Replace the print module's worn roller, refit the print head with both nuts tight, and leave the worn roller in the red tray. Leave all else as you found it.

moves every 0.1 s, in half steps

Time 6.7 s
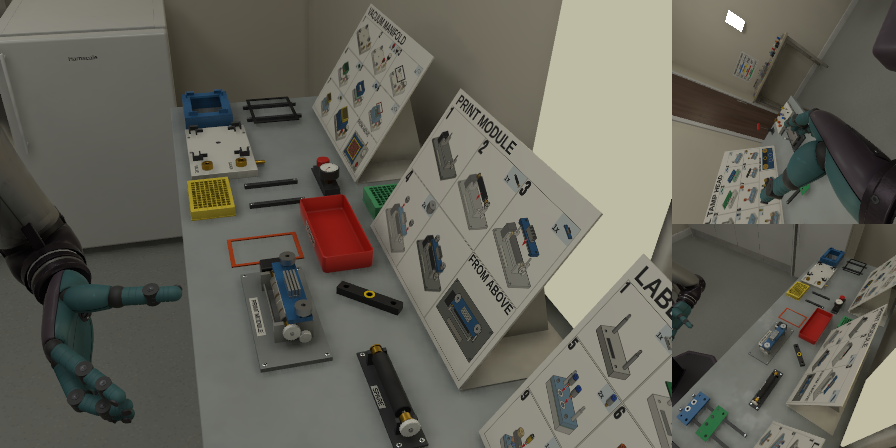C532 R454605364596497472474529408096t515488623i521606624m504606625r487607622l472604602e420529359

R500500497
B502503500
B509509500
B518518500
B526528500
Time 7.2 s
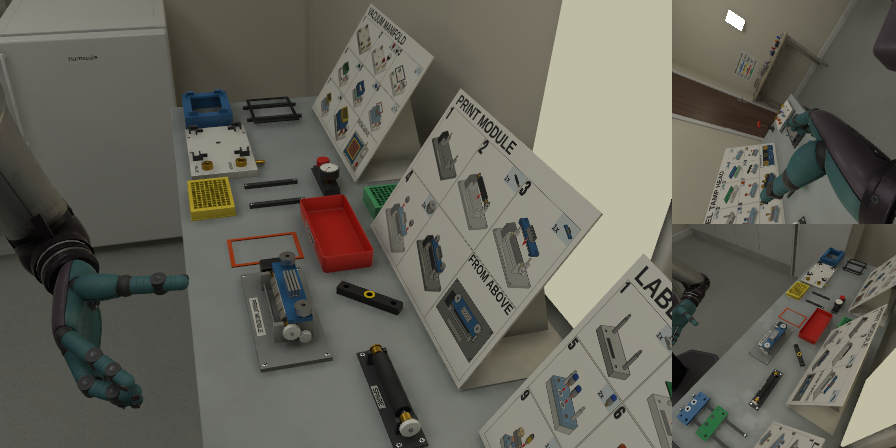C532 R456605371596497472474529408096t515488623i521606624m504606625r487607622l472604602e421529364

B532536500
B537541500
B541544500
B543546500
B543546500
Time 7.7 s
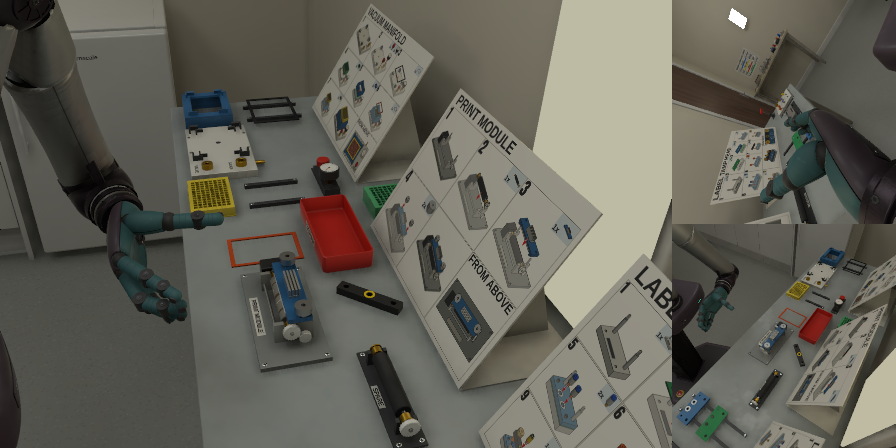C532 R460606403596497472474528408096t515488623i521606624m504606625r487607622l472604602e426529394

R498498499 B541544499
B537540499
B532534500
B525527500
B517518500
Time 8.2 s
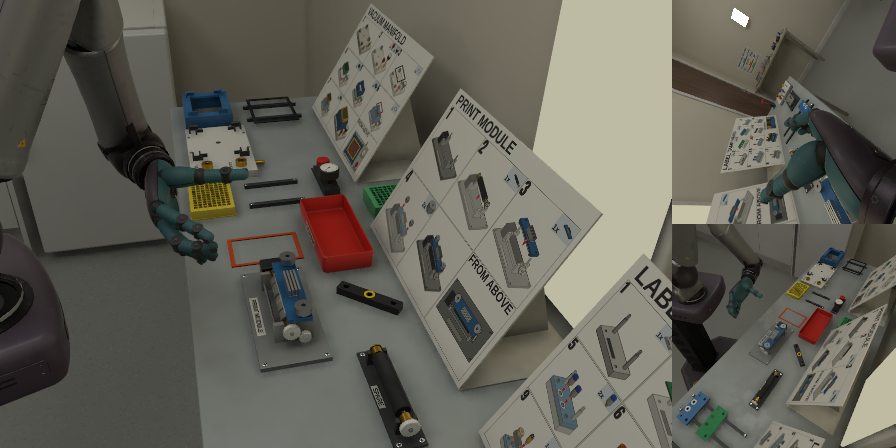C532 R464605429596497472474528408096t515488623i521606624m504606625r487607622l472604602e430529422

B509509500
hold
hold
hold
hold
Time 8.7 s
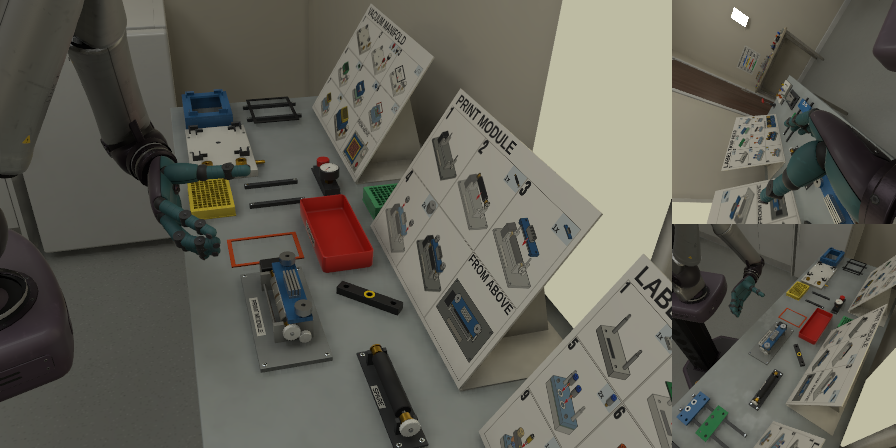C532 R464605430596497472474528408096t515488623i521606624m504606625r487607622l472604602e430529425

hold
hold
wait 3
Re510498506
R500500497
Re521496515
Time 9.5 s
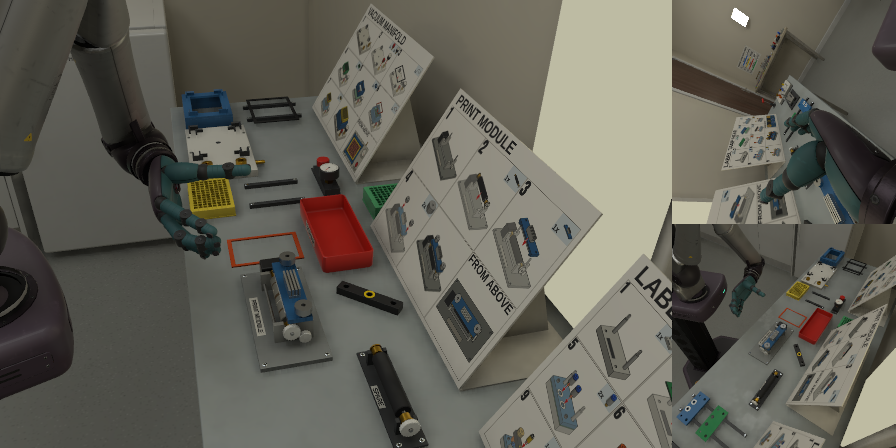C532 R464605430596497472474528408096t515488623i521606624m504606625r487607622l472604602e432528426

Re524494518
R498500499e529492522
Re530494523
Re530494526
Re532492527
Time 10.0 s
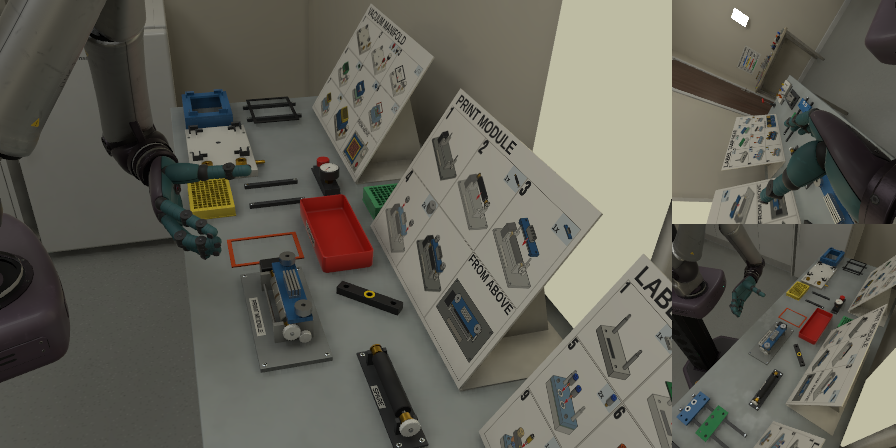C532 R464606430596497472474528408096t515488623i521606624m504606625r487607622l472604602e438527430

Re533492529
Re535494530
Re534494532
Re534496532
Re531496532
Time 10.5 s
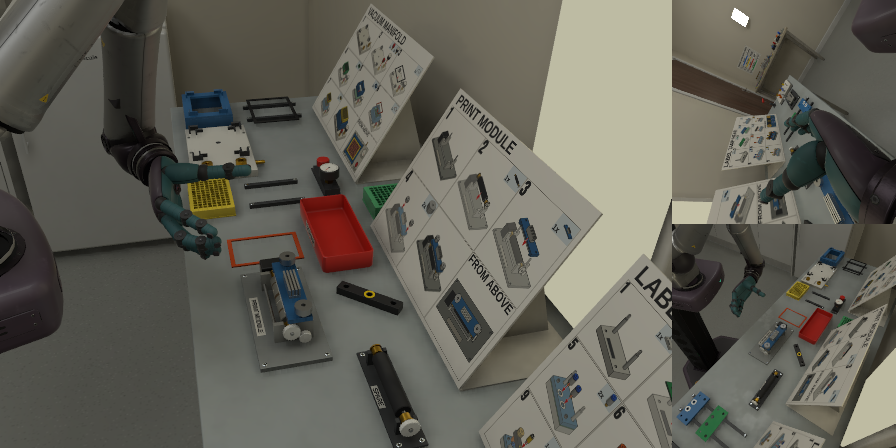C532 R464606430596497472474528408096t515488623i521606624m504606625r487607622l472604602e445525437

Re529498530
Re528498529
Re526498528
Re523498528
Re522498527
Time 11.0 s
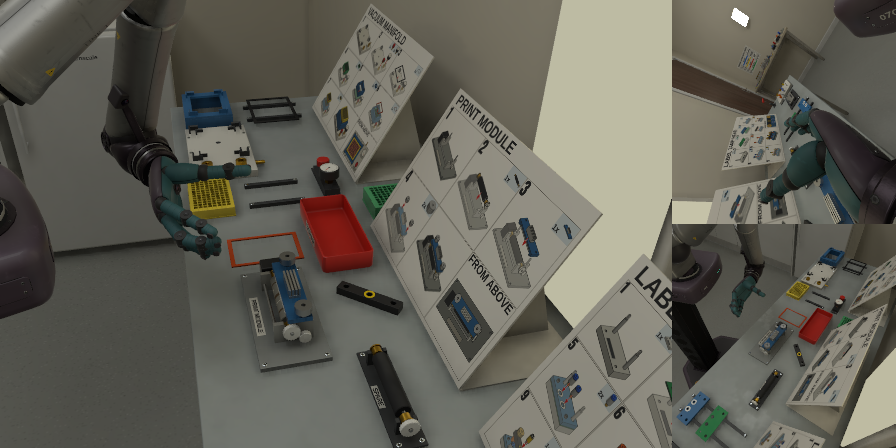C532 R464606430596497472474528408096t515488623i521606624m504606625r487607622l472604602e451525444

Re520498525
Re519500524
Re517500523
Re516500522
Re514498520
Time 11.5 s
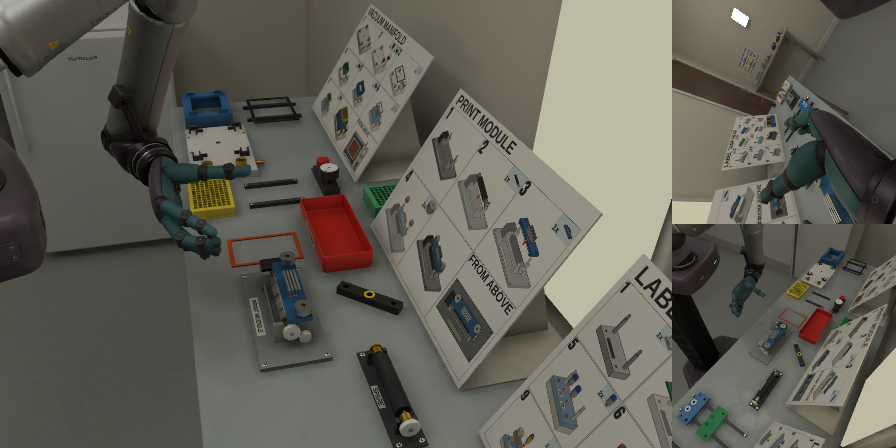C532 R464606430596497472474528408096t515488623i521606624m504606625r487607622l472604602e456525449

Re511498518
Re508498515
Re506498511
Re505498507
R500498497e503498505
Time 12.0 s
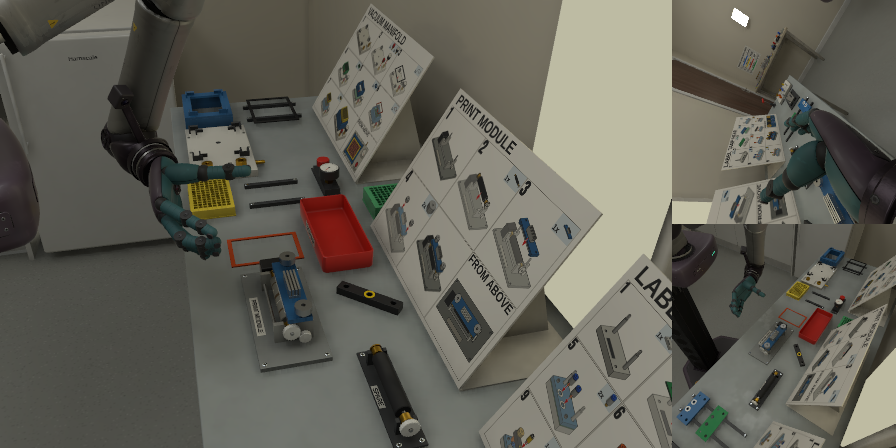C532 R464606430596497472474528408096t515488623i521606624m504606625r487607622l472604602e457525453

Re503498505
hold
hold
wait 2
Rm500499500
Ri498500500m500485500r500492501l500499501
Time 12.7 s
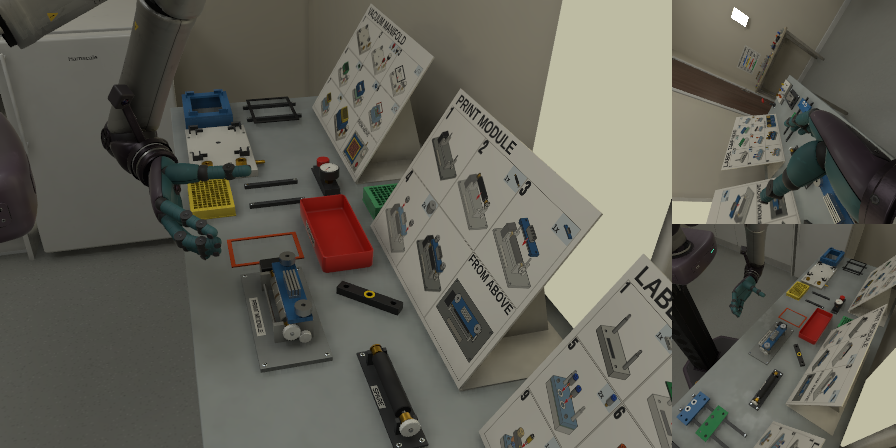C532 R464606430596497472474528408096t515488623i521606624m504606625r487607622l472604602e458525453

Ri496500500m500453485r500462496l502480507
Ri495500500m501446465r502438471l505448498
Rm502461454r503449450l507439471
Ri498500500m502485466r503477453l505462452
Rl502489465
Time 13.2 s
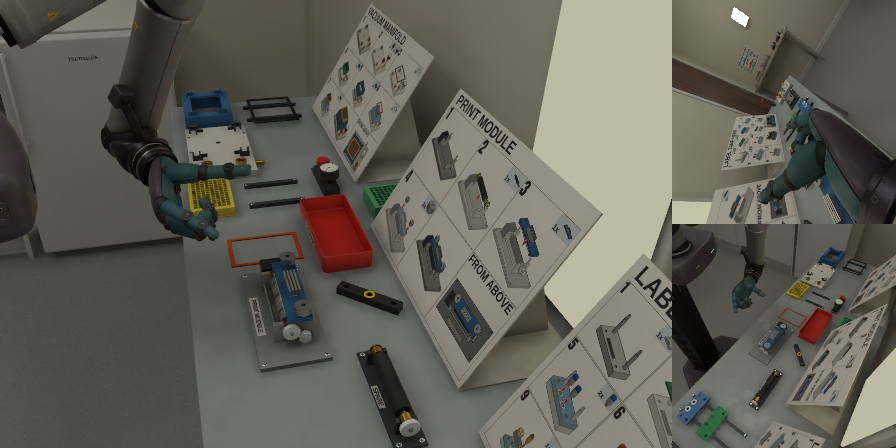C532 R464606430596497472474528408072t515488623i516604624m506545579r490540575l479538576e458525453

Rr500500492l500501484
hold
R505502497499500510500t500511501i500489501r500500499l500500497e494486500
R515510497499500526500i500489502e486464501
R532520496498502548500t500514501i500486501e481438489
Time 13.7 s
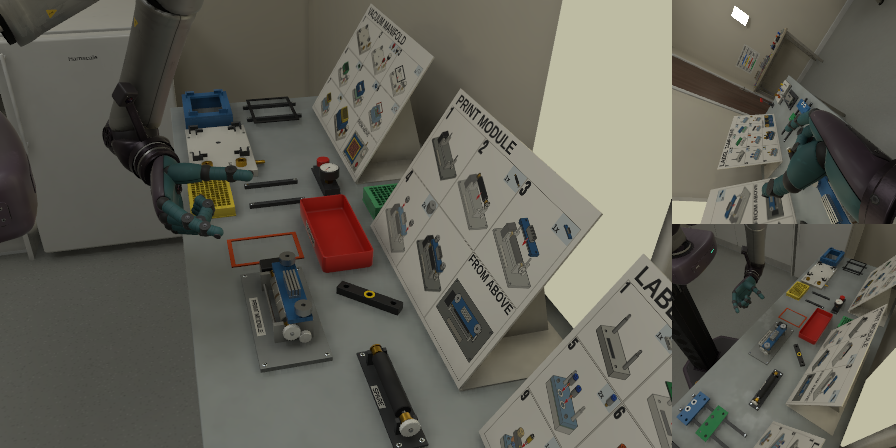C532 R466606430596503472472526408058t515497624i515596625m506544574r490540566l478539560e457522453

R545530497500504571500t500512500i500488500e499430449
R556536496504508585500t500513500i500489500e519434411
R559536496509510587500t500512500i500489500e531446387
R563538494517514591500t500505500i500495500e534460371
R568540495524518597500t501520497i501480497m500500497r500500498l501501498e538480358
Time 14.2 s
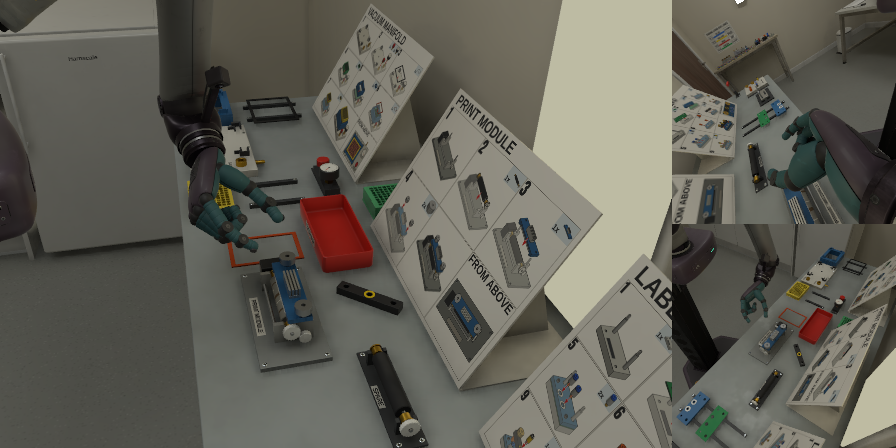C532 R477617429575558468455508411033t515514625i515579626m506544574r490540566l478539559e460509435

R572548493537520601500t500502500i500497500m500499500r499500500l501500500e541506348
R570556492550520598500t500502500i500497500l500500501e544536348
R556566490553518585500t499494501i499507501r500500501
R538574490546514566500
R521572494535508546500t500498500
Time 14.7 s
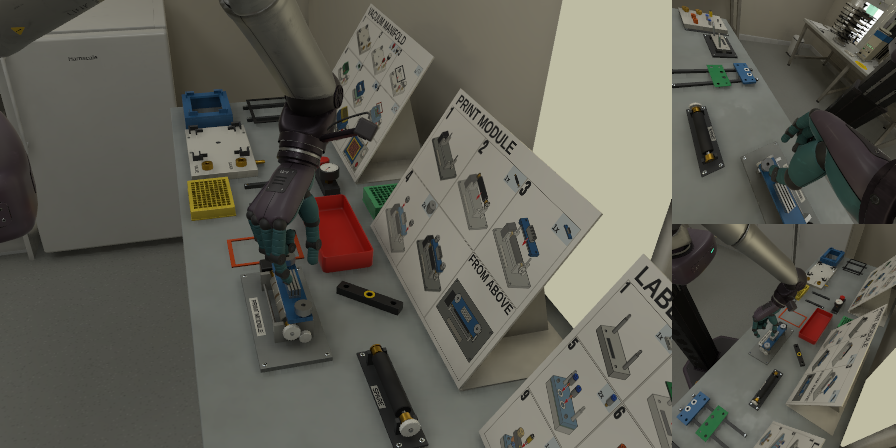C532 R488632429514598489440499420026t515518624i515575625m506543574r490540566l478539560e469517405

R508564497523504528500
R503546497514502517500
hold
hold
hold
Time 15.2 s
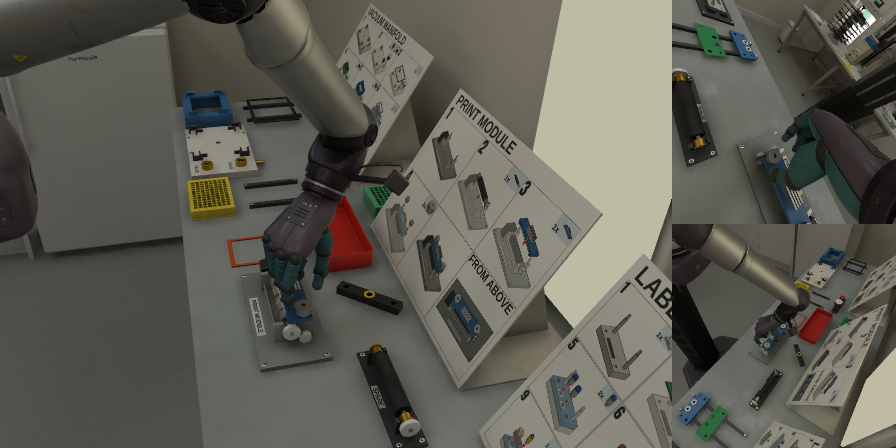C532 R489641429499600500438499421027t515517624i515576626m506543574r490540566l478539560e472527400

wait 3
R496498499
hold
hold
R498498499
hold
hold
R499508502
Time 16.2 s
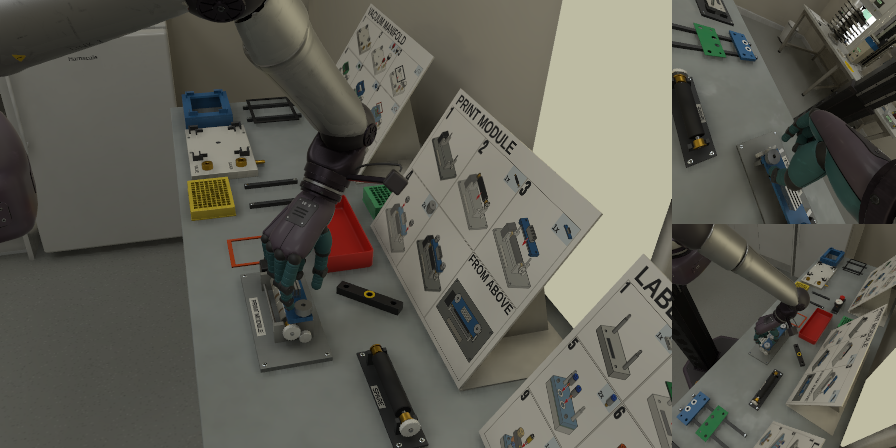C532 R489641428500600500438500421027t515517624i515576626m506543574r490540566l478539560e472527400

R497518503500498500500t500506500i500494500
R496528505
R497528503t500505500i500494500
R499520502t500504500i500494500
R498512499t500504500i500494500
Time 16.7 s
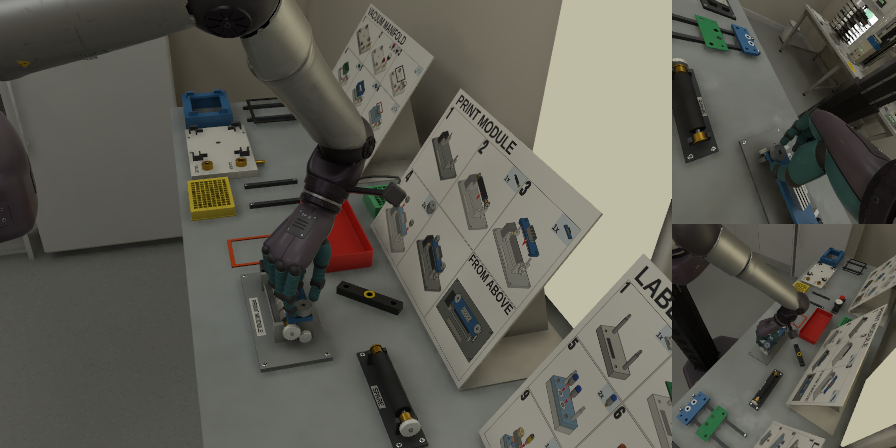C532 R489646429499600500439499421016t515524624i515567626m506543574r490540566l478539560e473531401

Rt500504500i500494500
Rt500504500i501494500
Rt500504500i500498500
Rt500504500
R499500502t500504499i501493498
Rt500509497i502486496m500500498r500500498l501500498
Rt501515495i503480493m500500497r500500497
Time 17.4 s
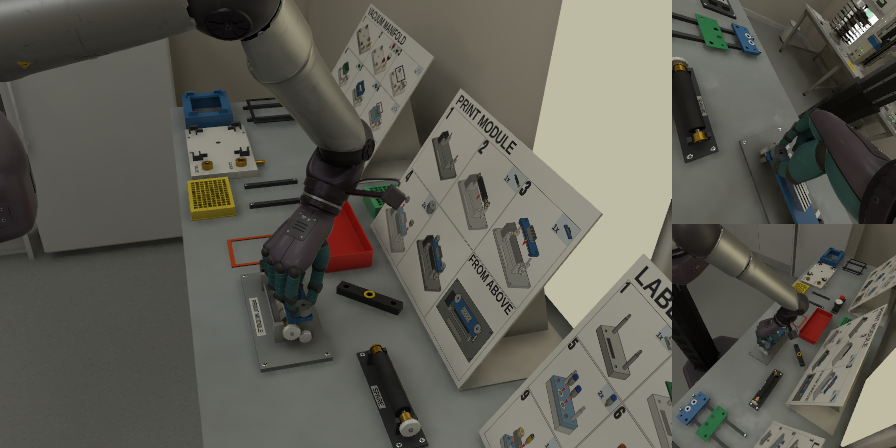C532 R489647429499600500439499421009t515529624i515563626m507543573r490540565l479539559e474531402

R500498500501474498500t501516495i503480493m500500497r500500497l501500497
R500498500501430498500m500500497r500500497
R500498500501392498500m500500497r500500497l501500497
R497498500500372500500m500500497r500500497
R499498502498366499500m500500497r500500497l500500498
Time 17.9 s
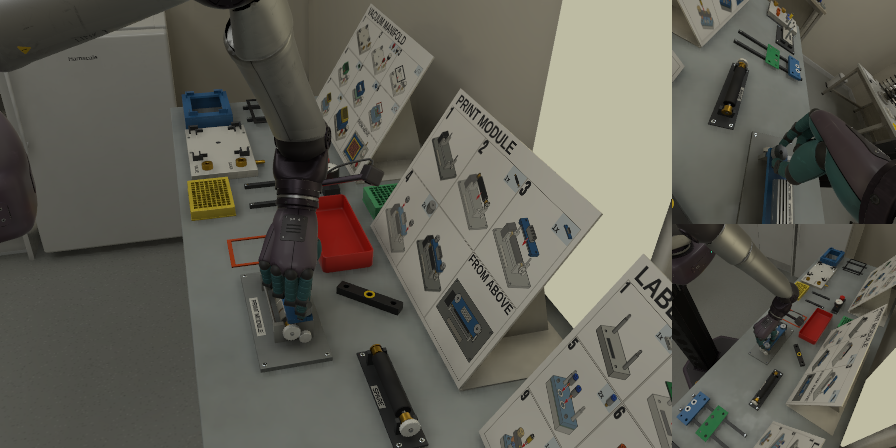C532 R489647429500600500499500400009t515530624i515563626m507543568r490540560l479539555e472526406

R500498500498364499500m500500497r500500497l500500498e484452515
R500498500500364500500
R500498500500366500500m500500497r500501498l500501498
R498498499501366498500e484462473
R497498500501366498500
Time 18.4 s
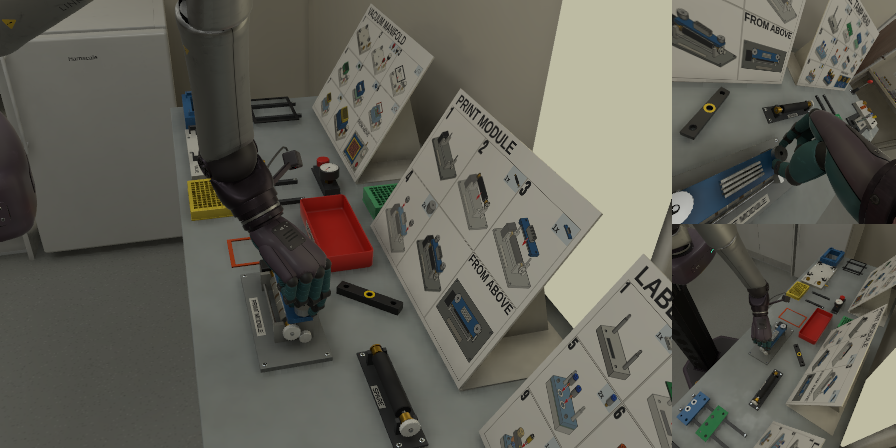C532 R489647429500600500587500450009t514529624i515562625m507543564r491540557l479540552e469515407

R497498500501368498500t503517495i503483494m500501498r499501499l500501499e486478427
R497498503500370500500
R497498503501370498500e480494385
R496498502503370500500t502517495m500501500r500502499l500501500
R496498502503374500500e463526341
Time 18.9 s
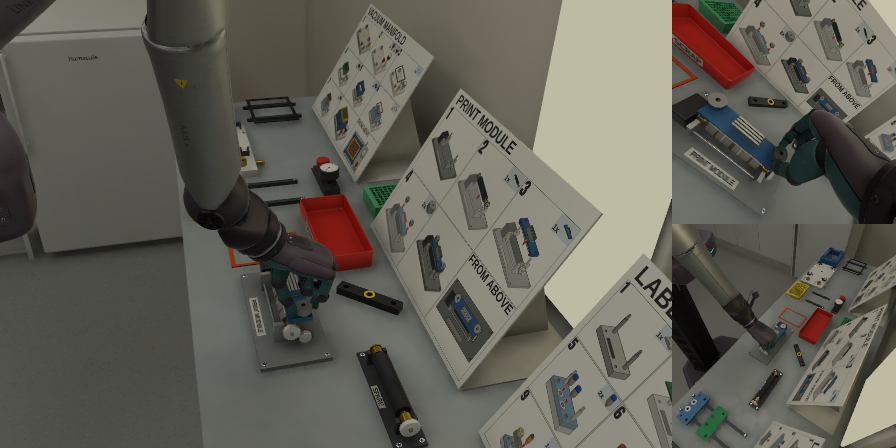C532 R489647429499600500588500547010t514529624i515562625m507545563r490542556l478542551e464512387

R494498500503378500500
R494500500501384498500
R497500497498388499500e426642310
R498498496500392497500e434658353
R500498497501390498500
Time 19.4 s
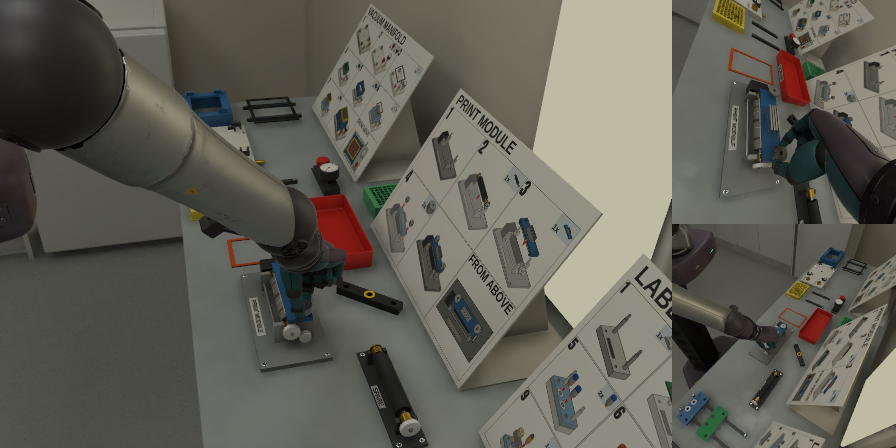C532 R489647429500600499519501598010t515529624i515562625m507545563r490543556l478542551e452533349

R498498499502380501500
R498498499502372501500
R497498500500366503500
R497498500500376503500
R497498500500398503500e555522574
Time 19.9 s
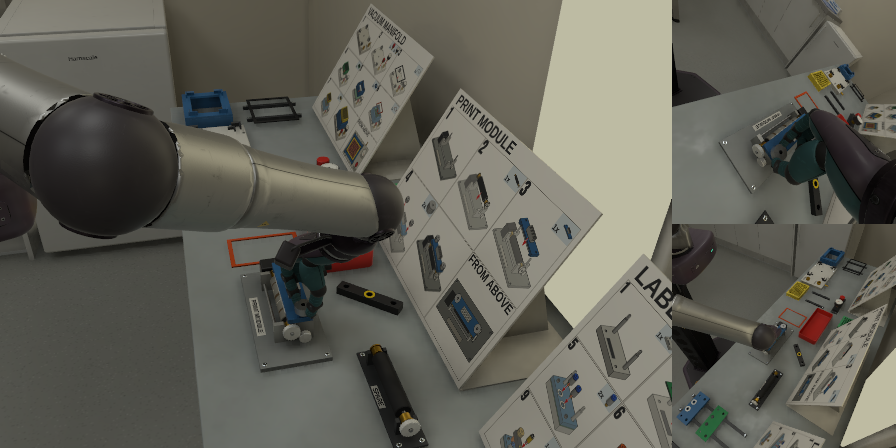C532 R489647429500600500430500571010t516530624i515563626m507545563r490543556l478542551e457553353

R497498500499440502500t501509498i502489497
R497498500499494502500t500501500i500499500
R497500500497548500500t500498500i500502500
R498500499500592500500t500496500i500504500
R498500499500618500500t500494500i500506500m500500502r500499502l500499501e437472422
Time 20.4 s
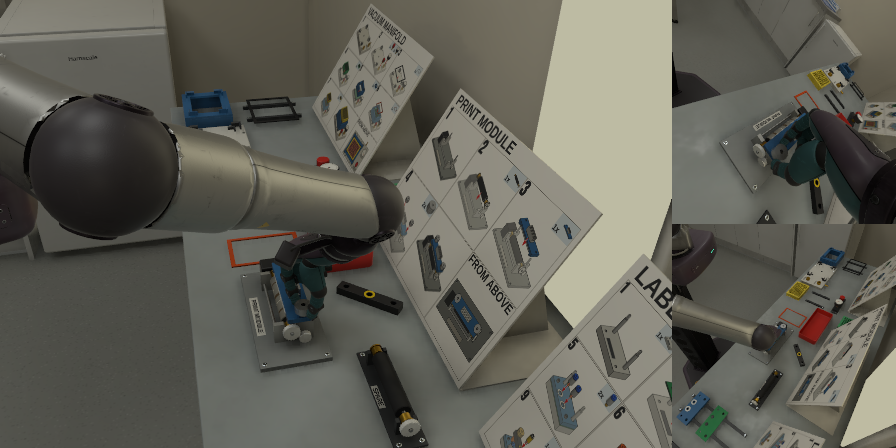C532 R489647429500600500445500583015t516526624i515567626m507545563r490543556l478542551e457553353

R497498500500632500500t500496500i500506499m500499506r500499504l501498503
R496498502500632500500i500503499r500499503l501497504
R496498505501624498500t499500500i500500499m499500506r500499506l501499505
R495498503503618500500i500499500m499500505
R493498505503614500500m500499505r500499505l500500503
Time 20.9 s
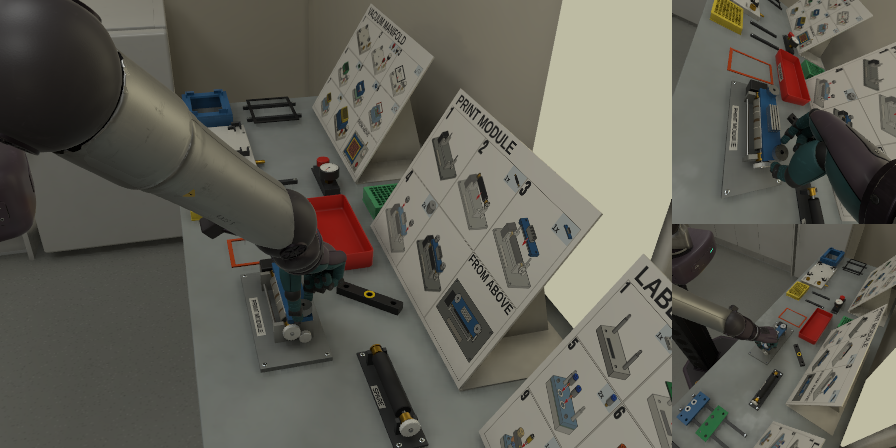C532 R488647429499600500537501593019t515524624i515571625m506544572r490541564l479539557e452534349

R497496503503614500500r500500502e571354688
R503494500500618497500r500500502l500500502
R505494494498624496500e547436688
R502496491495628496500e535468668
R498498490494630498500e527488650
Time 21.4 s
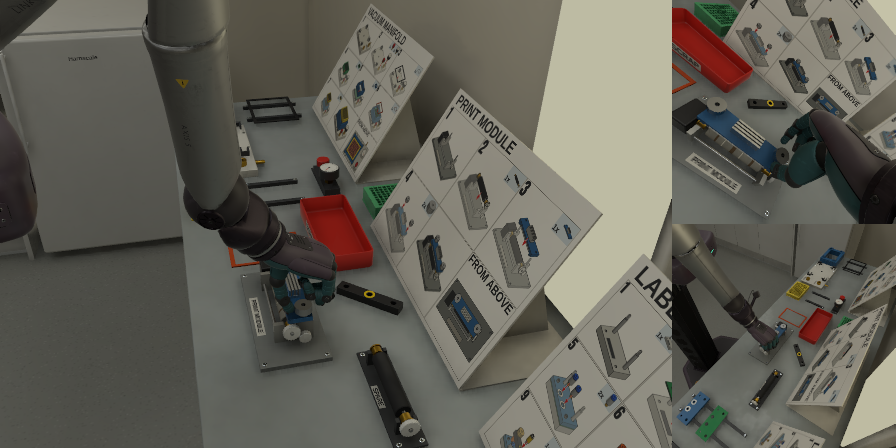C532 R489647430499600502597500526019t515524624i515571625m507543574r490540566l479539560e464512387

R495498490494630500500e519498635
R495498493496630499500e513506614
R495498496497630500500e510514590
R494500498497632500500
R494498500499634502500e512530542
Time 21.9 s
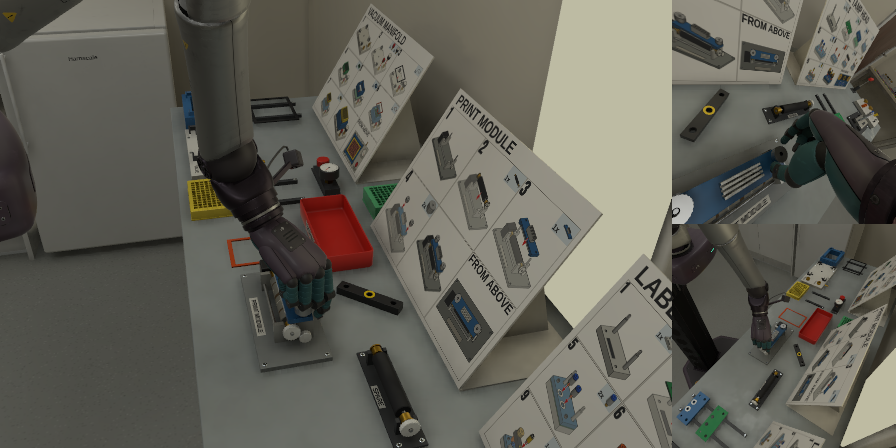C532 R489647429501600501574500432019t515524624i515571625m507543574r490540566l479539560e468514409

R493498502497636503500
R493498502497636503500t500505500i500496500
R493498502497636503500
R493500502499626502500t500504500i500496500e518548476
R494500500500604503500t500504500i500496500
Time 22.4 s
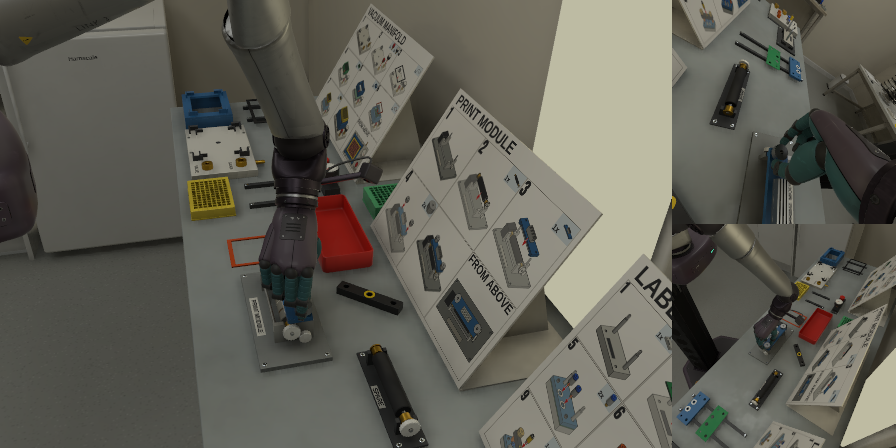C532 R489647429501600500481500402012t515528624i515567625m507543574r490540566l479539560e471523410

R496498499500568503500t500504500i500496500
R497498500499512502500t500502499i500498499
R497498500500458500500t501508498i501492498m500500498r500500498l500500498
R497498500500410500500t502515496i502487496m500500497r500500497l501500497
R498498499500384500500t501516495i502485495m500500497r500500497
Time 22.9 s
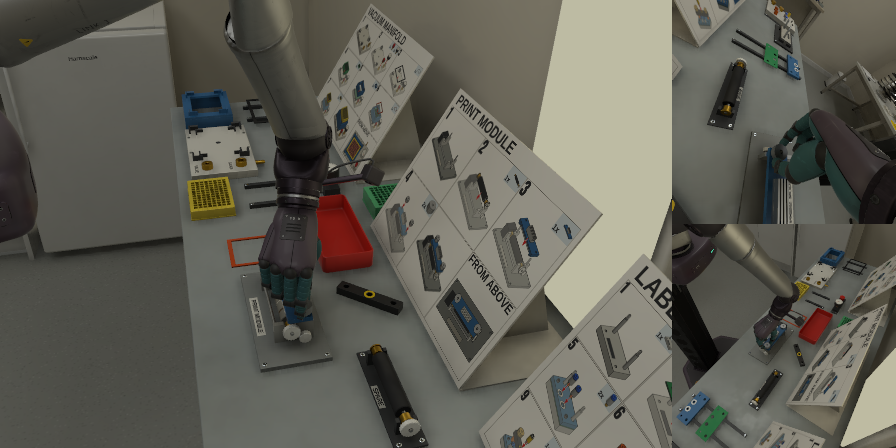C532 R488647429500600500497500400009t515530624i516564625m507543572r490540564l479539557e472524409

R498498499500370500500t501517495i502484495m500500497r500500497l501501497
R500498497500368500500m500500497r500500497
R501496498501366498500m500500497r500500497l500500498e481458497
R500496500501366498500m500500497r500500497l500500498
R500498500501368498500e490474457
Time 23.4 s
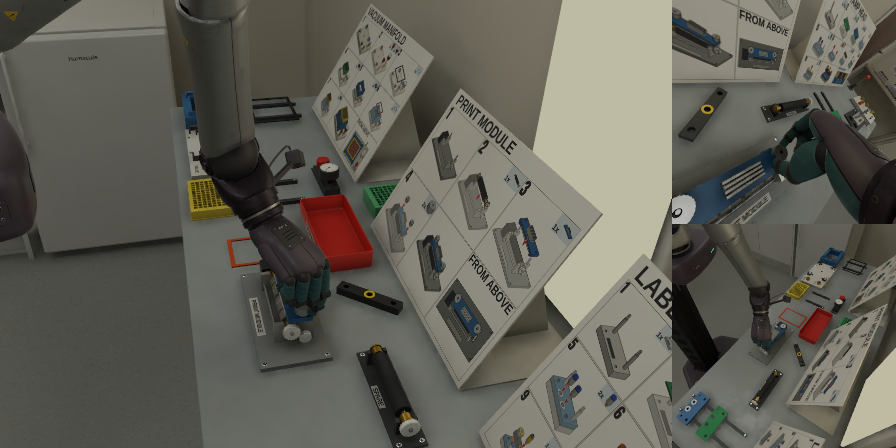C532 R489647429500600500585500447009t514530624i515563625m507544567r490540559l479540554e468514411

R497498500500372500500t503517495m500500497r500501497l500501498e494486421
R499498502501374498500e492498380
R499498502501372498500m500500497l500501498
R500498503504372498500m500501498r499501499e475508357
R499498502504372498500
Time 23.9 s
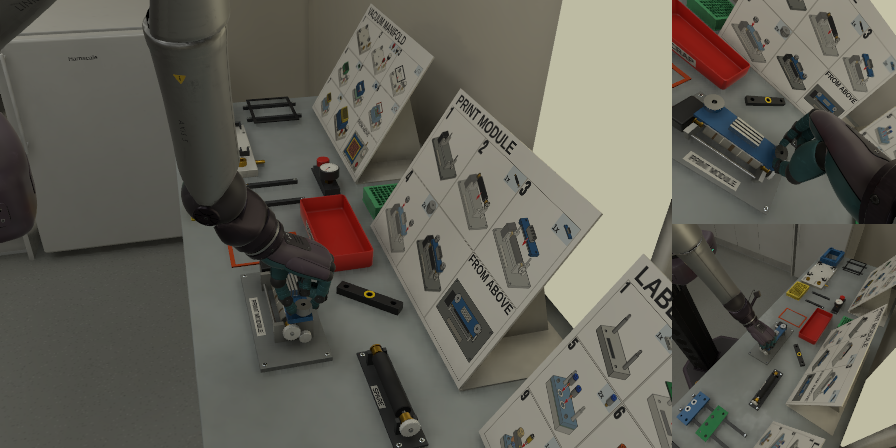C532 R489647429499600500591501542009t514530624i515563625m507544563r490542557l478541551e465512389

R497498503503378500500
R496498502501382498500r500502499
R497500500501386498500e429634304
R500498497501388498500
R501496498503386500500
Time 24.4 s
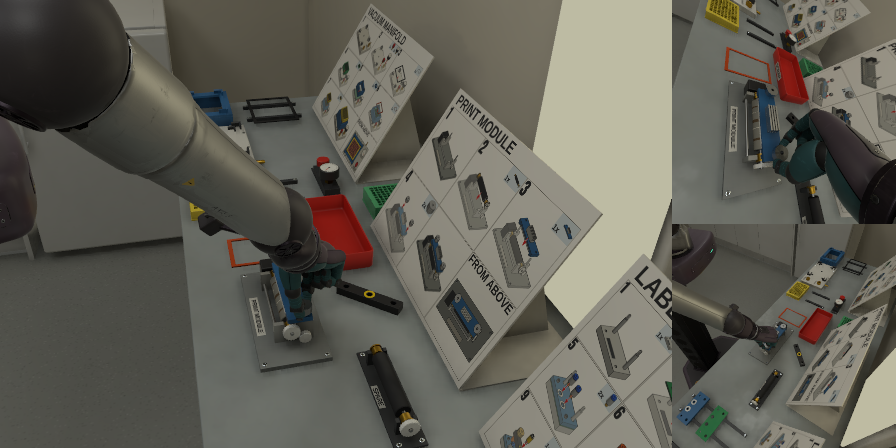C532 R489647429500600499522501597009t514530624i515563625m507544563r490543556l478541551e453531351

R500498500503380500500
R499498502503374500500
R499498502502368501500
R496498502500366503500
R496498502500366503500e571524598
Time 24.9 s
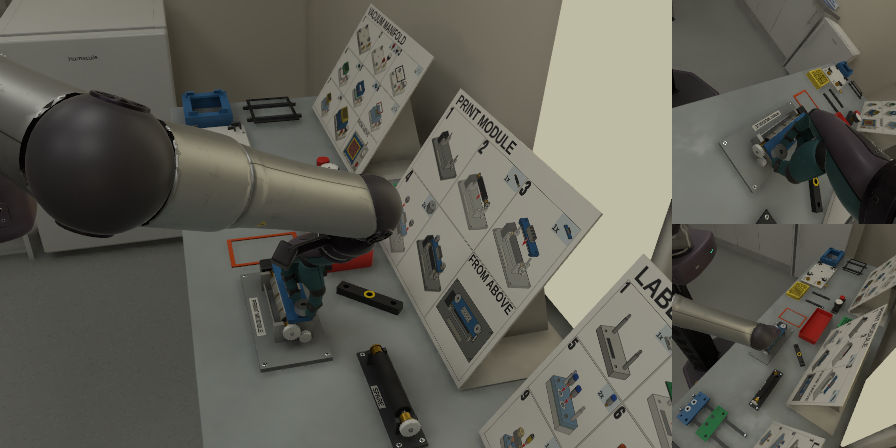C532 R489647429501600500430500572009t516530624i515564625m507544563r490543556l478541551e457552353

R496498502499380502500
R496498502499420502500
hold
R497498500
hold
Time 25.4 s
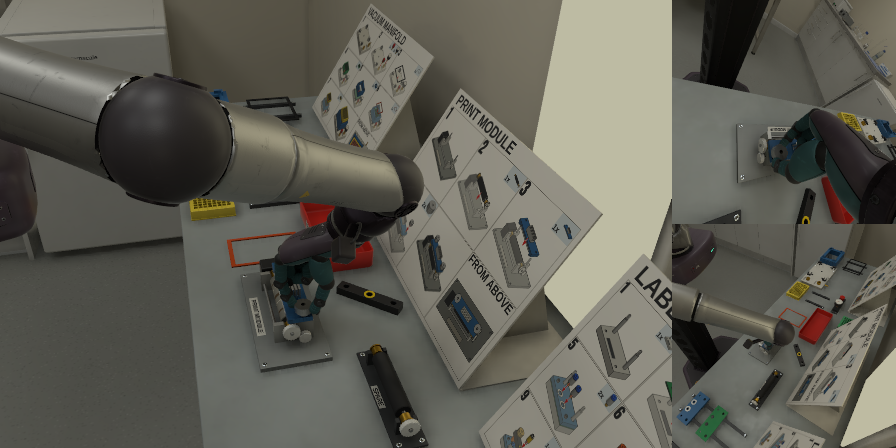C532 R489647429500600500406500534009t516530624i515564625m507544563r490543556l478541551e465553365

hold
R497498500500546500500t501511497i502490497e479504463
R497498500500594500500t500503499i500498499
R498498499500626500500t500498500i500502500e433492400
R498498499500634500500t501497500i500504500
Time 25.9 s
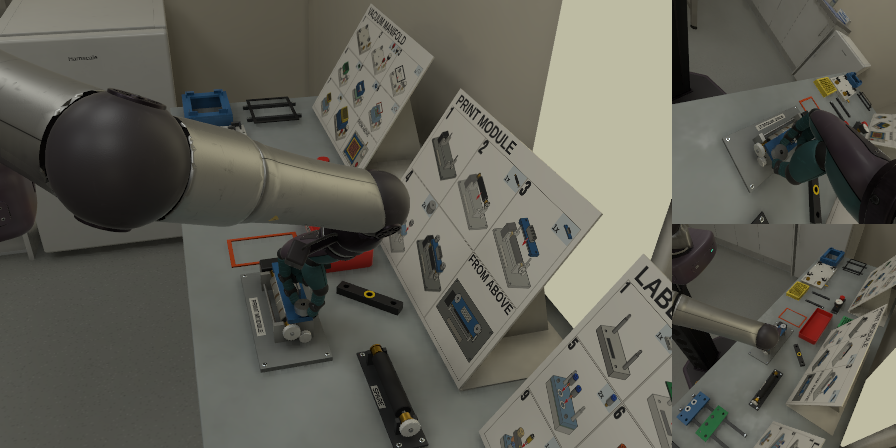C532 R489647429500600499437501578012t515528624i515566625m507544563r490543556l478541551e459553355

R498498499501634498500t501496500i500504500
R498498499501634498500i500503500
R497498500501628498500t500497500i500501500m500499504r500499502l500499502
R496500502503620500500i500501500m500499507r500498506l500498505
R495498503503614500500m499499507r500499504l500499504
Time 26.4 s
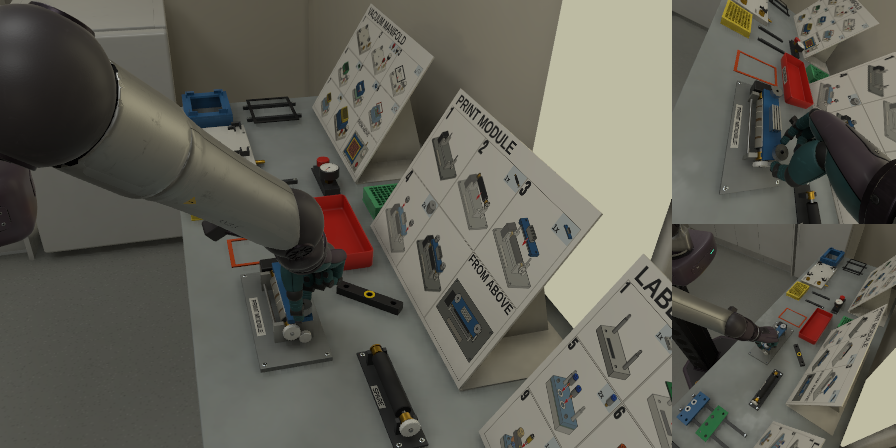C532 R488647429499600499530501595018t515524624i515569625m507543569r490542560l478540554e451536348

R496498502501614498500m499500506r500498506
R501494498500616497500m500501503l501500502e568376693
R507494495498620496500m500500502
R505496491497624497500m500500502r500500502l500500502
R501500490495628496500l500500502
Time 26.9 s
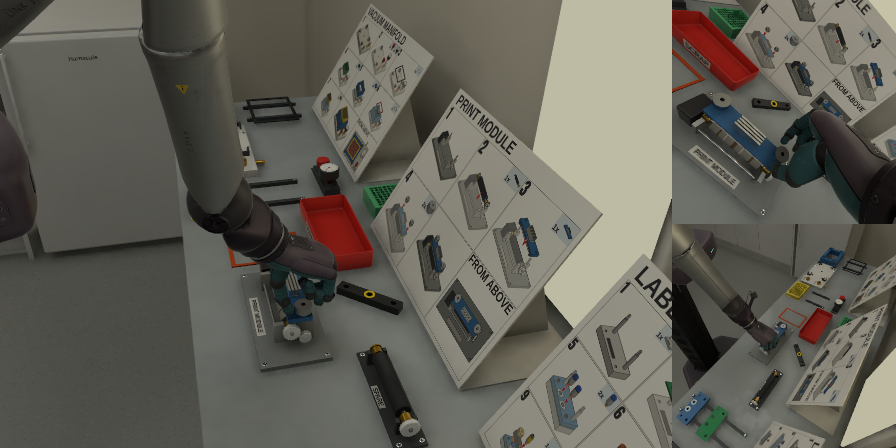C532 R489647430499600502594500534018t515524624i515570625m506543574r490540565l478540557e464512384

R499498492494630498500e523496641
R497500495496628499500l500500501
R495500496497628500500l500500501
R494500498497630500500e510520577
R494498500496634502500
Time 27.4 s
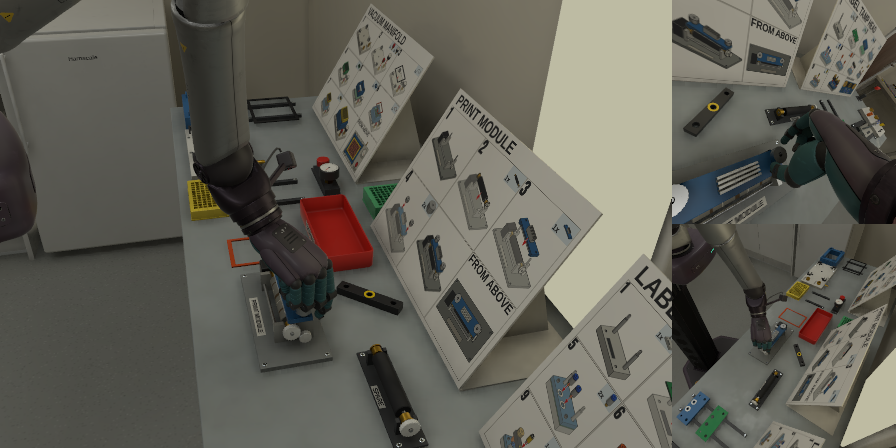C532 R489647428501600501579500439019t515523624i515570625m506543574r490540566l478540559e468513408

R493500502497634503500e516538524
R493500505500634503500i500497500
R493500502500634503500
R496500502500632503500i500497500
R496500502500614503500i500497500
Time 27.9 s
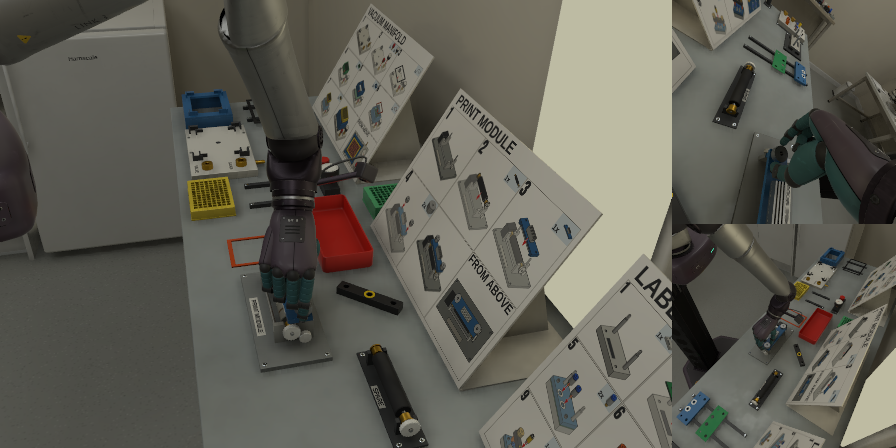C532 R489647428501600500488500401017t515523624i515567625m506543574r490540566l478540559e471522410

R497498503499588502500i500497500
R497498503500534500500i500496500
R497500500500480500500i500496500
R498498499500426500500i500496500
R498498499500392500500t500504499i500498499
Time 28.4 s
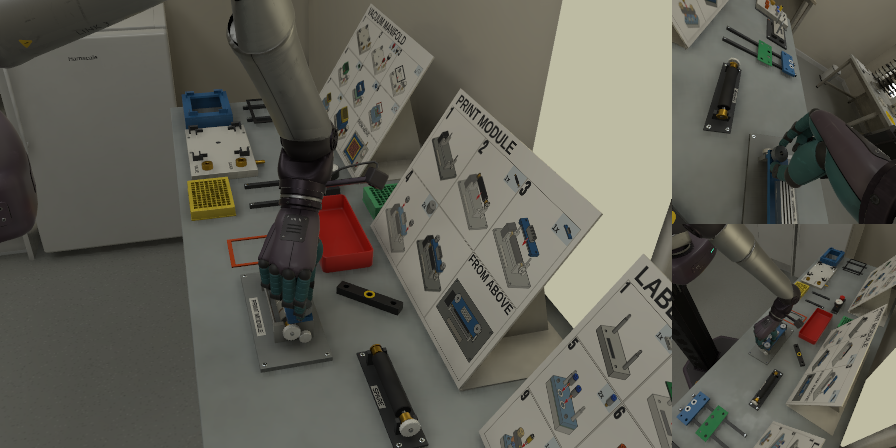C532 R489647428500600500489500401015t515524624i515563626m506543574r490540566l478540559e472524409

R500498500500374500500t500510498i501493497m500500498r500500498l501500499e484458518
R499498502500368500500t501515496i502487495m500500497r500500497l501500497
R500498500500366500500t501515496i502486495m500500497r500500497
R498498499500364500500m500500497r500500497l501500498e484460488
R498498499500366500500i502487496m500500497r500500497l500500498
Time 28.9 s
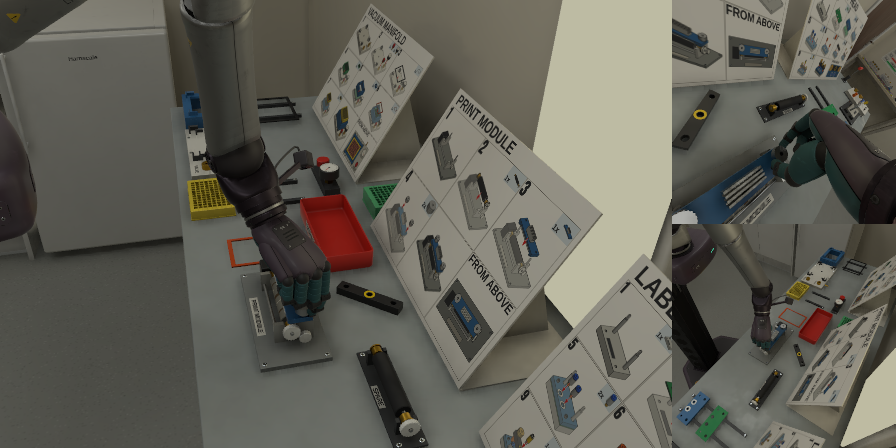C532 R489647429500600500580500440010t516527624i516561624m506544570r490540562l479540556e468514411

R497498500500370500500t500515496m500500497l500500498e490478441
R496498499500372500500m500500497r500500497l500500498e491492397
R496498499503372500500e487502365
R497498500503372500500m500500497r500501497l500501498
R496498499503372500500e469514346
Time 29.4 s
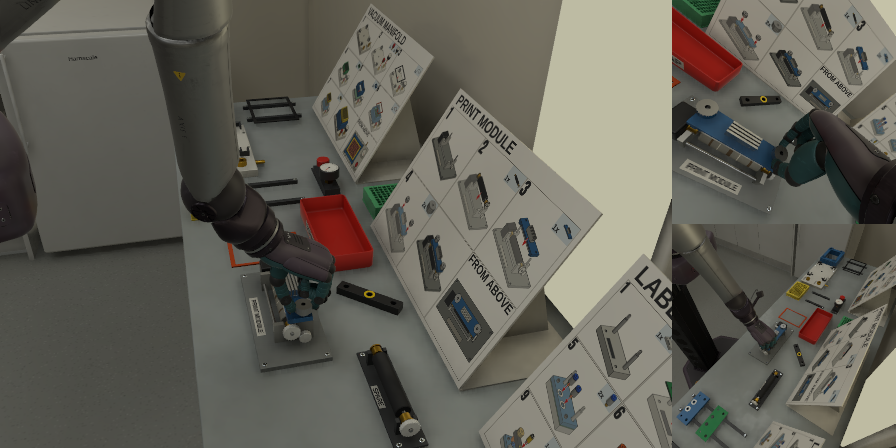C532 R489647429499600500594501534010t516528624i515562625m507544566r490541558l479540553e465512391

R496498499503374500500t500514496m500500497l500501498
R495498496503380500500m500501498r499501499
R497500495501384498500
R501500493500388497500e427650324
R502498491500390497500t504514496m500501499r500502499l500501500
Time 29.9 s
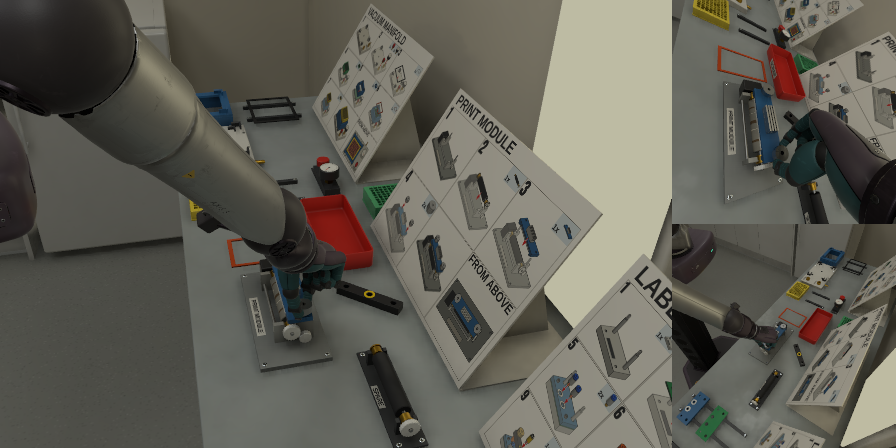C532 R489647429500600499529501596010t515529623i515562625m507545563r490542556l478541551e453529352

R502496494501384498500
R501498496502376501500
R500498497502368501500t500511497
R498498499502368501500
R498498499500384503500
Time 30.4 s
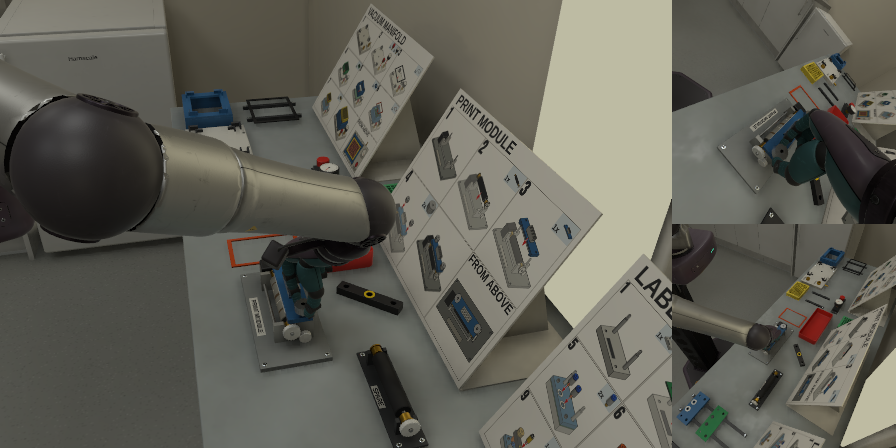C532 R489647429501600501437500578010t516531623i515564625m507545562r490543556l478542551e455552351

R500498500499410502500t500508498i503486496
R500498500499462502500t500504499i501494498e522504532
R500498500499514502500t501500500i500501500
R498498499500568500500t500498500i499503500
R498500499498606499500t501496500i500503500e446480427
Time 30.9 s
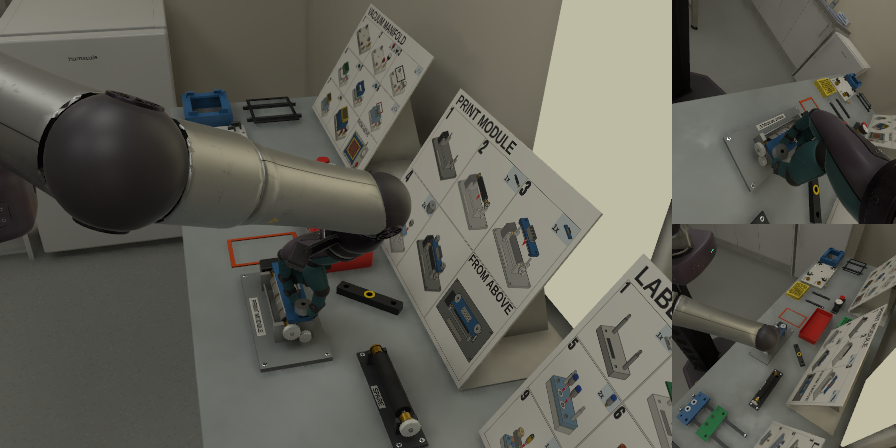C532 R489647429500600500435500576013t516529623i515568625m507545562r490543556l478542551e459553355

R500500500500626500500
R499498502500634500500t500499500
R499496502503630500500
R495498503501622498500i500499500
R493500505503618500500
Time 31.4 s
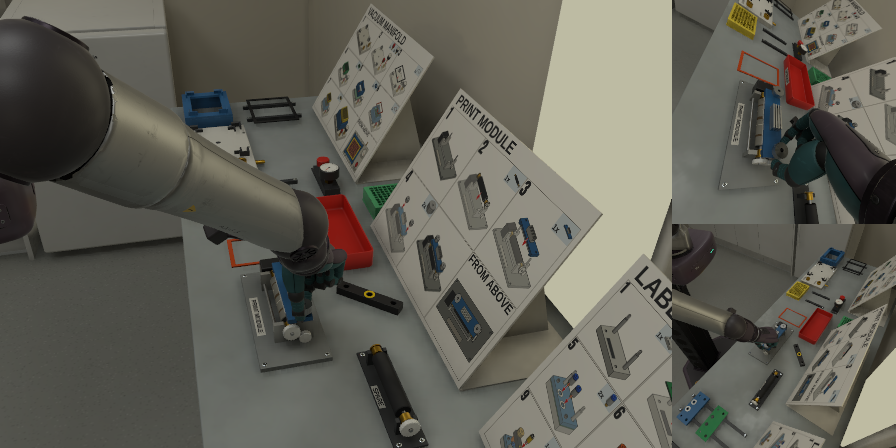C532 R489647429499600499526501596015t516527623i515569625m507545562r490543556l478542551e450538346

R495498506503616500500t500499500i500501500m500499502r500499502l500499501
R502496501501620498500t500498501m500499506r500498504l501498503e571368696
R505494497500624497500t499497501r500497505l501498506
R506496490495628496500m500500506r500499506l500499504
R503496487494630498500m500500502l500500502
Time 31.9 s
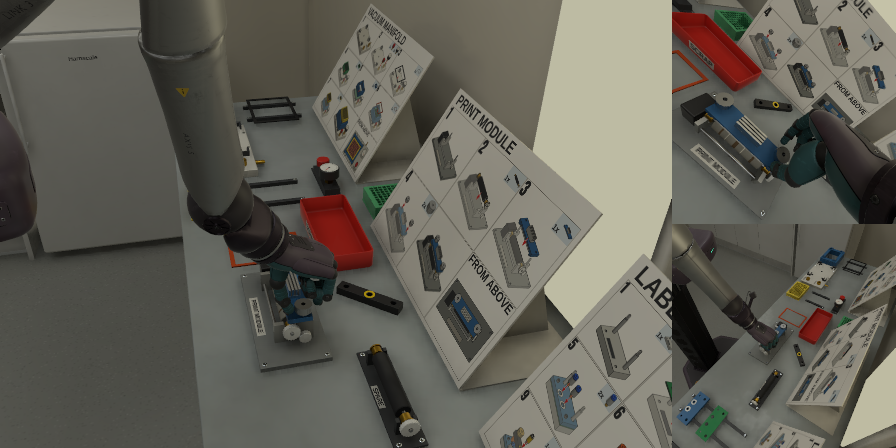C532 R489647430499600502593500536018t515524624i515570625m507544570r490540563l478540556e464513382

R499496489494630498500m500500502r500501503l500500502e524492644
R498498490496630499500m500500502r500500502e516504622
R495498493496630499500r500500502e512512600
R497498495494632500500m499500502l501500501e510518580
R494498498496634502500m499500502
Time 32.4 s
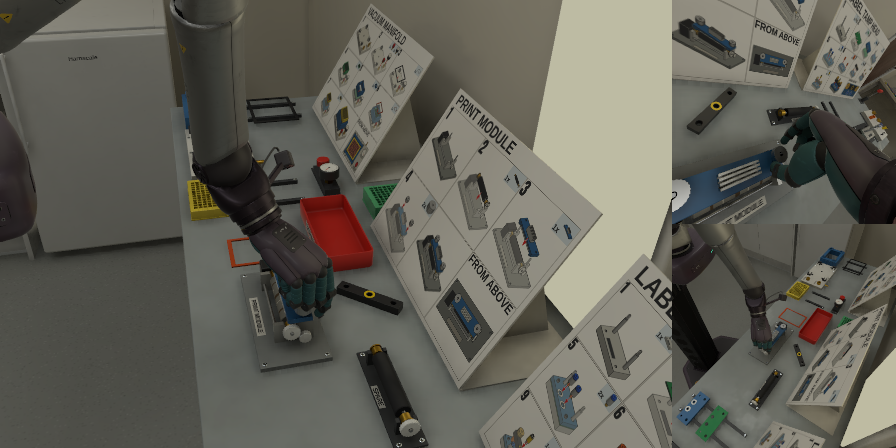C532 R489647429501600501581500441018t515524624i515570625m506544572r490541566l479540559e468513407

R493498499496636502500m500500502
R493498499499638502500l500499501e517544514
R494498500499638502500m500500501r500499500
R496498499499636502500t500503500i500497500
R496498499499636504500t500505500i500495500
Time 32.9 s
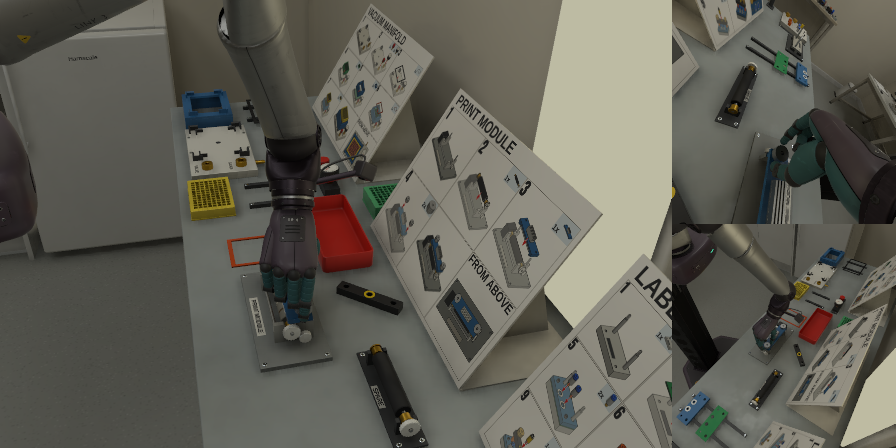C532 R489647429501600500489501401016t515526624i515569625m506544574r490540566l478539560e471522409

R496498499499632504500
R497498500500598503500t500504500i500495500
R497498500499554502500t500499500i500495500
Rt500501500i500499500
Rt501508498i501493498m500500499r500500499l500500499
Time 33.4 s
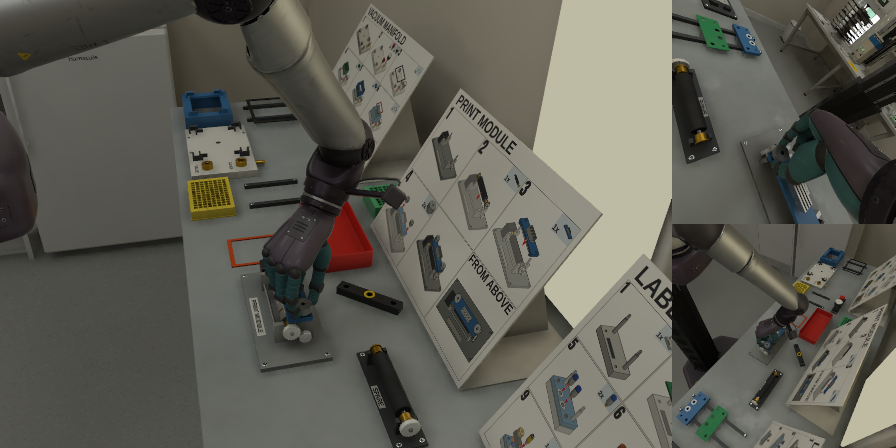C532 R489647429500600500439500421012t515527625i516565626m506544574r490540566l478539560e473529404

Rt502515496i502487496m500500497r500500497l501500497
Rt502518494i502484494
Rt501517495m500500497r500500497l501501497
R497498500500482500500t501516496i502485495m500500497r500500497l501501497
R496498499500440500500t501517495i502484495m500500497r500500497
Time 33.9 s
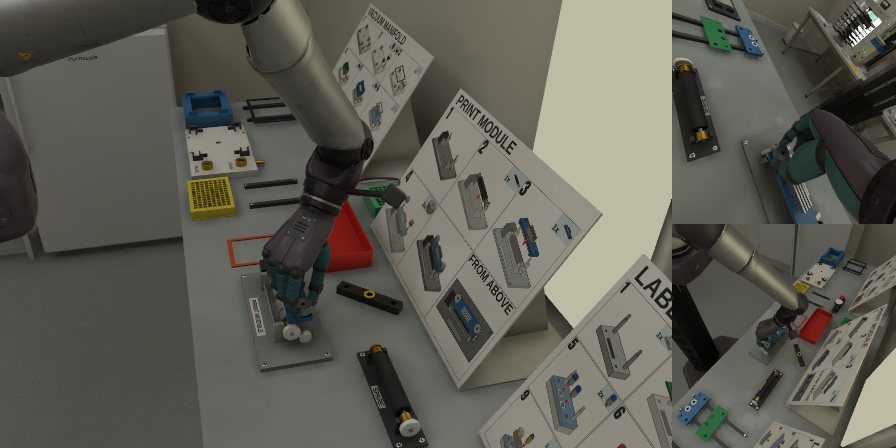C532 R489647429500600500444500417009t516530624i516563625m506544569r490540561l479540555e473529405

R496498499500398500500m500500497r500500497l500500498
R496498499500374500500m500500497r500501497l500500498e487458531
R496496499500366500500m500500497l500500498
R497498497498364499500
R497498497498364499500t499517495m500500497r500501498l500501499e481454513
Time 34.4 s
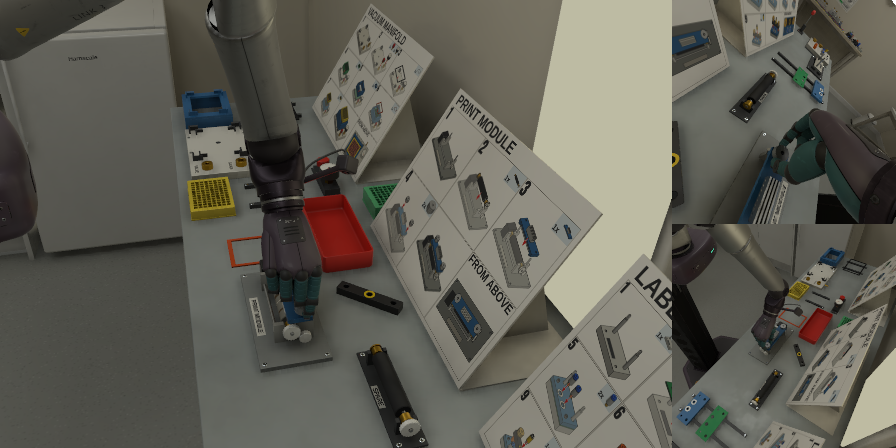C532 R489647429500600500536500407009t517529624i515563625m506544565r490541558l479540552e470519411

R498498496498364499500
R498496496500366500500e484464478
R498496496500368500500t498518495m500501499r499501499l500501499
R498498496500370500500e491480431
R498498496500370500500
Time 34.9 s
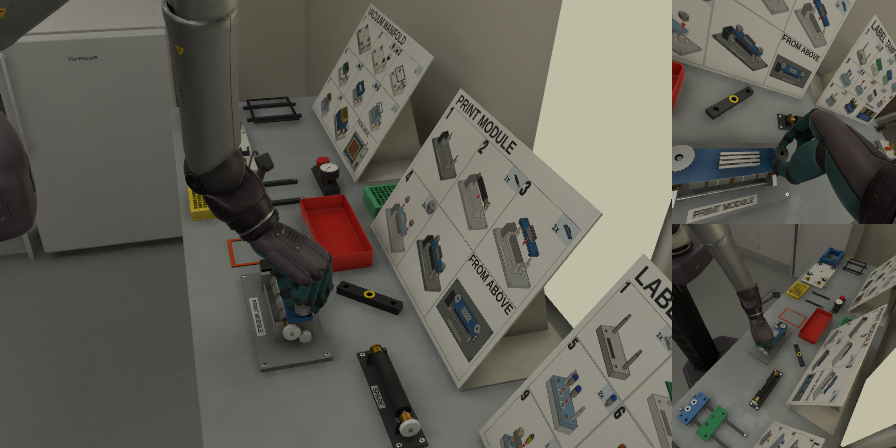C532 R489647429499600500598501483010t516528625i515562625m506545562r490542556l478542551e467512406

R498498496501372498500
R497498497501372498500e479504365
R497498497501376498500
R498498496501382498500
R498500496501388498500
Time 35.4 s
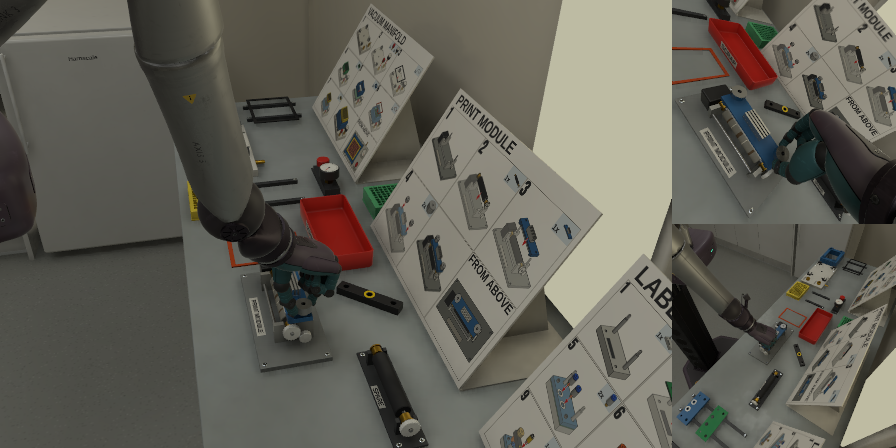C532 R488647430499600500571501570010t514529625i515562625m506545562r490542556l478542551e462513378

R500500494501392498500e426630289
R504498493500394497500
R505496491501394498500
R505498494501386498500t503519494r500501500
R504498495503376500500
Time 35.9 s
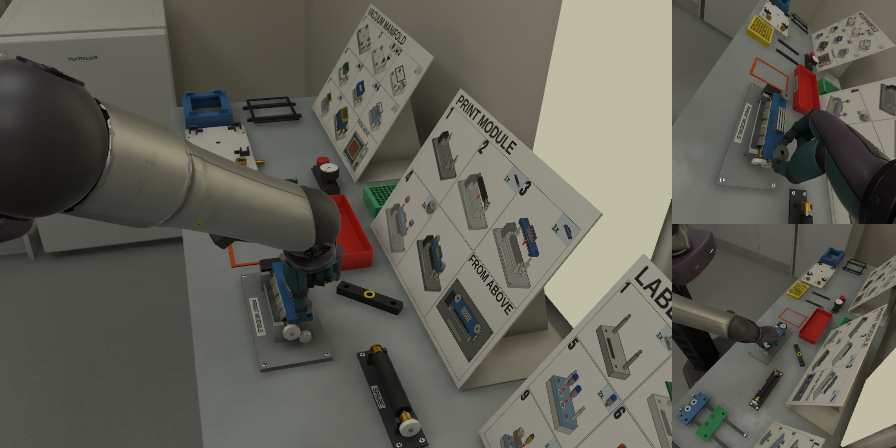C532 R488647429500600499494501600009t516530624i515563625m506545562r490542556l478542551e449543344

R503498497503368500500t500517494
R501498498502366501500e562554572
R500498500502382501500t498515495
R500498500500408500500t498513496i503485495
R500498500500460500500t499506499i501494499
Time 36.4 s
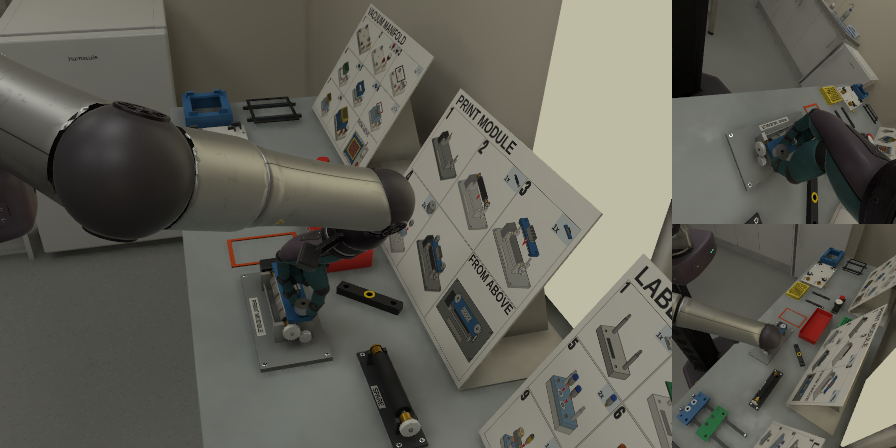C532 R489647429500600501420500560009t516531624i515564625m506545562r490543556l478542551e460555356

R500498500500514500500t500499500i500501500
R500498500500568500500t500498500i499503500e464494450
R498498499498604499500t500496500i499504500e440490425
R498498499500626500500t500495500i500504500m500499504r500500503l500499503
R498498499500632500500t499496500m500498507r500499504
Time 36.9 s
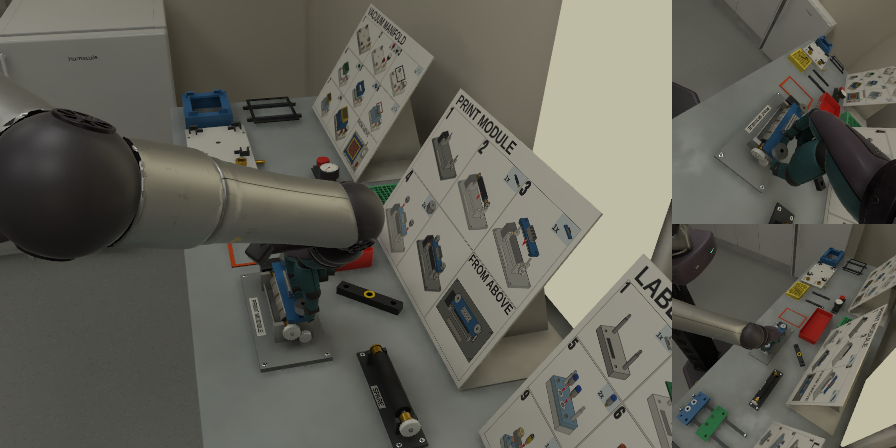C532 R489647429500600499470501596017t516525624i515570626m506544565r490543558l478541552e452553347

R498498499501626498500i500501500m500499508r500497505l501498506
R496500502501616498500t499499500m500500506r500498505
R493500502503608500500m500500502r500500504l500500503
R495498503503604500500m500500502r500501503l500500502
R499494502501604498500m500500502r500500502e575350704
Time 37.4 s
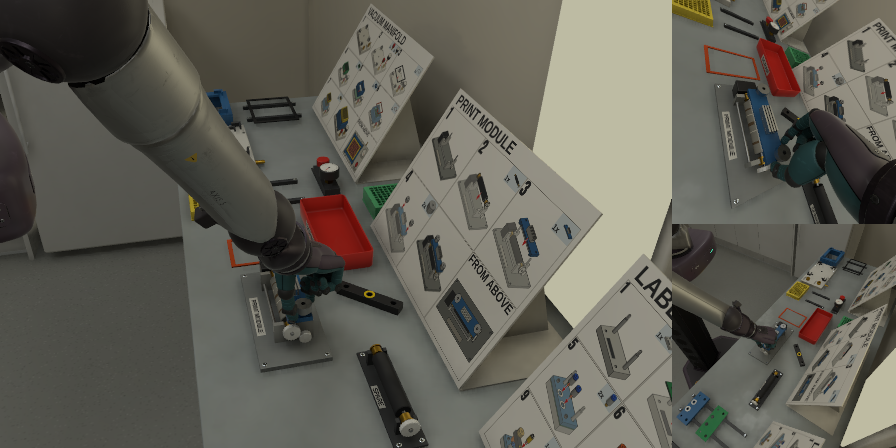C532 R488647430498600501554500584018t515524624i515571626m507543572r490541564l478539558e455525357

R504492498500608497500
R504496493497616497500m500500502r500499501l501500501
R502498491496620499500
R499498492494622498500r500500501
R498498493496622499500
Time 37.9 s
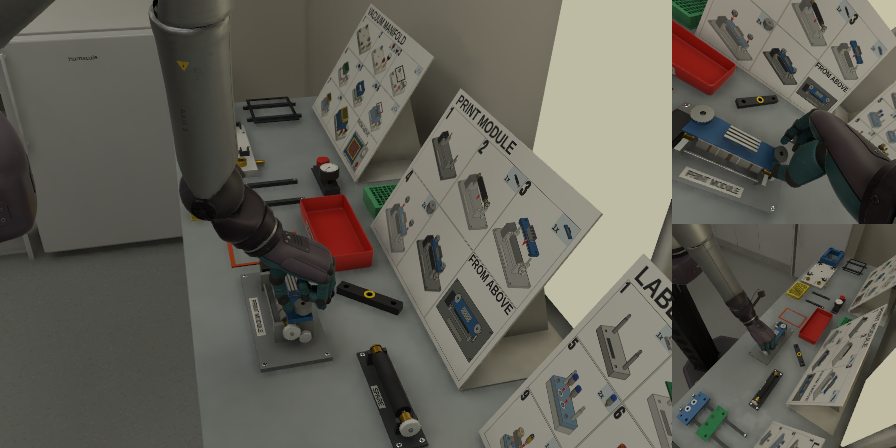C532 R489646429500600502600500509018t515524624i515571626m507543574r490540566l479539559e465510396

R497498495496622499500
R496500499497622500500
R494500500497624500500e499512584
R493500502499626502500
R493500502499630504500
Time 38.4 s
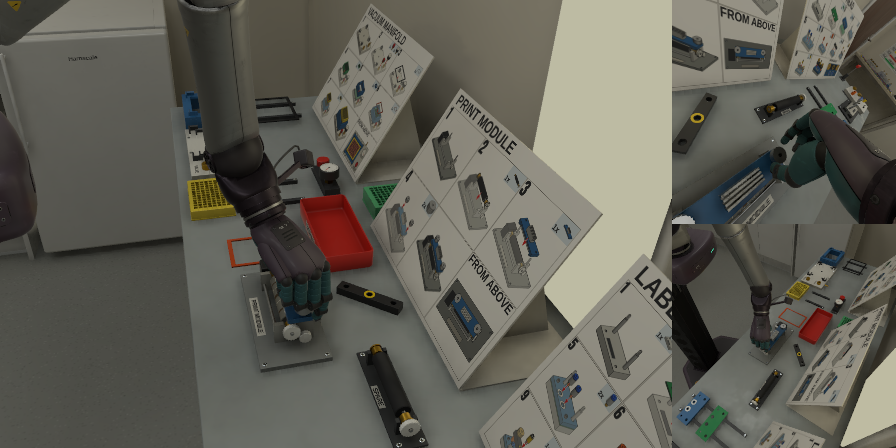C532 R489646428502600500564499423019t515523624i515571626m507543574r490540566l479539559e466512417

R493500505500632503500i500493500e520542499
R495502506500634503500e524550484
R496502505500632503500i500493500e525552471
R496500505502614504500i501493500
R497500503503586503500i501493500
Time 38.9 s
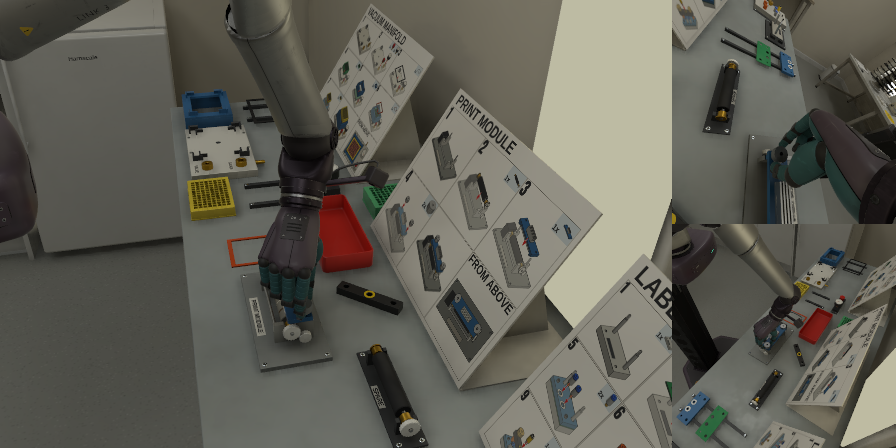C532 R489646428500600499473500404014t515524624i515562626m507543574r490540566l479539559e470521414

R499500504502532501500t500502500i500496499
R500500503502480501500t501507499i501491497m500500499r500500499l500500499
R497500503500426500500t501513497i502486494m500500497r500500497l500500497
R499500502500392500500t501516496i503481493
R499498502500372500500m500500497r500500497l501500497
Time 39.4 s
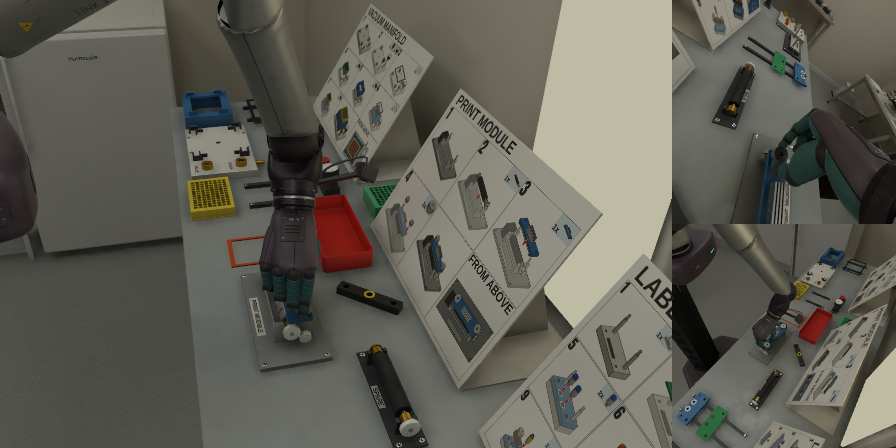C532 R489647428500600500507500400010t516527624i516560625m507543572r490540563l479539557e470519416

R499498502500366500500t500516496m500500497r500500497
R497498503500364500500m500500497r500500497l501501498
R497498503500366500500t501517495m500500497r500500497l500500498e484466497
R496498502500372500500
R494500500502376501500m500500497r500501497l500500498e501488432
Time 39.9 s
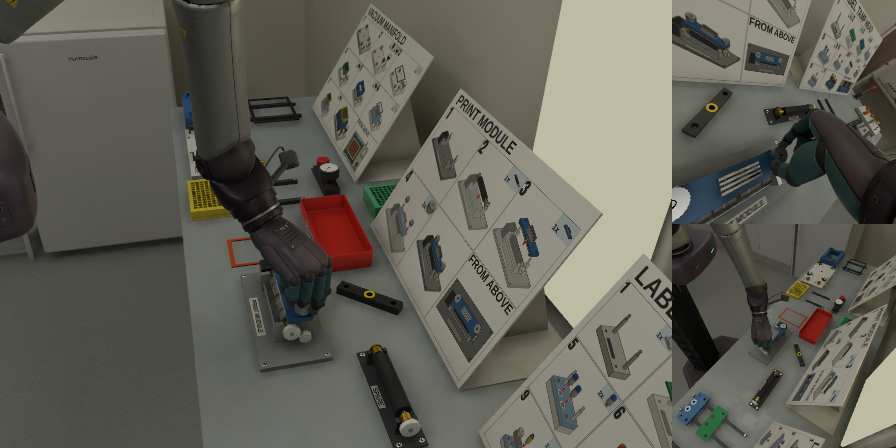C532 R490646429501600500588499453010t516526624i516560626m507544568r490540559l479540554e465510417

R493500499502378501500e507504372
R494498500502374501500t499517495m500500497l500501498e501510340
R494498500503372500500
R494498500501372498500m500501498r500501499l500501499
R493498499501376498500e465524341
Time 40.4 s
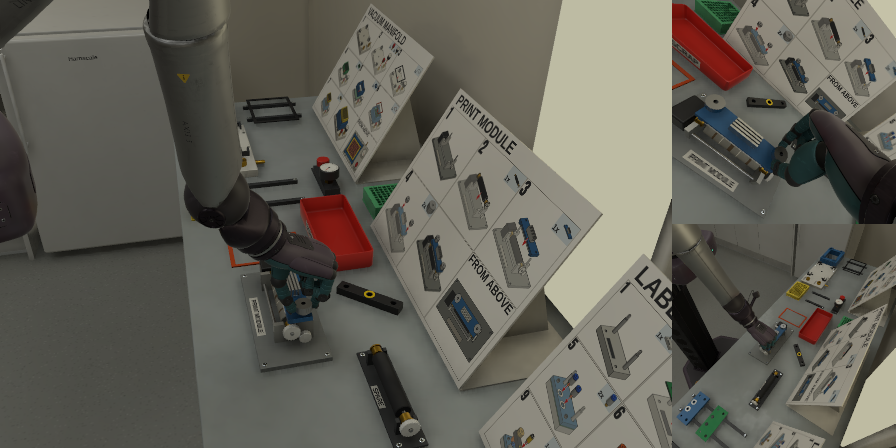C532 R489646430500600500589500545010t516527624i515560626m507544564r490541557l478541551e464511389

R493500499500380500500
R493500496500386500500m500501499r499501499l500501500
R497500492498388499500e422646293
R501498490500390497500t504516496e422676324
R501498490501386498500e448672395
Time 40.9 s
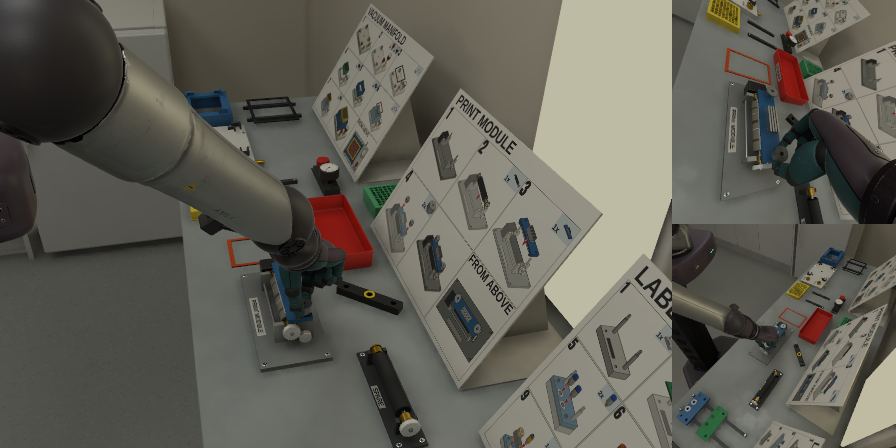C532 R489646430500600499522501598011t515528624i515561626m507546563r490542556l478542551e452532349

R501498493503378500500e487642463
R500498494502370501500t500514496r500501500
R498498496502366501500
R500500497500364500500t499512496e572540588
R500500497500364500500
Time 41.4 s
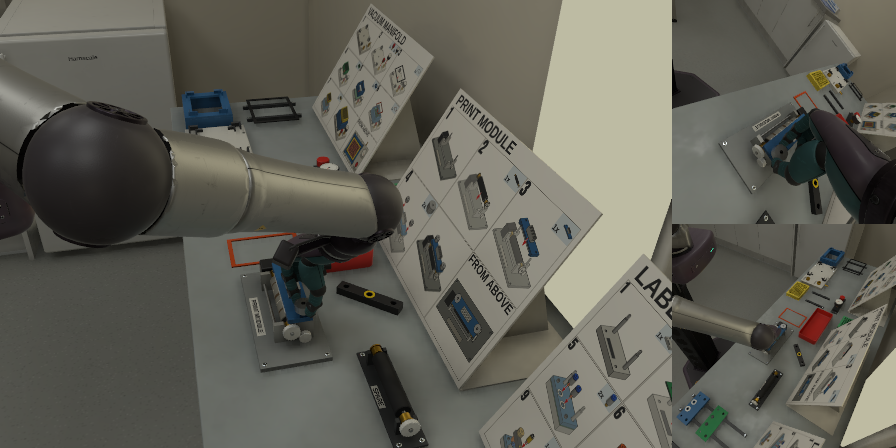C532 R489646429501600501429500571010t516530624i515563626m507546563r490543556l478542551e456554352

R500500497499382502500
R501498498499424502500
hold
hold
hold
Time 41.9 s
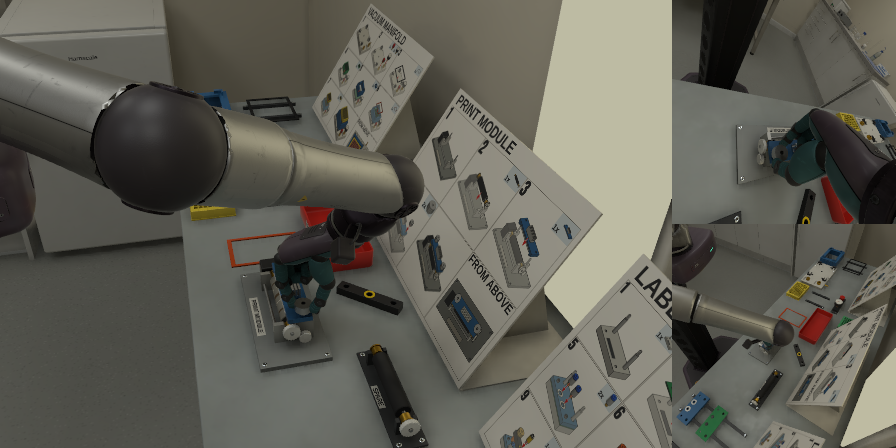C532 R489646429499600501406499534010t515529623i515563626m507546563r490543556l478542551e465555364

R498498499500500500500
hold
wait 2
R500500500498504499500t500512497
R501500498498522499500t500506499i502490498
R501498498498546499500t500499500i500501500
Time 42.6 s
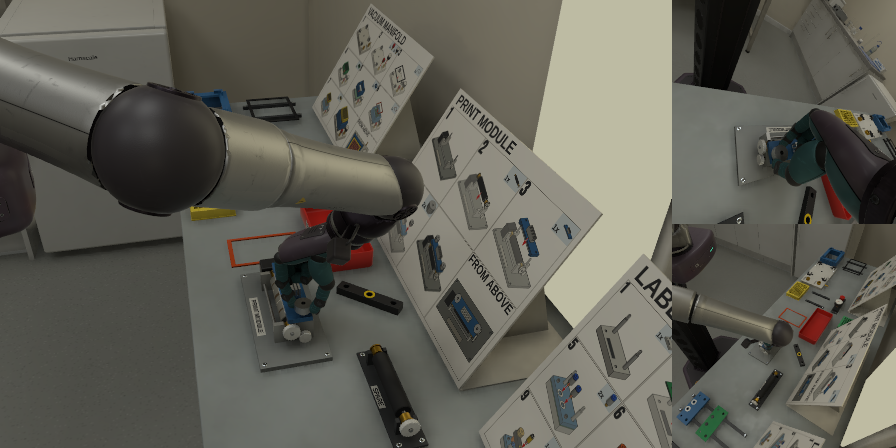C532 R489646429499600500409499542011t515529624i515563627m507545563r490543556l478542551e464555364

R503500497498582499500t501498500i500502500e460498436
R501500498498610499500t501495500i499503499
R500500500501628498500t500494500i499507499m500499503r500499502l500499502
R498498499501634498500t500498500i500506498m500499504r500498504l500499503e430464416
R497498500501634498500i501503499m499498507r500498507l501498505
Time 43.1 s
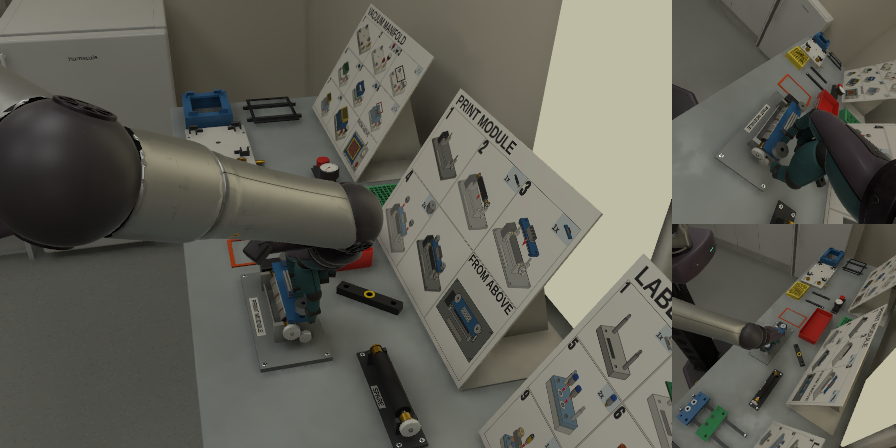C532 R489647428500600499474501596020t515524624i515572625m507544566r490541559l478541554e452551347

R496498502501630498500t500500501i501499500m499499507l500499503
R495498503501622498500m500500506r500500503l500500503
R493498505503614500500i500498500m500500502r500500502l500500502
R493496505503612500500m500500502r500500502e576332684
R499494502503616497500l501500501e573368713
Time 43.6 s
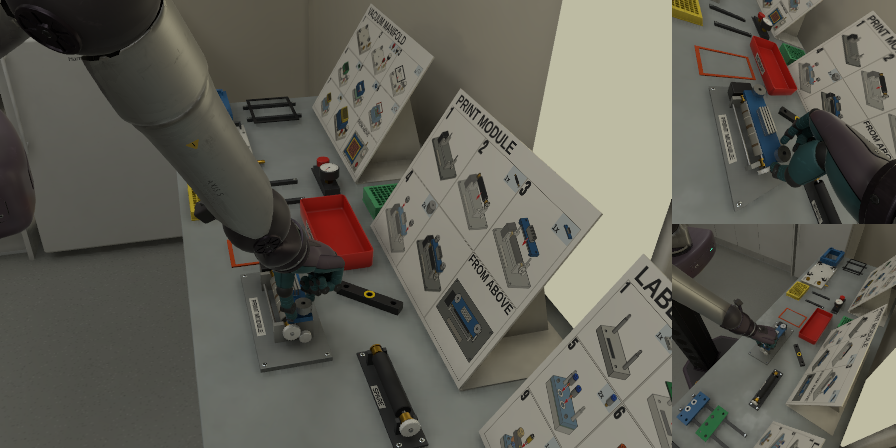C532 R488647430497600501560501580019t515523625i515570625m506543573r490541565l478540558e457522360

R505494494498622496500r500500501l501500501
R506496490495626496500e542456684
R502496489494628498500l500499501e529480662
R498498490494626498500e517490655
R495498493494626500500e508498638
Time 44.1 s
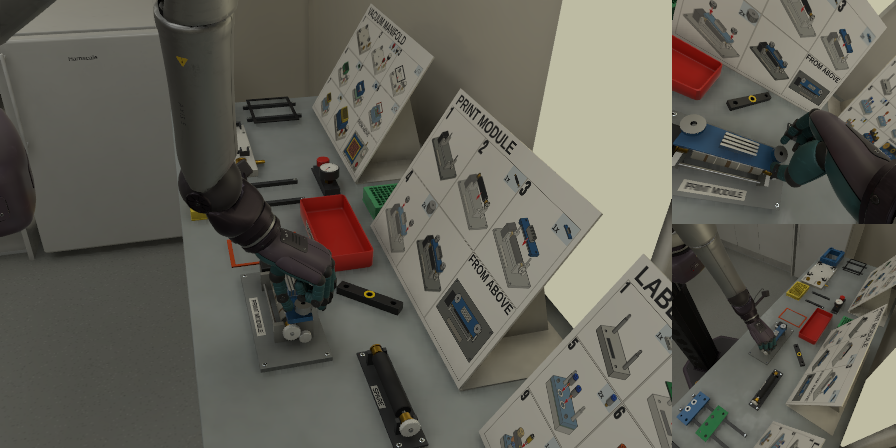C532 R489646429500600502600500495019t515523625i515570625m506543574r490541566l478539559e467511399

R495498496496626499500e503504616
R497498497497628500500t500504500i500497500
R494500498497630500500t500506500i500496500e507522556
R493500499497630503500t500501500i500496500
R492498501497614503500i500496500
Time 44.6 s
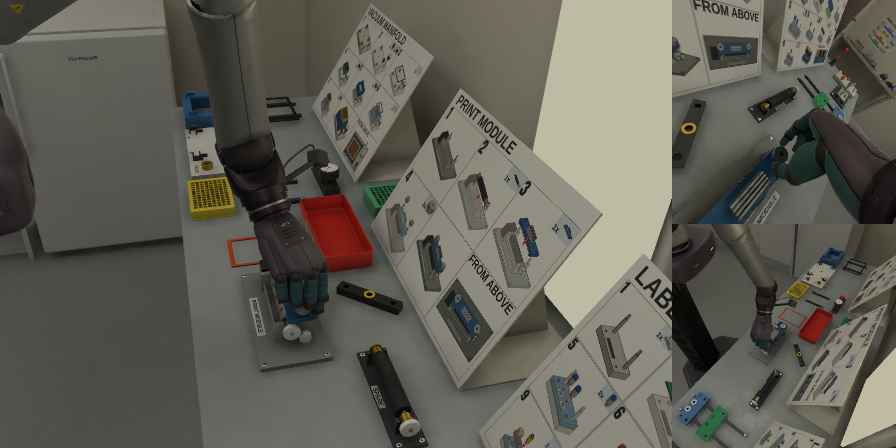C532 R489646429501600501551500414015t515525625i516566625m506543574r490541566l478539559e468513415

R493500502497590503500i500496500
R494498500499540502500i500496500
R496500499499486502500i500495500
R497498497500432500500t500505499i500497499
R498498499500396500500t501511497i501492497m500500498r500500498l501500498e486470501
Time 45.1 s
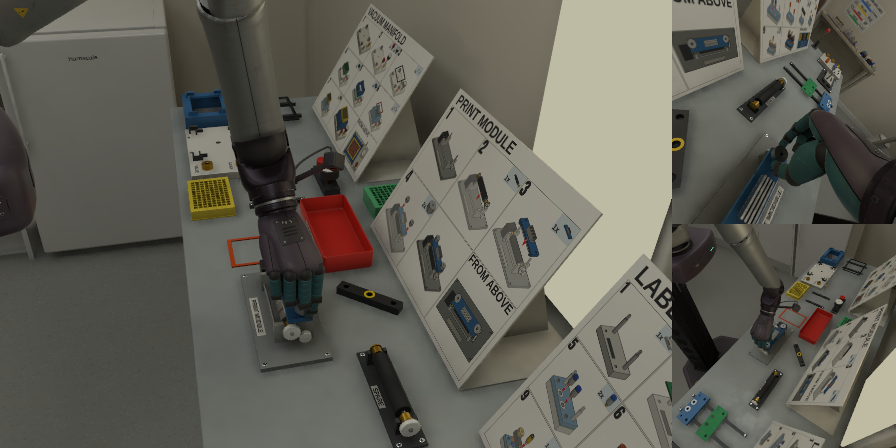C532 R489646429500600500549500413012t515527624i515563625m506543574r490541566l478539559e469515416

R500498500500378500500t501516496i502487495m500500497r500500497
R498498499500376500500t501517496i503485495m500500497r500500497l501501497e491476471
R497498497500376500500m500500497r500500497e498486435
R496498499500378500500t501517495m500500497r500500497l501500498e503504374
R498498499501376498500i501485495m500500497r500500497l500500498e497510347
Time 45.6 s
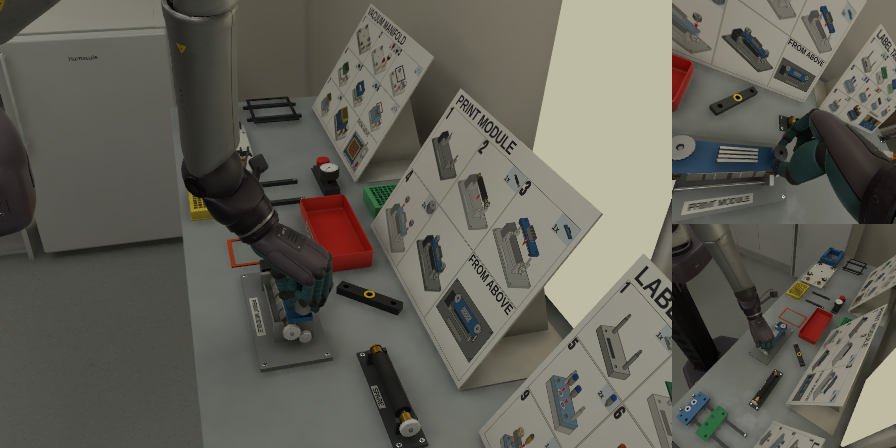C532 R489646429499600499599501490009t516529624i517562625m506544569r490541561l479540555e467511406

R500498500503376500500t500516495m500500497r500500497l500500498e484510344
R497498500503372500500
R497498500503372500500m500500497r500501497l500501498
R496498499501372498500
R495500496501378498500
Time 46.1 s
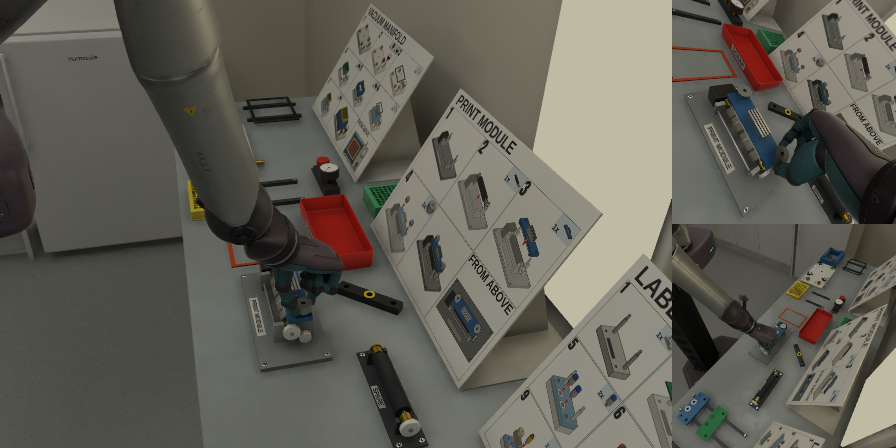C532 R489646430499600500563501577010t513528624i515561625m507544565r490541557l478541552e461515372

R498500493500384497500t504517495m500501498r500501499l500501499e418652300
R502498491500384497500
R502496494501380498500e462654422
R501498496503374500500t502515496r499501499
R500498497502368501500
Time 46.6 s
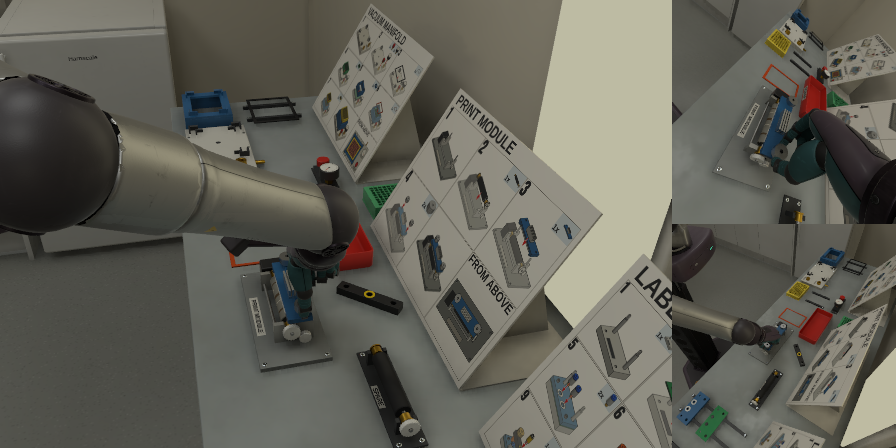C532 R489646429501600500475501597009t517531624i515564626m507545563r490543556l478542551e450546345

R498500499502366501500t499512496
R497498500500366503500e574528595
R497498500499382502500
R499498502499406502500t500511497i503484495
R500498500499452502500t500505499i501493498e526502543
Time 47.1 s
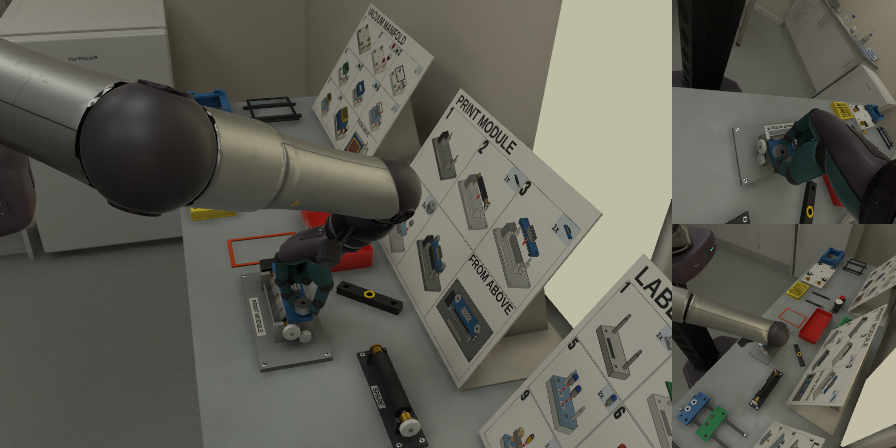C532 R489646429500600501409500542009t515531624i515564626m507545563r489543556l478542551e463553361

R498500499499502502500t501500500i500501500
R498500499500552500500t502498500i500503500
R497500500498586499500t502496500i500504500e457498434
R499498502500604500500t501495500i500503500
R497498503500610500500t499500501i500498500m500499505r500498505l501498504
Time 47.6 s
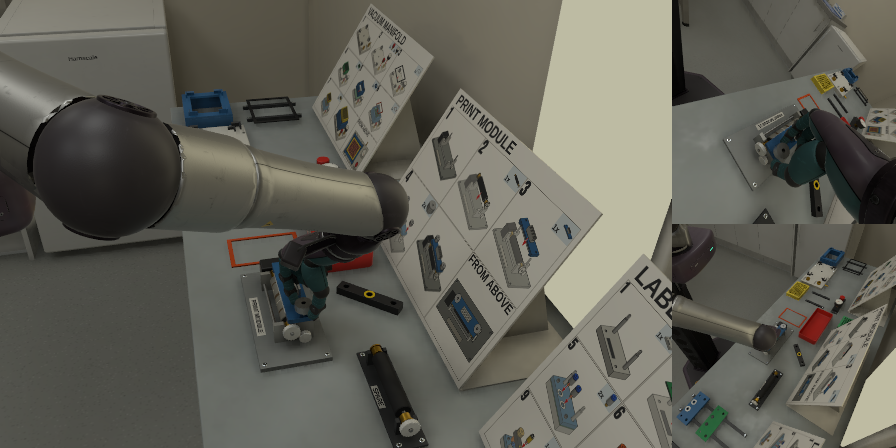C532 R489646428500600500439500580016t516526624i515570626m507545563r489543556l478542551e458553354

R497498503502600501500t499503501i500498500m500499511r501498510l501497508
R496498505503580500500t499504500
Rt499505500
R496498502501506498500t500505500
R497500500500462500500t500504500
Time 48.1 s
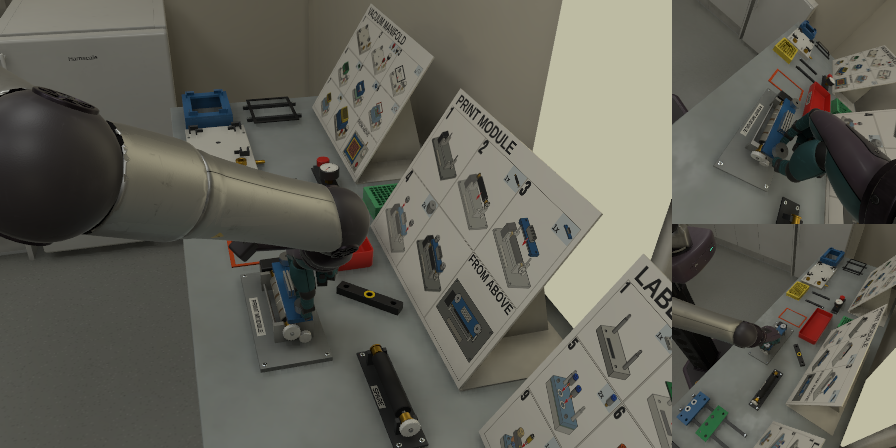C532 R489646428500600500474500597010t515532625i515569626m507544574r490541566l479539559e450549345

R497500503500424500500t501503499i501493499e539532544
R497500503500396500500t501508497i502486497m500500498r500500498l500501498
R497498503500384500500t501515494i502481494m500500497r500500497l501500497
R497496500500398500500t501517494i502483494m500500497l501500497e554512575
R497492500499424502500i503483495m500500497r499500497l501500498
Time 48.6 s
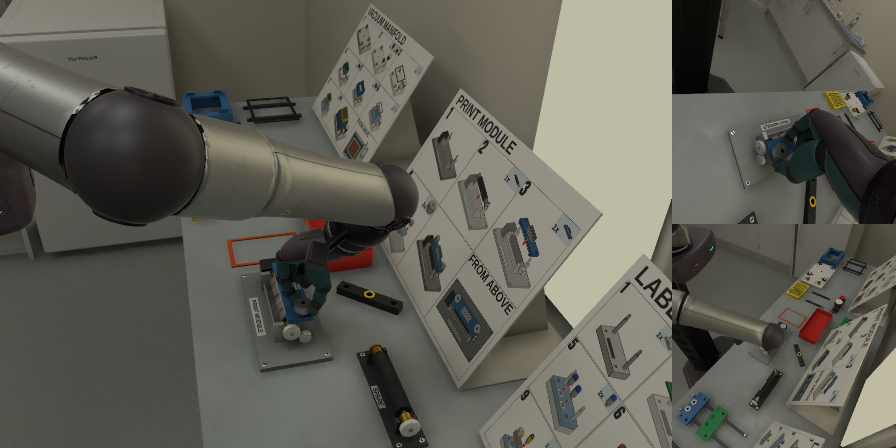C532 R489646429500600501415500553008t515532624i515565625m507544571r491541563l479539556e461553358

R497492500499456502500t502517495m500500497r499500497l500500498
Rm500500497l500500498
R497498500498494499500m500500497r500501497l500500498
hold
Rm500500497r500501497l500501498
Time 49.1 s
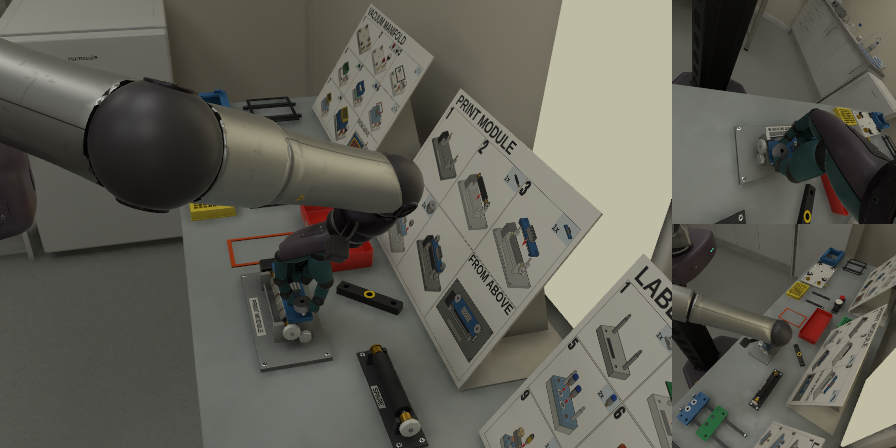C532 R489645429500600500408500540008t514532624i516565626m507544566r490541558l479540553e464553363

hold
hold
R498502499t502511497i501489497
R498504499500504500500t500503499i500497499
R498504499500522500500t500498500i500501500m500500501r500500501l500500501
R497502500500548500500t500497500i500503500
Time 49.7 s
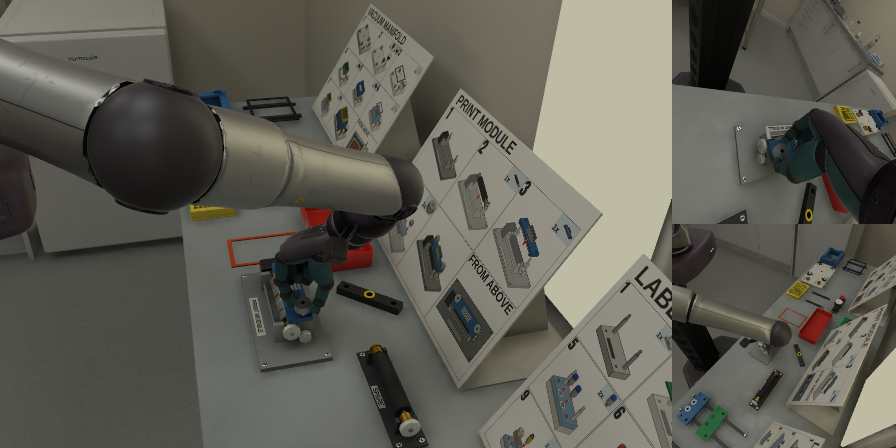C532 R489646429500600500410500544010t514531624i515567626m507544564r490542557l478540552e464553362

R497500500500582500500t500493500i500505500m500500502r500500501e457502437
R498498499500608500500t501493500i500505500m500500505r500498503l501499502
R498498499501624498500t501496500i500501500m500500506r500498503l501498503
R497500500501628498500m499500506r500498503l501499505
R496498502501626498500m499500504r500500502l500500504
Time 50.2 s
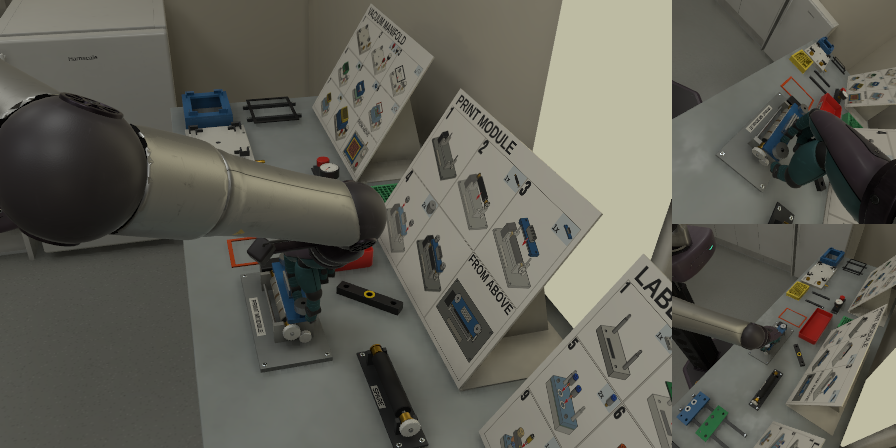C532 R489647428500600499469501595019t515524624i515571626m507543571r490539561l479538556e452550347

R496498502501622498500r500500502
R496498502501618498500m500500502r500500502
R495498503503612500500r500500502l500500501
R496496505504612498500e573344682
R502494501503618497500r500501501e567380708
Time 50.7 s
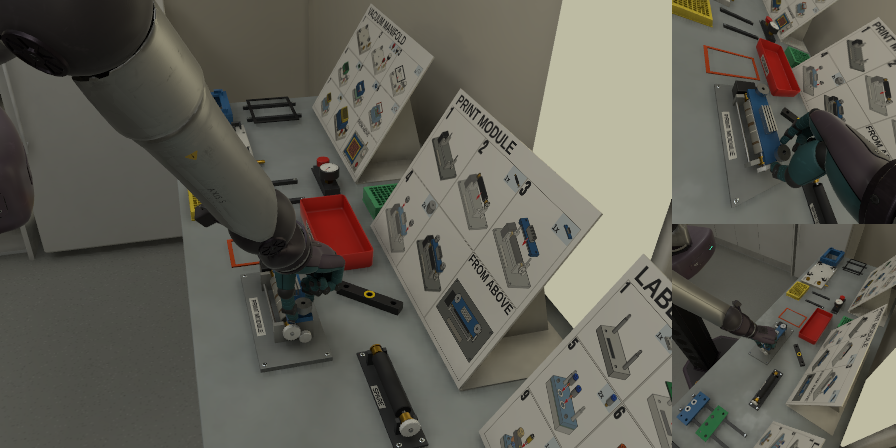C532 R488647430498600501555500583018t515524624i516570626m506543574r490539565l478539559e458521361

R505494497498622496500r500501501e552424700
R505494491494624498500r500501501
R501496490494624498500t500504500i499494500e529482654
R498498493496626499500e520496633
R495500496494620500500t500504500i500494500
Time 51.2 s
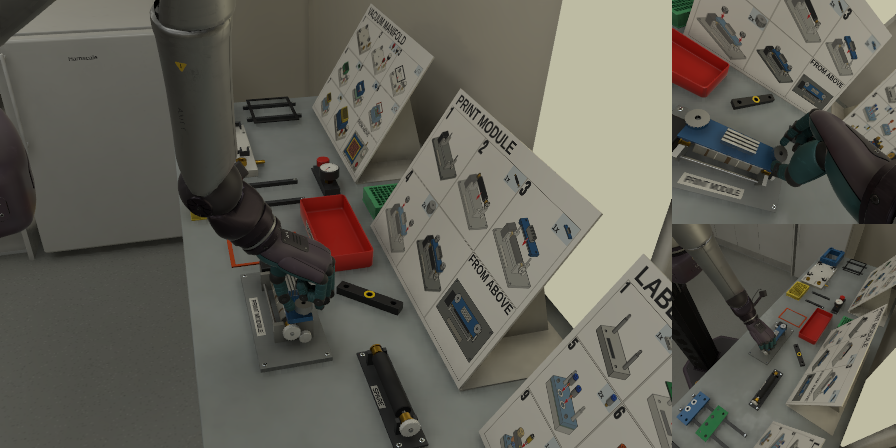C532 R489646429500600502600500502014t515526624i515566626m506543574r490540566l478539559e467511398

R494500500496602502500t500499500i501493500e508508586
R496498502497572500500i501494500
R496500502497520500500t500501500i500498499
R497500500497470500500t501509498i501492497m500500499r500500499
R497500500500422500500t501515497i502486495m500500497r500500497l501501497
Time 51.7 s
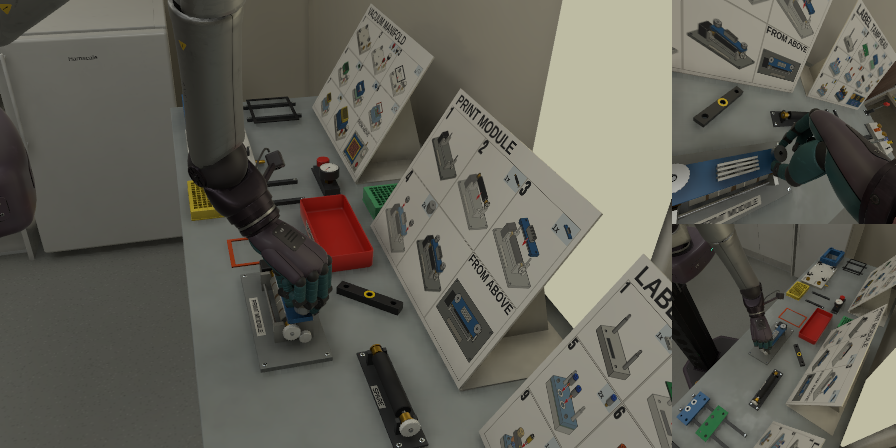C532 R489646429500600500593500463012t515526624i515562626m506543574r490540565l478539559e468512408

R497498500500394500500t502517495i503482493e493492420
R496498502500378500500i503483494m500500497r500500497
R496498502500374500500t502517495i503483494m500500497r500500497l500500498
R494500500503376500500m500500497l500500498
R493500499503378500500m500500497r500500497l500500498e458540322
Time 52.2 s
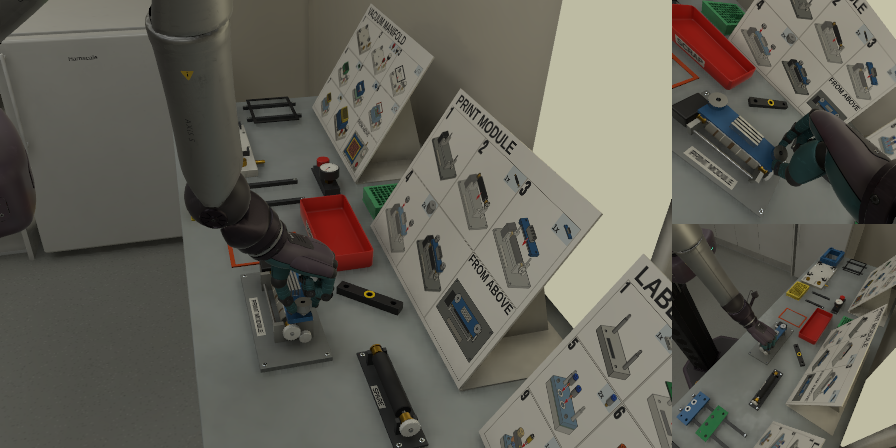C532 R489646429500600500587500549010t514528624i516561625m506544569r490540561l479540555e464511386

R491500498502384501500m500500497l500501498
R494500495500392500500m500500497r500501497l500501498e421632279
R499500492498398499500
R501498493501396498500t505516496m500500497l500501498
R501498493503388500500r499501499
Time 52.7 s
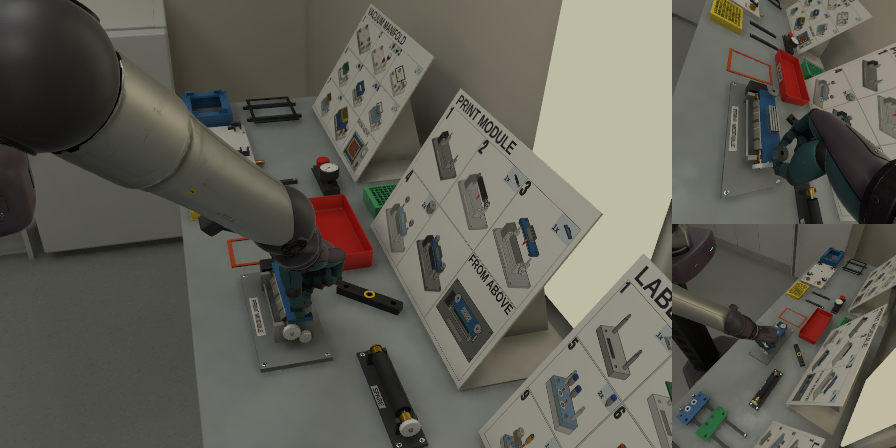C532 R489646429500600499520501598009t514529624i516562626m506544565r490541557l478541552e450538346

R500498494503380500500
R500498497502372501500t502514496m500501498r500501499
R498498499502368501500
R498498499500368503500
R498498499500384503500e566512591
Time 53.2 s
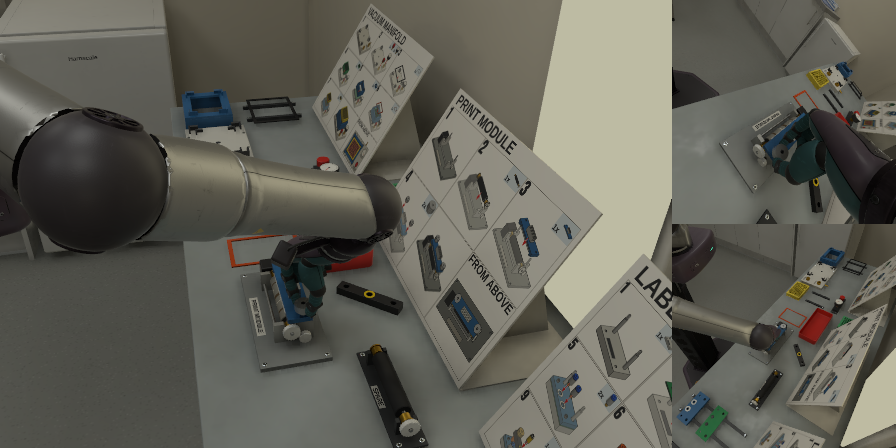C532 R489646429501600500430500572009t515531624i515564626m506545562r490542556l478542551e457555353

R498498499499406502500t502511497i503482494r499501499
R498498499500452500500t501505499i501492498r500501500
R498498499500502500500t501500500i500501500r500499500
R498500499500552500500t501498500i500503500r500499500e474504459
R498500499499586502500t501496500i500504500
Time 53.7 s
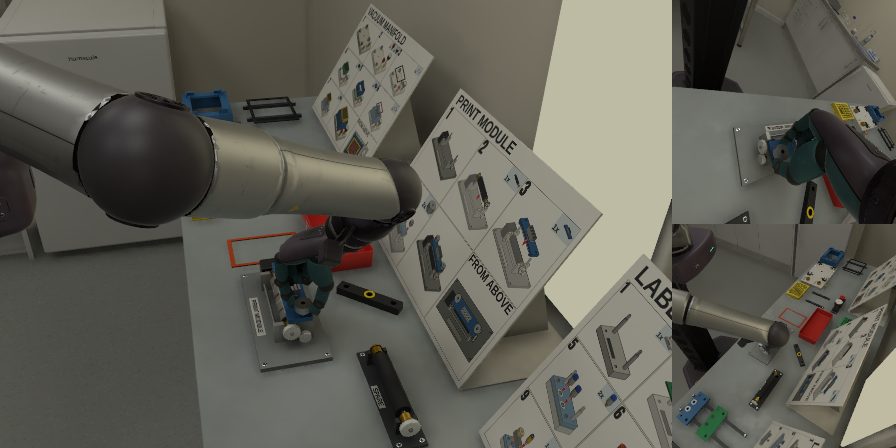C532 R489646428500600500414500550012t514529624i515567626m506545562r490542556l478542551e462555359

R499498502500604500500t500493500i500505499m500500502r500499502l500499501
R500498503500610500500t500501500i500498499m500499512r500498510l501497507e437482422
R499496504503600500500t500504501i500498500l501498508
R496498505503580500500i500499500
Rt500504500
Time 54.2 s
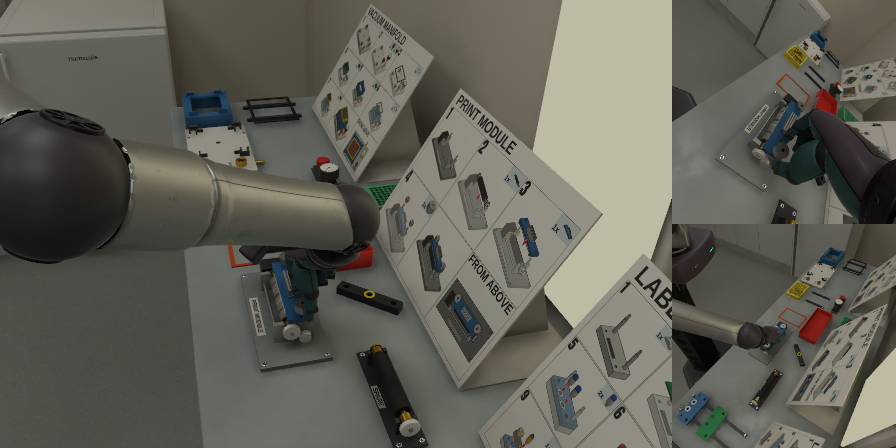C532 R489646428500600500471500596013t515529625i515569626m507544574r490540566l479539559e450552345

R497498503501506498500t500505500l500500501
R499498502500462500500t500505500
R499498502500424500500t500505500e539532544
R497498503500398500500t501504499i501494499
R497498503502384501500t501509496i501488497m500500498r500501498l500500498
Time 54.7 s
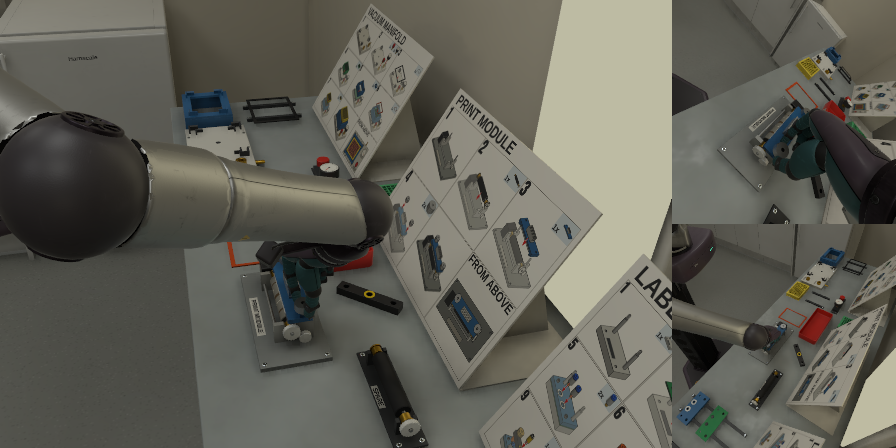C532 R489646428500600500443500582009t515533625i515569626m506544574r490540566l479539560e454555350

R497496503502396501500t502516494i502482495m500500497r500500497l501500497e557508578
R497492503499422502500t502517494m500500497r500500497
R496492502499454502500m500500497r500500497l501501497
Rm500500497r500500497
Rm500500497r500500497l500500498
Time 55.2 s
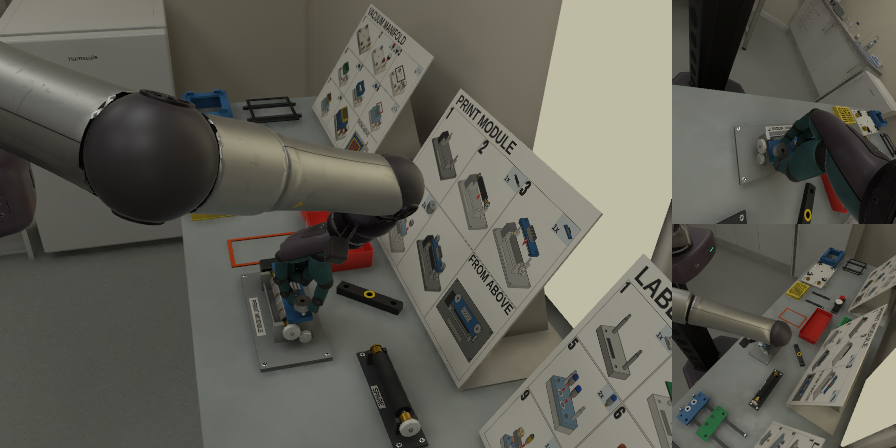C532 R489645429500600500409499541007t515533624i515566625m507544569r490540561l479540555e463555362

Rm500500497r500500497l500500498
hold
Rt501515495i502487496m500500498r500500498l500500498
R497500500t501507498i501494499m500500499r500500499l501500500
R497504500t500499500i500501500m500500501r500500501l500500501
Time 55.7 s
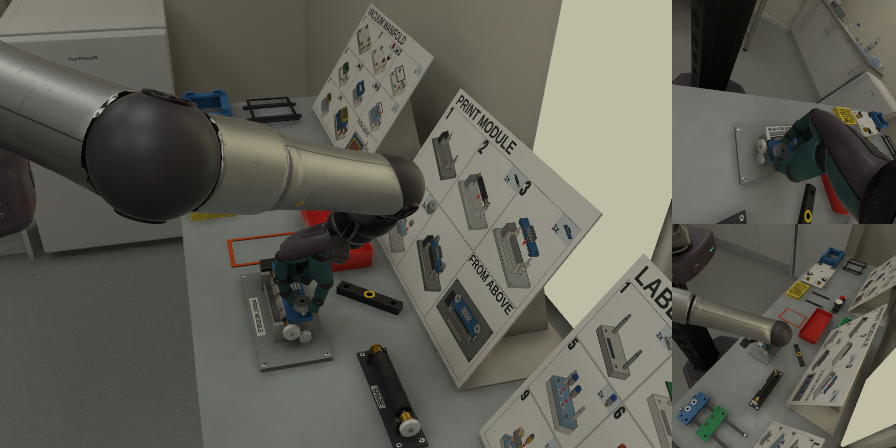C532 R489645429499600500409499541008t515532624i515567625m507544566r490540558l479540553e463555362

R497504500500516500500t500498500i500503500
R497504500500538500500t500496500i500504500
R497500500498572499500i500504500e458502438
R498498499500602497500t500498500i500499500
R498498499501620498500t500496500i500498500m500500503r500500502l500500502
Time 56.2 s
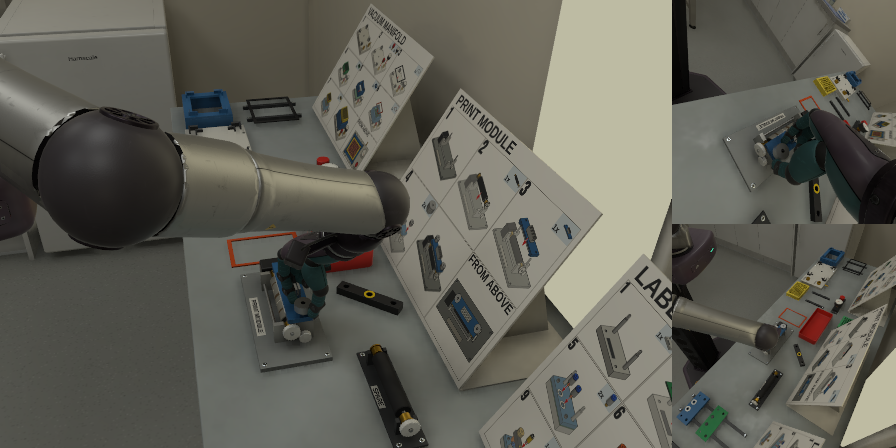C532 R489647429500600499437501578014t515528624i515570625m507544567r490540560l479540554e458556354

R498496499501628498500t500496500i500499500m500499505e427468416
R497498500503628500500m500500502r500500502
R497498500501624498500t500498500m499500502r500500502l500500502
R496498502501616498500m499500502r500500502
R495498503501608498500r500500502l500500502
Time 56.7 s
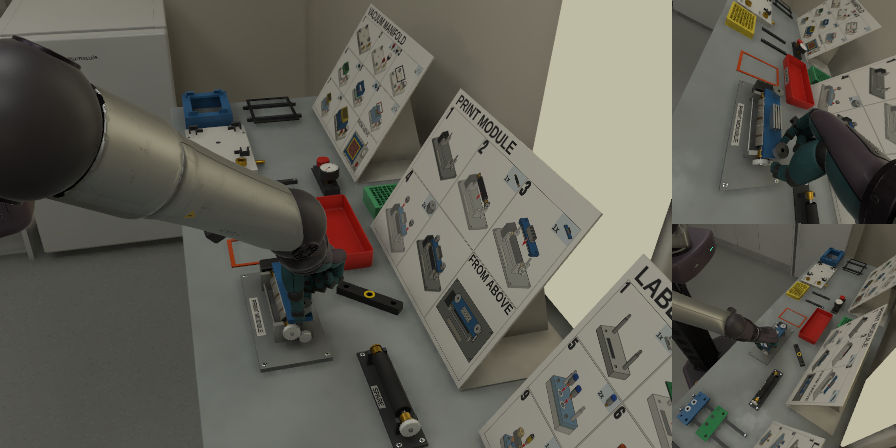C532 R489647429499600499527501596018t515524624i515570625m506543572r490540563l478540557e449540344

R495496506503600500500m500500502r500500502l500500502e581318678
R500494503503602497500m500500502r500500502e580348717
R505492497500608497500l501499502
R508494491497614497500l501499501
R505496491494616498500
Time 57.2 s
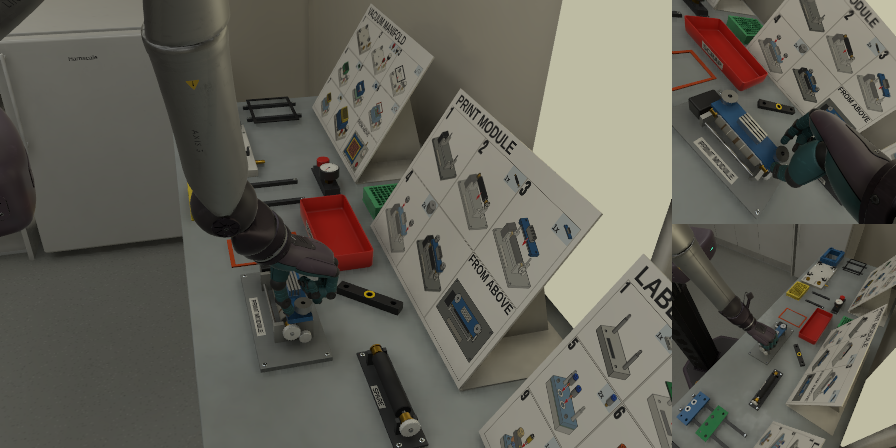C532 R489646429499600502589500545018t515524624i515570625m506543574r490540566l479539560e464511384

R501498493494618498500t500505500i500496500e518488650
R497500495496618499500e508496647
R495500496496614499500t500505500i500496500
R496498499497598500500t501500500i500495500
R497498503497572500500t501499500
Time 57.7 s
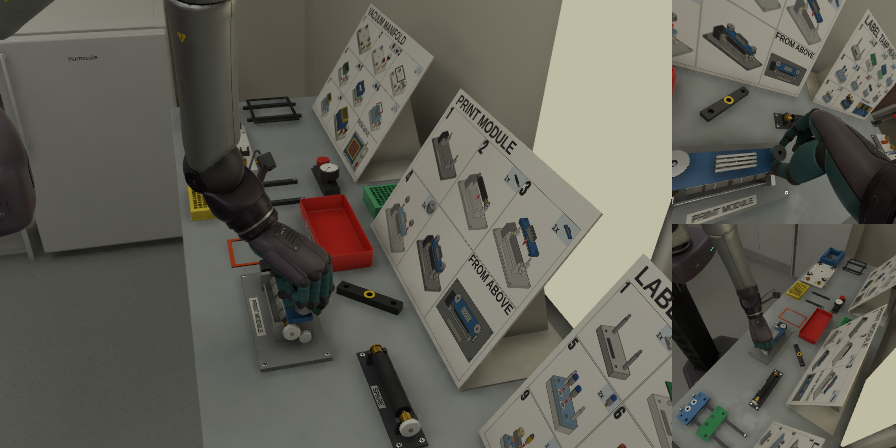C532 R489646428500600501593500463013t515526625i515565625m506543574r490540566l479539560e466509413

R497500503499520502500i500495500
R497500503499470502500i500495500e502500483
R496500499499426502500t500502500i500499500e508506417
R496500499500400500500t500509498i501493498m500500499l500500499e509516355
R497500500503384500500t501515496i502487495m500500497r500500497l500500497e497518331
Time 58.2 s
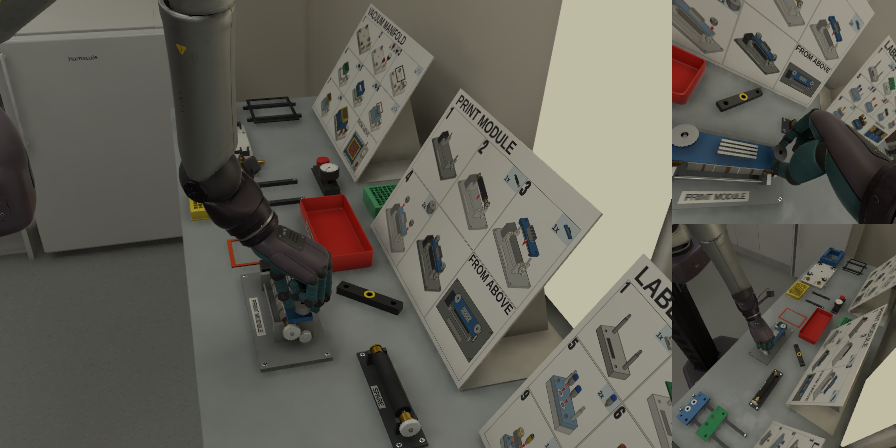C532 R489646429500600499600500499010t515528624i515563626m506543574r490540565l479539559e467510405

R499498502503378500500t501517495i503482493
R497498503503374500500i503483494m500500497r500500497l501500497e468518341
R493500502503372500500t502517495i503483494m500500497r500500497l501501497
R493500499503374500500m500500497
R495500493500384500500t505518495m500500497r500500497l500500498e422630287
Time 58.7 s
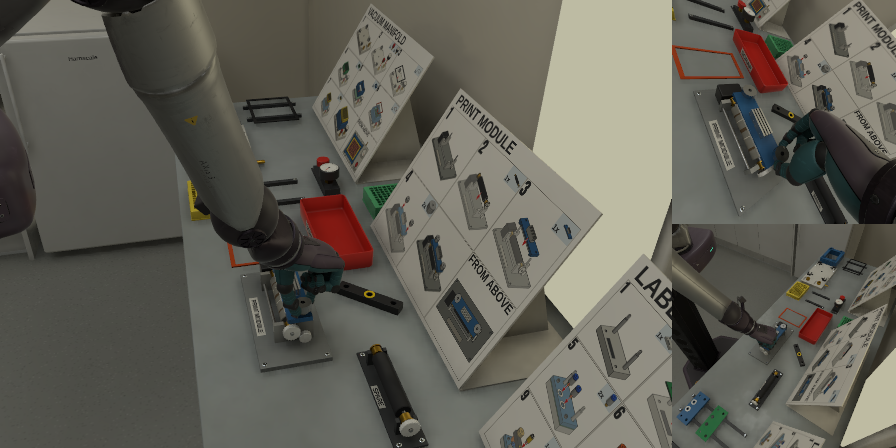C532 R489646430499600500557500582009t511528624i516561625m506543569r491540560l479540554e460517368

R499500492500390497500t507518495m500500497r500500497l500500498e421662322
R501498493500386497500
R500498494503378500500t505516495m500500497r499501498l500501498
R498498496502372501500
R497500497502370501500t502514496m500501498r500501499l500501499
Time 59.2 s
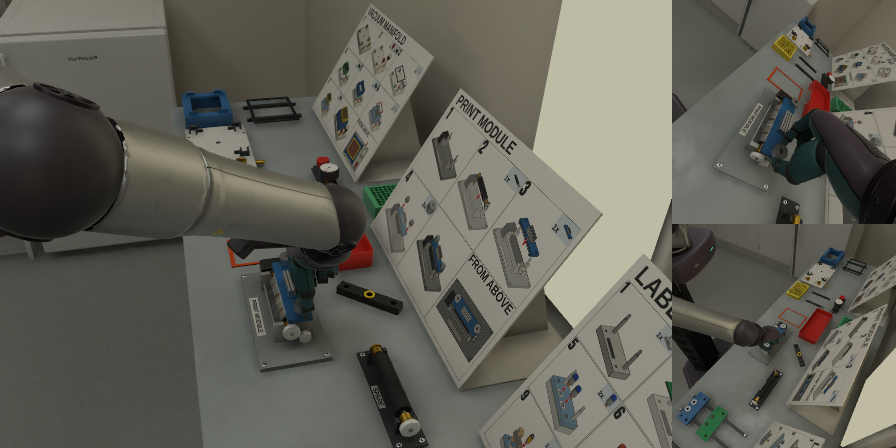C532 R489646429501600499469501595008t516531624i515564626m506544564r490540557l479541552e451548345

R496500499502368501500e564544576
R496500499500370503500t501513497m500501498r500502499l500501499
R498498499499388502500
R498498499499418502500t502510498i502485496
R498500499499470502500t502504499i501495499m500500501r500499500e516506527
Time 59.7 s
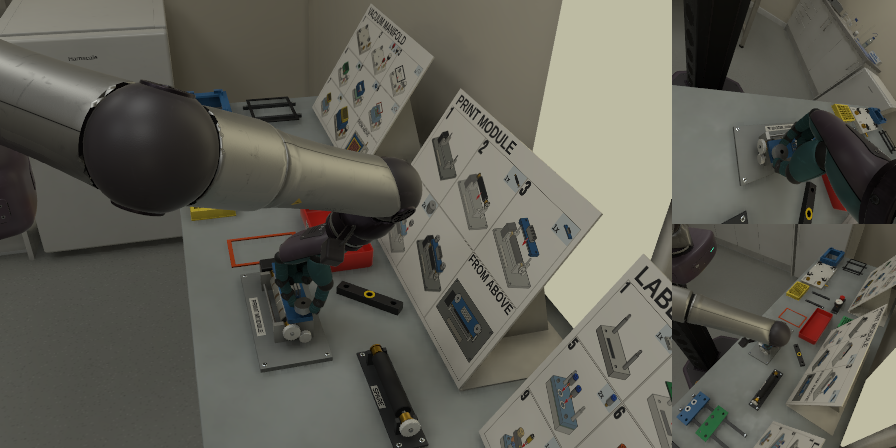C532 R489646429500600500409500541009t514530624i515564626m506545562r490542556l478542551e463553362

R498500499499518502500t501499500i500501500l500499501
R498500499500564500500t501497500i500503500r500499501
R497500500500592500500t501495500i500504500
R499500502500608500500t500494500i500504499m500498504r500498503l501499504e442488424
R497500503500608500500t500505500i500497499m500499511r500499509l501498508
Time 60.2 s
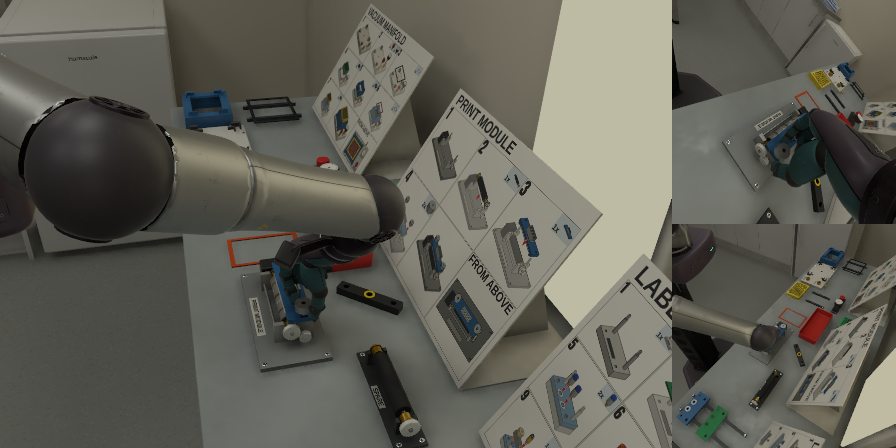C532 R489646428500600499444501583017t515525624i515570626m506543566r490540559l478540554e457553352

R499498504503594500500t500505500i500498499
R496500505503572500500t500505500i500499500
R497498503501534498500t500504500
R497498503501494498500
R497498503501448498500t500504500e525526527
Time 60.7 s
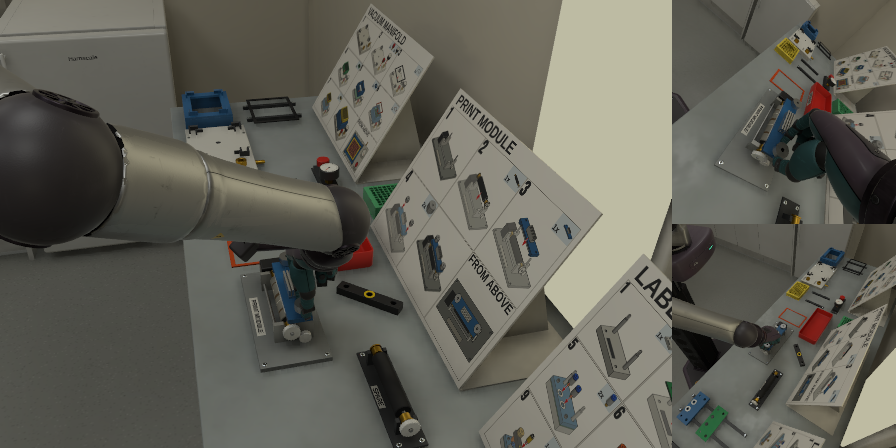C532 R489646428500600500472500596010t515532625i515570626m506544574r490540566l479539560e450549345

R497498503500414500500t500502499i500497499
R497498503500392500500t501508497i501490498m500500498r500501499l500500499
R497496503500386500500t501514495i502485496m500500497r500500497l501500497e563516583
R497494503499404502500t502516495i503483496m500500497
R497492503499432502500i502485496m500500497r500500497l501500497
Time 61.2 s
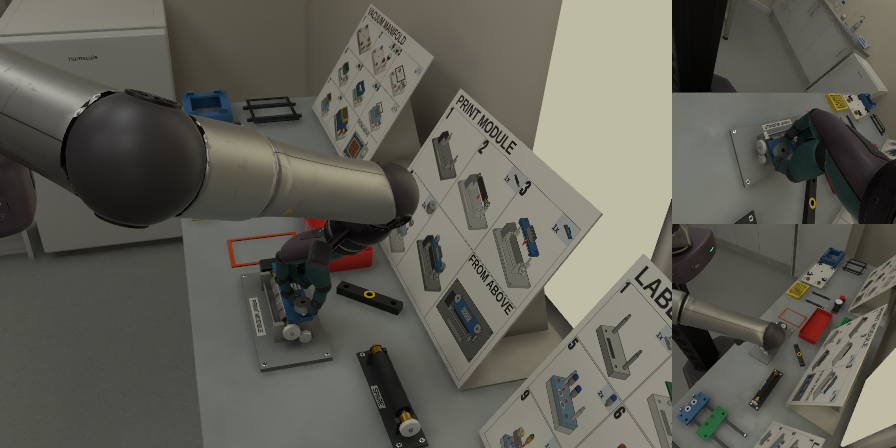C532 R489646429500600500414500551007t515533624i516567625m507544571r491540563l479539557e461554359

R496492502499462502500m500500497r500500497l500500497
R497496500m500500497
Rm500500497r500500497l500501498
hold
Rm500500497r499501497l500501498
hold
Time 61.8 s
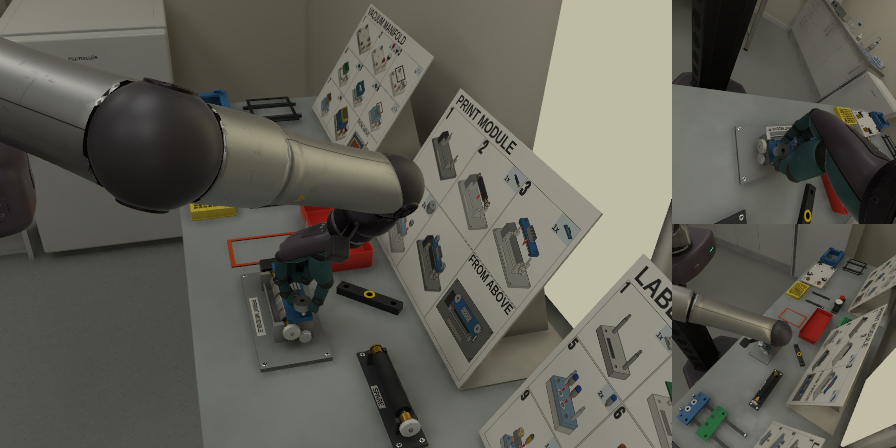C532 R489645429500600500409500541007t515533624i515567625m507544566r490540558l479540553e464553363

Rm500500497l500501498
hold
R496500502m500501498r500501499l500501499
hold
hold
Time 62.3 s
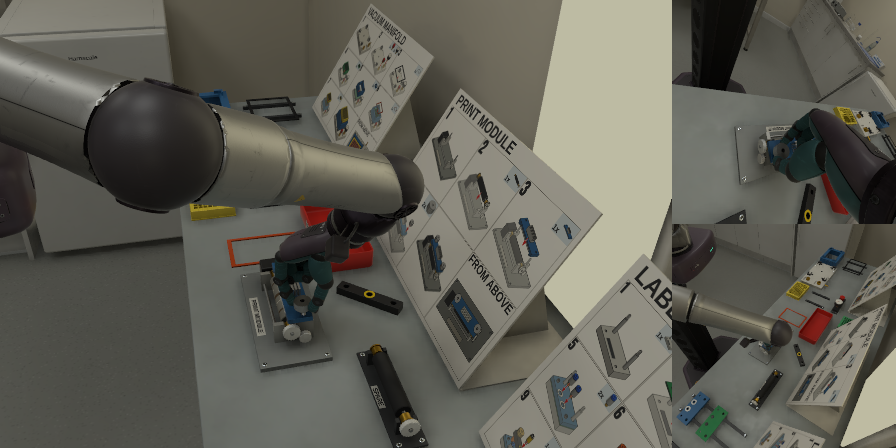C532 R489645429500600500409500541008t515533624i515566625m507545562r490541556l478541551e464553363

R496502502t501508497i501493498
R496504502500504500500t499500500i500501500
R496504502500522500500t500498500i500502500
R497502500500548500500t500497500i500504500e474506459
R496500499500582500500t500498500i500504500
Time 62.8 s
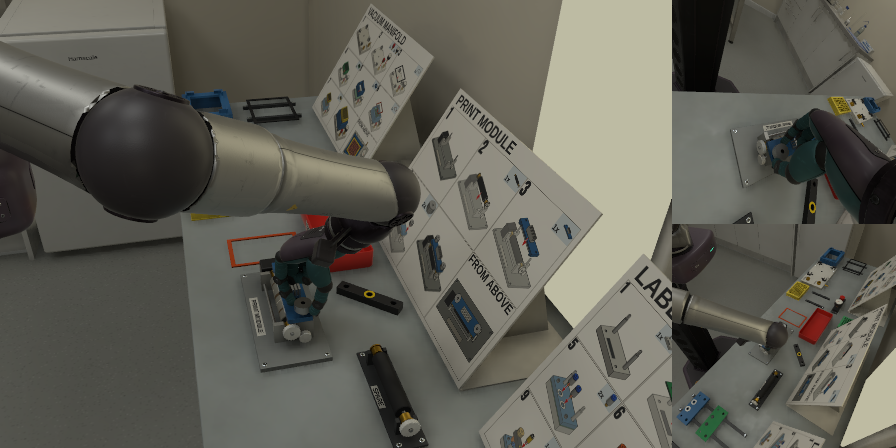C532 R489646429500600500418500557014t515529624i515570625m507545562r490542556l478541551e462554360

R497498497501608498500i500501500
R498498499501624498500t500499500i500499500e431480414
R498496499501628498500t500496500m500499503r500499502l500499501
R499496502501626498500m500499506r500499504l500499504
R499498502501622498500m500500507l500499503
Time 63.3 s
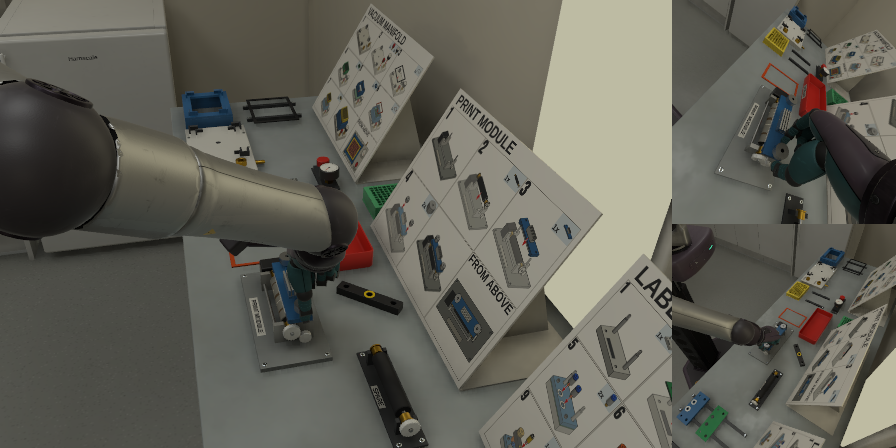C532 R489647429500600499497501600017t514525624i515569625m507544567r490540559l478540554e450547344

R496498502501616498500m500500506r500500506l501499505
R495498503503610500500t500499500i500501500m500500505l500500503e557334623
R497496503503608500500m500499504r500500504l500500503e573340685
R502494501501614498500m499500502e568378712
R507492495498620496500m499500502r500500502
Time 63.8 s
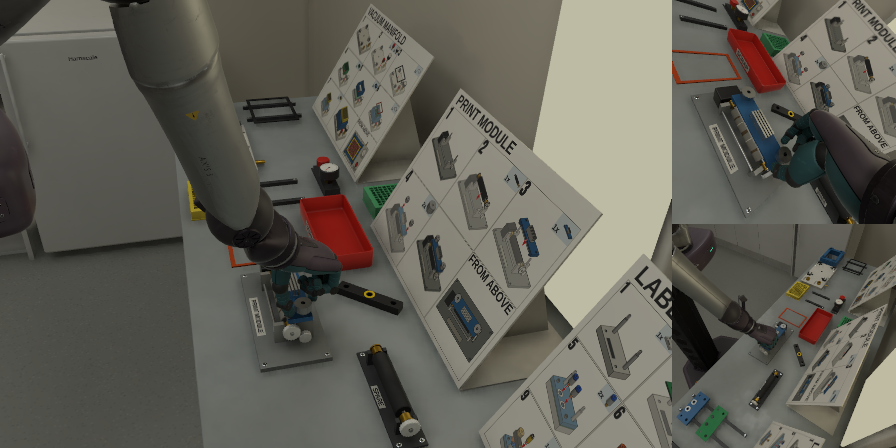C532 R488647430498600502575500566018t514524624i515571625m506543573r490540565l478540558e461516370

R505496491495624496500l501500501e540458680
R502498491494624498500t501505500i500496500m500500501l501499502e529484657
R498498493493624499500e519496638
R495498496494622500500t500505500i500496500
R496500499497604500500t500499500i500496500
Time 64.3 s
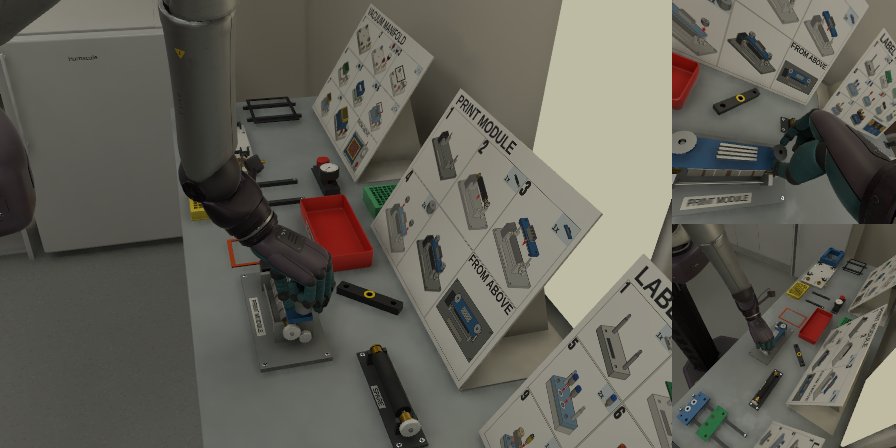C532 R489646429500600501597500477013t515528625i515567625m506543574r490540566l479539560e467511403

R496500502497576500500t500499500i500496500
R497500500497524500500i500496500
R499498502499474502500i500496500
R497500500499426502500t501502500i500499500e499496446
R497500500500396500500t501508498i501494498m500500499r500500499l500500499e496504391
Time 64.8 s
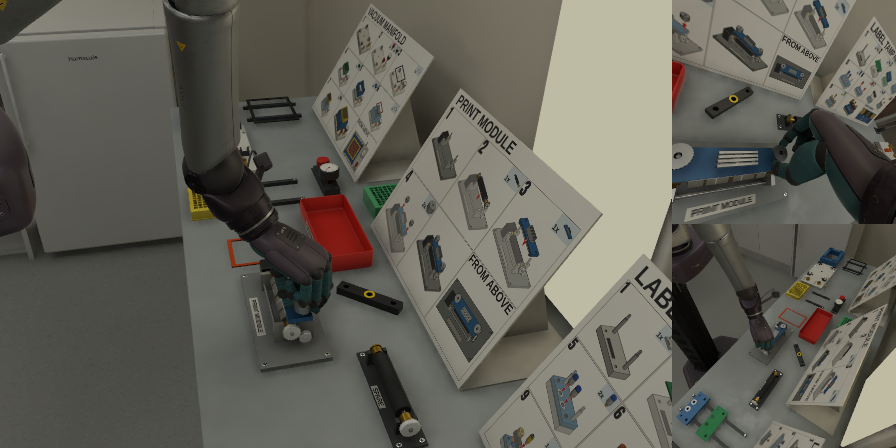C532 R489646429500600499598500482012t515527625i515564626m506543574r490540566l479539560e467511407

R497500500501380498500t501515496i502488496m500500497r500500497l500500497
R499498502503374500500t501517495i502484494l501500497e478508357
R496498502503372500500m500500497r500500497l501501497
R494498500503370500500i503484495m500500497r500500497l501501497
R493500499501376498500t504517495m500500497r500500497
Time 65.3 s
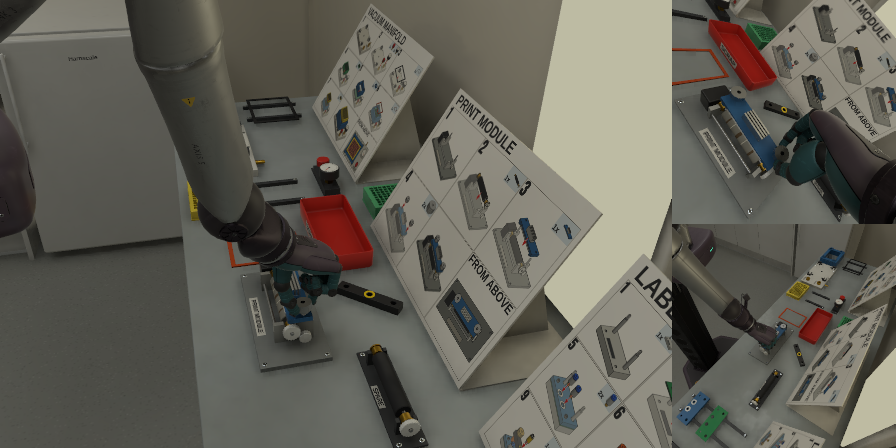C532 R489646430499600501570500571009t512529624i516562625m506544570r490540562l479540555e462513376

R497500495498384499500t506517495m500500497r500500497l500500498e422632293
R498500493498390499500e422666324
R500498494501386498500i502485495m500500497r500501497l500500498
R498498496503378500500
R498498496502372501500m500500497l500501498
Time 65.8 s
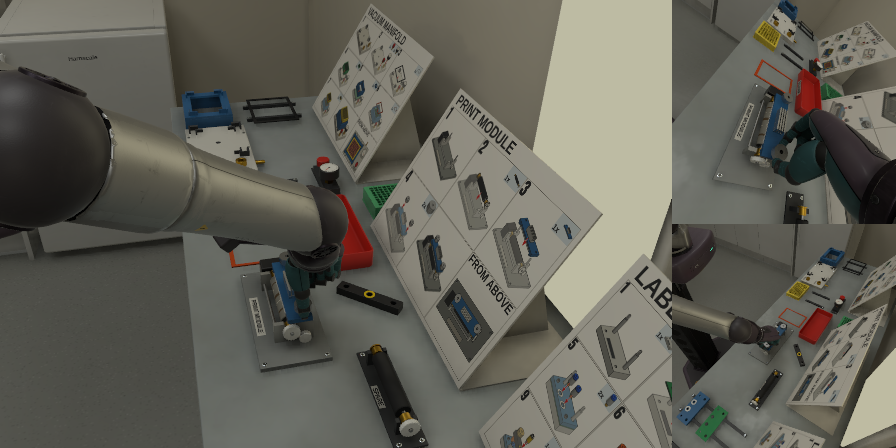C532 R489646429501600500486500599009t516530624i516563625m506544566r490541558l479540552e449545344

R497498497500370503500r499501498
R496500499500368503500t502514496m500501498l500501499
R496500499499372502500
R496498499499392502500m500501499r500502499l500501500e559510585
R496498499499422502500t502510497i502488496r500501500
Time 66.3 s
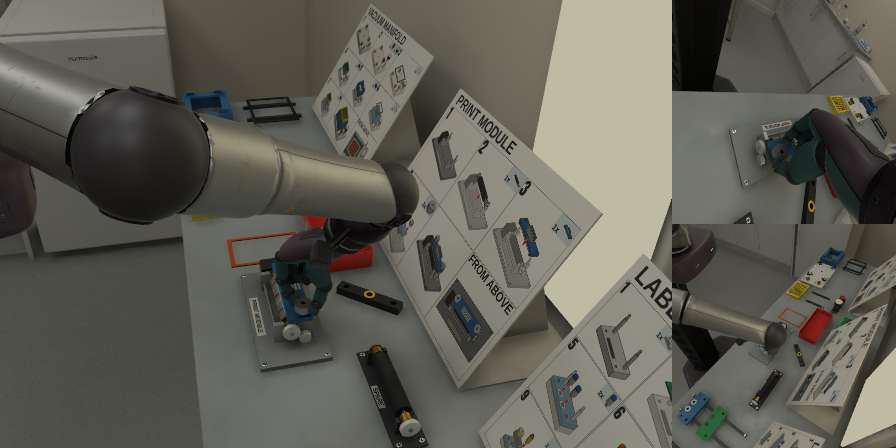C532 R489646429500600501412500548009t515530624i515564625m506545563r490543556l478542551e462554360

R497498497499474502500t500503499i500497499
R497498497499522502500t500499500i500502500m500499501r500499500l500499500
R497500497498568499500t501497500i500504500
R497500500498594499500t501495500i500504500e451494429
R497498500500610500500i500503500
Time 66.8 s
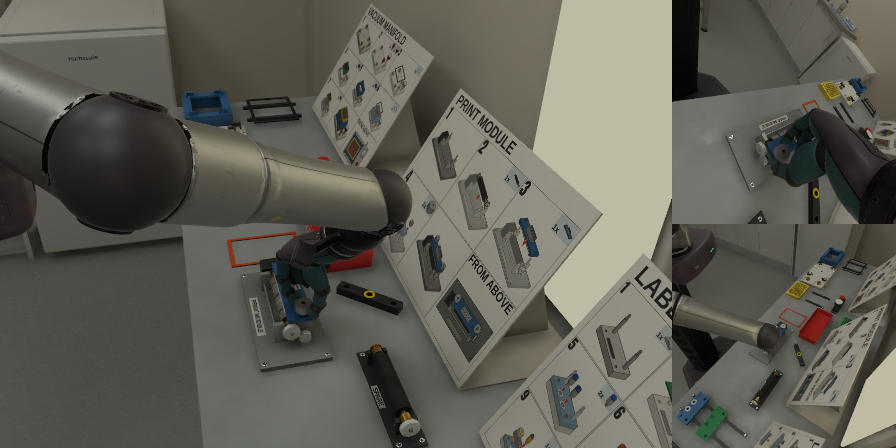C532 R489646428500600499431501573016t515526624i515569625m506544564r490542556l478541551e459553356

R499498502502610501500t500504501i500495500m500500511r500498510l501498509
R497498503503594500500t500504501i500495500
R497496503503568500500t500504500i500497500l501499506
R499496502501528498500t500505500i500500499
R498498499500490500500t500502500
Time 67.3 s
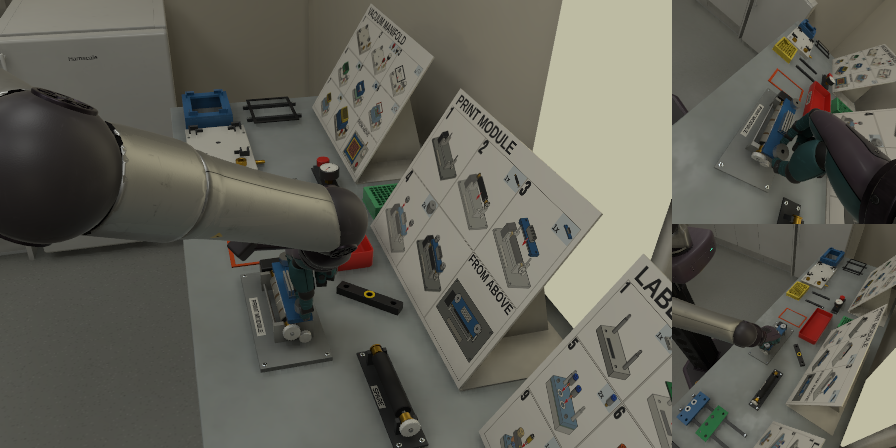C532 R489646428500600500477500597010t515530625i515567625m507544575r490540566l479539559e450549345

R499498502500446500500t500505498i501491498m500500499r500501499
R497498503500412500500t500511496i502484496m500500497r500500497l500500498e544532551
R497498503500390500500t501516495i503481495l501500497
R499498502500388500500m500500497r500500497e558520579
R499494502500408500500t502516495m500500497r500500497l501501497
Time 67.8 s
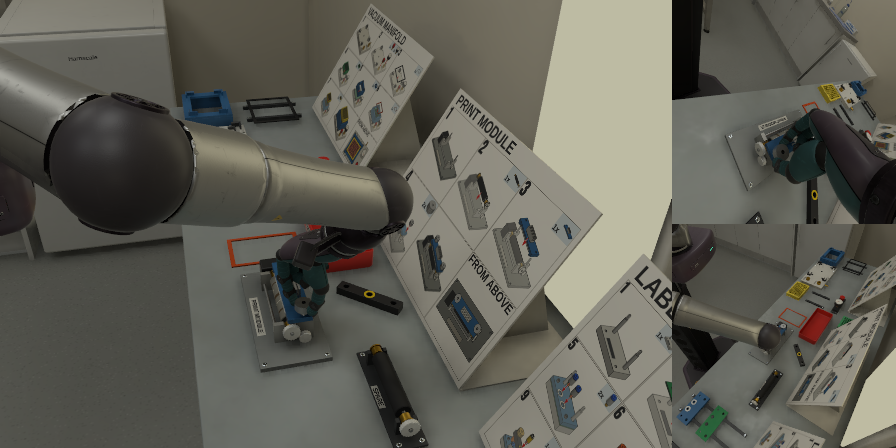C532 R489646429500600501419500559009t515531624i516564625m507544571r490540562l479539557e459554356

R497492500499436502500m500500497r500500497
R497492500499466502500m500500497r500500497l500500498
Rm500500497r500501497l500500498
hold
Rt503516495m500500497r500501498l500501498
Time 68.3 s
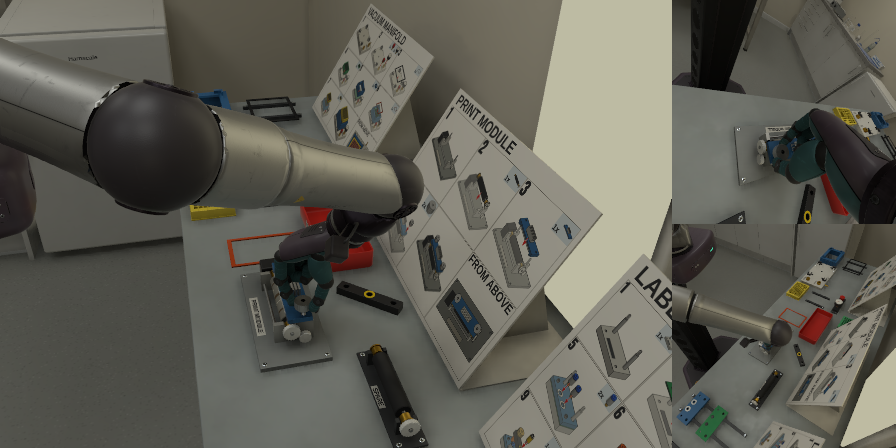C532 R489645429499600500409499541009t515531624i516564625m507544566r490541558l479540553e464554363

hold
Rt502512497i501489497
R498502499t500503499i500497499m500500501l500500501
R498504499500504500500t499499500i500501500m500500502r500500501l500499501
R497504500500524500500t499497500i500503500
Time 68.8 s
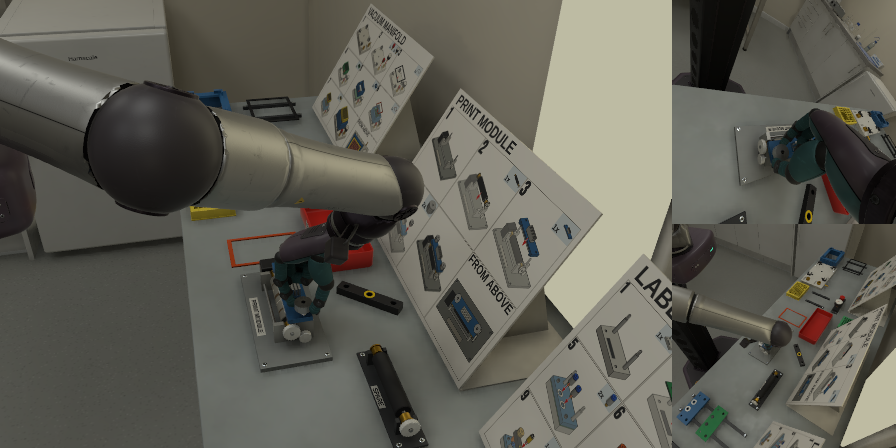C532 R489646429499600500409499542011t515529624i515566626m507544566r490541558l478540553e464554363

R497502500500550500500t499495500i500504500
R497500500500584497500e454500431
R498498499500610497500t500497500m500500502r500500502l501500502
R498498499501626498500m500499505l501500504
R497498500503630500500m500500506
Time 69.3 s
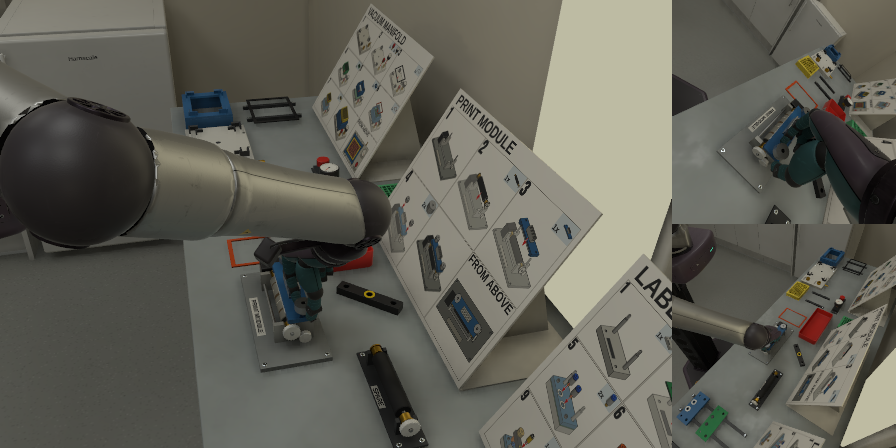C532 R489647429500600499461501592017t515525624i515570625m507543570r490541560l479539556e454552349

R497496500503626500500r500500502l500500504e451432450
R496498502501622498500t500499500l500500502
R495498503501614498500m499500502r500500502l500500502
R493498505503608500500r500500502
R496496505503608500500e577342690
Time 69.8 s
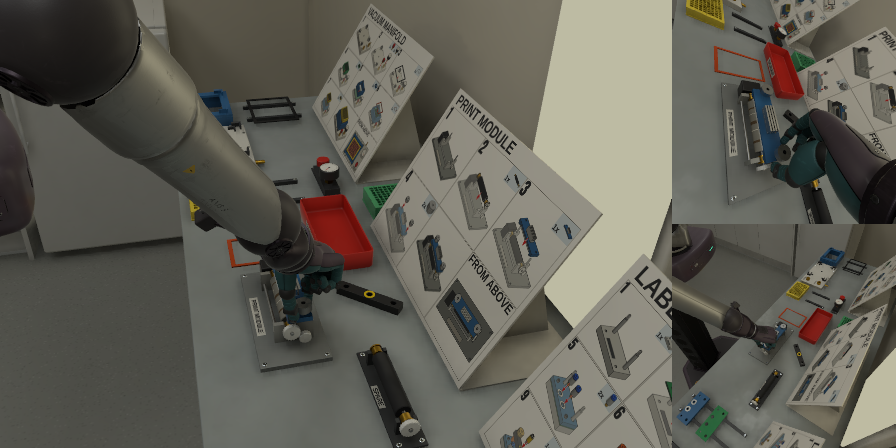C532 R488647430498600500549500587018t515524624i516570625m506544574r490541563l479539559e454527353

R503494500501616498500r500500502e570380713
R507494495497622497500
R505494491495624496500r500500502e537460677
R501496493494624498500t500505500i499495500e526484654
R498498493496624499500
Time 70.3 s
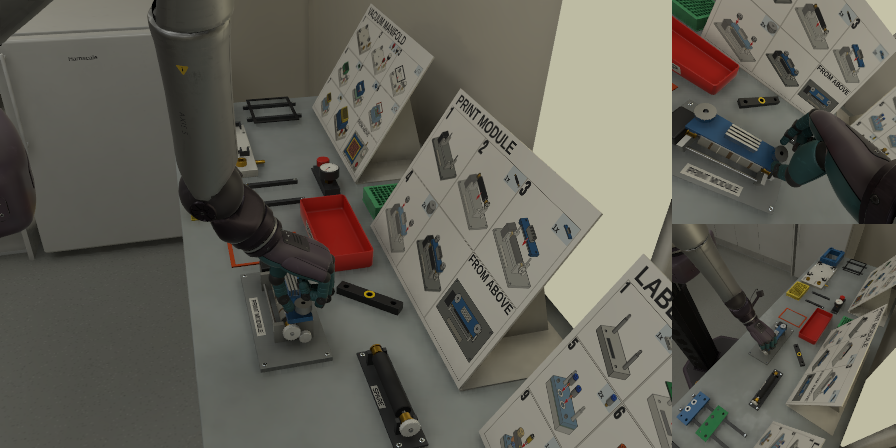C532 R489646429500600502599500512015t515526624i515568626m506544574r490541566l479539559e466511393

R495500496494620500500i500494500
R494500500497602500500t501499500i501494500e507508587
R495500503497572500500t501499500i501494500
R496500502497520500500t501502499i500498499
R497500500499470502500t501510498i501492497m500500499r500500499l500500499
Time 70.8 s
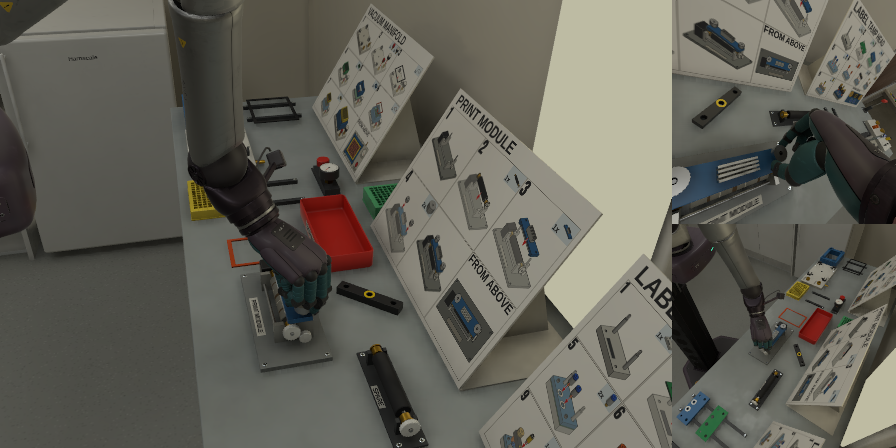C532 R489646429501600500591500459012t515527624i515563626m506544574r490541566l479539559e467512410

R497500500499422502500t501515496i502486495m500500497r500500497l500500497e499500433
R497500500500394500500t501517496i503482494e496502391
R497498500501378498500m500500497r499500497l501501497
R496498502503374500500m500500497r499500497e477506361
R494498500502372501500i502484494m500500497l501501498
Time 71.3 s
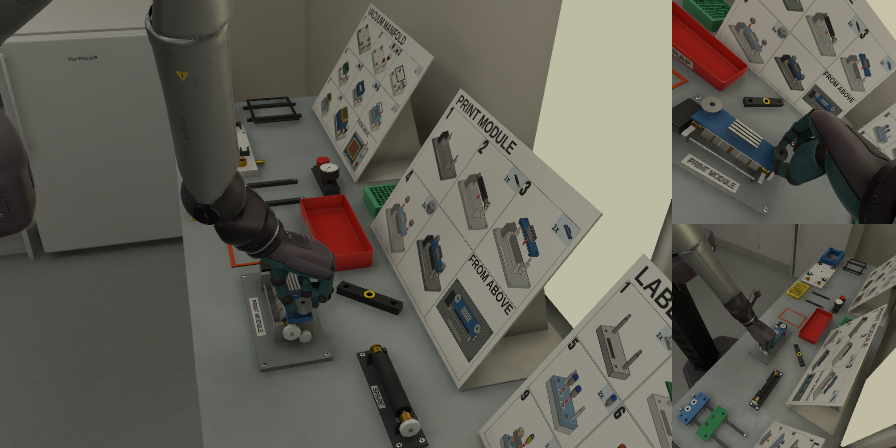C532 R489646429500600500592500540010t514528624i516562625m506544570r490541561l479540555e465511390

R493500502502372501500t503517495m500500497r500501497l500500498
R493500499500376500500
R495502493500386497500t505517495m500500497r500501497l500500498e420640289
R499500492500390497500e422672324
R501498493501386498500m500500497r500501498l500501498
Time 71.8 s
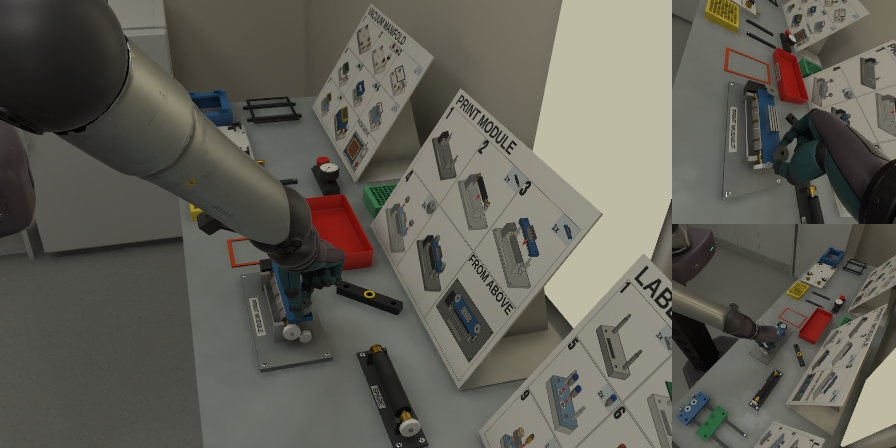C532 R489646429500600499523501597009t514529624i515562625m506544566r490542557l478541552e452531350

R500498494503378500500
R498498496502372501500t503515496m500501498r500501499l500501499
R498498499502368501500
R498500499500366503500
R497500500500372503500e571520595
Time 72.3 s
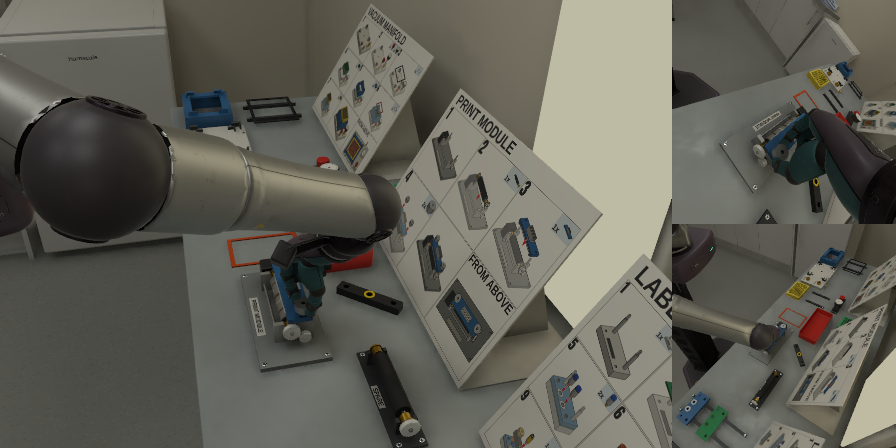C532 R489646429501600500430500572009t515531624i515564625m506545563r490543556l478542551e456553352

R497498500499394502500
R497498500499428502500t501509498i502488497
R498498499499480502500t500502499i500497499
R498500499499528502500t500499500i500502500e489504482
R498500499500570500500t501497500i500504500
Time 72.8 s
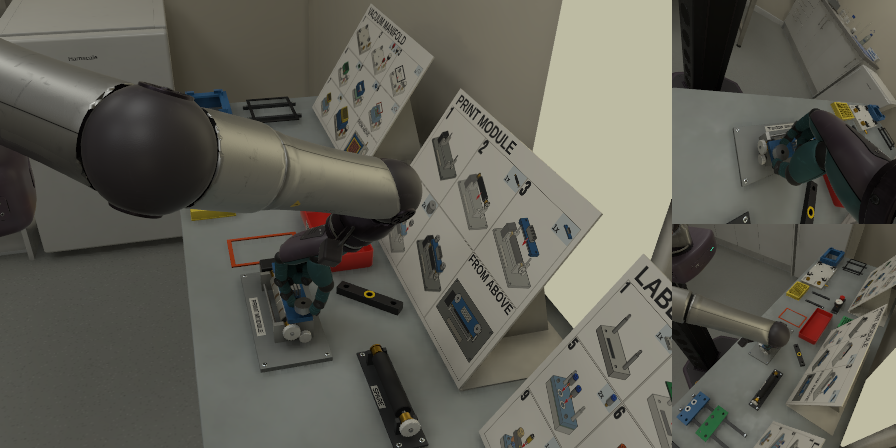C532 R489646429500600500414500550012t515529624i515566626m506545563r490543556l478542551e463554361

R497500500500596500500t501495500i500504500
R497498503500610500500t500497500e439488418
R497498503501608498500t499504501i500494500m500498511r500497510l501497509
R497496503503590500500t499504501i500494500
R497496503503564500500t500505500i500498500
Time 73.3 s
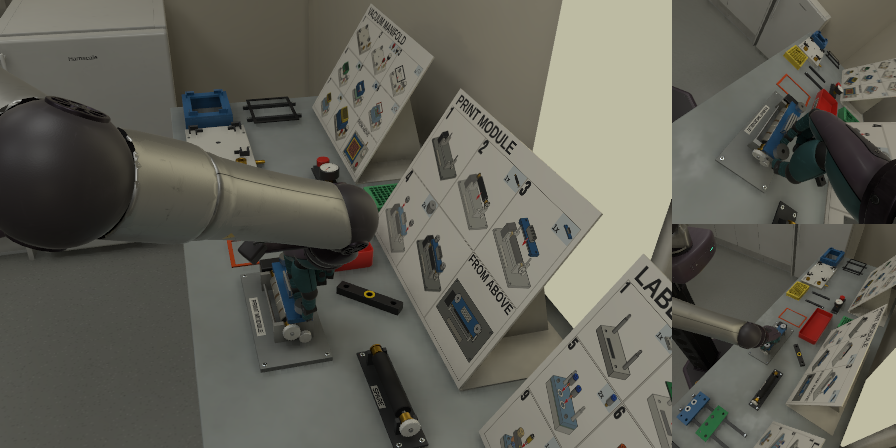C532 R489646428500600500471500596011t515529625i515567626m506543573r490540565l479539559e452551346

R499498502503526500500t500506499
R499498502500486500500t500502499i500496499
R499498502500442500500t501507498i502488497m500500499r500501499l500500499
R497498503500410500500t502512496i503482495m500500497r500500497l500500497e545532552
R499498502500390500500t502517495i503479494m500500497l501500497
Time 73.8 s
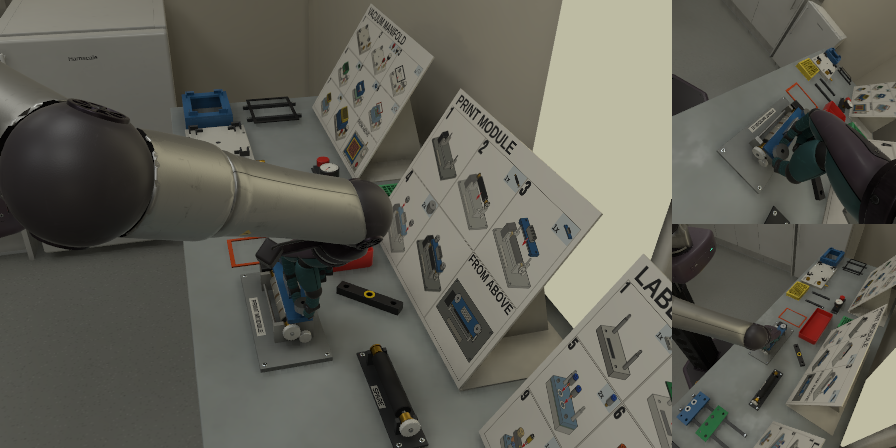C532 R489646429500600500443500582008t515531624i515565626m506543572r490540564l479539558e454552349

R499496502500388500500i503481494m500500497r500500497l501501497
R499494502500410500500m500500497r500500497l501501497
R497492500500438500500i503482494m500500497r500500497
Rm500500497r500500497l500500498
R497496500499488502500
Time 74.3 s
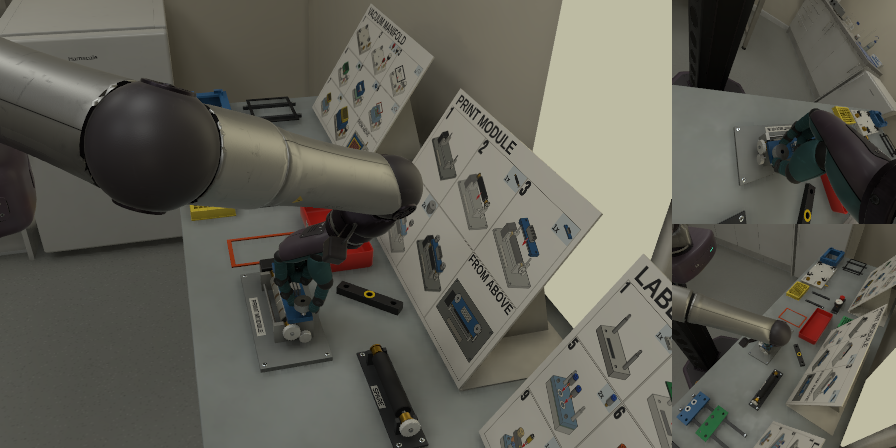C532 R489645429500600501409500541008t515531624i516564626m506543567r490540560l479540554e464553362

Rm500500497r500501497l500500498
hold
hold
R496486499500522500500m500501498r499501499l500501499e487496478
R498474499498546499500e473490455
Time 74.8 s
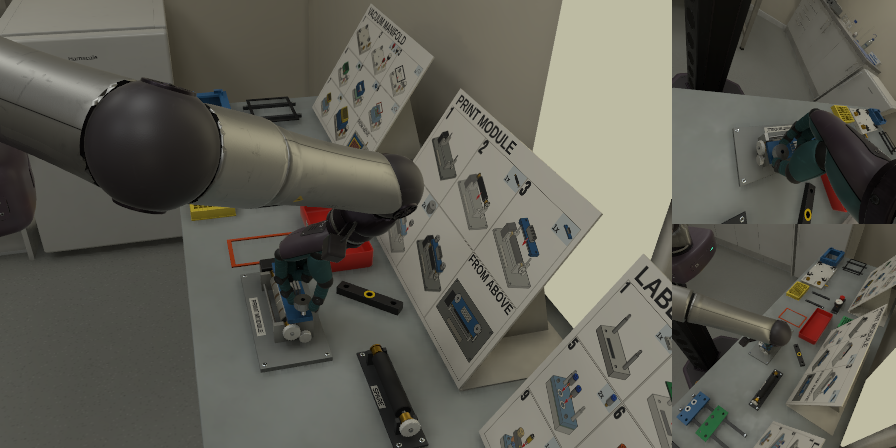C532 R489644429499600500412499547009t515531624i516564626m507544564r490541557l479540552e464553362

R509466502500576497500
R522468508501598498500i502483495m500501499r500501499l500501499
R542478515501612498500
R557494520502616501500e467484458
R567506523500618500500e481478479
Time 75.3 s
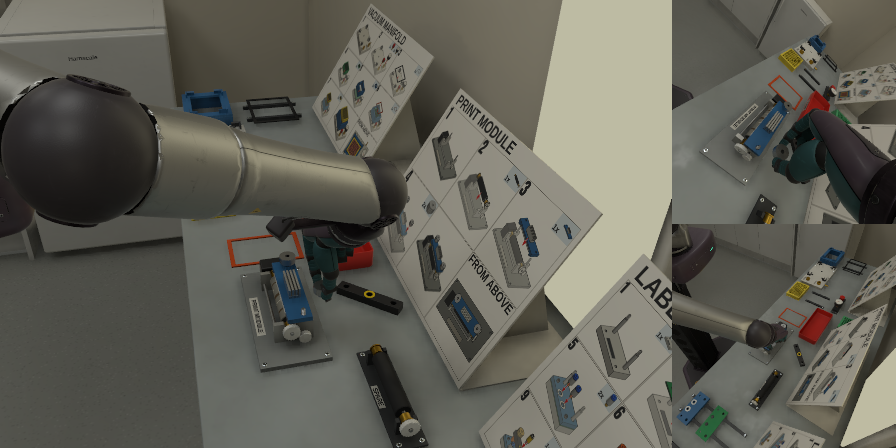C532 R497640431499600499470500596009t515531624i515564626m507545562r490542556l478542551e455548350

R569514525501618498500e495464496
R563526522501618498500e516430527
R550540522501616498500
R531562516501610498500
R516572509501600496500
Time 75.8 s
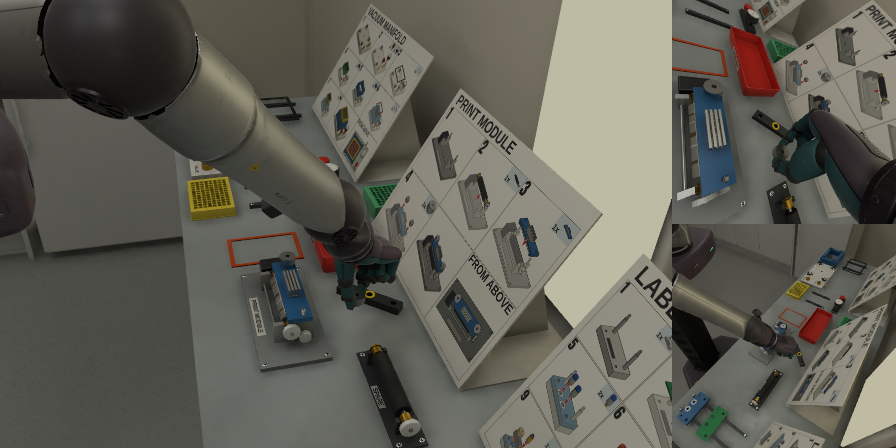C532 R508650436498600500555501583009t515531624i515564626m507545562r490542556l478542551e461533361

R510562498500576494500
R508546494498550493500
R505534494498526496500
R500528497
hold
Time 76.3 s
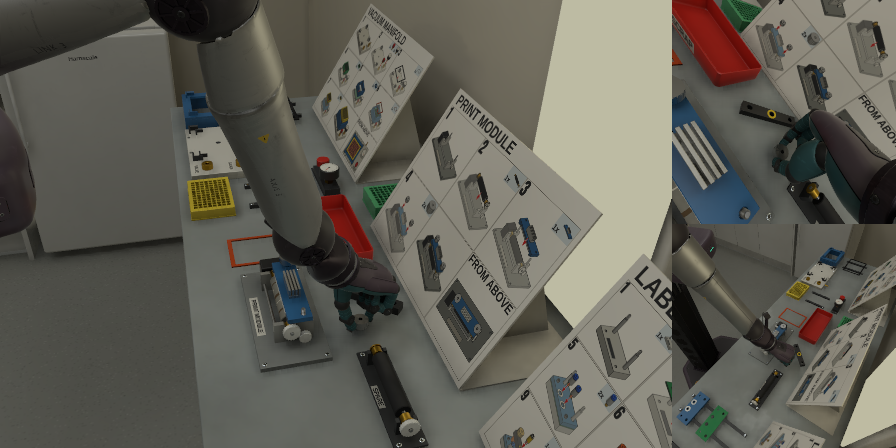C532 R509660436500600501578500563009t515531624i515564626m507545562r490542556l478542551e470527386

R497506500
hold
hold
hold
Rt500508498i501492498
Rt499500500i500499500
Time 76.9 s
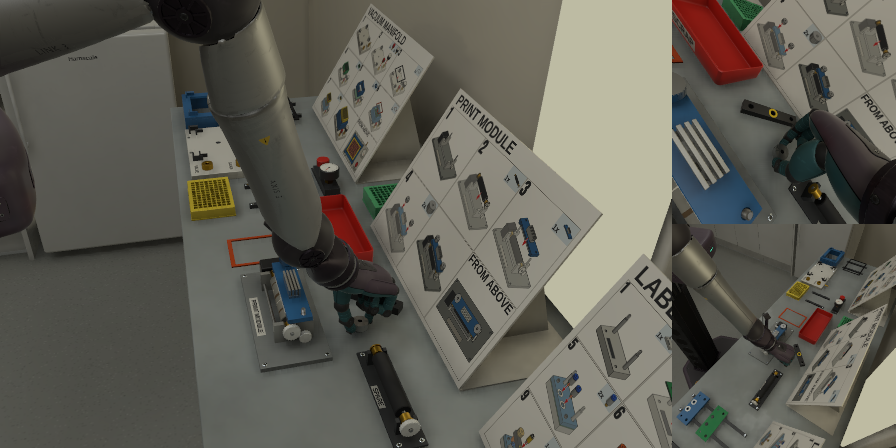C532 R509660436500600500578500563010t515530624i515565626m507545562r490542556l478542551e471528386

Rt500498500i500502500
Rt500496500i500504500
Rt501491499i500509499m500500502r500499502l500499501
Rt500492500m500497504r500497503l501497503
Ri500504500m500498507r500499506l501498505
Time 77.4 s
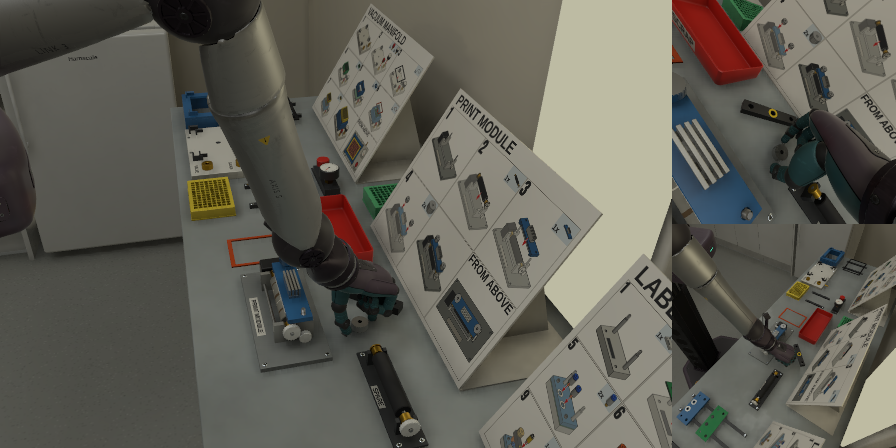C532 R509660436500600500578500563023t515521624i515574625m507543566r490540559l478539553e471528386

Rm500499507r500500504
R500488500500506500500m500501506r500500503l500500502
R500472500500514500500m500501504r500500502l500500502
R497450503500536500500r500500502
R493430505500564500500m500500502r500500502l501500502
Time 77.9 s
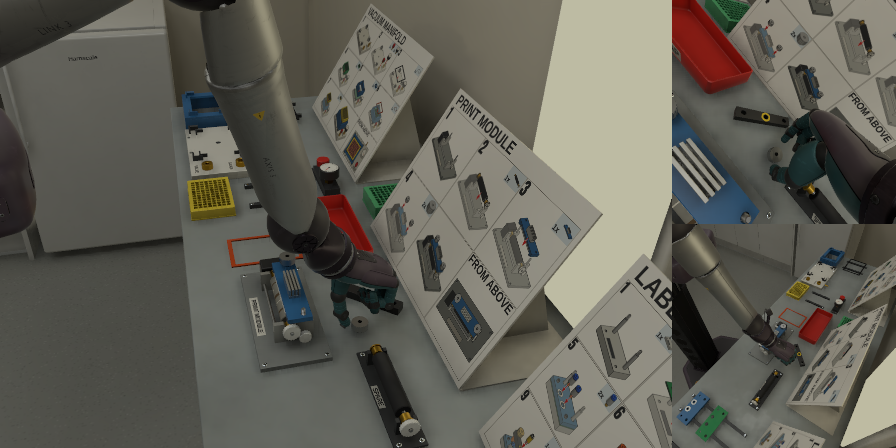C532 R509655436500600501586500551024t515520625i515574626m507544573r490540564l478539557e470522392

R489422506498588499500r500500502e468400663
R484430510498594499500r500500502l500500502e456416676
R477444514497592500500e444436676
R473458519497586500500l500500501
R468472525497580500500
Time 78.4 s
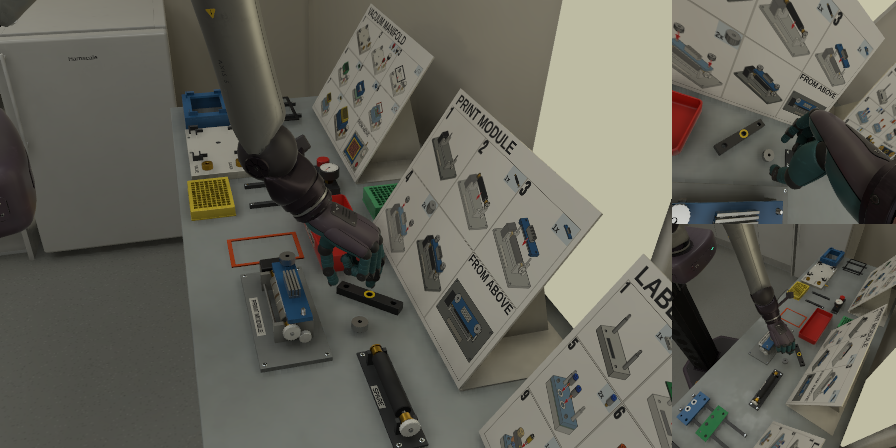C532 R506642439500600500599500485024t515520625i515574626m507543574r490540566l478539560e461505427

R464482527498574499500
R464486530498572499500e452496596
R456490536500580500500e485504532
R445492542500594500500e511514496
R431496546500608503500
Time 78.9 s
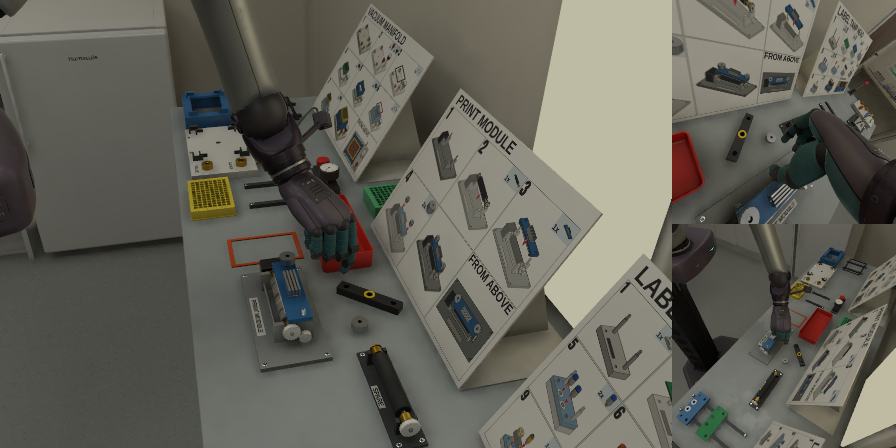C532 R497639447502600500570499429024t515520625i515574626m507543574r490540566l479539560e454504444

R423496553499618504500
R423500555500624506500
R427506554502626504500
R444516541500616503500
R465528525500596503500
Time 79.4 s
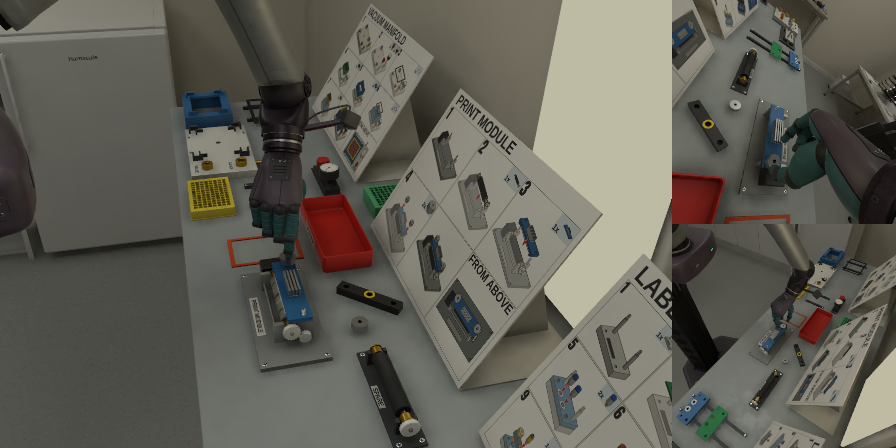C532 R482640458501600500486500401024t515520625i515574626m507543574r490540566l479539560e458513445

R482528511500566503500
R495520503502536501500
R498508499502514501500
hold
hold
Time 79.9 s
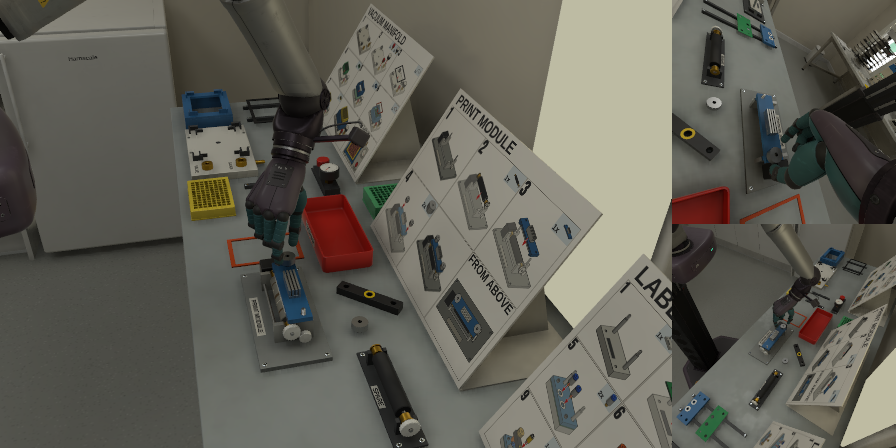C532 R481643459500600500464500407024t515520625i515574626m507543574r490540566l479539560e462519444

hold
hold
R500498497
R501498496
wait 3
R500506500
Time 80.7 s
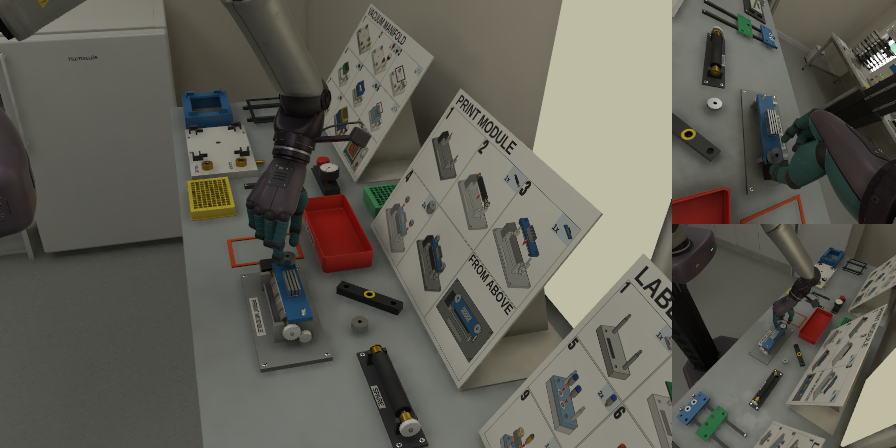C532 R481643459500600500464500407024t515520625i515574626m507543574r490540566l479539560e462519444

R500512500t500506500i500494500
R500516500
R500514500t500505500i500493500
R498512499t500505500i500493500
R498510499t500504500i500493500e499510510
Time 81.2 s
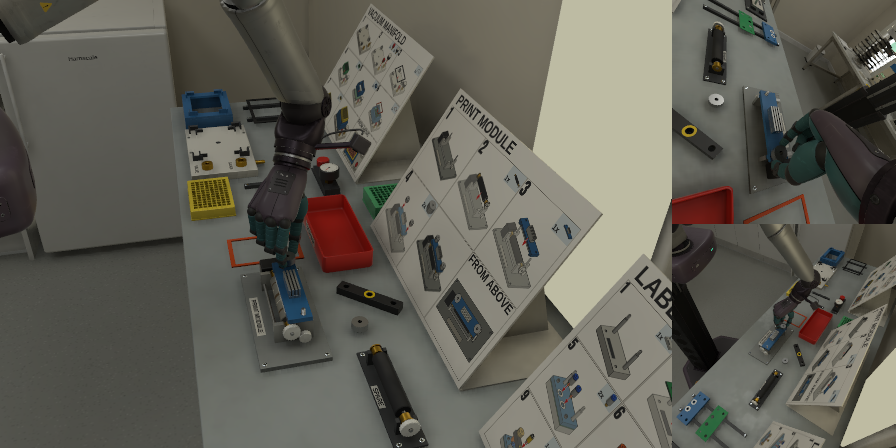C532 R481647459500600500465500407012t515527625i515565626m507543574r490540566l479539560e462522445

Rt500505500i501493500
Rt501504499i501494498m500500499
Rt501511497i502488496m500500497r500500498l500501498
Rt502517494i503482493r500500497l501500497
Rm500500497r500500497l501500497
R498500499500492500500t501514496i502485495m500500497r500500497l501501498
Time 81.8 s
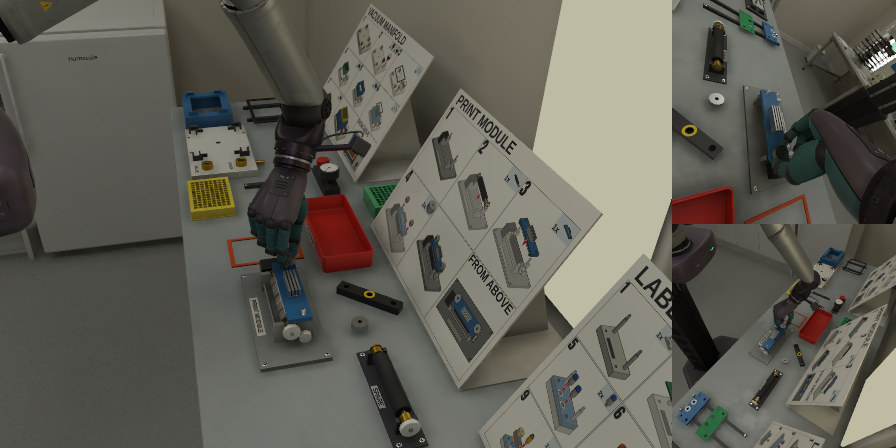C532 R481647459500600500465500407009t516529624i516563626m507543571r490540563l479539557e462522446

R498500499500454500500t500508498i501491497m500500497r500500497l501500498
R498498499500410500500t500506499i501492498m500500497r500500497l500500498
R498498499500380500500m500500497r500500497l500500498
R500498497500368500500t499508498m500500497r500501497l500500498e451452542
R500498497501366498500t499511497i501490497m500500497l500501498
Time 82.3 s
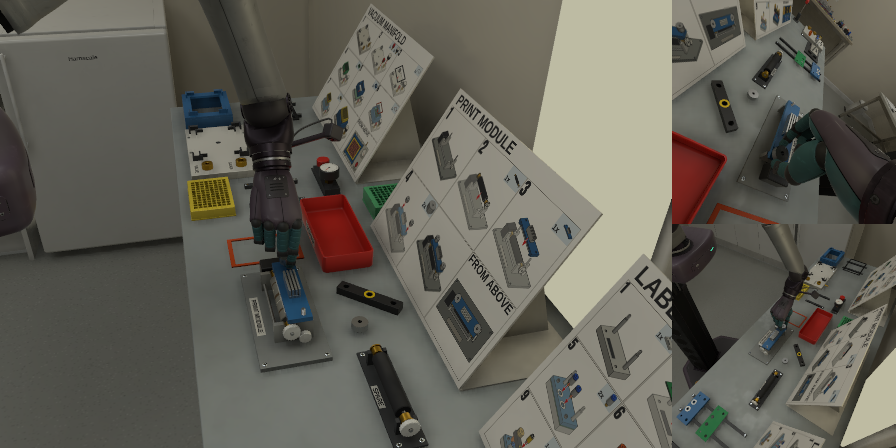C532 R482647459500600500529500404011t516528624i515562626m507544566r490540559l479540553e456516451

R500498497500368497500t500512496i502488496m500500497r500501498l500501498
R497498497498380499500t500514496i502487496m500501498e445468542
R497498497500396500500t500517495i502486495r499501499l500501499
R497498495500406500500t501518495i503485495m500501499
R498498493500410500500r500501499e523492467
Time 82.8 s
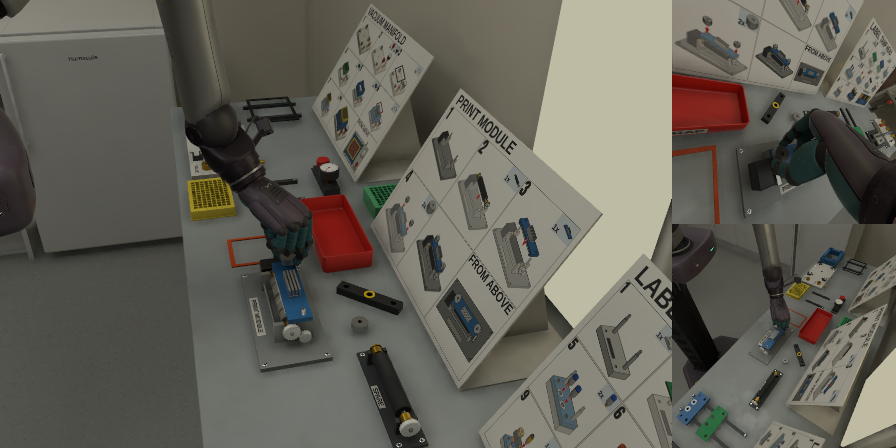C532 R482647459500600500593500463010t516528624i515562625m507545563r490542557l478541551e446508458

R498500493500412500500r500502499e564498413
R497500495502410501500t499517495e589504369
R498500496502400501500e598512325
R498498496503388500500e585516309
R501498496504384498500t498515495i502483494
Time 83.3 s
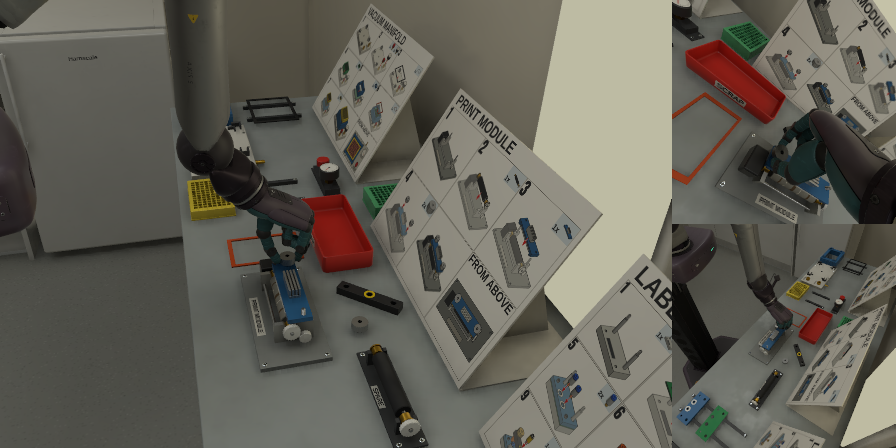C532 R481647459499600499593501537010t517529624i516563626m507545563r490543556l478542551e462509431

R500498497506384500500
R500498497503390500500
R500500494502398501500e521554307
R500500494502406501500
R502500494500408500500e490658254
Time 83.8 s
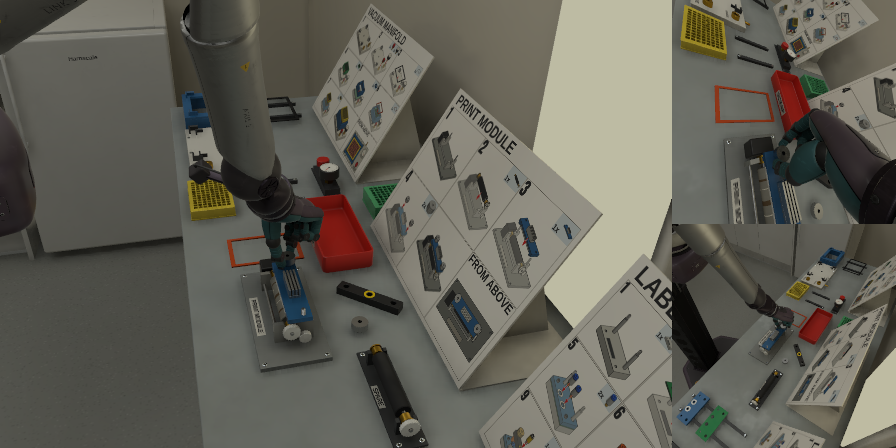C532 R480647460499600500535501594010t513529624i516562625m507545563r490543556l478542551e469518392

R508498494501408498500t504516495e471696285
R509496492503404497500e466696352
R507496495503394500500
R504498495502382501500t500515496
R503498497502372501500
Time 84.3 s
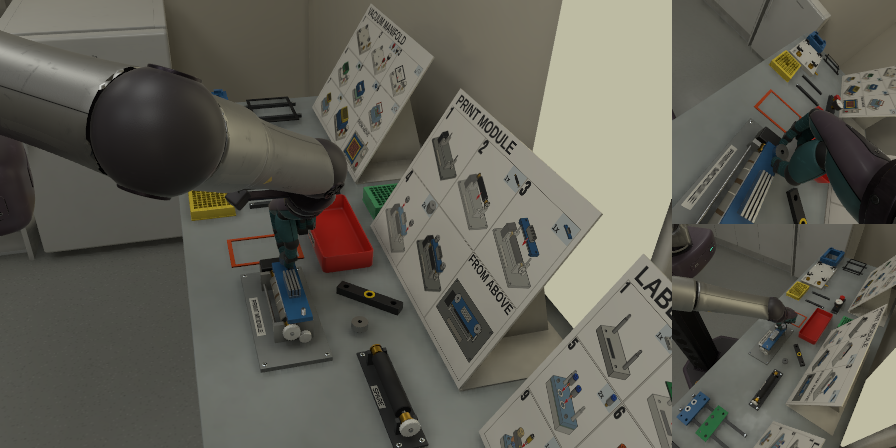C532 R481647459501600499457501590009t517531623i516564626m507545563r490543556l478542551e465553365

R501498498502368501500e538546594
R501498498500382503500
R501498498500406503500t500512497i502483495
R500498500499456502500t500505499i501492498
R500498500499510502500t501500500i500501500e498504496
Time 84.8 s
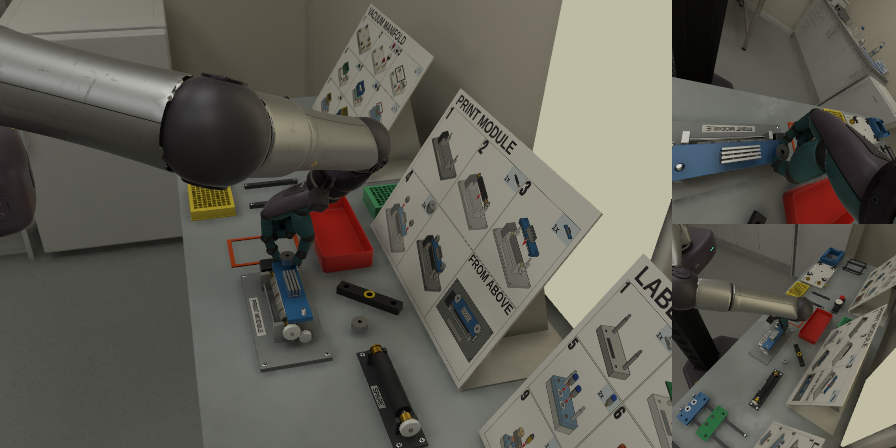C532 R481647459500600500406500533010t516530624i516564626m507545563r490543556l478542551e472559382

R501498498500564500500t500498500i500502500
R501500498500602500500t500496500i500504500
R501500498500624500500t500494500i500505499m500499504r500499502l500499502e458478398
R500498500500634500500t499496500m500498507r500498506l500499503
R497496500503626500500i499501499m499498507r500499504l501497504
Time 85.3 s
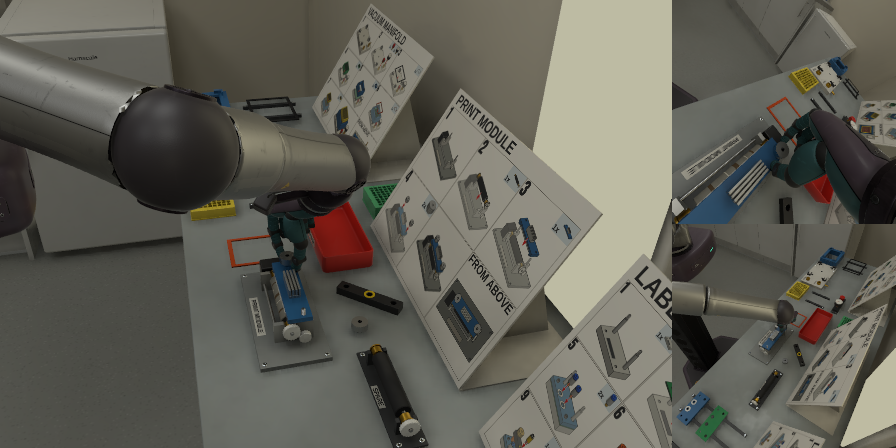C532 R482647458500600499451501587018t516525624i516571625m507544567r490542558l478541553e466555366

R496496502503612500500t499499500m499500506r500498506l501499505
R494500500503600500500i499499500m500501504
R493500502503592500500m500500502l500500503
R495496503503586500500m500500502r500500502e524322705
R502492501501584498500l500500501
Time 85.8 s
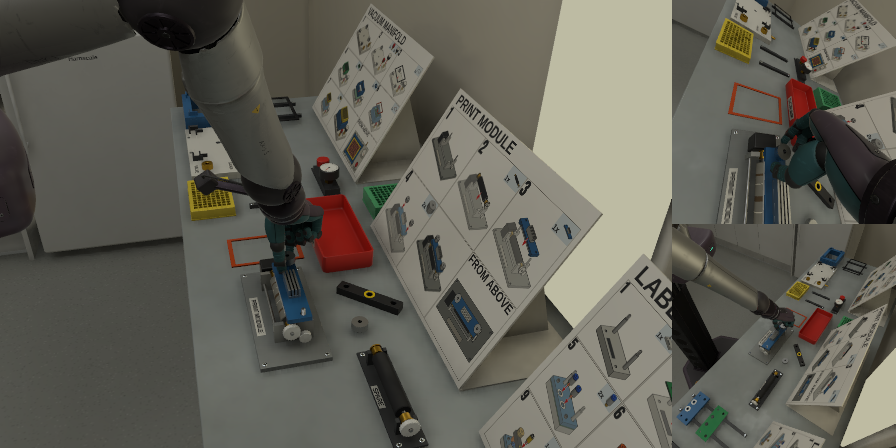C532 R480648459498600500526500597018t515524624i515571625m506543573r490540565l478539559e469523384

R507494498500590497500
R507496495498598496500
R504498493497608497500
R501498493497612497500
R500500494497616497500e461492640
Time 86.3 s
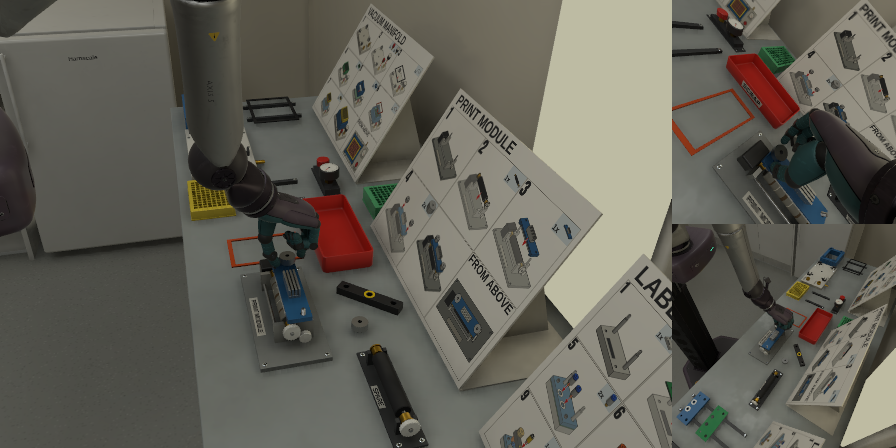C532 R482647459499600501586500551018t515524624i515571625m506543574r490540566l478539559e465510423

R498500496496616499500
R497500497497614500500e458502604
R496498499498616499500e478512565
R494500500500620500500e499524528
R494502500499626502500
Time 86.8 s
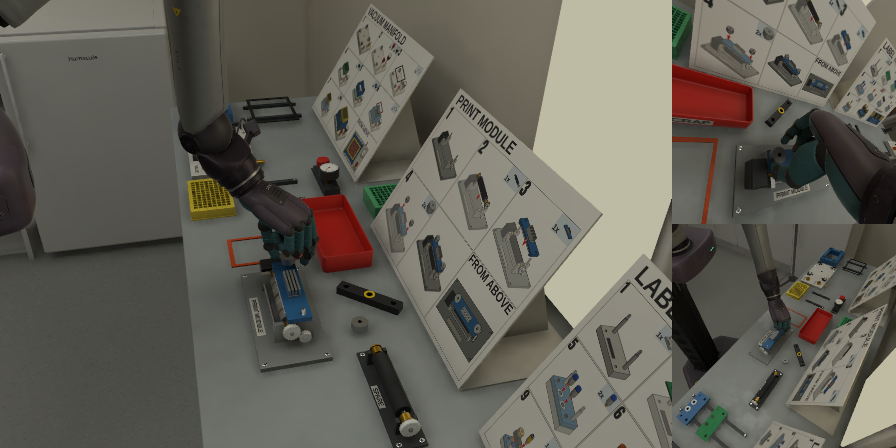C532 R482646458502600501593499464019t515523624i515571625m506543574r490540566l478539559e459511442

R492504501499630504500
R492502503499632504500t500499500i500496500e526548494
R492502503502634504500t501500500
R495502503502626504500i500496500
R495502503502606504500i500496500
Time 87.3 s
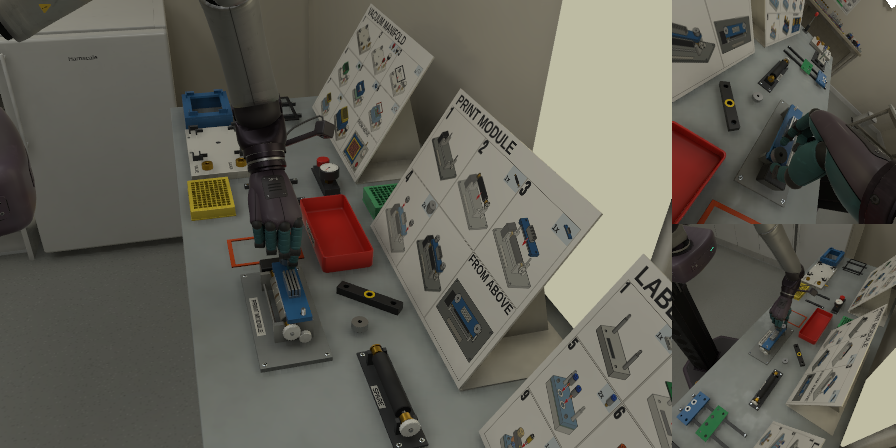C532 R482647458501600499519499402018t515522624i515567625m506543574r490540566l478539559e464520440

R497500503500568503500i500496500
R499500502502512501500i500496500
R497500500502458501500i501495500
R498500499500410500500i501495500
R500500500500382500500t500502500i500498499
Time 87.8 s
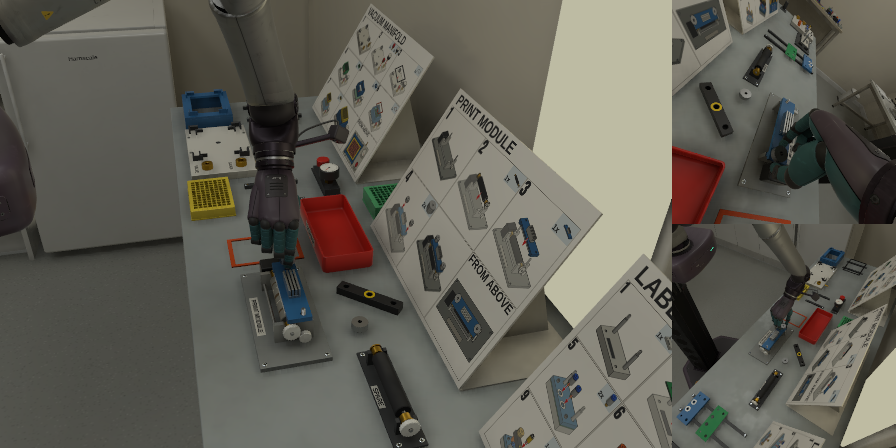C532 R481647458500600499516500401016t515522624i516562626m506543574r490540566l478539559e465521440

R500498500501370498500t501508499i501494498m500500498r500500499l501500499
R500498500501368498500t501513498i502488496m500500497r500500497l501500497
R497498500500368500500t501515496i502485494m500500497
R497498500500372500500i502486495m500500497r500500497l501500497
R496498499500378500500t500516496i503485495m500500497r500500497
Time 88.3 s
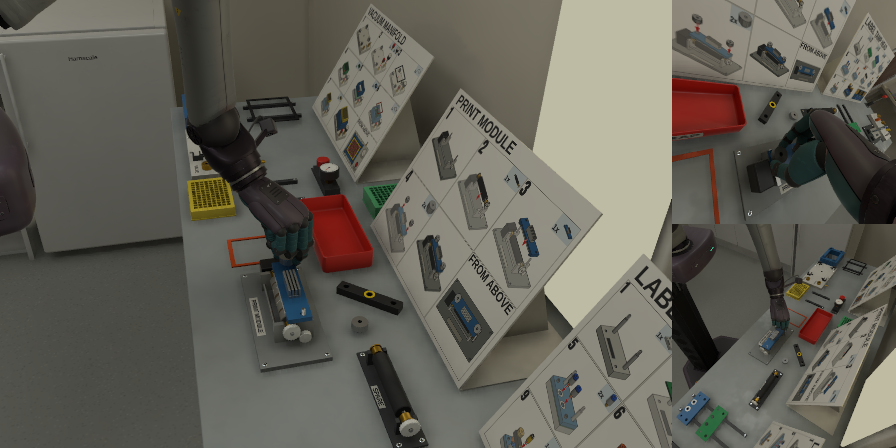C532 R482647459501600500592499461011t516526624i516560625m506544571r490540562l479539556e459511443

R494498498500382503500m500500497l500500498e524490429
R494500498500382503500m500500497r500500497l500500498e552508363
R497498497502378501500i502483494m500500497l500500498e555514331
R497498497503374500500
R496498499503372500500t500513496i502483494m500500497r500501498l500501498
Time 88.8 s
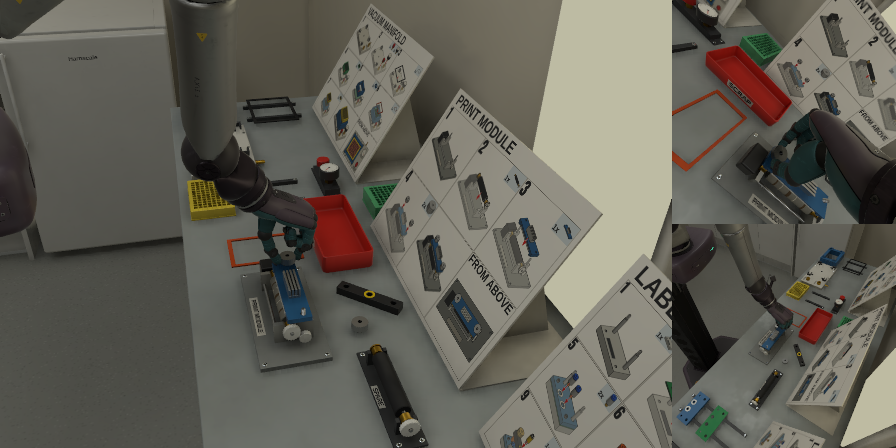C532 R482647459500600499586501551010t516528624i516561625m507544566r490540559l479539553e467511418

R494500498503374500500
R495500496502380501500
R498500493502384501500m500501498r499501499l500501499e494632262
R502500491500386500500e481670286
R505496491503384500500e477678349
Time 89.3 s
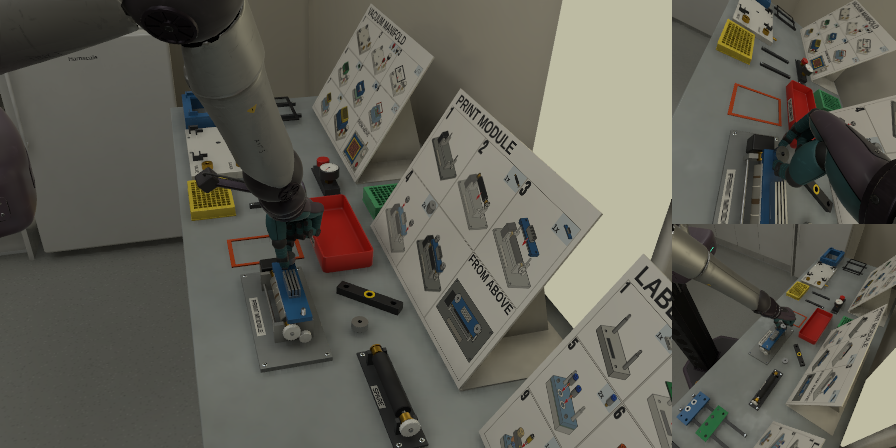C532 R481647460500600499509501600010t514528623i516561625m507545563r490541557l478541551e468530375

R505496491503380500500t504513497r500502499l500501500e491654434
R504498493502372501500
R502498494502368501500
R503498497502366501500t500511497
R503498497500366503500e537532614
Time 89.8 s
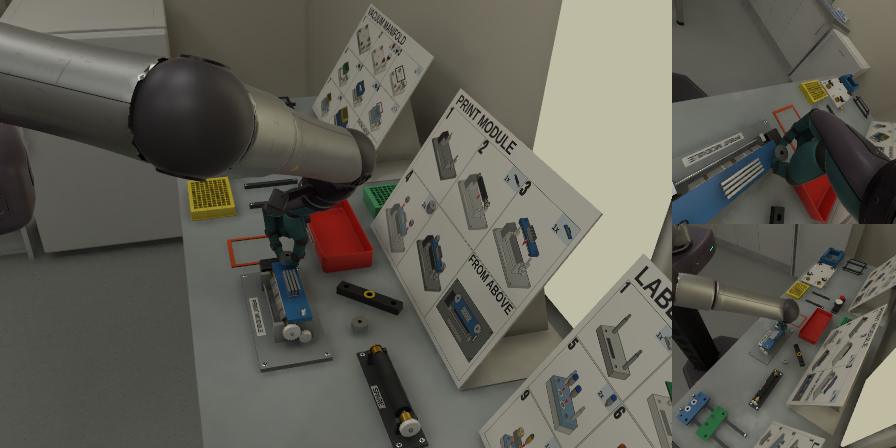C532 R481647459501600500422500563010t516529623i516562626m507545562r490543556l478542551e470553376

R503498497499370502500
R503498497499408502500
R503498497499452502500
hold
hold
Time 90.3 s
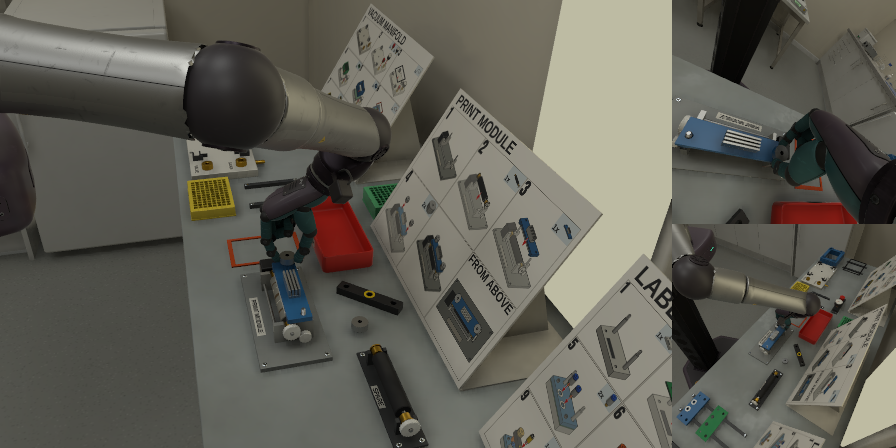C532 R481647459499600500400499505010t515529624i516562626m507545562r490543556l478542551e474555392

Ri503481493
R504498498500506497500t501509498i502484495
R504498498500544497500t501503499i501494498
R504498498500588497500t500499500i500501500e481500418
R503498497500622500500t500497500i500503500
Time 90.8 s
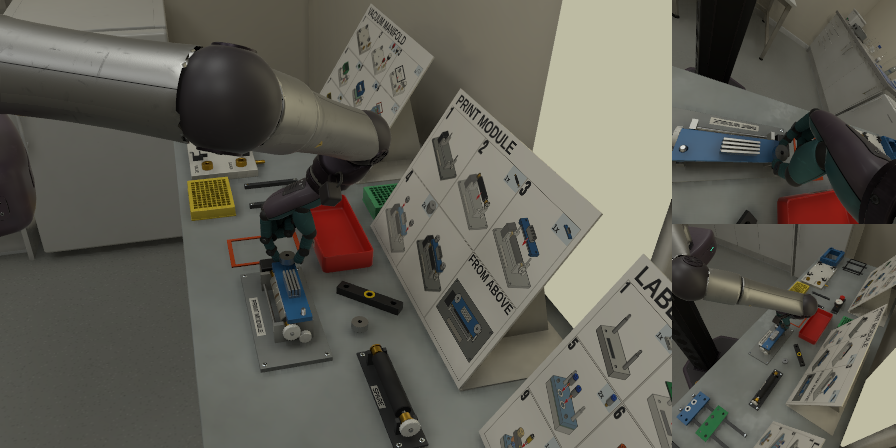C532 R481647459500600499404501527011t515528623i516564626m507545562r490543556l478542551e473554386

R503498497502634501500t500495500i500504500
R501498498503636500500t500495500i500506499m500499505r500499502l500499501
R502498501503636500500t500498501m500498507r500498506l501498505e464444419
R500496500503630500500m500499509r500499504l500499503
R499496502503624500500i499500500r500497504l501499505
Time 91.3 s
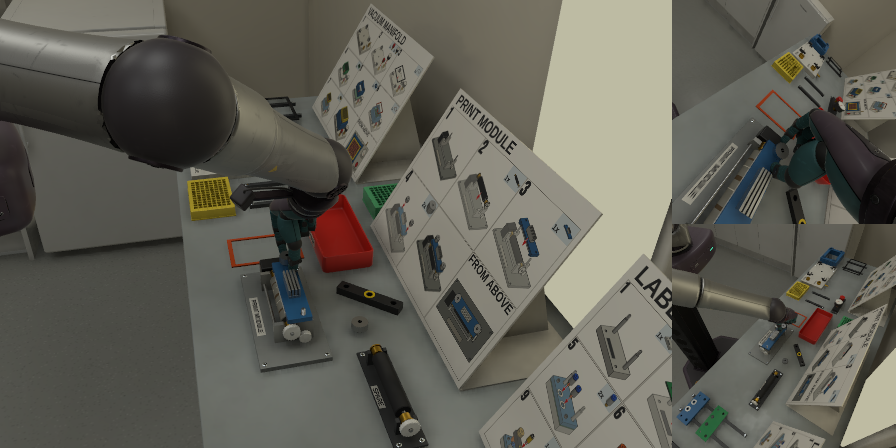C532 R482647459500600499472501596019t515523624i516571625m507543570r490541560l478540554e466544367

R496500502503618500500m500501504r500498504l501499504
R496498502503614500500i500499500e516334680
R502494501504614498500l500500502
R508492497501620496500r500501502
R508492494498624496500m500500501l500500501
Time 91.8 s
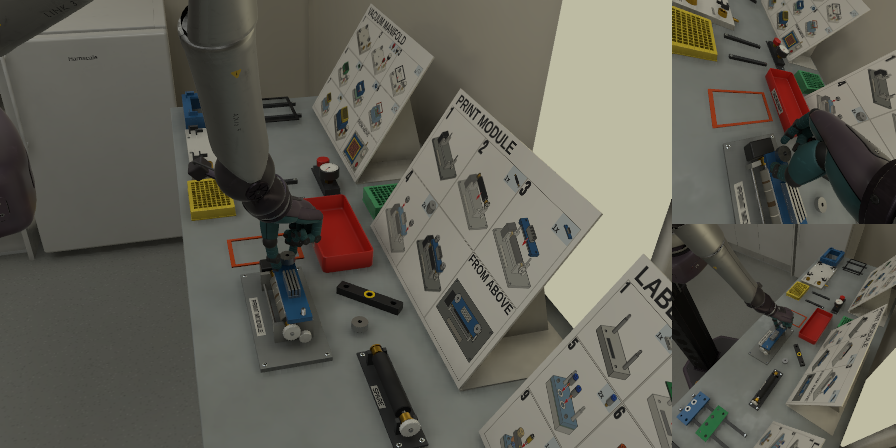C532 R480647460498600501557500582019t515524625i515571625m507544573r490540565l479540559e468514401

R508496491497624497500e476472669
R504498493497624497500e469486655
R501498493497624497500e464494640
R498498496497624497500e465502618
R500500497496628499500e480514575
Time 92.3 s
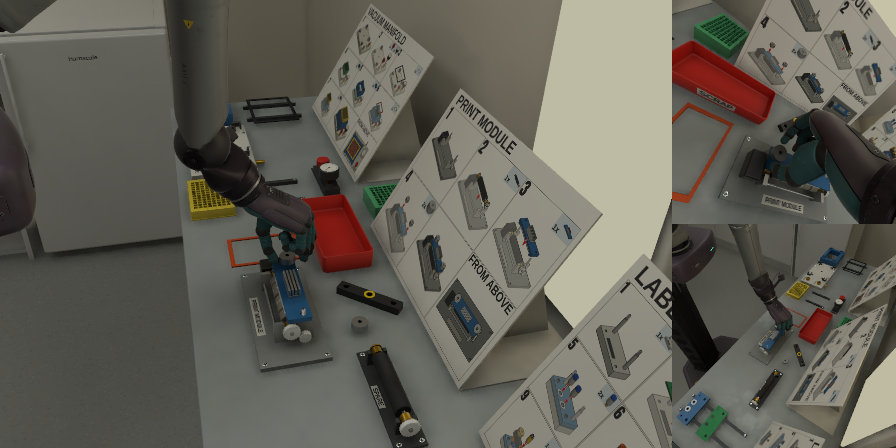C532 R482647459500600501600500501019t515524625i515571625m507544574r490540566l479539559e462510433

R497500497497632500500
R494500498499634502500
R493500499499636502500e515542513
R494500500499636502500t500501500i500496500
R494500500500636503500
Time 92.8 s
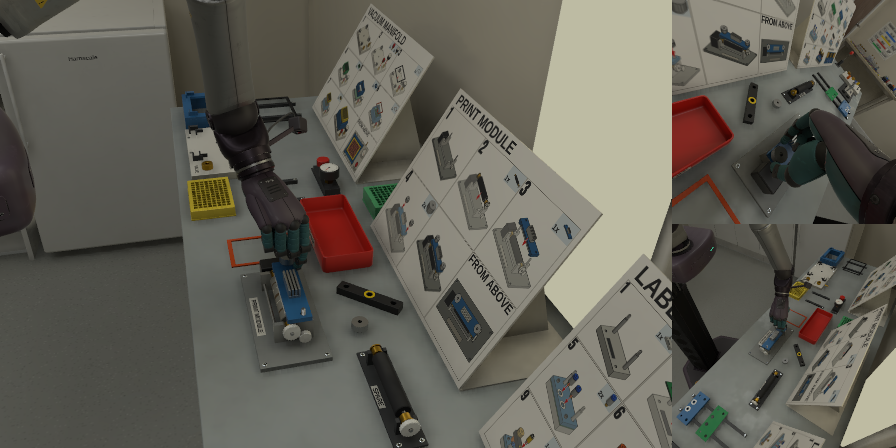C532 R482647458501600500553499415018t515523625i515570625m507544574r490540566l479539559e463518439

R494500500500624503500i500496500
R496500502500602503500i500496500
R497500500i500496500
R497500500502502501500i500496500
R498498499500448500500t500502500i500499500
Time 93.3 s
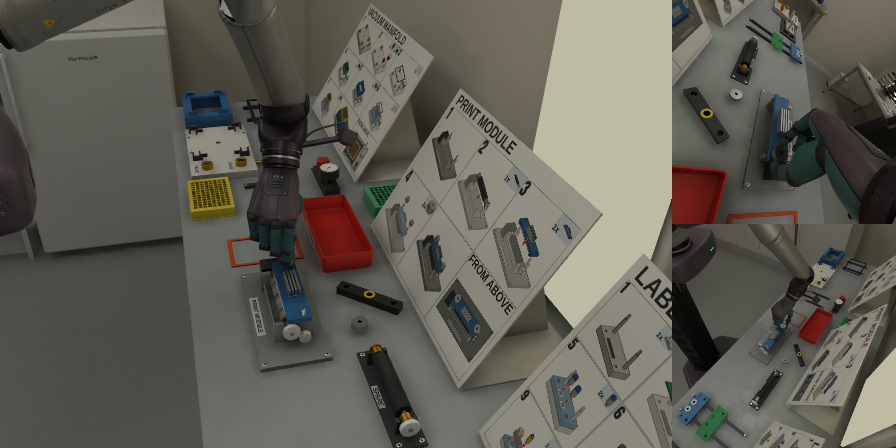C532 R481647459500600500494500400015t515524625i515564626m507544574r490540566l479539559e467525436

R500498497500404500500t500507499i500496499m500500499
R498498499500380500500t501512497i501490497m500500497r500500497l500500498
R498498499500370500500t501517495i502485494l501500497
R500498497500368500500i503485495m500500497r500500497
R500498497500368500500t501516495i503485495m500500497r500500497l501501498e483460496
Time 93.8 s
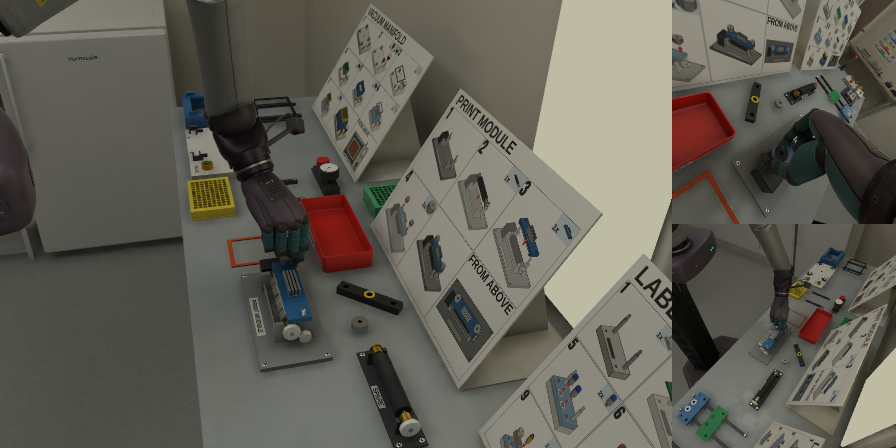C532 R482647459500600500572500431010t516528624i516562625m507544571r490540563l479539557e462515440

R500498497500372500500m500500497r500500497l500500498
R498498499500374500500m500500497r500500497l500500498e507478456
R497498497500376500500m500500497r500500497l500500498e530494407
R497498497503376500500e546510352
R498498499503374500500m500500497r500501498l500501498e541514332
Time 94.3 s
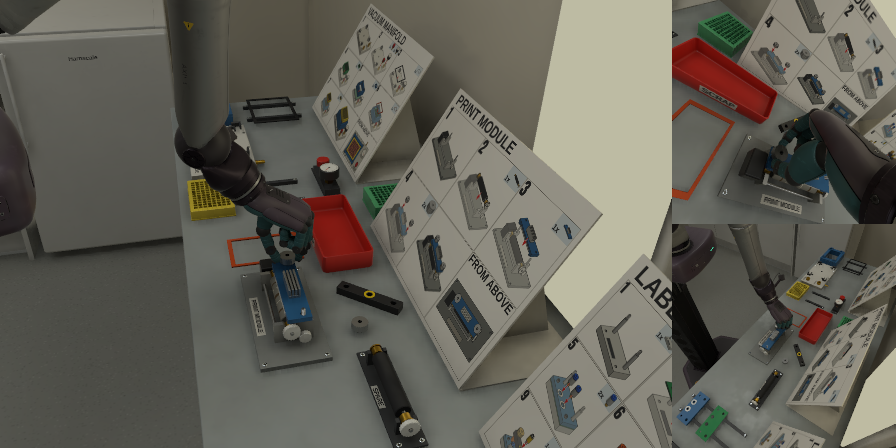C532 R482647459500600499597501522010t516528624i516562625m507544566r490540559l479540554e465511426

R498496499504370501500
R497498497503368500500
R497498497503372500500m500501498r500501499l500501499
R497500495503378500500
R501498493500380500500e488642297
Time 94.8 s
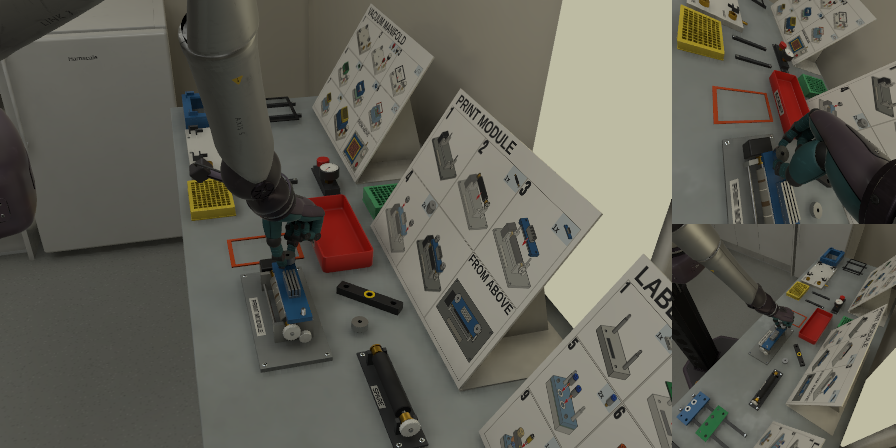C532 R481647460499600500534500594010t513528623i516562625m507545563r490541557l478542552e469520387

R504498493501380498500t506516496r499501499l500500499
R505496494501378498500
R502498494503372500500
R500498497502368501500t501514496r500501500
R498498499500366503500t500512496i502482494
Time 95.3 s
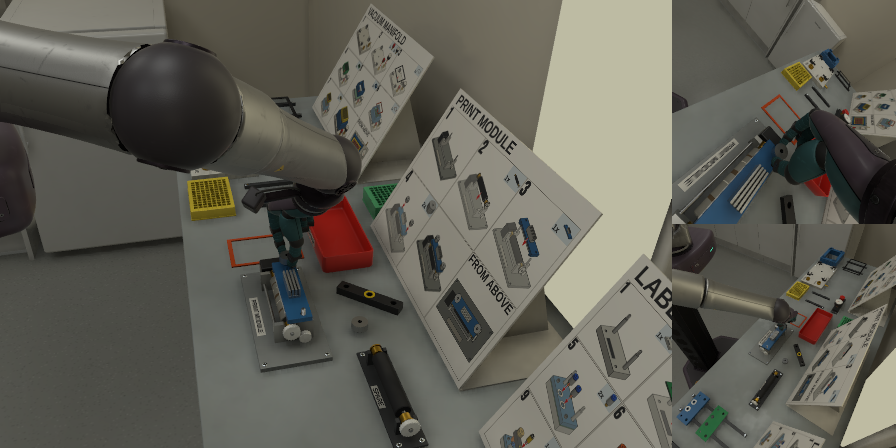C532 R482647459501600500441500581009t517531623i516565625m507545563r490542556l478542551e468550371

R498498499499380502500
R498498499499404502500t500511497i502483495
R500498497499452502500t500506499i501492498
R500498497499504502500t501500500i501500500
R500500497498558499500t501498500i501502500e485494450
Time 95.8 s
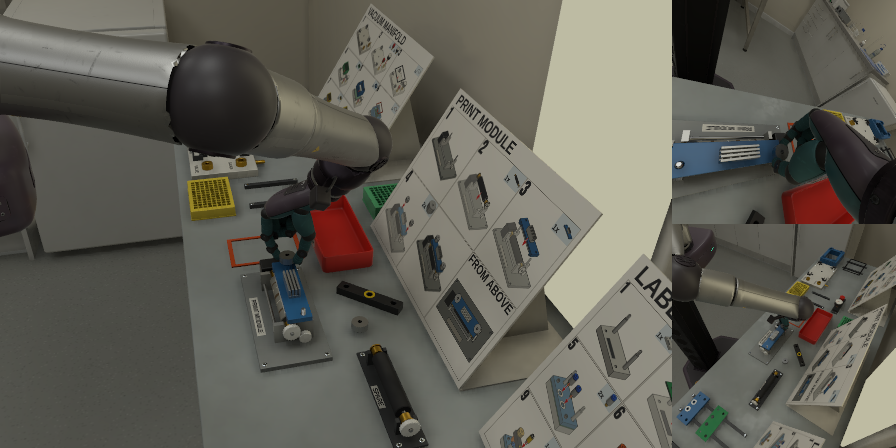C532 R481647459500600501406500535010t516530624i515566626m507545563r490543556l478542551e473553384

R498500499498600499500t501496500i501504500
R500500500500624500500t500496500
R500498500502634501500
R499498502502634501500
R496498502502628501500
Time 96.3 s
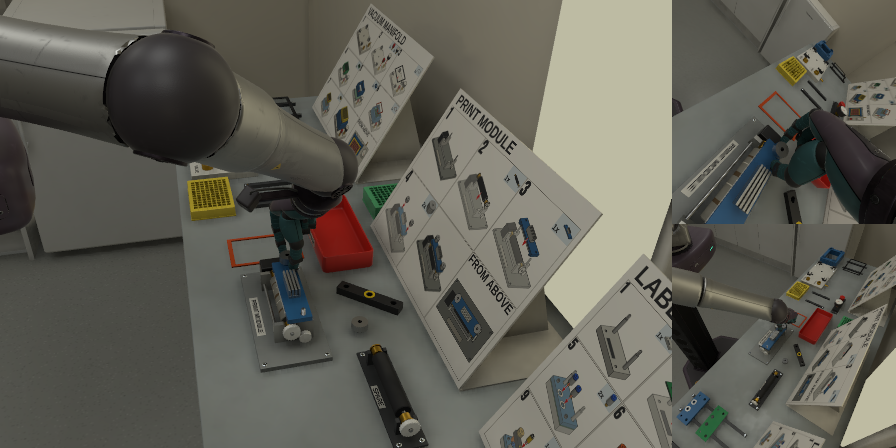C532 R482647458500600499467501594017t516526624i516570626m507545563r490543556l478542551e467544368

R495498503503622500500
R495498503503620500500t500499500m500499504r500498503l500499503
R499496502503622500500t499498501i499500500m500499506r500497504e509362698
R505494497500626497500m499500506r500498506l501498506
R509494492498628496500m499500506r500500504e486442688
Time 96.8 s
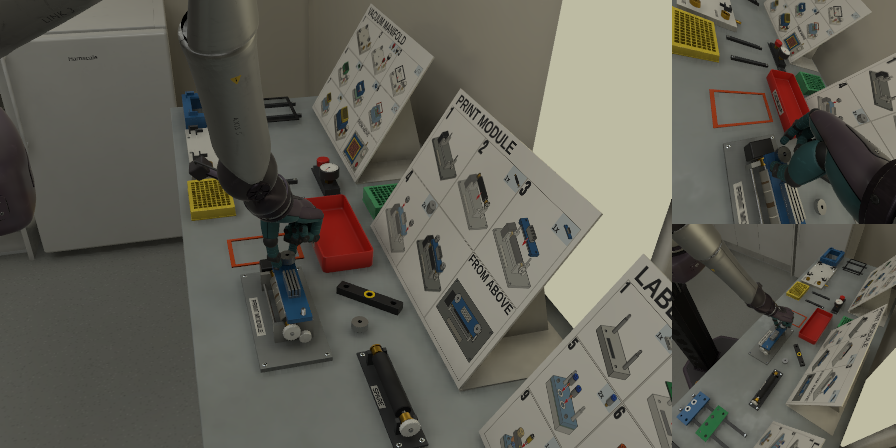C532 R480647460497600501556500583018t516524624i515570626m507544568r490540561l478540555e469515398

R508494491497630495500m500500505r500500502l500500503e481470669
R503496490495632496500m500499504r500500502l500500502e478488645
R501498490494632498500m500500502r500500502e477498628
R499498492496632499500m500500501r500500502e477510610
R498498493496632499500r500500502l501500501
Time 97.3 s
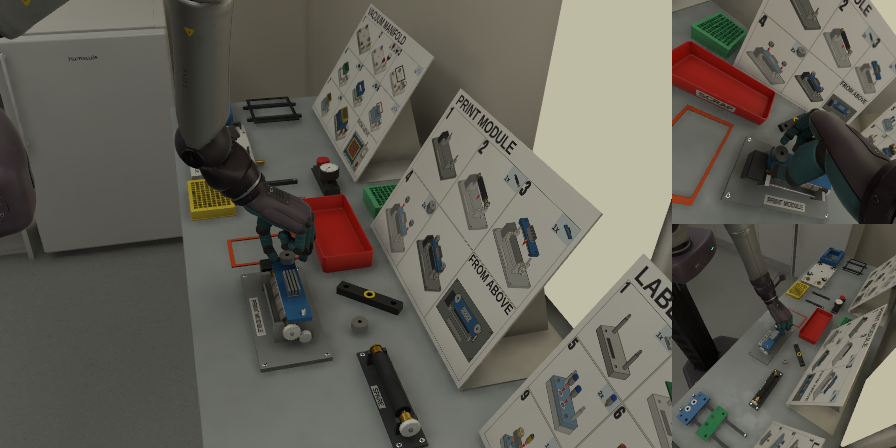C532 R482647459499600501600501498018t515524625i515570626m506543574r490540565l478539559e465513428

R498498493496634499500e493526560
R497498495497636500500
R495498496497638500500
R494498498497638500500
R494498498497636500500t500503500i500497500
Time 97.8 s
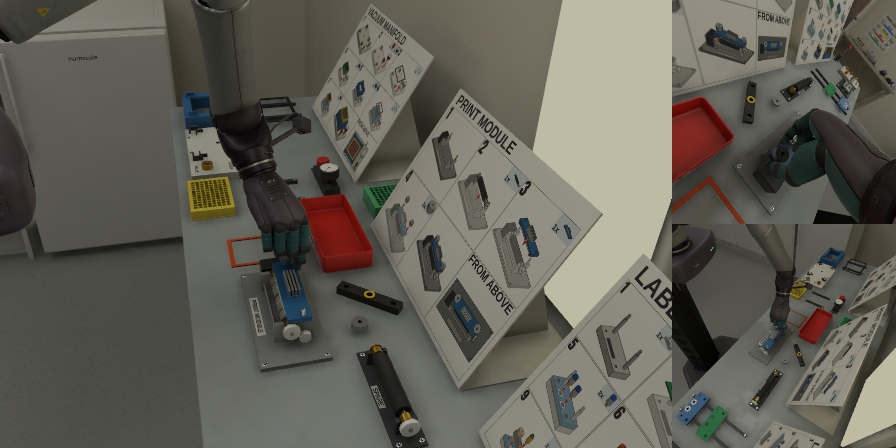C532 R482647459501600501549501413018t515524625i515570626m506543574r490540566l479539559e466520436

R495496496499636502500t500506500i500494500
R495496496499636502500t500506500i500494500
R497496497497604503500t499506500i500494500
R497498497497558503500t500501499i500497499
Rt501507498i501491498r500500499
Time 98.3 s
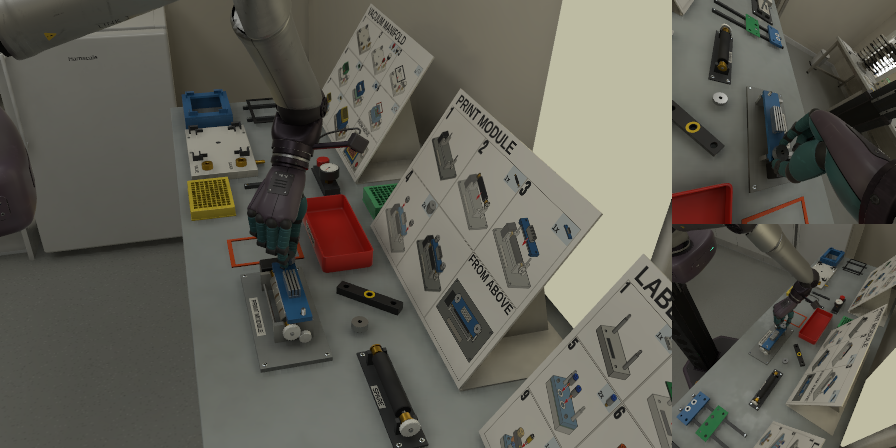C532 R482647459500600500467500406011t514529625i515565626m506543574r490540566l479539559e470529431

R497498497t503514495i502486495m500500497r500500497l500500497
Rt503519494i503483494
Rm500500497r500500497
Rm500500497r500500497l501501498
Rm500500497l501501498
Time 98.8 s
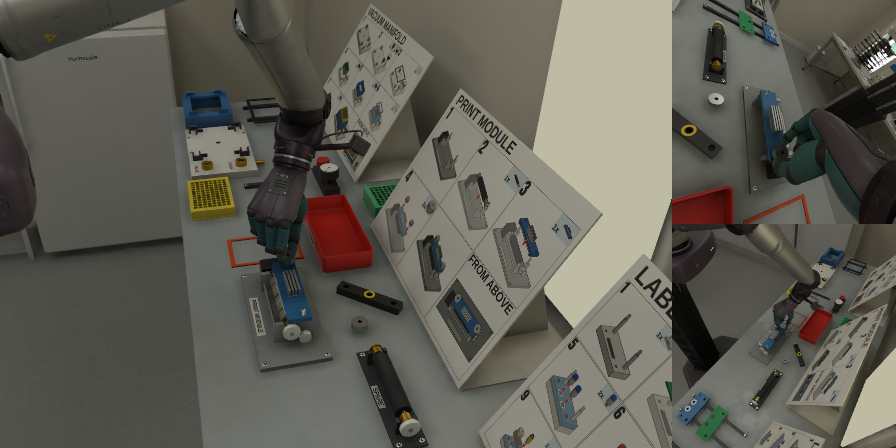C532 R481647459500600499465499406009t515530624i516563625m507543570r490540562l479540556e470530431

R498494499m500500497r500500497l501501498
Rm500500497l500500498
Rt503518495m500500497r500501497l500500498
hold
Rm500501497r500501498l500501498
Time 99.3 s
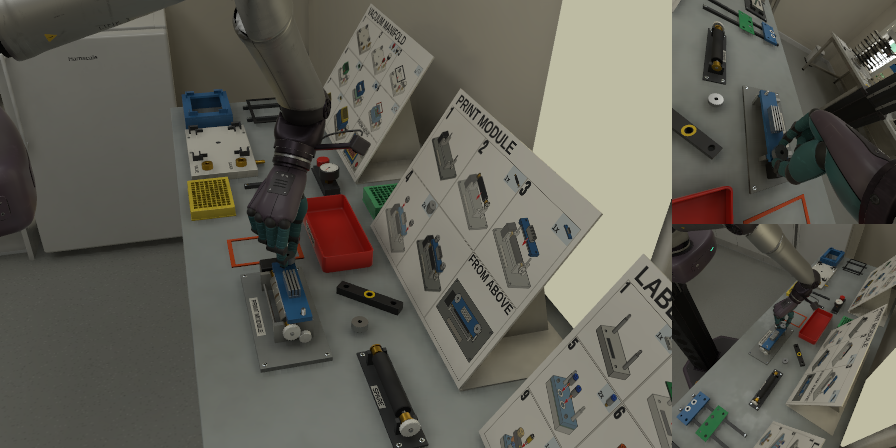C532 R481647459500600499465499406009t515530624i516563625m507544565r490541558l479540553e470530431

hold
R500496497501486498500
R498496496501446498500m500501499r499501499l500501499
R498496496500402500500
R500496497500376500500
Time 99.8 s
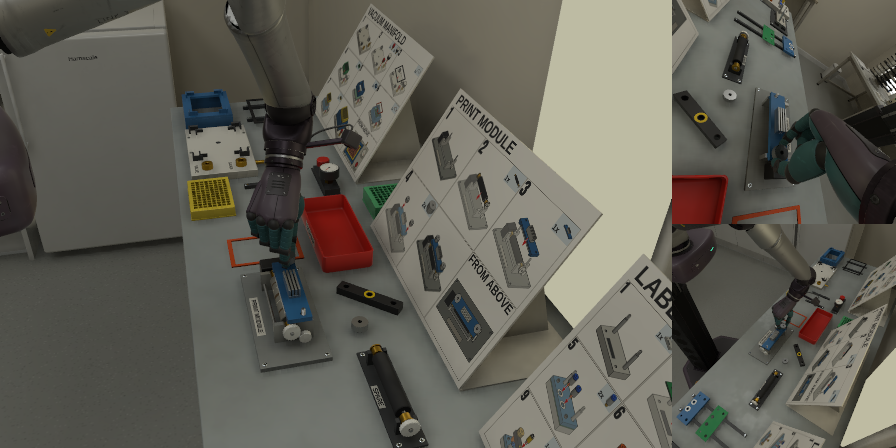C532 R481647459500600500492500400010t516529625i516563625m507545562r490542556l478542551e469526433

R500496497500368500500
R500496497500366500500e478452510
R500496497498366499500
R500496497500366497500
R500496497501368498500e491460477
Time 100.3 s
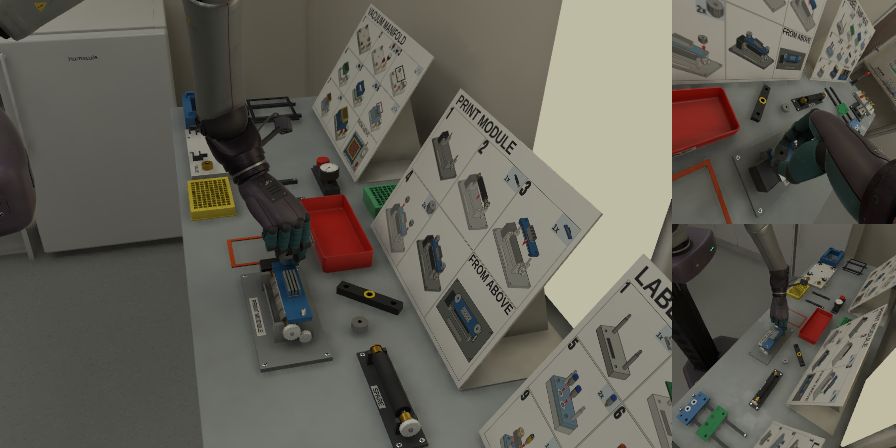C532 R481647459500600500582500443010t517529625i516562625m507545562r490542556l478542551e464516436

R500496497500370500500
R500496497500372500500e515482421
R500496497502372501500e526496380
R500496497503372500500
R498496499503370500500e521510347
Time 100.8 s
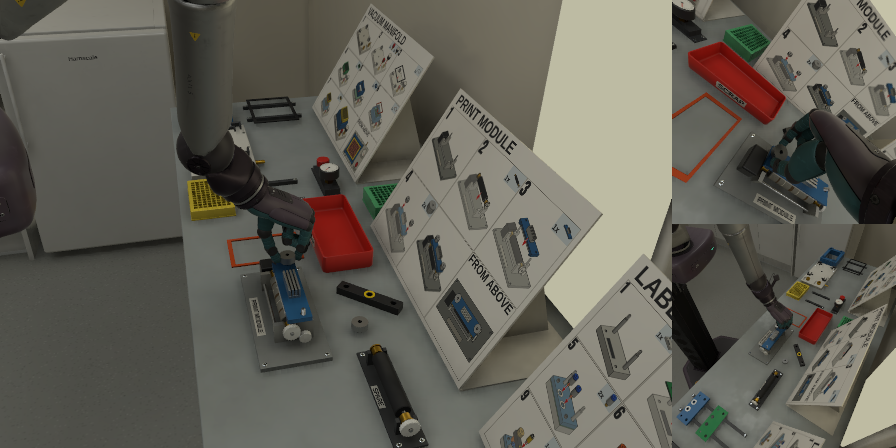C532 R481647459499600499592501539010t517530625i516563625m507545562r490542556l478542551e467512418

R497496500503368500500
R498496499503370500500
R497498497503374500500
R502498494501380498500e488640297
R504496493501384498500
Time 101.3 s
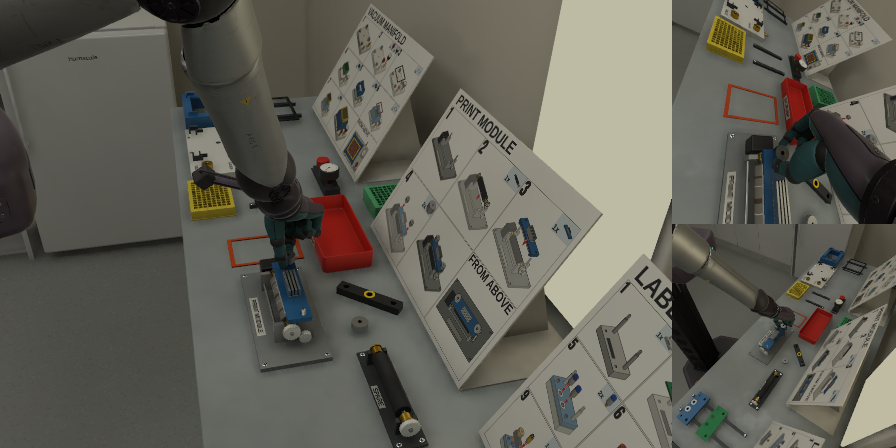C532 R481647459500600499517501599010t515530625i516563625m507545562r490542556l478542551e468526378

R504496495500380500500e491646416
R501496496502374501500
R500498497502370501500
R498498499500368503500
R497498500500378503500t499515495i502481494r500501500
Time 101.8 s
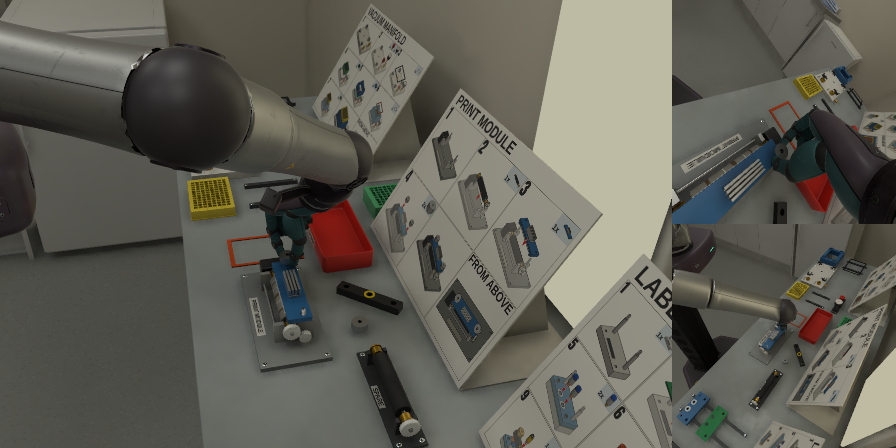C532 R482647459501600500428500569009t517532624i516565626m507545562r490542556l478542551e470551374

R497496500499400502500
Rt500507498i502490498
R498498499497498500500t501500500i501500500r500499500
R498498499497554500500t501498500i501502500e488498458
R498498499500596500500t500496500i500504500
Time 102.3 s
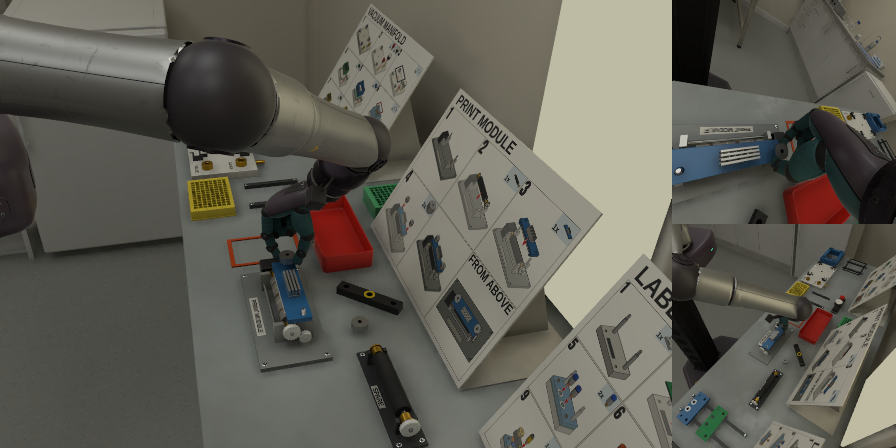C532 R482646459500600500410500544011t517530624i516567626m507545562r490542556l478542551e472552382

R498498499500622500500t500493500i500505500m500499503r500499502l500499501
R498498499502632501500t499494500i500504499m500499506r500499506l501497503
R497498500502634501500t499497500l500499504
R496500502503630500500t499499500i500499500m500500506l500499503
R493500502502628501500i499498500m500500506r500500502l501499505
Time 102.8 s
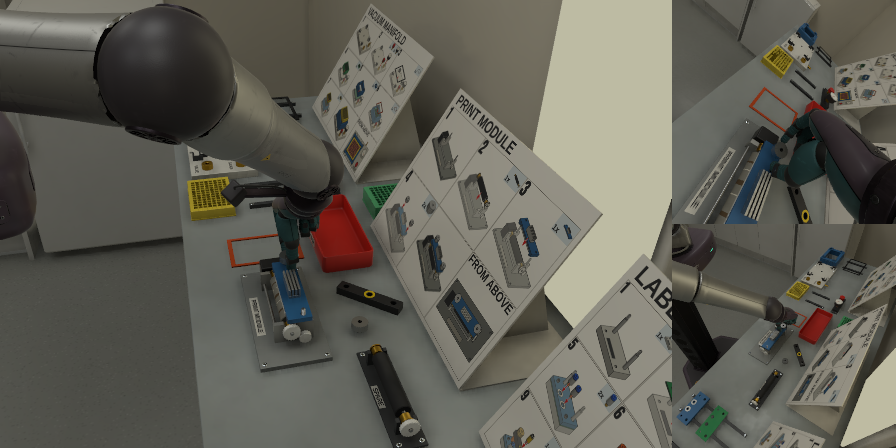C532 R482647459500600499485501599020t516524624i516572625m507544569r490541562l478540555e466538369

R493498502503624500500t499500500m500499505r500500502l501499504
R496496502503626500500m499500502r500500502l501500504e511362699
R503494497500628497500m499500501r500500502l500500502
R507494492498630496500m500500501r500500502e490442689
R505496491495630496500e484472663
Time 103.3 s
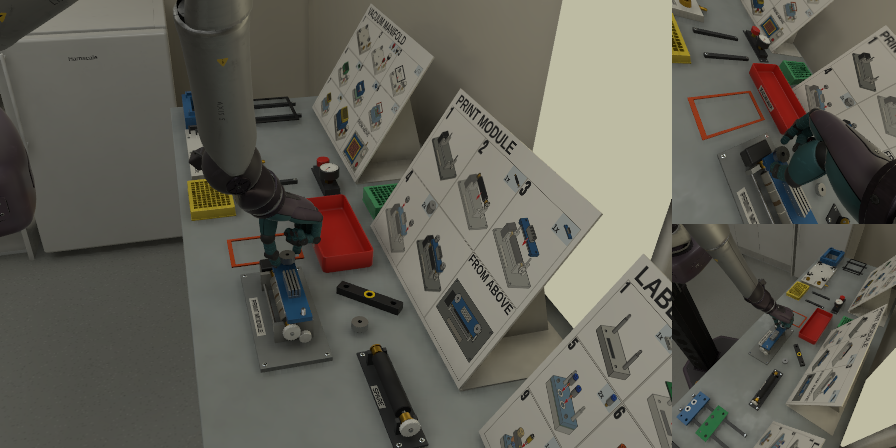C532 R481646460498600502572500569019t515524624i515570625m506544574r490541565l479539560e468513406

R501498490495630496500e480490643
R498498490496630499500e478500624
R498498493496632499500e480510606
R497498495496632499500
R495500496497634500500
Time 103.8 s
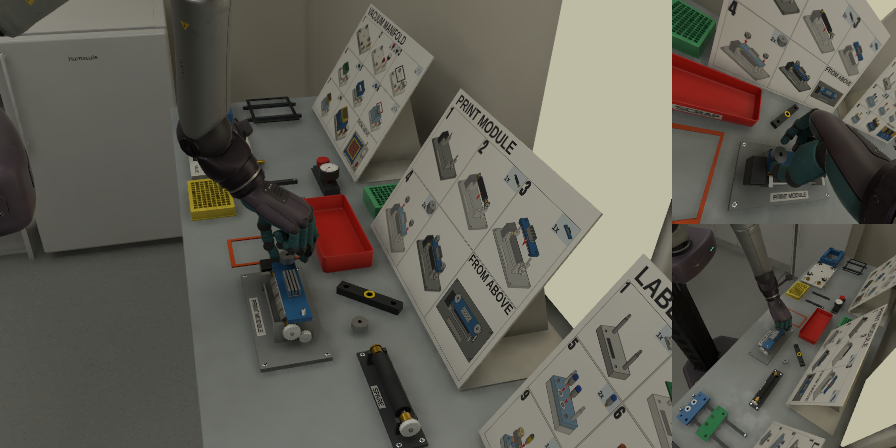C532 R482646459500600501597500476019t515524624i515570625m507543574r490541566l479539560e465513431

R493500496497636500500e505540534
R493500496497636500500t500504500i500497500e515550513
R493500496499636502500t500505500i500496500
R495498496499636502500t500505500i500496500
R494498498499618502500t500505500i500495500
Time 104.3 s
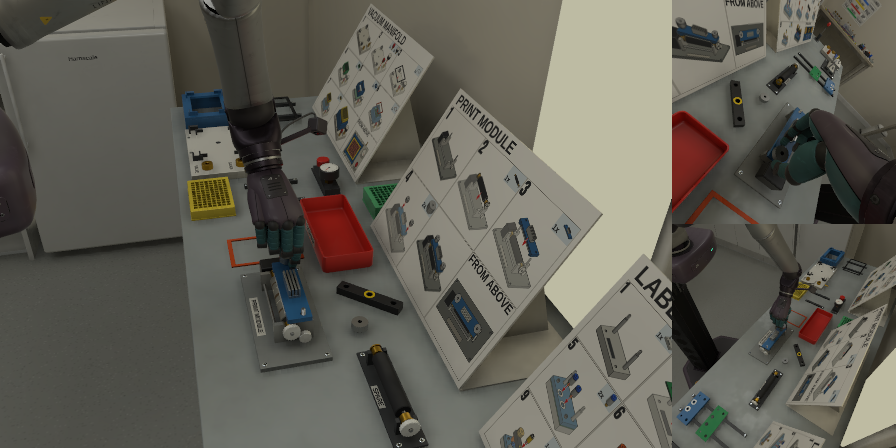C532 R482646459501600501529501404013t515527625i515567625m507543574r490541566l479539560e467523434

R495498496497592503500t500499500
R495498496497540503500t500501500i500499500
R498498496499486502500t501507498i501495498m500500499l500500499
R497498497500432500500t502514496i502489496m500500497r500500497l501500497
R497498497500396500500t502518494i503485495
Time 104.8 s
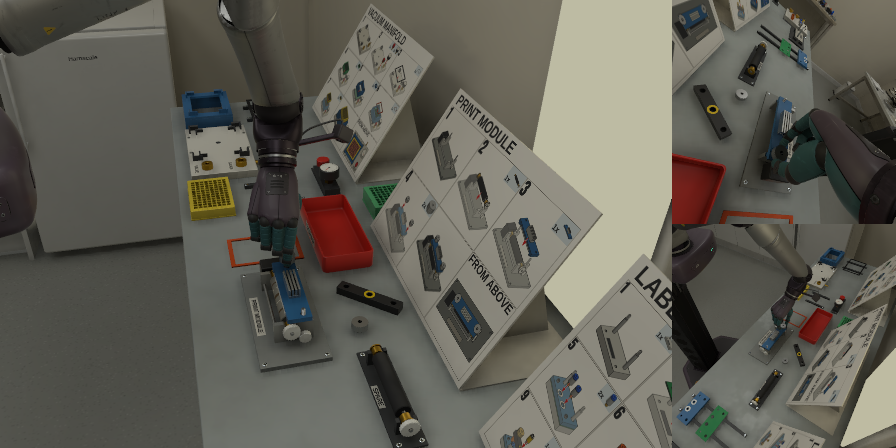C532 R481646459500600500508500400010t516529624i515563625m507544573r490541565l479539559e468525433

R498498496500374500500m500500497r500500497l501501497
R500498497500368500500t500517495i502486496m500500497r500500497l501500497
R501496496500366497500m500500497l500500498
R501496496500366497500m500500497r500500497l500500498e487458484
R500496497500366500500
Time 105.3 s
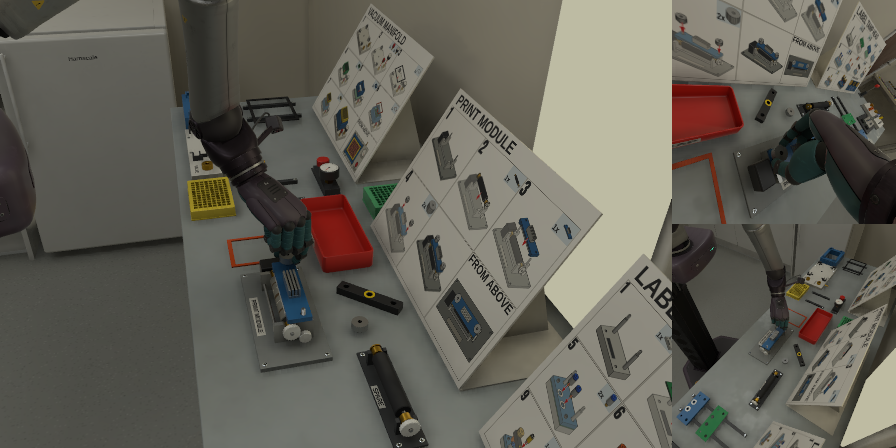C532 R481646459500600500588500453009t515529624i516562625m507544568r490540560l479539554e464514435

R500498497500370500500m500500497r500501497l500501498
R498498496500372500500e515484418
R500498497503372500500m500500497r500501498l500501498
R500498497503372500500
R498498499503370500500
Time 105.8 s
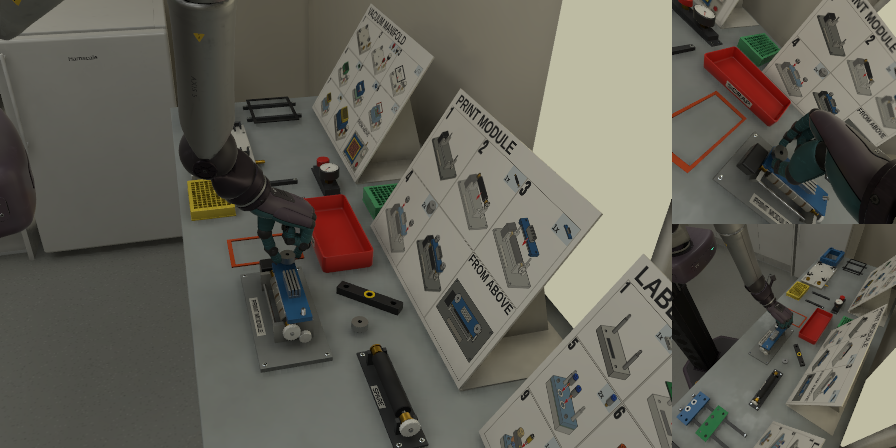C532 R481646459500600500587500550009t515529624i516563625m507544564r490541557l478541552e466511417

R497498497503374500500m500501499r499501499l500501499
R497498497503380500500
R500498494500384500500e496622275
R502498494500386497500t505517495r500501500e483660293
R505496494501386498500
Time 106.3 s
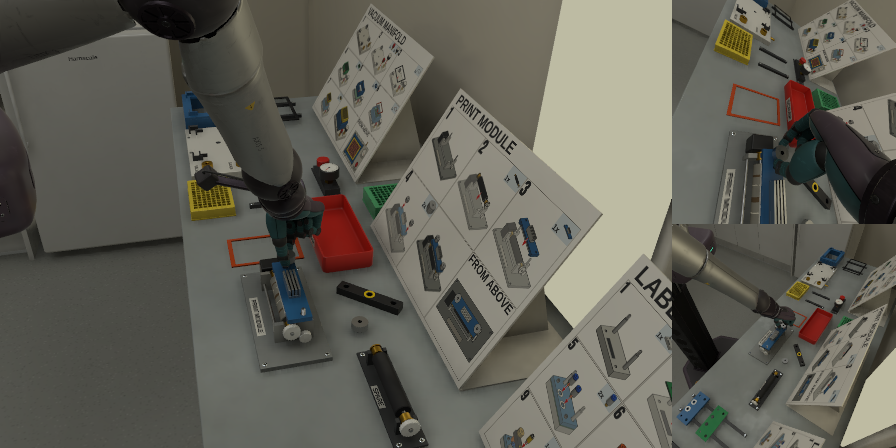C532 R481646459500600499511501599009t513530624i516563625m507545563r490542556l478542551e467528375

R502498494503380500500
R500498497502374501500
R498498499502368501500t500515496i502484495
R497498500499366502500
R496498499499364502500
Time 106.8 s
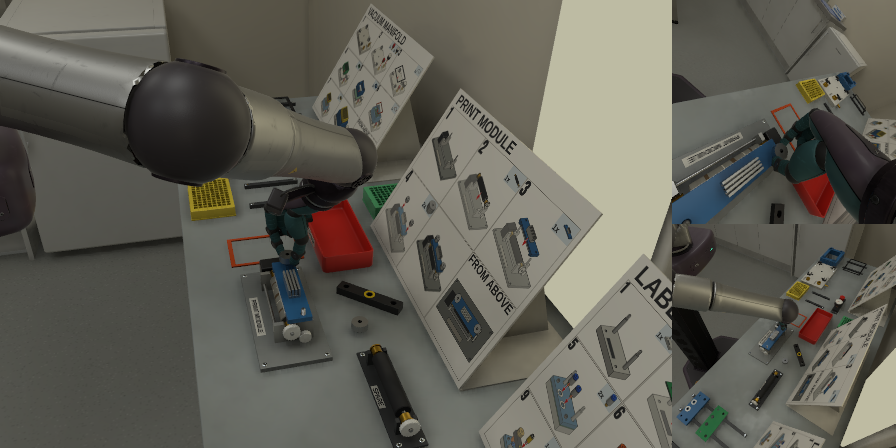C532 R482646459501600501424500565008t516532624i515565625m507545563r490543556l478542551e470553374

R496498499497368500500
R497498500497402500500e524504597
R497498500497448500500t502513496i503482494
hold
hold
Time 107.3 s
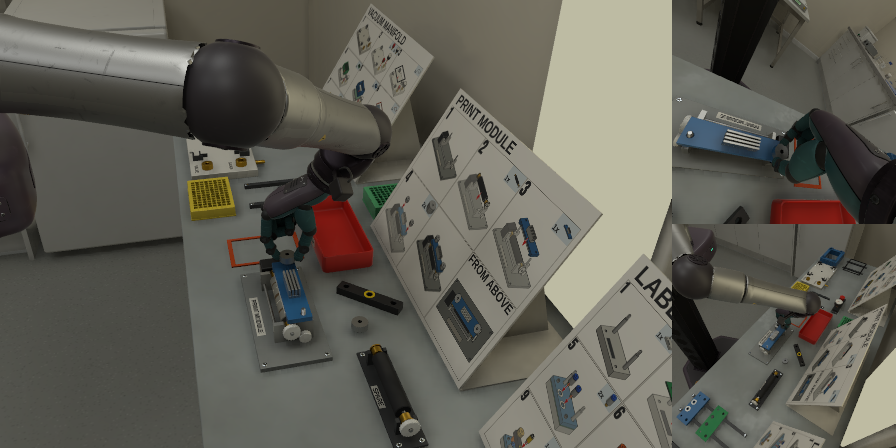C532 R481646459500600500400500506009t515531624i515565625m507545563r490543556l478542551e474554391

hold
R498498499500524500500t501509497i502490497
R500498497500550500500t500502500i500498500
R498498496500586500500t500498500i500502500
R500498497500612500500t501496500i500504500e470492397
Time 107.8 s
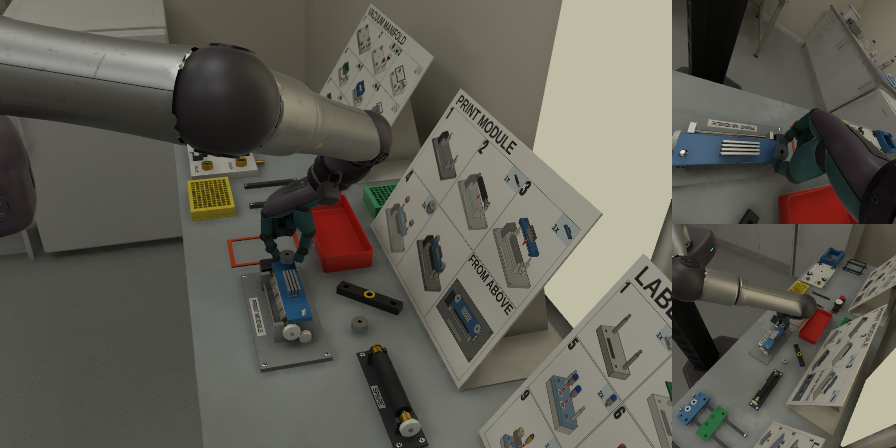C532 R481646459500600500405500531011t514530624i515566626m507545563r490543556l478542551e473554385

R498498499500630500500t501495500i500504500
R499498502502634501500
R499498502503634500500
R497498500503632500500t500498500i500499500m500499503r500499502l500499502
R494498500503626500500i500499500m500499505r500498503l500498504
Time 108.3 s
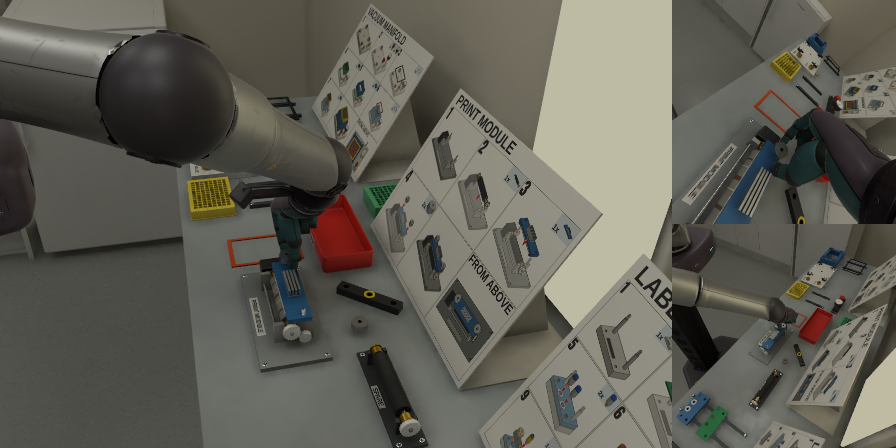C532 R482646458500600499475501597017t515525624i515570625m507544564r490543557l478541551e466543367

R492498503503618500500m500499507r500497504l500499503
R493496505503618500500i500501500m500500506r500499506l501499505e515334695
R499494502503622500500m499500505
R507492495500628497500m499500502r500500504l501499504
R508494491498628496500m500500502l500500502
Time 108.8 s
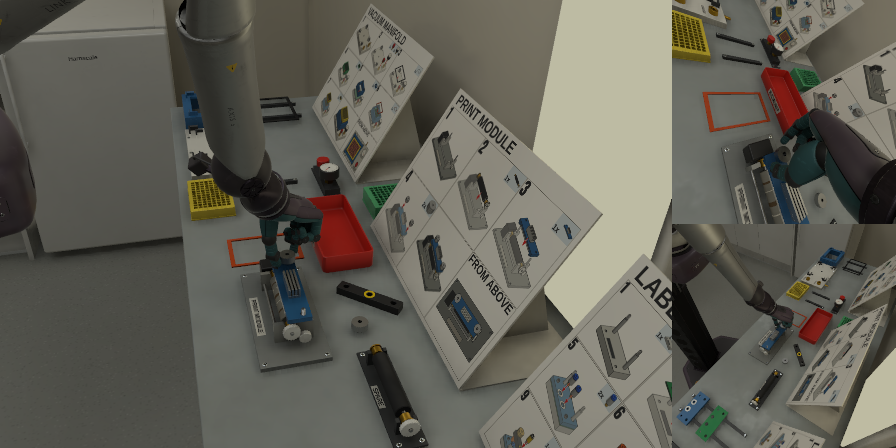C532 R481647460497600501562501578018t515524624i515570626m506543572r490540564l479539558e468513403

R505496491495626496500r500500502e474474668
R501498490495626496500l500500501e466488656
R499498492497624497500
R500496494497624497500e468504604
R498496496497624497500t500503500i500496500e483516569
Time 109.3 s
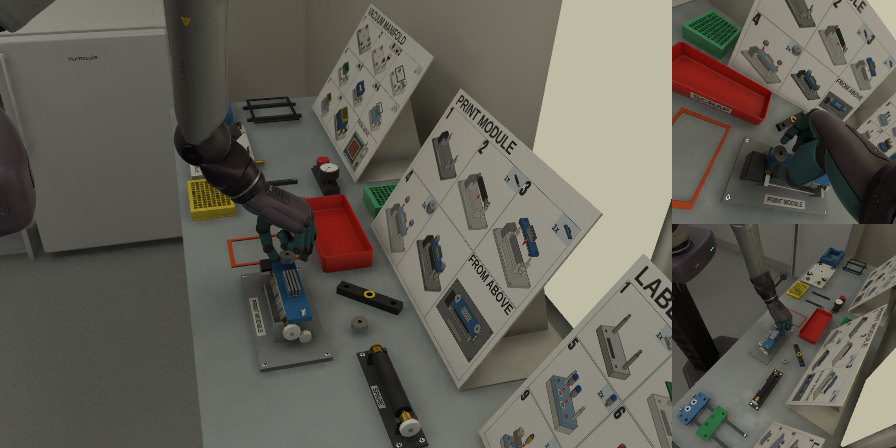C532 R482646459500600502600500494018t515524624i515571626m507543574r490540566l478539560e462510433

R495498496497628500500t500505500i500495500
R493500496497630500500i500494500
R494500498497616503500t501499500i500494500
R493498499497592503500i500494500
R495498496499540502500i500494500
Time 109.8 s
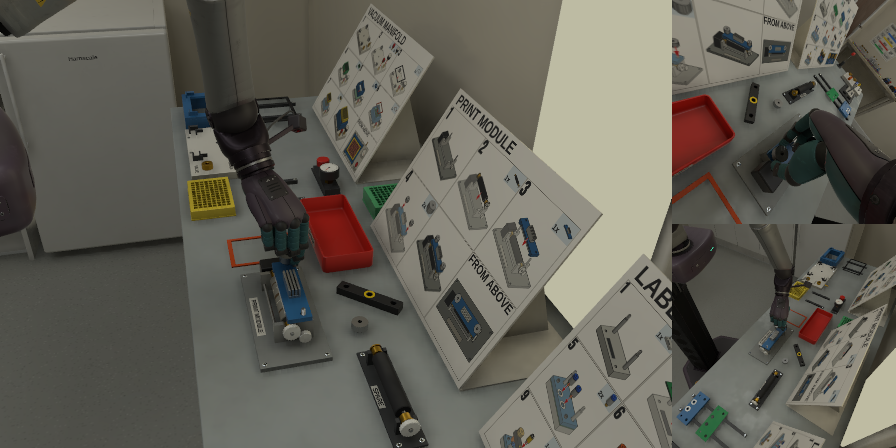C532 R482646459500600500558500418014t515525625i515563626m507543574r490540566l478539560e463516440

R495498496499486502500t500507499i501494498
R497498497500432500500t501514497i502488496m500500498r500500497l501500498e491480498
R498498499500396500500t501519495i503483493m500500497
R500498497498378499500t501517495m500500497r500500497l501501497
R497496497500376500500t501517495i503482494m500500497r500500497e497474473
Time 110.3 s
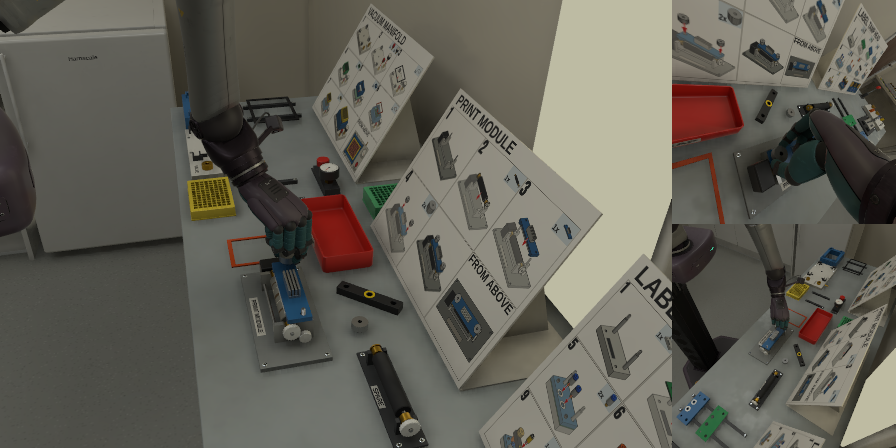C532 R482646459500600500589500454010t516527624i515561625m507543571r490540563l479539557e461512439

R495498496500376500500i503483494m500500497r500500497l501500498e516484435
R495498496502378501500m500500497r500500497l500500498e540502376
R497498497503376500500e544510348
R497496497503372500500t499517495i503483494m500500497r500501497l500500498
R496498499503368500500e519518337
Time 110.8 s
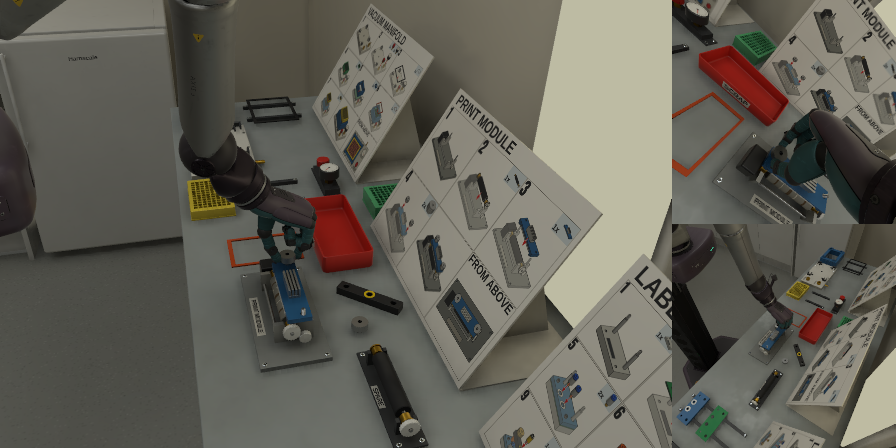C532 R482646459500600500589501546010t516528624i516561626m507544567r490540559l479540554e467511416

R494498498503366500500m500500497r500501498l500501498
R495498496503366500500
R498500493501370498500e494626283
R502498491500374497500t505517495m500501498r500501499l500501499
R504498493501374498500
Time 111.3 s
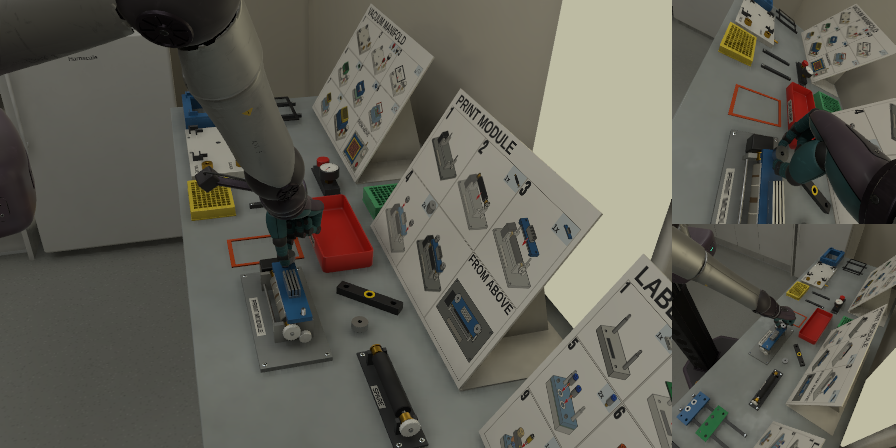C532 R481646460500600499506501600010t514528624i516562626m507544564r490542557l478541552e467529375

R504498493502370501500
R502498494502368501500t501516496r499501499l500500499
R500498497502366501500
R498498499500366500500t499513496
R498498499499372502500
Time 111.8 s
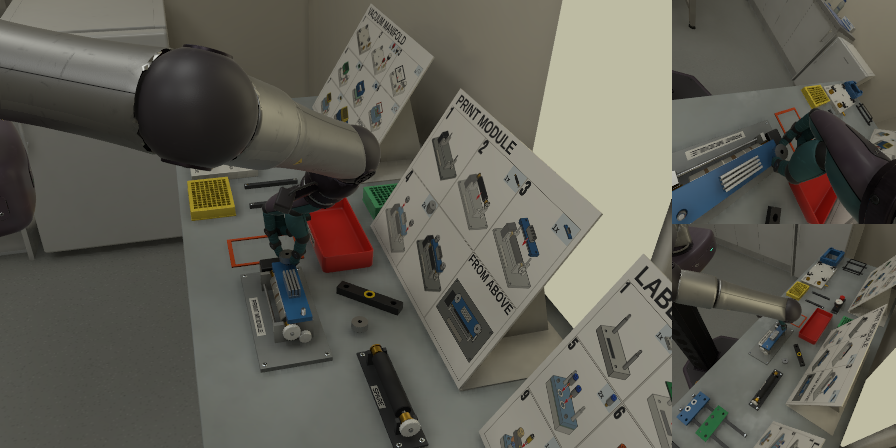C532 R481646459501600501418500557009t516531624i516564626m507545562r490543556l478542551e471551377

R498498499499394502500
R500498500499428502500t501508498i502487496
R500498500497478500500t501502499i500497499
R498500499497526500500t501499500i499502500e496504480
R498500499498570499500t501497500i500503500
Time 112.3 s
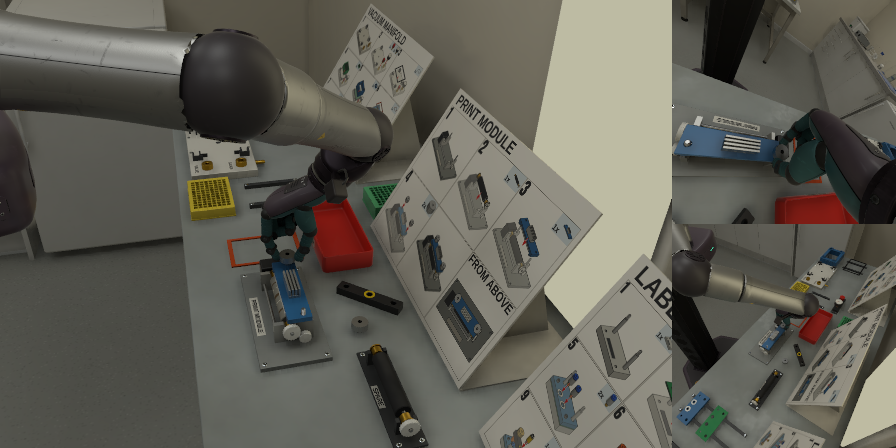C532 R482646459500600500402500518011t515530624i515566626m507545562r490543556l478542551e474552389

R498500499500596500500t501494500i500507499m500500501r500500501l500500501
R497498500500610500500t500494500m500499506r500498504l501499504
R496498502502608501500t500504500i500499499m499499512r501497510l501497509e469480413
R496498502503592500500t500504501i499500500
R496498502503564500500i500501500r500500505
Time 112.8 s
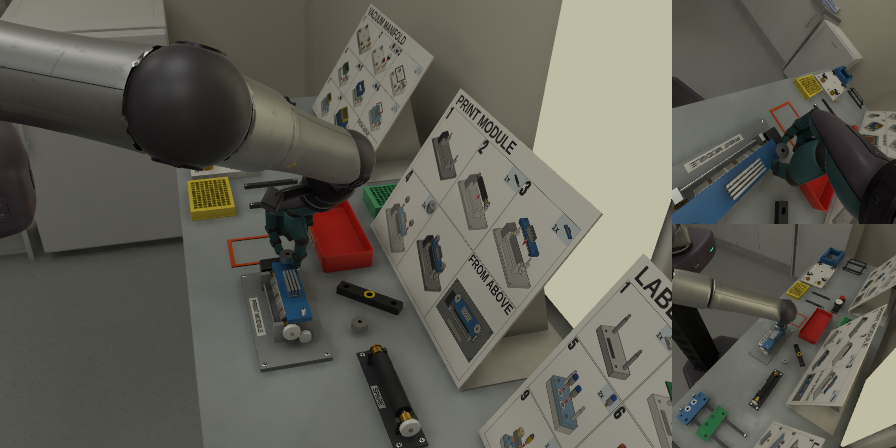C532 R482646458500600500440500580014t515528624i515570625m506543573r490540565l479539559e468549371

R496498502500526500500t500504500
R497498503500484500500t500505500
R499498502500442500500
R499498502500410500500t500504500
R496498502500390500500t500501499
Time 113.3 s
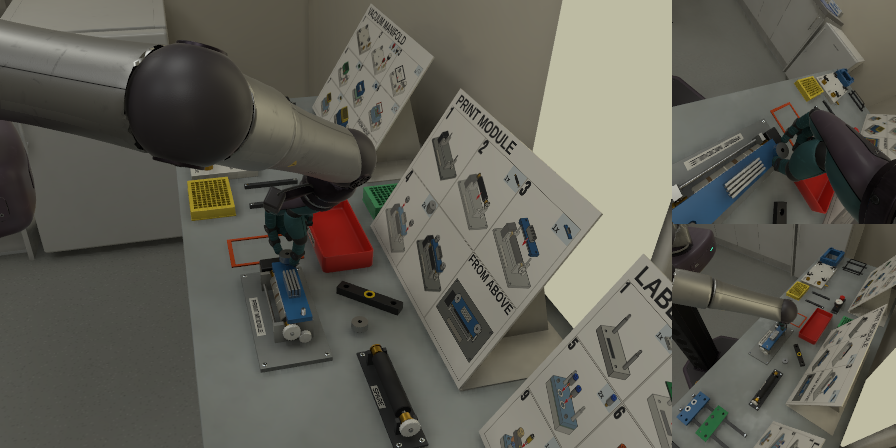C532 R482646458500600500428500569011t516533625i515572625m506544574r490540566l478539560e470550374

R496496502500388500500t500505498i500494499m500500499r500500499l501501499e528522593
R496494502500408503500t500511496i501488498m500500497r500500497l501500497
R496494502499438502500t501517494i502484496l501500497
R496494502499468502500m500500497r500500497
Rm500500497r500500497l501500497
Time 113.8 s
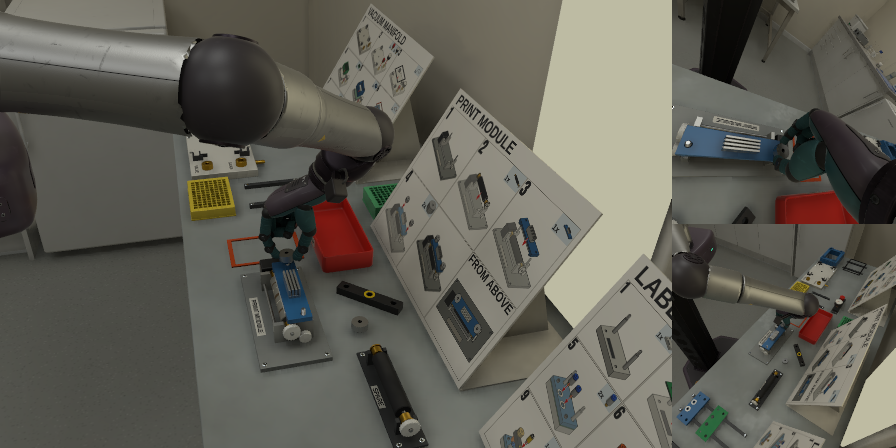C532 R482645459500600500401500514007t515534624i516568625m506544571r490540563l479539557e474552389

R496498499500496500500t502516495m500500497
R496498499m500500497r500500497l500500498
Rm500500497r500501497l500500498
R497494500500506500500
R496484499500526500500i501488497m500500497r500501498l500501498
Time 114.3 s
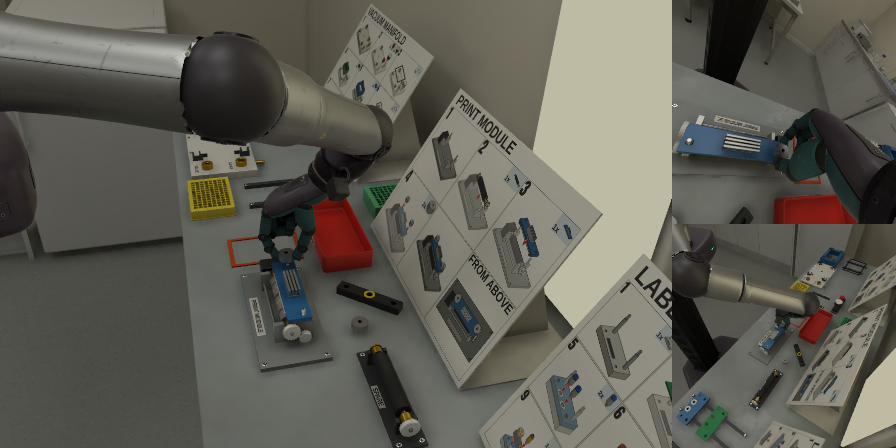C532 R482645459500600500401500513007t515534624i516568625m506544566r490541558l479539553e474552390

R494472500500550500500
R491466508500580500500
R488468524500598500500t502514496m500501498r499501499l500501499e477470425
R479480546500608500500e478470436
R469492566500610500500e486460467
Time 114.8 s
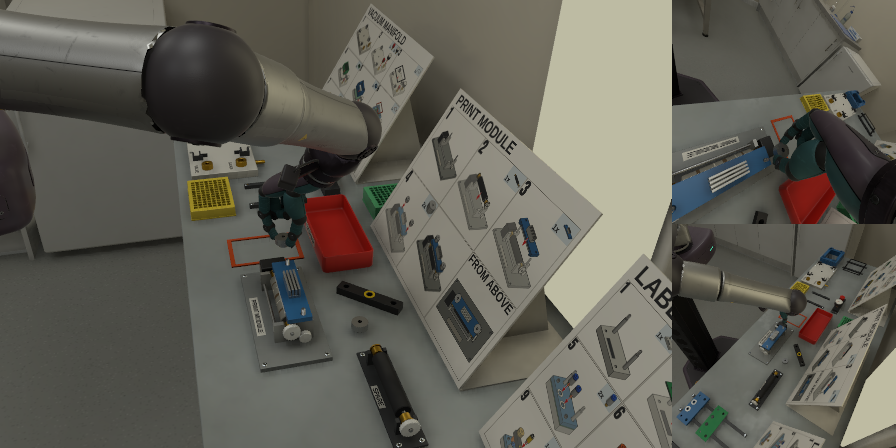C532 R480639462500600499425501566007t516535624i516568625m506545563r490542557l478541551e471546377

R463504579501612498500t502514495r500501499l500501499e496438505
R459506584501610498500e506400561
R462508578503602500500e509374621
R463510571503594500500
R470518559503592500500e476372730
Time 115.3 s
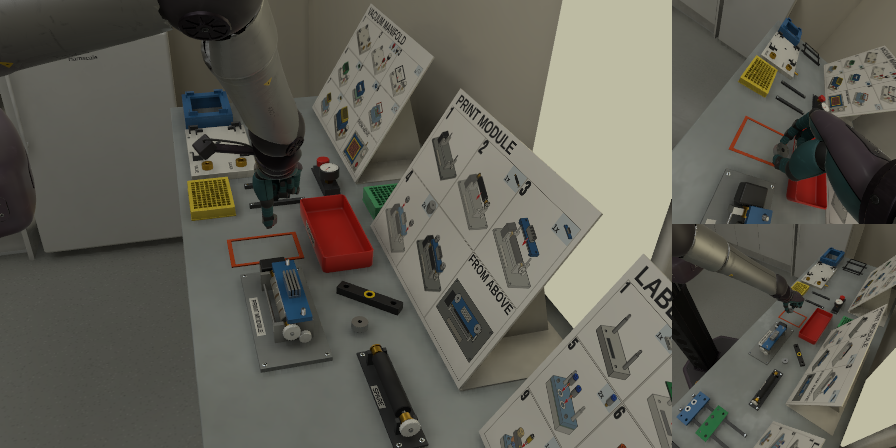C532 R472642480498600499497501600007t516535624i516568625m506545563r490543556l478542551e471524394

R478528550503596497500e456410744
R489542538501598496500
R496560520500600494500
R500568506498590496500
R501560496497566495500
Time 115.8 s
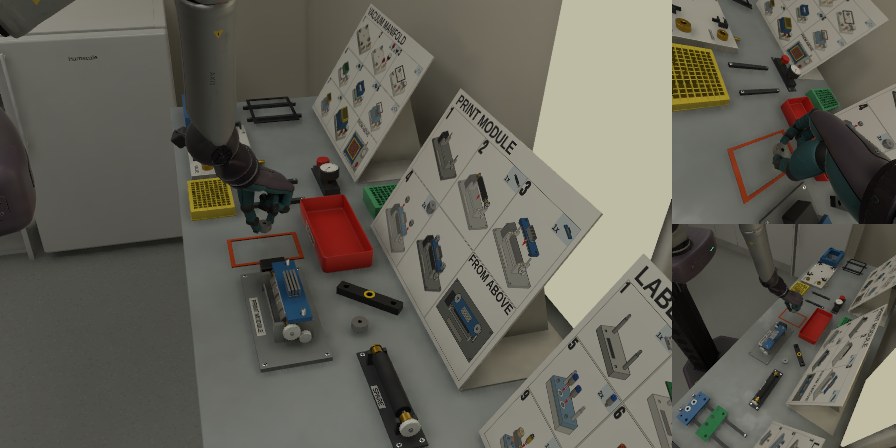C532 R468652488498600501565500576007t516535624i516568625m506545563r490543556l478542551e463517439

R501546496498540496500
R500534497
R498524499498508499500
hold
R498504499
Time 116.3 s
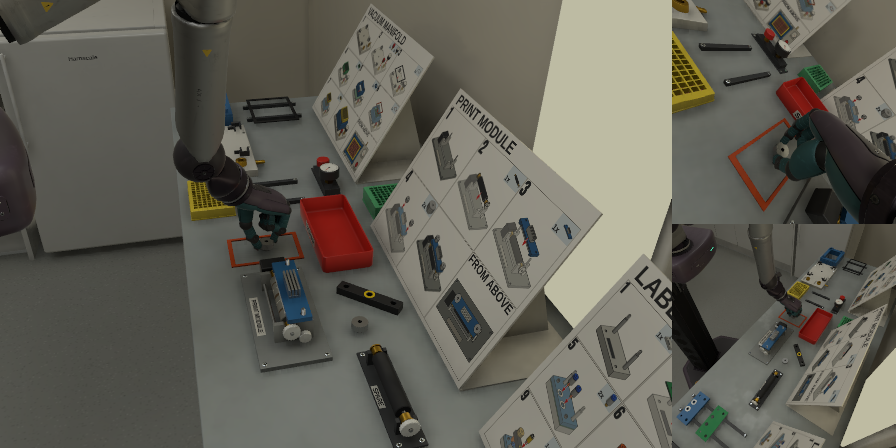C532 R469660488500600500578500563007t516535624i516568625m506545563r490543556l478542551e462523448

R500500497
hold
hold
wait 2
R500500497
R500502497
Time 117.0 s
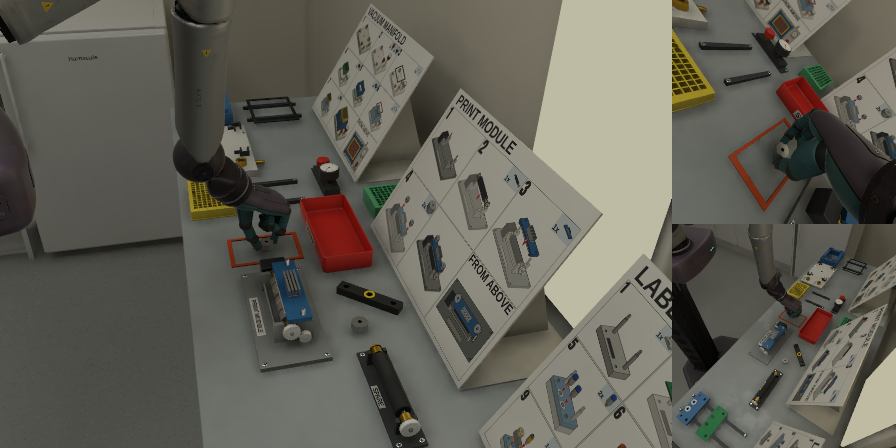C532 R469660488500600500578500563007t516535624i516568625m506545563r490543556l478542551e461524448

hold
hold
Rt500512496i501489497
Rt500505499i500495499
Rt500499500i500501500
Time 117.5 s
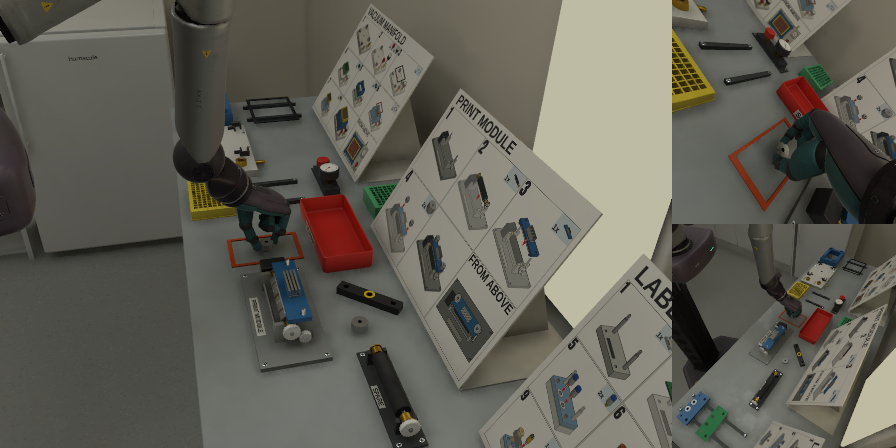C532 R469660488500600500578500563008t516534624i515569625m506545563r490543556l478542551e462524448

Rt500497500i500503500
Rt500496500i500505500
Rt500487500i500507500m500499504r500500503l500499503
Rt500489500i500504500m500499506r500499504
Rt499492500i500499501m500500507r500498507l501498506
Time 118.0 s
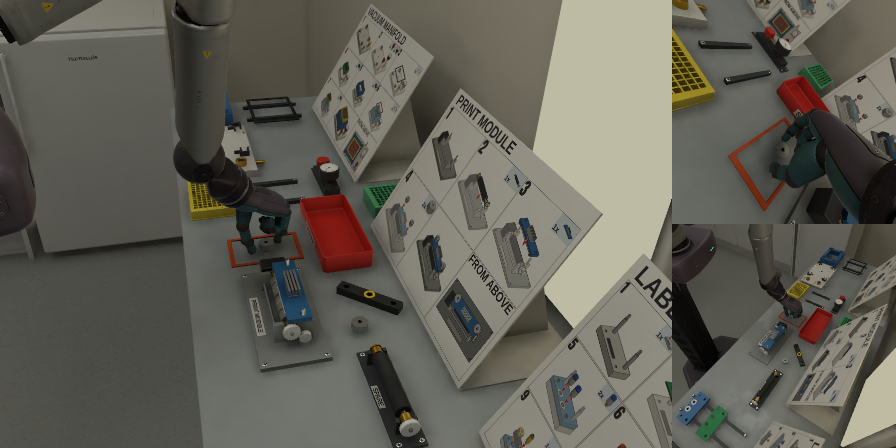C532 R469660488500600500578500563023t516522624i515576625m506544567r490542559l478541553e462524448

R500496500m500500506l501499503
R500484500i500498500m500500505r500500503
R498468499r500500502l500500502
R498444496507514504500m500500502r500500502
R500424494513534509500r500500502
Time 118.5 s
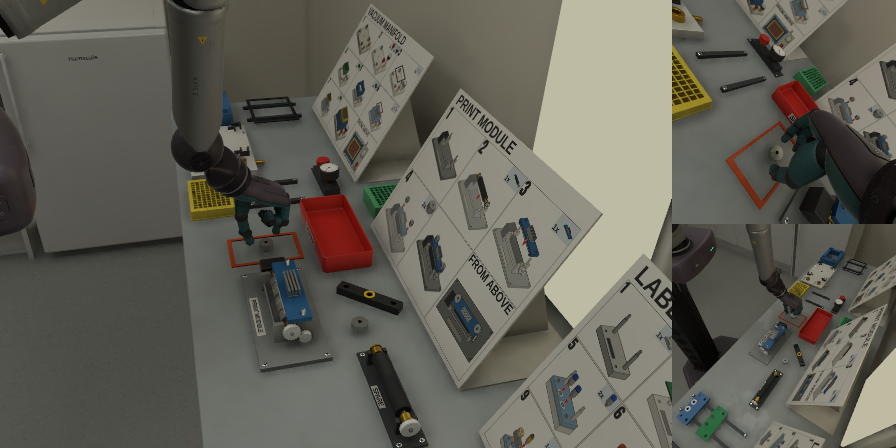C532 R469654488499600502581500559024t515520624i515574625m506543574r490541565l478540558e460519447

R506410481524562512500l501500502
R509404465534586516500t500496500i500504500
R519426432542602512500t500487500i500513500
R525454403547608506500e538504406
R531482381548610496500i500507500
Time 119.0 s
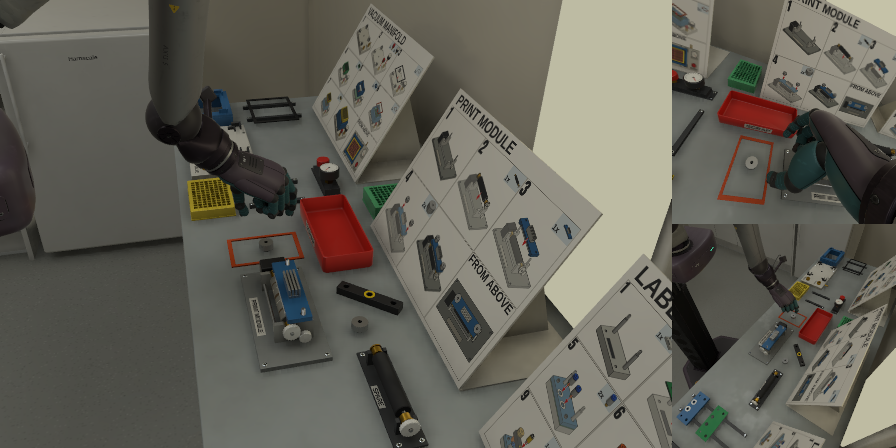C532 R473637476503595532600499492041t515509624i515586625m506543574r490541566l479540559e461508433

R530492373549610489500
R529498374545610481500
R526500377541610474500
R523510390536608468500
R519522408530606462500
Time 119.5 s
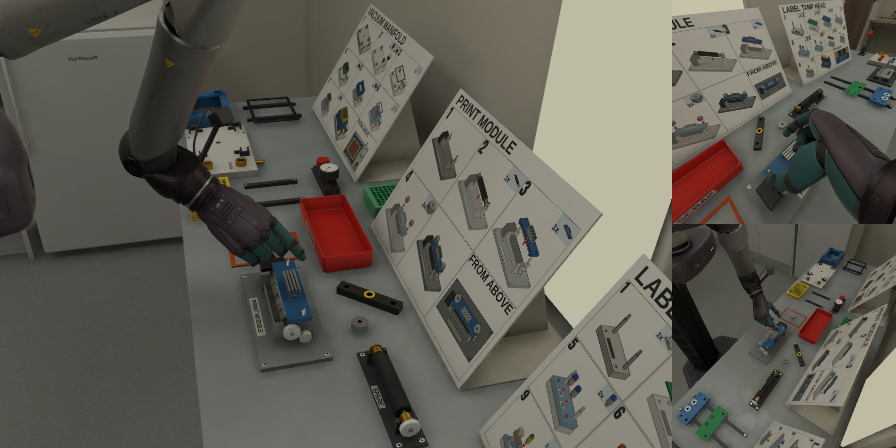C532 R481637450551577538560500420043t515507624i515586625m506543574r490541566l479540559e471524420

R511534438520588464500e526622504
R503538466511566472500
R499530486504540483500
hold
hold
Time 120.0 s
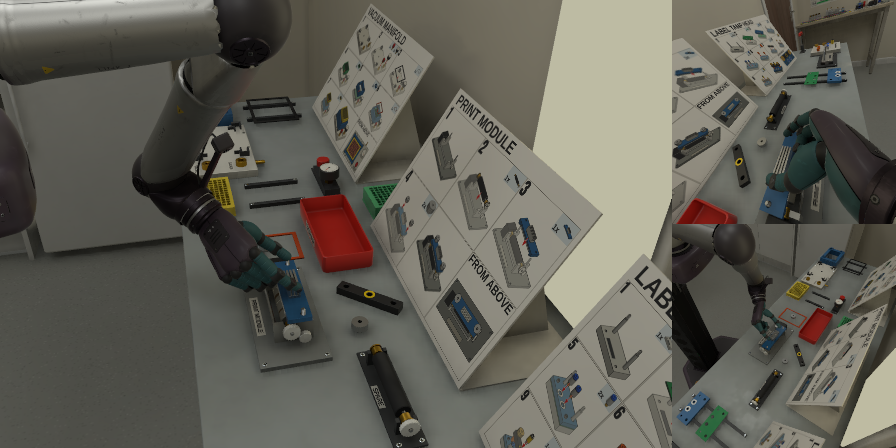C532 R483642443574564518524500403043t515507624i515586625m506543574r490541566l479540559e475544421

hold
R498510499
R500518500t500506500i500495500
R500526500
R500526500t500506500i500495500
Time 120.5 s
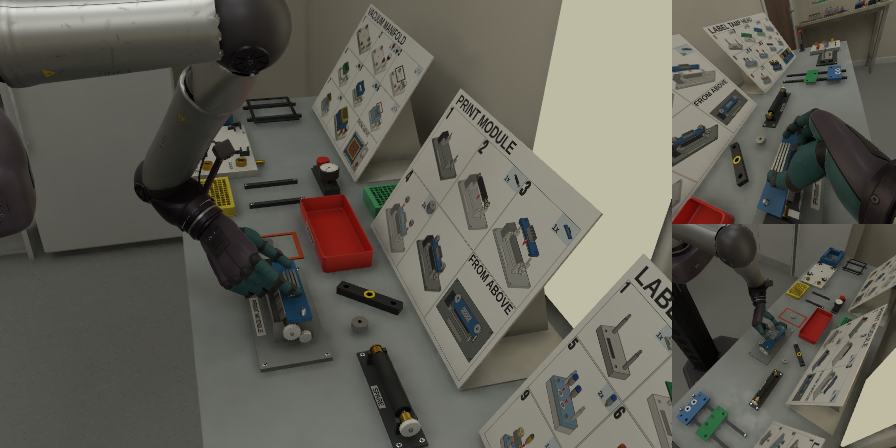C532 R483646443574564518524499403035t515512624i515582625m506543574r490541566l479540559e475547422

R498520499t500504500i500495500
R498512499t500498500i500495500
Ri500495500
R498502499i500495500
Rt500503500i500498500
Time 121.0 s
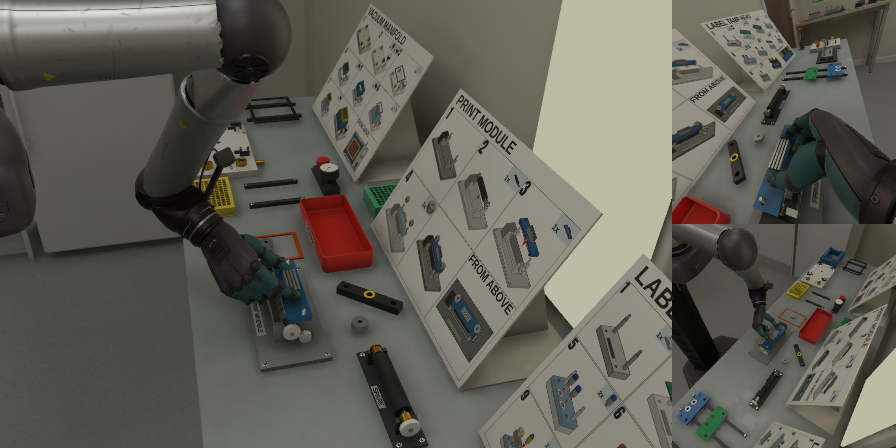C532 R483648443574564518524499403033t515512624i515575626m506543574r490541566l479540559e474549423

Rt501510499i501492499m500500498r500500499l500500499
Rt501517498i501486497m500500497r500500497l500500497
R498496499t501517498i502484497m500500497
R498486499t501519497i502482496m500500497r500500497l501500497
R498476499m500500497r500500497
R498466499m500500497l501501498
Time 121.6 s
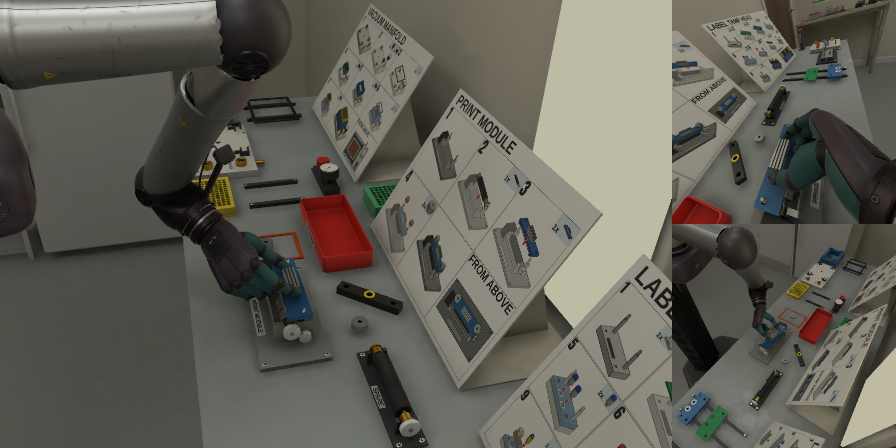C532 R483646443574564518524499403029t515515624i516574625m506544569r490541561l479540556e475547423

R500460494m500500497r500500497l500500498
R504452480
R509450455m500500497r500501497l500500498
R518464423
R525482395e501458422
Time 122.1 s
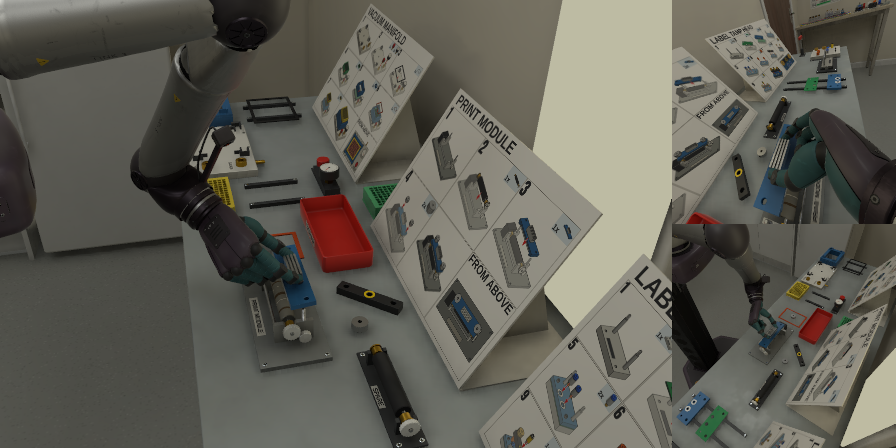C532 R485637437574564518524500403029t515515624i516574625m506544565r490541558l479540553e475537416

R529496380m500501498r500501498l500501499e499466412
R529500374
R529502374
R528506376
R527520383
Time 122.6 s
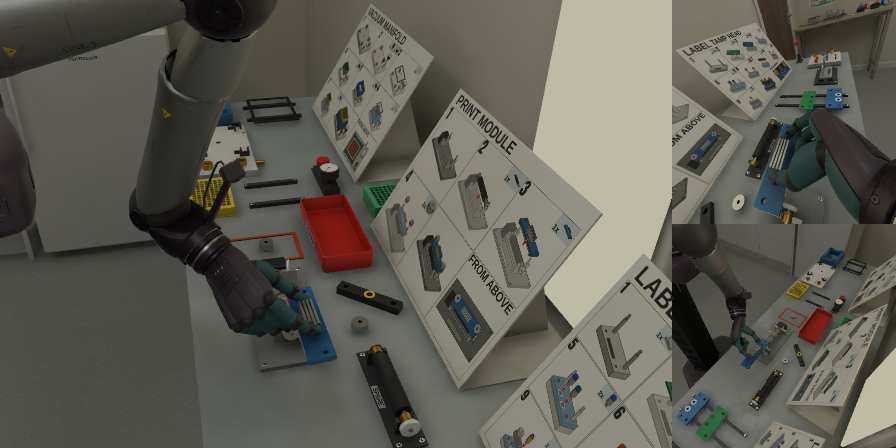C532 R491637409574564519525500403030t515515624i516574625m506545563r490542556l478541551e473530398

R525540395
R516566426
R507584461
R500578487
R497558497
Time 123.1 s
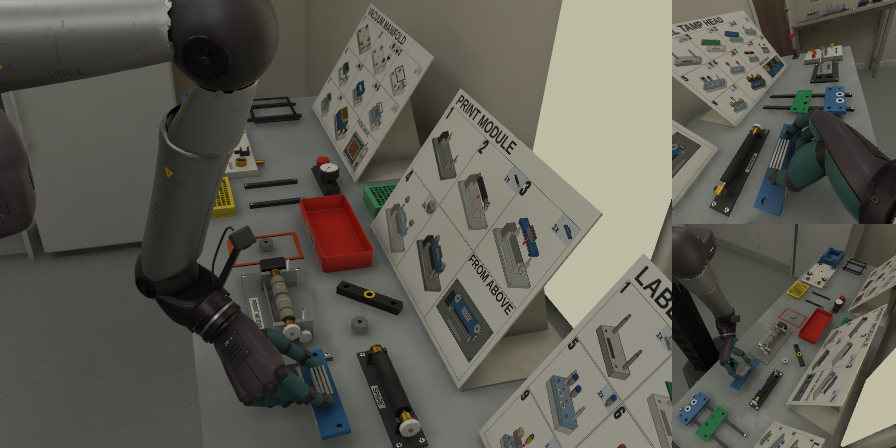C532 R495652394574564519525500403030t515515624i516574625m506545563r490542556l478541551e474541390

R497538500
R497528500
R497516500
hold
hold
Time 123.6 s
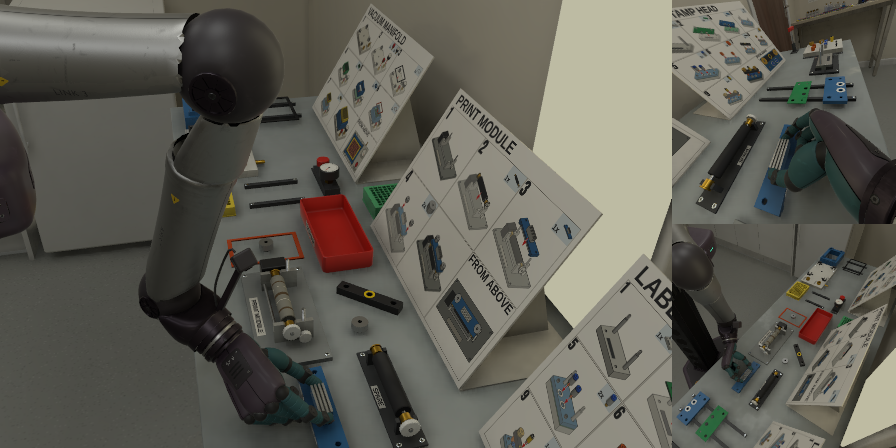C532 R495658394574564518524500403030t515515624i516574625m506545563r490542556l478541551e474547391

hold
hold
hold
R497498500
hold
Rt503518497r499501500l500501499
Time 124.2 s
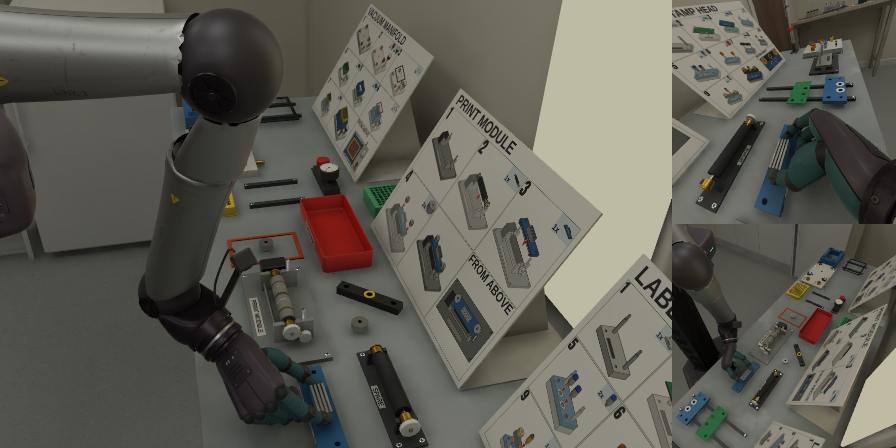C532 R495658394574564518524500403030t515515624i516574625m506545563r490542556l478541551e474547391

hold
hold
Rt501509499i501491499
Rt499500500i500499500l500499500
Rt499498500i500502500r501499500
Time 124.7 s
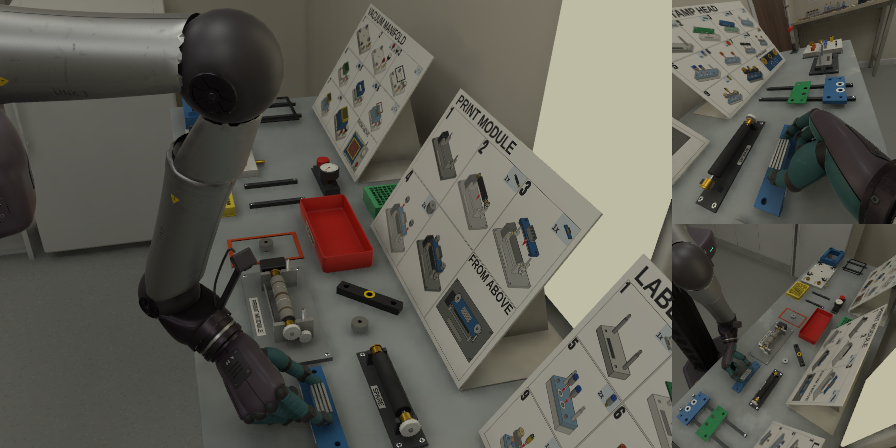C532 R495658394574564518524500403032t515513624i515575626m506545563r490543556l478541551e474547391

Rt500496500i500504500
Rt500493500i500510500m500499503r500499502l501500501
Rm500499506r500499504l501499503
Rt500498500i500505500m500500506l501498506
Rm500500506r500499506
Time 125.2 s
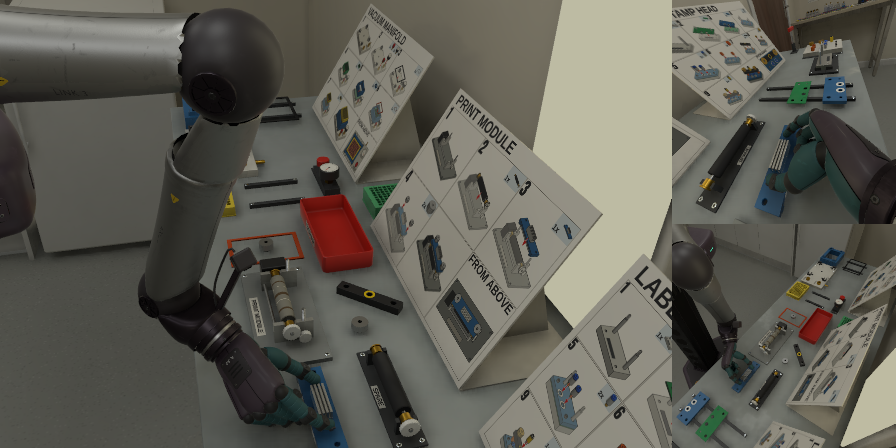C532 R495658394574564518524500403043t515507624i515585626m506544569r490541560l479539555e474547391

R499490502m500500505
R499474502t500501500m500500504r500499504l500500503
R500450500499494504500r500500502l500500502e494444489
R501426498498480511500r500500502l500500502
R498412511492458522500t500511500i500489500m500500501
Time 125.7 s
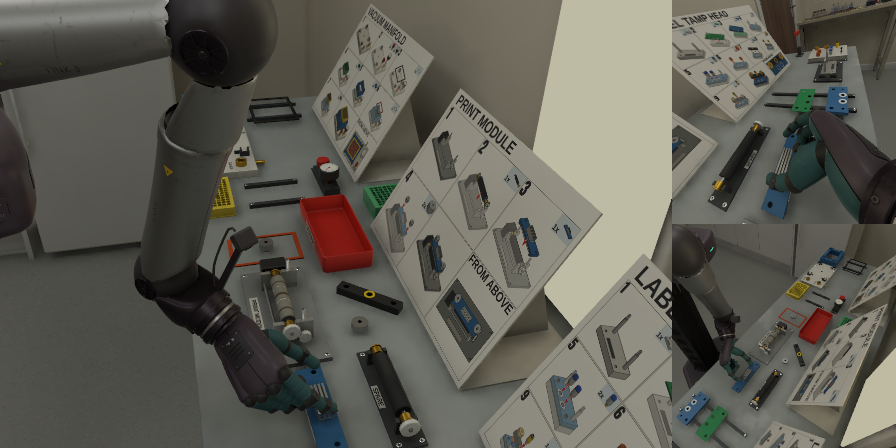C532 R495648395570568523531500405041t515509624i515585626m506544574r490540566l478539559e473538390

R491410538483432533500t500512500
R481428571473412540500t500511500i500489500
R472456603463402542500t500503500
R465480623456398539500t500502500i500496500
R463492635451398532500t500503500
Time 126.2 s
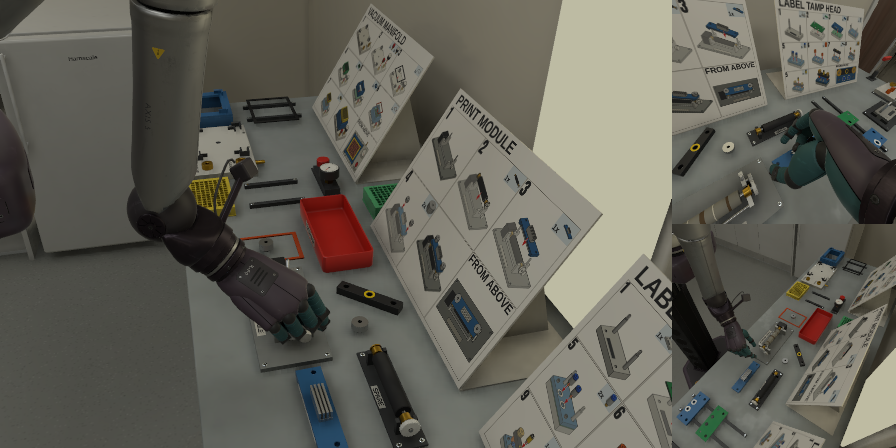C532 R489638415523591535585499448022t515521624i516571626m506544574r490540566l478539559e466508403

R462498636449400522500t500502499i500496499
R460502635446400514500t501508499i501491498m500500498r500500498l501500499
R465516618451410508500t500501500i499500500m500499500r499500500l501500500
R473538590460428500500m500500501
R481554555473450498500m500500501r500500501l500500501
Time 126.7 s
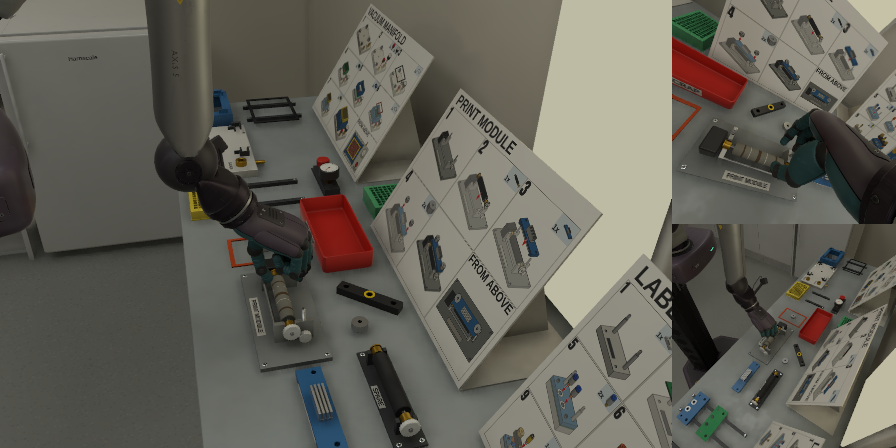C532 R481643440499600506599500514017t515524624i515569625m506543574r490540566l479539559e458503434

R491556526484470497500i500502500
R496542507491484498500
hold
R498508499
hold
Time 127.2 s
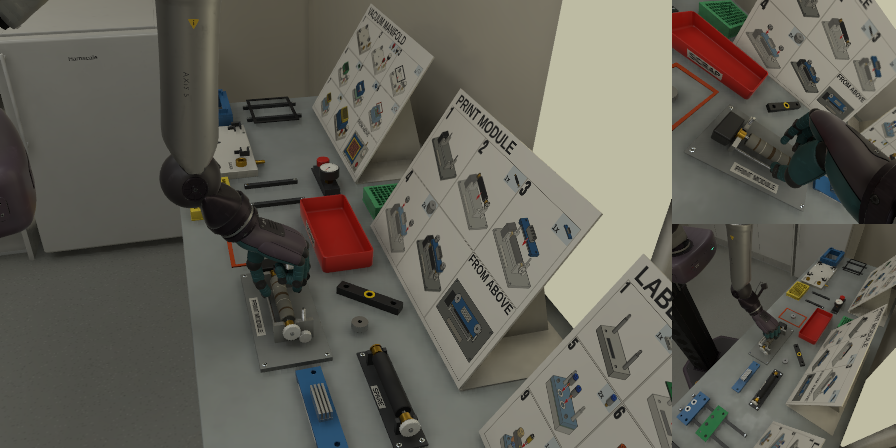C532 R480650442500600500597500524019t515523624i515570625m506543574r490540566l479539560e459511441

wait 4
R500498497
hold
hold
R500510500
R500520500
R499526502
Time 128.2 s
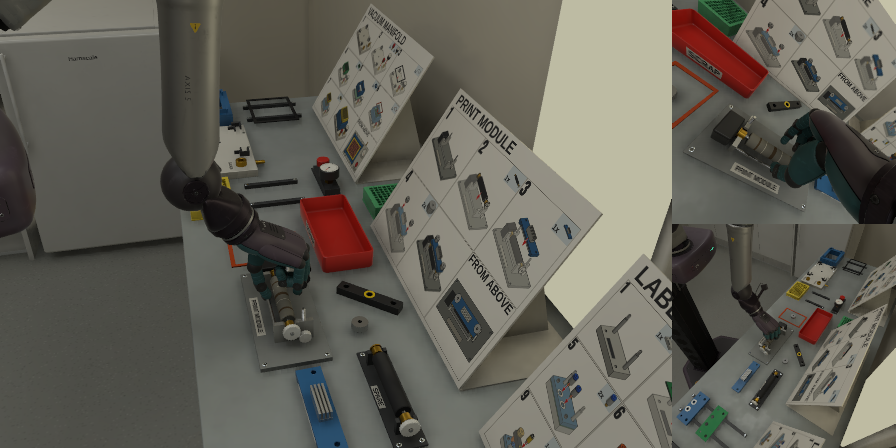C532 R480651442500600500597500524019t515523624i515570625m506543574r490540566l479539560e460513441

R500524500t500505500i500496500
R498520499
R498512499t500505500i500496500
R498506499t500504500i500495500
Rt500504500
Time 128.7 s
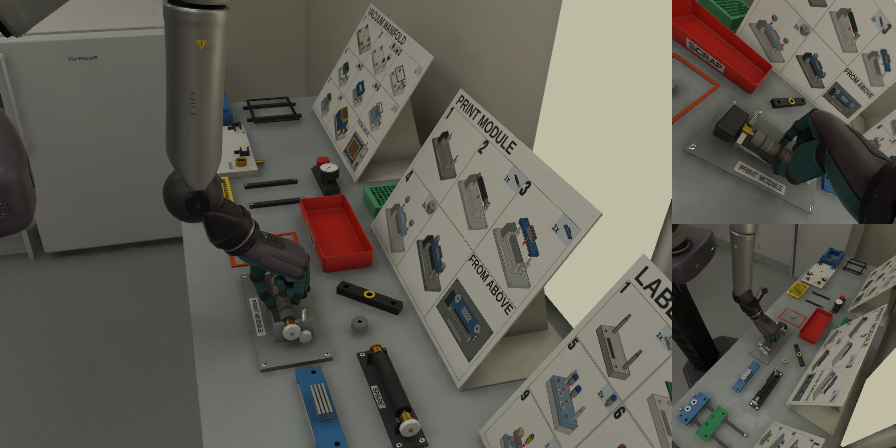C532 R480655442500600500597500524010t515529624i515565625m506543574r490540566l479539560e462517442

Ri500495500
Rt500503499i500496499
Rt501511496i502488496m500500497r500500498l500500498
Rt502519494i503482493r500500497l501500497
Rt502521493i503481493m500500497r500500497
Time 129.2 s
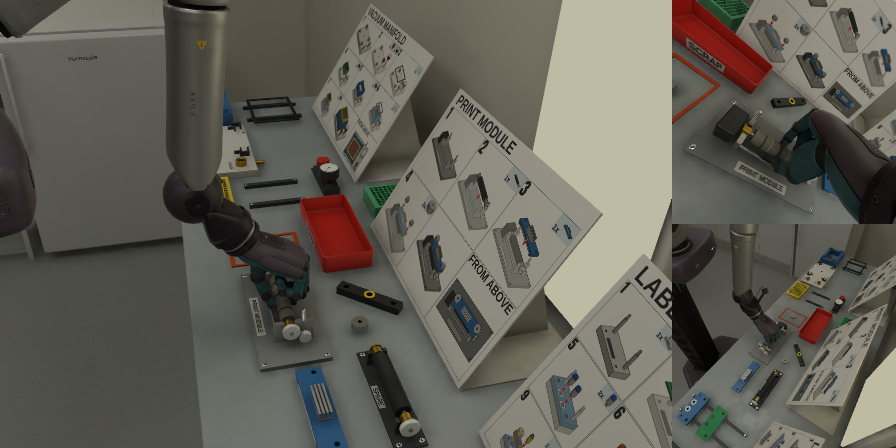C532 R480655442500600500597500524007t515531624i516562625m506543572r490540564l479539557e462517442

R498496499i503481493m500500497r500500497l501501497
R498488499m500500497r500500497
R498476499m500500497r500500497l500500498
R500462497m500500497r500500497l500500498
R498450499
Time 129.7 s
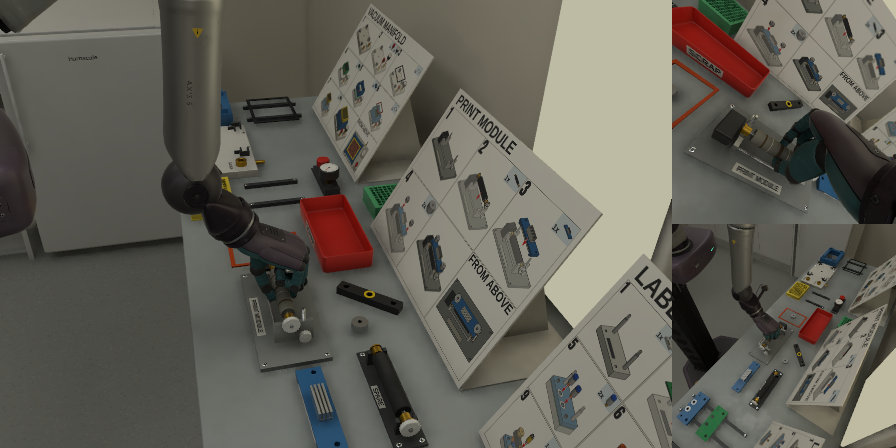C532 R480651442500600500597500524007t515531624i515562625m507544567r490540559l479540554e460514441

R500430506m500500497r500501497l500501498
R507416519
R520430557m500500497l500501498
R533454597m500501498r499501499
R542480626
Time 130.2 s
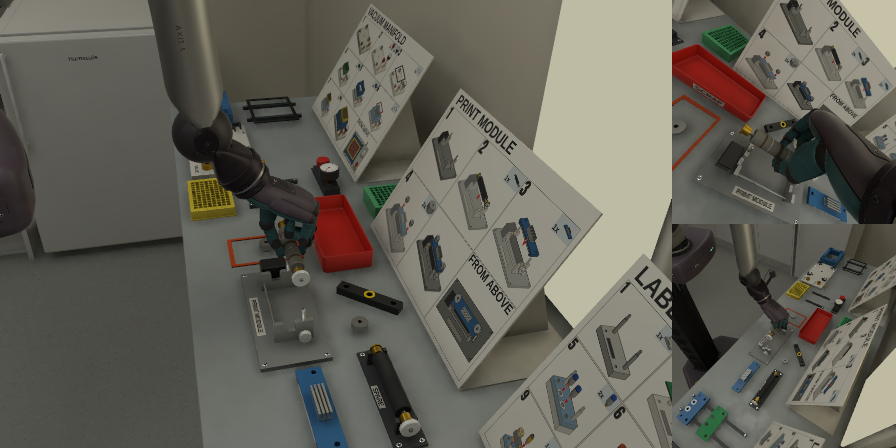C532 R485637454500600500597500524007t515531624i515562625m507544563r490541557l478541551e450499444

R546492637
R546496640r500502499l500501500
R546498640
R547500635
R542508626
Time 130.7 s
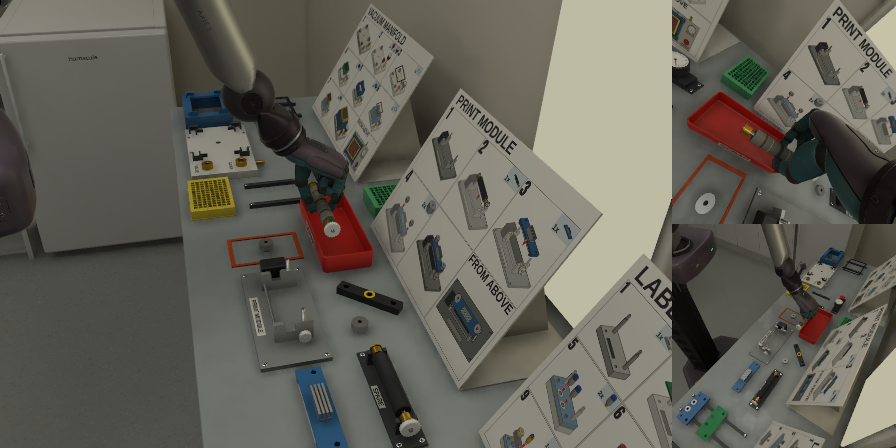C532 R496637485500600500597500524007t515531624i515562625m507545563r490543556l478542551e437504464

R533526602
R524544573
R514552539
R505548515
R502530501
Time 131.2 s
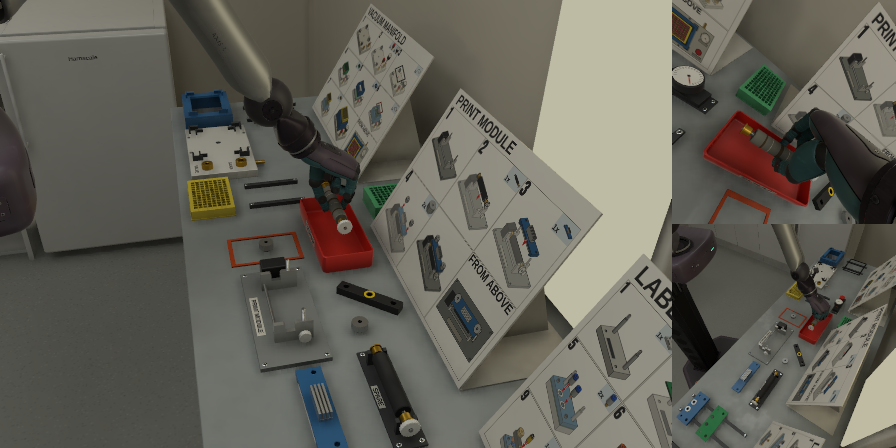C532 R500647498500600500597500524007t515531624i515562625m507545563r490543556l478542551e431518477

hold
R500502497
hold
hold
R500514497
R498530496
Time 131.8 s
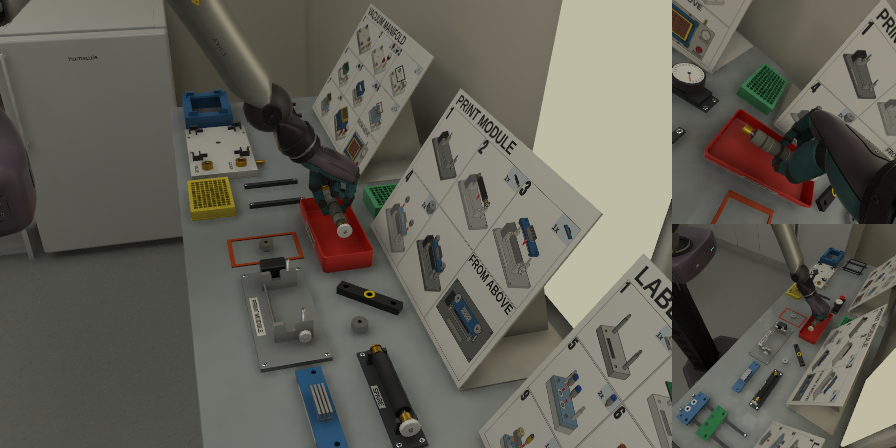C532 R500649498500600500597500524007t515531624i515562625m507545563r490543556l478542551e432520477

R498544496
R500546497
R500540497
R500530497
hold
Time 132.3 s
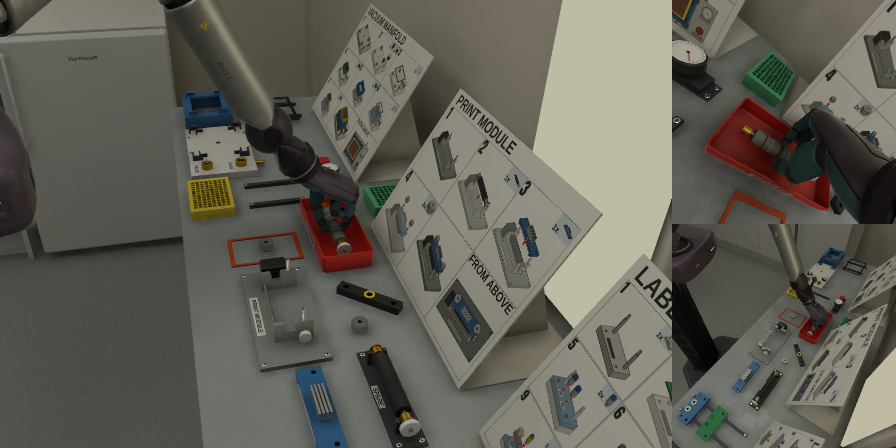C532 R500658498500600500597500524007t515531624i515562625m507545563r490543556l478542551e435528478

hold
hold
R498500499t501516495i502486495
Rt500505499i501495499
R500498497t500499500i500501500
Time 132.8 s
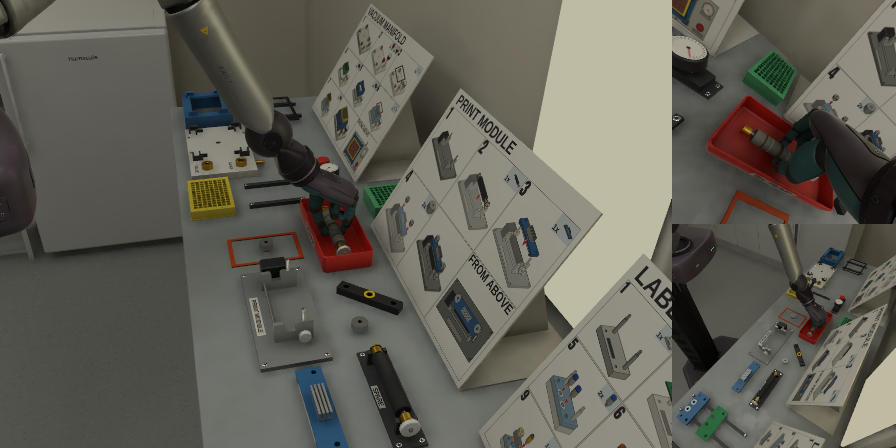C532 R500659498500600500597500524009t515530624i515563625m507545563r490543556l478542551e435529478

Rt500497500i500503500
hold
hold
R498496499
R498482499t500499500m500499503r500499502l500499501
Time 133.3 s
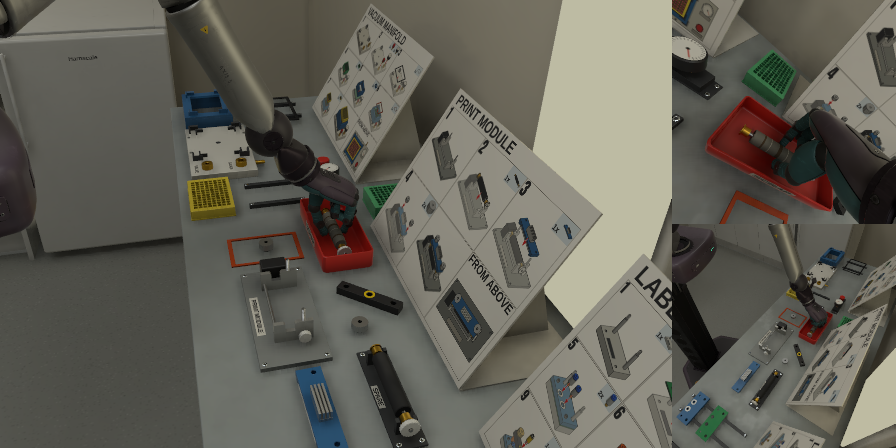C532 R500659498500600500597500524012t515528624i515565625m507545563r490543556l478542551e435529478

R500462497i500501500m500499505l500500502
R500442497m500501503l500500502
R501426493t500499500m500501504r500500502l501498505
R505412473i500501500m500501504r500497504
R510408443t500496500i500504500r500498506l500500503
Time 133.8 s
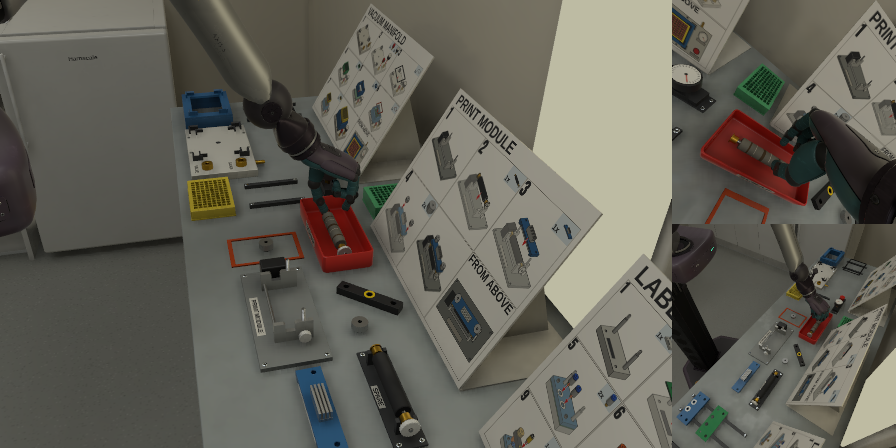C532 R501644495501600500597500524015t515527624i515567625m507545570r490540561l478540557e432518476

R521432396l500500502
R527466362m499500502r500501503
R530490339r500500502
R532496335l501500501
R532498335m500499501r500500501
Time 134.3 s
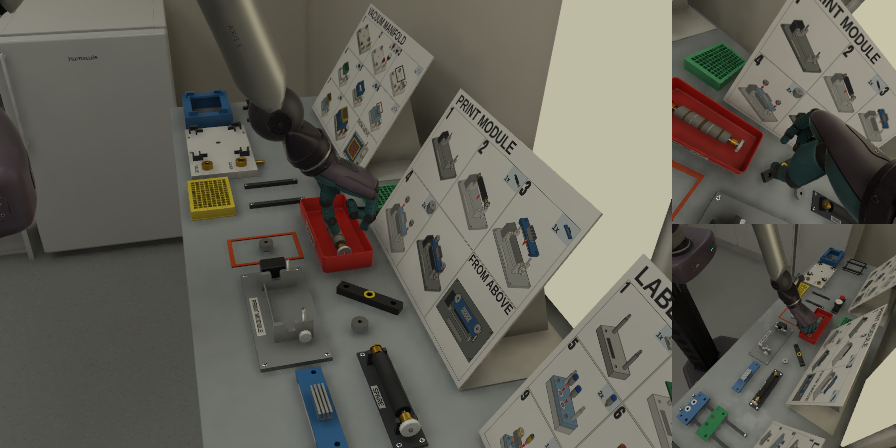C532 R507638464500600500597500524019t515523624i516571625m506545572r490540565l479540559e450504449

R532498335
R532500335m500499501l500499501
R532498335m500500501
R532498335m500500501
R532500335
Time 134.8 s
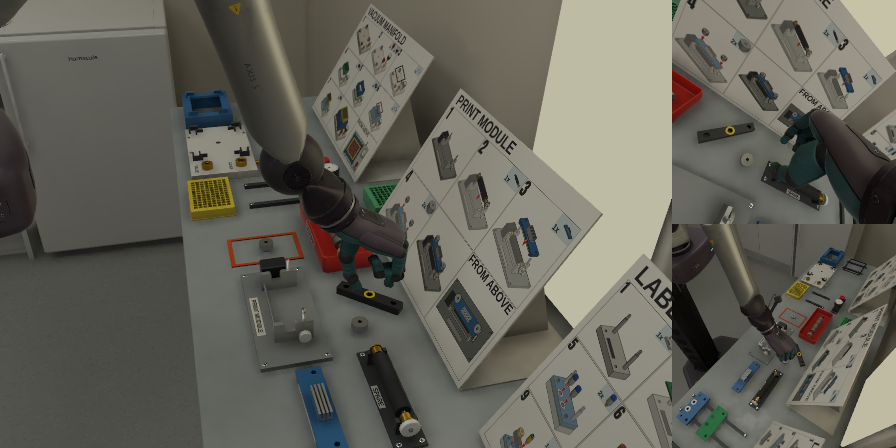C532 R514638427500600500597500524019t515523624i515571625m506544574r490540566l479539560e462502413

R529506343
R526516359
R518538394
R511558433
R505564470
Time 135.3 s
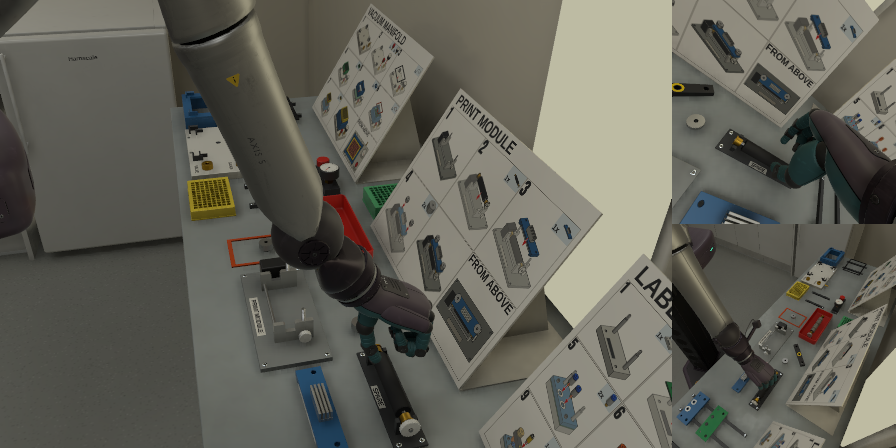C532 R519646402500600500597500524019t515523624i515571625m506544574r490540566l479539560e463510384

R501556490
R497534497
R496516499
hold
hold
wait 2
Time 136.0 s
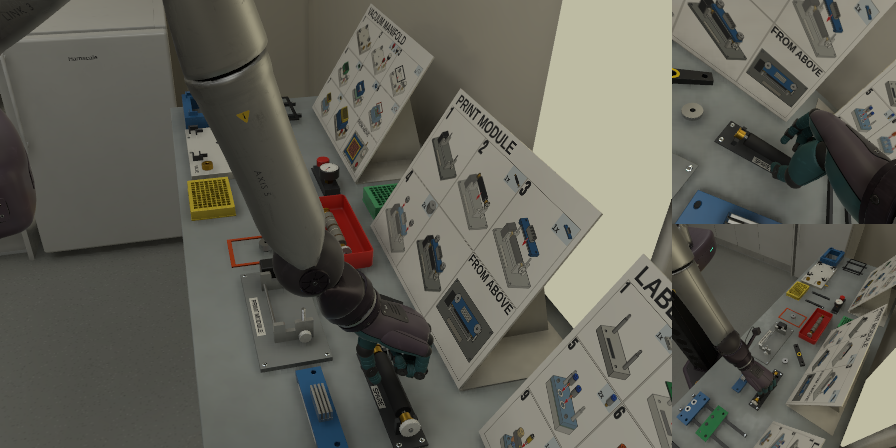C532 R519652401500600500597500524019t515523624i515571625m506544574r490540566l479539560e466517383

hold
hold
R497496503
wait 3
R497508500
R496518502
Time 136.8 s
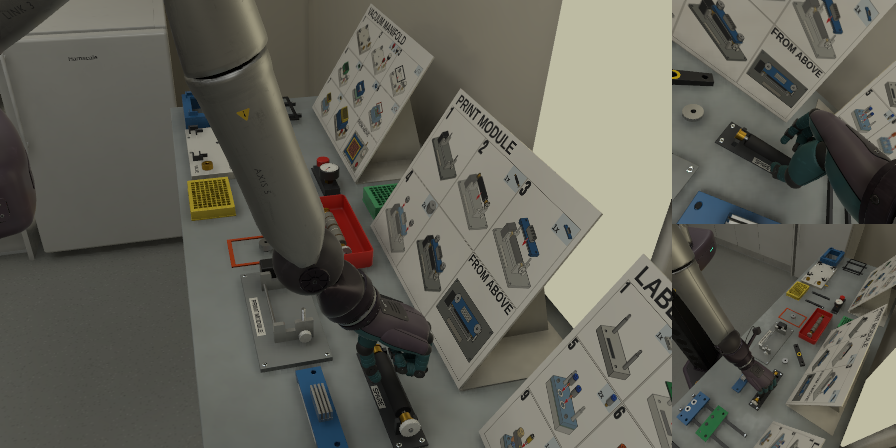C532 R519652401500600500597500524019t515523624i515571625m506544574r490540566l479539560e466517383

R497526503
R497526503t500504500i499496500
R497522503
R497514500t500504500i500496500
Rt500503500i500495500
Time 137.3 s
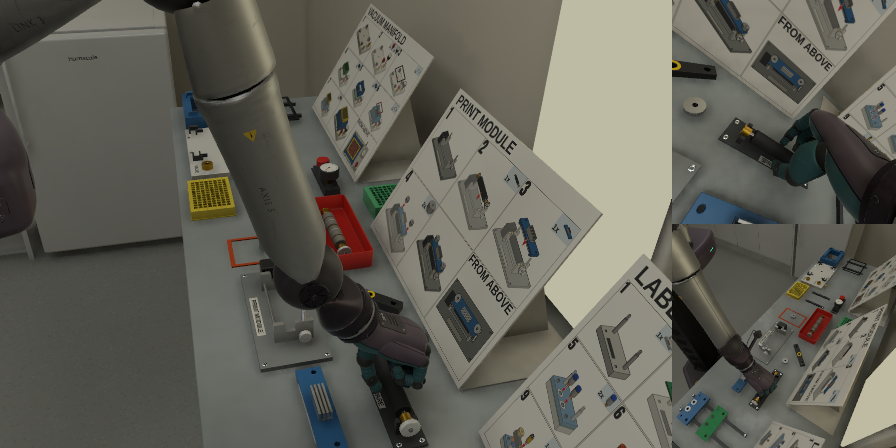C532 R519657402500600500597500524014t515527624i515567625m506544574r490540566l479539560e468521384

Rt500503500
Rt500503500i500495500
Rt500503500i500499500
Rt500499500i500499500
Rt500506498i501491497m500500499r500500499l500500499
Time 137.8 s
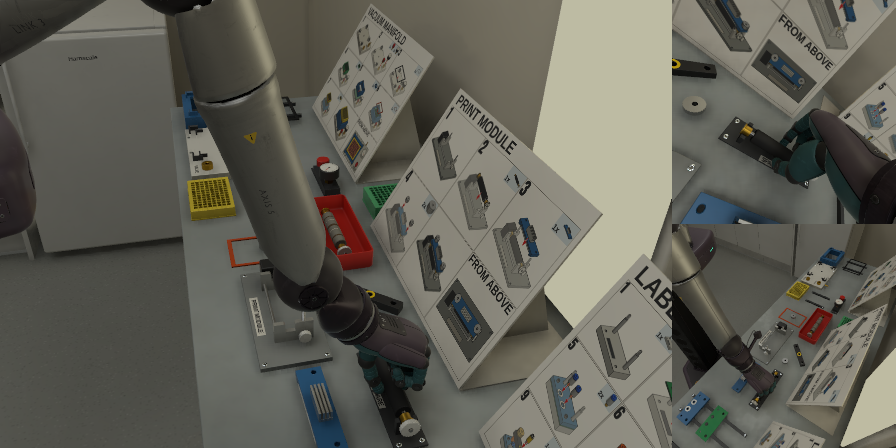C532 R519658402500600500597500524010t515530624i515564626m506544574r490540566l479539560e468522384

Rt501514496i503483495m500500497r500500497l501500497
R497496500t502520493i504479492
R497486500m500500497r500500497l501501497
R497474500t502520493m500500497r500500497
R497462500m500500497r500500497l500500498
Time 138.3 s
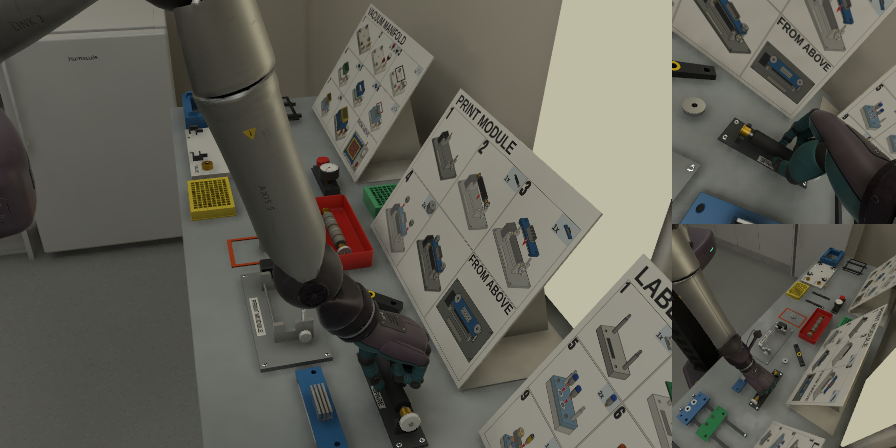C532 R519656402500600500597500524007t516531624i517562625m506544570r490540562l479540556e468520384

R496450502m500500497r500500497l500500498
R496428505
R490412512m500500497r500501497l500501498
R466418534
R439440558m500500497l500501498
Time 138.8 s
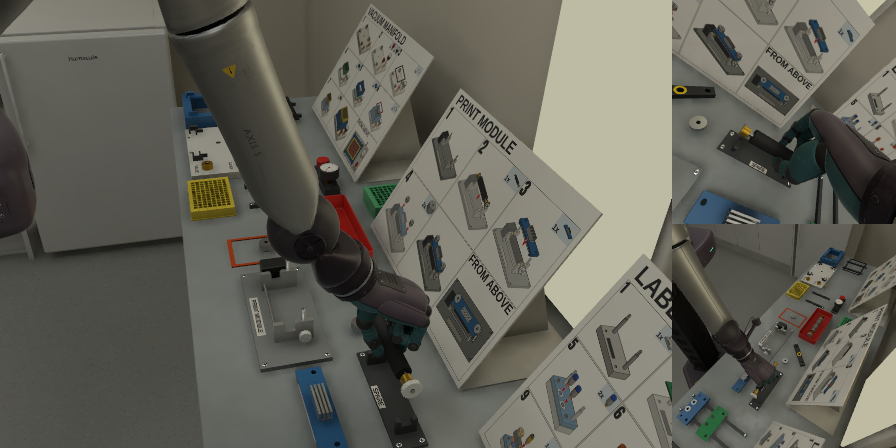C532 R517641404500600500597500524007t515531624i517562625m506544565r490541558l479540553e462506386

R421468580m500501498r499501499
R414486587
R410496589
R410498589m500500499r500501499l500501499
R410498589
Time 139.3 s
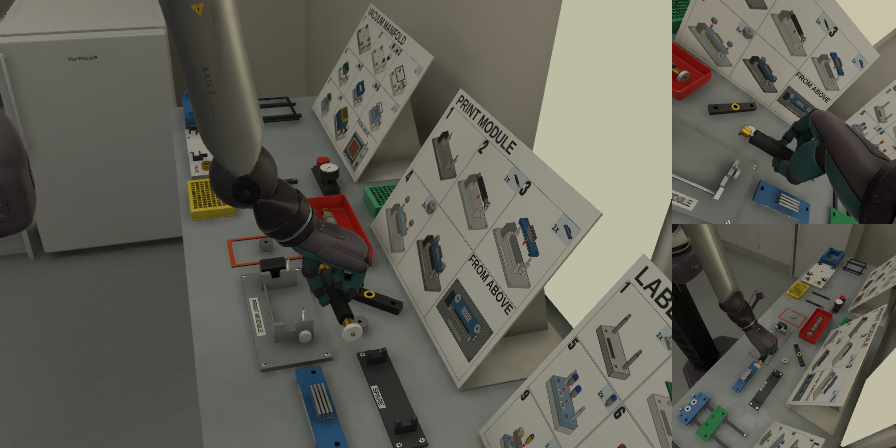C532 R498637423500600500597500524007t515531624i517562625m506545563r490542556l478541551e460498407

R410500589
R417506581
R429516571
R451534548
R471550528
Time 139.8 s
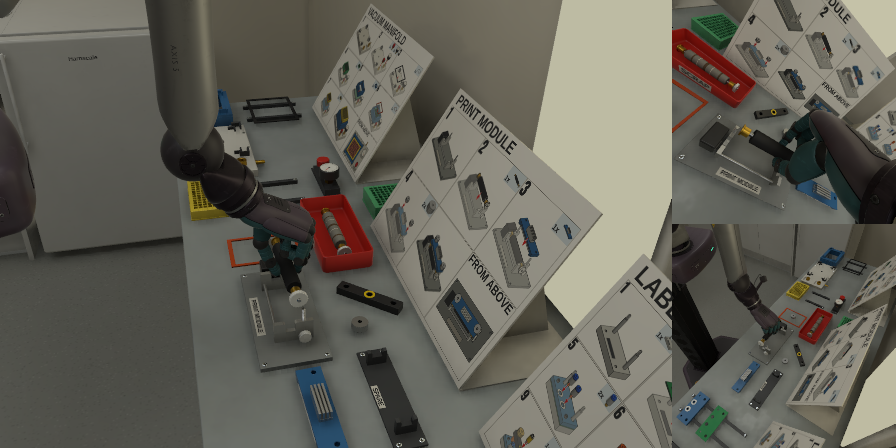C532 R482639441500600500597500524007t515531624i517562625m506545563r490542556l478542551e458500426

R487554510t503520494r500501500e534560513
R495548503
R498530499
hold
R498502499
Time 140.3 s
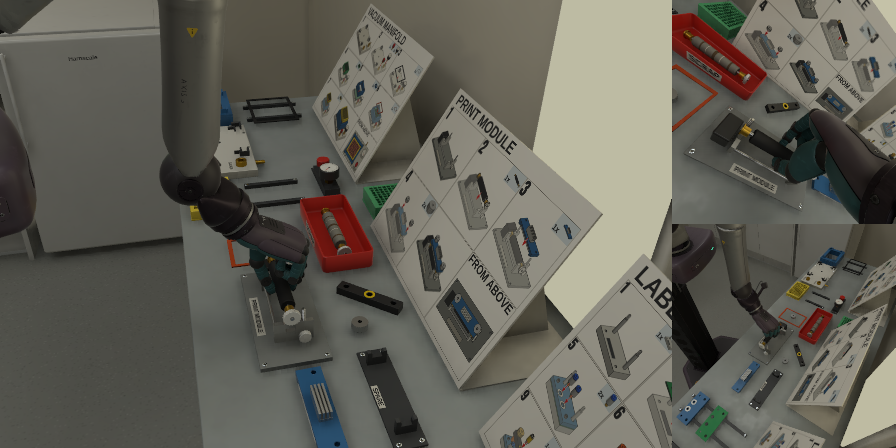C532 R480649442500600500597500524007t516531624i517562625m506545563r490543556l478542551e464510428

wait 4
R500500497
hold
Rt504520493i502481493
hold
hold
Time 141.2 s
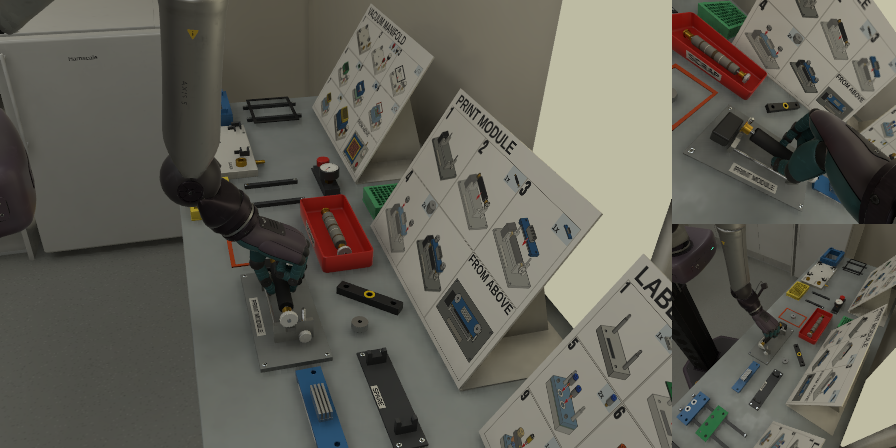C532 R480649442500600500597500524007t517531624i516561625m506545562r490543556l478542551e464510428

R500506500500502500500
R500512500500504500500
R500518500t501520492
R500518500
R500518500
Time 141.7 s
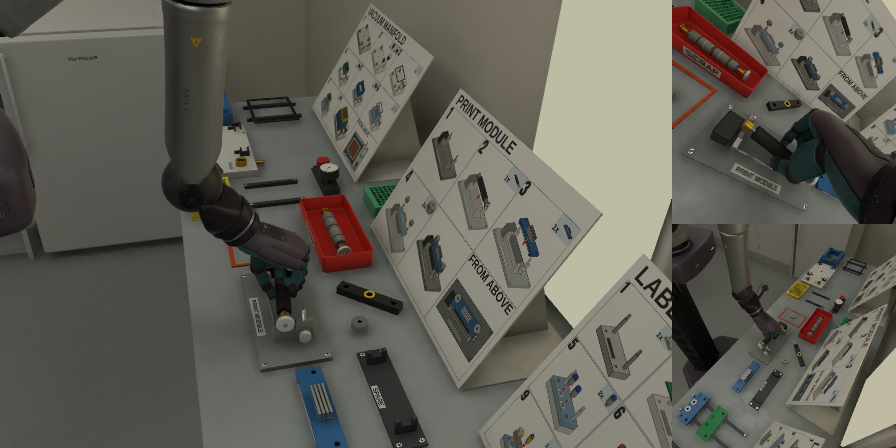C532 R481652442500600500597500522007t518532624i516562625m506545562r490543556l478542551e465513429

R498518499
R498520499t500519493
R498524499
R498516499
hold
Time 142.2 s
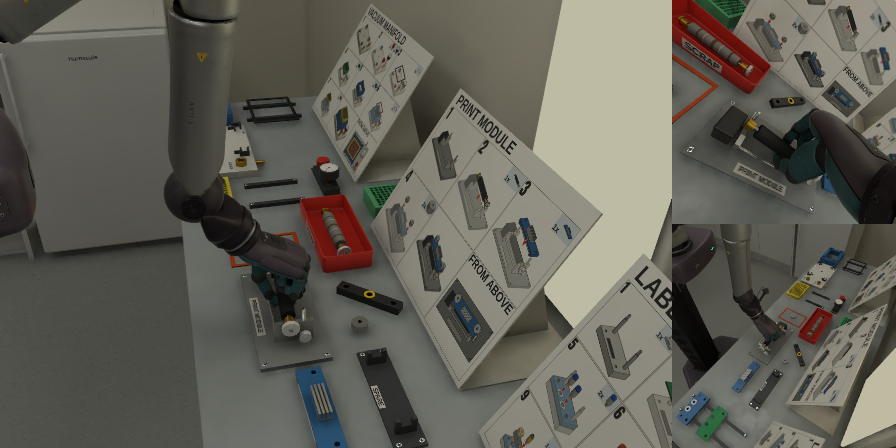C532 R481656442500600500597500522001t517536622i516559624m506545562r490543556l478542551e467517430

hold
hold
R497498497500498500500
R496498499500494500500
R496498499500492500500
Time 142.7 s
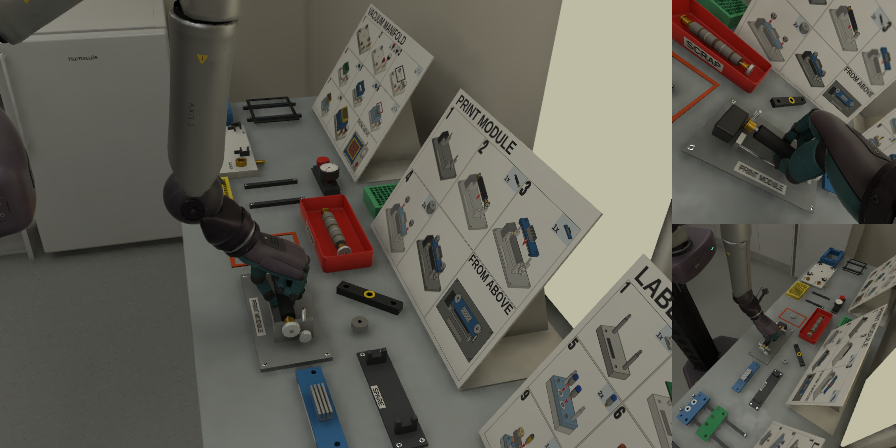C532 R480656442500600500597500524001t517536622i516559624m506545562r490543556l478542551e467518429

R496500499
R497502497500496500500
hold
R498502499
R498502499
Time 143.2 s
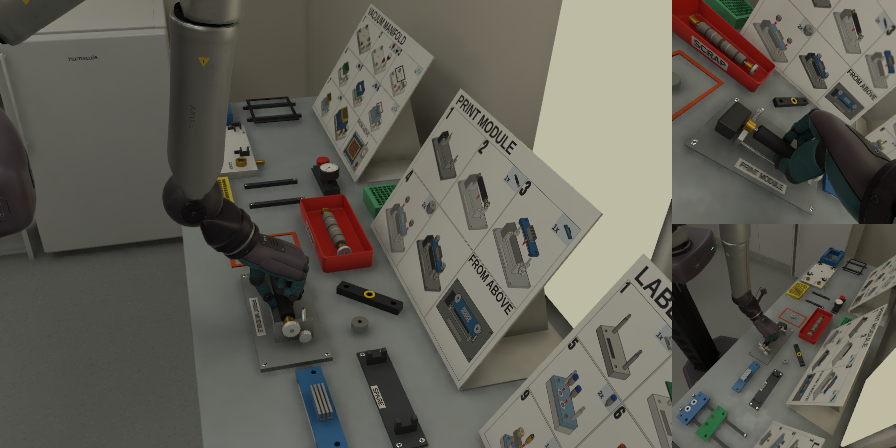C532 R480656442500600500596500527001t517536622i516559624m506545562r490543556l478542551e467518429

R498502499
hold
R498500499
hold
Rt501515496i503483494
R498500499t500511497i502487496
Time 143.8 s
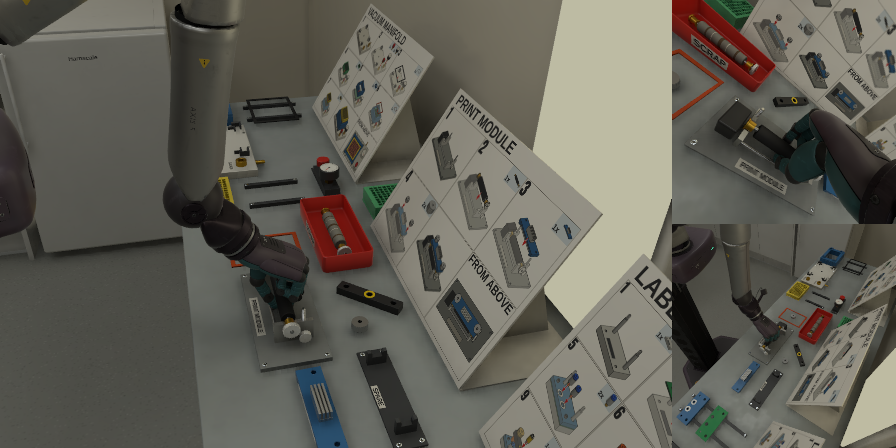C532 R480657442500600500596500527000t517536622i516559624m506545562r490543556l478542551e467518429

Rt500504499i500495499
R500500500t500499499i500499499
Rt500497499i500501499
R498498499t500500499i500499500
R498494499t500498500i500501500
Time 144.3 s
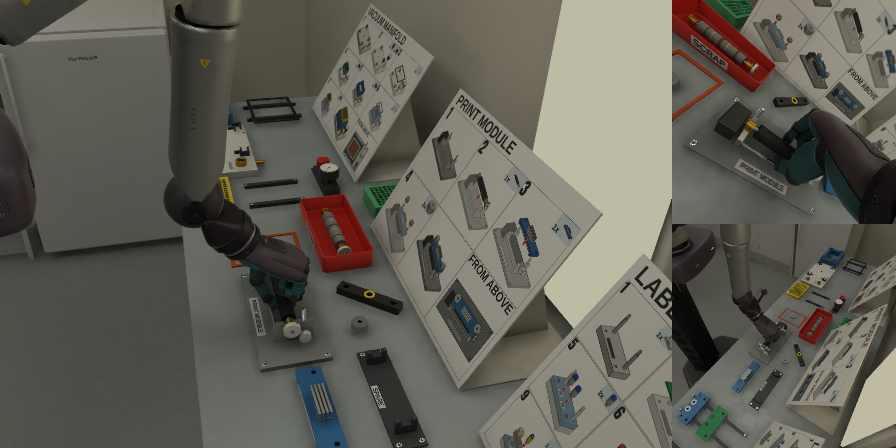C532 R480657442500600500596500527003t517535621i516561625m506545562r490543556l478542551e467518429

R498492499t500493501i500506500m500500502r500499502l500499501
Rt499490502i499508500m500499505r500497503l500498504
R498496499t498489503i499508501m500499508r500498506l501497504
Ri499503500m500499507r500500504l501499505
Rt500499501m500500505r500500503
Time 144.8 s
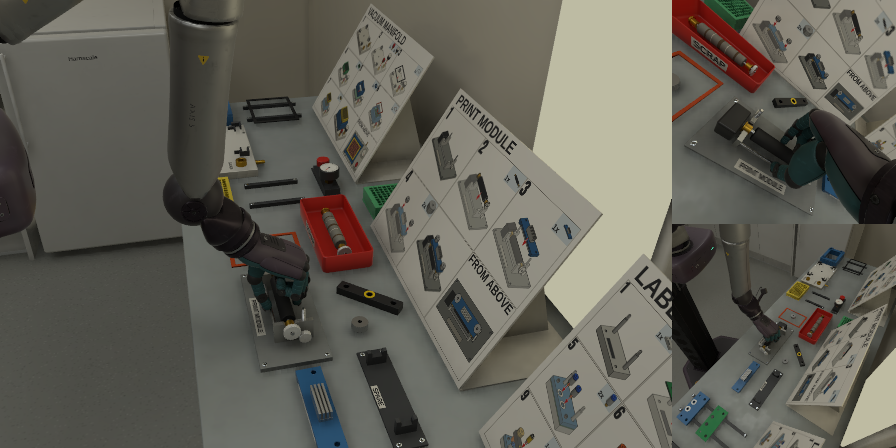C532 R480656442500600500596500527019t515523624i515570625m506543570r490541561l478539555e467517429

Ri500499500r500500502l500500503
Rt500502500m500500502r500500502l501499502
Rm500500502r500500502l500500502
R498494499r500500502
R498480499l500500501
R498462499503504500500r500499501
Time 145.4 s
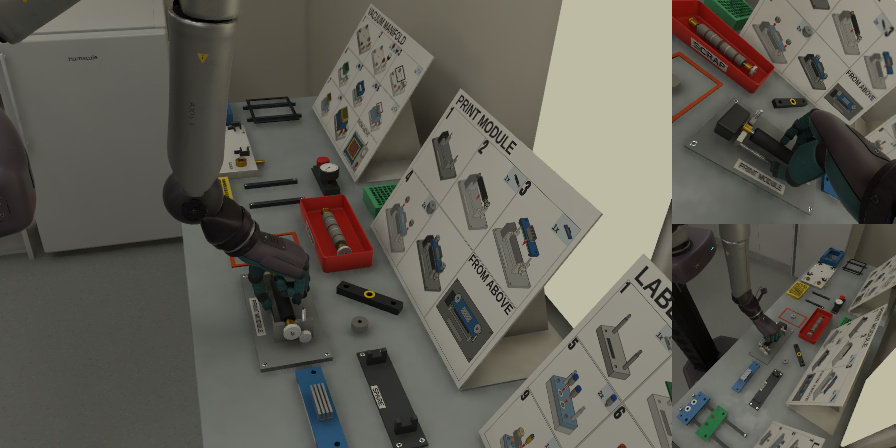C532 R480655442500600500596500527017t515524625i515570625m506543574r490541565l478539559e467516429

R501438496514524502500
R503422484526548504500t500494500i500506500r500500501
R511426454541574501500t500483500i500517500
R518442421549588498500
R527470392552594492500
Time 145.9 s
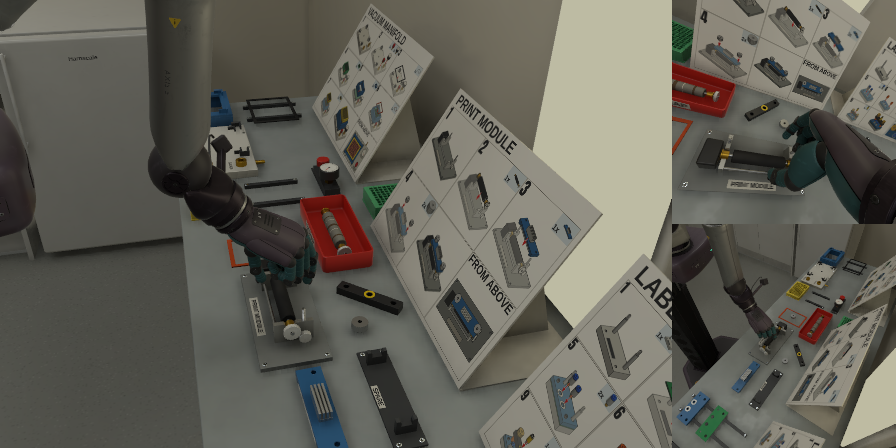C532 R482640436504598521599499487038t515511625i515584625m506543574r490540566l478539560e463505414

R532492377548590484500
R531506371544588477500
R530510370539586473500
R529516374536586468500
R527524383531584464500
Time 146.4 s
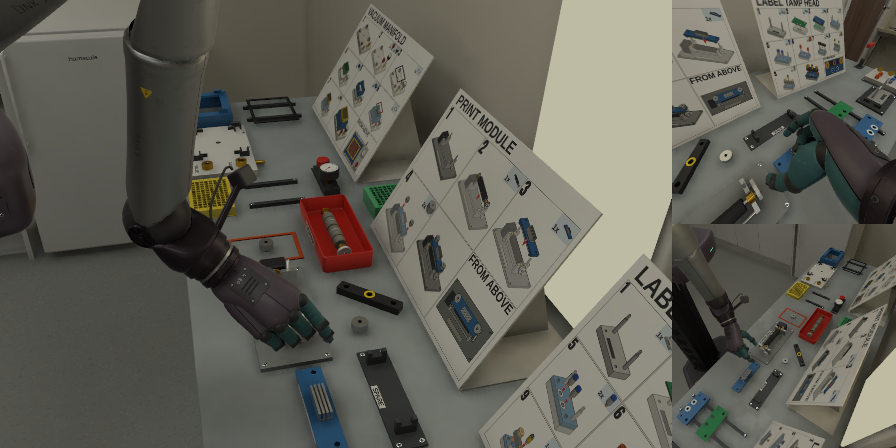C532 R491640408542583538567500426043t515507625i515586625m506543574r490540566l478539560e467517386

R519540411524576466500
R512554440516564469500e515626455
R505560470510546477500
R499556486504532483500
R497536495502518491500
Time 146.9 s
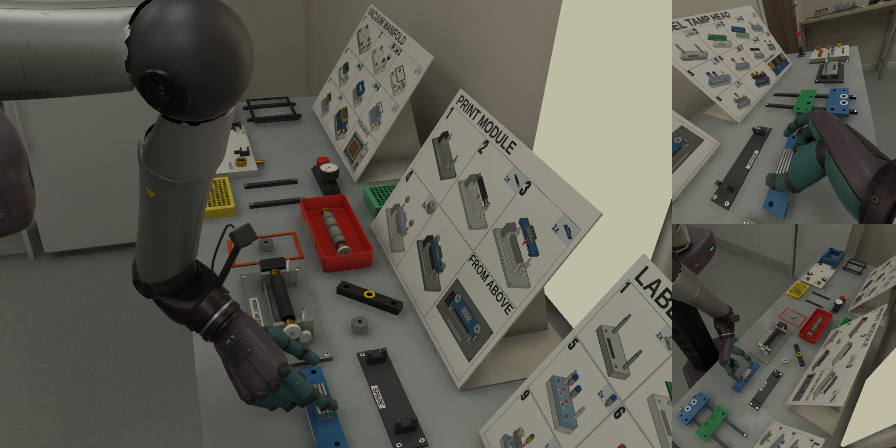C532 R495650394572566521528500404043t515507625i515586625m506543574r490540566l478539560e470542376

R497516500501508496500
hold
hold
hold
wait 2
R497508500500498500500
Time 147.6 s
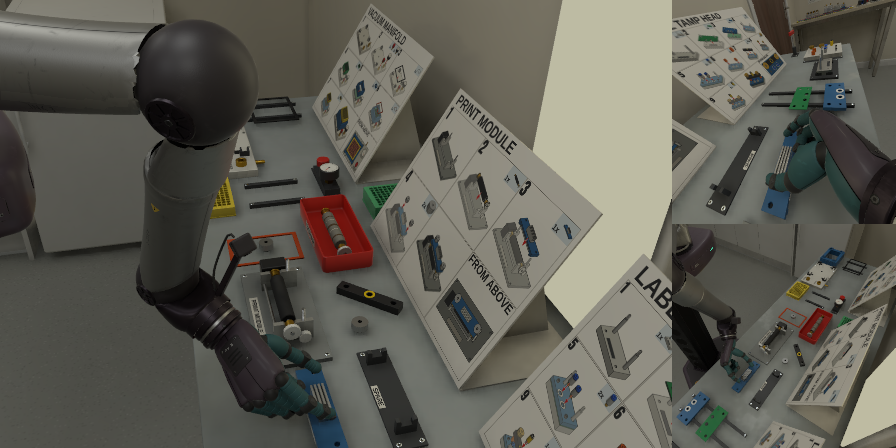C532 R495653394574564519524500403043t515507625i515586625m506543574r490540566l478539560e470546376

R497518500t500505500i500495500
R499526502500496500500
R499524502i500495500
R497520500t500503500i500495500
R497512500t500503500i500495500
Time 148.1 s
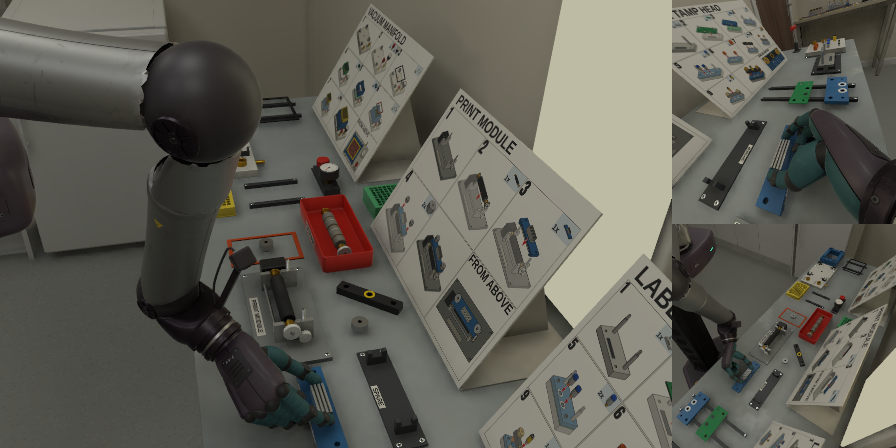C532 R495658395574564520526500404033t515513625i515579625m506543574r490540566l478539560e471550377

Rt500503500i500495500
Rt500504500i500495500
Rt500501500i500499500
Rt500507499i500493499m500500499r500500499l500500499
Rt501513498i502487498m500500497r500500497l501500497
Rt501517497i502483497
Rm500500497r500500497l501501497
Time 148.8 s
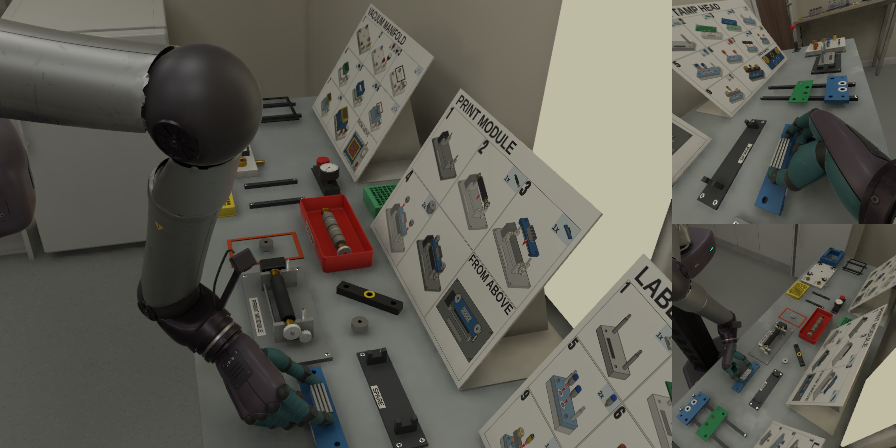C532 R495658395574564520526500404029t515516624i515576625m506543571r490540564l479539557e471551377

R497490500t501517497i502481496m500500497r500500497
R498474499m500500497r500500497l500500498
R498448499t501517497m500500497r500500497l500500498
R498420499
R493402515m500500497r500501497l500501498
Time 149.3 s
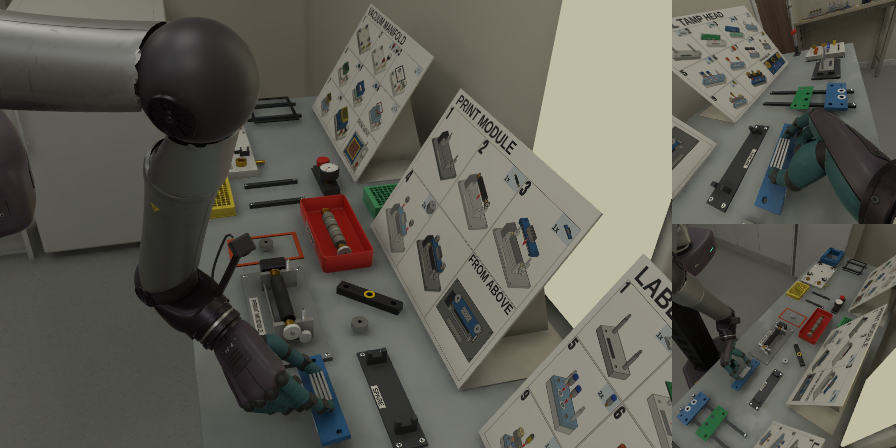C532 R495651395574564520526500403029t515516624i516576625m506543567r490540560l479540554e470543376

R487400539
R480420572500502500500m500500497l500501498
R474452601m500501498r499501498e515498550
R469480619
R465496626
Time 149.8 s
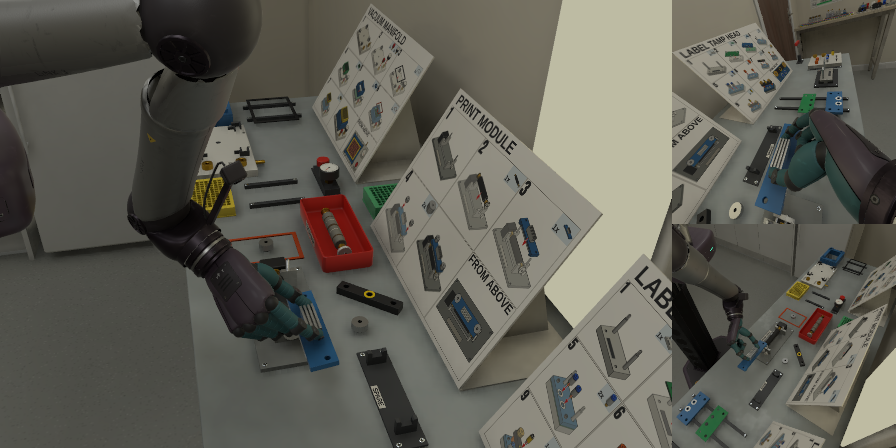C532 R491635411574565519525500403029t515516624i516576625m506544563r490542556l478541551e472535384

R465500626t502517497m500501499r500502499l500501499
R464500625498502499500
R467504614e514532612
R472512594e504514625
R479520567501500498500e498502607
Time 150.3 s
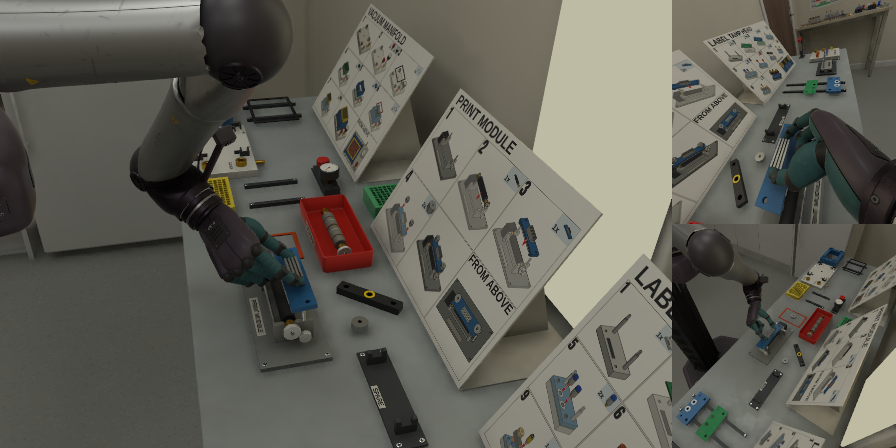C532 R484637438574565518524499403030t515516624i516575625m506545562r490543556l478542550e476544408

R489528538
R494526516
hold
hold
hold
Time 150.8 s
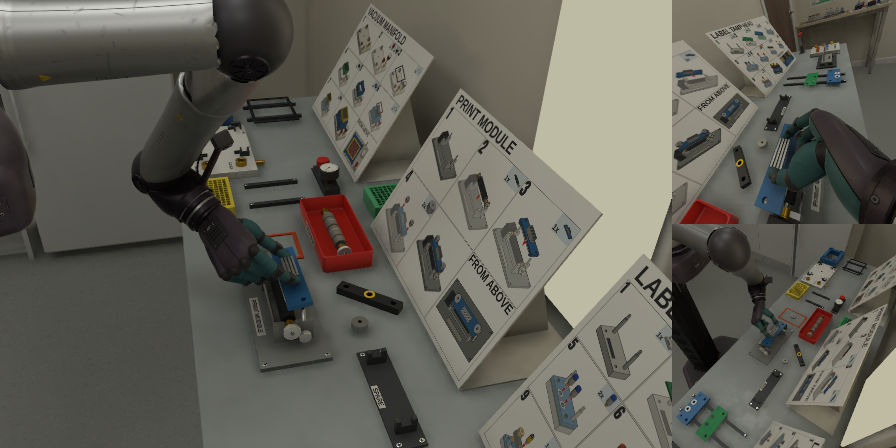C532 R483641443574564518524500403030t515516624i516575625m506545562r490543556l478542550e475546417

R500508500500502500500
R499516502
R499524502
R499526502500502500500
R498524499
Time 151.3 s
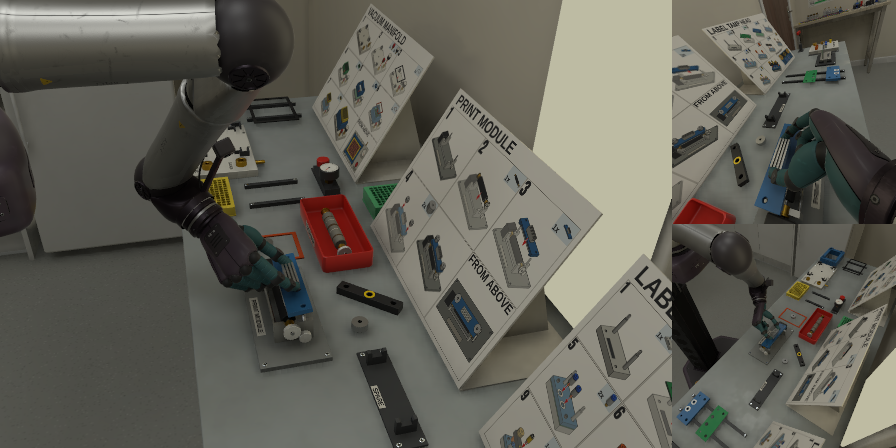C532 R483645443575564517523500403030t515516624i516575625m506545562r490543556l478542550e475550418

R498522499t503518497i501482496
R498514499
hold
hold
hold
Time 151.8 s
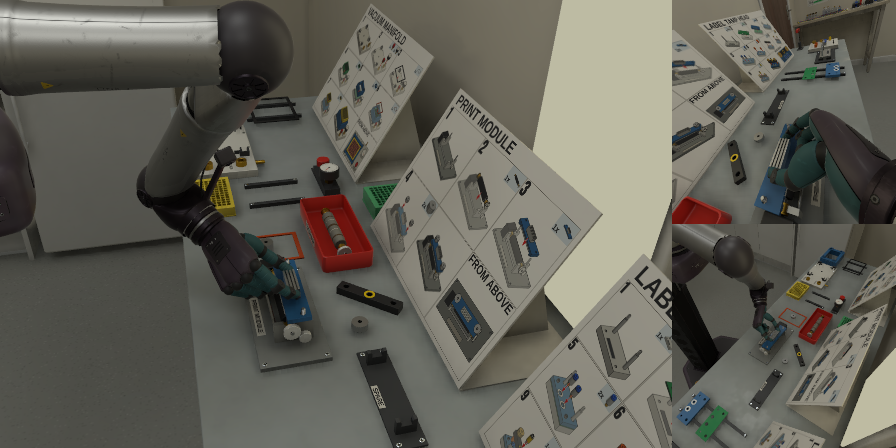C532 R483648443575564517523500403030t516516624i515575625m506545562r490543556l478542550e475552419

Rt501509499i501491499
Rt499500500i500500501
Rt500498500i500502500
Rt500496500i500504500
Rt500492500i500508499m500499503r500499502l500499501
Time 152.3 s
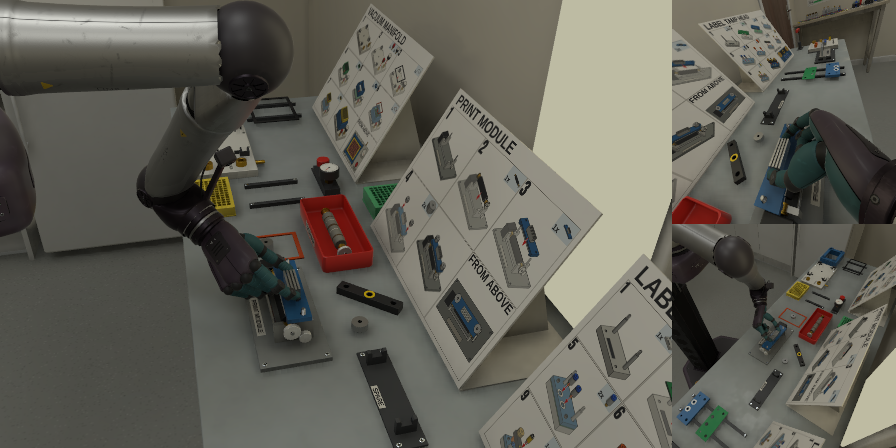C532 R483648443575564517523500403035t516512624i515579625m506545562r490543556l478542550e475552419

Rt499494500m500499506r500496504l501498505
Rt499497500r500499505l500499504
Ri500501500m500500506r500499503l500500504
R500490497m500500506r500501504l501499504
R500474497
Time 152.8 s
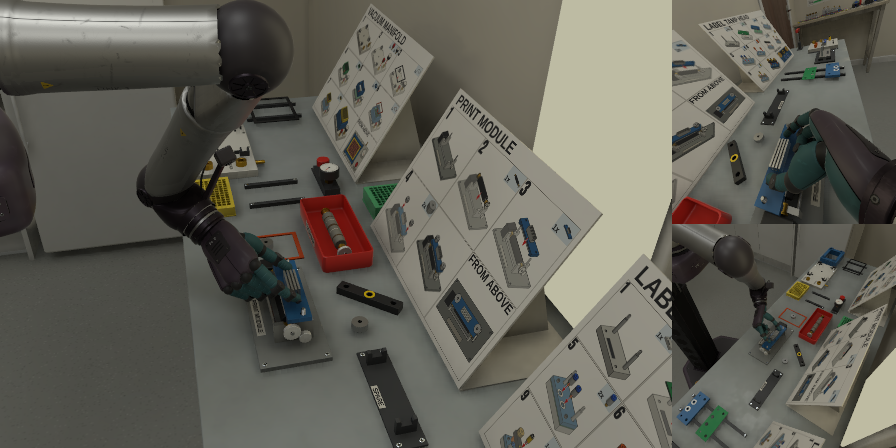C532 R483647443575564517523500403042t515508624i515585625m506544572r490541562l479540557e475552419

R499456502498482509500r500500503l501499503
R499442510493448520500m500500501r500500502
R494446532484418531500t500511500i500488500r500499502
R483464562477404536500e480374493
R474484591470398535500t500510500i500495500e474396512
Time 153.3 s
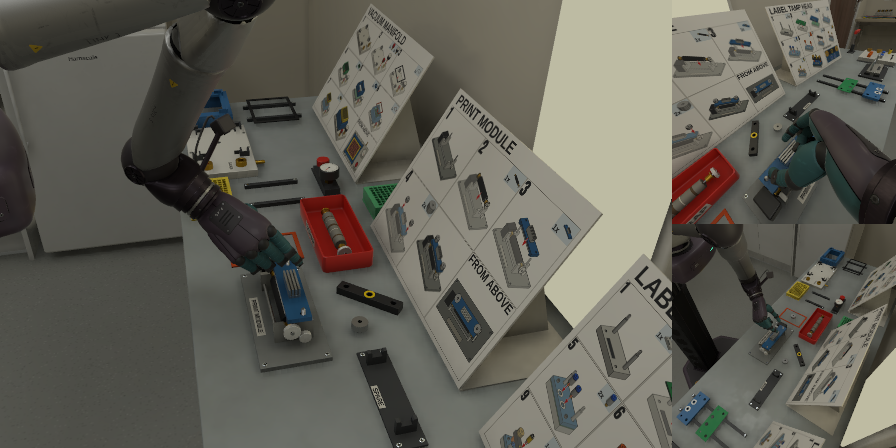C532 R481638452546579540566499425027t515517625i515575625m506544574r490540566l479539559e474531416

R470496611464394530500t500502500i500498500
R466500619459390523500t500502500
R464500625456390517500i500497500
R466508619454392511500t501507499i501491499m500500498r500500499l500500499
R470520609455392501500t501504500i501497500m500499500r500500501l501500500
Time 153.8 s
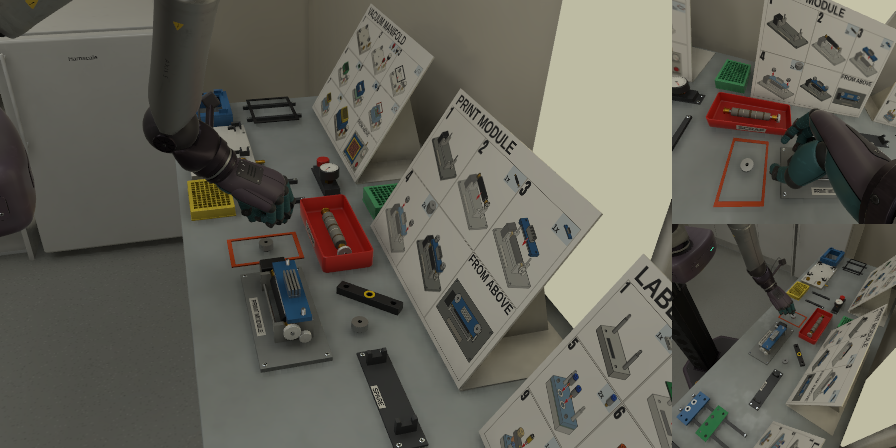C532 R472640478501596529600499500019t515523624i515569625m507544573r490540565l479539559e465513428

R475540584457398495500t500499500i500502500m500500501r500500501l500500501
R483558557462406489500l500500501e483524569
R490566531469422487500e496542554
R492562512478442489500e505548534
R495544503487462491500
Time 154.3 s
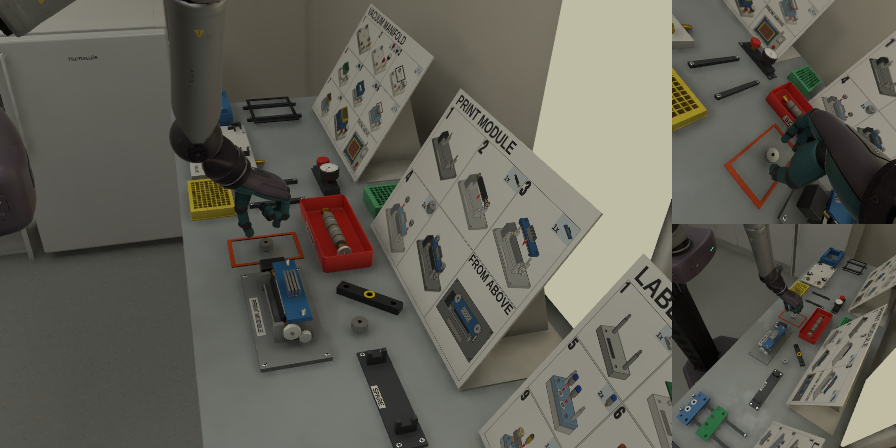C532 R469653488498600502581500559023t515520624i515573625m507544574r490540566l479539560e461517443

R497524497
hold
hold
hold
R503508500
R503516500t500506500i500496500
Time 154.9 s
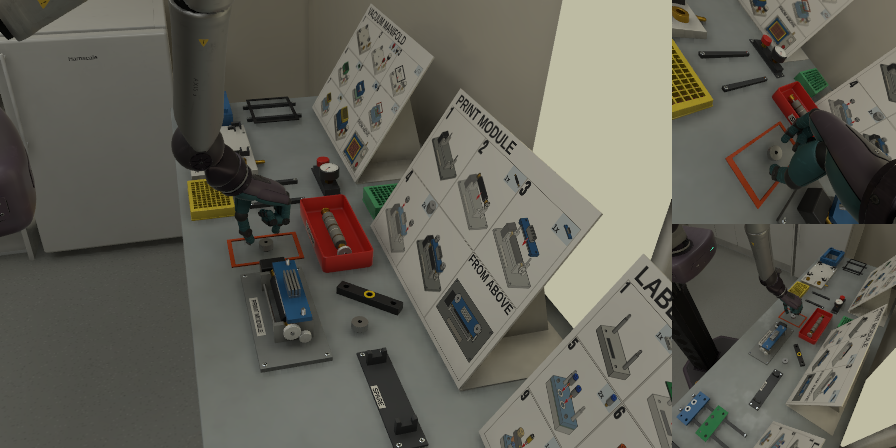C532 R469655488500600500578500563023t515520624i515573625m507544574r490540566l479539560e462520444

R503524500
R503524500t500505500
R501518498t500504500i500497500
R500512497t500504500i500497500
Rt500504500i500496500
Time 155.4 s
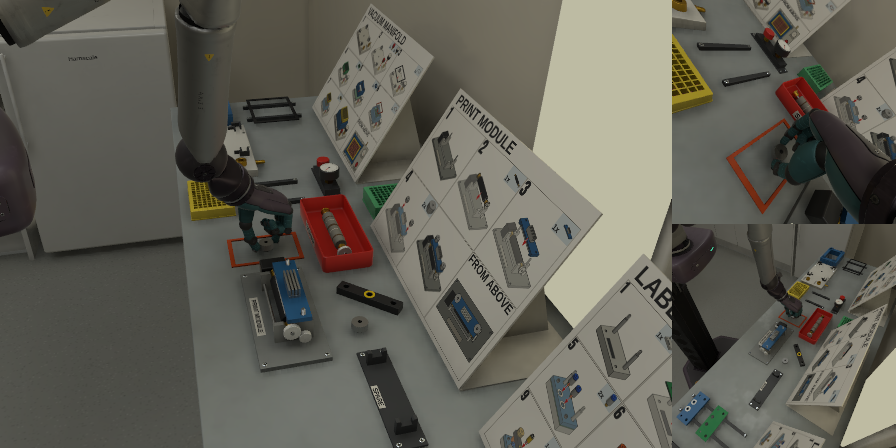C532 R469660488500600500578500563013t515528624i515568625m507544574r490540566l479539560e463525445

Rt500504500i500496500
Rt500504500i500499500
Rt500503499i500497499
Rt500509497i501491498m500500497r500500497l500500498
R500496500500498500500t501515495i502485496l501500497
R500482500500494500500t501515495i502484495m500500497r500500497
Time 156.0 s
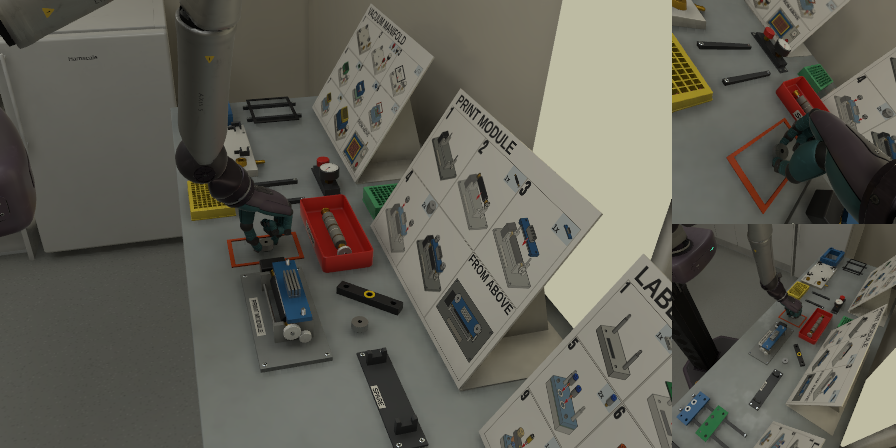C532 R469660488500600500578500563008t515532624i515565625m507544572r490540564l479539558e464525445

R498462499500482500500t501516495i502484495m500500497r500500497l501501497
R498432499500450500500t502516495m500500497r500500497
R500412497500418500500m500500497r500500497l500500498
R502410489502396501500m500500497r500500497l500500498
R505422475502388501500
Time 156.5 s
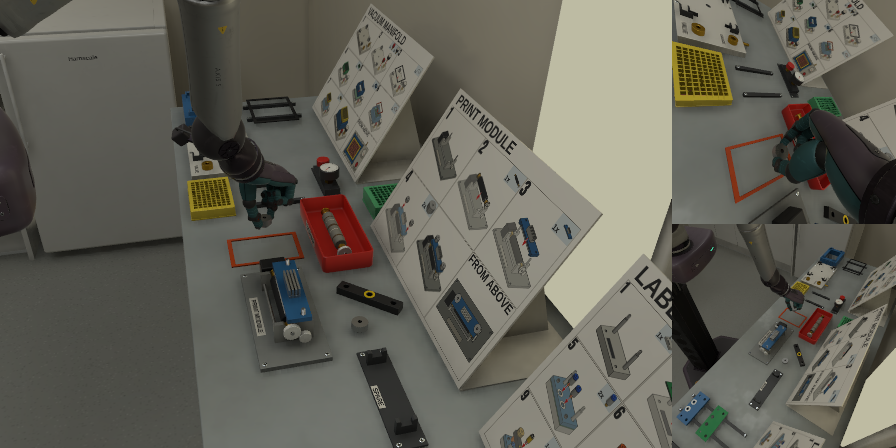C532 R469646489499600500544500590008t515532624i515565625m507544567r490540560l479540554e465513429

R515444458500388500500m500500497r500501497l500501498
R527462444500392497500e537626252
R536476431501394498500m500500497l500501498e517656296
R537486423503388500500m500501498r499501499
R535494419503384503500
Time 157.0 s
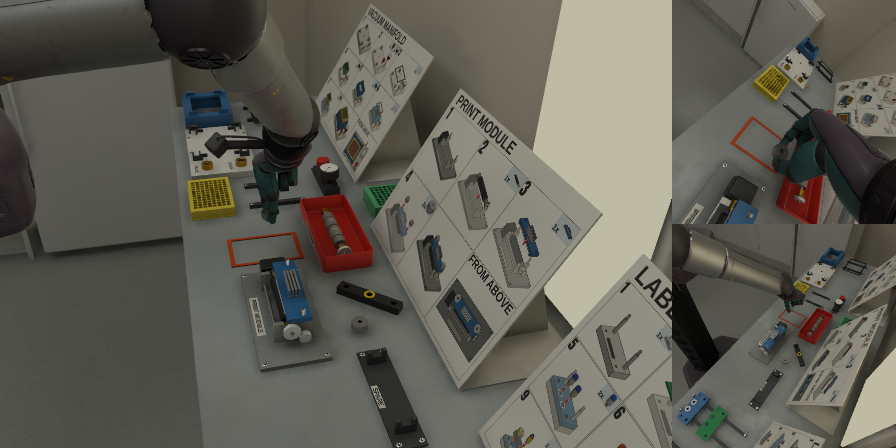C532 R474638477501600499461501592008t515532624i515565625m507544563r490541557l478541551e471535383

R534498418503380503500
R530502423500382503500t501516495r500502499l500501500
R526506430500384503500
R519514448499398502500e517528560
R512524468499420502500
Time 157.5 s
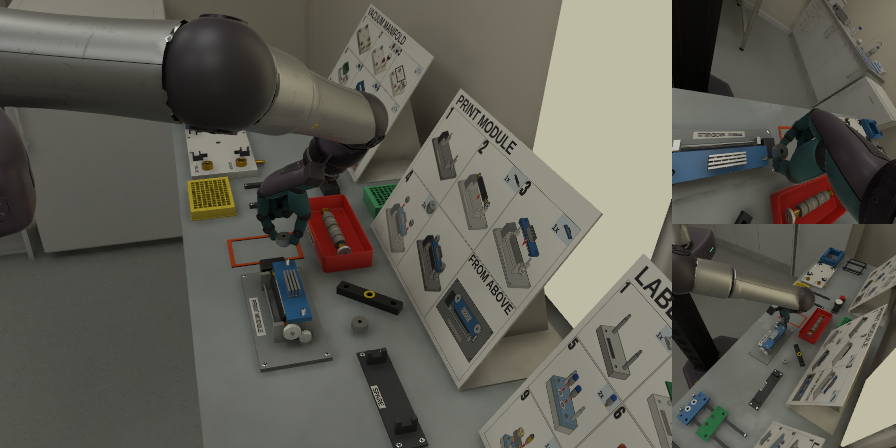C532 R481639460501600501404500528009t515532624i515565625m507545563r490543556l478542551e473548386

R502522486499448502500
R498514496
hold
hold
hold
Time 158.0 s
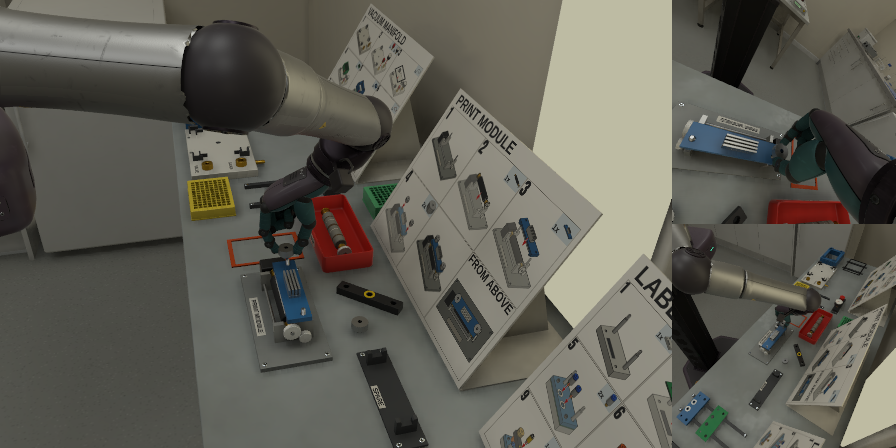C532 R481643458500600500400500506009t515532624i515565625m507545563r490543556l478542551e474550391

R499504502
R499508504
R499512504
R499514502
R500514500
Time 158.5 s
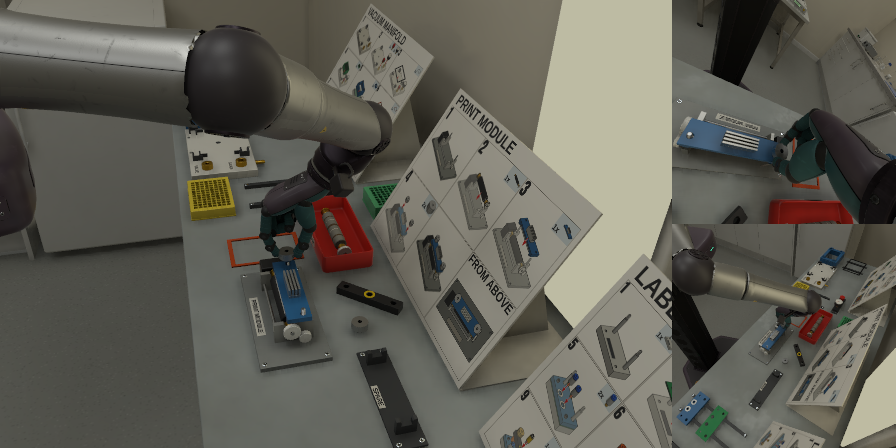C532 R481645459500600500400500506009t515532624i515565625m507545563r490543556l478542551e475552392

R498514499
hold
hold
hold
R497502500500546500500
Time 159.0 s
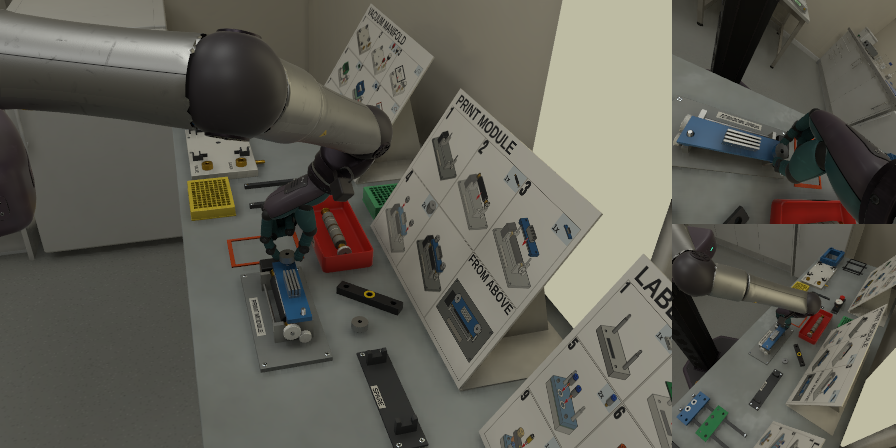C532 R482646459500600500400500507009t515532624i515565625m507545563r490543556l478542551e475552393

R498502499500592500500e483500419
R497502497500624500500
R497502497500634500500e463482384
R497502500500636500500
R497502500503636500500
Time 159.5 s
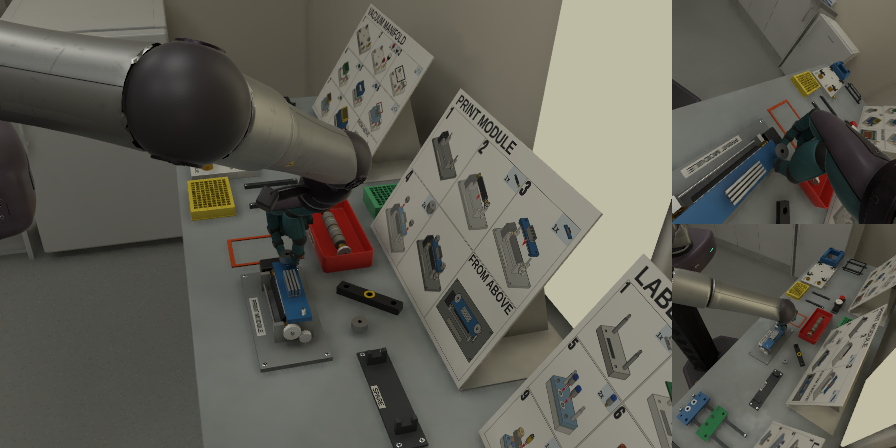C532 R481646459500600499447501585009t514532624i515565625m507545563r490543556l478542551e469549372

R497502500503632500500
R494502500503628500500
R493502502502624501500
R495502503503624500500e515352685
R497500503501624498500t506517495i502486496
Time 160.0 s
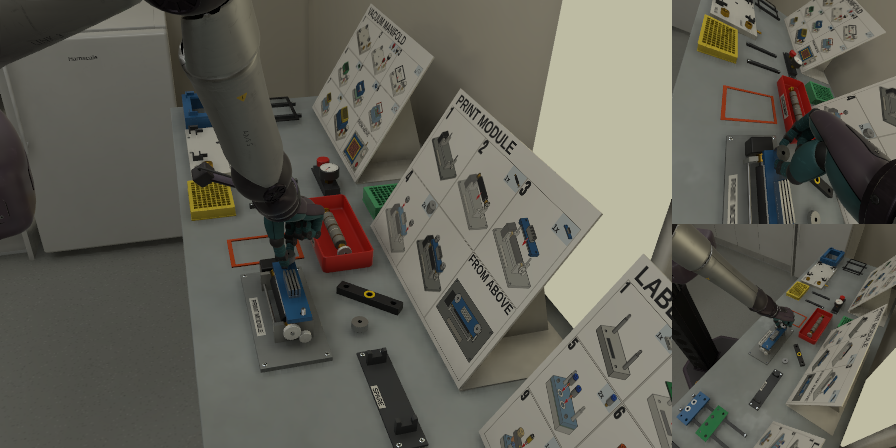C532 R481647460498600501541500591009t510530624i515563624m507545563r490543556l478542551e468521385

R501500498500628497500
R501500498497630497500e488464680
R501500496497630497500t509518495i502488497
R498500496496628499500
R498500496496628499500e479508614
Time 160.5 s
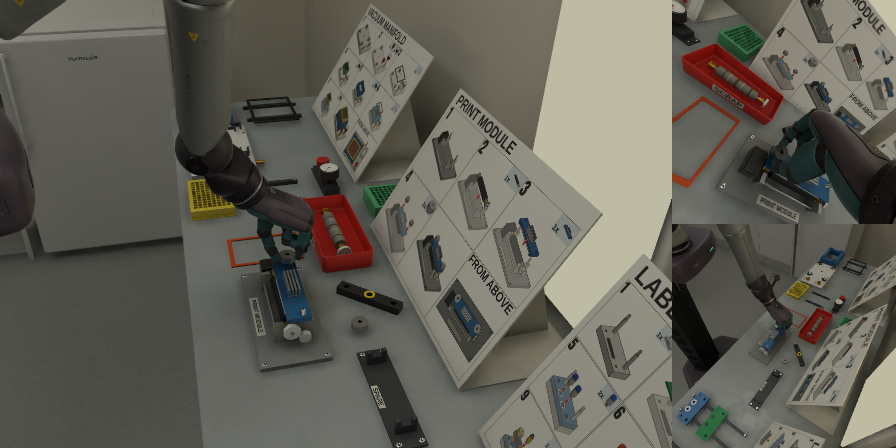C532 R481647459499600501599500516010t515529624i516563625m507545563r490543556l478542551e466512421

R498500499496630499500t505520494
R498502499498632499500t504519494e493528563
R498502499498634499500
R498502499499636502500
R498500499499636502500
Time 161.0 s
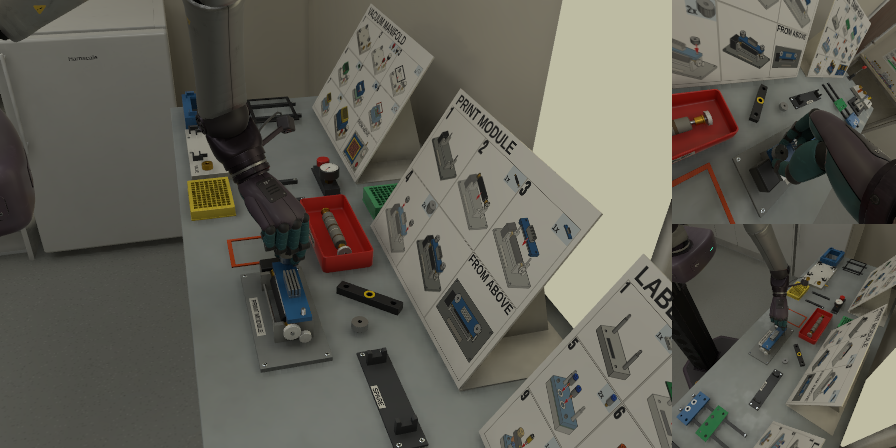C532 R481647459501600501565500424010t515530624i516563625m507545563r490543556l478542551e465517435

R498500499499636502500e523556491
R498500499499628502500
R500502497500606503500
R500502497500568503500t503512497i501492498
R500500497500512500500t500502500i500498500
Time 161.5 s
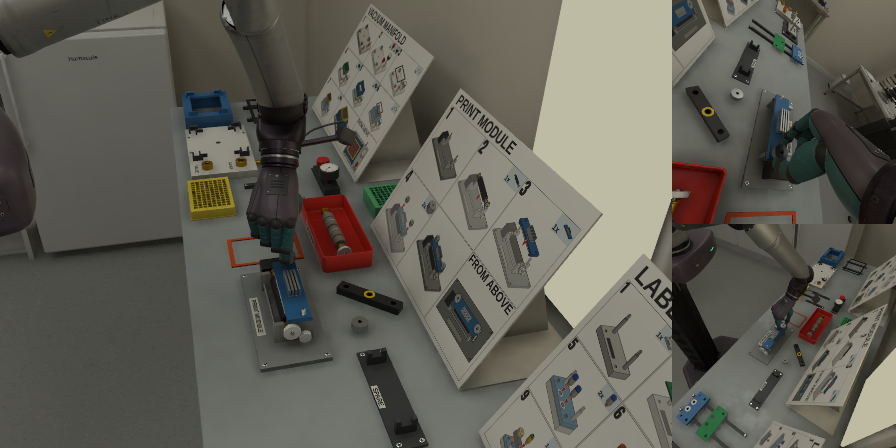C532 R481647459500600500492500400010t514530624i515564625m507545563r490543556l478542551e469527432

R500500497500460500500t500498500i500502500
R500500497500412500500t500496500i500504500
R500500497500384500500t500495500i500505500m500500502r500499501l500499501
R498498499500370500500t500495500i500504500m500499505r500499502l500500503
R497498500500366500500t501497500m500498507r500498506l500499504
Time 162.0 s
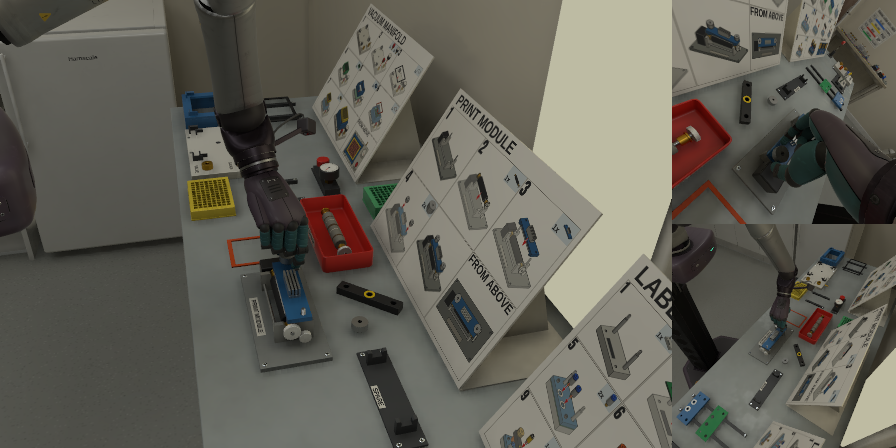C532 R482647459500600500562500422019t514523625i515569625m507544566r490542558l478542553e466520435

R497498500500366500500t501499500m499499507r500499504l501498506
R496498499500366500500m499500506r500497504l501498503e491462477
R496496499501368498500t500501500m500500502r500498503l500500502
R494498498503370500500m500500502r500499503l500500502e512480431
R494498498502372501500
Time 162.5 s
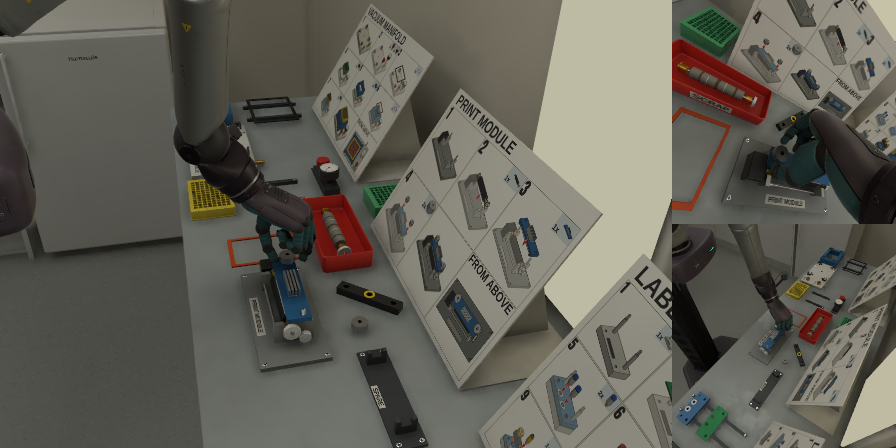C532 R482647459500600500599500513019t515523625i515570625m506543573r490539564l478540559e465512429

R494498498502372501500r500501502e521496384
R494498498503372500500
R495498496503372500500l501499501
R497498495503378500500
R499500492501382498500
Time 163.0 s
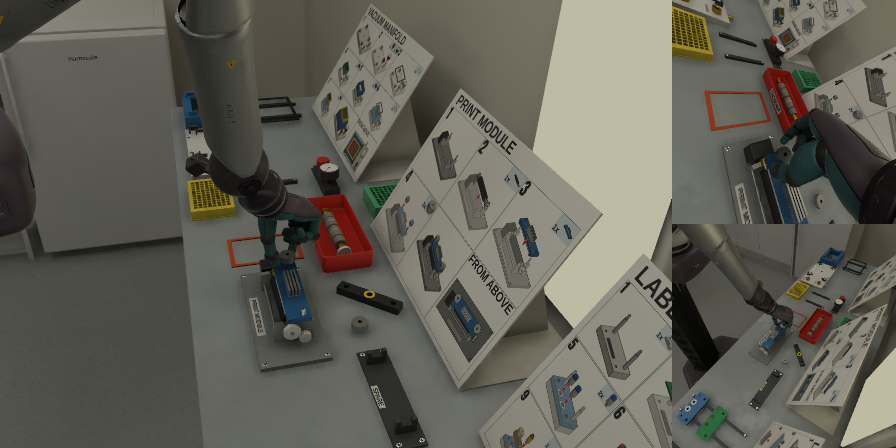C532 R480647460499600500545501590018t515523625i515570625m506543574r490540566l479539560e468514400

R503500490501386498500e489644274
R512496489500386497500
R511492494503384500500
R507494495503378500500
R503496497503372503500t500506500i500496500
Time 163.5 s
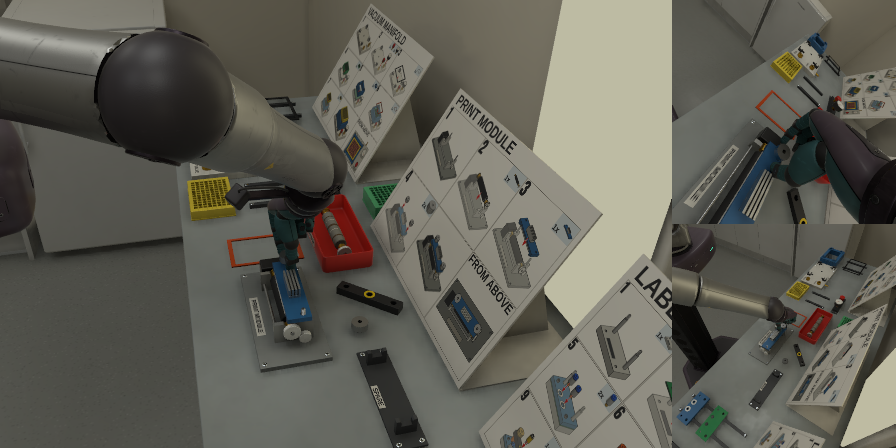C532 R481647458501600499456501590018t515524625i515570625m506543574r490540566l479539560e466545367

R501496498502366501500
R500496500500374503500t500506500i500495500
R499496502500396503500t500505500i499500500e529524589
R499498502500434503500t500504500
R499498502499488502500t500504499i500495499l500500499
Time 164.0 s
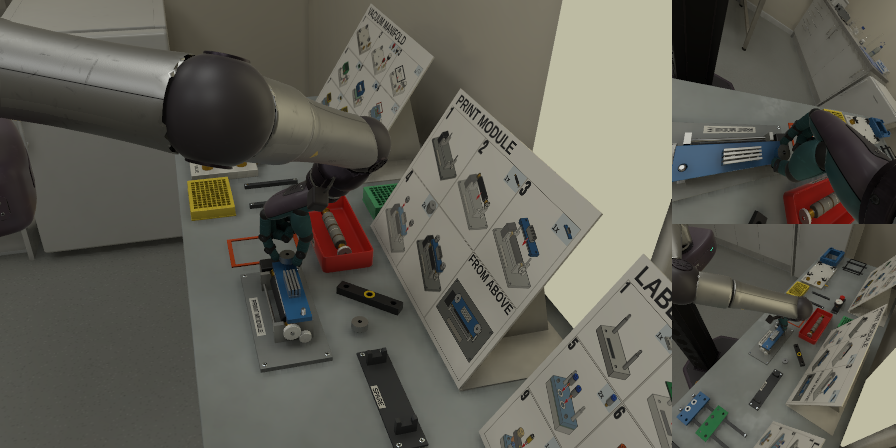C532 R481647458500600500406500533010t516530625i515567626m506543574r490540566l479539560e472554383

R499498502500542500500t500511496i502487497m500500498r500500498l500500498
R497498500500590500500t501517494i503482495m500500497r500500497l501500497
R497498500500618500500t501517494m500500497r500500497e466476408
R499498502500630500500t501513496i501488496m500500497r500500497l501501497
R500498503501630498500t501513496i501487496m500500497r500500497
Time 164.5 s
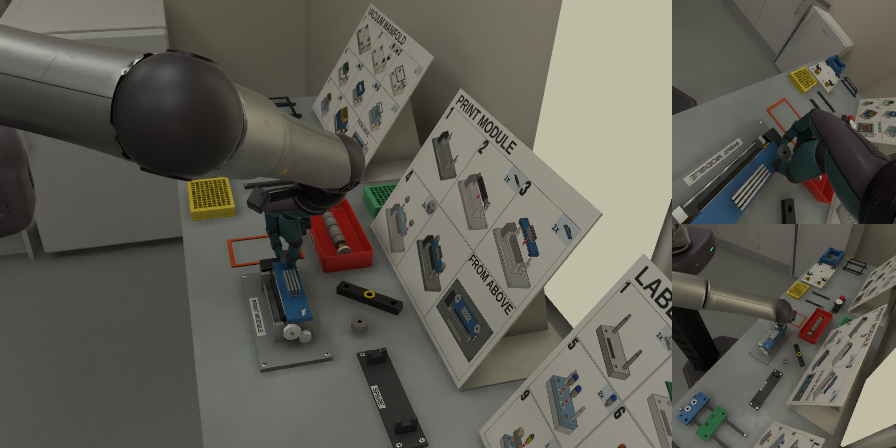C532 R480647458500600499453501588007t516532624i516564625m506543570r490540562l479539556e468550369

R502498501501624498500t501514496i501486496m500500497r500500497l500500498
R500498503503618500500t501516495i502484495m500500497r500500497l500500498
R499500502503614500500m500500497l500500498
R500498503501612498500m500500497r500501498l500501498e515344700
R504496501500614497500t502516495l500501498
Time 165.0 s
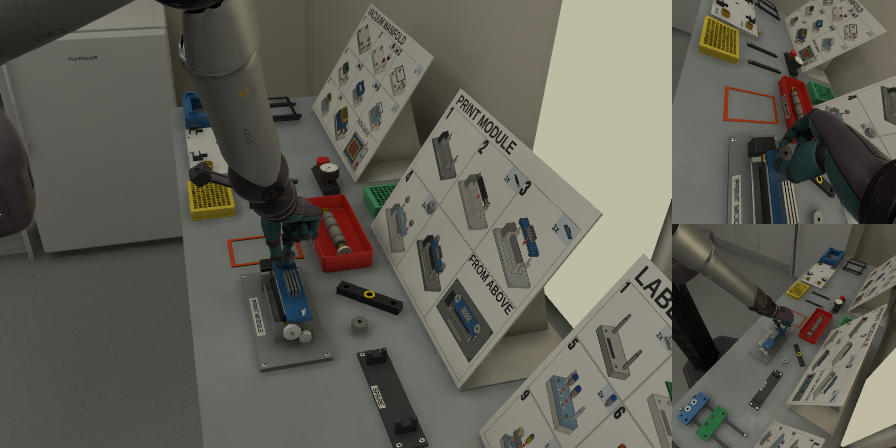C532 R480647460498600501541500591006t514532624i516563625m506543565r490540558l479540553e468521386

R507496498498618496500m500501498r500501498
R508496497498622496500
R507498492495622496500
R504498493494622498500t501515495i501487496m500501499r499502499l500501499
R504498493496622499500t500514496i501489497
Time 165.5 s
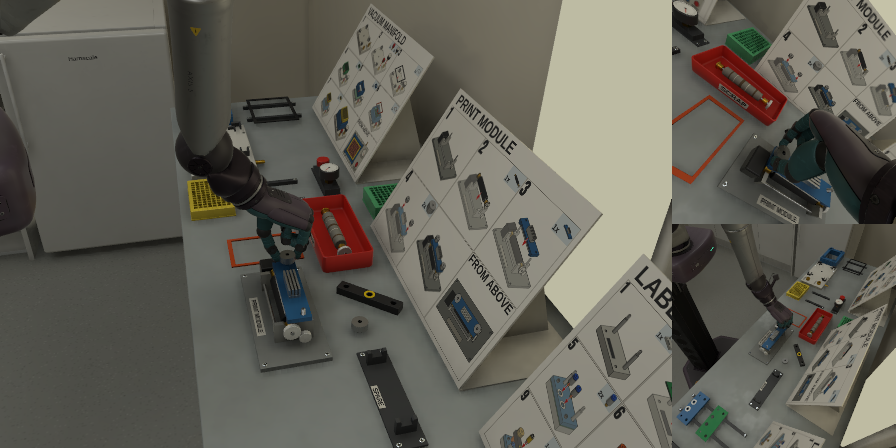C532 R481647460499600501598500521008t518531624i515563625m506545563r490542556l478541551e465511425

R502498491497624497500t498509497i501493498e472506594
R501498493498626499500t497511497i501492498e486518562
R499500492497630500500t497514496i501491497
R497500495499632502500t498517495i502490497
R495500493499634504500t498520493i502489496
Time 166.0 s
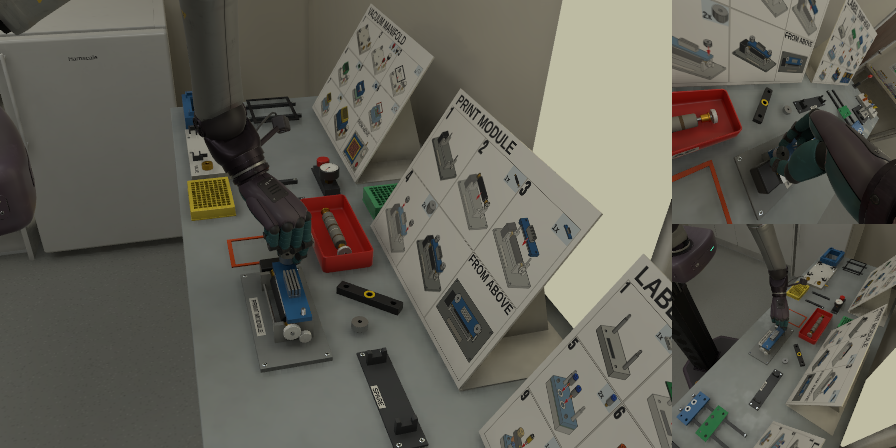C532 R482647459502600500571499429009t518529625i516562625m506545562r490543556l478542551e462514440

R494500495500634503500i501488496e527552487
R494500495500636503500t499519494i501488496e532558475
R494500495500634503500t499518495e532558469
R494500495502630504500i502487496e530554465
R494500498502592504500
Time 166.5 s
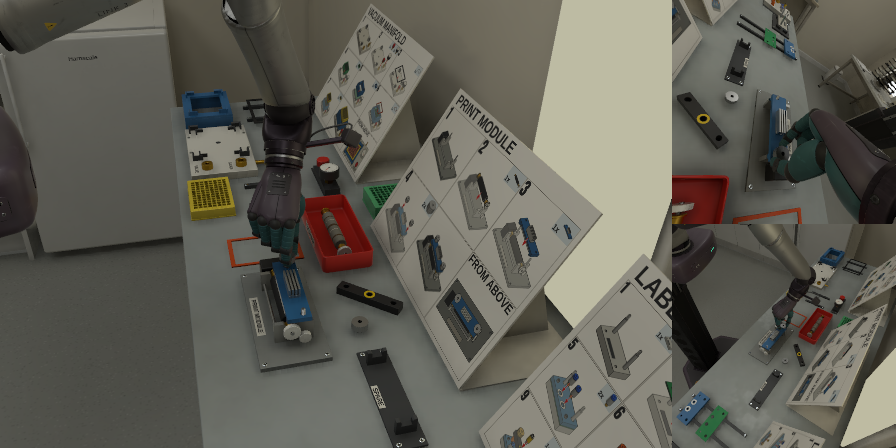C532 R482647459501600499476499403009t518530625i516562625m506545562r490543556l478542551e468525435

R496500499503548503500
hold
hold
Rt498518494
R498498499500500500500
hold
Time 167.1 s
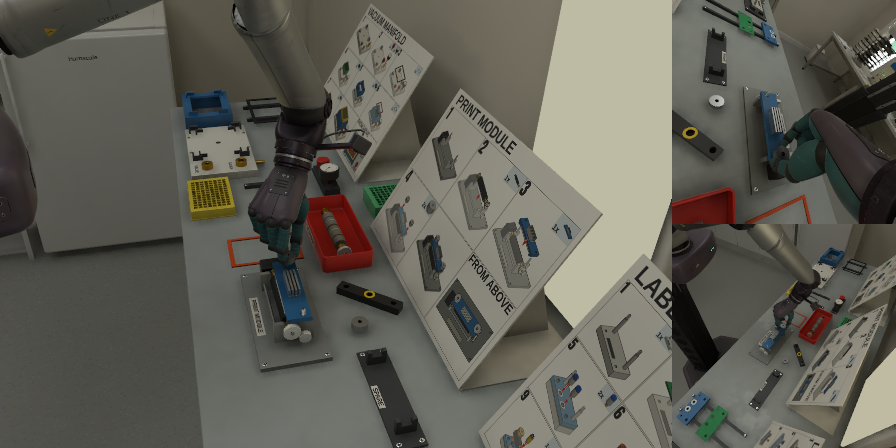C532 R482647458501600499464500407009t518530625i516562625m506545562r490543556l478542551e469528433

hold
hold
R496500499502452501500t498516494i502489496
R494500500502406501500t499508498i501495499
R494500500502372501500t500499500i500501500
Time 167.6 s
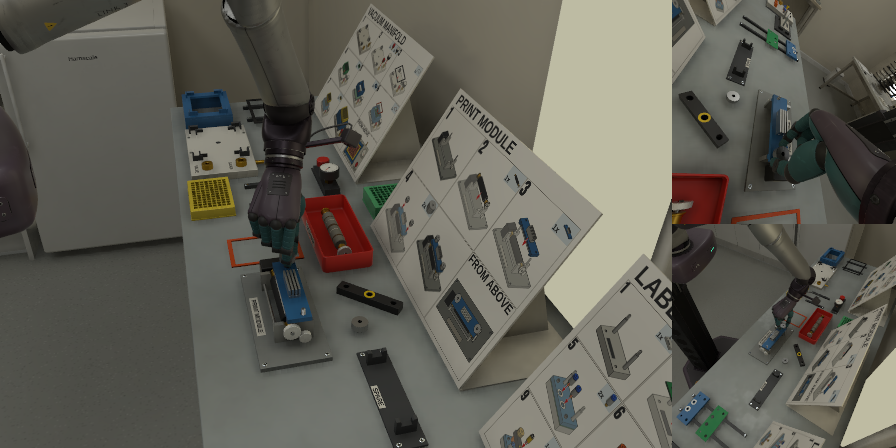C532 R482647459501600499497499400010t519529625i516562625m506545562r490543556l478542551e468525435

R494500500502364501500t500498500i500503500
R494500500502362501500t498496500i499505500
R497500500500362500500t496495499i499507500m500500502r500498502l500499501
R499500502500362500500t496496499i499504500m500499506r500498506l501498505
R497500503500364500500i500502500r500500505l500499504
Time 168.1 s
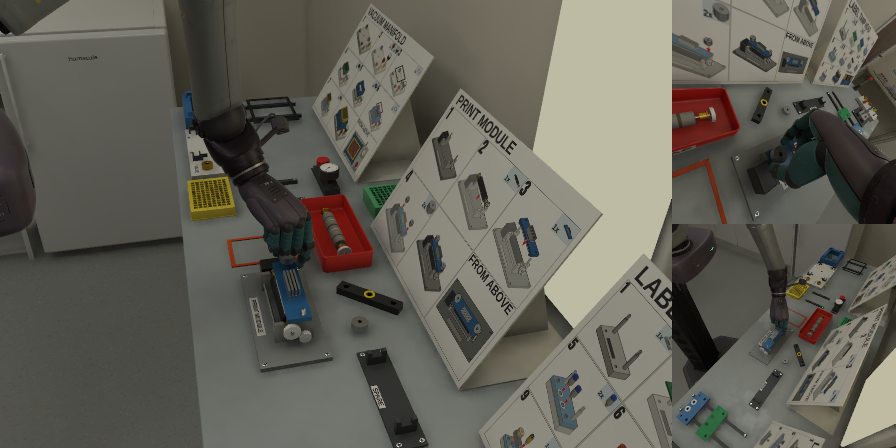C532 R482647458501600499585499447020t516522624i515569625m506544566r490541560l478540554e462514440

R495500503500368503500t499500500m500500506r500500503l501498503e500474466
R492502501500370503500t500501500m500500503r500500502l500499504e526490417
R490502499500372503500i500501500m500500502r500500502e546508363
R492500501503370503500t500501500m500500502r500500502l500501503e543514342
R495498503504368501500r500500502l501500502
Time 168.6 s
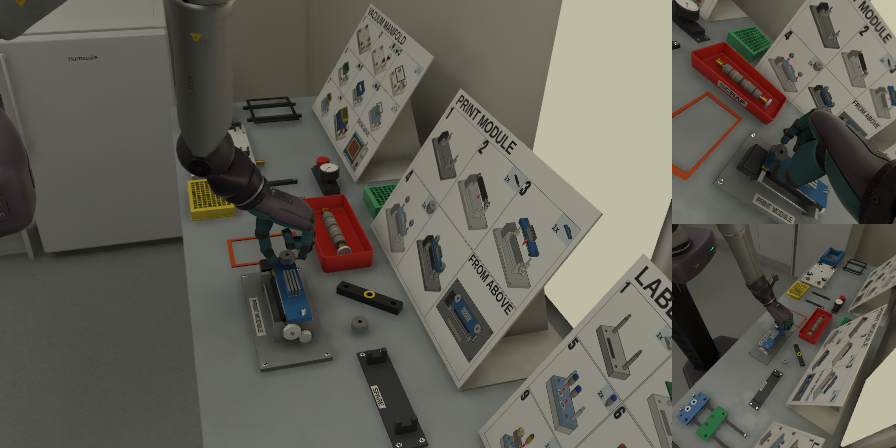C532 R482647459500600499591500542019t515523624i515570625m507544571r490541563l478539559e466512421

R493498502504364501500m500500502r500500502
R491500498502368501500m500500502e512544315
R492502493500372500500r500499501
R498500490501378498500m500500502r500499501
R505498488501380498500e482656316
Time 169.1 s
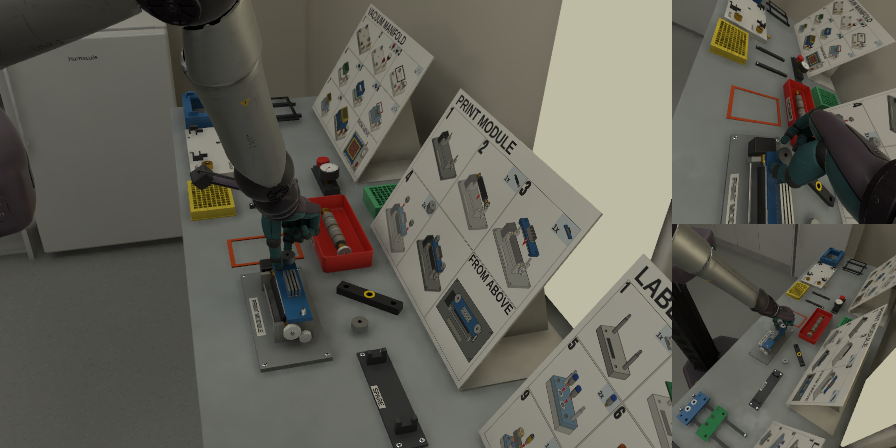C532 R480647460499600499516501599019t515523624i515571625m507544574r490540566l479539560e468523383

R508496488501380498500
R507496492503374500500
R502496494503368500500t500504500i500497500
R501498496503366500500
R500496497502370501500t500504500i500497500
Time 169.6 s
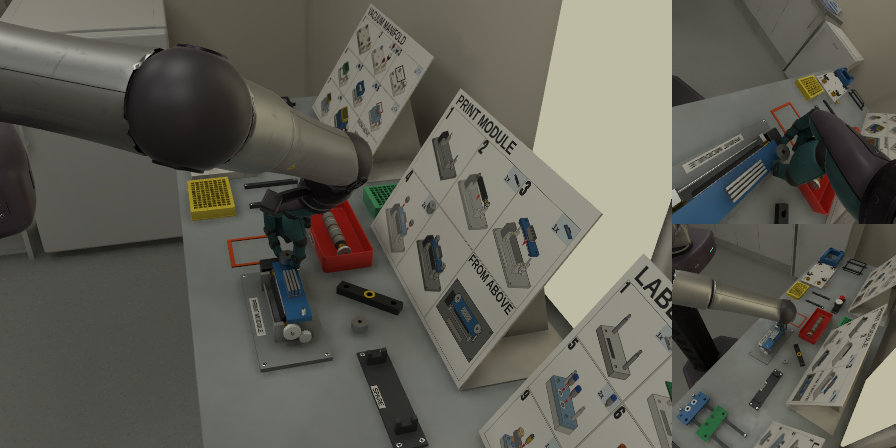C532 R481647459501600500427500568015t515527624i515568625m507544575r490540566l479539560e469550373

R498496499499388502500t500504500i500497500
R498496499499420502500i500497500
R500498497500476500500t500503500i500497500e506508521
R498498496500530500500t499499500i500497500
R498500496500580500500t499501500i500499500
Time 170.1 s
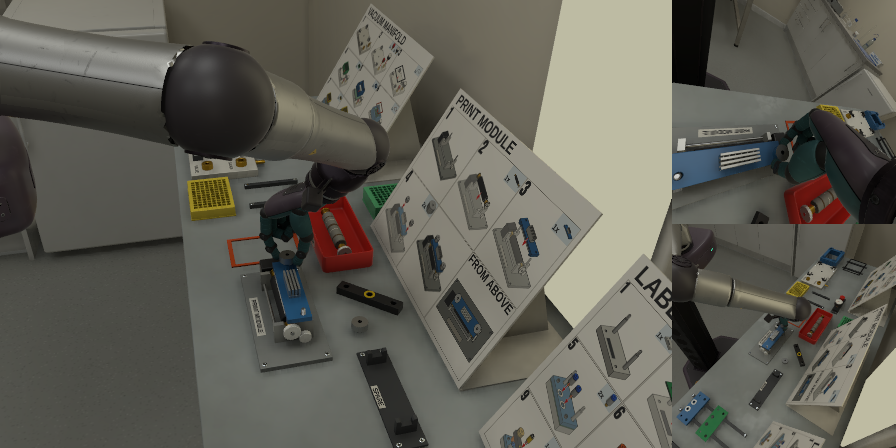C532 R481647459500600500411500546012t515528625i515565625m507544575r490540566l479539560e472552383

R498500496500610500500t500508498i501494498m500500498r500500499l500501499e469480407
R500498497500628500500t501515496i501488496m500500497r500500497l500500497
R498498499500632500500t502517495i502485495m500500497l501500497
R498496499501628498500m500500497r500500497l501500497
R497498500501622498500i503484495m500500497r500500497l501501497
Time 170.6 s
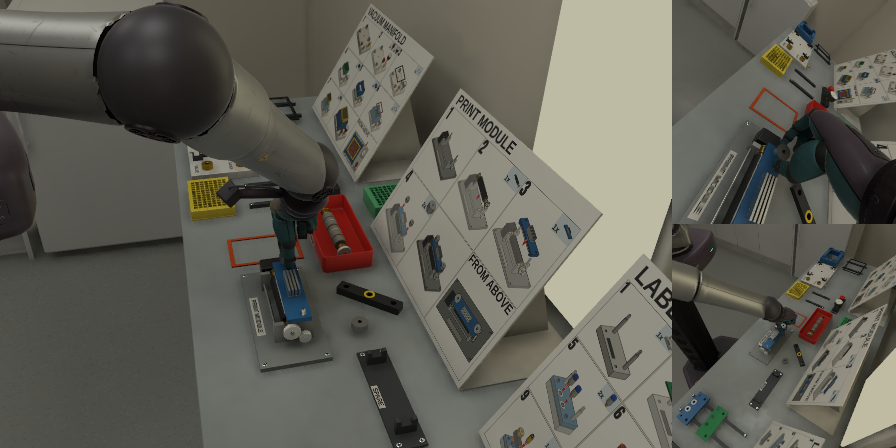C532 R481647459500600499487501599009t514531624i516564625m507544570r490540562l479539556e466541368

R496498502503618500500m500500497
R496498502503616500500m500500497r500500497l500500498
R499496502501618498500t504516495i501485495m500500497l500500498e505386705
R503496500498624496500i501486496m500500497r500501497l500500498
R503496497497626497500e488460680
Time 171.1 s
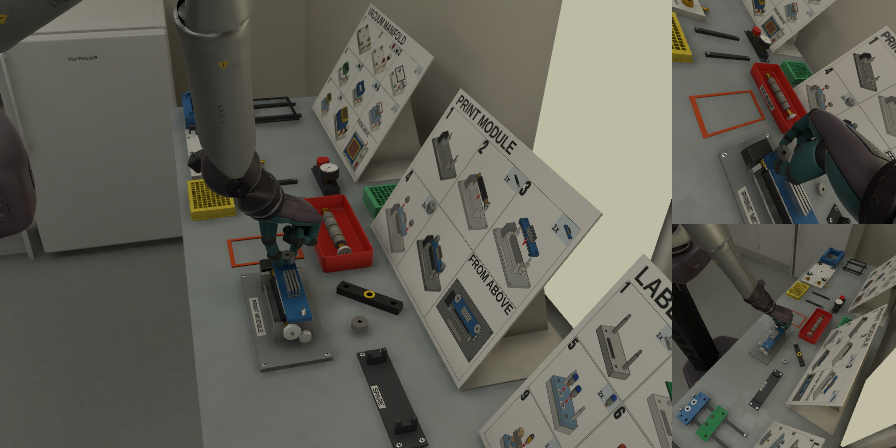C532 R481647460498600502572500569009t513530624i515563625m507544566r490540558l479540553e468514402

R502496494495628496500t505517495m500500497l500501499
R501498496496628499500e477496634
R501498496496628499500m500501498r500501499l500501499
R500498497496628499500e482514588
R500498497497630500500
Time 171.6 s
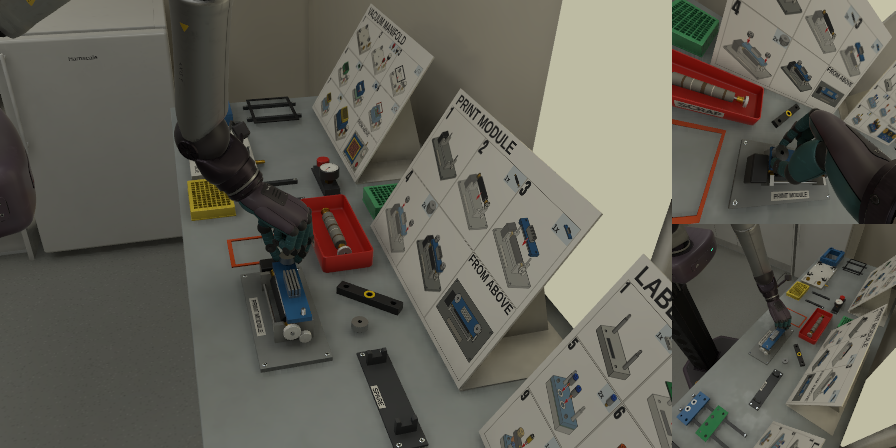C532 R481647459500600501597500478010t517529624i515563625m507545563r490542556l478541551e465513430

R497498497497634500500t500517495r499502499l500501499
R497498497499634502500e510542522
R497498497499634502500
R497498497500634503500
R497498497500628503500
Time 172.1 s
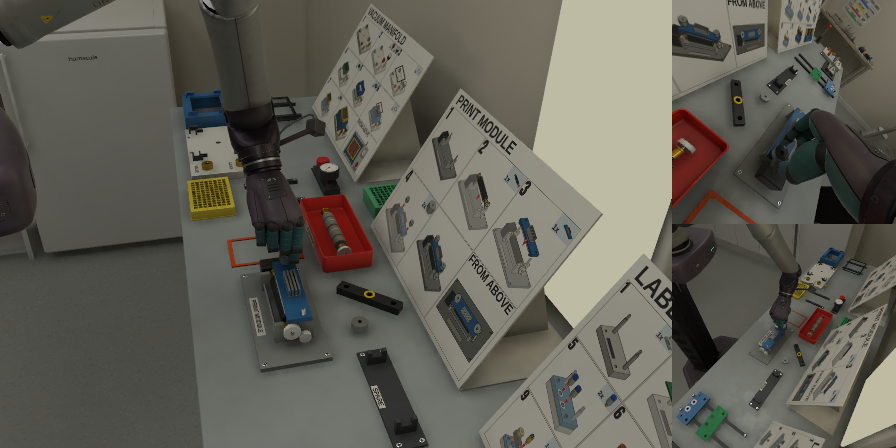C532 R481647459501600500530500405010t516529625i515562625m507545563r490543556l478542551e467522435

R498498499500608503500
R498498499500572503500t500512497i501492498
R498498499502516501500t500503499i500498499
R498498499500464500500t500498500i500501500
R498498499500414500500t501497500i500504500
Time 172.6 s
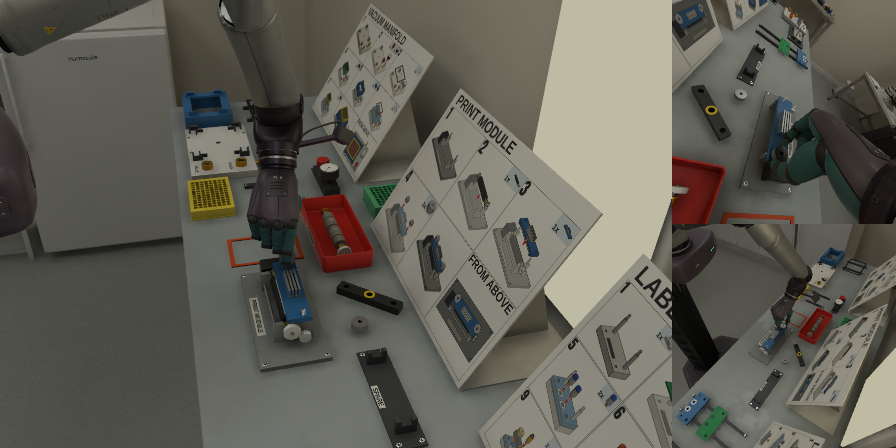C532 R481647458500600500506500400013t516526625i515563625m507545563r490543556l478542551e469526433

R499500502500384500500t500496500i500506500m500500501r500499501l500500501
R499500502500370500500t499497499m500499505r500498504l500498504
R499500502500366500500m500499506l500499503
R499498502500364500500t499500500i500502501m499500506r500499506l501499504e485456490
R497498503502364501500m499500506l501500503
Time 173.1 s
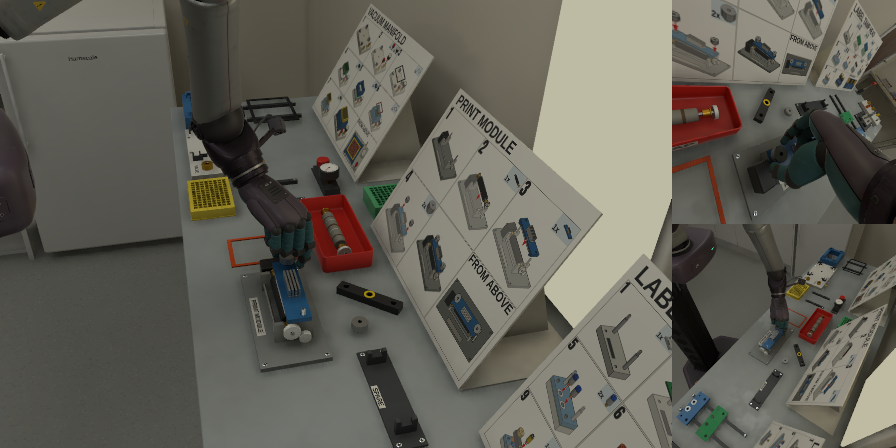C532 R482647459501600499587499451019t516523624i515570625m506544570r490541562l478540555e464516436

R496500502502366501500m500499505r500500504l500500503
R494500500502368501500l500500502e512480434
R490500499502370501500m500500502r500500502e527496389
R493498499502370501500l501500501e529506359
R494498500503368500500
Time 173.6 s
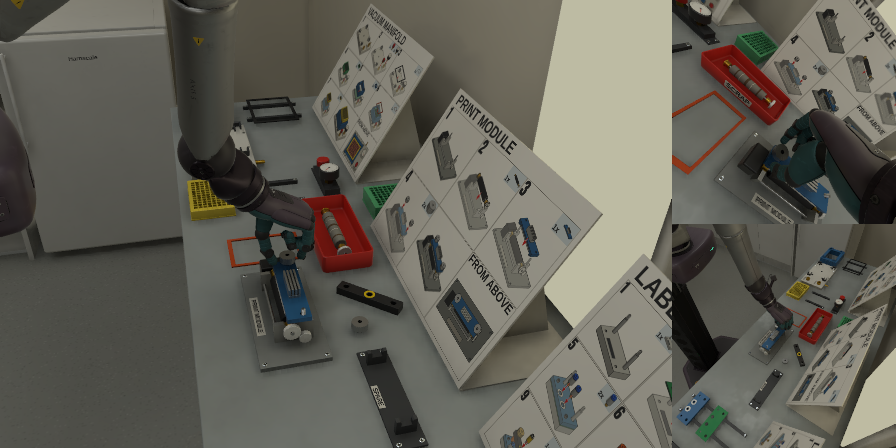C532 R481647459500600500588501547019t515523624i515571626m506543574r490541565l478540558e467512419

R496498499503366500500r500499501l500499501
R494500498503370500500l500499501
R495500493500374500500
R502500489500380497500e487638291
R509498487500382497500l501500501e482656334
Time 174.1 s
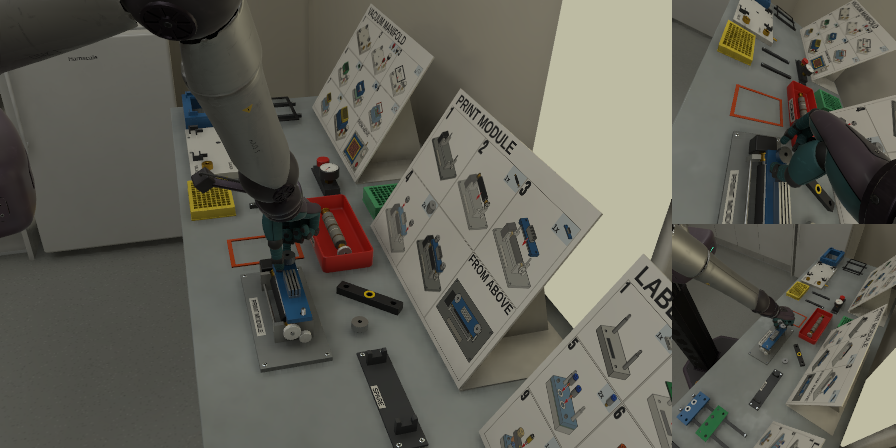C532 R480647459500600499510501599019t515523624i515571626m506543574r490540566l478539559e468525380

R509496492501380498500
R505496497503374500500
R501496498502368501500
R500498497502364501500
R498498499500364503500t500505500i500493500
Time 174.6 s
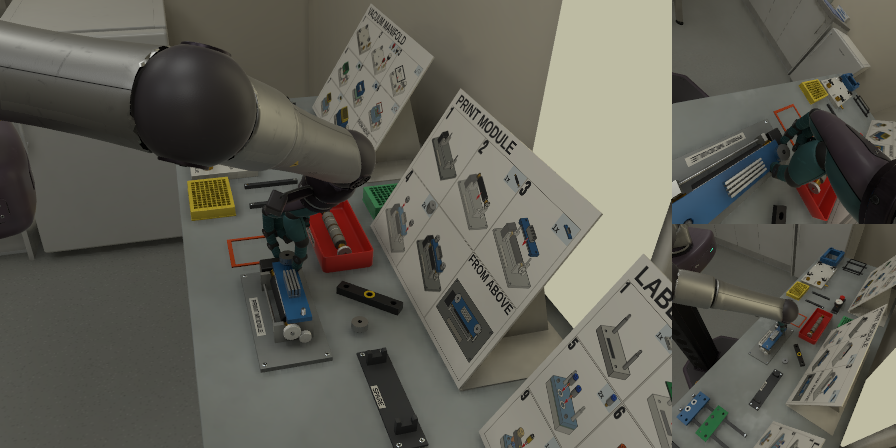C532 R481647458501600500422501563019t515524624i515570626m506543574r490540566l479539560e470550374

R498498499500364503500e534528617
R500496500499384502500t500505500i500493500
R500496500499428502500t499505500i500493500
Rt499502500i500495499
Rt500508498i502489497m500500498r500500498l500500499
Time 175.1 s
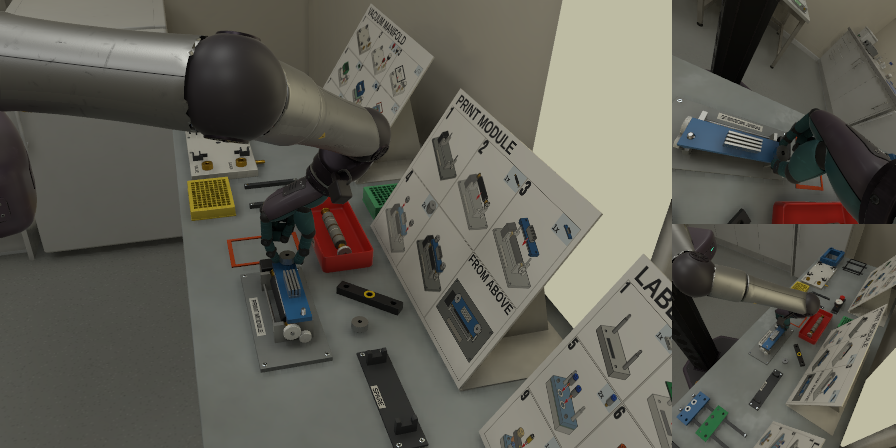C532 R481647458500600500400500506011t516528625i515564626m506544574r490540566l479539560e475553392

Rt501514495i503483494m500500497r500500497l500500497
Rt501514495m500500497r500500497
Rt500508498i501490497m500500497r500500497l501500497
R500498500501504498500t500511497i502488496m500500497r500500497
R500498500501542498500t500513497i502486495m500500497r500500497l501501498
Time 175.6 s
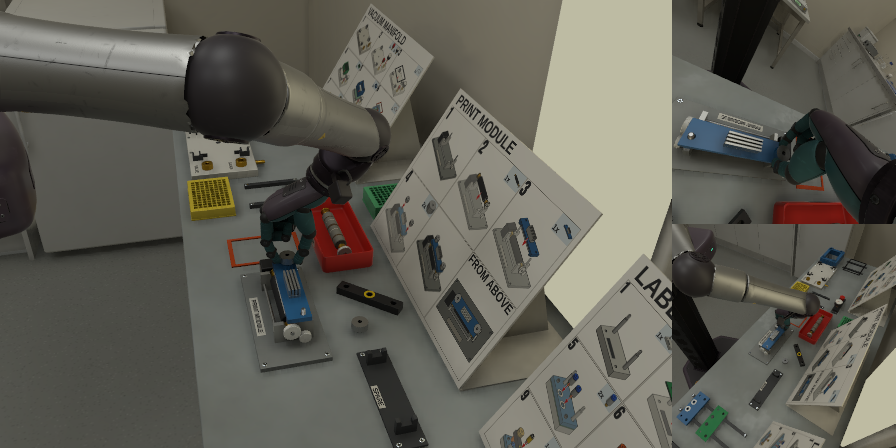C532 R481647458500600500400500508009t516529624i516563626m506544569r490540561l479540555e475553392

R500498500501586498500t500514496i502484494m500500497r500500497l500500498
R500498500500620500500t500516495i502482493m500500497l500500498e472494394
R500498500500632500500t501515495i503482494m500500497r500501497l500500498
R500498500500636500500m500500497l500501498
R503496500503636500500m500500497
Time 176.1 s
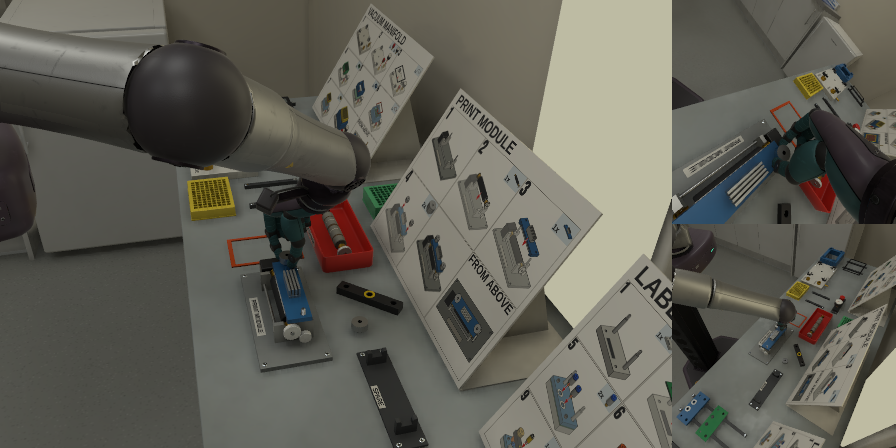C532 R481647459500600499445501584008t515531624i516563626m507544565r490540557l478540552e469549373

R501498498503632500500
R500498500501626498500m500501499r500501499l500501499
R497498500501622498500
R499498502501622498500
R501496498501624498500r499502499e507380701
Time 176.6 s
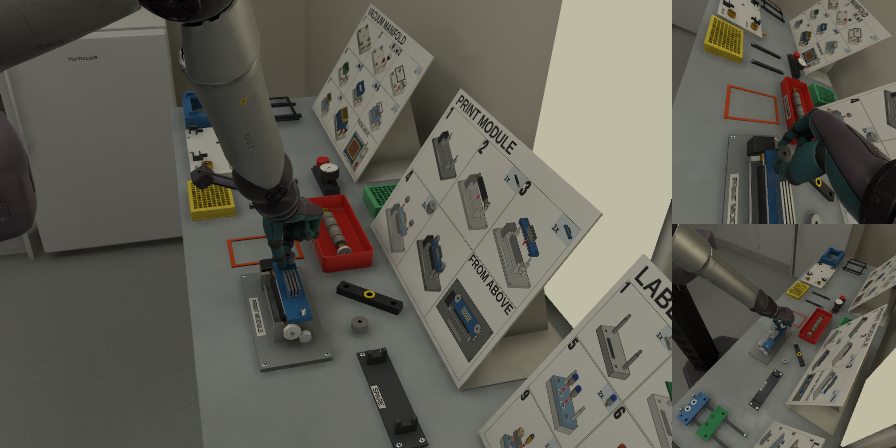C532 R480647460498600500537500593009t514530624i517561626m507545563r490541556l478542551e468523384

R504496495500626497500
R505498494498628496500t505517495i502484494
R504498493497630497500
R502498491496630499500e479494638
R499498492496630499500e479504614
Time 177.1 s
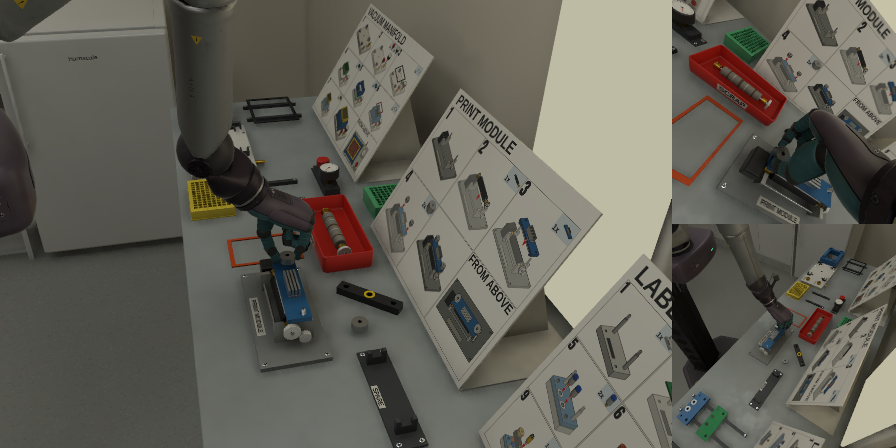C532 R482647460499600502598500519009t517529624i517561625m507545563r490543556l478542551e467512421

R498498493496630499500
R497498495497630500500e489522567
R495498493497632500500
R494498495499634502500
R494498495499634502500t499517495i501485495e518548507
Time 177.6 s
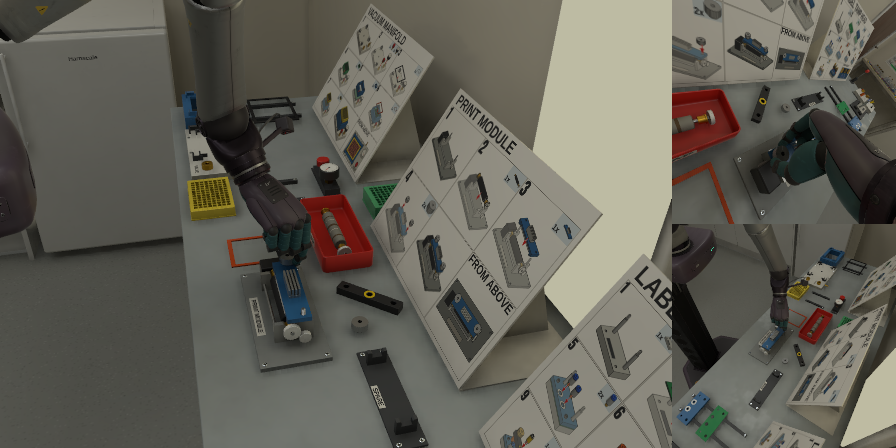C532 R482647459501600500567499426009t518529624i517561625m507545563r490543556l478542551e465518435

R495498496500634503500
R494498495500628503500
R494498498500608503500
R494498498500576503500t500512497i502489496
R494498498500522503500t500503499i501497499
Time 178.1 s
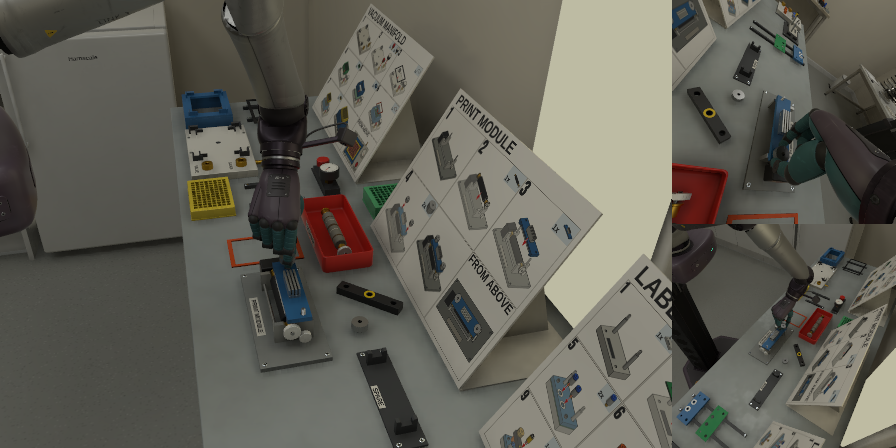C532 R482647459500600500491500400010t517529624i516562625m507545563r490543556l478542551e469527432

R494498500502468501500t500499500i500501500
R496498499500418500500t500497500i499503500
R497498500500386500500t499495500i499506500
R497500500500368500500t498494500i500508500m500501503r500499502l500500503
R499498502500364500500t498497500i500505500m500500505r500498506l500499504
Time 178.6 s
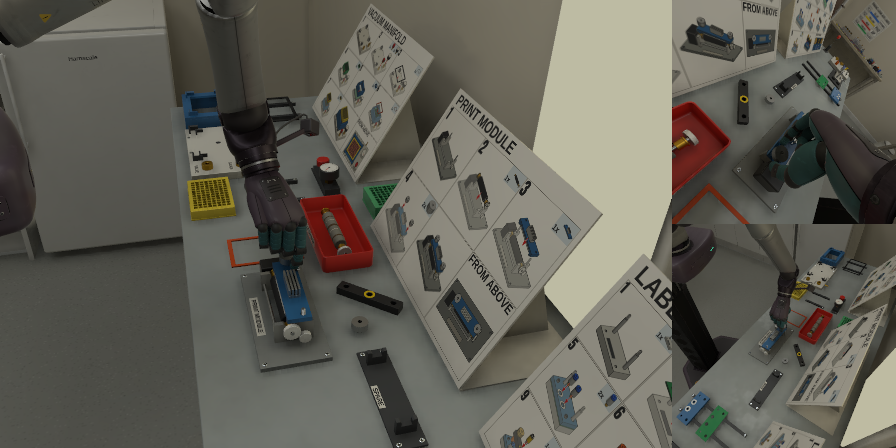C532 R482647459500600500558500418021t517522624i515570626m507545565r490542557l478542553e467521435

R497498500500362500500t498500500m500500506r500499504l501498506e484454491
R497498500500364500500t499502500m500500506r501497504l501499503
R494500498500366500500m500500504r501498504l500500502
R491500498502368501500l500500502e507476440
R490498499502368501500m500500502r500500502e516486414
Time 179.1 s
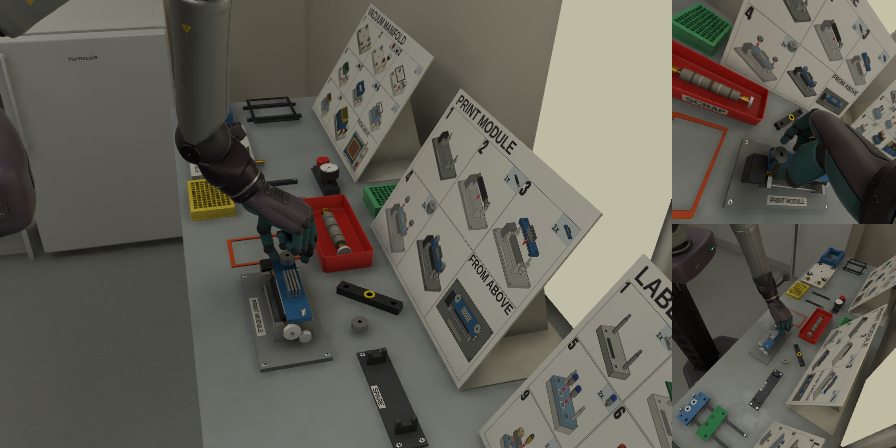C532 R482647459500600500600500507019t516524624i515571626m507545572r491539564l478540558e465513430

R490498499502368501500r499501502l501499502e520494388
R491498498502368501500m500499501e520502367
R491500495500370500500m500499501r500501501e518518341
R491500492500374500500e513542319
R491500492500378500500
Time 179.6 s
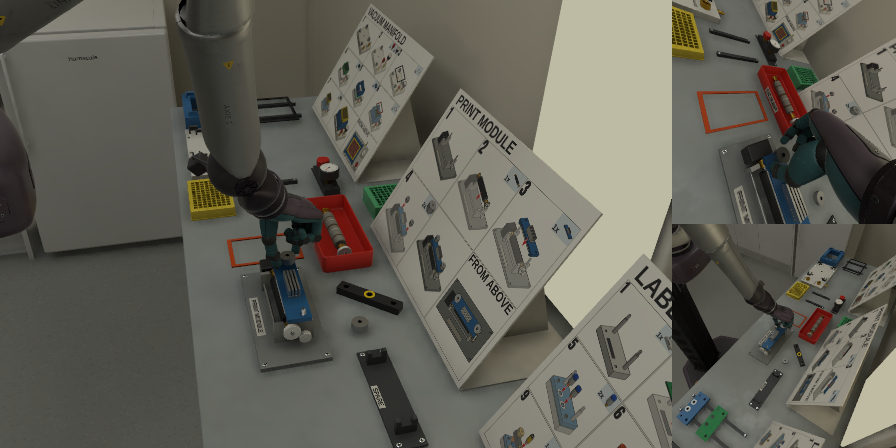C532 R481647460499600500549500587019t516524624i515571626m507544574r490540566l479539560e468514401

R496500489500382500500e490632275
R503500487500386497500e480666303
R508496488501386498500e477668361
R502496491503380500500
R500496494502370501500t500505500i500494500
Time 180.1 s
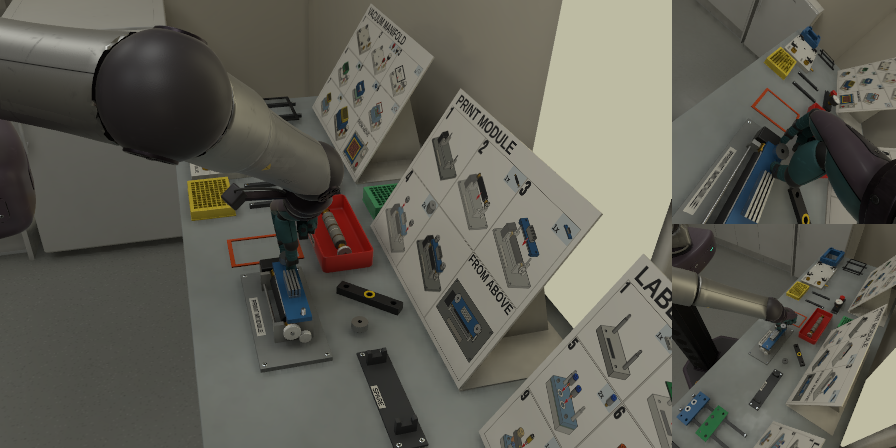C532 R481647459500600500463500593018t516524624i515570626m507544574r490540566l479539560e466545367

R497498497502364501500
R496498499499366502500i500494500
R494498498499386502500t500504500i500500499
R495496496499416502500t499504500e523510575
R497498497499470502500t499499500i500498500
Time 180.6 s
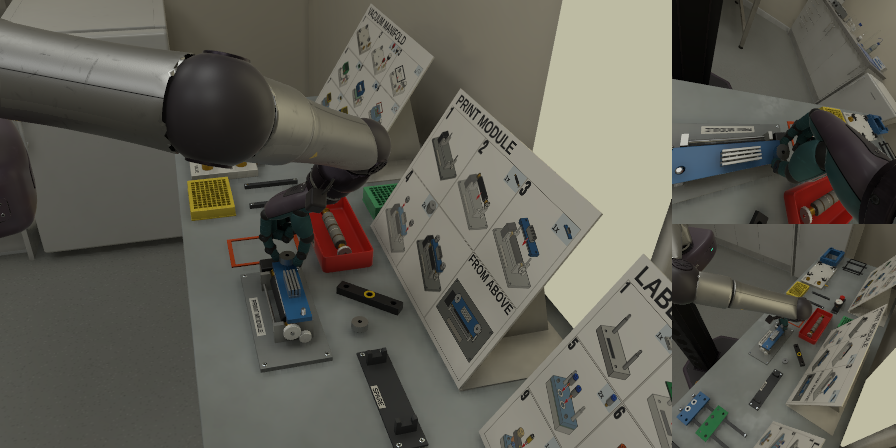C532 R481647459500600501406500534011t516530625i515567625m507544574r490540566l479539560e472554383

R497498497500524500500t500505498i501491498r500500499l500500499
R497500497498576499500t501511496i502485496m500500497r500500497l500500497e478496431
R497498497498610499500t500509498i501490498
R498498499500628500500t501510498i501489498m500500497r500500497l501501497
R498498499502632501500t501511497i501487496m500500497r500500497
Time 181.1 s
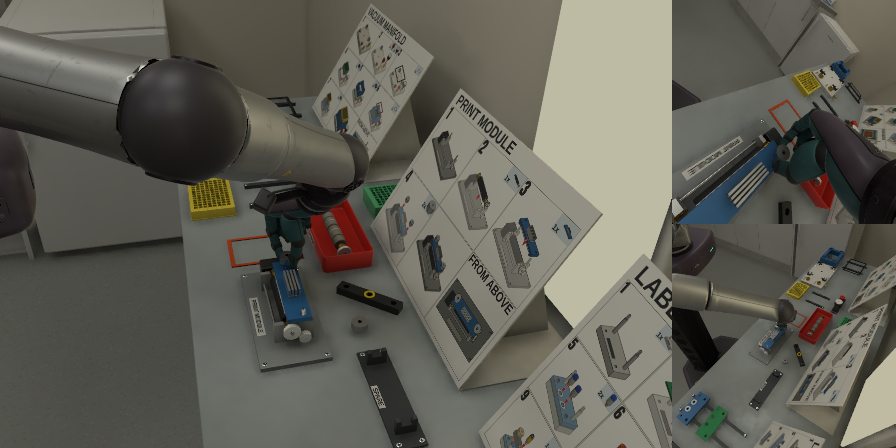C532 R481647459500600499448501585009t515530624i515565626m507544570r490540562l479540556e468551370

R498498499503626500500t502513496i502485495m500500497r500500497l501501498
R498500499501620498500t502514496i503484495m500500497r500500497l500500498
R497500500501614498500t501515495i503483494m500500497r500500497l500500498
R496498502500612500500m500500497l500500498
R500498500501614498500i502484495m500500497r500501498l500501498e506368719
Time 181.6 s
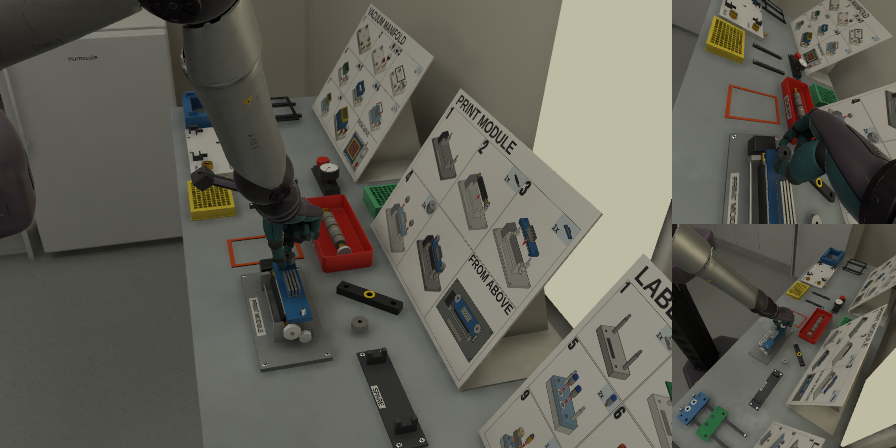C532 R480648460498600500536501593008t513531624i516563625m507544565r491540558l479540553e468523384

R504496498500618497500
R505496494498620496500t505516495i502487496m500501498l500501499
R504496493495622496500r499501499l500501499
R501498493494622498500
R501498493496624499500
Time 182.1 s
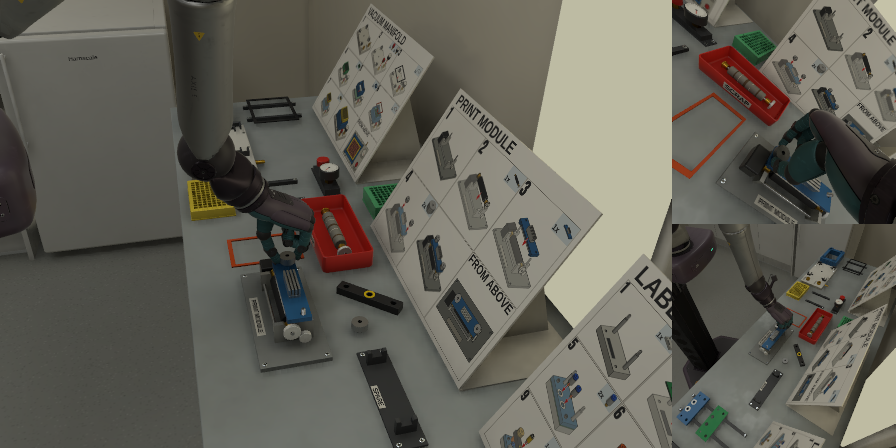C532 R481647460499600501596500527009t517530624i516563625m507545563r490542556l478542551e466511423

R500498494497622497500t500516495i501486495r500502499e468504607
R500498494498624499500e481514571
R500498494497630500500e495526546
R497498495499634502500
R495498493497634503500
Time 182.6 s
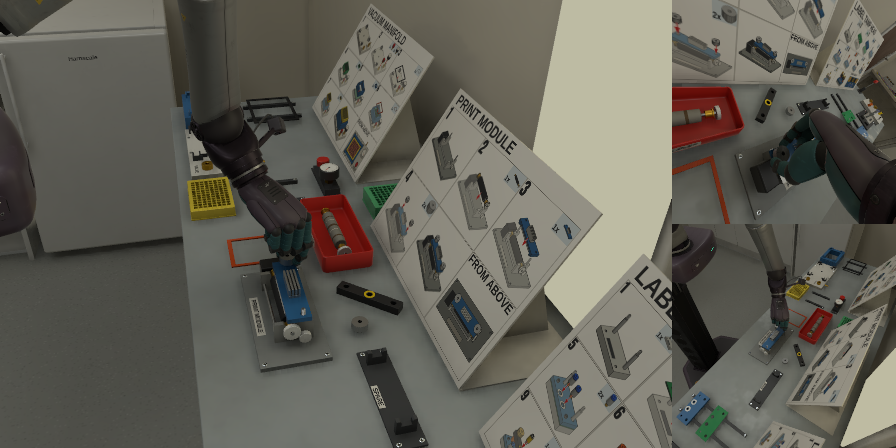C532 R482647459501600501575499433009t518530624i515562625m507545563r490543556l478542551e462515439

R494498495500634503500
R494498495500634503500
R494498495500634503500
R495498496500634503500
R494498498500604503500
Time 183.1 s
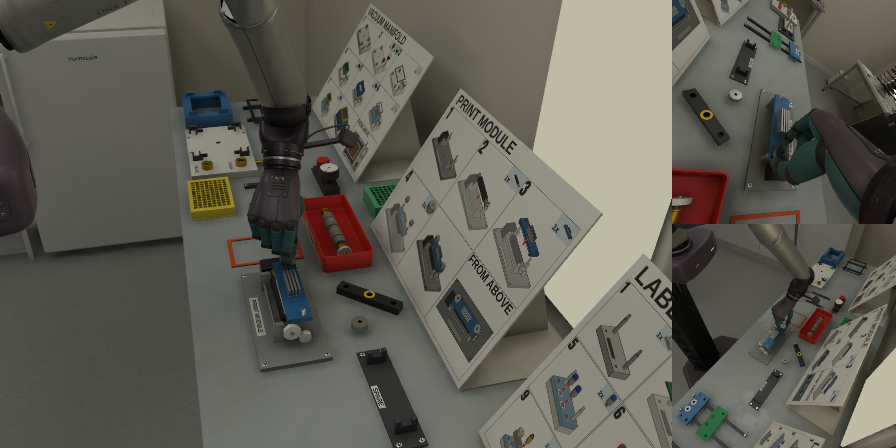C532 R482647459501600500480500402009t518530624i515562625m507545563r490543556l478542551e467525436

R496498499500560503500
hold
R496498499t498517495
hold
R498498499500500500500
hold
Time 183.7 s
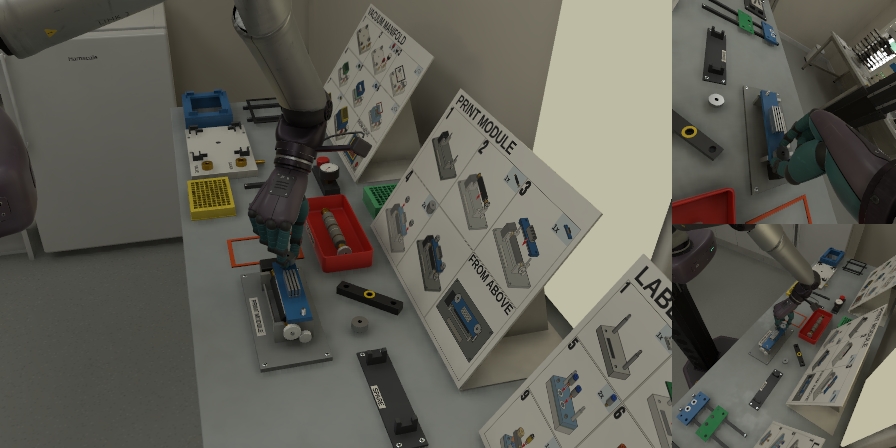C532 R482647459500600499464499407009t517529624i515562625m507545563r490543556l478542551e469528433

hold
hold
hold
R496498499503474500500t499509498i501492498
R496498499503446500500t500501500i500499500
R494498500500412500500t500498500i500502500
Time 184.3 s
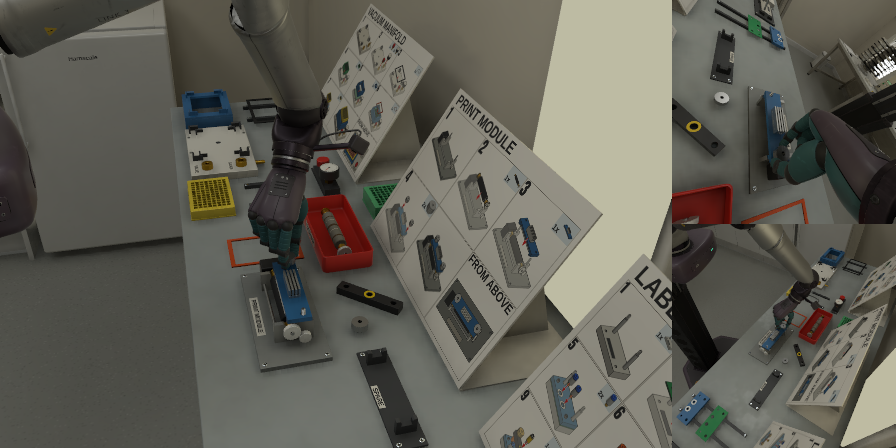C532 R482647459500600500476500403011t518528624i515563625m507545563r490543556l478542551e469527434

R496500499500386500500t499497500i500504500
R497500500500370500500t498497500i500504500
R500498500501364498500
R499498502501364498500
R496498502500364500500
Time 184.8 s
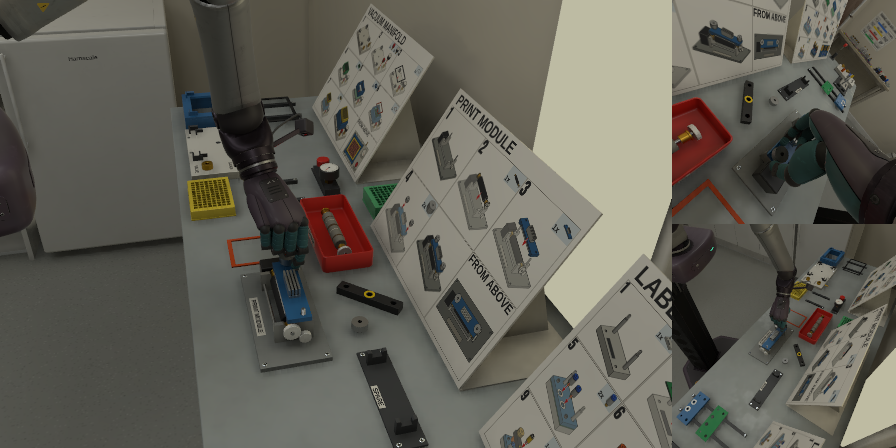C532 R482647459501600500564499423017t517524625i515567625m507545563r490543556l478542551e463517440

R494498500500366500500
R493498499499370502500m500500501r500499501l500500501e499472470
R491500498500374503500e518486436
R491502498500376503500r500500501e541504379
R491500498502374501500t499499500i500501500m500499504r500499504l501498502e545512346
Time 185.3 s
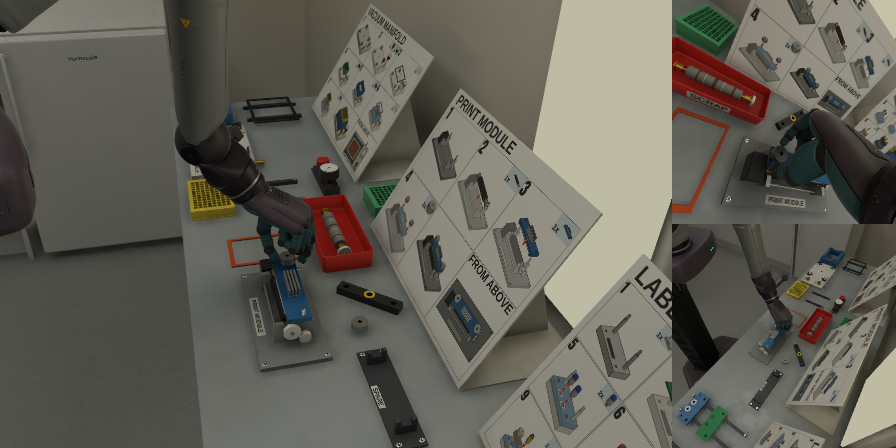C532 R482647459500600499599500510017t517524625i515567625m507545564r490542557l478542552e464511430

R493498499503372500500i500502500m500499505r500499504l501498503e536514338
R493496499503370500500t499506500i500496500m499499509r500498508l501498507
R490498499502368501500t499506500i500496500
R492500493502378501500t499501500i500496500
R496500489500398500500i500496500m500500502
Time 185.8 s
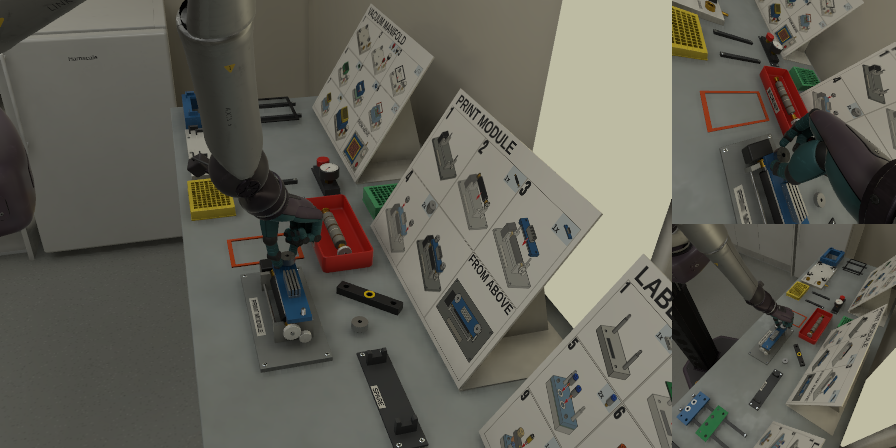C532 R480647460499600500547500588013t515526625i515565625m506543573r490540566l479539559e469516396

R500500487500438497500i500496500
R499498492501492498500i500498500
R494500498500544500500t501508498i501494498m500500499e502454581
R494500500499586502500t501514497i502487496m500500497r500500497l500500498
R497500500497612500500t502518495i503482494
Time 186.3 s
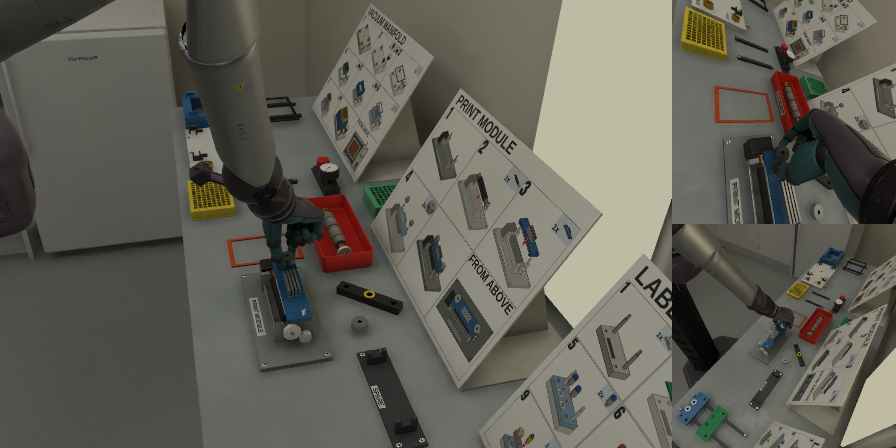C532 R481648460499600501548500588010t514529624i516563625m506543573r490540565l479539559e469517394

R500498497498624499500i502484495m500500497r500500497l501500497e485460677
R500498494497626497500t504518495m500500497r500500497
R498498493497628497500m500500497r500500497l501500498e477496634
R498498493496628499500m500500497r500500497l500500498
R497498495497630500500e480512591
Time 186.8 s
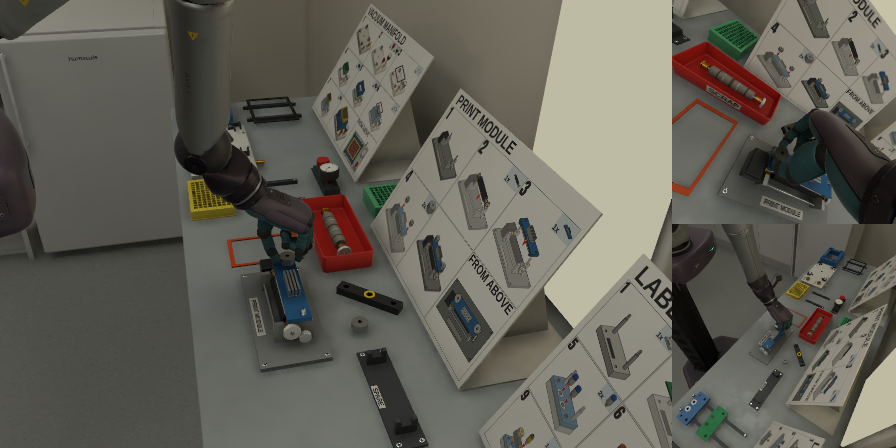C532 R482647459500600501600500509010t515528624i515561625m506544568r490540560l479539555e465513427

R495498496497632500500m500500497r500501497l500500498
R495498496499632502500e500532540
R494498498499634502500i502487495m500500497l500501498
R494498498499634502500
R496498499499634502500m500501498r499501499
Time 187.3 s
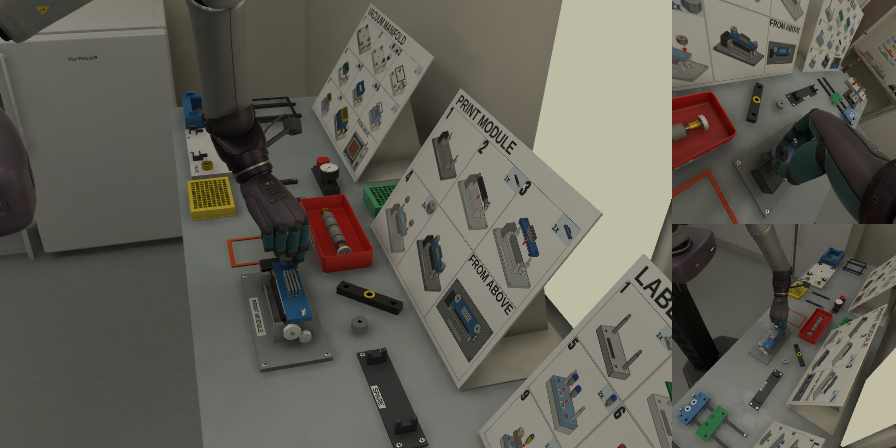C532 R482647459501600500559500419010t515528624i515561625m507544564r491541557l479540552e465519436

R496498499500634503500
R497498497500628503500m500501499r500501499l500501499
R497498497500608503500
R498498499502574501500t502513497i502490497
R498498499502520501500t500504499i500497499l500499500
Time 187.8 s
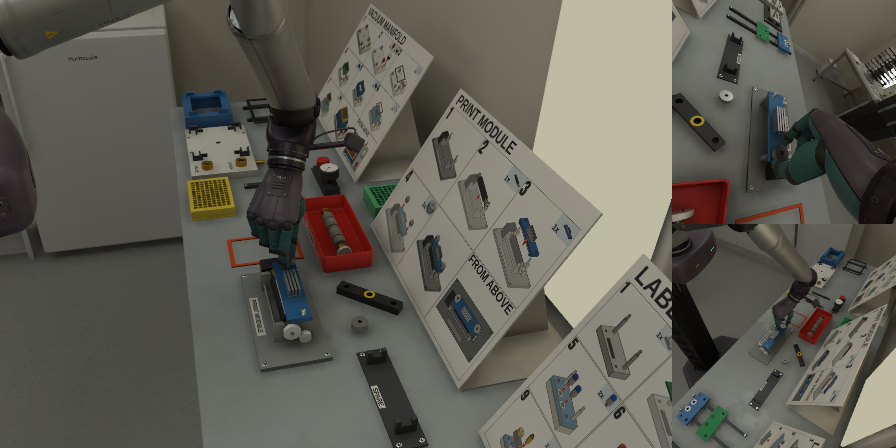C532 R481647459500600499474499404010t515529624i516562625m507545563r490542556l478541551e470529432

R498498499500468500500t500499500i500501500l500499501
R498498499500420500500t501497500i500503500
R498500499500388500500t500495500i500505500
R499498502500372500500i500504500
R497498500500366500500m500499502r500499501l501500501
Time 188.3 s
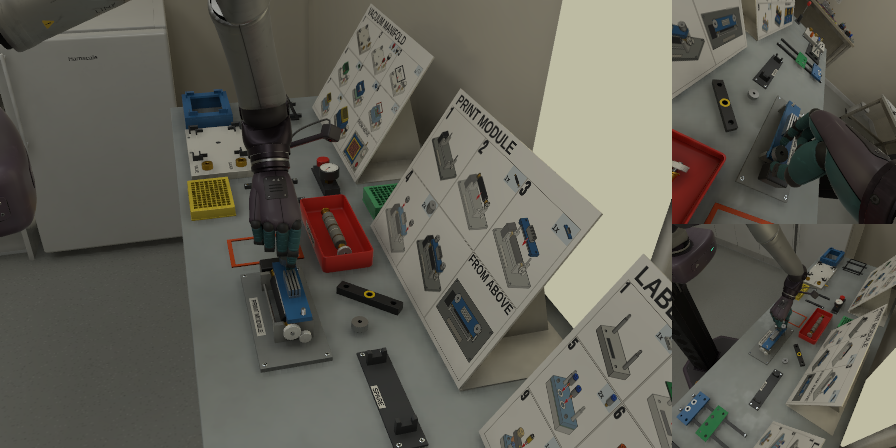C532 R481647459500600500530500405018t515523625i515567625m507545563r490542556l478540552e467523436

R499498502501366498500t499500500i500502500m500499505r500497503l501498502
R498498499501366498500t500501500m500498507r500499506l501499505e483456496
R497498500500368500500m500499507r500500504
R496498499500370500500t500506500i499496501m500500506r500501506l500500505e500472463
R493500499502372501500i500496500e514482435
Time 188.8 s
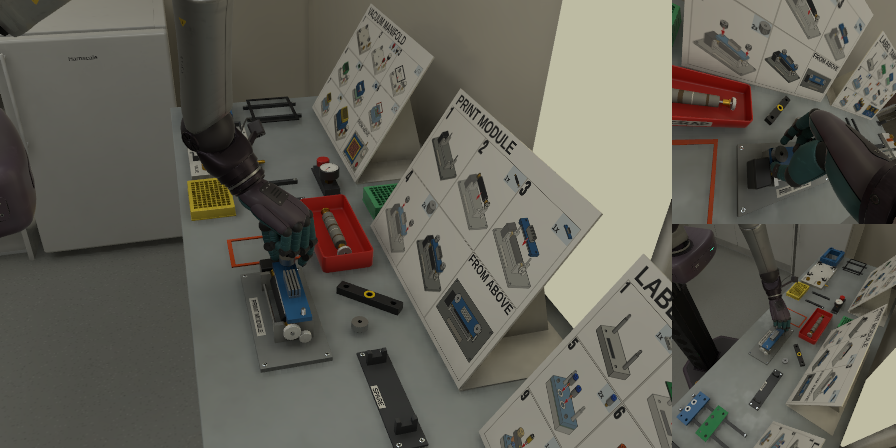C532 R482647459500600499597499477016t515525625i515569625m507543572r491540563l479539557e463513434

R491500498502374501500t500503500i500495500e529496393
R494498498502392501500t500499500i501494500e527502389
R497498497503416500500
R497498497503466500500t501507498i501494498
R496500499503518500500t501514497i502488496m500500497r499500497l500501498
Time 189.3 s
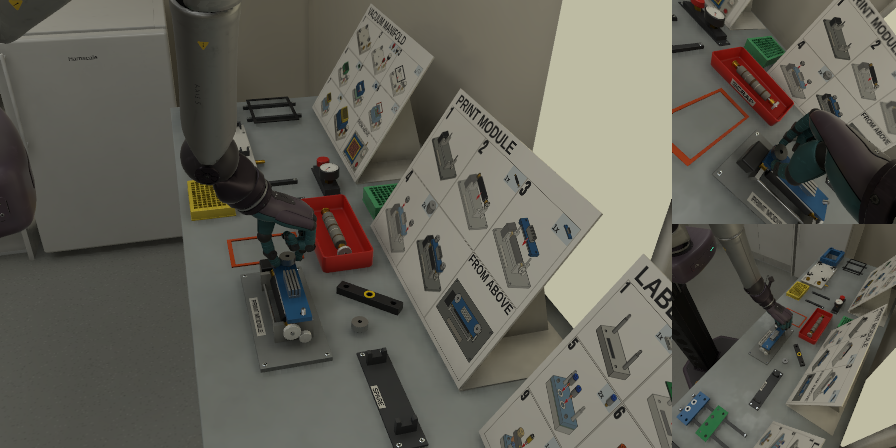C532 R481647459500600500588500547011t515528624i515565626m507543574r491541566l479539559e467512416

R496500502500570500500t501518495i502483494l501500497e493506557
R497500500500604500500m500500497r500500497l501500497e482504595
R500498500500624500500t503517495i502482494m500500497r500500497l501501498
R500498500500632500500t504517495i503483494m500500497l501500498
R499498502500634500500m500500497r500500497l500500498e494528553
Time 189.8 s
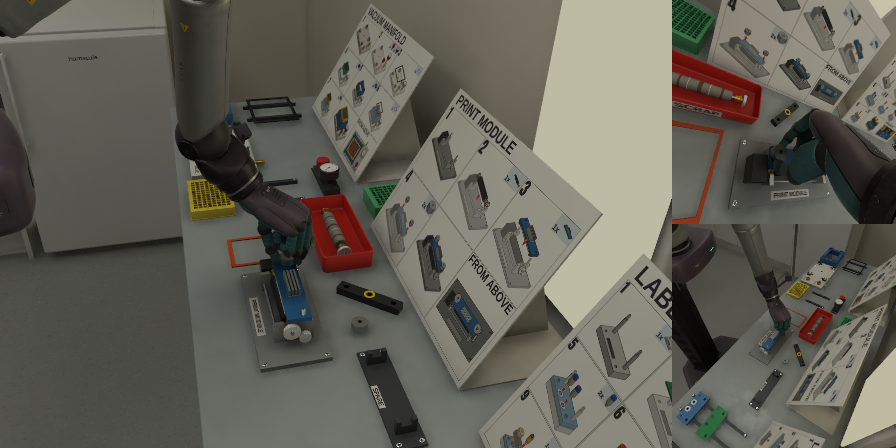C532 R482647459500600501597500475009t512529624i515562625m507544569r490541561l479540555e464514432

R497498500500634500500
R497498500499636502500t508518495i502486495m500500497r500501497l500500498
R499498502499636502500
R500498500499636502500t510518495m500500497r500501498l500501498
R500498500500634500500
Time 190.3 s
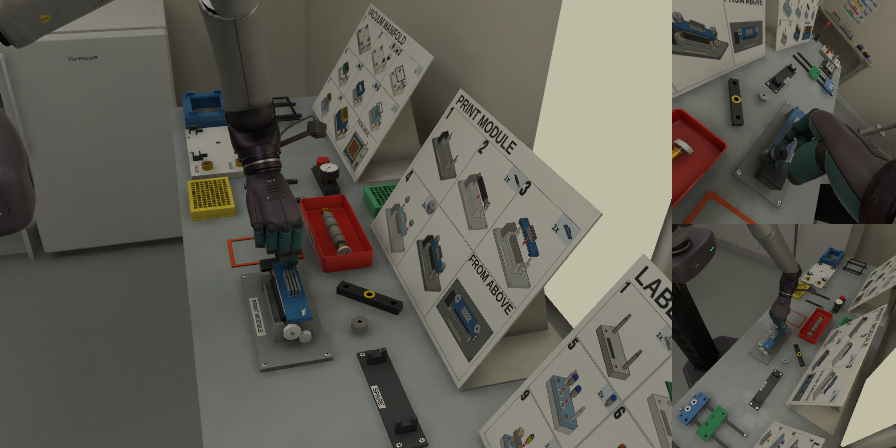C532 R481647459500600500528500404008t509530624i516562625m507544565r490541557l479540552e467523436

R500498500500618500500t513518495m500501498r500501499
R500500500502594501500
R504498498502560501500i502487496r499501499l500501499
R507498498
Rt514517495
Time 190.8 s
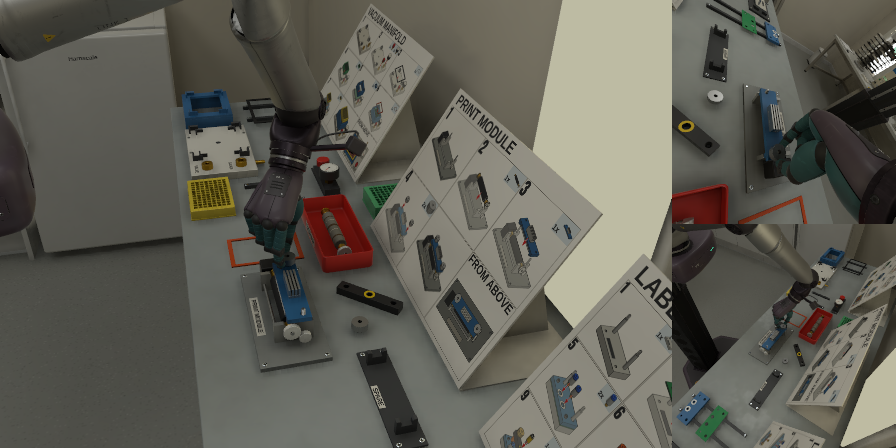C532 R480647459499600500466500406006t509532623i515562625m507545563r490542556l478541551e470530431

hold
hold
R500500497500500500500
hold
hold
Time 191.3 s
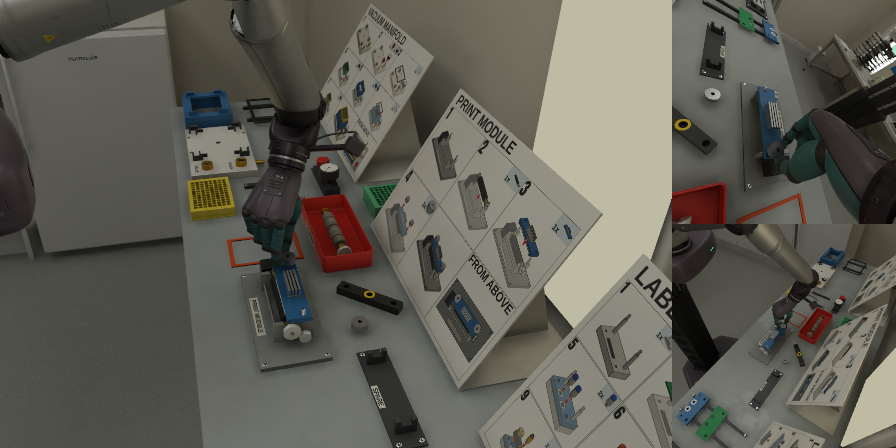C532 R479648460498600500466499406004t513533623i516560625m507545563r490542556l478542551e470530432

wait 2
R508498494t508511496i501491497
R512498492500502497500t503504499i500497499
R516496490500504497500t500499500i500501500
R516496490t501497500i500503500
Rt503496500i500504500
Rt505492500i500509500m500499505r500500503l501499504
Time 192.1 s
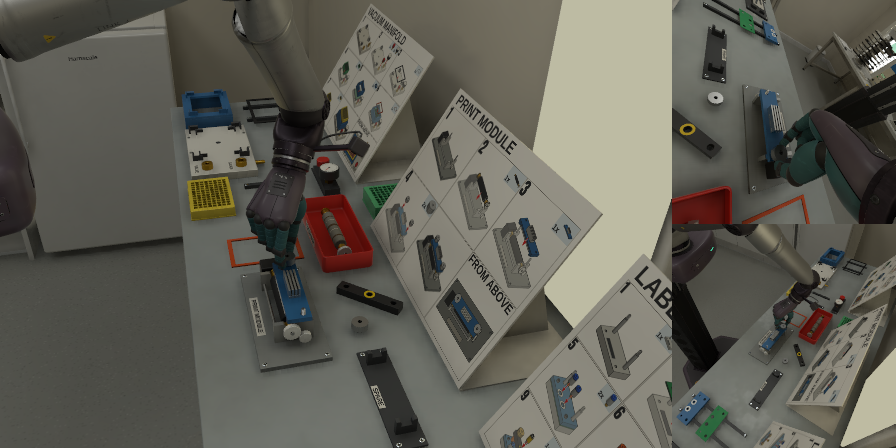C532 R481647459499600500465500406013t512527624i515564625m507545563r490542556l478542551e470530431

Rt505492500m500498507r500499504l500499503
Ri500505500m499499508r500498507l501498506
R498496499t501498500m499500506r500499504l500499503
R498484499m500501504r500501503l500500503
R498468499500492500500t499501501r500500502l500500502
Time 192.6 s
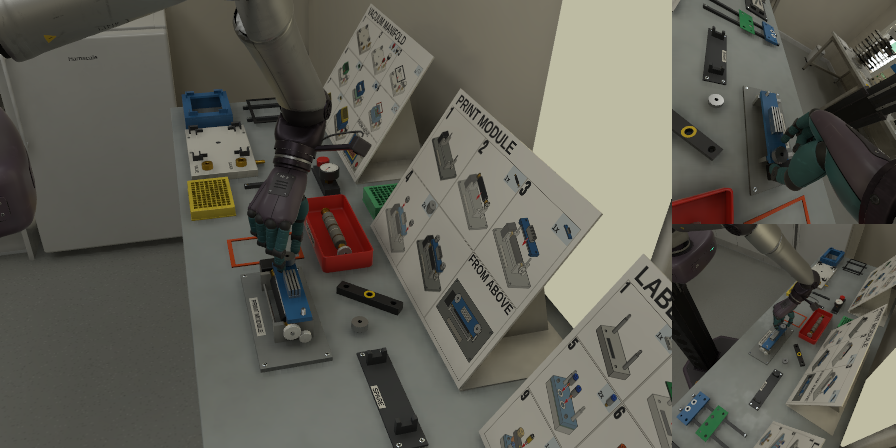C532 R481646458500600500465500406023t516520624i515572625m506543573r490541563l478540557e470529430

R504454495500458500500r500499503
R512450489500420500500t499500500i499501500m500500501l501500501
R528462477501396498500l501500501
R543480463501388498500
R555494452498386499500
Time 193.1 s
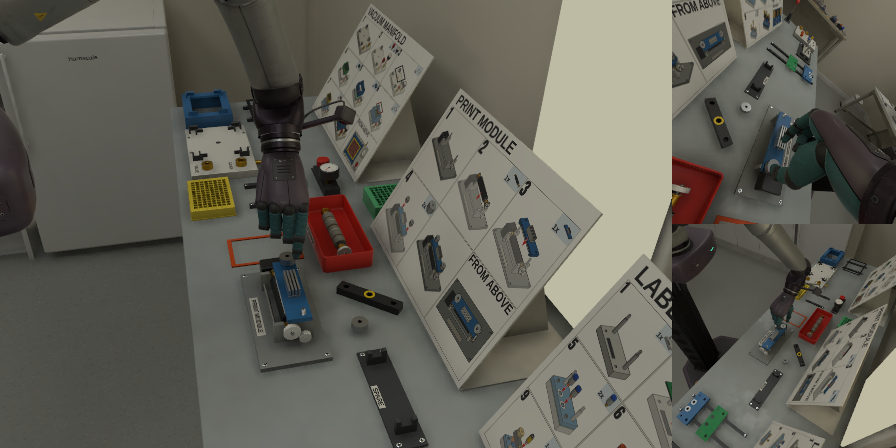C532 R486638455500600501521501402023t515520624i515573625m507543574r490540566l479539559e467517429

R560500449498386499500
R563502446498386499500
R563502446500386500500
R561504447500386500500e496470428
R557510449501386498500e503486408
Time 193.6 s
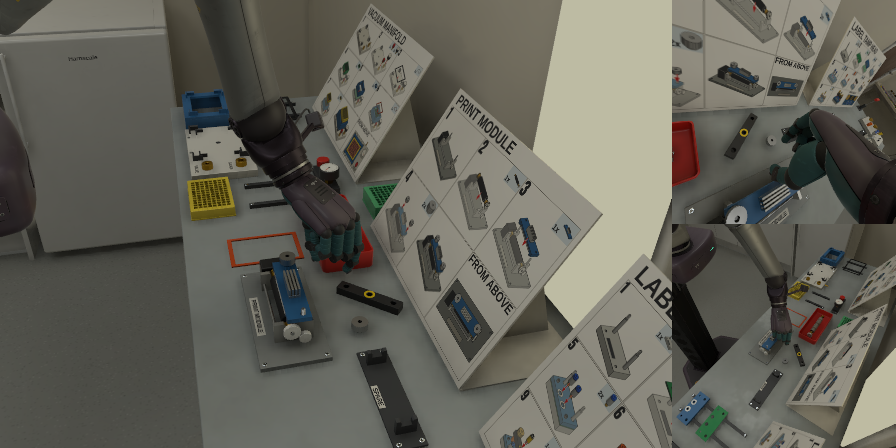C532 R500639444500600499589500455023t515520624i515573625m507543574r490540566l479539559e464507418

R550522454501386498500e511510386
R541536459502386501500e517536364
R530554468502390501500
R520566477503398500500
R510564485503418497500
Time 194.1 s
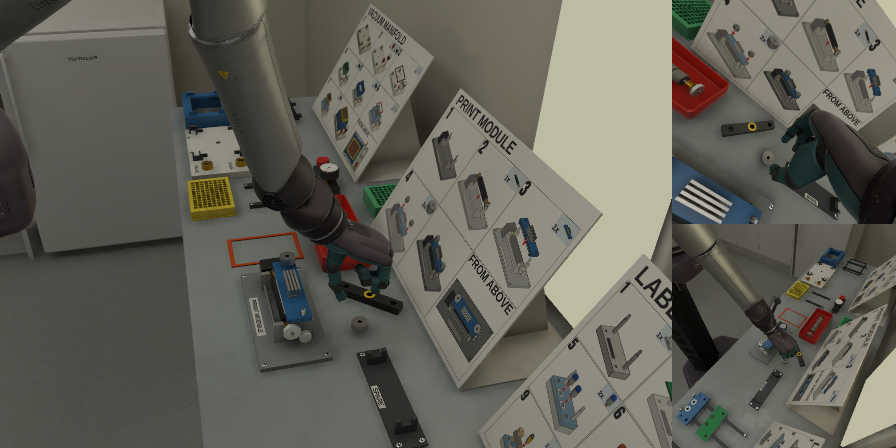C532 R509648436499600499592501539023t515520624i515573625m507543574r490540566l479539559e468516390

R505552491503440497500
R501532496501466498500
hold
hold
hold
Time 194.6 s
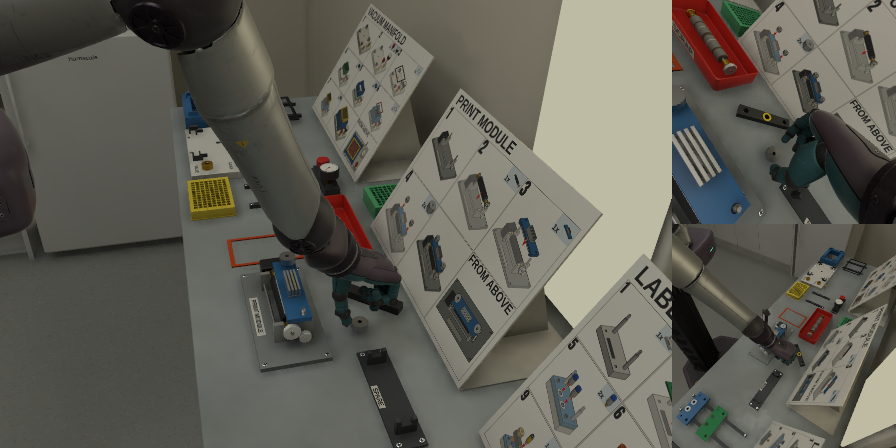C532 R510655435500600499577500563023t515520624i515573625m507543574r490540566l479539559e468526378

hold
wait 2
R497498503
R499498504
hold
hold
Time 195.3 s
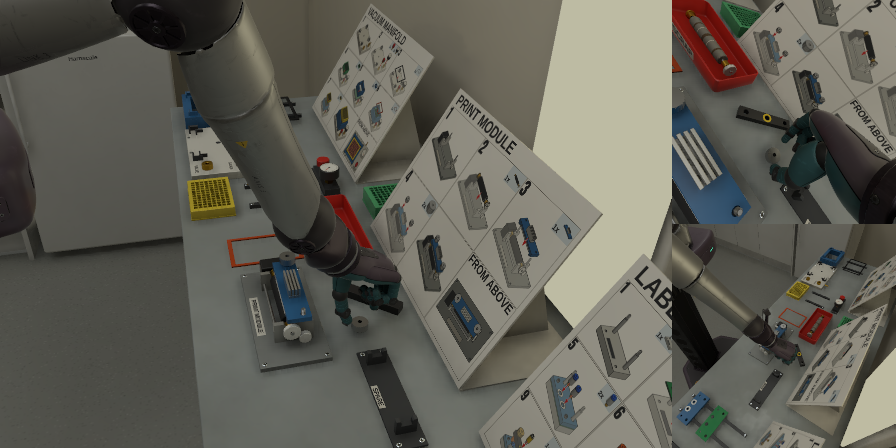C532 R510655436500600500578500563023t515520624i515573625m507543574r490540566l479539559e468527378

hold
R496508499
R496518499t500504500i500496500
R496524499
R498524499t500504500i500496500
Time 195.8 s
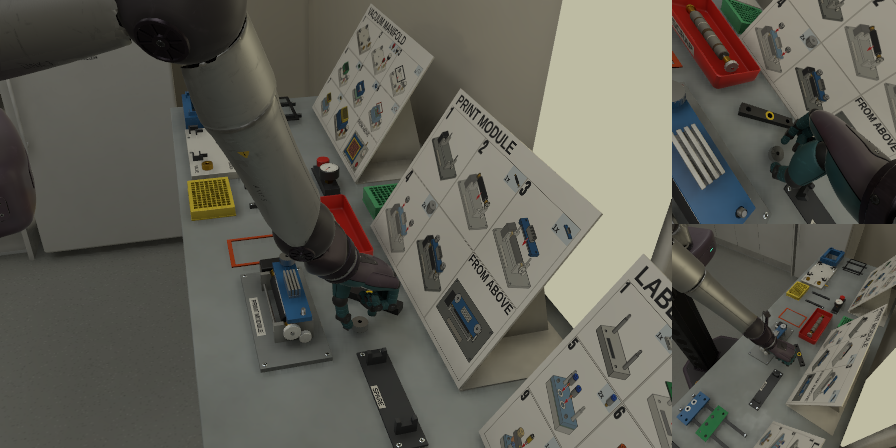C532 R509658436500600500578500563018t515524624i515570625m507543574r490540566l479539559e468529378

R497518500t500503500i500496500
R498512499t500503500i500496500
Rt500503500i500496500
Rt500503500i500496500
Rt500503500i501496500
Rt500503500i501496500
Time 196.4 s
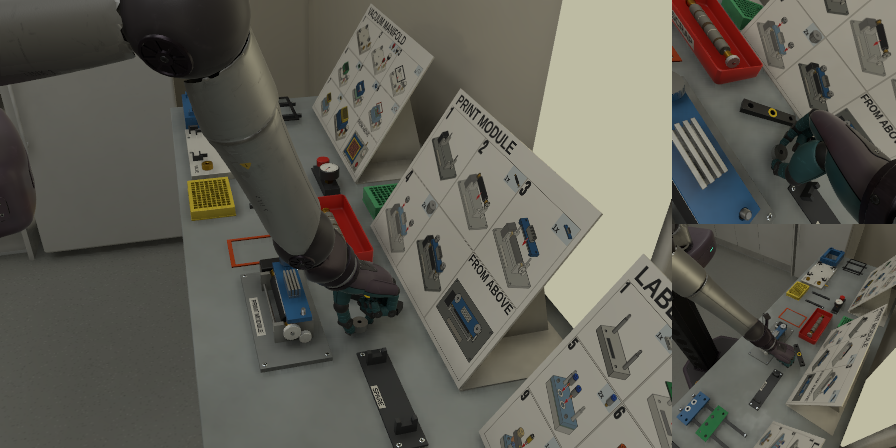C532 R510660435500600500578500563011t515528624i515565625m507543574r490540566l479539559e469532378

Ri500496499
R497496500t501509497i501491497m500500497r500500498l500500498
R497480500500494500500t501516495i502485495r500500497
R497458500500482500500m500500497l501500497
R499428502500450500500t501516495i502484495m500500497r500500497
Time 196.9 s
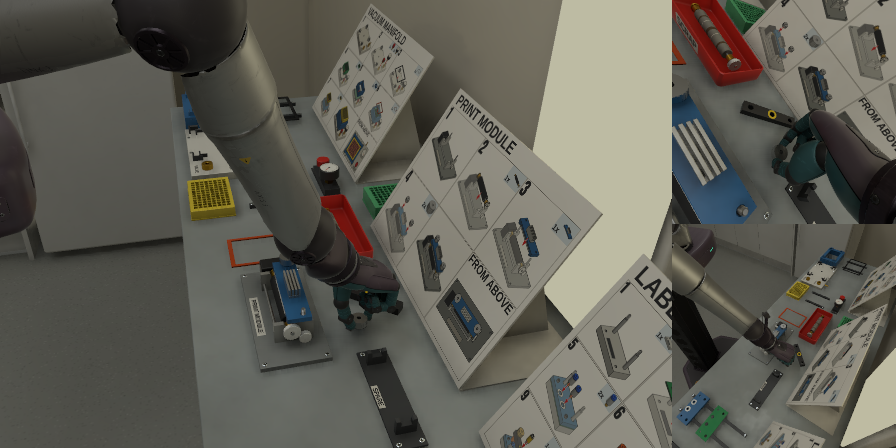C532 R509657436500600500575500566009t515529624i515563625m507544571r490540563l479539557e468530376

R496406502502418501500m500500497r500500497l501501498
R488406492500392500500m500500497r500500497l500500498e444528384
R475420483500382500500i503484495m500500497r500500497l500500498e456548407
R460446479501376498500
R447466478502376501500m500500497r500501497l500501498
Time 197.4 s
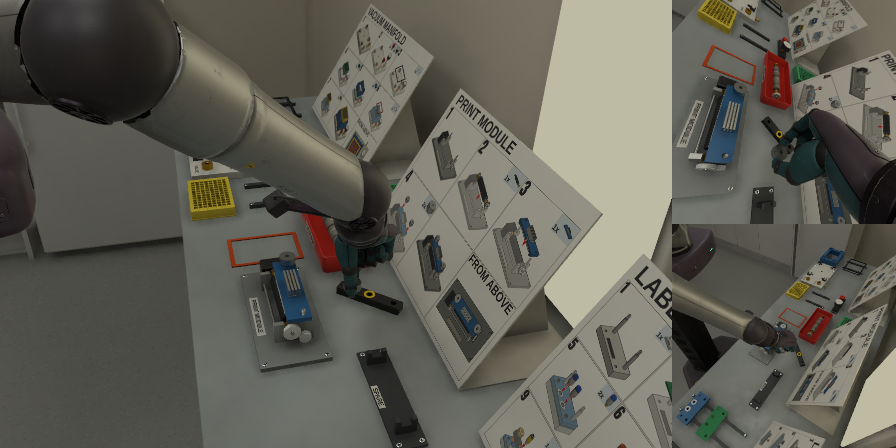C532 R506640434500600499507501600009t515530624i516563625m507544567r490540559l479540554e459534357

R437484478502374501500
R432494478502374501500
R433504479500376503500t502515496m500501498r500501499l500501498
R440510480500382503500
R456518486499402502500
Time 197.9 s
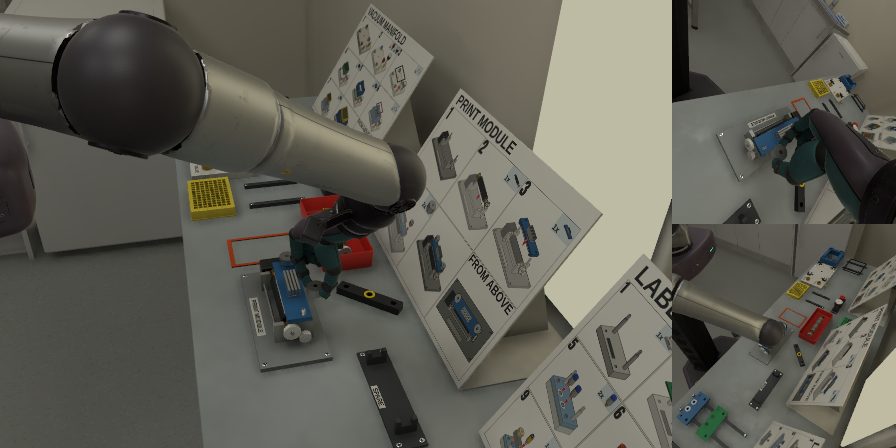C532 R492639429501600500423500563010t515529624i516563625m507545563r490541557l478541551e463541362

R474524493499428502500r500501499e526524543
R489520498499458502500e518520531
hold
hold
hold
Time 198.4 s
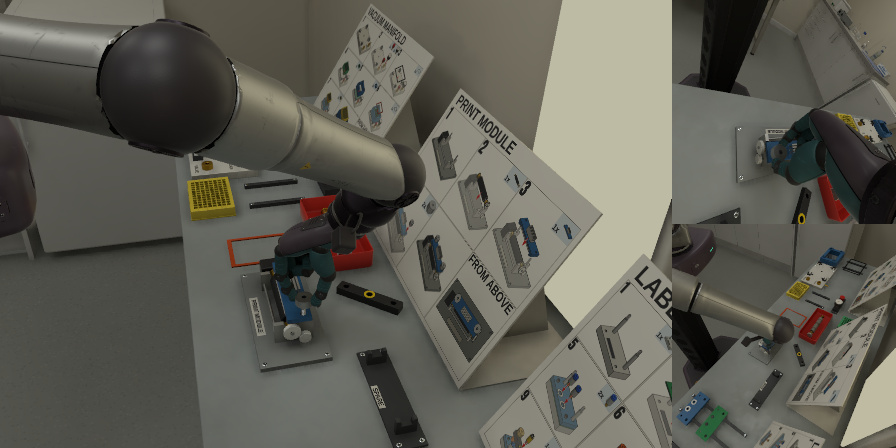C532 R489643429500600500406500534010t515529624i516563625m507545563r490542556l478542551e467544368

R496502505
R493506508
R495510506
R495512503t503516495i502485495r499501500
R497512500
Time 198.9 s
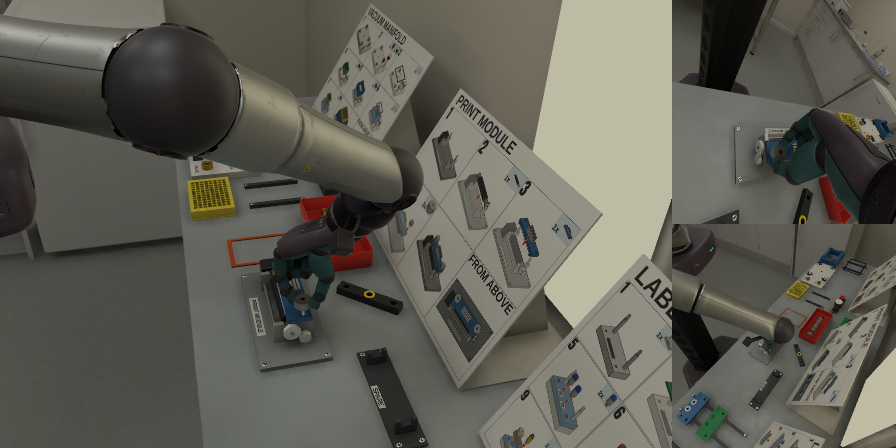C532 R488645430500600500406500535010t516529624i516563625m507545563r490543556l478542551e467545369

R497512500
hold
R497504500
hold
hold
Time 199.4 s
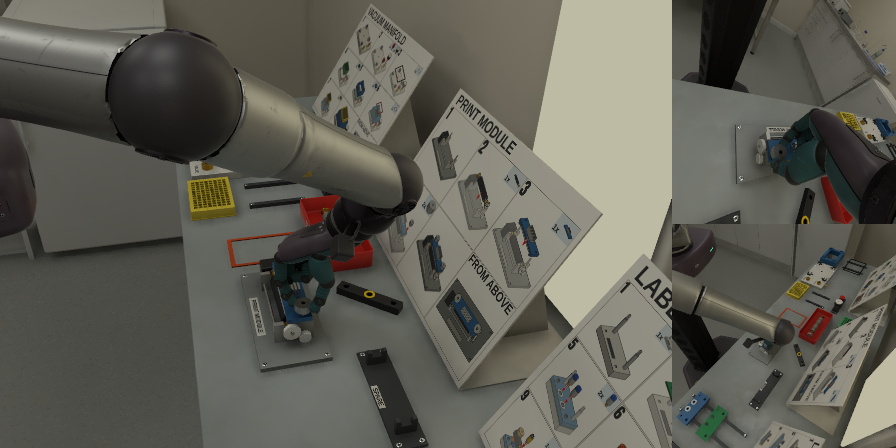C532 R489646430500600500406500535010t516529624i516563625m507545563r489543556l478542551e467546369

R496498499500546500500
R496498499500592500500
R497498497500624500500e442484405
R497498497500634500500
R497498500501636498500
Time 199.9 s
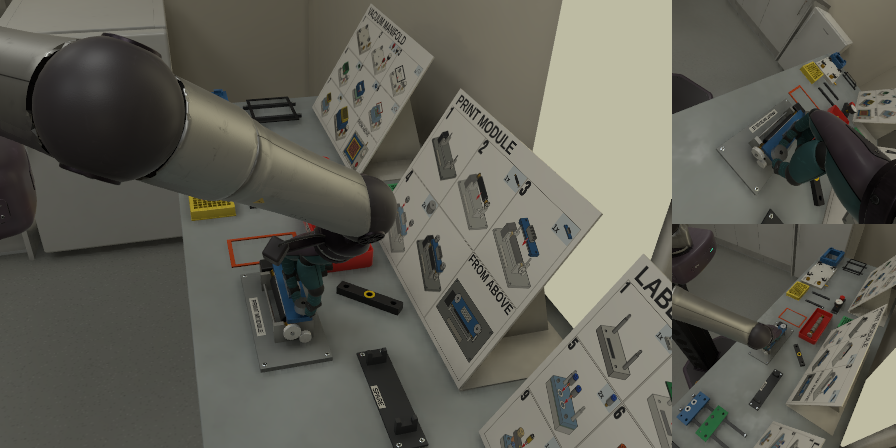C532 R489646429500600499455501589010t515529624i516562625m507545563r489543556l478542551e459543356

R497498500501636498500
R496498502501636498500
R496498502503636500500
R495498503503636500500
R495498503501636498500e549408621
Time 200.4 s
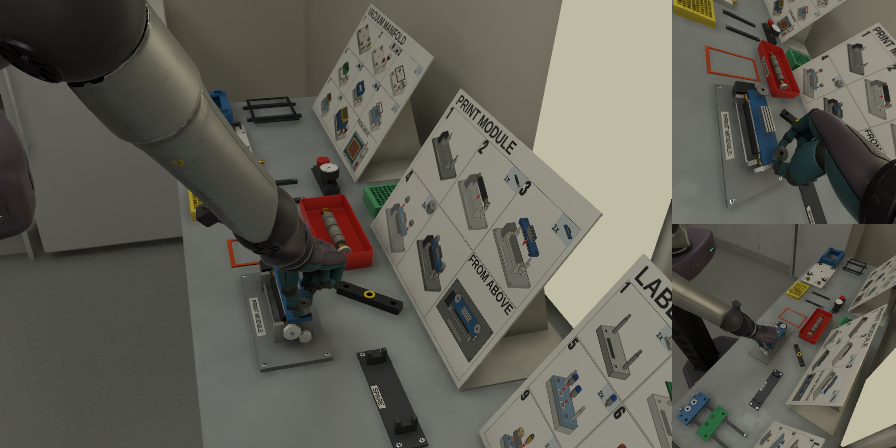C532 R489646430499600501555500584010t513528624i516562625m507545563r489543556l478542551e455525356

R496498502500636497500
R498498499498636499500t507518495i501487495
R497498497498636499500e549494618
R497498497497636500500
R496500499497636500500t507519495i502488496e540528592
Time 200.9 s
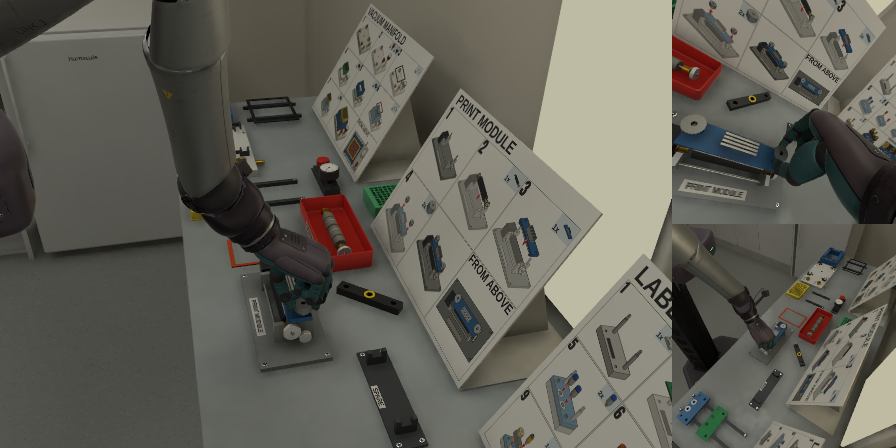C532 R489646429500600502600500494010t514528624i515562625m507545563r489543556l478542551e466518382

R497498500497636500500
R496498502497634500500e529548562
R496498502496634502500
R499500502499636502500e521560531
R499500502499636502500
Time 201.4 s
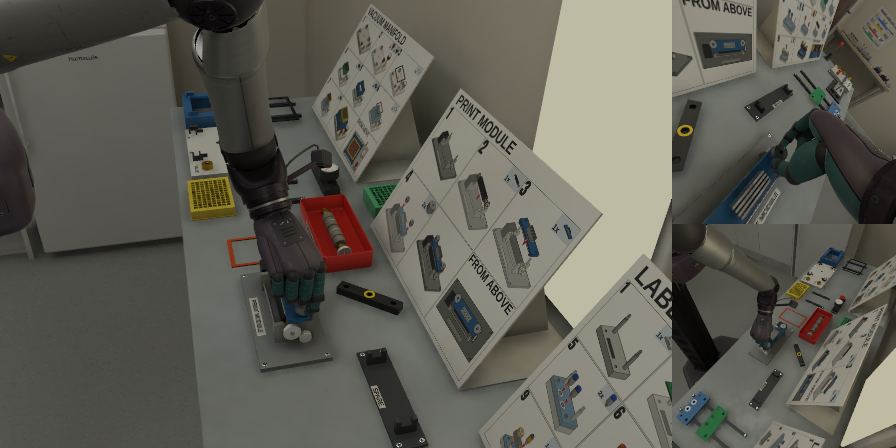C532 R489646429500600501545500411010t516529624i515563625m507545563r489543556l478542551e472527394

R499498502499636502500
R500498500499632502500e510556495
R500498500499612502500t504516495i502485495
R501500498500582500500t503512497i502488497
R501500498500528500500t501504499i501496499
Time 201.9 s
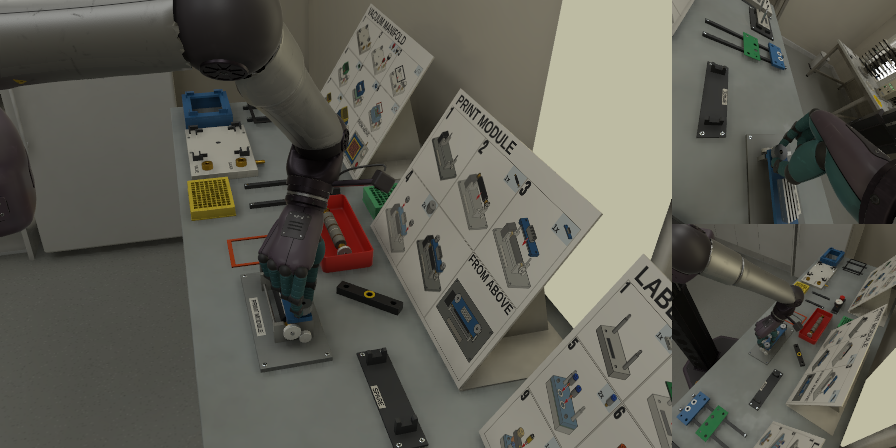C532 R489646429500600500464500407010t516530624i515563625m507545563r489543556l478542551e474538393

R501500498500476500500t500499500i500501500
R501500498500424500500t500497500i500503500
R500500500500392500500t500495500i500504500e495460512
R497498500500374500500
R497498500500368500500m500500501r500500501l500500501
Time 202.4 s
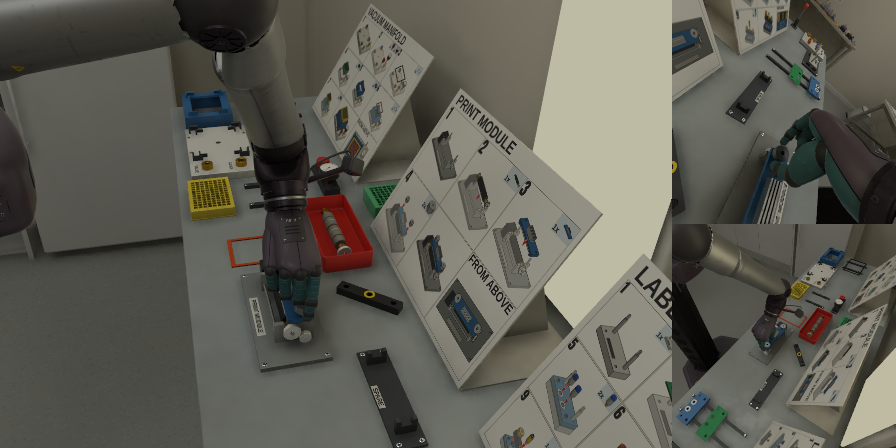C532 R489647429500600500530500405017t516524624i515568625m507545563r489543556l478542551e473532395

R497496500500366500500i500501500m500499505r501498503l500499503e485446487
R497498500501366498500i500501500m500498507r501497504l501497504
R497498500501366498500i500501500m499499507r500497504l501499504e478452458
R494498500501366498500t499500500i500501500m499500506r500499506l501500502
R494498500501366498500m500501503l500500502e469462429
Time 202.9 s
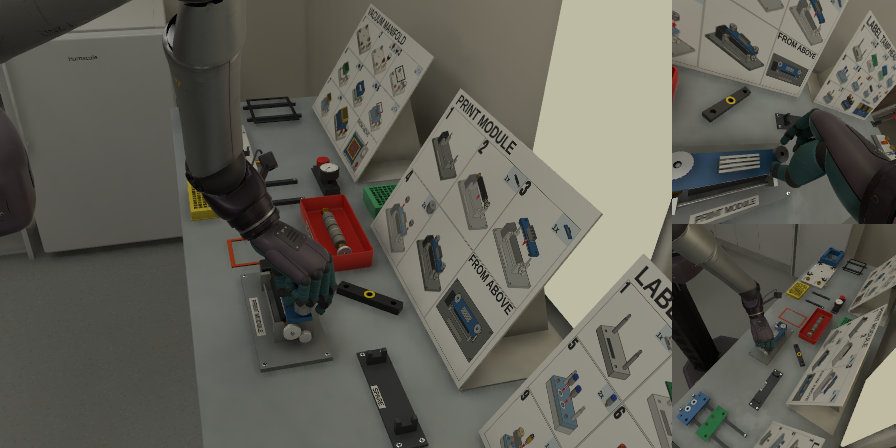C532 R489646429500600500598500479018t515524624i515570625m506543572r490539563l479540556e469520389

R494498500501366498500m500500502l500500502
R496498499501366498500m500500502r500500502e458484398
R494500498500366500500r500500501l500500502
R497500495500366500500
R497500495500366500500
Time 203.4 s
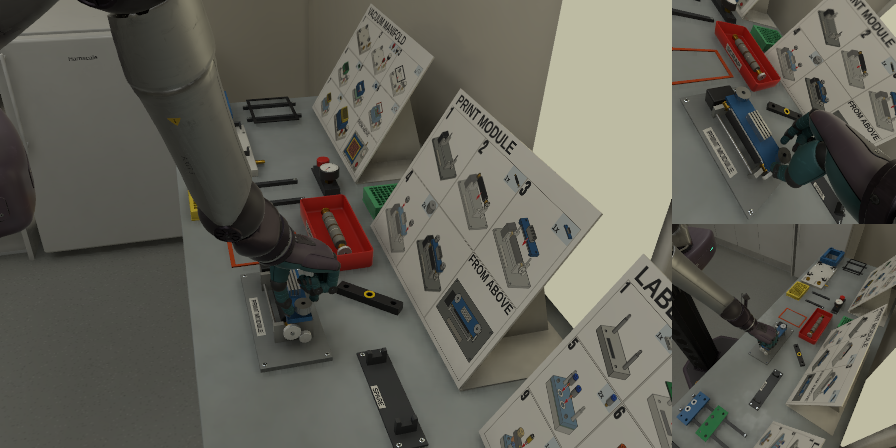C532 R488647431500600500567500574018t515524624i515570625m506543574r490540566l478540558e461517369

R501500490500366500500l501500501e436614347
R503498487501366498500e448636379
R505496488503368500500
R505496494503368500500t500504500i500495500
R503498497502368501500
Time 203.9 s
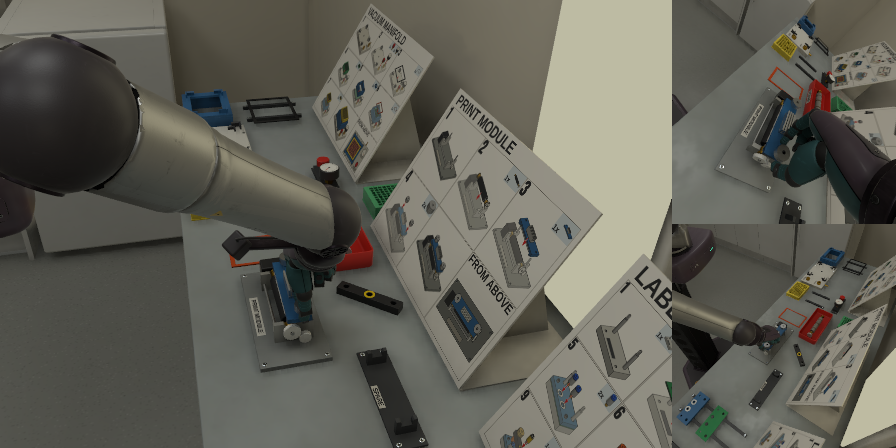C532 R488647429501600499470501595015t515526624i515568625m506543574r490540566l479540559e453541349

R503498500502370501500t500504500i500495500
R502496501500390503500t500504500i500499500
R502496501500420503500t500504500
R500496503500474503500t500500499i500498500e516508524
R499498502500526500500t501506498i501491498m500500499r500501499
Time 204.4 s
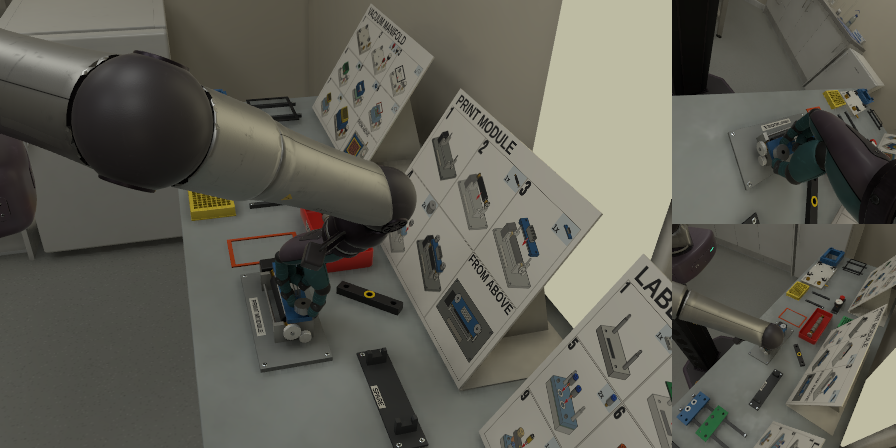C532 R489647429500600500421500561011t515529624i515566626m506543574r490540566l479540559e463548361

R497498500500578500500t501512497i502485496m500500497r500500497l500500497e460494442
R497498500500610500500t501516495i502483494
R499498502500628500500m500500497r500500497
R499498502500634500500t503516495m500500497r500500497l501500498
R500498503501634498500m500500497r500500497l501501498
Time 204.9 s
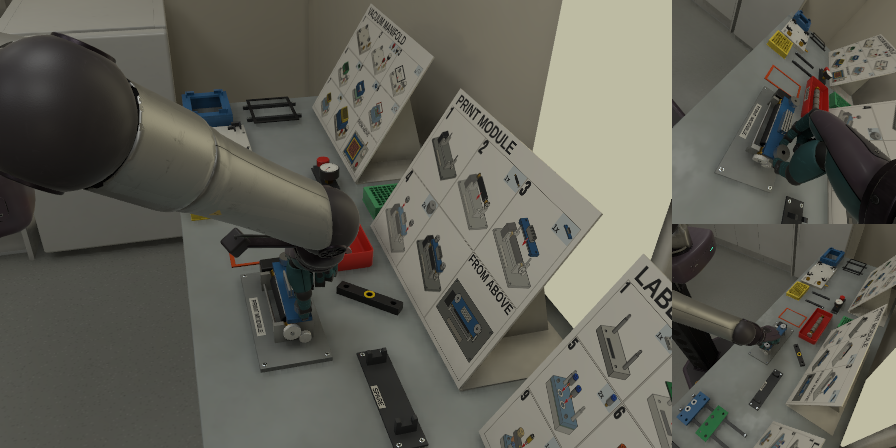C532 R488647429499600499495501600008t514530624i515563625m506543570r490540561l479540555e453541349

R500498503503632500500m500500497r500500497l500501498
R499498502503632500500
R500498503501634498500t503517495m500500497r500501497l500500498e559386646
R502496501500636497500
R501496498497636497500t504517495m500500497l500501498
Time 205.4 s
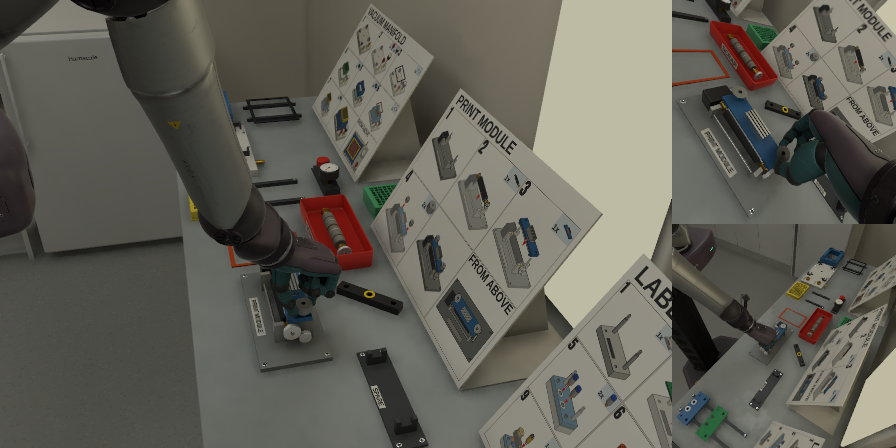C532 R488647430499600502583500556009t513529624i515563625m507543566r491541557l479541552e460517369

R503498497497636497500i502486496r499501499e547484641
R501498496496636499500e539506623
R500498497496636499500t504517495m500501499r499502499
R498498496497636500500e528528584
R497498497497636500500
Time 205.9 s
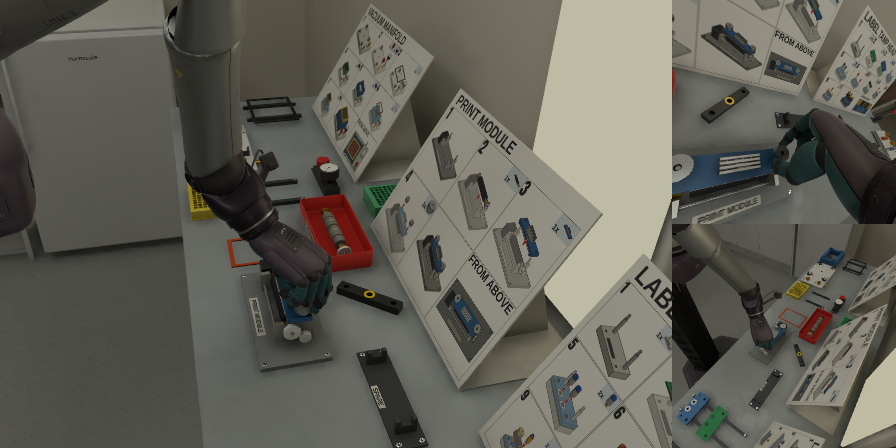C532 R489647429500600501590500456010t515529624i515562625m507544563r490543556l478542551e469518394

R497498497497636500500e521544547
R497498500497636503500
R497498500499636502500e516554512
R497498500499636502500
R497498500499636502500
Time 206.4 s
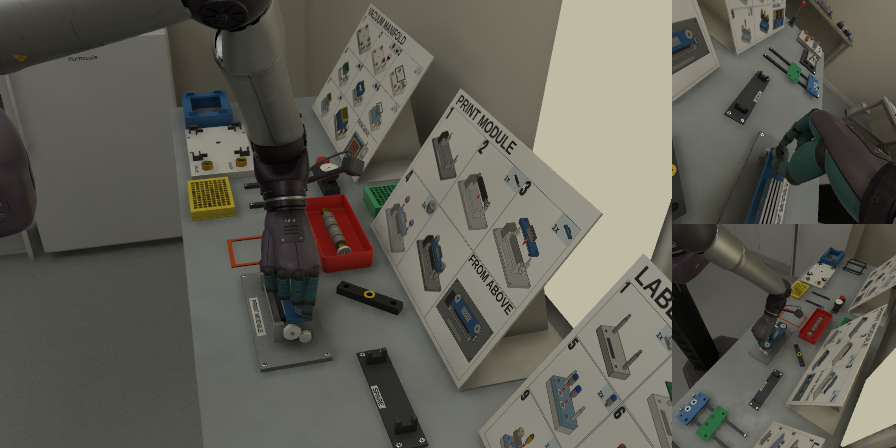C532 R489647429501600500507500400010t515529624i515562625m507544563r490543556l478542551e473528400

R497498500500636503500
R497498500502630501500
R497498500502594501500
hold
hold
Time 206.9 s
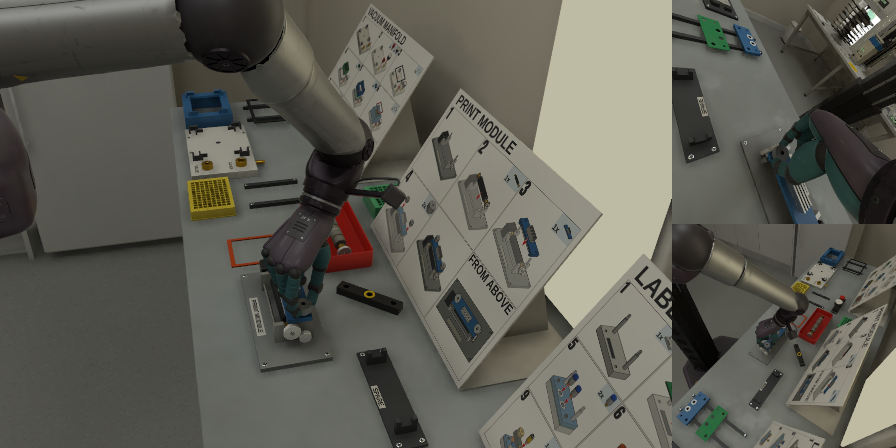C532 R489647429500600500439500420010t516529624i515563625m507544563r490543556l478542551e474536395

hold
hold
R498498499500454500500t501510498i501492498e501494511
R498498499500408500500t500501500i500499500
R497498500500376500500t500498500i500502500
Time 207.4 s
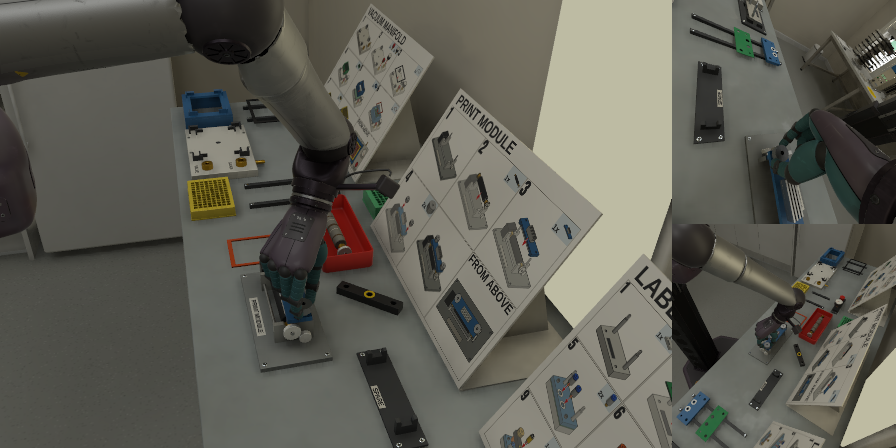C532 R489647429500600500469500405011t516528624i515564626m507544563r490543556l478542551e474535396

R499498502500368500500t499496500i500504500
R499500502498366499500t499495500i500506500m500500502r500499502l500499501
R499498502500366497500r500499504e488450505
R497498500501366498500t499499500m500500506l501498505
R497498500500366500500m500500506r500499506l500500504
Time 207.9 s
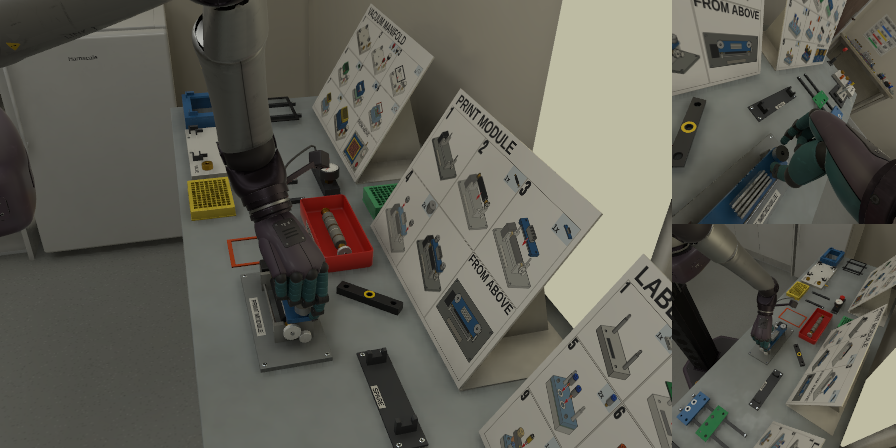C532 R489647429500600500567500425019t515523624i515570626m507544568r490541560l478540555e472523399

R497498500500366500500m500500506l500499503e480456465
R496498502500366500500m500500502r500499505l500500502
R496498499501366498500m500500502r500500502e474472423
R494498498503366500500m500500502r500500502l501500502
R494500498503366500500e463492384
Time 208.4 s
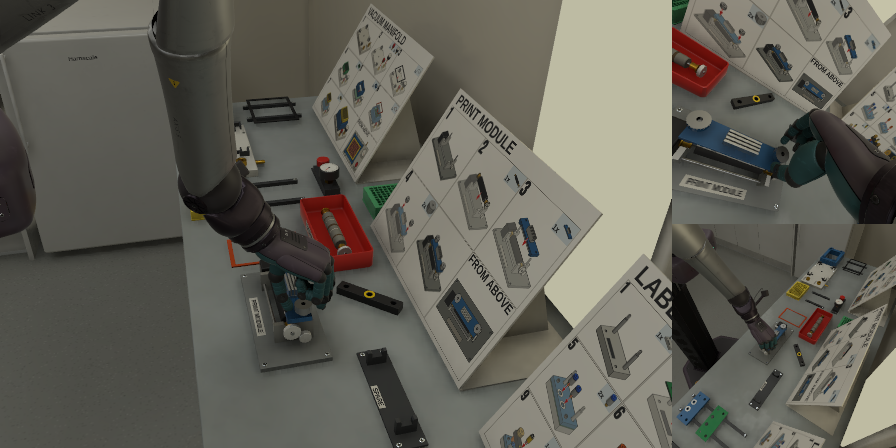C532 R489647430500600500598500520019t515524624i515570626m507544573r490540566l478540558e467515388

R494500498502366501500m499500502
R495500496501368498500l500500501
R495500493501370498500m500500501
R499500489500374500500e430622327
R506498484498378499500e443636370
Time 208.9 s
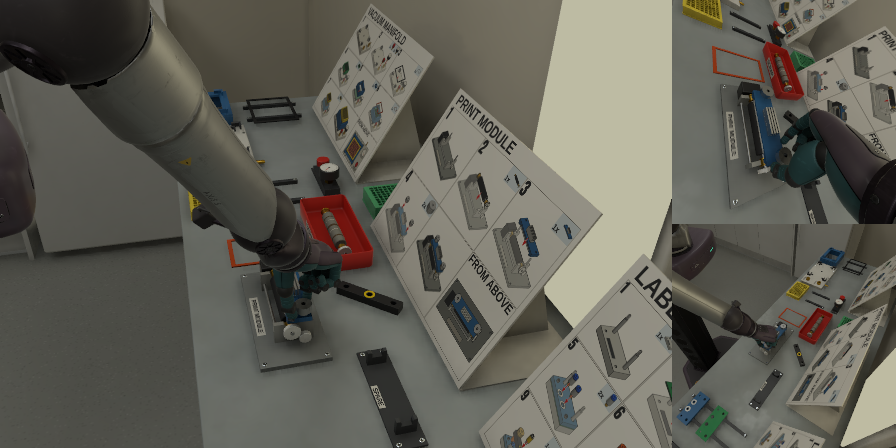C532 R487647430499600499534501594019t515524624i515571626m506544574r490540566l478539559e455525356

R506496490501376498500e470628427
R504496495503372500500t500503500i500497500
R501496498503368503500t500505500i500494500
R501498498502368501500t500505500i500494500
R502498501500382503500t500505500i500494500
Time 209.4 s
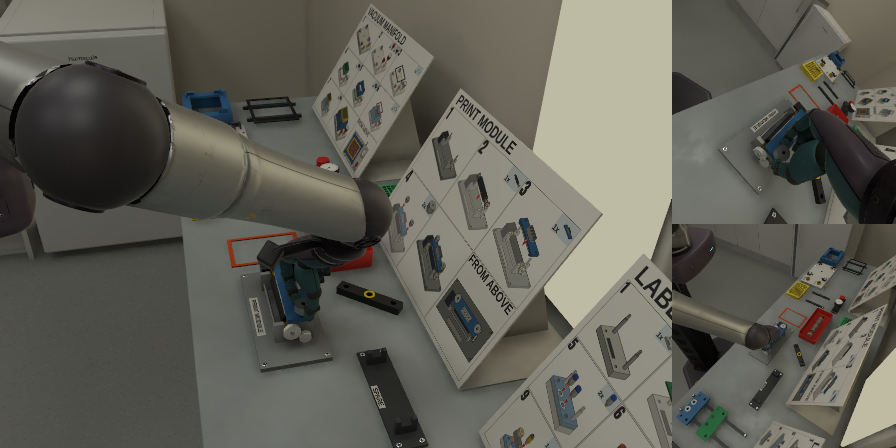C532 R488647429501600500439501579012t515528624i515566626m506544574r490540566l478540559e457547352

R502498501500406503500t500504500i500499500
R499498502500456503500t500503499i500494498
R497498500500512500500t501509497i502488496m500500497r500500497l501500498e495508490
R497498500500566500500t501515495i503482494
R498498499500602500500t501517495m500500497r500500497l501500497
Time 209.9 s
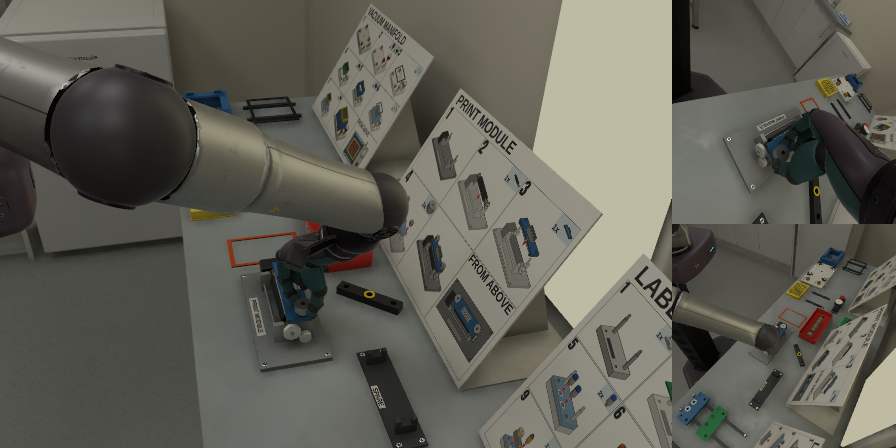C532 R488647429500600500435500576009t514530624i515563625m507544572r490540564l479540557e460549357

R498496499500624500500m500500497r500500497
R500496500500634500500t503516495m500500497r500500497l500500498
R500496500501636498500m500500497r500500497l500500498
R499498502503632500500m500500497r500500497l500501498
R497498503503630500500
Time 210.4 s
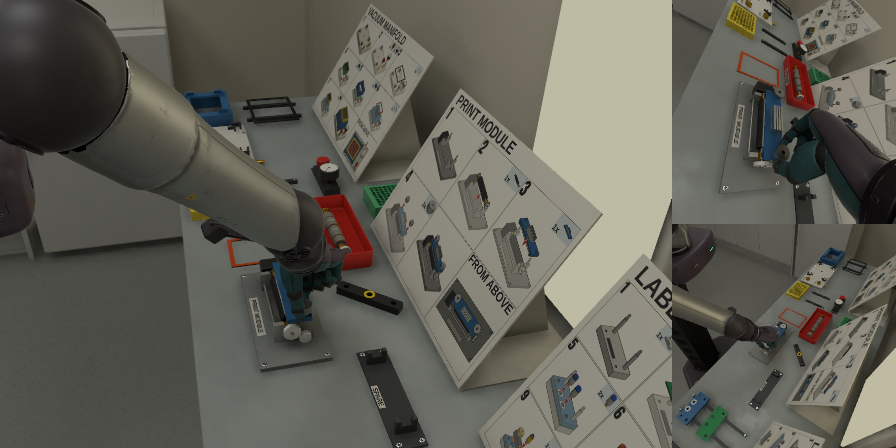C532 R488647429499600500528501596009t514530624i515563625m507544567r490540560l479540554e452534349

R497498503503630500500m500500497r500501497l500501498
R502496501501632498500e564400668
R501496498498634499500t505517495m500500497l500501498e556440665
R501496496496636499500
R501496496496636499500t506517495m500501498r500501499e540496635
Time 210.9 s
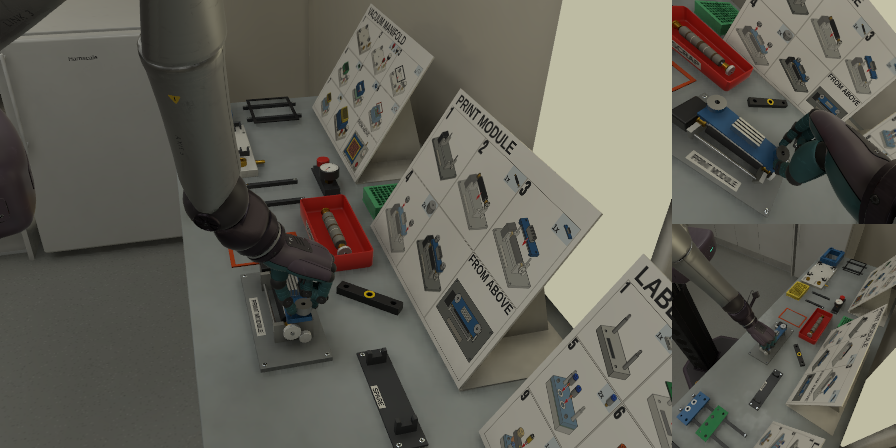C532 R489647430499600502597500526010t513529624i515562625m507544563r490541557l478542551e464515380

R498498496496636499500t506518495
R498498496496636499500e528524593
R497498497497636500500i502486495r499502499
R496498499497636500500e521538552
R497498500497636500500
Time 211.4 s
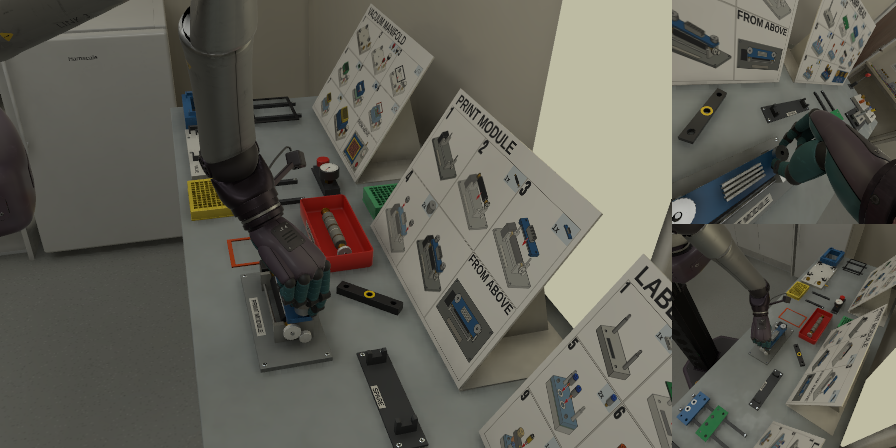C532 R489647429501600501571500429010t516529624i515562625m507545562r490543556l478542551e471520399

R497498500499636502500
R497498500499636502500e515552505
R497498500499636502500
R497498500500624503500
R497498500500602503500
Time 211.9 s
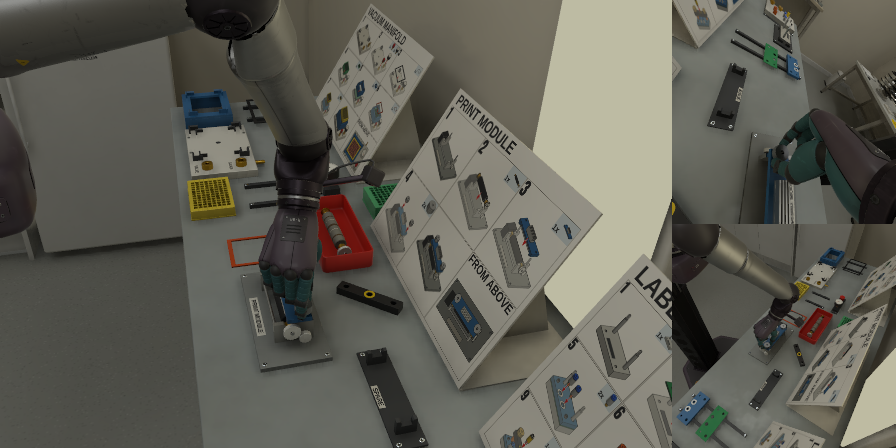C532 R489647429500600500479500402010t516529624i515563625m507545562r489543556l478542551e474531400

Rt501509498i501492498
R498498499500504500500t500499500i500499500
R500498500500448500500t500498500i500502500
R499498502500404500500t500496500i500504500e494466516
R499498502500380500500t500496500i500504500
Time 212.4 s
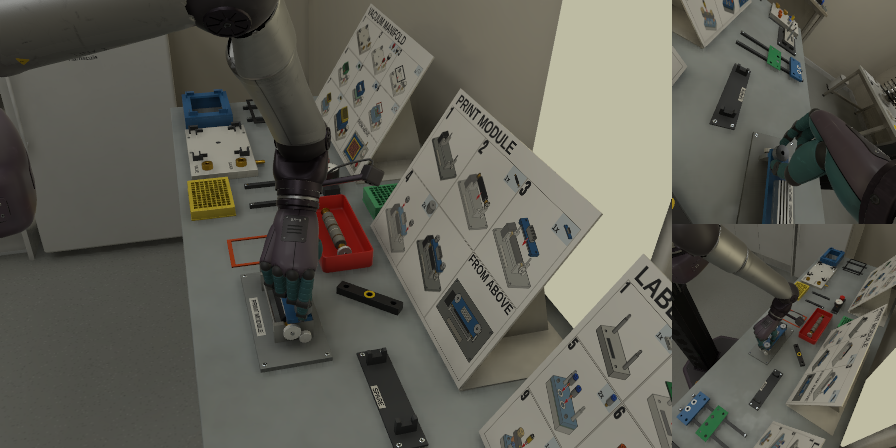C532 R489647429500600500500500400015t516526624i515566625m507545562r489543556l478542551e474530400

R497498500500370500500
R497498500500366500500i500502500m500499504r500498504l501498502e486450501
R496498502500366500500t499499500i500502500m500498507r500499503l501498503
R497498500501366498500m500499508r500498506l501498506e482456472
R497498500501366498500m499500506r500500504
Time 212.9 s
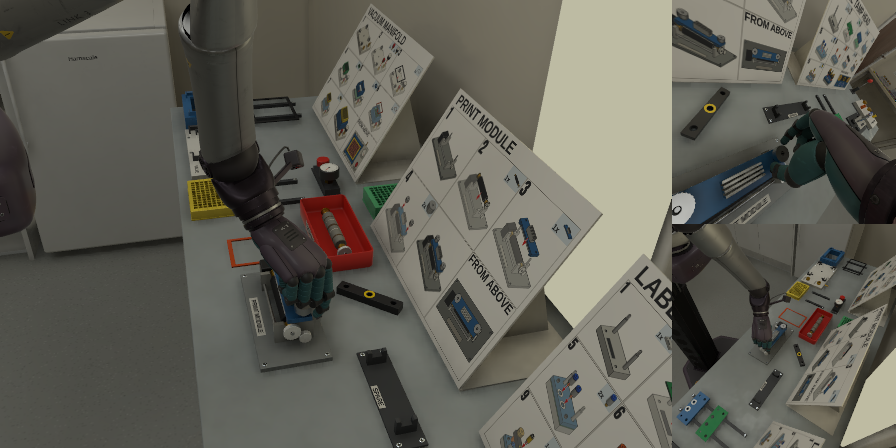C532 R489647429500600500586500450019t515523624i515570625m507543570r490541561l479539556e470519400

R496498499501366498500m499500502r500500504e479470432
R494498500501366498500m500500502r500500502l500500502
R494498500503366500500m500500502r500500502l500500502e469488392
R496498499503366500500m500500502
R495498496501366498500m500500502r500499501
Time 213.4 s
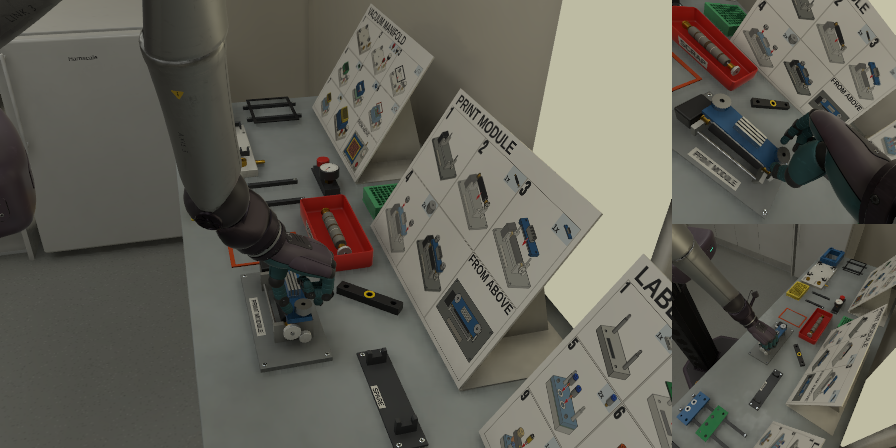C532 R489647430500600500587500549019t515523624i515570625m506543573r490541565l478539559e465514382

R495500493501368498500r500499501
R498502490500372500500e429608312
R503500487498376499500e429640334
R506496490501378498500e448646386
R505494491503374500500e482630450
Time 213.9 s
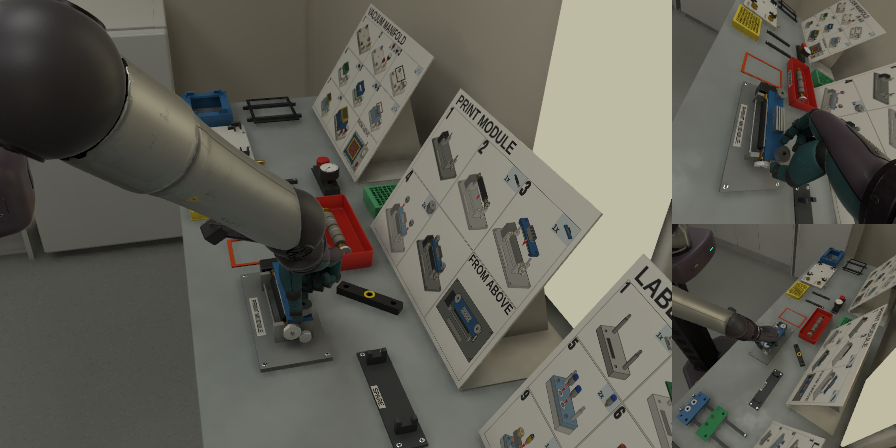C532 R488647429500600499506501600019t515523624i515570625m506543574r490540566l478539559e452535349

R504496495503370500500
R503498500502368501500
R502500501502366501500t500505500i500495500
R502498501500366503500
R500496503500380503500t500505500i500495500
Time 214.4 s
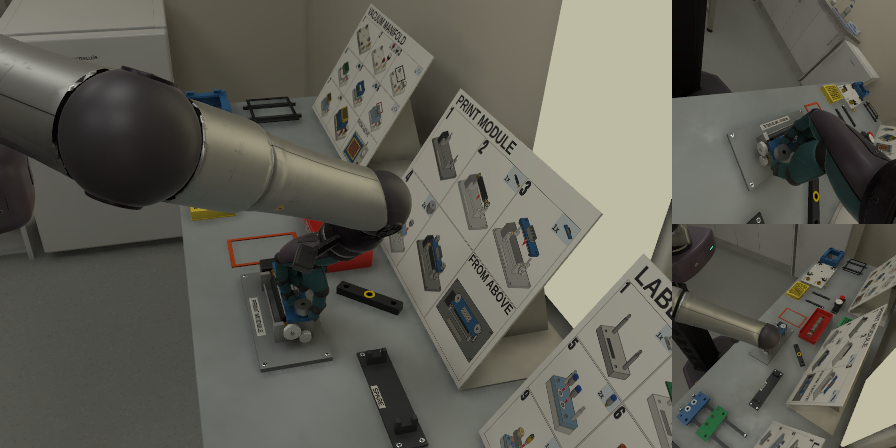C532 R488647428501600500417501556013t515527624i515567626m506543574r490540566l478539559e461549358

R500496503500422503500t500505500i500495500e537512564
R499496502t500504500i500499500
Rt500504499i501495499
Rt500510497i502488497m500500497r500500498l500500498
Rt501516495i503483494r500500497l501500497
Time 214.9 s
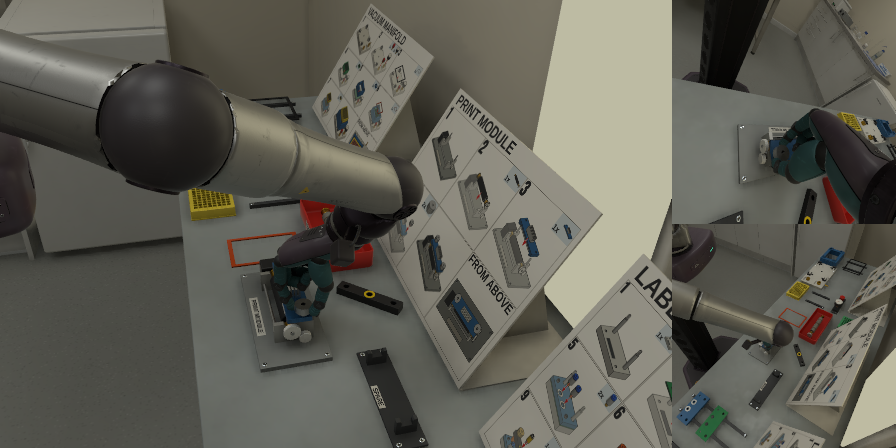C532 R489647429500600500406500534009t516530624i516564626m506543573r490540564l478539558e466551366

R499498502500514500500i502483494m500500497
R499498502498556499500t500517494i502482494m500500497r500500497l501501497
R499498502498598499500m500500497r500500497
R499498502500624500500m500500497l500500498e438488407
R500498500501632498500m500500497r500501497l500500498
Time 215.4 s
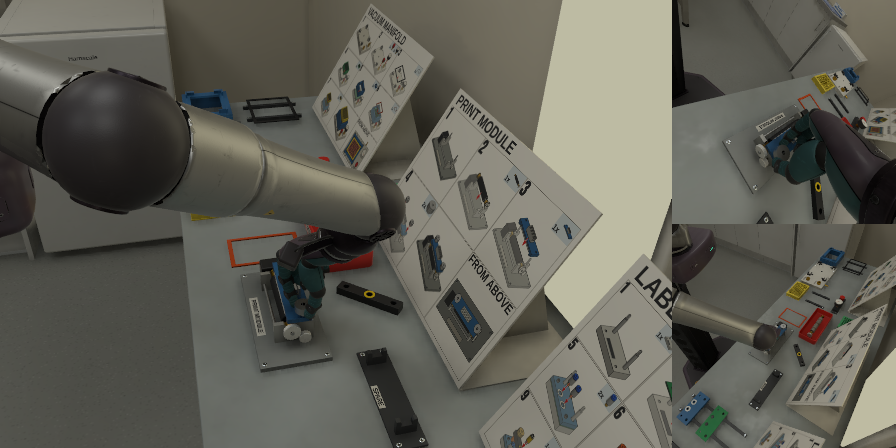C532 R488647429500600499441500581008t516530624i516563625m507543568r490540560l479540554e459549356

R500498500501634498500
R500498500501634498500t501517495m500500497r500501497l500501498
R500498503501630498500
R500500503501626498500
R500498503501624498500m500501498r500501499l500501499
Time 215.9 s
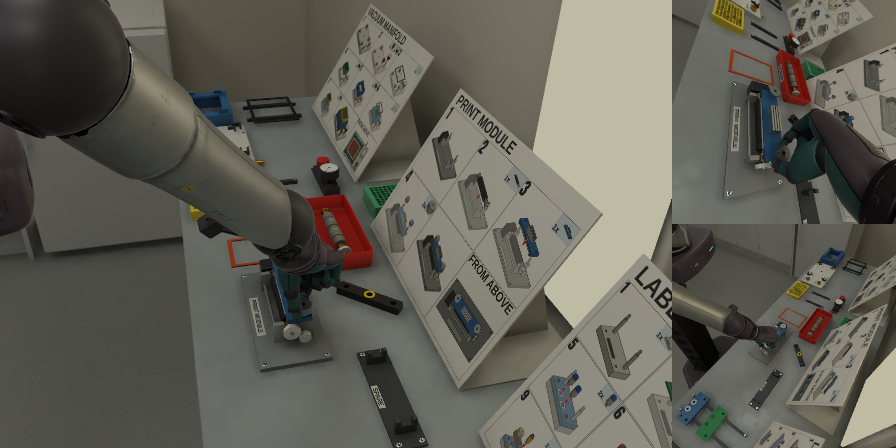C532 R488647430499600500537501593008t515530624i516563625m507544565r490541557l478541552e453532350

R502498501501626498500e565378664
R503498500500630497500
R504498495497634497500
R502498494496634499500i502485495r500501499e542482650
R502498494496634499500
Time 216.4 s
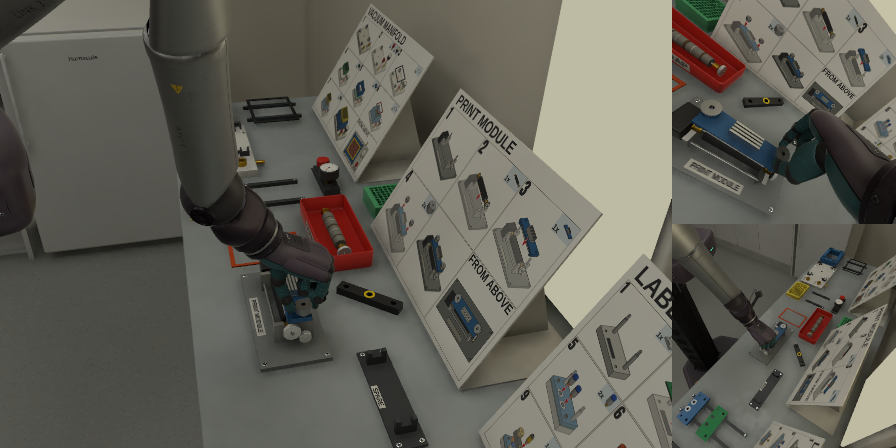C532 R489647430499600502599500517009t515529624i515562625m507544563r490543556l478542551e466514385

R500500494496634499500e526516607
R498500496496634499500
R495500496496634502500e519532564
R495500496497634503500
R494500498500634503500e517548523
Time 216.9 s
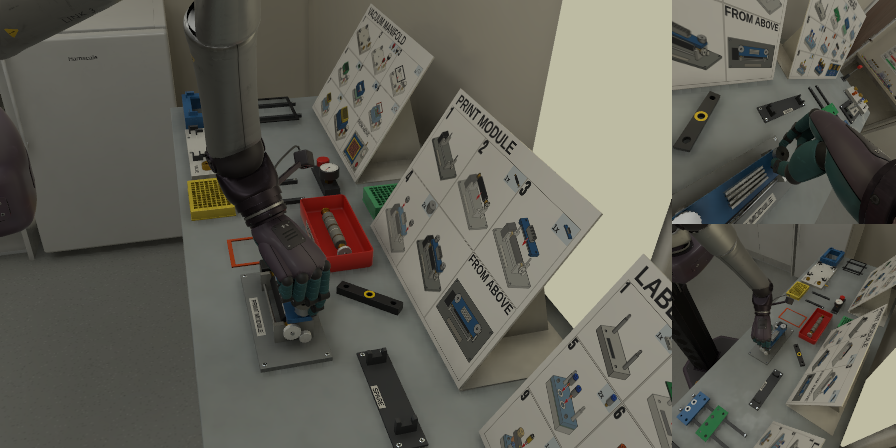C532 R489647429501600500564500423009t517529625i515562625m507544563r490543556l478542551e471519403

R494500498500636503500
R494500498500636503500
R494500500500632503500
R494500500500612503500e511548478
R496500502500586503500t499515496i502488496
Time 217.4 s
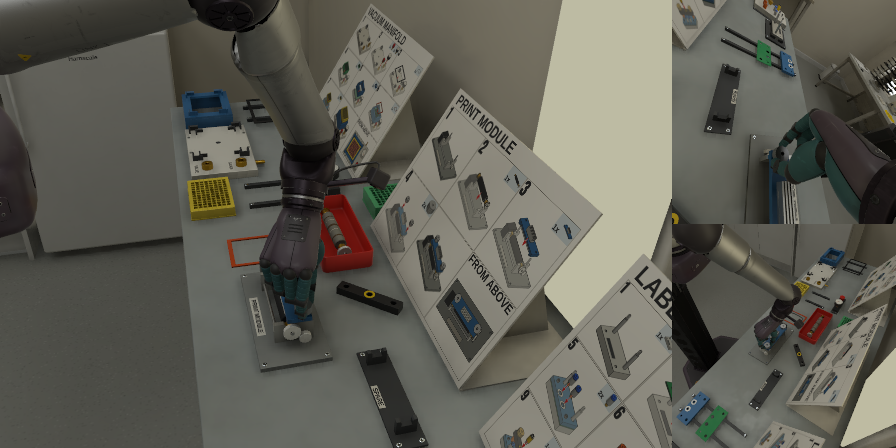C532 R489647428501600499472499404009t517529625i515562625m507544563r490543556l478542551e474529402

R496500502502532501500t500506499i501495499
R496500502502480501500t500499500i500501500
R497500503502426501500t500497500i499503500
R497500503502392501500t500496500i500505500
R499500504503372500500t498496499i500507500m500498503r500499502l500500502
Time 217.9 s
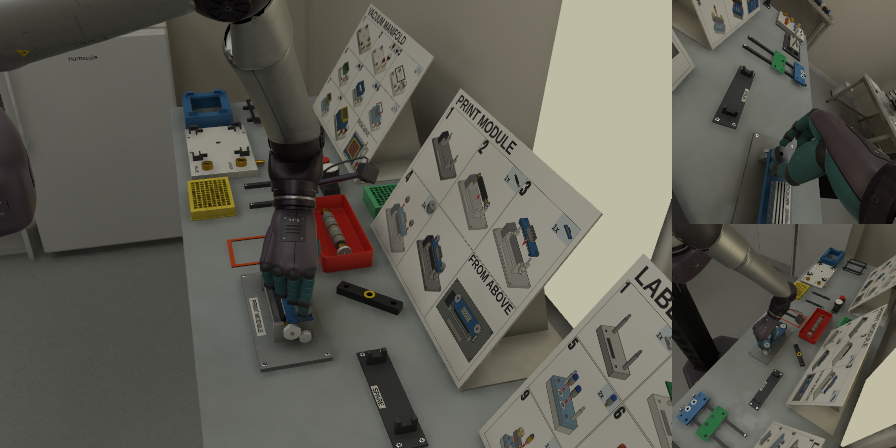C532 R489647428500600499507499400016t517524625i515566625m507544563r490543556l478542551e473528403

R499500504501366498500t498498499i500505500m500499507r500498506l500499503e486454507
R499500504500364500500m500499507r500499505l501498506
R497500503500364500500t499501500m500500506l501499504
R497500503502364501500m499501504r500498503l500500503e483460467
R495500503502364501500m500500502r500498504l500500502
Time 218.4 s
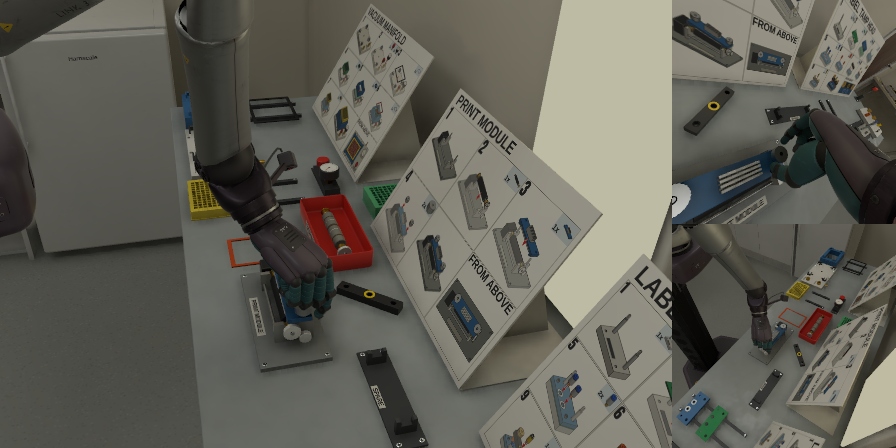C532 R489647429500600499590500456019t515523624i515570625m506543573r490540563l478540557e470517402

R495500503502364501500m500501502e481478421
R495500503503364500500
R493500502503364500500r500501501l500500501
R492500501503364500500r500501501e461510358
R491500498500366500500l501499501
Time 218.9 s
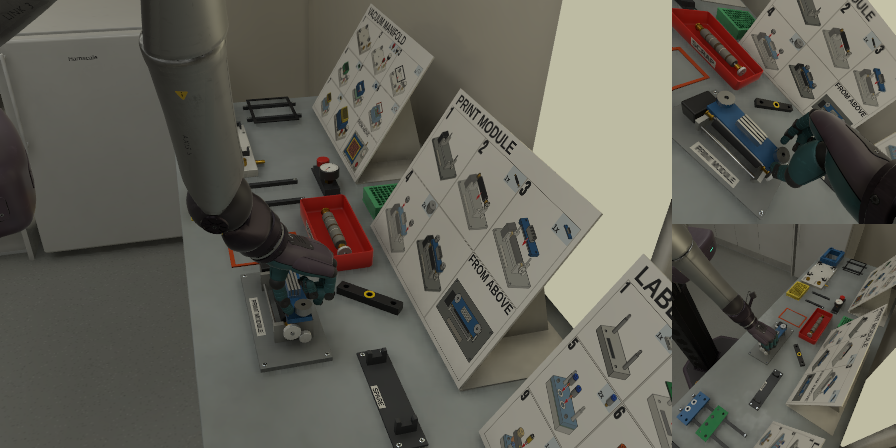C532 R488647430499600500583500556019t515524624i515570625m507544574r490540566l478540559e464514381

R494500495500370500500
R499500492498376499500e424628306
R505500485500382497500e428656338
R506496487503380497500e450654396
R504496493503374500500e489630464
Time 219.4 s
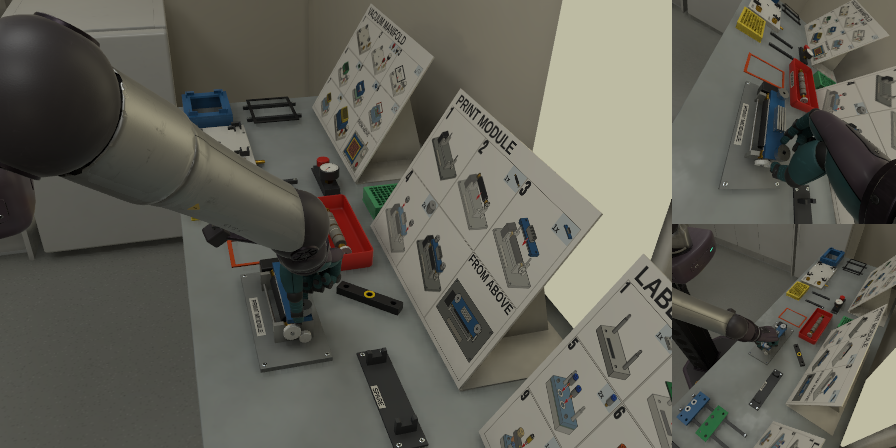C532 R488647429500600499502501600019t515524624i515570625m507544574r490540566l479539560e451537347

R503496497503368500500t500505500i500495500
R501498498502366501500
R500498500502376501500t500505500i500495500
R500498500500396503500t500504500i500495500
R500498500500438503500t500504500i500499500
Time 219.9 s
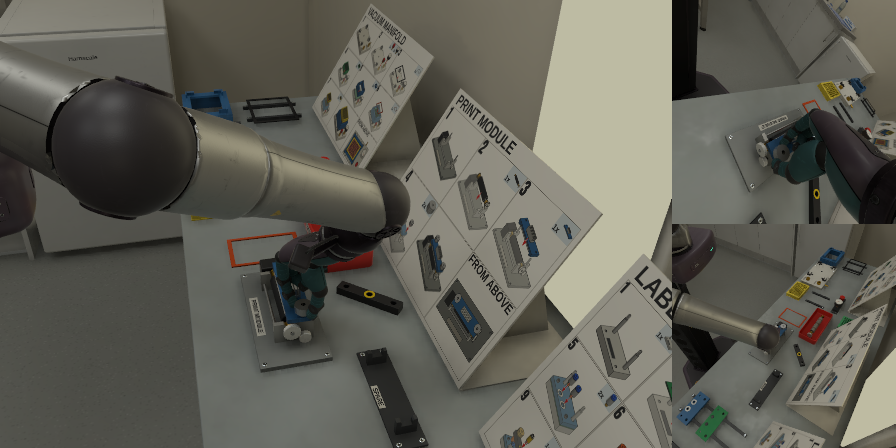C532 R488647429500600500422500563011t516529625i515565626m507544574r490540566l479539560e460551357

R500498500500492503500t500502499i500496499e502508504
R499498502500548500500t500509497i502489497m500500498r500500498l500500498
R497498500500592500500t500515495i503483494m500500497r500500497l500500497
R499498502500618500500t500516495i502483494m500500497l501500497
R500498500501630498500t501516495m500500497r500500497l501501497e441454433
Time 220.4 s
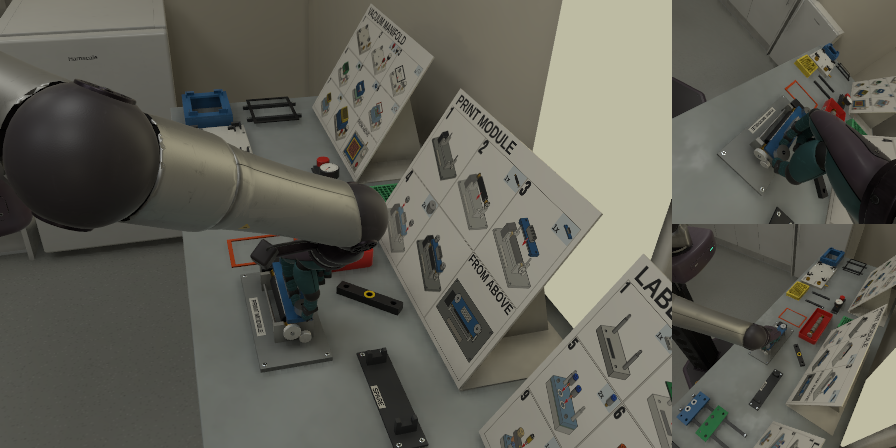C532 R488647429499600499463500593009t515530624i515563625m507544571r490540563l479539557e455549350

R500496500501632498500i502484495m500500497r500500497
R500498500501626498500m500500497r500500497l500500498
R499498502501620498500m500500497r500500497l500500498
R499498504501620498500
R500496503501622498500m500500497r499501497l500501498e572368680
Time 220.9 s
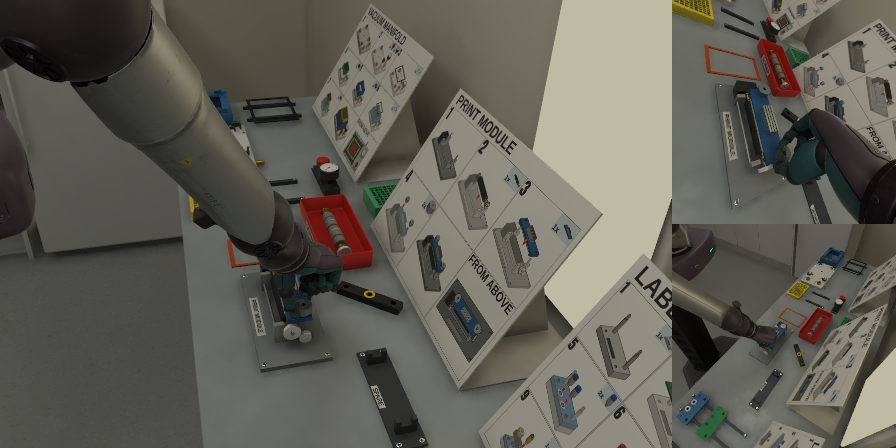C532 R488647430499600501556500583008t514530624i516563625m507544567r491540559l479540553e456525357

R503496500500626497500
R505498497497630497500t504517495i502486495m500500497
R504498495496634499500m500501498r500501499l500501499e540480659
R502498494496634499500
R500498494496634499500e523510615
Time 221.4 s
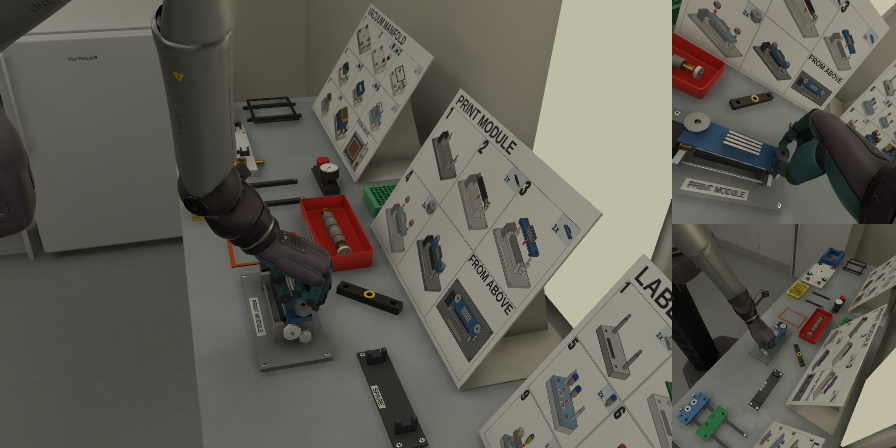C532 R489647430500600502600500496010t516529624i516562625m507545563r490542557l478541551e467514392

R498498496494634500500r500502499
R498498496496634502500e515526568
R497498497499634502500
R494500498499634502500
R496500499500636503500e518548507
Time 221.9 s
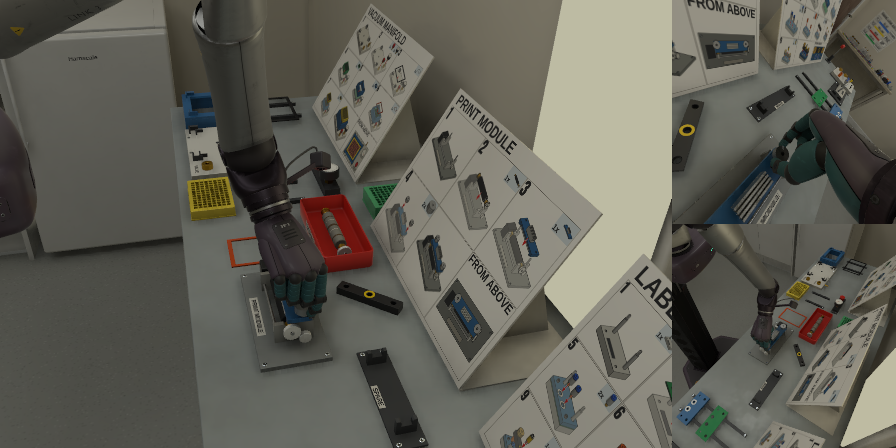C532 R489647429501600500547499412010t517529624i516562625m507545563r490543556l478542551e471519407

R494500500500636503500
R494500500500636503500
R494500500500634503500t499518495i502487496
R496500502503628503500
R496498502503592503500
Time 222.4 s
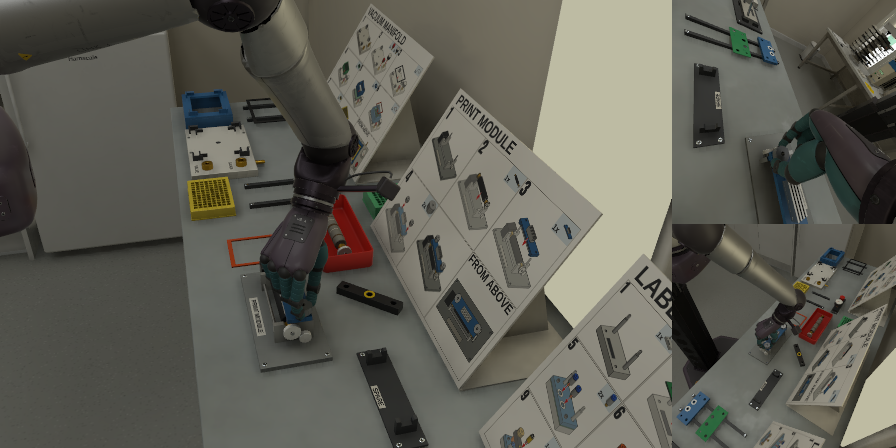C532 R489647428501600499449499414010t516529624i516562625m507545563r490543556l478542551e474530403

R496498502502548501500
R497500503502516501500
hold
hold
R497498500500500500500
hold
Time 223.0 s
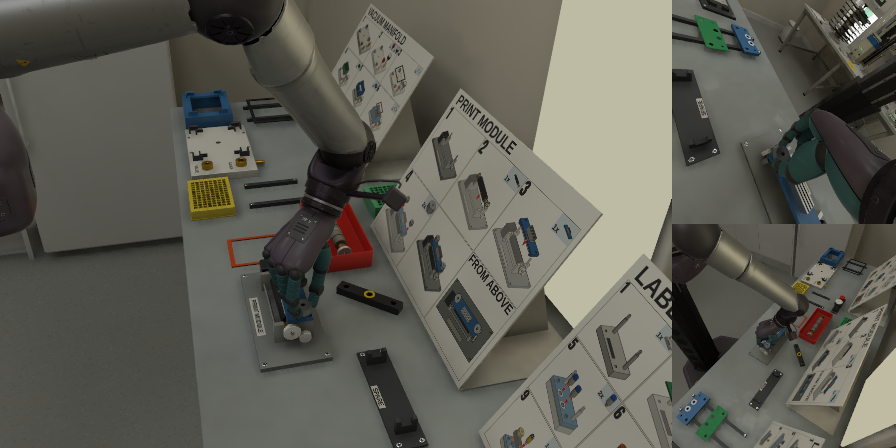C532 R489647428500600499438499421010t516529624i516562625m507545563r490543556l478542551e474532401

hold
hold
R497500503503476500500t501517495i501489496
R496500505504448501500t500508498i500495498
R496500505503412500500t500499500i500501500
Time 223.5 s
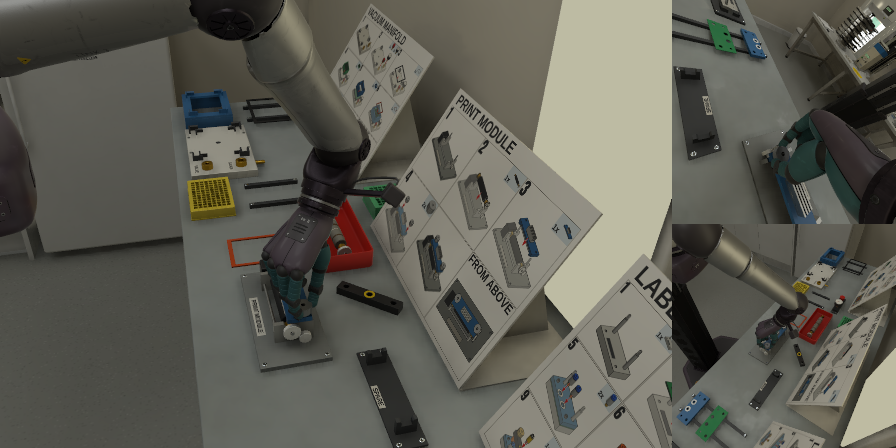C532 R489647428500600499448499414010t517528625i516562625m507545563r490543556l478542551e474531402

R496500505502386501500t499497500i501502500
R496500505502370501500t498496500i500504500
R498500506502366501500t498496499i500506500m500499504r500499502l500499502
R498500506500364500500i499505500m500498507r500498506l500499503e485454514
R498500506500364500500t499499500m500498507r500499504l501497504
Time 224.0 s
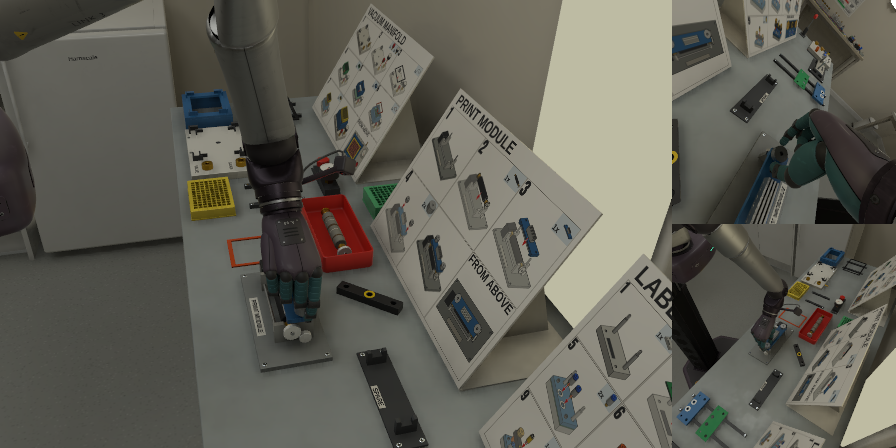C532 R489647428500600499539499408019t515523624i516568625m507544567r490542558l478541553e471521408

R498500506500364500500i499502500m499500506r500497504l501499505
R498500506502364501500t500501500r500498504e486466467
R495500503502364501500m500500502l500500503
R493500502502364501500m500500502r500500502e487482417
R492500503502366501500r500500502l500500501
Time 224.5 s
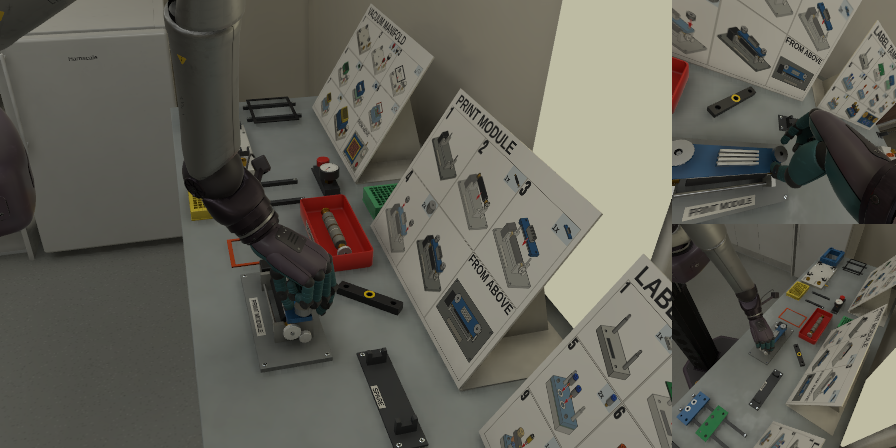C532 R489647429500600499599500487019t515523624i515570625m506543573r490539564l479539559e468513400

R492500503502368501500t500504500i500497500r500501502l500500501e477498377
R493500502503370500500
R494500500503372500500t500504500i500496500
R494502495500388500500t500504500i500496500
R498502490498410499500t500499500i500496500
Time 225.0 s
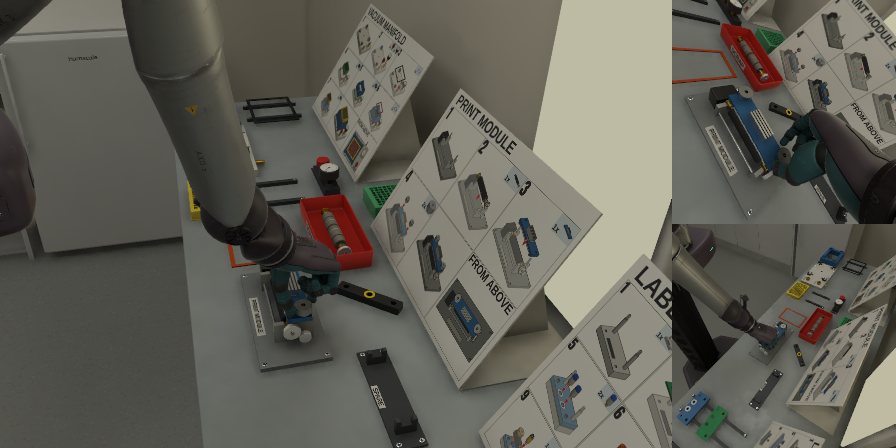C532 R488647430499600500566500575013t516528624i515567625m506543574r490540566l478539560e461516371

R502500491498460499500i500496500
R504498495501514498500i500496500
R500498503503566500500t500503500i500498500e538446615
R500500503502600501500t500508499i501493498m500500499r500500498l501500499
R501498498498620499500t501514497i502488496m500500497r500500497l501500497e542460668
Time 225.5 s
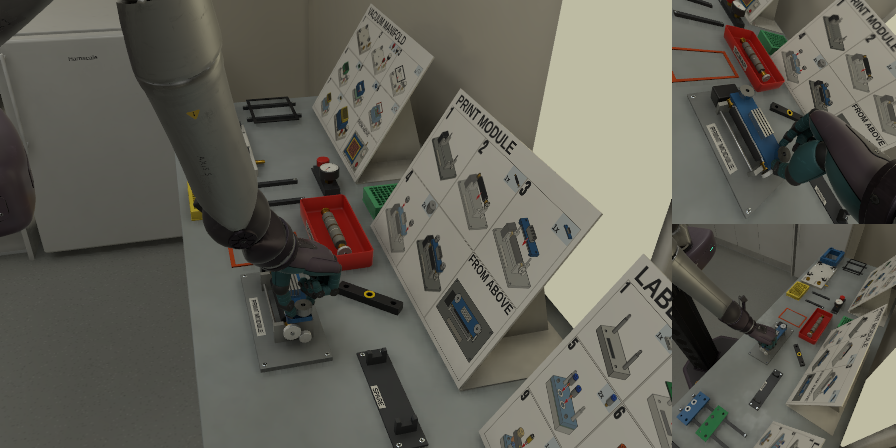C532 R488647430499600502576500565010t515528624i516563625m506543574r490540566l479539559e463514376

R502498494496626499500t501516495i502485495r500500497
R501498493496628499500i502488496m500500497r500500497l501500497
R499498492496628499500t502516495i502486495m500500497r500500497e516504619
R499498492496628499500t501516495m500500497r500500497l500500498
R498498493497630500500m500500497r500500497l500500498e509518576
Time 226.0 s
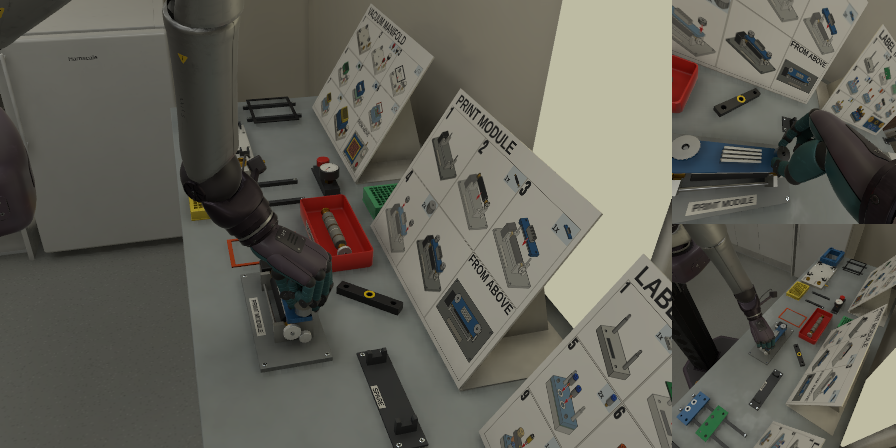C532 R489647430501600501596500472008t517530624i517561625m506543569r491540561l479539555e468513405

R495498493499634502500m500500497r500500497l500500498
R494498495500634503500e512534526
R493500496499634504500m500500497r499501498l500501498e516542506
R491500498499634504500e518548492
R491500498500634503500e518552482
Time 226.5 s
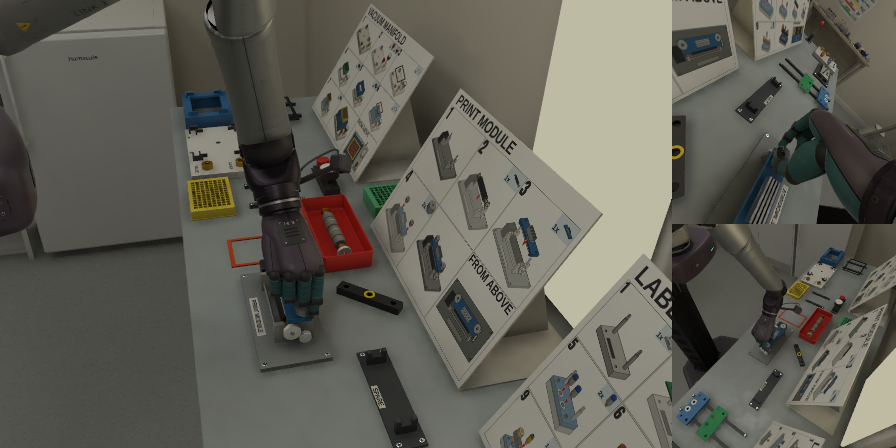C532 R490647429501600500525499403008t517530624i517561625m506544564r490541557l479540552e471520411

R493498499502634501500t499516495m500501498r500501499l500501499
R492498501502622501500
R493500502503598503500
Rt499508498i500493498
R495498503502500501500t500501500i500499500m500499501
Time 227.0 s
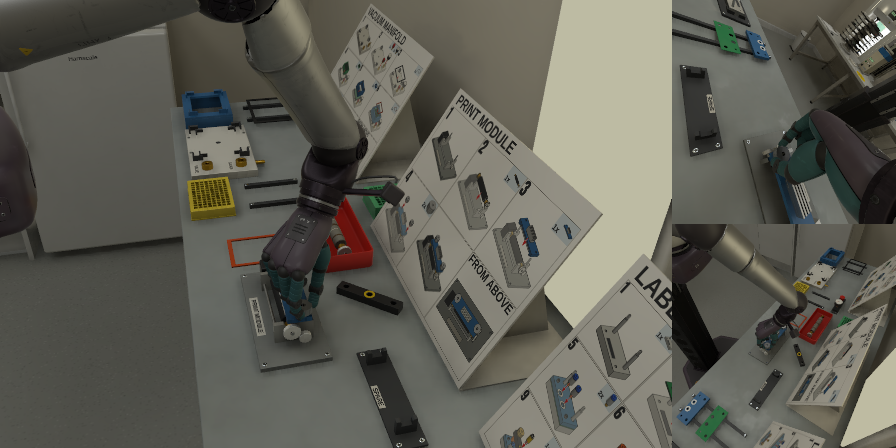C532 R489647428500600499445500416009t517530624i516561625m506545562r490541557l478541551e474529405

R495500503502448501500t500498500i500502500
R496500505500404500500t500496500i501504500
R497500503500378500500i500504500
R500498503501368498500
R500498503503366500500t499499500m500500501r500499501l500499501
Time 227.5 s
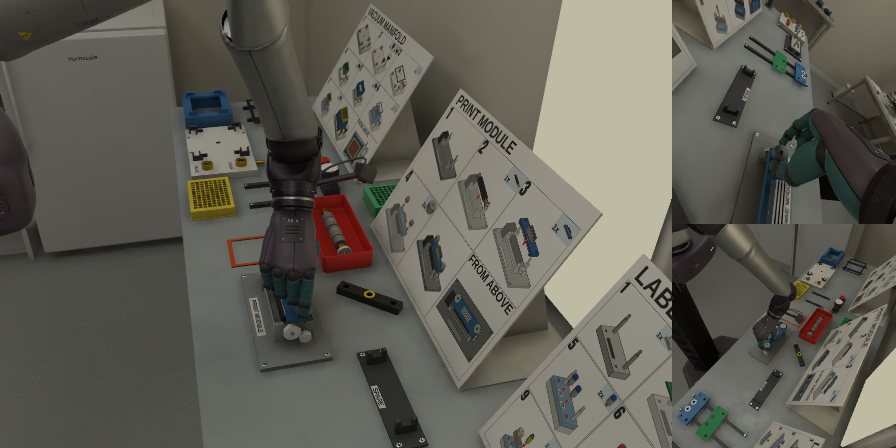C532 R489647429500600499509499400015t518525624i517567625m506544563r490541556l478541551e472522411

R499500502500364500500t498499500i499502500m500500505r500500504l500499503e484458510
R499500502500364500500t498499500i499502500m500500506r500499504
R497500503500364500500t498499500i499502500m500500506r500499506l501499506
R496498502502366501500t498505500i499497500m500500506r500500506l501499506e490472457
R492500503502368501500t499505500m500500505
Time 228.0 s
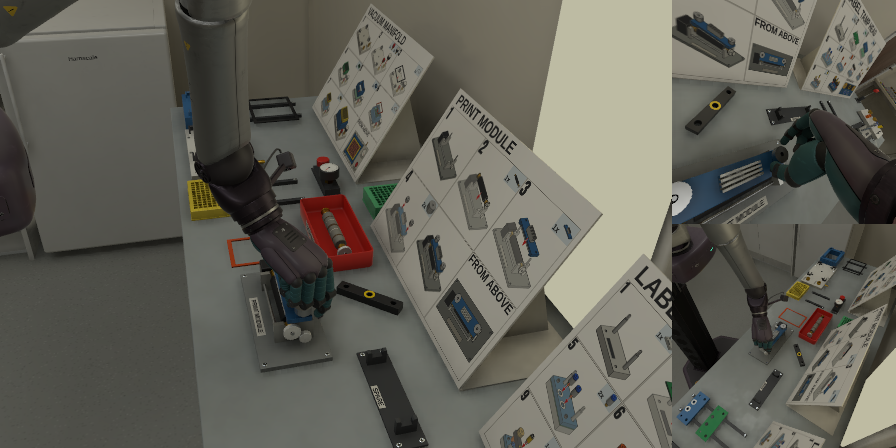C532 R490647429500600499590499457016t515525624i515568625m506543571r490540564l479539558e468513410

R492500501502380501500t500505500i500496500
R493500499502400501500t500499500i500496500r500500501e491496413
R494500498502438501500i500496500
R496500499503492500500t500501500i500499500
R497500500501544498500t500508498i501494498m500500499r500500499l500500499
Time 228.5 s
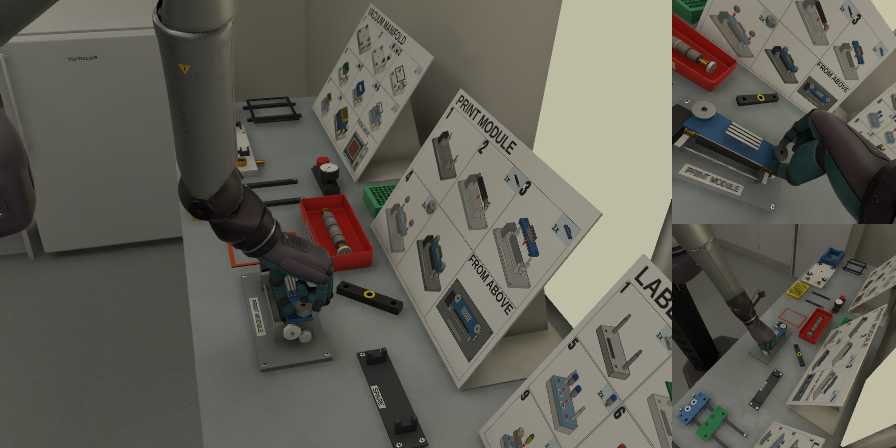C532 R489647429500600500598500517013t515526625i515565626m506543574r490540566l479539560e467511396

R499500502501588498500t501515496i502488496m500500497r500500497l500500497
R500498500500612500500t502518495i503484495e506508585
R498498499500626500500m500500497r500500497l501501497
R498498499500632500500m500500497r500500497e508522555
R497498500499634502500t505518495m500500497r500500497l501501498
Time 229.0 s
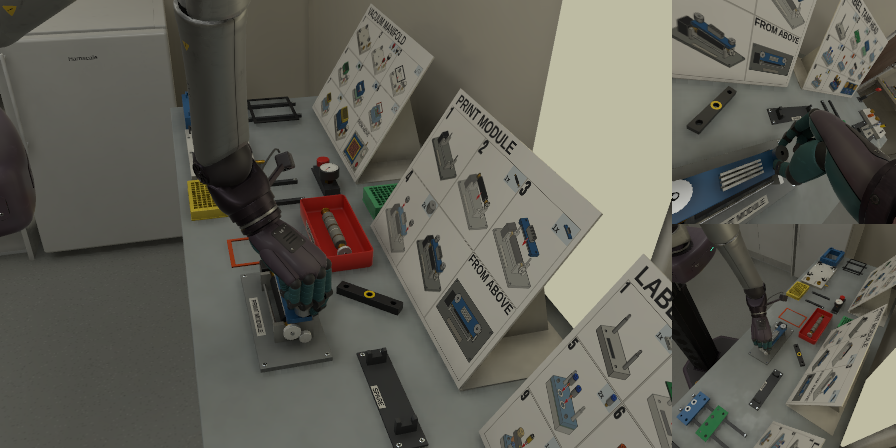C532 R489647429501600501580500440009t512529624i517562625m507543570r490540562l479540556e468514412

R496498499499636502500m500500497r500500497l500500498e516540509
R496498499500636503500t508518495m500500497r500500497l500500498
R496498499500636503500
R496498502500634503500t511517495i500487495m500500497r500501498l500501498
R496498502502624501500
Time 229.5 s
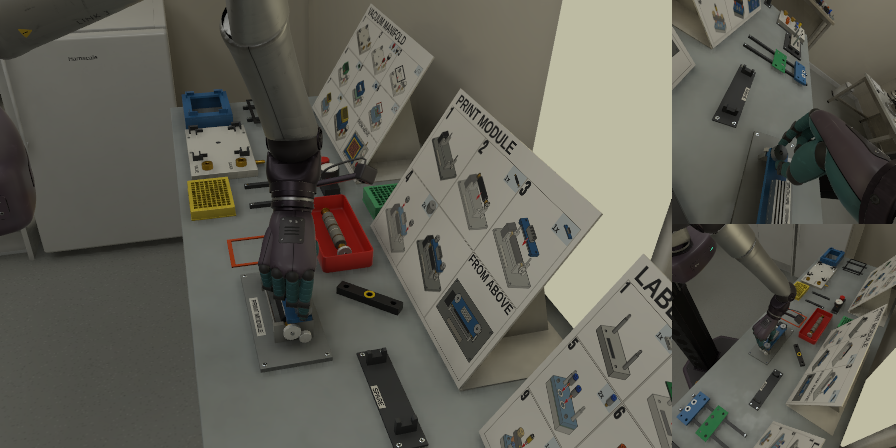C532 R488647429500600500488500401008t509530624i516562625m507543566r490541558l479540553e472523411

R502498501500604500500t513517495m500501498r499501498
R507498498500576500500
R505498497500542500500t511515496i502487496m500501499r500501499l500501499
R507498495
hold
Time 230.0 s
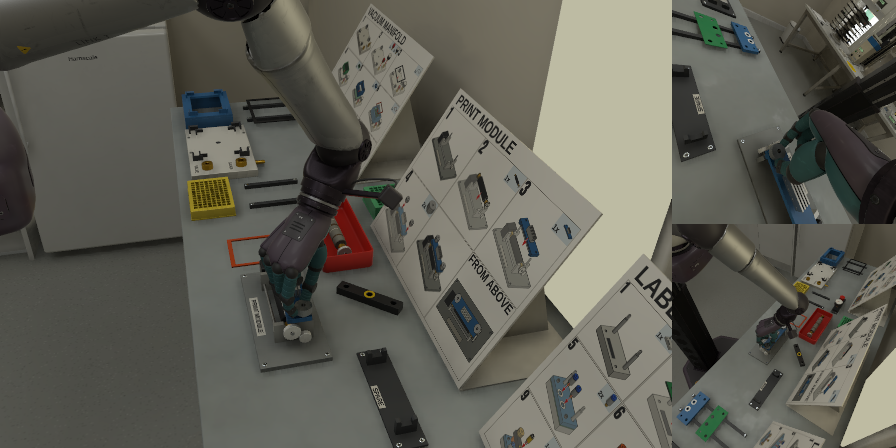C532 R487647430499600500439499421007t511532623i515562625m507545563r490542556l478542551e474529406

hold
hold
R500500497500500500500
Rt511514496r499501499
hold
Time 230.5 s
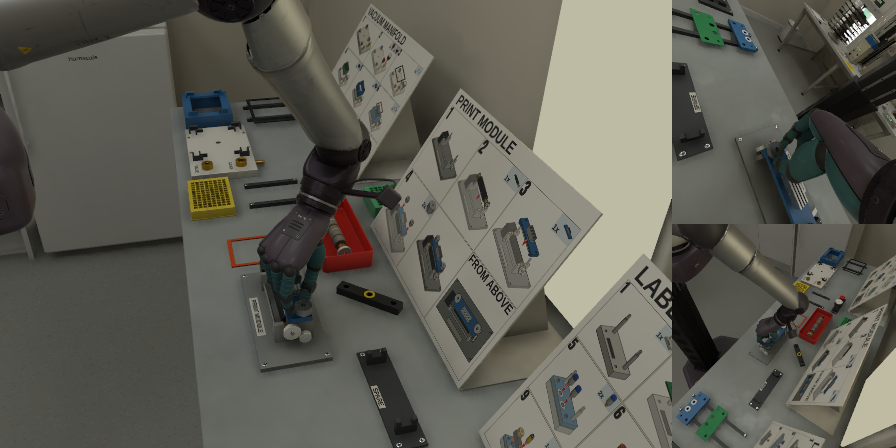C532 R487647430498600500439499421005t515533624i516561624m507545563r490543556l478542551e474529406

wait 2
Rt506511496i501491497
R509498489t502504499i500497499
R513498488500500497500t500499500i500501500
R513498488t501497500i500503500
Rt502496500i500504500
R507500492500498497500t503487500i500512500m500499504r500499502l500499501
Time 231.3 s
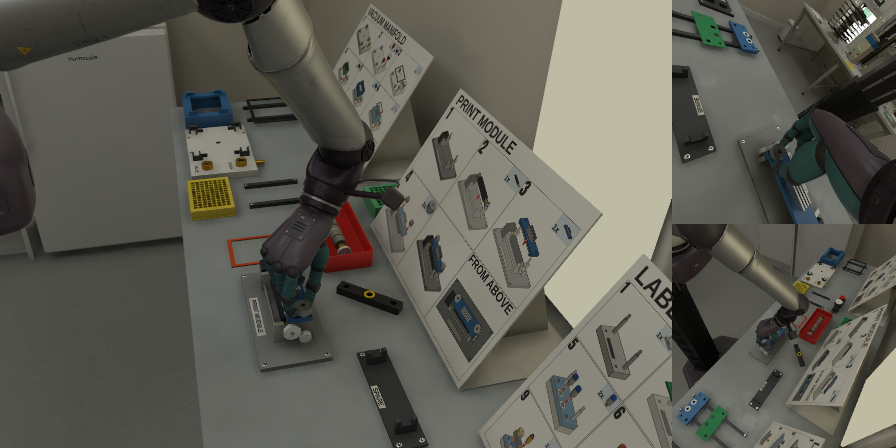C532 R488647429499600500438499421012t514528624i515565625m507545563r490543556l478542551e474529405

Rt502486500i500514500m500500506r500498506l501498505
Rt500491500i500508500m500500506r500499504l500498504
Rt500498500m500500506r500499507l501499506
Rm499499505
R498496499l501499503
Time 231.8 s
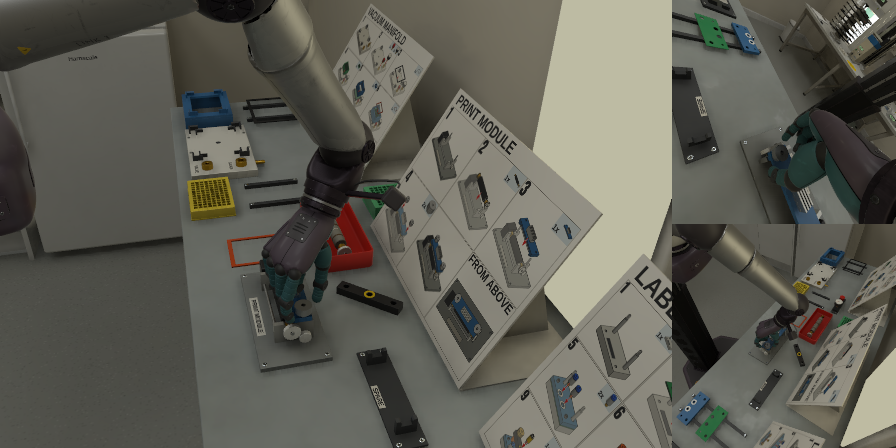C532 R489647429500600500439500421029t516517624i515577625m506544573r490540564l479540558e474529405

R498484499r500500502
R498468499500494497500t500495500i500506500m500500501l500500501
R494448500493466486500t500487500i500513500
R490436499487432473500
R484434500484408460500i500506500
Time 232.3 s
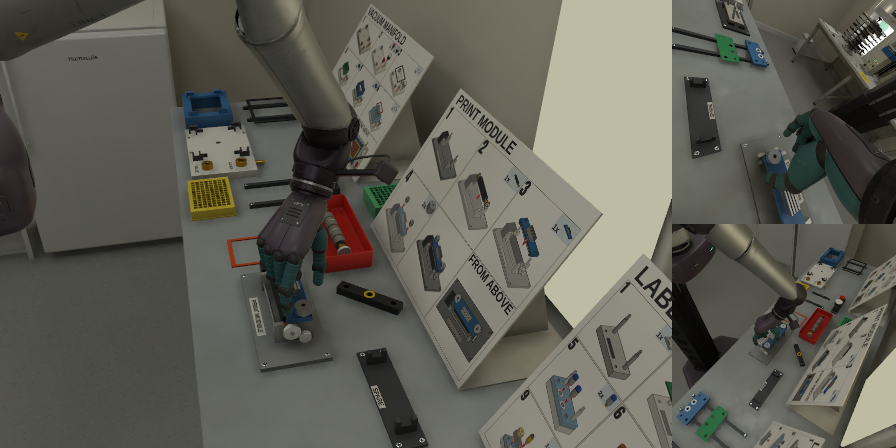C532 R489640429507600497455501411044t516507624i515588625m506543574r490540566l479539560e471519408

R479438497485402450500
R475446495493404444500
R474454491501408443500e443428578
R475464489510418445500t499500500e449452590
R474470488516426451500e467484585
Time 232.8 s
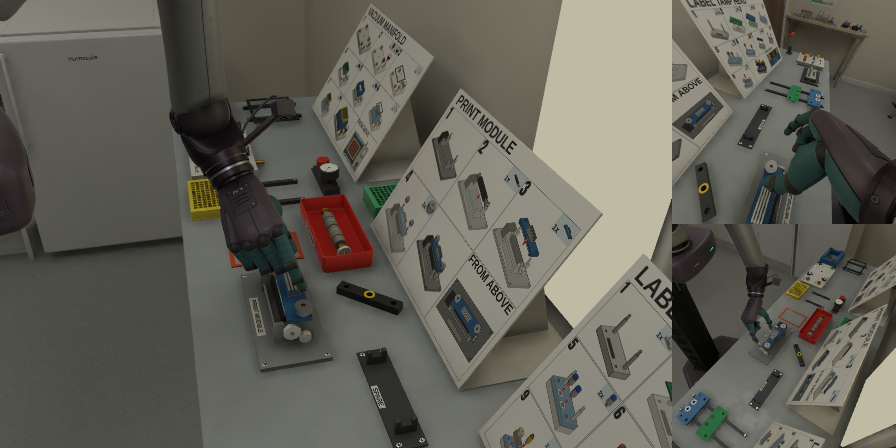C532 R486628428547588512526499403047t515504624i515589625m506543574r490540566l479539560e459500425

R476474488519432456500
R479478487525434458500
R482480487531436461500e548580499
R481484492529448469500e539580513
R487490497518468482500e523554517
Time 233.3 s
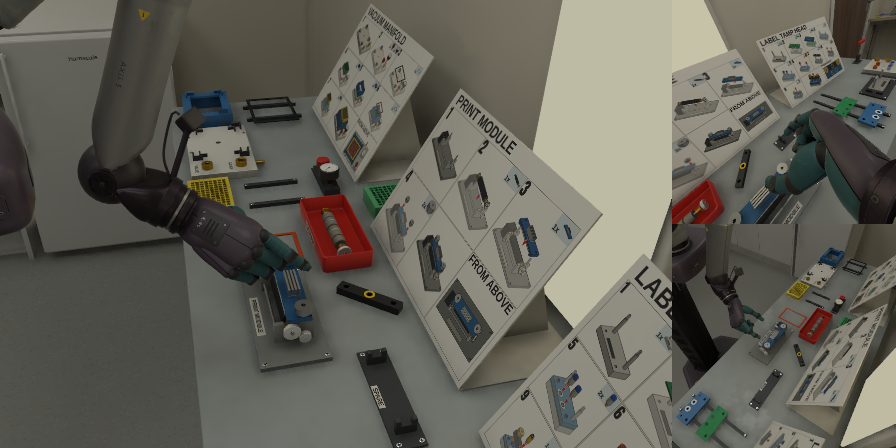C532 R482622427555565552569500428047t515504624i515589625m506543574r490540566l479539560e463510431

R493496499e511526509
hold
hold
hold
hold
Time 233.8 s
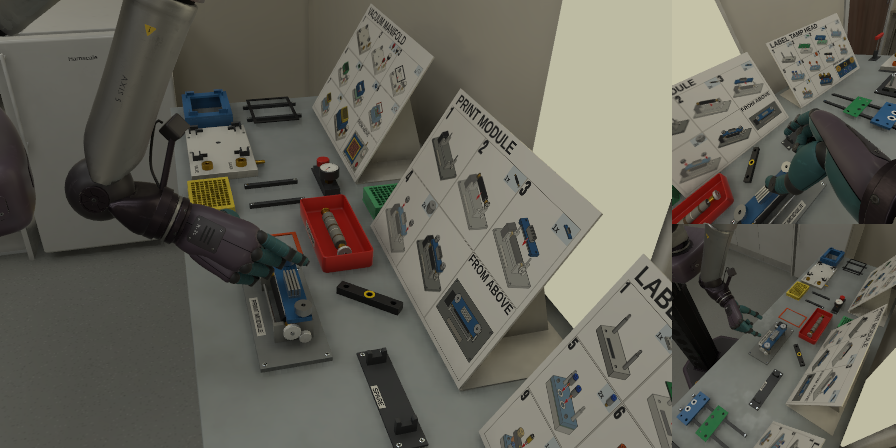C532 R481621427554562558573500432047t515504624i515589625m506543574r490540566l479539560e465513432

hold
R500500497
hold
hold
hold
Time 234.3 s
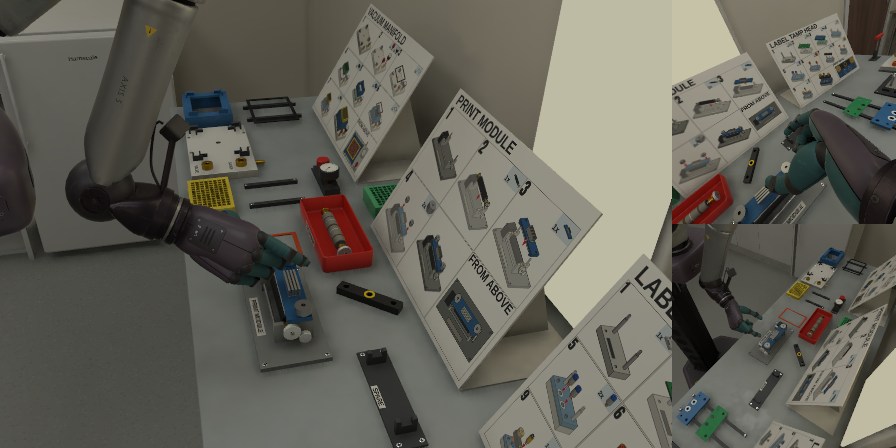C532 R481621427554562558573500432047t515504624i515589625m506543574r490540566l479539560e465514432

done
